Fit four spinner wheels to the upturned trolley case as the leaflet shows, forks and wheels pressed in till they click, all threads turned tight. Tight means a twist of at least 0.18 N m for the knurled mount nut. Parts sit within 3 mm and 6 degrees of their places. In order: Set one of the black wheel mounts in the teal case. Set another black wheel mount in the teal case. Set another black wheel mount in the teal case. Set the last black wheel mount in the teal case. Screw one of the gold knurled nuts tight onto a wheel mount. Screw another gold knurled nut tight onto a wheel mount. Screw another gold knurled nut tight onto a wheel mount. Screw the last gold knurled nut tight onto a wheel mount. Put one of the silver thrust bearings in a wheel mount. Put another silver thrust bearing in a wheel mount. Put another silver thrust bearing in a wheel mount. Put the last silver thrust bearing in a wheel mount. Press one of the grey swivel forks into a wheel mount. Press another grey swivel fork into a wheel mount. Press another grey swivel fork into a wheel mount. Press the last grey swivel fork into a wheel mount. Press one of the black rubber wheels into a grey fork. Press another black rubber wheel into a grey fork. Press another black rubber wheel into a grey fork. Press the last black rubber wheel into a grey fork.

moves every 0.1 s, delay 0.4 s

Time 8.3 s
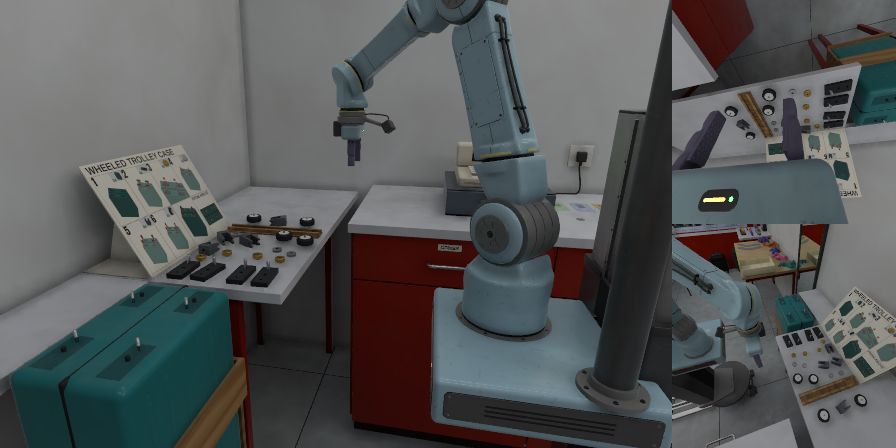C517 R509543513500600501478501402072e558460455

hold
B500500496
B501500486
B503500473
B504500459
B504500447
B505500438
B506501432
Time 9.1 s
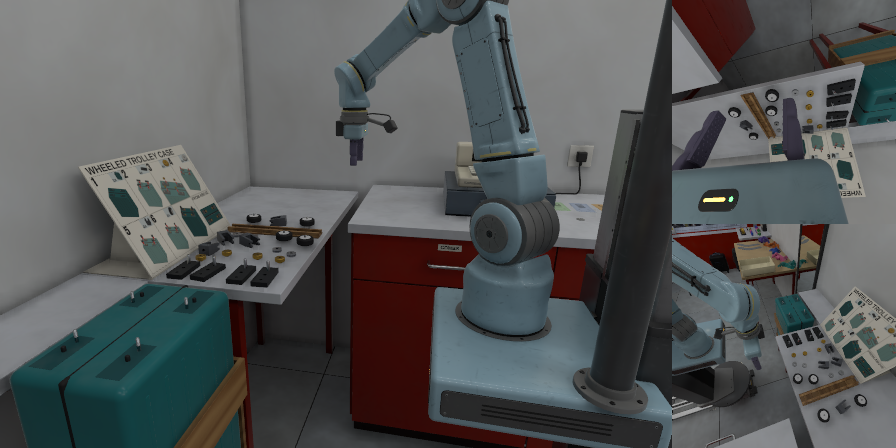C517 R512543516500600501474501403072e558460456

B506502429
B506501428
B505501428
B505502433
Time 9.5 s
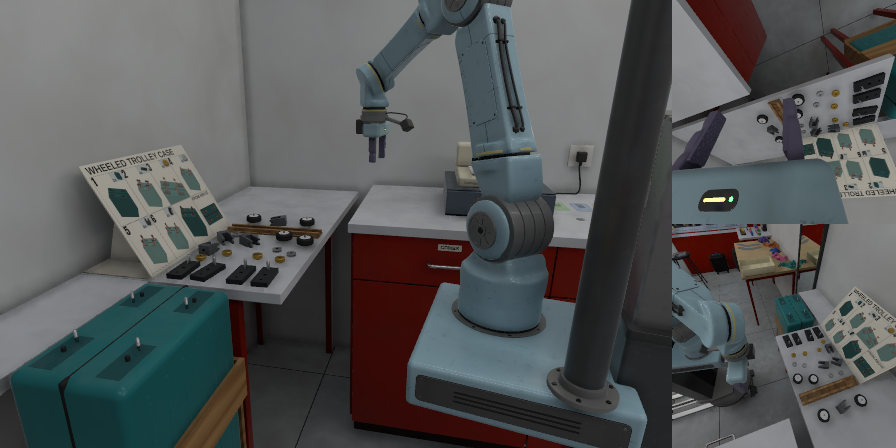C517 R528544530500600501457501410072e562460462

B503501440
B501500449
B499500460
B499500472
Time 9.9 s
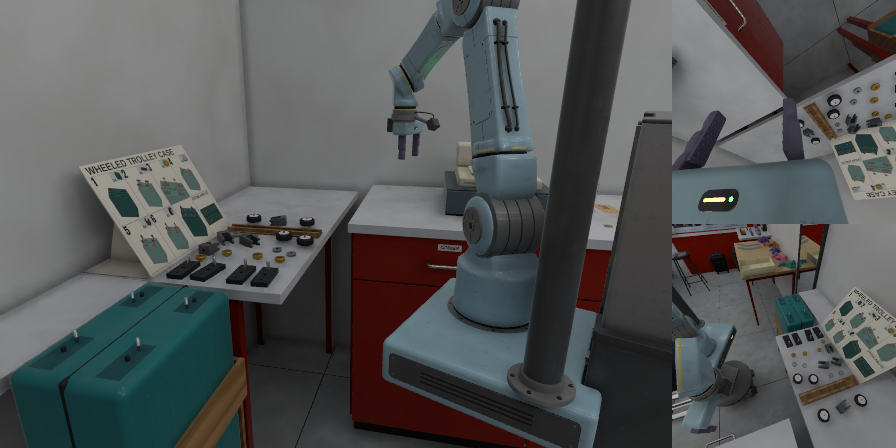C517 R550543541500600501438501421072e569460467

B500500486
hold
hold
hold
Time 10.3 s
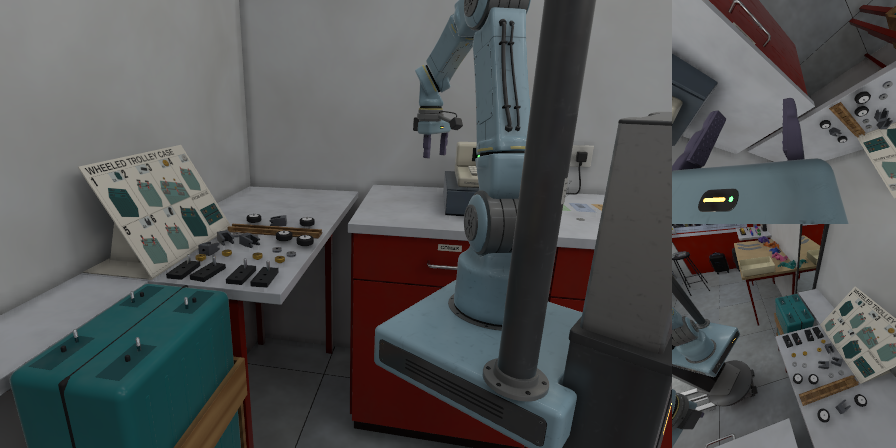C517 R565543544500600501428501430072e574460469

hold
hold
R500503500
R500510500e500509500
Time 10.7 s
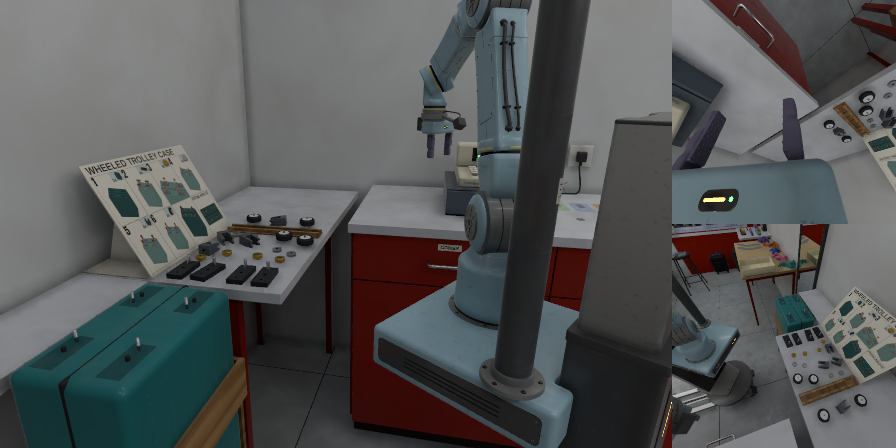C517 R565543544500600501428501430072e574460469

R500518500e500518500
R500523500e500522501
R500524500e500521501
R500522500e500520501
R500520500e500520500
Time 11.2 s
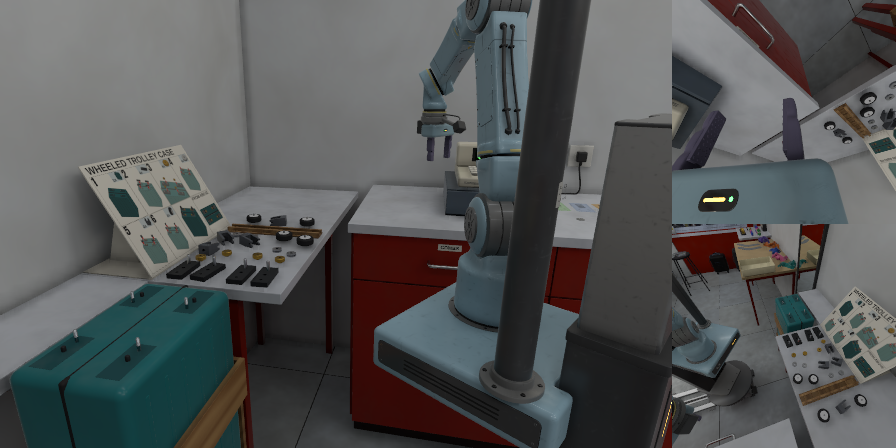C517 R565549544500600501428501430072e574464469

R500516500e500520498
R500508500e500514497
hold
hold
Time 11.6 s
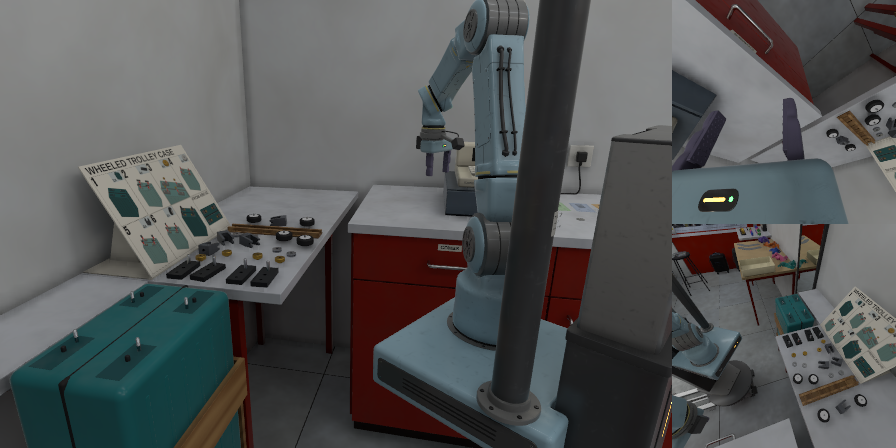C517 R565558544500600501428501430072e574473470

hold
hold
R492502496500504499460
R481503491501510498460
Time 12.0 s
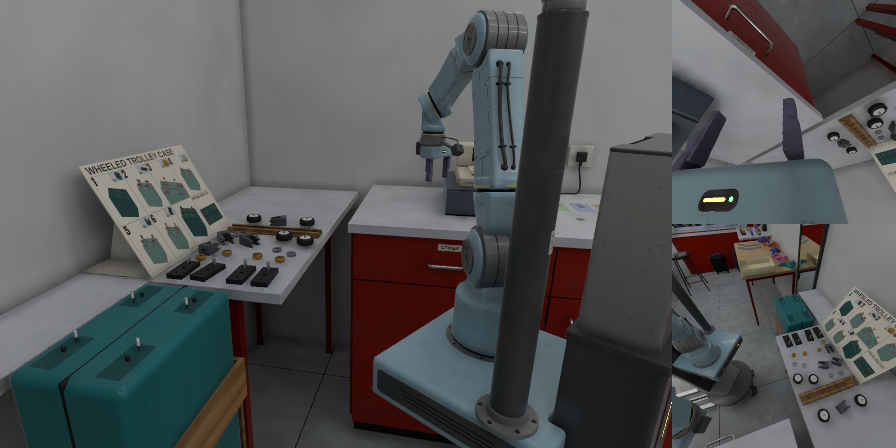C517 R565560544500600501428501430072e574477469

R468504485502516497460
R459505480502521496460
R454506478502524495472
R452507477503526495500
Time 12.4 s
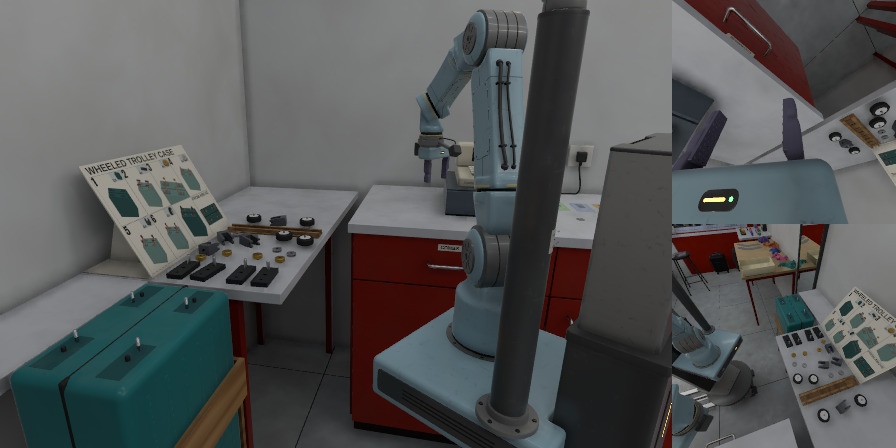C517 R561561543502600501423502436061e573476468

R452506477504526495500
R452506477504525496500
R451507477505526496500
R449507476506527496500
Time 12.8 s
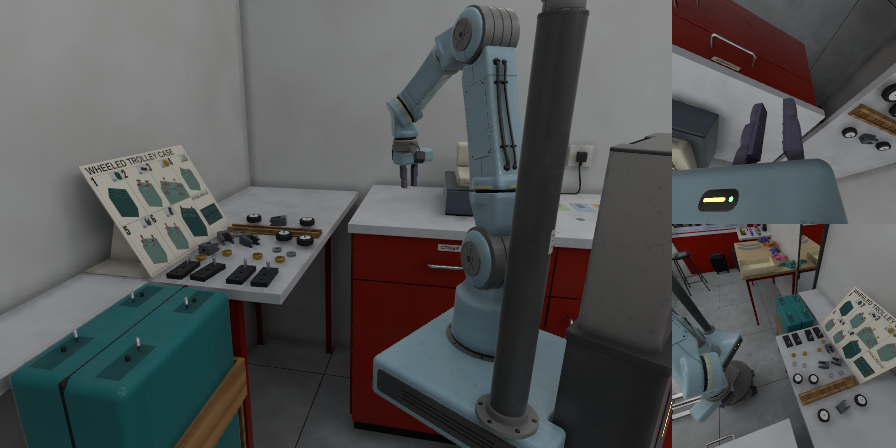C517 R542563533509600504406509466020e566476464

R449506475506526496500
R449507475506526496500
R450507477507526497500
R449507476508526497500
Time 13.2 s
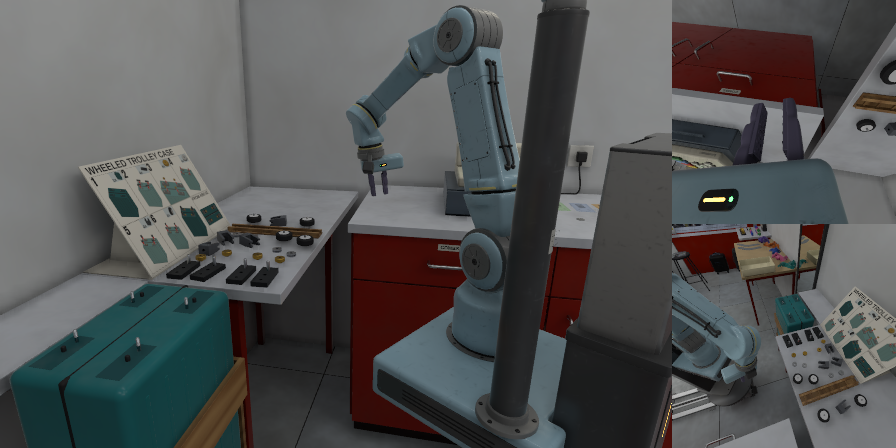C517 R520566523517598506402516505020e557477464

R449506476509526497500
R449506476509526497500
R450507476509526497500
R450508476510525497500
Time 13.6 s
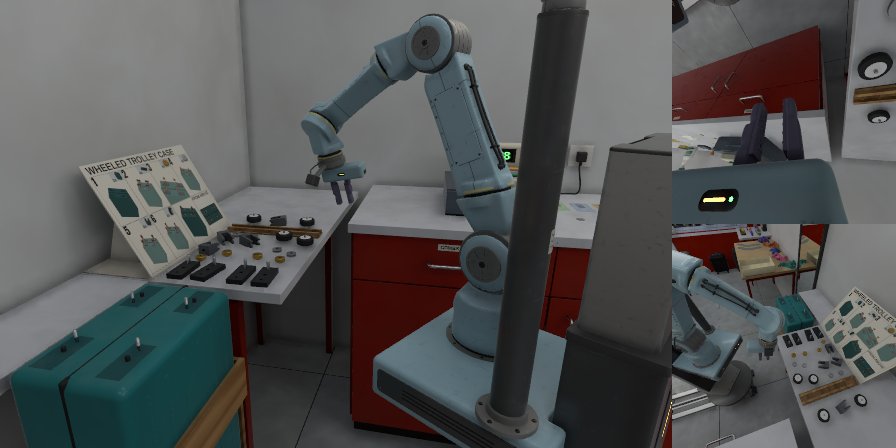C517 R494569511526596509415519549020e543481465

R450511477510524498500e458525496
R451515477510523498500e458528495
R459524481509520498500e460530495
R467533484508516499500
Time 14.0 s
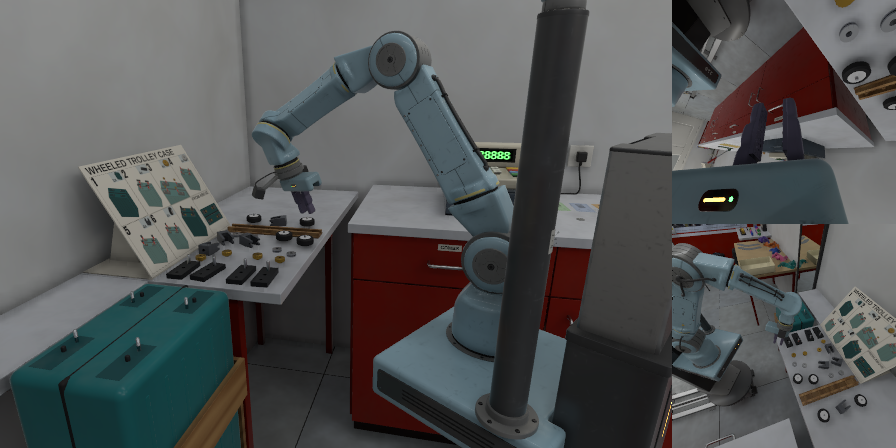C517 R475572502534594510438514577020e524489464

R478531490506511500500
R487523495503506500500
R495513498
R499505500
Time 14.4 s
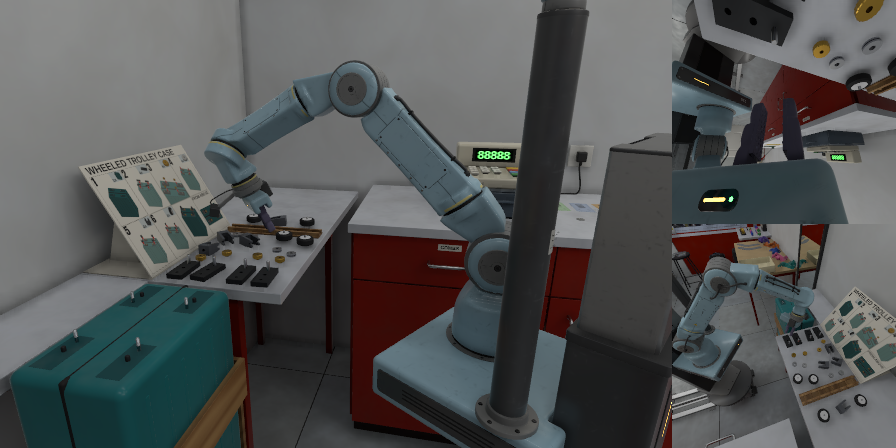C517 R455584492540591512467502594020e507503462

R500500500500500500500
R500500500
hold
R502504501
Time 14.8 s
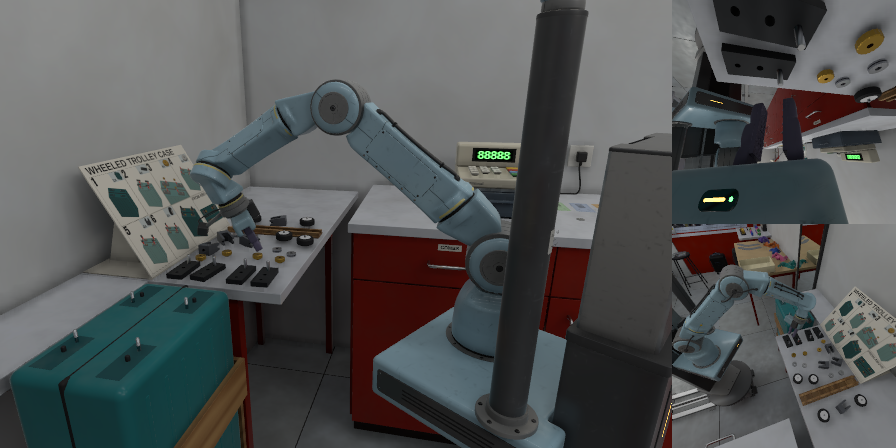C517 R452588491541591512470500595020e502507462

R503509503501500501500
R505515505
R506518505
R507520505
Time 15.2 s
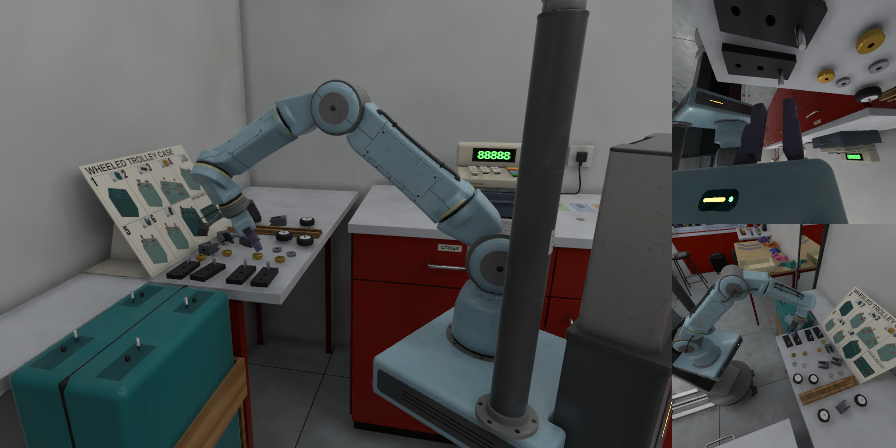C517 R453589491541591512470500595020e502507462

R508518504
R507515503
R506512502500500500480
R504507499
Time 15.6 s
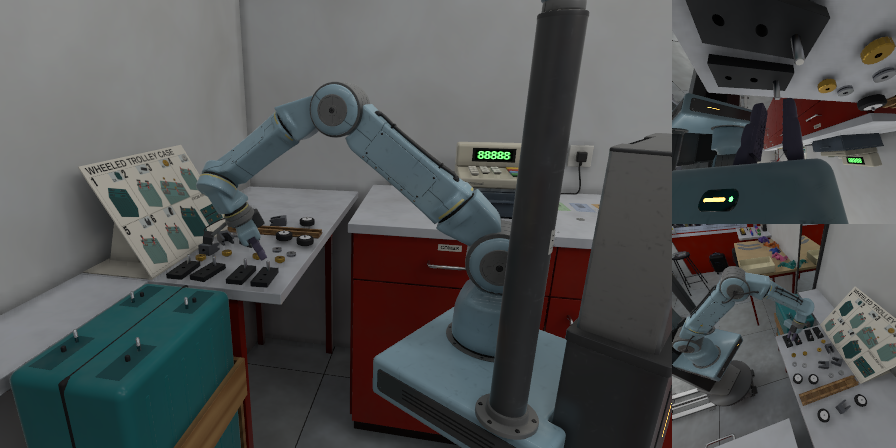C517 R456598494540591513470499596020e501509463

R502502495
R501500495
hold
R500500500
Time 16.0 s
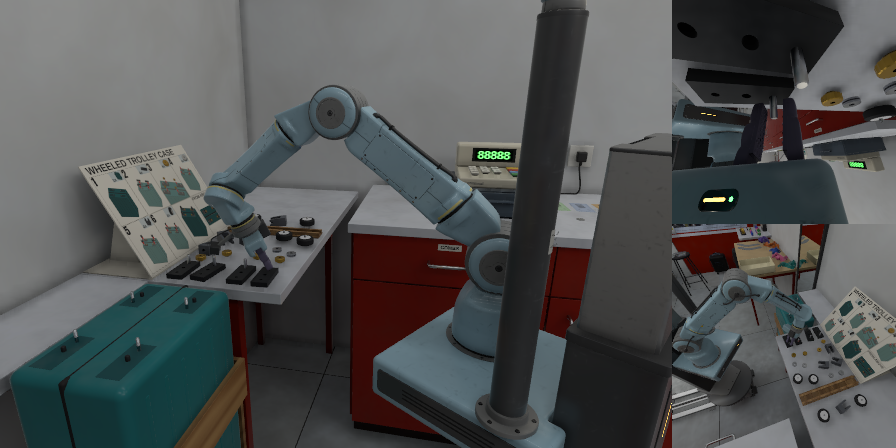C517 R458602494540591513471499596007e501509464

hold
hold
hold
R500490500
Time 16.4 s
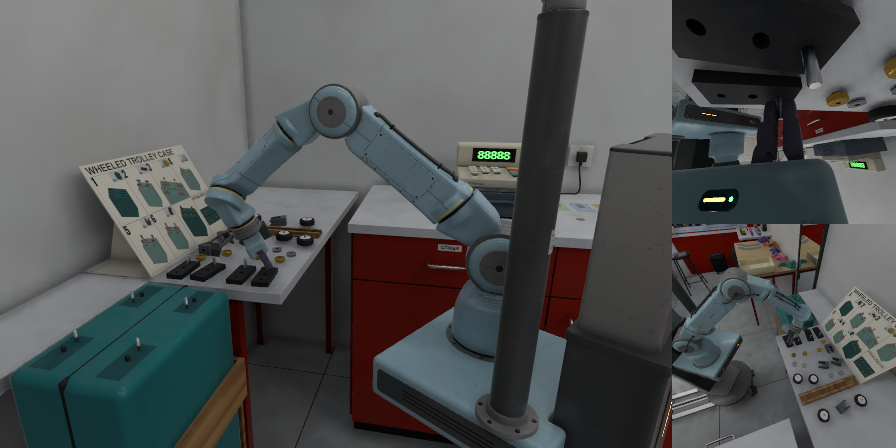C517 R458602493540591513470499596006e501509463

R500478500
R498463497499498501500
R493456491496493501500e515483496
R482467476490479503500
R471486462485466506500
R465497453484460507500
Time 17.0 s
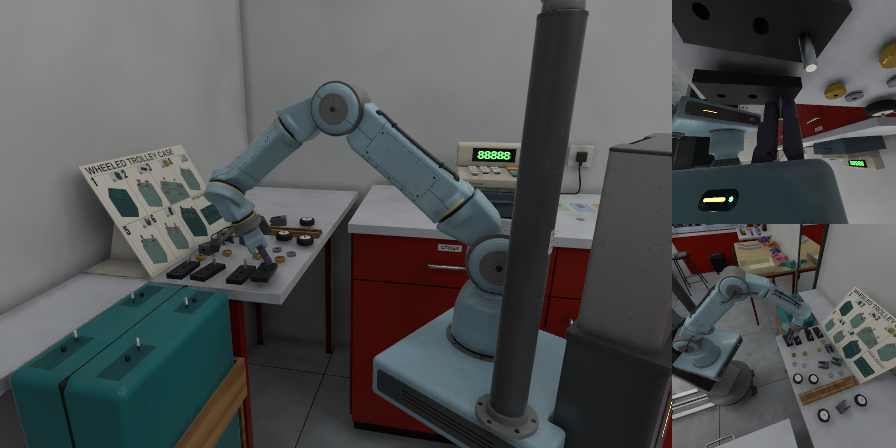C517 R458596493540591513470499595006e504505462

R465499454485459507500
R464500453486458508500
R465499453488459509500
R465499453490458510500e491509497
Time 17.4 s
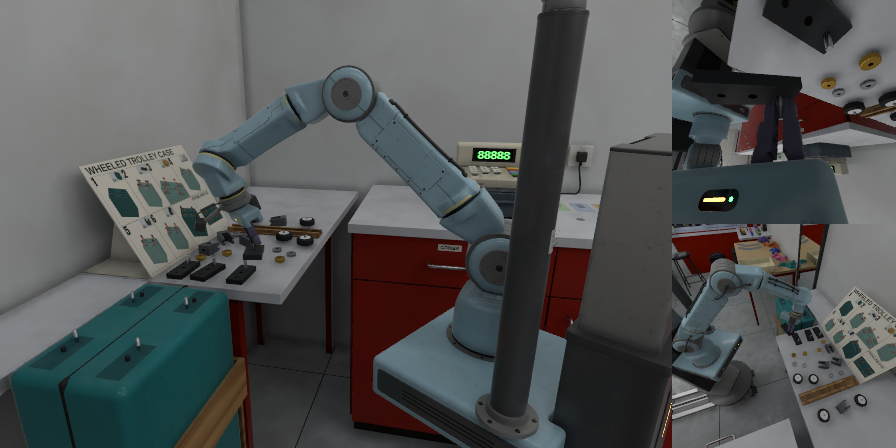C517 R447584478527596510431512571006e506502459

R465499454492457510500e489511497
R464499454494456510500e487513494
R464498453496457511500
R465499453498457512500
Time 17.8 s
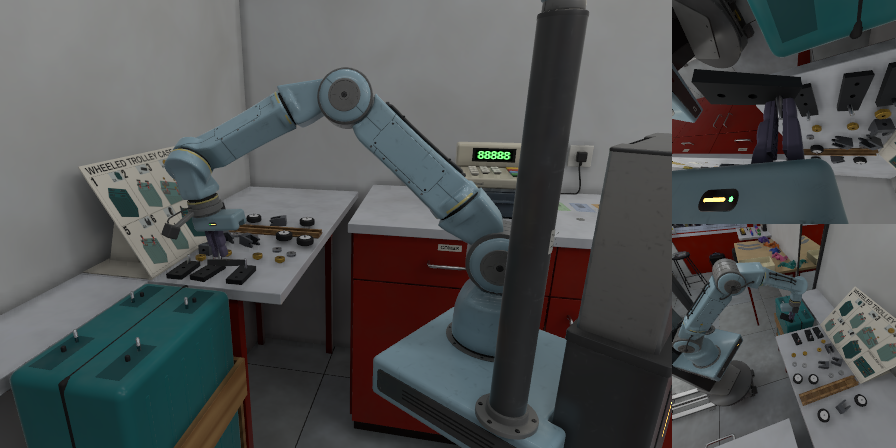C517 R431584457510599505401509513006e503505457

R466499454500458513500
R465498454502458513500
R464499453503457513500
R464500454505458514500
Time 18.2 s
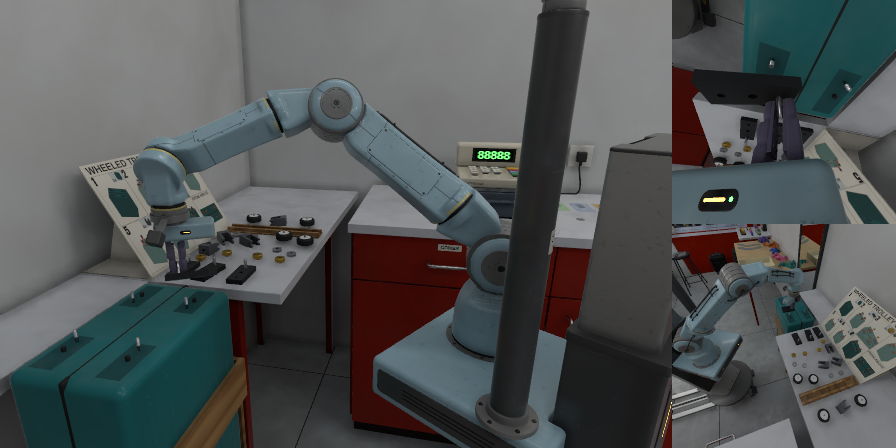C517 R417583439495600500411495455006e496511453

R464500454507459515500
R466504455509461515500
R469509459509464514500
R477513470507474511500
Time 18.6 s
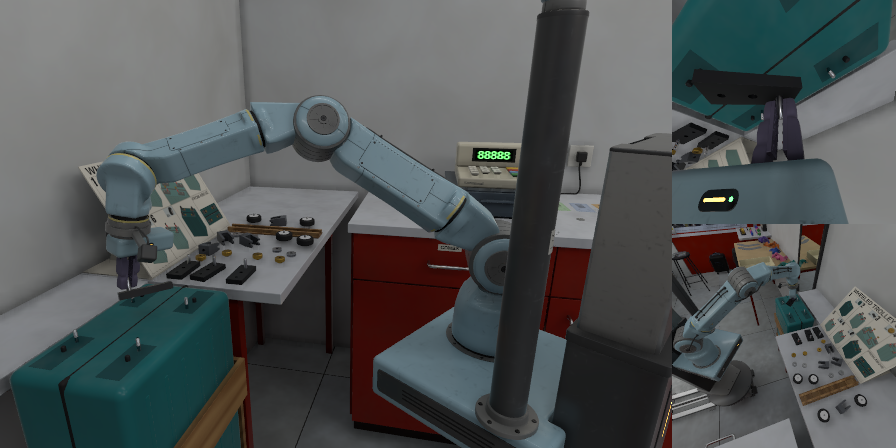C517 R399582416476597493466485407006e489520445

R485513482505485508500
R493508493503493504500
hold
hold
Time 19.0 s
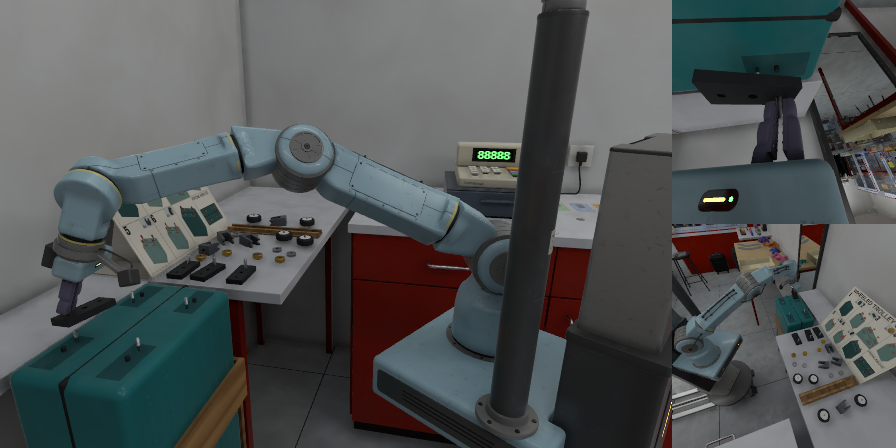C517 R387586398462592489519496402006e482532434

hold
R500501500
R499502500500502501500
R499504499501503501500
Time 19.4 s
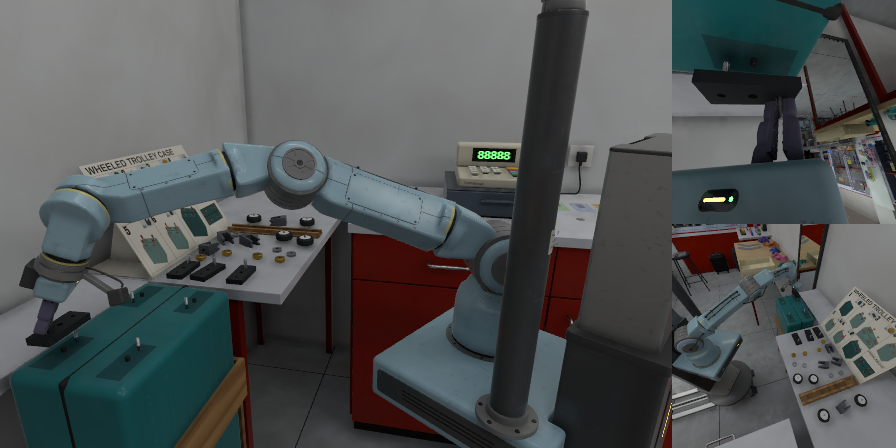C517 R385588396459591489525499403006e481534432

R499505499501503501500e499503501
R499505499e499503501
R499505501500501501500e500501501
R500504499
R500505500
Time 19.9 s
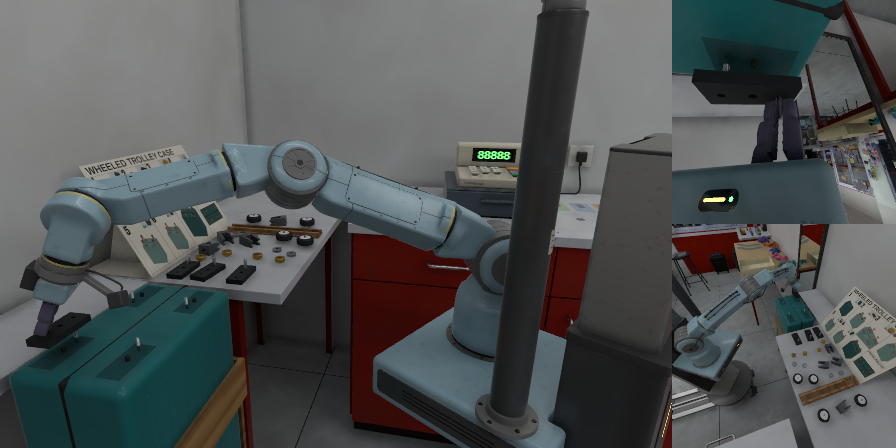C517 R385589396458590491522501402006e481535432

R500505500
R500505500
R500505500
R500505500
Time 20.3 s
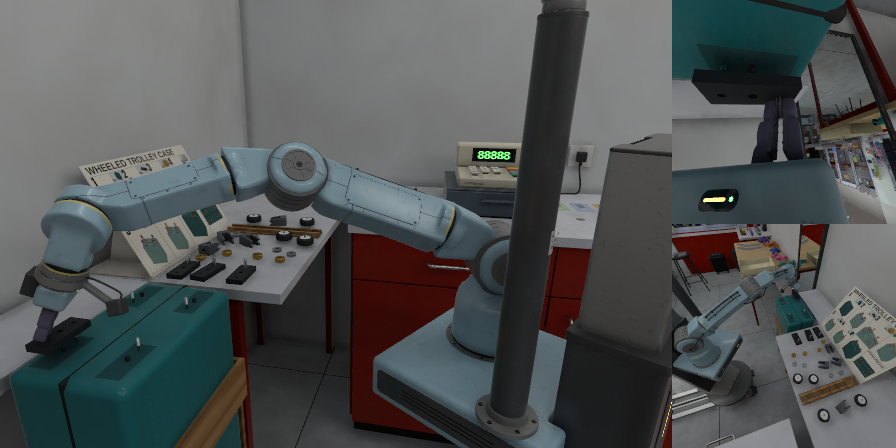C517 R384591396457590491521501402006e481535432

R500504500
R500504501
R500505501
R500505500
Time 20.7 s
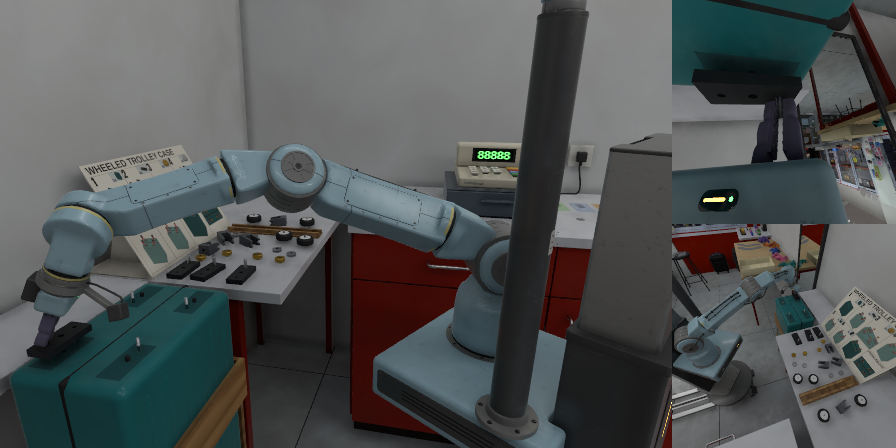C517 R384594396457590491521501402006e480536433

R500504500
R500504500
R500505500
R500505500
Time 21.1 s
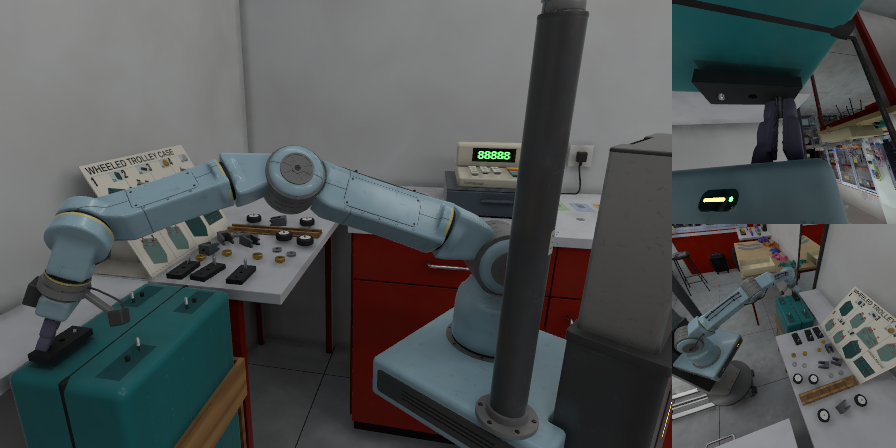C517 R384596396457590491521501402006e480537433

R500504500
hold
hold
R500500500
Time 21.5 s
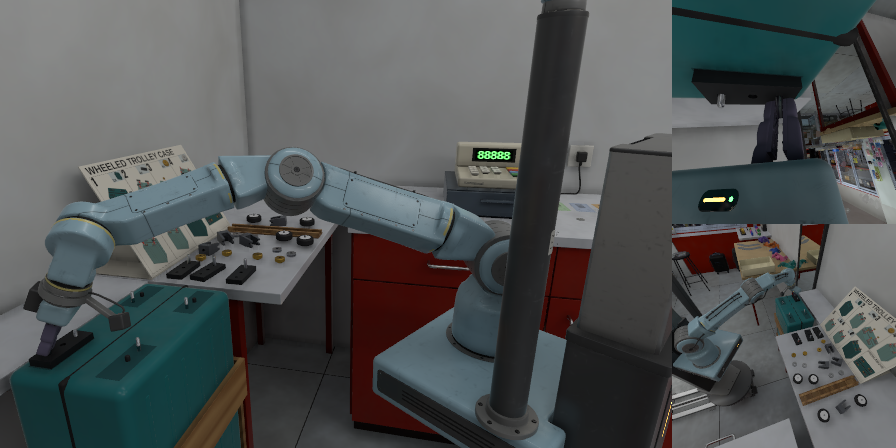C517 R384597396457590491521501402006e480537433

hold
hold
hold
R500500500500500500510
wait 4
R500494498
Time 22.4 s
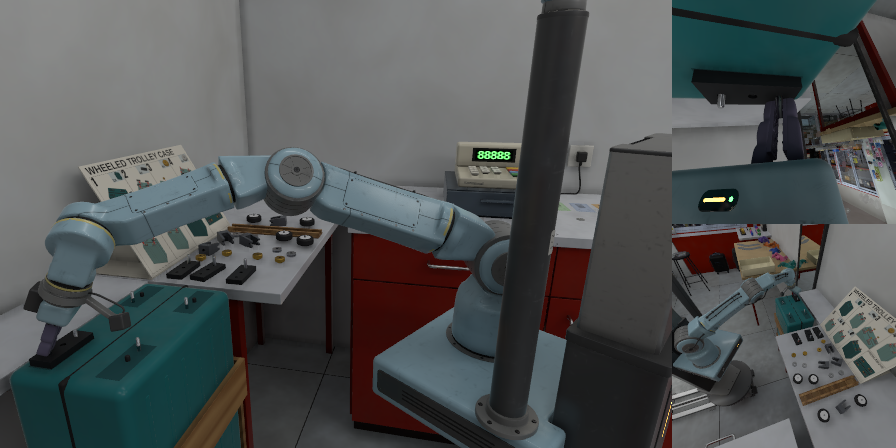C517 R384597396457590491521501402014e480537433

R501486498
R504478510502496499500
R508475527505491497530
R511483544507487496500
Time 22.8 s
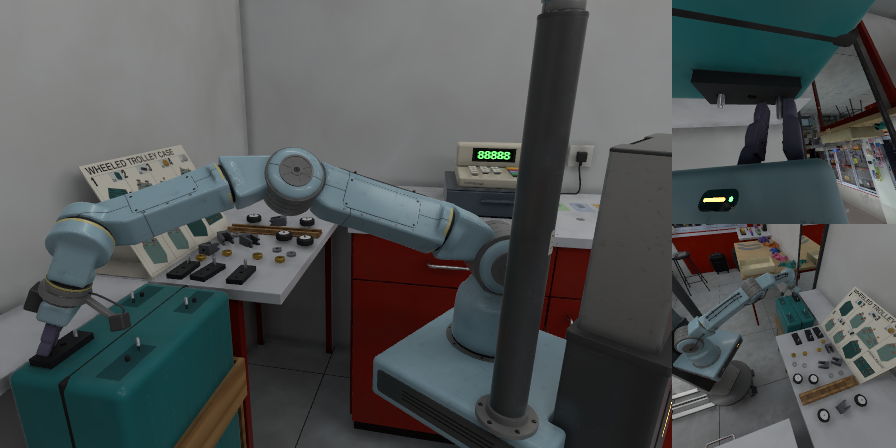C517 R384595395457590491521501402016e480537433

R514495553508484494500
R515502557508482494500
R515503559507481494500
R515502559507481493500
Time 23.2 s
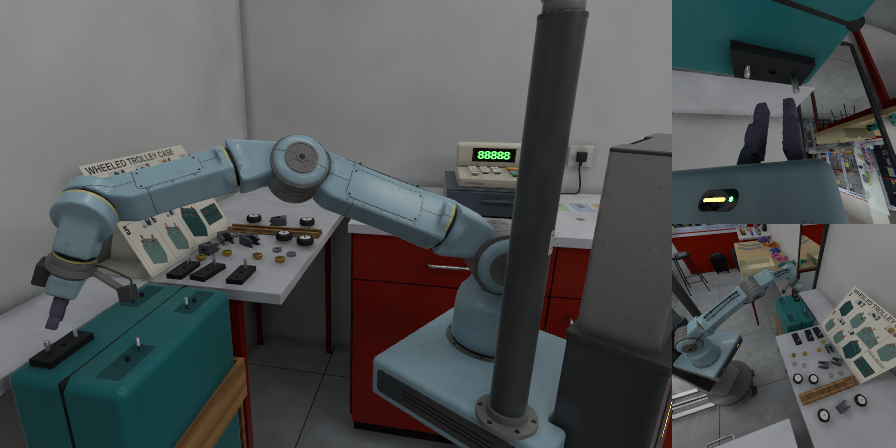C517 R388587409463592493536507407031e483530439

R515502558507481493500e507501534
R515502557506482494500
R515503559506482493500
R515502559505481493500
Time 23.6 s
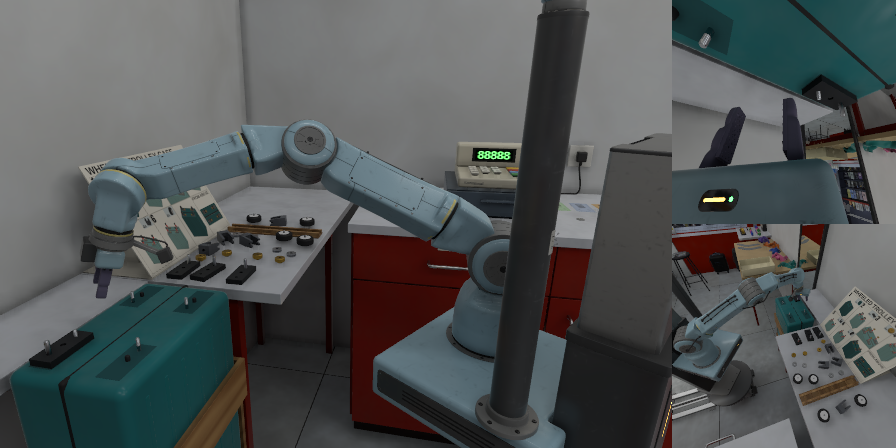C517 R394588432472596494558512420046e487527455

R514502557504481493500
R515502559504480493500
R514504557504480493500
R514508556503482493500
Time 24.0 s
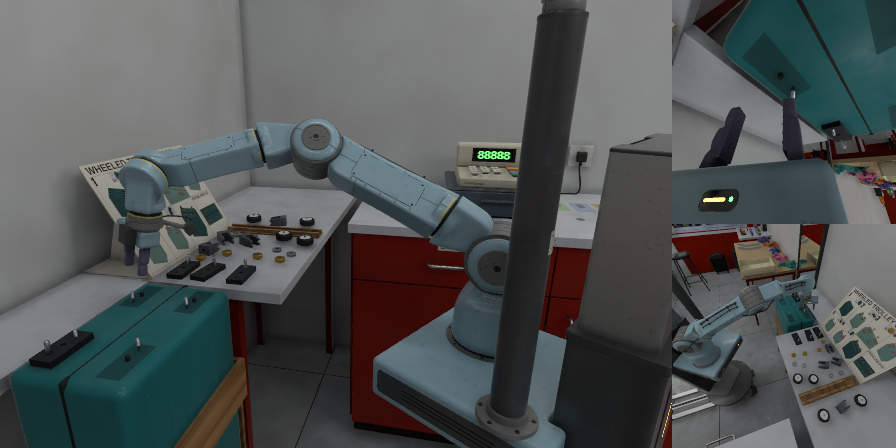C517 R401589458484599497580511440046e490528468

R513512551502483494500
R510514538501487496500
R506513523501492497500
R503509511501496498500
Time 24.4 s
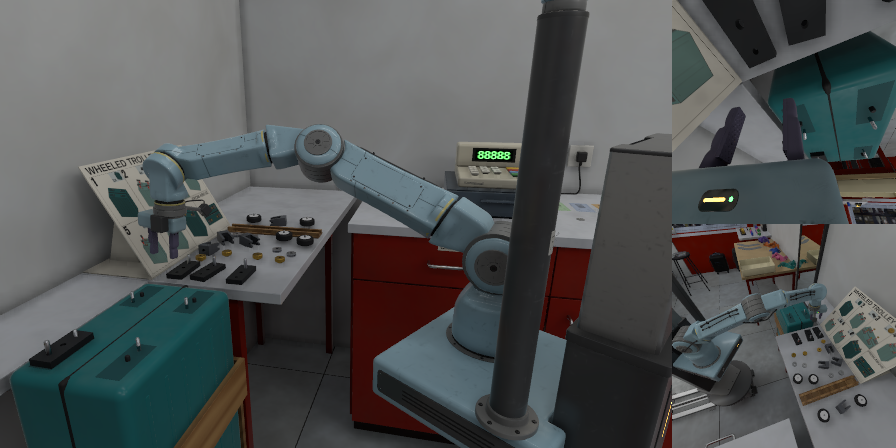C517 R408592486496600499595503469046e491533477

hold
hold
hold
R499506499
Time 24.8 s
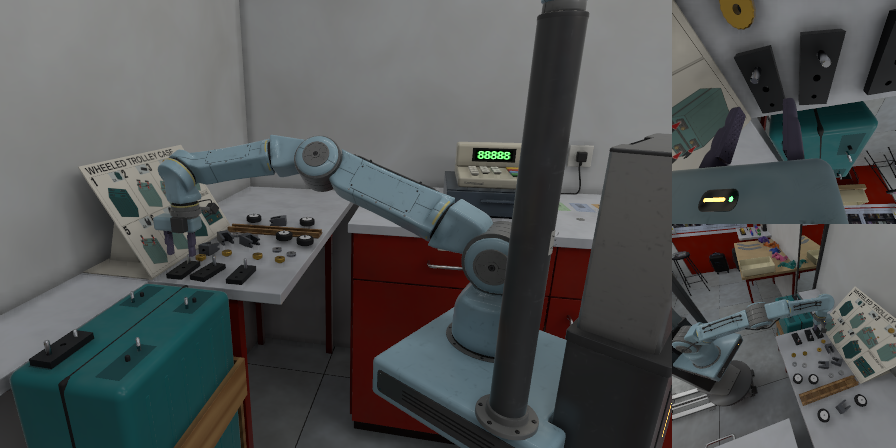C517 R411596495500600500598500480046e491538481

R499512499500501500500
R499517499
R500518499
R500517500e500507505
R500513500501500500484e500507505
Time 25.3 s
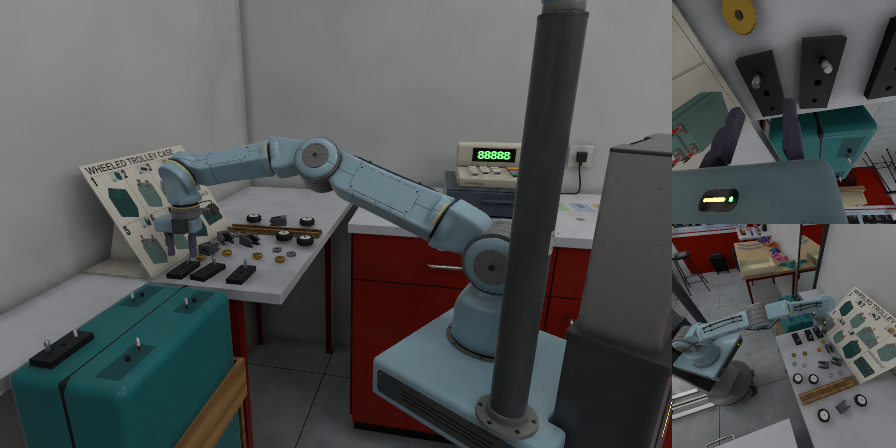C517 R410599495500600500598500479046e490539481

R498508501
R497502501
hold
R499500500
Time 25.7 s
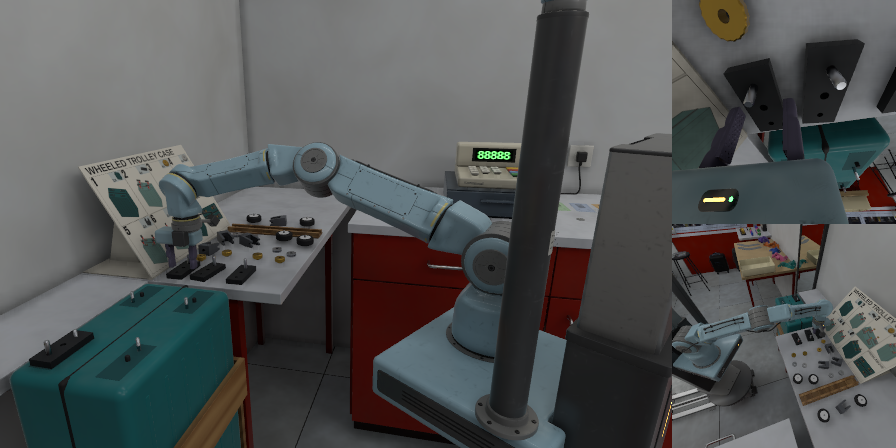C517 R410605495500600501598500479046e490542483

hold
hold
hold
hold
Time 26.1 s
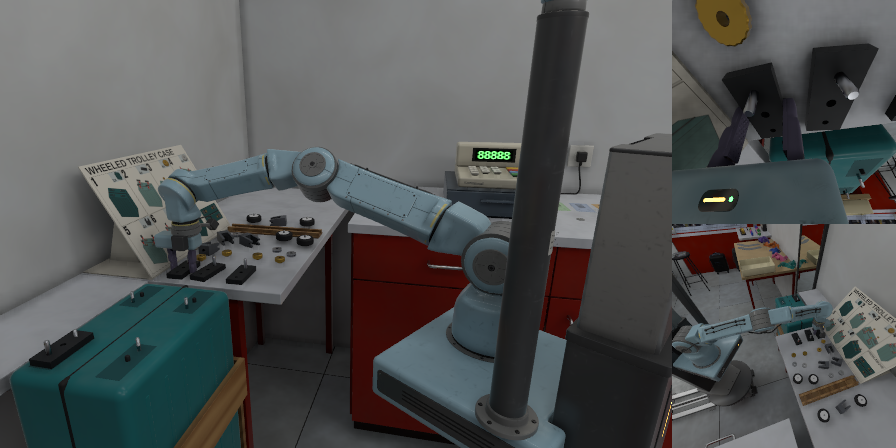C517 R410607495500600501598500479039e489544482

R500490500
R500478499
R500463496
R498456490
R495465471
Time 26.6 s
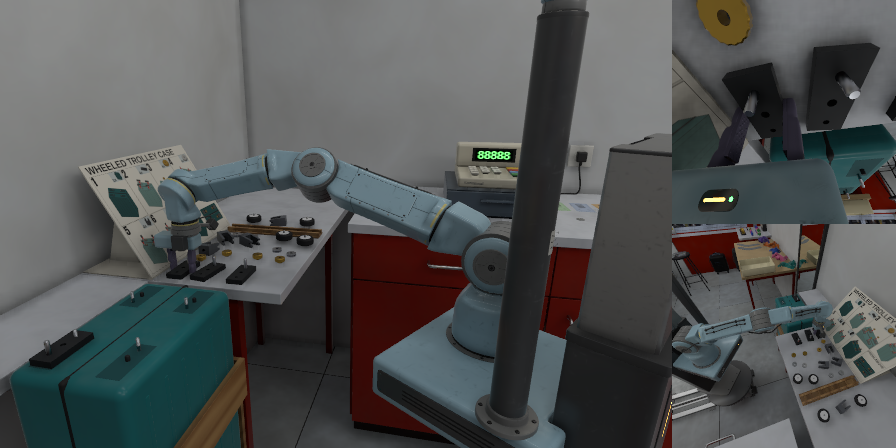C517 R409604495500600501598500479039e489543482

R492483452499500500500
R491493443
R491498442500501500500
R491504445
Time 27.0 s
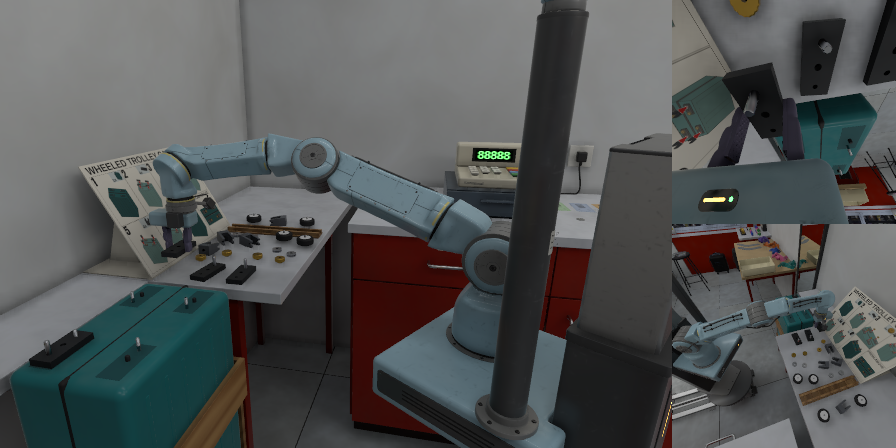C517 R408589486500600501598500479039e489536476

R492509450
R494512464
R496511477499500501500
R498507489
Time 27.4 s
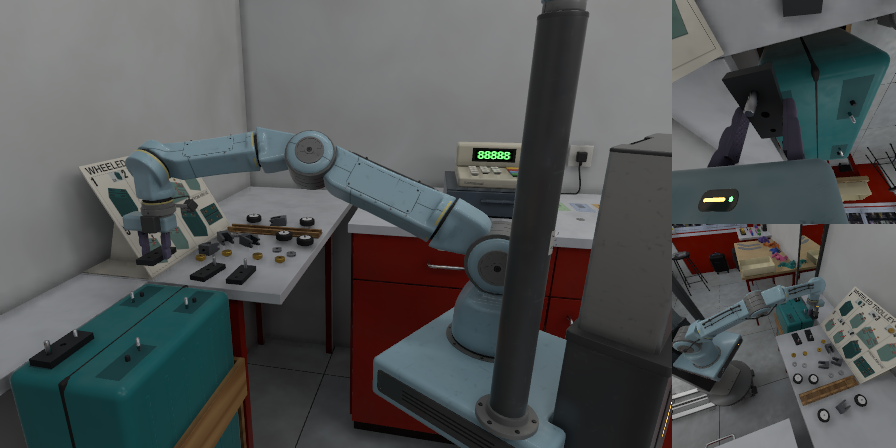C517 R404589461500600501598500478039e486534464

hold
hold
hold
R500501501
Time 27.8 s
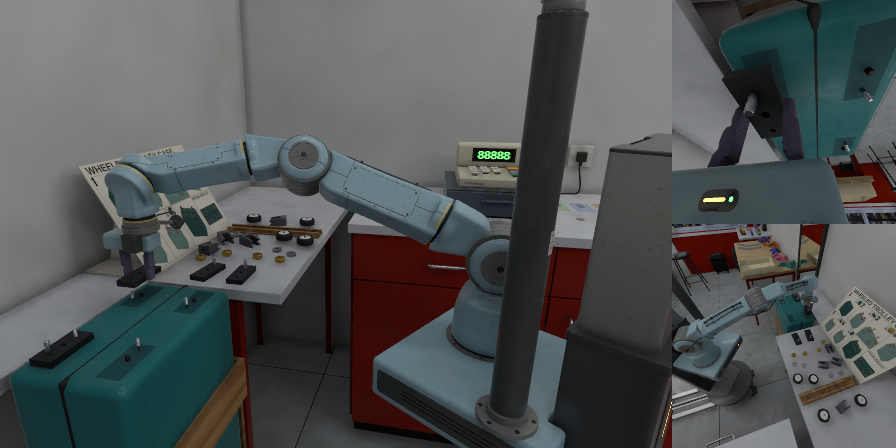C517 R402593452499600500598501478039e484535459

R500504501501500500500e499503503
R500505501502500500500
R500505500
R501505500
R501505500
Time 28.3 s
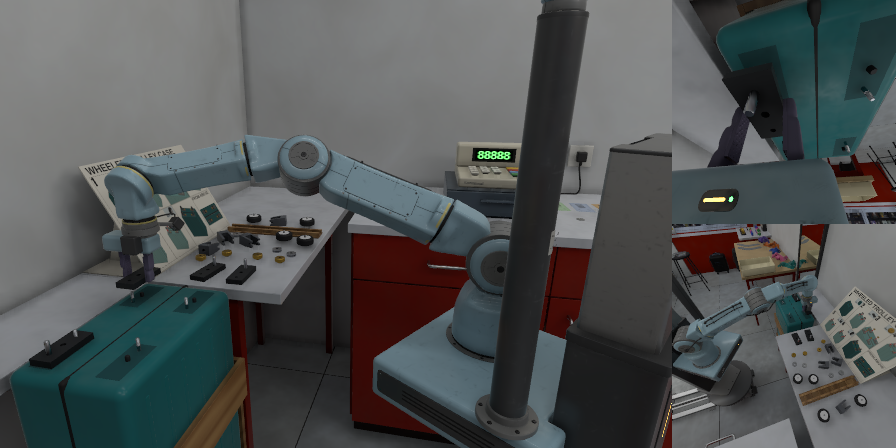C517 R402593452499600500598501478039e484535460

R500504500
R499505500
R500505500
R500504500
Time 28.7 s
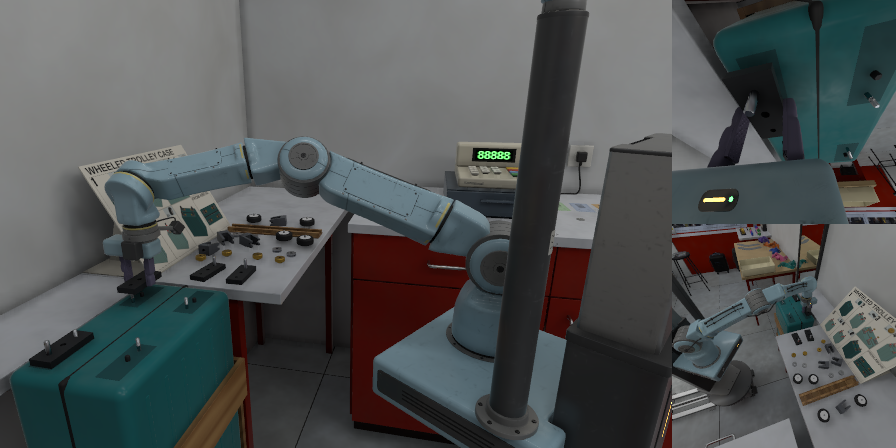C517 R402596452499600501598501478039e484536461

R500504500
R500505500
R500505500
R500504500
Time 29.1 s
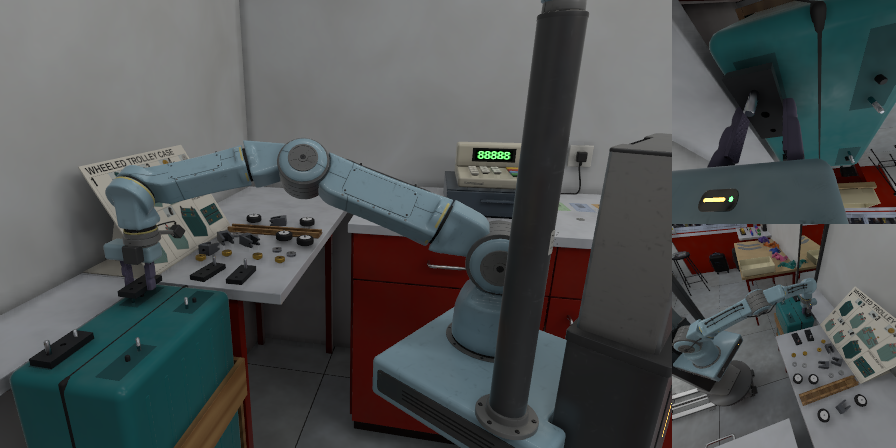C517 R402598452499600501598501478039e483537461

R500505500
R500507500
R500509500
R500510500
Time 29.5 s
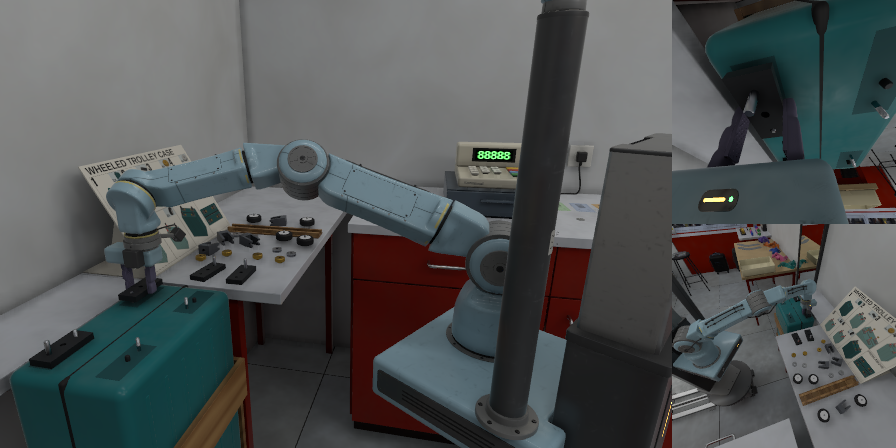C517 R402599452499600501598501478039e483537461

R500500500500500500500
R500499500500500499500
hold
hold
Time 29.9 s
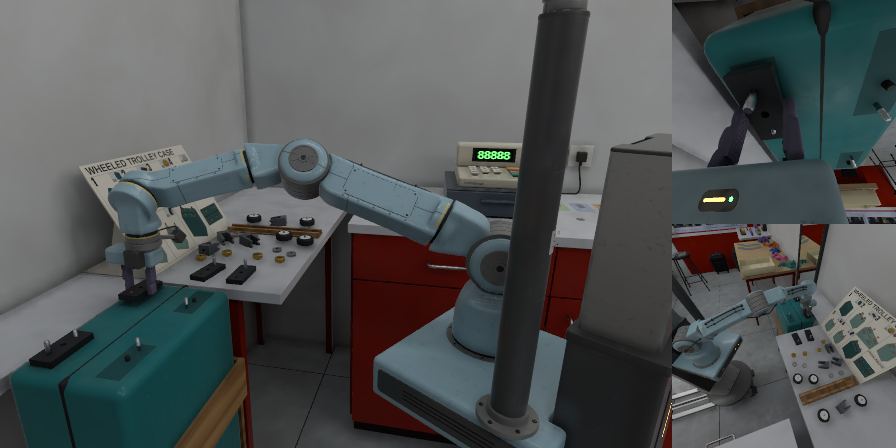C517 R402600452498600501598502478039e483537462

hold
hold
R500500501502500499500
R500499501505500498500
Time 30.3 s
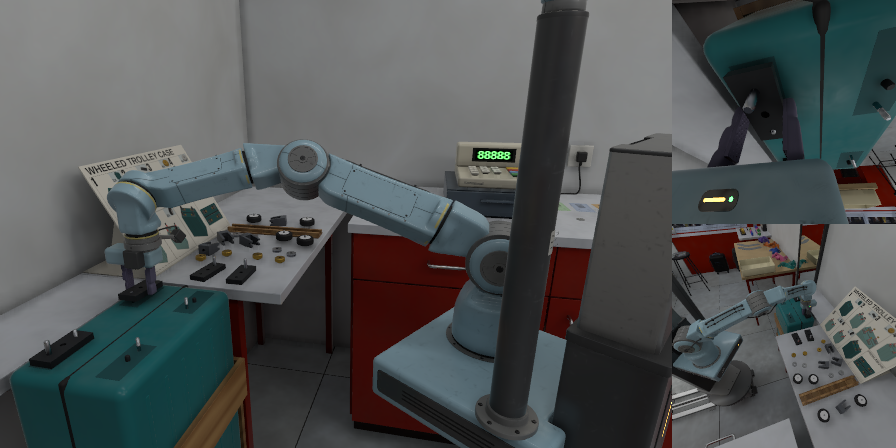C517 R402600452499600501598501478039e483537461

R500499500507500498500
R500502500505500499500
R500504500
R500506501
R500508501
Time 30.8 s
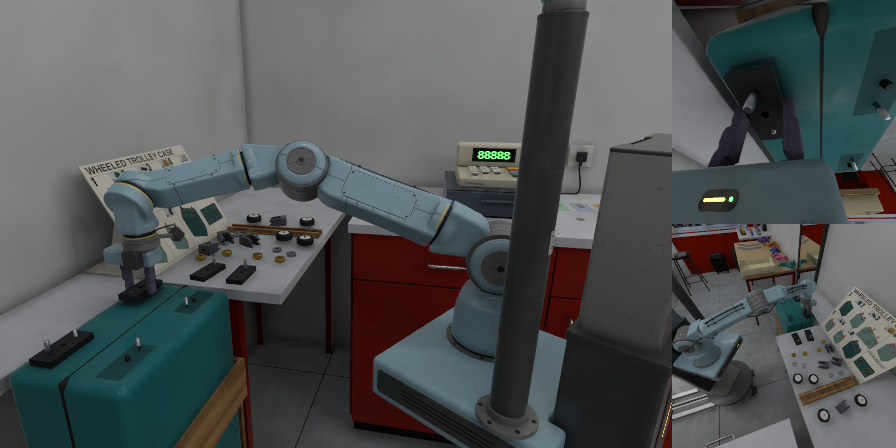C517 R402599452501600508598501478039e482538458

R500510500
R500510500
R500500500500500499500
hold
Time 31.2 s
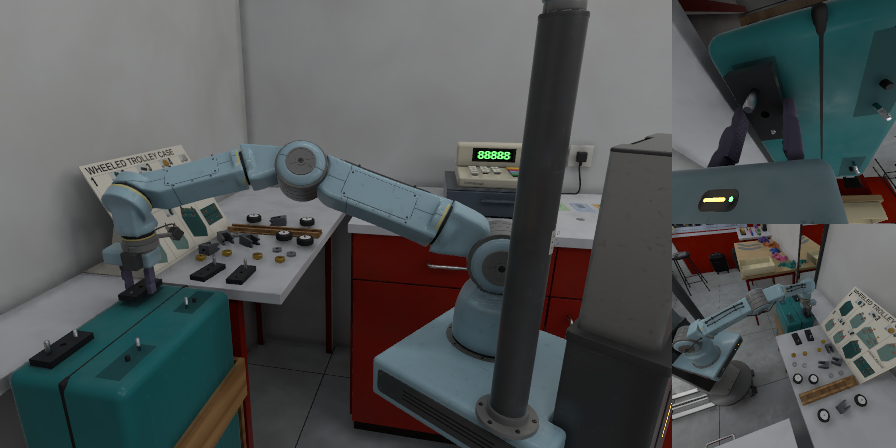C517 R402600452500600508598502478039e482538458

hold
hold
hold
hold
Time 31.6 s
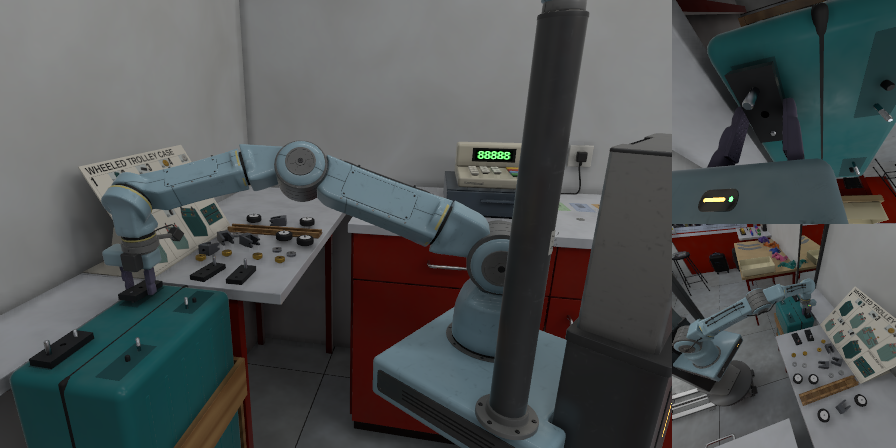C517 R402600452501600508598501478039e482538458

R500500500502500500500
R501499500506500499500
R501499500507500498500
R500502500504500499500
R500505500
R500506500
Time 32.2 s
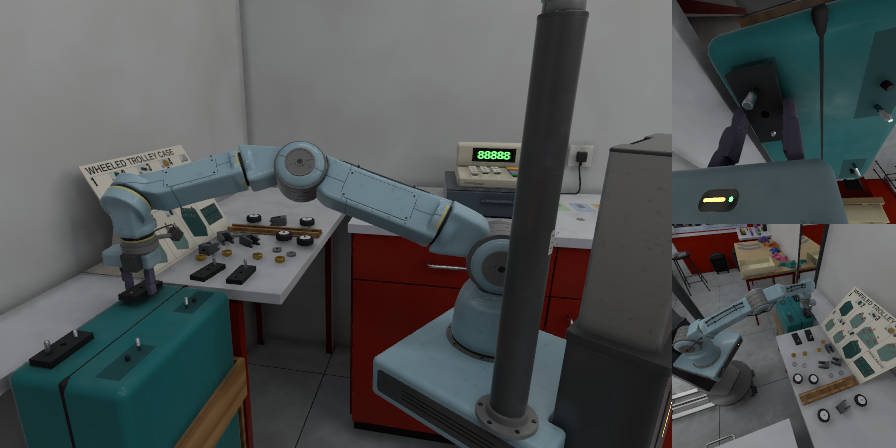C517 R403600452502599513598501478039e482537456

R500505500
R500505500
R500505500
R500506500
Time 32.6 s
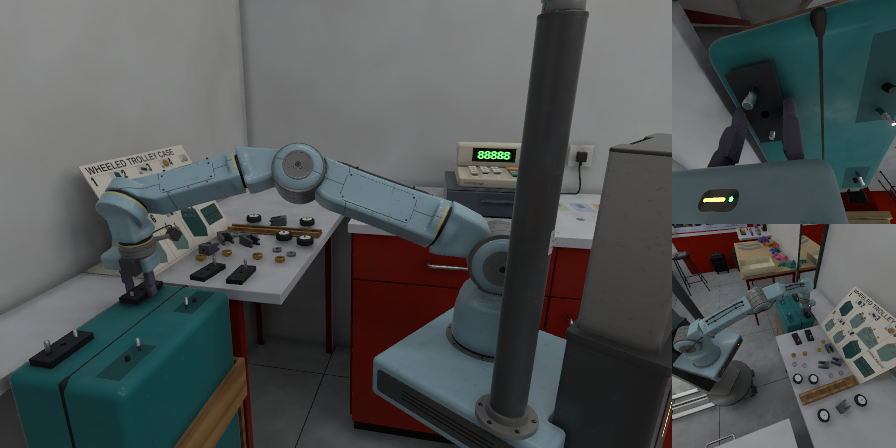C517 R403601452503599516598501478039e481538455

hold
hold
R499500500500500500500
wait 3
R500501500500500500510
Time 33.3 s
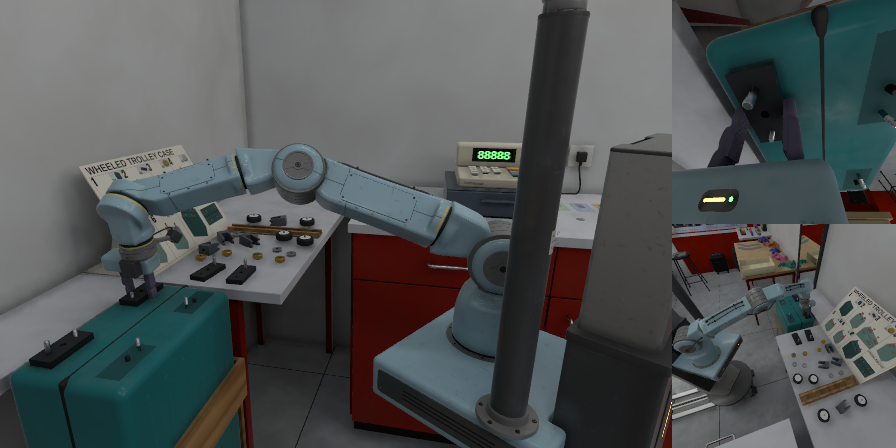C517 R402602452502599515598501478039e481538455

R500501500500500500509
hold
hold
R500499500
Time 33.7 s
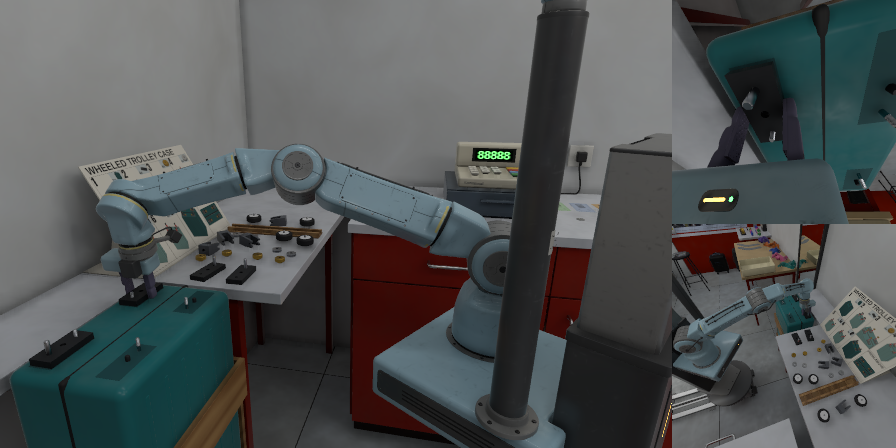C517 R402602452502599515598501478046e481538455

R502494500
R505486502
R509477511499501500500
R514473522498502500500
R521481536496503501500
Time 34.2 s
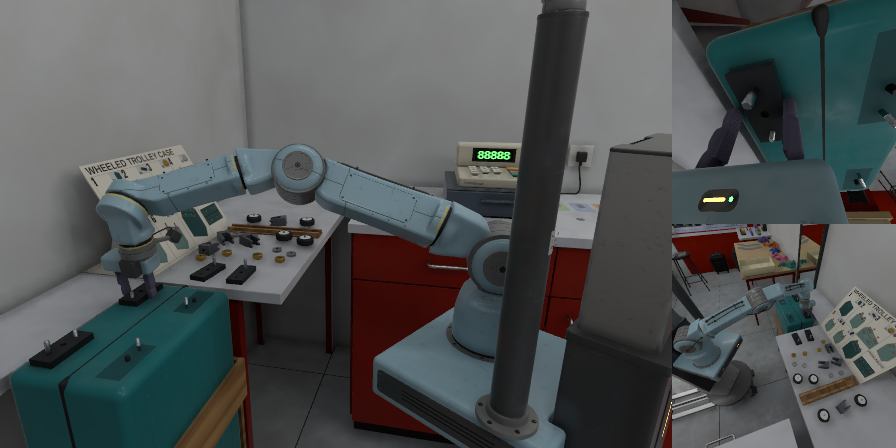C517 R403601452502599515598501478048e482538455

R527493545495505501500
R529500549494506501500
R528503547494505501500e528487544
R526507545494504501500
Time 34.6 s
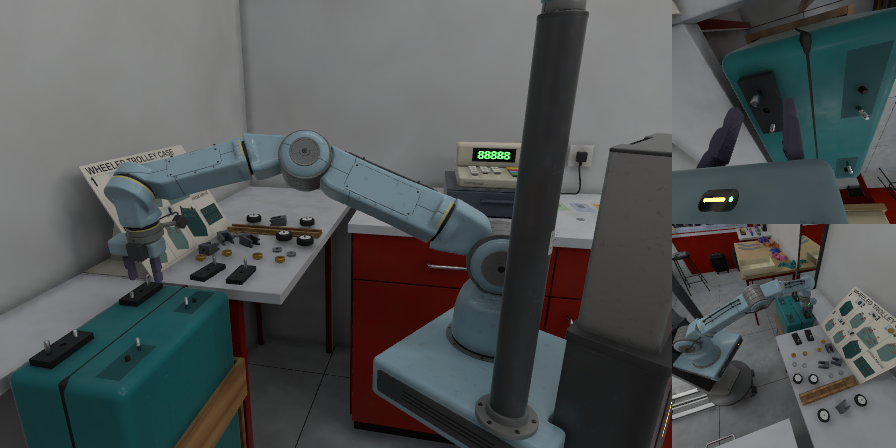C517 R409591461502599512597501476048e488528463

R523511540495504501500
R516512527497503501500
R510511517498502500500
R504507507
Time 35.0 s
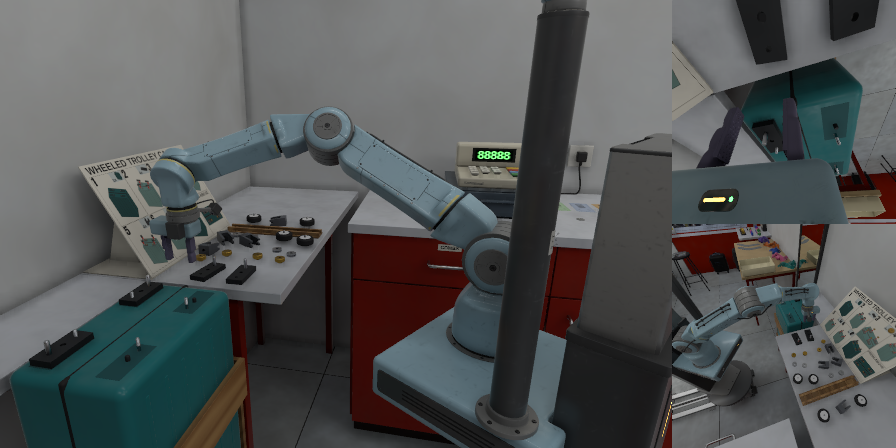C517 R421593483501600503595500468048e500521482

hold
hold
R500505500
R499510500501501500500
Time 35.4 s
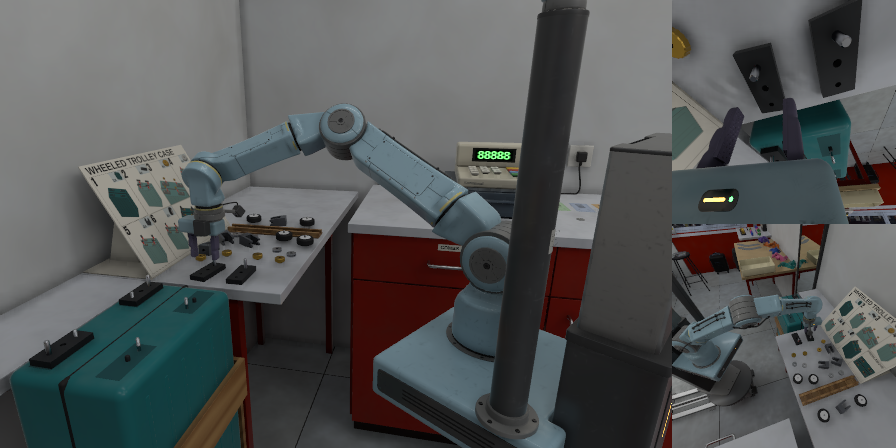C517 R426597491500600500594500465048e504522488

R499515499
R500517499
R500517501
R500512501500500501483
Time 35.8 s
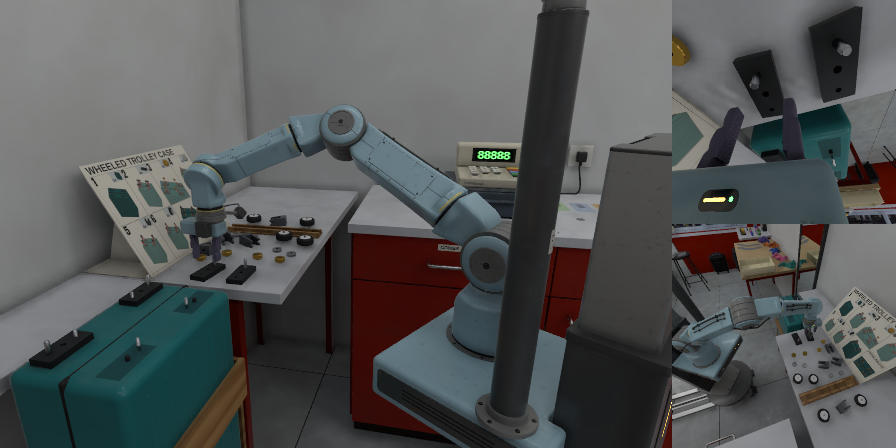C517 R426599491501600500594500465048e504523488

R499506500
R497502501
hold
hold
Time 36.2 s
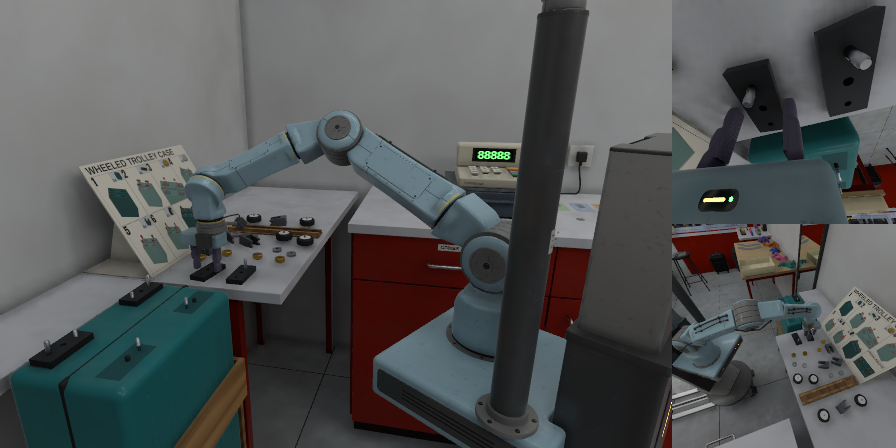C517 R426606491500600501594500465048e502525489

hold
R500490500
R500478500500501500500
R499462495500505500500
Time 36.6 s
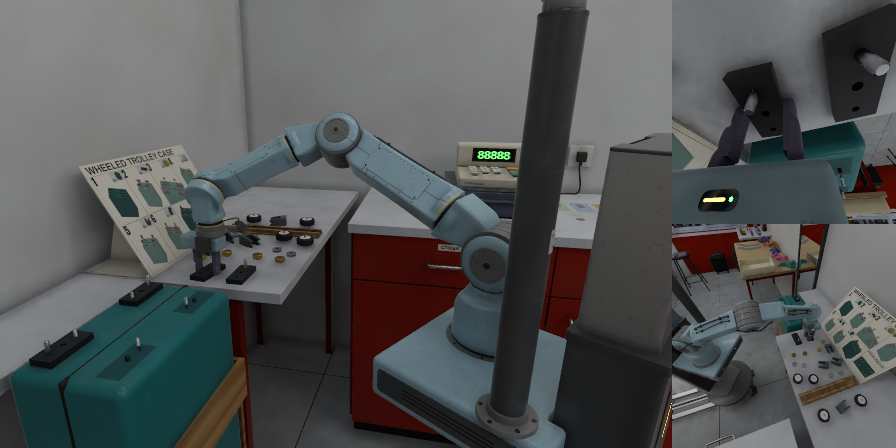C517 R425606491500600501593501465039e502526489

R498456487500512499500
R496468471500526499500e498478469
R494488457500538500500e491477452
R493497451500543500500e488481446
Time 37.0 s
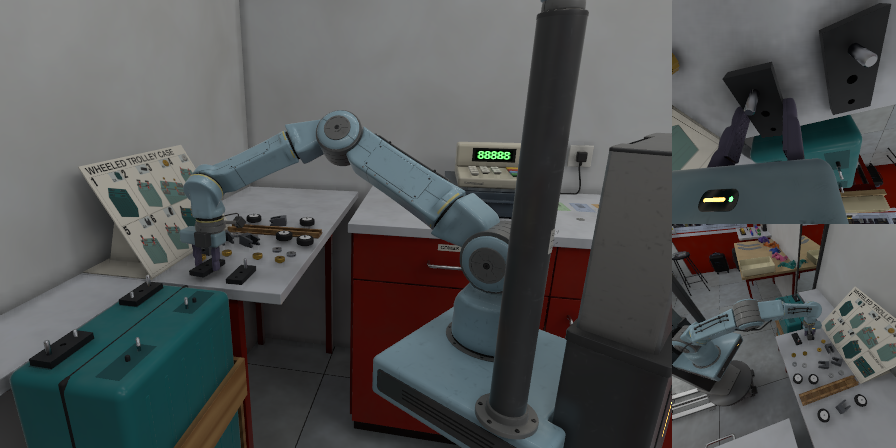C517 R425600491500600501593501463039e503522487

R493497453500544500500
R493498454500545500500
R493499452500544499500
R494498453500543499500
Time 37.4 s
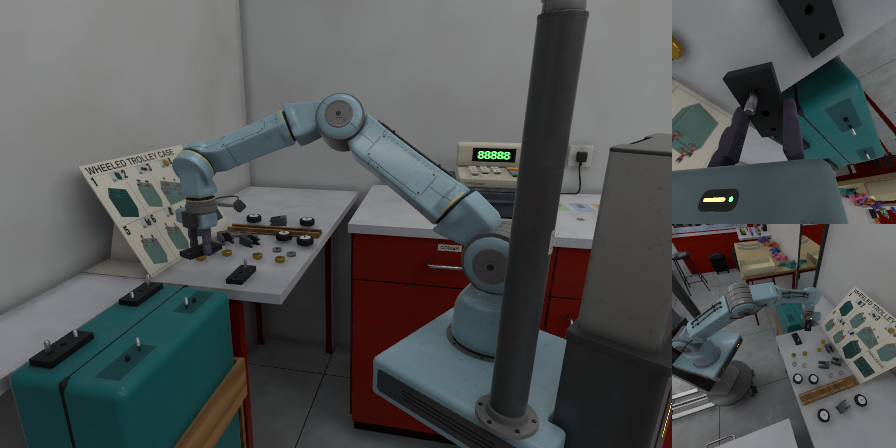C517 R423589476500600500568500427039e501512469

R494498454500543500500
R493499452500544500500
R492499451500545499500
R493499452500545499500
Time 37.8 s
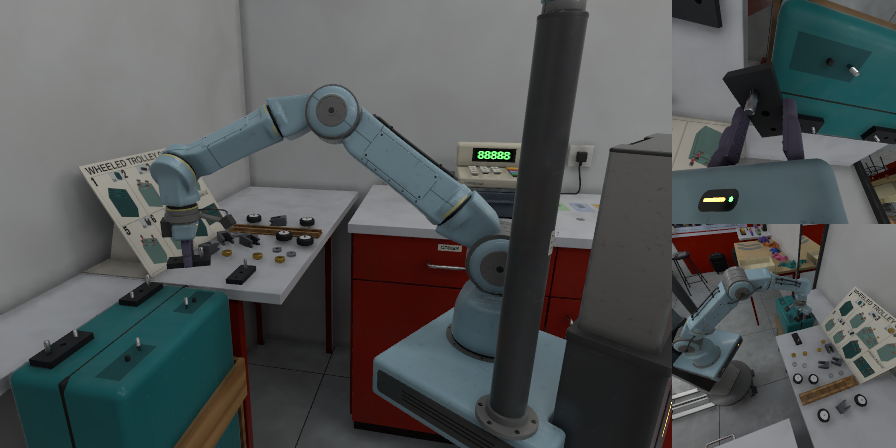C517 R420588453500600500499500400039e497511454

R493499452501545500500
R493499450501547500500
R493501452500546499500
R493503453500545500500
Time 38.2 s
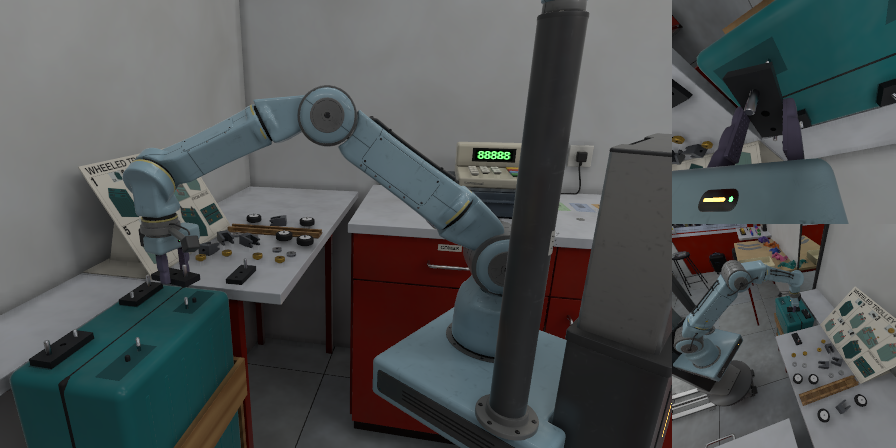C517 R417587434500600500443500418039e494512438

R493507455500541500500
R494511464500534500500
R496515476500524500500
R498511488500513500500
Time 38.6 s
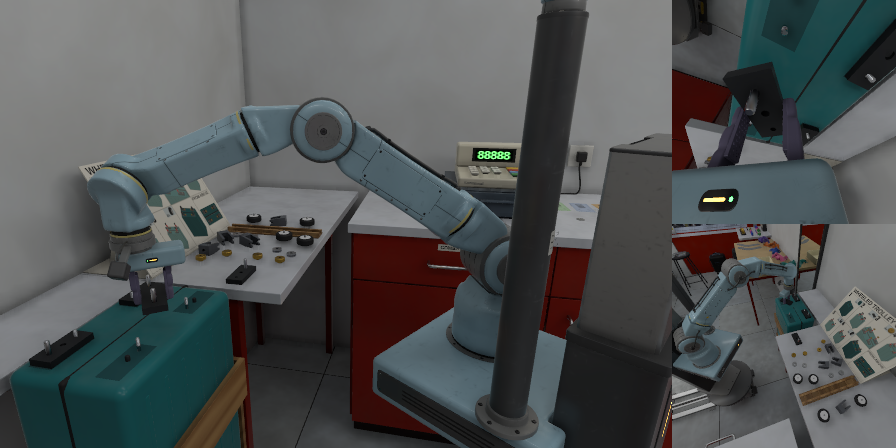C517 R414587413500600500403500475039e492517421

hold
R500500500
hold
R500501500500500500500
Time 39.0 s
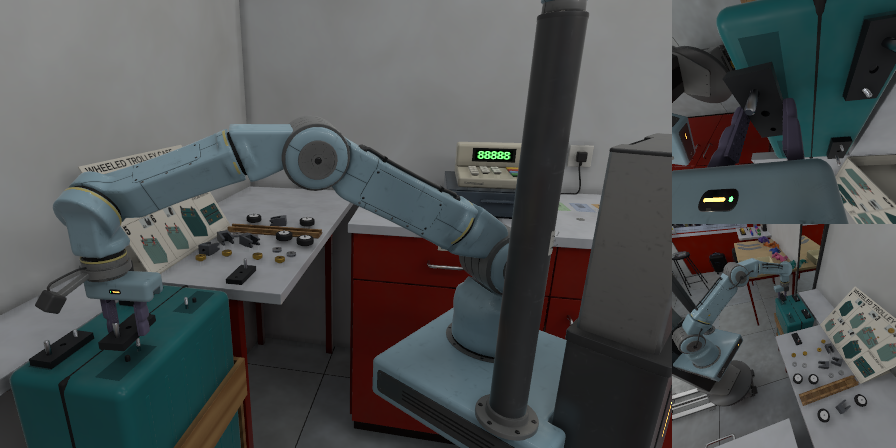C517 R411592399500600500402500520039e490523413

R499502500
R499504500
R499505500500500501500
R499504500
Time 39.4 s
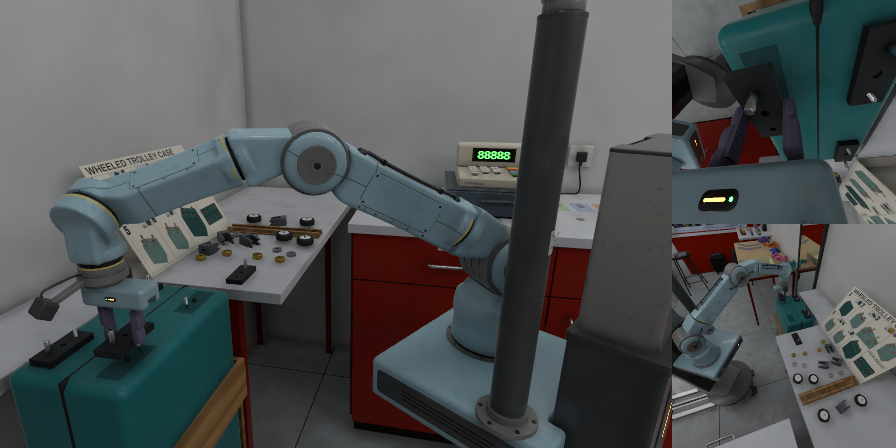C517 R411593398500600500402500521039e490523413

R499504500
R500505500
R500505500
R500504500
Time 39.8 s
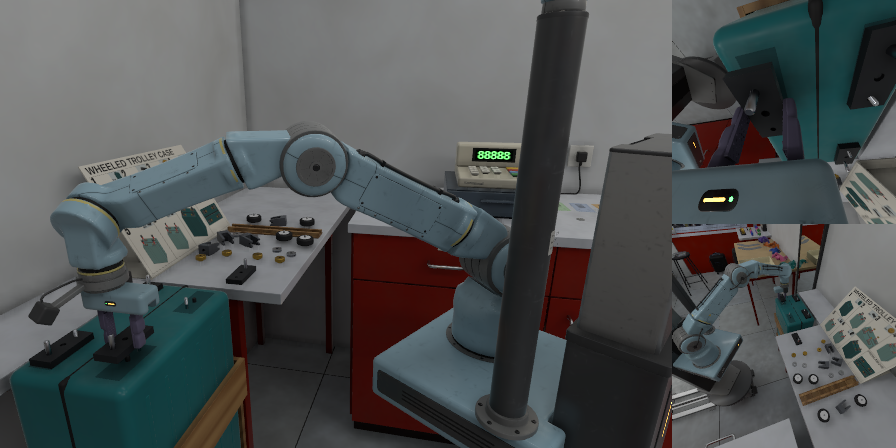C517 R411595398499600500402499521039e489524413

R500504500
R500504500
R500505500
R500505500
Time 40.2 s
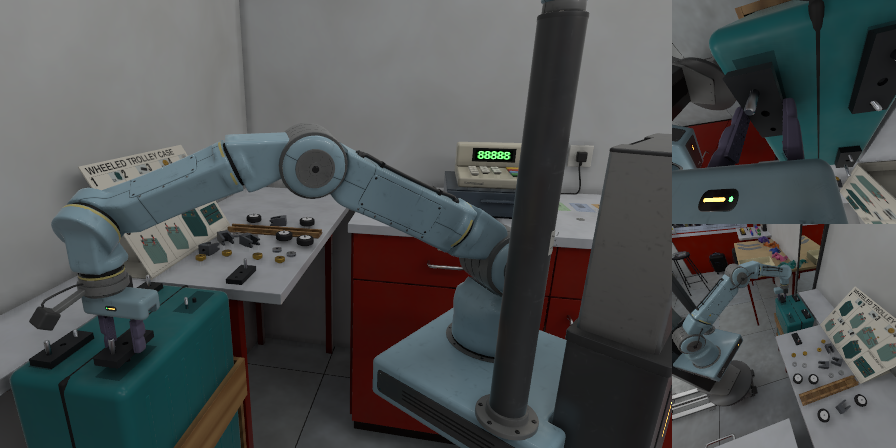C517 R411597398499600500402499521039e489525412

R500505500
R500506500
R500508500
R500510500
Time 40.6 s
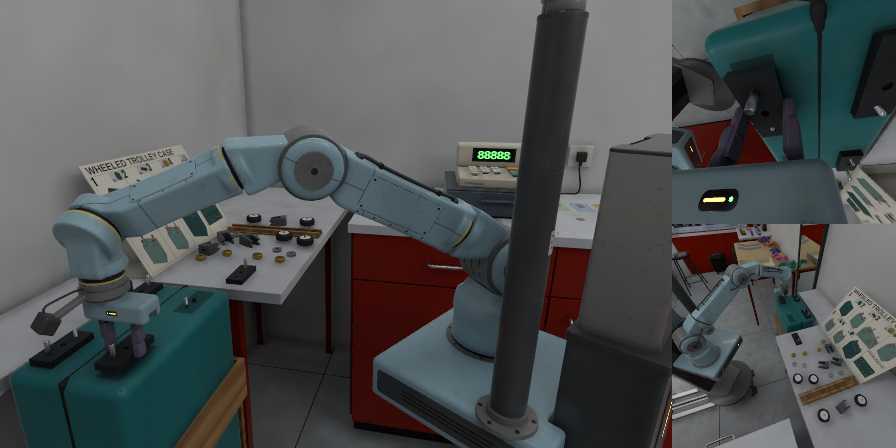C517 R411598398499600500402499521039e489525412

R500500500500500500500
hold
hold
hold
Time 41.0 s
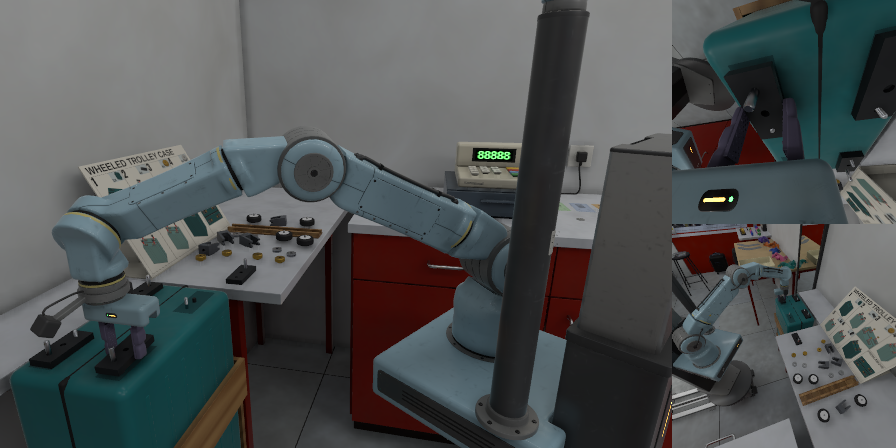C517 R411599398499600500402499521039e488526412

hold
hold
hold
R501499501
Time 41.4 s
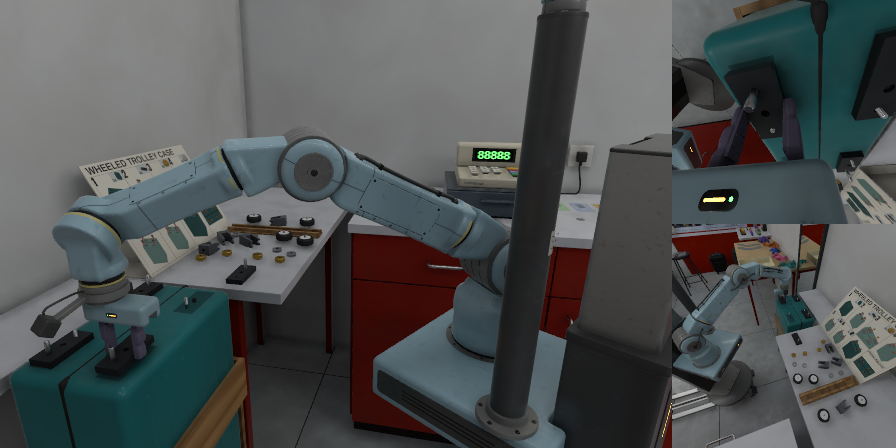C517 R411599398499600500402499521039e489526412

hold
R500500502
R500503502
R500505502
R500506502
R500506502
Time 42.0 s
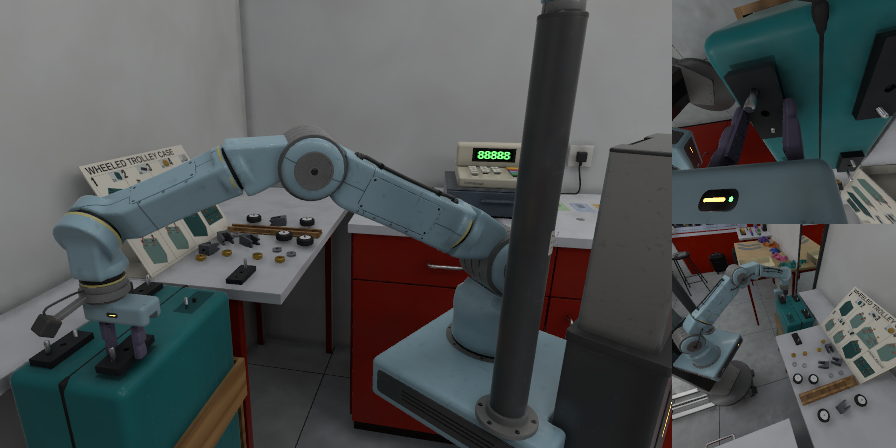C517 R411599398499600500402499521039e489525412

R500506502500500499500
R500507502
hold
hold
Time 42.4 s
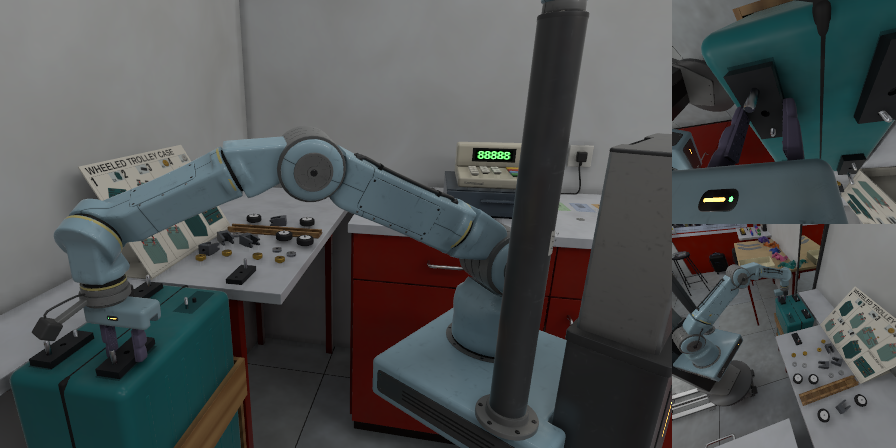C517 R411601398499600500402499521039e488526412

R500500500500500500500
hold
hold
hold
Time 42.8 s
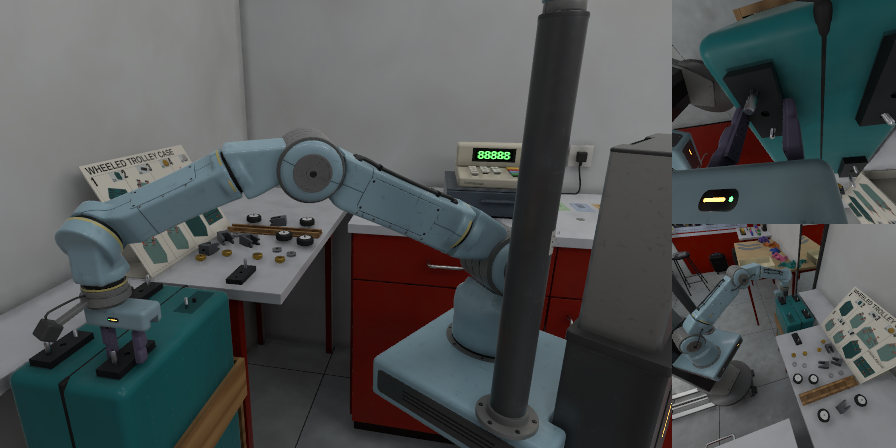C517 R411601398499600499402499521039e488526413

R500501500500500500510
R500501500500500500509
R500500500
hold
R499499500
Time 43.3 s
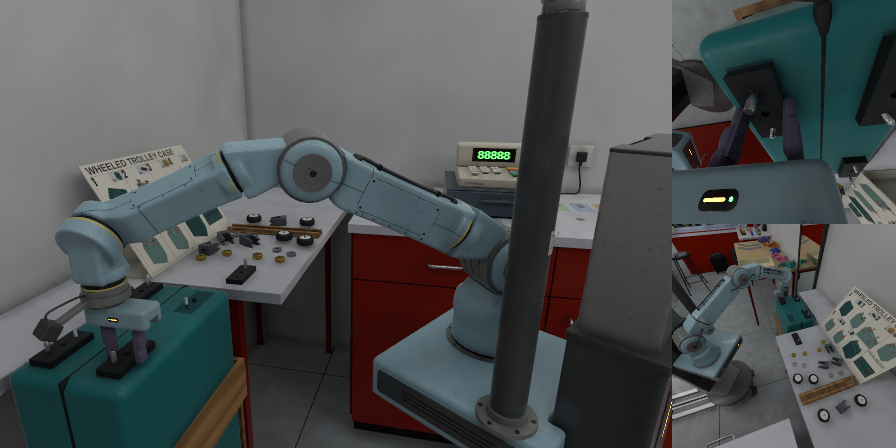C517 R411601398499600499402499521040e488526413

R498494501501500500500
R498488503
R501479511
R505473523
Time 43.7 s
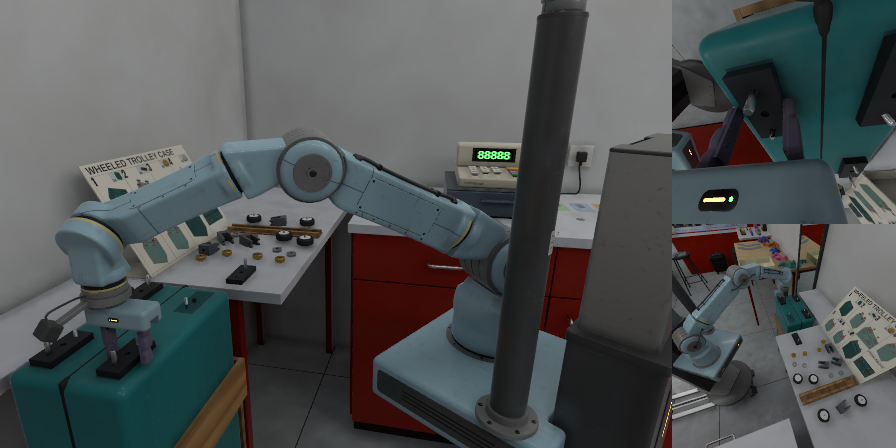C517 R411601398499600499402499521048e488526413

R510480537
R514493548
R515499553
R516499555500499499500
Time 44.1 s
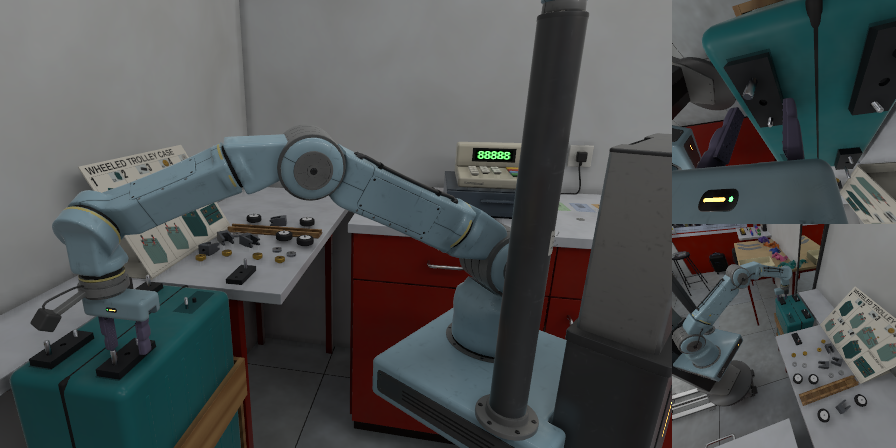C517 R411593404499600500402499521048e490522415

R516500554
R515501554
R515499553
R515499554
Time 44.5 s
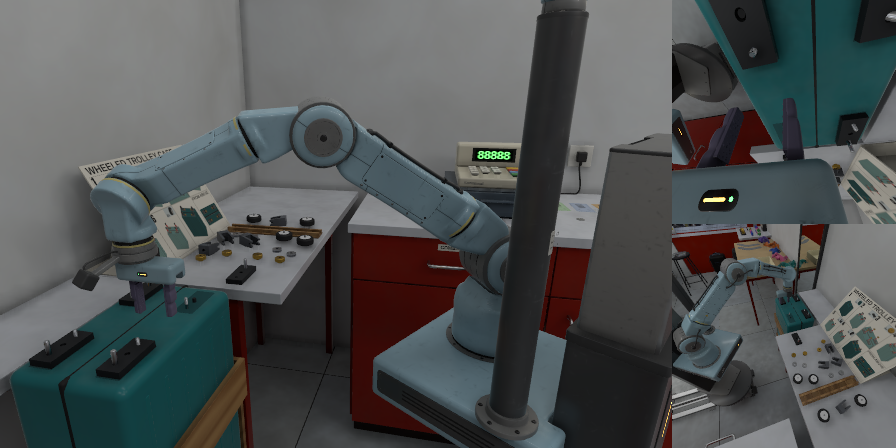C517 R418591426499600500402499521048e495512427

R515500554
R515501553501500500500
R515501554
R515503554
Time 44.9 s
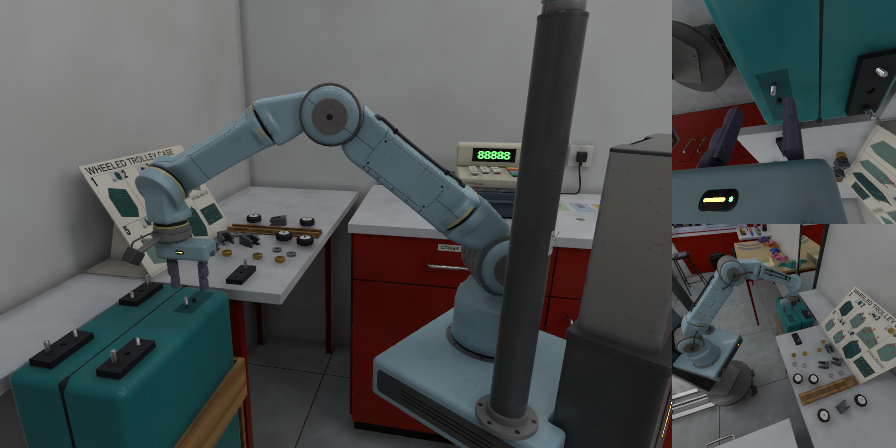C517 R424590447500600500402500520048e499506439

R514507551
R513511545
R510513534
R506512522
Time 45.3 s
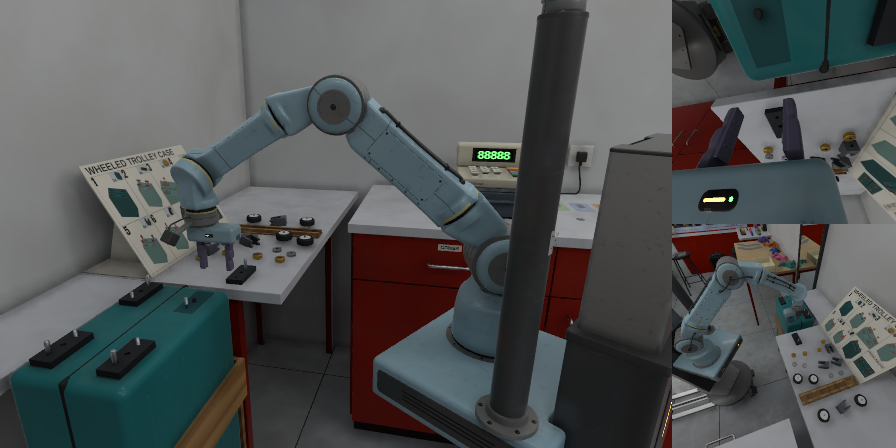C517 R431591474500600501402500520048e502505450

R503506510
R501502503
hold
hold
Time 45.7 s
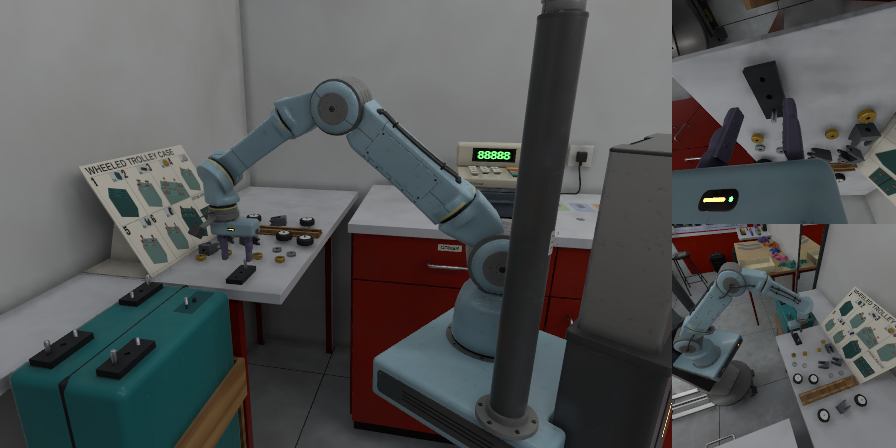C517 R436596489500600501402500520048e502507459

R499505500
R499511499
R499516499
R500517500
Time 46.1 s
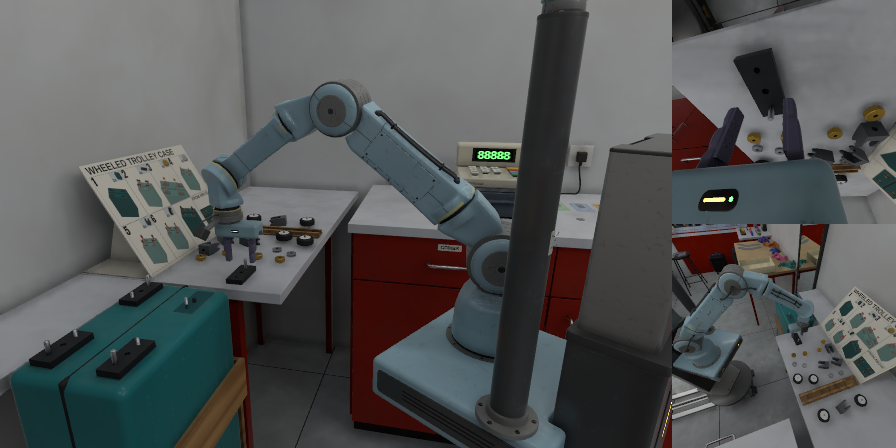C517 R436597490500600501402500520048e502507459

R500516500
R500512500500499501483
R502507500
R503502500
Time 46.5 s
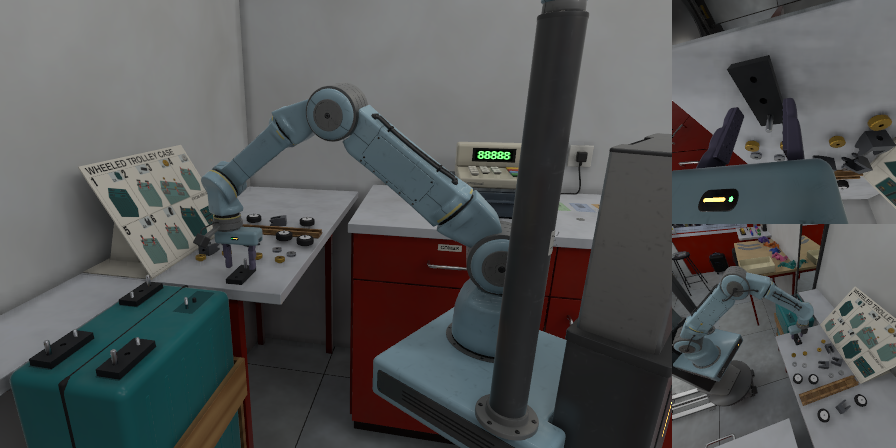C517 R436604490500600501402500520048e499510460

R502500499
hold
hold
hold
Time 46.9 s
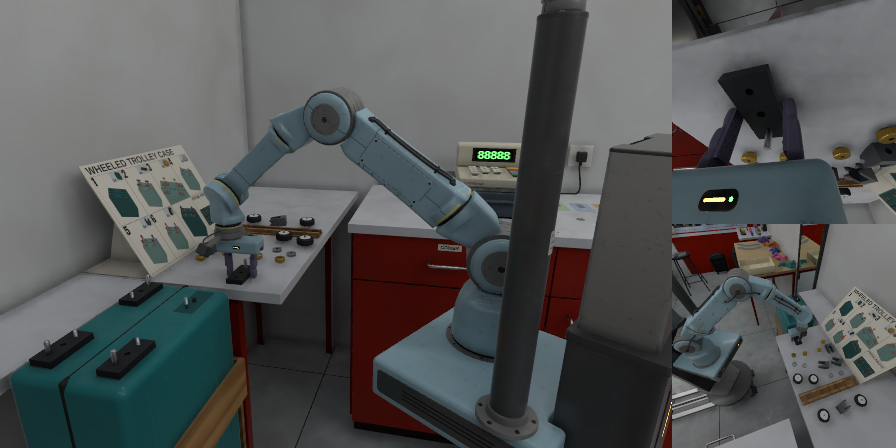C517 R437607490499600501402499520048e499511460

hold
hold
R500489500
R500477500
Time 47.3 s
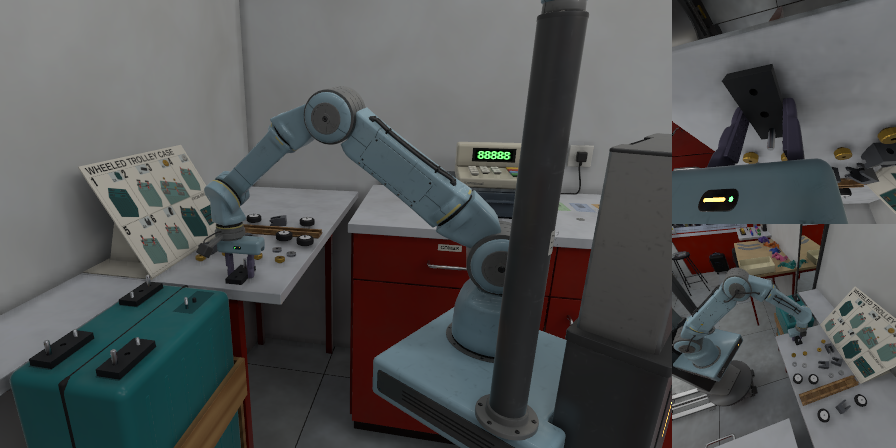C517 R437607490499600501402499520039e499510460

R499463496
R496457488
R490468470499501499500
R483483452
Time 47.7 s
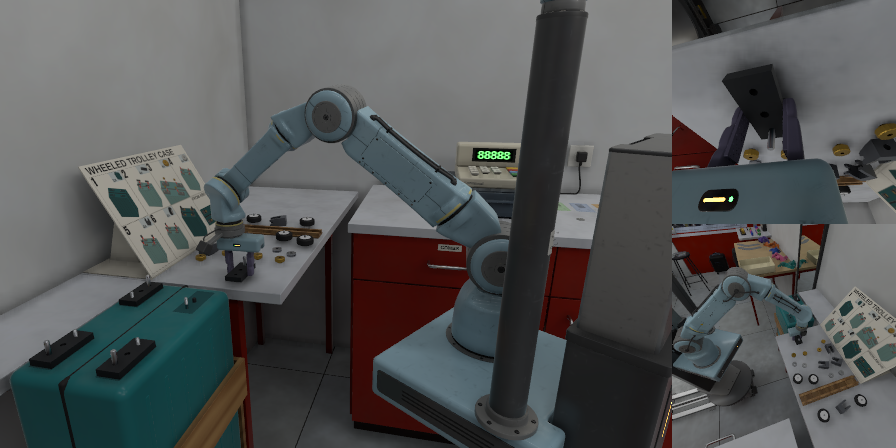C517 R437600490499600501402499520039e501508460

R480495444500501500490
R480498444500501500500
R481504447
R482510450
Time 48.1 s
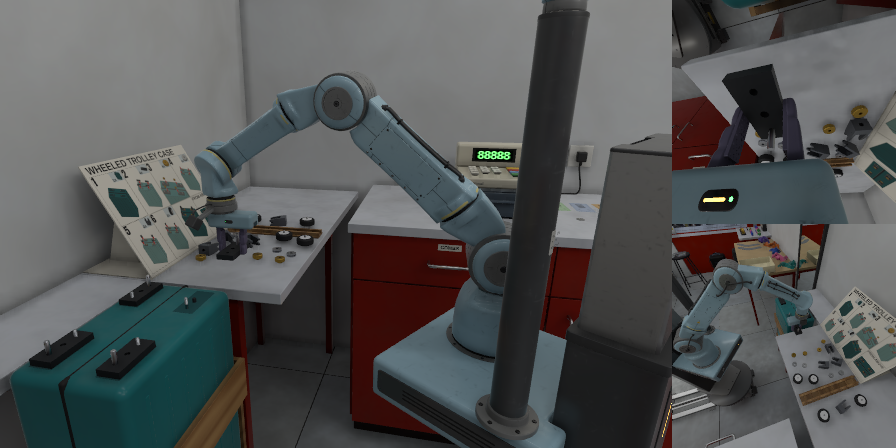C517 R431588474500600500402500521039e503504452

R488512464
R492511477
R496507490
hold
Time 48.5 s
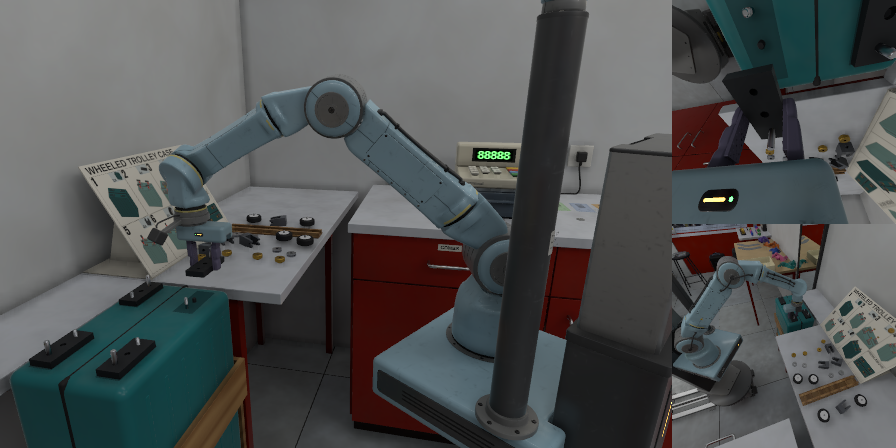C517 R423590452500600500402500521039e498507440

R500500500
hold
hold
R501502500
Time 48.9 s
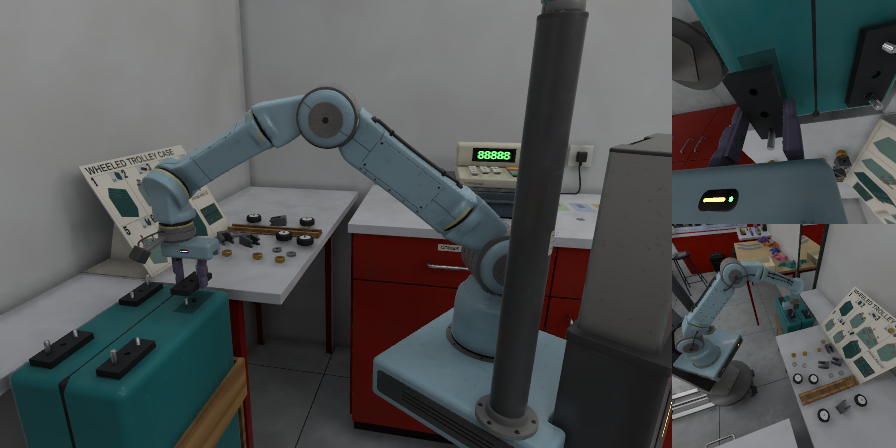C517 R422593448500600500402500521039e496509437

R501504500
R500505500500499501500
R500505500
R501505500
R500505500
R500505500
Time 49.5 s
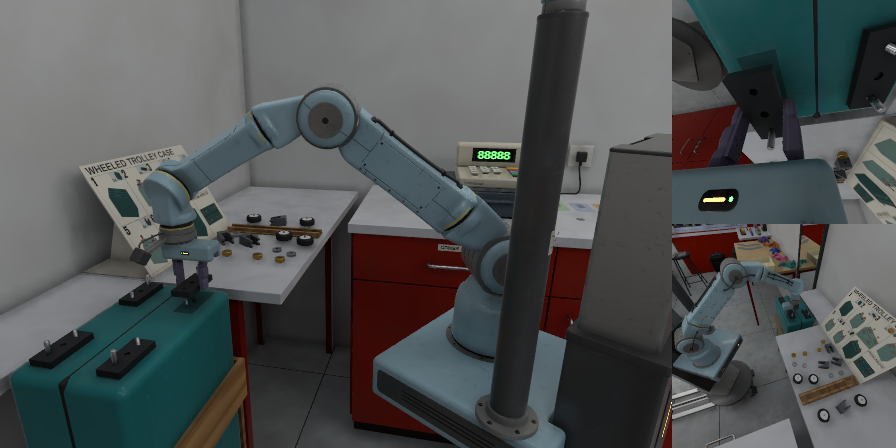C517 R422595448499600500402499521039e496510437

R500504500
R500504500
R500505500
R500505500
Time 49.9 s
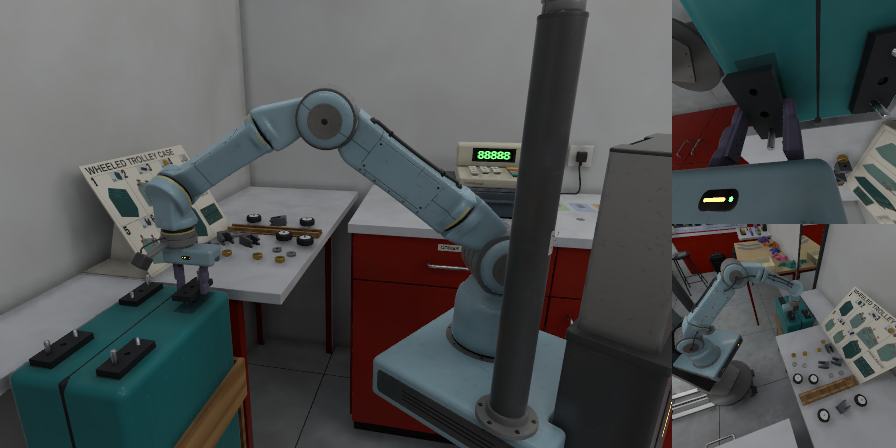C517 R422597448499600500402499521039e496510437

R500504500
R500504500
R500505500
R500505500
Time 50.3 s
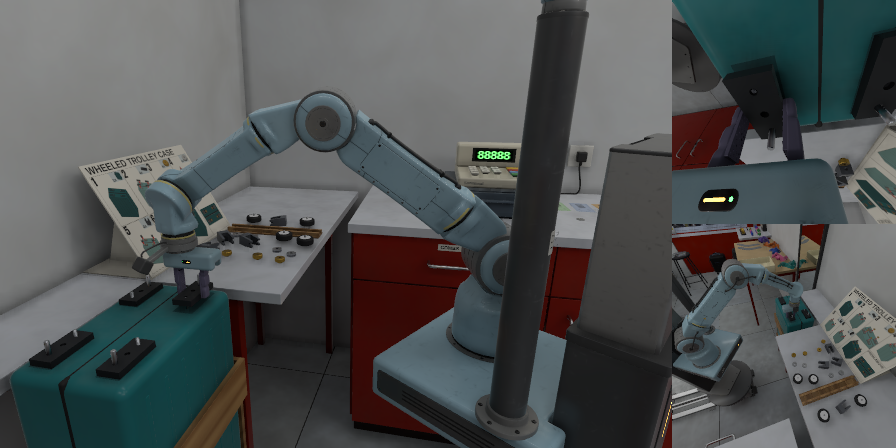C517 R422599448499600500402499521039e495511437

R500505500
R500505500
R500504500
R500504500
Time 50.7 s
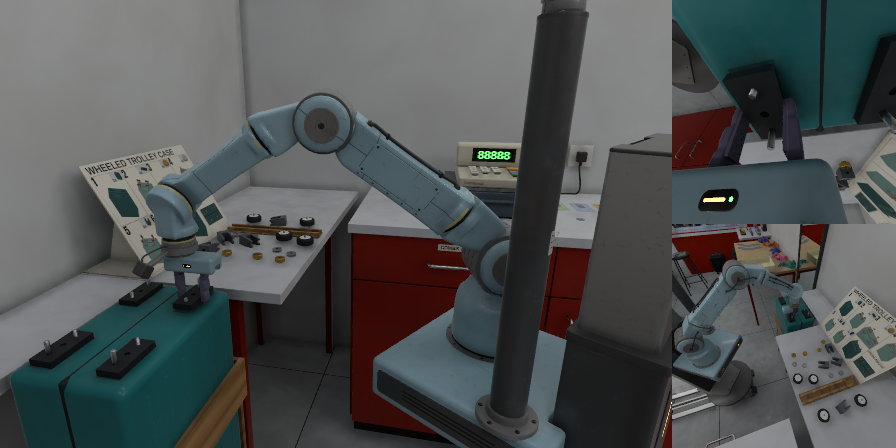C517 R422601448499600500402499521039e494512437

hold
hold
R500500500500500500500
hold
hold
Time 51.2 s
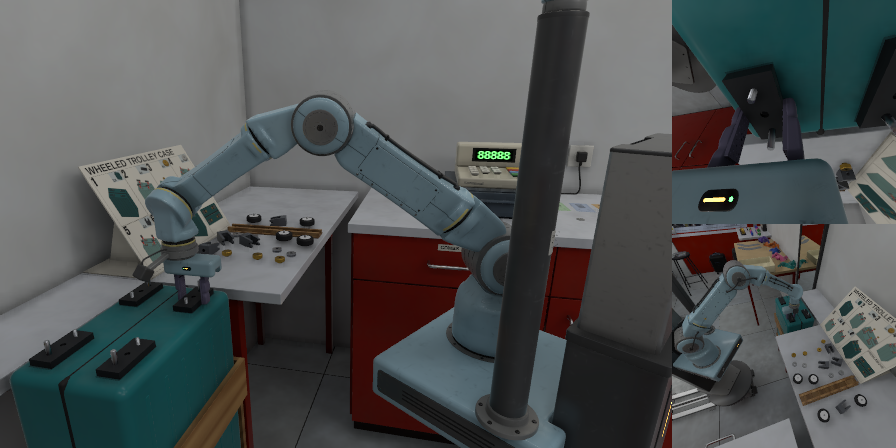C517 R422602448499600500402499521039e494512437

hold
R500500500500500500510
R500500500500500500509
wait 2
R499498500
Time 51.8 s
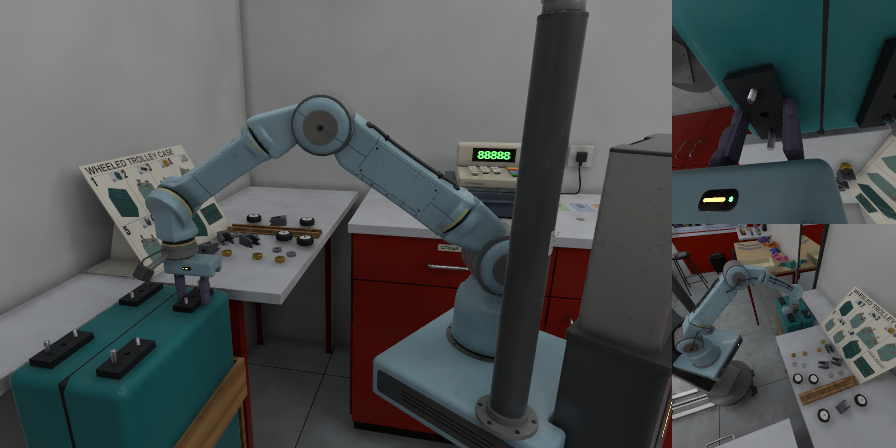C517 R422602448499600500402499521045e494512437

R498492500
R498483503500502500500
R499469509500506502500
R501463520501513504500
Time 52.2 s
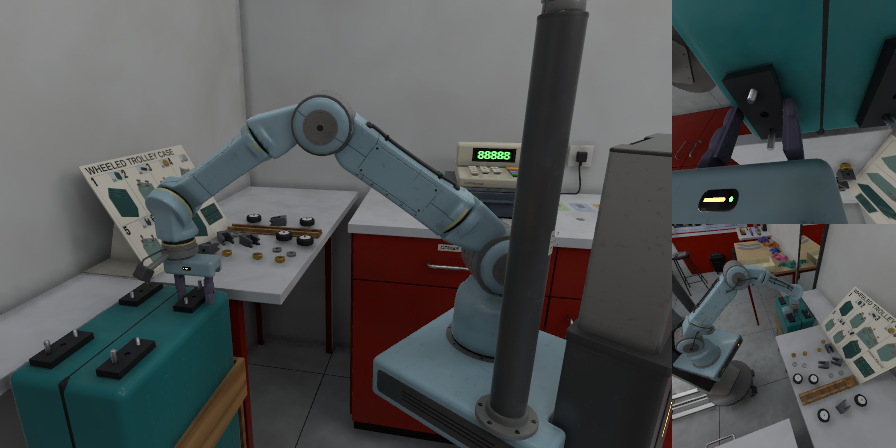C517 R422601448499600500402499521048e494512437

R504473538501524507500
R505489552501533509486
R505498558500536510500
R505501556499536511500
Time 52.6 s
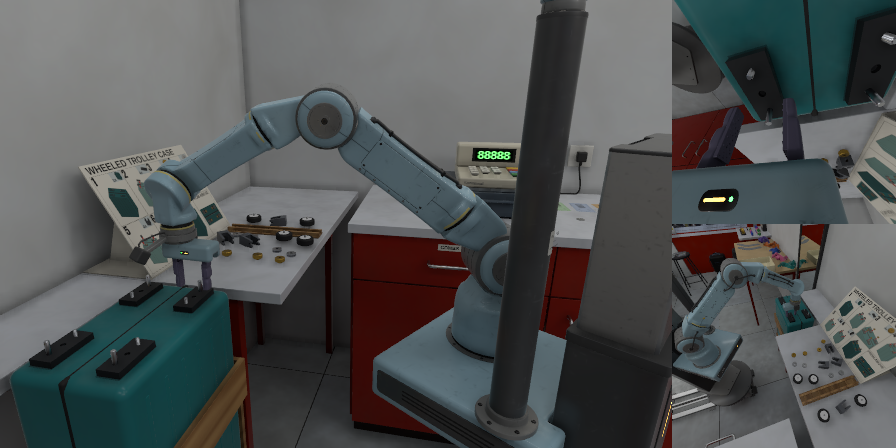C517 R421589452496600501405496530048e498507438

R506502558498537512500
R506501558496537513500
R506501558495535513500
R506502559494535514500
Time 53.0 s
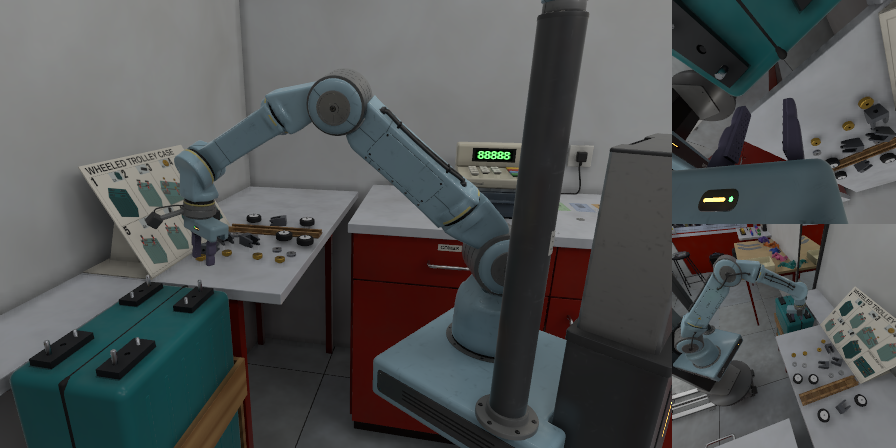C517 R424587476483598507435484574034e501504444

R505504556493534515500
R505508555491533514500
R505517548491528513500
R504524540493523511500
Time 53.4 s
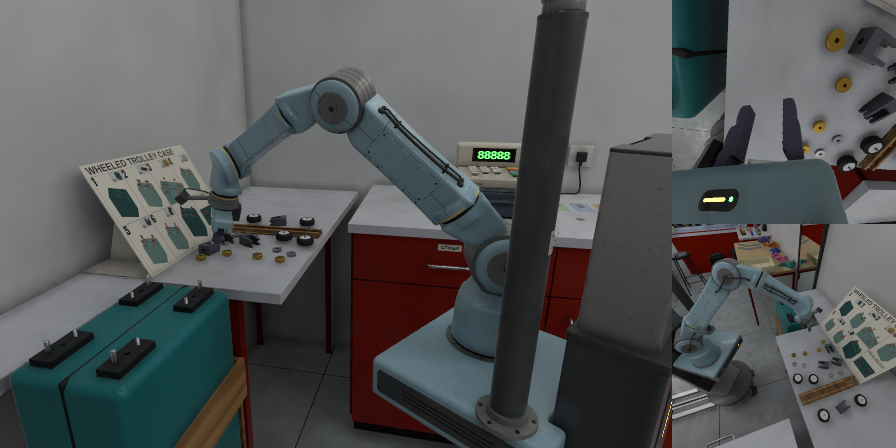C517 R426587502469594513487482598034e503504452

R502523526495515507500
R500517512498507504500
R500509504
R500502501500500501500
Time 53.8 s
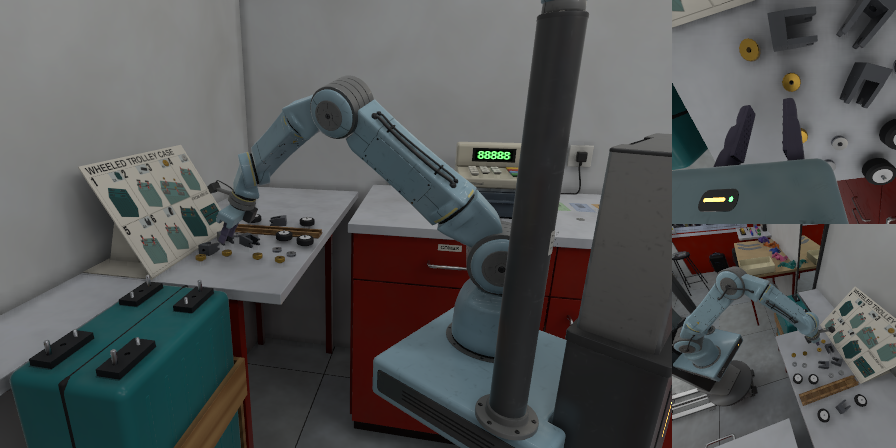C517 R429594524457589518533497594034e502509464

R500500500
hold
R499501499
R498504498
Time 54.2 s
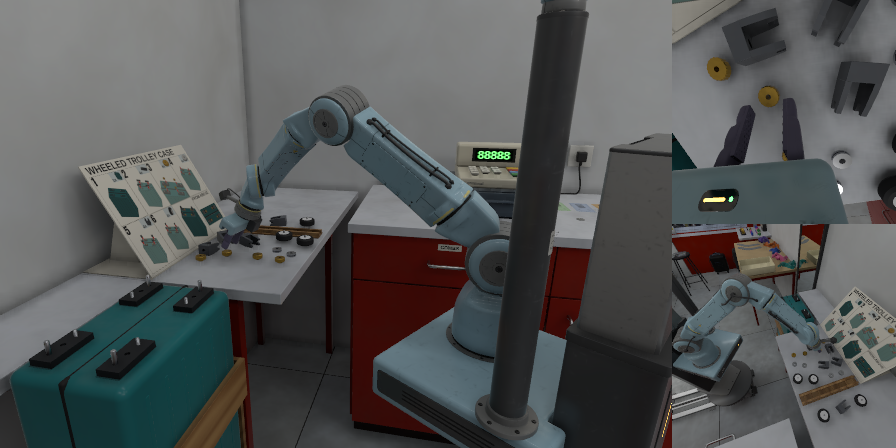C517 R429599527455587519539500592034e501511468

R496508499
R494512501
R493513502
R494510502
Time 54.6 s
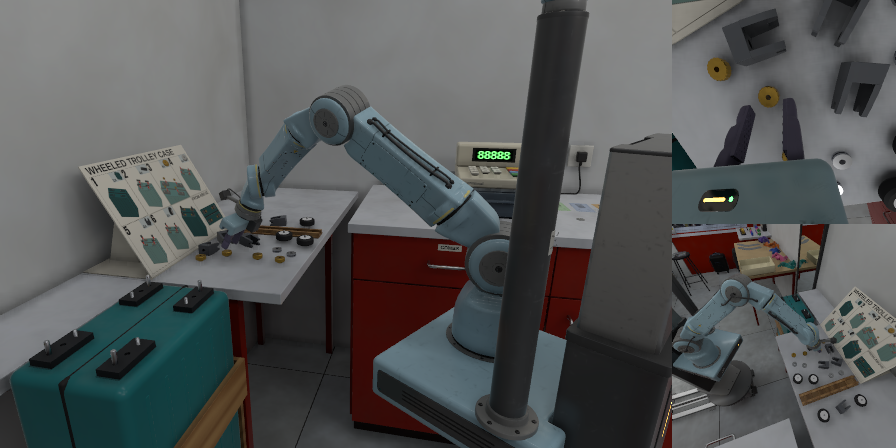C517 R429599527455587519539500592034e501511468

R496507501500500500485
R497504499
R498501497
hold
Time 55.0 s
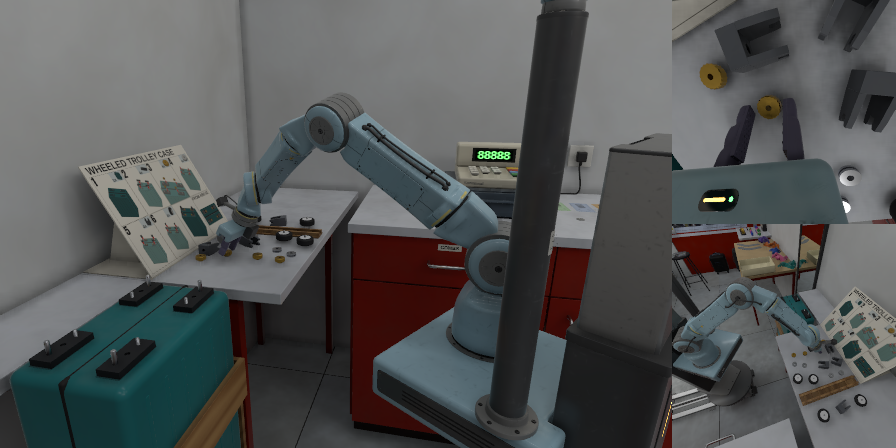C517 R426605527455587519539500592034e498516469

hold
R500500500
R500500500500500499490
hold
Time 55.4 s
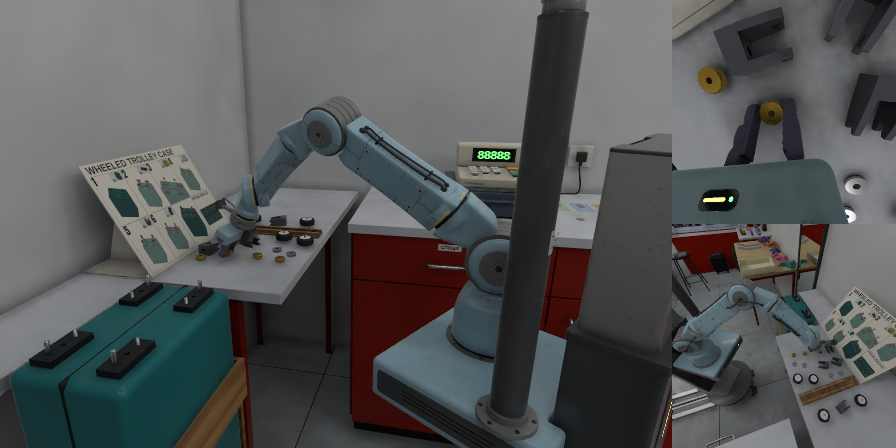C517 R425605527455587519539500592026e498516469

R500500500500500500500
hold
hold
R500493500
R500483500
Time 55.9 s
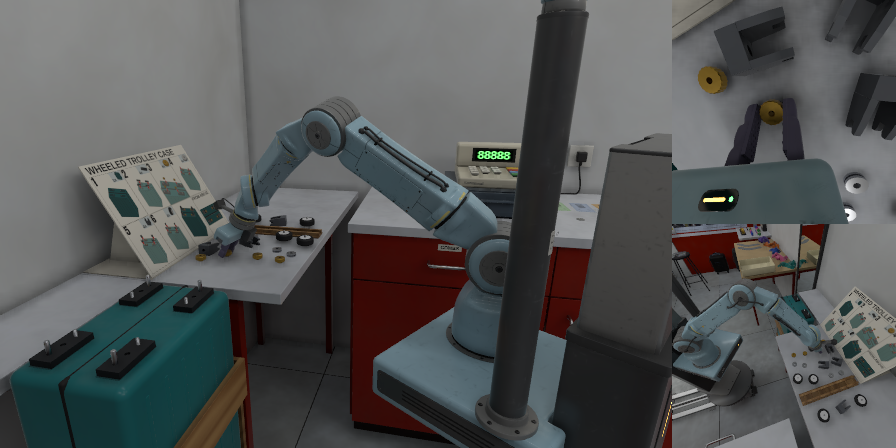C517 R425605527456588519539500592026e497517469

R499469498
R499458496500499500500
R494463480500496499500
R487478461500493499500
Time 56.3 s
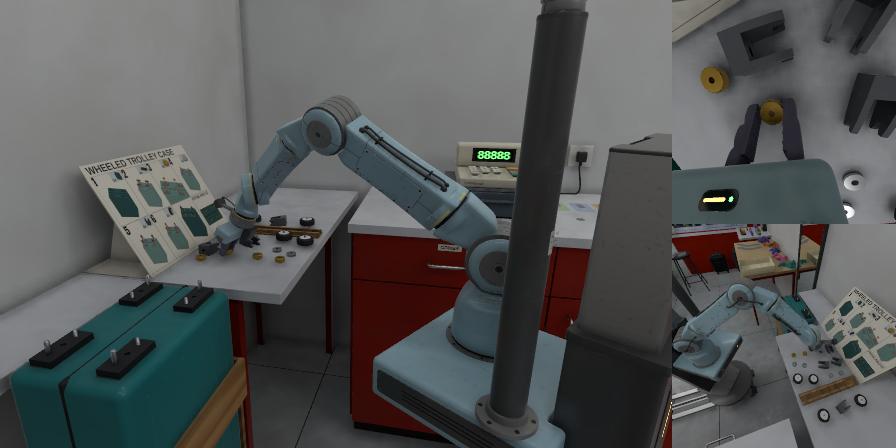C517 R425602527455588519539500592026e498515468

R481491448500491499500
R481497444500490499500
R481499444500490498500e498496477
R481499444499490499500e497498479
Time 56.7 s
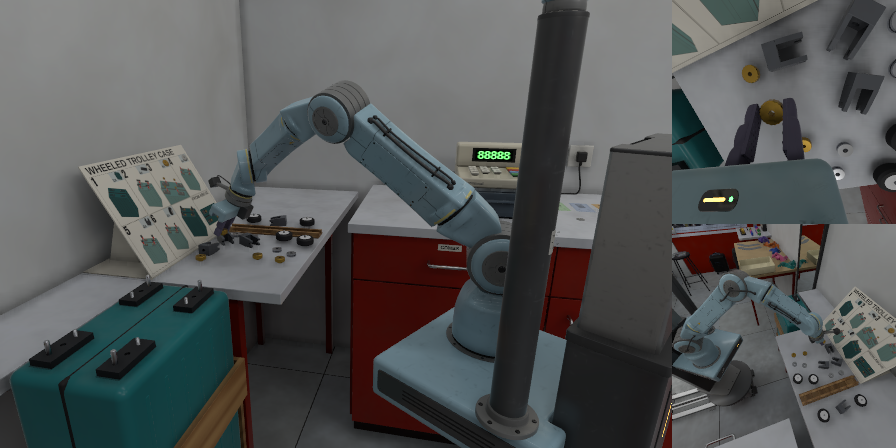C517 R422587518455588516533500594026e501508460

R481498445499490499500e497500477
R481499445500490499500
R481499445500490500500
R481499444499490500500
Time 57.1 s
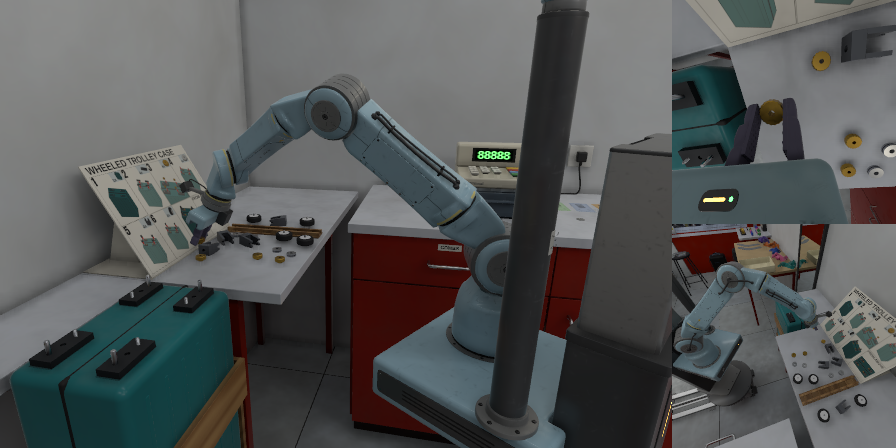C517 R413586493454589509518500598026e500506449

R481498444499490500500
R481499445500490501500
R480498444500490501500
R481498445500490501500
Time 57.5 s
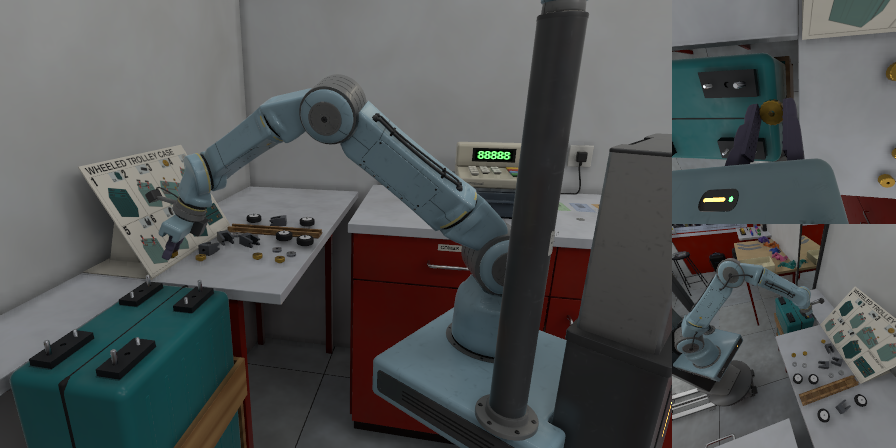C517 R404586465455589500501500600026e498508439

R481499444499490501500
R481500446499490501500
R481505447500490501500
R483510451500491502500
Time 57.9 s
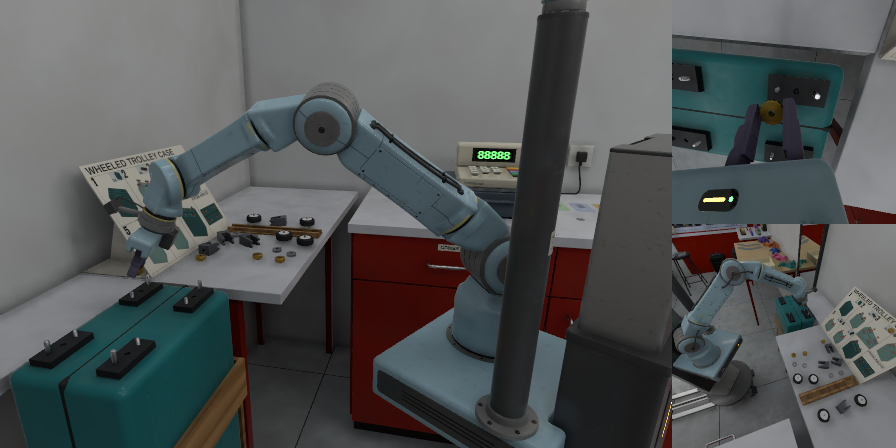C517 R395585441454588493486500599026e495512429

R487512462500494502500
R492512476500496501500
R496508488
R499503496499499500500
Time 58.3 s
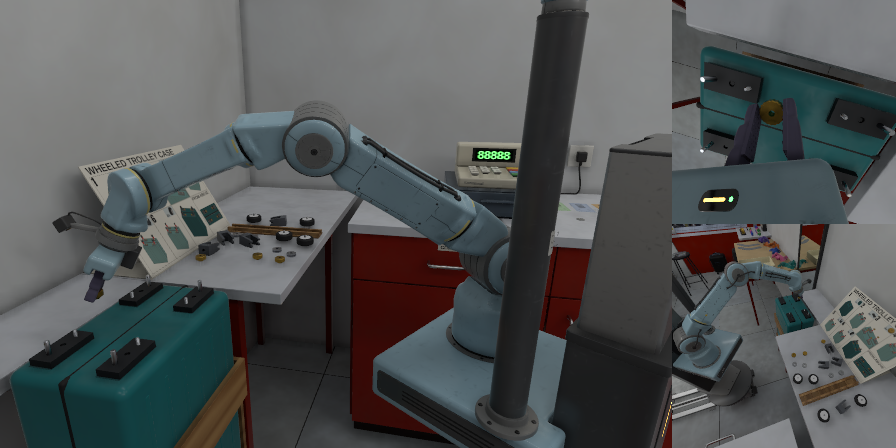C517 R387588418454588487472500596026e490520420

hold
R500499501
hold
R500502501501500500500
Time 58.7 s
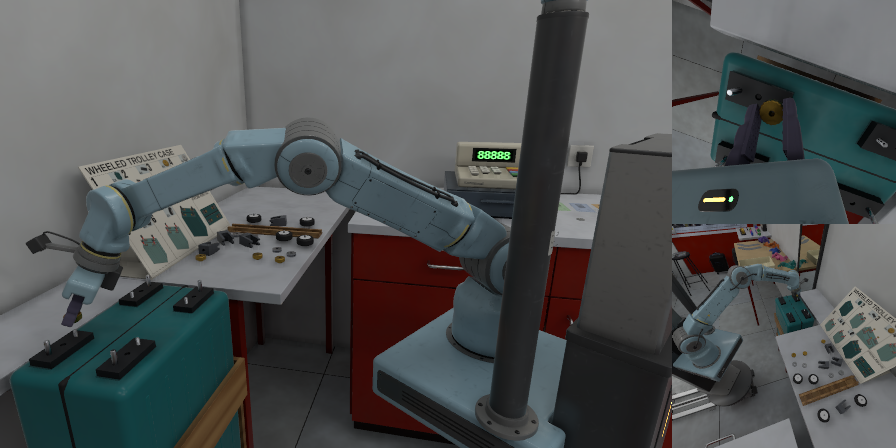C517 R386591413454587485470500595026e488524418

R500504501
R499505500501500500500
R499505500501500501500
R500505500501500501500
R500505500
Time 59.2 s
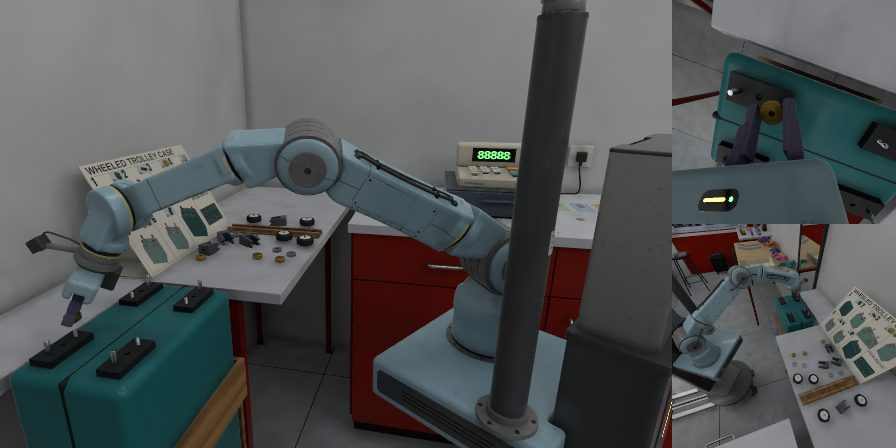C517 R386592413454588485470500595026e488524418

R500505500
R500505500
R500505500
R500506501
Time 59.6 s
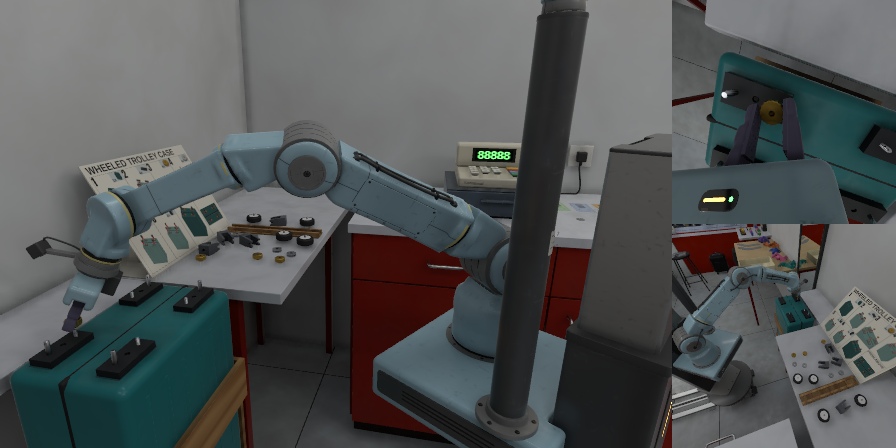C517 R386593413453587487470498595026e488525417

R500505501
R499505501
hold
hold
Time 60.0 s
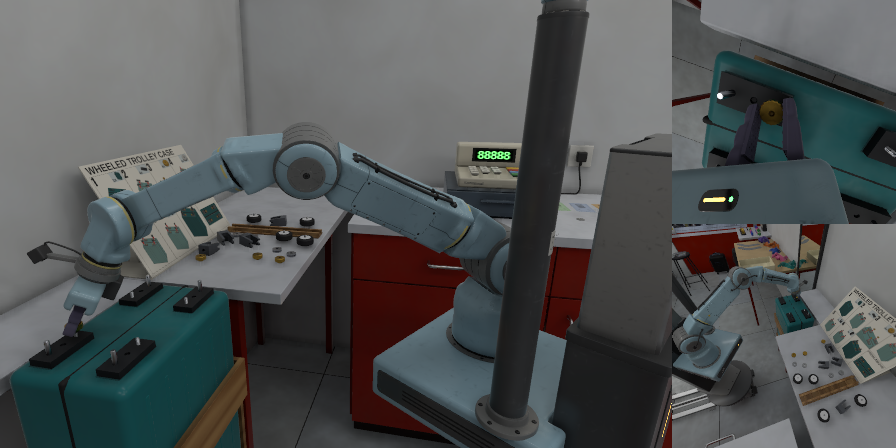C517 R386596413453587486469499595026e487526417

R499500500500500500500
hold
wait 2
R500500500
hold
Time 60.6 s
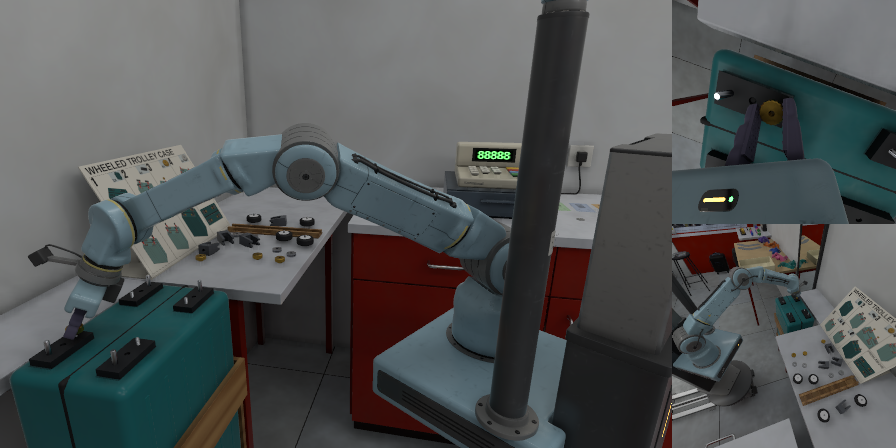C517 R386596413453587486469499595026e487526417

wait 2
R500500500500500500510
R500500500500500500504
hold
R498501498
R497503496499500499500
R506503498
R519502502
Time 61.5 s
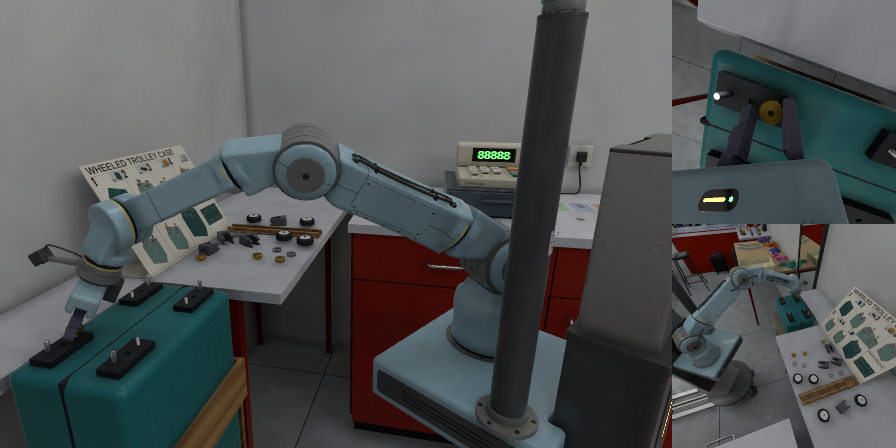C517 R386596413453587486470499595030e487526417

R515501506
R499500508
R483500505
R475500498
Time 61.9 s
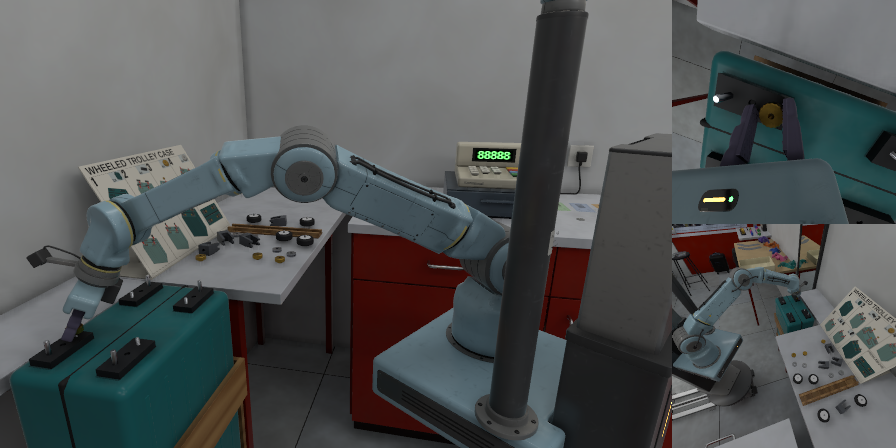C517 R387597414454587486470499595030e489523418

R484500494
R501501493
R516500497
R524499503
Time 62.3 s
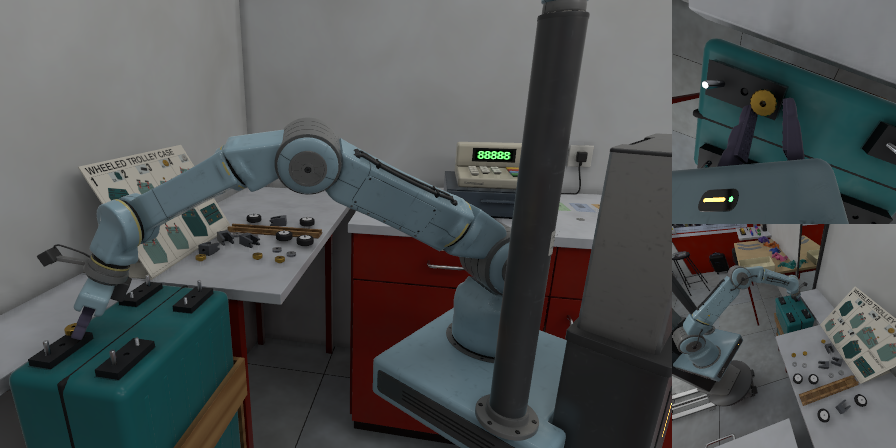C517 R384597414454588485469500595032e485529419

R516499507
R499500508
R484501505
R476500498
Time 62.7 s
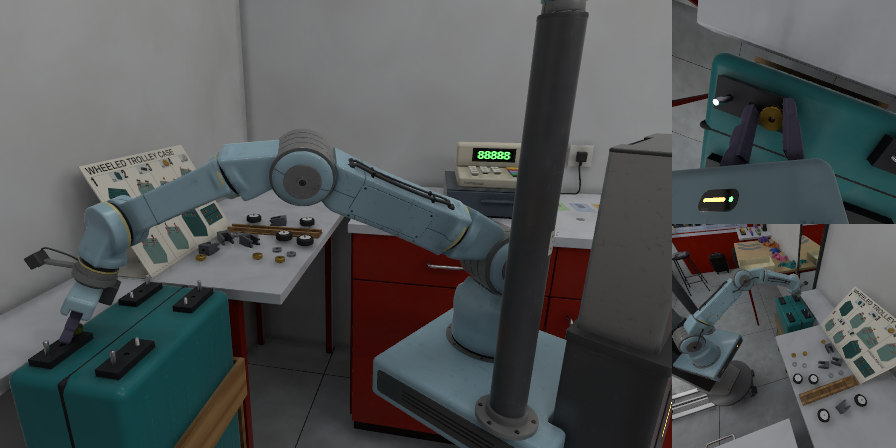C517 R388597414454587486470499595030e489523418

R483500495
R501501494
R516500497
R524500502
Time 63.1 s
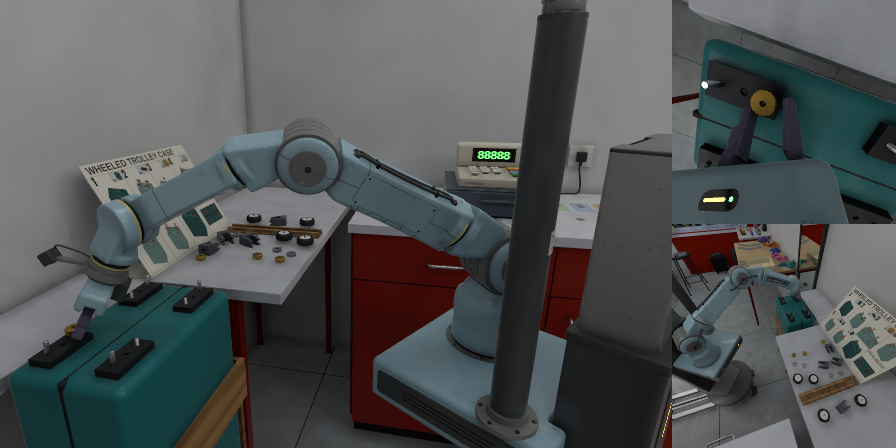C517 R385597414454588485469500595032e486529419

R516500507
R499499508
R483501506
R476501498
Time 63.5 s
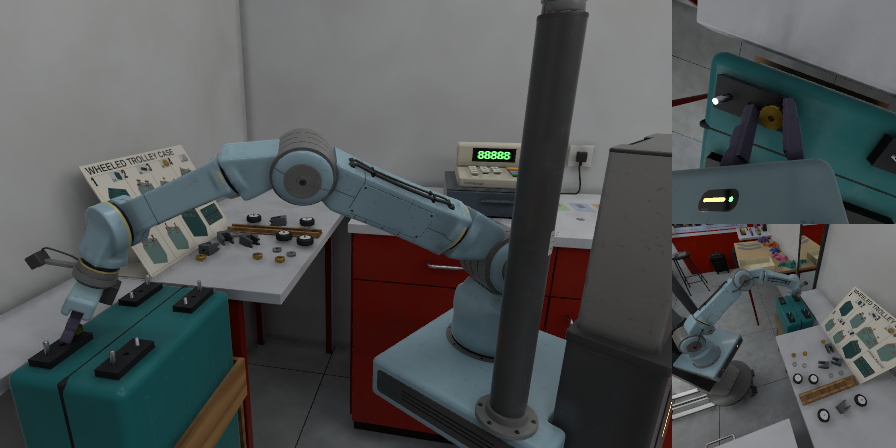C517 R388597414454587486470499595030e489524417

R483500494
R500500493
R516499497
R524500503
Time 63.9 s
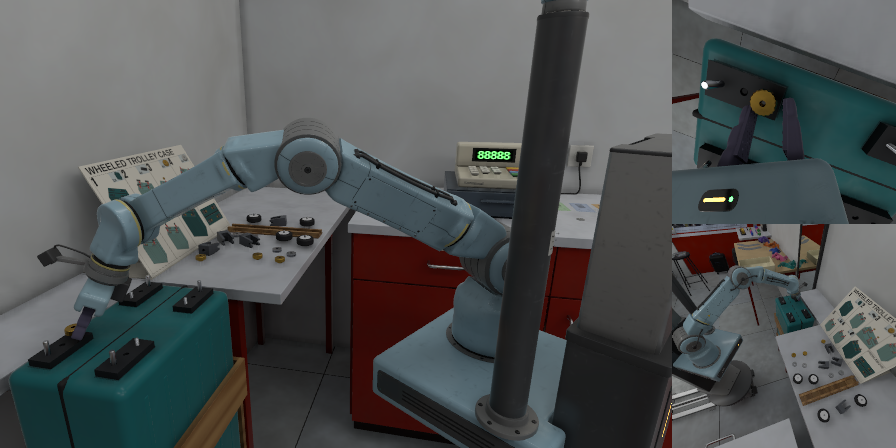C517 R386597415454588485469500595032e486529419

R516500507
R499500508
R483501505
R476501498
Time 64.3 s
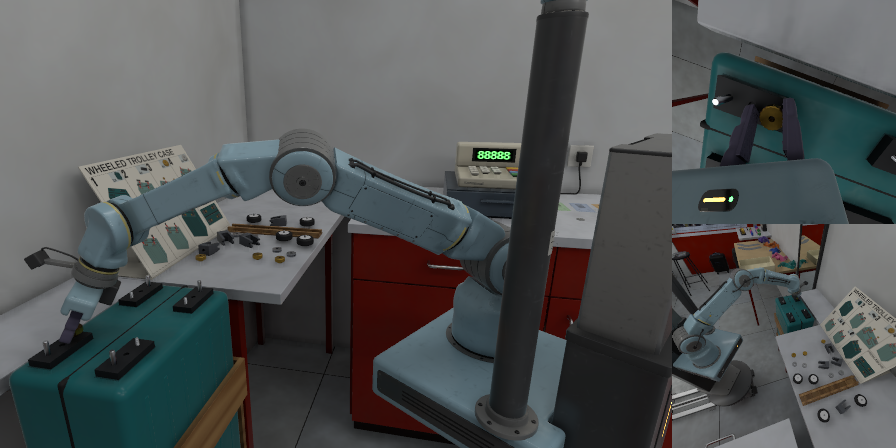C517 R388597414453587486470499595030e489524417

R484500494
R501501493
R515500497
R524500503
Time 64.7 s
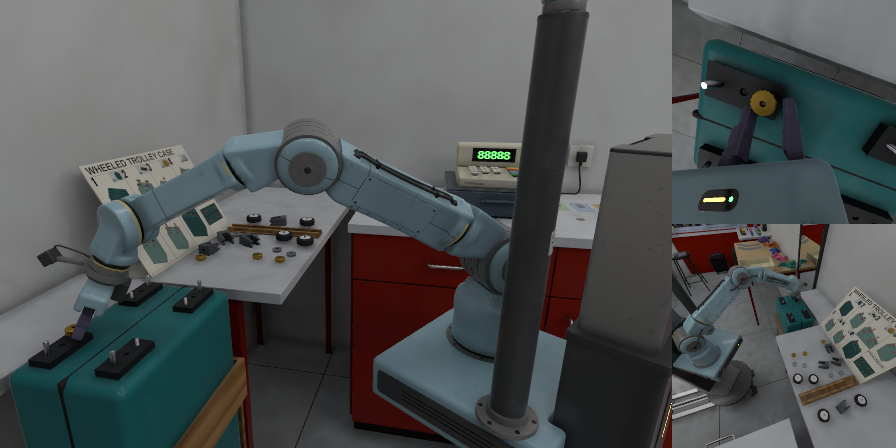C517 R384597414454588485469500595032e486529418

R516500507
R499500508
R483501505
R476500498
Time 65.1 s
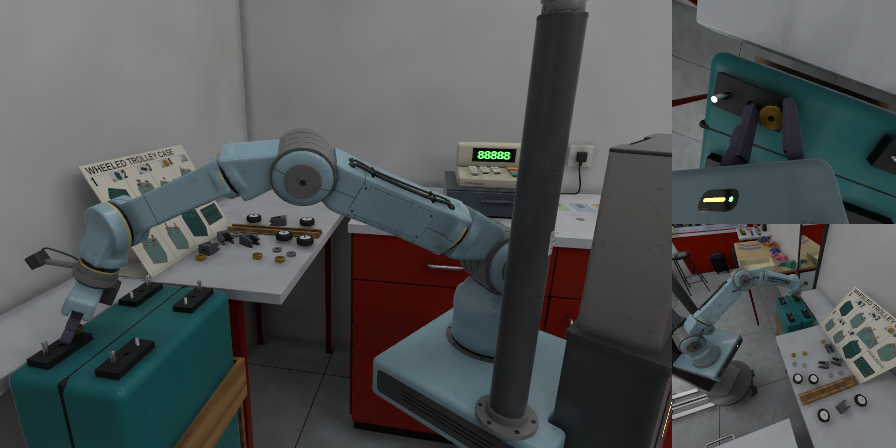C517 R387597414454587486470499595030e489524417

R484500494
R500500493
R515500497
R524500503
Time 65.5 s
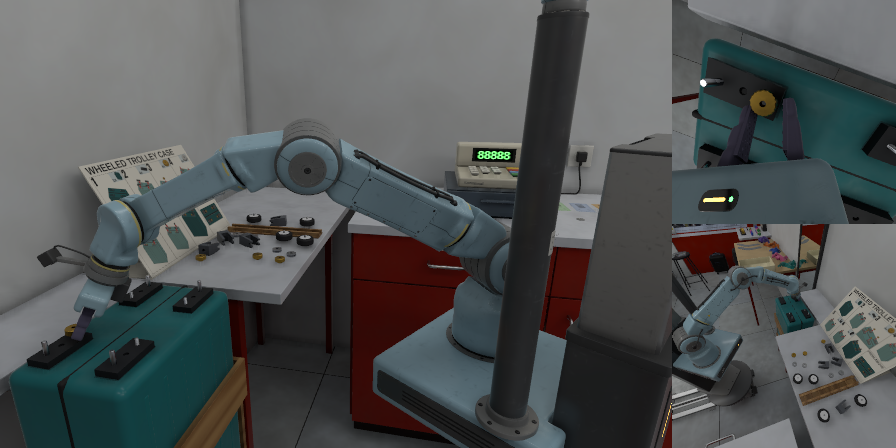C517 R384597414454588485469500595031e486529418

R517500507
R499500508
R483501505
R475500498
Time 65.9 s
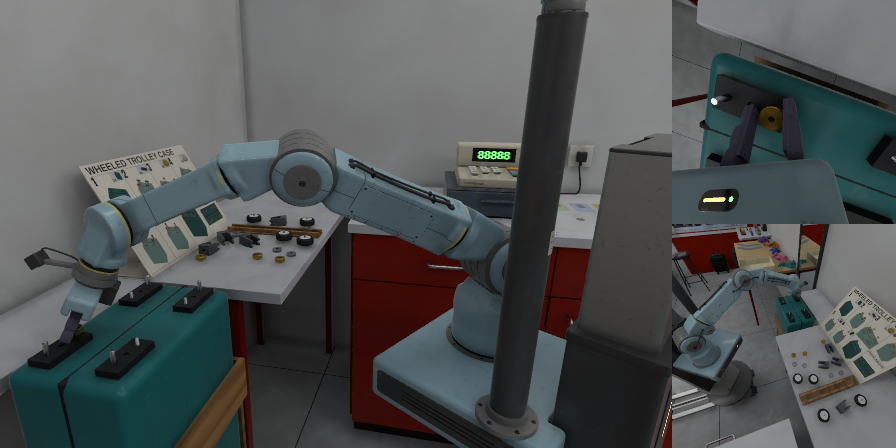C517 R388598414454587486470499595030e489524417

R484500494
R500501494
R515500497
R524500502
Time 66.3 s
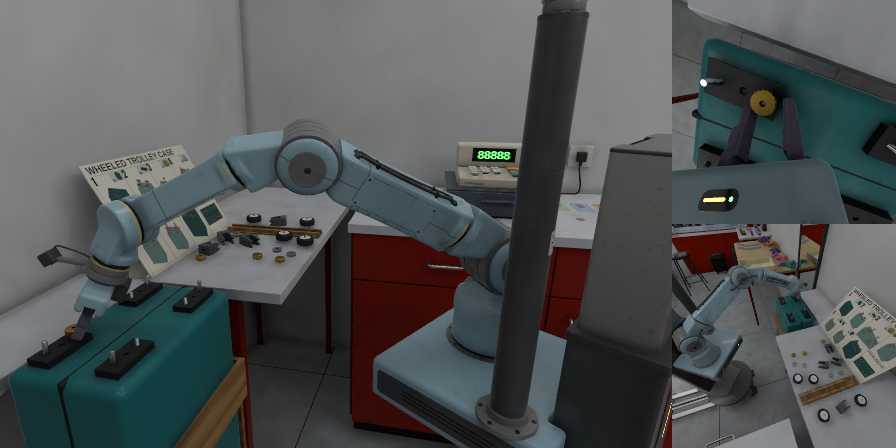C517 R384597414454588485469500595031e486529418

R516500507
R499500508
R483501505
R476501498
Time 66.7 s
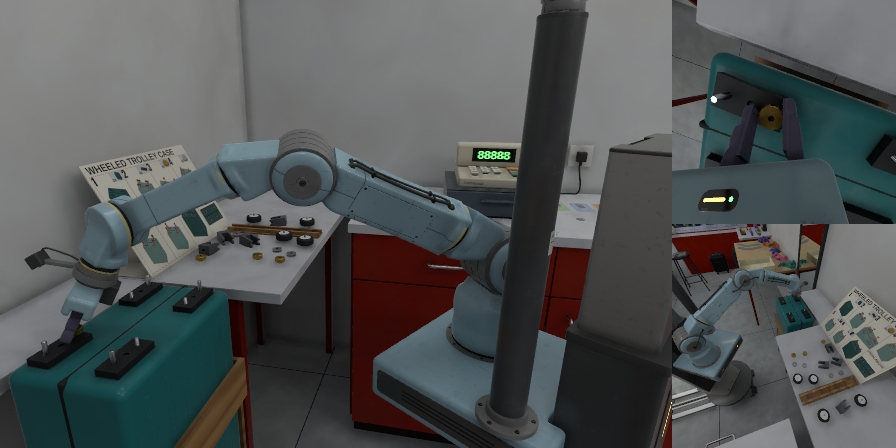C517 R388598414454587486470499595030e489524417

R486500498
R505500500
R511501502
R506501501
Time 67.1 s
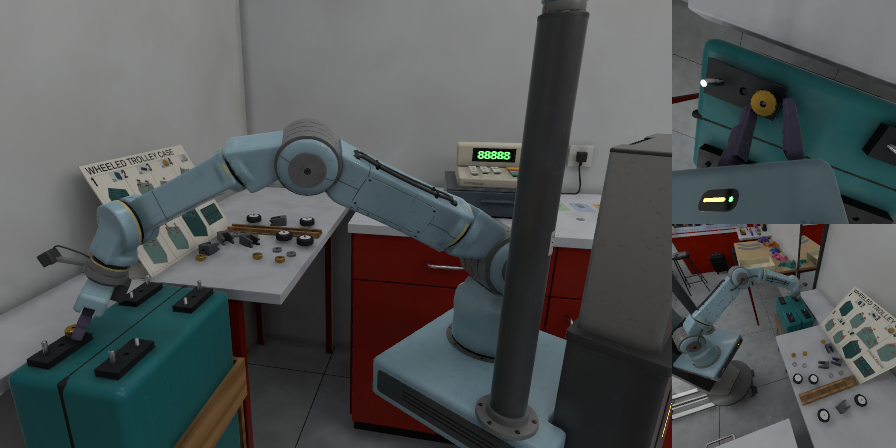C517 R385598415454588485469500595032e486529418

R501500500
hold
hold
R498499497
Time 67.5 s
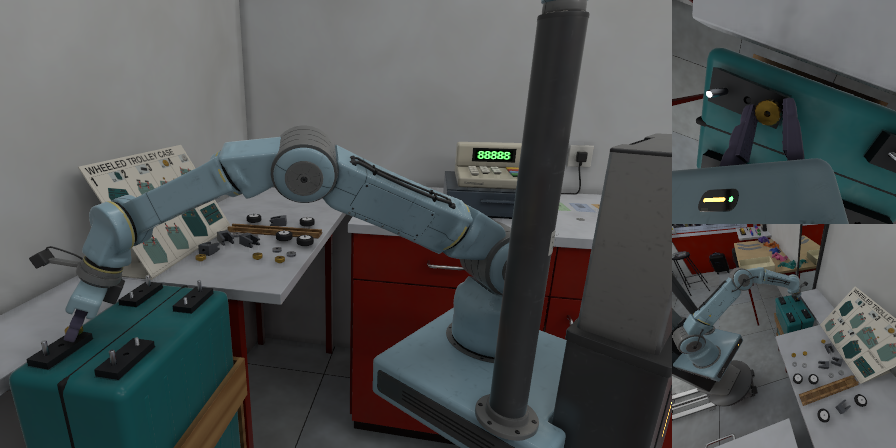C517 R386598414454587485470500595030e487526418

R495497492
R504497494
R518498501
R515499505
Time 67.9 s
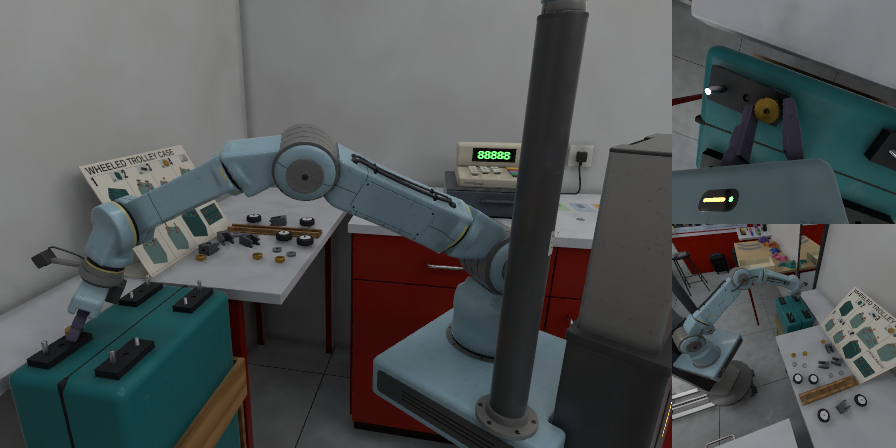C517 R386597413454587486470500595030e487527417

R499499507
R484500504
R477500498
R485500494
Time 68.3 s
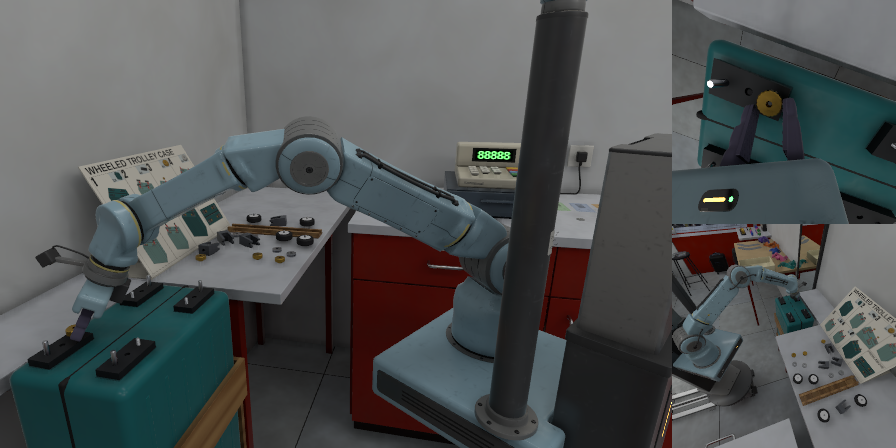C517 R389597415454587486470499595030e489522417

R501501493
R516500496
R523499502
R516500505
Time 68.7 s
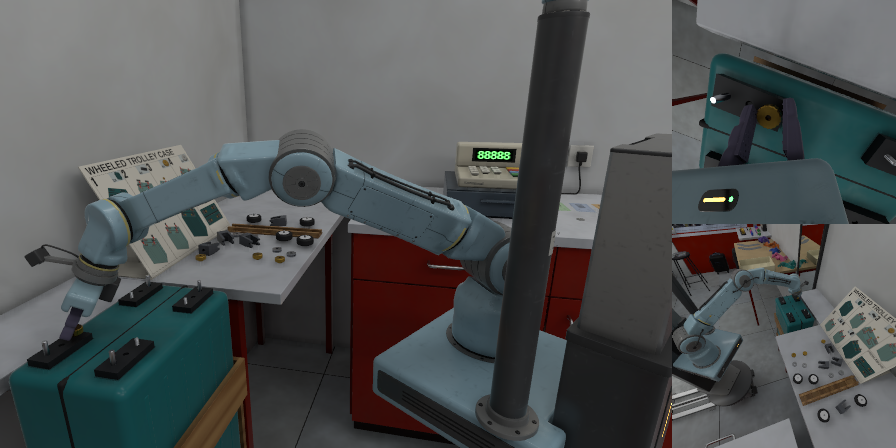C517 R383597413454588485469500595030e485530418

R500500507
R484501505
R476500498
R484500494
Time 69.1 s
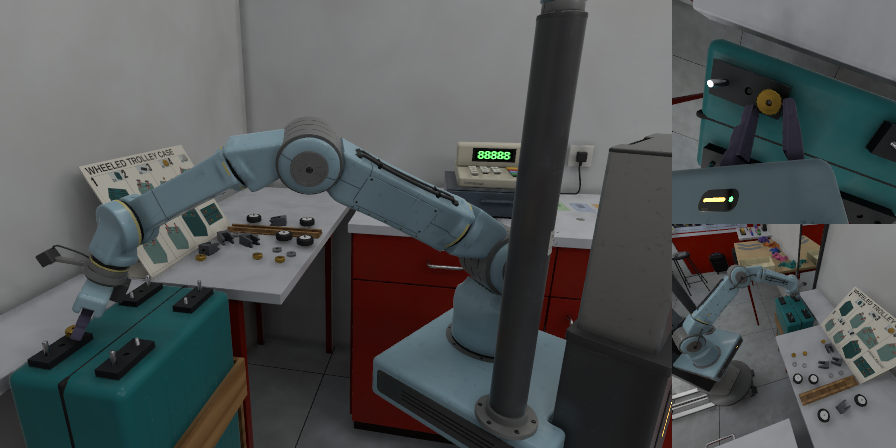C517 R389597414453587486470499595030e489522417

R501500493
R516500496
R524500502
R516500506
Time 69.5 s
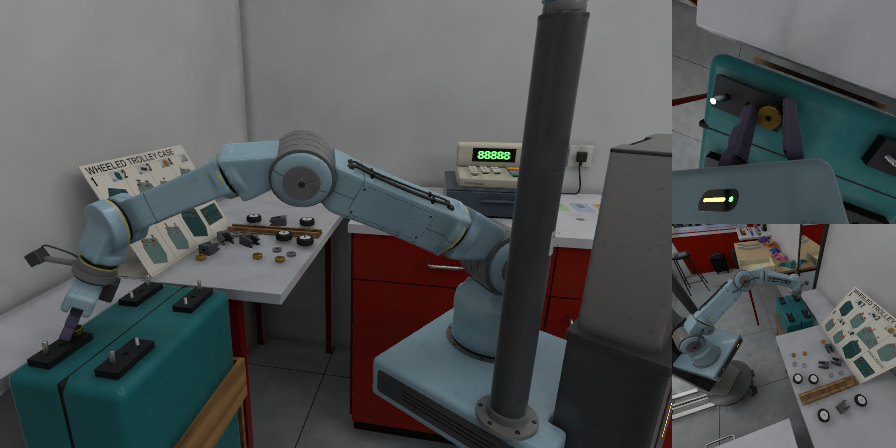C517 R383597413454588485469500595030e485530418

R499500507
R484501504
R476501498
R484500494
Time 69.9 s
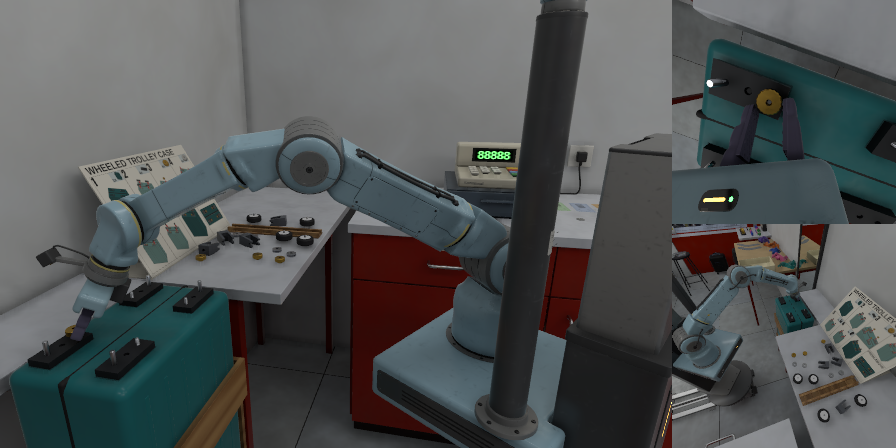C517 R390597414453587486470499595030e489522417

R501501493
R516499496
R524500502
R516500506
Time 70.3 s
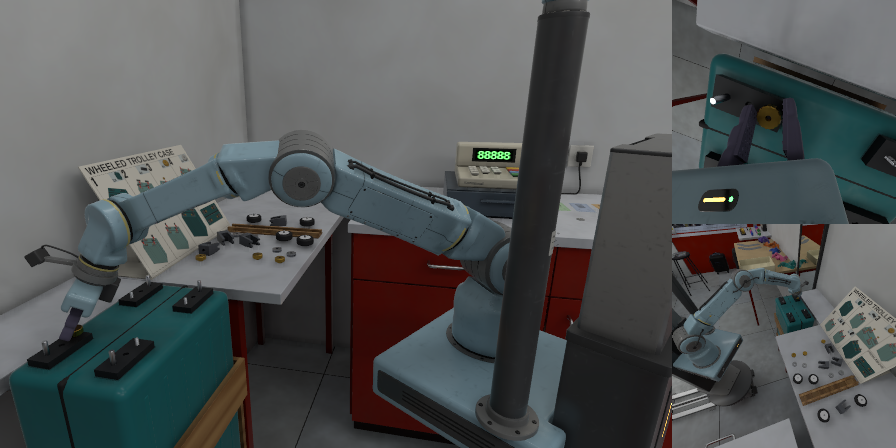C517 R383597413454588485469500595030e485530418

R500500507
R483501504
R476501498
R484500494
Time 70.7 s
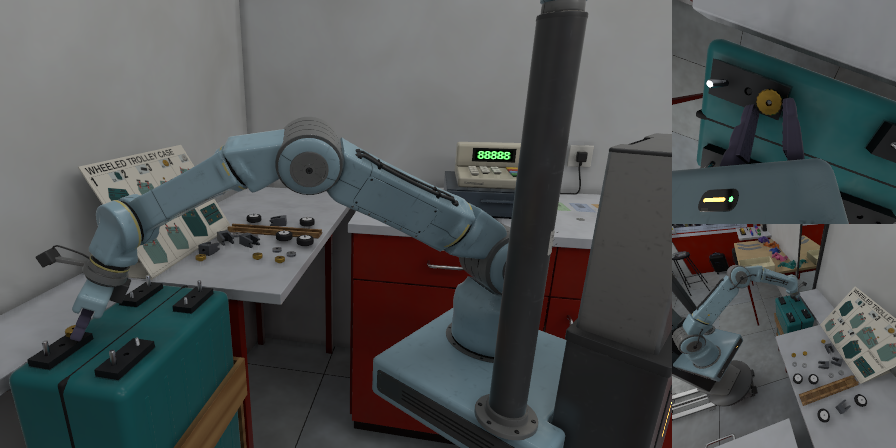C517 R390597415453587486470499595030e489522417

R501500492
R516499496
R524500503
R516500506
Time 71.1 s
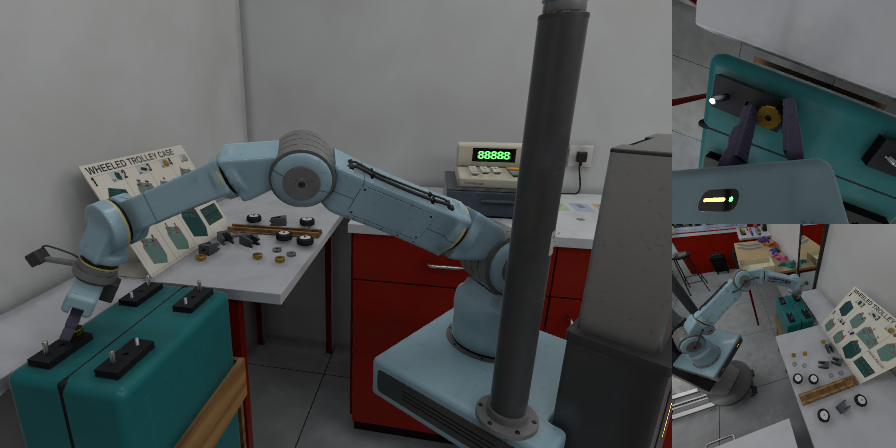C517 R383597413454588485469500595030e485530417

R500500507
R484501504
R476501498
R483501494
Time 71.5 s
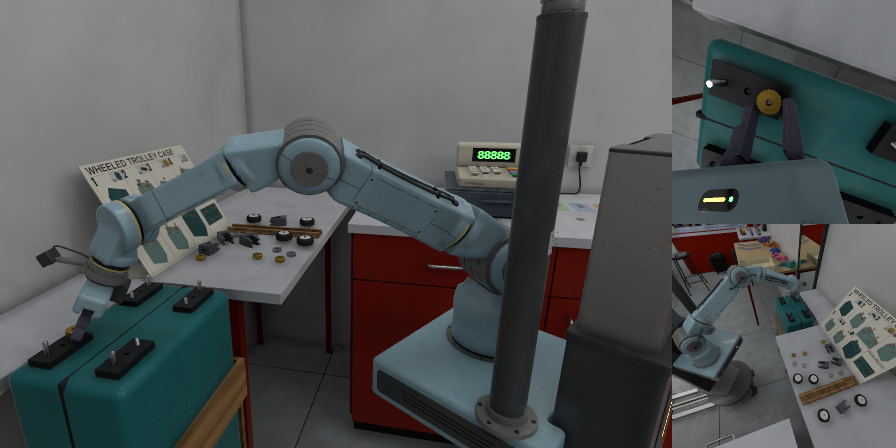C517 R389597414453587486470499595030e489522417

R501500493
R516499496
R524500502e515472504
R517500506e509481508
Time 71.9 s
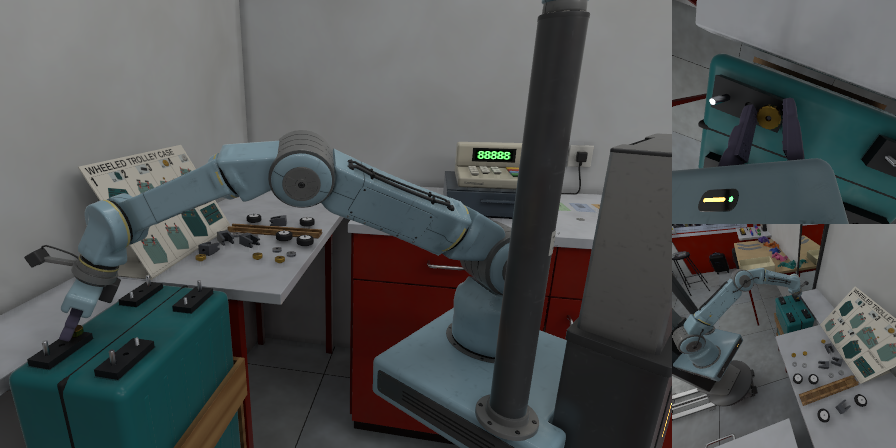C517 R383597413454588485469500595030e485530417

R499500507e499500506
R483501504
R476501498
R483501493
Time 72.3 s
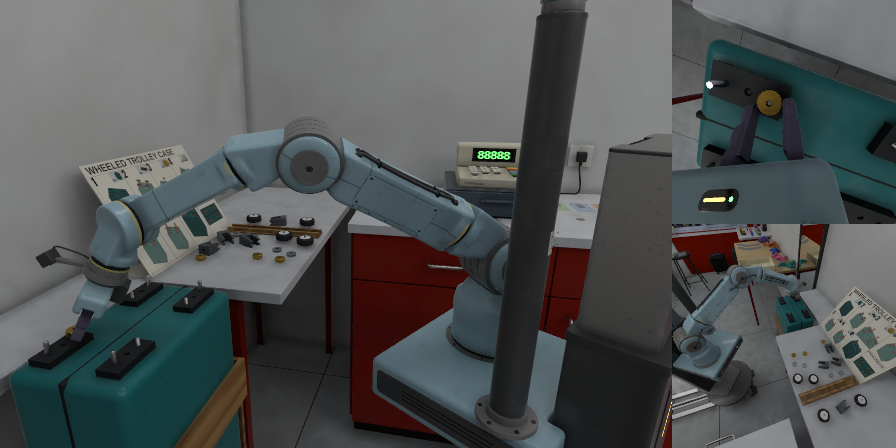C517 R390597415453587486470499595030e489522418

R501501492
R515500496
R523500502
R516500507
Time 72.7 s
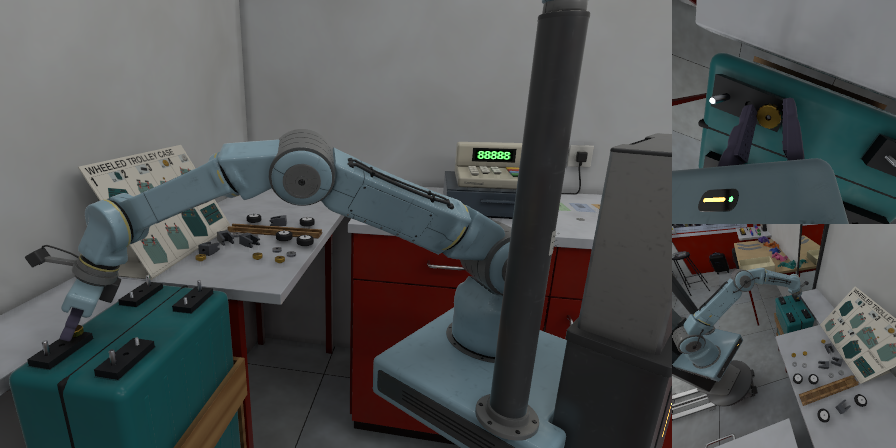C517 R383597413454588485469500595030e485530418

R501500508
R485500505
R476500498
R486501496
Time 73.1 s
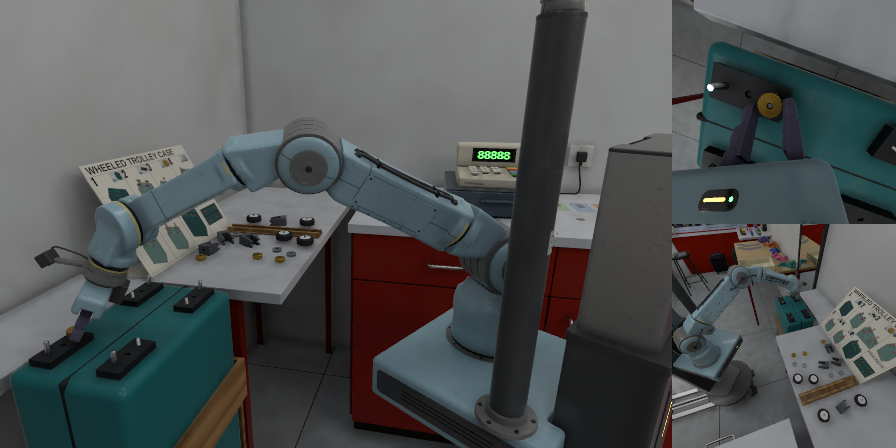C517 R389597414453587486470499595030e489522418

R506501499
R511499500500493501500
R505499498500483500500
R499500500500485499500
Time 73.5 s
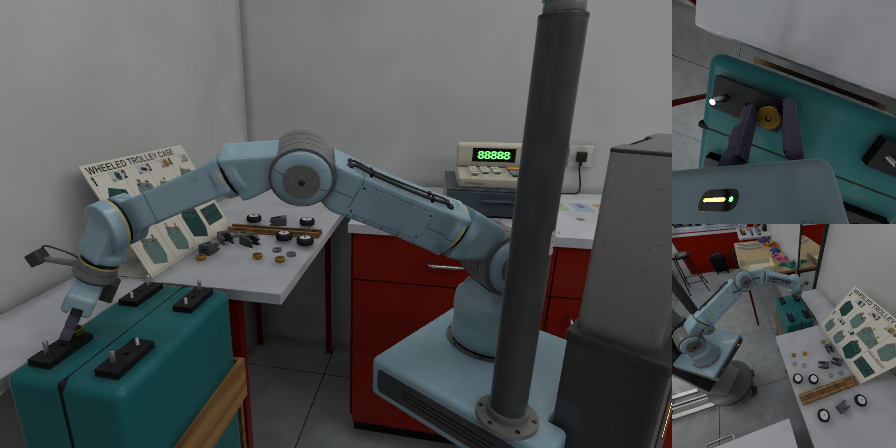C517 R383597414454588485469500595031e485529418

hold
hold
hold
R499500499499490501500
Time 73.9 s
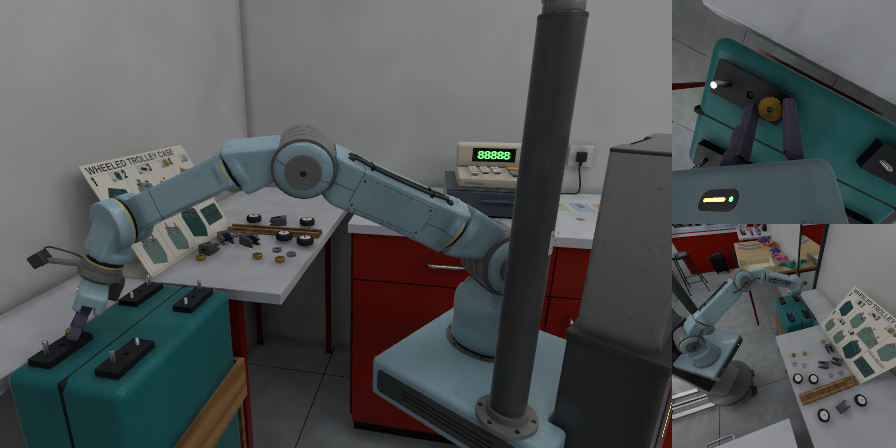C517 R386597414457588478453500588030e485527423

R498500498499481501500
R498500500500486501500
hold
hold
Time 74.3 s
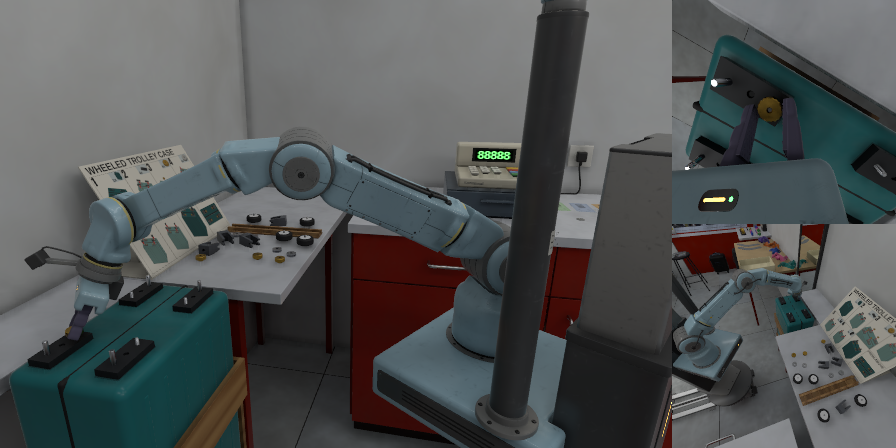C517 R386597413459588475448500585030e485528425

hold
R501500499499500499500
R502501498499500499488
hold
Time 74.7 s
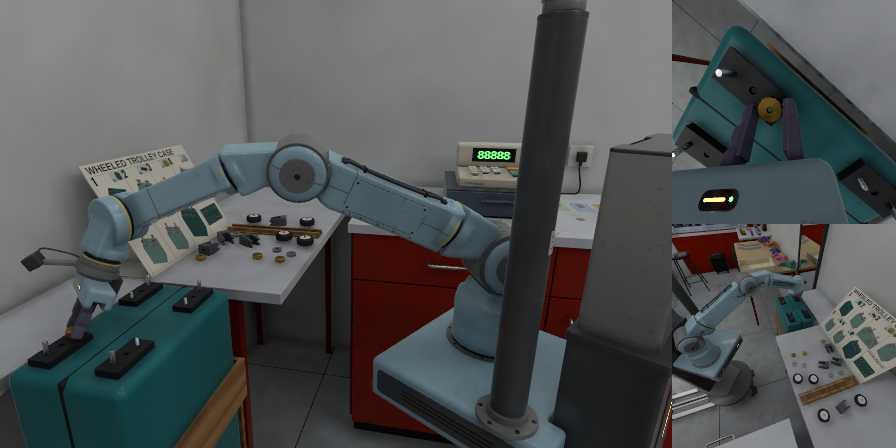C517 R385597413461587470438499578030e484530428

hold
hold
hold
hold
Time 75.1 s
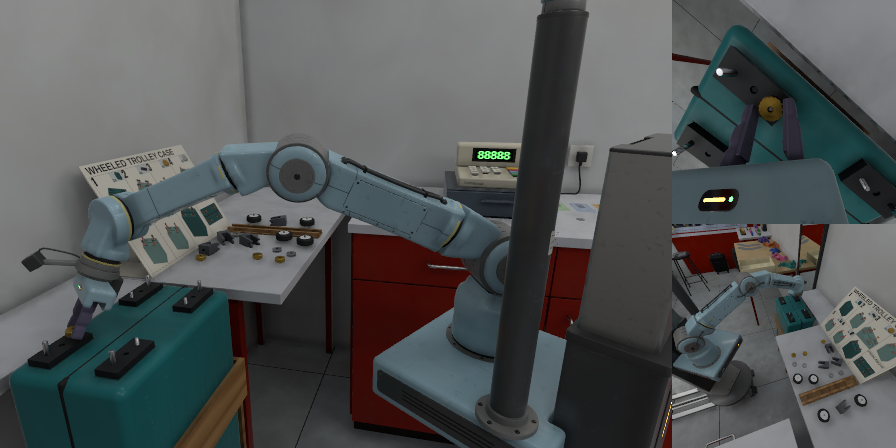C517 R385597413462587469438500578030e484530428

hold
hold
R500500500500501500500
R500500500500507500500
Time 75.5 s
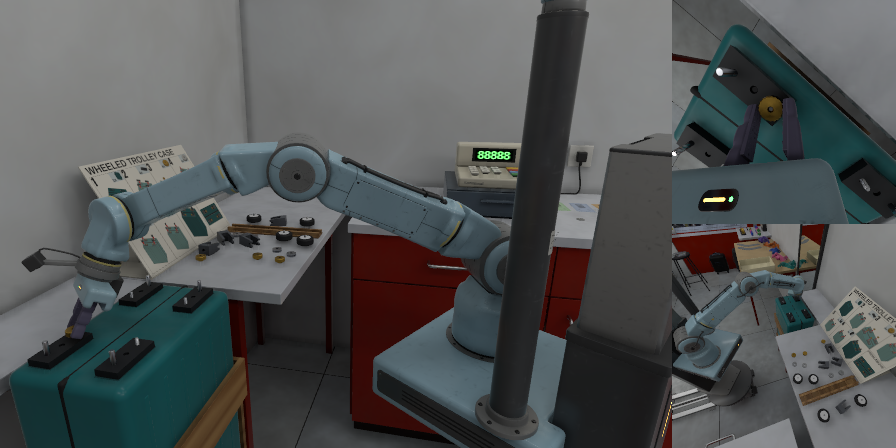C517 R386597413462587470438500578026e484530428

R501501501500514500500
R502501501500517499500
R502501501500516499500
R501501501500512500500
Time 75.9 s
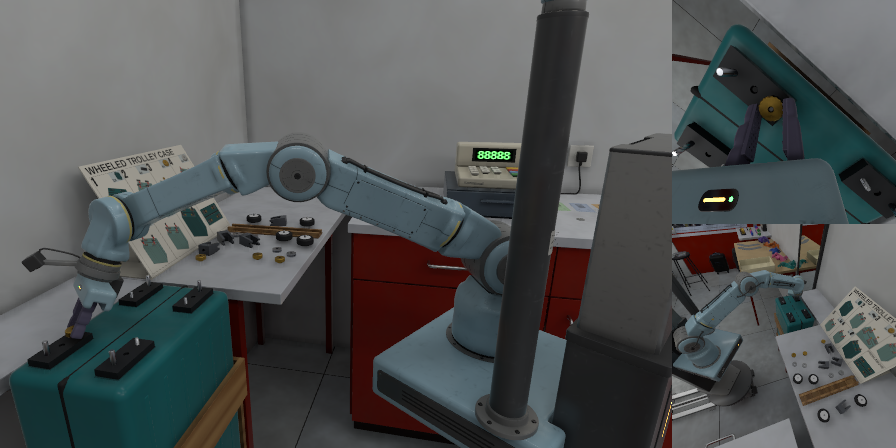C517 R386597413461587471441500581026e484529427

R501501501500508500500
R501501501500507499490
R501501500500506499500
R501501500500506500500
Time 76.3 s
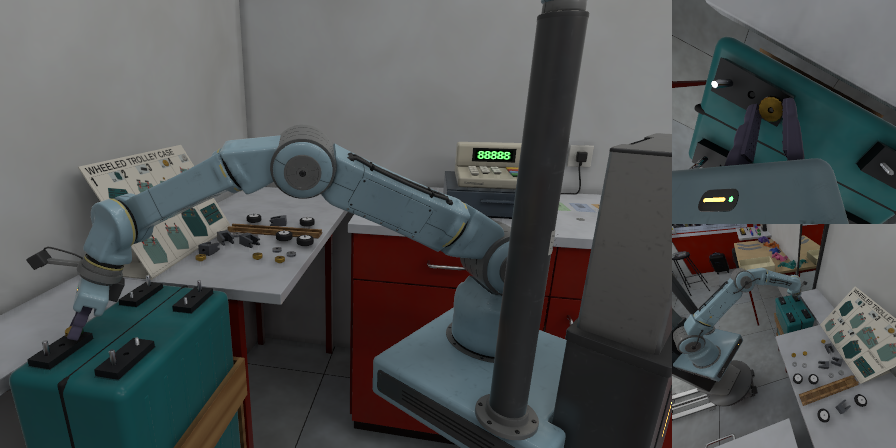C517 R386597413455587480460500591026e486526421

R501501500500507500500
R501501501500510500500
R501501501500514499500
R501501501500510499500
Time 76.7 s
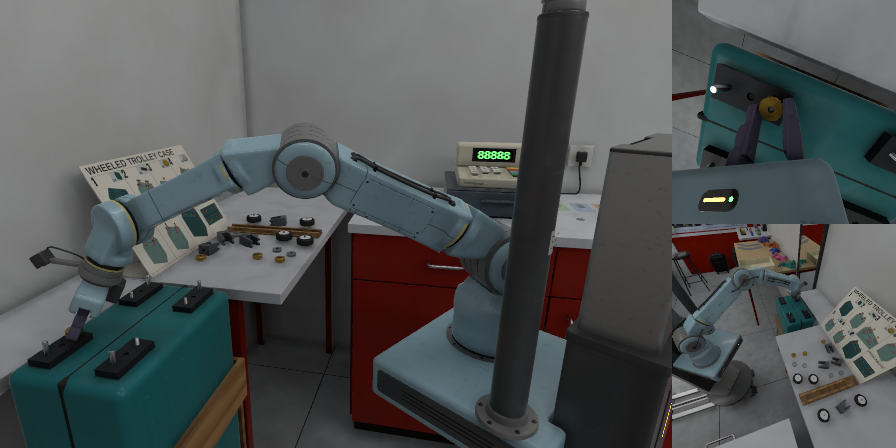C517 R386597413453587485469500595025e487526418

R500501501500504500500
hold
hold
R500501501500501500510
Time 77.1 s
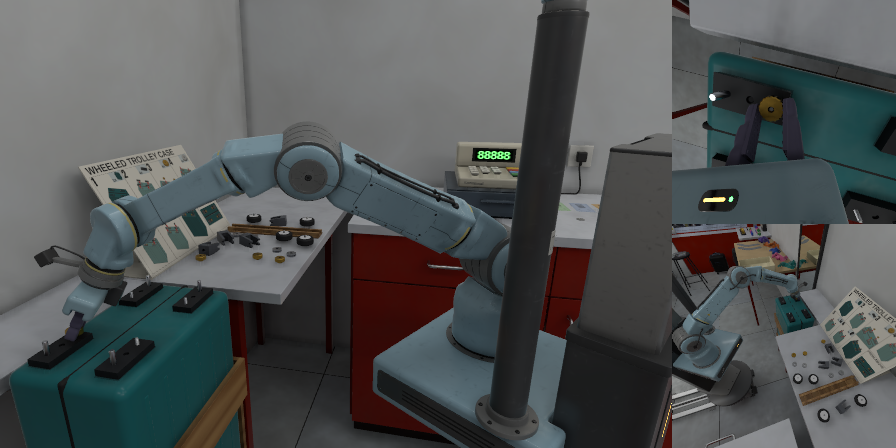C517 R387597413452587491482500598025e488525414

R500501501500501500509
R500500500
hold
R500498500
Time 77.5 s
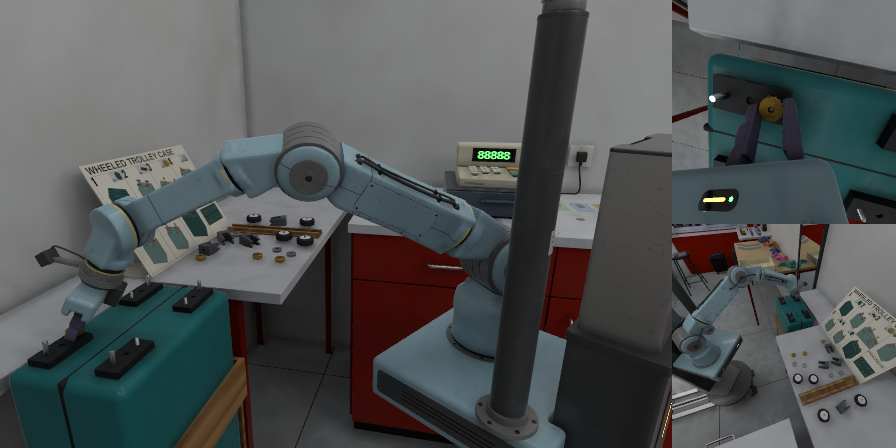C517 R387597414452587491482500598032e488525414

R500492502
R500484505500499499500
R502477517505494499500
R505477530510487498500
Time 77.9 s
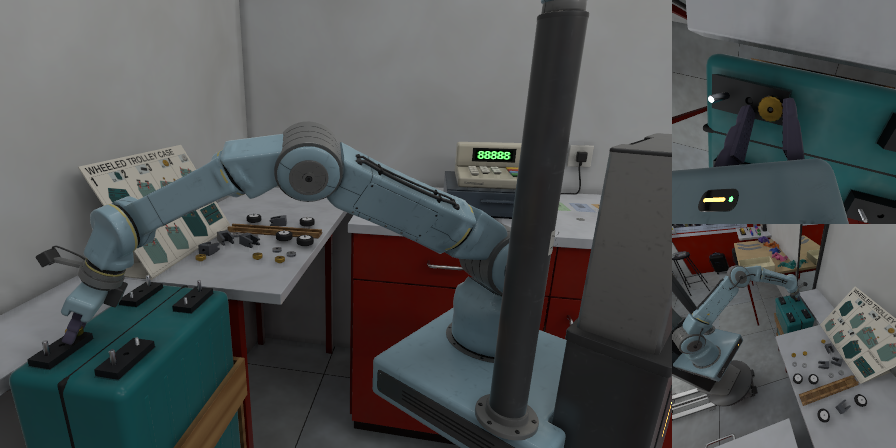C517 R387597414452587491483500599034e489525413

R509486543515479497500
R511497552518475496500
R511502556518473494500
R511502556518472493500
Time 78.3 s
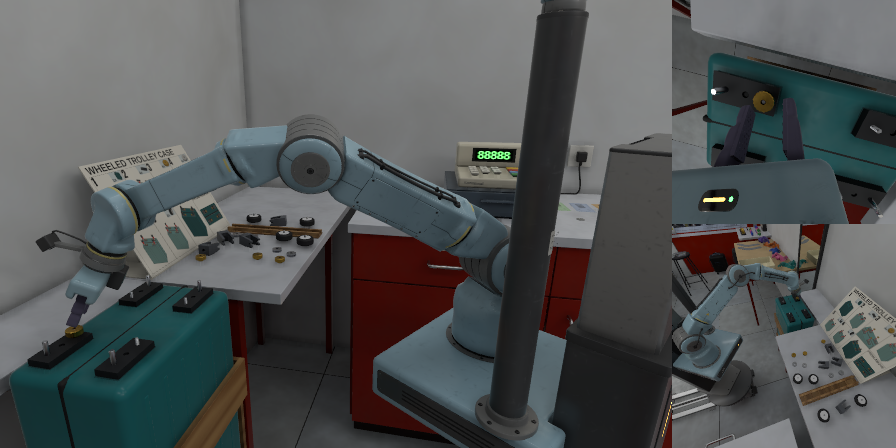C517 R388589421454589494473493596034e490521417

R511502556517472493500
R512501557517471493500
R512502558516471492500
R512502556515471491500
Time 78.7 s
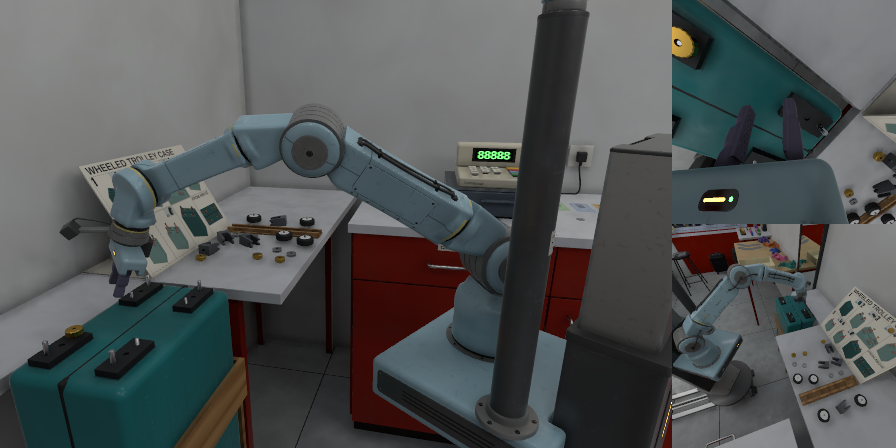C517 R394588448464593503432472568034e490519430

R512502557515471490500
R511502557514471490500
R511503557513471489500
R511504555512472489500
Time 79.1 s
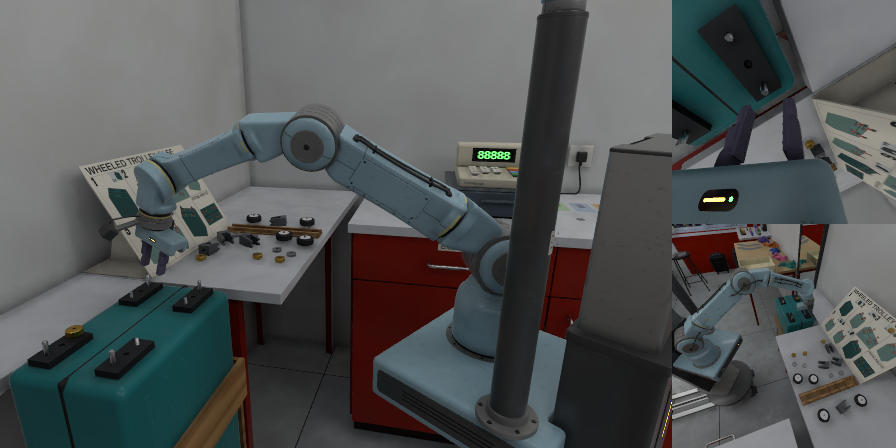C517 R398589470472595511409470530034e489520443

R511508553511473489500
R510512546509476490500
R507514534507482492500
R504512521504489495500
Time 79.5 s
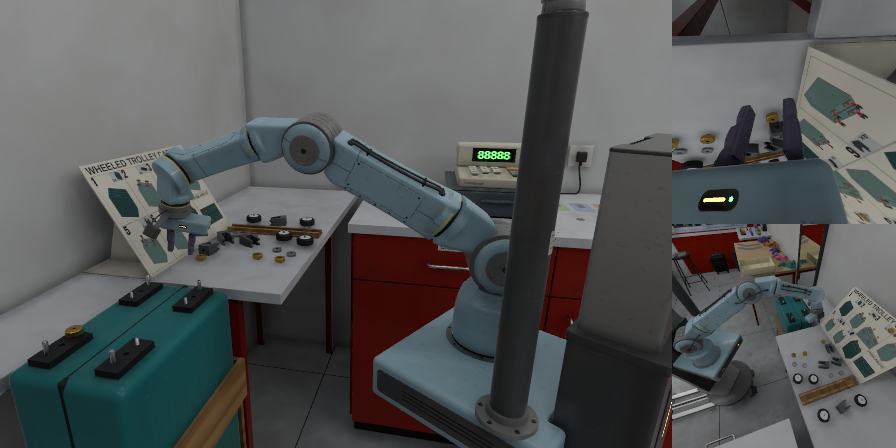C517 R404590495481596520403485482034e488525457

R502508509502495498500
hold
hold
hold
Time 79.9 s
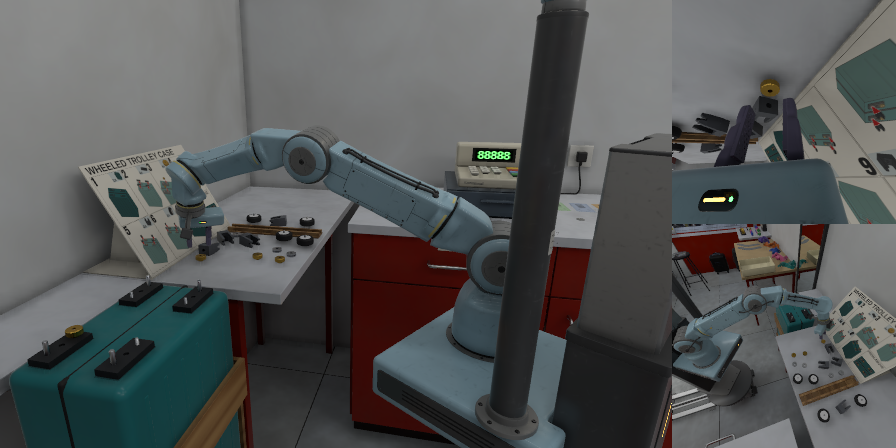C517 R407596511487596526410500455034e487531465

R498505500
R496510501
R496515502
R497516504500499500500
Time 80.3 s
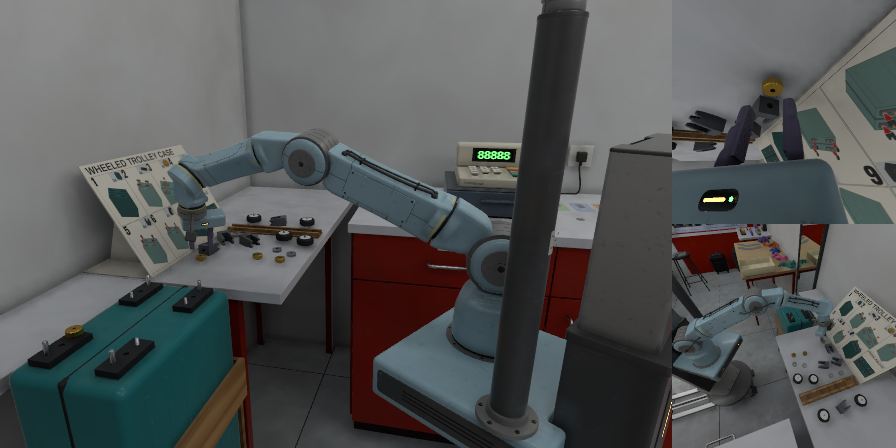C517 R407596511487596526411500455034e487531465

R497515504
R498512503500500500485
R501506502
R503502502
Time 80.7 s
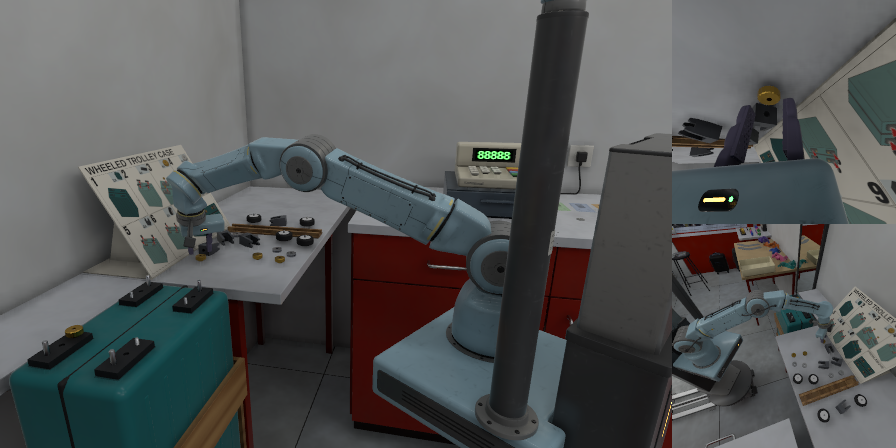C517 R406602512487596526411500454034e486536466

R503501502
hold
hold
R500491500500500500490
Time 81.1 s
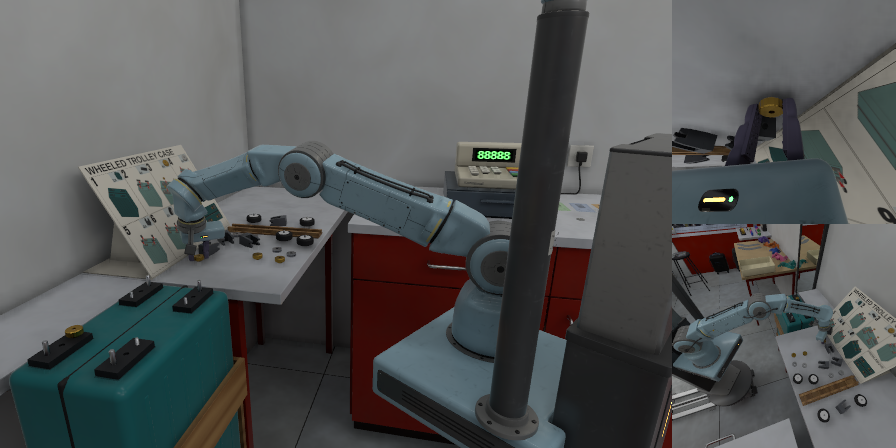C517 R406605513487596526411500454025e485537467

R500479500
R500463497500498499500
R498456490499492498500
R496467470498478497500
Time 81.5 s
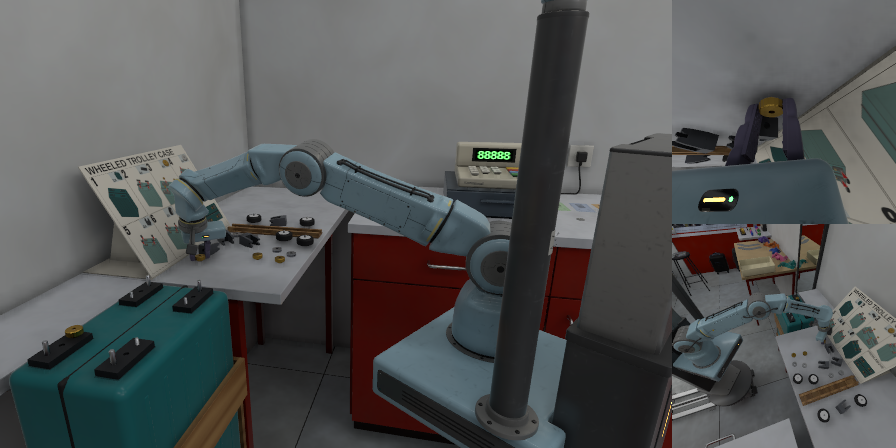C517 R406604513487596526411500454025e486536467

R494483450496465495500
R492494440496459495500
R492497439496457497500
R493497439496456499500
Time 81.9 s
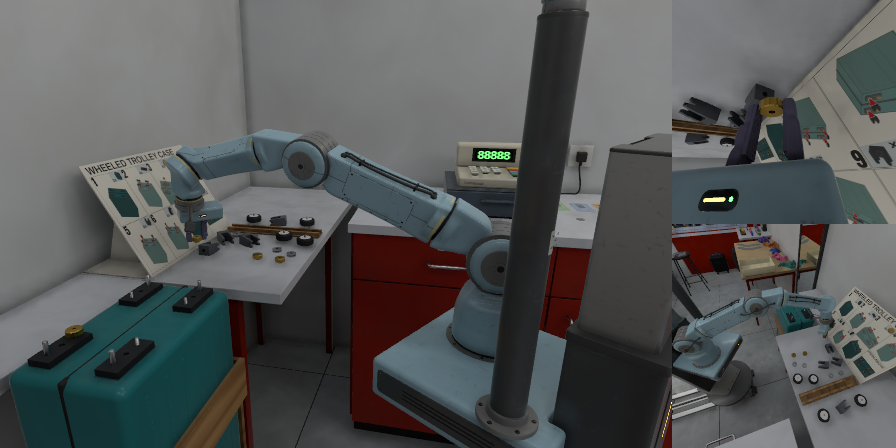C517 R405588507485596522420502440025e488530465

R493497441497457500500
R492498440498456502500
R492499440498457504500
R493503443498459506500
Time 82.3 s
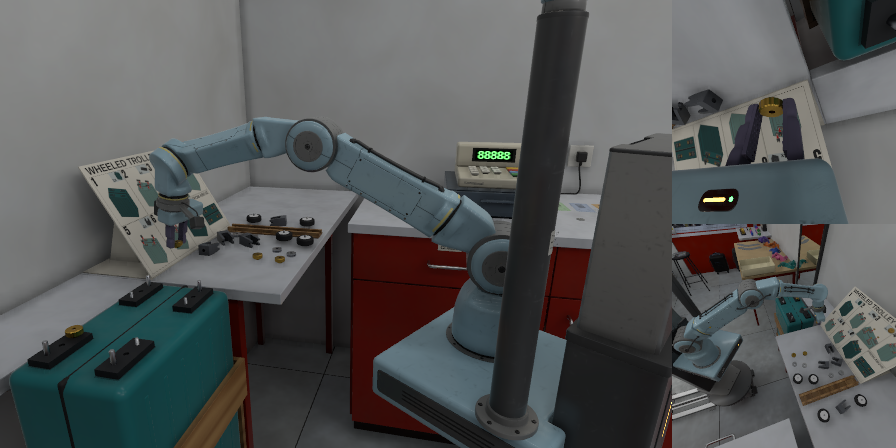C517 R402586481482598506472501404025e490523460

R494508449498463506500
R496512463498473505500
R497513479499484504500
R499509491499493502500
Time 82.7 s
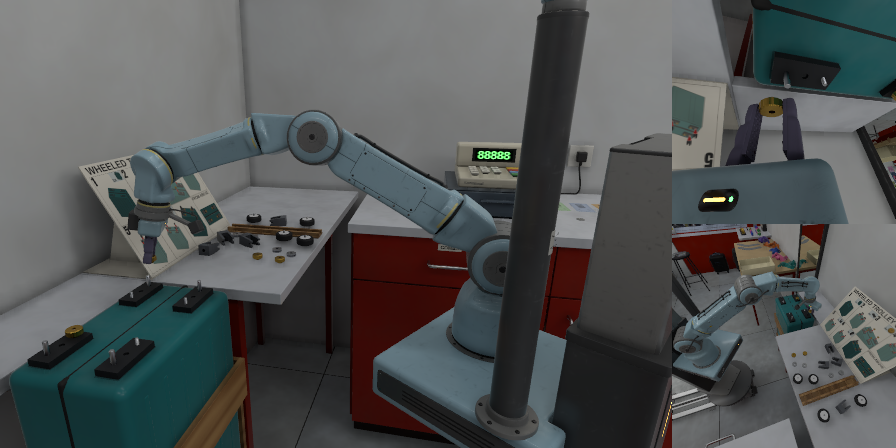C517 R398587455478597491536499407025e490521456

hold
hold
hold
hold
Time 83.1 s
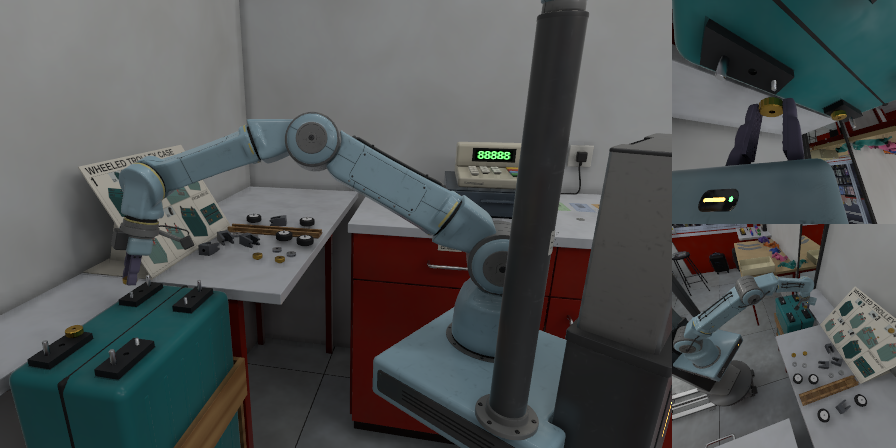C517 R397591443477596482561500421025e489523455

R500501500
R499503500
R499505500501500501500
R499506500
R500505499
R500505500
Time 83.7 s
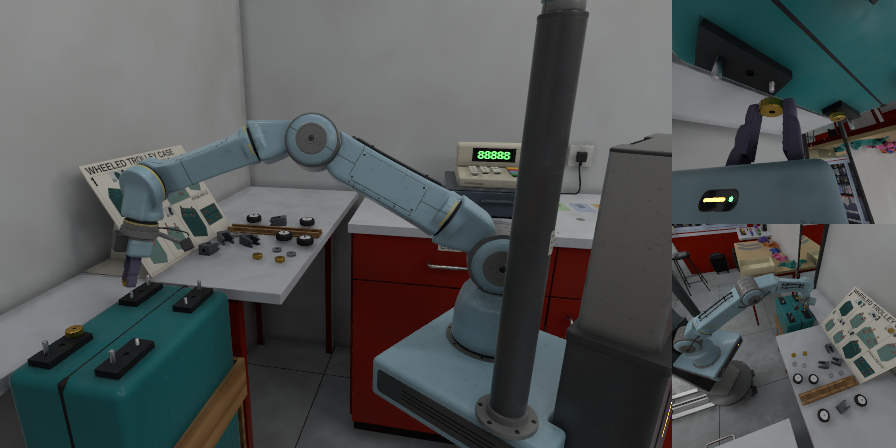C517 R397592443477596482561500421025e488524455

R500504500
R500505500
R500507500
R500509500
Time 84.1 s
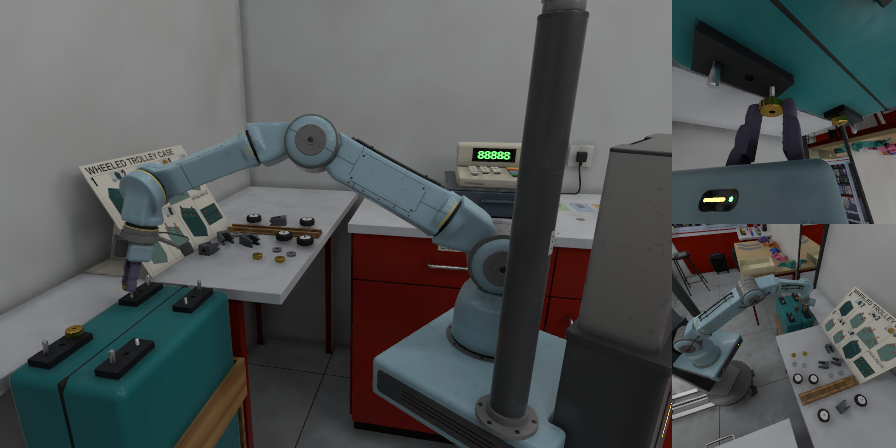C517 R397594443476596483561501421025e488524455

R500500500500500500500
hold
hold
hold
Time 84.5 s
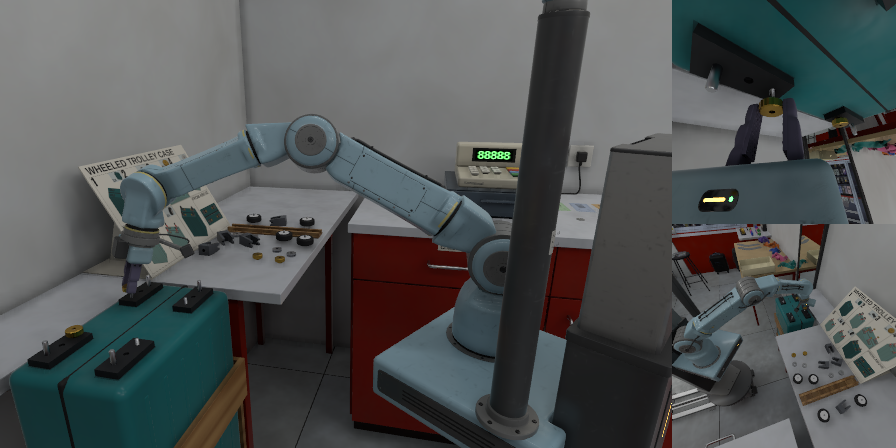C517 R397594443475595483561502421025e488524455

hold
hold
R500500500499500499500
R501500500
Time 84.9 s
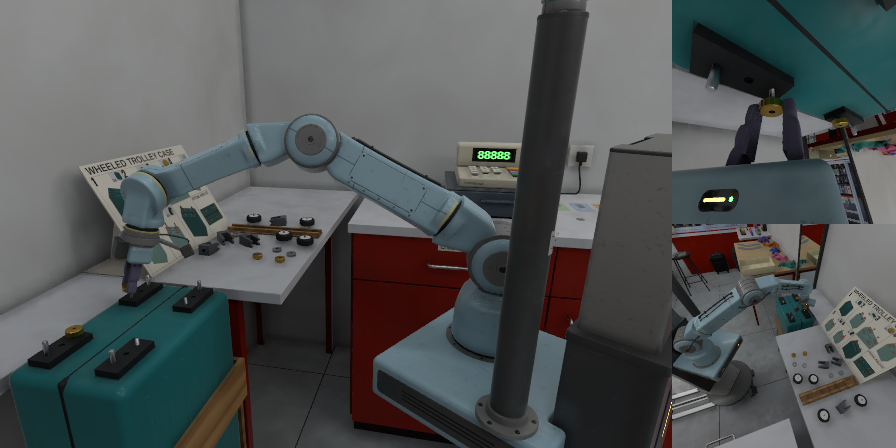C517 R397594443475595483561502421025e488524455

hold
R501502500499500500500
R500504500
R500506500
R500505500
R500505500
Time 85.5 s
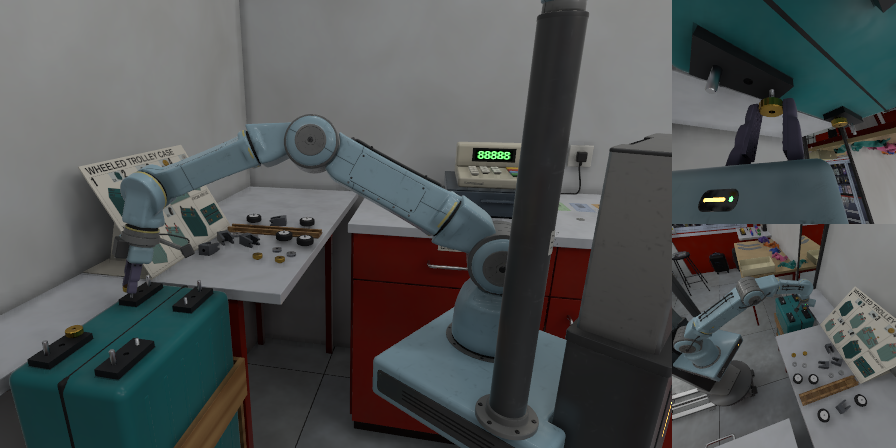C517 R397595443476595482561500421025e488524456

R500505500
R500506500
hold
hold
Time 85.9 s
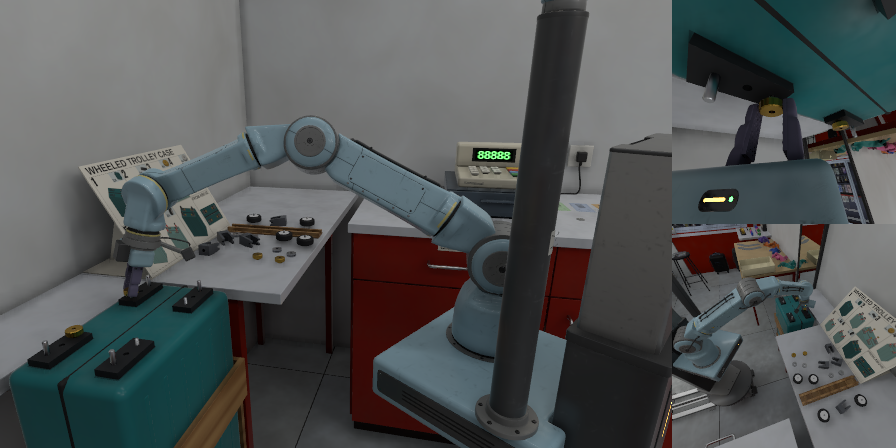C517 R397596443476595482561500421025e488525456

R499500500500500500500
hold
hold
hold
R500500500
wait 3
R500500500500500500510
R500500500500500500505
hold
hold
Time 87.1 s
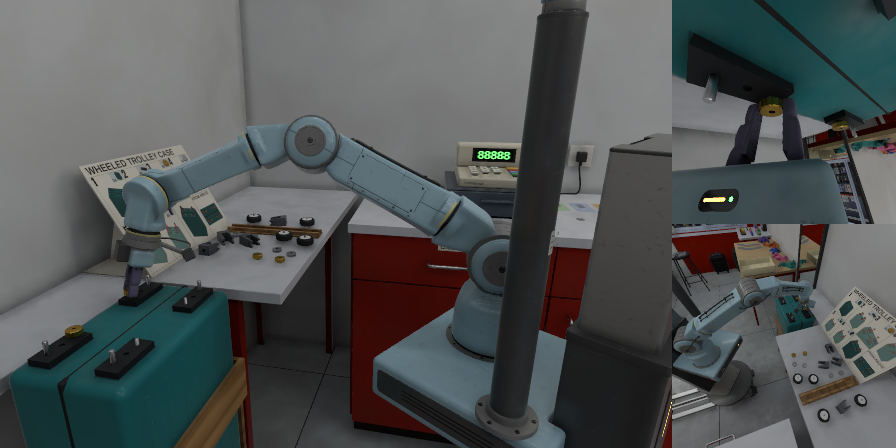C517 R397596443475595482561500421025e488525456

hold
R501502503
R503505507500500499500
R496506502
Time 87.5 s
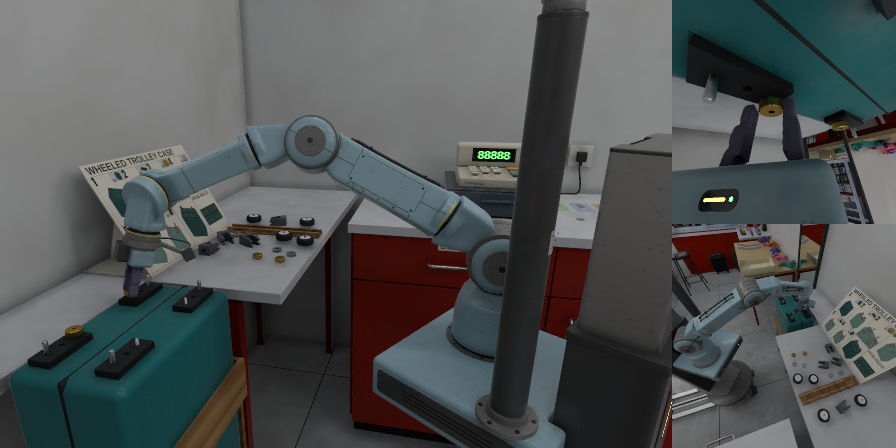C517 R397596443476595482561500421030e488525456

R485505494
R488504491
R503503494
R516501502
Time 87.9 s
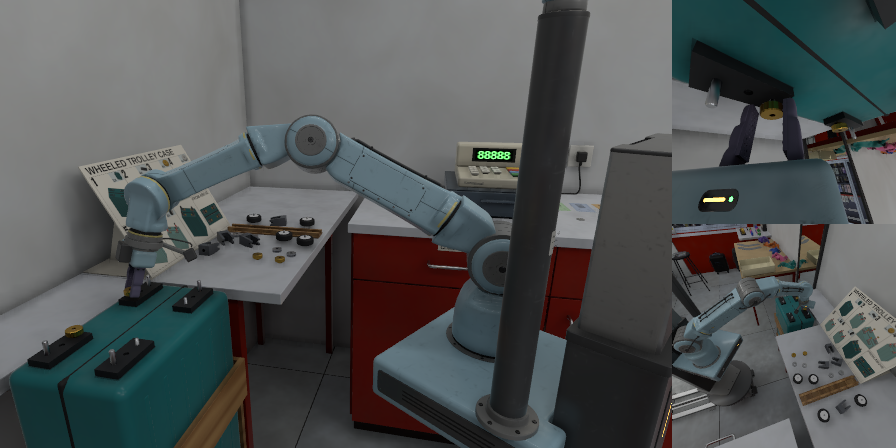C517 R397597443477595481561499421030e488525457

R521500510
R512500512
R496500507
R483501498
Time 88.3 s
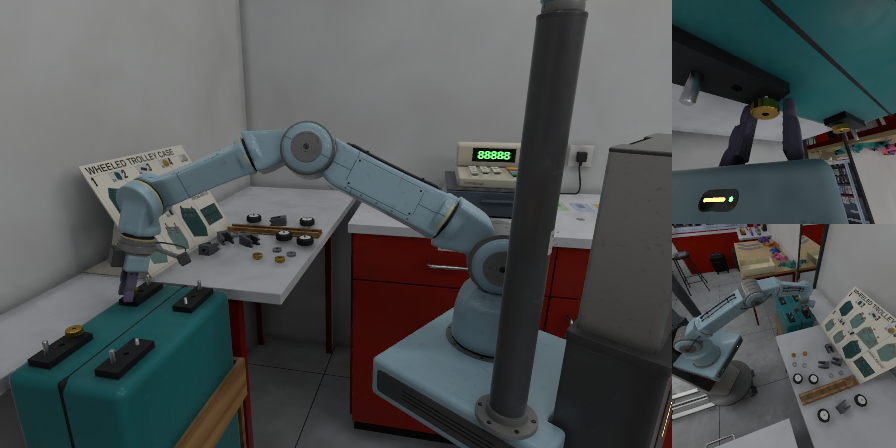C517 R398598442476595482561500421031e488525455

R479501490
R487500489
R503500494
R516500501
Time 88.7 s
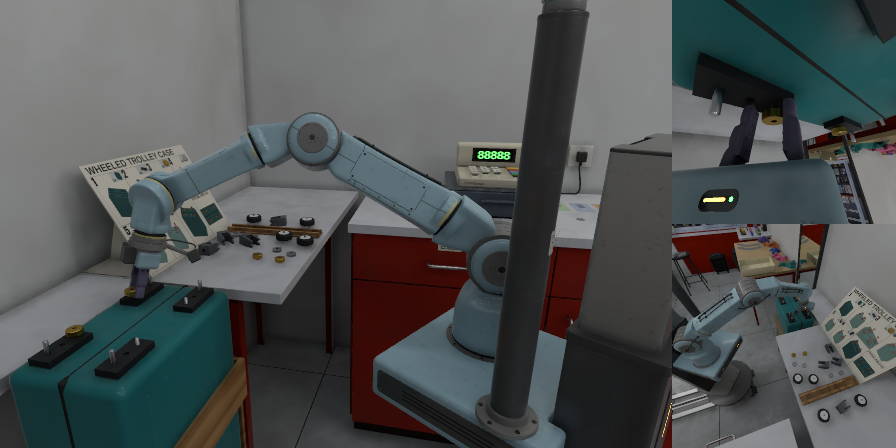C517 R397598443477595481561499421030e488526457

R520500510
R512500512
R496500507
R483501498
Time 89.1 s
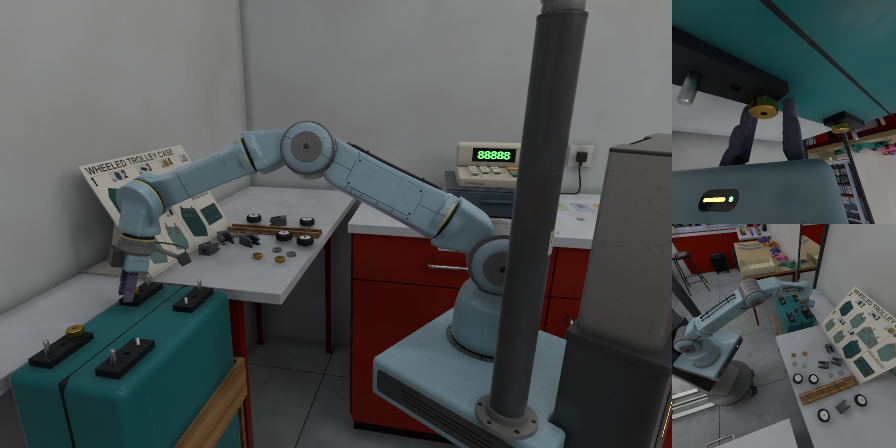C517 R398598442476595482561500421032e488525455

R479501490
R489501489
R504501494
R516500501
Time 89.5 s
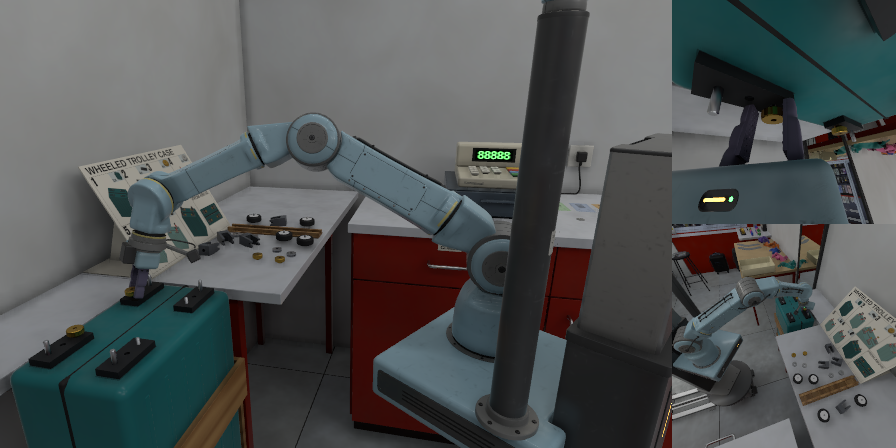C517 R396598443477595481561499421030e488526457

R521500510
R512501512
R496501508
R483500498
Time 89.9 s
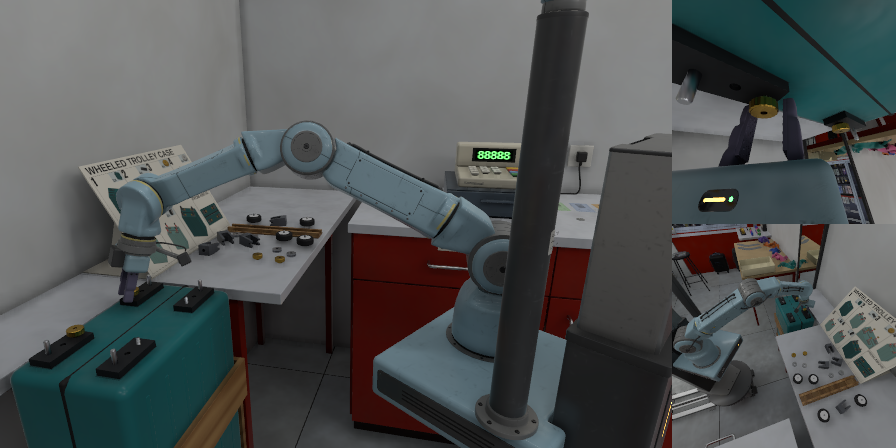C517 R398598442476595482561500421032e488525455

R479501490
R488501489
R504501493
R516501501
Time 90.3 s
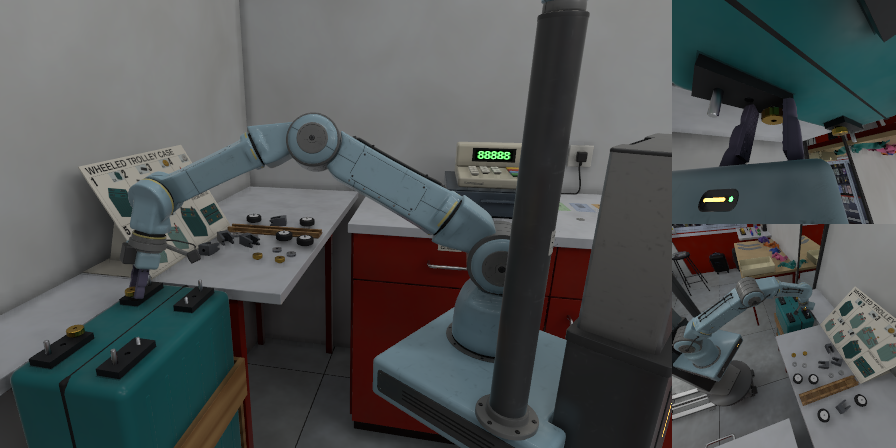C517 R398598444477595481561499421030e488526457

R521501510
R512501512
R497501508
R484501499
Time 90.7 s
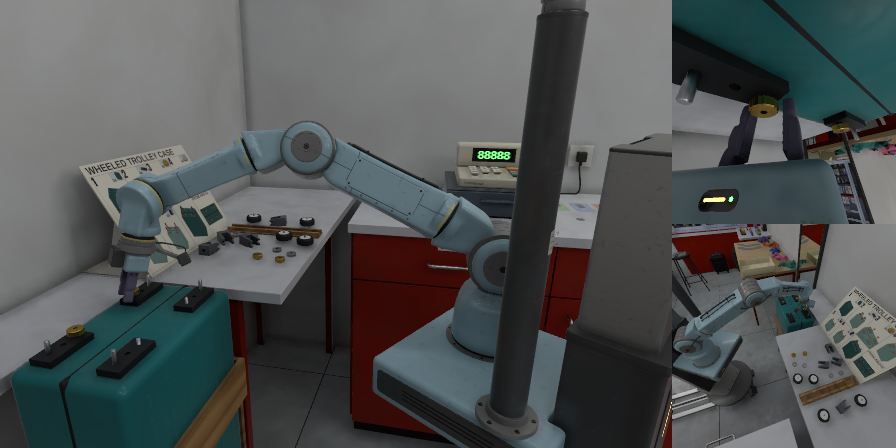C517 R398598442476595482561500421032e488525455

R479501490
R487501488
R503501493
R516501500
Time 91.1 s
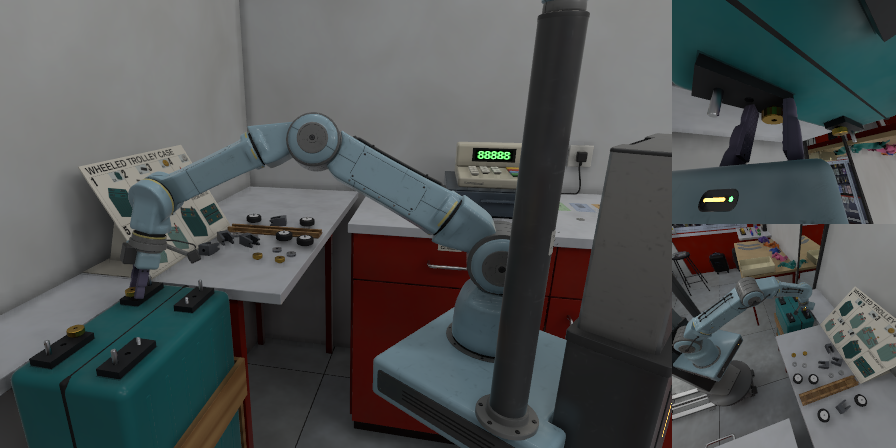C517 R397598443477595482561500421030e488525457

R520501510
R512501513
R497501508
R484501498
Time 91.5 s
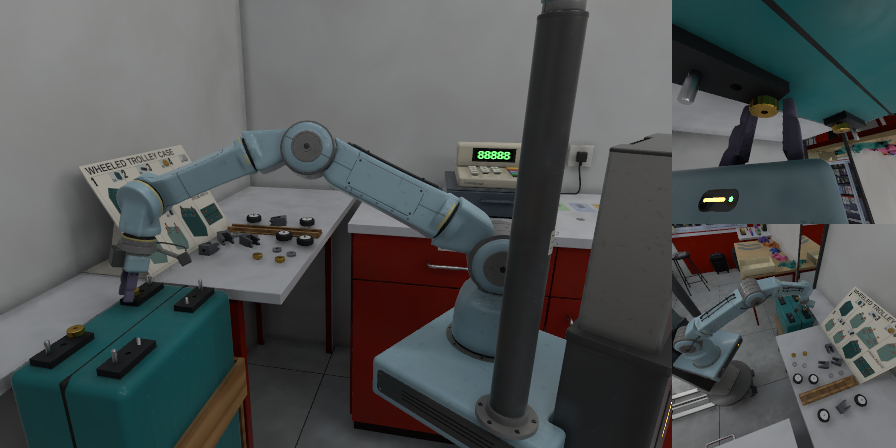C517 R397598441476595482561500421032e488525455

R479501490
R487502488
R503502493
R516501500
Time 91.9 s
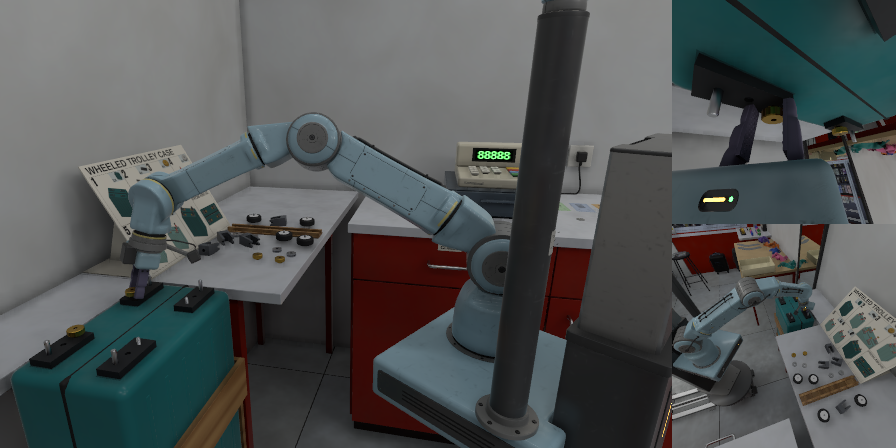C517 R397598443477595482561500421030e488525457

R521501509
R512501513
R497501508
R484501499
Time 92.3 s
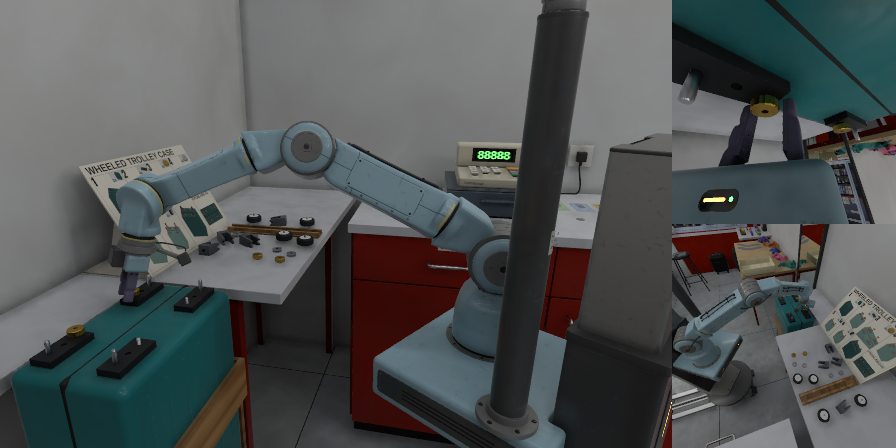C517 R397598441476595482561501421032e488525455

R479501490
R487502488
R503502493
R515502501
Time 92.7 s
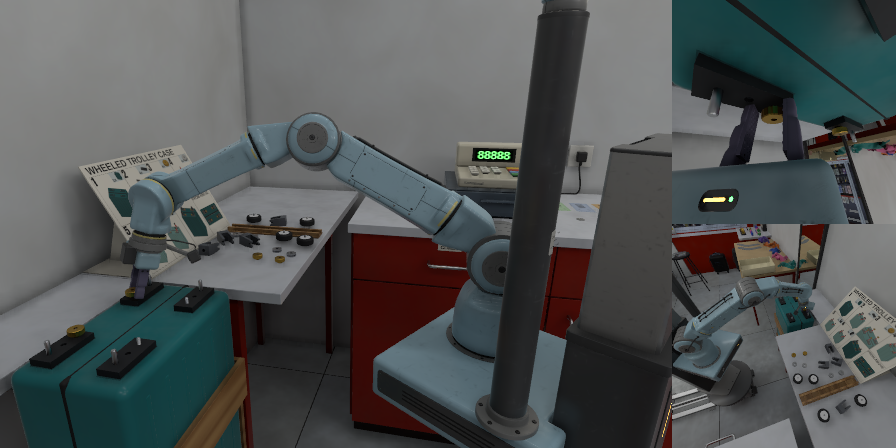C517 R398598444477595481561500421030e488525457

R521501510
R512501509
R495502499
R489502495
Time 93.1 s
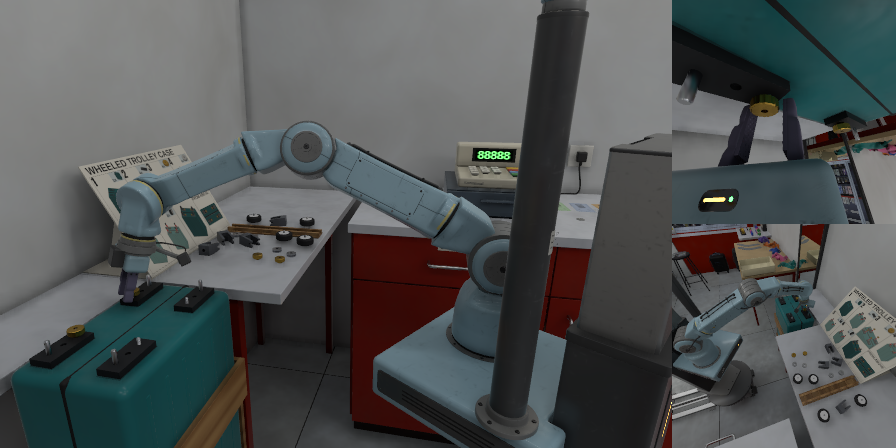C517 R397598441476595482561501421031e488525455

R494502498
hold
hold
R501499505499499500500
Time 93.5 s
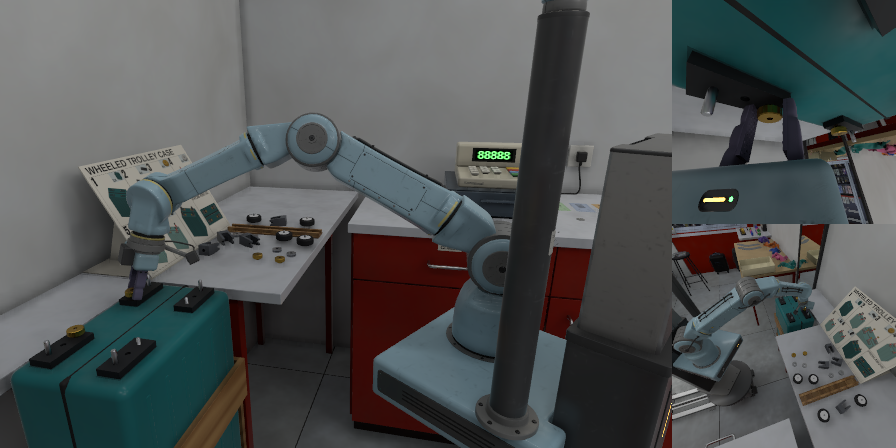C517 R398598443476595482561500421030e488525456

R500497508499499501500
R492497500499500501500
R484497491
R492498491
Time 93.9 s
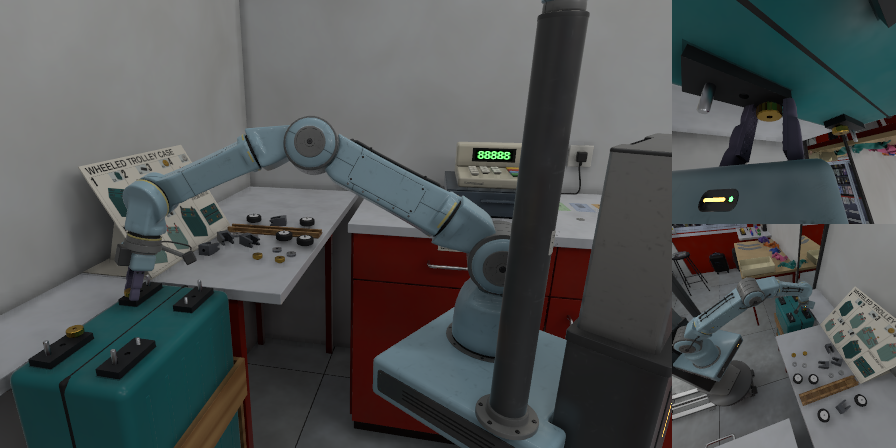C517 R398598444476595481561499421030e488525457

R508499496
R519499504
R519499512
R507500511
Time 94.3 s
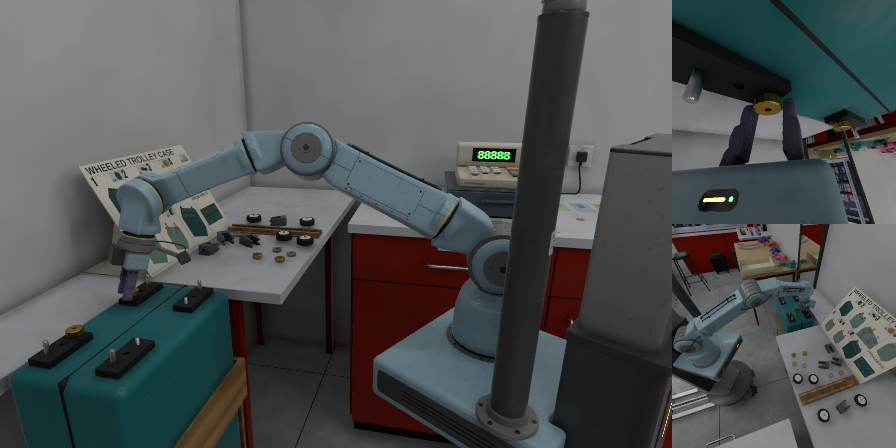C517 R396598441476595481561499421030e486528455

R491500505
R481500495
R481500489
R492500490
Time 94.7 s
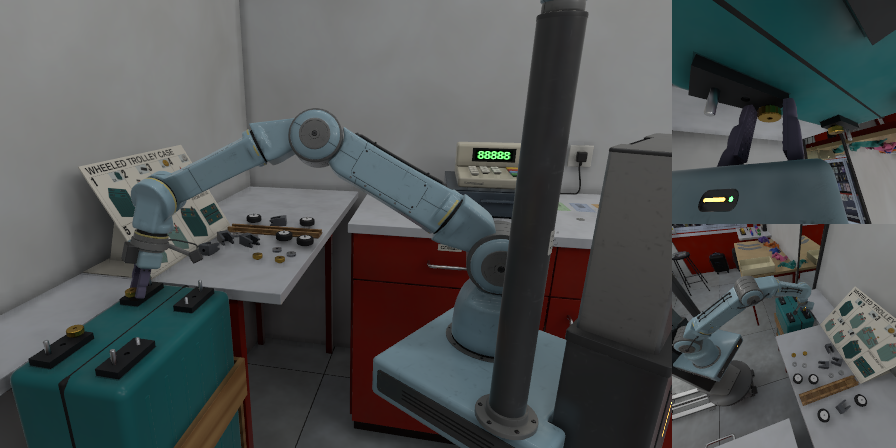C517 R400597445475595481561500421030e490522459

R508500496
R519499505
R519500511
R507500510
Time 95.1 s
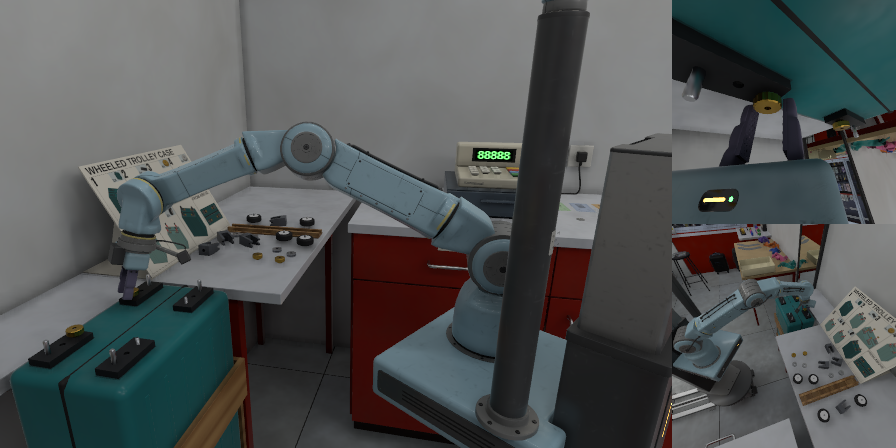C517 R396598441476595481561499421030e486528455

R492500504
R481500496
R481501489
R492501490
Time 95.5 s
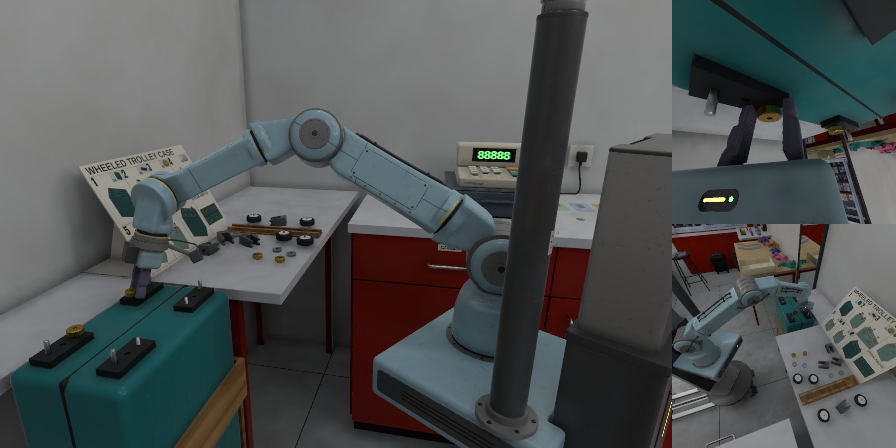C517 R401598445475595481561500421030e490522458

R508500496
R519499504
R520499512
R507500511
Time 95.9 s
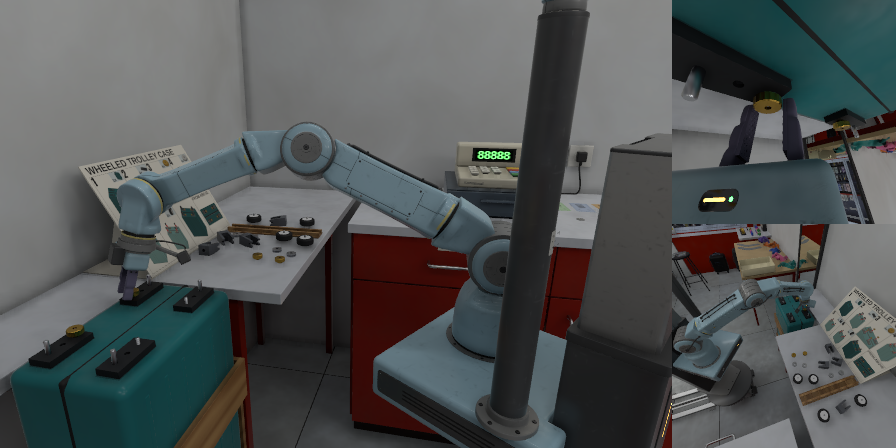C517 R395598441476595481561499421030e486528455

R492500505
R482501495
R481500489
R492500490
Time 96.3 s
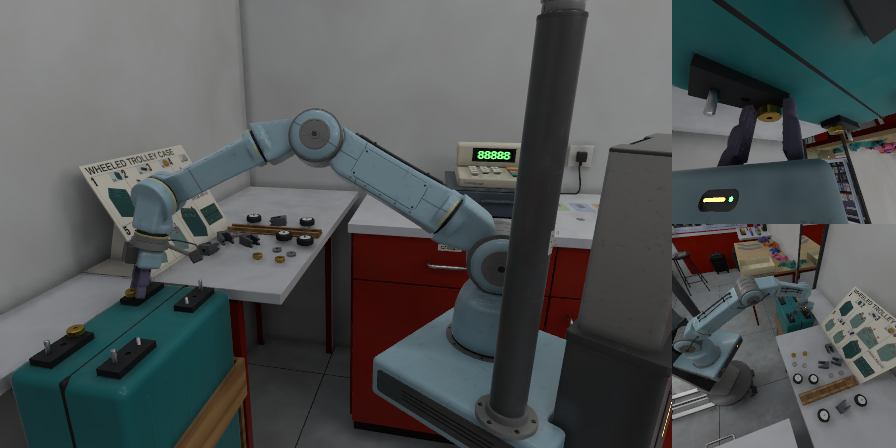C517 R400597445475595481561500421030e490522458

R508500496
R519500504
R519500511
R507500511
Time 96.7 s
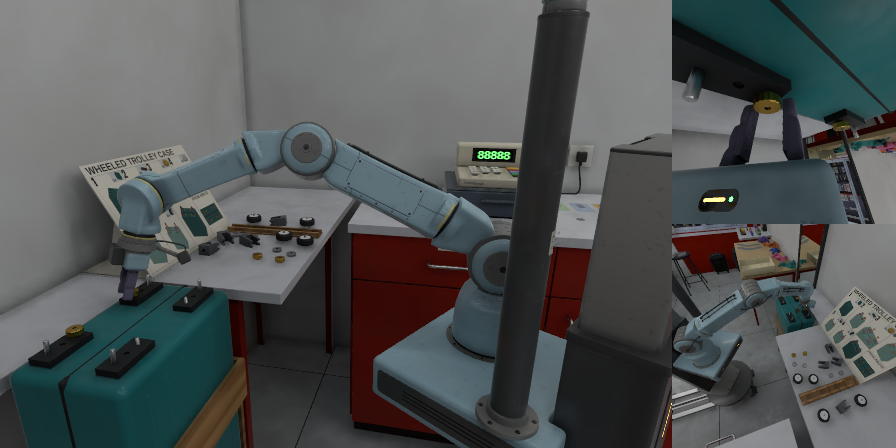C517 R395598441476595481561500421030e486528455

R491500505
R482501495
R481501489
R492501490
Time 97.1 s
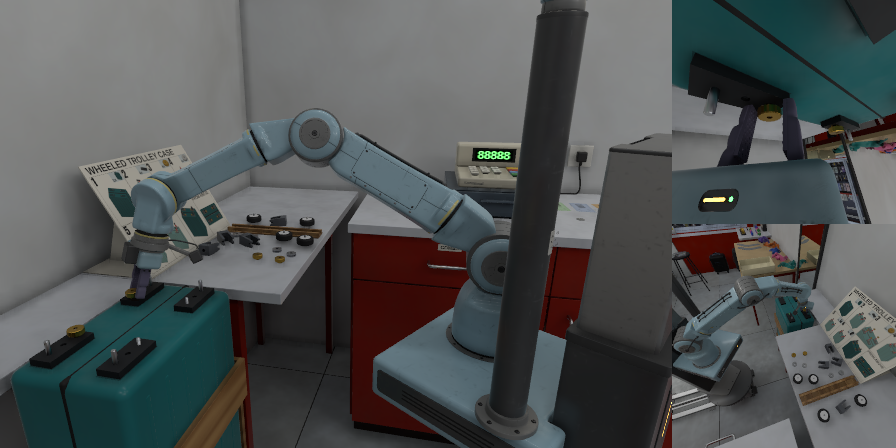C517 R400597445475595481561500421030e490522458

R508501495
R519500504
R519499512
R507499511
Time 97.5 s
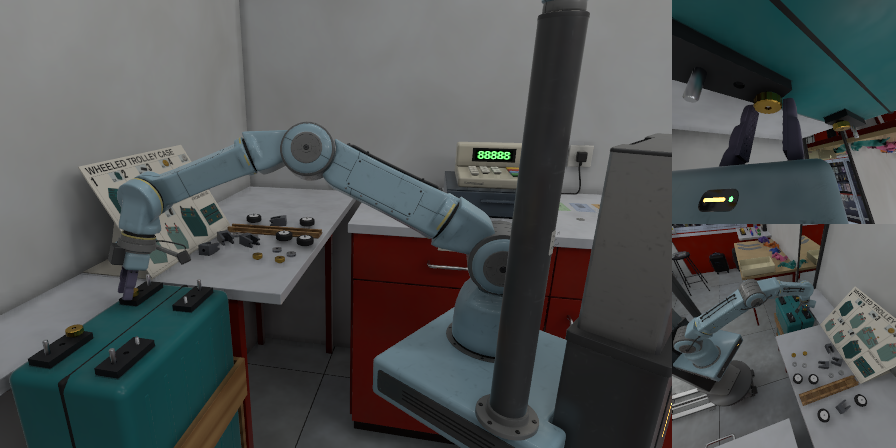C517 R395598441476595481561499421030e486528455

R492500505
R482501496
R481501489
R492501489
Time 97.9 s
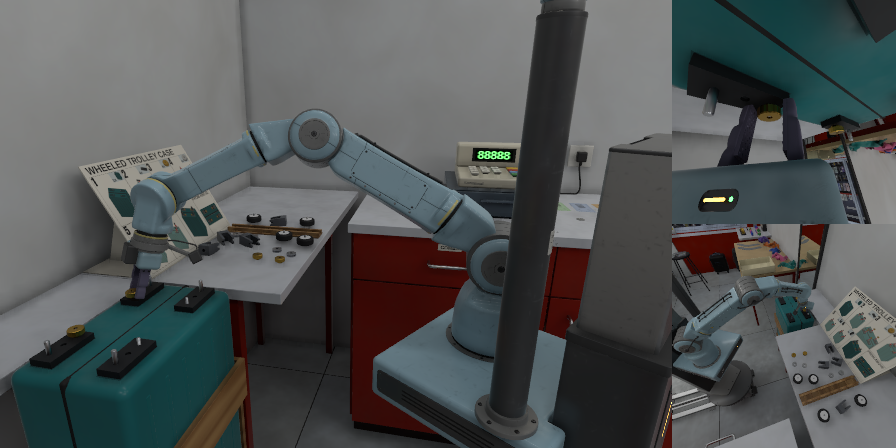C517 R400597445475595481561500421030e490522458

R506501494
R518499504
R519499512
R509500513
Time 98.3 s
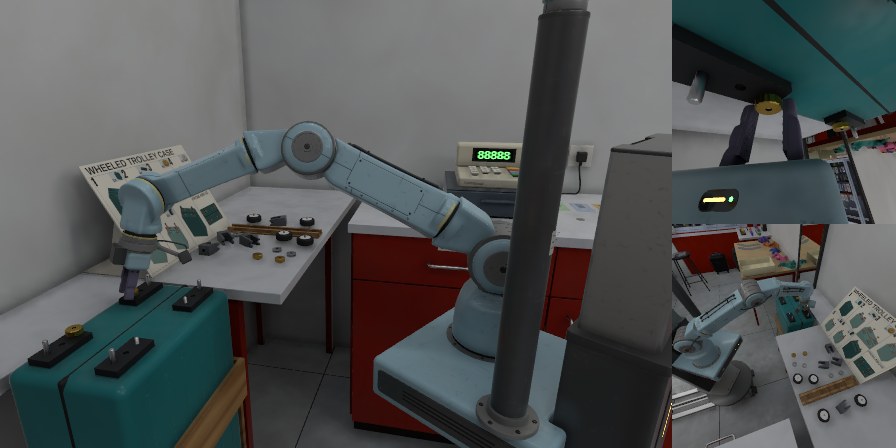C517 R395598441476595481561499421030e486527455

R493499505
R482501496
R481501489
R491501489
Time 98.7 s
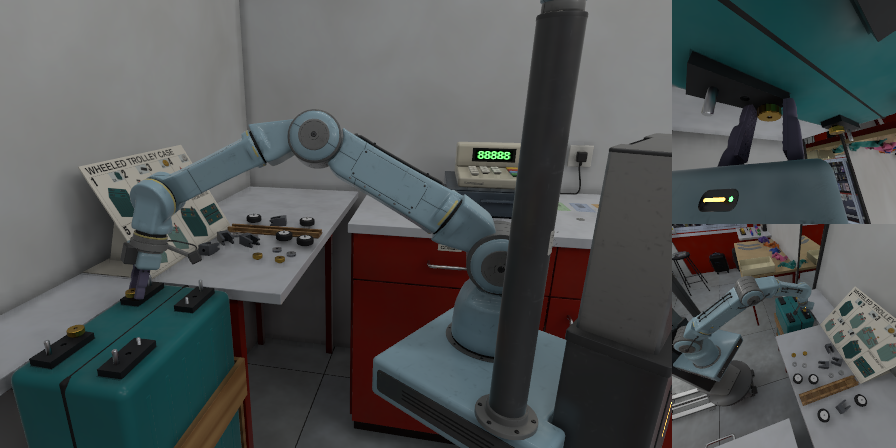C517 R400598445475595481561500421030e490522458

R507501494
R519499505
R519500511
R507501508
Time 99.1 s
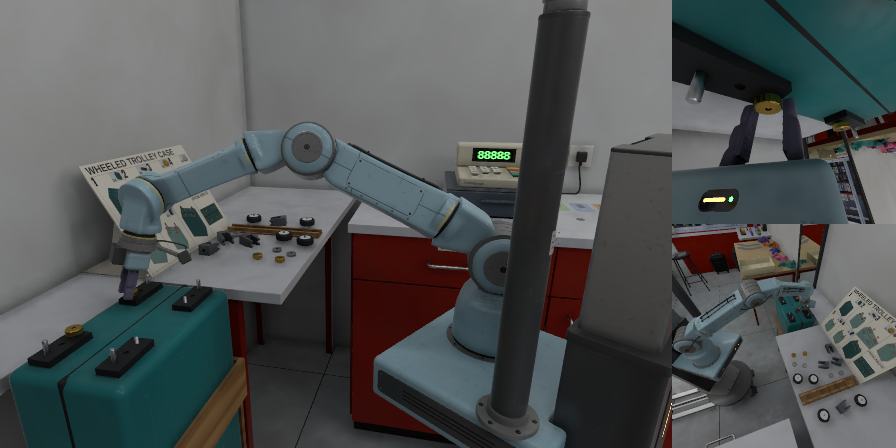C517 R395598441476595481561500421030e486528455

R493500498
R490501496
hold
hold
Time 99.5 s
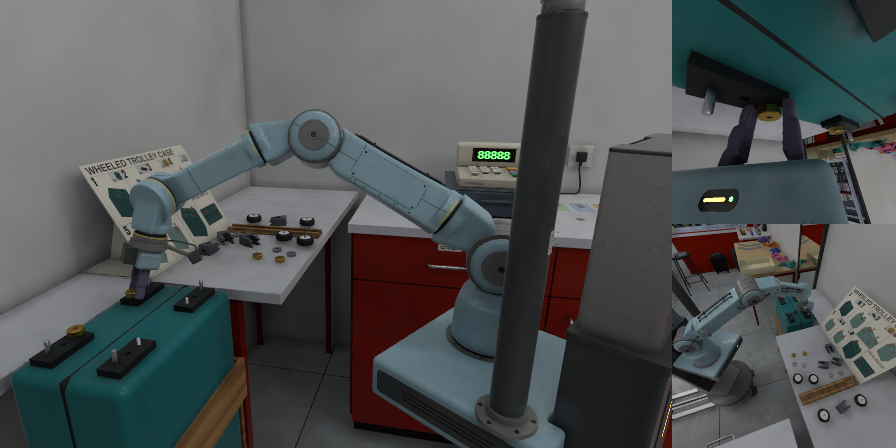C517 R399598444475595481561500421030e490522458

R500500499
hold
hold
R502499505
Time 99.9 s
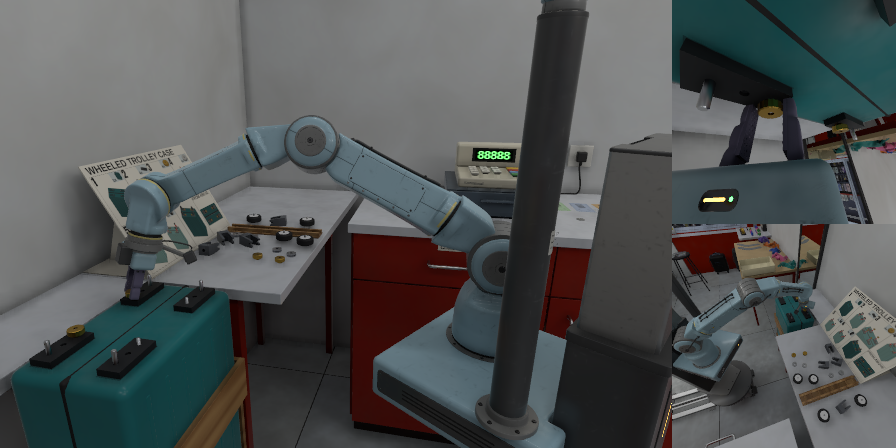C517 R398598443476595481561500421030e488525457

R502498508
R493498500501500500500
R485499493
R493500490
R508501495
R519499504
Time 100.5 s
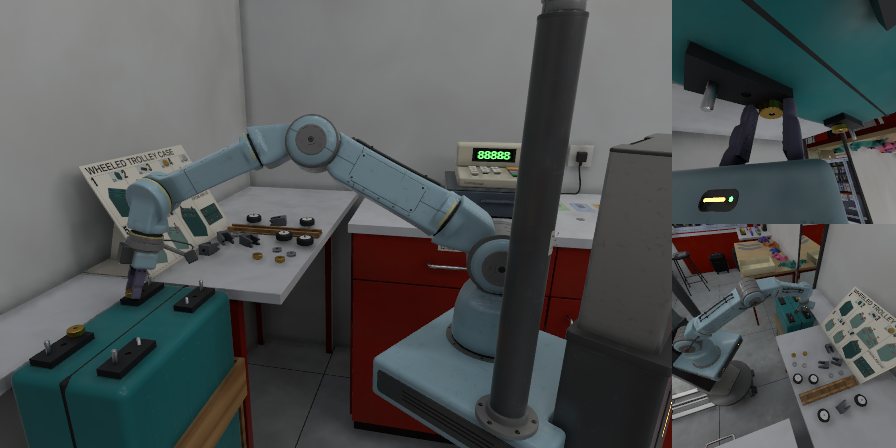C517 R397597444476595481561500421030e488525457

R519500511
R506501506
R492500498499499499500
R491500496500490499500
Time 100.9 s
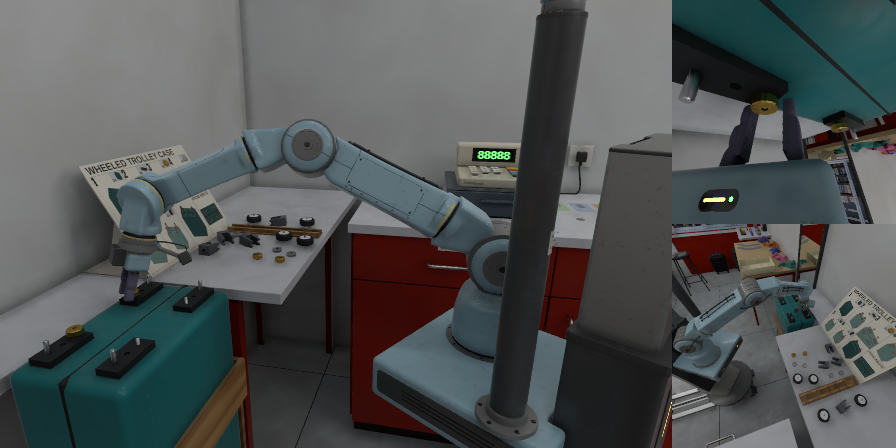C517 R398597442475595482561501421032e489523456

R498501500500481500500
R501499503499477500500
R502500502499478500500
R501500501500486501500
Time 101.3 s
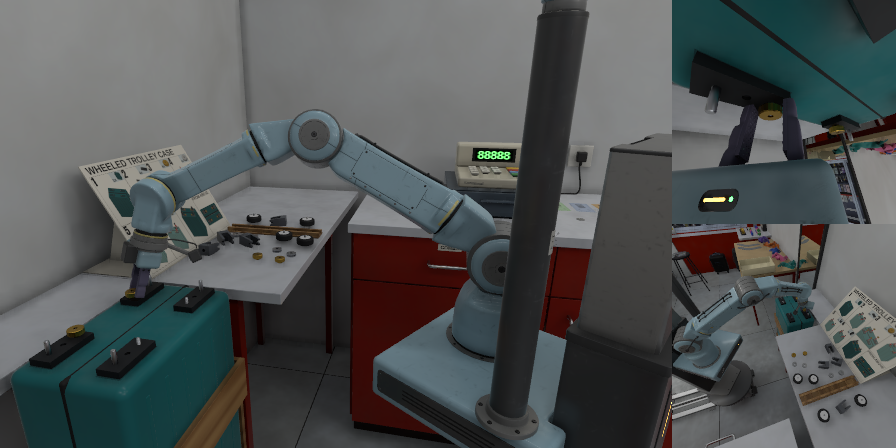C517 R399597443476595481563500423030e488525457

hold
hold
hold
R499501501
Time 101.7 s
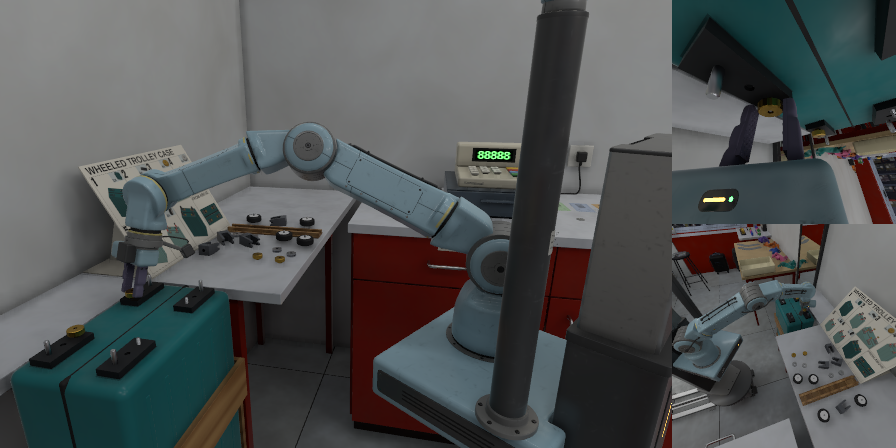C517 R399598444484595474584500446030e487529461

R499501501500501499488
R499501501
hold
hold
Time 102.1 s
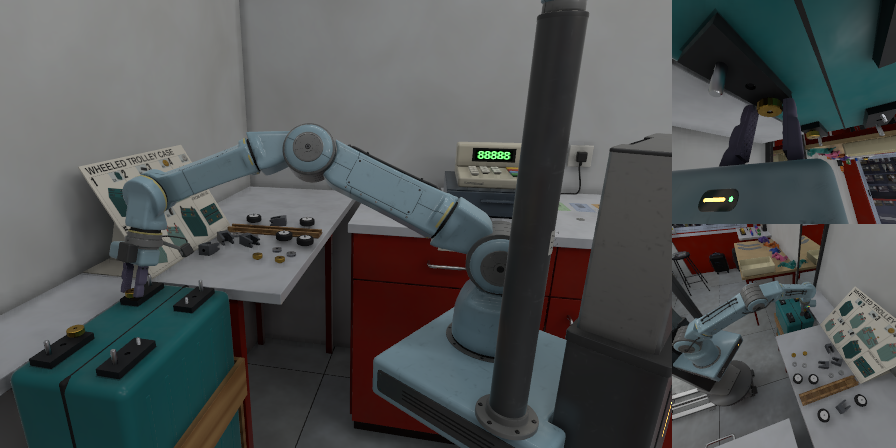C517 R399598444484595474585500448030e487529461

R500500500500501500500
R499500500500507500500
R499500499500513500490
R499500499500516500500
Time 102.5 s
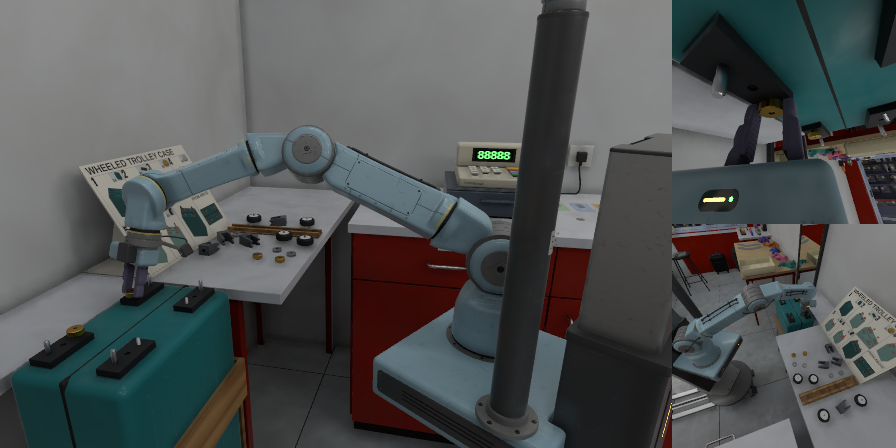C517 R399598444484595474585500447026e486530461

R498500499500517500500
R498500498500517500500
R498500498500517500500
R498500499500517499500
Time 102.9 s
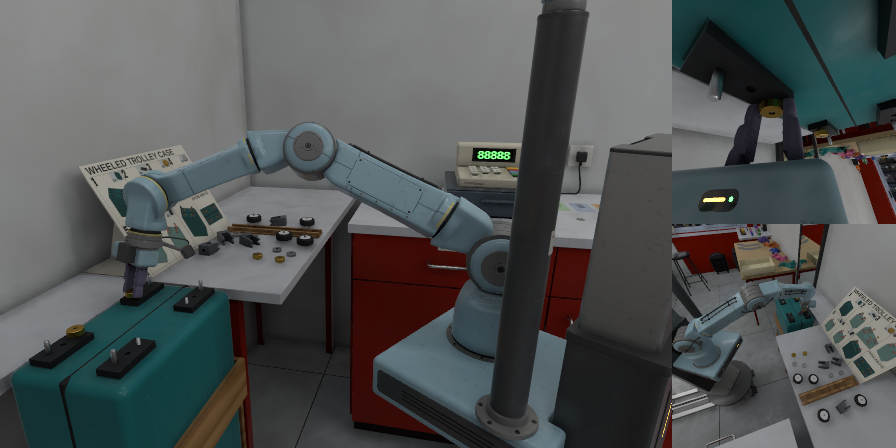C517 R398598444479595478573500432025e488527459

R499500499500516499500
R501500501500494501500
R501500501500487501500
hold
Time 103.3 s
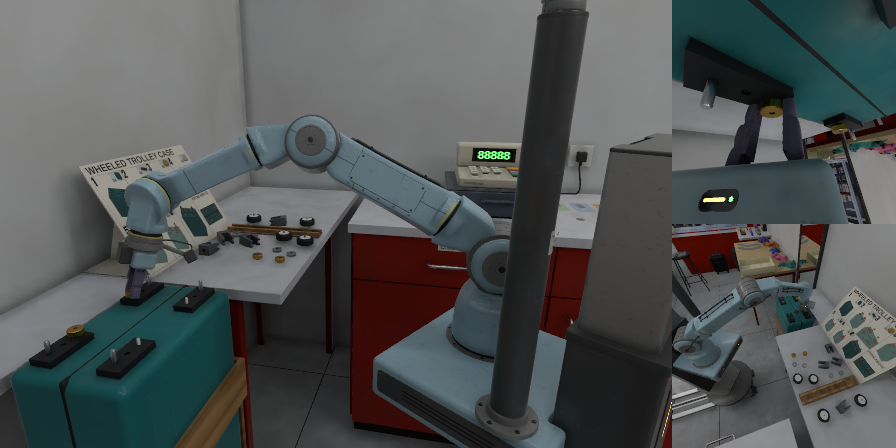C517 R398598443475595483555500416026e488524456

hold
hold
R500500500500500500510
R500500500500500500509
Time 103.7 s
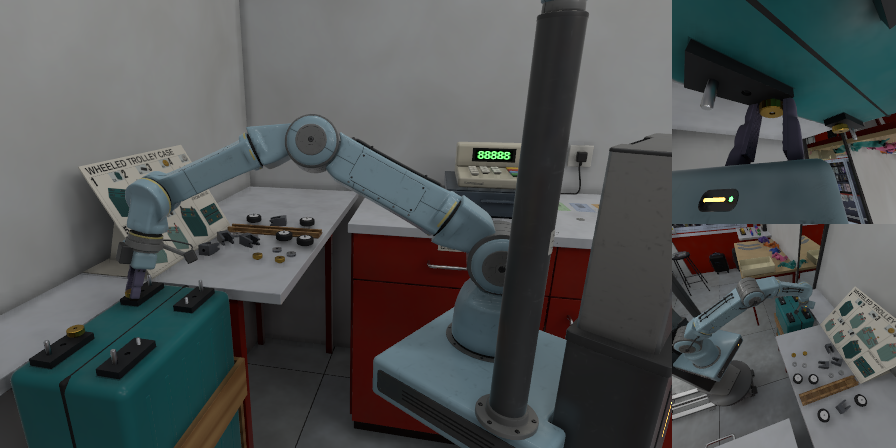C517 R398598444475595481561500421025e488524457

hold
hold
R500495499
R501486498
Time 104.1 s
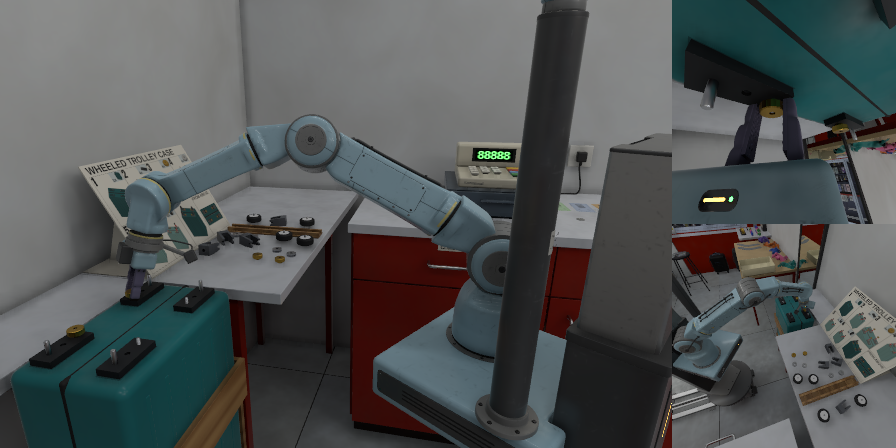C517 R398598444475595481561500421034e488524457

R507479506501500497500
R517478522504501493500
R526485538506503489500
R532495547508503486500
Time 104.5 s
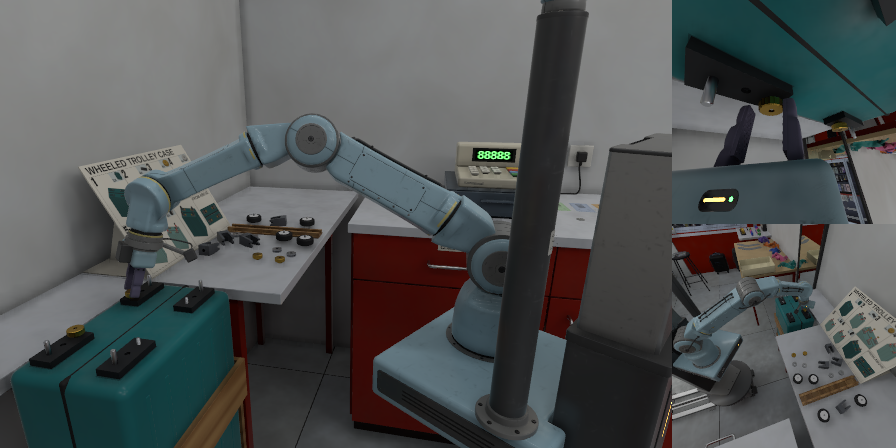C517 R398594443476595481561500421034e489523457

R535503552509503484500
R536505553509504483500
R536504553510504484500
R537504554510503484500
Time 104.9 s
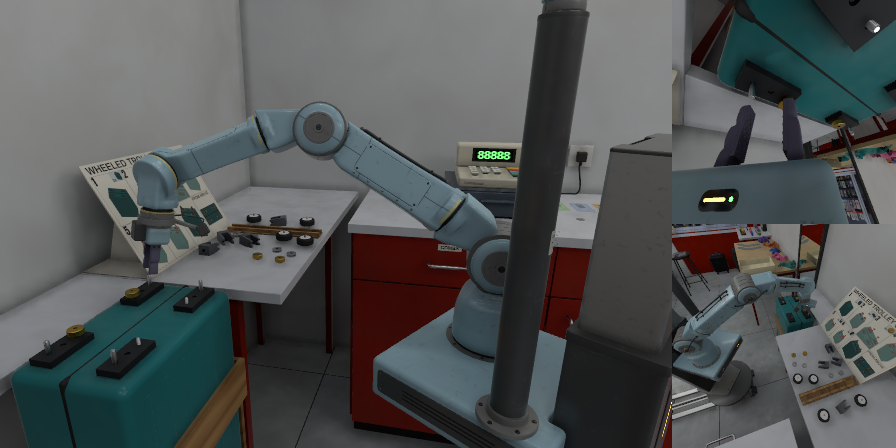C517 R408588458489599490558498419034e493518459

R538504554510503484500
R536505554511504484500
R535508552511504484500
R533512549510503486500
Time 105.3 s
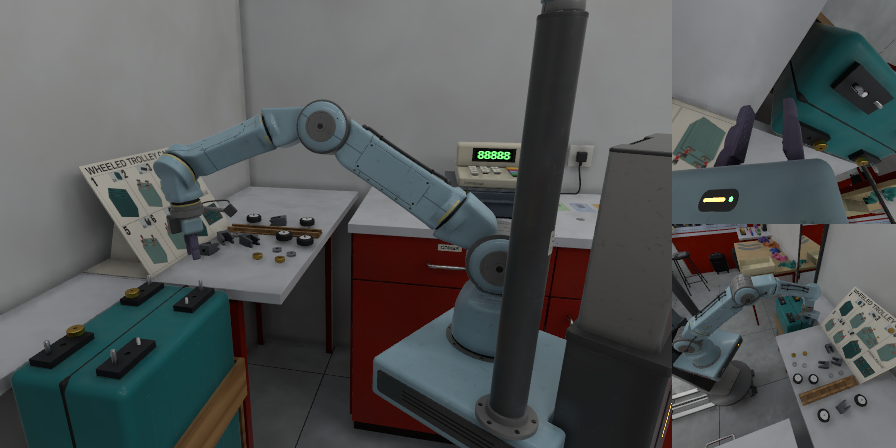C517 R427590484516599506552496415034e495517463

R527514540508502488500
R519514527506502492500
R511511516504501495500
R504505507
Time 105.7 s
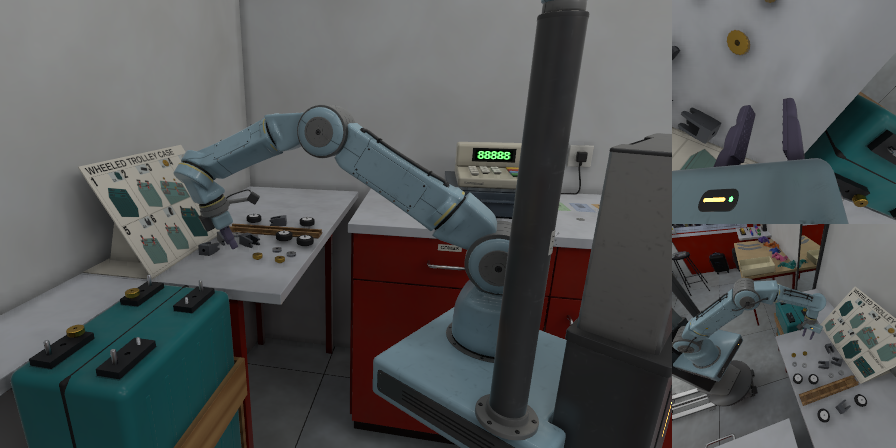C517 R440593504535592517548498412034e495520468

hold
hold
hold
R503504501
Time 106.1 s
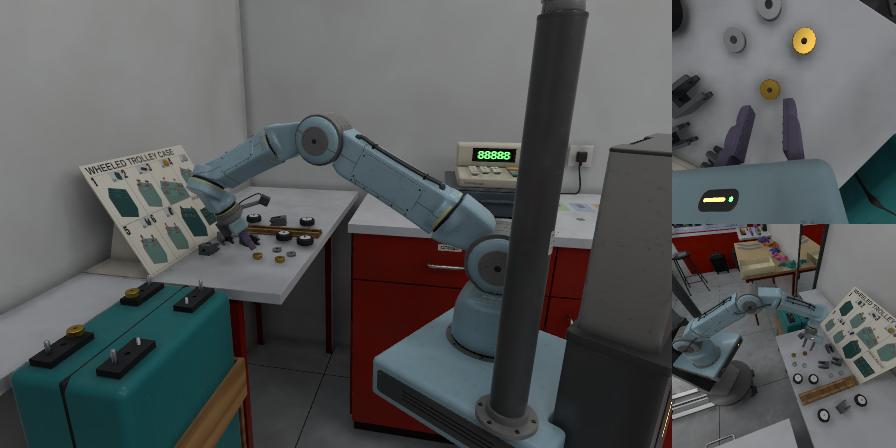C517 R445597512543588522546500411034e494523470

R506509502
R508513503
R508515504
R507513504
R505510503500500500485
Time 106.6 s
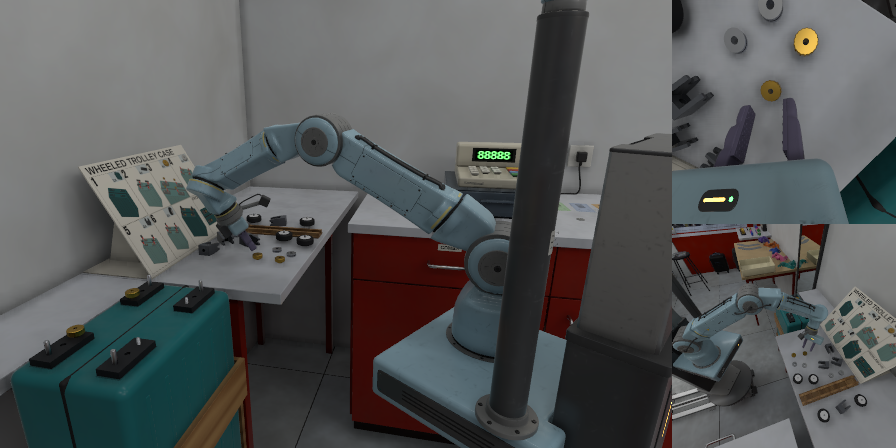C517 R446598512543587522546500411034e494523471

R502506503
R499502504
hold
hold
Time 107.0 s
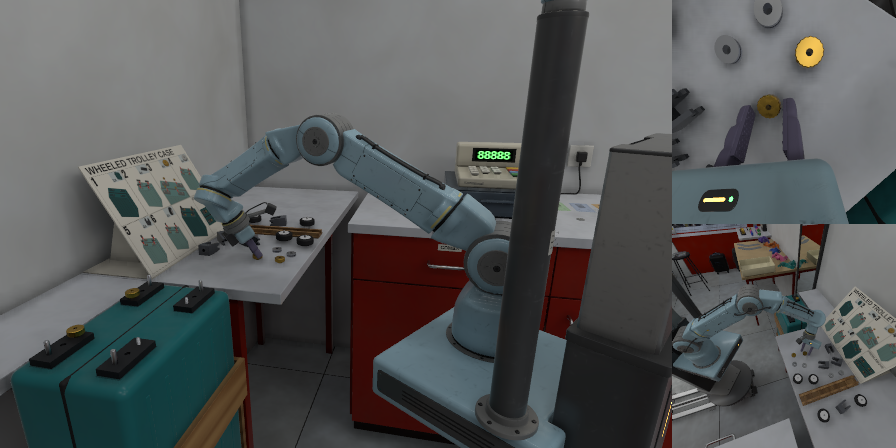C517 R449604513543587522546500411034e494523472

hold
R500491500500500500490
R500480500
R500466498500499501500
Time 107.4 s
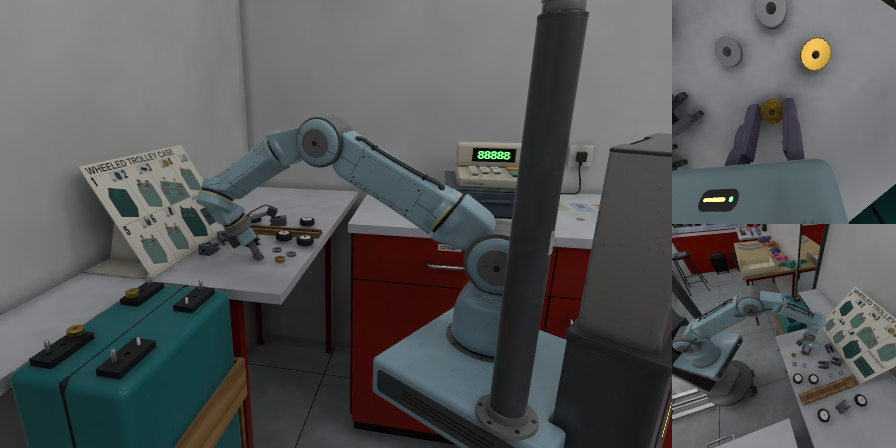C517 R449605515543587522546500411025e494524473

R498459493498495501500
R493466477494483503500
R487483460491470506500
R484492450490462507500
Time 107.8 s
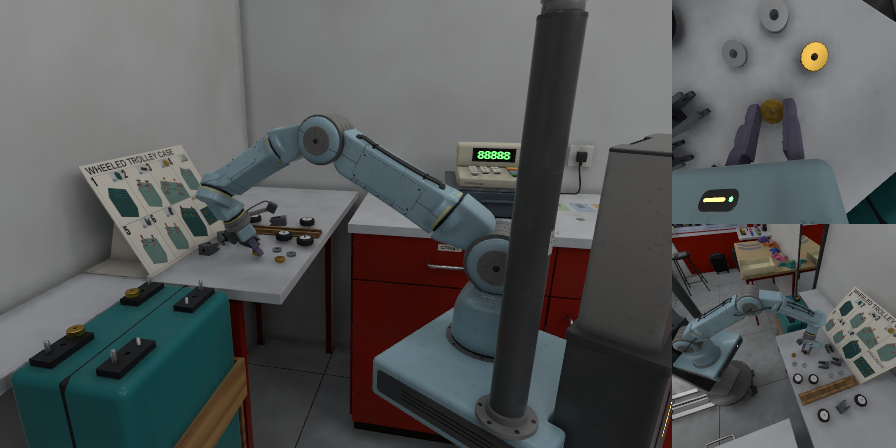C517 R449599515543588522546500411025e496520471

R484496448491460507500
R484498448494460507500
R484498448497460506500
R484498447500458506500
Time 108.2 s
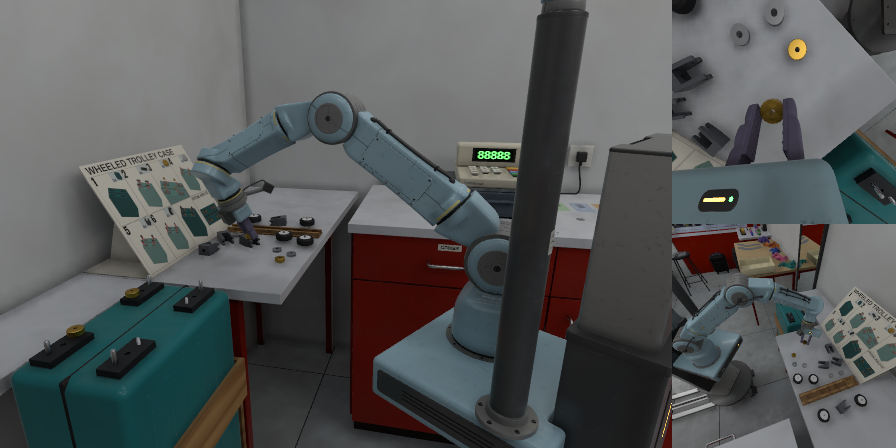C517 R445587502529592525573496432025e503507465

R484498448502459506500
R484498447505459505500
R484500449508460505500
R484504451509462504500
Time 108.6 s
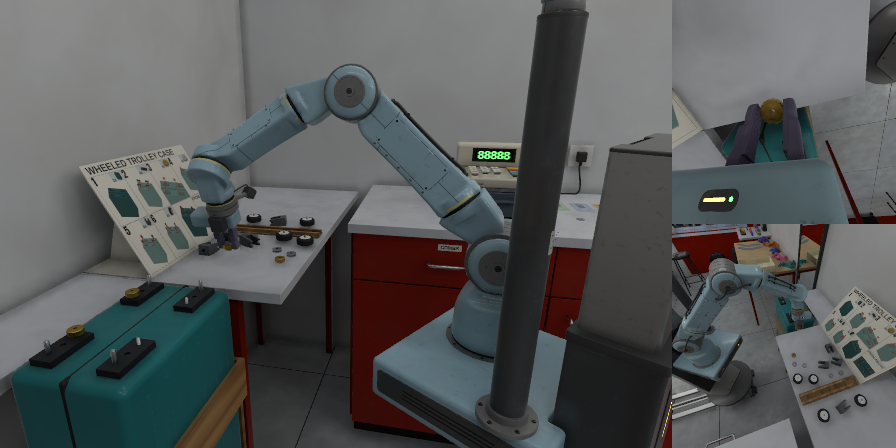C517 R438586479504596529599500488025e509499458

R486508456510466504500
R490512470508477503500
R494512481505486502500
R497508492502494501500
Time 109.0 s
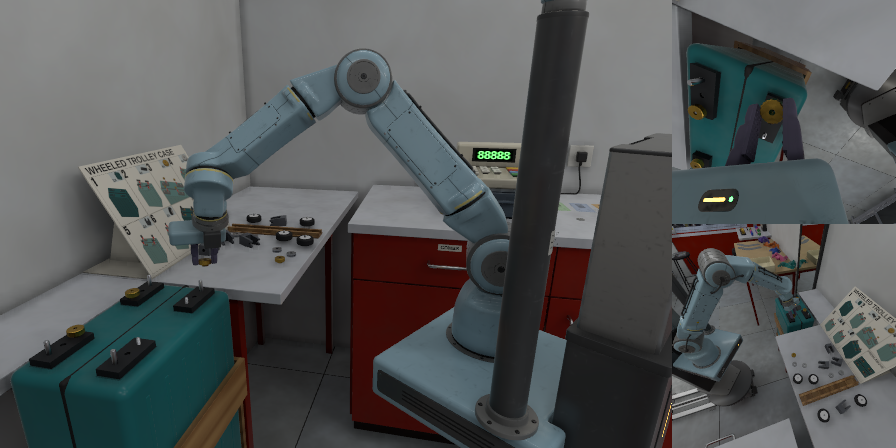C517 R430586453475591532584504555025e511496449

R500503498501498500500
hold
R500499501
hold
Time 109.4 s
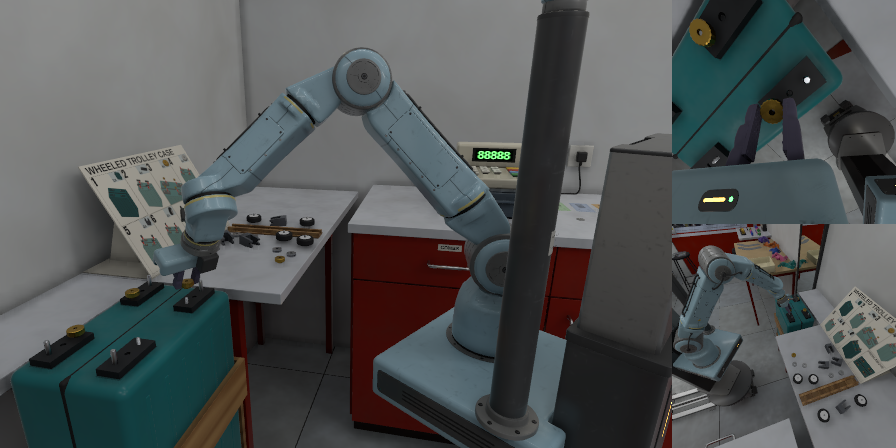C517 R427591443464588532568501574025e508497444

R500502500
R499505499
R499506499
R500505500
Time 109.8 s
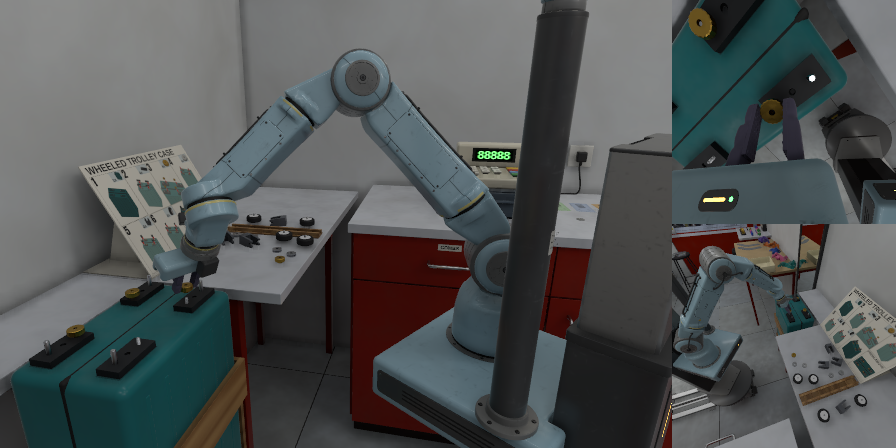C517 R427591443464588532567500574025e509497444

R500504500500500501500
R500504499
R500505499
R500505500
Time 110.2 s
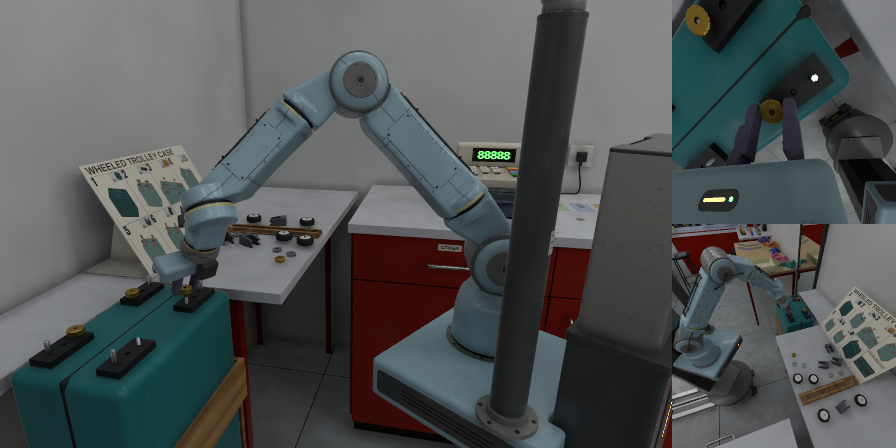C517 R427593443464588532567500574025e507498444

R500507501
R500505500
R499505501
hold
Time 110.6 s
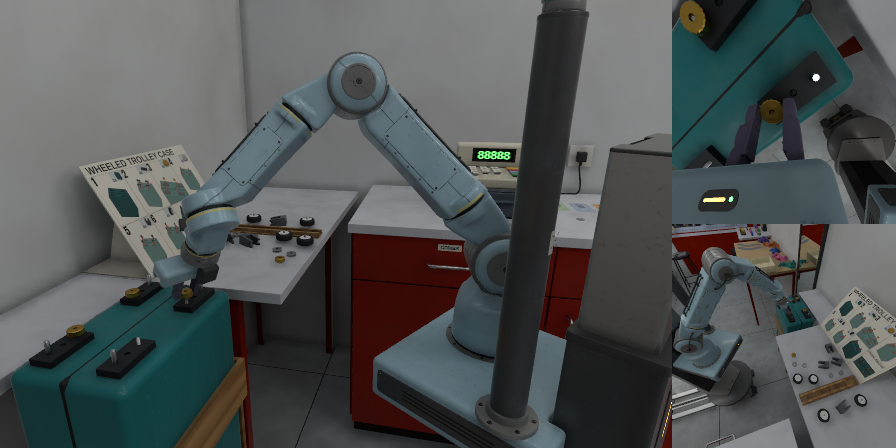C517 R427595443463587532567501574025e507499443

R499500500
hold
hold
hold
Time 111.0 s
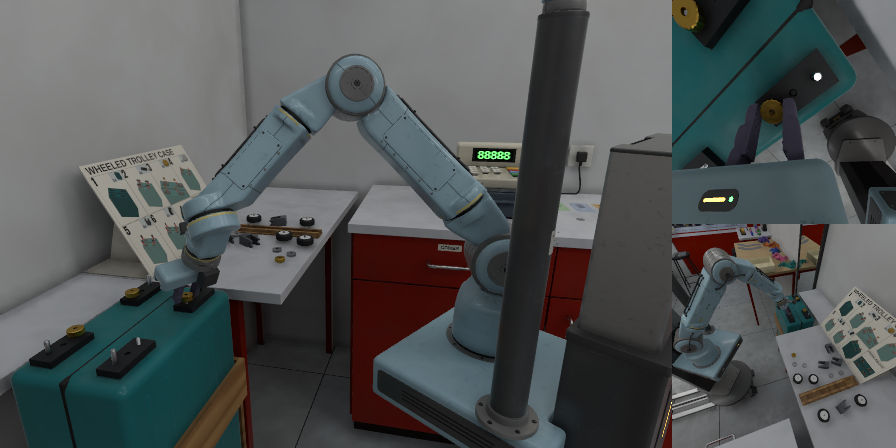C517 R427596443463587532567501574025e506499443

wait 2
R499501501500500500510
R499501501500500500505
hold
R497500500
R494501500501500499500
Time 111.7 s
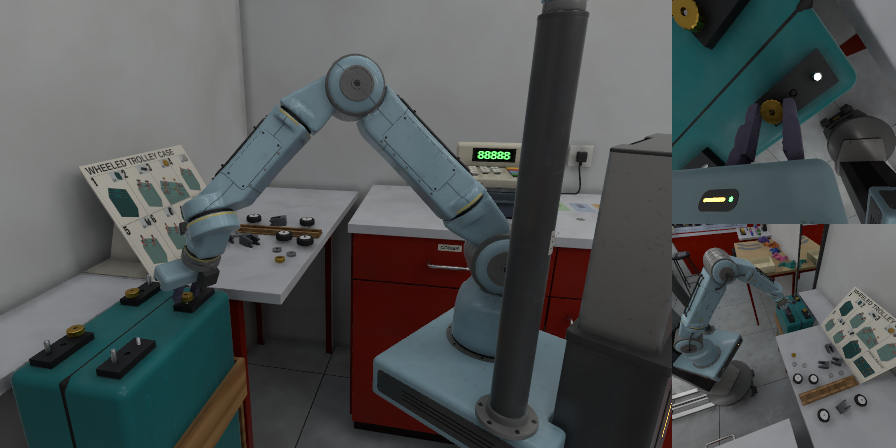C517 R427596443463587532567501574027e506499443

R500501493
R511501484
R514500490
R507500504
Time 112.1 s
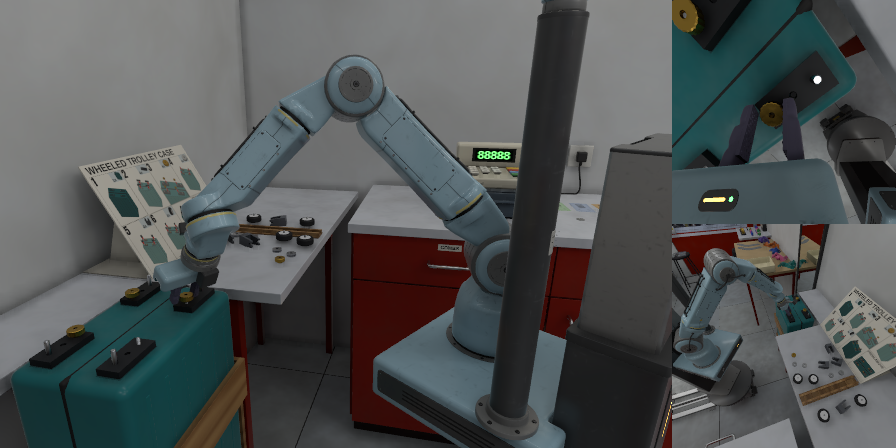C517 R426596444464587533567500574030e505500443

R495501517
R485500519
R486501512500501500500
R493500497
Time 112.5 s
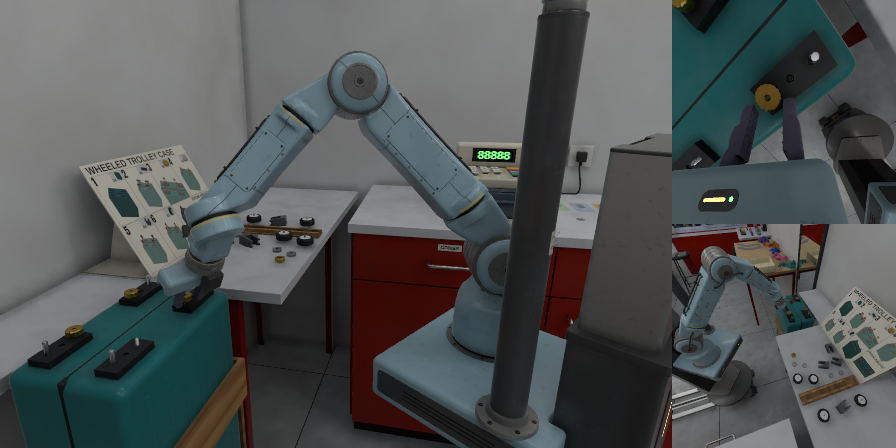C517 R429597442464587533567500575032e507498442

R504500484
R515500480
R515500489
R507500504
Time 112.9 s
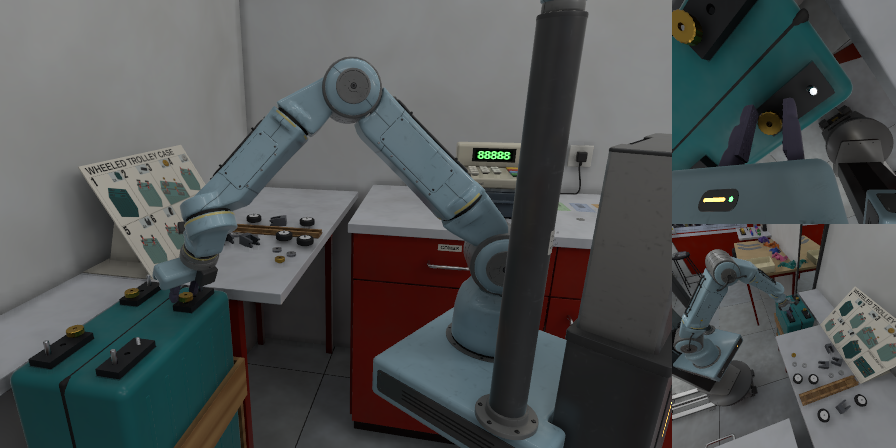C517 R425597444464587533567500574030e505500444

R496500517
R485500520
R485501511
R493501496
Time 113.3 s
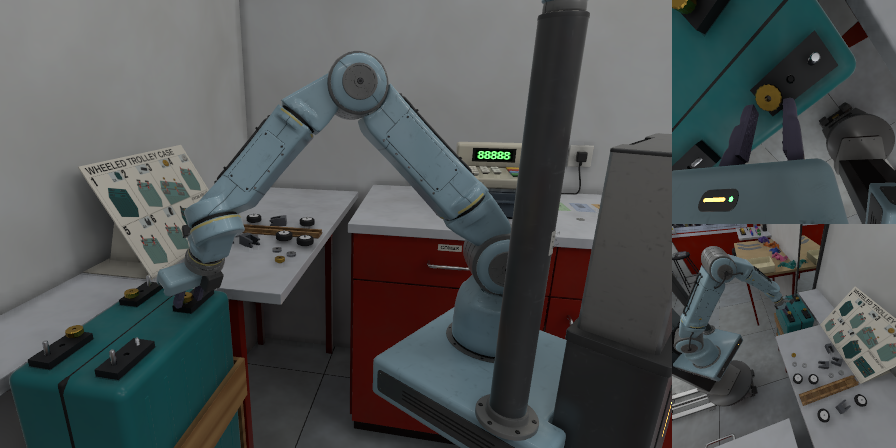C517 R429597442464587533567500574032e507498441

R505500484
R515500481
R514500489
R507500503
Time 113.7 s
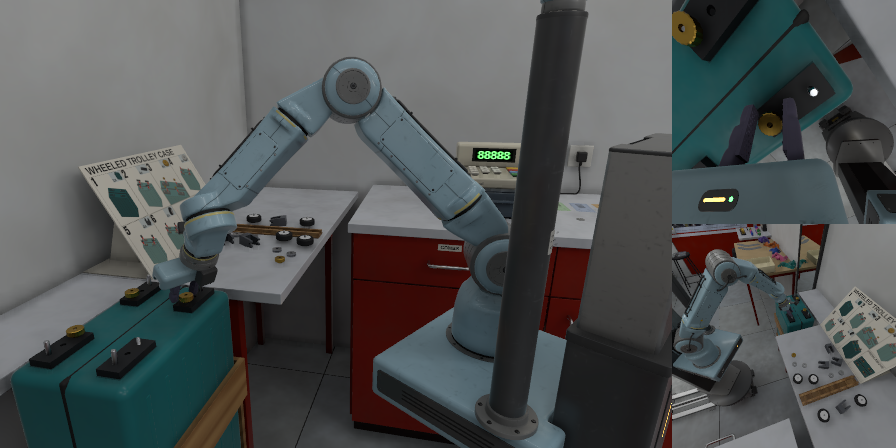C517 R425597444464587533567500574030e505500444

R496500516
R485500519
R485500511
R492500496
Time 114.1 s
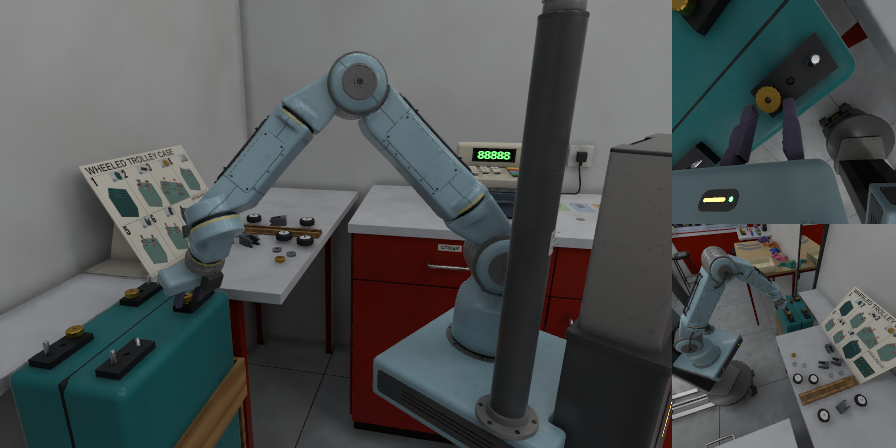C517 R430597441464587533567500574031e507498441

R504500484
R515501480
R515500488
R507500503
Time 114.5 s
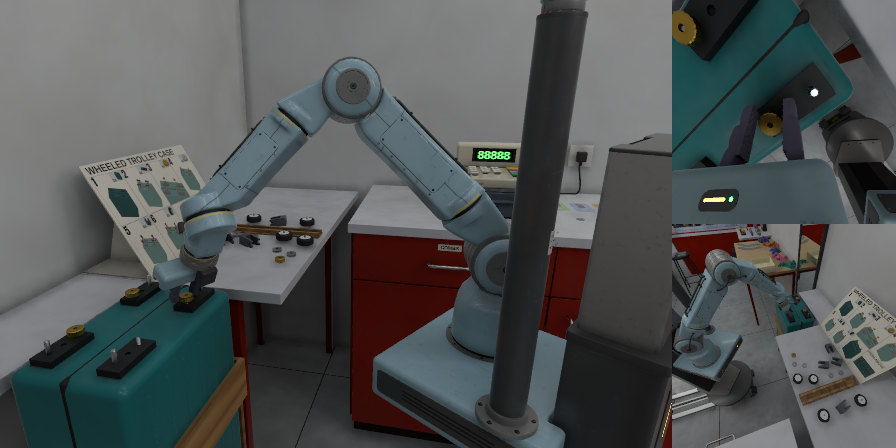C517 R425597445464587533567500574030e505500443

R496500516
R485500519
R485500511
R492500497
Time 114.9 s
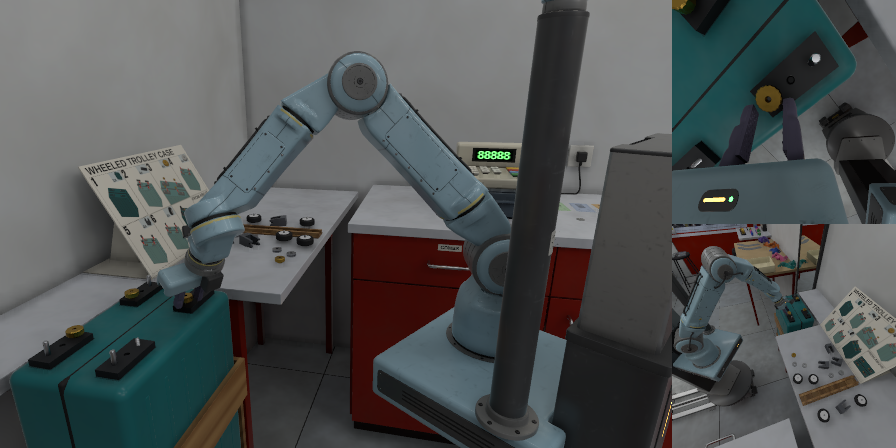C517 R429597442464587533567500574032e507498441

R505500484
R515500481
R514500489
R507500503
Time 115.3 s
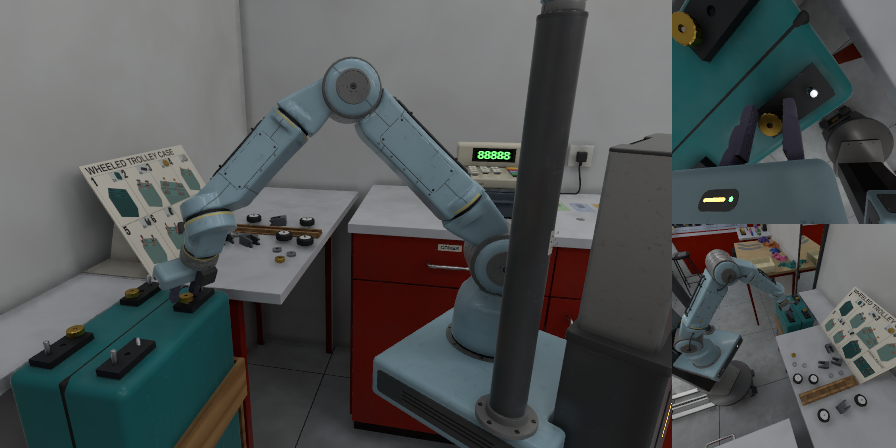C517 R425597444464587533567500574030e505500443

R496500516
R485500519
R486501511
R493501496
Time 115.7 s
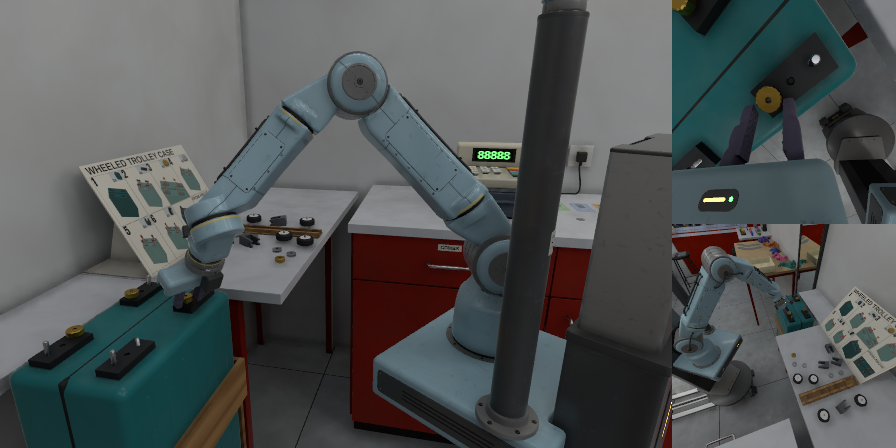C517 R429597442464587533567500574032e507498441

R504500484
R515500480
R514500488
R507499503
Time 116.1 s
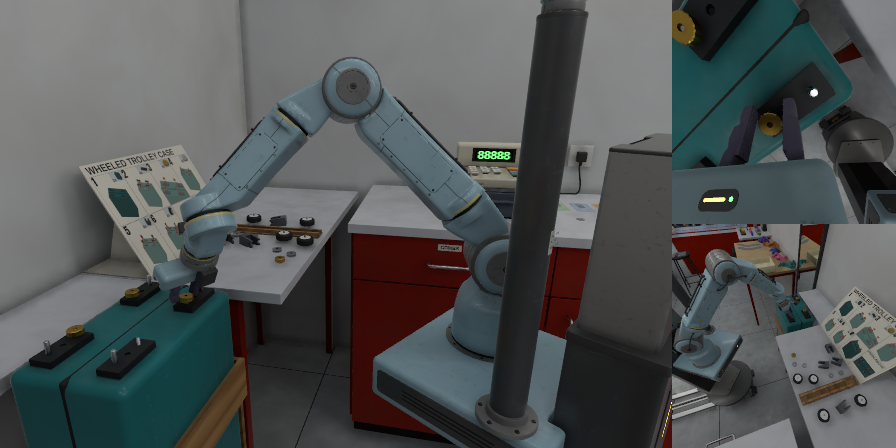C517 R425597445464587533567500574030e505500443

R496500517
R485500520
R485501511
R492501496
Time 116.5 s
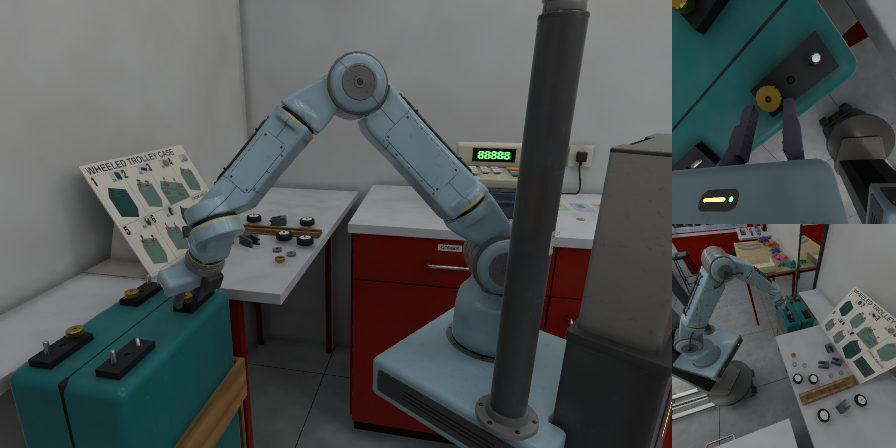C517 R430597441464587533567500574031e507498441

R504500484
R515500481
R515500488
R508500503
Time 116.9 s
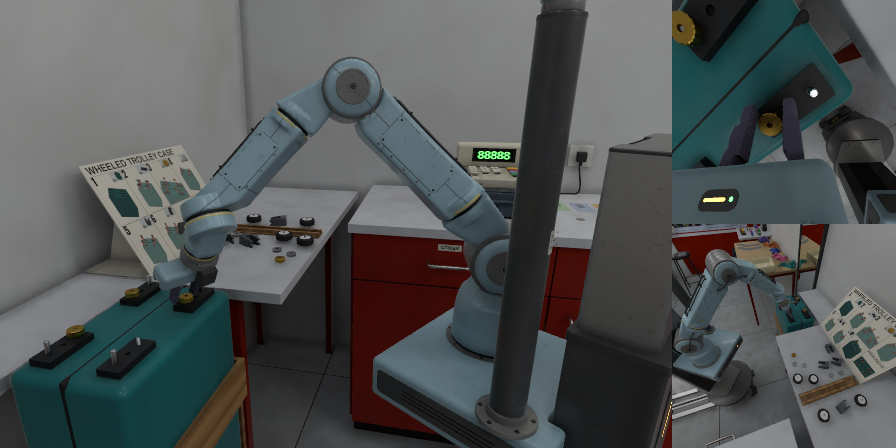C517 R425597444464587533567500574030e505500443

R495500516
R485500520
R490500511
R501500496
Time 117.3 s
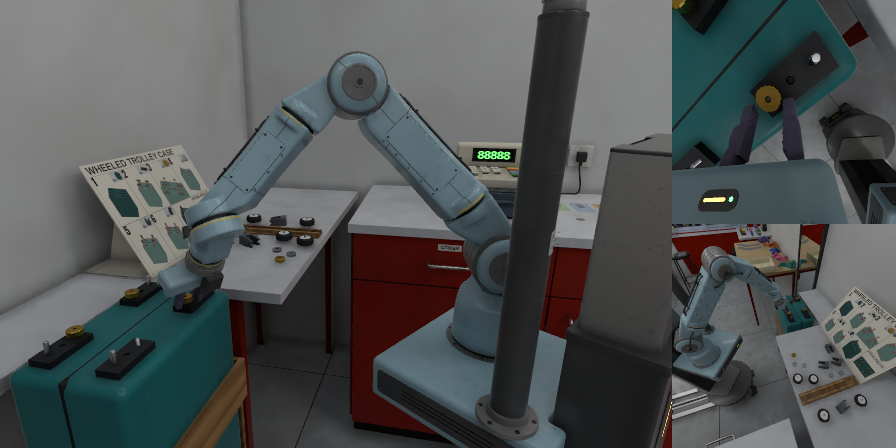C517 R430597441464587533567500574031e507498441

R506500490
hold
R500500499
R500500499
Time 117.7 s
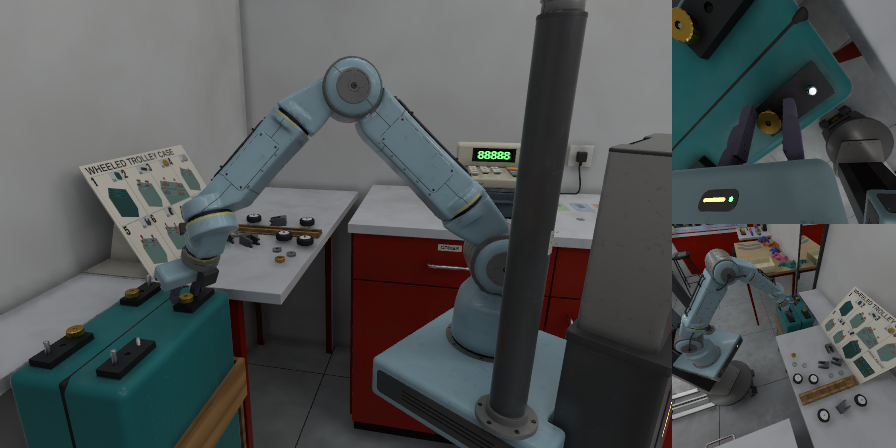C517 R427597443464587533567500574030e506500443

hold
hold
R495499500
R493499499
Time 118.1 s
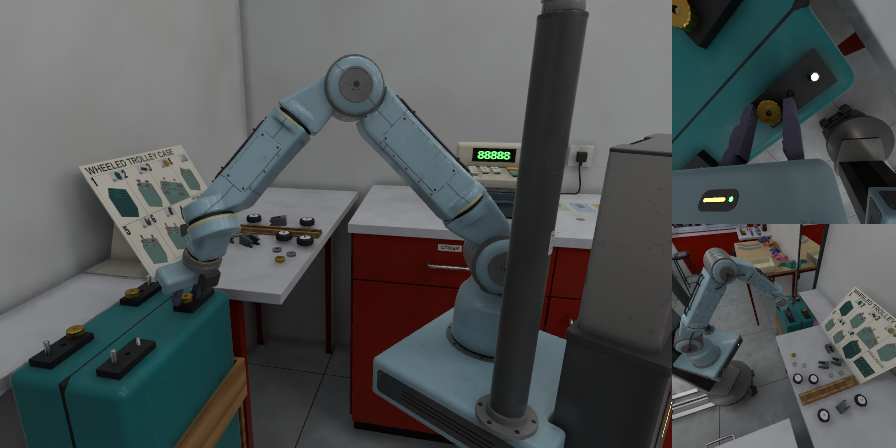C517 R427597443464587533567500574030e506499442

R503499492
R512499485
R512500492
R504500507
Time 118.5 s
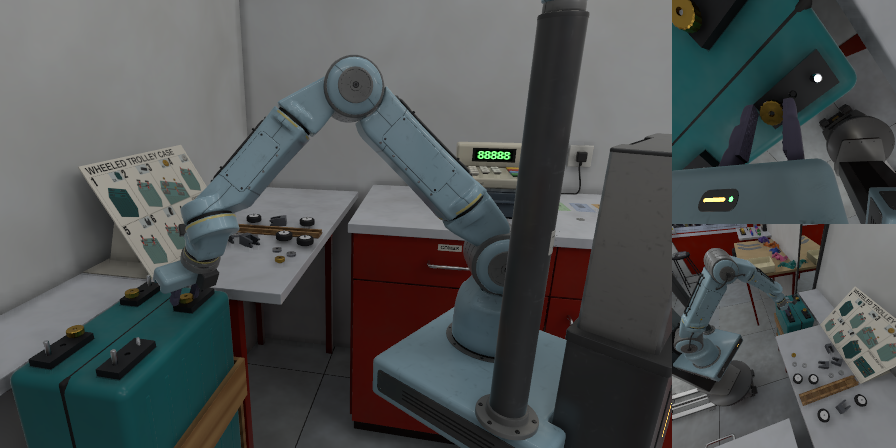C517 R426597443464587533568500574030e505500442

R492501518
R484500518
R488501507
R496500492
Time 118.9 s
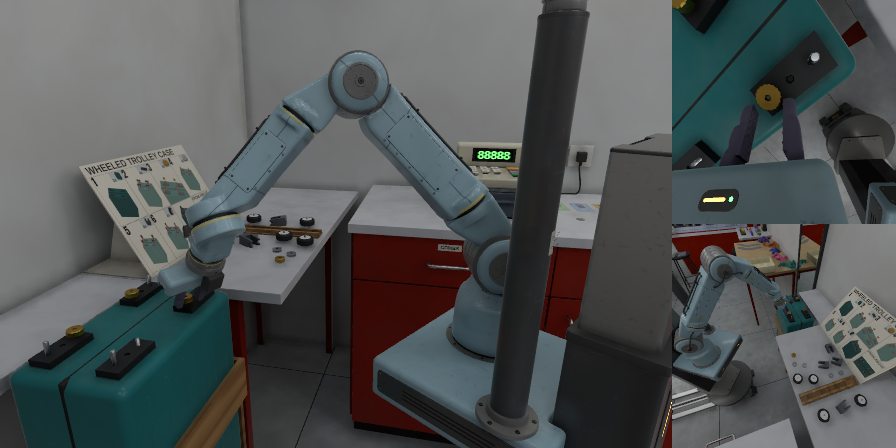C517 R429597442464587533567500574032e507498441

R508500482
R516500482
R513500492
R503500508
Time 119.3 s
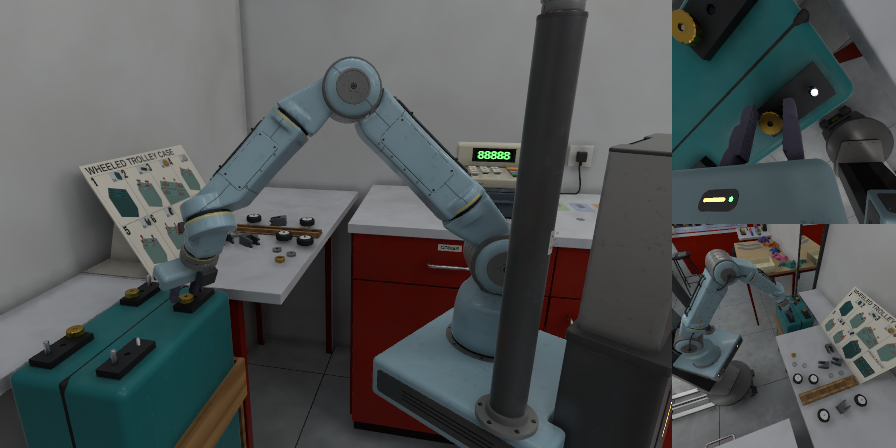C517 R425597444464587533567500574030e505500442

R492500519
R484500518
R487501507
R496501493
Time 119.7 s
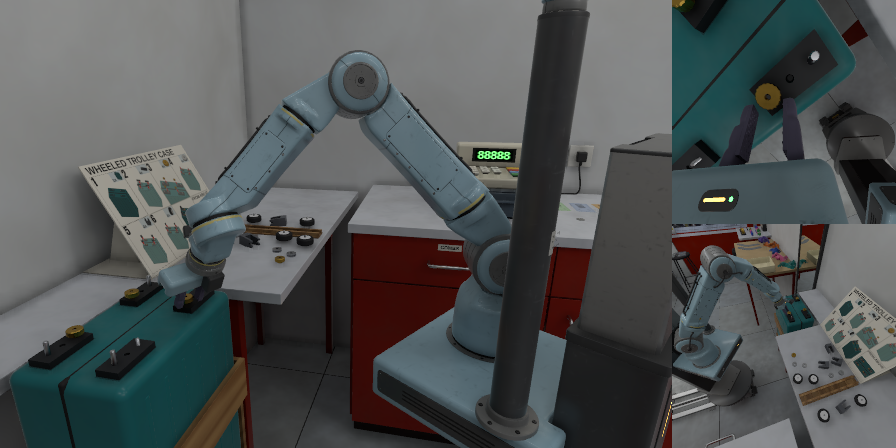C517 R429597442464587533567500574032e507498441

R508500482
R516500482
R513499492
R504499507
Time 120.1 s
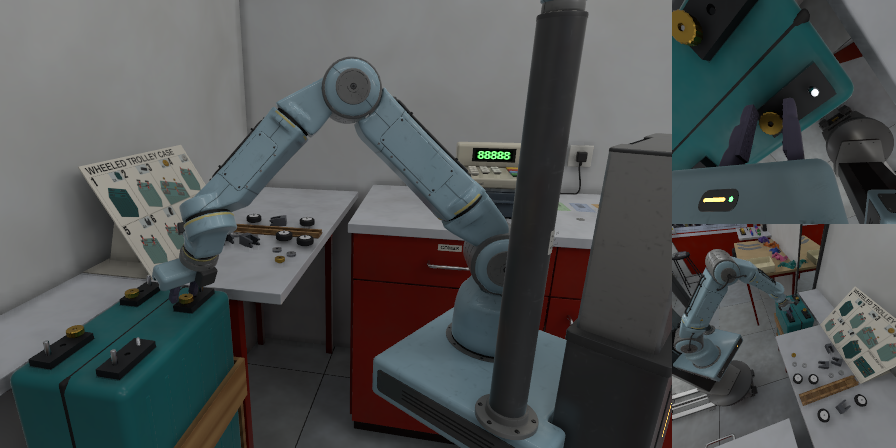C517 R426597443464587533567500574030e505500442

R492500518
R484501518
R488501507
R496500492
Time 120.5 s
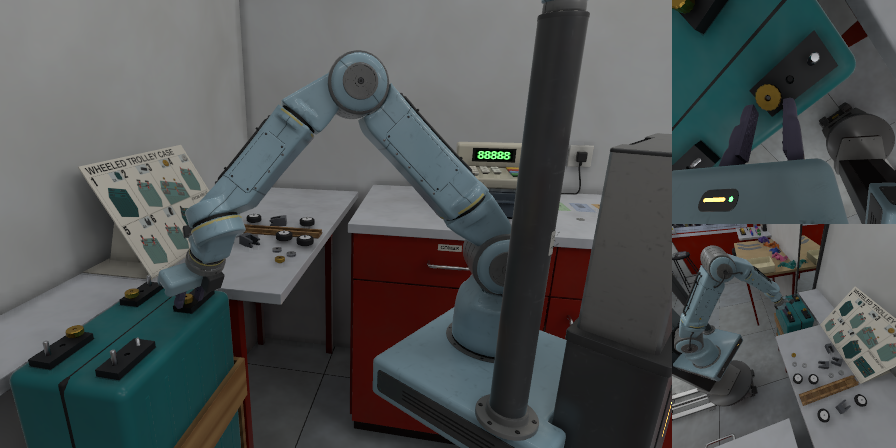C517 R430597441464587533567500574031e507498441

R508500482
R516500482
R512500492
R504500507
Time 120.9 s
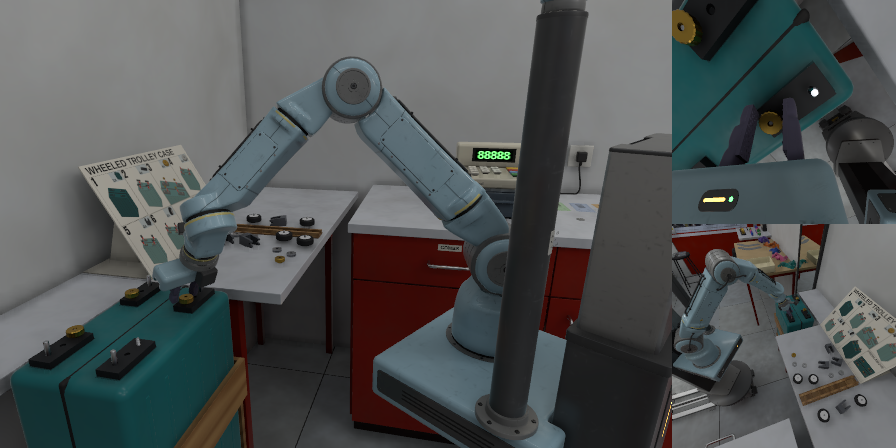C517 R425597444464587533567500574030e505500442

R493501519
R484500518
R487500507
R496500492
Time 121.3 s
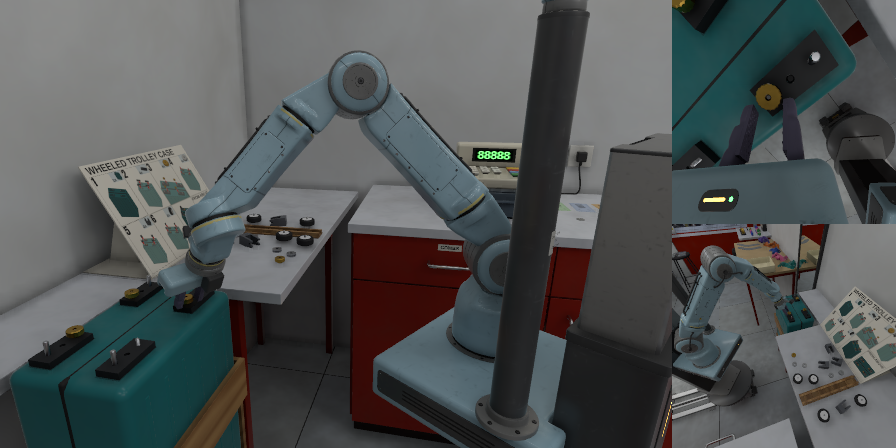C517 R429597442464587533567500574032e507498440

R508500482
R516500482
R512500492
R504500507
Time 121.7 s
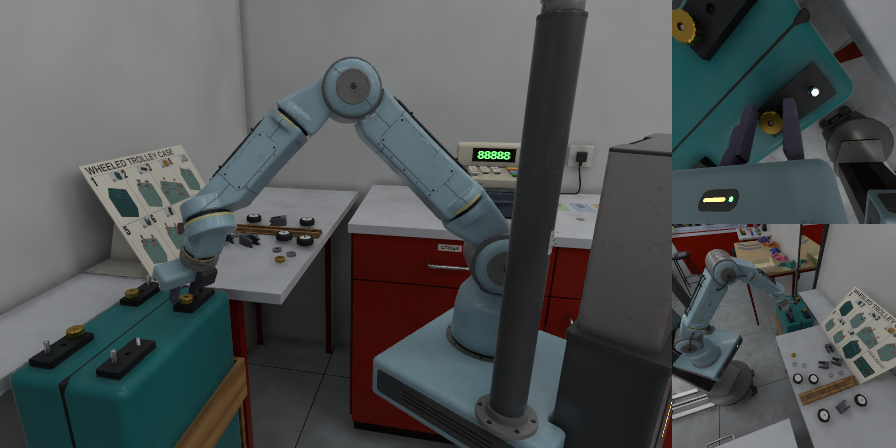C517 R426597443464587533568500574030e505500442

R492500519
R484500519
R487501507
R496501492
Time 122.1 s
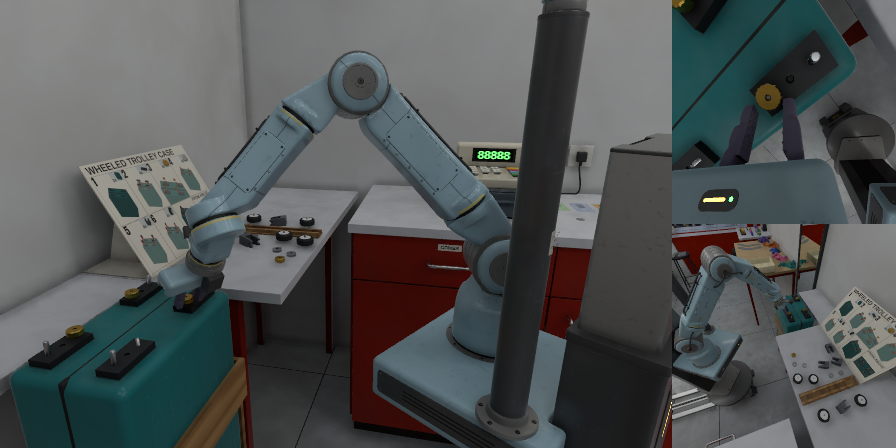C517 R430597441464587533567500574031e507498440

R508500482
R516500481
R513499492
R504499507
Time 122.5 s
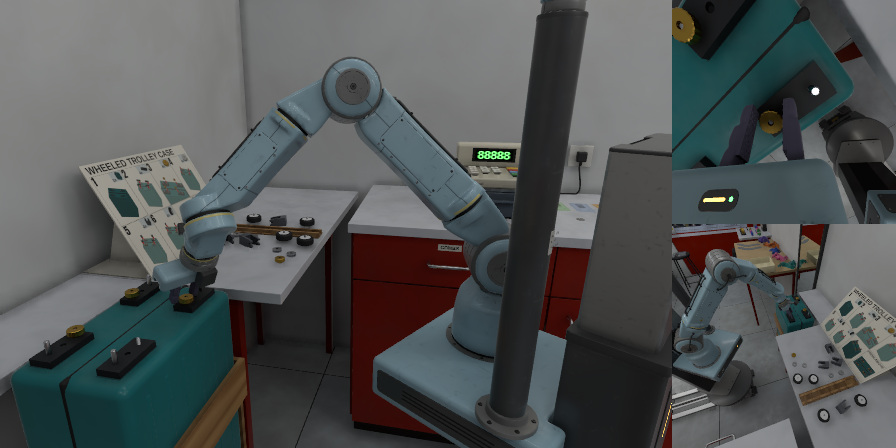C517 R426597443464587533568500574030e505500442

R492501518
R484501518
R487501507
R496500492
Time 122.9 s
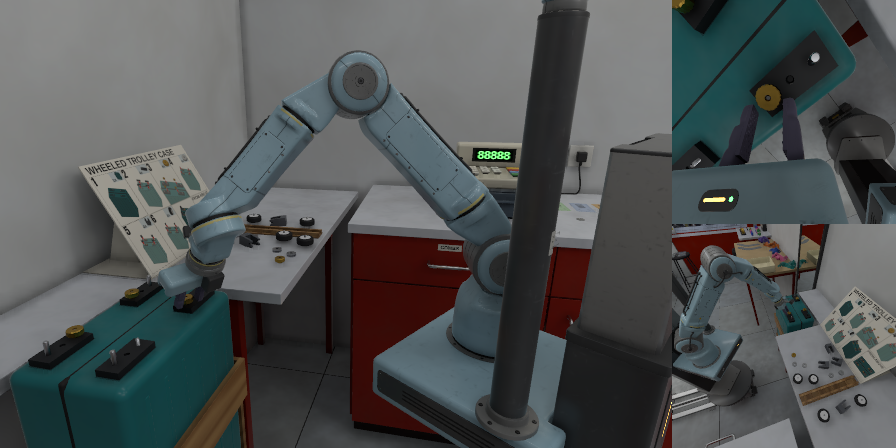C517 R429597442464587533567500574032e507498440

R508500481
R516500481
R515499490e507493499
R505499506
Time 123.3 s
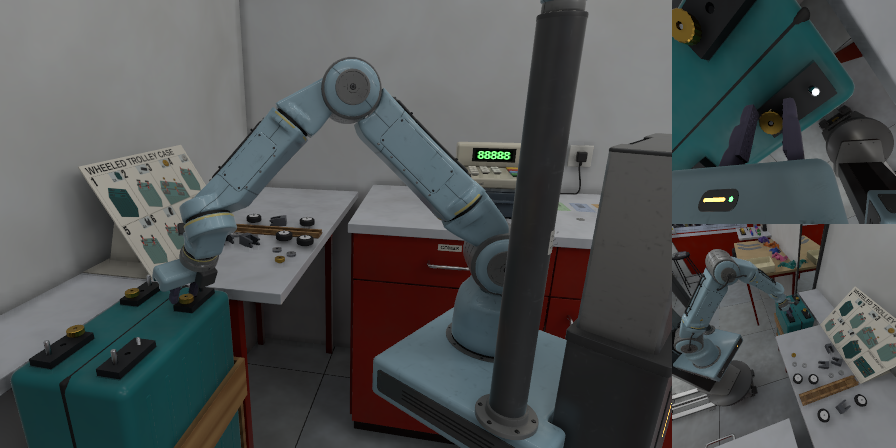C517 R425597444464587534568500574030e505500442

R492501518
R485501517
R492501507
R503500493500499500500
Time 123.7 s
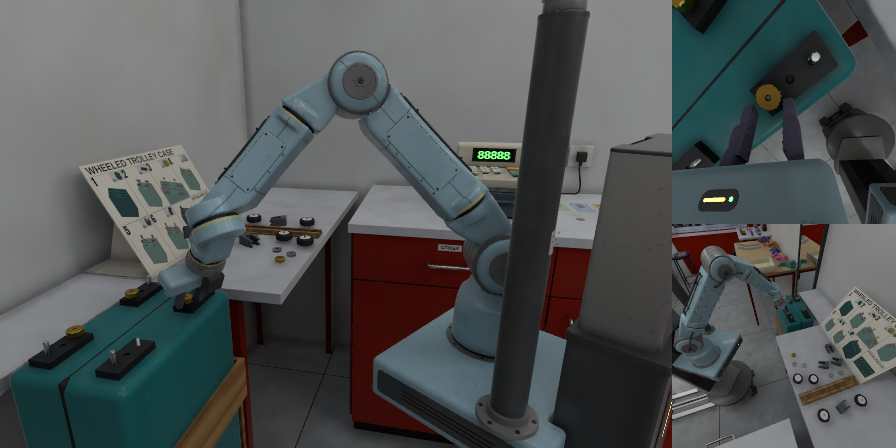C517 R430597441464587533567500574032e507498441

R504500491500490500500
R500500496500482499500
R499500501499487499500
hold
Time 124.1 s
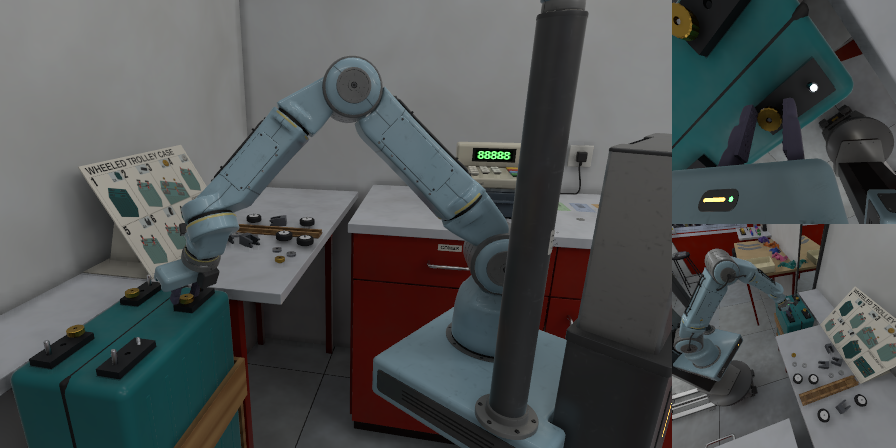C517 R427597444464587532567500575030e506499443

hold
hold
R498500501501490501500
R497500501501481501500
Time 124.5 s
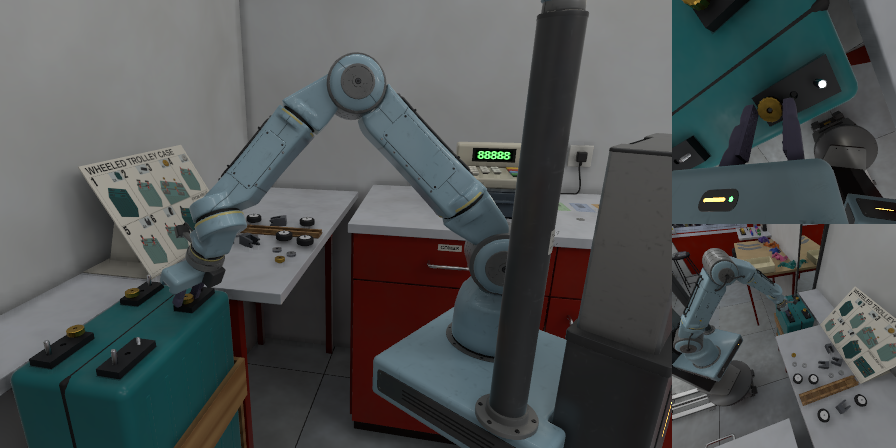C517 R427597443460588525553500585030e507498446

R499500501500487501500
R500500500500496500500
hold
hold
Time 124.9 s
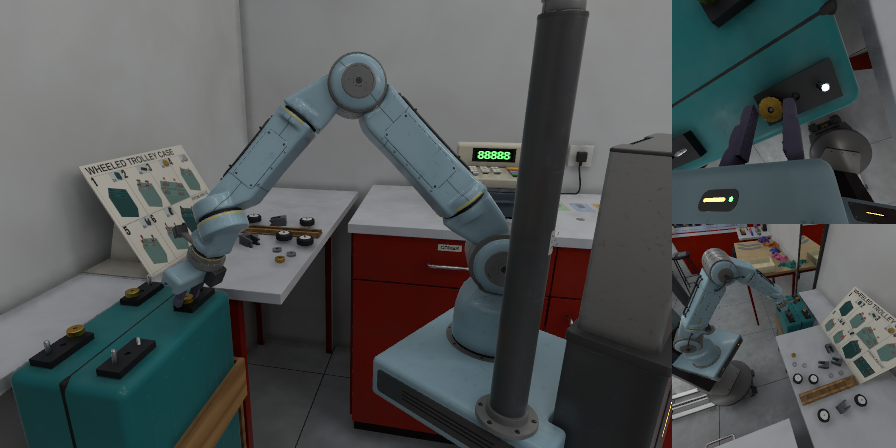C517 R426597443456587520540499592030e508498449

R500500500499500500500
R499500500499500500488
hold
hold
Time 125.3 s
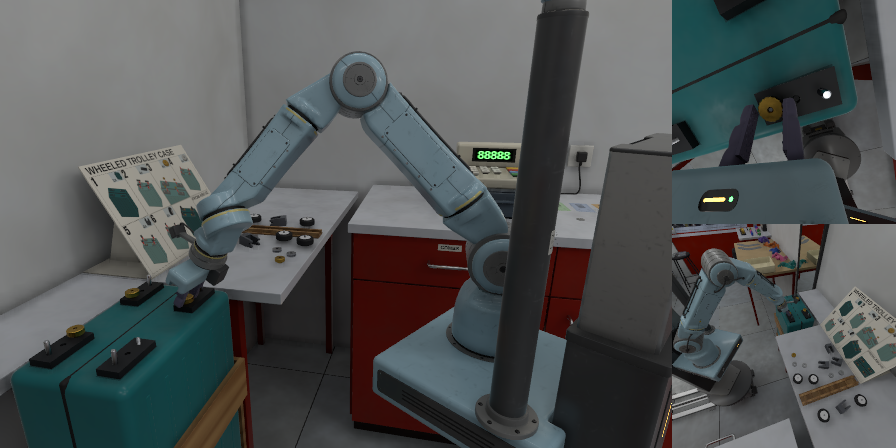C517 R426597443455587518537499593030e508498449

hold
hold
hold
R501500500500501500490
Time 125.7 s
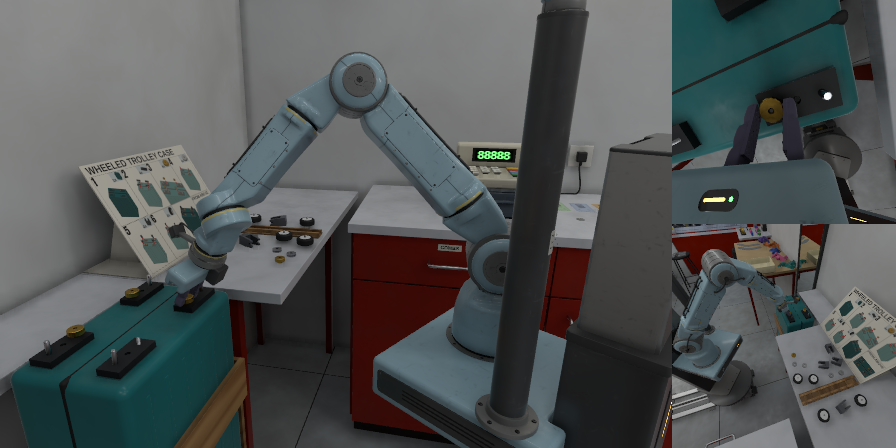C517 R426597443455587518537500593026e508498450

R501500500500507500500
R502500500500513500500
R502500500500516500500
R502500500500517500500
R502500500500517500500
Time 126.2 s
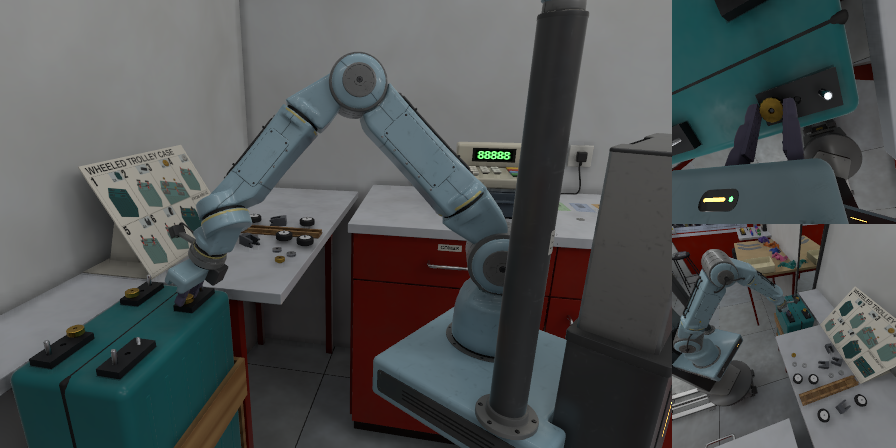C517 R426597443456587520541500591025e508498449

R502500500500518500500
R502500500500518500500
R501500500500517501500
R501500500500510501500
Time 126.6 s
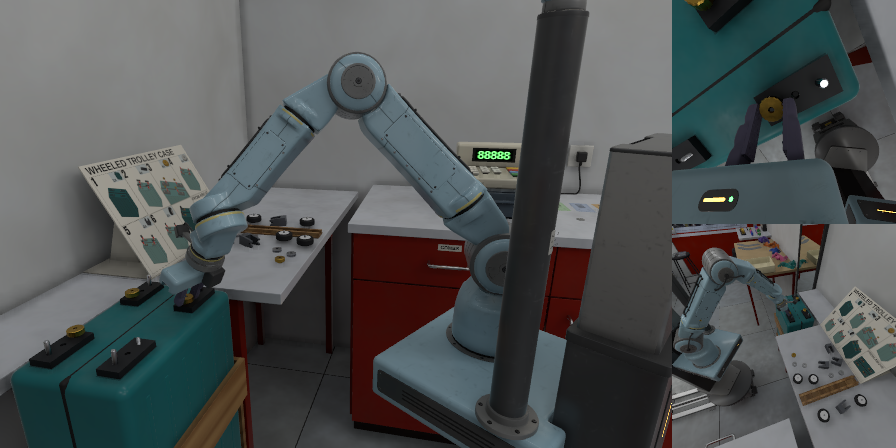C517 R427597443460587528558500581025e507499444

R501500500500504500500
hold
hold
R500500500500500500500
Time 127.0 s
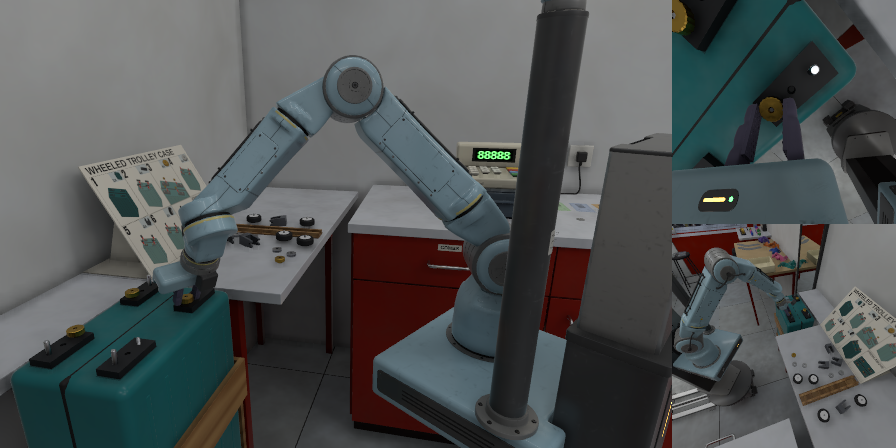C517 R427597442468587537576501565026e505500440

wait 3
R500500500500500500510
R500500500500500500508
hold
hold
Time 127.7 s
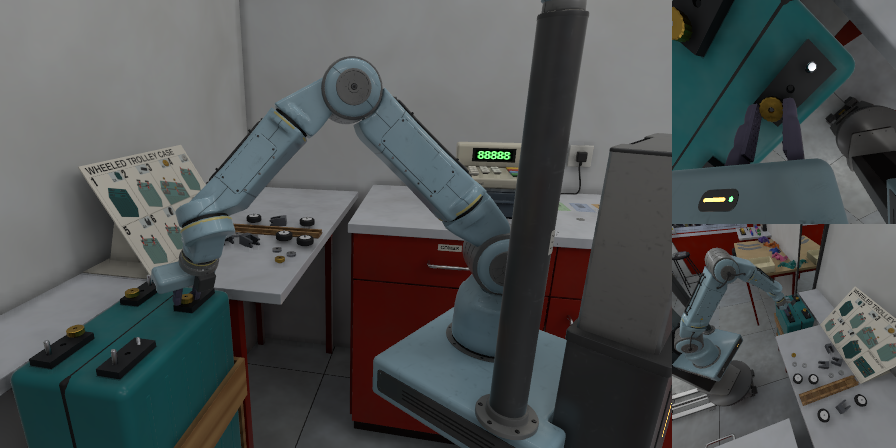C517 R427597442468587537577501564026e505500440

R501497500
R502490501
R505482507498504500500
R510477518495513499500
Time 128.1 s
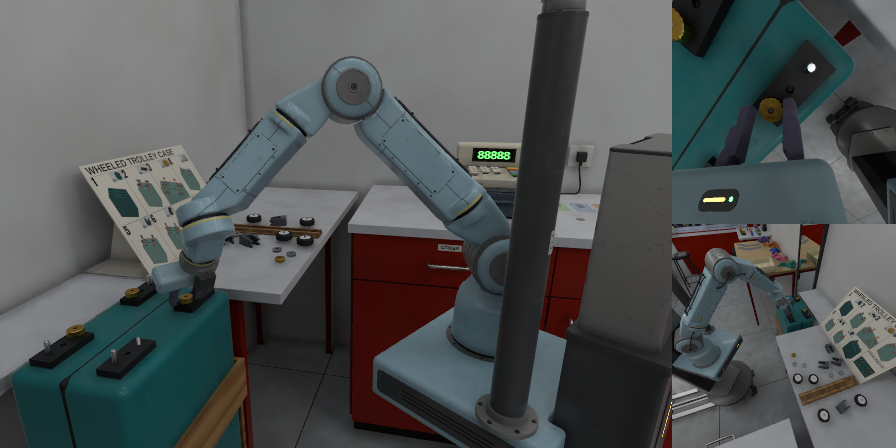C517 R427597442468587537577501564034e505500440

R516481530492523498500
R521492541490532498500
R525501548490539497500
R526505550492541496500
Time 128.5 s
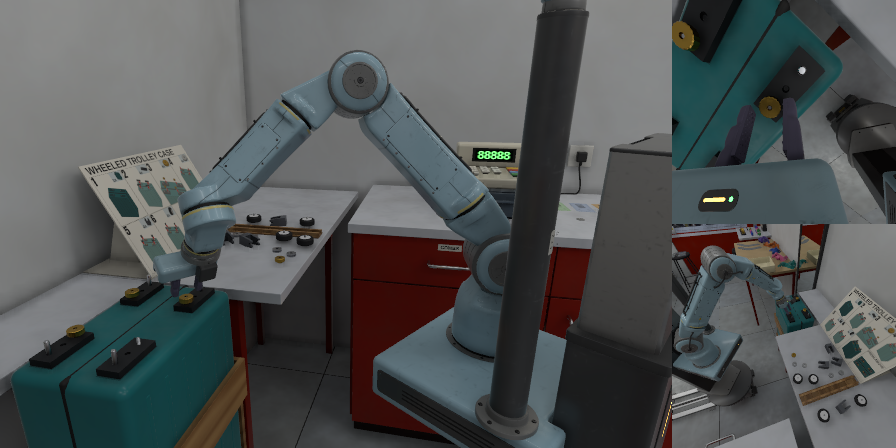C517 R431589448474589536584503553034e509496442

R526505549495542496500
R526504551498542495500
R526504550501541494500
R526504550504542494500
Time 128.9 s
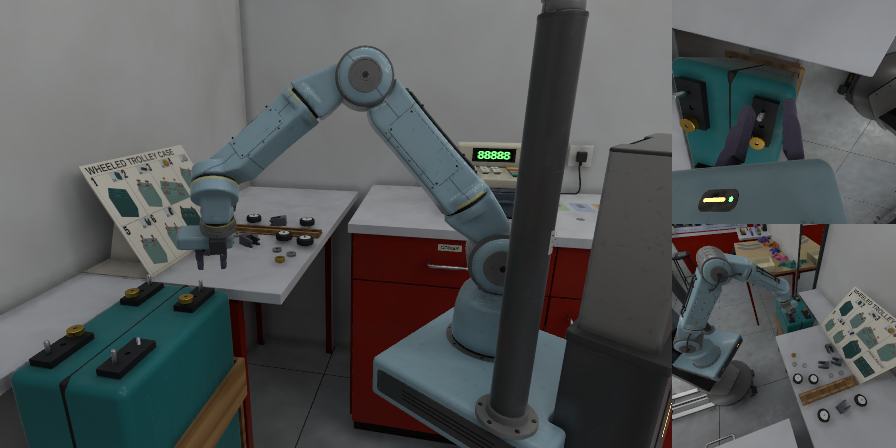C517 R440589466495594533600504505034e511496452

R526506549506540494500
R523510545508536493500
R519513538508530494500
R513514526507520496500
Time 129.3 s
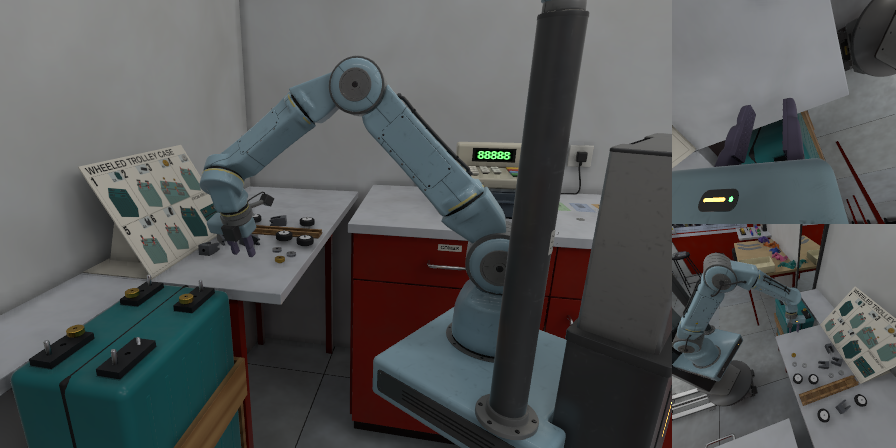C517 R454591491525593527578497437034e509500459

R508511515504511497500
R503506505
hold
R500499500501500500500
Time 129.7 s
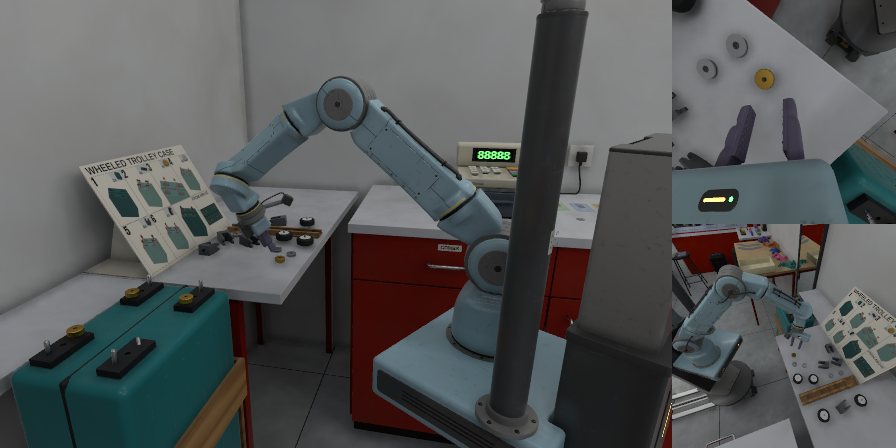C517 R461597505542588523548500412034e504507465

hold
R499500500500500500500
hold
R501502500
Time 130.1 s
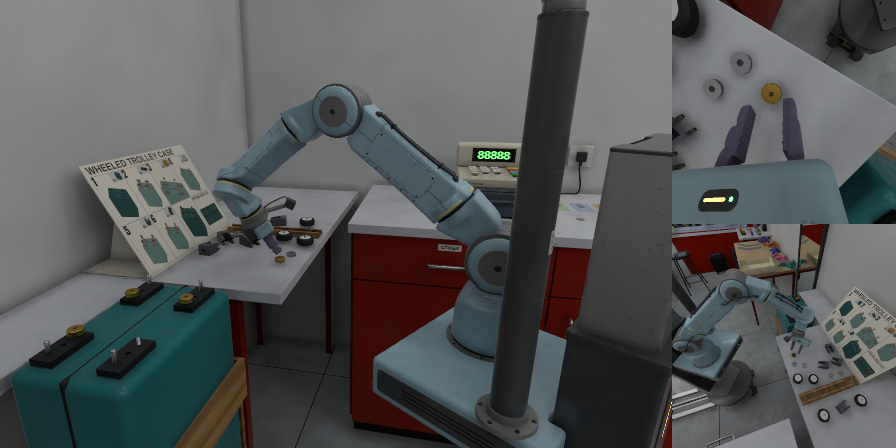C517 R462597506543587523546501411034e503509466

R503505501
R504510502499500500500
R506514503
R507514503
R506512502
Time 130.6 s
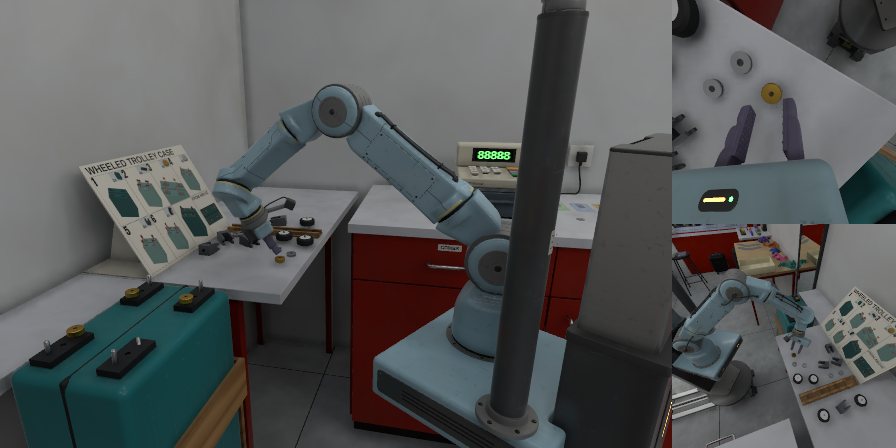C517 R462598506543587523546501411034e502509466

R504509502500500500485
R501504503
R499501503
hold
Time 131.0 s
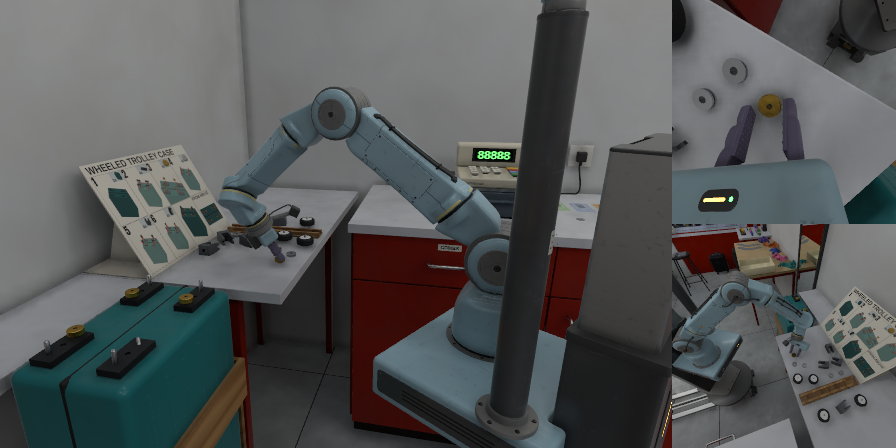C517 R465604507543588522546500411034e502510468

hold
R500500501
R500500501500500500490
hold
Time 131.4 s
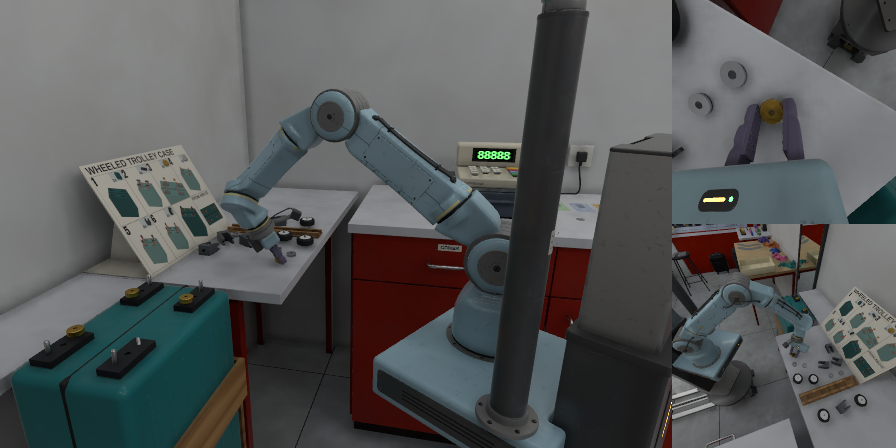C517 R465605508543588522546500411025e502511469

hold
R500490500
R500477499500499500500
R498463496499497501500
R495457490496494501500
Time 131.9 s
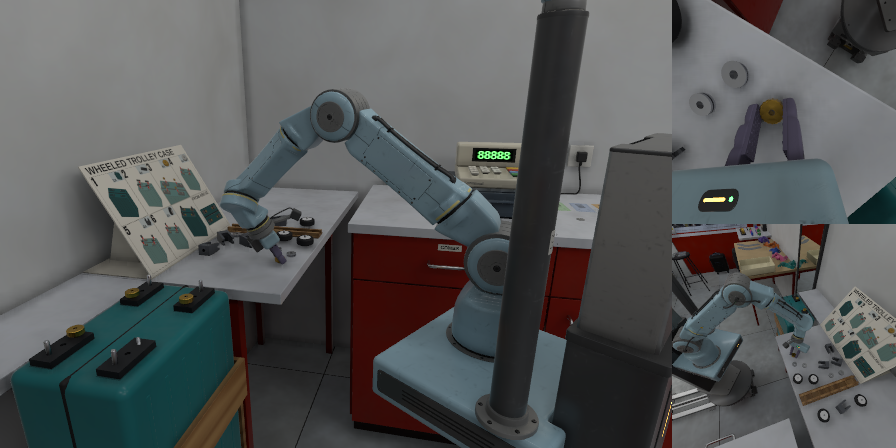C517 R465605509543588522546500411025e502511469

R488469473490482502500
R479486455485469505500
R475495446485462506500
R474498444486460507500
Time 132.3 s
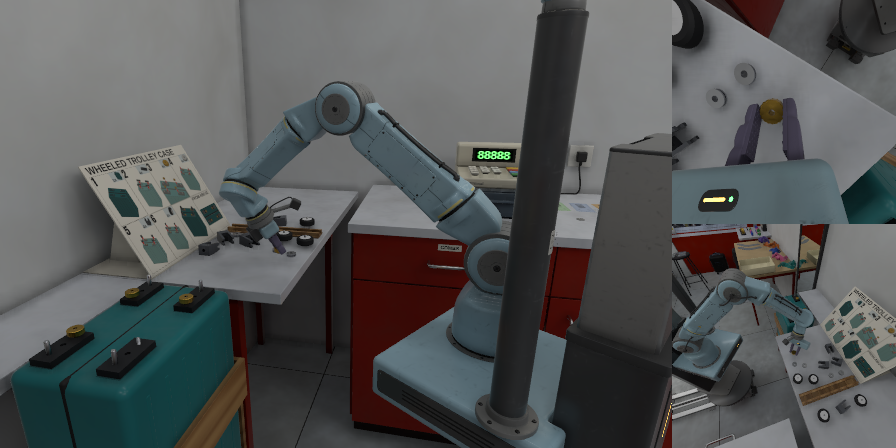C517 R464593507541588522549499413025e507504466

R473500444487459508500
R474500445489459508500
R474499445492459509500
R474499445494459510500
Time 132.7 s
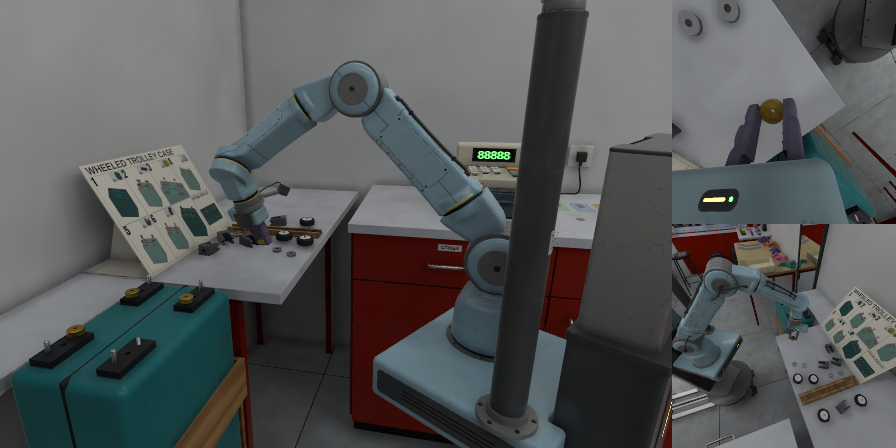C517 R455587488525595519584489447025e512498461

R474499444497458510500
R474499445499458510500
R474498445501459511500
R473498445504459511500
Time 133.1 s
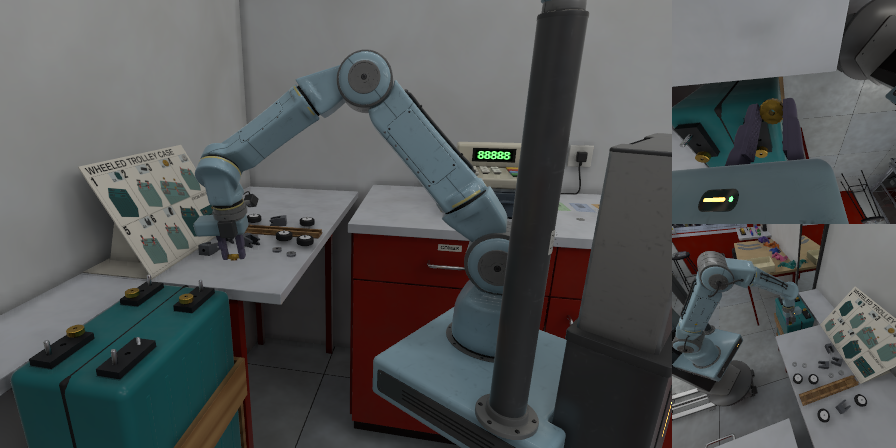C517 R442587460499599513599498516025e513496458

R473499444507459512500
R473501444509459513500
R475504447510462513500
R477508452510466512500
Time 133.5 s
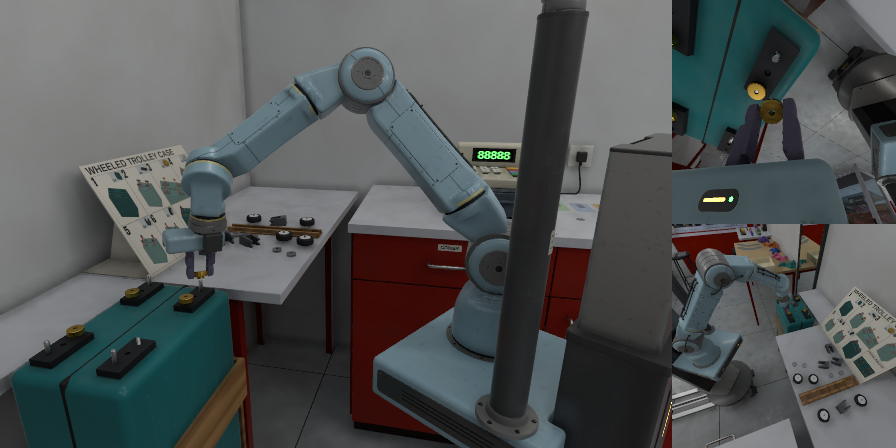C517 R432586439480598509575509566025e511497453

R483512466508476509500
R490514480506486505500
R495509491503493503500
hold
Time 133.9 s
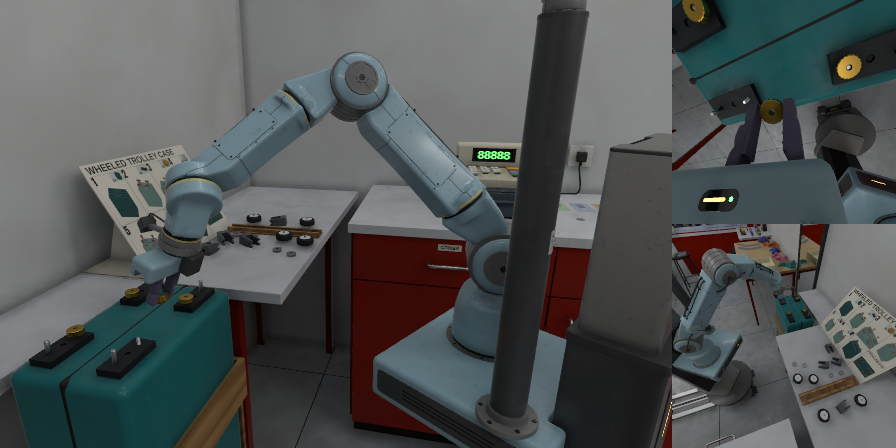C517 R421587415458591504523506597025e505500444

R500500500
hold
hold
hold
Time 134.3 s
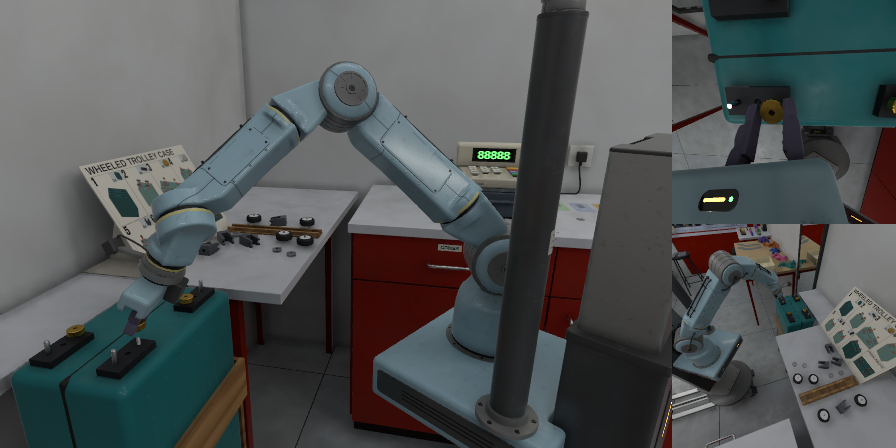C517 R417591407451587502503500600025e502503440

R500501501
R500503501
R499505501
R499506500
R500505500
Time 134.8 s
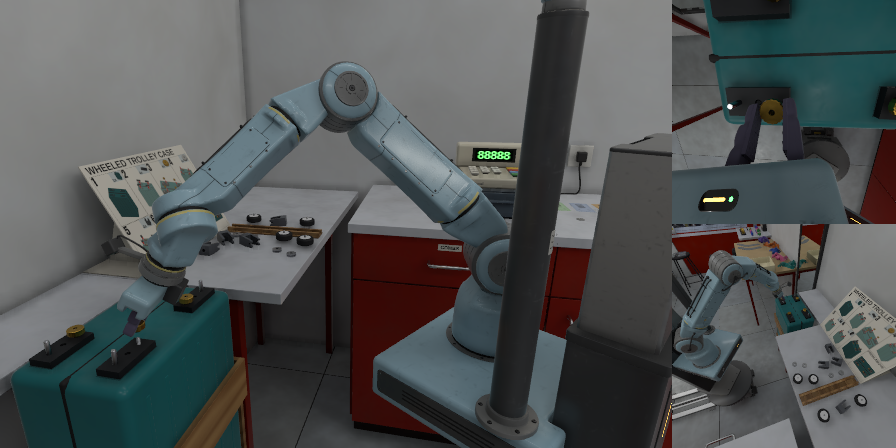C517 R417591407451587502504500600025e502503440

R500505500
R500505500
R500505500
R500505500
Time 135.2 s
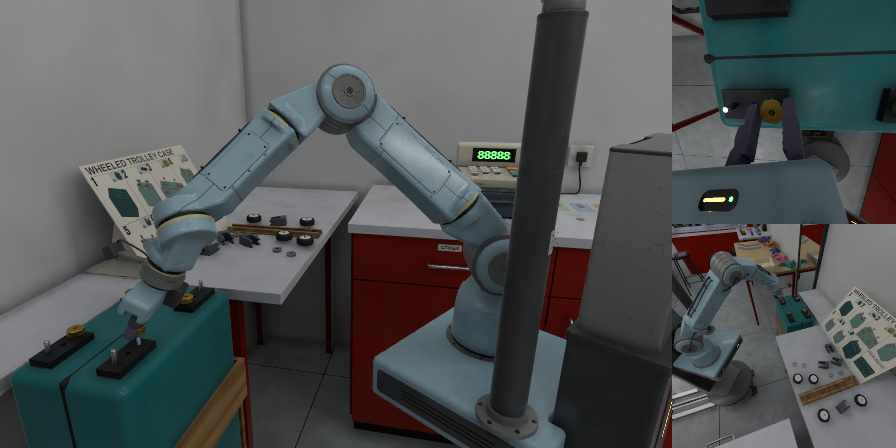C517 R416594407451587502504500600025e501504440

R500505501
R500505501
R500504501
hold
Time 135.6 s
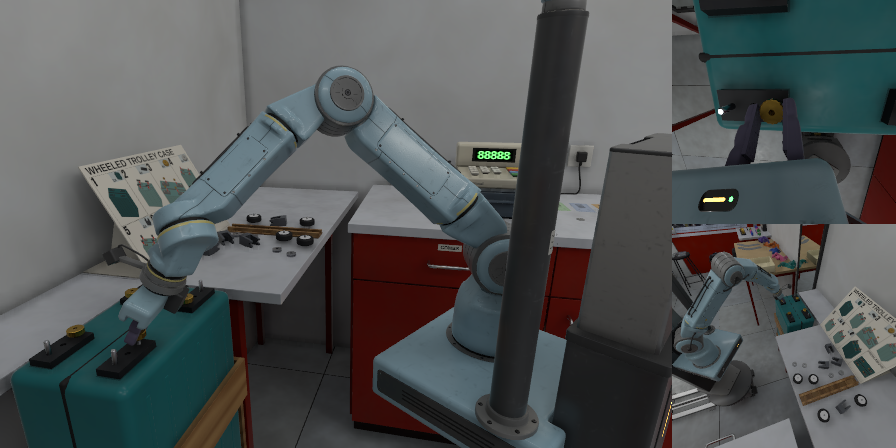C517 R416596407451587502504500600025e500505439

hold
R500500500500500500500
hold
hold
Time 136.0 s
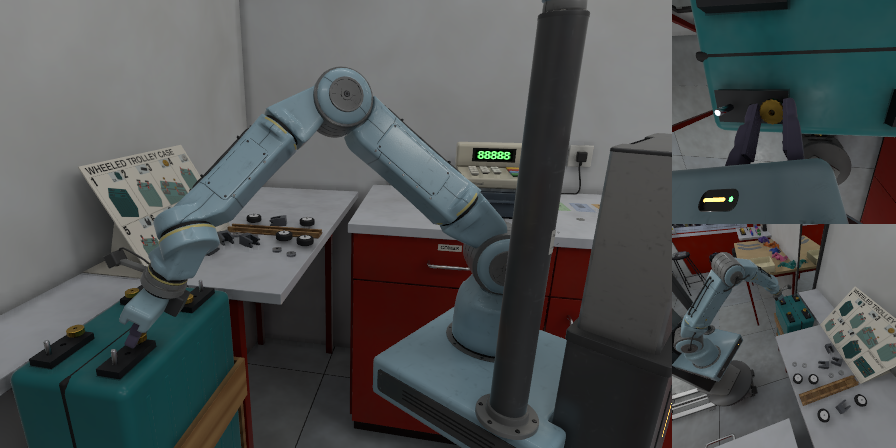C517 R416596407451587502504500600025e500505439

hold
R500500500500500500510
R500500500500500500505
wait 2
R499501499
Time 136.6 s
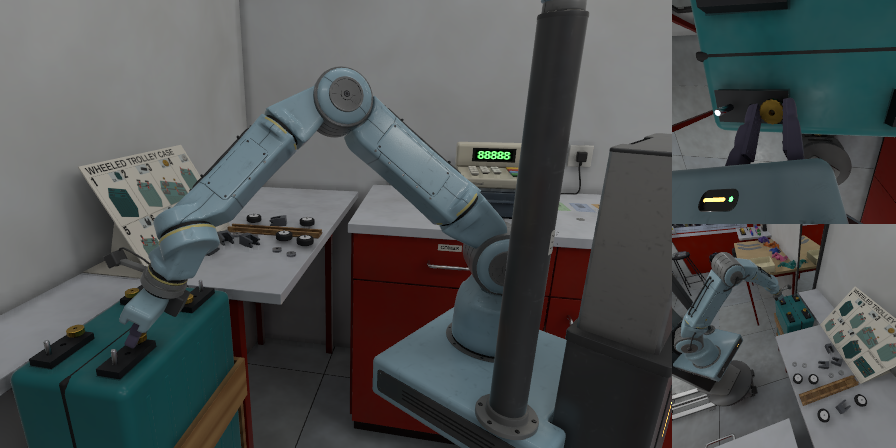C517 R416596407451587502504500600028e500505439

R496502498500500499500
R497503497
R510503497
R519502499500500500500
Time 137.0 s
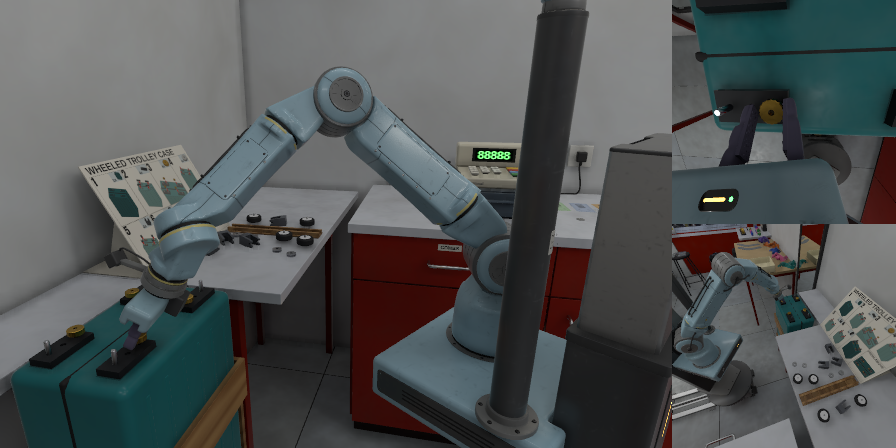C517 R416597407451587502504500600030e500505439

R511501504
R494500510
R480500509
R477500503
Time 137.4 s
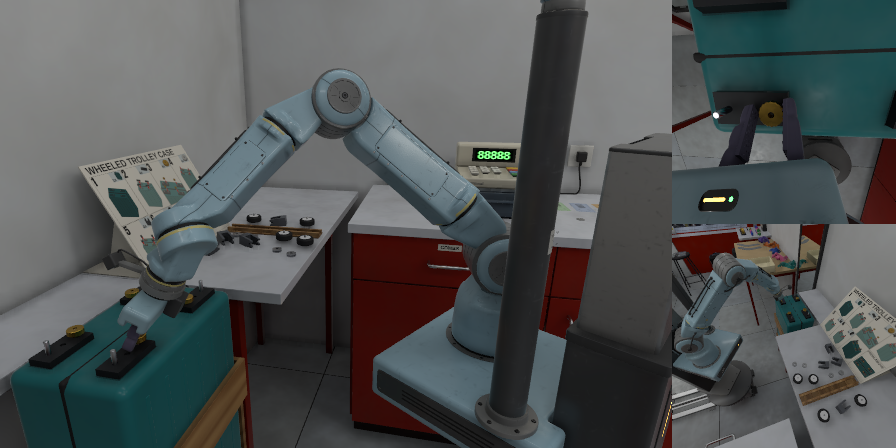C517 R419597407452588502504500600030e501503438

R489501496
R505500492
R520499493
R522500498
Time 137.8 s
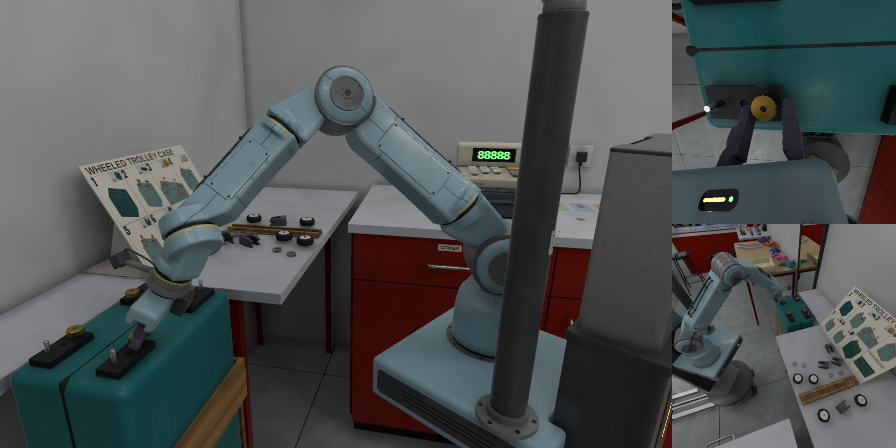C517 R415597409452588501503500600032e498507440

R510500504
R494500509
R480500509
R478500503
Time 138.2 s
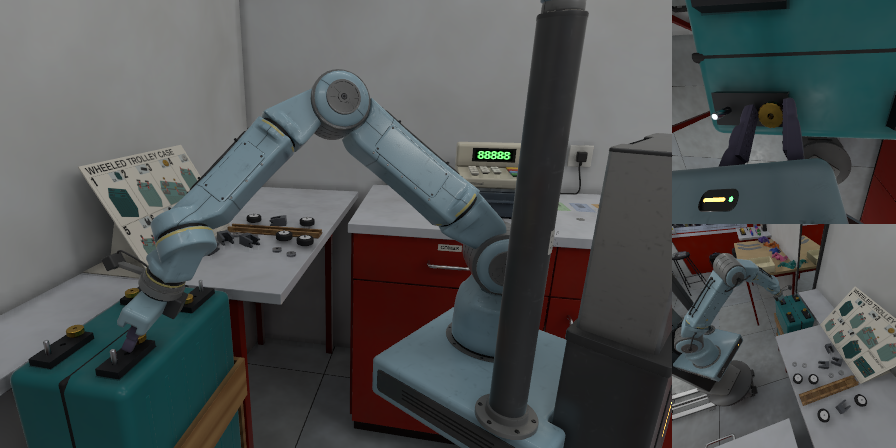C517 R420598407452587502504500600030e501503438

R489501497
R505500492
R520500492
R523500498
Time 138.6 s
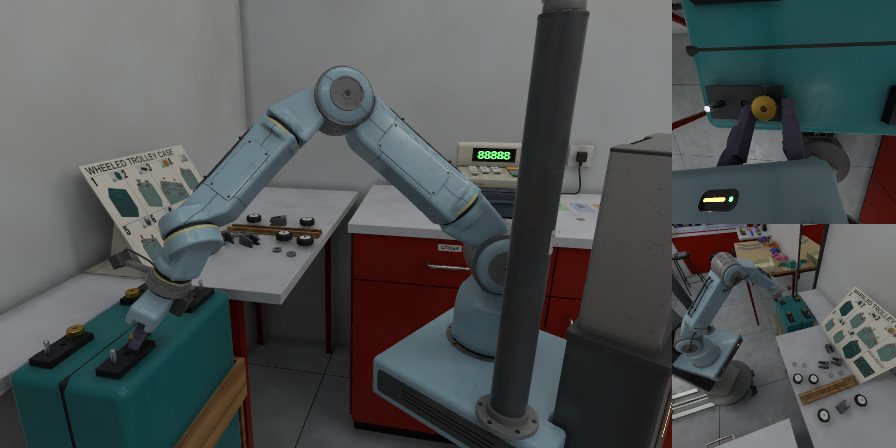C517 R415598409452588502503500600032e498507440

R511500505
R493500510
R479500509
R477500503
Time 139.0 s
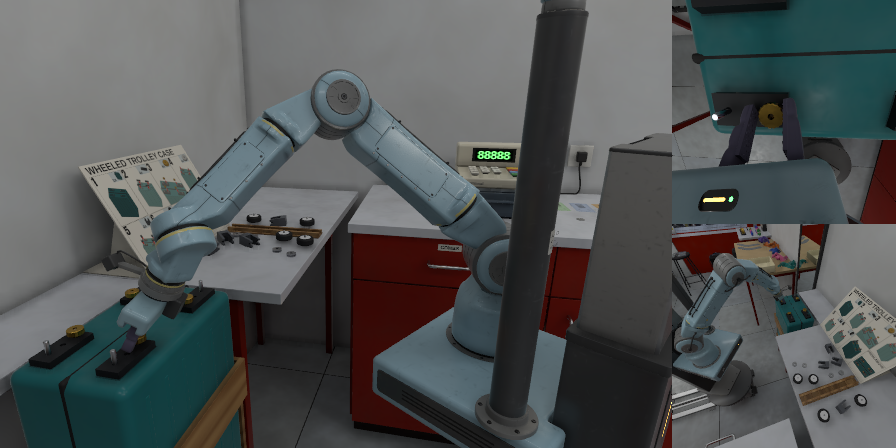C517 R419598407452588502504500600030e501503438

R489501496
R506500491
R520500492
R522500498
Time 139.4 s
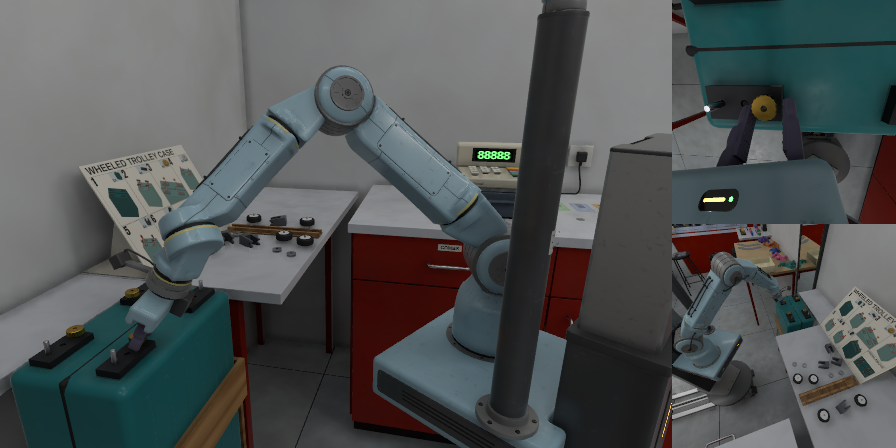C517 R414598409452588502503500600031e498507440

R510500505
R494500510
R480500509
R477500503
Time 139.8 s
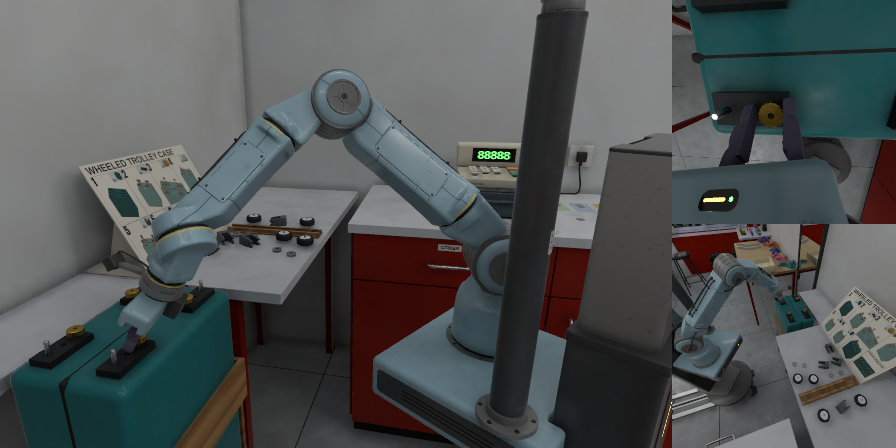C517 R419598407452588502504500600030e501503438

R489501496
R505500492
R519500493
R522500498
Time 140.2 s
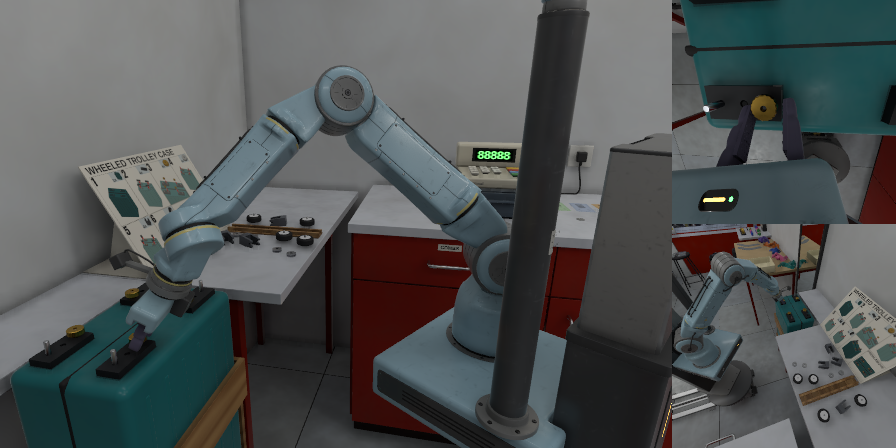C517 R415598409452588502503500600032e498507440

R511500504
R494500510
R480500508
R477500503
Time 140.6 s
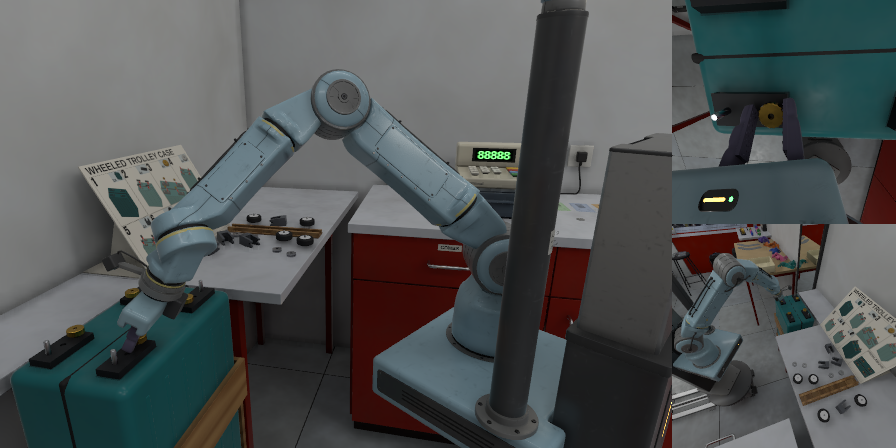C517 R418598407452587502504500600030e501503438

R489501496
R506501492
R520500492
R522500498
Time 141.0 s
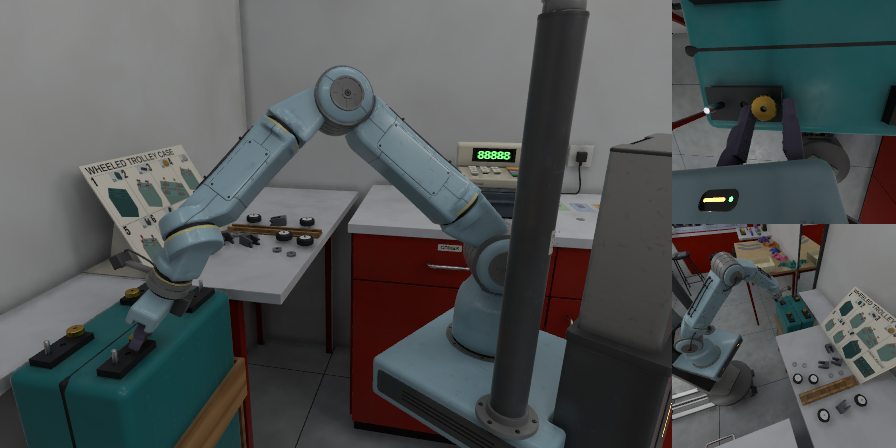C517 R415598409452588502503500600032e498507440

R511500504
R494500510
R480500509
R477500503
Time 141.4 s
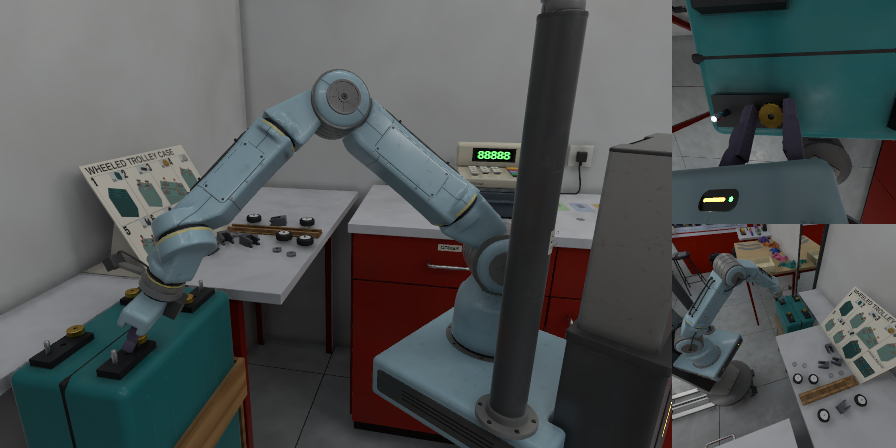C517 R419598407452588502504500600030e501503438

R489501496
R505501492
R520500492
R522500498
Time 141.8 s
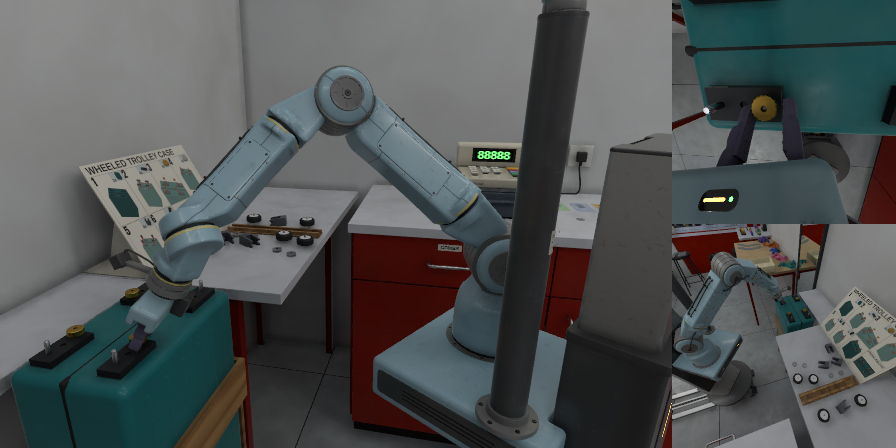C517 R414598409452588502503500600031e498507440

R511500504
R494501510
R480501509
R478501504
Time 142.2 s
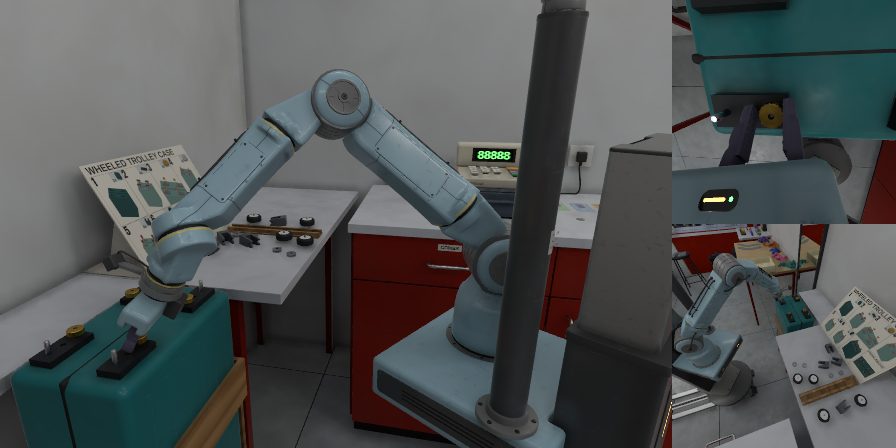C517 R419598407452587502504500600030e501503438

R494501500
R509501497501501500500
R510501498
hold
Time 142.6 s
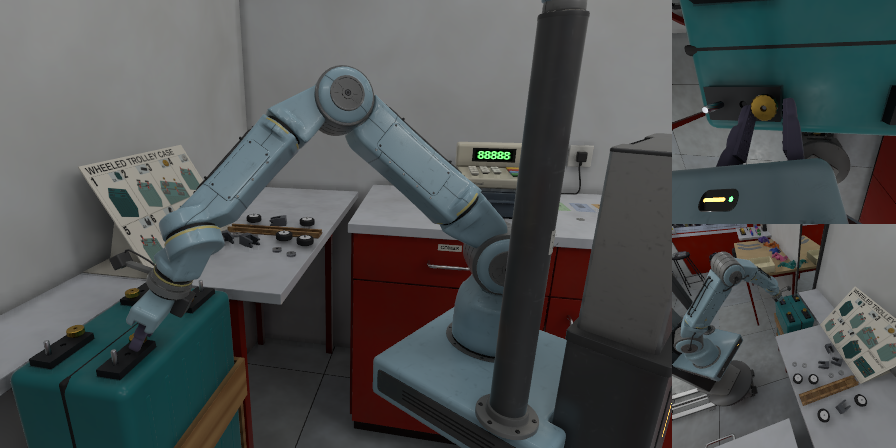C517 R415598409452588501503500600032e499507440

hold
R496498496
R495496493500499500500
R507497494
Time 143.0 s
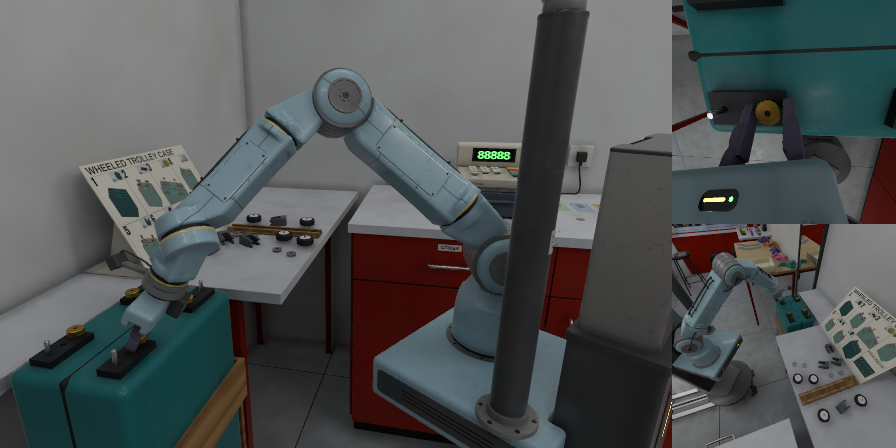C517 R417598408452587502504500600030e500505439

R519498496
R513498502
R497499508
R482500509
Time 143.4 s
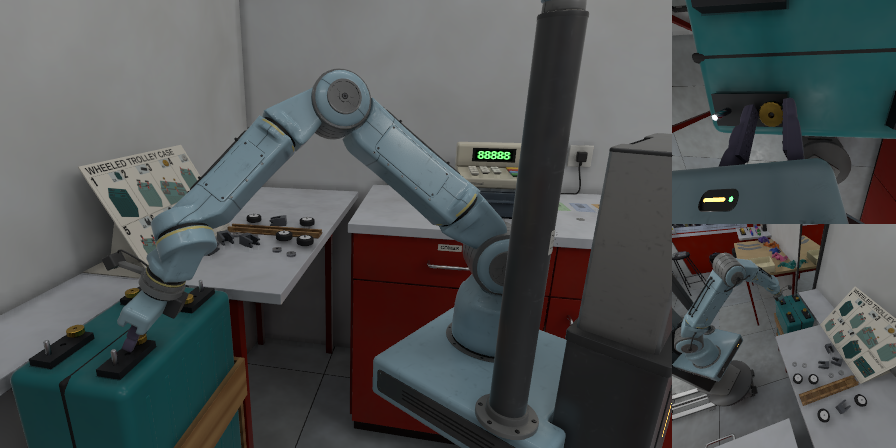C517 R417597407452588502504500600030e500505438

R477501504
R487501497
R502500492
R517500492
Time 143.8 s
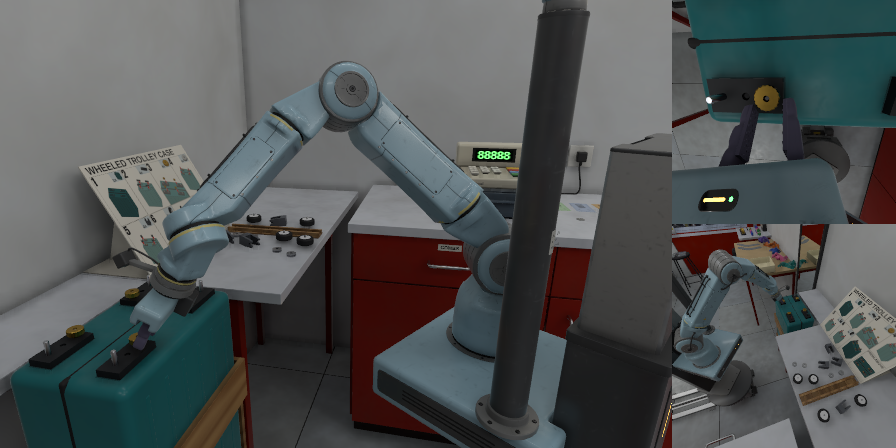C517 R418597408451587502503500600032e500504440

R524500497
R514499503
R497499509
R482501509
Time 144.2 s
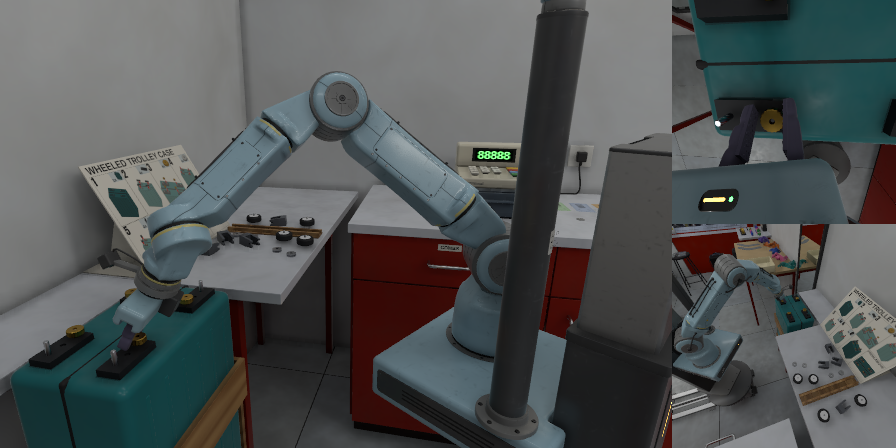C517 R415597407452588502504500600030e500505438

R477501503
R486501498
R502500492
R517500492
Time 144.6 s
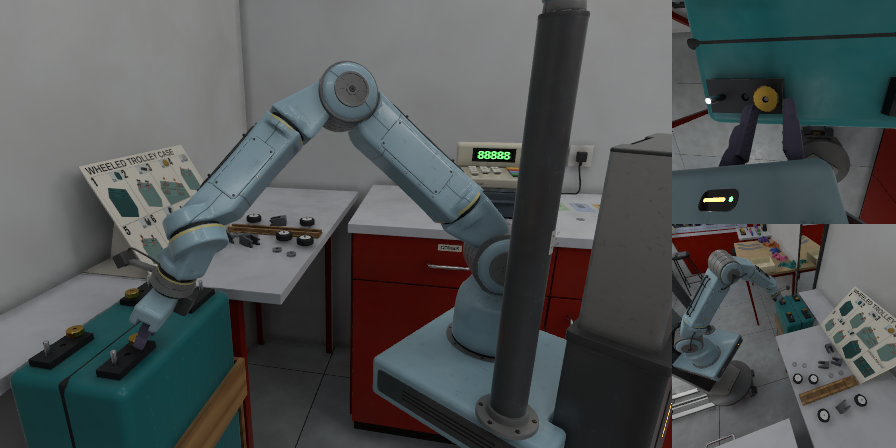C517 R419597408451587501503500600032e501504439

R523500497
R514500503
R497500509
R482500509
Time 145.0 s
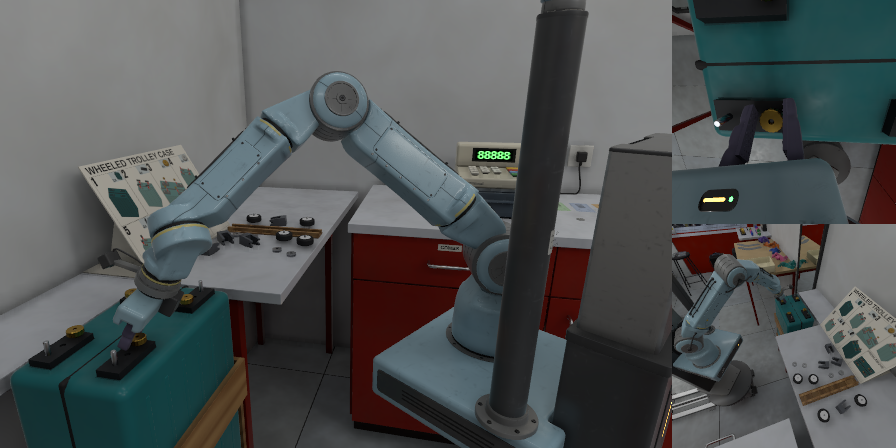C517 R417597407452587502504500600030e500505438

R477500504
R487501498
R502501492
R517500492
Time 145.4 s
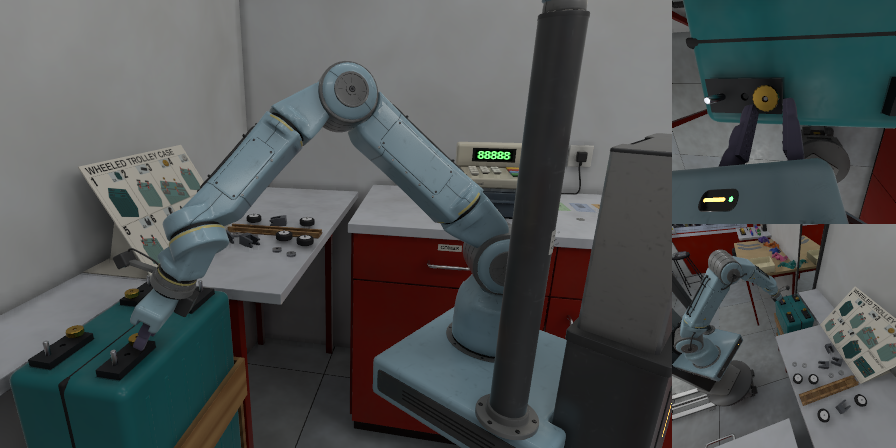C517 R417597408451587501503500600032e500504439

R523499497
R514499503
R497500509
R482501510
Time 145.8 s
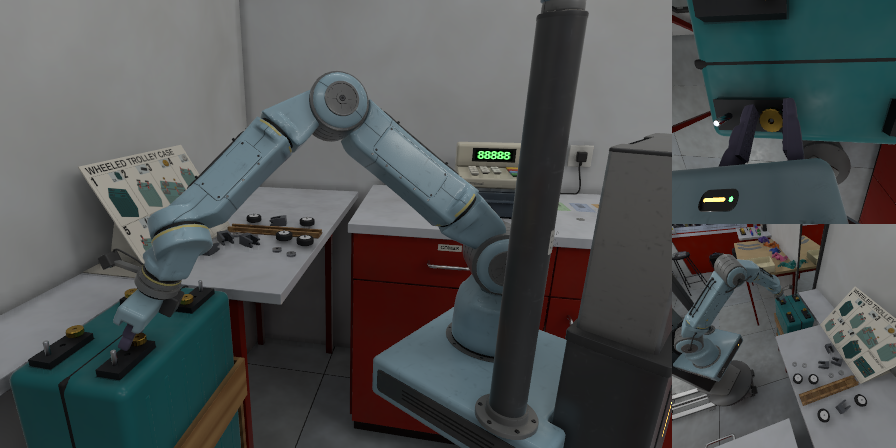C517 R417597407452587502503500600030e500505438

R476500504
R486500498
R502500492
R517500491
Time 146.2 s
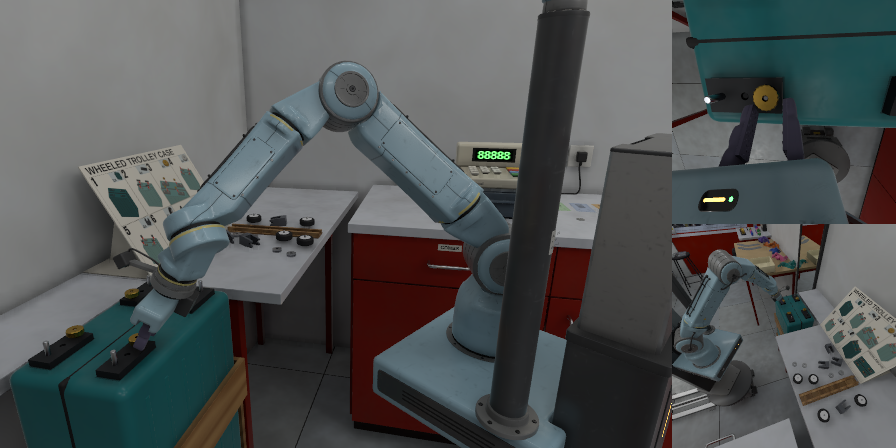C517 R417597408451587501503500600032e501504439

R523500497
R514500503
R497500509
R482501509
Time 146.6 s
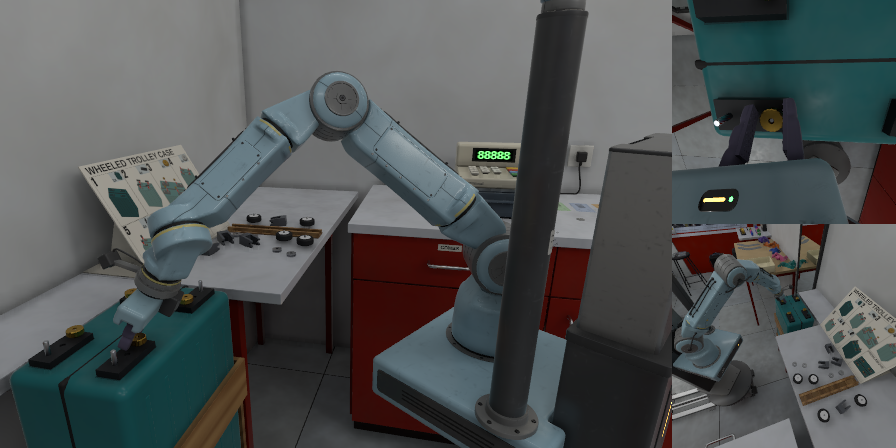C517 R416597407452587502504500600030e500505438

R476500504
R486500498
R502500492
R517500492
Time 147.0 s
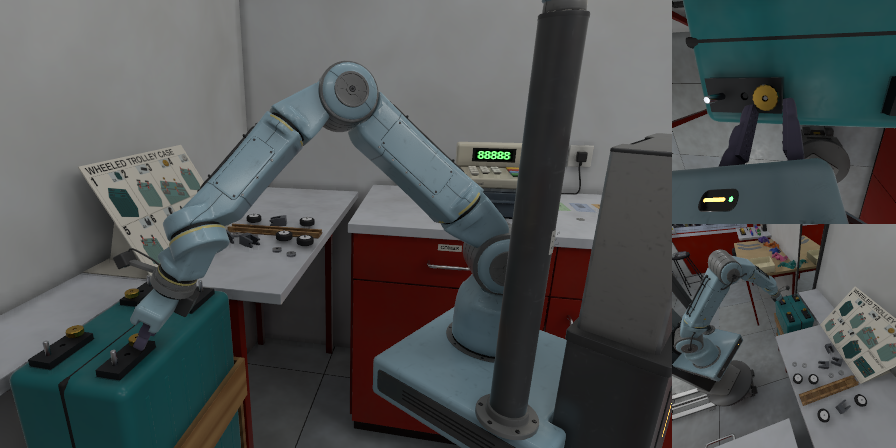C517 R419597408451587501503500600032e500504439

R523501497
R515500503
R498500509500500500500
R482500510
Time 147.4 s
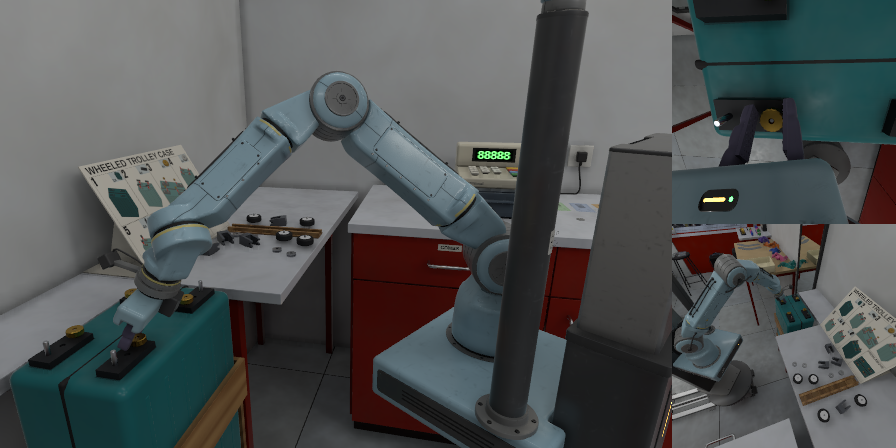C517 R416597407451587502504500600030e500505438

R476500503
R486501497
R502500492
R517500491
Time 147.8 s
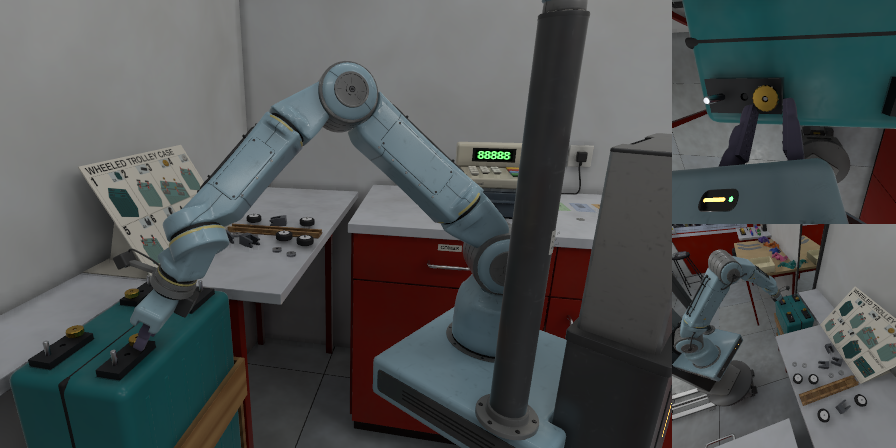C517 R417597408451587502503500600031e501504439

R523500496
R514500503
R498500509
R483500509
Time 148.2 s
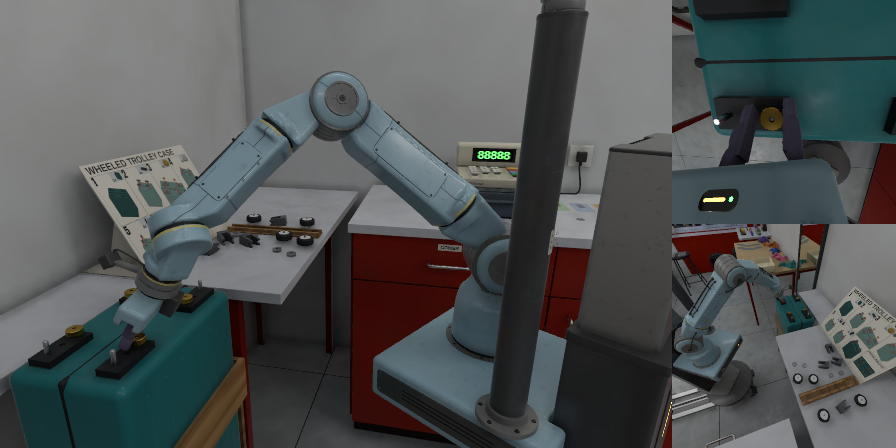C517 R415597407451587502504500600030e500505438

R477500504
R490501501
R507501497500499500500
R509500496500491500500
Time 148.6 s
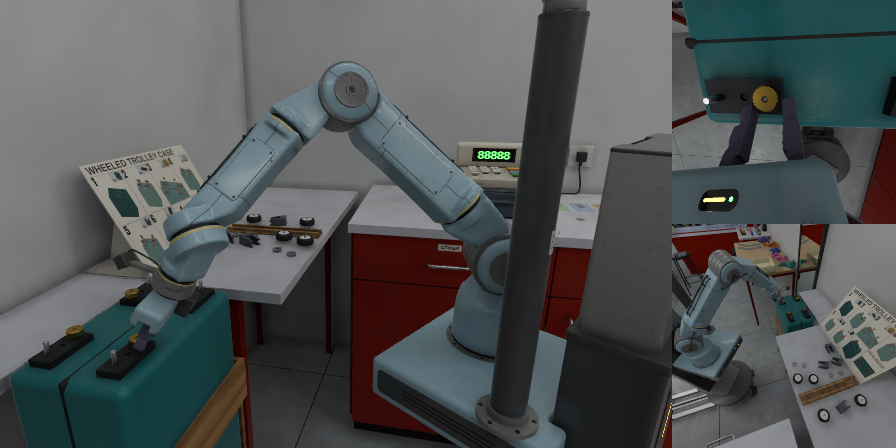C517 R417597408451587501503500600031e501504439

R502499498500483500500
R498500500500487500500
hold
R500500499
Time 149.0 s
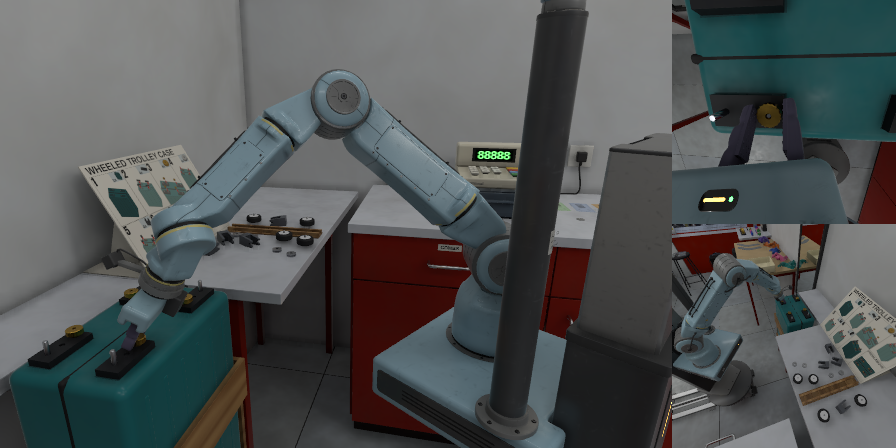C517 R417597407452587498497500600030e500505441

hold
R500500500500498500500
R499500499500490500500
R498500500500483500500
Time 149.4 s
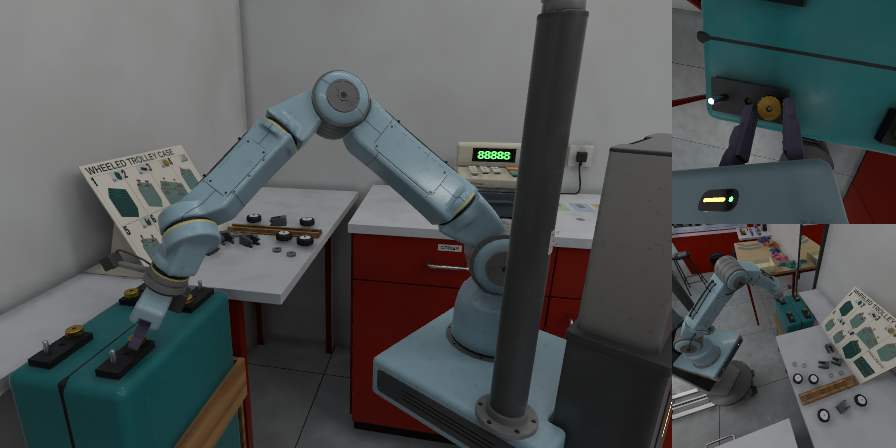C517 R416597407452587493485500599030e499506445

R498500500500488501500
hold
R500500499500499500500
hold
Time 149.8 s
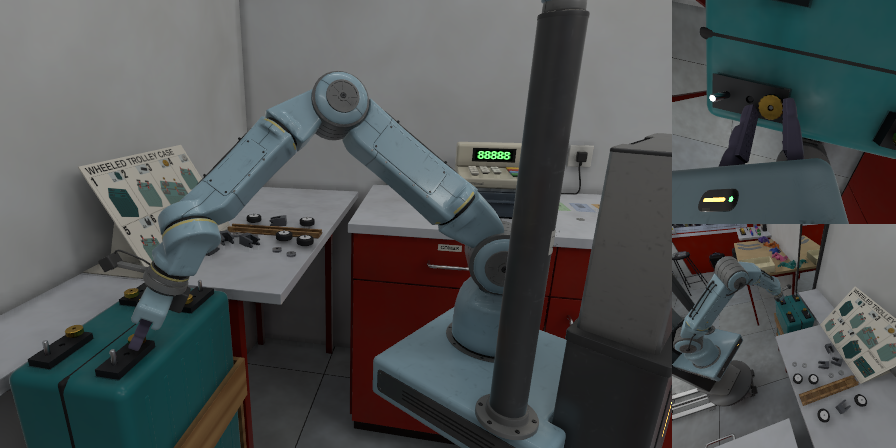C517 R416597407453587488475500597030e498508451

hold
R500500499
R499501499500500500488
R499501499
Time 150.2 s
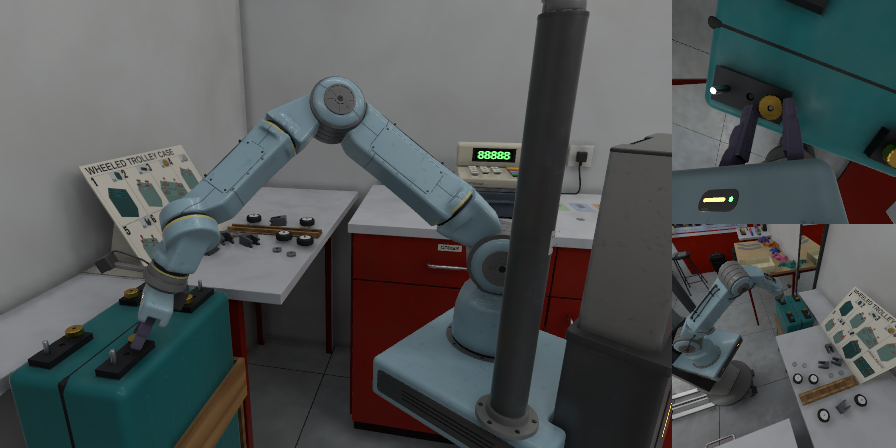C517 R416597407453587485468499595030e498509452

hold
hold
hold
hold
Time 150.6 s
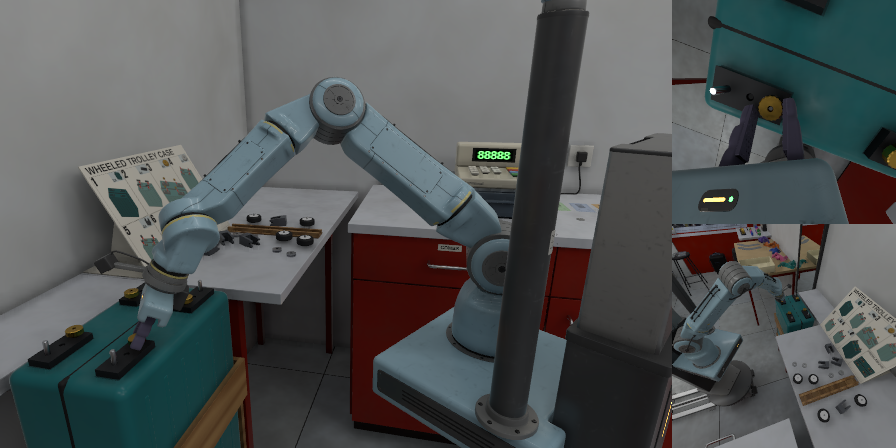C517 R416597407453587485468500595027e498509452

R500500500500501500490
R501500500500507500500
R501500501500514500500
R501500501500517500500
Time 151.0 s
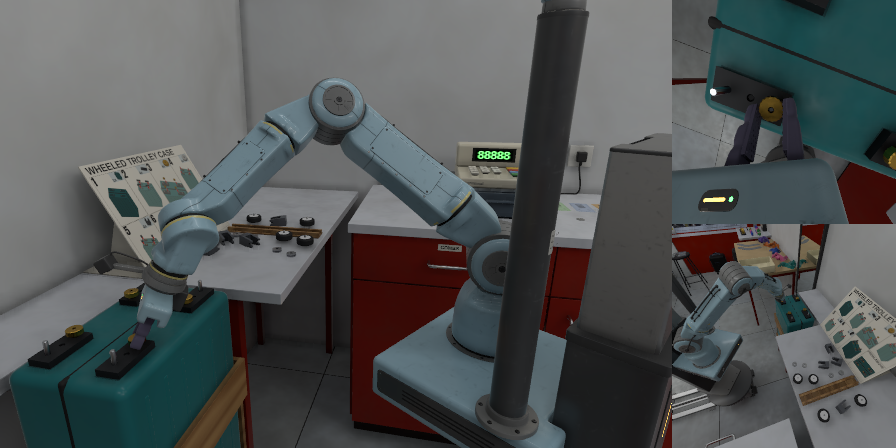C517 R416597407453587485468500595026e498509452

R502500501500517500500
R502500501500517500500
R502500501500517500500
R502500501500517500500
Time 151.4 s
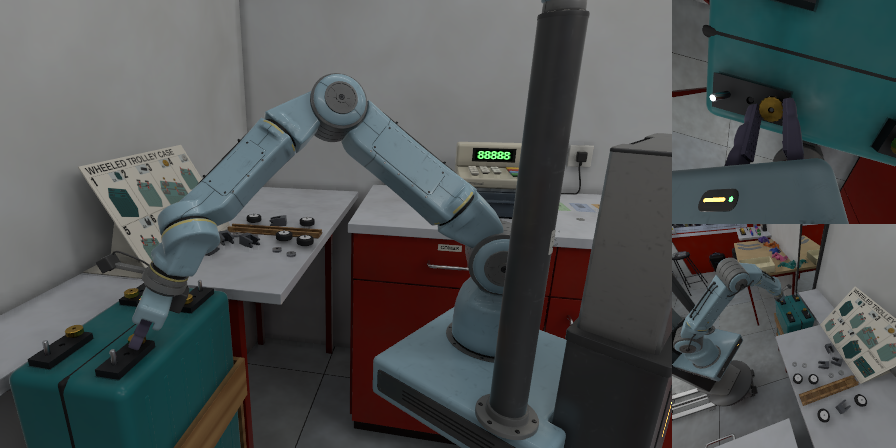C517 R416597407451587494487500599025e499506445

R502500501500516500500
R501500501500510500500
R500500501500505500500
hold
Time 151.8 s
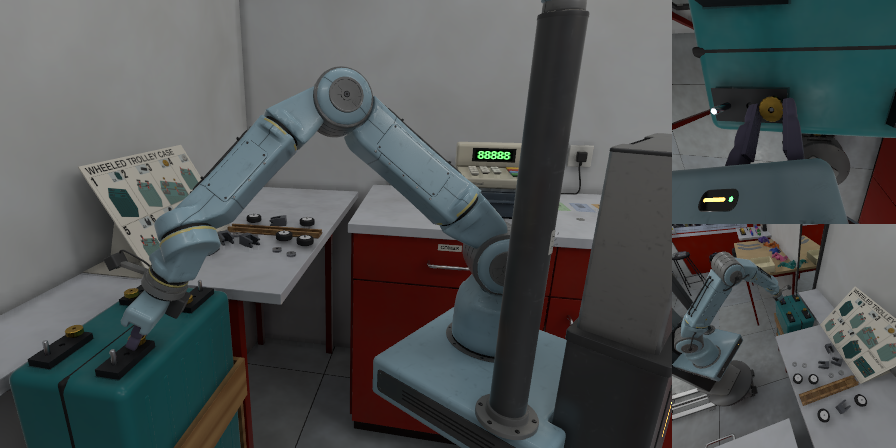C517 R417597407451587504508500600025e500504436

hold
R499500501500501500510
R499500501500501500509
hold
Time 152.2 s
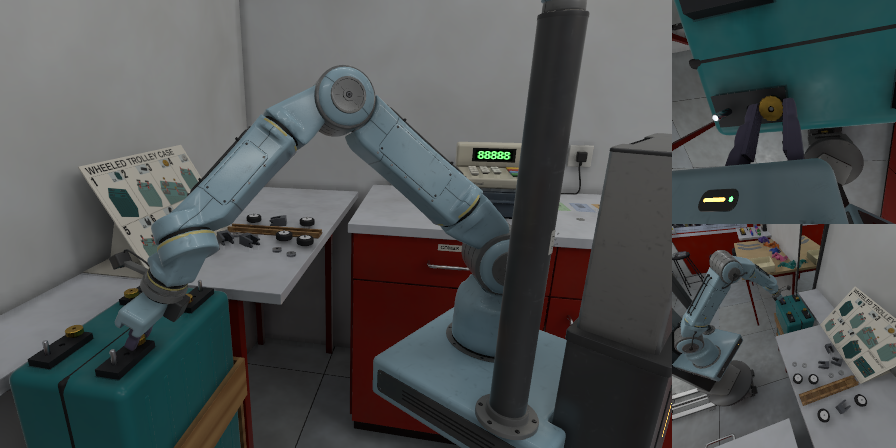C517 R417597407452587508516500599025e501504433

hold
R501495500
R501487502
R502480511499502499500
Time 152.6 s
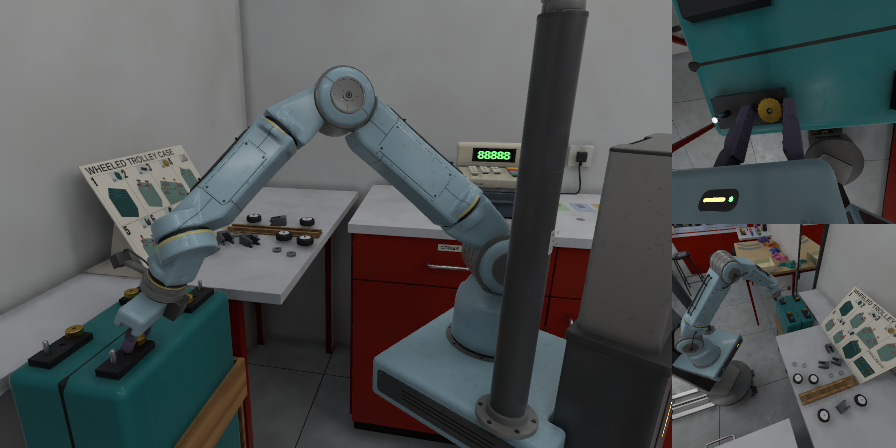C517 R417597407452587509517500598034e500504433

R503476524498506498500
R505482538496510497500
R507492550495513496500
R508501556496514496500
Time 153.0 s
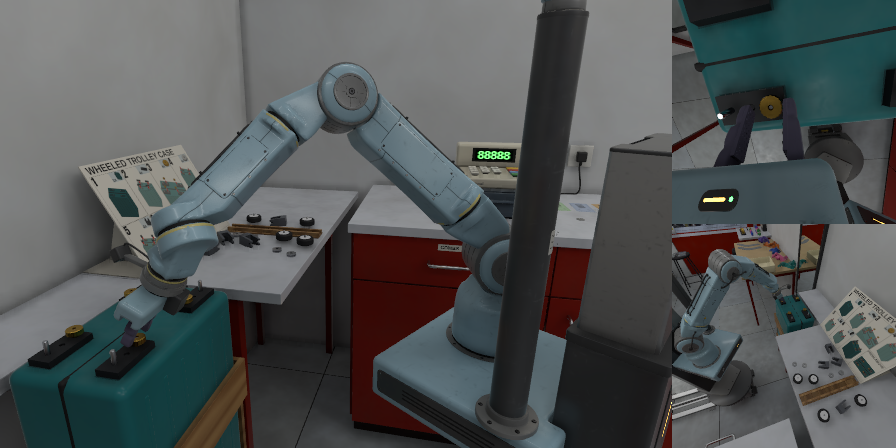C517 R418591411453588509520501598034e503502436

R508502558496515496500
R509502558496516496500
R509502559496516496500
R508502557497515497500
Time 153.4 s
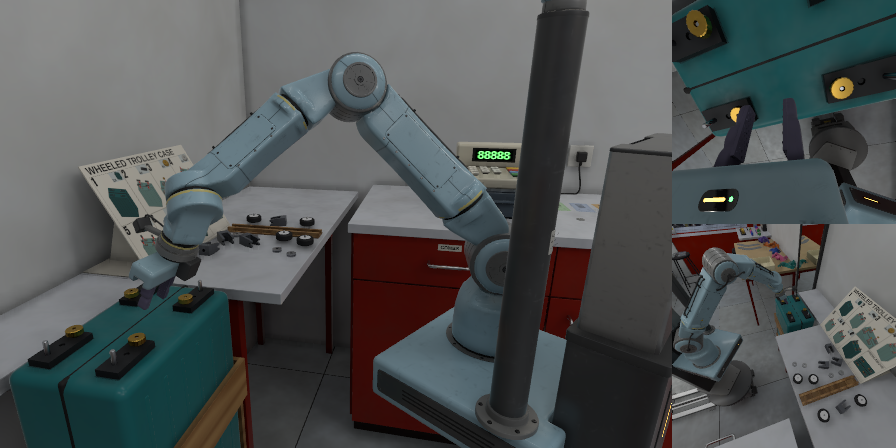C517 R421588433460591512539505592034e507498447

R508502557497515497500
R508502557497516497500
R508501558498516497500
R508502558498516497500
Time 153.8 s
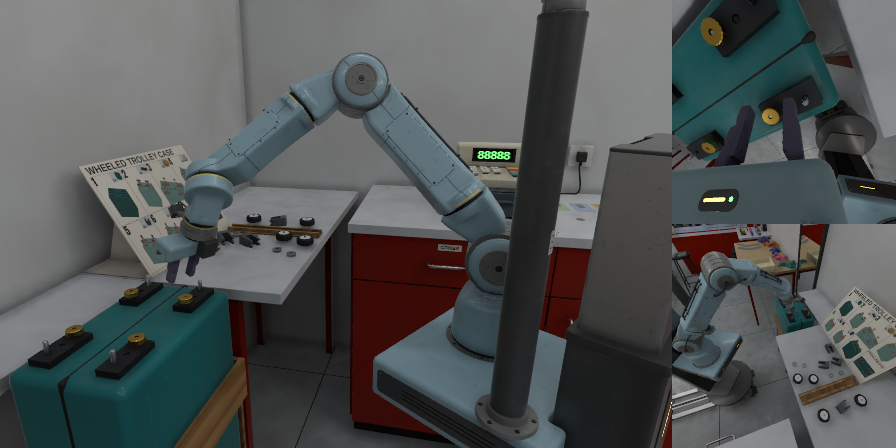C517 R424588456467593515558508581034e510498459

R508502558498516497500
R508502558499516497500
R508501557500516497500
R509502558499516498500
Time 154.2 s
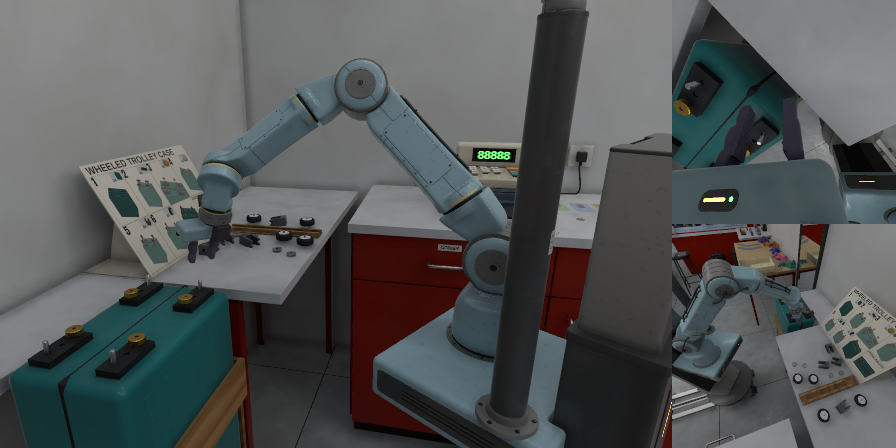C517 R428589485476595519578507562034e512501469

R509502559500516498500
R508502558500516498500
R507502557501516498500
R508502558501516498500
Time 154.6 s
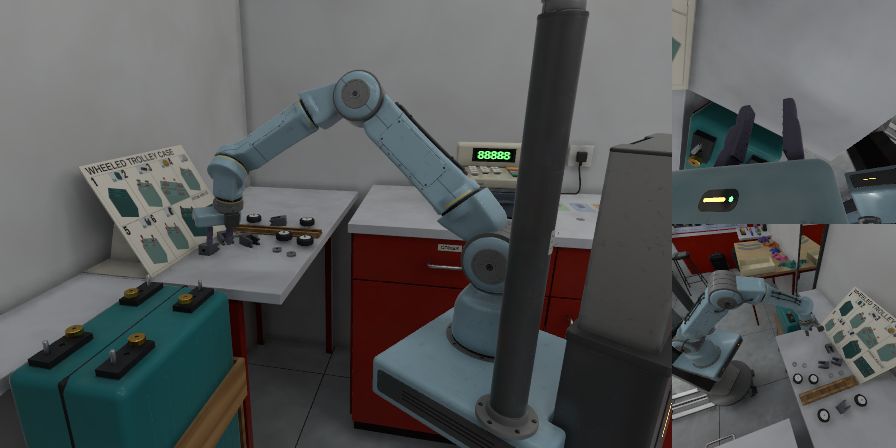C517 R432590507484596522590505544034e512506479

R508502558501517499500
R509506556502516499500
R508510552502514499500
R505513542502511499500
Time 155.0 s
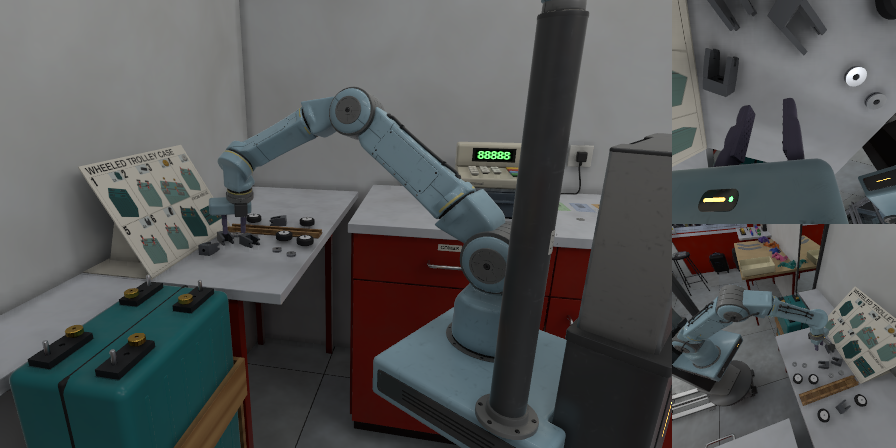C517 R436591532493597525598502521034e510515488

R504514528502508499500
R502510515501504500500
hold
R500501501500500500500
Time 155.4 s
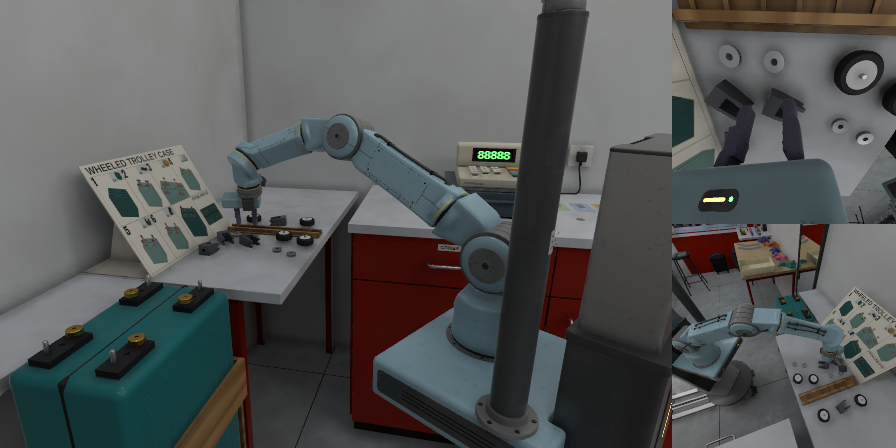C517 R439595555500596528600500499034e506529496

hold
hold
R501504500501500500500
R502509501
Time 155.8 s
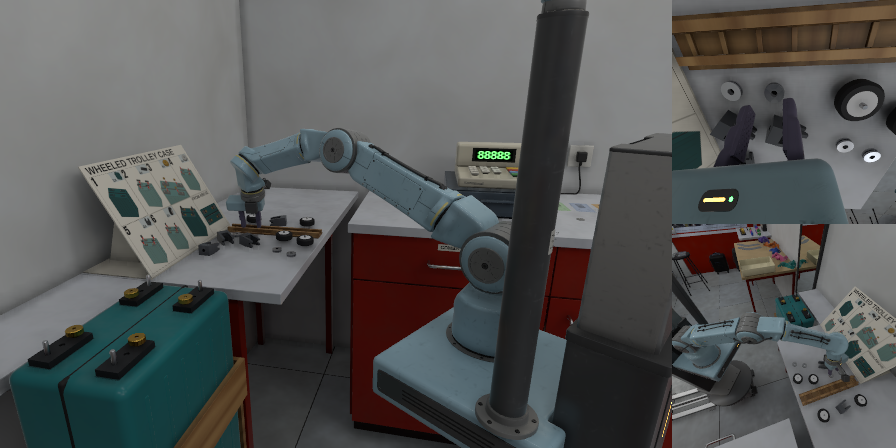C517 R440597559501596529600500495034e505533498

R502514503
R501516504
R500515504
R500511503500500500484
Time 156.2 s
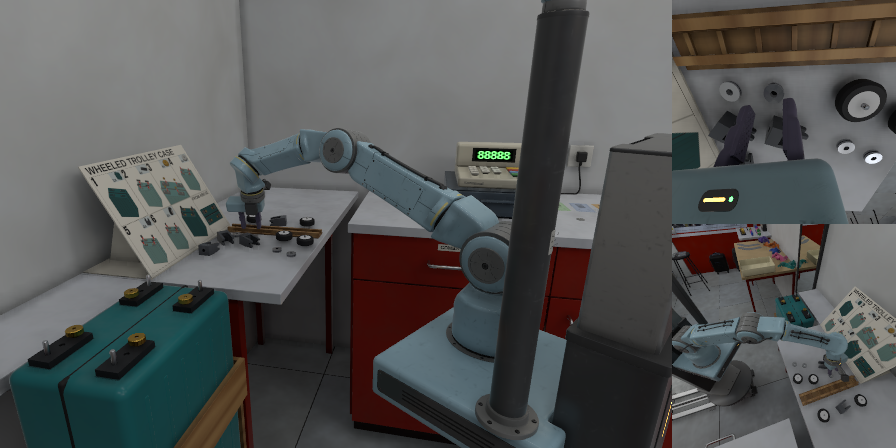C517 R440599559501596529600500495034e505533498

R499506502
R497502501
hold
hold
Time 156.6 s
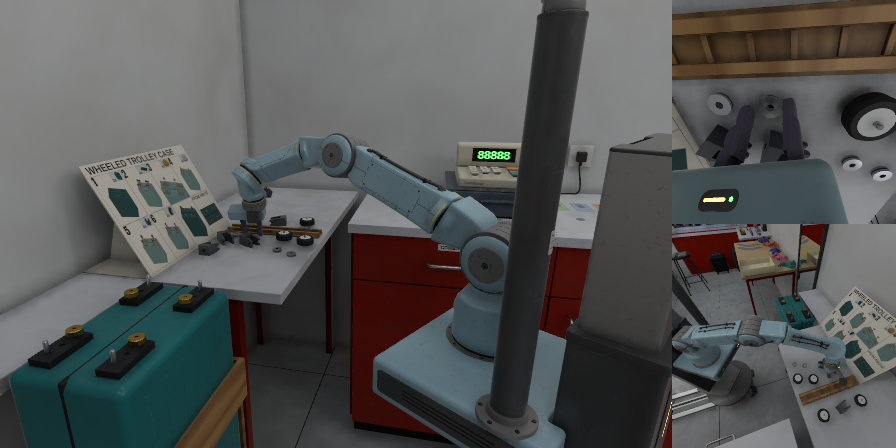C517 R440606561501596529600500495033e504537500

hold
R499500500500500500490
hold
R500500500
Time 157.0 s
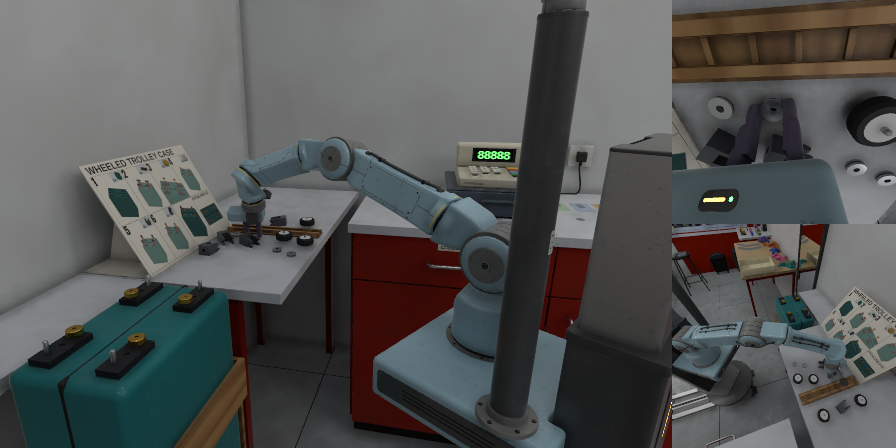C517 R440606561501596529600500495024e504538500

hold
hold
R500490500
R500478500
R500462500
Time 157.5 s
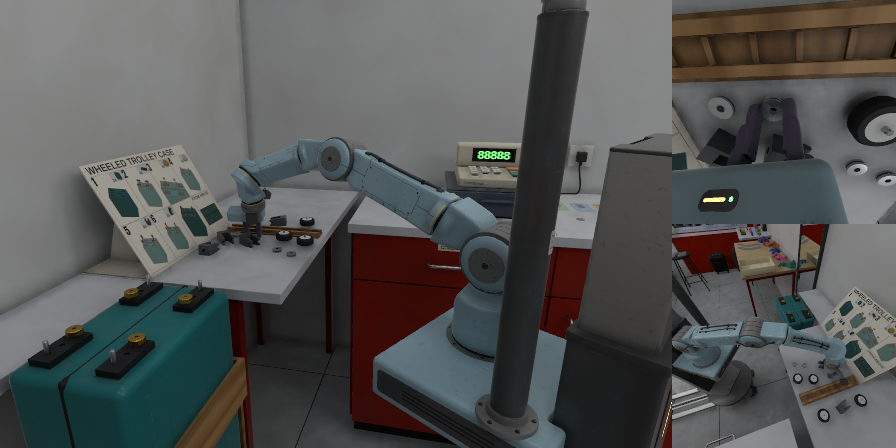C517 R440606561501596529600500495024e504538500

R499455496500499499500
R492460479500495500500
R484475461499490500500
R480487450499487499500
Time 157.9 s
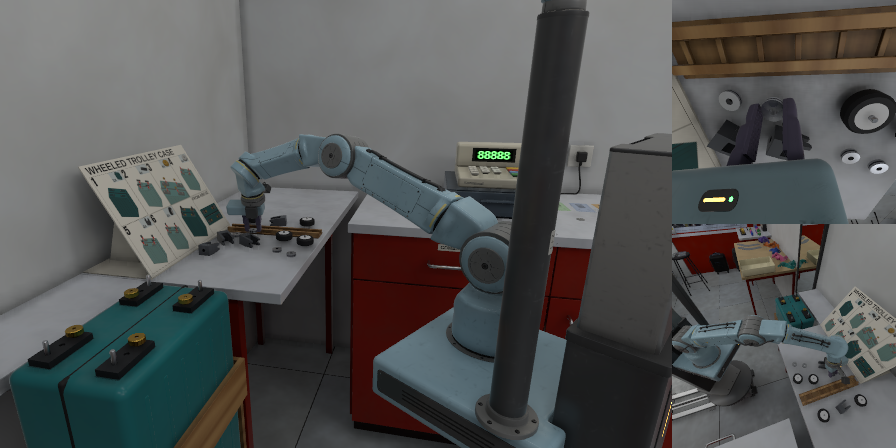C517 R439594561501596530600500495024e504535499

R478495446499486499500
R478498444499486500500
R478499444498486500500
R478498445499486500500
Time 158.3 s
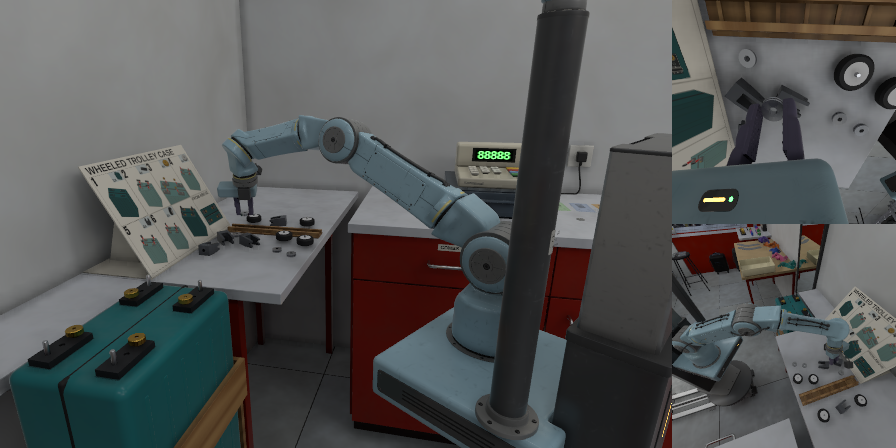C517 R434584546498596529600500508024e504524491

R478498444499486500500
R479498444500486500500
R478499444500485500500
R477498445500486501500
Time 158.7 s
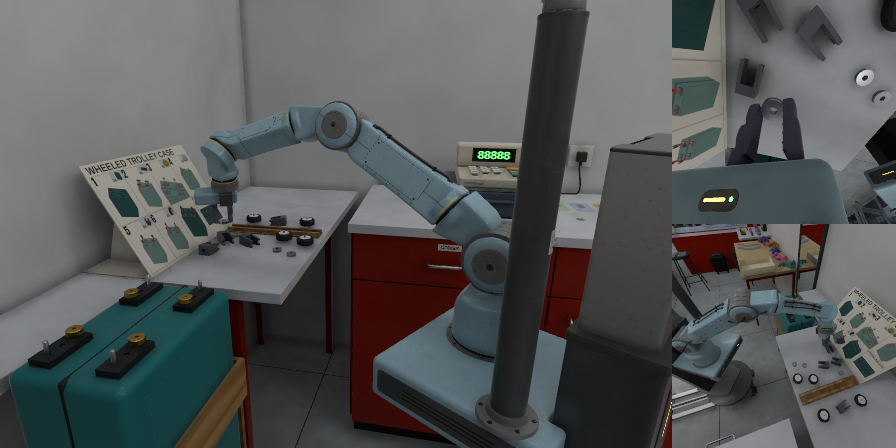C517 R422584519492596526595499532024e502517480

R477499445500486501500
R478500446500486500500
R478501444500486500500
R479505447501487501500
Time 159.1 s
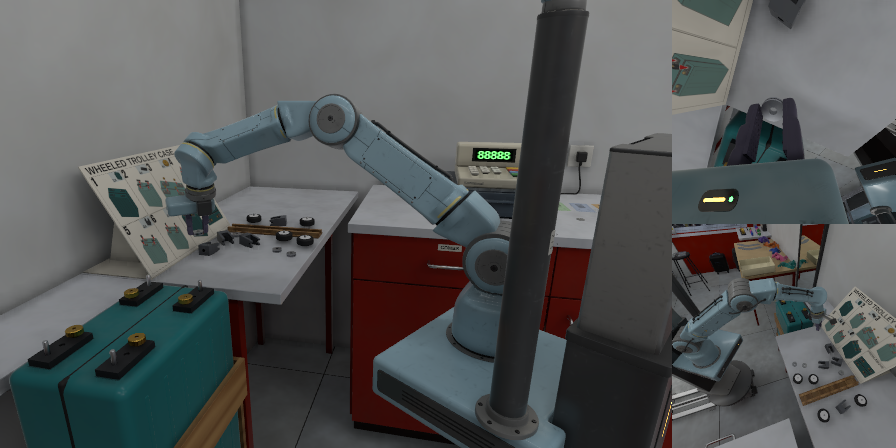C517 R413583494486596524585500552024e499515470

R482510454501488501500
R486513465500491501500
R491512478500494501500
R496507491
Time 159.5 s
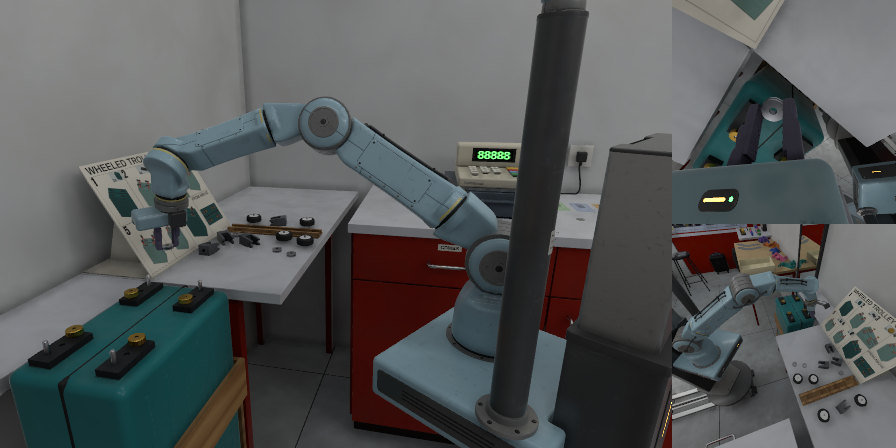C517 R404584473481596521575500567024e494517460

hold
hold
hold
hold
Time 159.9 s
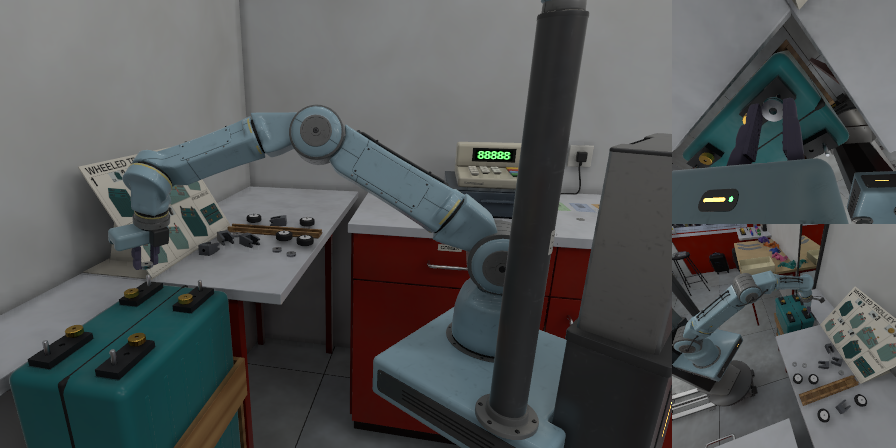C517 R400588462478596520568500574024e490520455

R501502500
R502504501501500500500
R502505501
R501505500
R500505501500500501500
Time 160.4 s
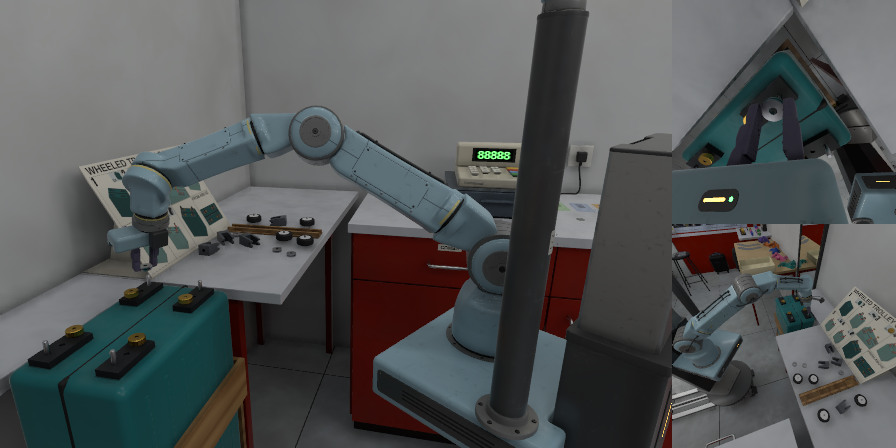C517 R400589462478596520568500574024e490520455

R500505501e500502505
R500505500
R500505499
R500505500
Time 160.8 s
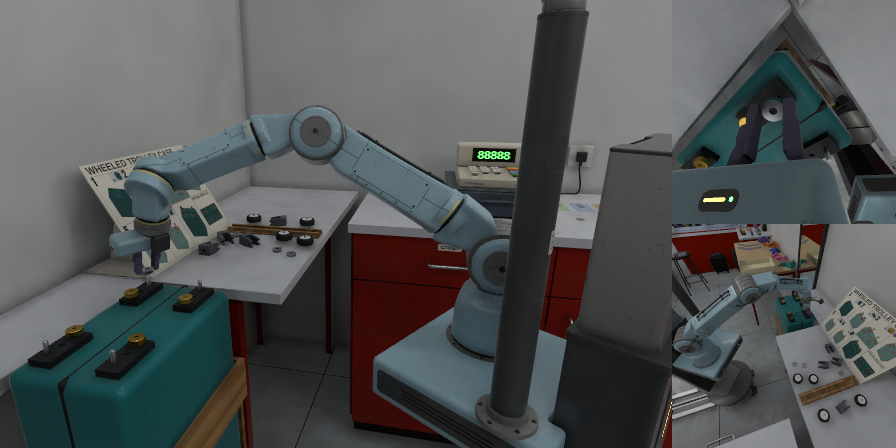C517 R400591463478595521568500574024e491520456

R500505501
R500505500
R500504500
R500505500
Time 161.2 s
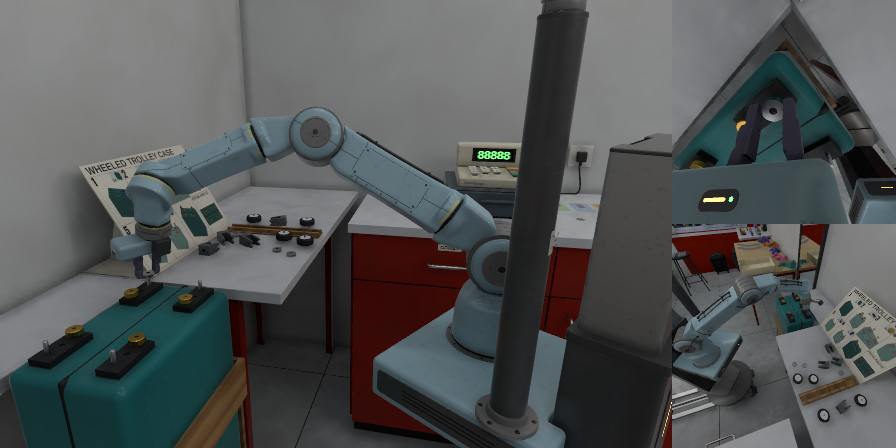C517 R400594463478595520568500574024e490521457

R500505500
R500505501
R500505501
R500505500
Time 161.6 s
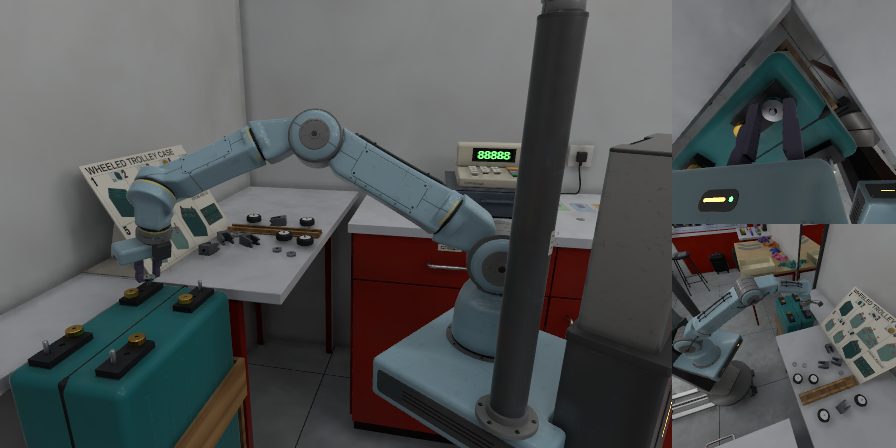C517 R400596463478595520568500574024e490522457

R500505500
R500505500
R500505500
hold
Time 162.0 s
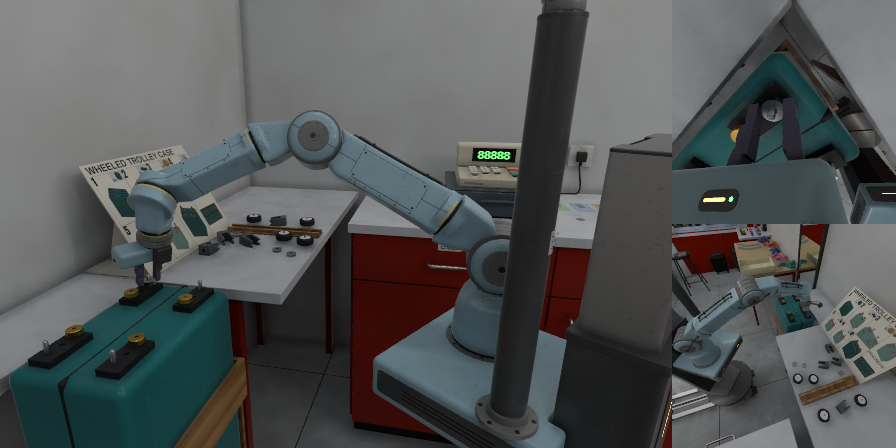C517 R400598463477595520568500574024e489523457

hold
R499500500500500500500
hold
hold
hold
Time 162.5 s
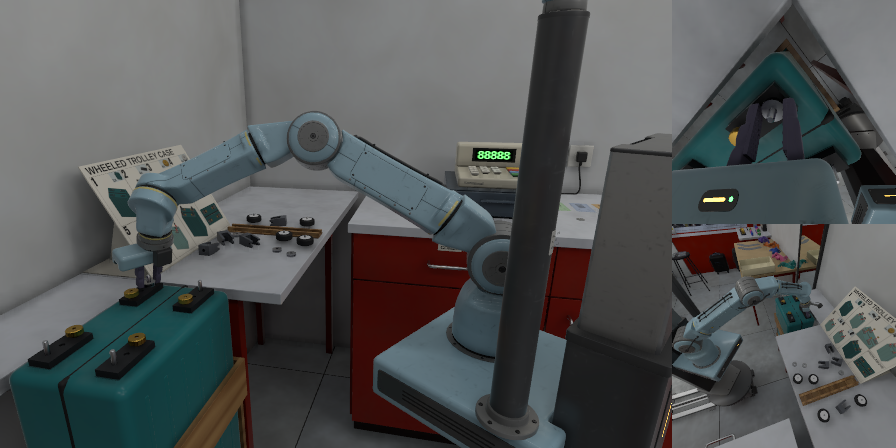C517 R400598463477595520568500574024e489523457

R500500500
hold
hold
hold
R500500500500500500510
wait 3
R500499500
R501494501500500499500
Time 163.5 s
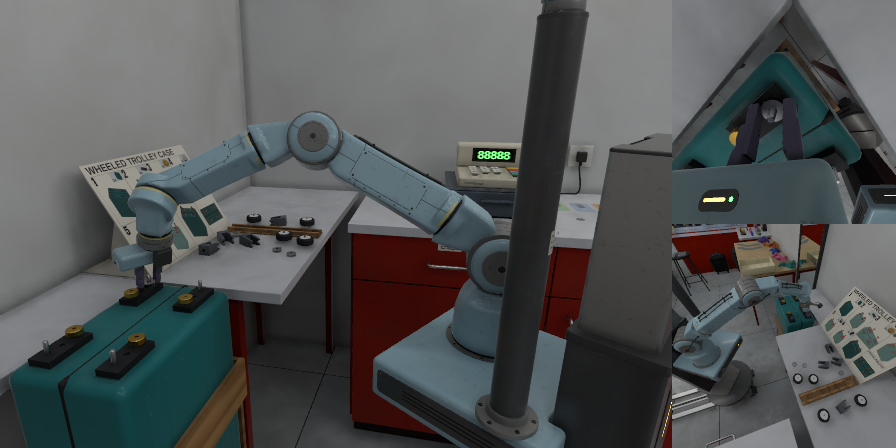C517 R400598463477595521568500574029e489523457

R503486505
R506478516501503500500
R508476529501506500500
R511485542501509500500
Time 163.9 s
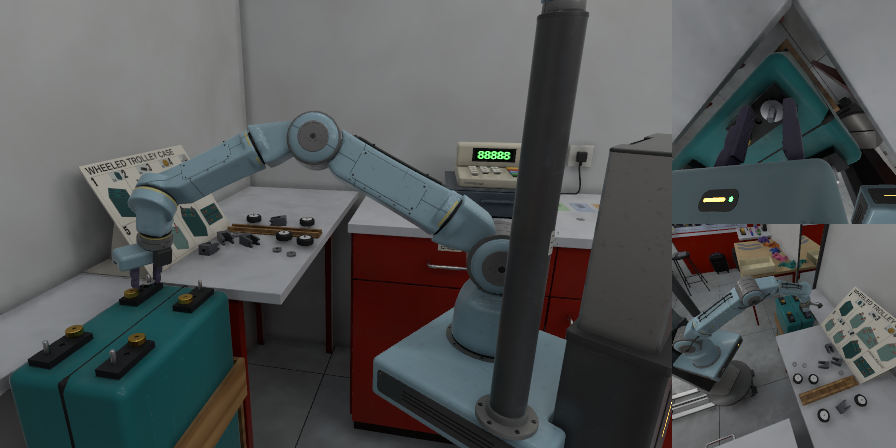C517 R400598463477595521568500574034e490523457

R514496553502511500500
R515501558503512500500
R515503558503512500500
R515503558503512500500
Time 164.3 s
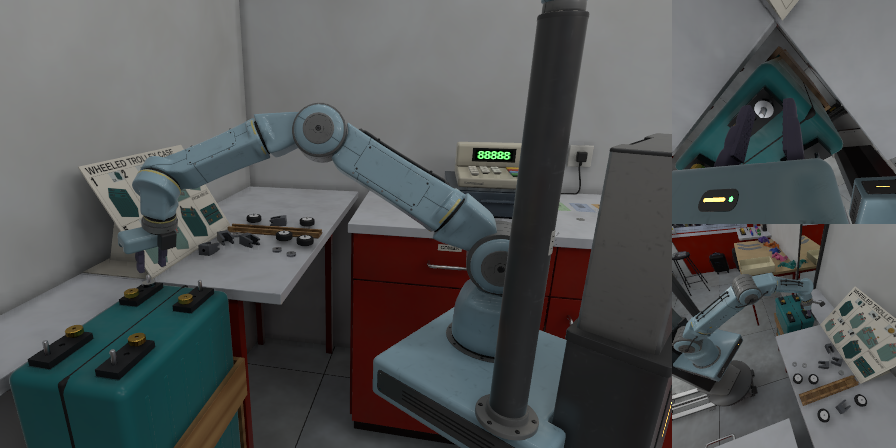C517 R404589475479595524574499568034e493518461

R515502558503512501500
R515502558503512501500
R515502558503512501500
R515503558504511502500
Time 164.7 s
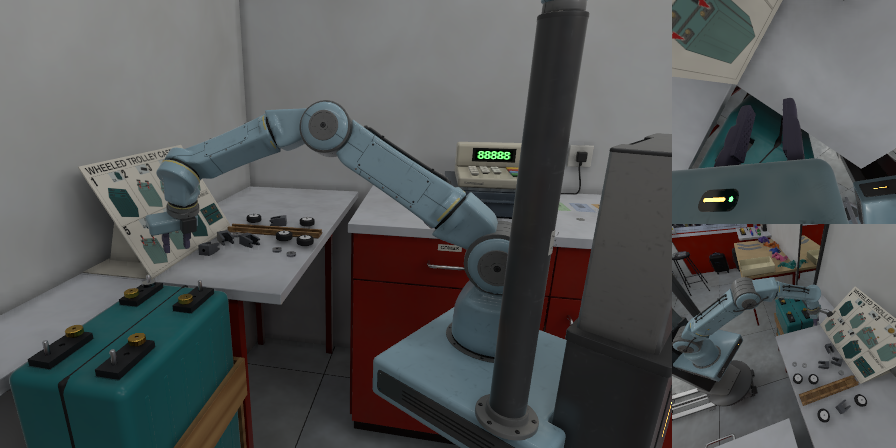C517 R410589497484594530583497555034e496519470

R515502557504511502500
R515503558504512502500
R514505557504511502500
R514509554504510502500
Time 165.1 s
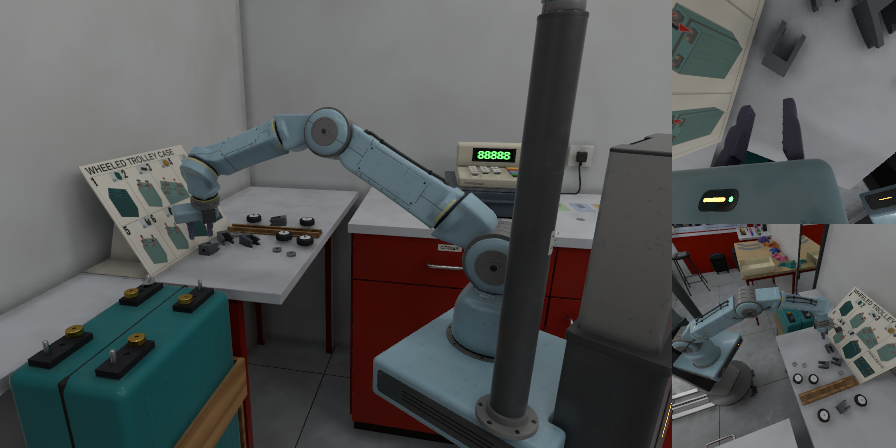C517 R417590523488592537592496539034e498523480

R513512549503510502500
R509513536503507502500
R506512523502504501500
R502507509501502501500
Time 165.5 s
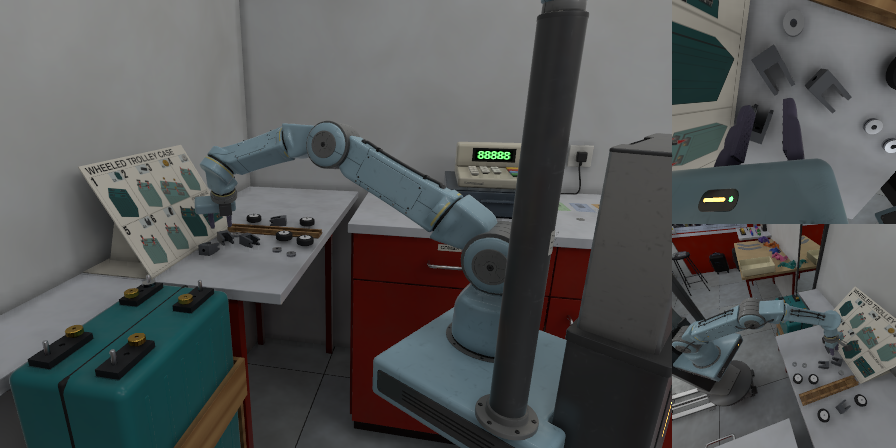C517 R424592551493589545598498520034e498533489

hold
R500500500
hold
R500501501
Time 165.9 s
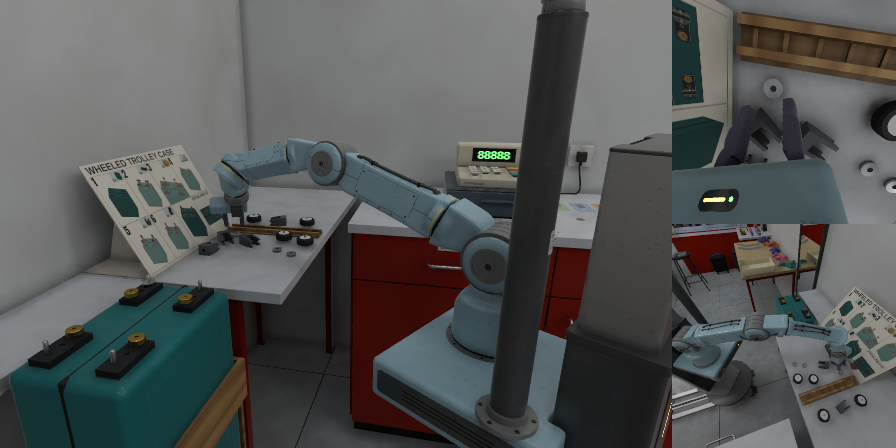C517 R427597562495588547599499513034e498541494

R500504503
R499509505501500500500
R499514507
R499516508
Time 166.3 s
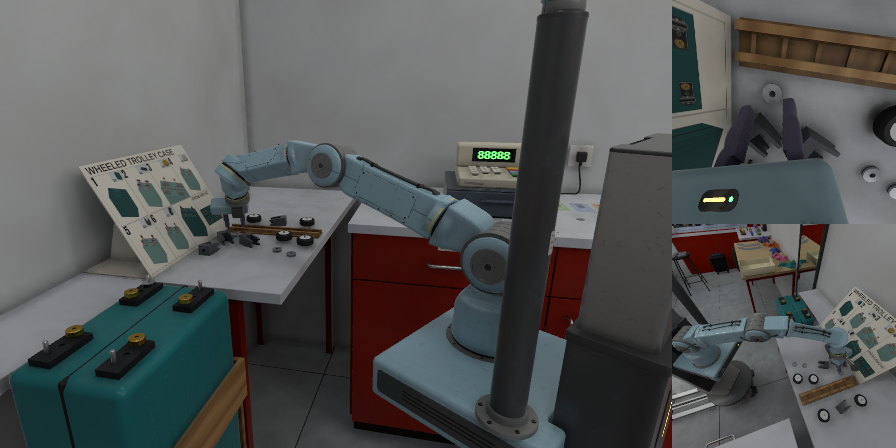C517 R427597562494588547599500513034e498541494

R499515508
R499511506500500500484
R498505502
R497502500
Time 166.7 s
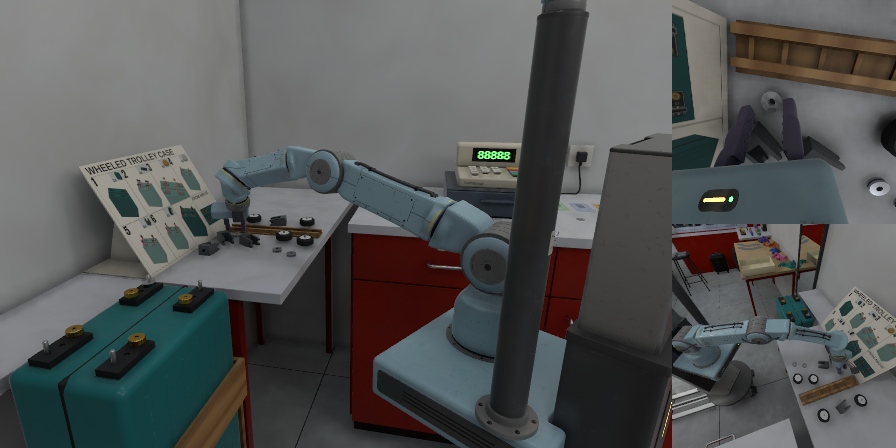C517 R427604566494587548599499513034e497546496

R497501500
hold
hold
hold
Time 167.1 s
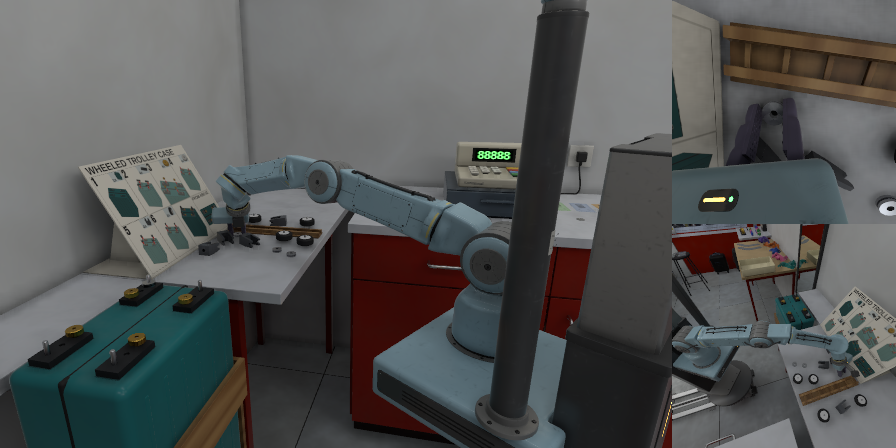C517 R426606566494587548599500513023e496551496

R500501500500500500490
hold
hold
R501491499
R502479498
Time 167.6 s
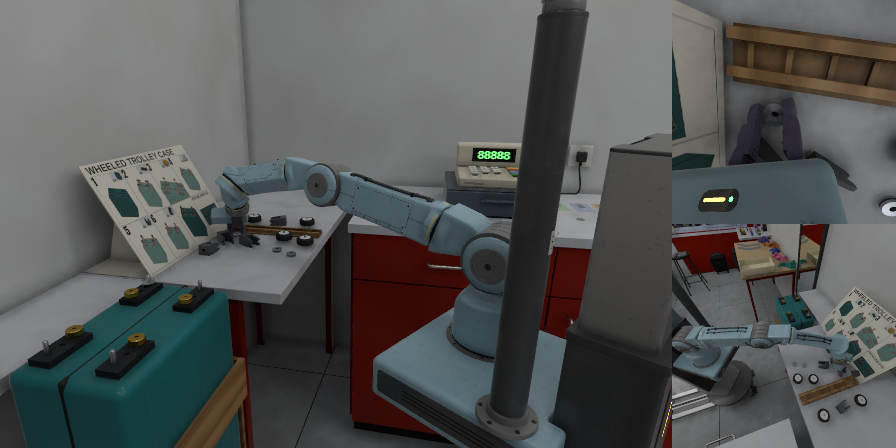C517 R426606567494587548599499513023e496552496

R503463498
R503455494500499500500
R498461477499496500500
R492474459498492499500
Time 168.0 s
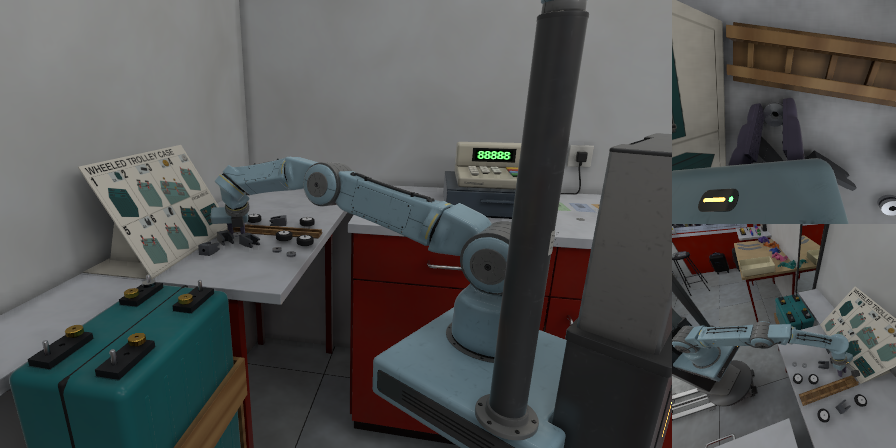C517 R426601566494587548599499513023e496549496

R487487448497489498500
R486495444497488498500
R485499443497489499500
R485499442497488499500
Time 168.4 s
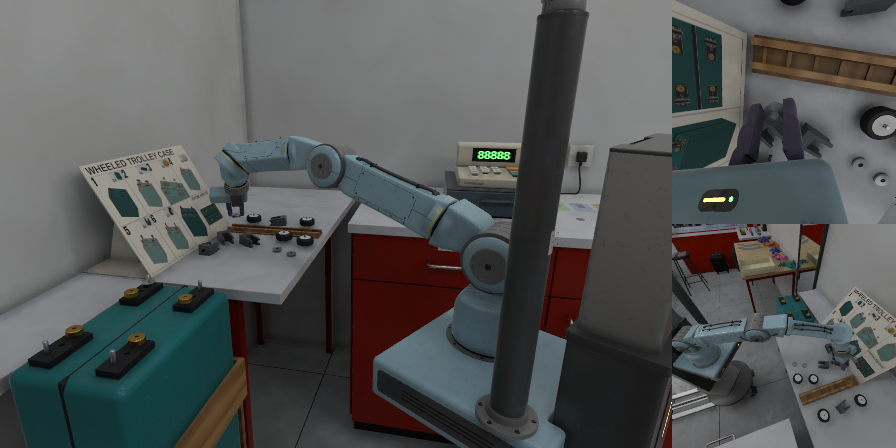C517 R425586556492588547598499519023e499533490

R486499443498488499500e502482482
R485499443498488500500
R485500443498488500500
R485499442498488499500
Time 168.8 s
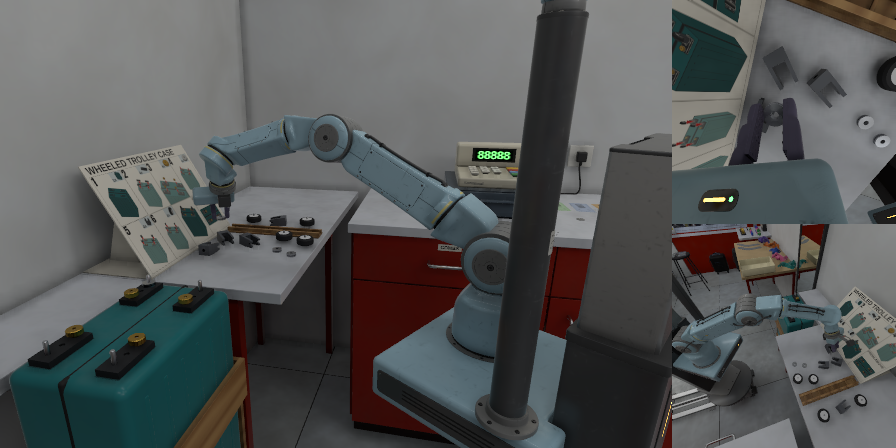C517 R418584531486590541593498537023e500521480

R485499443499488500500
R485499444499488500500
R485500442499487500500
R485499442499487501500
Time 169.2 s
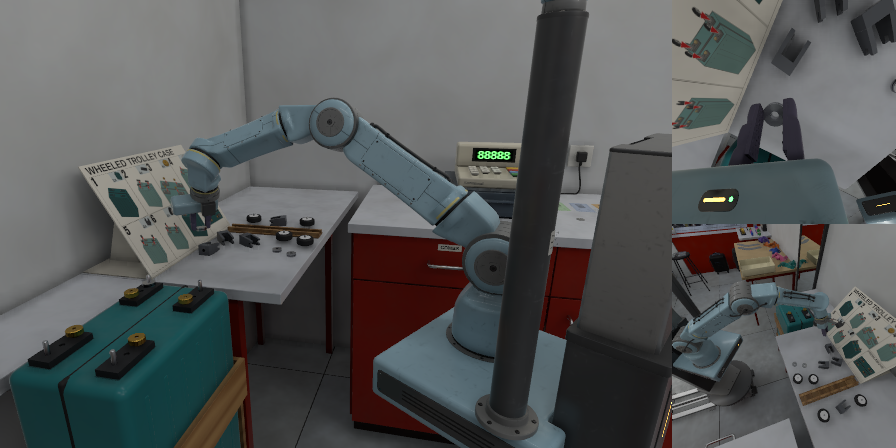C517 R412584506479591535585499553023e499515472

R485498443499488501500
R485499443499488501500
R485499443500488501500
R485499444500488501500
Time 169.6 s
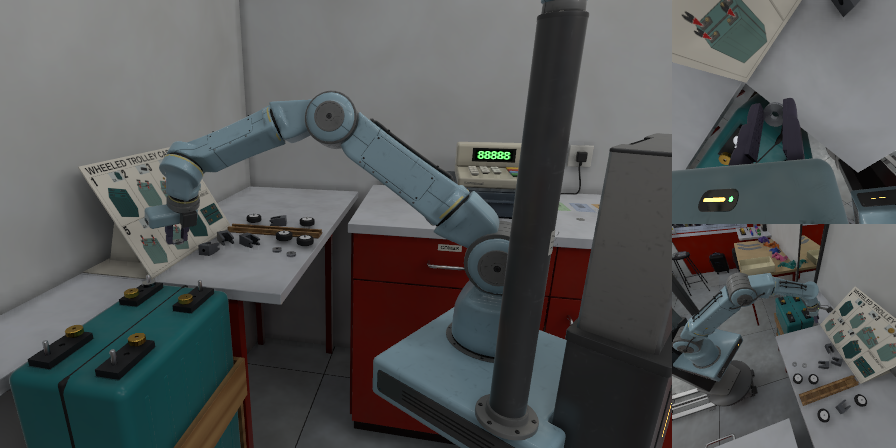C517 R406584484473591530574499567023e497513462

R485499443500488501500
R485499444500488502500
R485499442501488502500
R485499442501488502500
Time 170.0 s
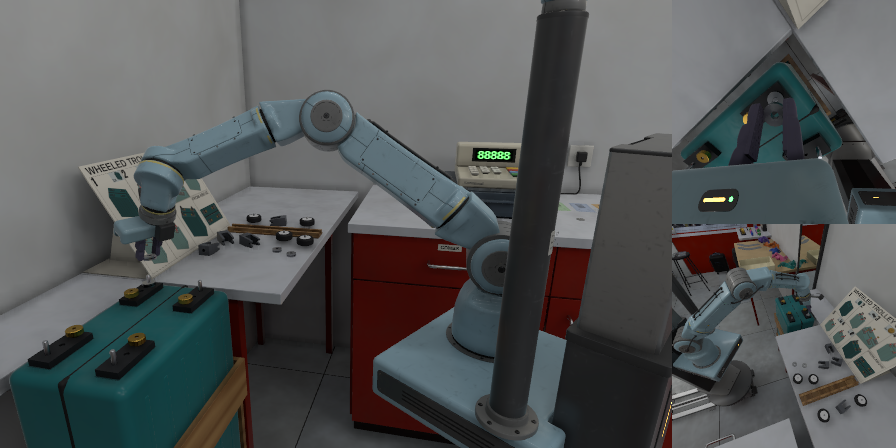C517 R399583458467591524561501579023e494514452

R485500443501488502500
R485501445501488503500
R486507446501488503500
R487511452501490502500
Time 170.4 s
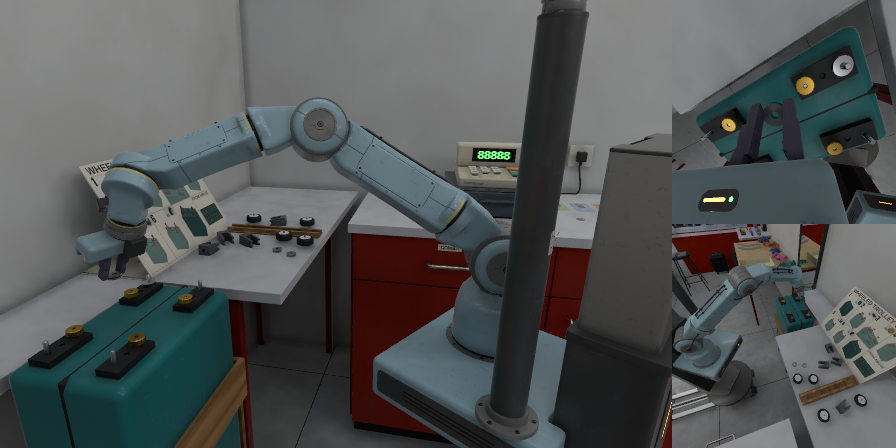C517 R392583433461590519545501589023e489519440

R490512465501493502500
R494512479501495502500
R498507491
hold
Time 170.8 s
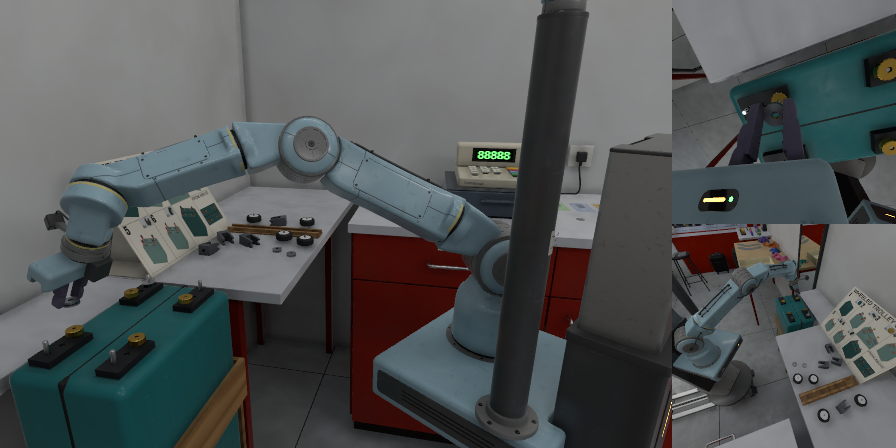C517 R385585406455588512527501596023e485528428

R500499500
hold
hold
R500501500
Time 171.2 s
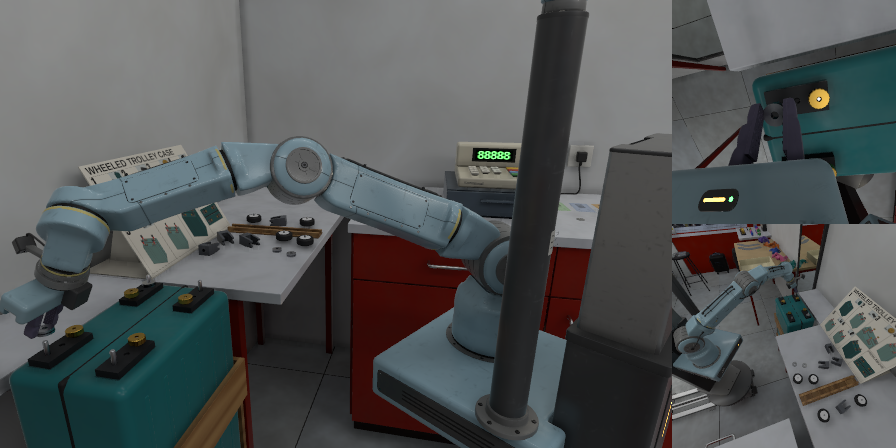C517 R384589400453587511523500597023e483531424

R499503500
R498504500501500500500
R498505500501500501500
R499505500
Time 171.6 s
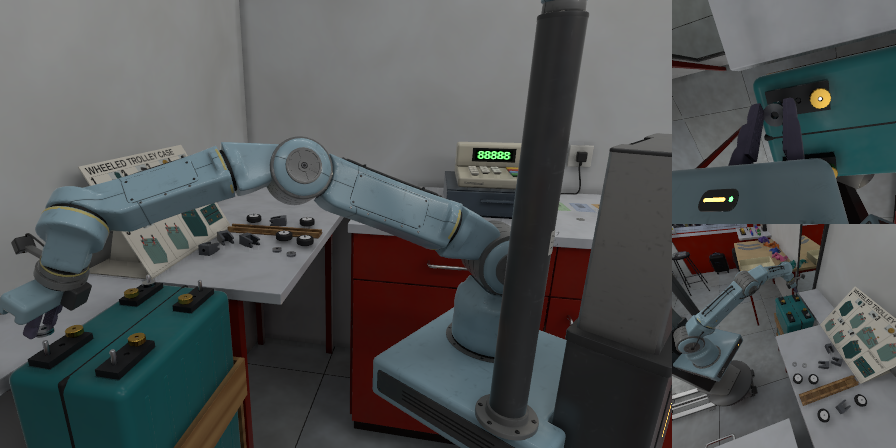C517 R384588400453587511523500597023e483531424

R499504500
R499504500
R500505500
R501505500
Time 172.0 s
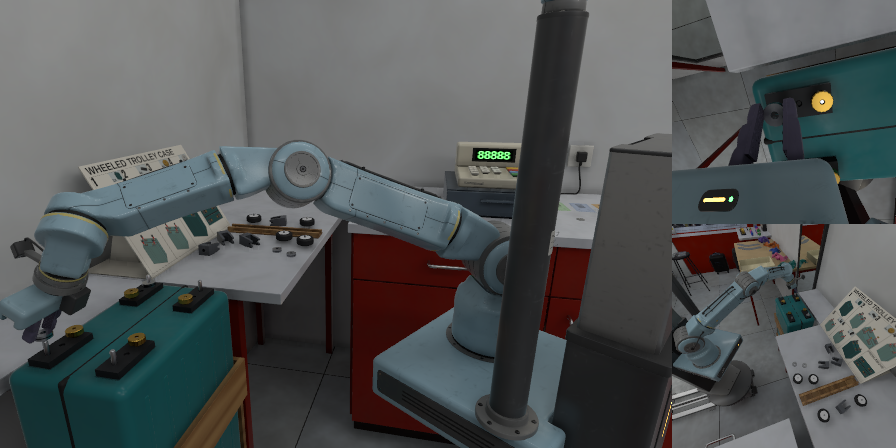C517 R383591400452587512523500597023e483533424

R500505500
R499505500
R499505500
R500505501
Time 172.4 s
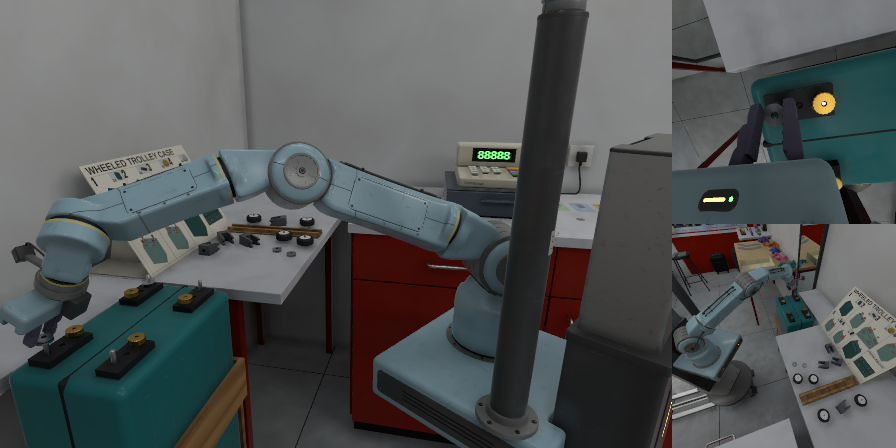C517 R383593400452587512523500597023e483533424

R500505501
R499505500
R499506500
R499505500
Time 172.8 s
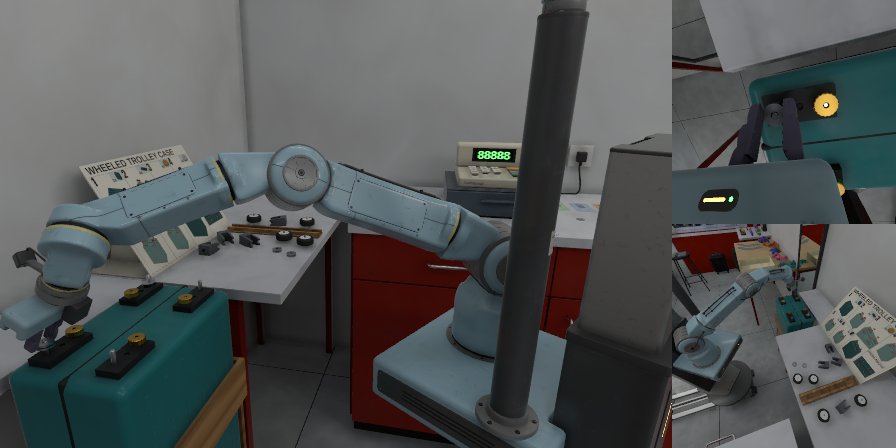C517 R383595400452587512523500597023e482534424

R500505501
R499505501
R499505500
R499504500
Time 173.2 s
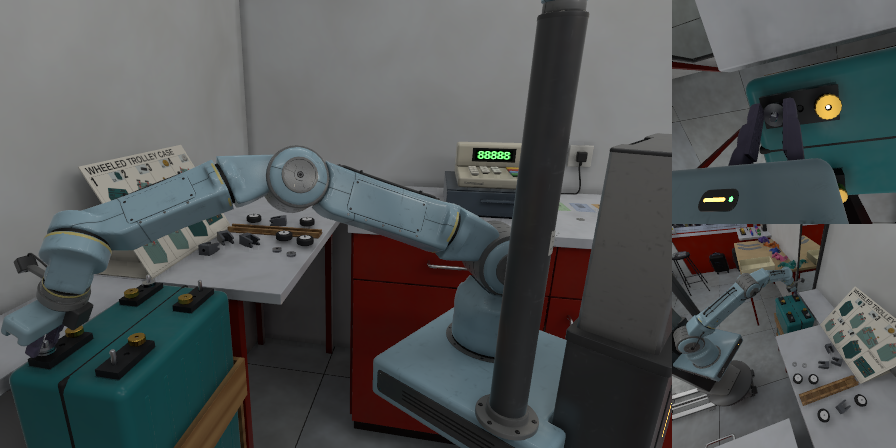C517 R383597400452587511523500597023e482535424

hold
hold
R500500500
hold
hold
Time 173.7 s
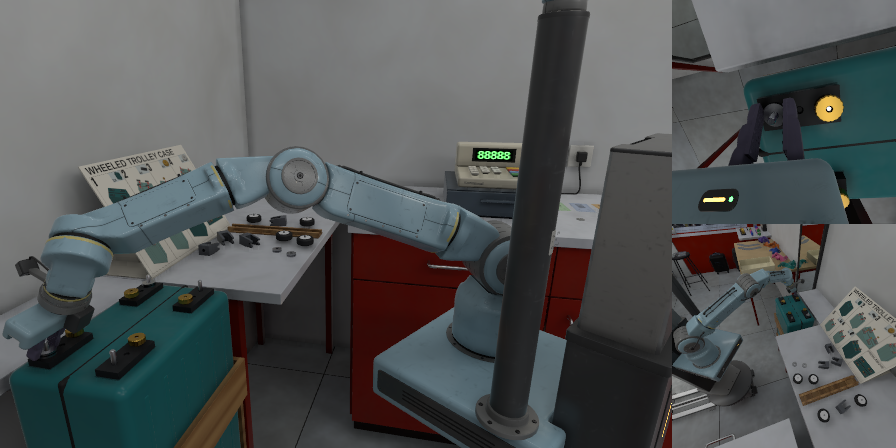C517 R383598400452587511523500597023e482535424

hold
R499501500500500500511
hold
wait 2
R500499500
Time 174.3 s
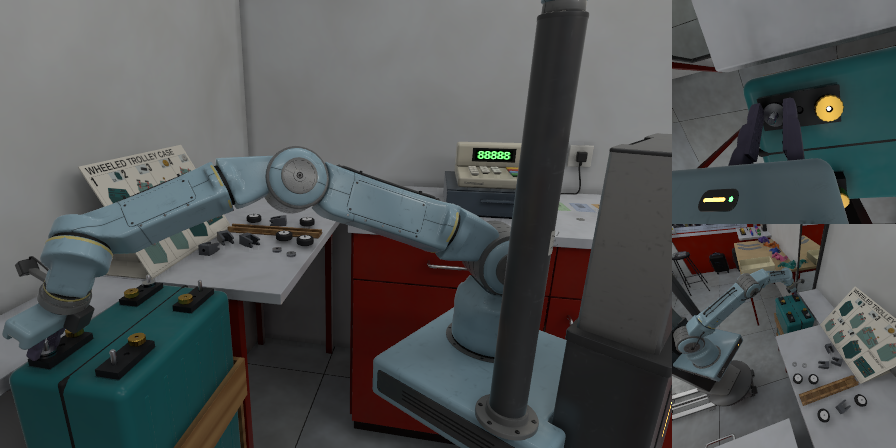C517 R383598400452587512523500597026e482535424

R501494501
R501486503
R504472508498504500500
R509463514495510499500
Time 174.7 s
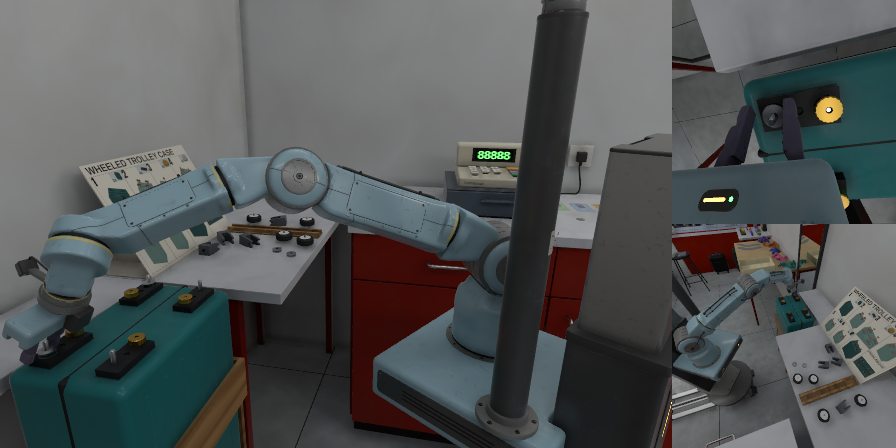C517 R383598401452587512523500597034e482535424

R520470527489520499500
R529486540483530499500
R533496548482536498500
R533501546482536497500
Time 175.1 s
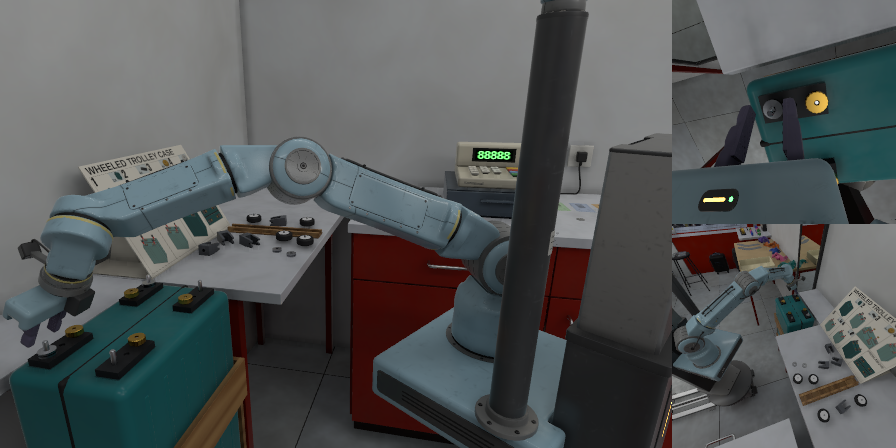C517 R385587404453588512530503595034e485528426

R534503547483537498500
R534502549484538498500
R534502546485538497500
R534503547485538496500
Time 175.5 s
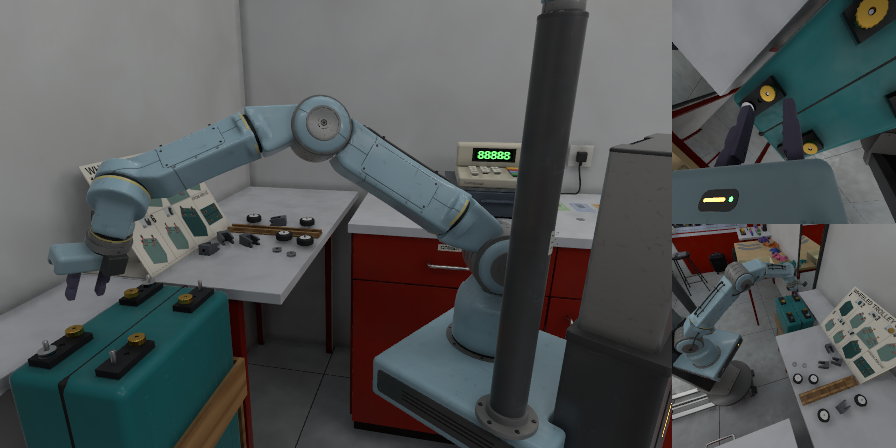C517 R398583423460591509572524566034e494512440

R534503548486538496500
R533502546487538497500
R533502547488539496500
R533502547489539496500
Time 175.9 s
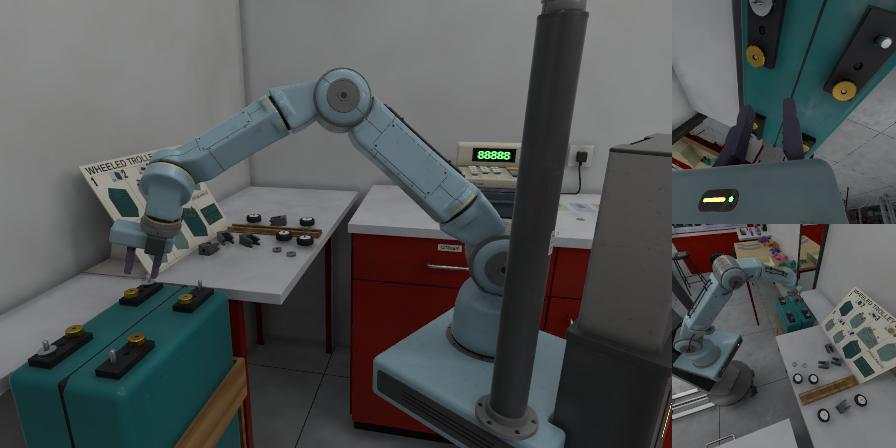C517 R415584447470595507595530501034e504502450

R533503547490539496500
R534502547491539496500
R533503547492539495500
R533502547492540495500
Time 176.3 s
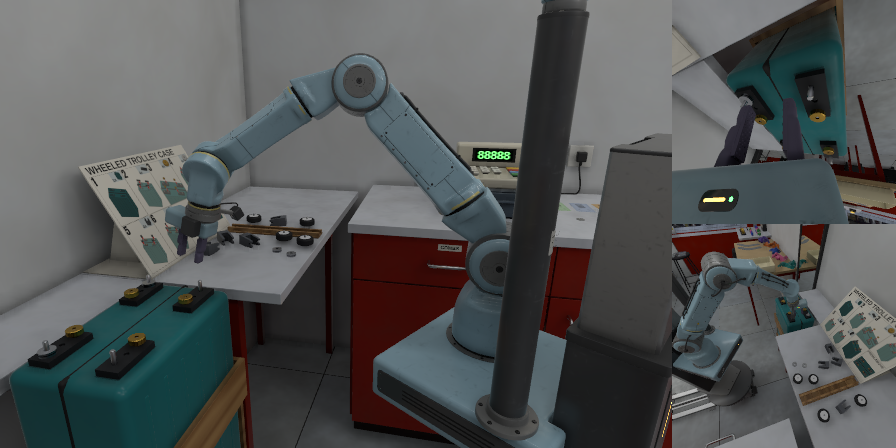C517 R428585465477597505582522448034e512497458

R534502548493540495500
R533502547494539495500
R533504547495540494500
R532508547496539494500
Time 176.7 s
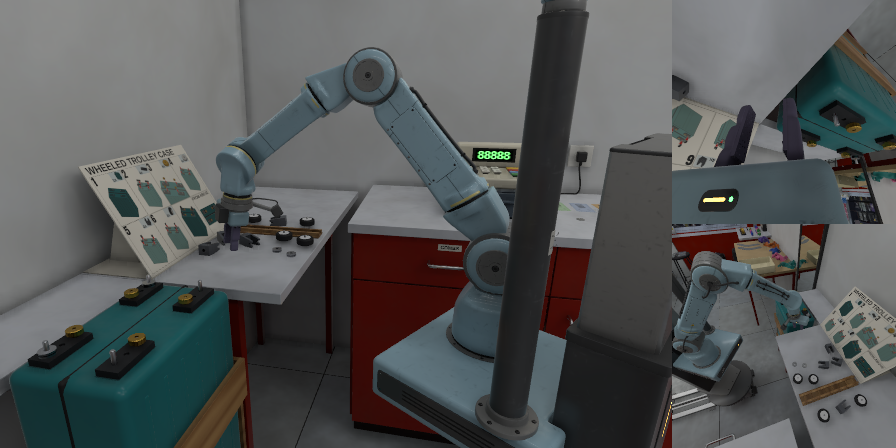C517 R444586486486599503537508408034e518494464

R529516542497535495500
R525523535498530495500
R517523524499520496500
R509519514500511498500
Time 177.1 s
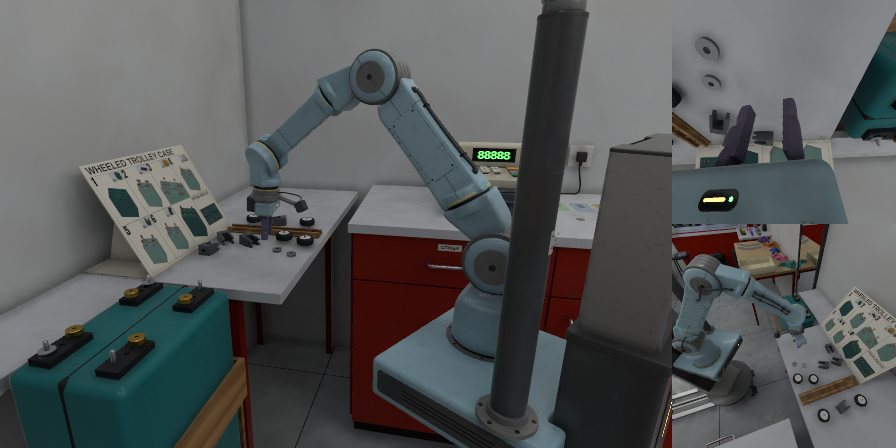C517 R458588507495600501478499402034e521495470

R504511506500505499500
R501504501
R500500500501500500500
hold
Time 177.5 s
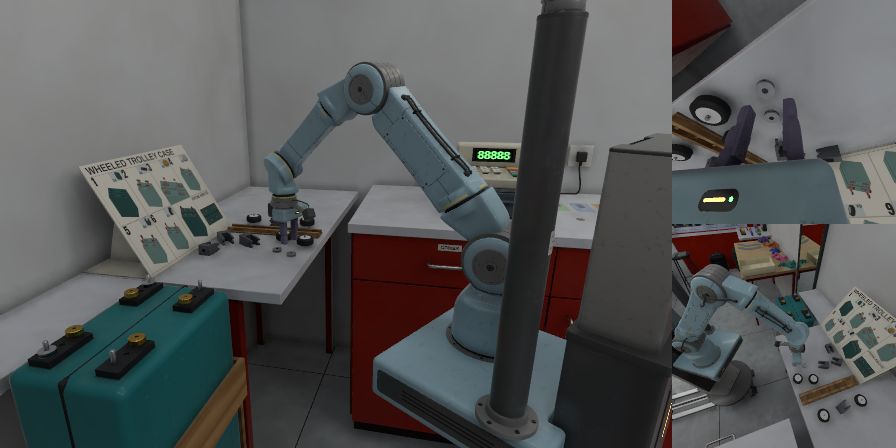C517 R467598519500600499447499415034e518499476

hold
R498504501
R497508502
R498513502
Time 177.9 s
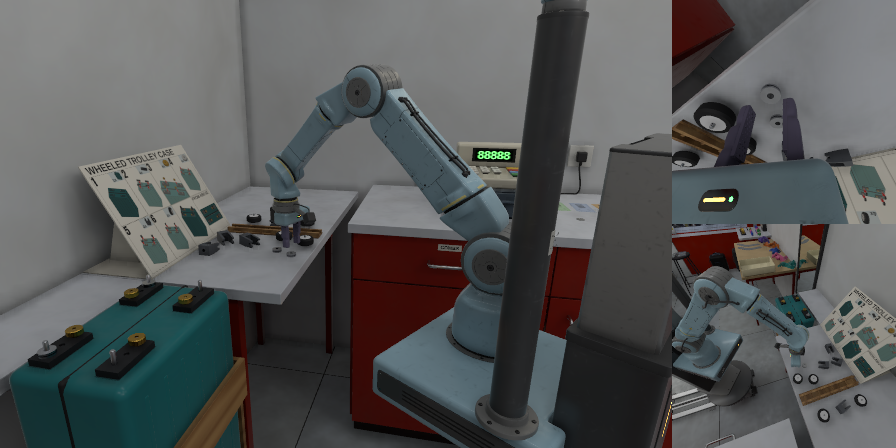C517 R467599519500600500446500416034e517500476

R500515501
R500514500
R500510500500500500484
R501506502
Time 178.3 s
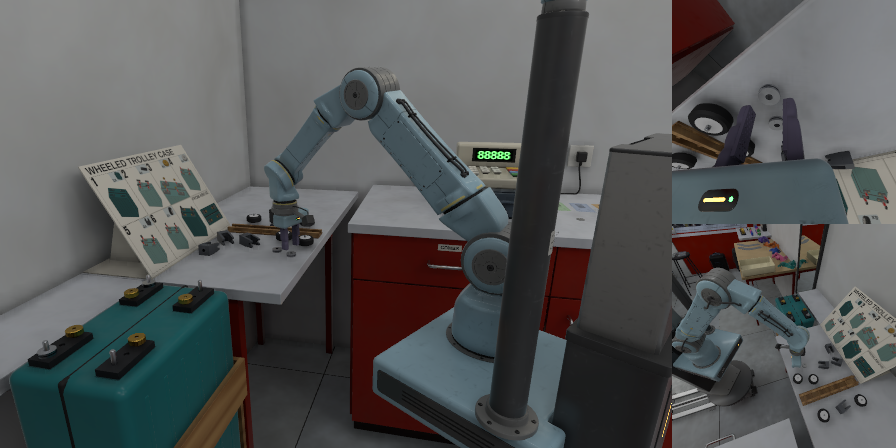C517 R466602520500600500446500416034e516502477

R502502503
R501500502
hold
hold
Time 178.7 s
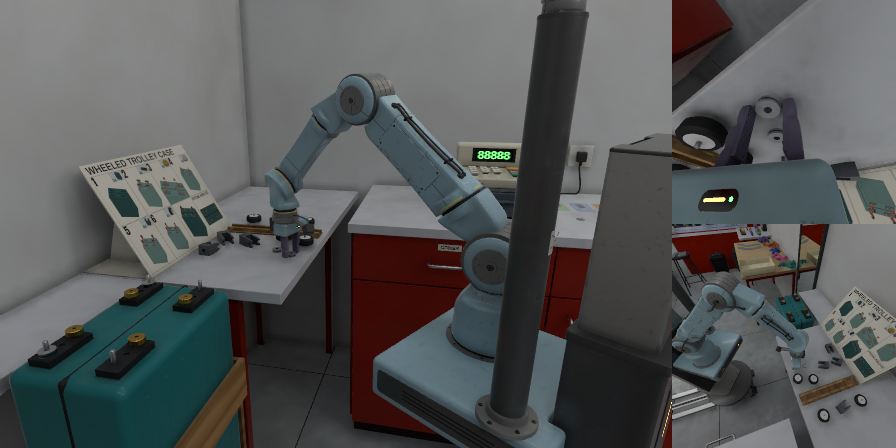C517 R466607520500600500446500416026e514504478

hold
R500500500500500500490
hold
hold
R500489500
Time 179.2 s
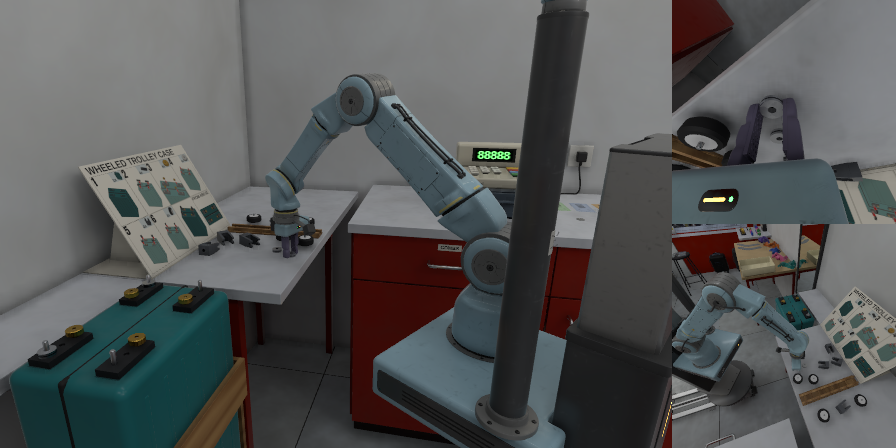C517 R467607521500600500446500416024e514504479

R500476500
R500461499
R498453495500496500500
R491461477500484500500
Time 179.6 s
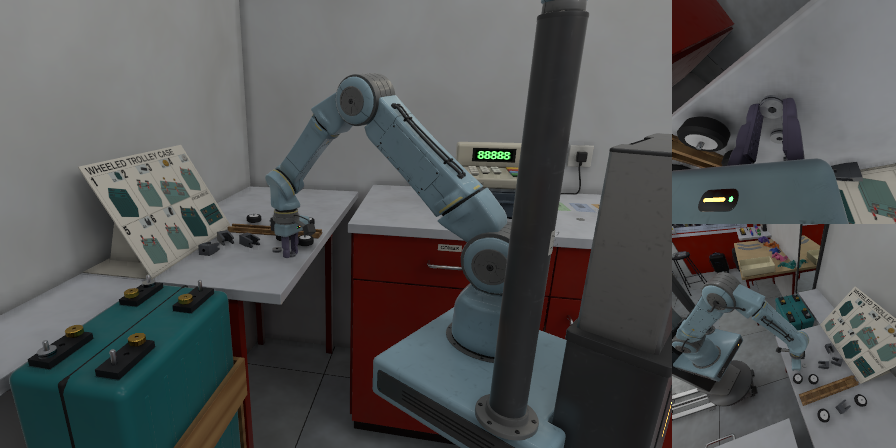C517 R467605521500600500446500416024e515503478

R483477458500470500500
R479491446500462500500
R478496444499460500500
R478498443499460500500
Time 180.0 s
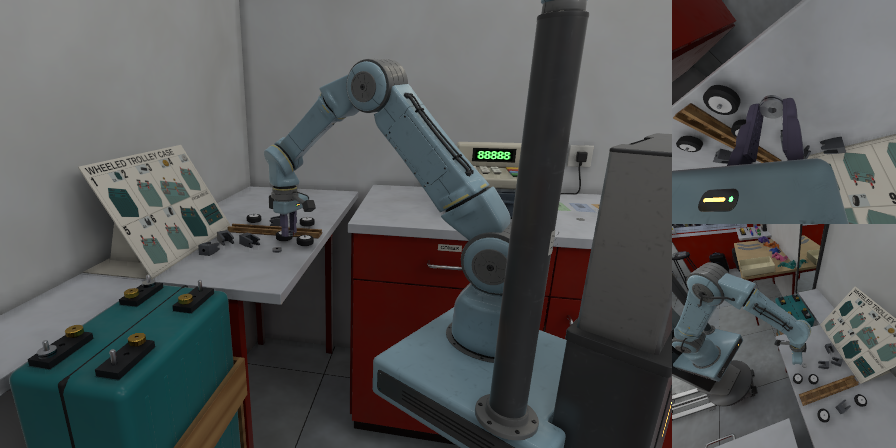C517 R465587517499600500455500411024e521495472

R478499444500460500500
R478499443500460501500
R478499443499460501500
R478499444499460500500
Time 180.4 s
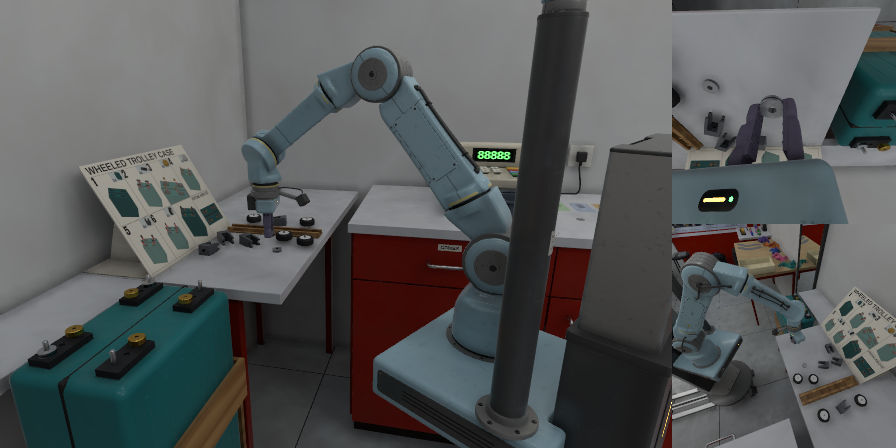C517 R455584492500600500513499401024e521493465

R477499443500460500500
R477499443500460500500
R478498444499460501500e482510483
R477499443499459501500
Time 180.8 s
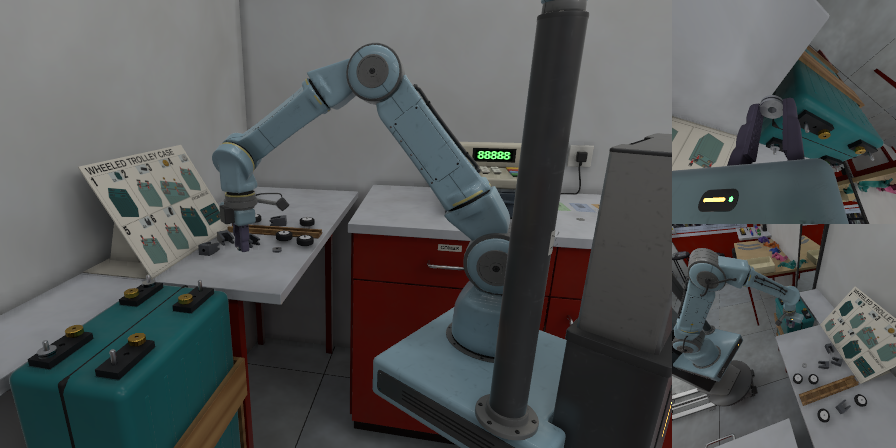C517 R444584464501600500574499433024e516494459

R478499444500461500500
R477499444500460500500
R477499442499459500500
R478499444499460500500
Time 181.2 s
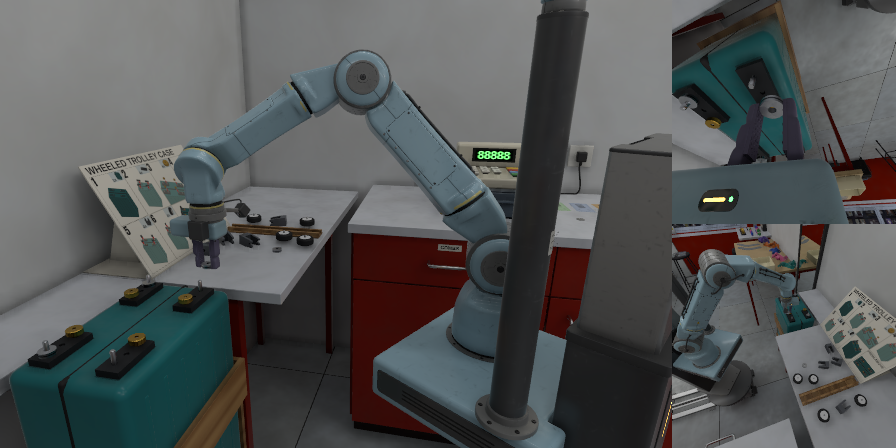C517 R435583442500600500598500482024e509498452

R478500445499461501500
R478505445499462501500
R480510451500465500500
R486513465500474500500
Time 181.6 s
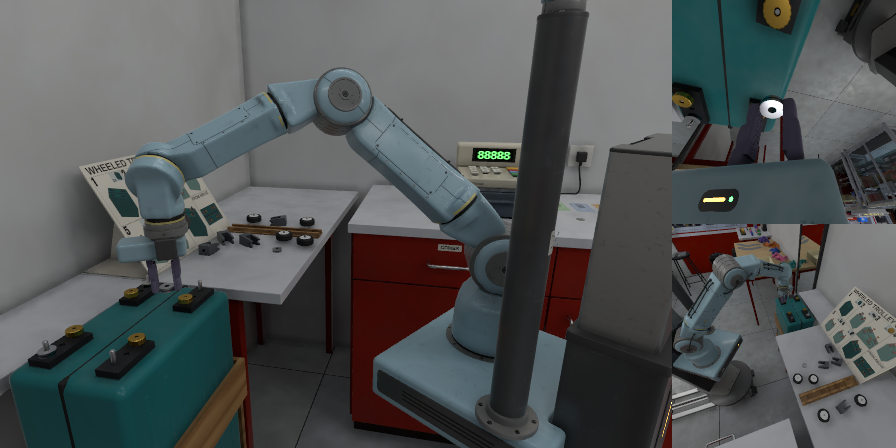C517 R424583413501600500587499549024e498507443

R492513478500484501500
R496509491500493501500
hold
hold
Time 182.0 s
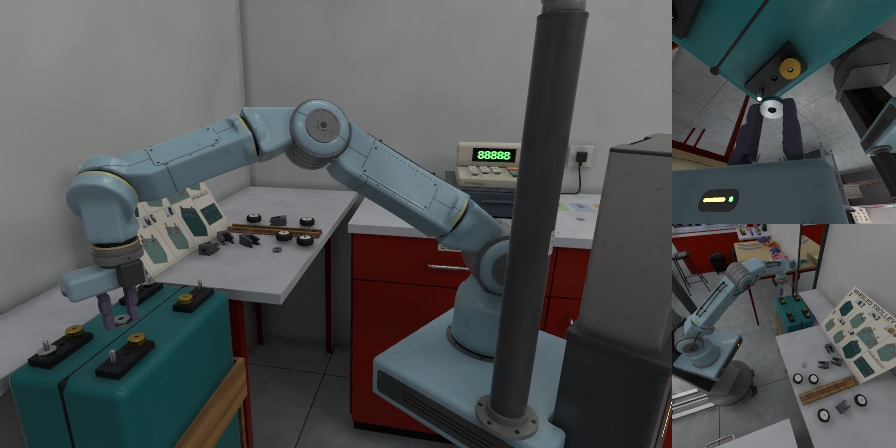C517 R416587395501600500557499582024e489520430

hold
R500500500
R500502500
R501504500500500501500
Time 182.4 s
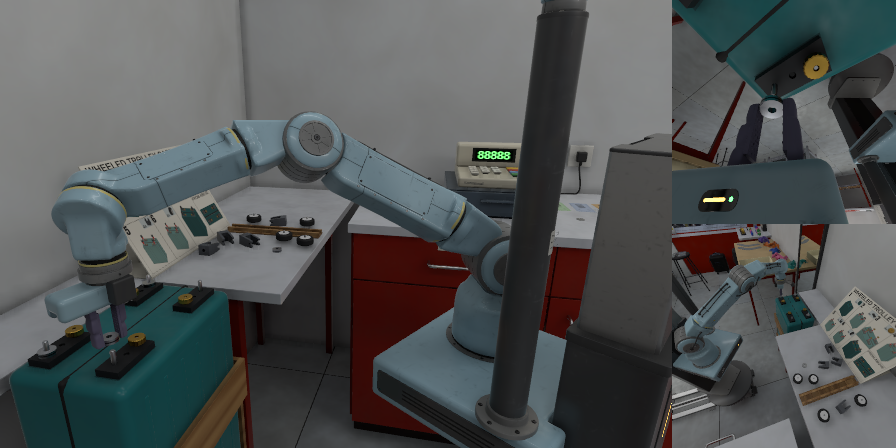C517 R416589393500600500554500584024e488522429

R501506500
R501505500499500501500
R500505500
R500504500500500501500
R500505499
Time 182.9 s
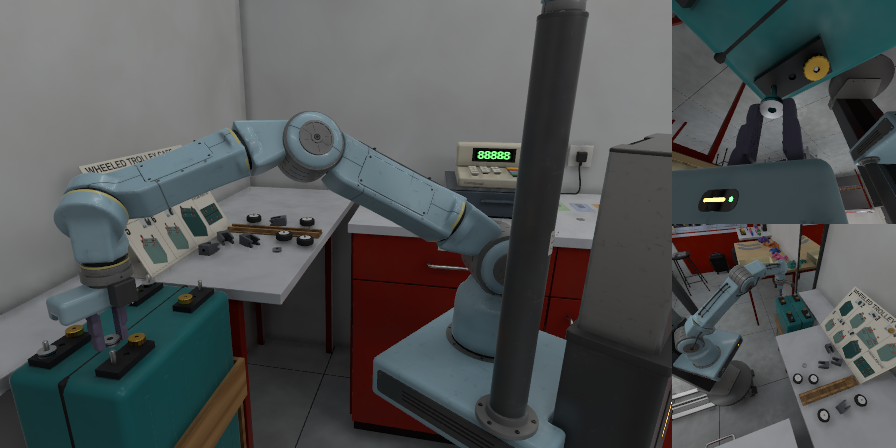C517 R416590393499600500554500584024e488522429

R500505500
R500505500
R500505500
R500505501
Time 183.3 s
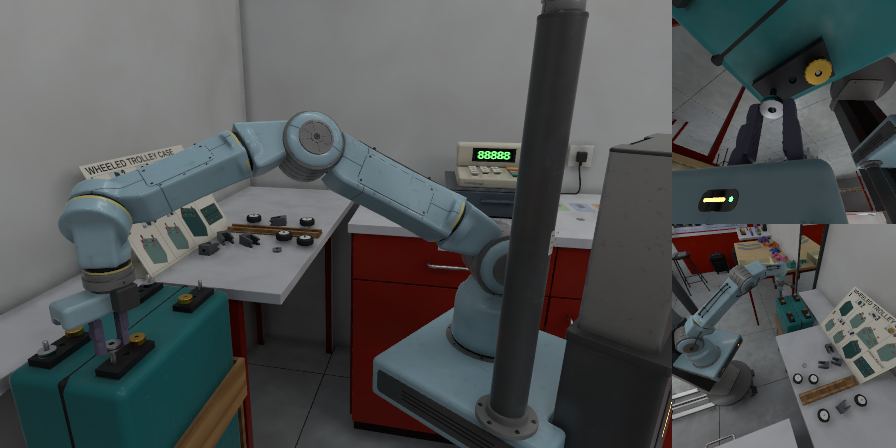C517 R416593393498600500554501584024e488522430

R500505501
R500505501
R500505501
R500504501
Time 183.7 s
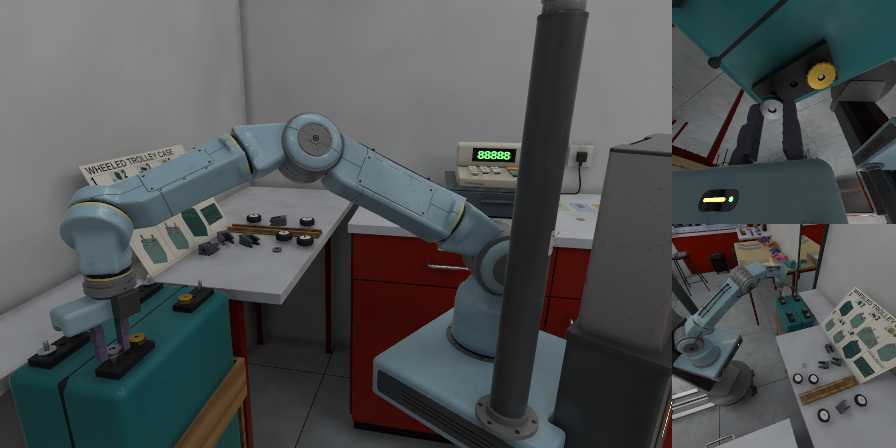C517 R416595393498600500554501584023e487523430

R500504501
R500505501
R499505501
R499505501
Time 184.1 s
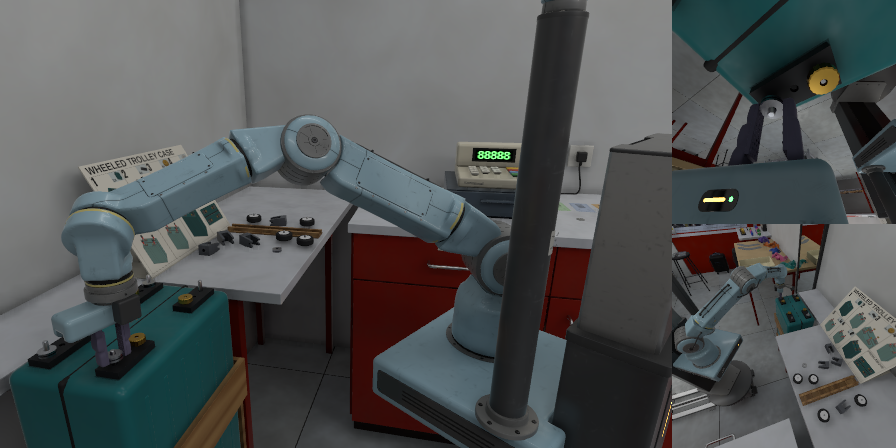C517 R416597393498600500554501584023e487524430

R500505501
R500504501
hold
hold
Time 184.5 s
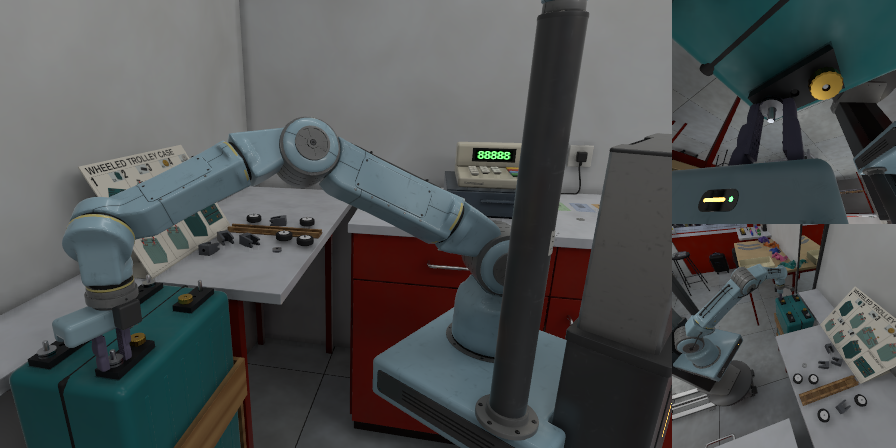C517 R416599393498600500554501584023e486525430

R500500500500500500500
hold
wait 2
R500500500500500500511
hold
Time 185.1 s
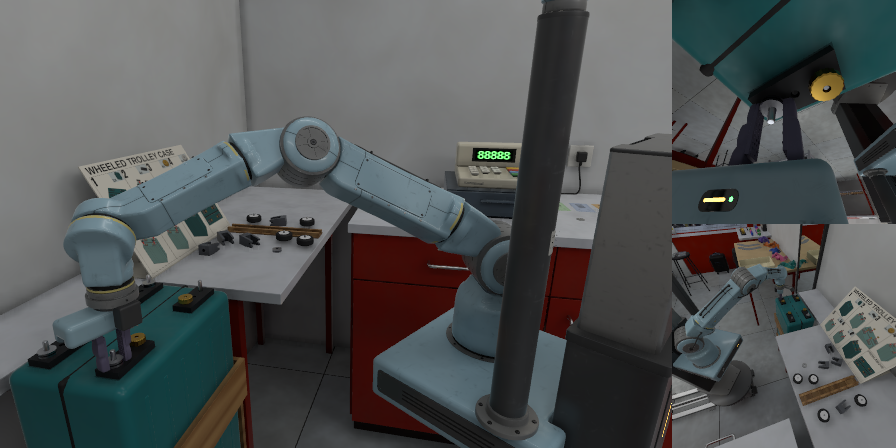C517 R416599393497600500554502584023e486524430

hold
hold
R500499500
R501492502501500499500
R503484507501502499500
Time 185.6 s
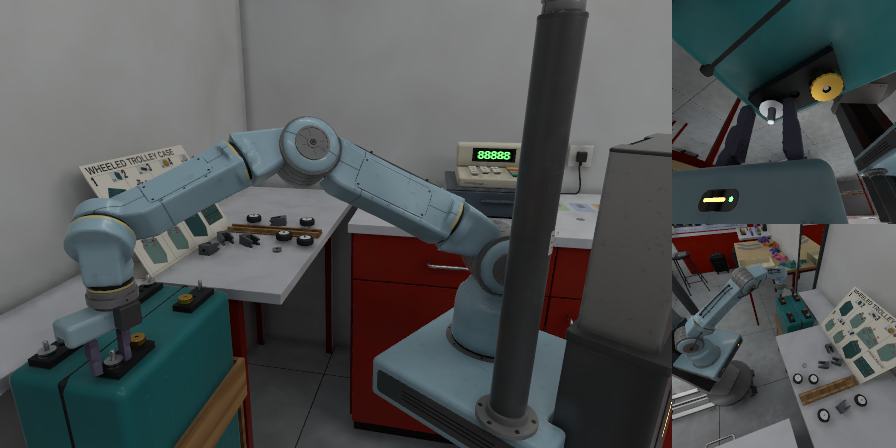C517 R416599393497600500554502584034e486524430

R506477517500508500500
R509476530499516500500
R513484544499524499500
R516497552500529499500
R516502556500532499500
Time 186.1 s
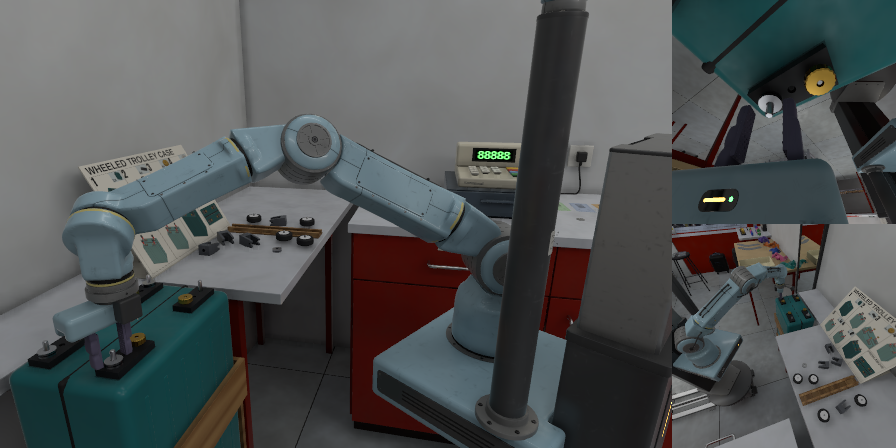C517 R417593396498600500558501582034e489520432

R517501555499532499500
R517501557500532500500
R517502556500531500500
R517502556500532499500
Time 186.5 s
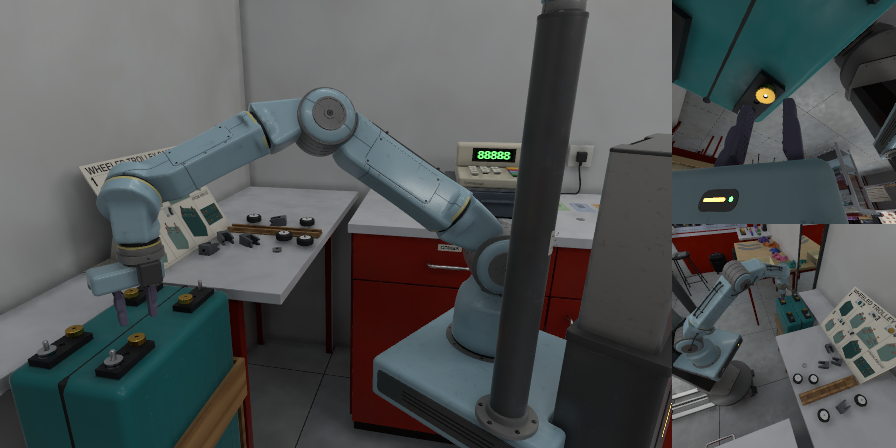C517 R423589415499600500583501556034e496510444

R517502556500531499500
R517502556500531499500
R517502557500532499500
R516502556500531500500
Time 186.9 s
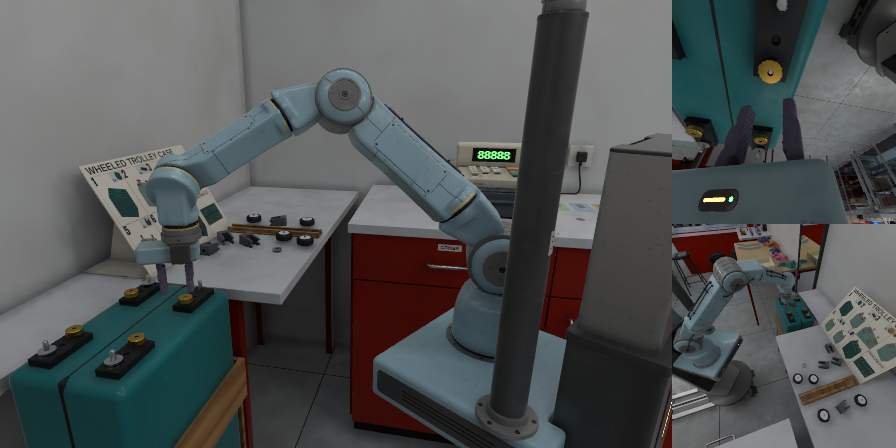C517 R430590440499600499600501510034e504503455

R517502555500531500500
R517502556500531499500
R516501555500531499500
R516502556500532499500
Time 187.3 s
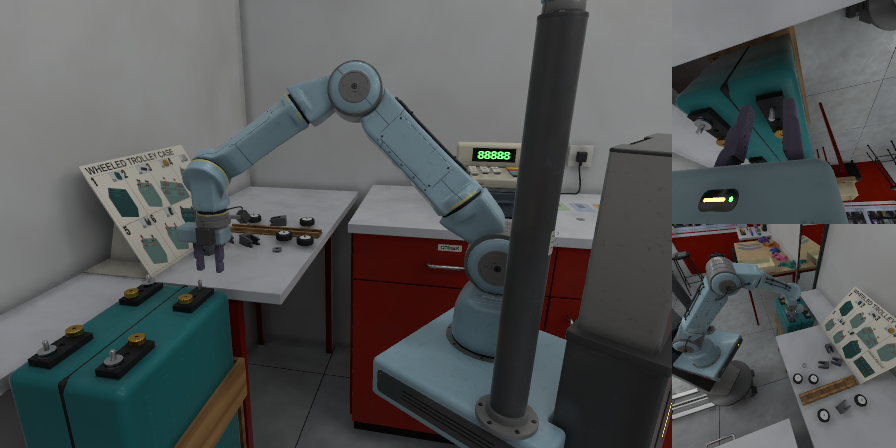C517 R438591465500600499592500462034e511500464

R516502556500531500500
R517503557500532500500
R517504556500531499500
R515508552500529499500
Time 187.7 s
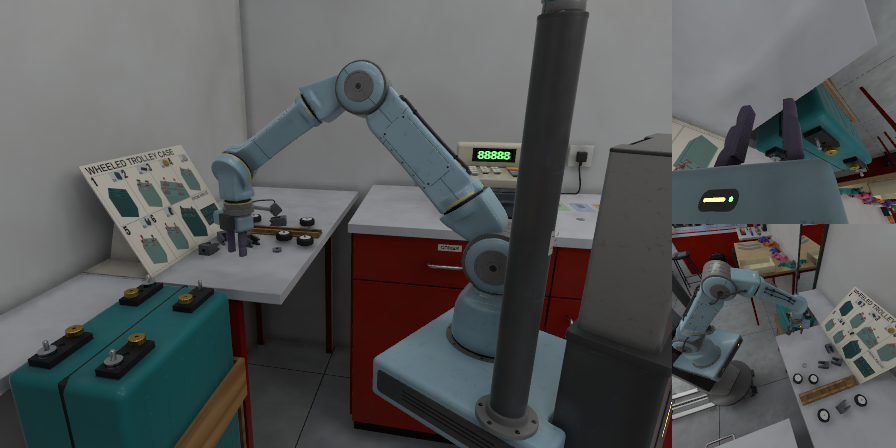C517 R446591490500600499564499423034e514500471

R513512547500526500500
R510514533500518500500
R506513519500511500500
R502507509501505500500
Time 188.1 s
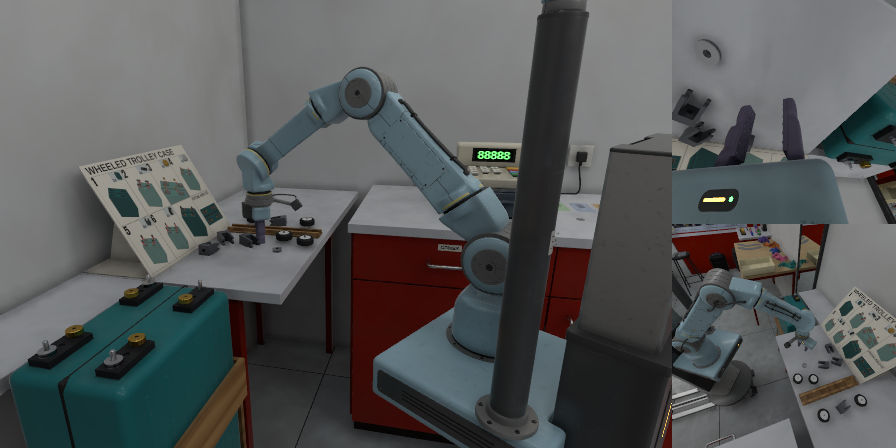C517 R453593515500600499521499402034e516504480

hold
hold
hold
R501504498
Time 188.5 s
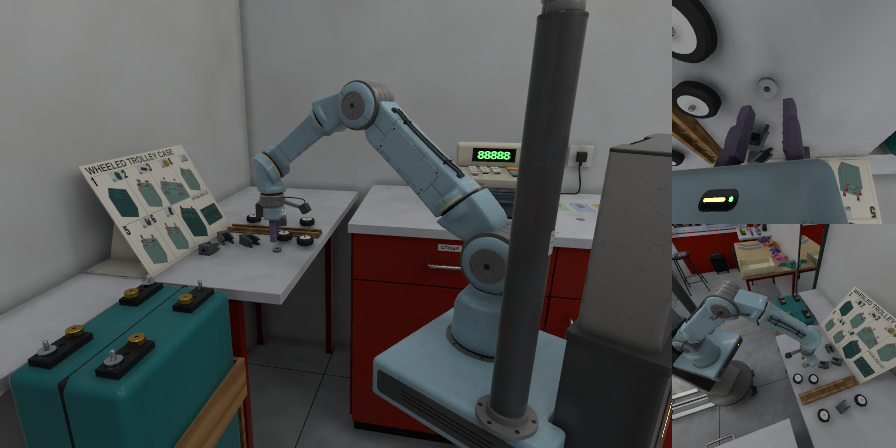C517 R457598528499600499496499400034e515508485

R501509497501500499500
R501513498
R500515499
R500514500
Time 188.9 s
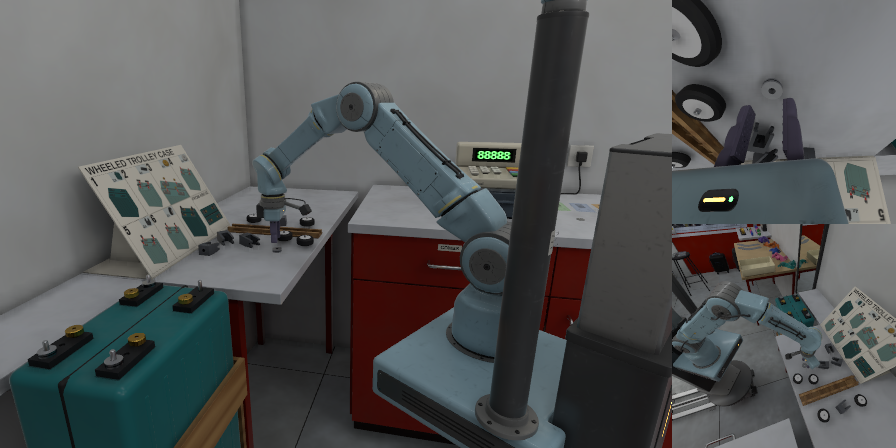C517 R457599528499600499495499400034e515508485

R500511500500500500484
R501505502
R501501503
R500500502
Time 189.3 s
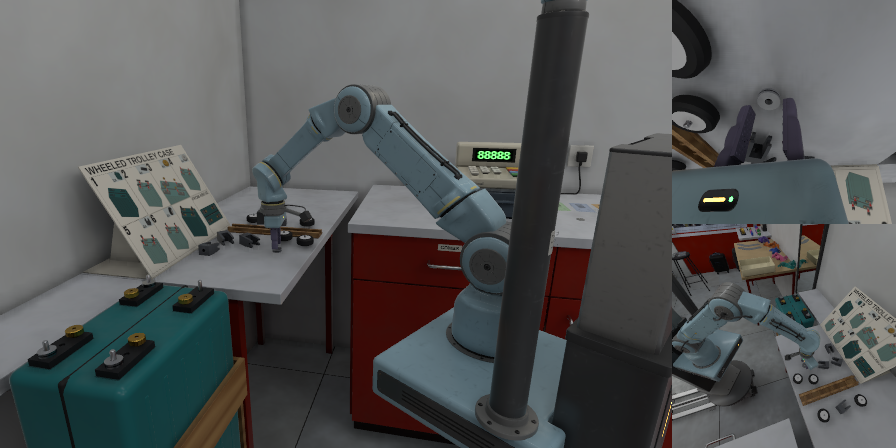C517 R457605527500600500495500400034e513510486

hold
hold
R500490500500500500490
R500478500
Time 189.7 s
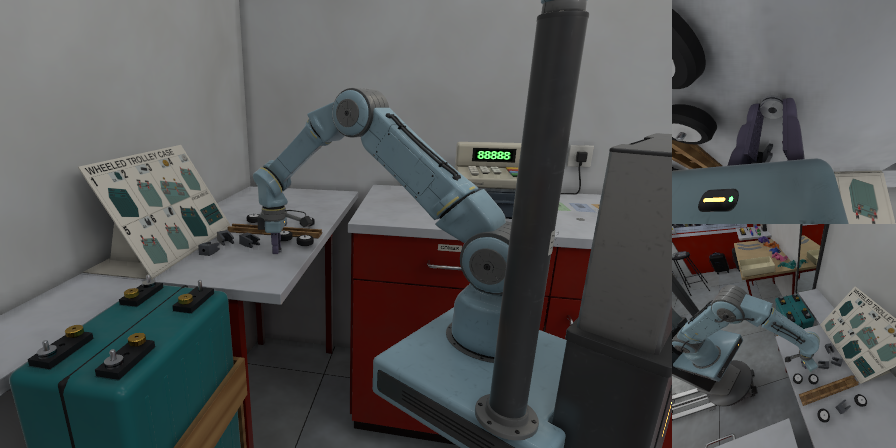C517 R458607528500600500495500400023e513511487

R500463500
R498454497500497500500
R493460479500484500500
R486475461500471500500
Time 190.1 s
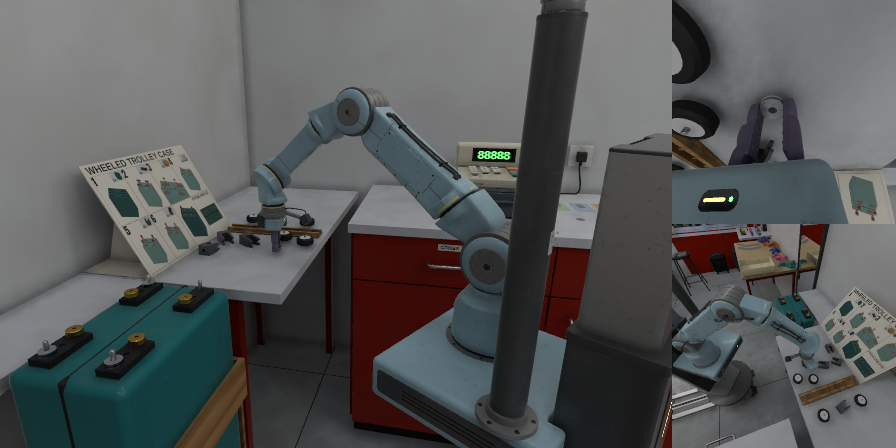C517 R458600528500600500495500400023e514509486

R482488450500464500500
R481495446499460500500
R480498445499459500500
R480498445500460500500
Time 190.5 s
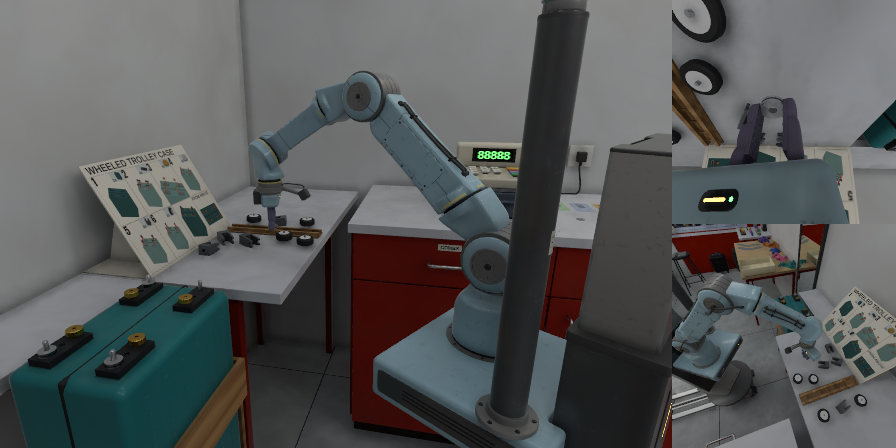C517 R453585516500600500525500403023e518501479

R481497444500459501500
R481498445499459501500
R480499445499459500500
R480500445500460500500
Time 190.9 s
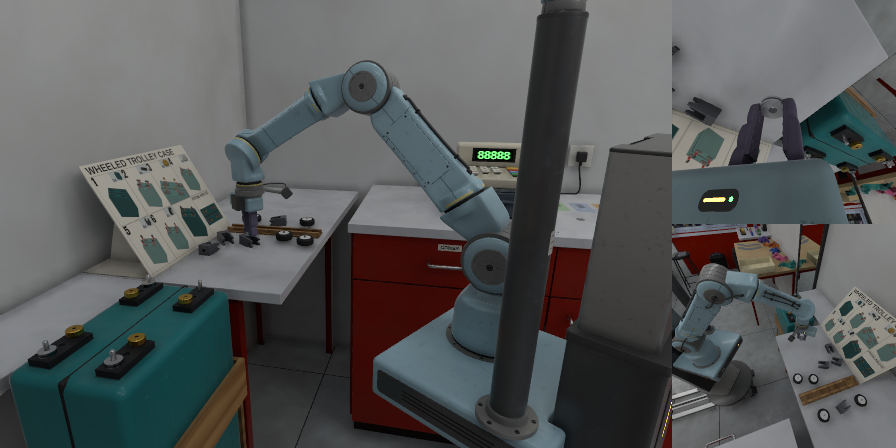C517 R445584495500600500573500431023e516499472

R481504447500461501500
R484509454499466500500
R487513466499475500500
R492513479500485500500
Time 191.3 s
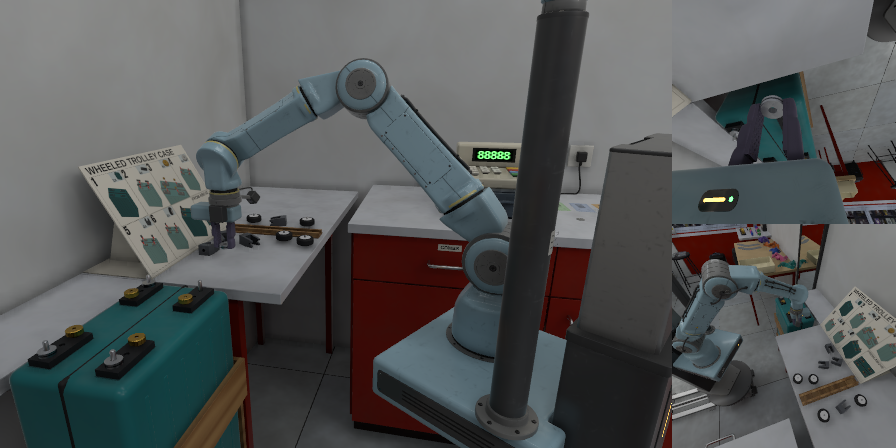C517 R436584470500600500599500487023e511500466

R497508491500493500500
hold
hold
hold
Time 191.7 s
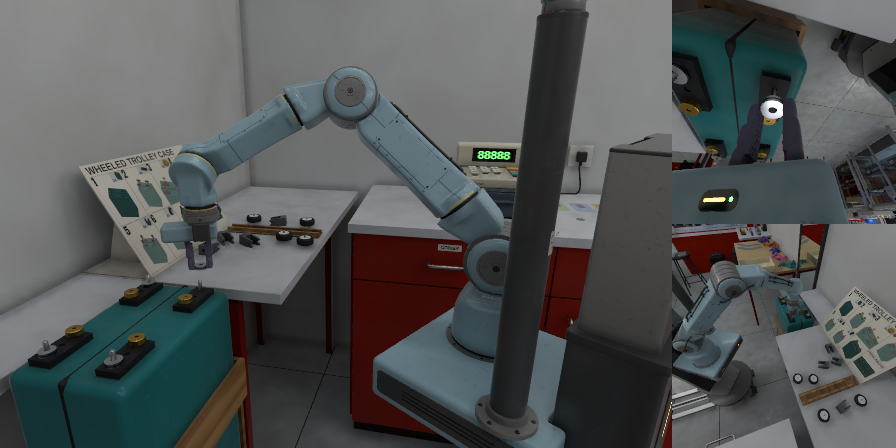C517 R431589454501600500596499528023e505504462

R500500500
R500501500500500501500
R500503499
R501505499501500501500
R501506499
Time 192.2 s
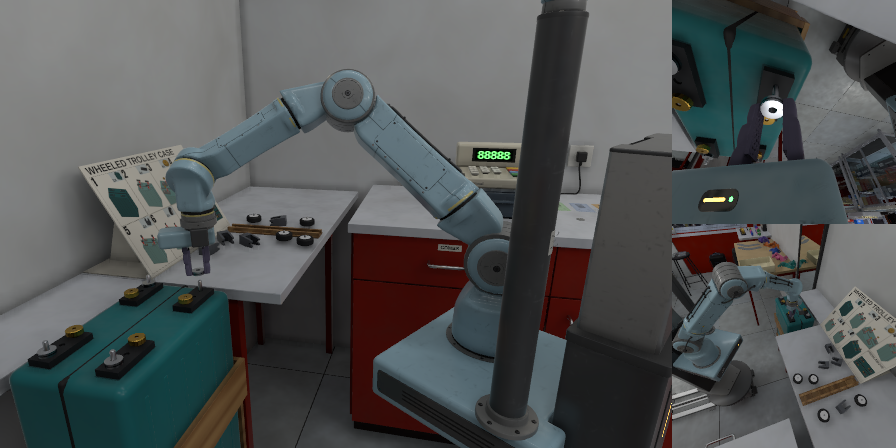C517 R431589454500600500596500528023e505505462

R500505499
R500505500
R500505500501500500500
R500504500
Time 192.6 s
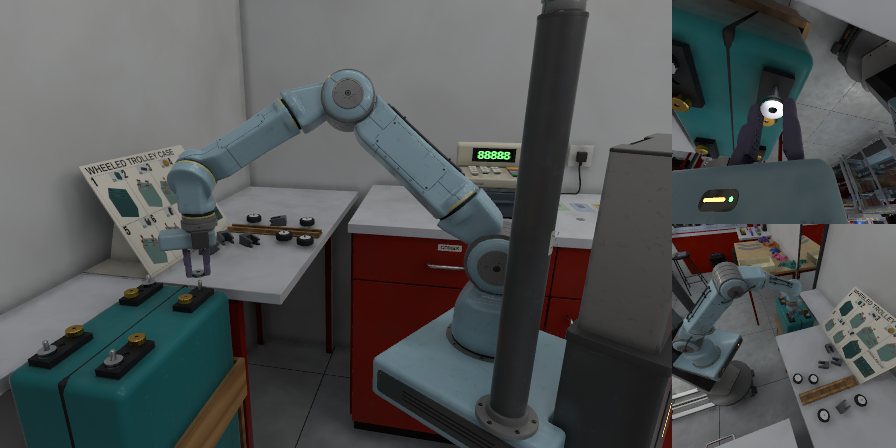C517 R431591454499600501596501528023e505505462

R500504499
R500505500
R500505500
R500504500
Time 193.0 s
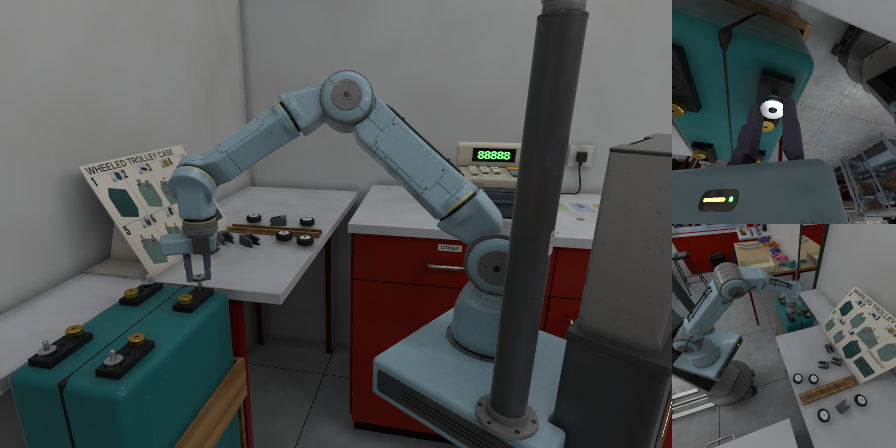C517 R431593454499600502596500528023e504505462

R500504500
R500505500
R500505500
R500505500
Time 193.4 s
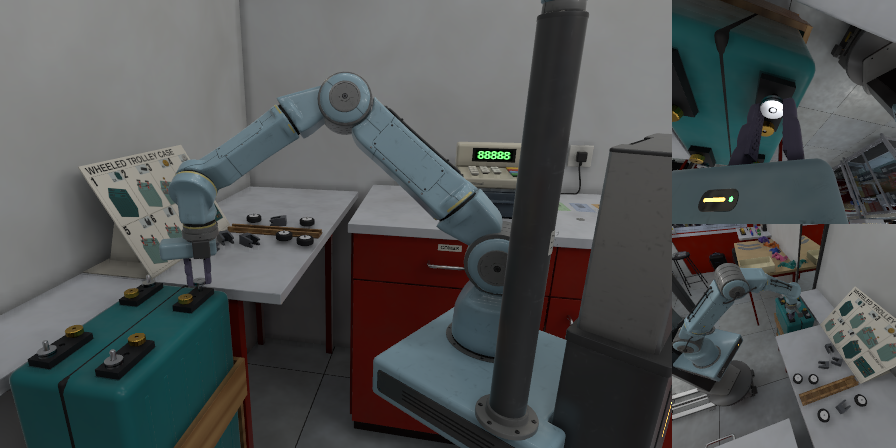C517 R431595454499600502596500528023e503506462

R500505500
R500505500
R500505500
R500504500
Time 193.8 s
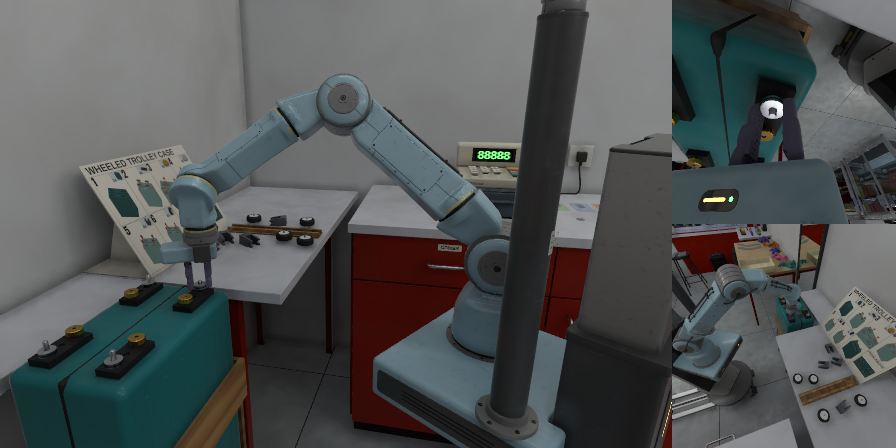C517 R431597454499600502596501528023e503507462

R500505500
hold
hold
R500500500
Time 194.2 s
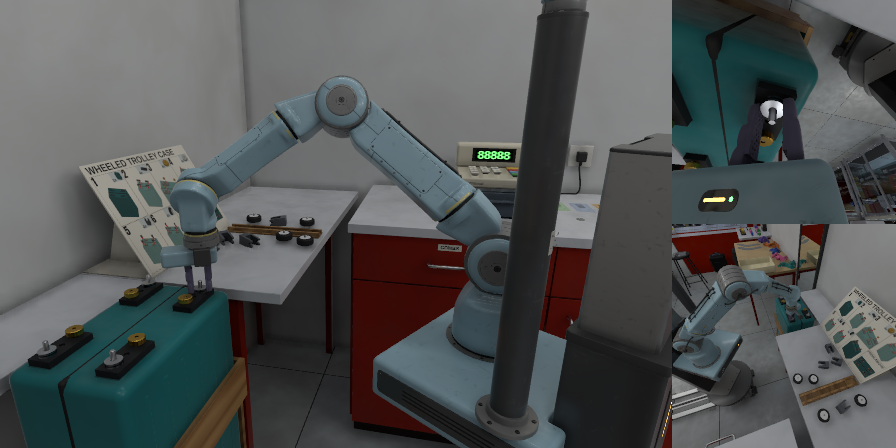C517 R431599454499600502596501528023e502507462

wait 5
R500500500500500500511
hold
hold
hold
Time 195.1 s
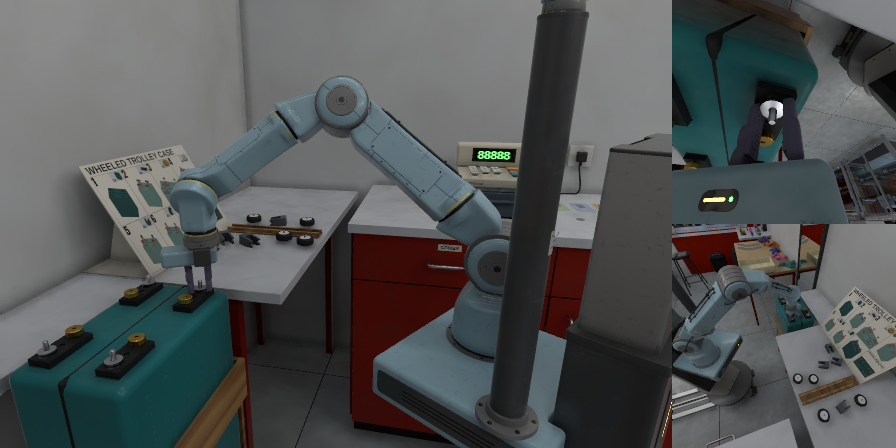C517 R431599454499600502596501528023e502507462

R501496500
R502488500
R501479507500505501500
R498473517502515502500
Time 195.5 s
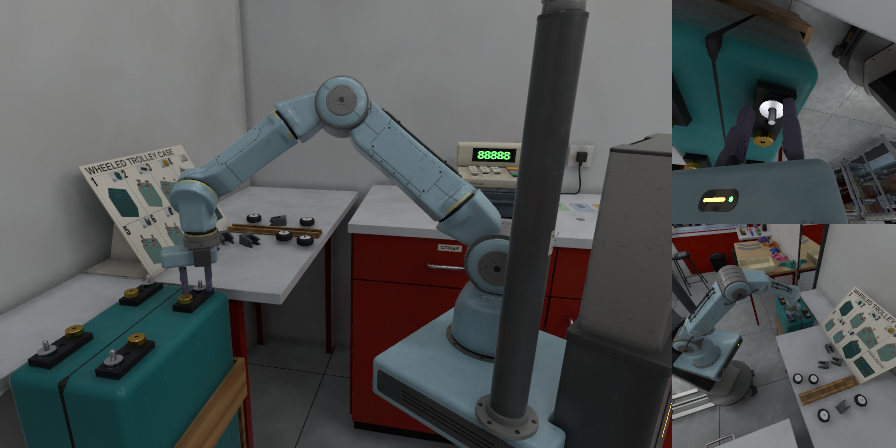C517 R431599454499600502596500528034e502507462

R495477529503526503508
R492490539504535505500
R491500546504541507500
R491502546504542508500
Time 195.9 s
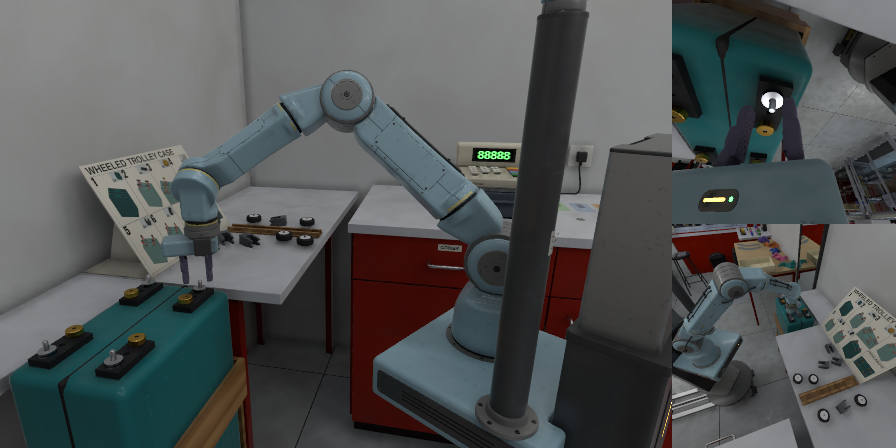C517 R431589459497600504599502513034e506504462

R491502546503541509500
R490502547502542510500
R490502546502541511500
R491502545502540512500
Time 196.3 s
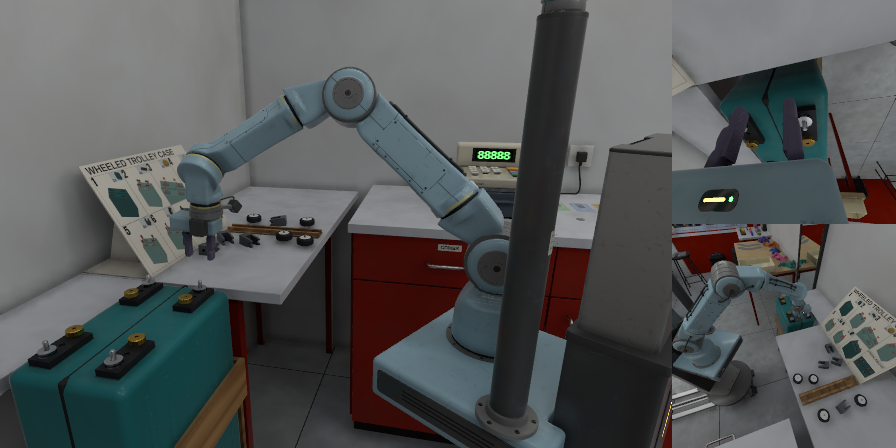C517 R427588479491599513587514453042e506504463

R491502545501540513500
R491502546500540514500
R491502547499540515500
R491501546498539516500
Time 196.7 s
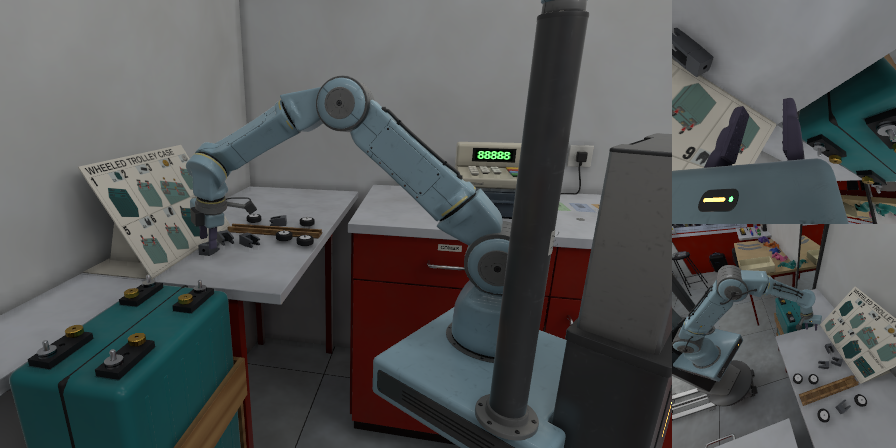C517 R424589497485597521547525416042e503507465

R491502546498539517500
R491503547497540517500
R491505544497537517500
R492509542497534518500
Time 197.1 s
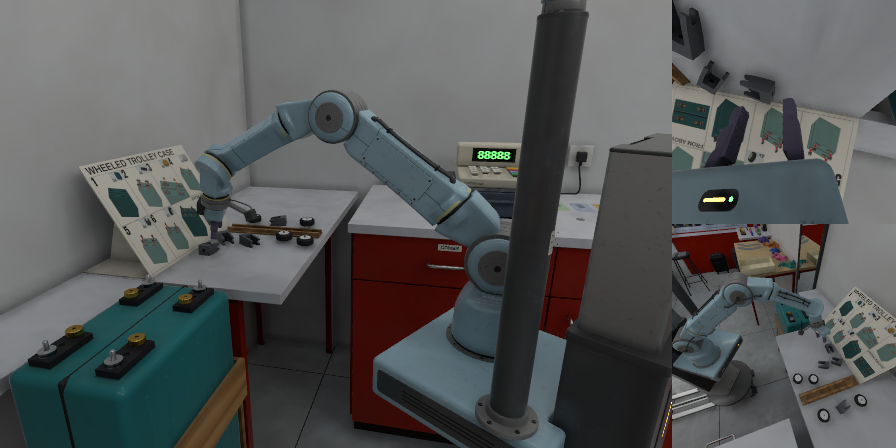C517 R419589520478592531476526406042e500513469

R493512535497528516500
R496514525498520511500
R497511513499511506500
R499505505500504503500
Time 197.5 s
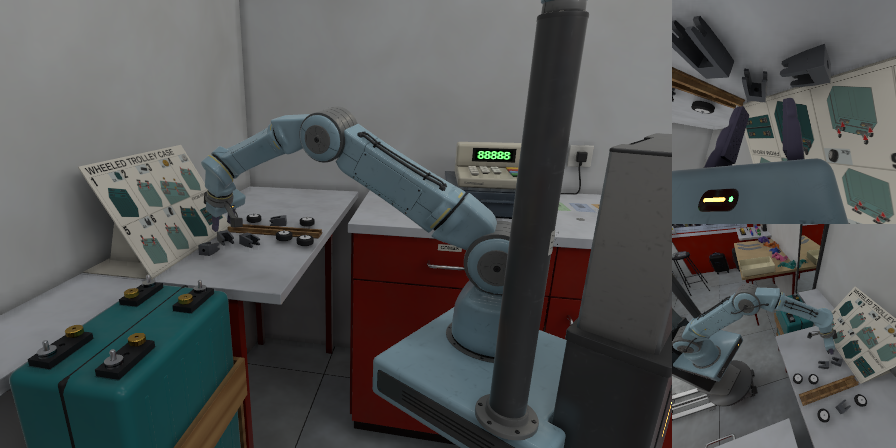C517 R416592539473588540426508433042e495523474

R500501501500501501500
hold
hold
R499504502
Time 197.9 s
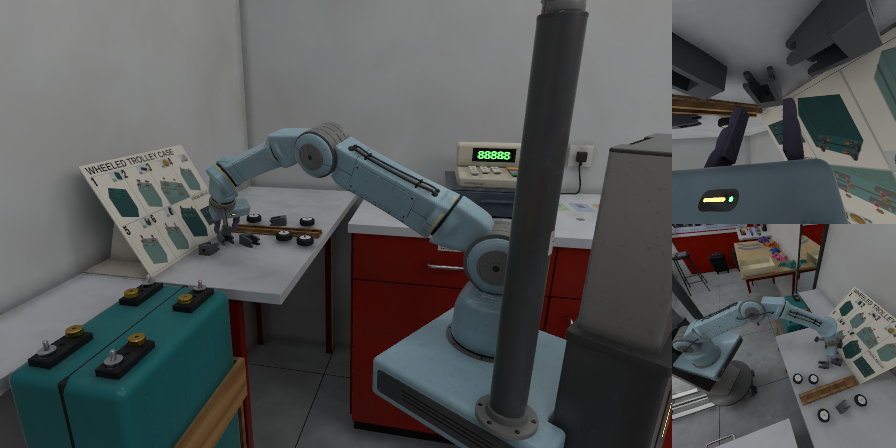C517 R415596544472586542417500444042e493529477

R498510505
R497515507
R496516507
R496514506
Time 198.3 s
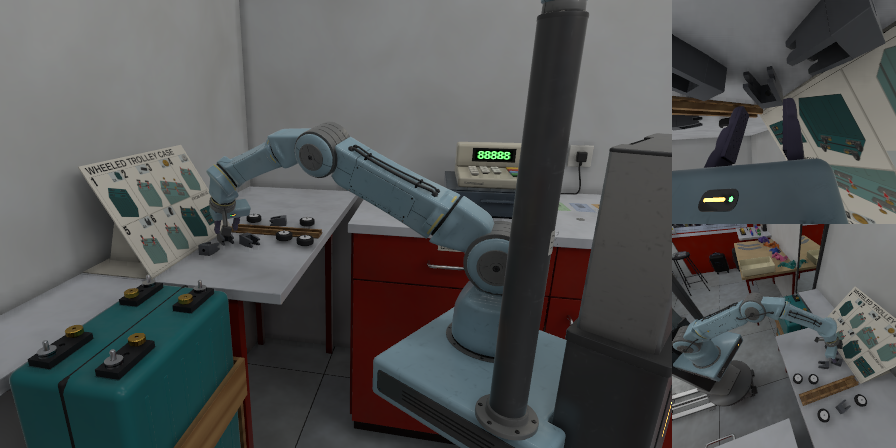C517 R414597544472586542417500444042e493530477

R498511505500500499482
R501506504
R502502503
R502500502
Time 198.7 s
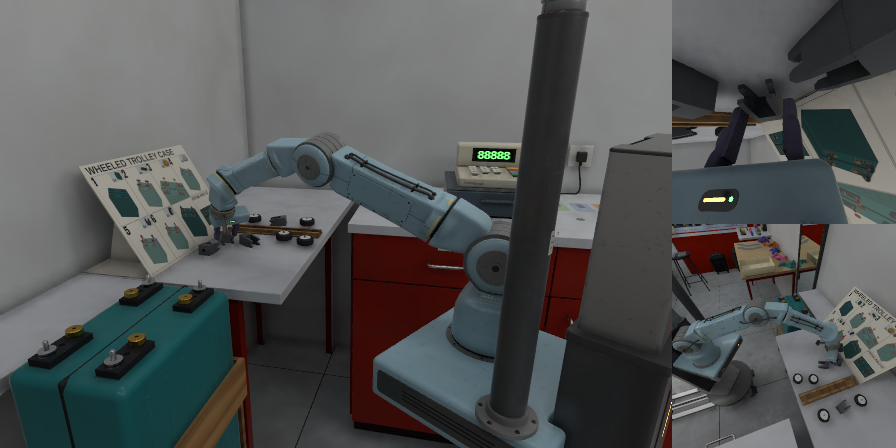C517 R413604547472586542417501444042e491536480

hold
hold
hold
hold
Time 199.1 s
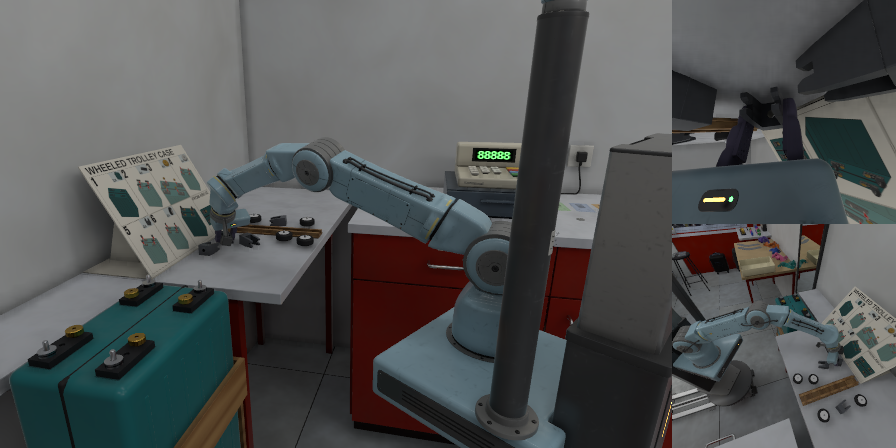C517 R413605548473587542417501444032e491538481

hold
R500489499
R500477499
R500460500
R499452496500497499500
R496458478504486493500
R493473458509473487500
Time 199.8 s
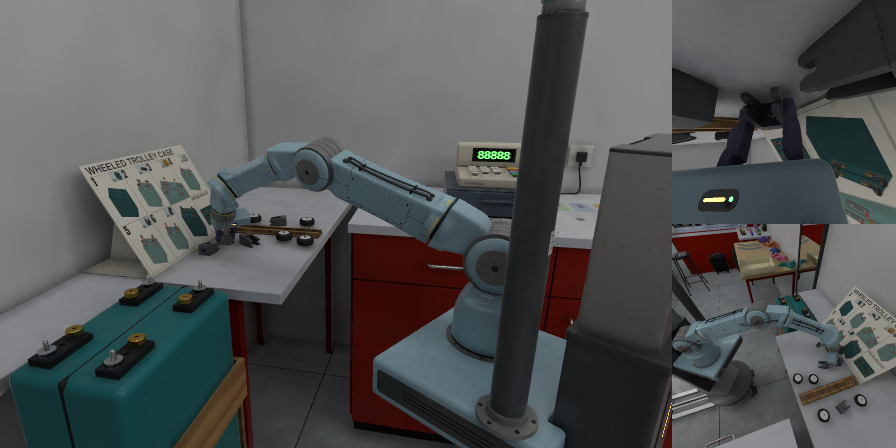C517 R414600548473586542417501444032e492535480

R490485446512465483500
R491492443513462482500
R489495440513460481500
R490494441513462481500
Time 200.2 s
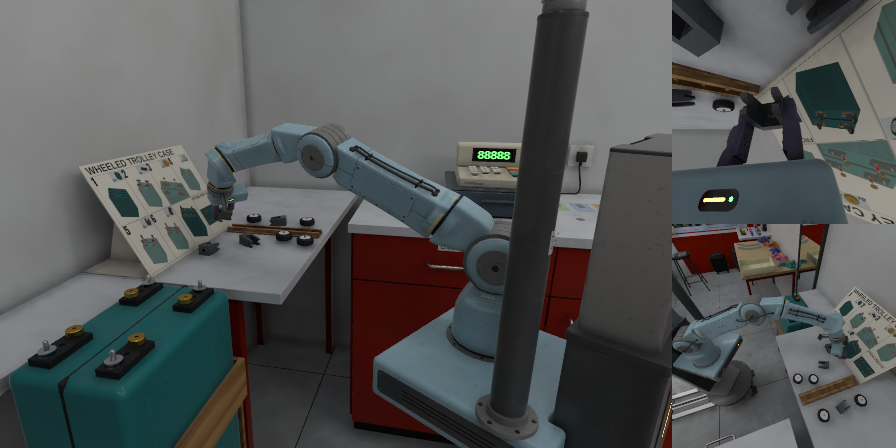C517 R412583538473586542432513428032e494525474

R490495442513462480500
R489495440514461480500
R489495440514460481500
R489496441513461483500
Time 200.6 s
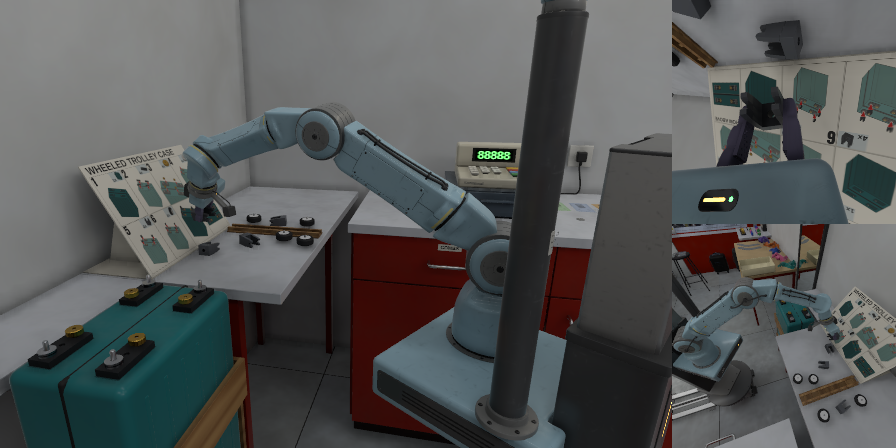C517 R407579513472586543489542410032e495516460

R489497440513460486500
R488498438513459489500
R487499440514459493500
R487501441516459497500
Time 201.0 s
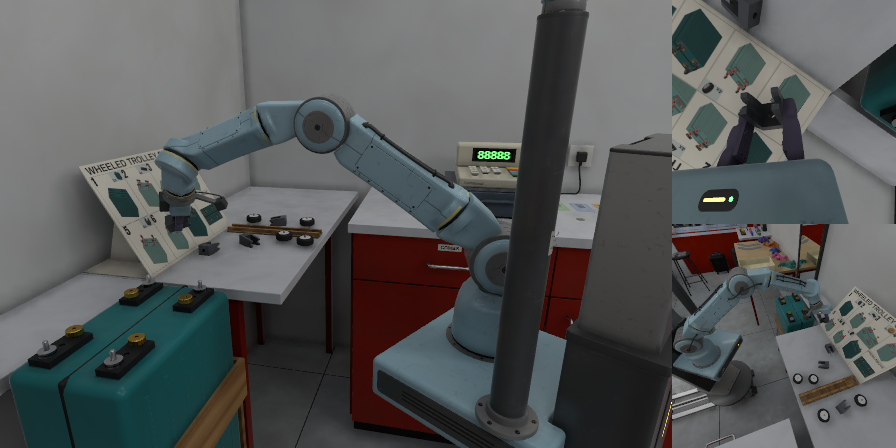C517 R402577487471585545553553434032e495512448

R487502441518460500500
R486501439520461501500
R486501439523463502500
R487501441525465504500
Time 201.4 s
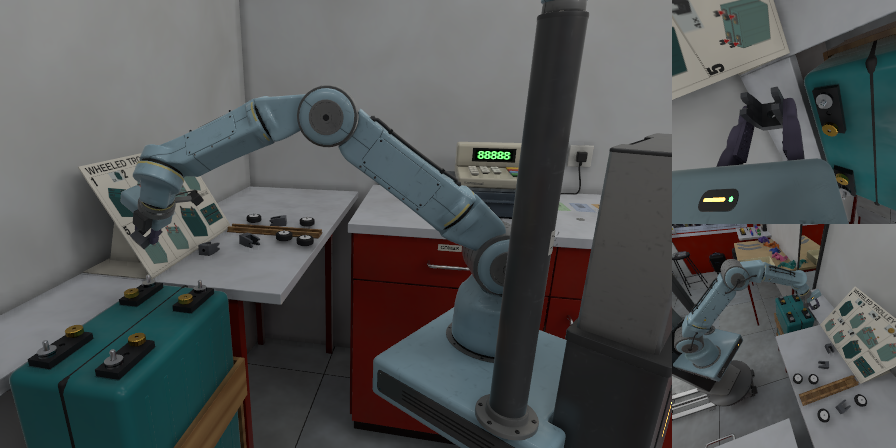C517 R397577460454579540584553492032e497508438

R487502440528466505500
R487503440530468505500
R488505445529473505500
R489508451528478505500
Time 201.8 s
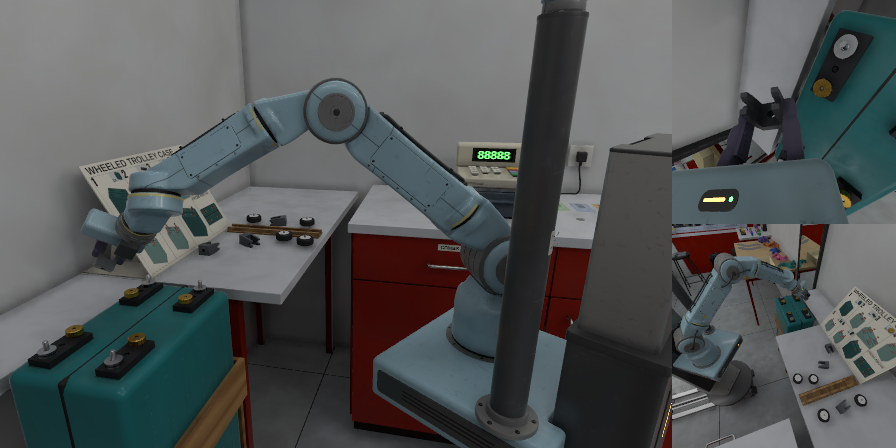C517 R391577436433567533573548549032e499507423

R491510463522484504500e501524461
R494513474516490502500e499519475
R497509487509495500500e498511488
R499504496
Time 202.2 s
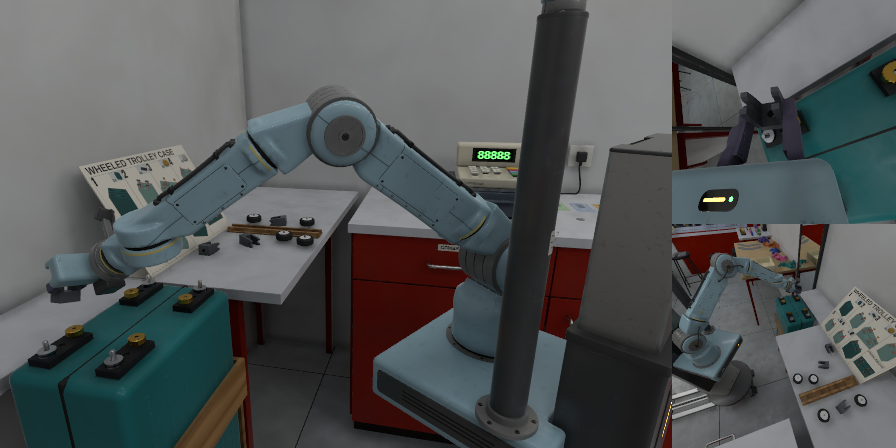C517 R386579411416549524538519591032e500516400

hold
hold
hold
R500501500501499501500
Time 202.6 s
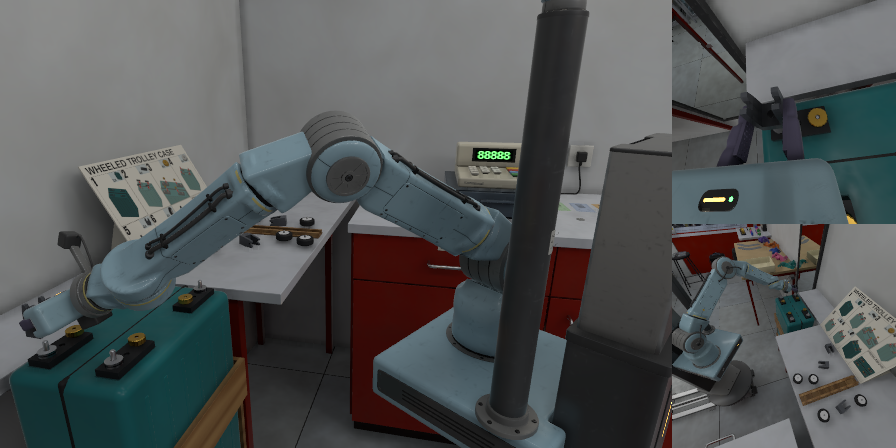C517 R384584401412542522525500597032e500521392

R500504499502497501500
R501505498502496500500
R501505499501497500500
R500504500
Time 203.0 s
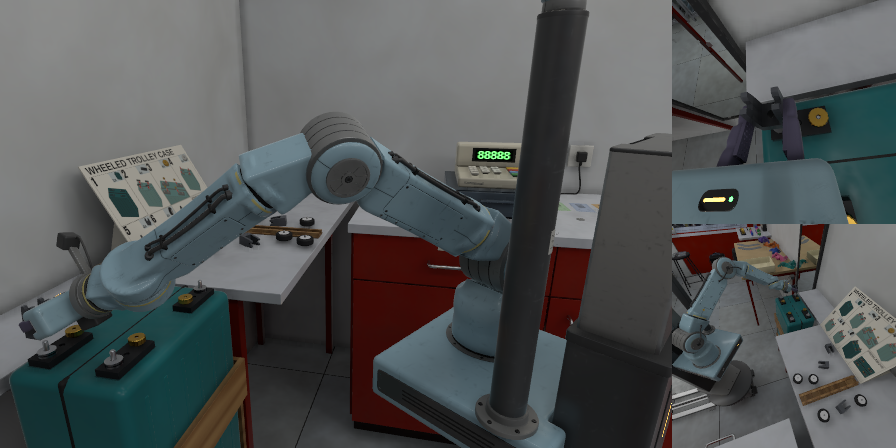C517 R384584401412542522524500597032e500521393

R499505501
R500505499
R500505499
R500506500
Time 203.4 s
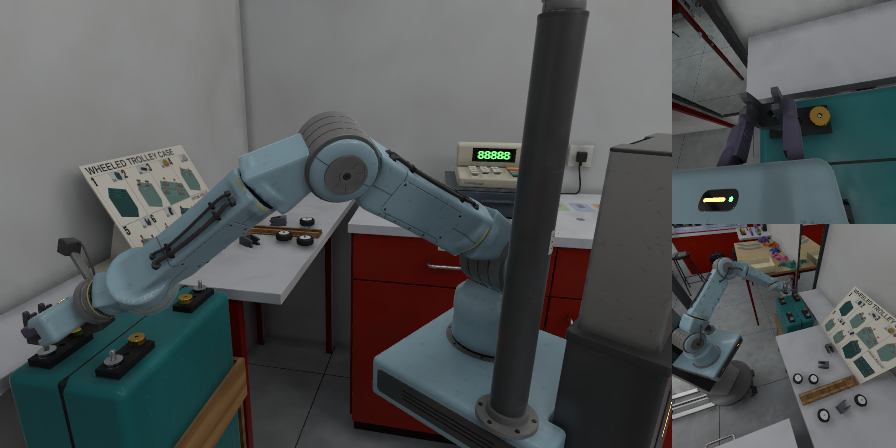C517 R384586401411541519520498598032e499521394

R500506500
R500506500
R500506500
R500506500
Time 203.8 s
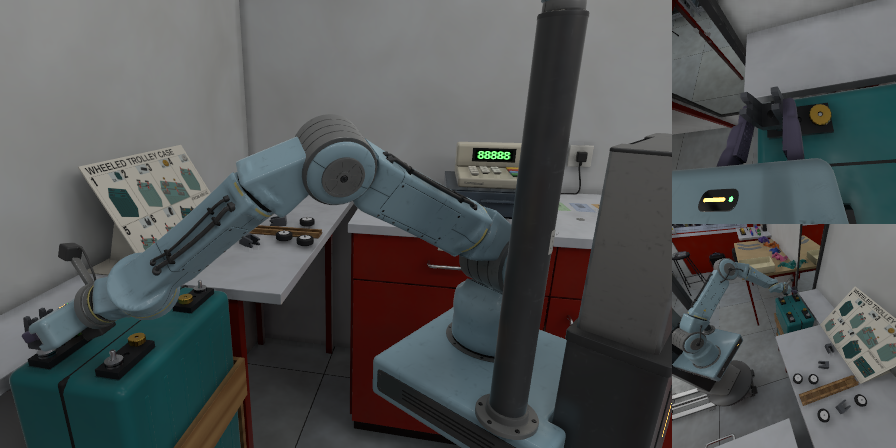C517 R384589401411541519520498598032e498522395

R500506500
R500508500
R500511500
R500513500
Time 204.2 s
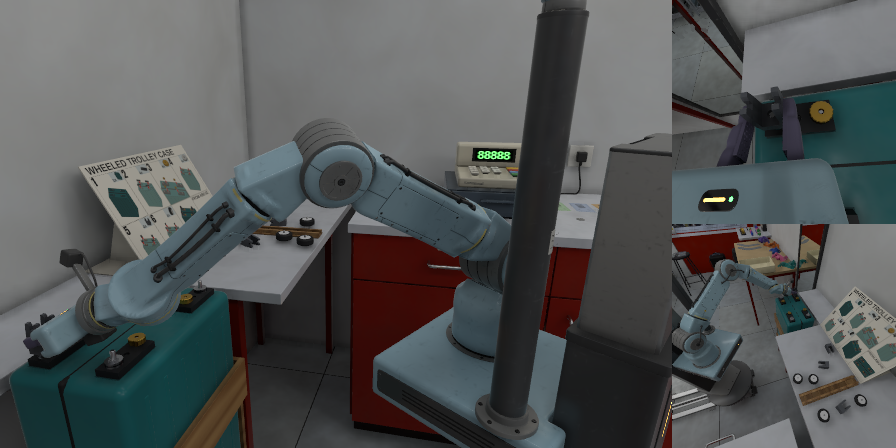C517 R384590401411541519520498598032e497523395

R499515500
R499517500
R500501500501500498500
hold
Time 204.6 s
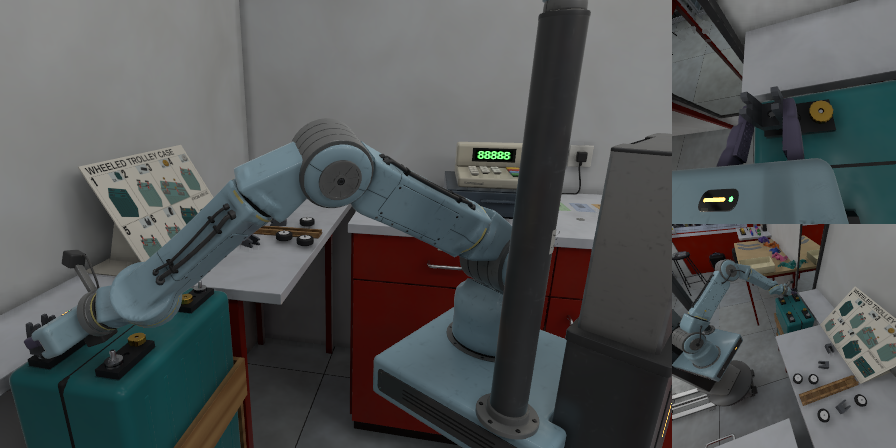C517 R384591401410540519520499598032e497523395

R500501500
hold
hold
hold
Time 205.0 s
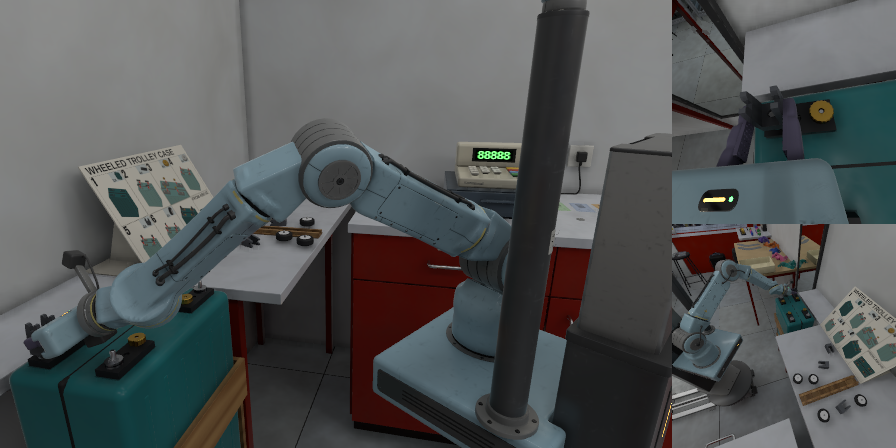C517 R384591401410540519521499598032e497523395

R500500500501500499490
R500499500
hold
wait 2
R500499500501500499510
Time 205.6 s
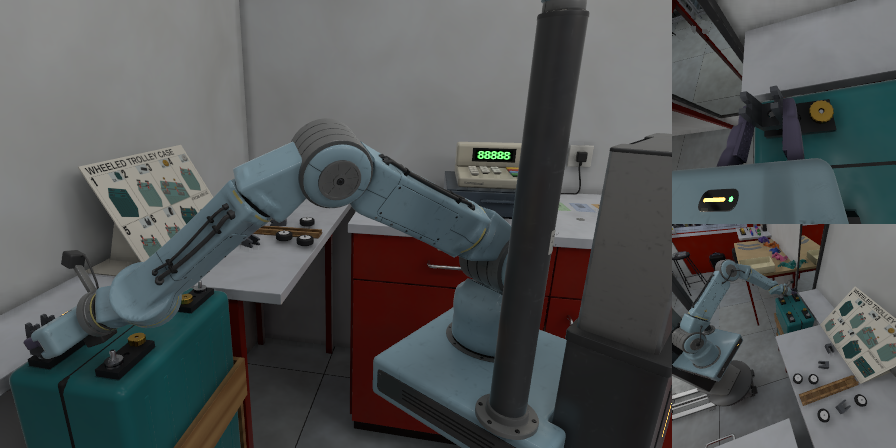C517 R384591401411540519521499598032e497523395

R500499500501500499509
hold
hold
R500495501
R501486502
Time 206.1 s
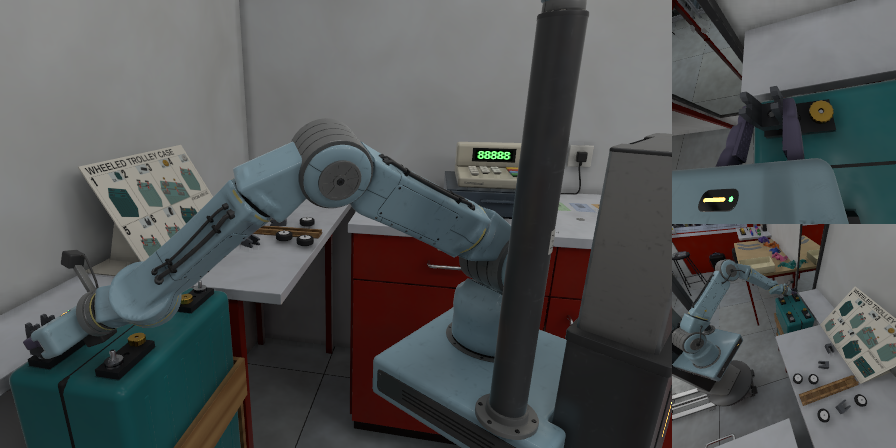C517 R384591401411541519521498598041e497523395

R502473506498501500500
R504462511494503499500
R508464523486507500500
R515479539474514500500
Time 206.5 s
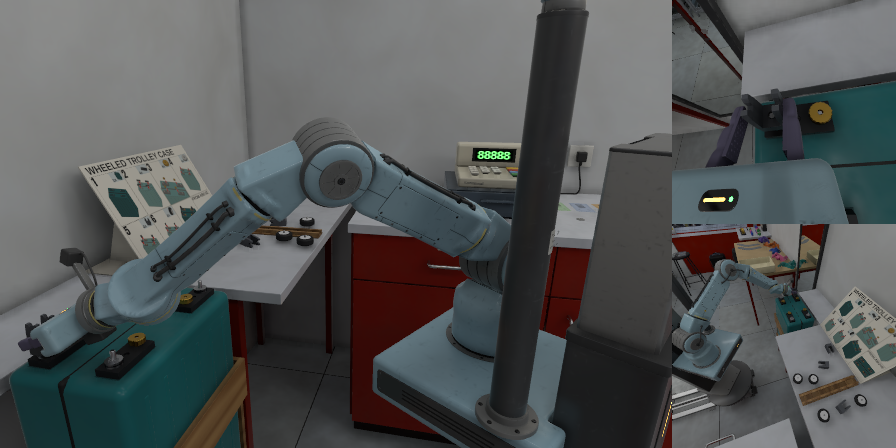C517 R385586401411541519521498598041e498521395

R519493554466520500500
R521501556465522501500
R520504554466522501500
R520505555466523501500
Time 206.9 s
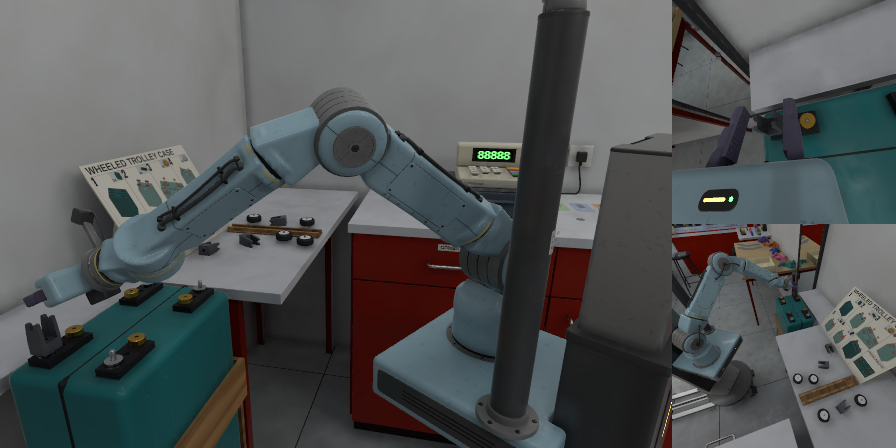C517 R389574415414547521536527589041e503509404

R521505556467525501500
R521505556467526501500
R520505555469527501500e508491531
R520505552472526501500e507494523
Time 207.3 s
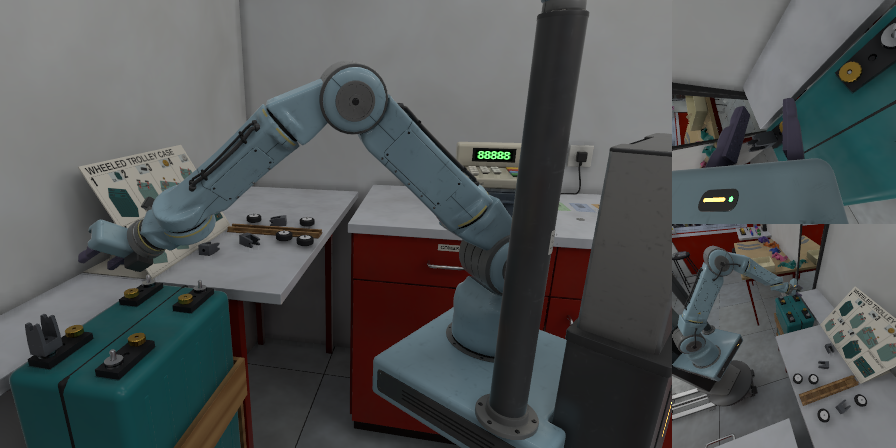C517 R397575436420556522557561554041e505500426

R519504549473526502500e508495530
R519505549475526502500e509497538
R518505548476526502500e510498542
R519504549476528502500
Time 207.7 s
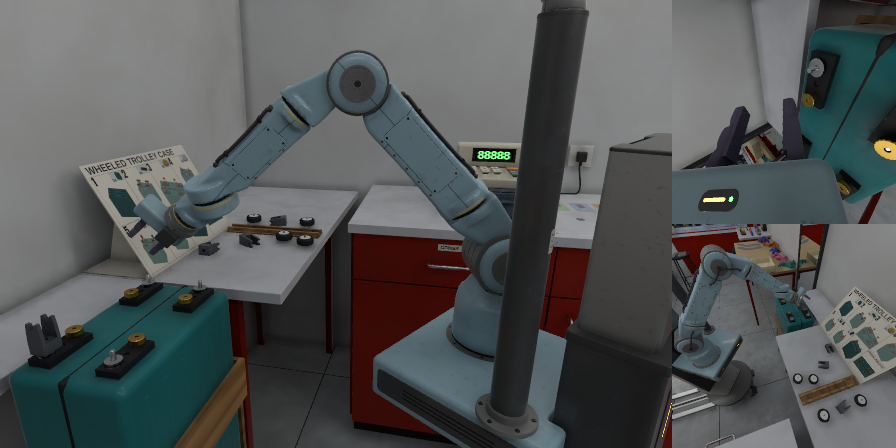C517 R407577463429566524565575488041e509496440

R521504554475531503500
R521505555475533503500
R521505554476533503500
R521504555477534503500
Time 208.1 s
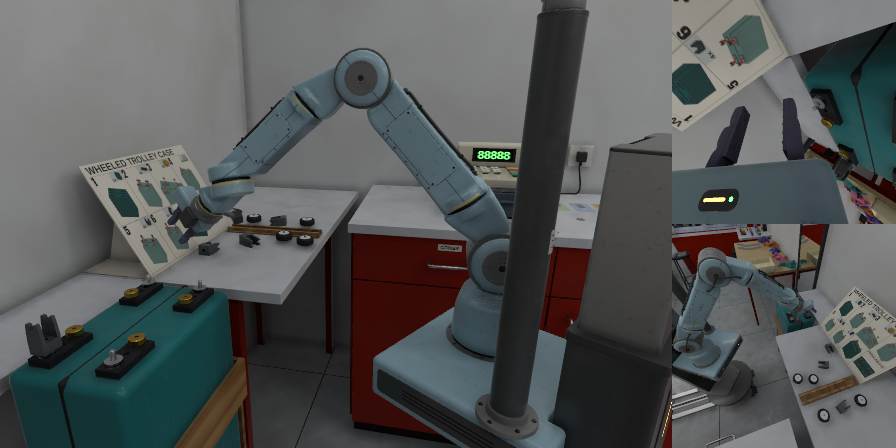C517 R414579482436572526549565443041e513495458

R521504554479534504500
R520506555480535504500
R520510554481535504500
R518518549484533504500
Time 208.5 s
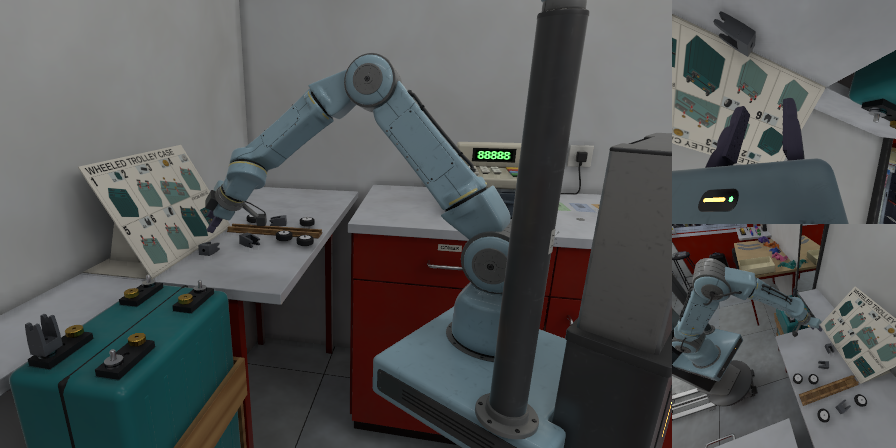C517 R425581510447580529500534406041e519497475

R515526540488527503500
R510526527492519502500
R507522517496511501500
R502511506499504501500
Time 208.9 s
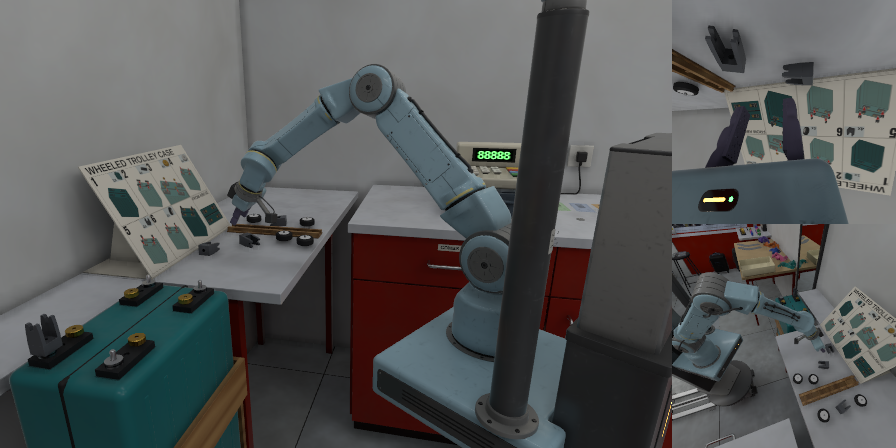C517 R433586530456584531455510411041e521503485

hold
hold
hold
R498505501500500499500
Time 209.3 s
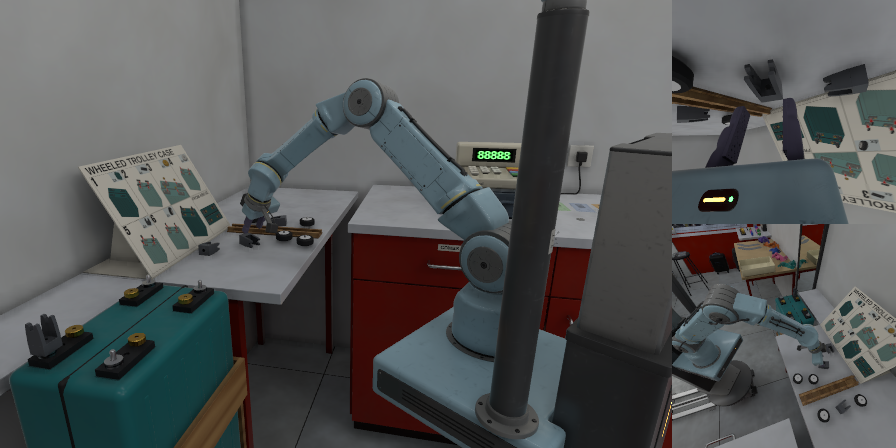C517 R436595538460586532439501421041e518508489

R496511503499501499500
R494517504
R493518505499501500500
R493516505
R496513504500500500483
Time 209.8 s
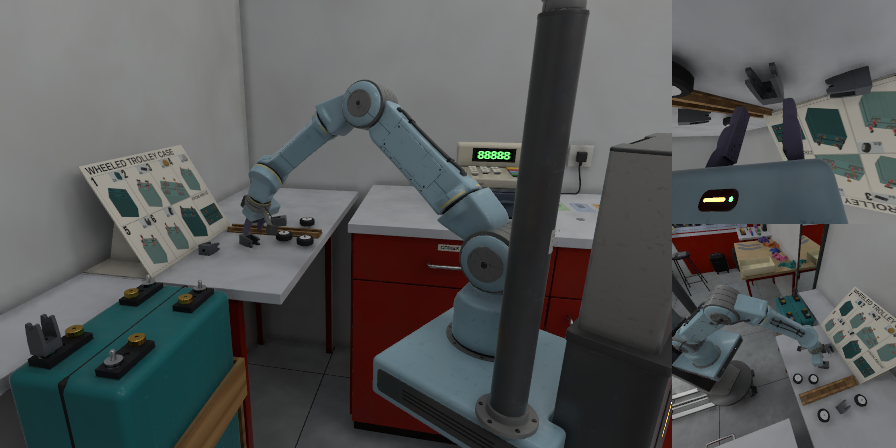C517 R435597539461586532438501421041e516510490

R499507504
R502502504
hold
hold
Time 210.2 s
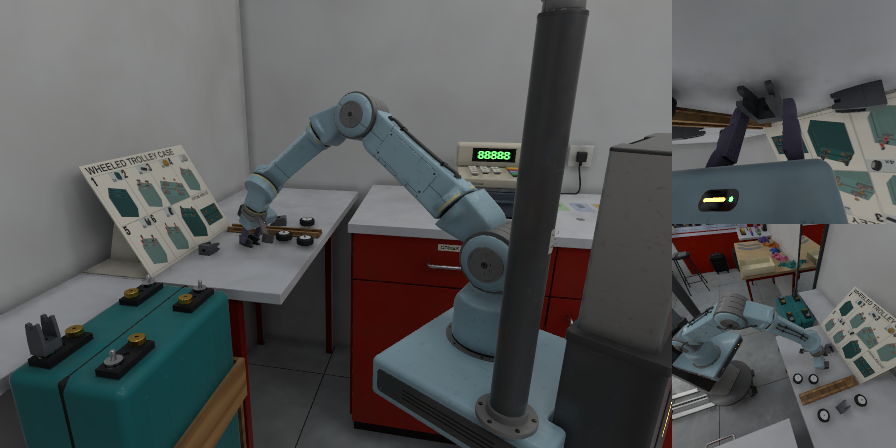C517 R433604541461587531438501422039e513515492

hold
R500489500
R500476500
R500460500
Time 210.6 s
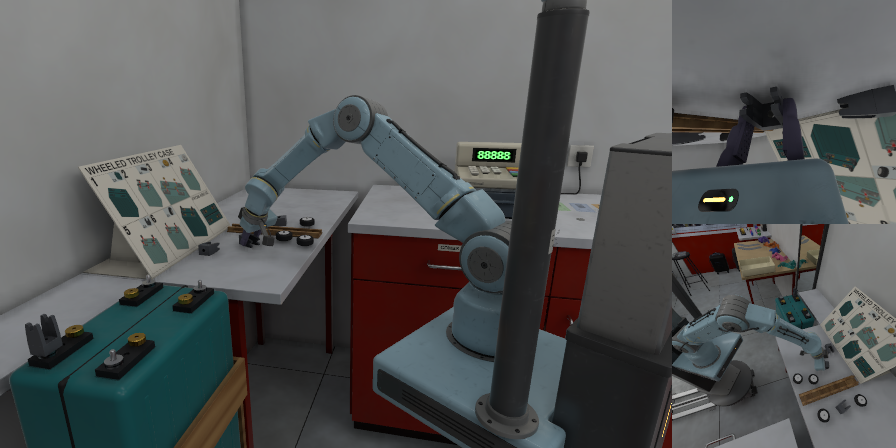C517 R433605542461587531438501422032e513516493

R498452497498502502500
R492458483492514509500
R484473469486525517500
R479487460482531521500
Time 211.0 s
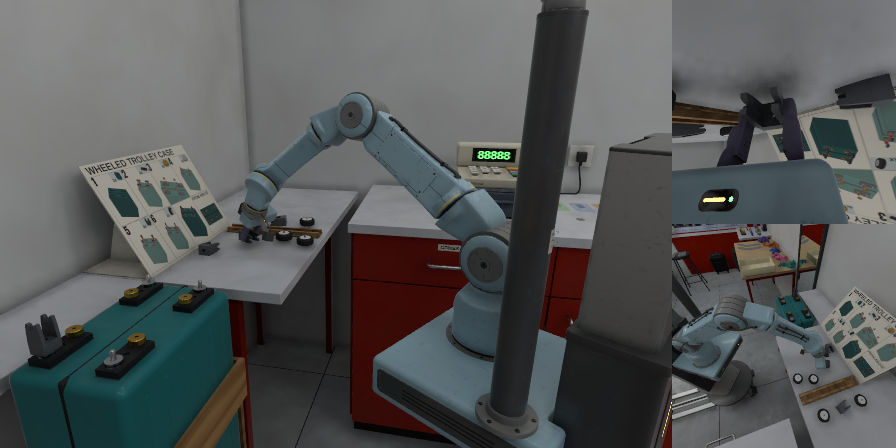C517 R433595542461587532438501422032e516511492

R480494460479532522500
R479497459477532522500
R478498458475532523500
R479498459474530522500
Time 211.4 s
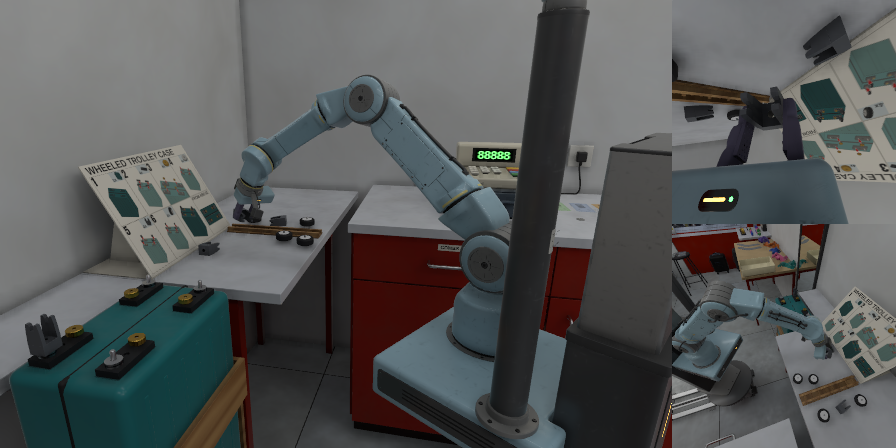C517 R428582532453583530422477442032e517503482

R479497459472529522500
R479497459471528521500
R479497458470527521500
R479497458468526521500
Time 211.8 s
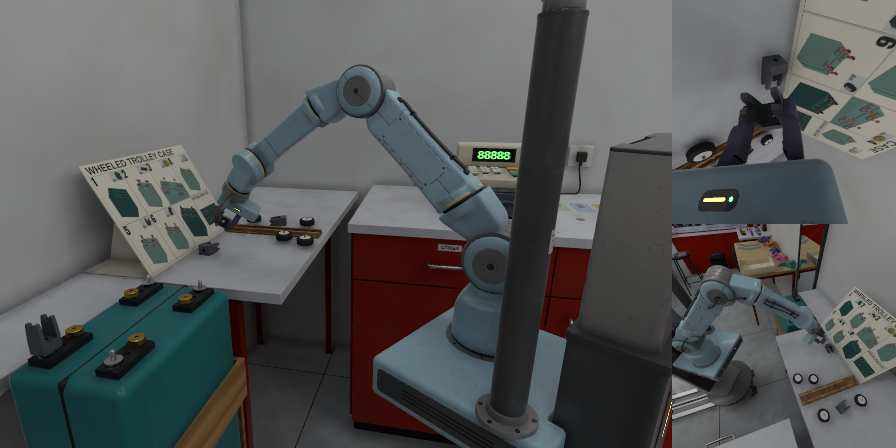C517 R417581512438574526425434506032e513500470

R479497459467524520500
R479498458466523520500
R480499459466521520500e494510509
R481502461465520519500e491515515
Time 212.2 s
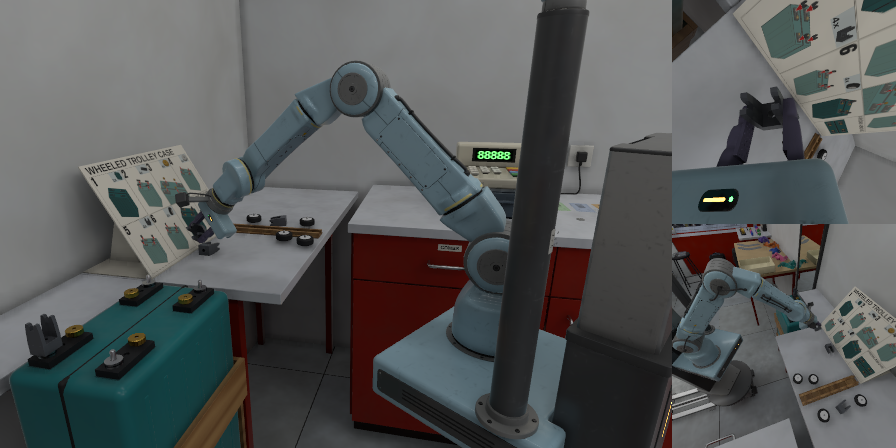C517 R409579496427564524457430556032e510499463

R481506463467517517500e488520519
R486510472475512514500e487521518
R491512481483508510500e489519515
R495508490491503505500
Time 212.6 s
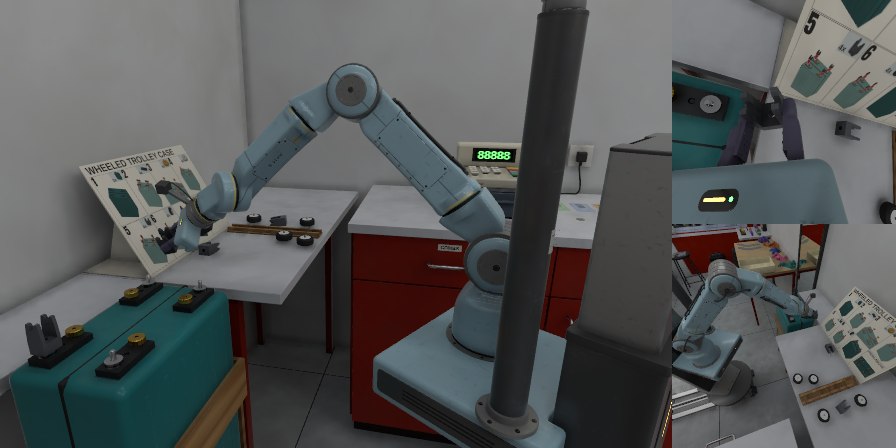C517 R400579478417551521501464593032e507504466

hold
R500500500500500500500
hold
hold
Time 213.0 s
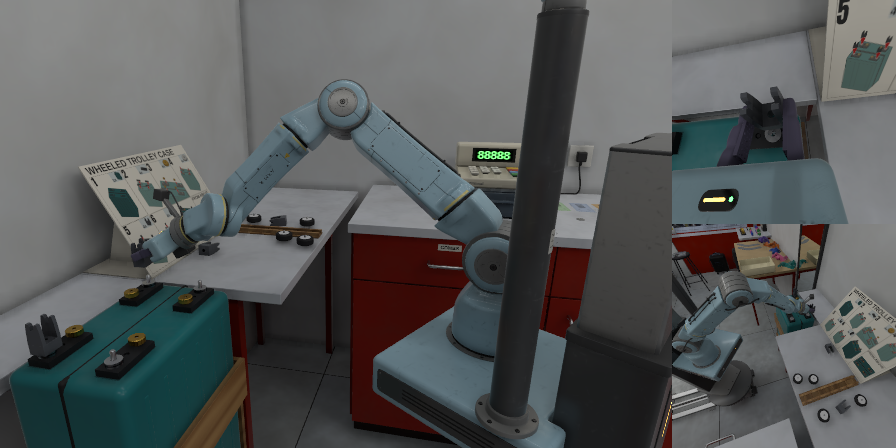C517 R395583467412543519521500598032e503511472

hold
R502501499
R504502498
R505502498501501500500
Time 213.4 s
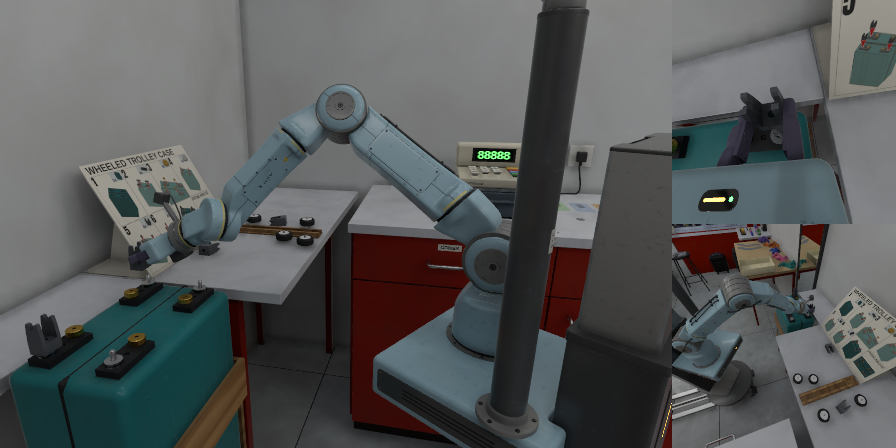C517 R395584467411542519521500598032e503511472

R504502497
R504503497
R504503498
R504503498
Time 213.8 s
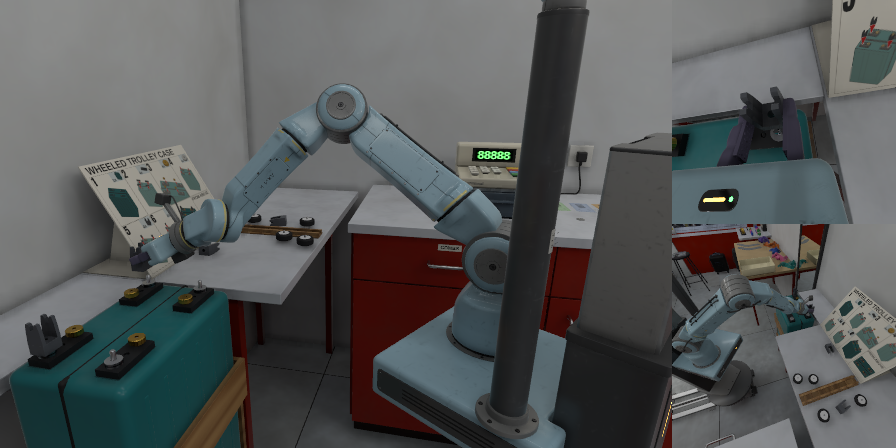C517 R396584466411542520521500598032e503511472

R505503497501501500500
R503503498
R501503499
R500505501
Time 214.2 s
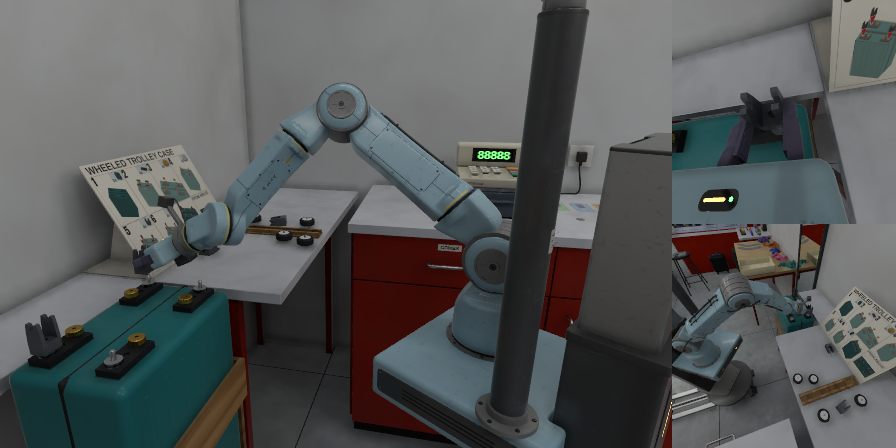C517 R398585465412542520522499598032e503511472

R500506500
R500506500
R500505500
R500505500
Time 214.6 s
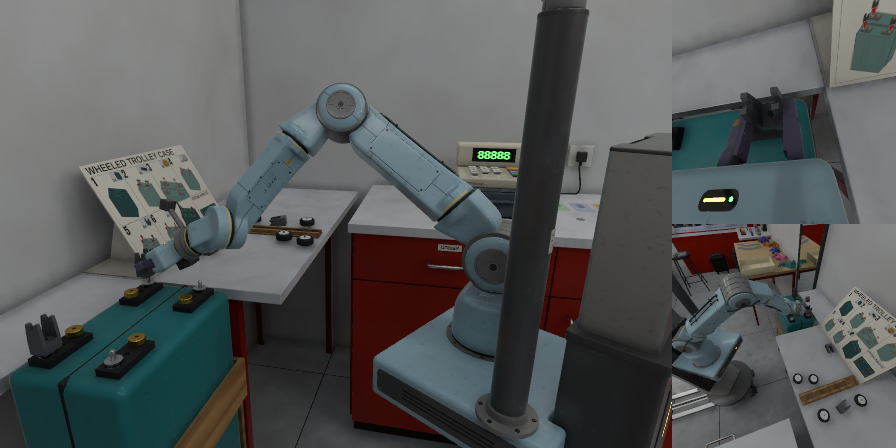C517 R399587464412542521523499597032e502511472

R500505500
R500506500
R500506500
R500507500
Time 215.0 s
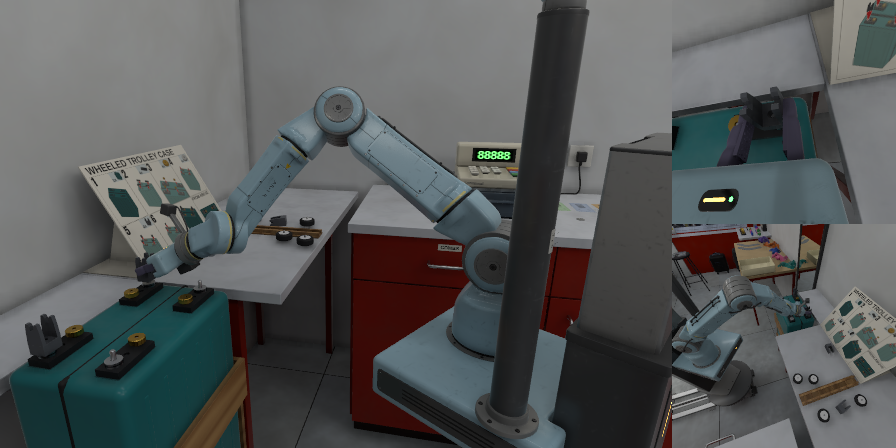C517 R399590464412542521523499597032e501513472

R500509500
R500511500
R500514500
R499515500
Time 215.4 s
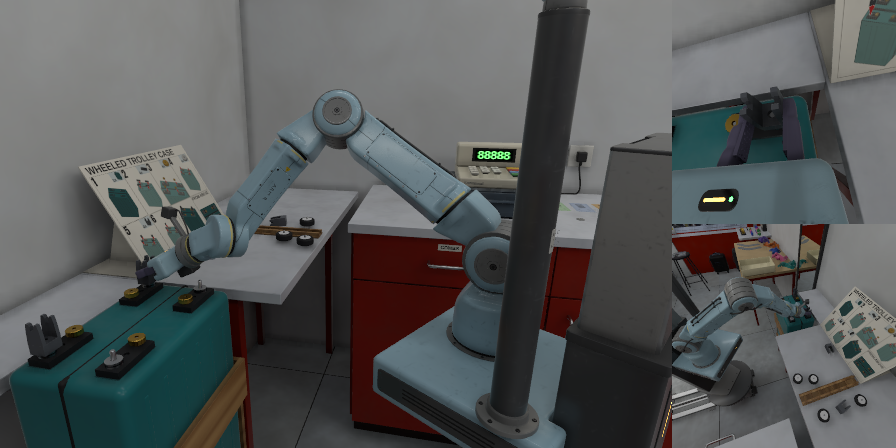C517 R399591464411541521523499597032e501514473

R499501500500500499500
hold
hold
hold
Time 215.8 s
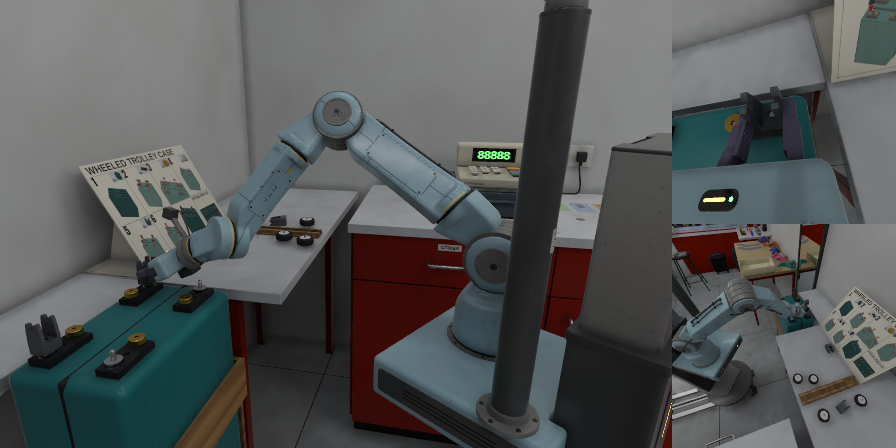C517 R399591464411540521523499597032e500515474

hold
hold
R500500500500500498500
R500499500
hold
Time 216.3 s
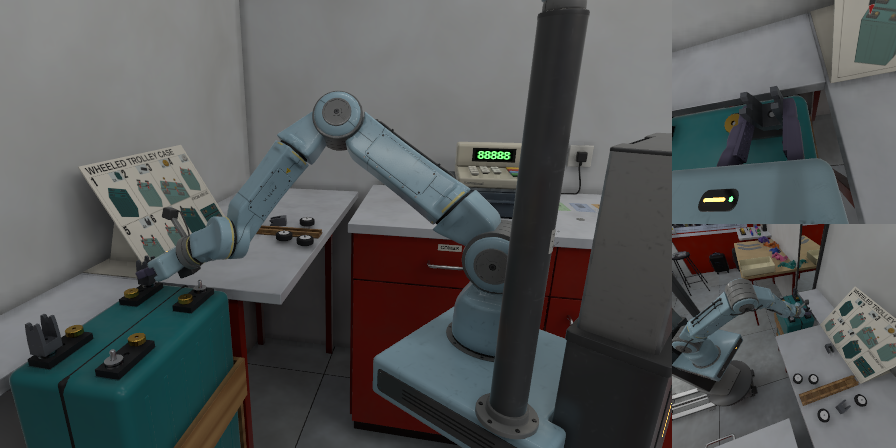C517 R399591464411540521523499597032e501515474

hold
hold
R500499500500500499510
R500499500500500499509
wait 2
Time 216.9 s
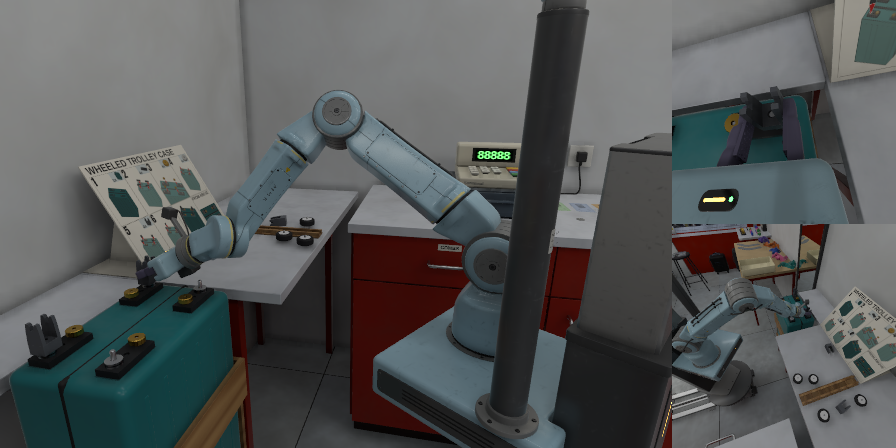C517 R399591464411541521523499597032e501514473

R500495500
R500486502
R501472504502499499500
R502457505506497497500
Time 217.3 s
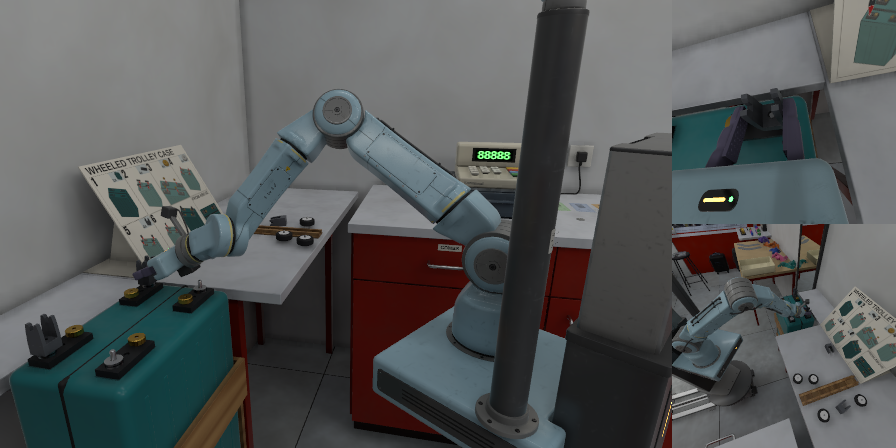C517 R399590465412542521523499597041e501514473

R502457507514494493500
R503472511523489488500
R503485514527487485500
R503491515528486484500
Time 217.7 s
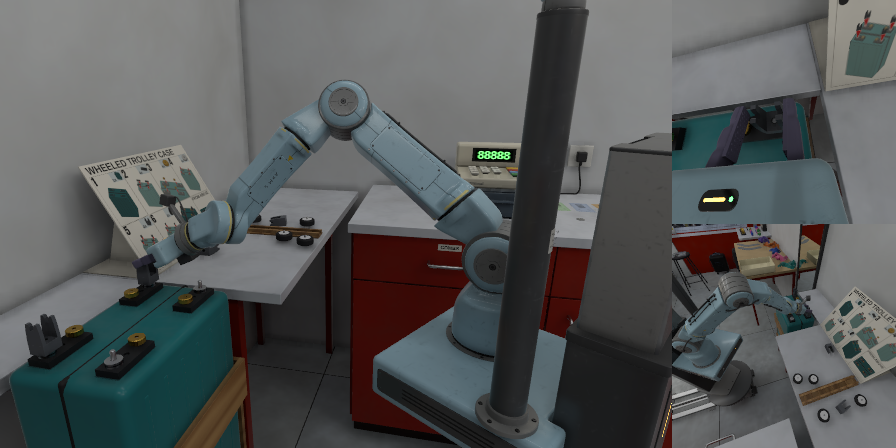C517 R399576466412543521519491598041e506506469

R503498514526485484500
R504503516527484484500
R504503516528482483500
R504504517529479481500
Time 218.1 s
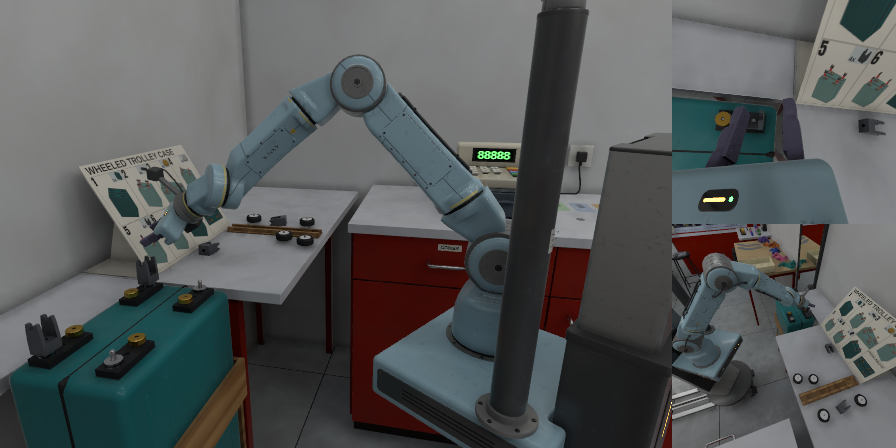C517 R400570472419554524493451587041e510497454

R505505519530477479500
R506506520530475478500
R505505518529474478500
R505506520529472477500e493507507
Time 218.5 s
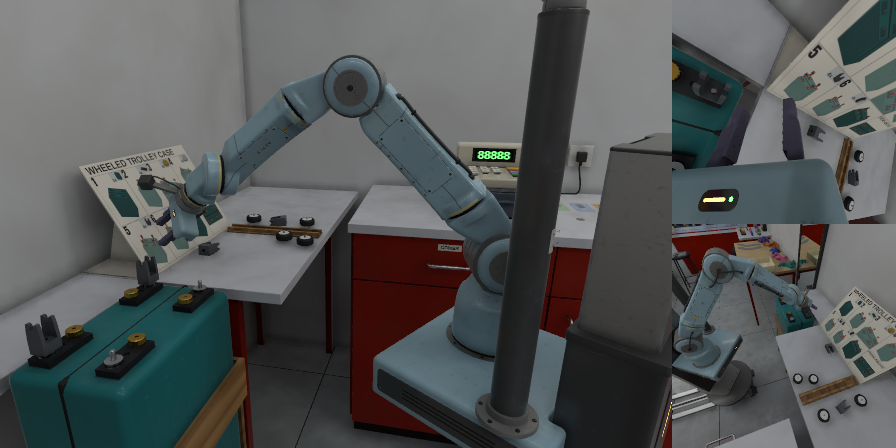C517 R402570478426563526460429558041e507498441

R505505520526471477500e494506513
R505504521525470477500e494507514
R505504518524470477500e494508514
R505504519522469476500e495508516
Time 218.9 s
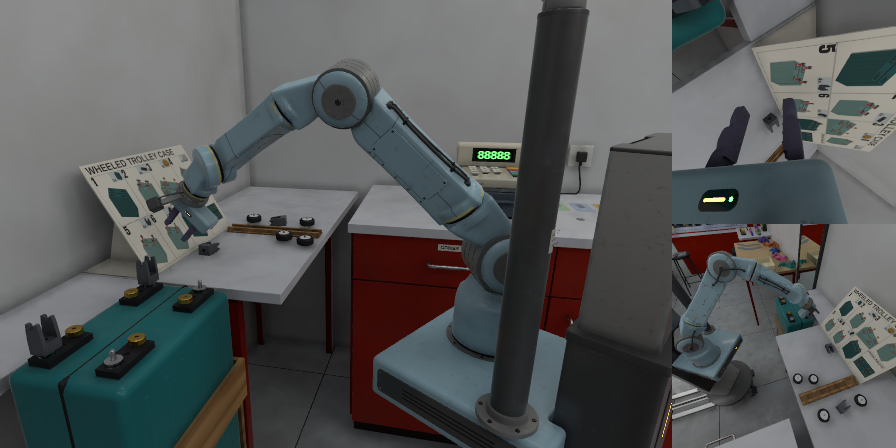C517 R404573486439573530424436502041e503501440

R505504519521467476500
R505504519519467476500
R505503518517466475500
R505504519516465475500
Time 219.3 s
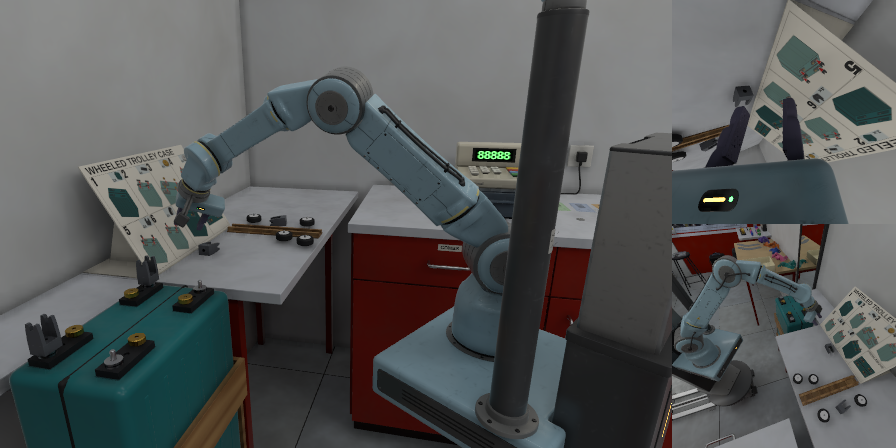C517 R407575496455583533422481441041e501504447

R505504519514464475500
R505503518512465475500
R505503518511466475500
R505504518509465475500
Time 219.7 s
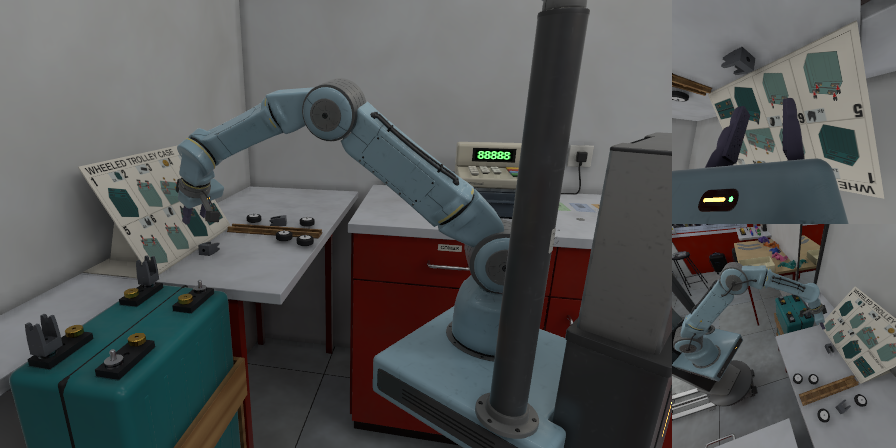C517 R409576504468588536457520412041e498509455

R505504517507466475500
R505504518506466476500
R504507516504467477500
R505510517503467476500
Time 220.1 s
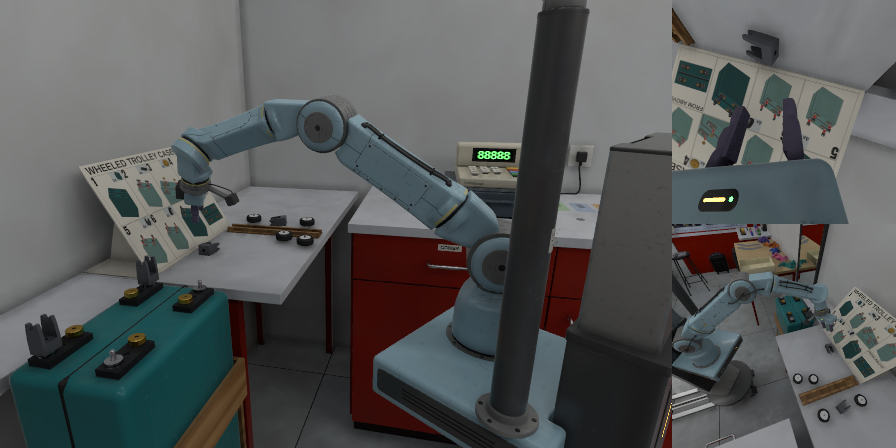C517 R411578513486591538526541413041e494517462

R505518516501469476500
R505529516500469477500
R504534514499474480500
R502529509499482486500
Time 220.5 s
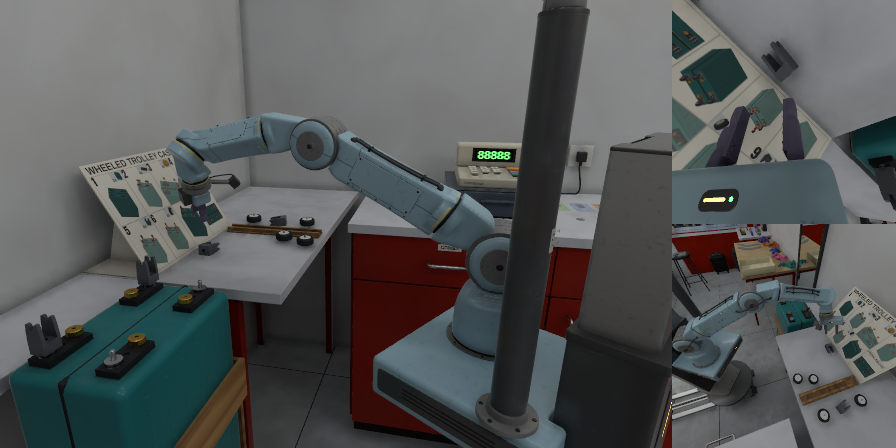C517 R414582520500592540577526441041e490527468

R501518505499490493500
R501508502
hold
R499500500500500500500
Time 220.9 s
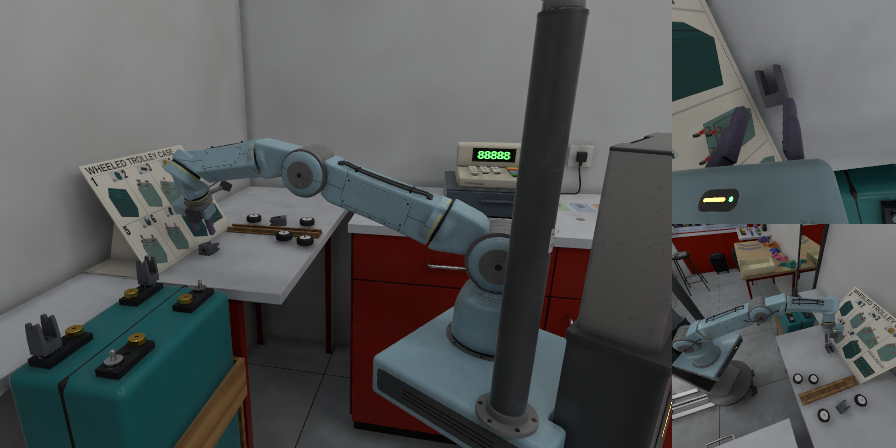C517 R415594525511591541595503469041e485542472

hold
R500500500
R501503501501500500500
R501508502
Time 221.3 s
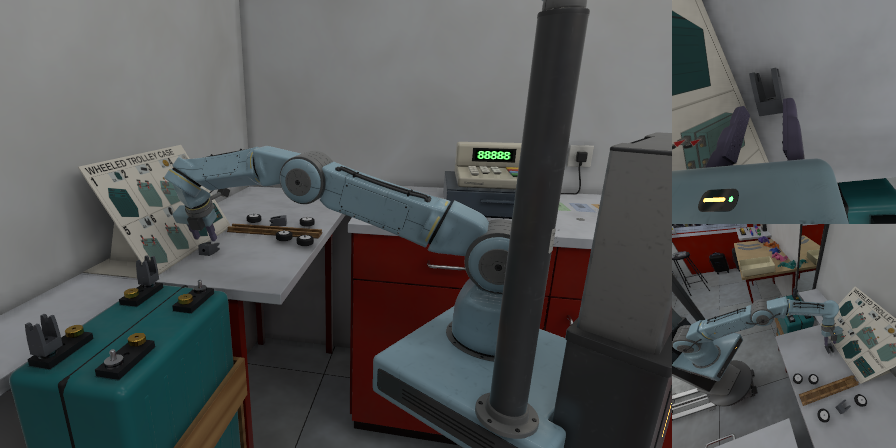C517 R415595525511591541596501472041e485543473

R502513504501500499500
R502517506
R502517507
R502514506
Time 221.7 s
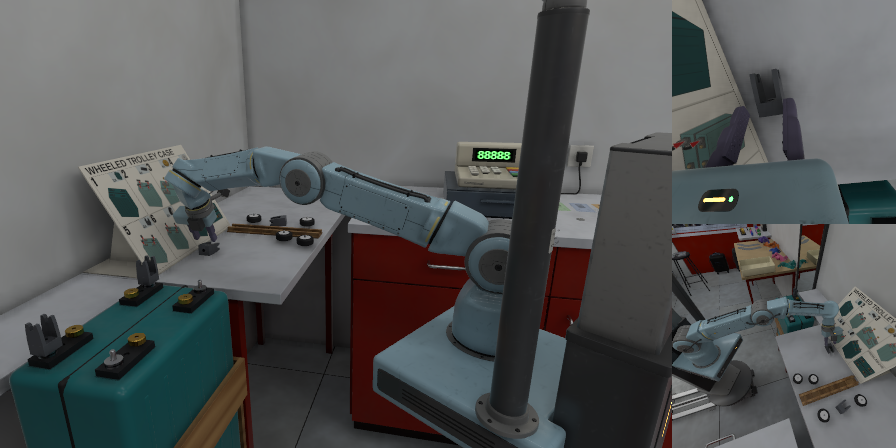C517 R415597526511590542596501472041e485543473

R500509504500500500483
R497504502
R497501501
hold
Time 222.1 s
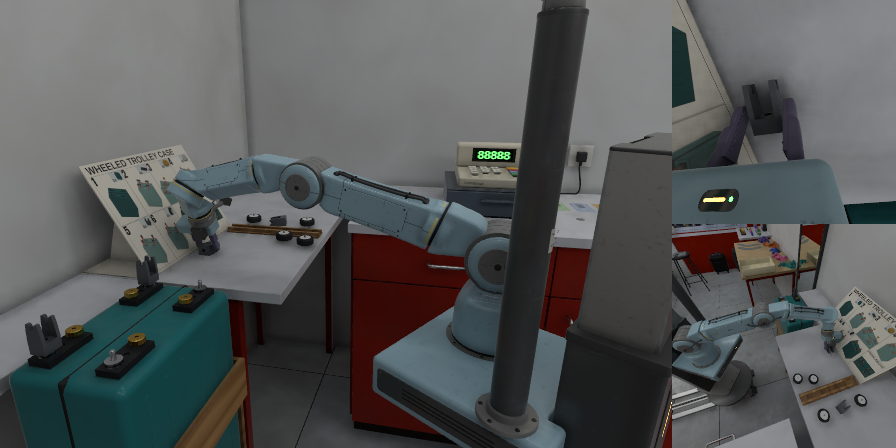C517 R416605529512590542596500472041e484546474

R499500500
hold
hold
hold
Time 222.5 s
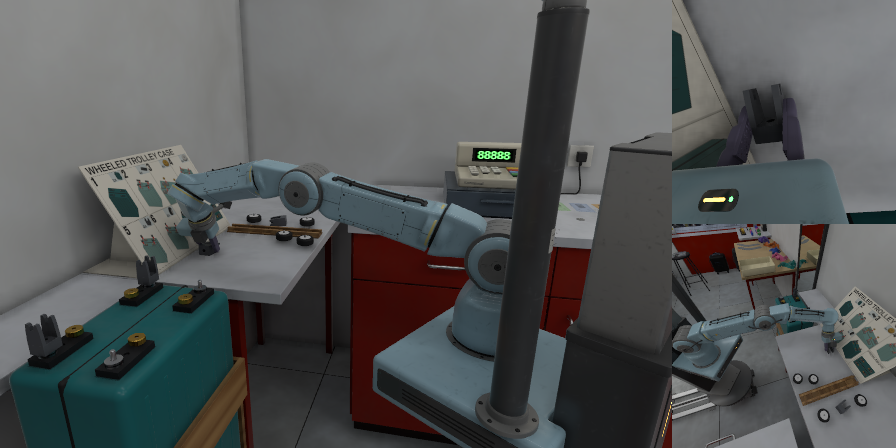C517 R416605529512590542596500472032e484550475

hold
R500490500
R502480497
R507475485500504500500
R512478470500509500500
R517487457500513500500
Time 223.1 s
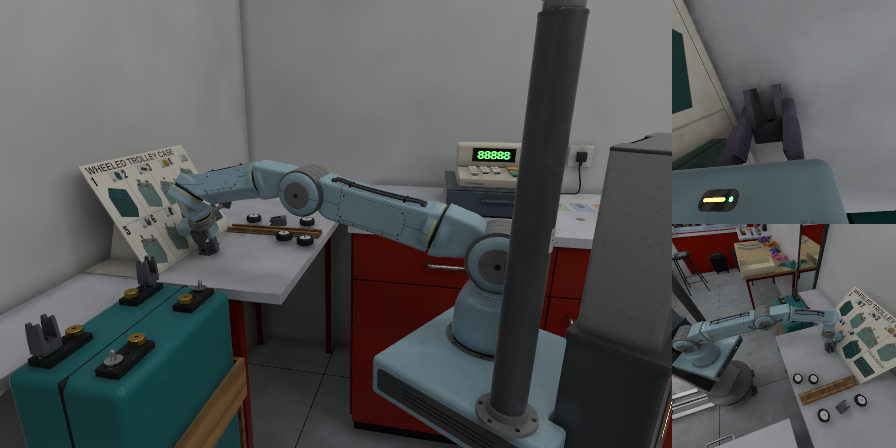C517 R415604529512590542596500472032e484550475

R520500451499514500500
R519510451500515499500
R519514453500515499500
R514515466500511500500
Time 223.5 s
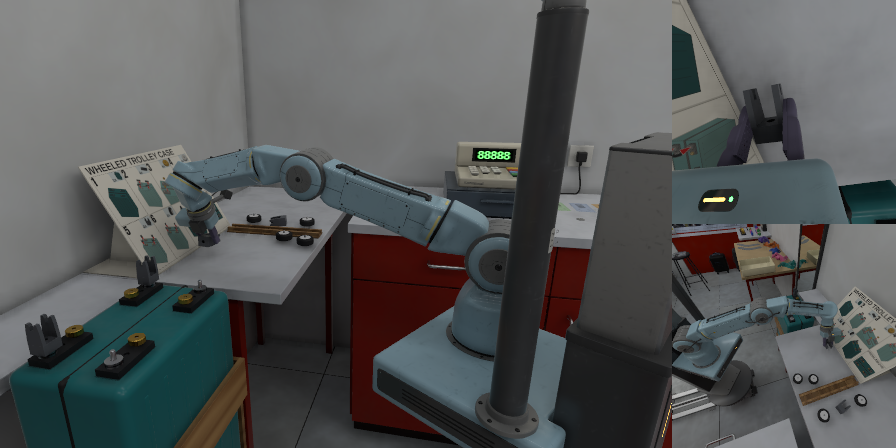C517 R419595520515590541593501463032e487533467

R509513479500506500500
R504508489500503499500
R501503496
hold
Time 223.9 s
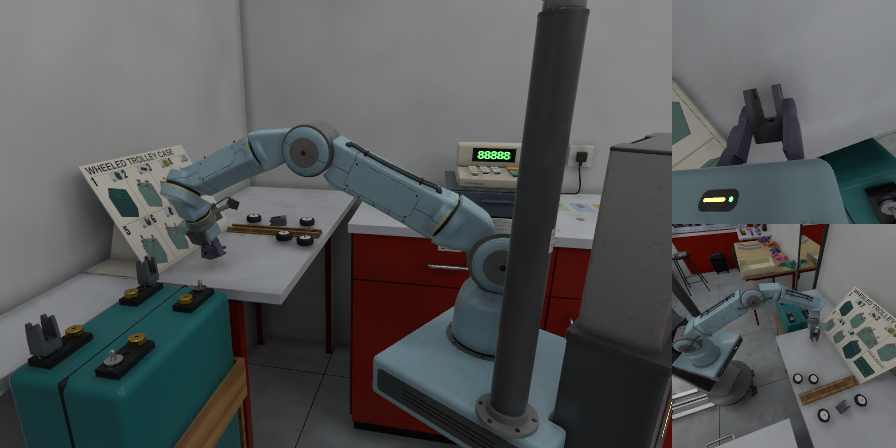C517 R427600499524590536583501444032e488524457

hold
hold
R500502500
R500504500
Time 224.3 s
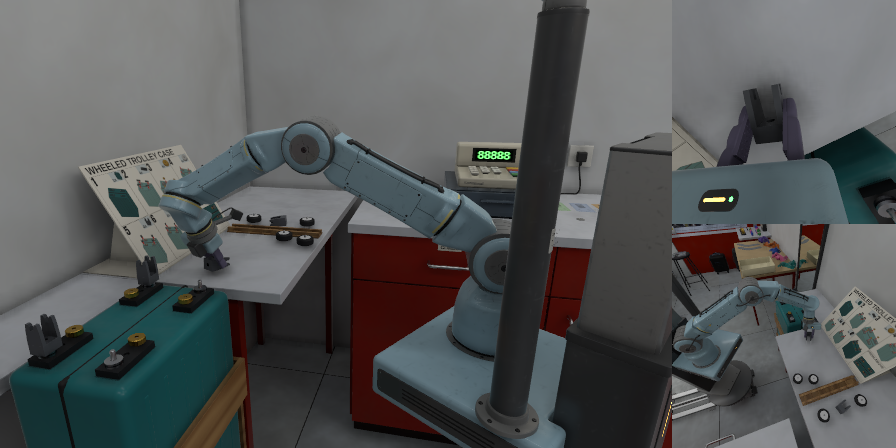C517 R429603495526590535581500441032e488524456

R500504500500500501500
R500504500
R500504500
R500504500
R500503500
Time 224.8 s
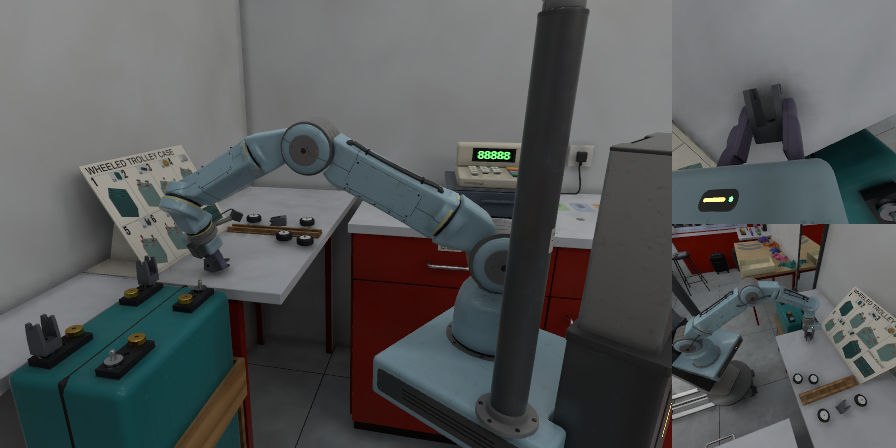C517 R429604495525590535581500441032e488525456

R500503500
hold
R500500500
hold
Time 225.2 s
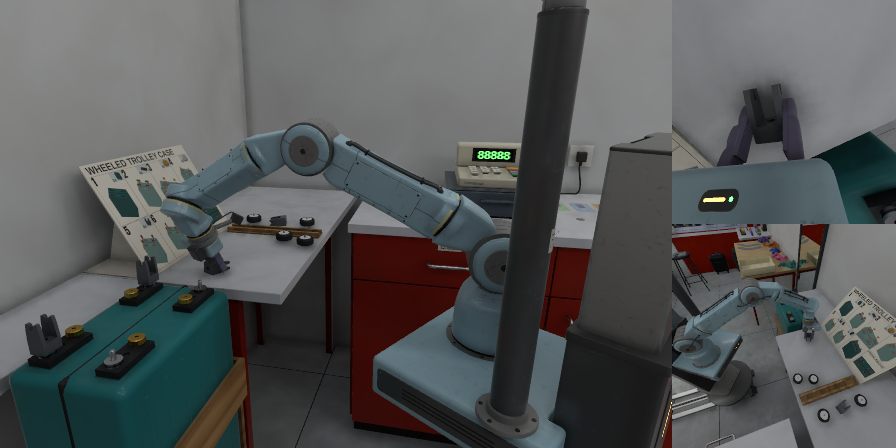C517 R429605495525590535581501441032e488525456

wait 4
R500500500500500500510
R500500500500500500509
hold
hold
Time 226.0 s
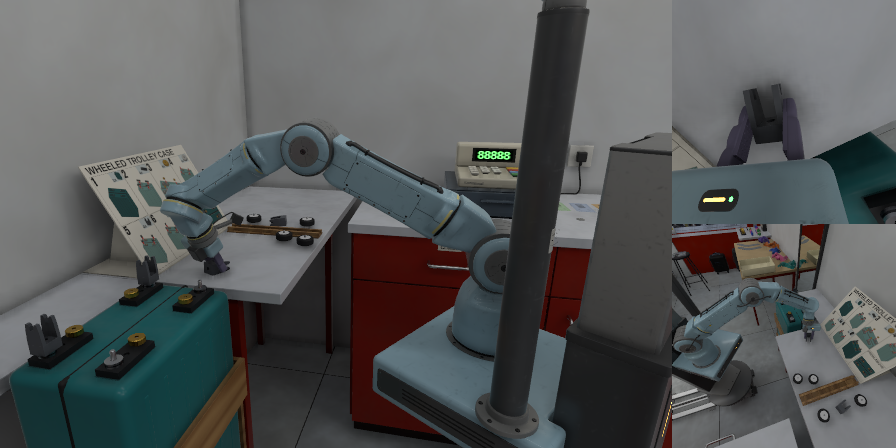C517 R429605495525590535581501441032e488525456

R500498500
R502489499
R503480498498500502500
R502472498491500507500
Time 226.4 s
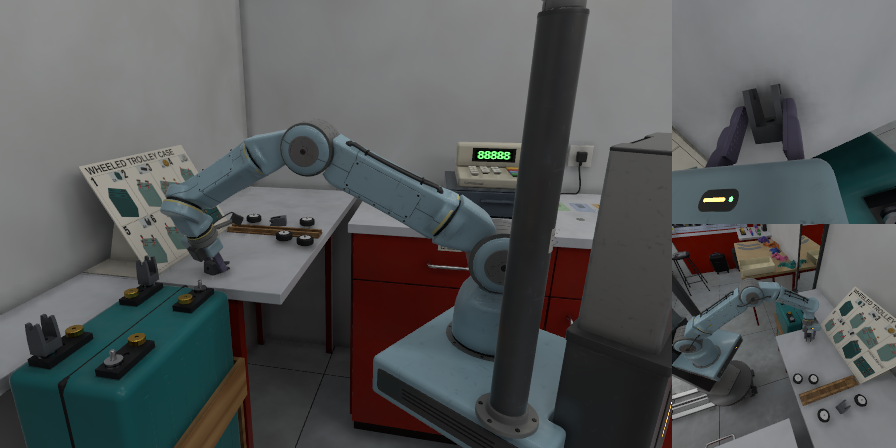C517 R429605495525590535581501441041e488525456

R501474500482500513500
R501488501474500518500
R501502500472500520500
R500507500477500517500
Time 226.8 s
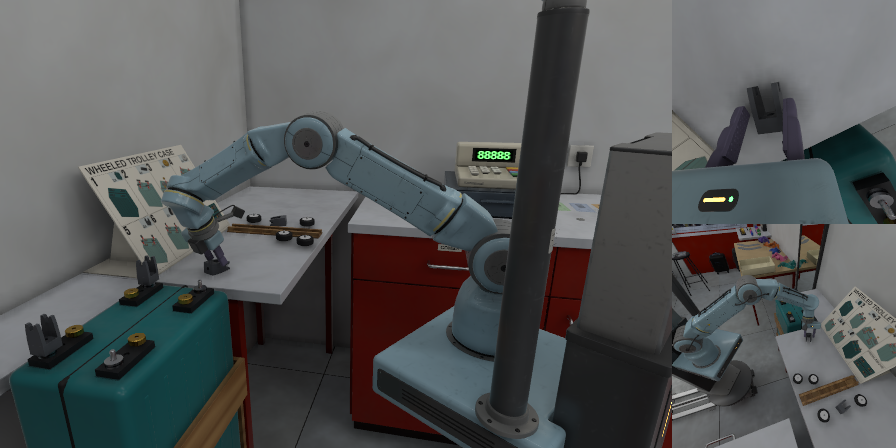C517 R429596495518595527581501441041e492519458

R500505500485500512500
R500503500492500506500
hold
hold
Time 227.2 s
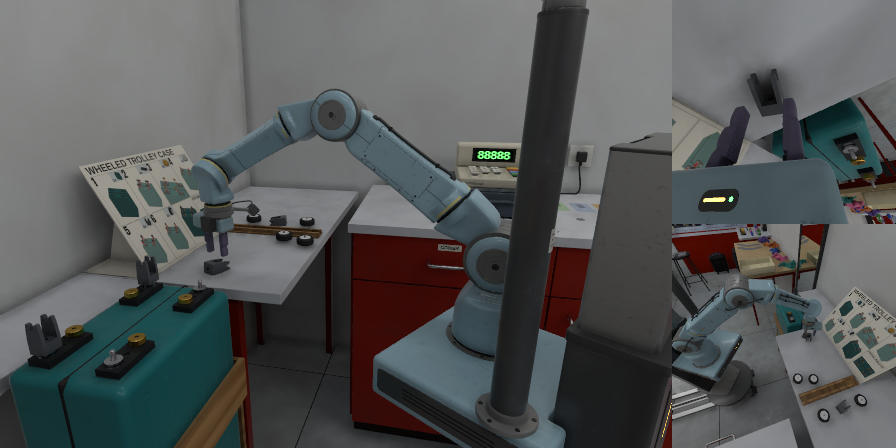C517 R430596495495600495581501441041e504511475

R499505500
R499511500
R498516499
R498517499
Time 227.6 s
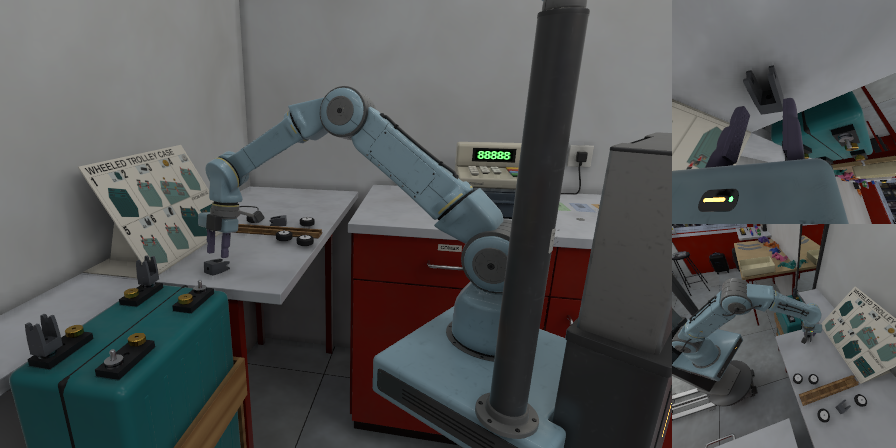C517 R430597495490599488581501441041e506511478

R498514498
R499511499500501500483
R498506501
R497502502
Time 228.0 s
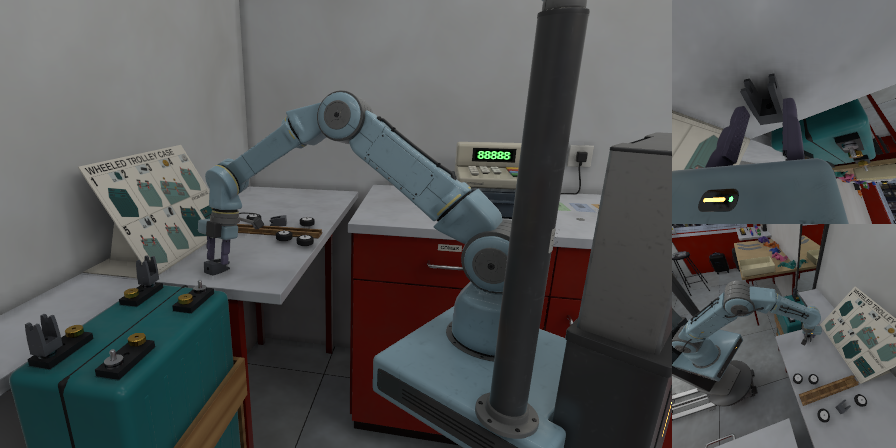C517 R429603494490599488581501441041e504514479

hold
R499500501
hold
R500500500500500500490
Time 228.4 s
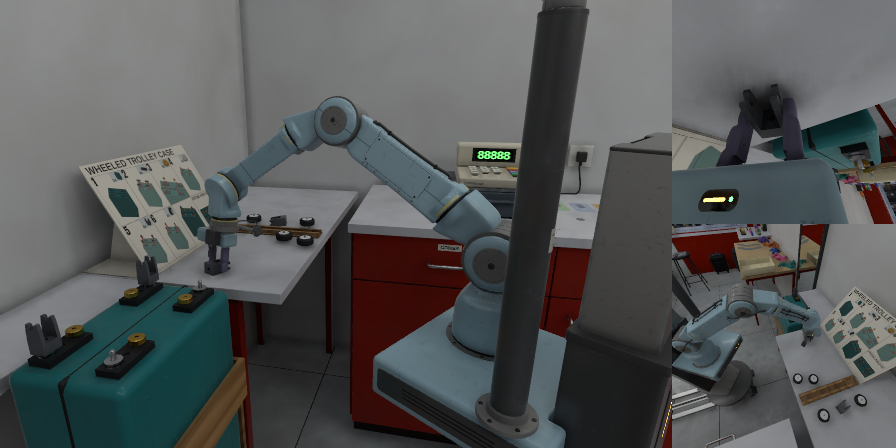C517 R428606495490599488580501440032e502516480

hold
hold
R500490500
R500477500
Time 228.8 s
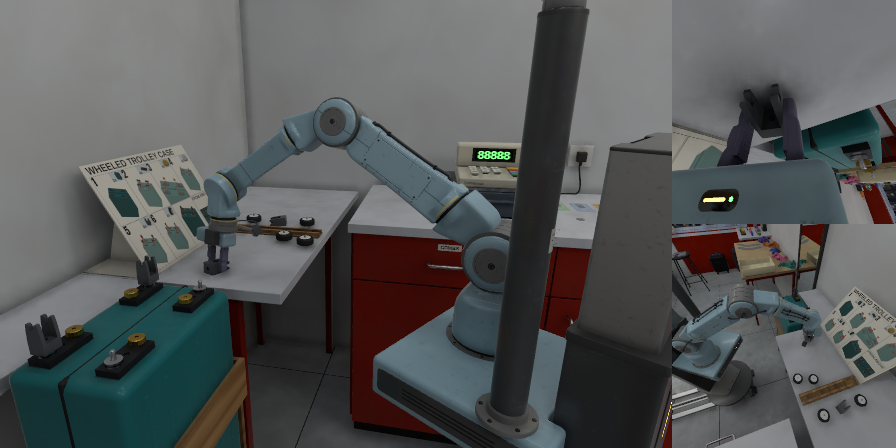C517 R428606495490599488580501440032e502516480

R500462499500499501500
R499453495500497503500
R496458477500488512500
R492471458500477522500
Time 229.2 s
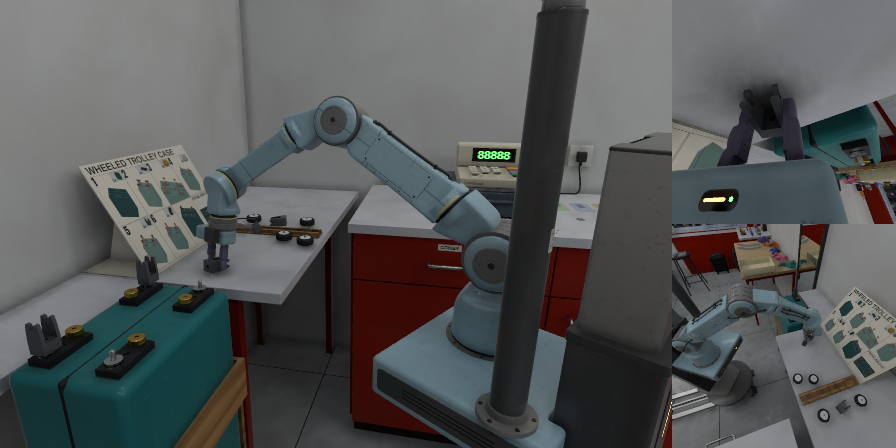C517 R428601495490599488580501440032e504514479

R491483449502473526500
R491489449504474528500
R491492448507475529500
R491492449510477529500
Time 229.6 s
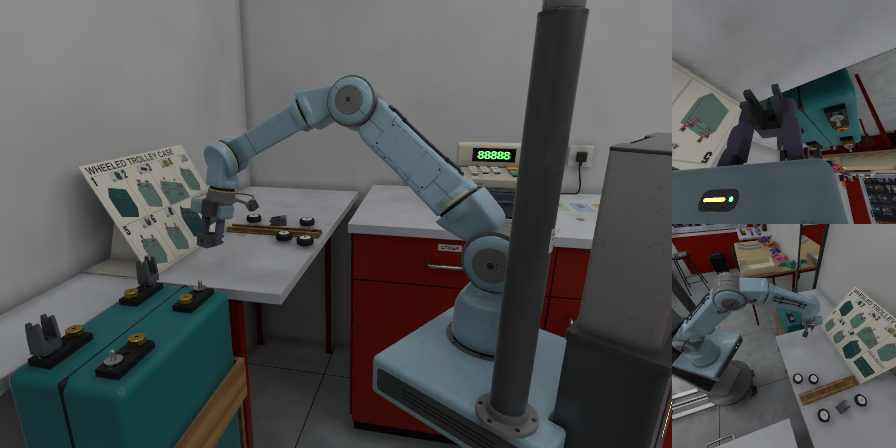C517 R426583482471594484590521461032e513503476

R491493448513478529500
R492495450518481527500
R492497452522484525500
R494498462521489519500e490488452
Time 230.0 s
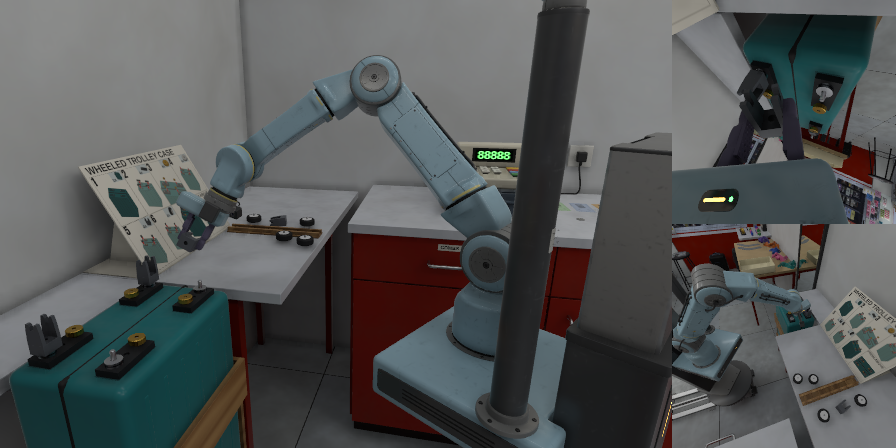C517 R421579459441578479580561500032e521497477

R496499472519493514500
R496500477518495511500
R496500476518495511500
R496500477518496510500
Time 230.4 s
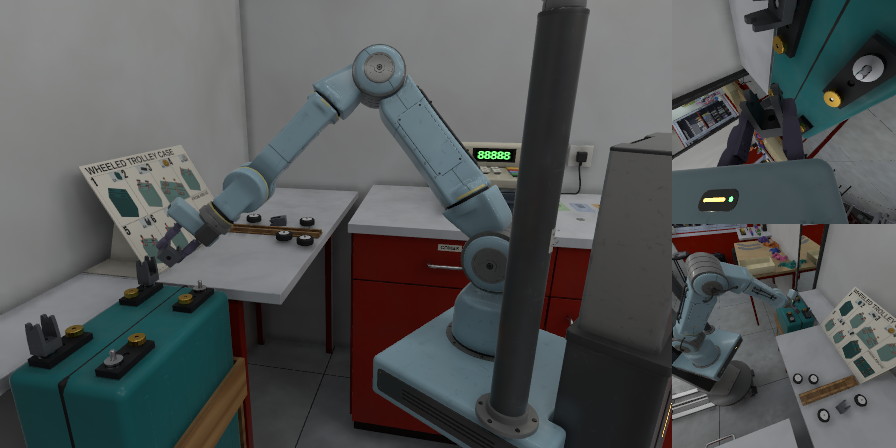C517 R419578442423562484554577534032e519492463

R497501478519498509500
R497501478519498508500
R497501478519498508500
R496502476522499509500e494510458
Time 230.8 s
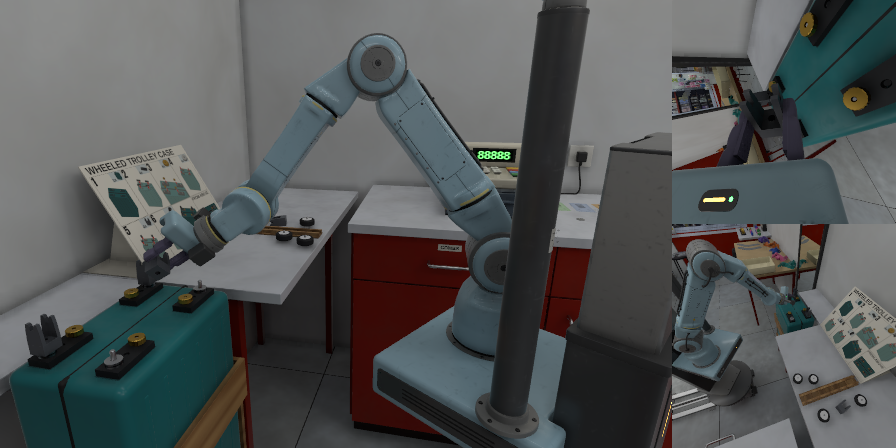C517 R417578432414551493538572558032e515491442

R496502471525499510500
R496502470527499510500
R495505464531499510500
R494509459534500511500
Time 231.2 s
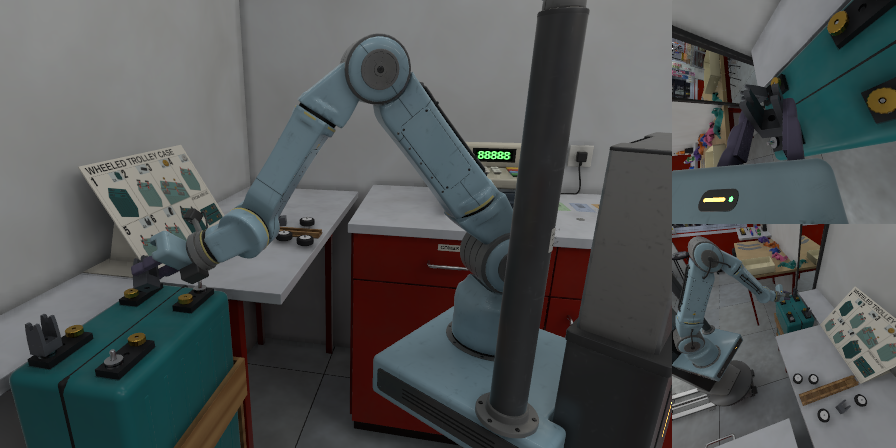C517 R415578421408540505528554579032e513493423

R496512464529501510500
R498514475519500508500
R499510488510500504500
R499505495
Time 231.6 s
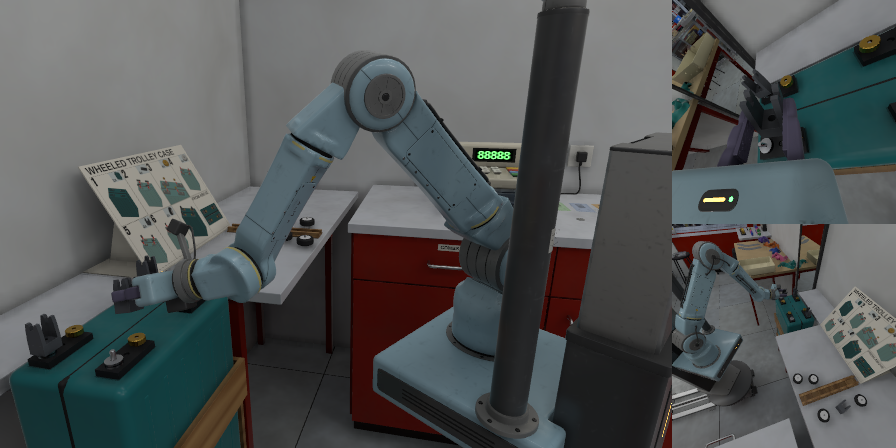C517 R413580403403516519521511597032e511503399

hold
hold
hold
R500501498
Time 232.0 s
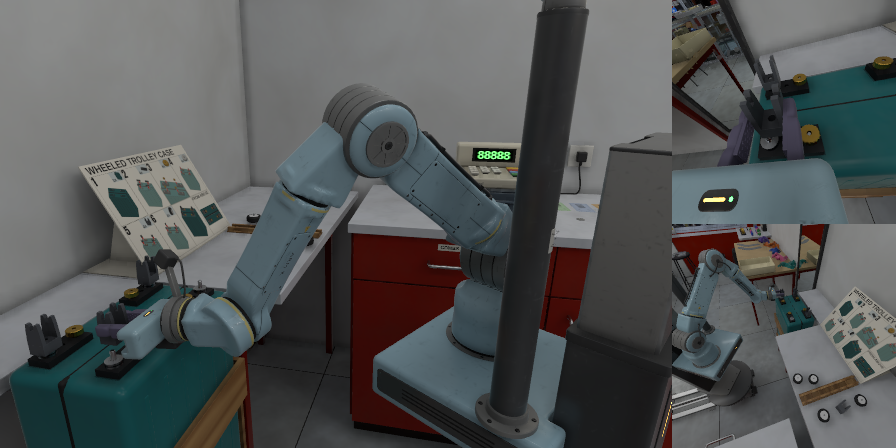C517 R413583399403509522522499598032e510512388

R500501496500500501500
R501502495
R501502495499500501500
R500501495
R500501494500500501500e499501500
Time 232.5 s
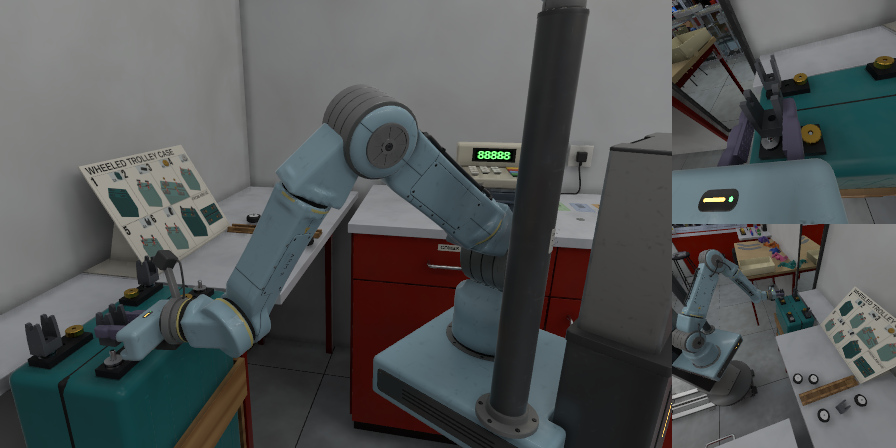C517 R413584398403508521521499598032e509512388

R501502495
R500503498
R500504500
R500505501
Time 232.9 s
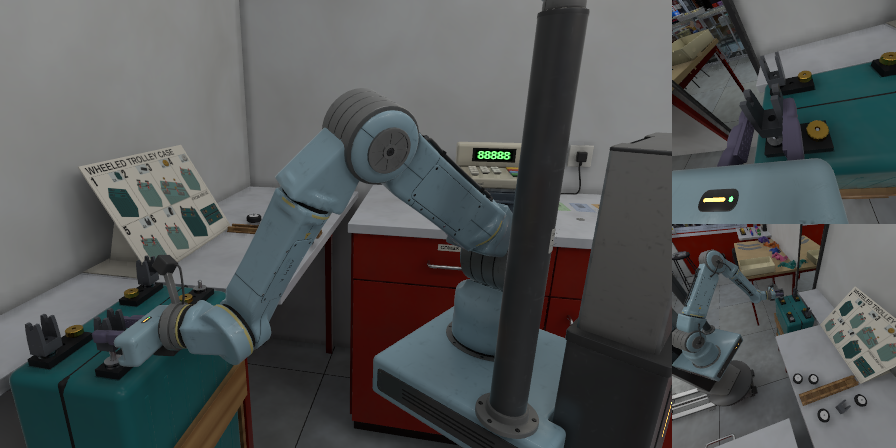C517 R413584396403507521521501598032e509513387

R500506500
R499507500
R499505500
R499505501
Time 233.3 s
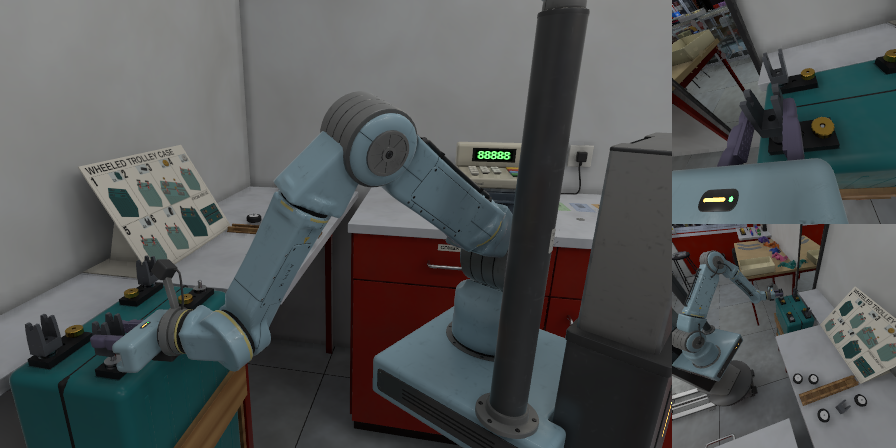C517 R413585395403507521521501598032e509514386

R499506501
R499506501
R499507501500500500500
R499509501
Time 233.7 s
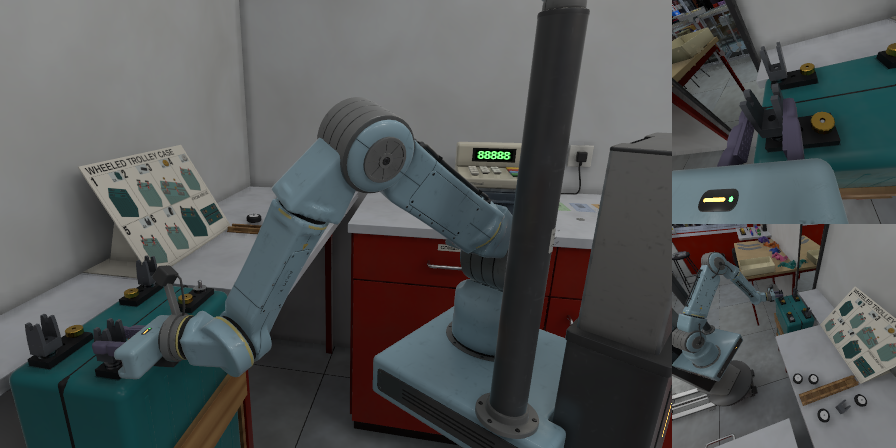C517 R413588395403507521521501598032e508516385

R499511501
R498513501
R499501500500500499500
hold
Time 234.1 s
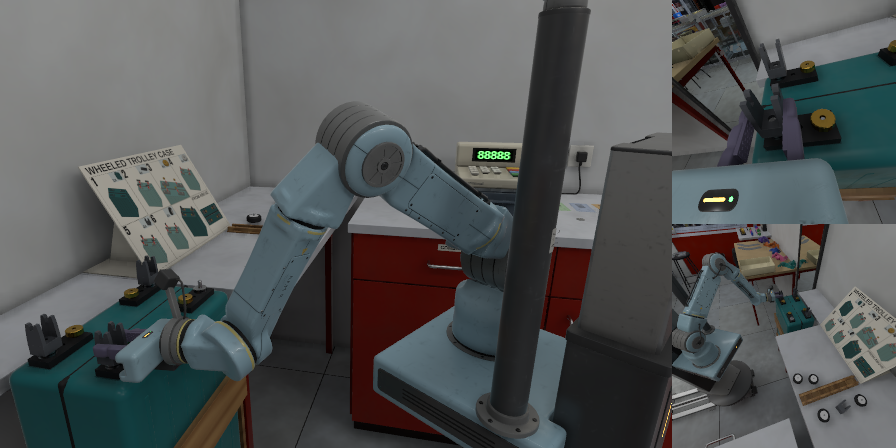C517 R413589395402506521521501598032e507518385

hold
R499501501
hold
hold
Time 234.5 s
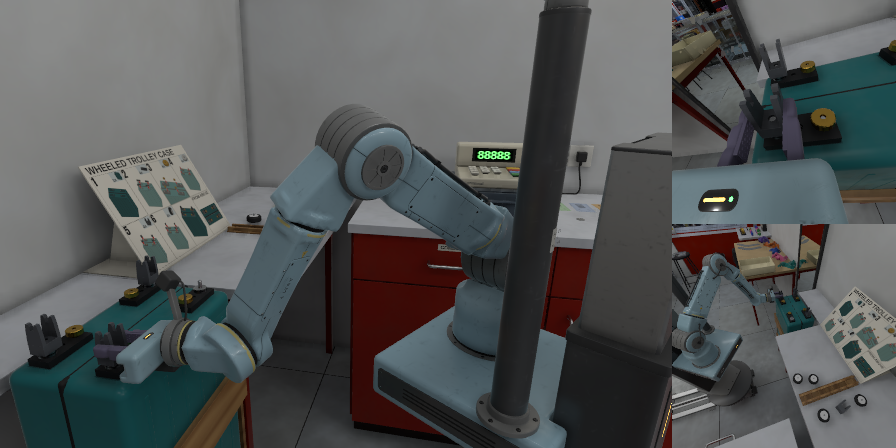C517 R413589395402506521521501598032e507517385

R499500501500500499500
R499499501
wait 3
R499499501500500499510
R499499501500500499509
hold
hold
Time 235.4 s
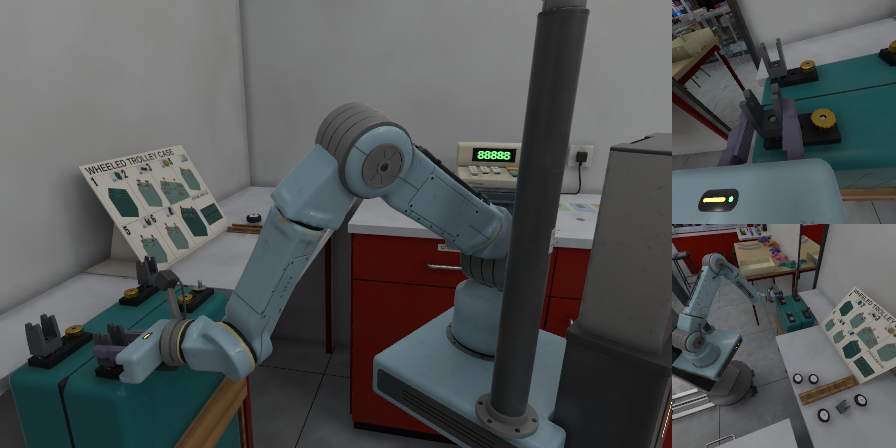C517 R413589395402506521521500598032e507517385

R500495501
R501486503
R502473508499501499500
R503461514497501498500
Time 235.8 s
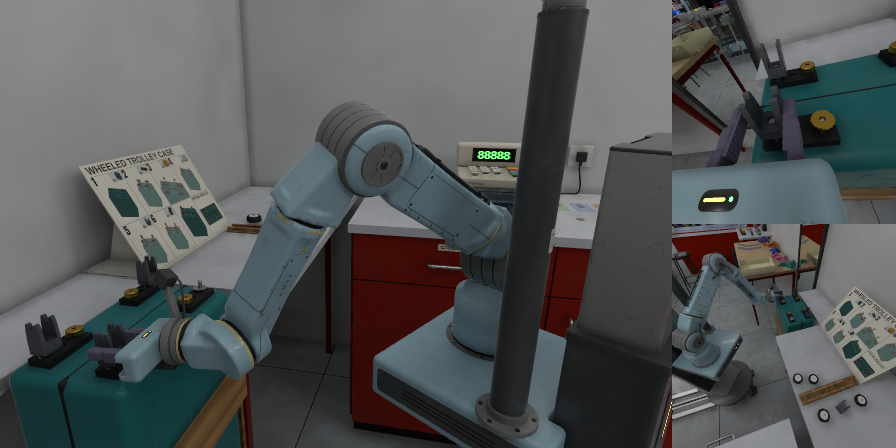C517 R413589395402507521521500598041e507517385

R506464528494502495500e522466518
R510479547491504492500e520474512
R512495557490505490522e514482509
R512502560490506489500e506484519
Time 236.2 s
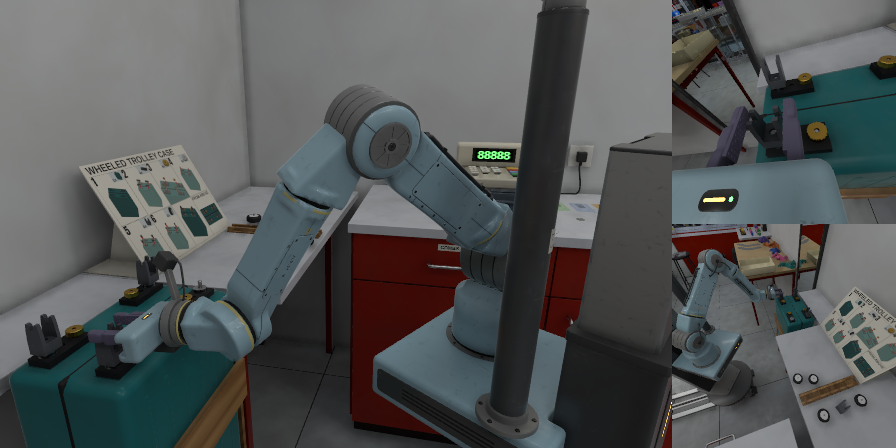C517 R414576400403510522522503598041e512508390

R513504560490507489500
R514505561490507490500
R513505559490508490500
R513504561490509490500
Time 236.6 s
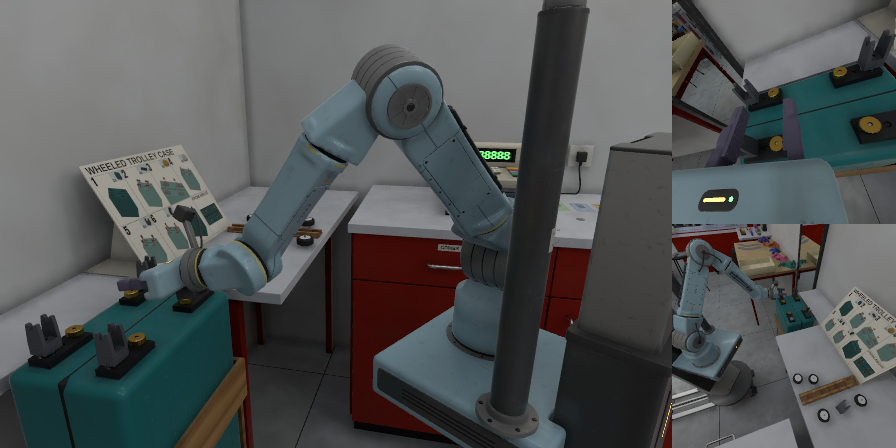C517 R419573425408528526531513594057e518498397

R513504561490509490500
R514504561491509490500
R514504561492510490500
R514504559492510490500
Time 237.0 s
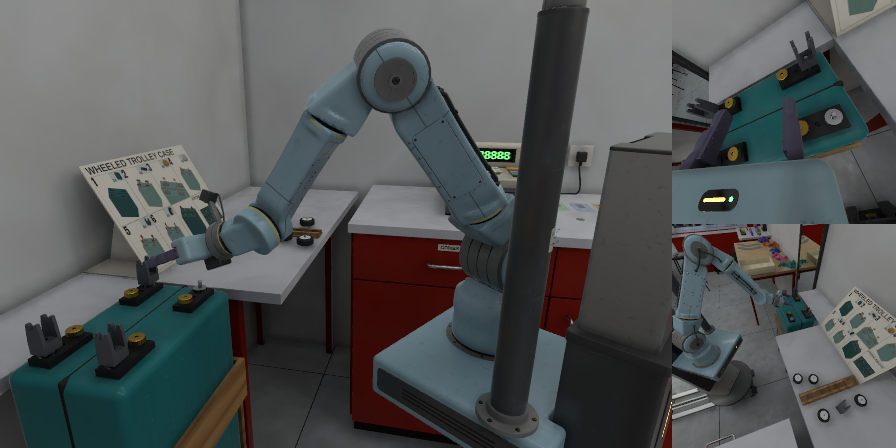C517 R424575448416544531543520588063e518491414

R514504559492511491500
R514504560493511491500
R514504561494511491500
R514503561494512491500
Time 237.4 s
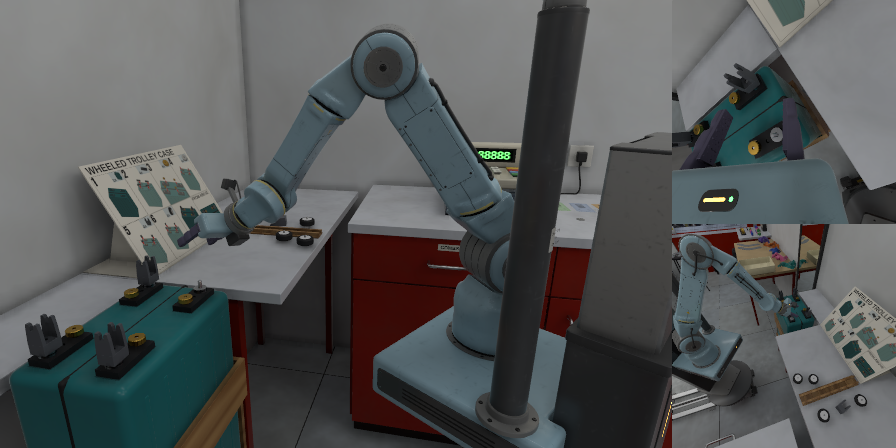C517 R431578479430562536561524576063e518488431

R514503561495513491500
R514504559496513492500
R514503561496513492500
R514503560496513492500
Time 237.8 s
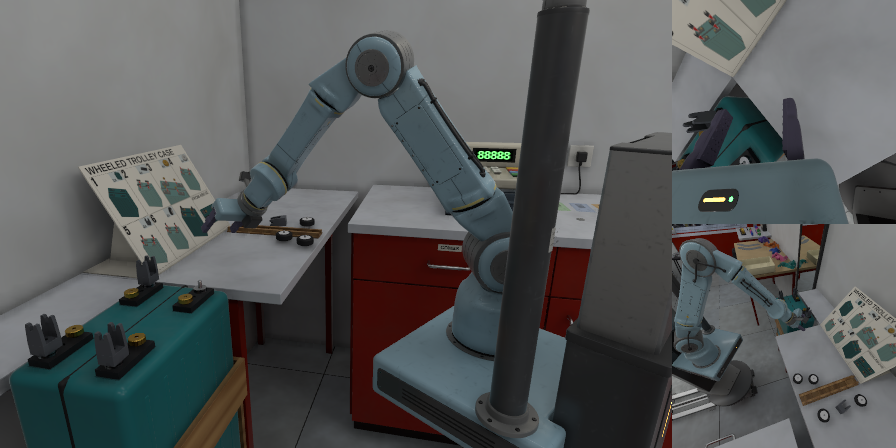C517 R437579503445573541575522563063e518489447

R514503561497514492500
R514503559499513493500
R515503561499514493500
R515503560499514492500
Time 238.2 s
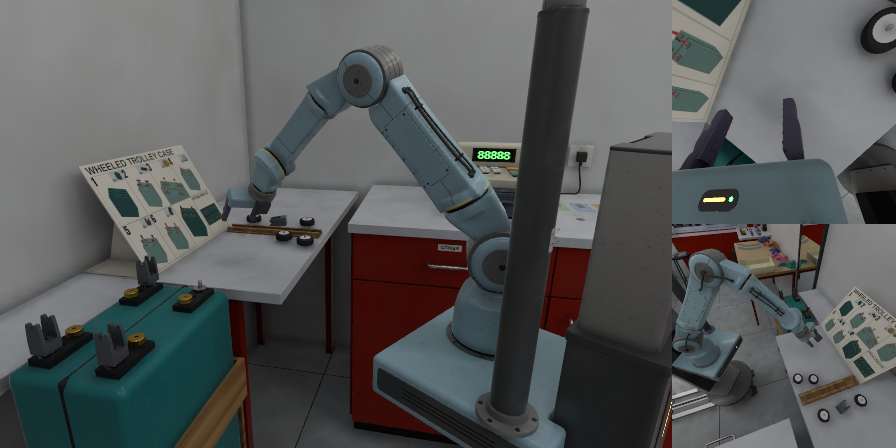C517 R443581530463581545588515545063e513495460

R514504561500514492500
R514506561501514493500
R514512557502513494500
R513520551502512494500
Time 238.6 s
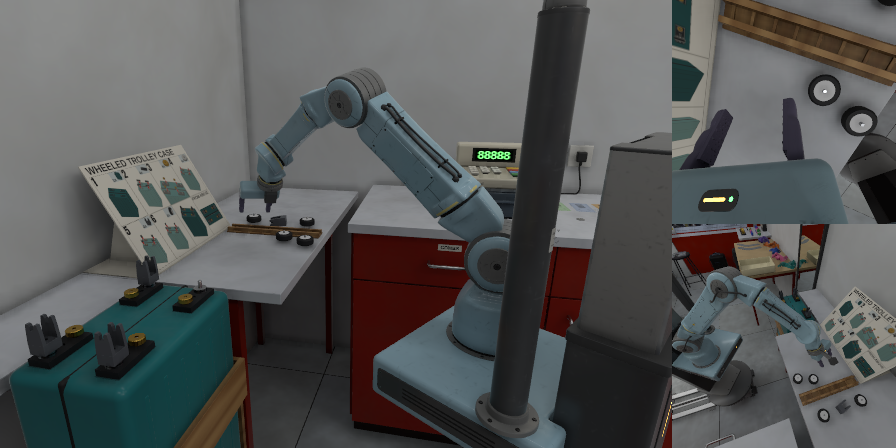C517 R450582556483586549597505525063e507506473

R509524539502509495500
R506523526502506497500
R503515513
hold
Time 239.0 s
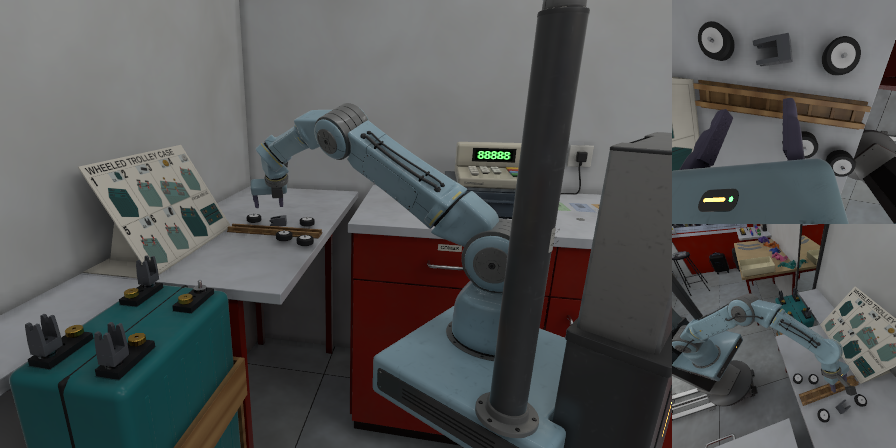C517 R456587581502586551600494506063e502526490

hold
hold
hold
R501504498501499500500
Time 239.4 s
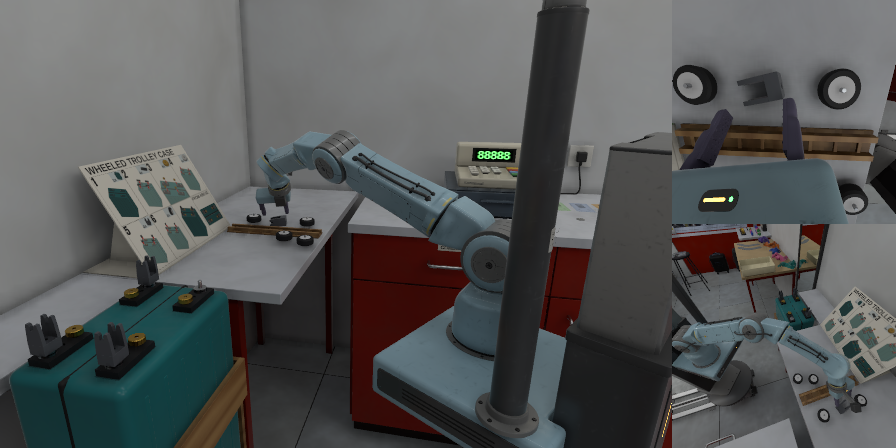C517 R458594588507585553600492500063e501536496

R502508497501498500500
R502512501
R501515506
R501515508
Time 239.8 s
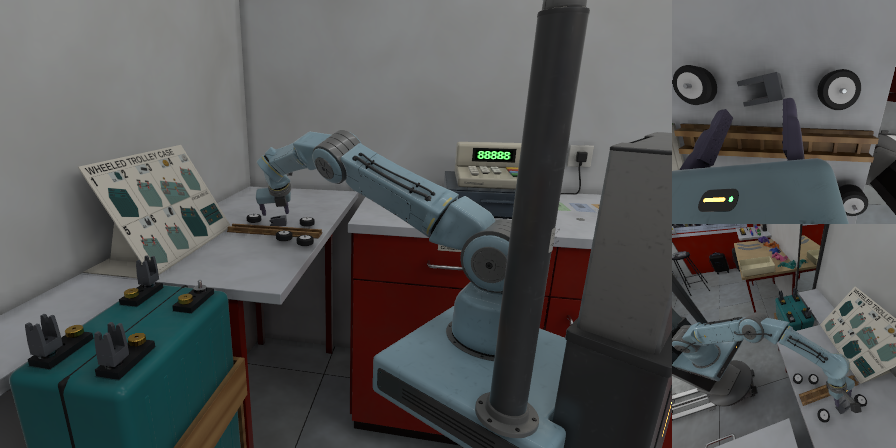C517 R458595588507584553600492501063e501535495

R500512507501500500482
R499506504
R497502501
R497499500
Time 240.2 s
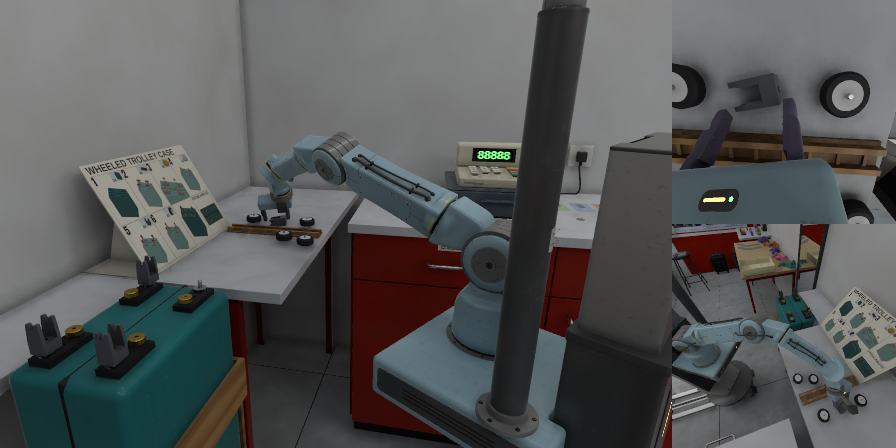C517 R459601590506584554600492502063e501538497

hold
hold
hold
R500500500500500500490
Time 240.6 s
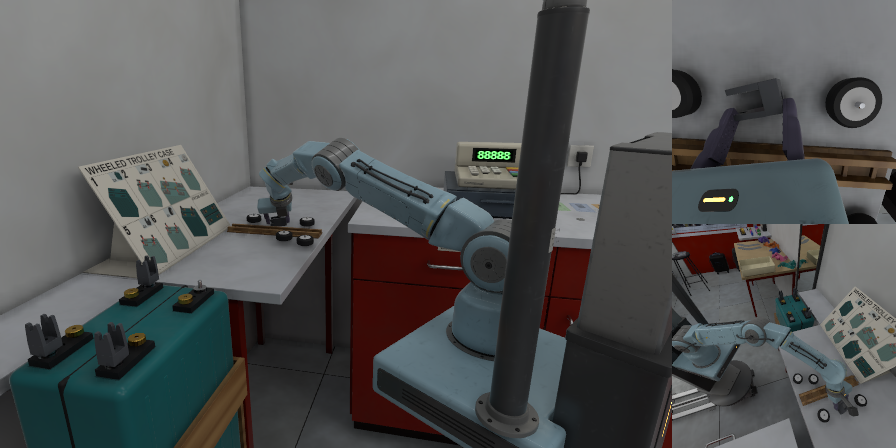C517 R458602591506584554600492502052e500541498

hold
hold
R500490500
R500477499500501501500e501491497
R499461497499506505500e504485495
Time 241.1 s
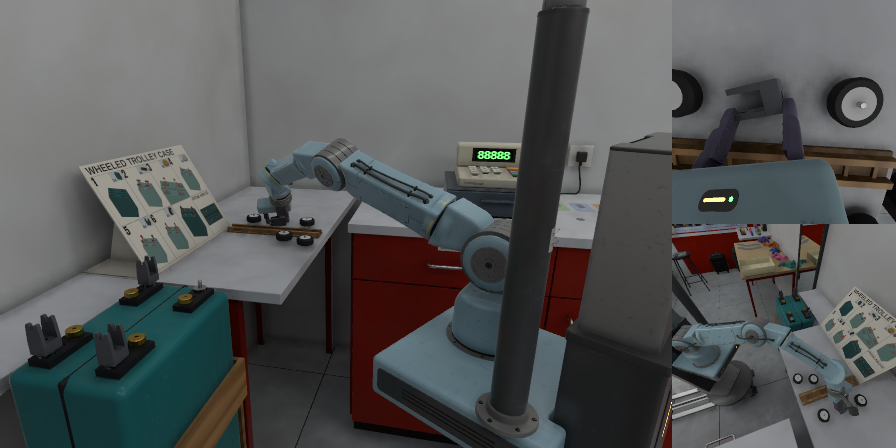C517 R458602591506584554600492502052e500541498

R498454493499513510500
R498463488499523518500
R497480483498532524500
R495492481496536526500
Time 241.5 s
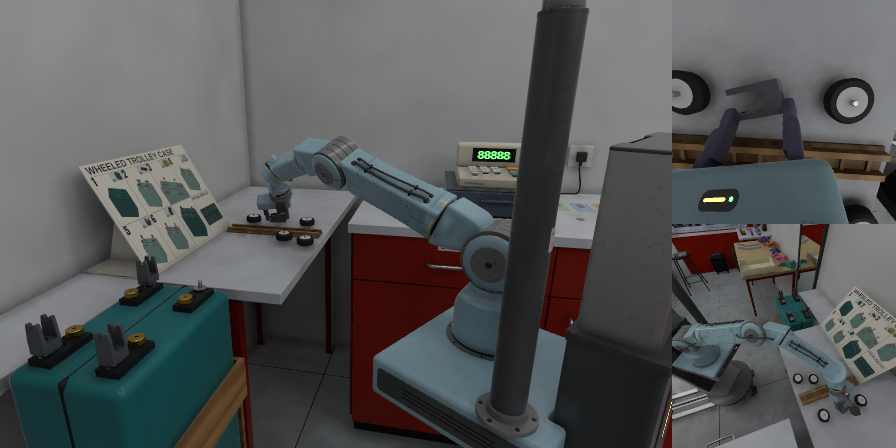C517 R458596590506584554600493500052e501537496

R496498481496536526500
R496501481495537526500
R496501481494537525500e494490482
R495501481493538525500
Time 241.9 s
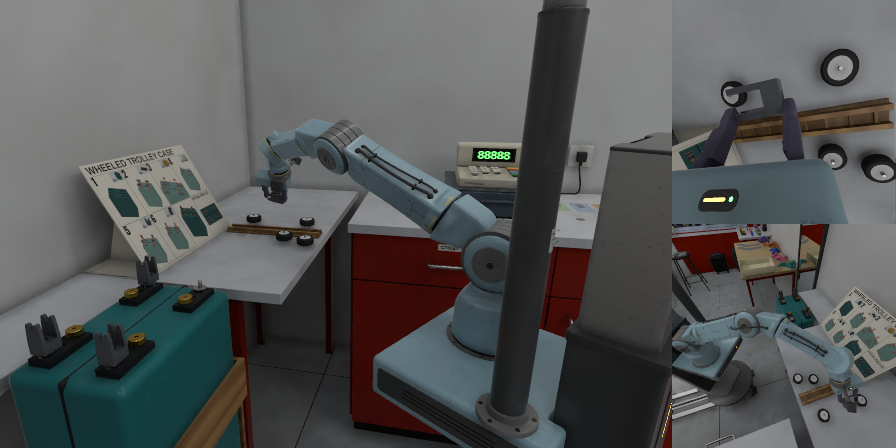C517 R456582584500586550590522462052e502527491

R495501481493538524500
R496501482492538523500
R496502481490538523500
R496502481489538522500
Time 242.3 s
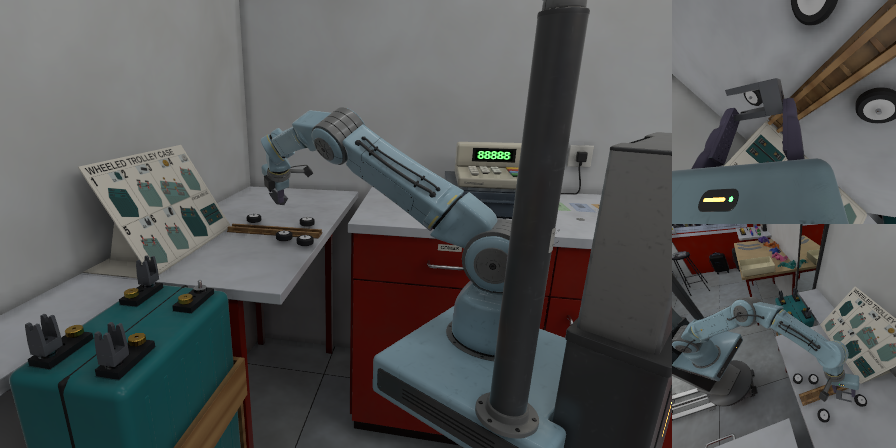C517 R455582576492589546541545420052e500522483

R496501481489538522500e494496482
R496501481488538521500e494497482
R496501481487537520500e495497484
R496501482486539520500e495498484
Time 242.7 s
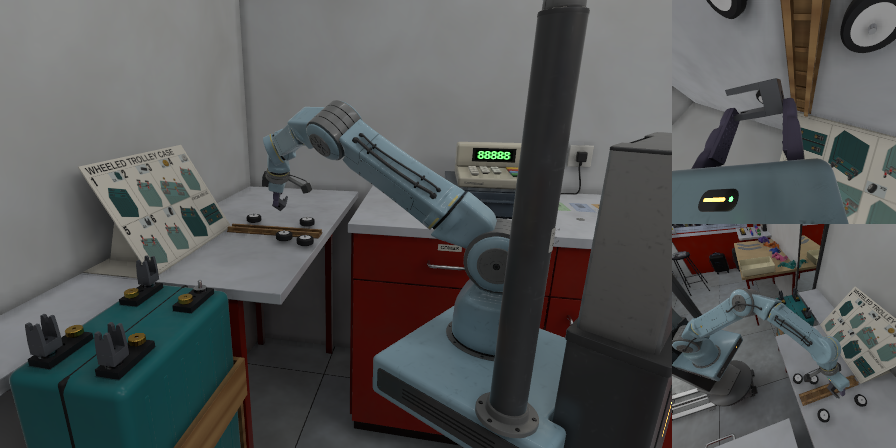C517 R453583567483590540466533412052e499518476

R496501481485538519500e495499484
R496501481484538519500
R496501482484538519500
R496501482483537518500
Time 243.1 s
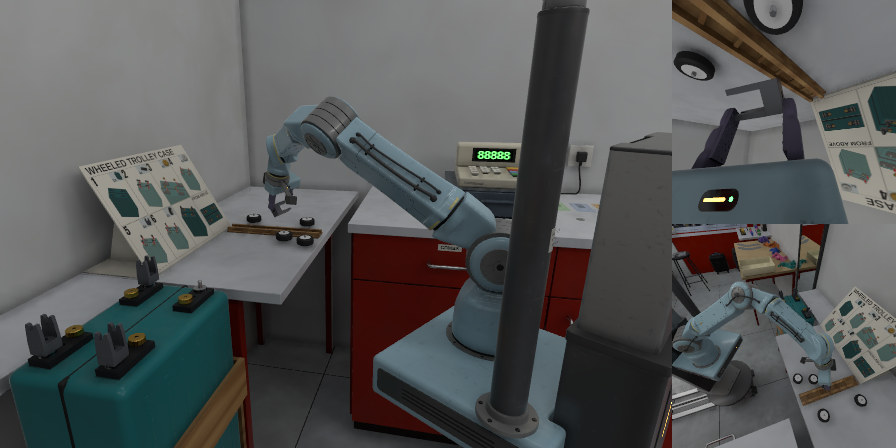C517 R451583559476590536421503439052e496517468

R496501482482537517500
R496501481481537516500e494502484
R496501481480537515500e494503484
R496501482479537515500e495502486
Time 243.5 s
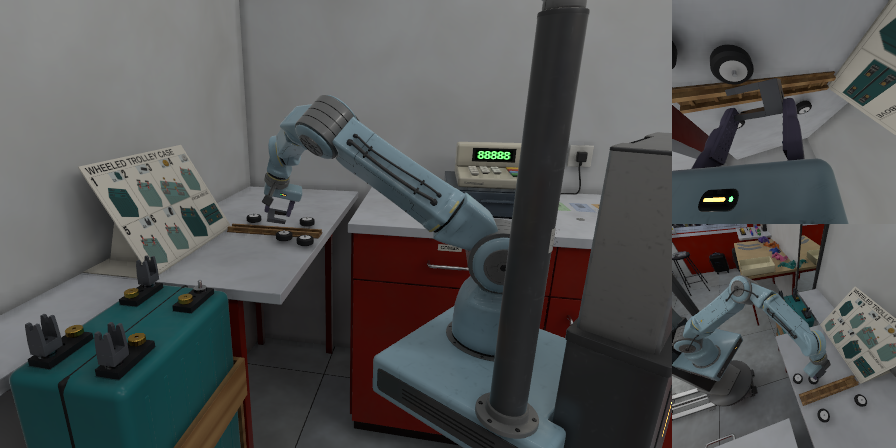C517 R449584551468590530406467496052e494516461

R496502482479536515500e496502486
R496506481478536514500e495504487
R496512481477536514500
R496523483478534513500
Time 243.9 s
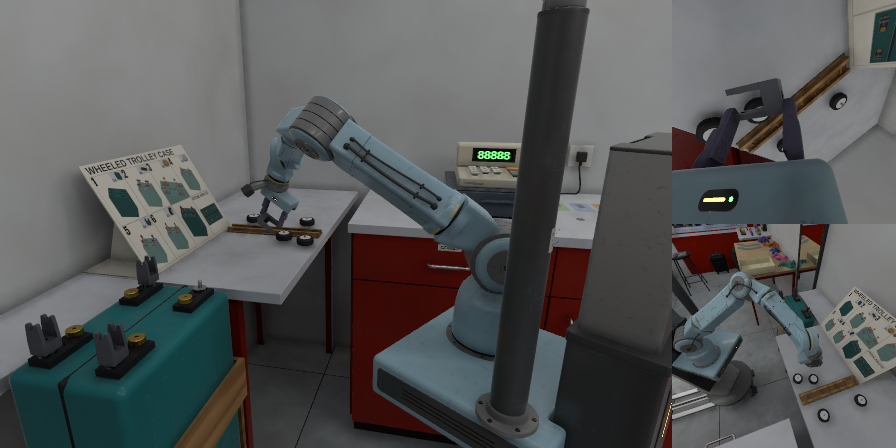C517 R447584542460588524438454564052e492517454

R497533484479531511500
R498532488484522507500
R499523493490513504500
R500513497495506503500
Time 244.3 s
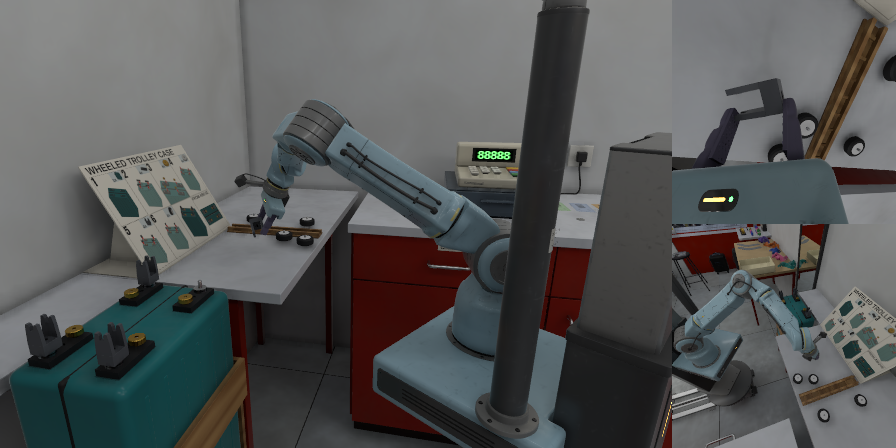C517 R446588534453586519485471594052e489520449

hold
hold
hold
R499500500
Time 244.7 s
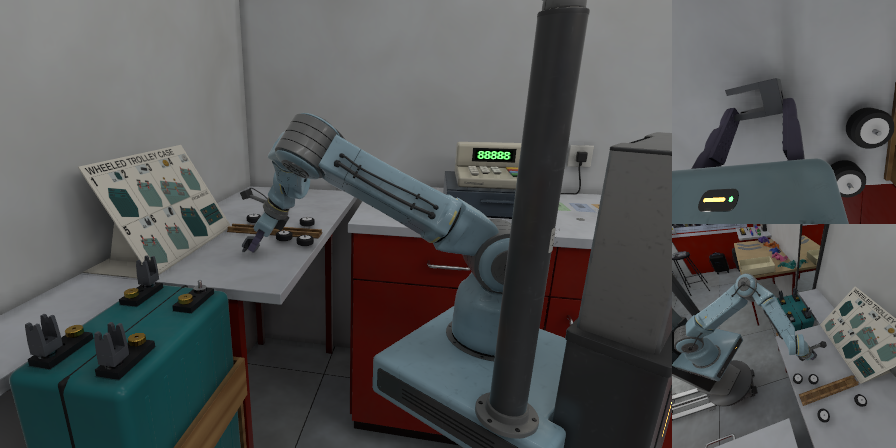C517 R445601530449584516516492598052e486525448

R499502500501501500500
R500504500
R500505500
R500505501
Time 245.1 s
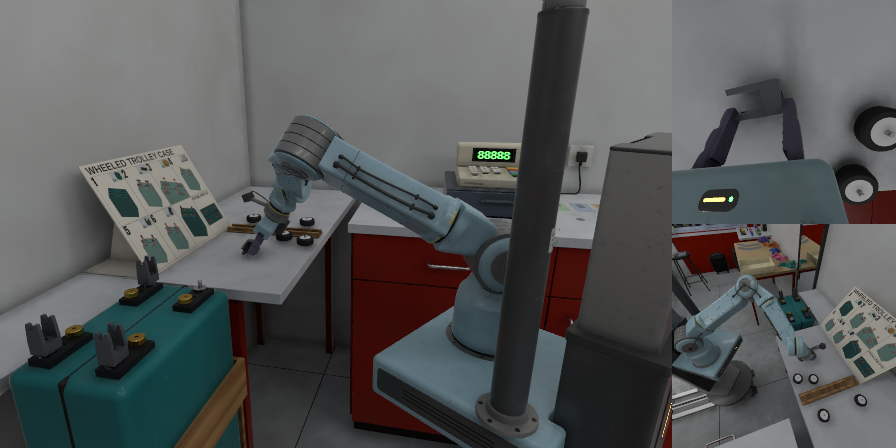C517 R445601530448584516516492598052e486525449

R500504500
R500503500e498504499
R500504500e497505499
R500500500e501498501
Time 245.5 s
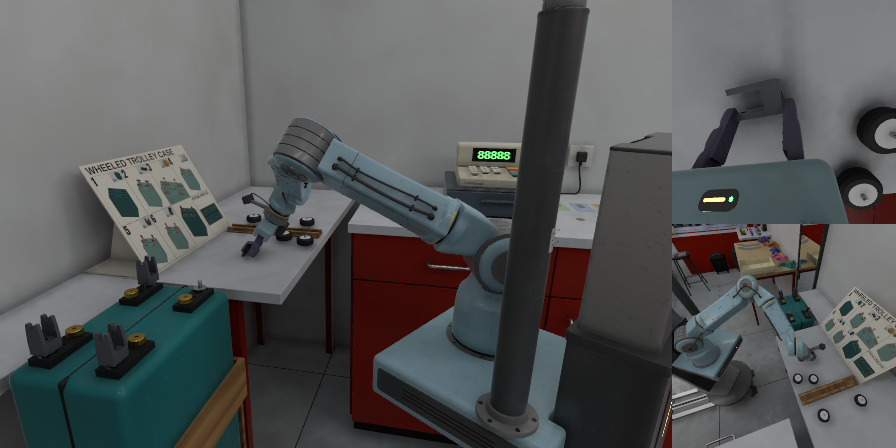C517 R445603530448584517517491598052e485526448

hold
hold
hold
hold
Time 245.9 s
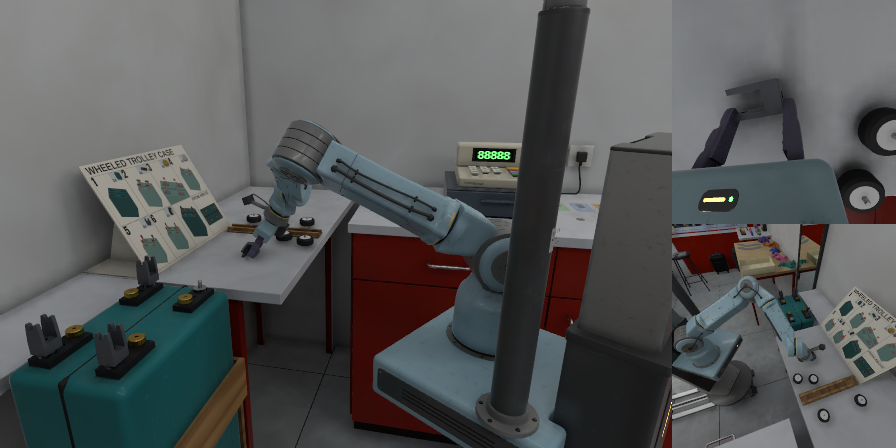C517 R445602530448584517517491598052e485526448

hold
R500500500500500500510
hold
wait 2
R500496500
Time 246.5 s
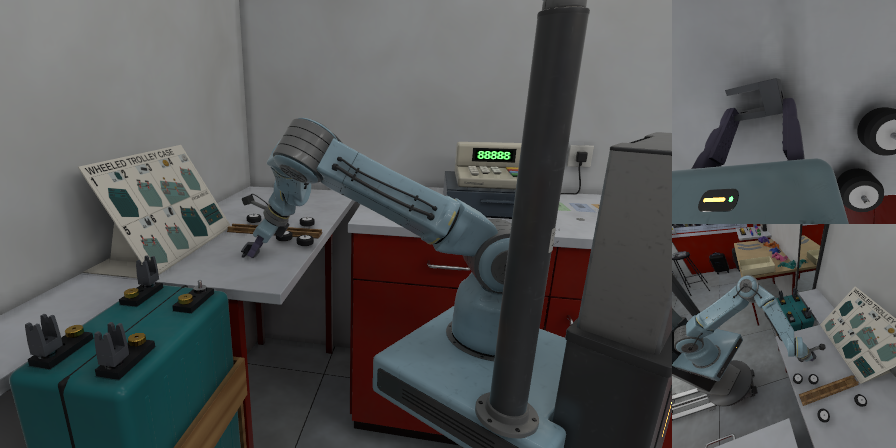C517 R445603530449584517517491598058e485526448

R500487502
R499478502502497498500
R498471499507489493500
R495472496512479487500
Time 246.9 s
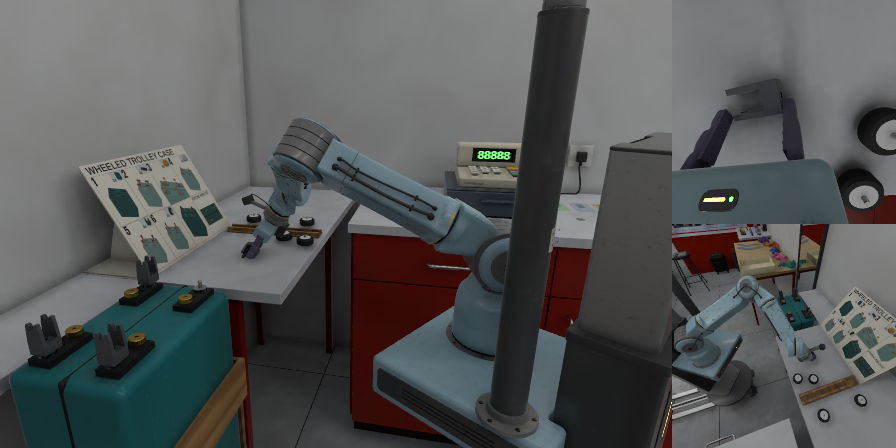C517 R445602530449584517517491598062e486526448

R493484494516471482500e500498491
R492497493517466479480e495507491
R491501491516463477500
R492501493514463477500
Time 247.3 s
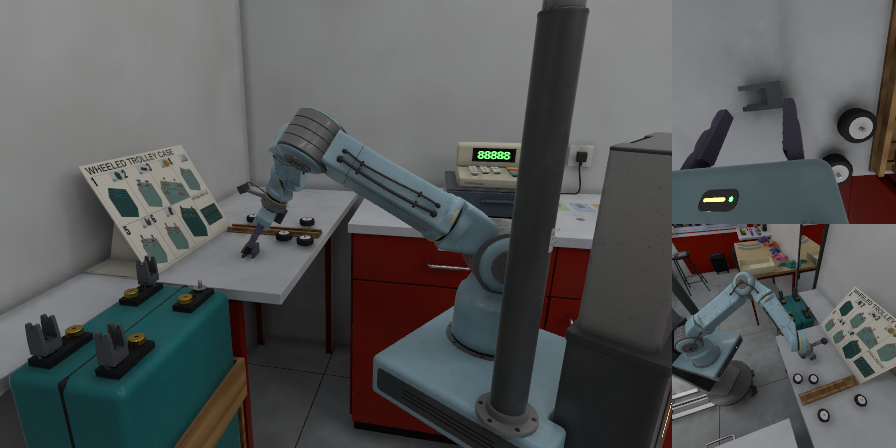C517 R443590529457588517493477597062e489520447

R492502493512463477500
R492505492509463476500
R492509492507464477500
R493511495504468480500
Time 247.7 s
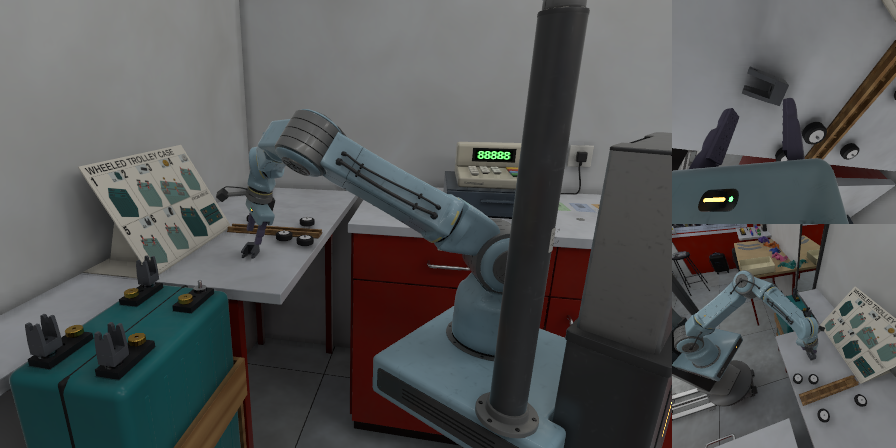C517 R440590526479595521434470569042e487523444

R495511496502476484500
R497510497501485490500
hold
R500501500500499499500
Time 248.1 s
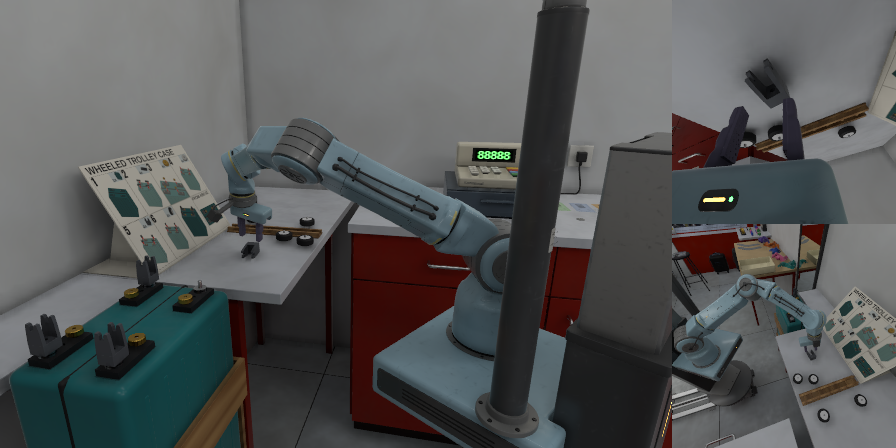C517 R437593523498597524405491528042e485527446

hold
hold
R500505501e497506498
R499511503501500500500e496509499
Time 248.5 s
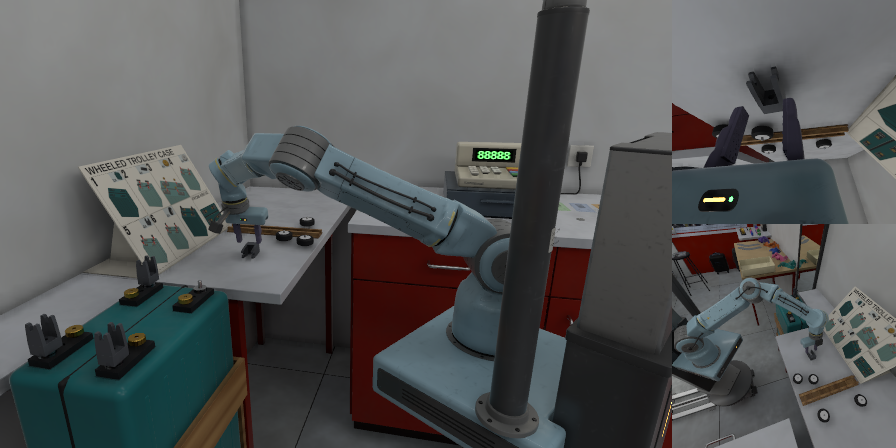C517 R436596523503597525401500515042e483530447

R499515504501499500500e497508502
R500516505e497509503
R501515504
R501512503500500500482
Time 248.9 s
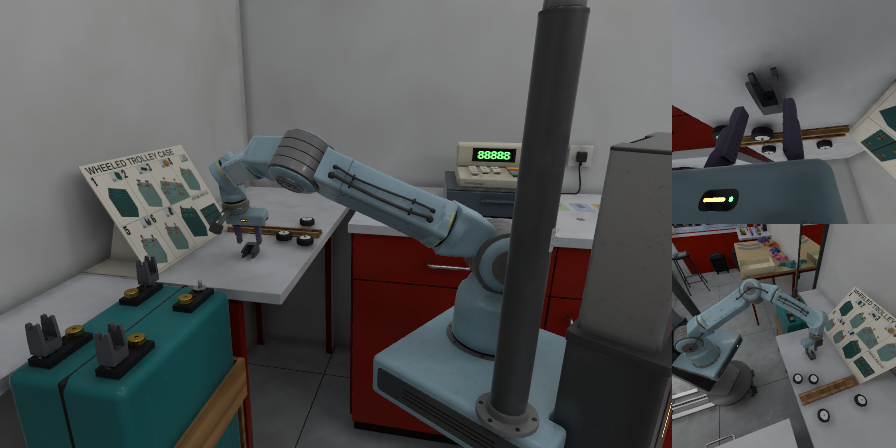C517 R435599523504597526401500515042e482532447

R502506501
R504502500
hold
hold
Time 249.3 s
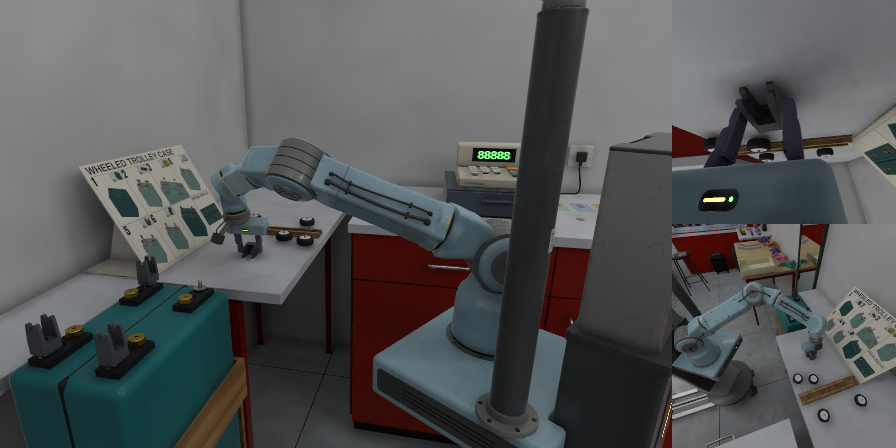C517 R436605525503597526401499514036e481535448

hold
R500491500500500500490
R500480500
R500465500
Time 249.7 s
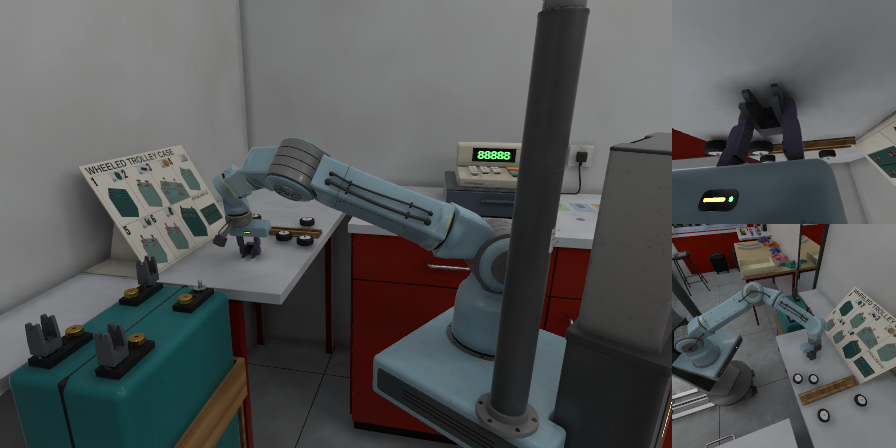C517 R437605525503597526401499514032e481535448

R499457498500502502500
R497460486500510512500
R494472472500518523500
R492485463498523529500e516471456
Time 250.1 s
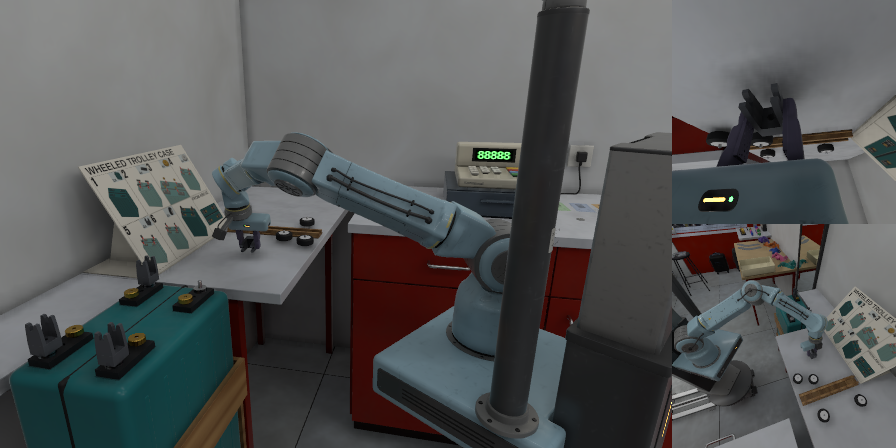C517 R437594525503597526401499515032e483531448

R492493461495525531500e517476456
R493497465493522529500e519476468
R494496468492519526500e521475478
R494497470492517525500e520477483
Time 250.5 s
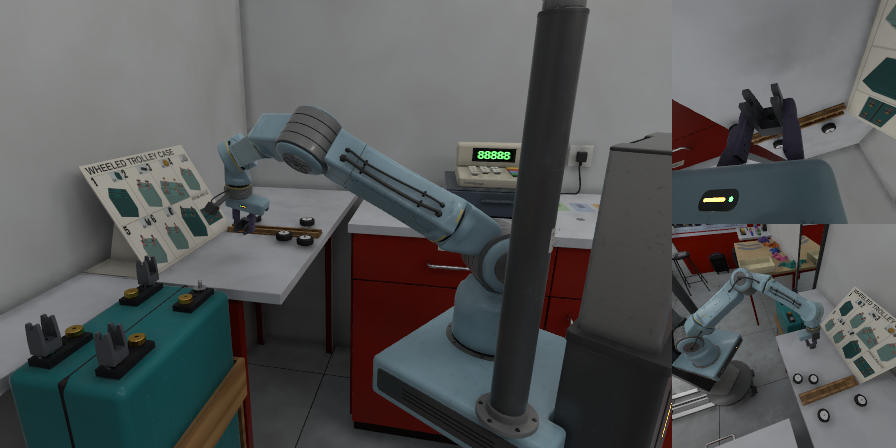C517 R434583514480594527412471538032e490517435

R494497472491514522500e517482487
R495497476491512520500e514487489
R496497476490512520500e508496482
R496497474488513521500e500510468
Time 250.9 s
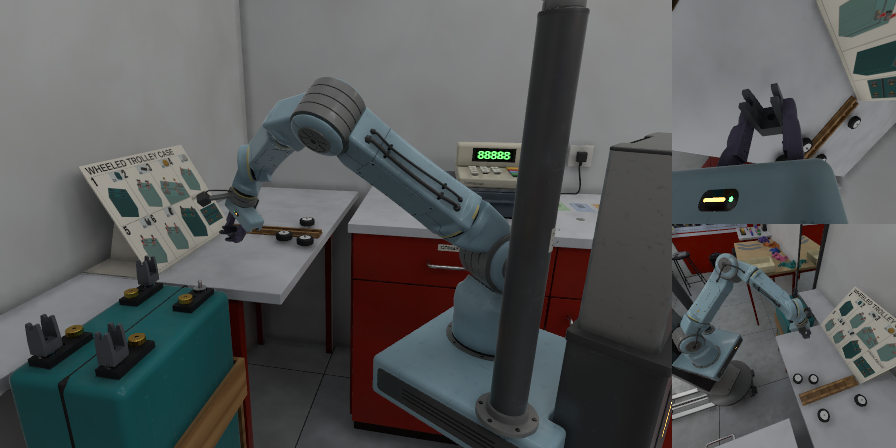C517 R431582500450582527446446565032e498507423

R495496473487512523500e493523457
R494496471485512525500e491533452
R493496466482512529500e494533454
R493497462479512532500e498529460
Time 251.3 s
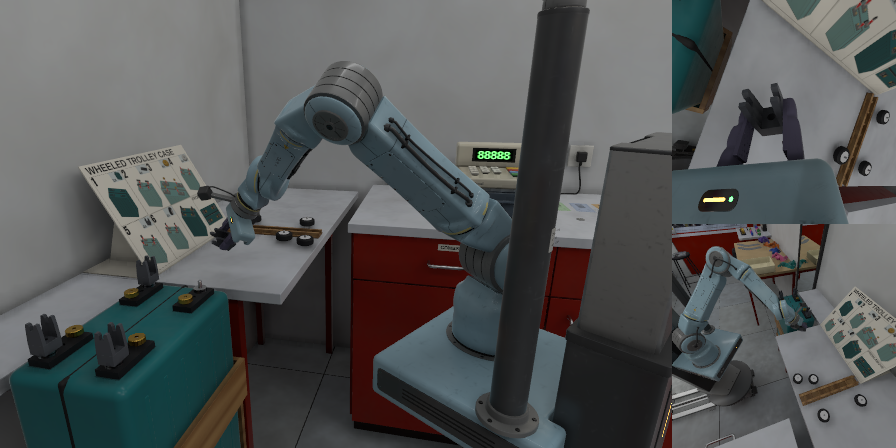C517 R430581489432568526477446581032e502506414

R494500464478509531500e499526468
R495505467479506528500e497527474
R496509475484504521500
R498510485490502513500
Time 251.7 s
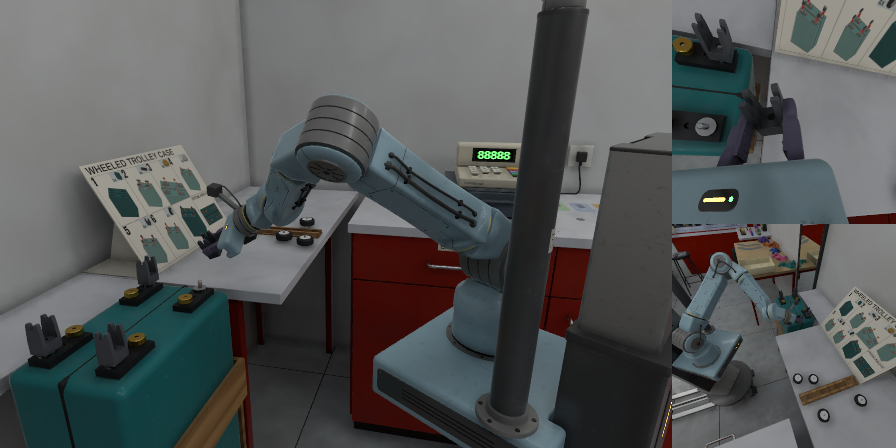C517 R427579472411538525515473595032e500518395

R499507493495500506500
hold
hold
hold
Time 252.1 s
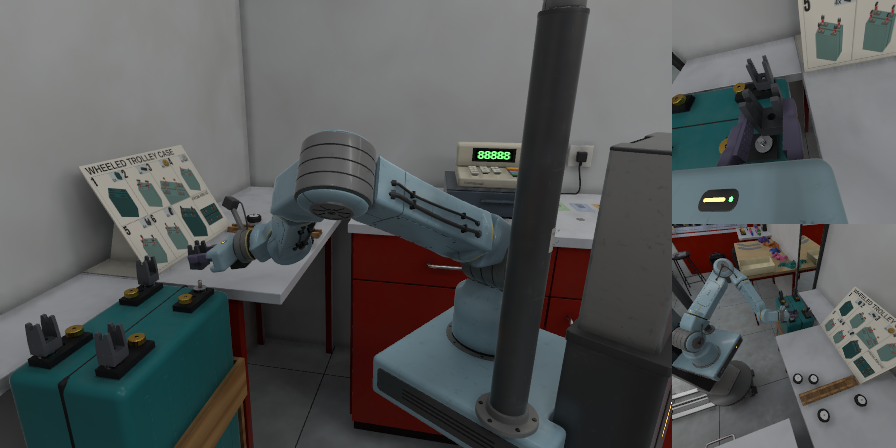C517 R426582463405519524524498597032e498528387

R500500499
R501501497
R501502496501500501500
R501502495501499501500
R502502495
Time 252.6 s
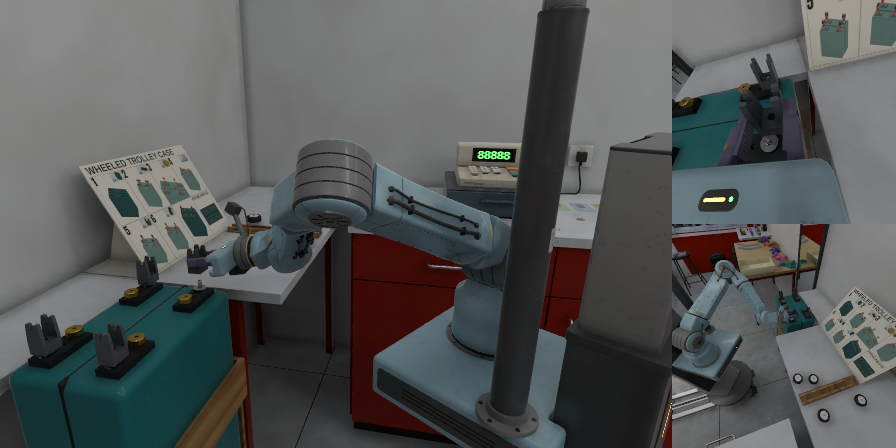C517 R426583462404518523524500597032e498529386

R502501495
R501502495500499500500
R502502495
R502502495501499501500
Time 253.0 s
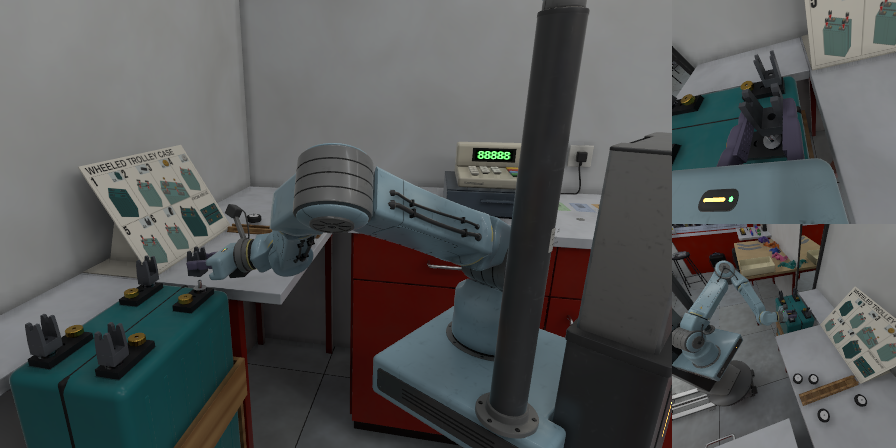C517 R426584460404517523523500597032e499530385

R501502495
R500503497
R500504499
R500506500
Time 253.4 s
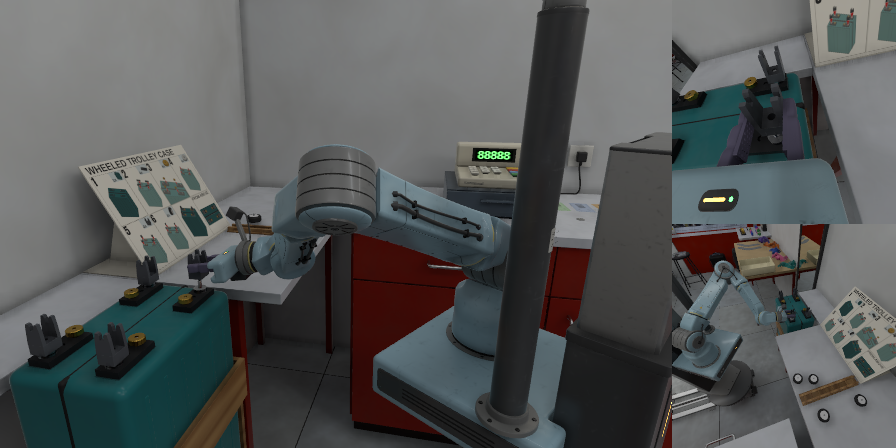C517 R427585458404516521522499598032e499531383

R500506501
R500508500500500499500
R500510500
R500513500
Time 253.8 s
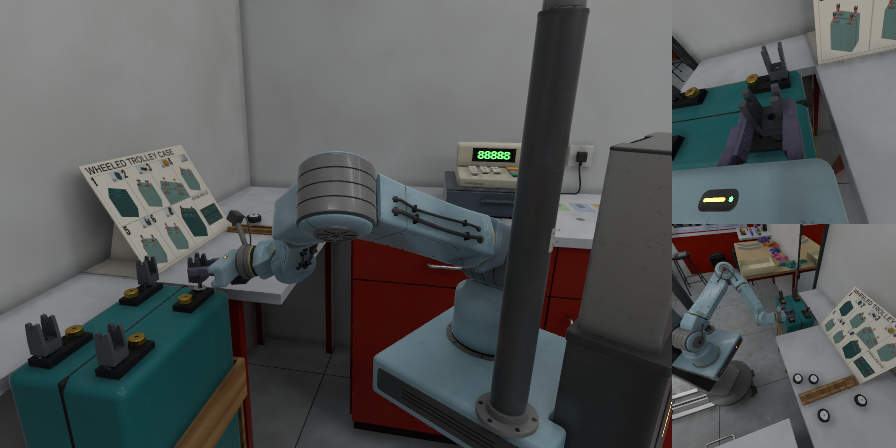C517 R427586457403515521521499598032e499532382

R499501500500500499500
R499501500501500497500
hold
hold
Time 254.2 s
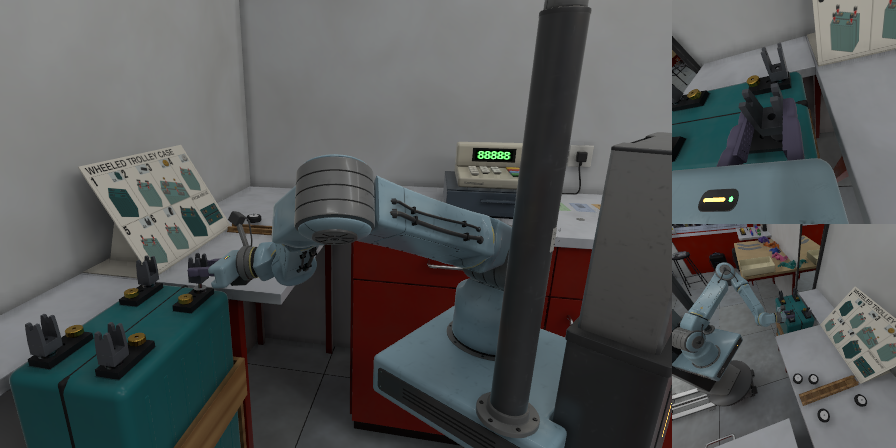C517 R427586457403513521521501598032e498533383

hold
hold
R501500500501500499500
R501499500
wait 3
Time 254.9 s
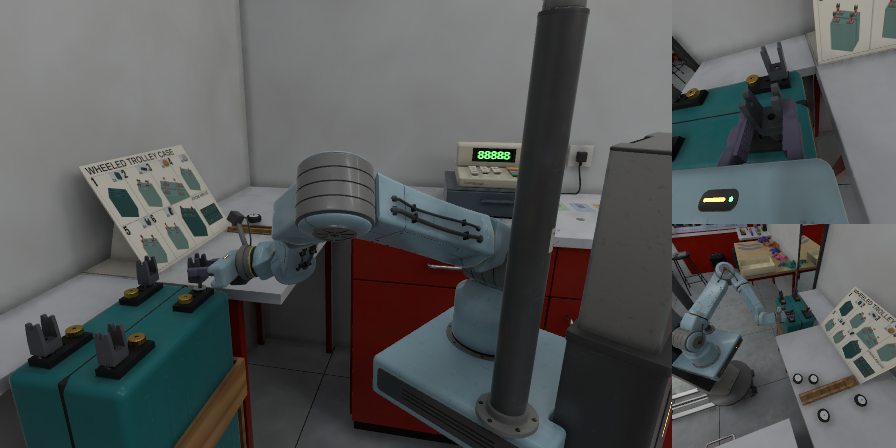C517 R427586457403515521521500598032e499532383

R500500500
R500502500
R500503500
R500503500
hold
R499502501
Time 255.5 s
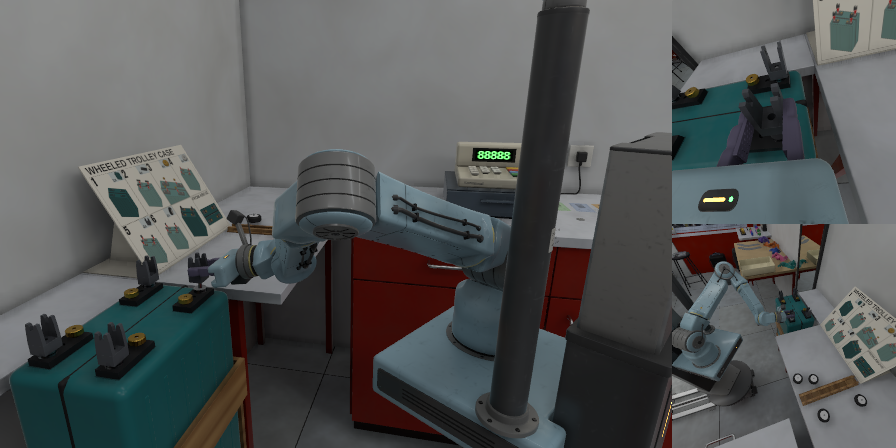C517 R427586457404516521521499598032e499532383

R499501501
R499502500
R500503500
hold
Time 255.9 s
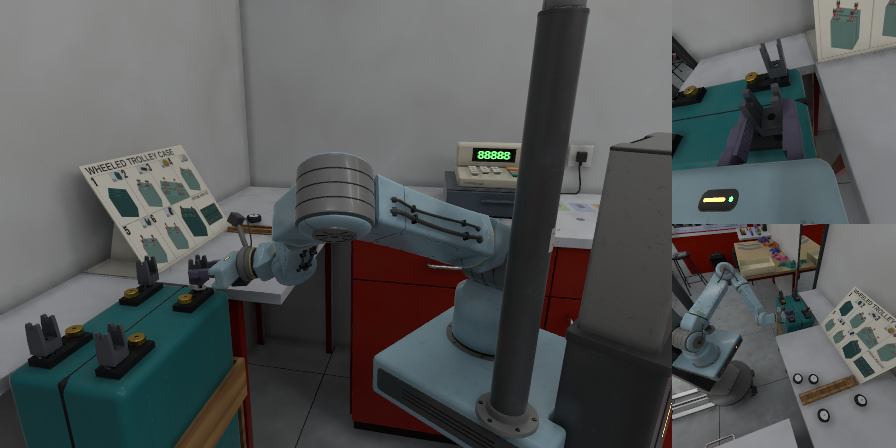C517 R427587457404516521521499598032e499532383

R499501501
R499501501
R499502501
R500503500
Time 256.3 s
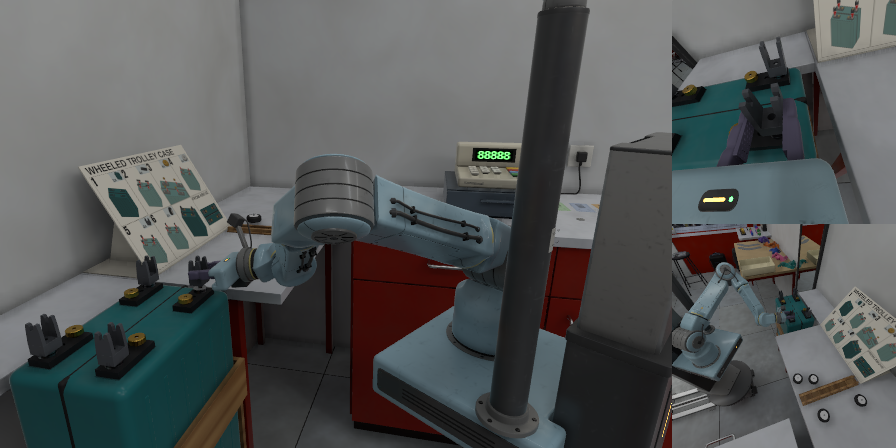C517 R427588457404516521521499598032e498533383

hold
hold
R499501501
R499502501
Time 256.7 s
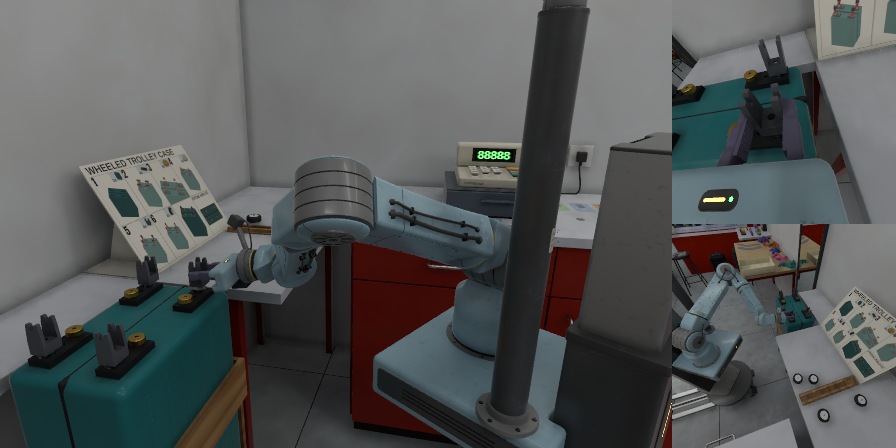C517 R427588457404516521521499598032e498534383

R499503501
R500503501
hold
R499501501
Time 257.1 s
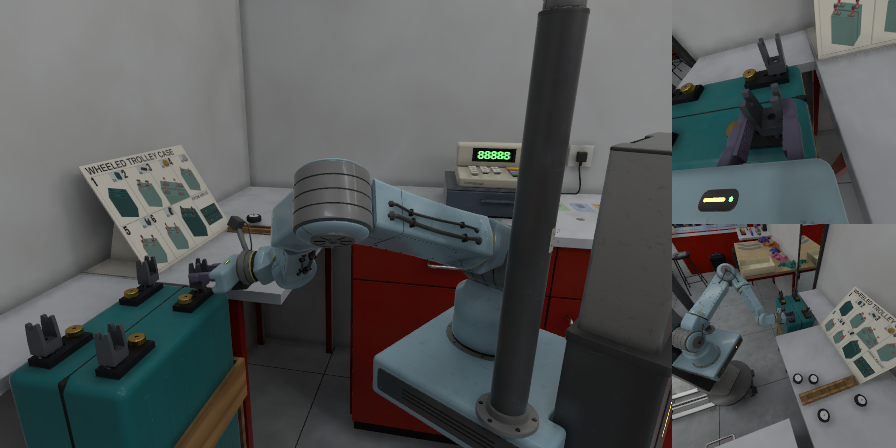C517 R427589457404516521521499598032e498534383

R499502501
R499503501
hold
hold
hold
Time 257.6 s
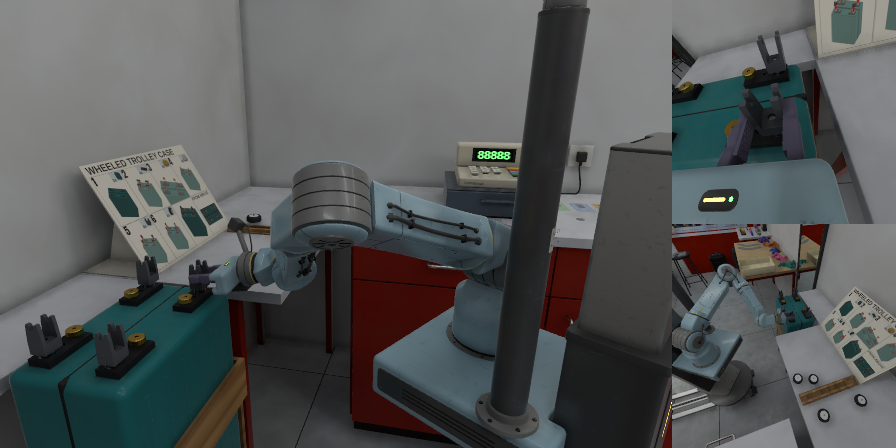C517 R427590457403516521521499598032e497535383

R500503500500500499500
R500503500500499499500
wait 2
R500504500
hold
R500503500
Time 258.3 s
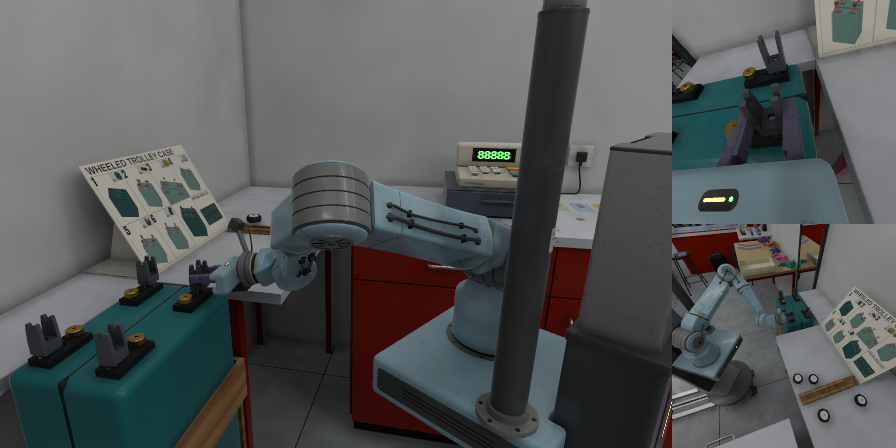C517 R427590457403516520520500598032e497535383

R500503499501499499500
hold
R499503500
hold
R499504501
R500503501
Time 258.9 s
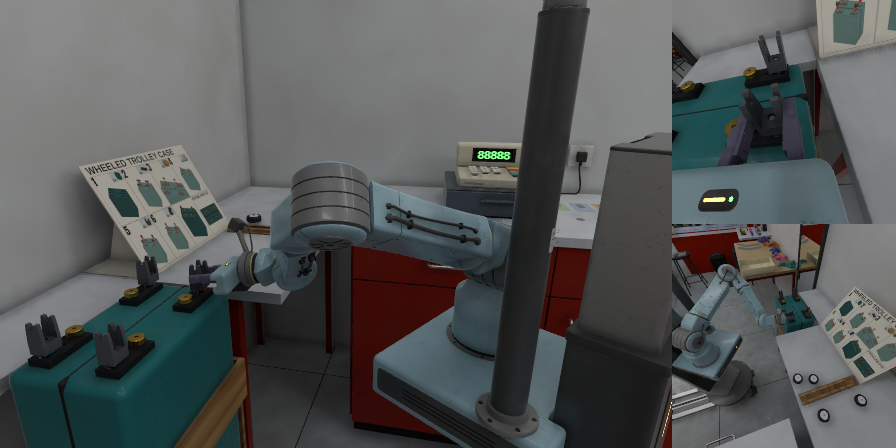C517 R427590457403516519519499598032e497535383

R501503501
hold
R501503501
R502504500
hold
R502503499
R501503499
R500503498
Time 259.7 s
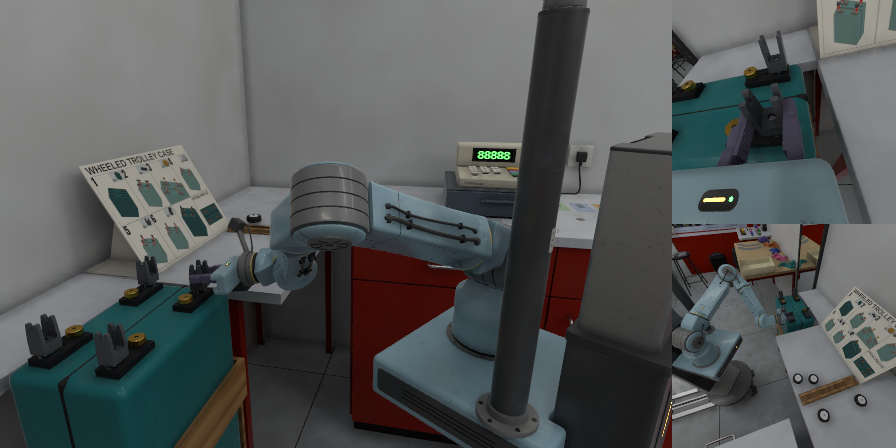C517 R428590457403515519519499598032e497535383

R500504498
R500504498
R498503498
hold
R498504499
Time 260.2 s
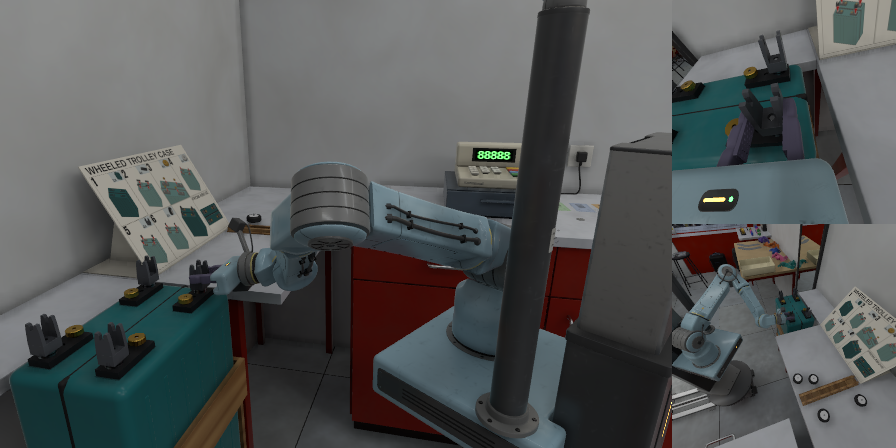C517 R428590457403515520520499598032e497535383

R497504500
R497503500
R497503501
R497503502
hold
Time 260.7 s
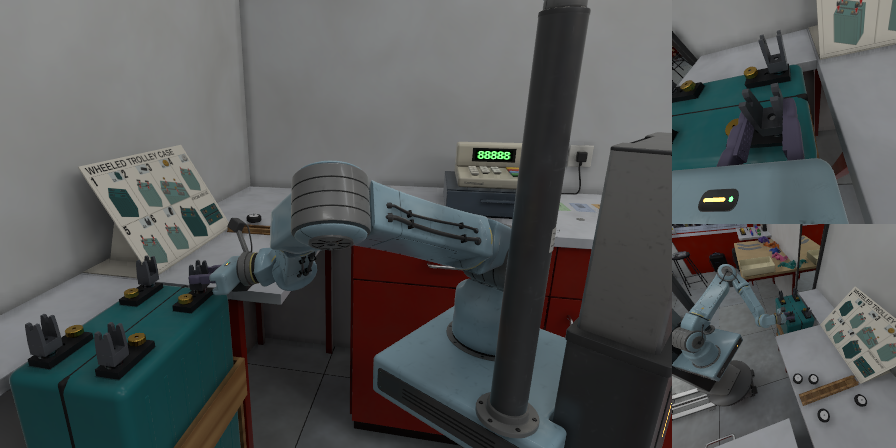C517 R427590457403516519519499598032e497535383

R497503503
R498503504
R498503504
R499503503
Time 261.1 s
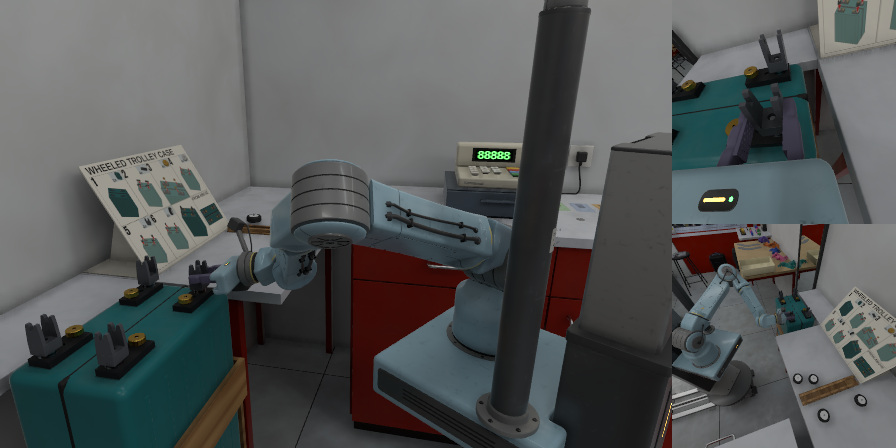C517 R427590457403516519519499598032e497535384

R500503502501499500500
R501503501501498500500
R501503500500498499500
R501503499500498499500
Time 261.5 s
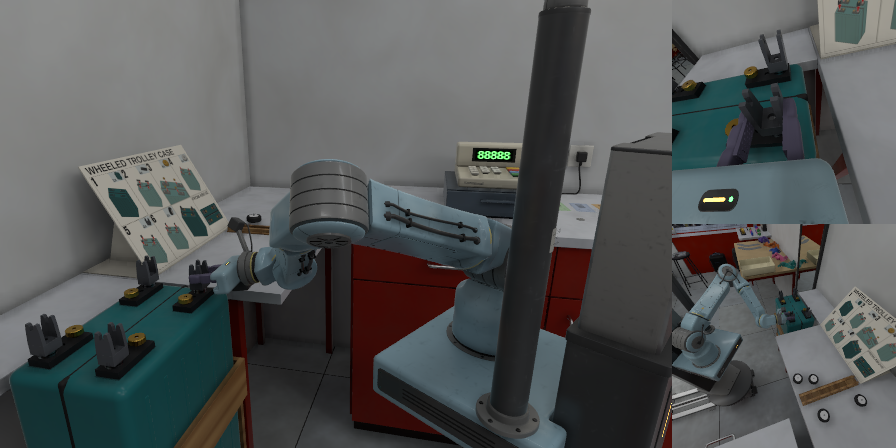C517 R427590457403516518518500598032e496535384

R501503498
R501503498501499499500
hold
hold
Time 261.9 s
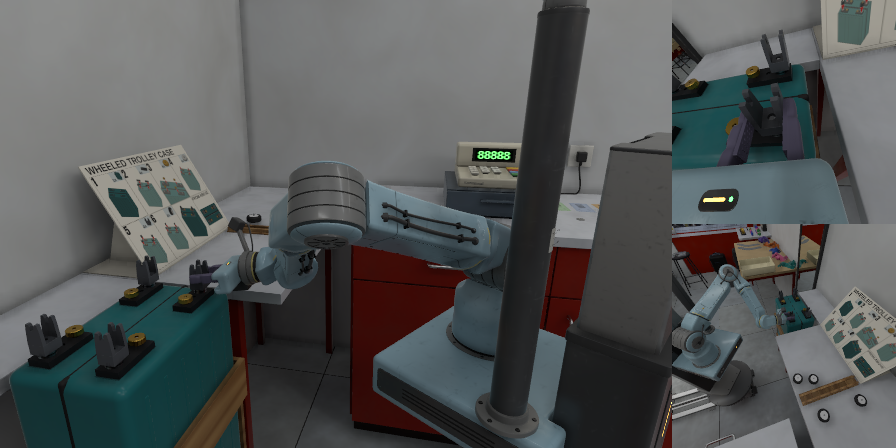C517 R427590457402515515515500599032e496535385

R502504498
R503504498
R504503497
hold
R502504496
R502504496
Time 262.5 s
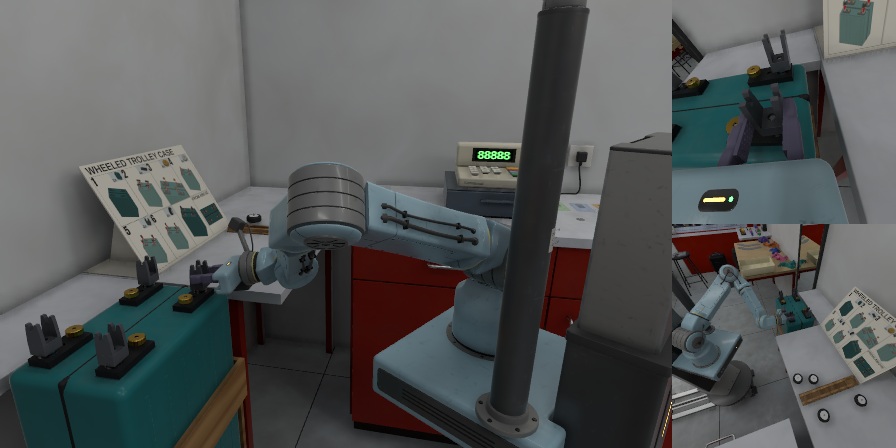C517 R428590457402515515515499599032e496536385

R502503495
R502504494
R501504494
R500504495499499499500
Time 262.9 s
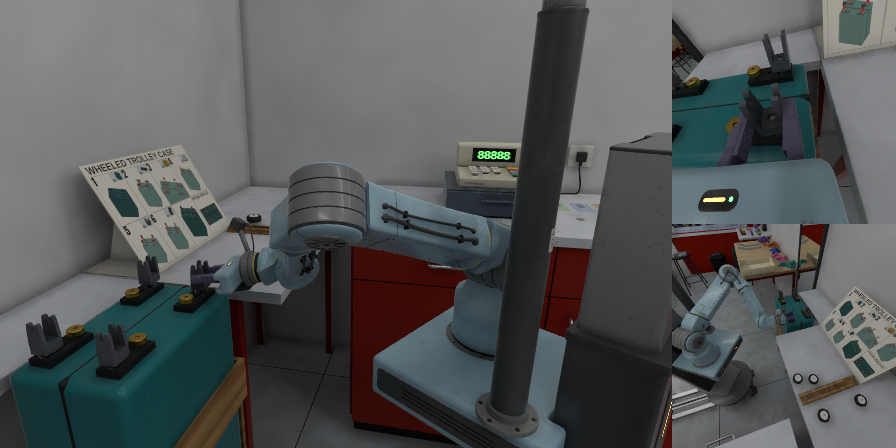C517 R428590457402515515515499599032e496536384

R499504497500500499500
R499505498500500500500
R499505498500500500500
R499506498
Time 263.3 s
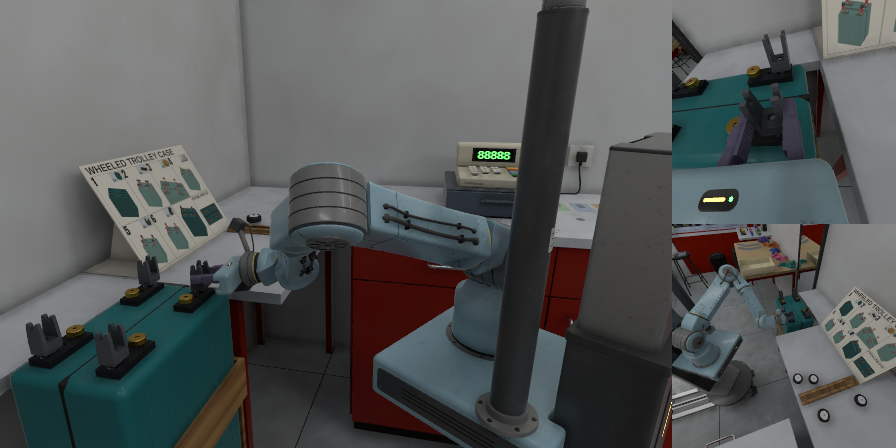C517 R428590456402515516516499599032e496535384

R499507499
R499507499500500499500
R499508499
R499500500500500500500
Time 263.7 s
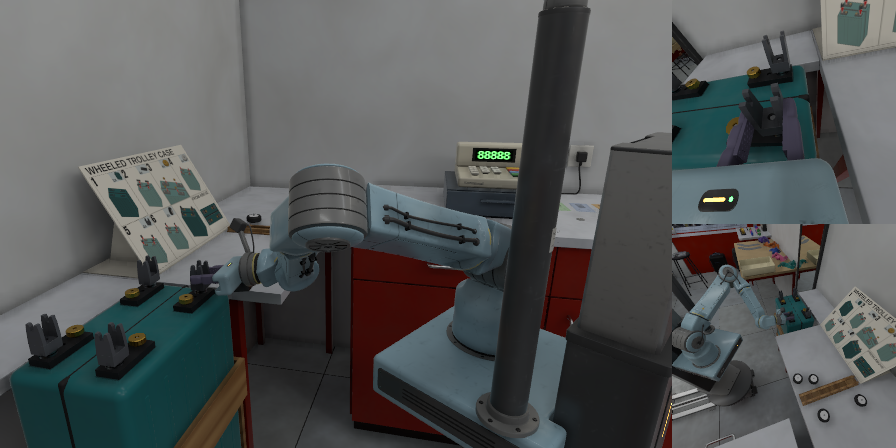C517 R428590457402514517517499599032e496536384

hold
hold
hold
hold
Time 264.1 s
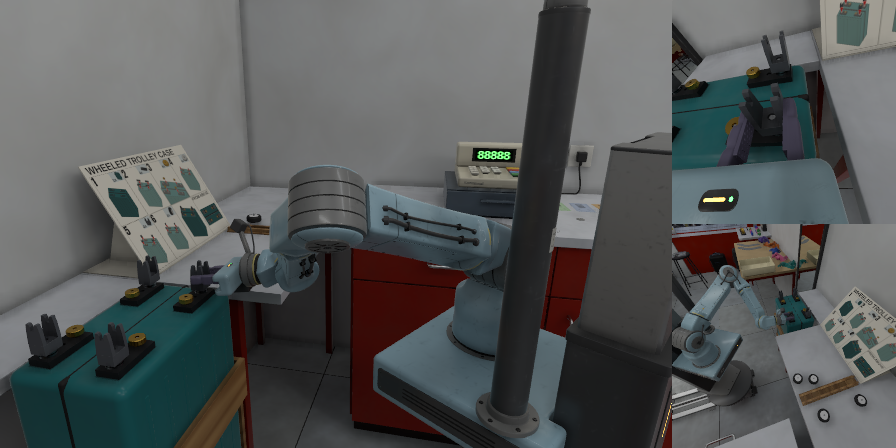C517 R428590457402514516517499599032e496536384

hold
R500499500
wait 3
R500499500500500501510
R500499500500500501509
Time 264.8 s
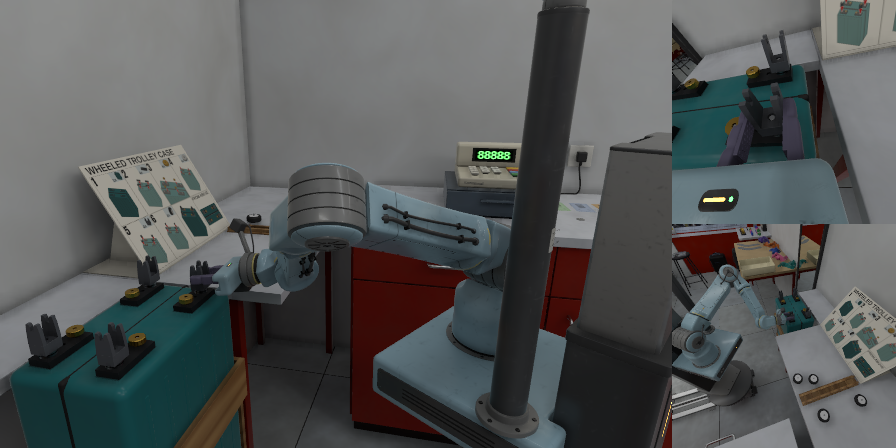C517 R428590457402514517517499599032e496536384

hold
hold
R500496500
R500487502
R501473504501500499500
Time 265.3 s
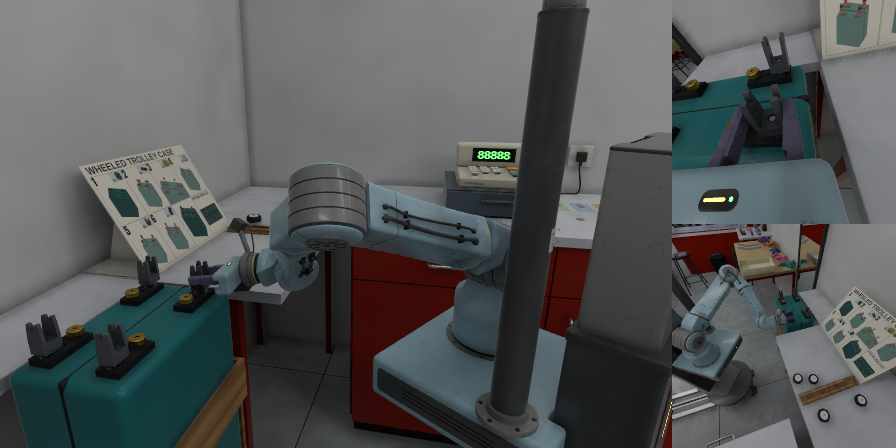C517 R428590457402513517517499599041e496536384

R502459506502500497500e518461507
R506457514507500490500e524453511
R512468527515500477500e526449520
R517482536519499469518e523453526
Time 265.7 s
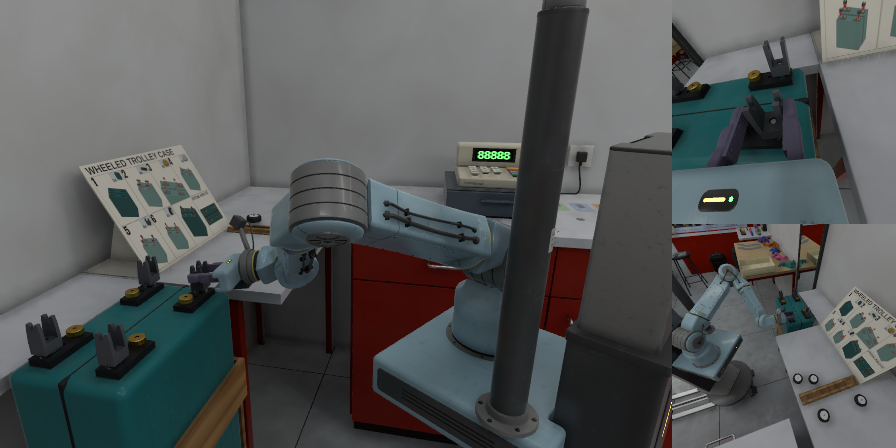C517 R428583458402514517517498599041e498530385

R519493537519498468500e518462528
R518499534517497469500
R515501529514497473500e513473530
R513501524511497478500
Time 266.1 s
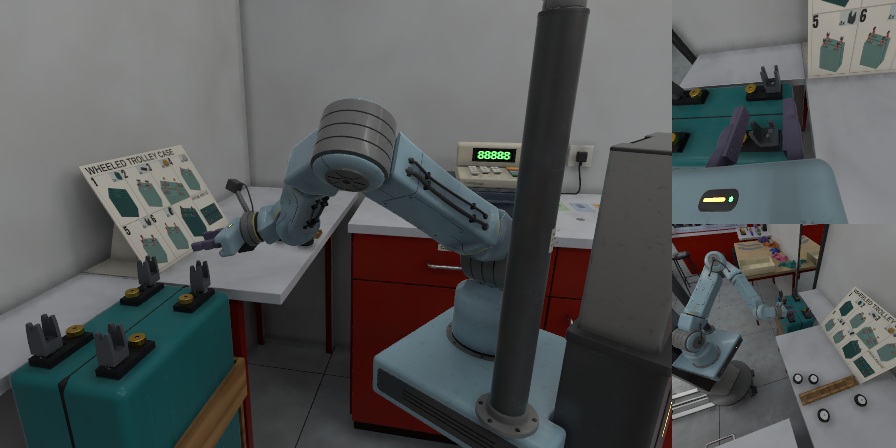C517 R433569468410538522512475596044e508509393

R511502522509496479500
R512502523509495479500e493502509
R514503526510494478500e480518497
R516504529510492476500e474525498
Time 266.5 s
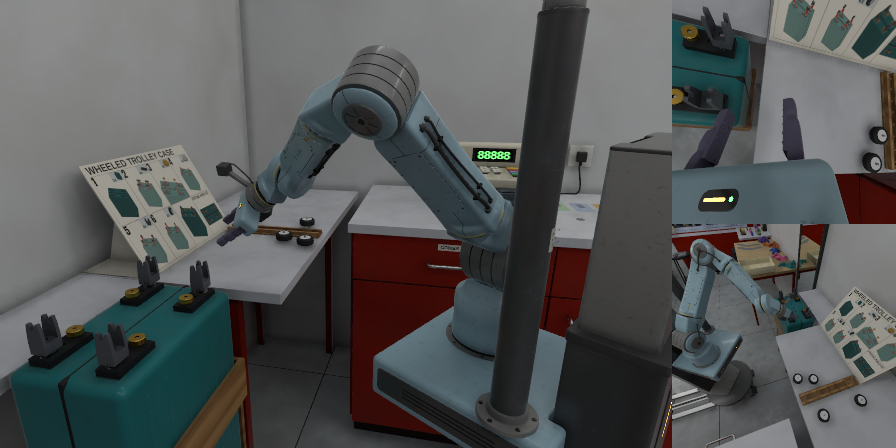C517 R439569480428563529495454589059e514498405

R518504533509491475500e476520508
R522507541509487472500e478513524
R526509550509482469500e479510537
R526511554506479472500e484506545
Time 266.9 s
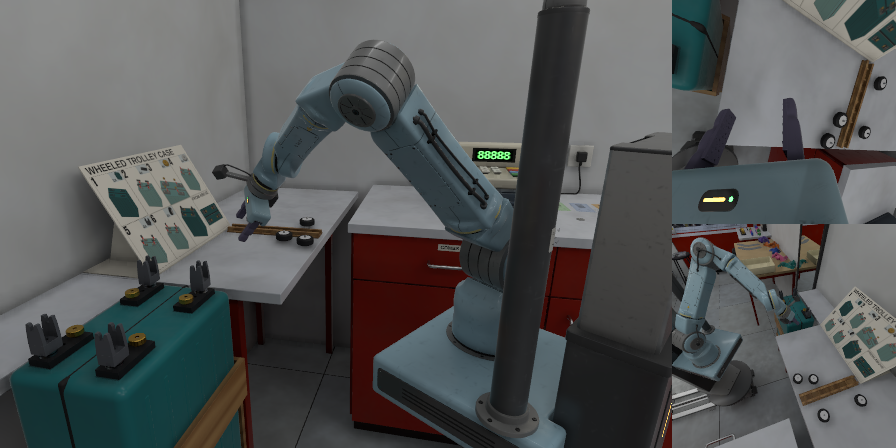C517 R446570493452580535467446578059e507502408

R525513551504477476500e488504549
R525518551502477478500e490506550
R524523548501478479500e489512547
R520531540500482481500
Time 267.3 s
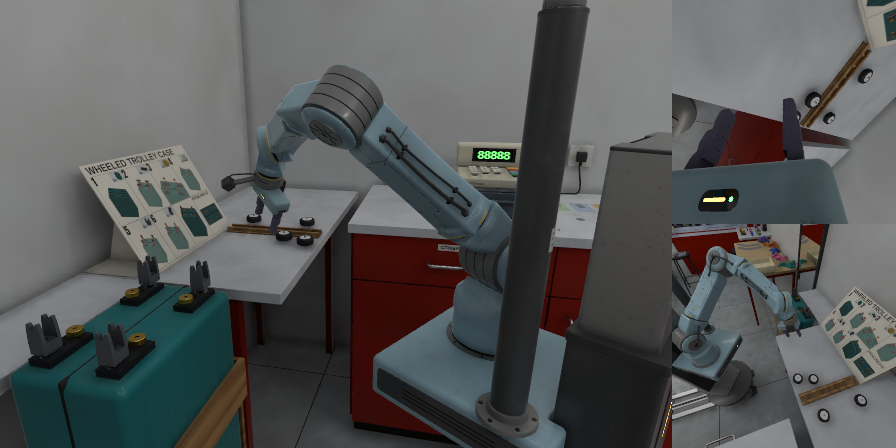C517 R455573511478590538433457561059e499507423

R515537530500487484500
R509532519500492489500
R506523511501496493500
R503512504
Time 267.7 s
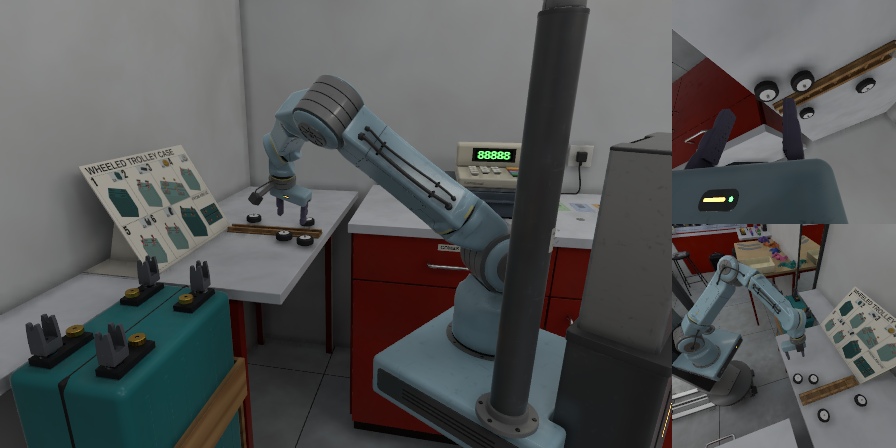C517 R466582533497593536407484533059e494512443

R501504501500500499500
hold
hold
hold
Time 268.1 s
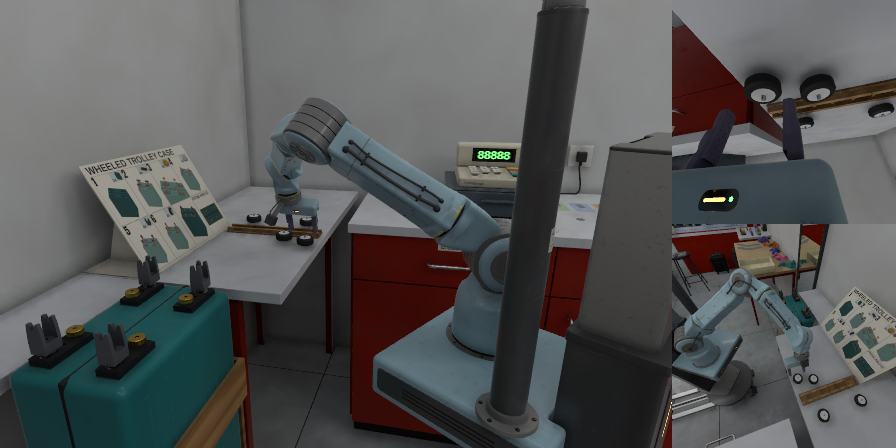C517 R469595540507593537403499522059e490519449

hold
R500504503501500499500
R500510506503499498500
R500515508
R501516507
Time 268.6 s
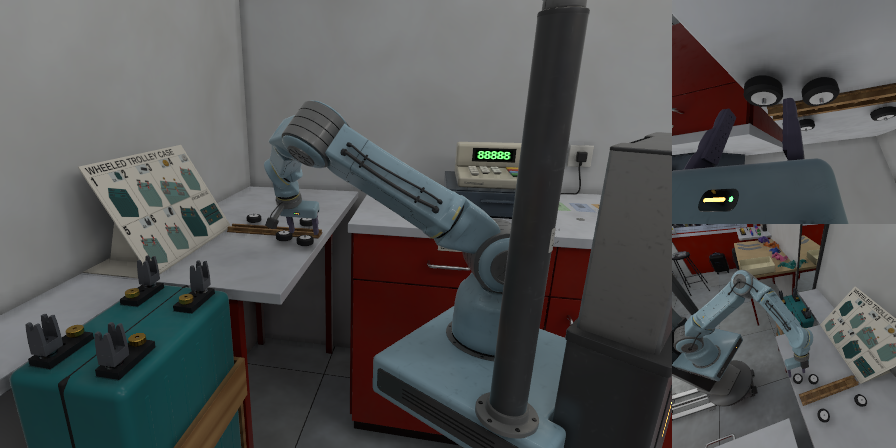C517 R469594541508593536403499522059e490519449

R501515506
R501511504500500500481
R503506502
R504502500
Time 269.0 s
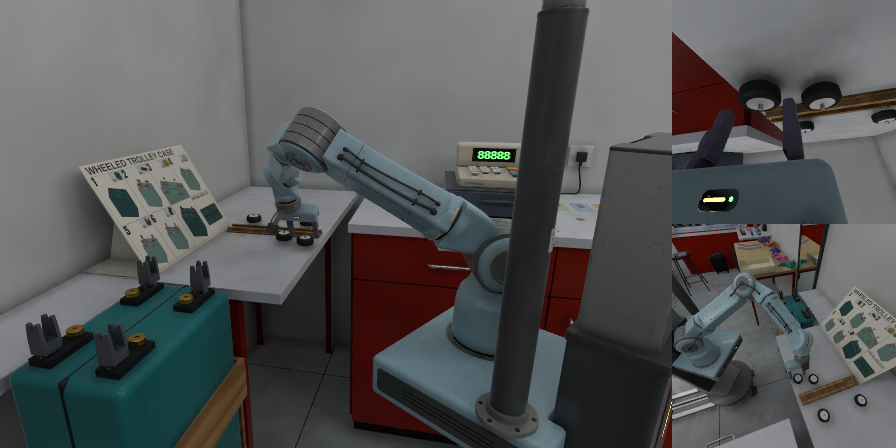C517 R470599543509592539402500522059e488523451

hold
hold
R500500500
hold
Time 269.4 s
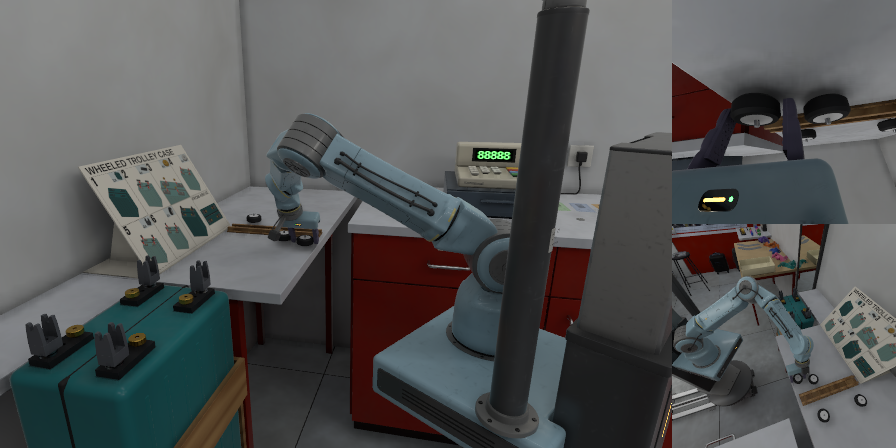C517 R471603545509592539402500522050e487524453

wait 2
R500490500
R500478500
R500464500
R498455498e510482492
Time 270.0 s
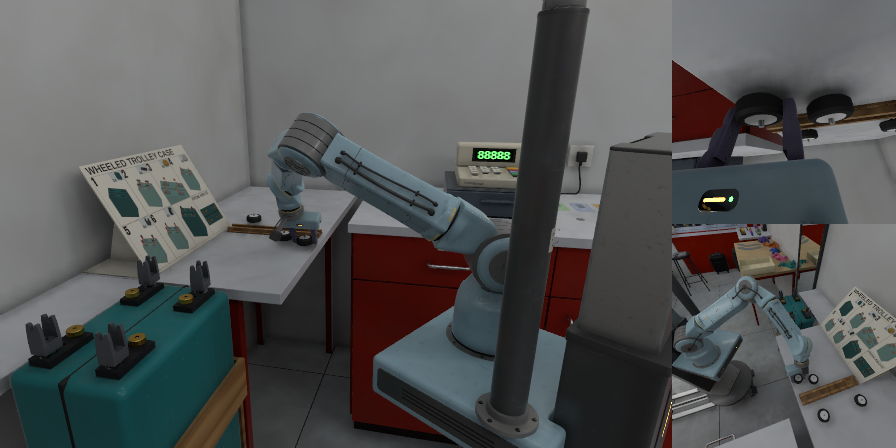C517 R471603545509592539402500522048e487524453

R490458484495499501500e511481489
R481468468490497503500
R474482458487496504500
R469491451485495505500
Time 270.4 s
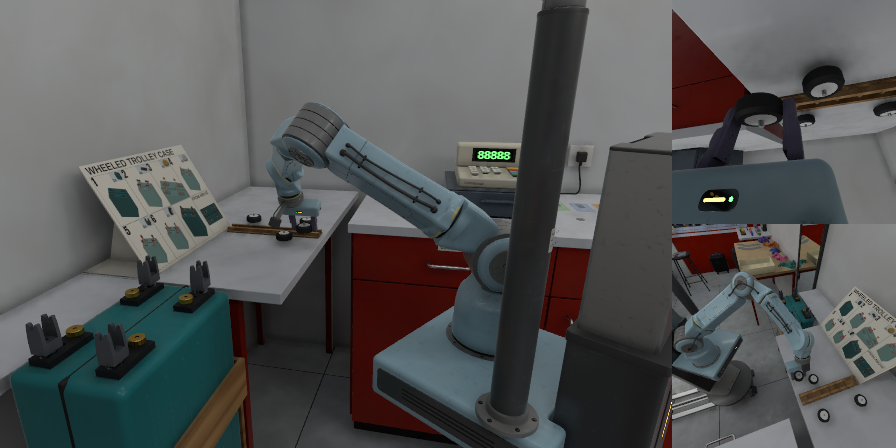C517 R471589544509592539402500522048e491518450

R467496448484495505500
R468496447484495506500
R466495446484495507500e504494491
R467495447484495506500
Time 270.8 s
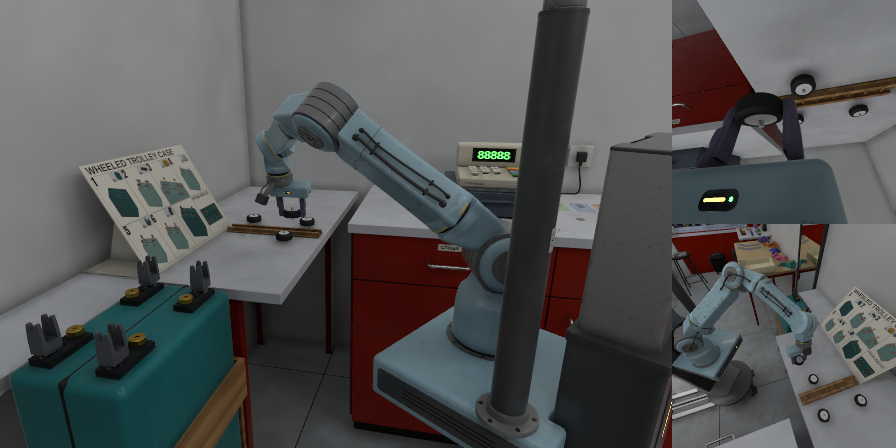C517 R460579527502598522401498516048e496509445

R467496447484495506500
R468495448485495507500
R467495446484495508500
R467495447484495508500
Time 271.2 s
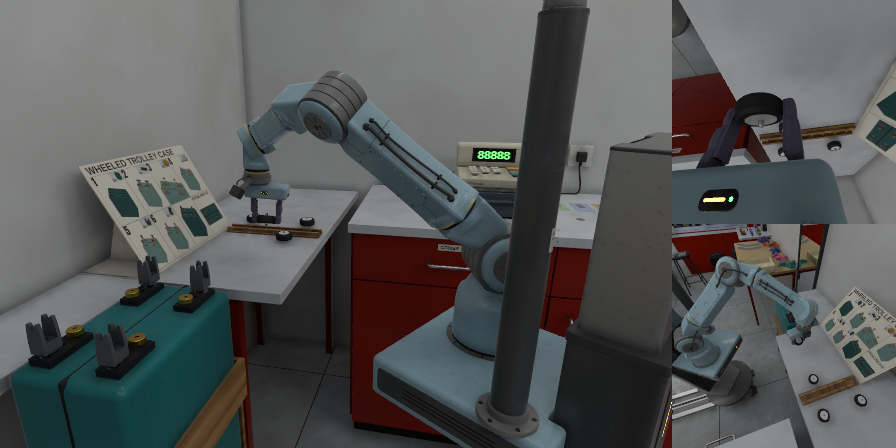C517 R444577501491600496401492509048e498507442

R467494449485495508500e496504495
R467494447485495508500
R467494446485496508500
R468494449485496509500
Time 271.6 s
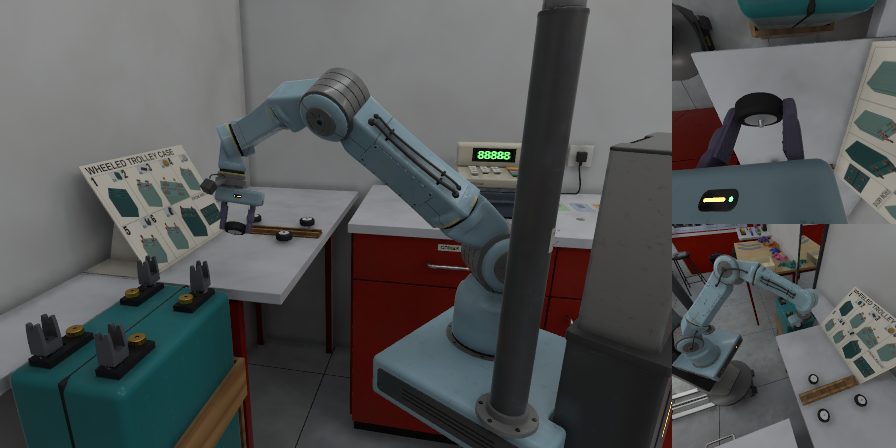C517 R430575478481594472402482505048e499506440

R468494448485496509500
R467494448485496509500e490513494
R468493448485496510500e489515492
R467493448485497510500
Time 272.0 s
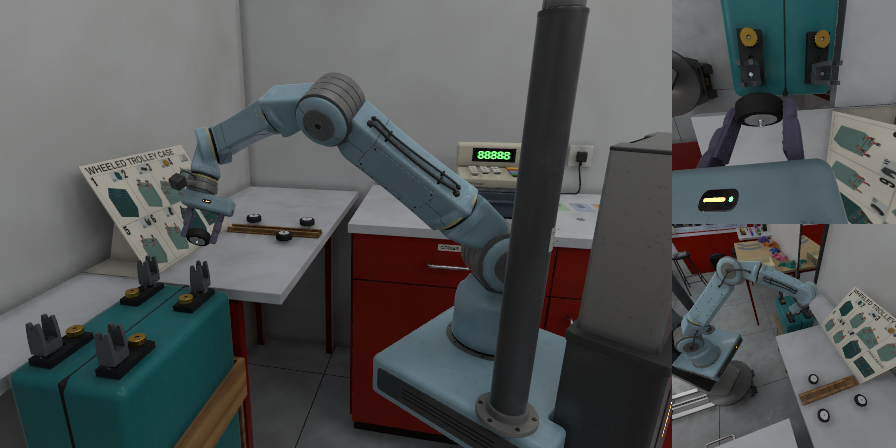C517 R417572457474585454404473504048e496508438

R467493449485497510500
R467493448485497510500
R467494448486498510500
R468495449486498511500
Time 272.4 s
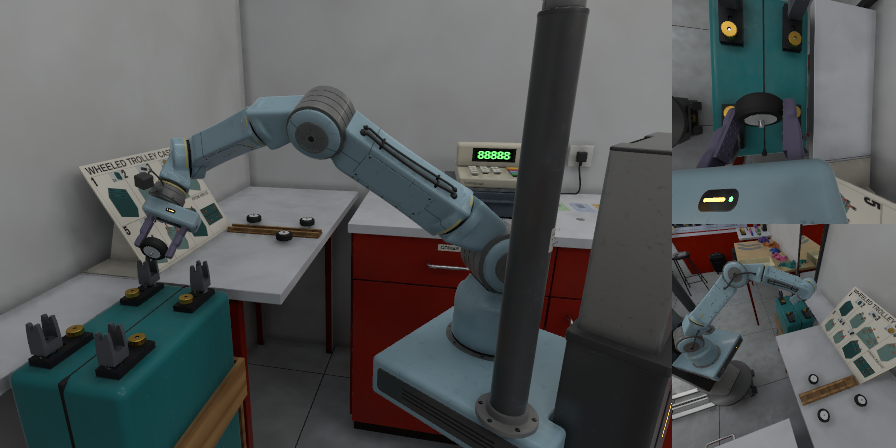C517 R403569435467568435408461505048e492514435

R470501453486498510500
R473506459487499509500
R480510470491500507500
R487512481494500504500
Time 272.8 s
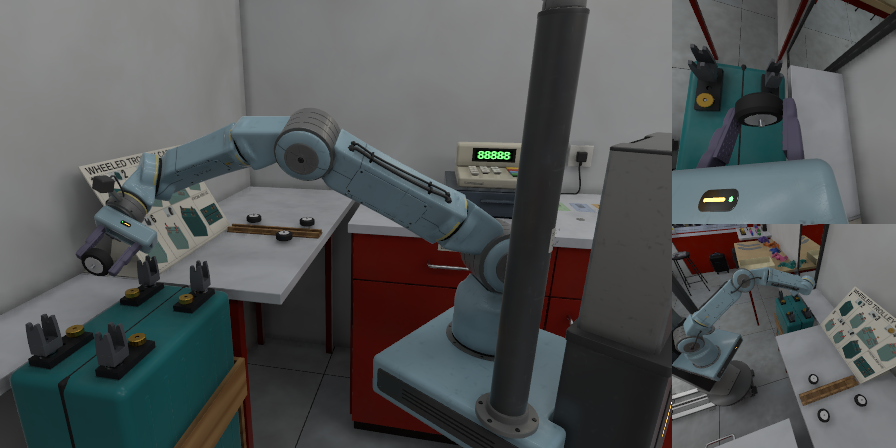C517 R387566409461545419416447511048e486524432

R493508492497500502500e495514496
hold
hold
hold
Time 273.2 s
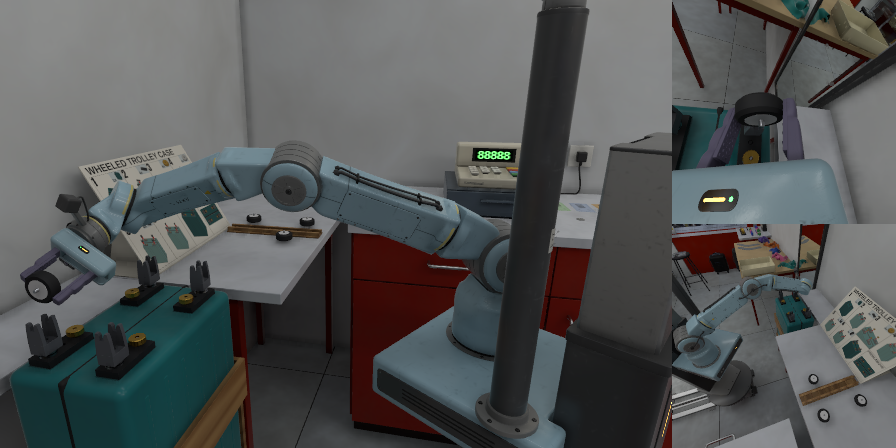C517 R380570397459531414420442517048e480536431

hold
R500502500
R500505500500501500500
R500506500
R500506500500501500500
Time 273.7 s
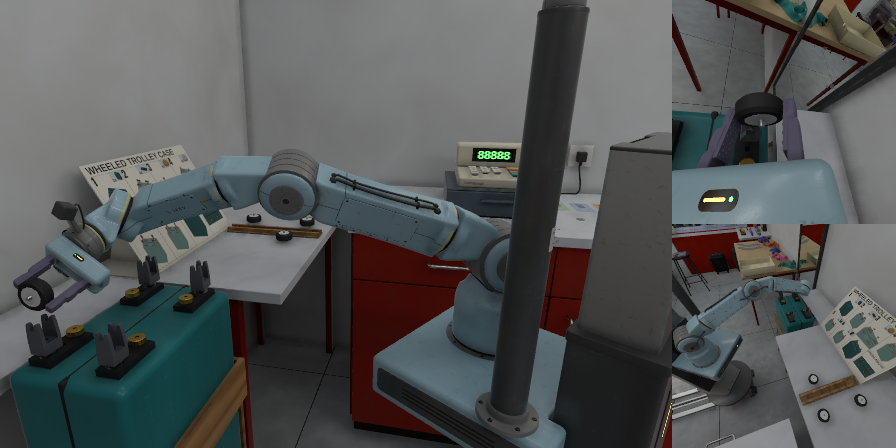C517 R379571397459531414420442517048e480538430

R500506500
R500506499
R500505500
R500505500
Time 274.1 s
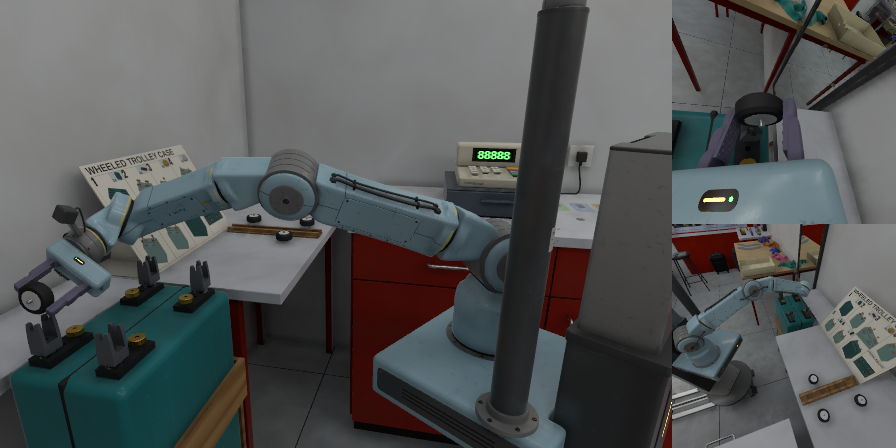C517 R379573397458531415421442518048e480538430

R500505500
R500505500
R500505500500501500500
R500506501
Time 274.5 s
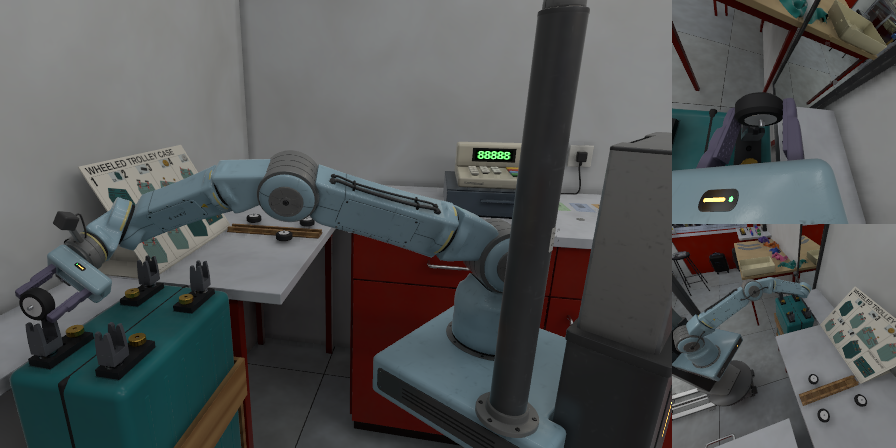C517 R379575397458531415421442518048e479539430

R500506500
R499506500
R500505501
R500504501
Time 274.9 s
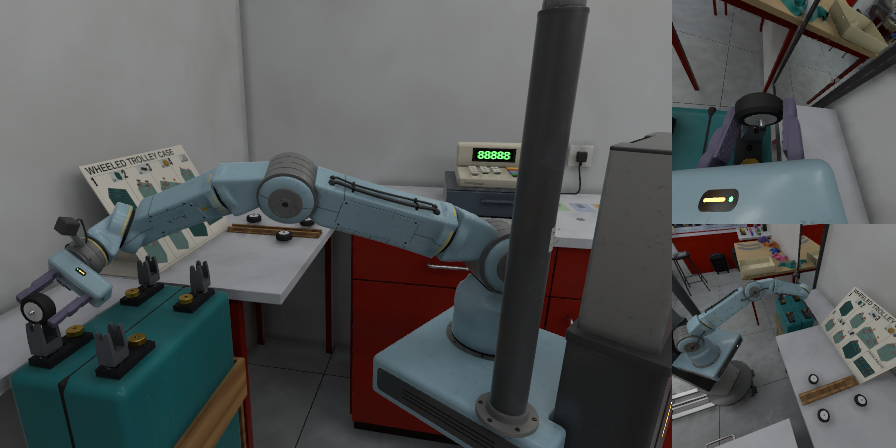C517 R379578397457531415421442519048e479539429

R500505500
R500506500
R500505500
R500505501
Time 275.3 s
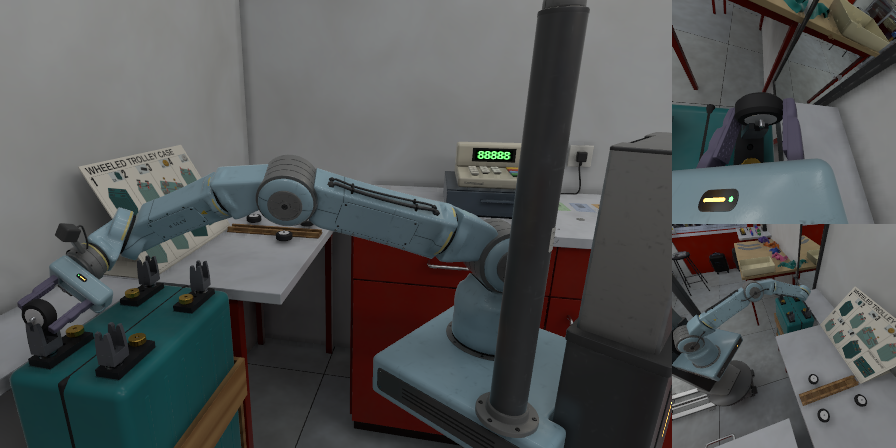C517 R379580397457531415421442519048e479540429

R500505501
R500506501
R500506500
R500508501
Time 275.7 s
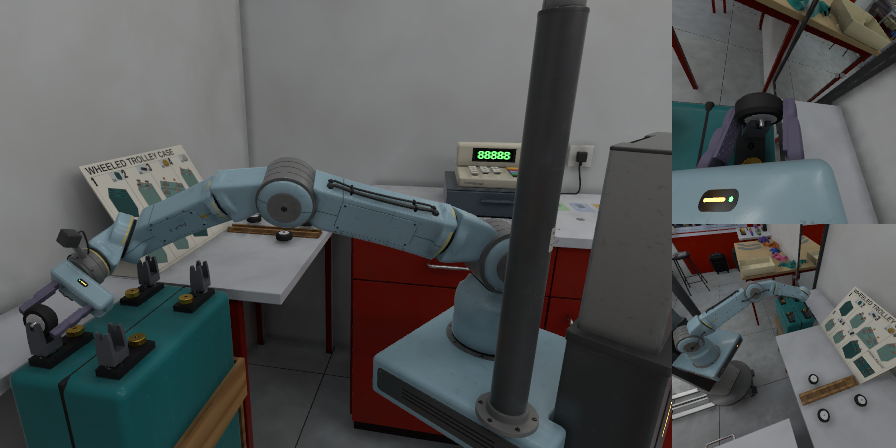C517 R379582397457531415421442519048e478541430

R500509501
R500512501
R500514501
R500517501
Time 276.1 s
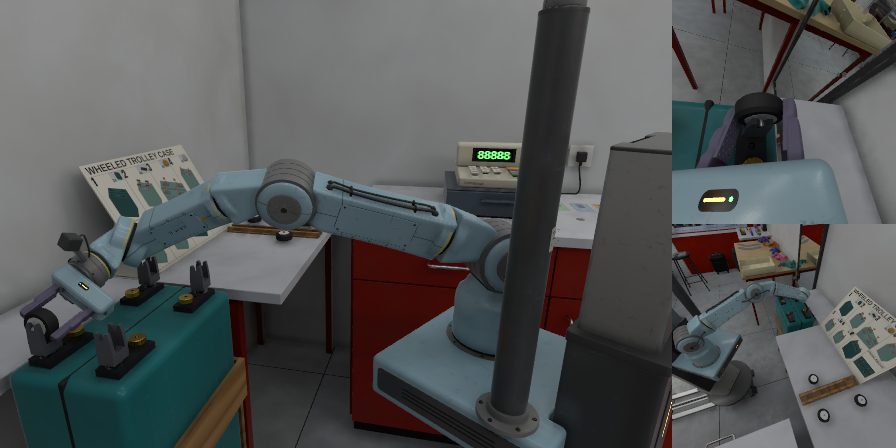C517 R379583397457530415421442519048e478542430

R499501500500500500500
R499501500501500499500
hold
hold
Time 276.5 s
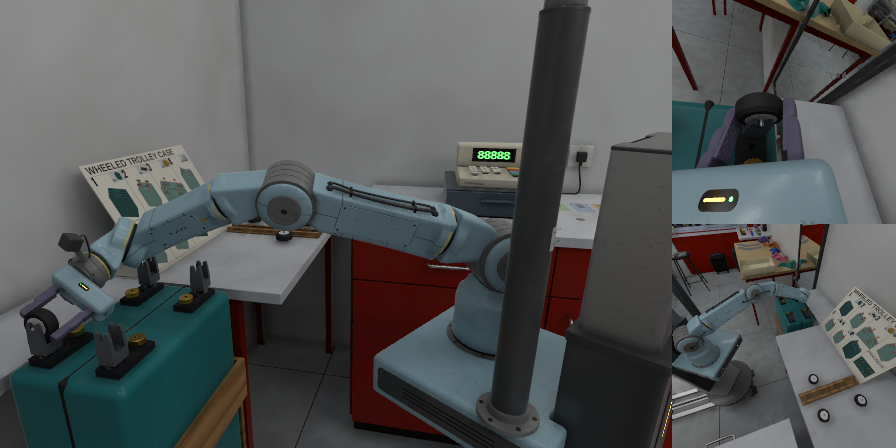C517 R379583397457530415421442519048e478543430

hold
hold
R500501501502500500500
R500500501
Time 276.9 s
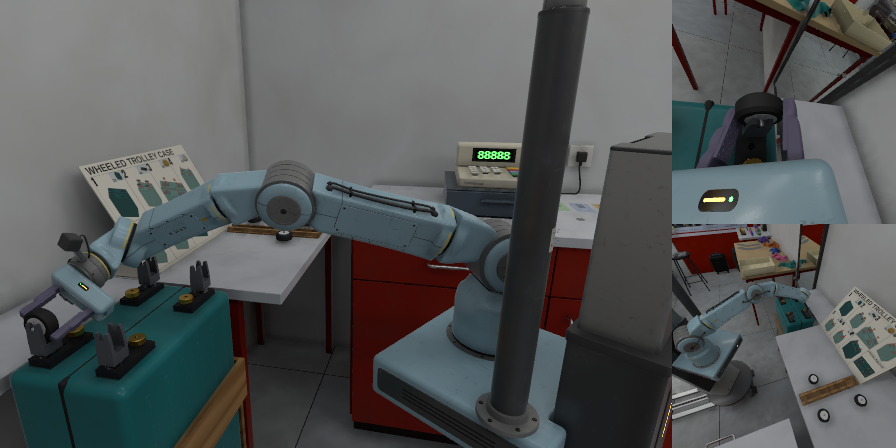C517 R379583397457530415421442519048e478543430

hold
hold
hold
R500499501
hold
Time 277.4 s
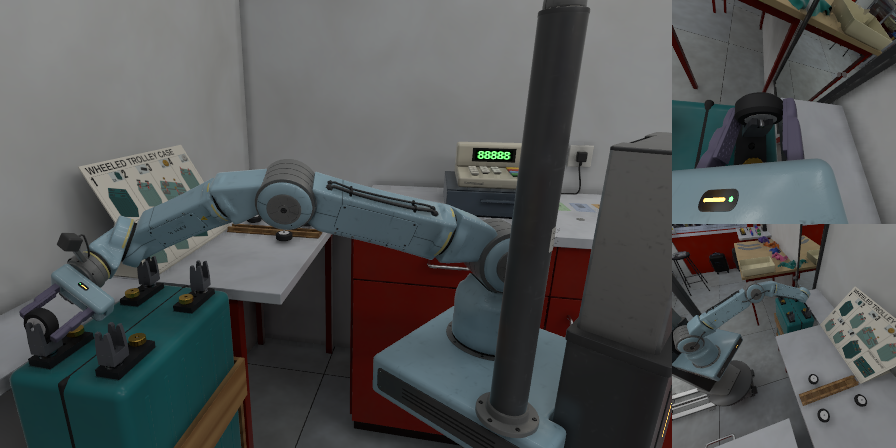C517 R379583397457531415421442519048e478542430

hold
hold
hold
R500498501
hold
R500497501500500500500
hold
hold
R500500500
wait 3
R500500500500500500510
R500500500500500500509
hold
hold
R501498503
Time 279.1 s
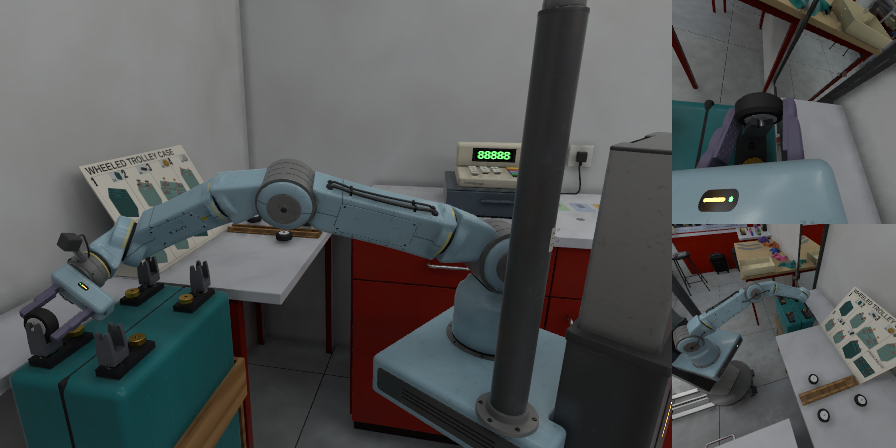C517 R379583397457531415421442519051e478542430

R504493511
R508485520502499500500
R512475526506498501500
R517475532512495502500
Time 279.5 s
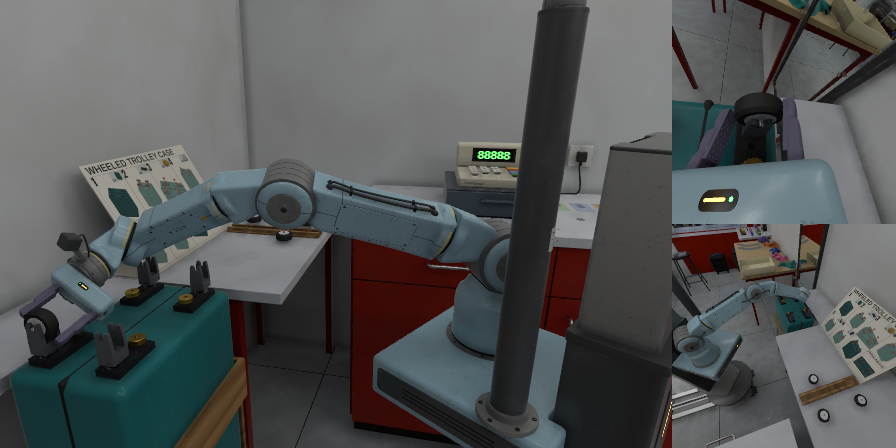C517 R380583398457531415421442519058e478542430

R524488543520491503500
R528503552525487503500
R530507556527484503500e507486513
R531507556526483502500
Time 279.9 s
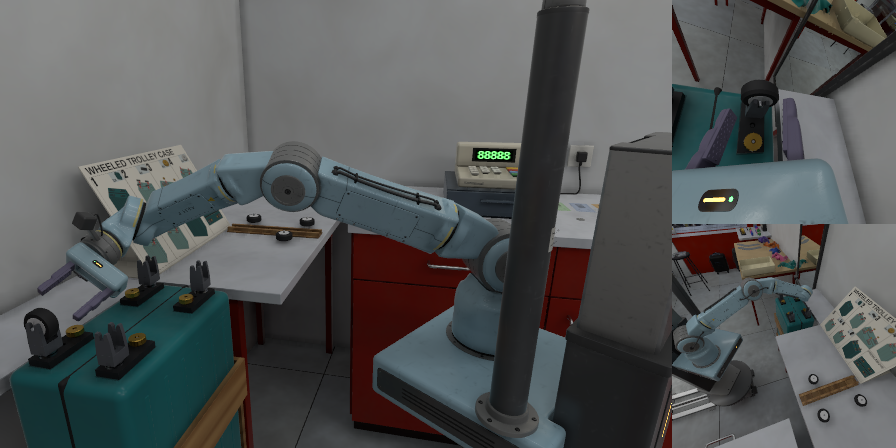C517 R385574408460538417421439510058e482531434

R531508556525481501500
R532508558525480499500
R531507556523479498500
R531505556521478497500
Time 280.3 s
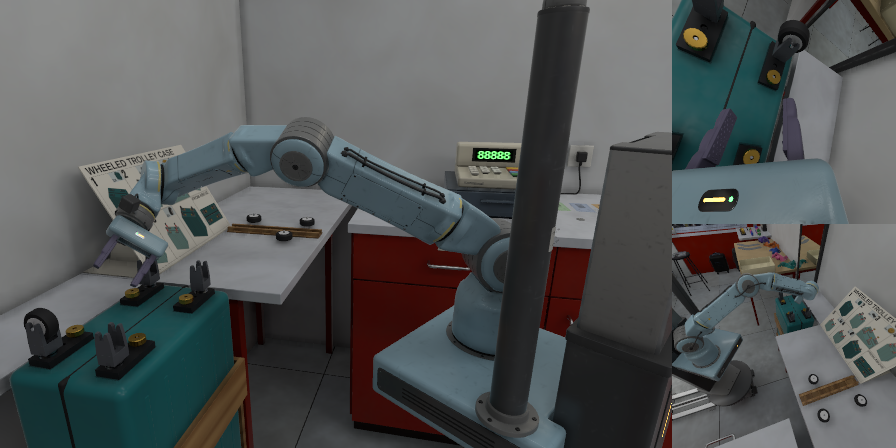C517 R399576435476570433428441464058e486524440

R531506557520476496500e500503515
R531506558519475494500e499506514
R531506556518476492500
R532505559517475491500
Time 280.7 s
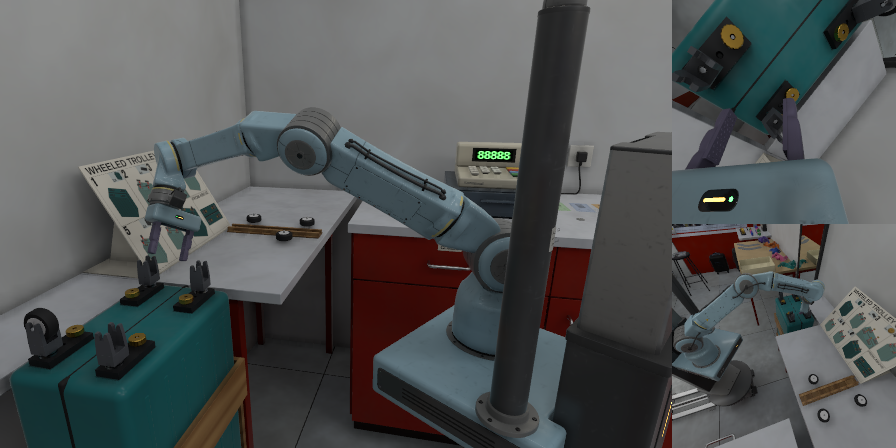C517 R413578460497590456444462426058e488521448

R531504557514474489500
R531505558513474487500
R532505559512475485500
R532503558511475484500
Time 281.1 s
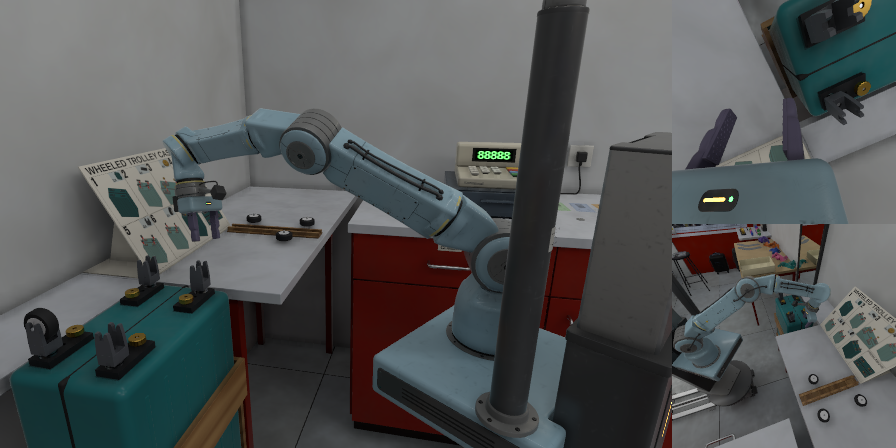C517 R427580485520596483473489404058e488523454

R531503558510475482500e496512509
R531503557508476481500e495514508
R530505556507478479500
R530509555506480479500
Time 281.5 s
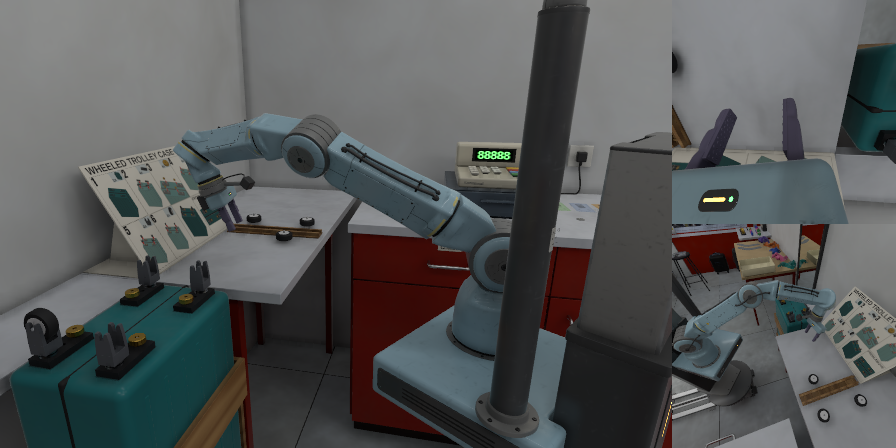C517 R439581507540591507505506400058e488526461

R526519549504482480500
R521525540503486483500
R513524526502491488500
R507518513502495494500
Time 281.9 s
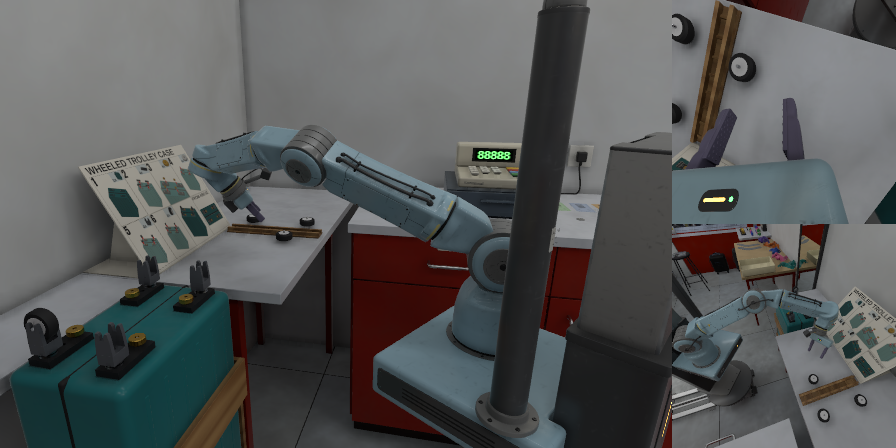C517 R453583532559574533540509409058e486532466

R503510505
R500503501500499499500
hold
hold
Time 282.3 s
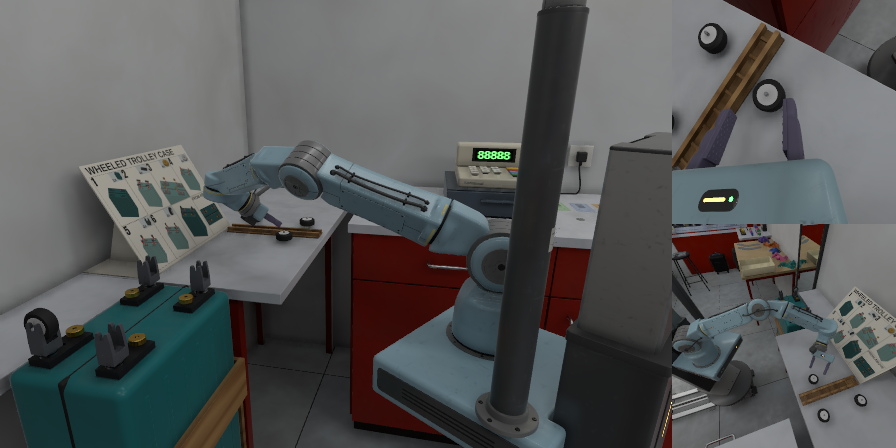C517 R459592544566561544553503415058e485540469

R503507501
R506515501499501500500
R509518504
R510519506
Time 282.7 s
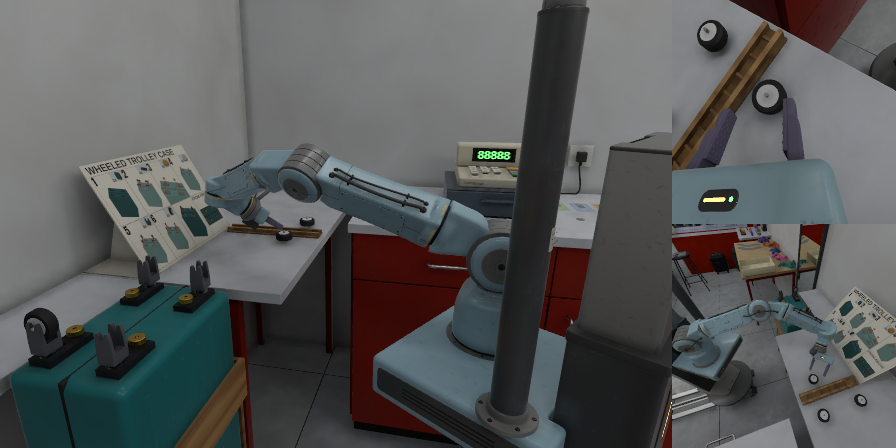C517 R459593544566560544554502416058e484540469

R510517506
R508513505500500500482
R504507504
R499503504
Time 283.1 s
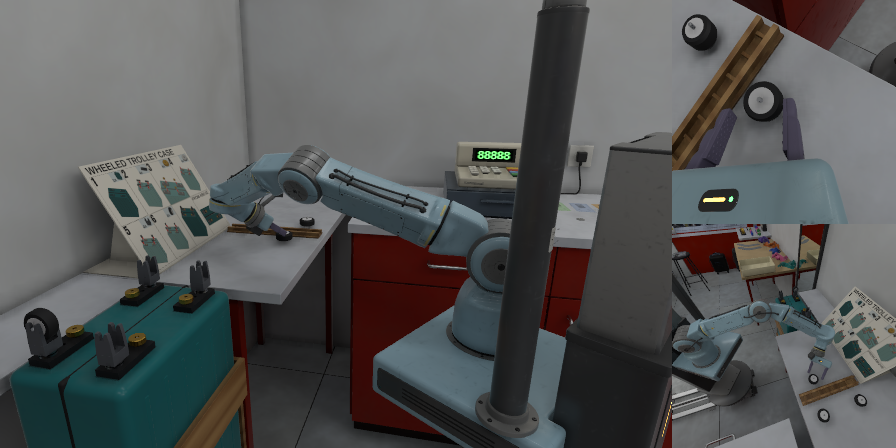C517 R463601546567561543553501415058e484542471

hold
hold
hold
R500491501
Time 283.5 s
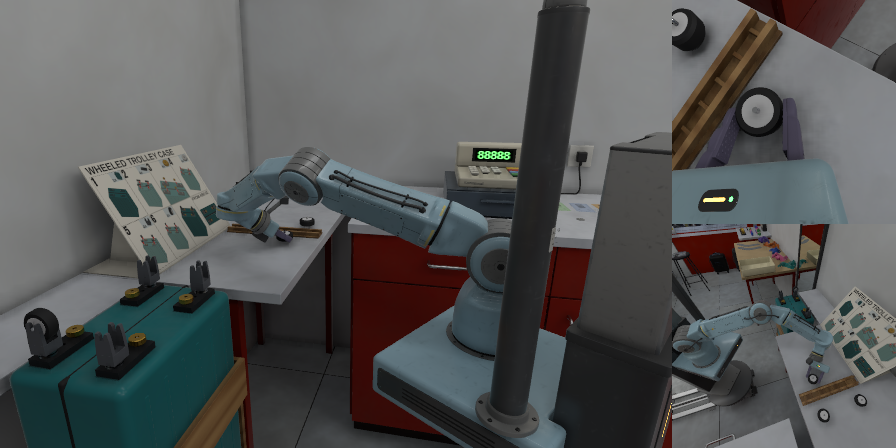C517 R465604548567561543553502415049e484543472

R500480501
R500464500
R498455497499500500500
R491457485492498503500
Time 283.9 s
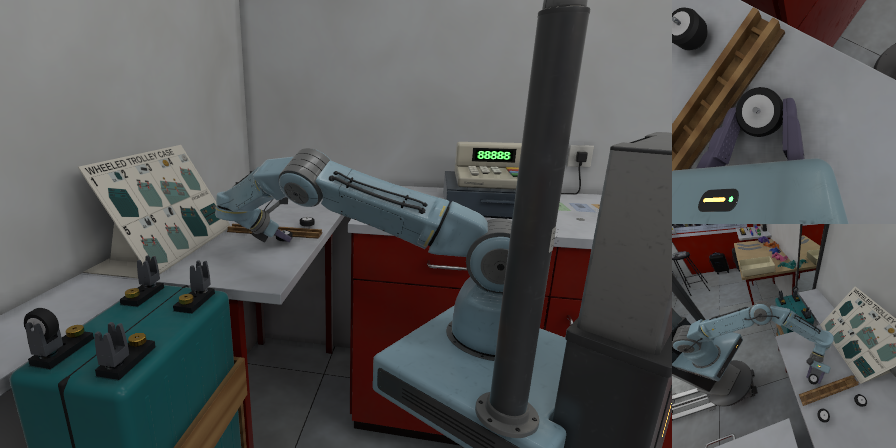C517 R465602548567561543553501415048e485543472

R482467472485497506500
R474479459479496509500
R469490452475494511500
R467494448474493512500
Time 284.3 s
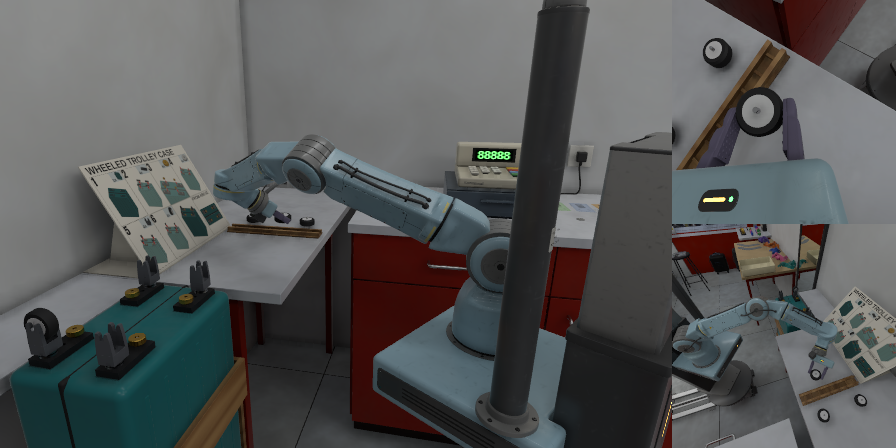C517 R463585545565564541554498416048e488533470

R467495448475493513500
R467495448475493515500
R467493447475492516500
R467493448476491516500
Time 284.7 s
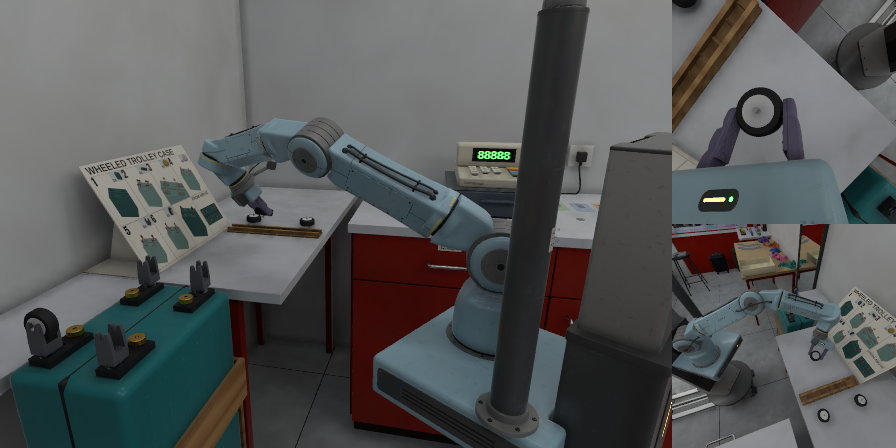C517 R448579523549586517565477427048e490526468

R466492447477491517500
R466492447478492518500e501495496
R466492448478492518500e501498496
R466493447478491519500e500498497
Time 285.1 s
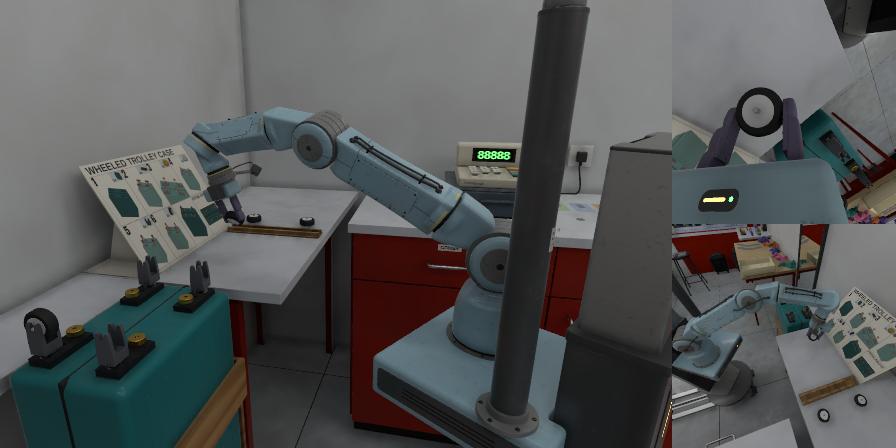C517 R434576500527596489580471447048e492522468

R467494449480492520500e501497498
R468498449481493520500e501499498
R471504455483494519500e499501499
R479510468488496514500
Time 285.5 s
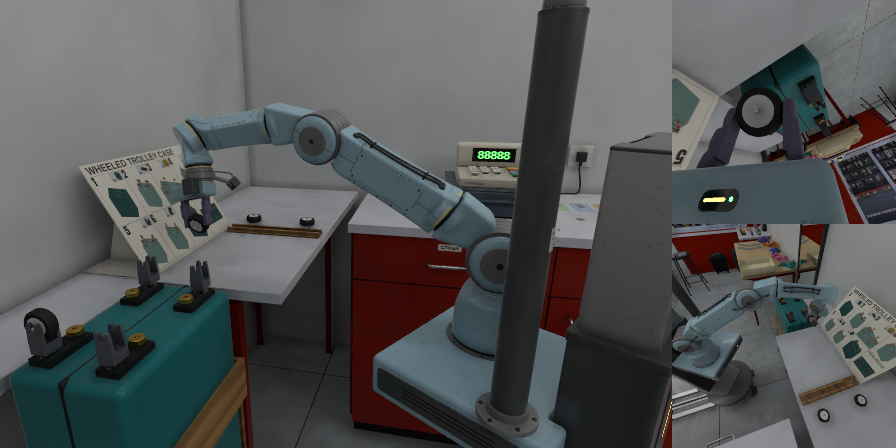C517 R419572477504592461592481467048e493521466

R487511481493498509500
R493508491496500504500
hold
R500501500
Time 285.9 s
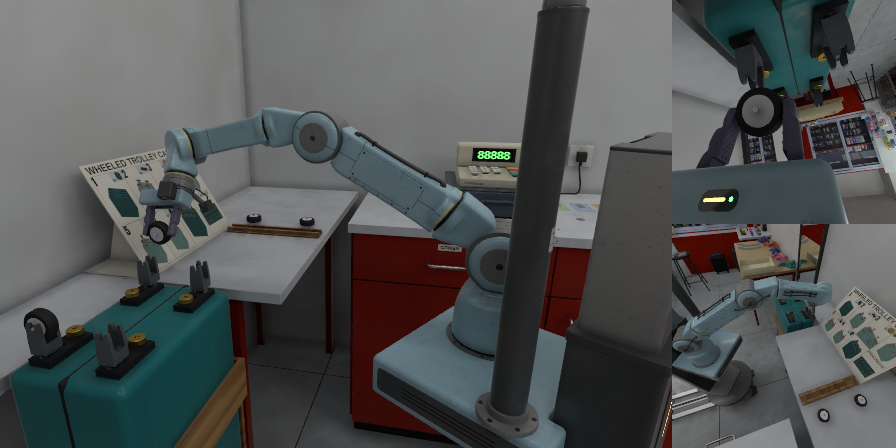C517 R409574460488581442597498477048e492521466

hold
hold
R499502499
R497504498501499500500
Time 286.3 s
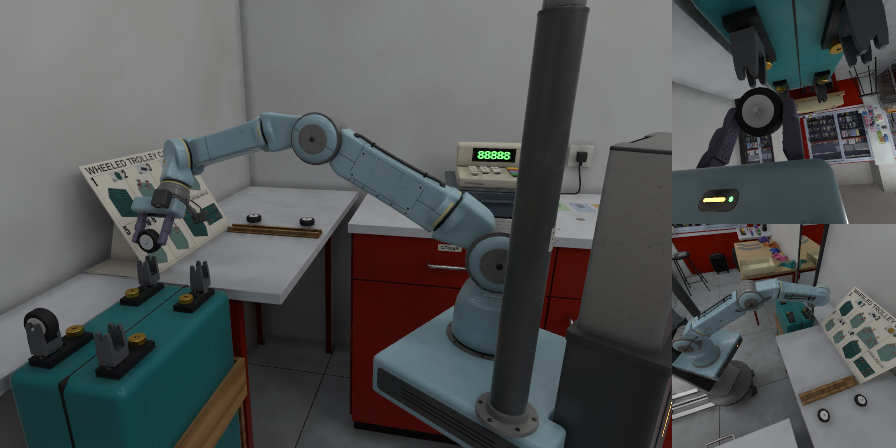C517 R407576459486579440597500477048e492522466

R496504498
R496504498501499500500
R496503498501499500500
R497504498
R499504499
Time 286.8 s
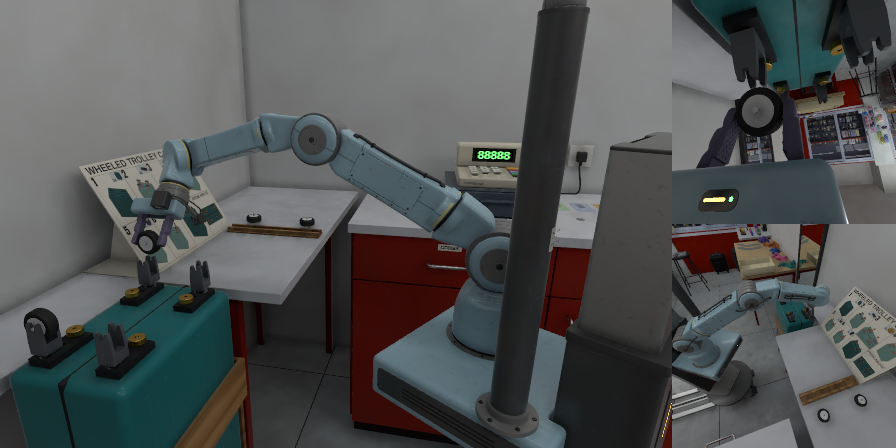C517 R406577458487579441598500478048e491524466

R500504500
R500505500
R499505500
R500505500
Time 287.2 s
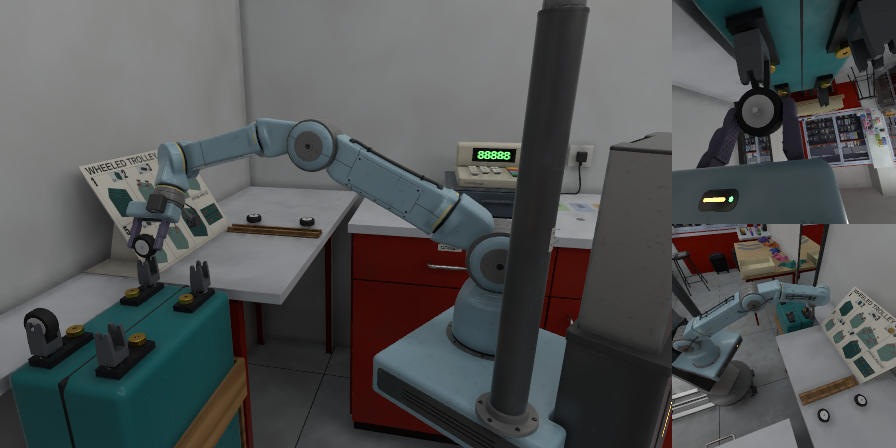C517 R405579458487580441598500479048e489526465

R500505500
R500505500
R500505500
R500505500
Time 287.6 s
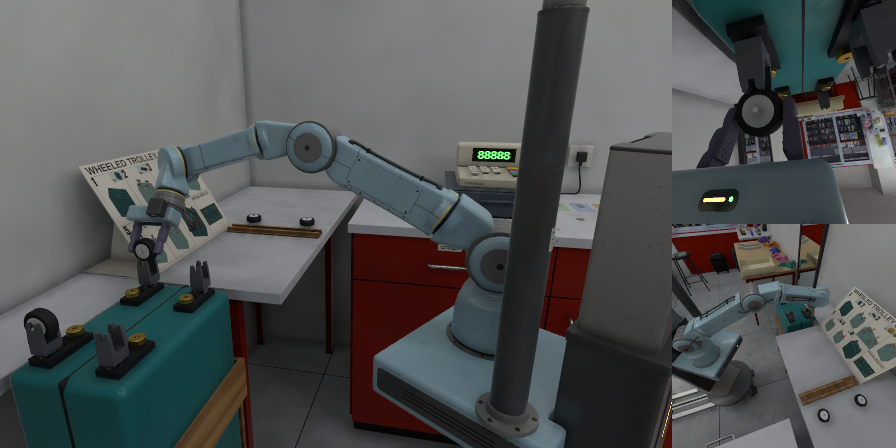C517 R405581458487580441598500479048e489526465

R500505500
R500506500
R500505500
R500505500
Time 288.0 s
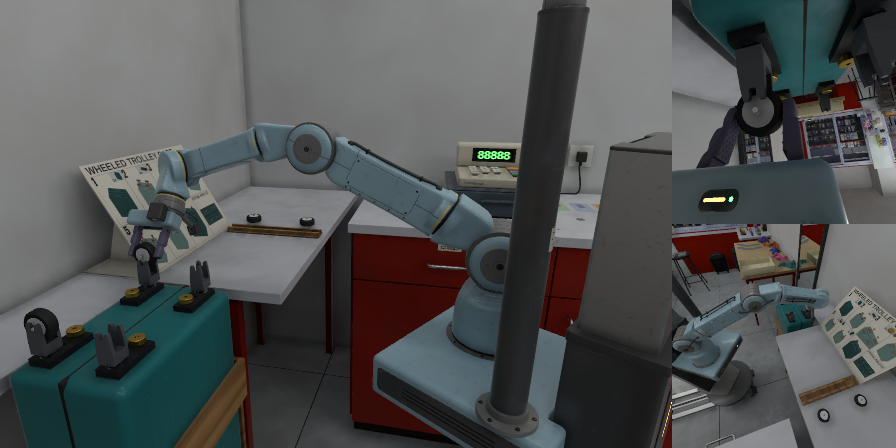C517 R405583457487580441598500479048e489527465

R500506500
R500506501
R500505501
R500505500
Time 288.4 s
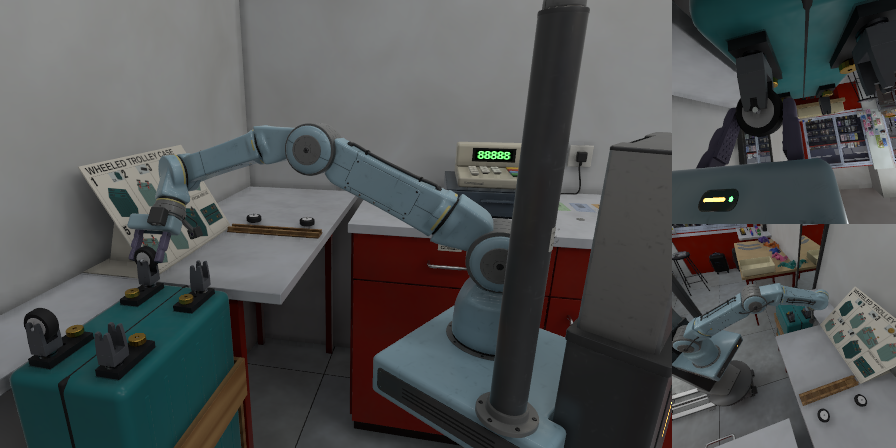C517 R405585457487580441598500479048e489528466

R500507500
R500509500
R500511500
R500514500
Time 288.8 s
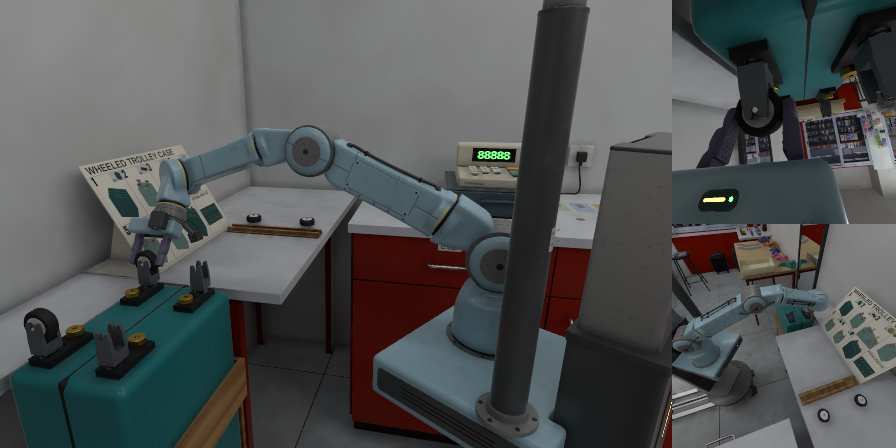C517 R405587458487580441598500479048e489528466

R500516500
R499501500500500499500
R500501500501500498500
R500501500
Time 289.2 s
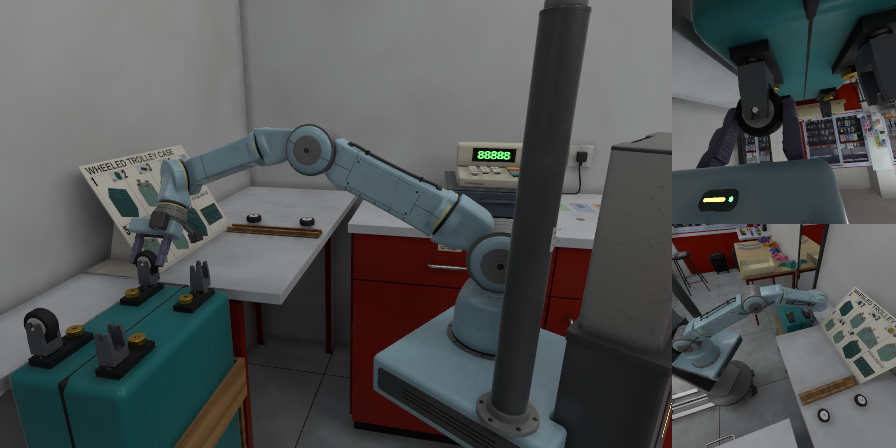C517 R405587458486580441598502479048e489528466

hold
hold
hold
R501500500500500498500
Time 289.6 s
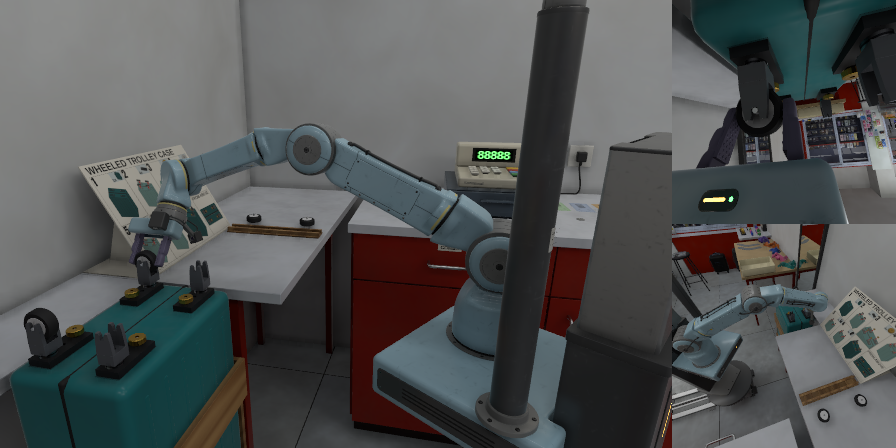C517 R405587458486580441598502479048e489528466

R501499500
hold
hold
hold
R501499500500500498510
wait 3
R501496500
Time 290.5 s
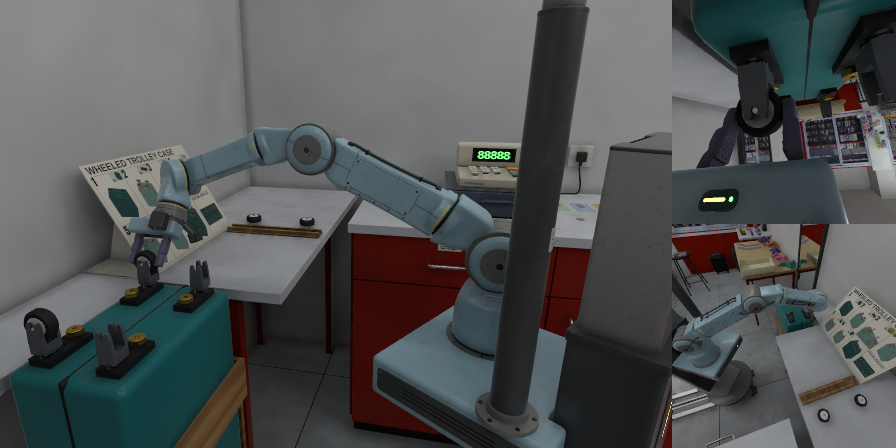C517 R405587458486580441598502479051e489527466

R503487500
R507478506501503498500
R512474519503507495500
R519480534504512493500
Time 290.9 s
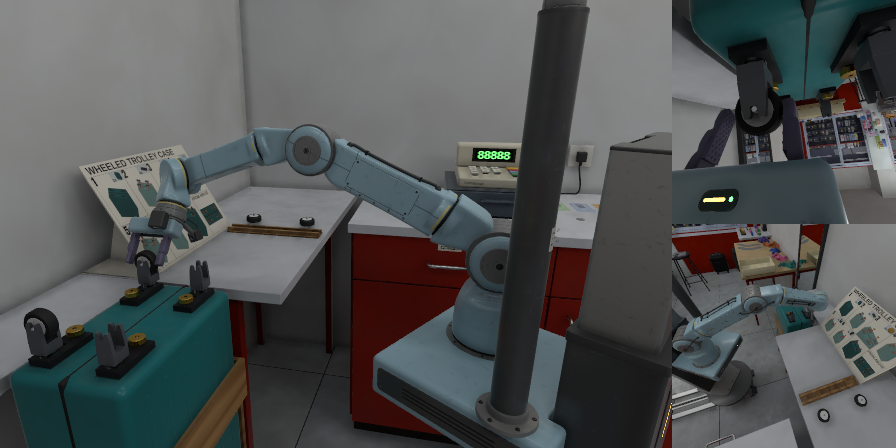C517 R405586458487580441598500479059e489527466

R525493546505517491500
R528502552506520489500
R528504552506520489500e514486508
R529505553506521490500e513487507
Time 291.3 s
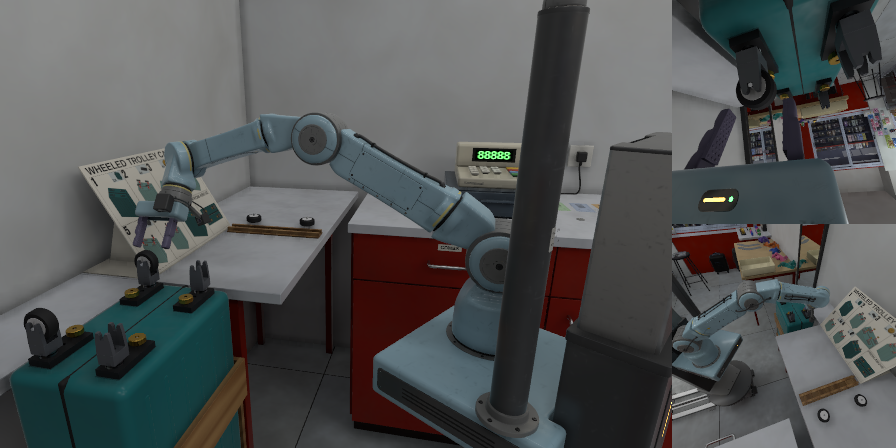C517 R410577466486583446595495469059e494520467

R529504552506521492500e512489509
R530505554505522492500e512492510
R529504553505521493500
R528504552505521493500
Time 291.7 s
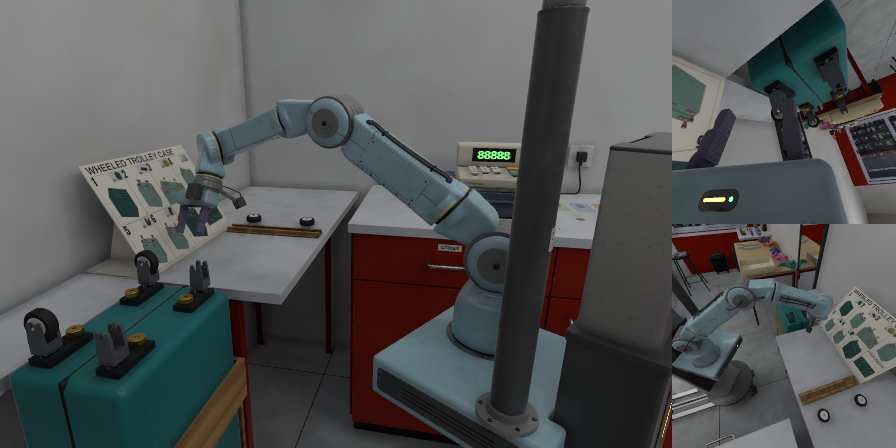C517 R423578489484589458579486440059e501513472

R529504554506522494500
R528505554506523495500
R528504552505523496500
R528504552505522497500e505503513
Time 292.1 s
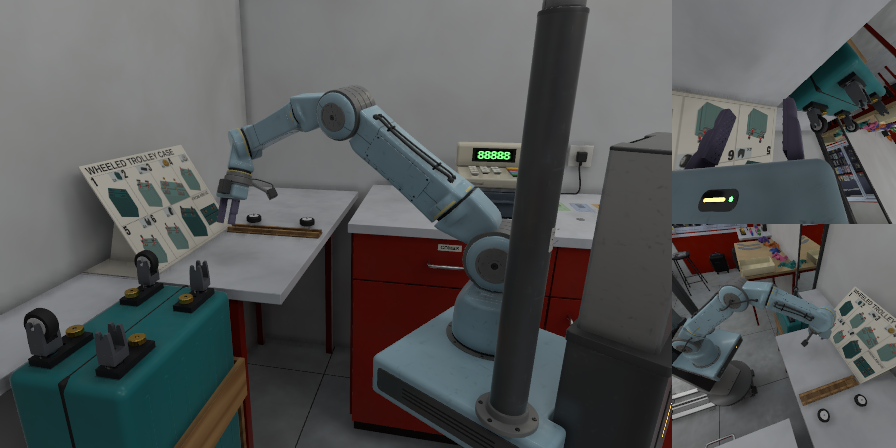C517 R438580515482594472549484414059e506510477

R529504553505522498500e504505513
R529504553505523499500
R529504554504524499500
R528505553504523500500
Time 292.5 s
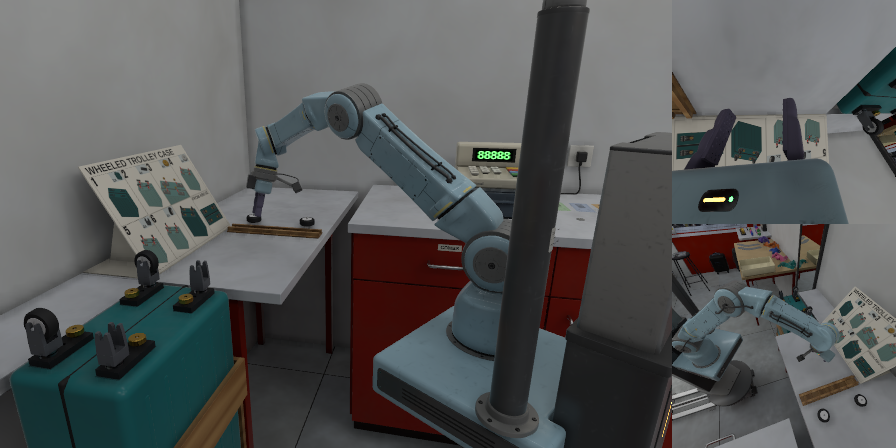C517 R451581539480597486516489402059e509510483

R528508553505523501500
R527513549504521502500
R524521544504519502500
R518524534503515502500
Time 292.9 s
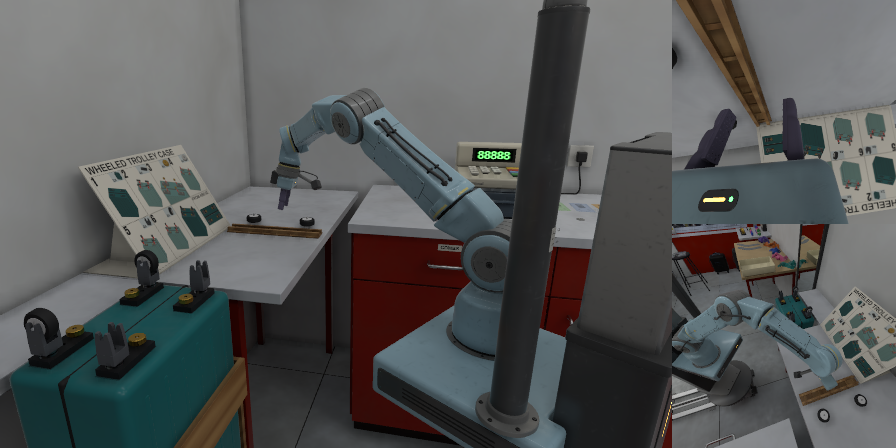C517 R462583560478598499484495401059e512514491

R511522521502509502500e498515511
R505515510501504501500
R502507503
hold
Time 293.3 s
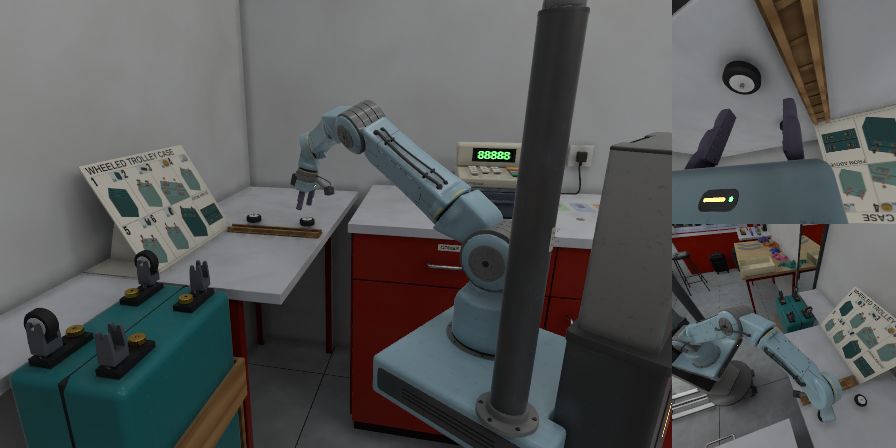C517 R473591579476597510457499410059e514521500

hold
hold
hold
R498505500501500500500
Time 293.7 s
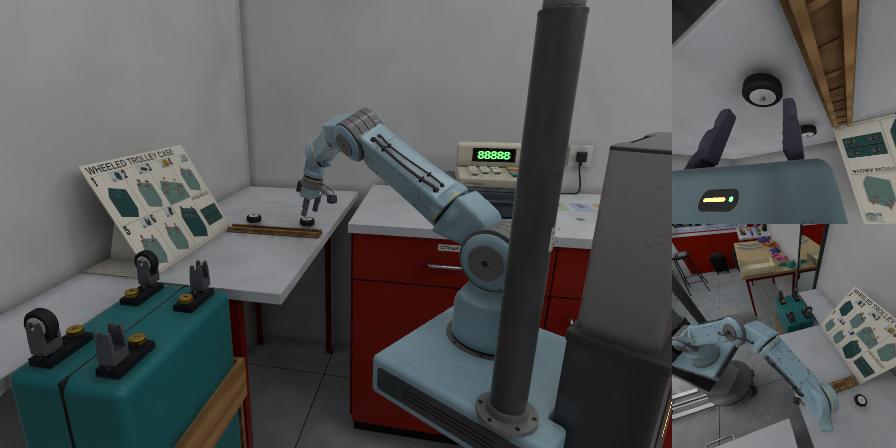C517 R474595582476596512453499412059e514524501

R496511500502500500500
R495516501
R496516502501500500500
R496515502
R497512502501500500481
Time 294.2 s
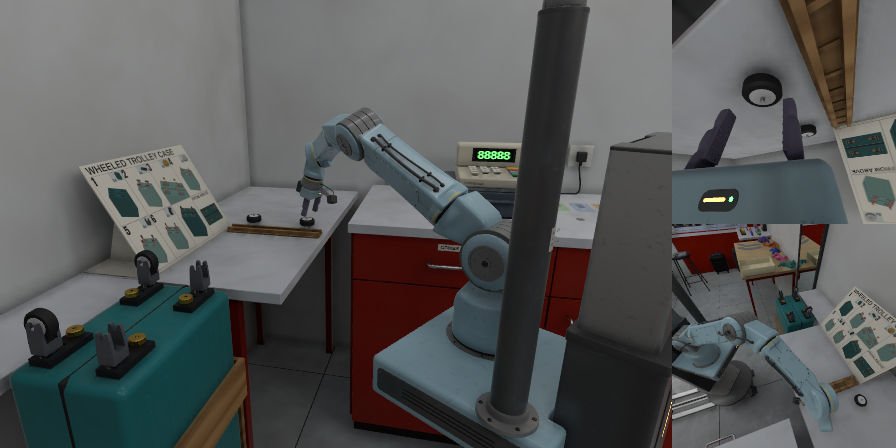C517 R473597581476596513453501412059e513525501

R500507503
R502501504
hold
hold
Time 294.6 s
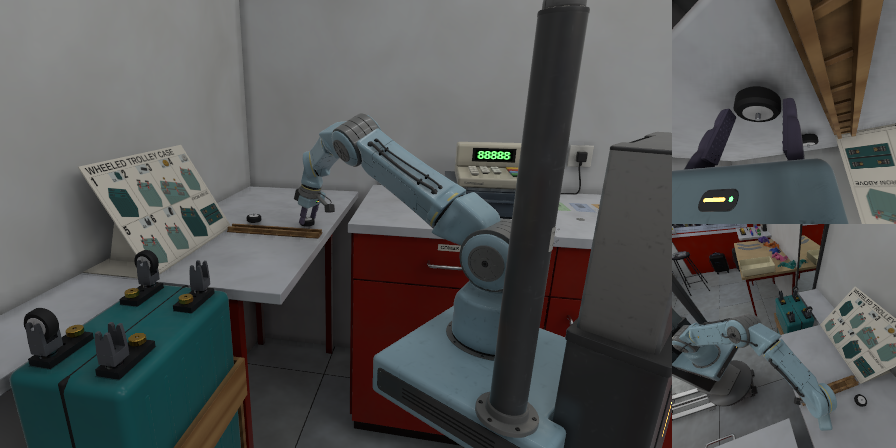C517 R472603582476596514453501412058e511528502

hold
R500490500
R500477500
R500460500
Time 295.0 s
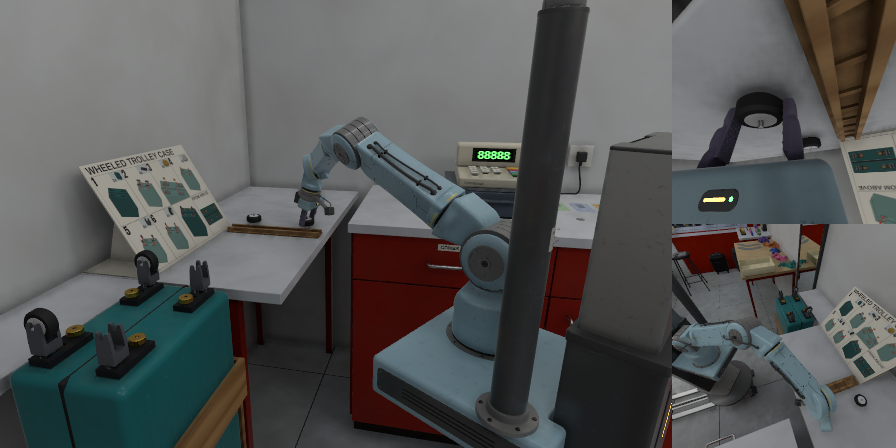C517 R472604583476596515453502412048e512529503

R499452497498501500500
R493457479492505500500
R485471460485509500500
R479483447480511500500e490489481
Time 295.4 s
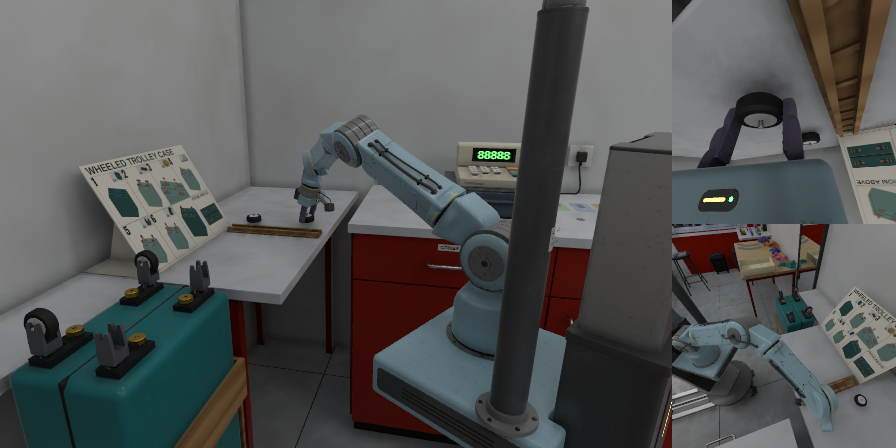C517 R472595583476596515453502412048e513525502

R478492442478512499500
R477496439477513498500
R477496439477513497500
R477495439477513496500
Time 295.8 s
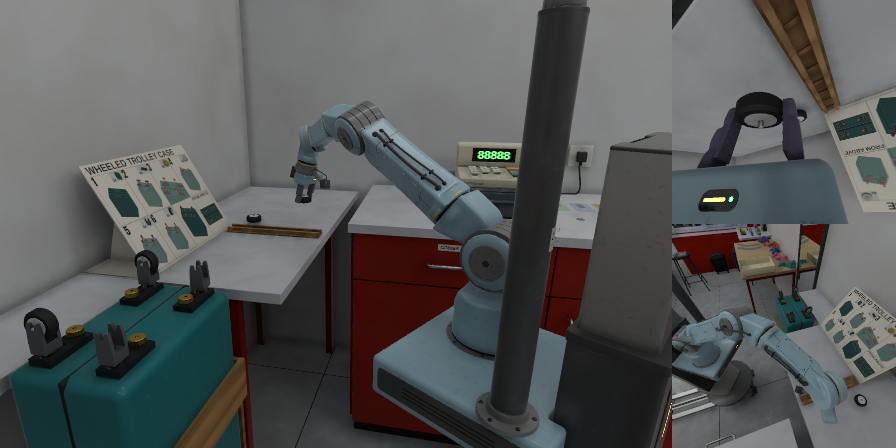C517 R467580569476597499443485419048e512518495

R477495438476513494500
R478495440477512493500e488500482
R477494440477511493500e487501481
R476494439477511492500
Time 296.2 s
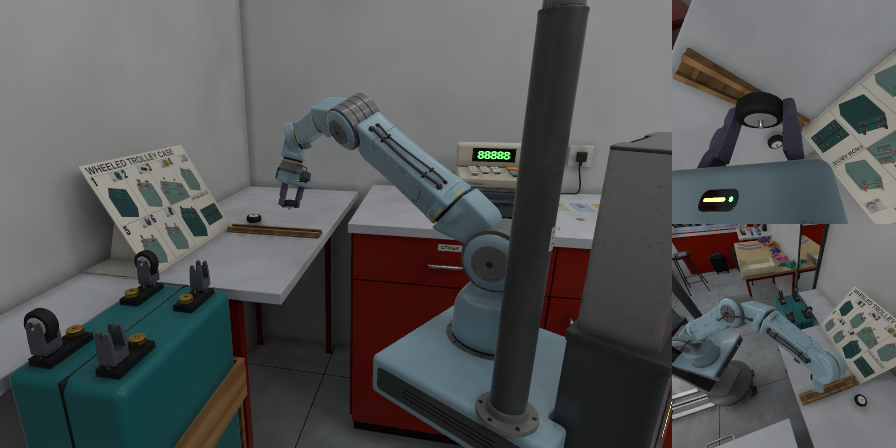C517 R458579545476594475429466438048e508514487

R478494441478510491500
R478494440478510490500
R477493440477509489500
R477493439477508488500
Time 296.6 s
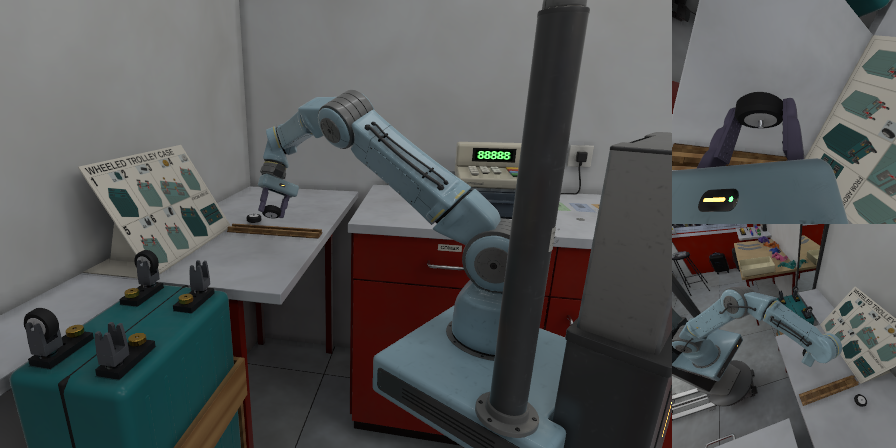C517 R448576519478583449416457467048e503514478

R477494441478508487500e486507479
R477494441478507487500e485508477
R478496443478506487500e486509479
R480500446479505487500e485512480
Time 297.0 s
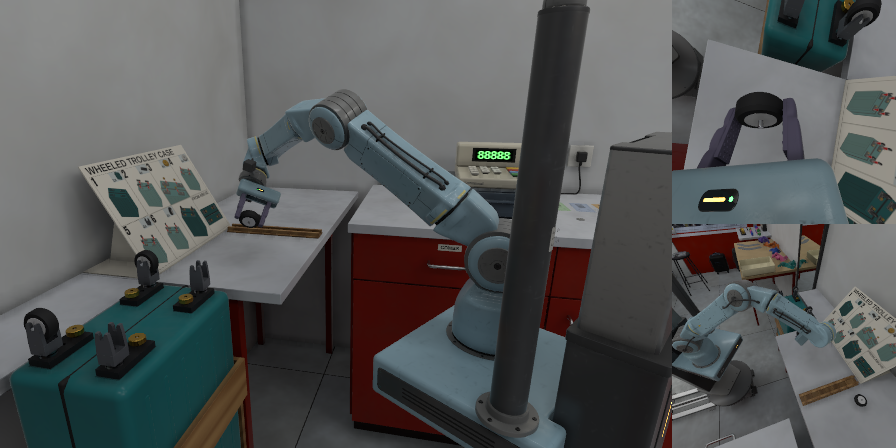C517 R437573490480563425406466496048e499514471

R481505450482503488500
R486510464487502491500
R492511479491501494500
R496507491
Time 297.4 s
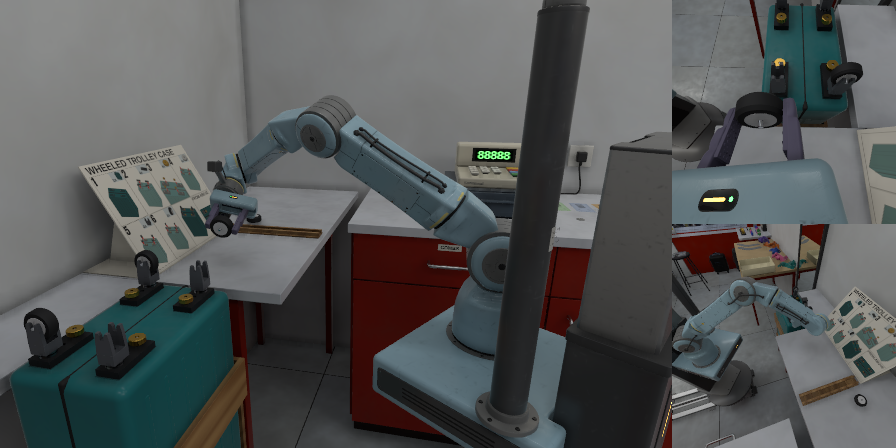C517 R428571467482542411402485513048e492518461

R498502497
hold
hold
R501501500
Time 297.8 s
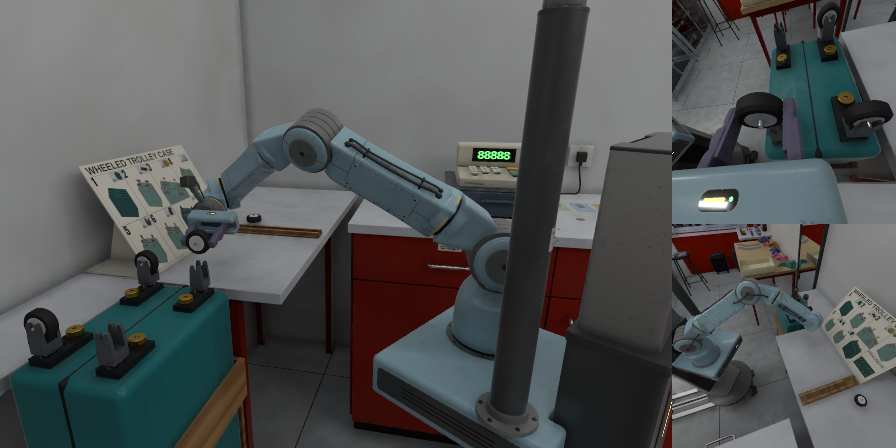C517 R423575453484527405401500517048e488523457

R501503500
R500504499
R500505499500501499500
R500506499501501499500
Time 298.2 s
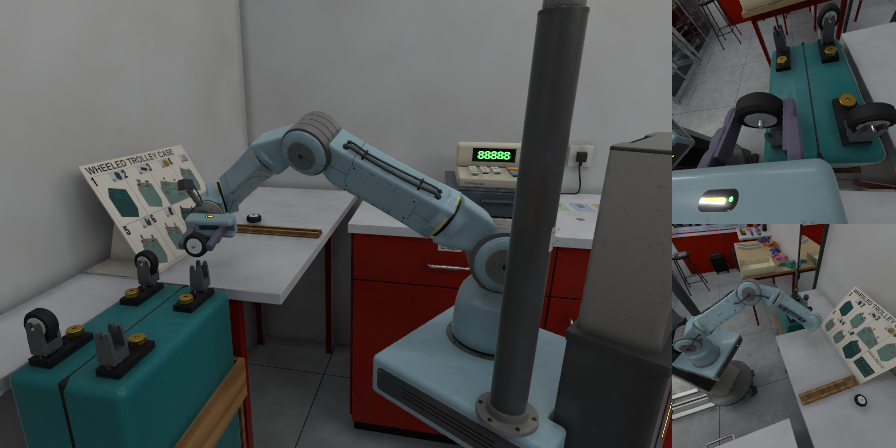C517 R423575453484528405401500517048e488523457

R500506499
R500505500
R500504500
R500505500
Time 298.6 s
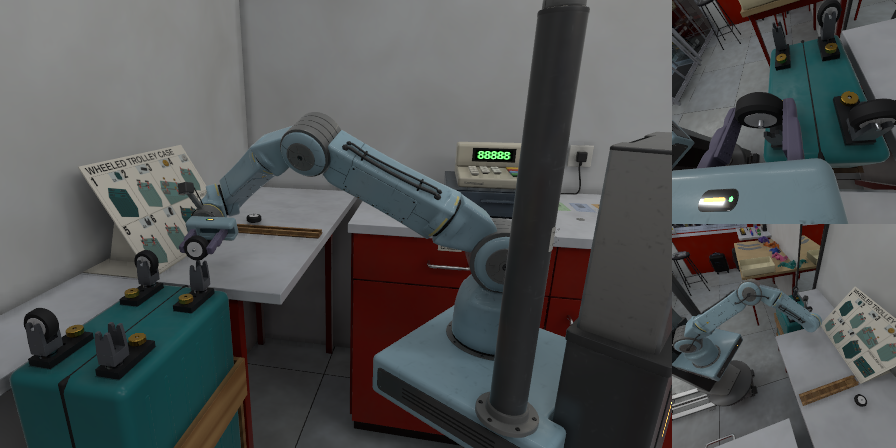C517 R423577453484528406402501517048e488524456

R500505500
R500505501
R500505500
R500506500
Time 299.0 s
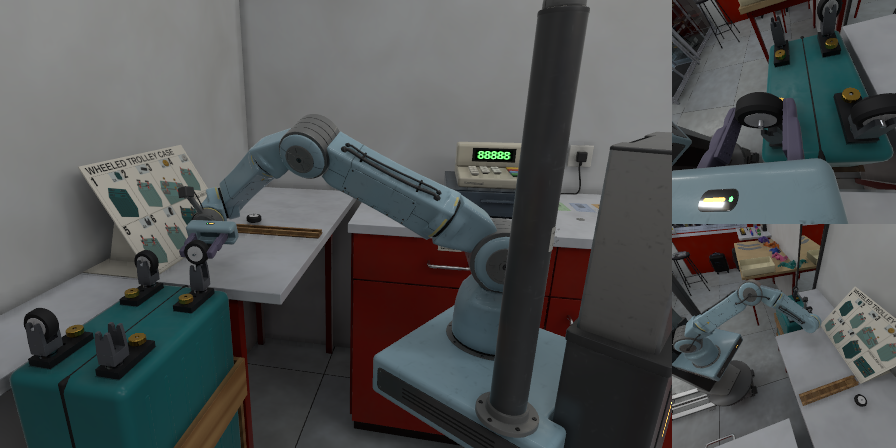C517 R423580452484529406402501517048e487525456

R500505500
R500505500
R500506500
R500506500
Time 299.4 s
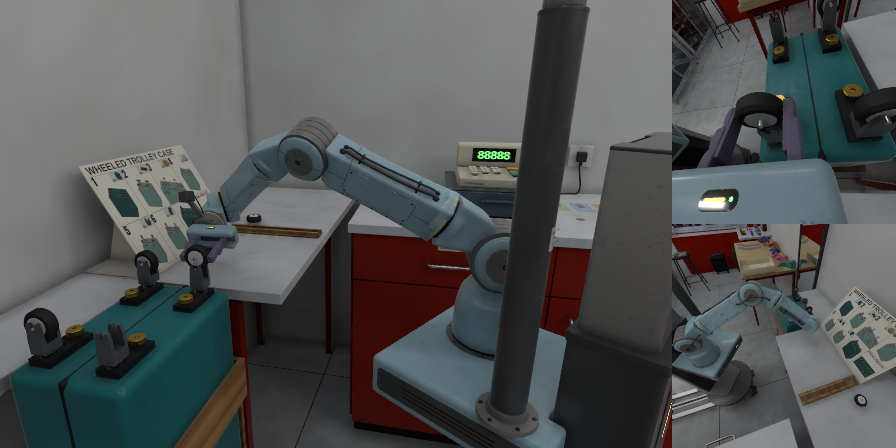C517 R423582452483529406402501517048e487526456

R500505500
R500505500
R500505501
R500505501
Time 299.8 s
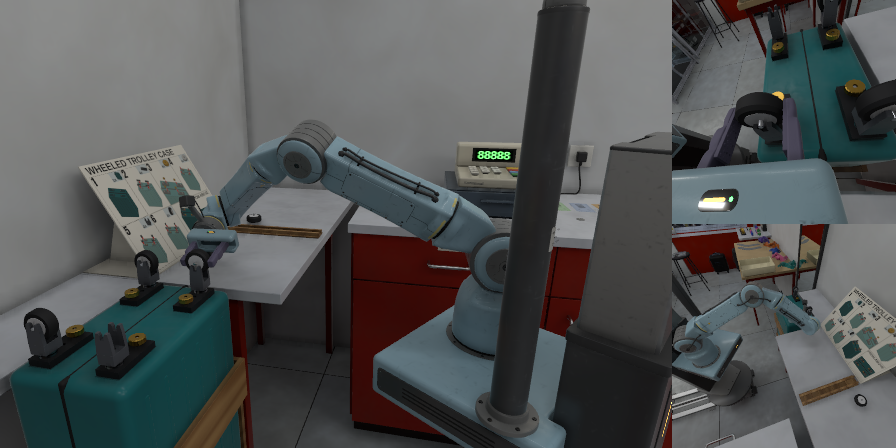C517 R423585452484529406402501517048e486528457

R500506501
R500506501
R500507501
R500509501
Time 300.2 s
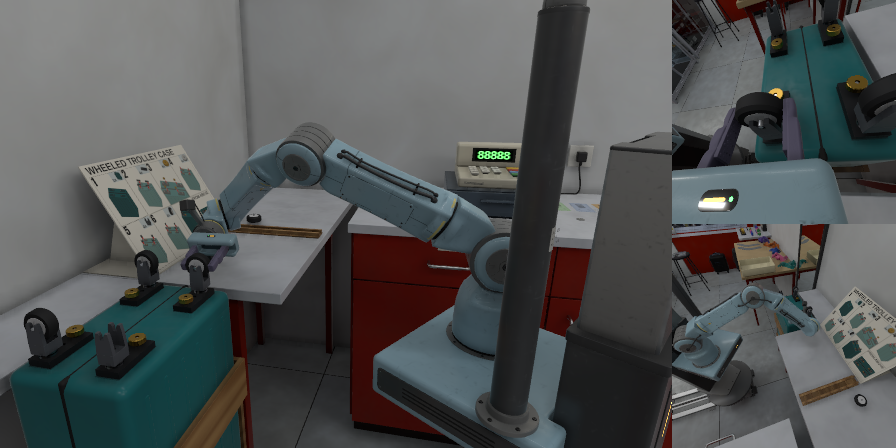C517 R423586452484529406402501517048e485529457

R500511501
R500514501
R499501500500500500500
R499501501502500501500
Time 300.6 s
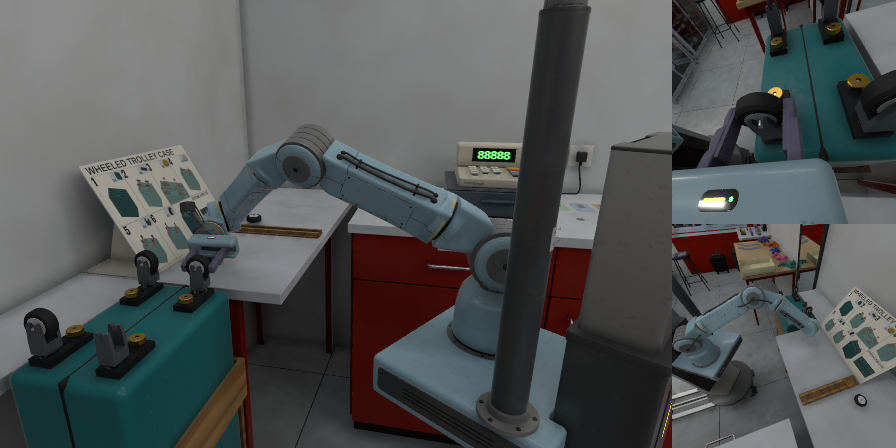C517 R423587452484527405402501517048e485530457

hold
hold
hold
hold
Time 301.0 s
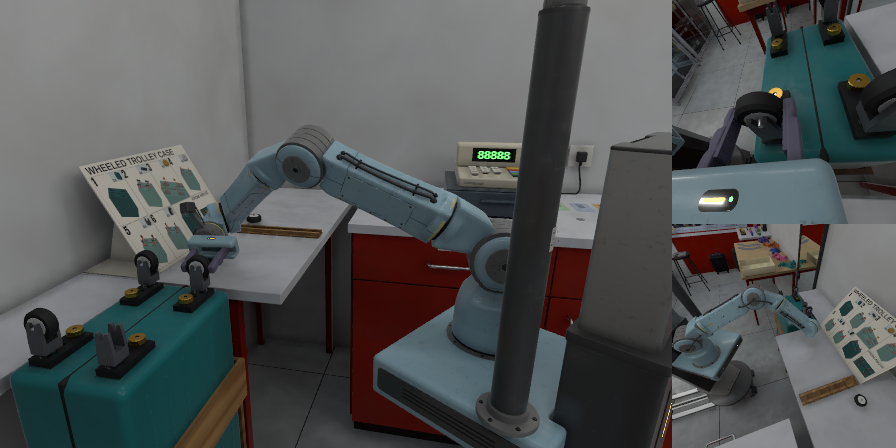C517 R423587452484527405402501517048e485530458

R500500501
R500499501
hold
hold
hold
R500499501501500501510
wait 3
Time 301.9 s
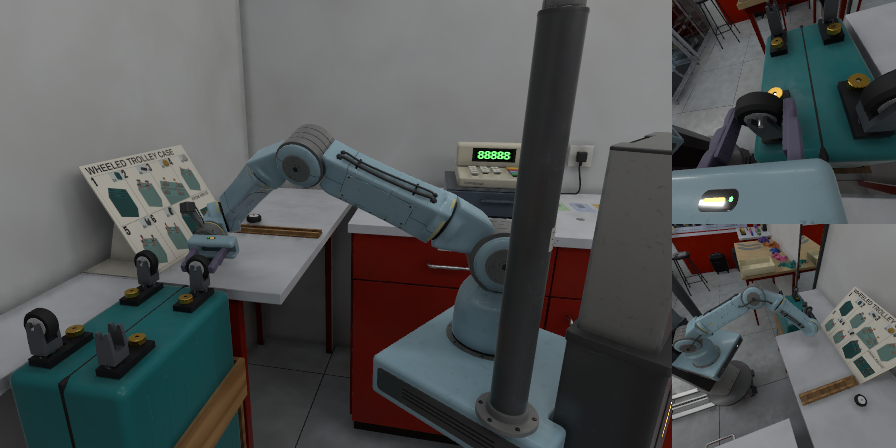C517 R423587452484528405401501517048e485530458

R499495500
R498486500
R499478507505498505500
R502474520513495513500
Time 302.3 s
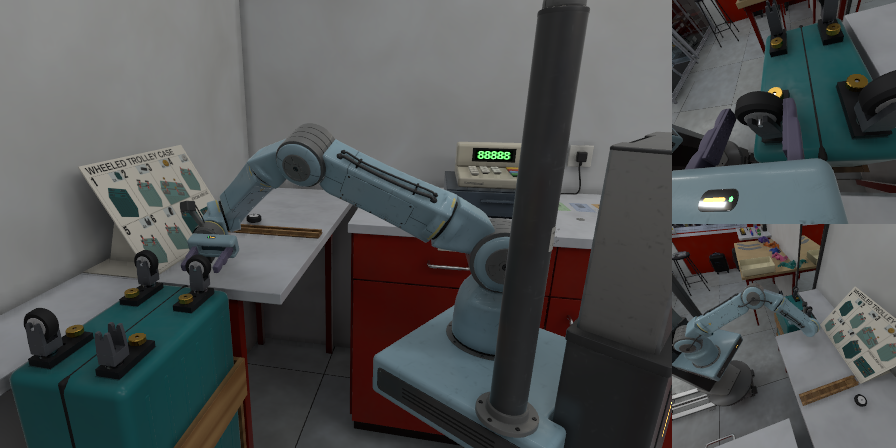C517 R423586453483528405402500517058e485529458

R505480534519490521500
R506492544525484526500
R506501549528480528500e508496519
R507503549527478527500e506499517
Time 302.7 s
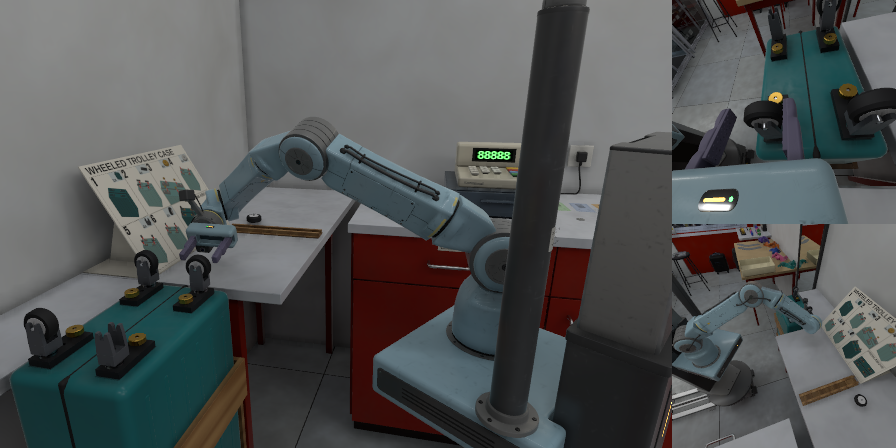C517 R423577459484538409402485511058e488524459

R507504550527475525500
R507504550527472523500
R507503551527468521500
R507503551525466517500
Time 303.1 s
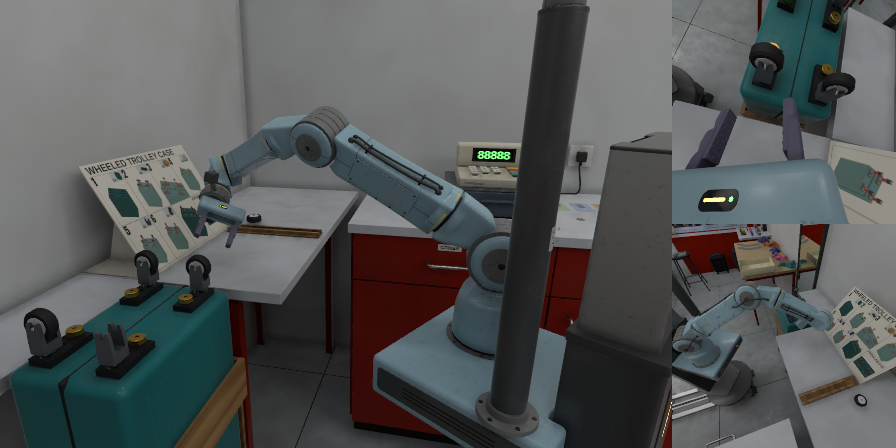C517 R425576478489564424416453474058e493521468

R507503552524466515500
R508503553524464514500
R507504552524463512500
R506505552523461511500e503503508
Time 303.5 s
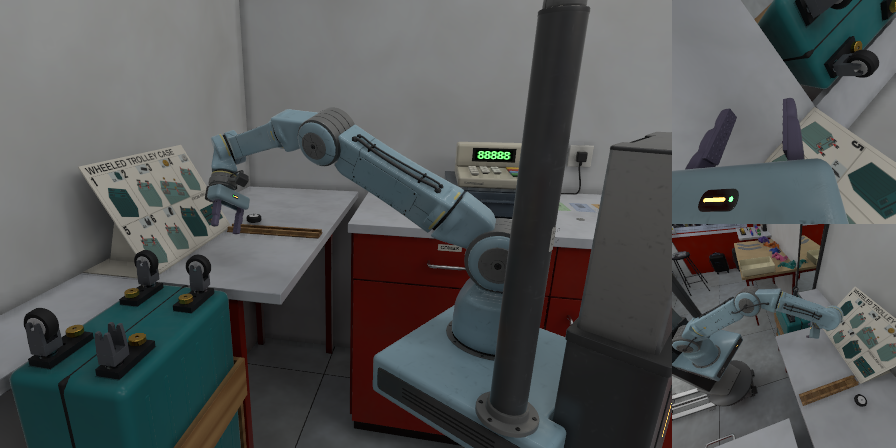C517 R428577500495587450457453423058e495523476

R506506551522461510500
R505506552522461510500
R505506552522461510500
R504507551523461508500
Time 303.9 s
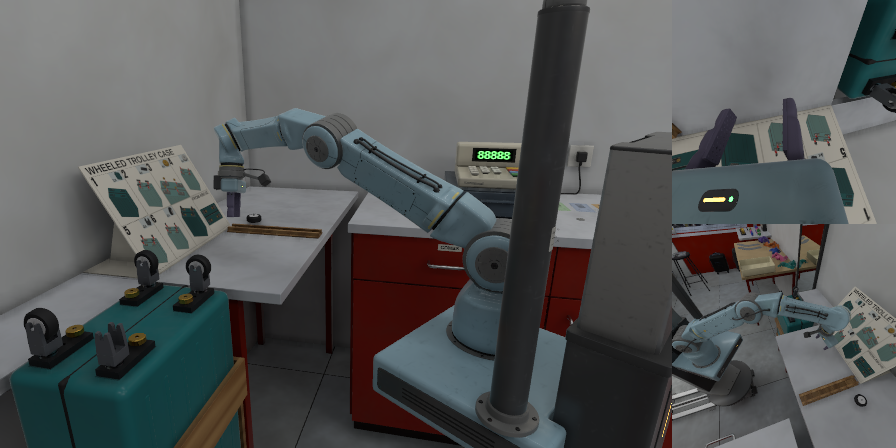C517 R432578523497598482515482403058e497525482

R504507551524462506500
R504507552526463504500
R504506551527464501500
R504506551529464499500
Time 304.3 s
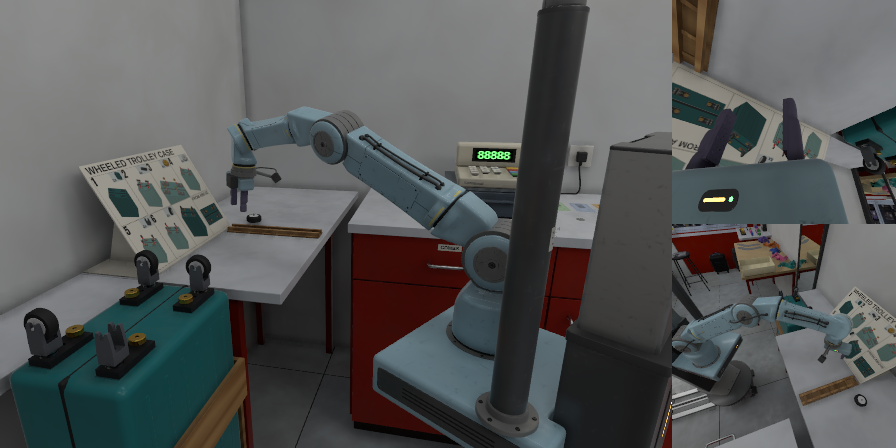C517 R434581546486598511568517429058e502523487

R504508552531465496500
R505508551532468493500
R504512549532471491500
R505518547531474489500
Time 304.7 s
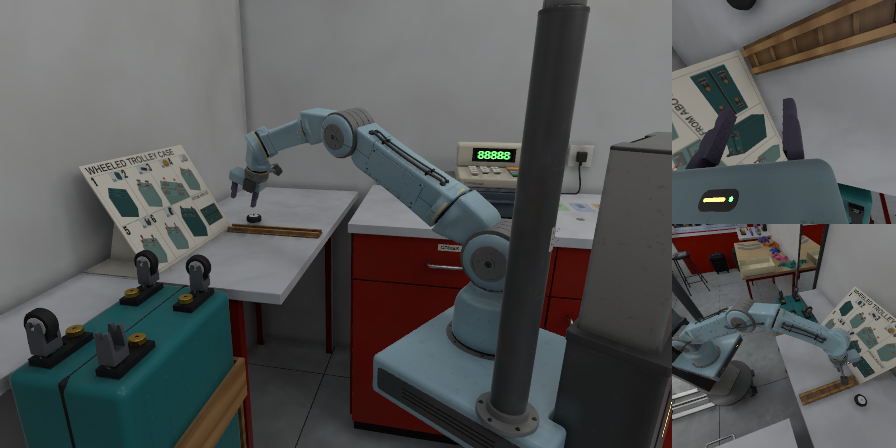C517 R436583572469586541593536495058e508522494

R504522537526480489500
R502522524518488492500
R501516512509494495500
R500509504504498498500
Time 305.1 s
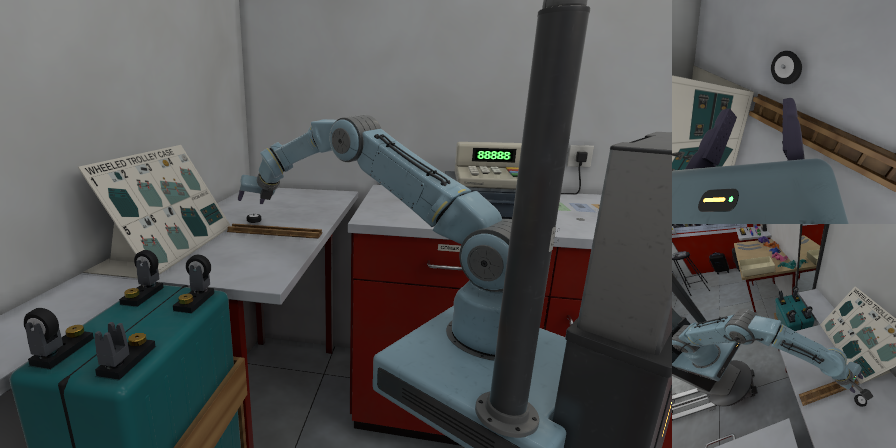C517 R438587591460569560590515542058e511528502

hold
R499500499500500500500
hold
hold
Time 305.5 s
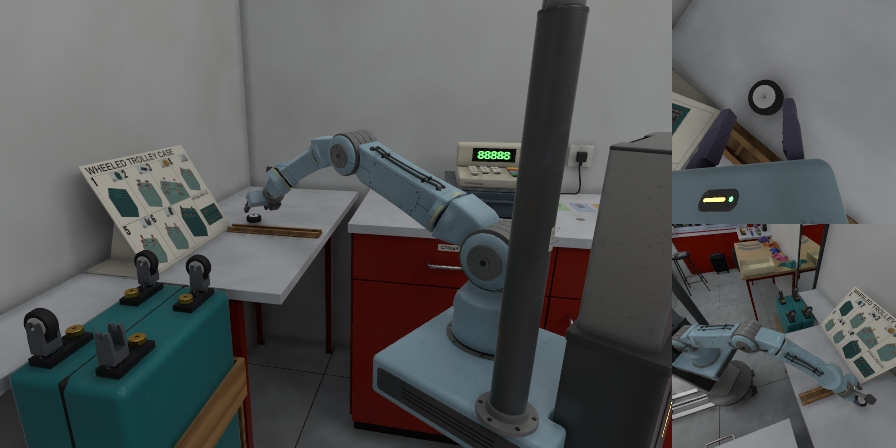C517 R439594598459561567585498553058e510535505

R499507502500500501500
R497514505
R495518508500500501500
R494517510
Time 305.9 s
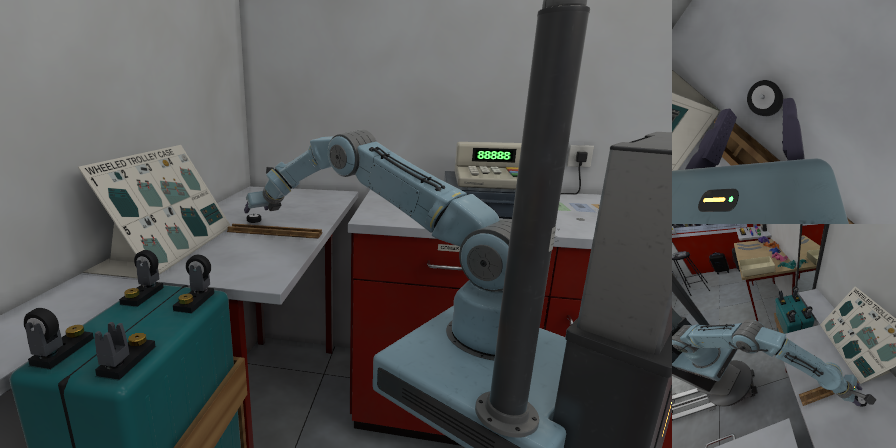C517 R439594598458561567584499554058e510535505

R495515510
R495512508500500500482
R495507503
R496503499
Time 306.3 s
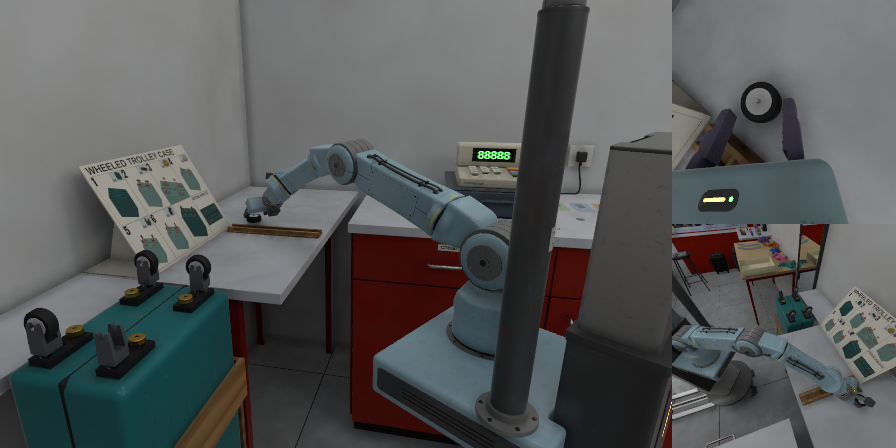C517 R437600601458561567584500554058e509543508

hold
R499500500
hold
R500500500
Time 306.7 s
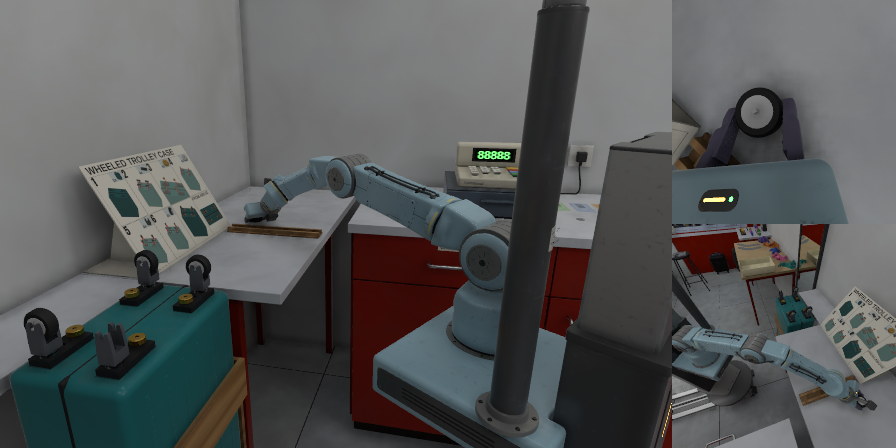C517 R435604603458561567584500554048e508549509

hold
hold
R500490500
R500478500
R500462500
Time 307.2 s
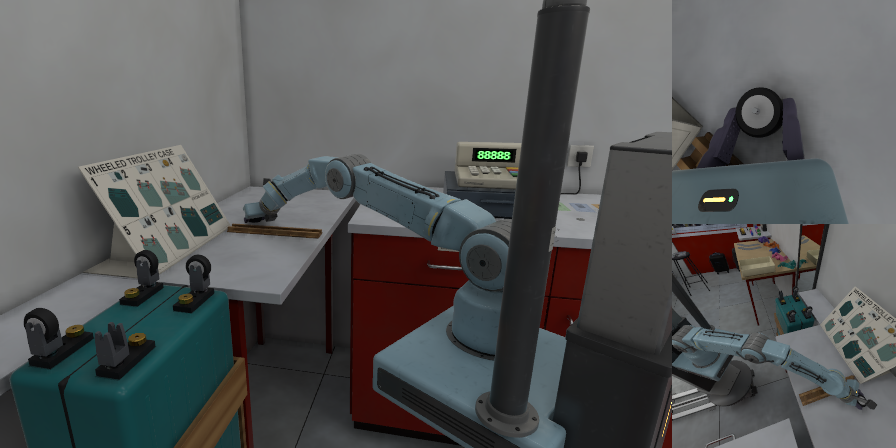C517 R435604603458561567584500554048e508550509

R500453496
R499457480495501500500
R497470462490503499500
R495483448487504498500
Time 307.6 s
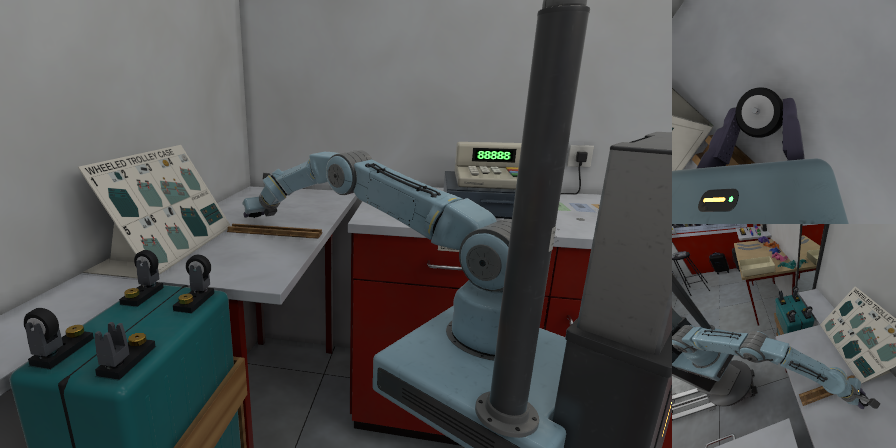C517 R435592603458561567585499553048e509545509

R496493442485505498500
R496497438484506498500
R496498438484506497500
R495498438484505497500
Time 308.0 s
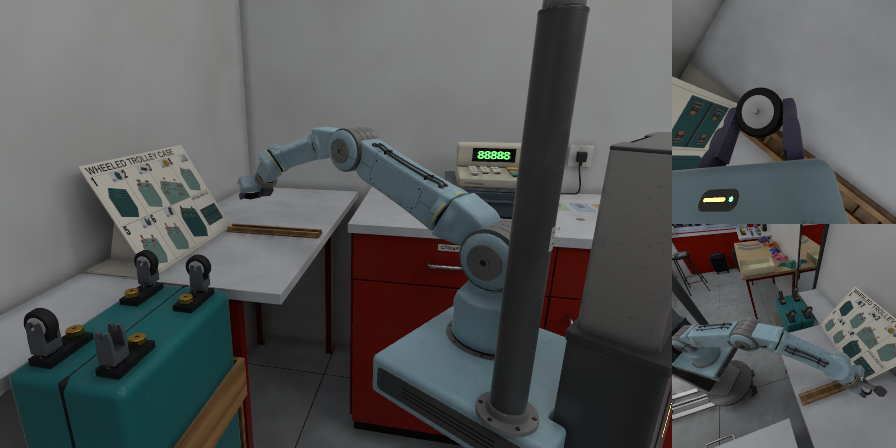C517 R433580585461571559587506549048e510528501

R495498437484506497500
R496498437484506496500
R496498437484506496500
R496498439485507496500
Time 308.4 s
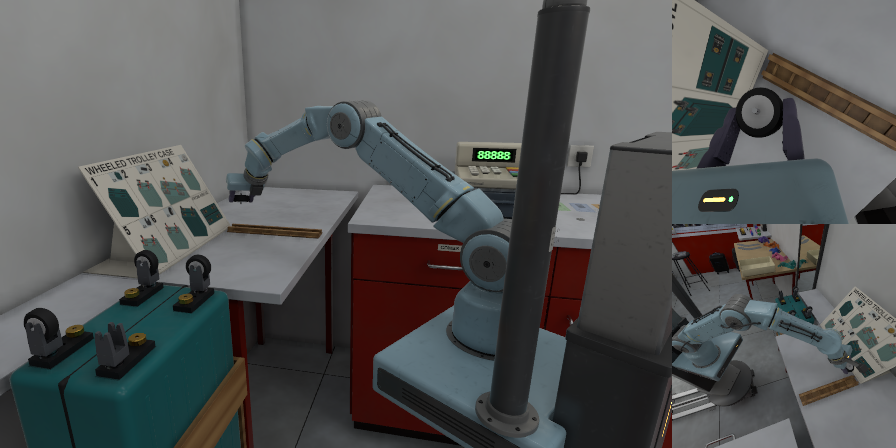C517 R432579559468584544591514540048e510515489

R496497439485507495500e494490475
R495497437485507494500e494492476
R496497437486507494500e495493479
R496497439486507494500e496495481
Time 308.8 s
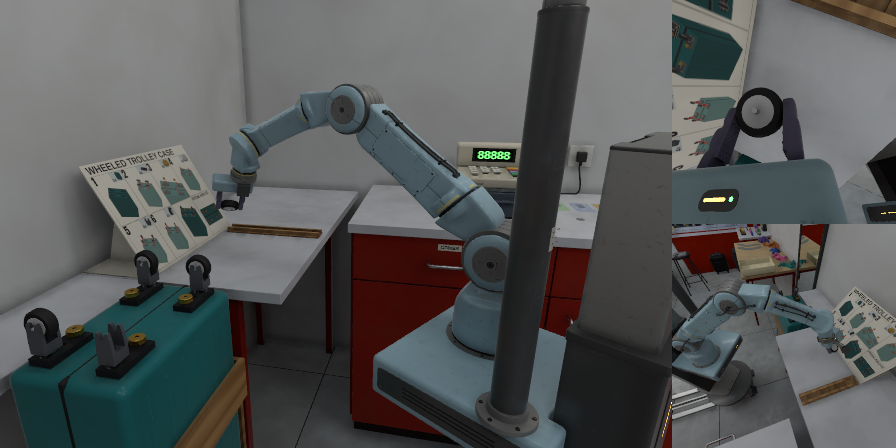C517 R430578532476594526595516527048e509507478

R496496439486507494500e495497482
R496496438486507494500
R496496437486508493500
R496496439486507493500
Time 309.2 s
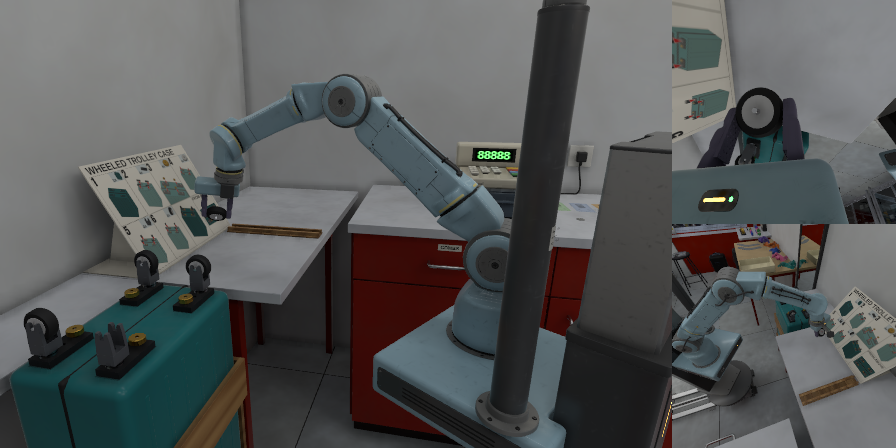C517 R428576508485598510598513516048e507504469

R496496438486507493500
R496495439487507492500
R496495439488507492500
R496495439488507492500
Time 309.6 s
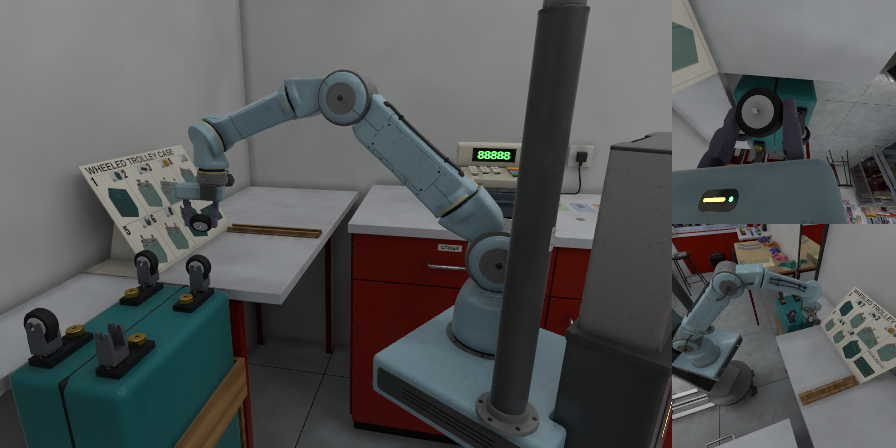C517 R426574477496599488600505501048e505503461

R496494438487507491500
R496495440487506491500
R496495439488506491500e488510481
R496494439488507490500e488511479
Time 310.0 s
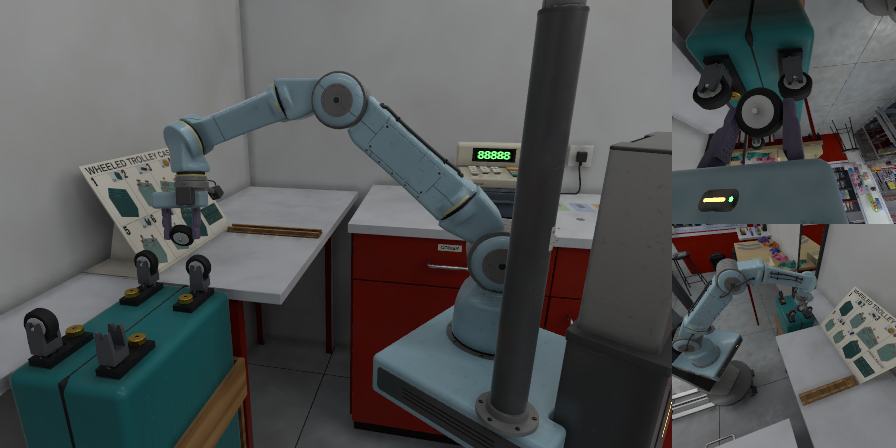C517 R425572453504596472599493492048e501505454

R496494440488506490500
R496495441489506490500
R496496441489506490500
R496501443489505490500
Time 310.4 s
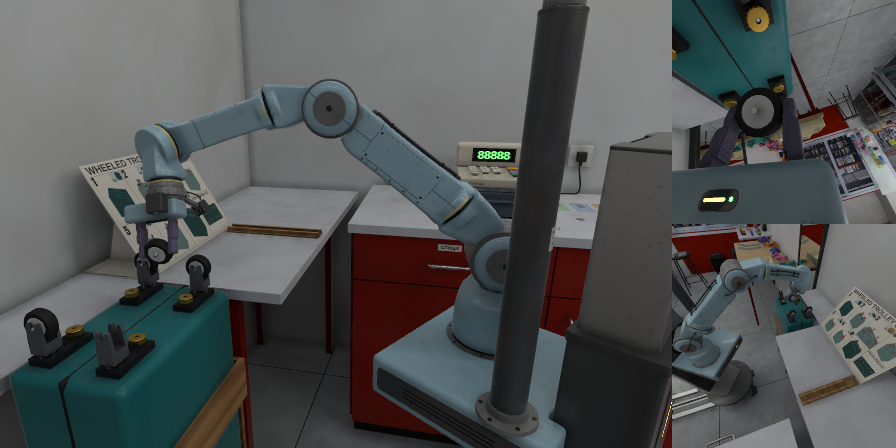C517 R422570423515586452595475484048e496509446

R496507450490504491500
R497511463493503493500
R499511477496502496500
R499507490498502498500
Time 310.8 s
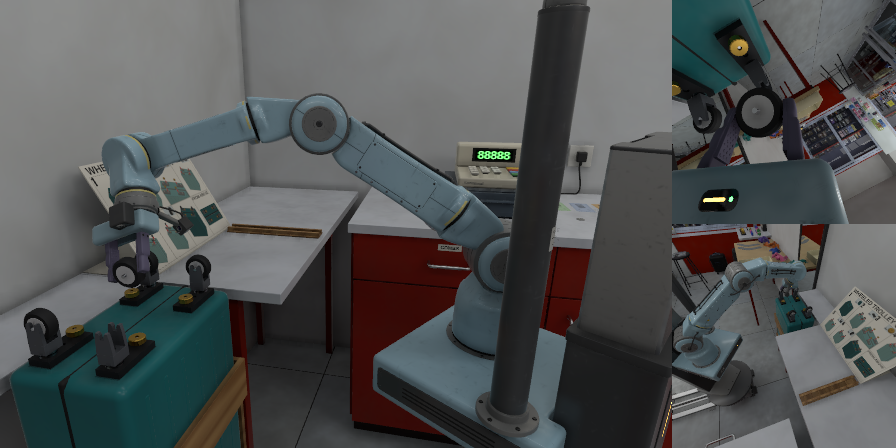C517 R421569400522576438590460482048e490516438

hold
hold
hold
R500501500
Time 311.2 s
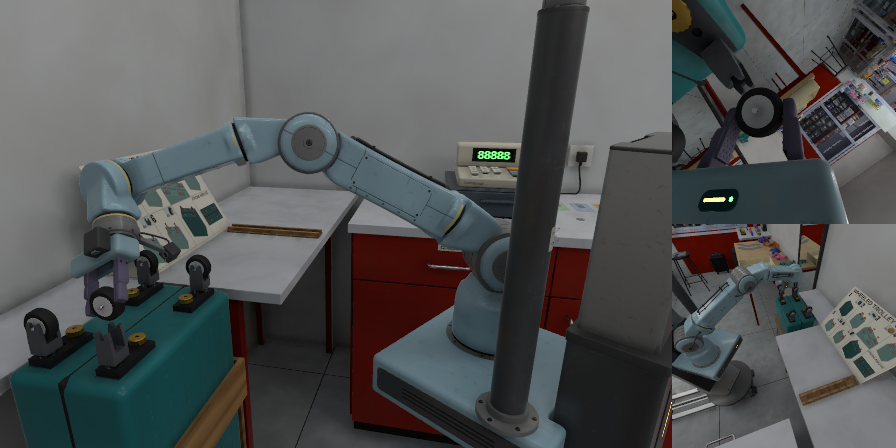C517 R420573388525569432586452482048e487522434

R500503500500499500500
R499505500
R499506500500499500500
R499505500
R500504500
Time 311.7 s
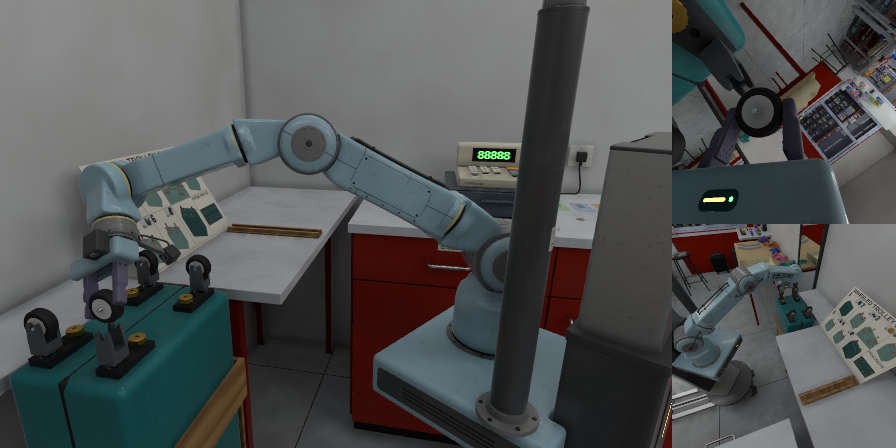C517 R420574388525569432586452482048e487522434

R500504500
R500505500
R500506500
R500505500
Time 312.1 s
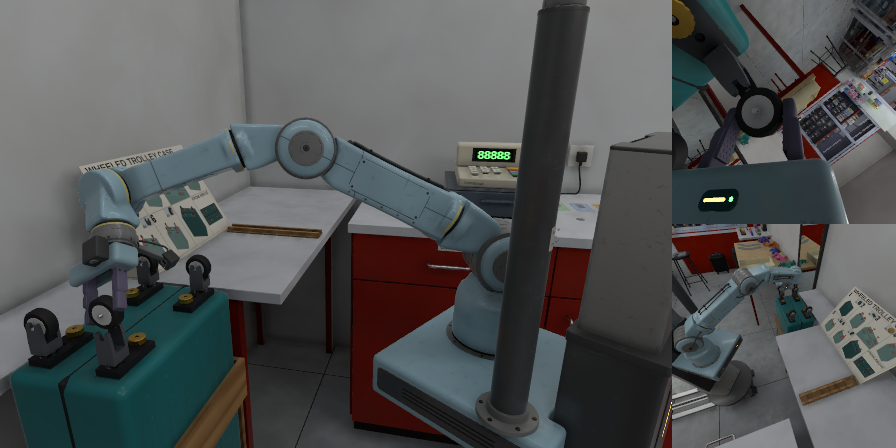C517 R420576388526569432586452483048e486523434

R500505500
R500505500
R500506500
R500506500
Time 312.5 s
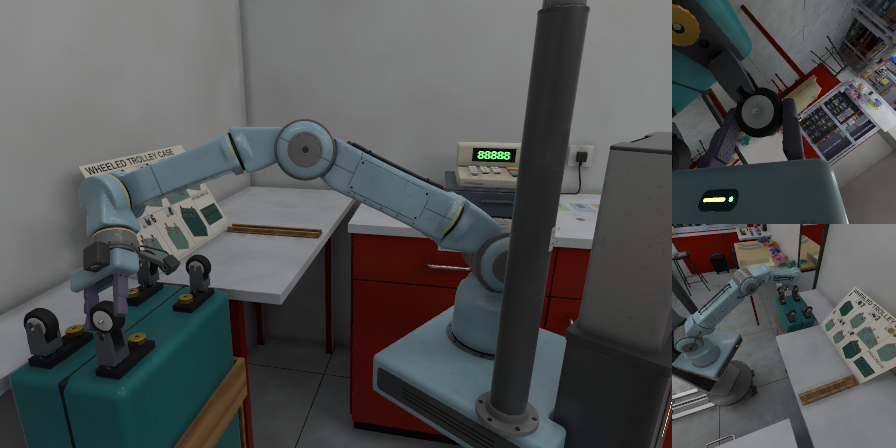C517 R420579388526569432586452483048e485524435

R500505500
R500505501
R500505501
R499505500
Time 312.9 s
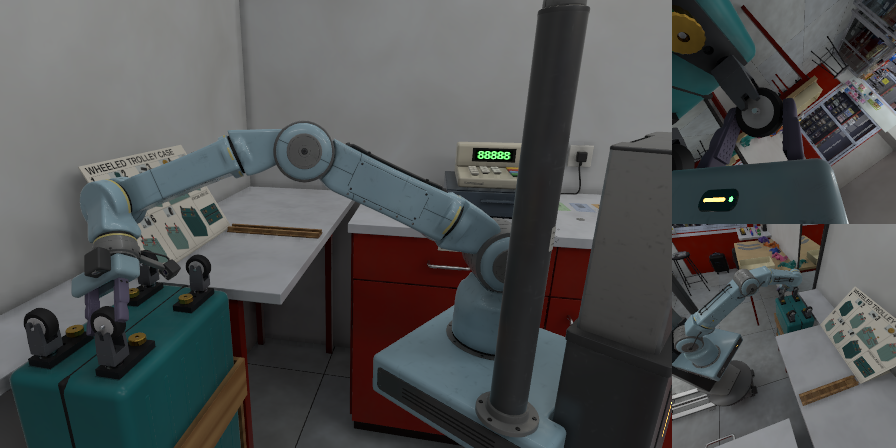C517 R420581388526569432586452483048e485525435

R499505500
R500505500
R500505500
R500506500
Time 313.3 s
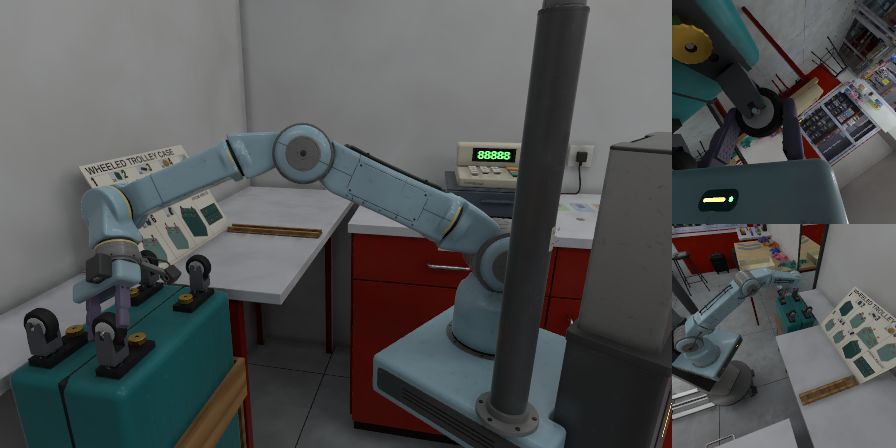C517 R420583388526569432586452483048e485526435

R500508500
R500510500
R500512500
R500515500
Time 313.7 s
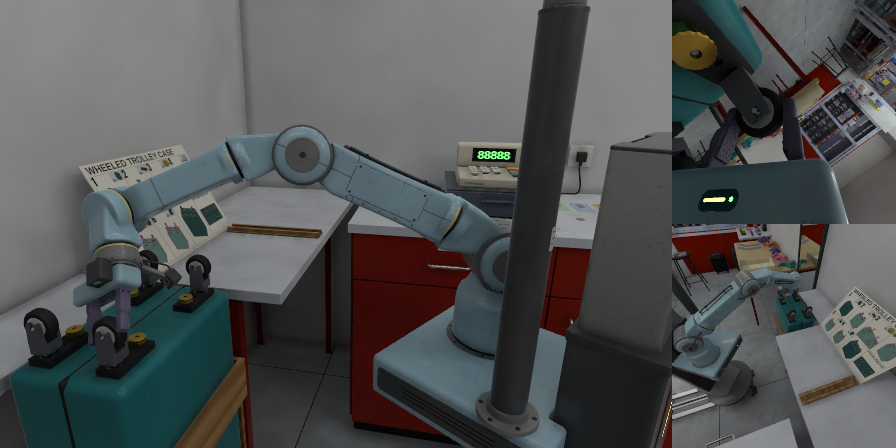C517 R420584388525569432586452483048e484526435

R499501500500500500500
hold
hold
R500501500501500500500
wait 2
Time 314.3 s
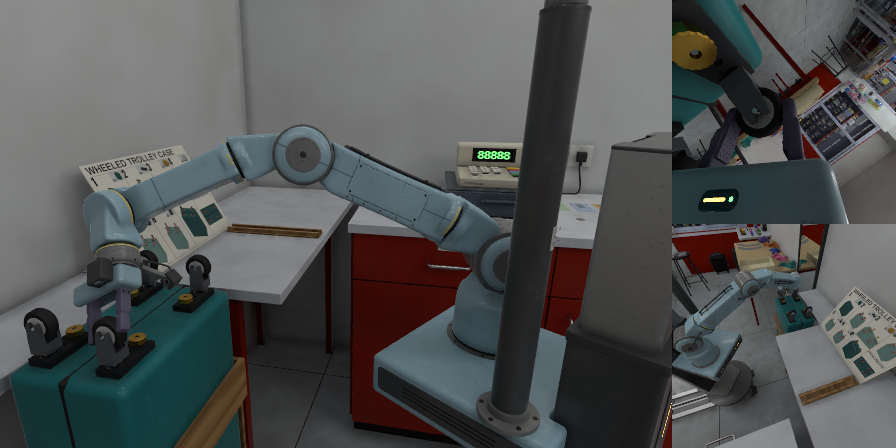C517 R420584388525569432586452483048e484526435

R500500501
R500499501
hold
hold
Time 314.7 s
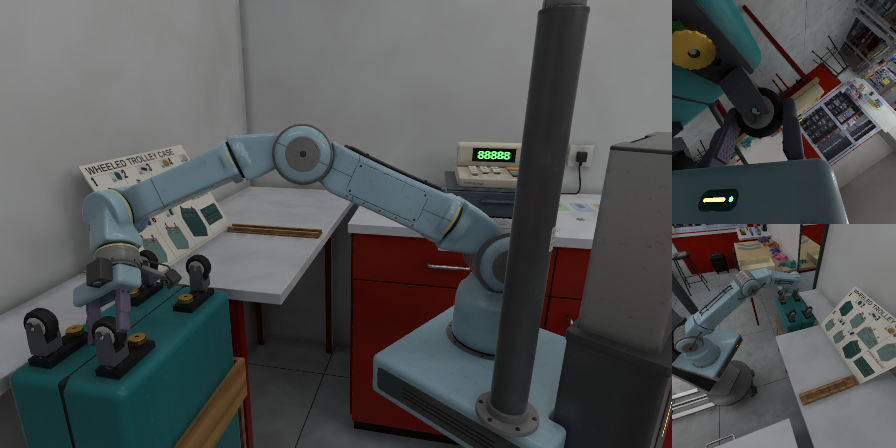C517 R420584388525569432586452483048e484526435

hold
R500499501501500500510
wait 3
R500497503
R499489509
R498475512
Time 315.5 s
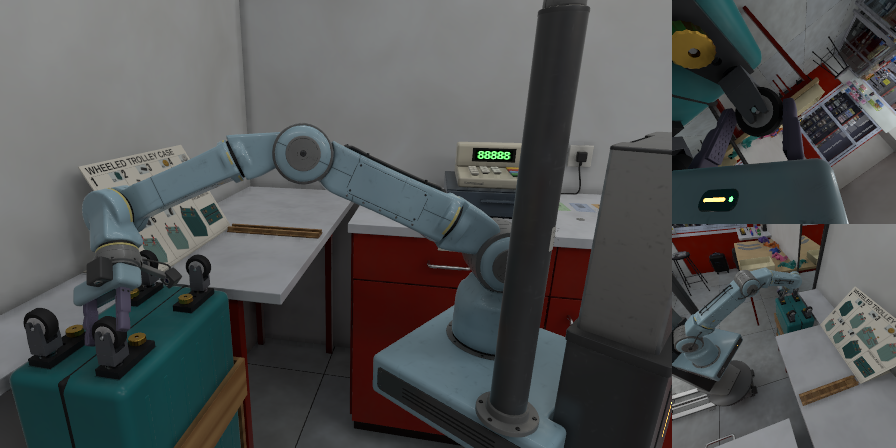C517 R420584388525569433586452483058e485526435

R497460511
R503450507501500500514
R513447504503500501500
R526455501507499502500
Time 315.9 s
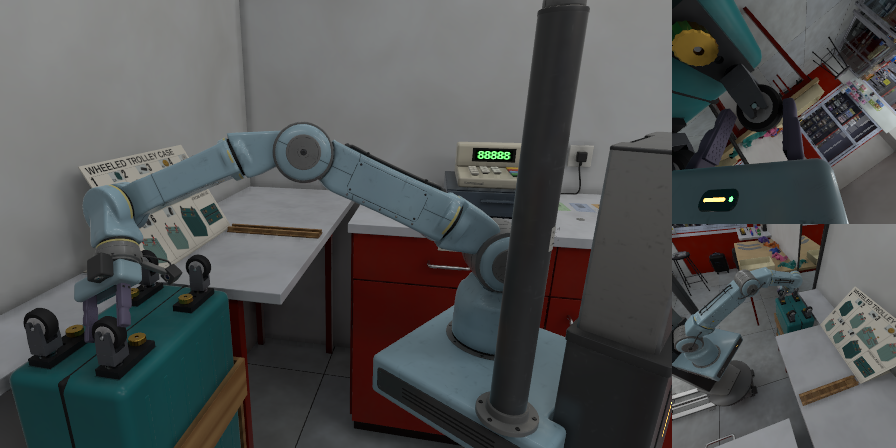C517 R419580391525570433586452482058e485524437

R538470501510499504500
R540484502511500504500
R531499503509500503500e531468492
R518507501505499502500e518483493
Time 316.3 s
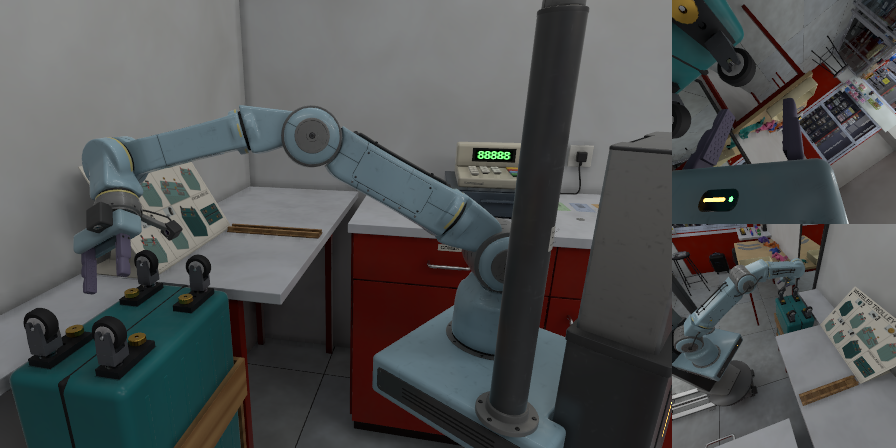C517 R425557394524573436587455480072e493512437

R508505500
R502501501501500500500
hold
hold
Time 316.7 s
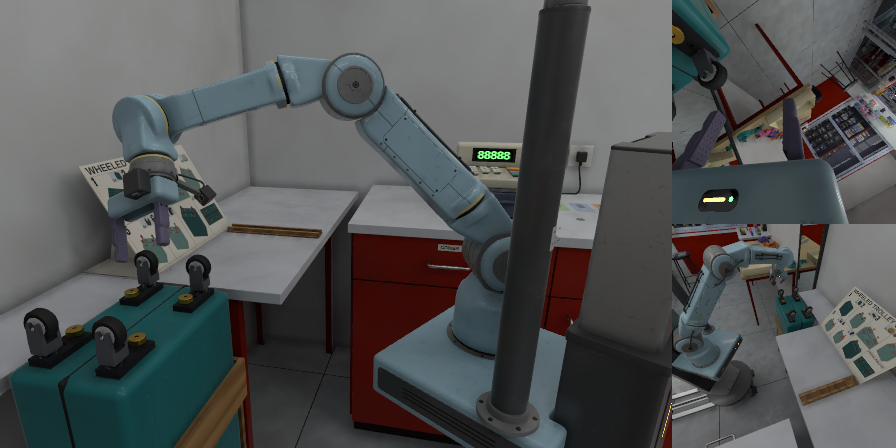C517 R437554395520582446589462475072e507496434

hold
hold
hold
hold
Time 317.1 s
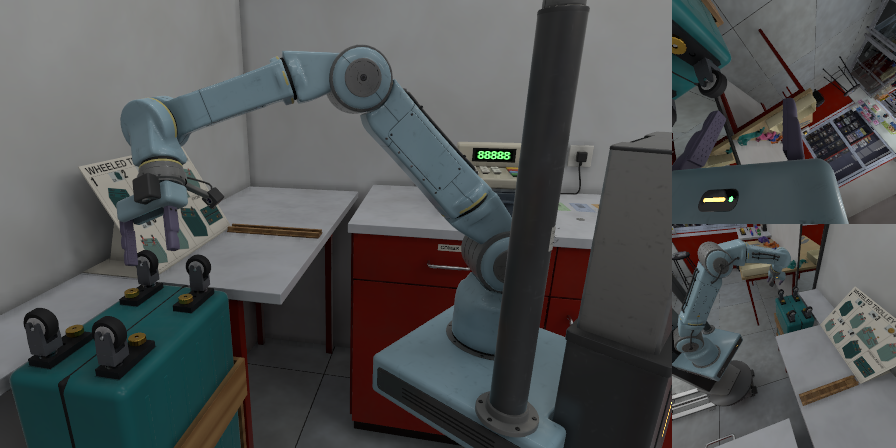C517 R439555395520582447589462475072e508496434

hold
hold
hold
hold
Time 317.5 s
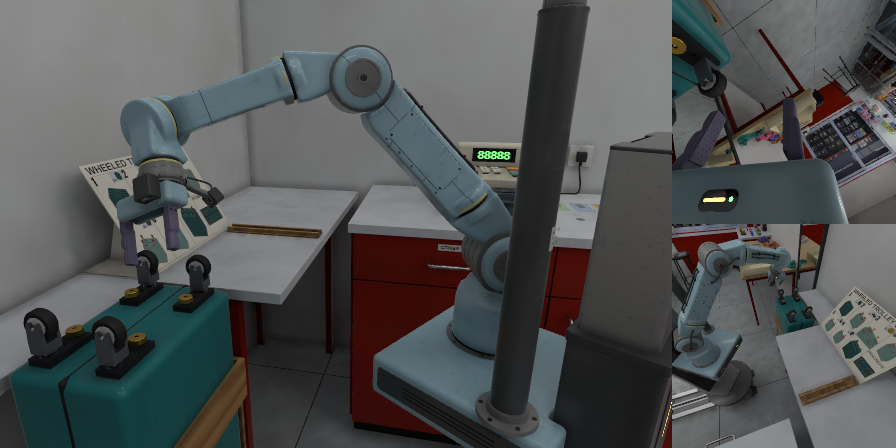C517 R439555395520582447589462475072e508496434

hold
hold
hold
hold
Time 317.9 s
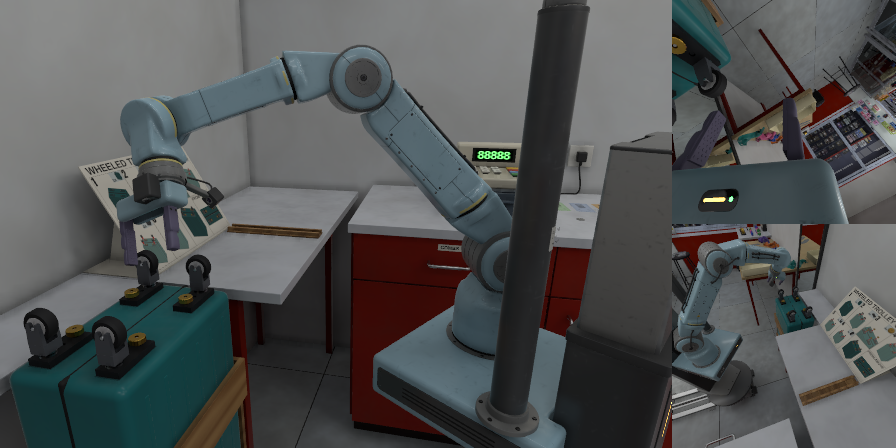C517 R439555395520582447589462475072e508496434

done
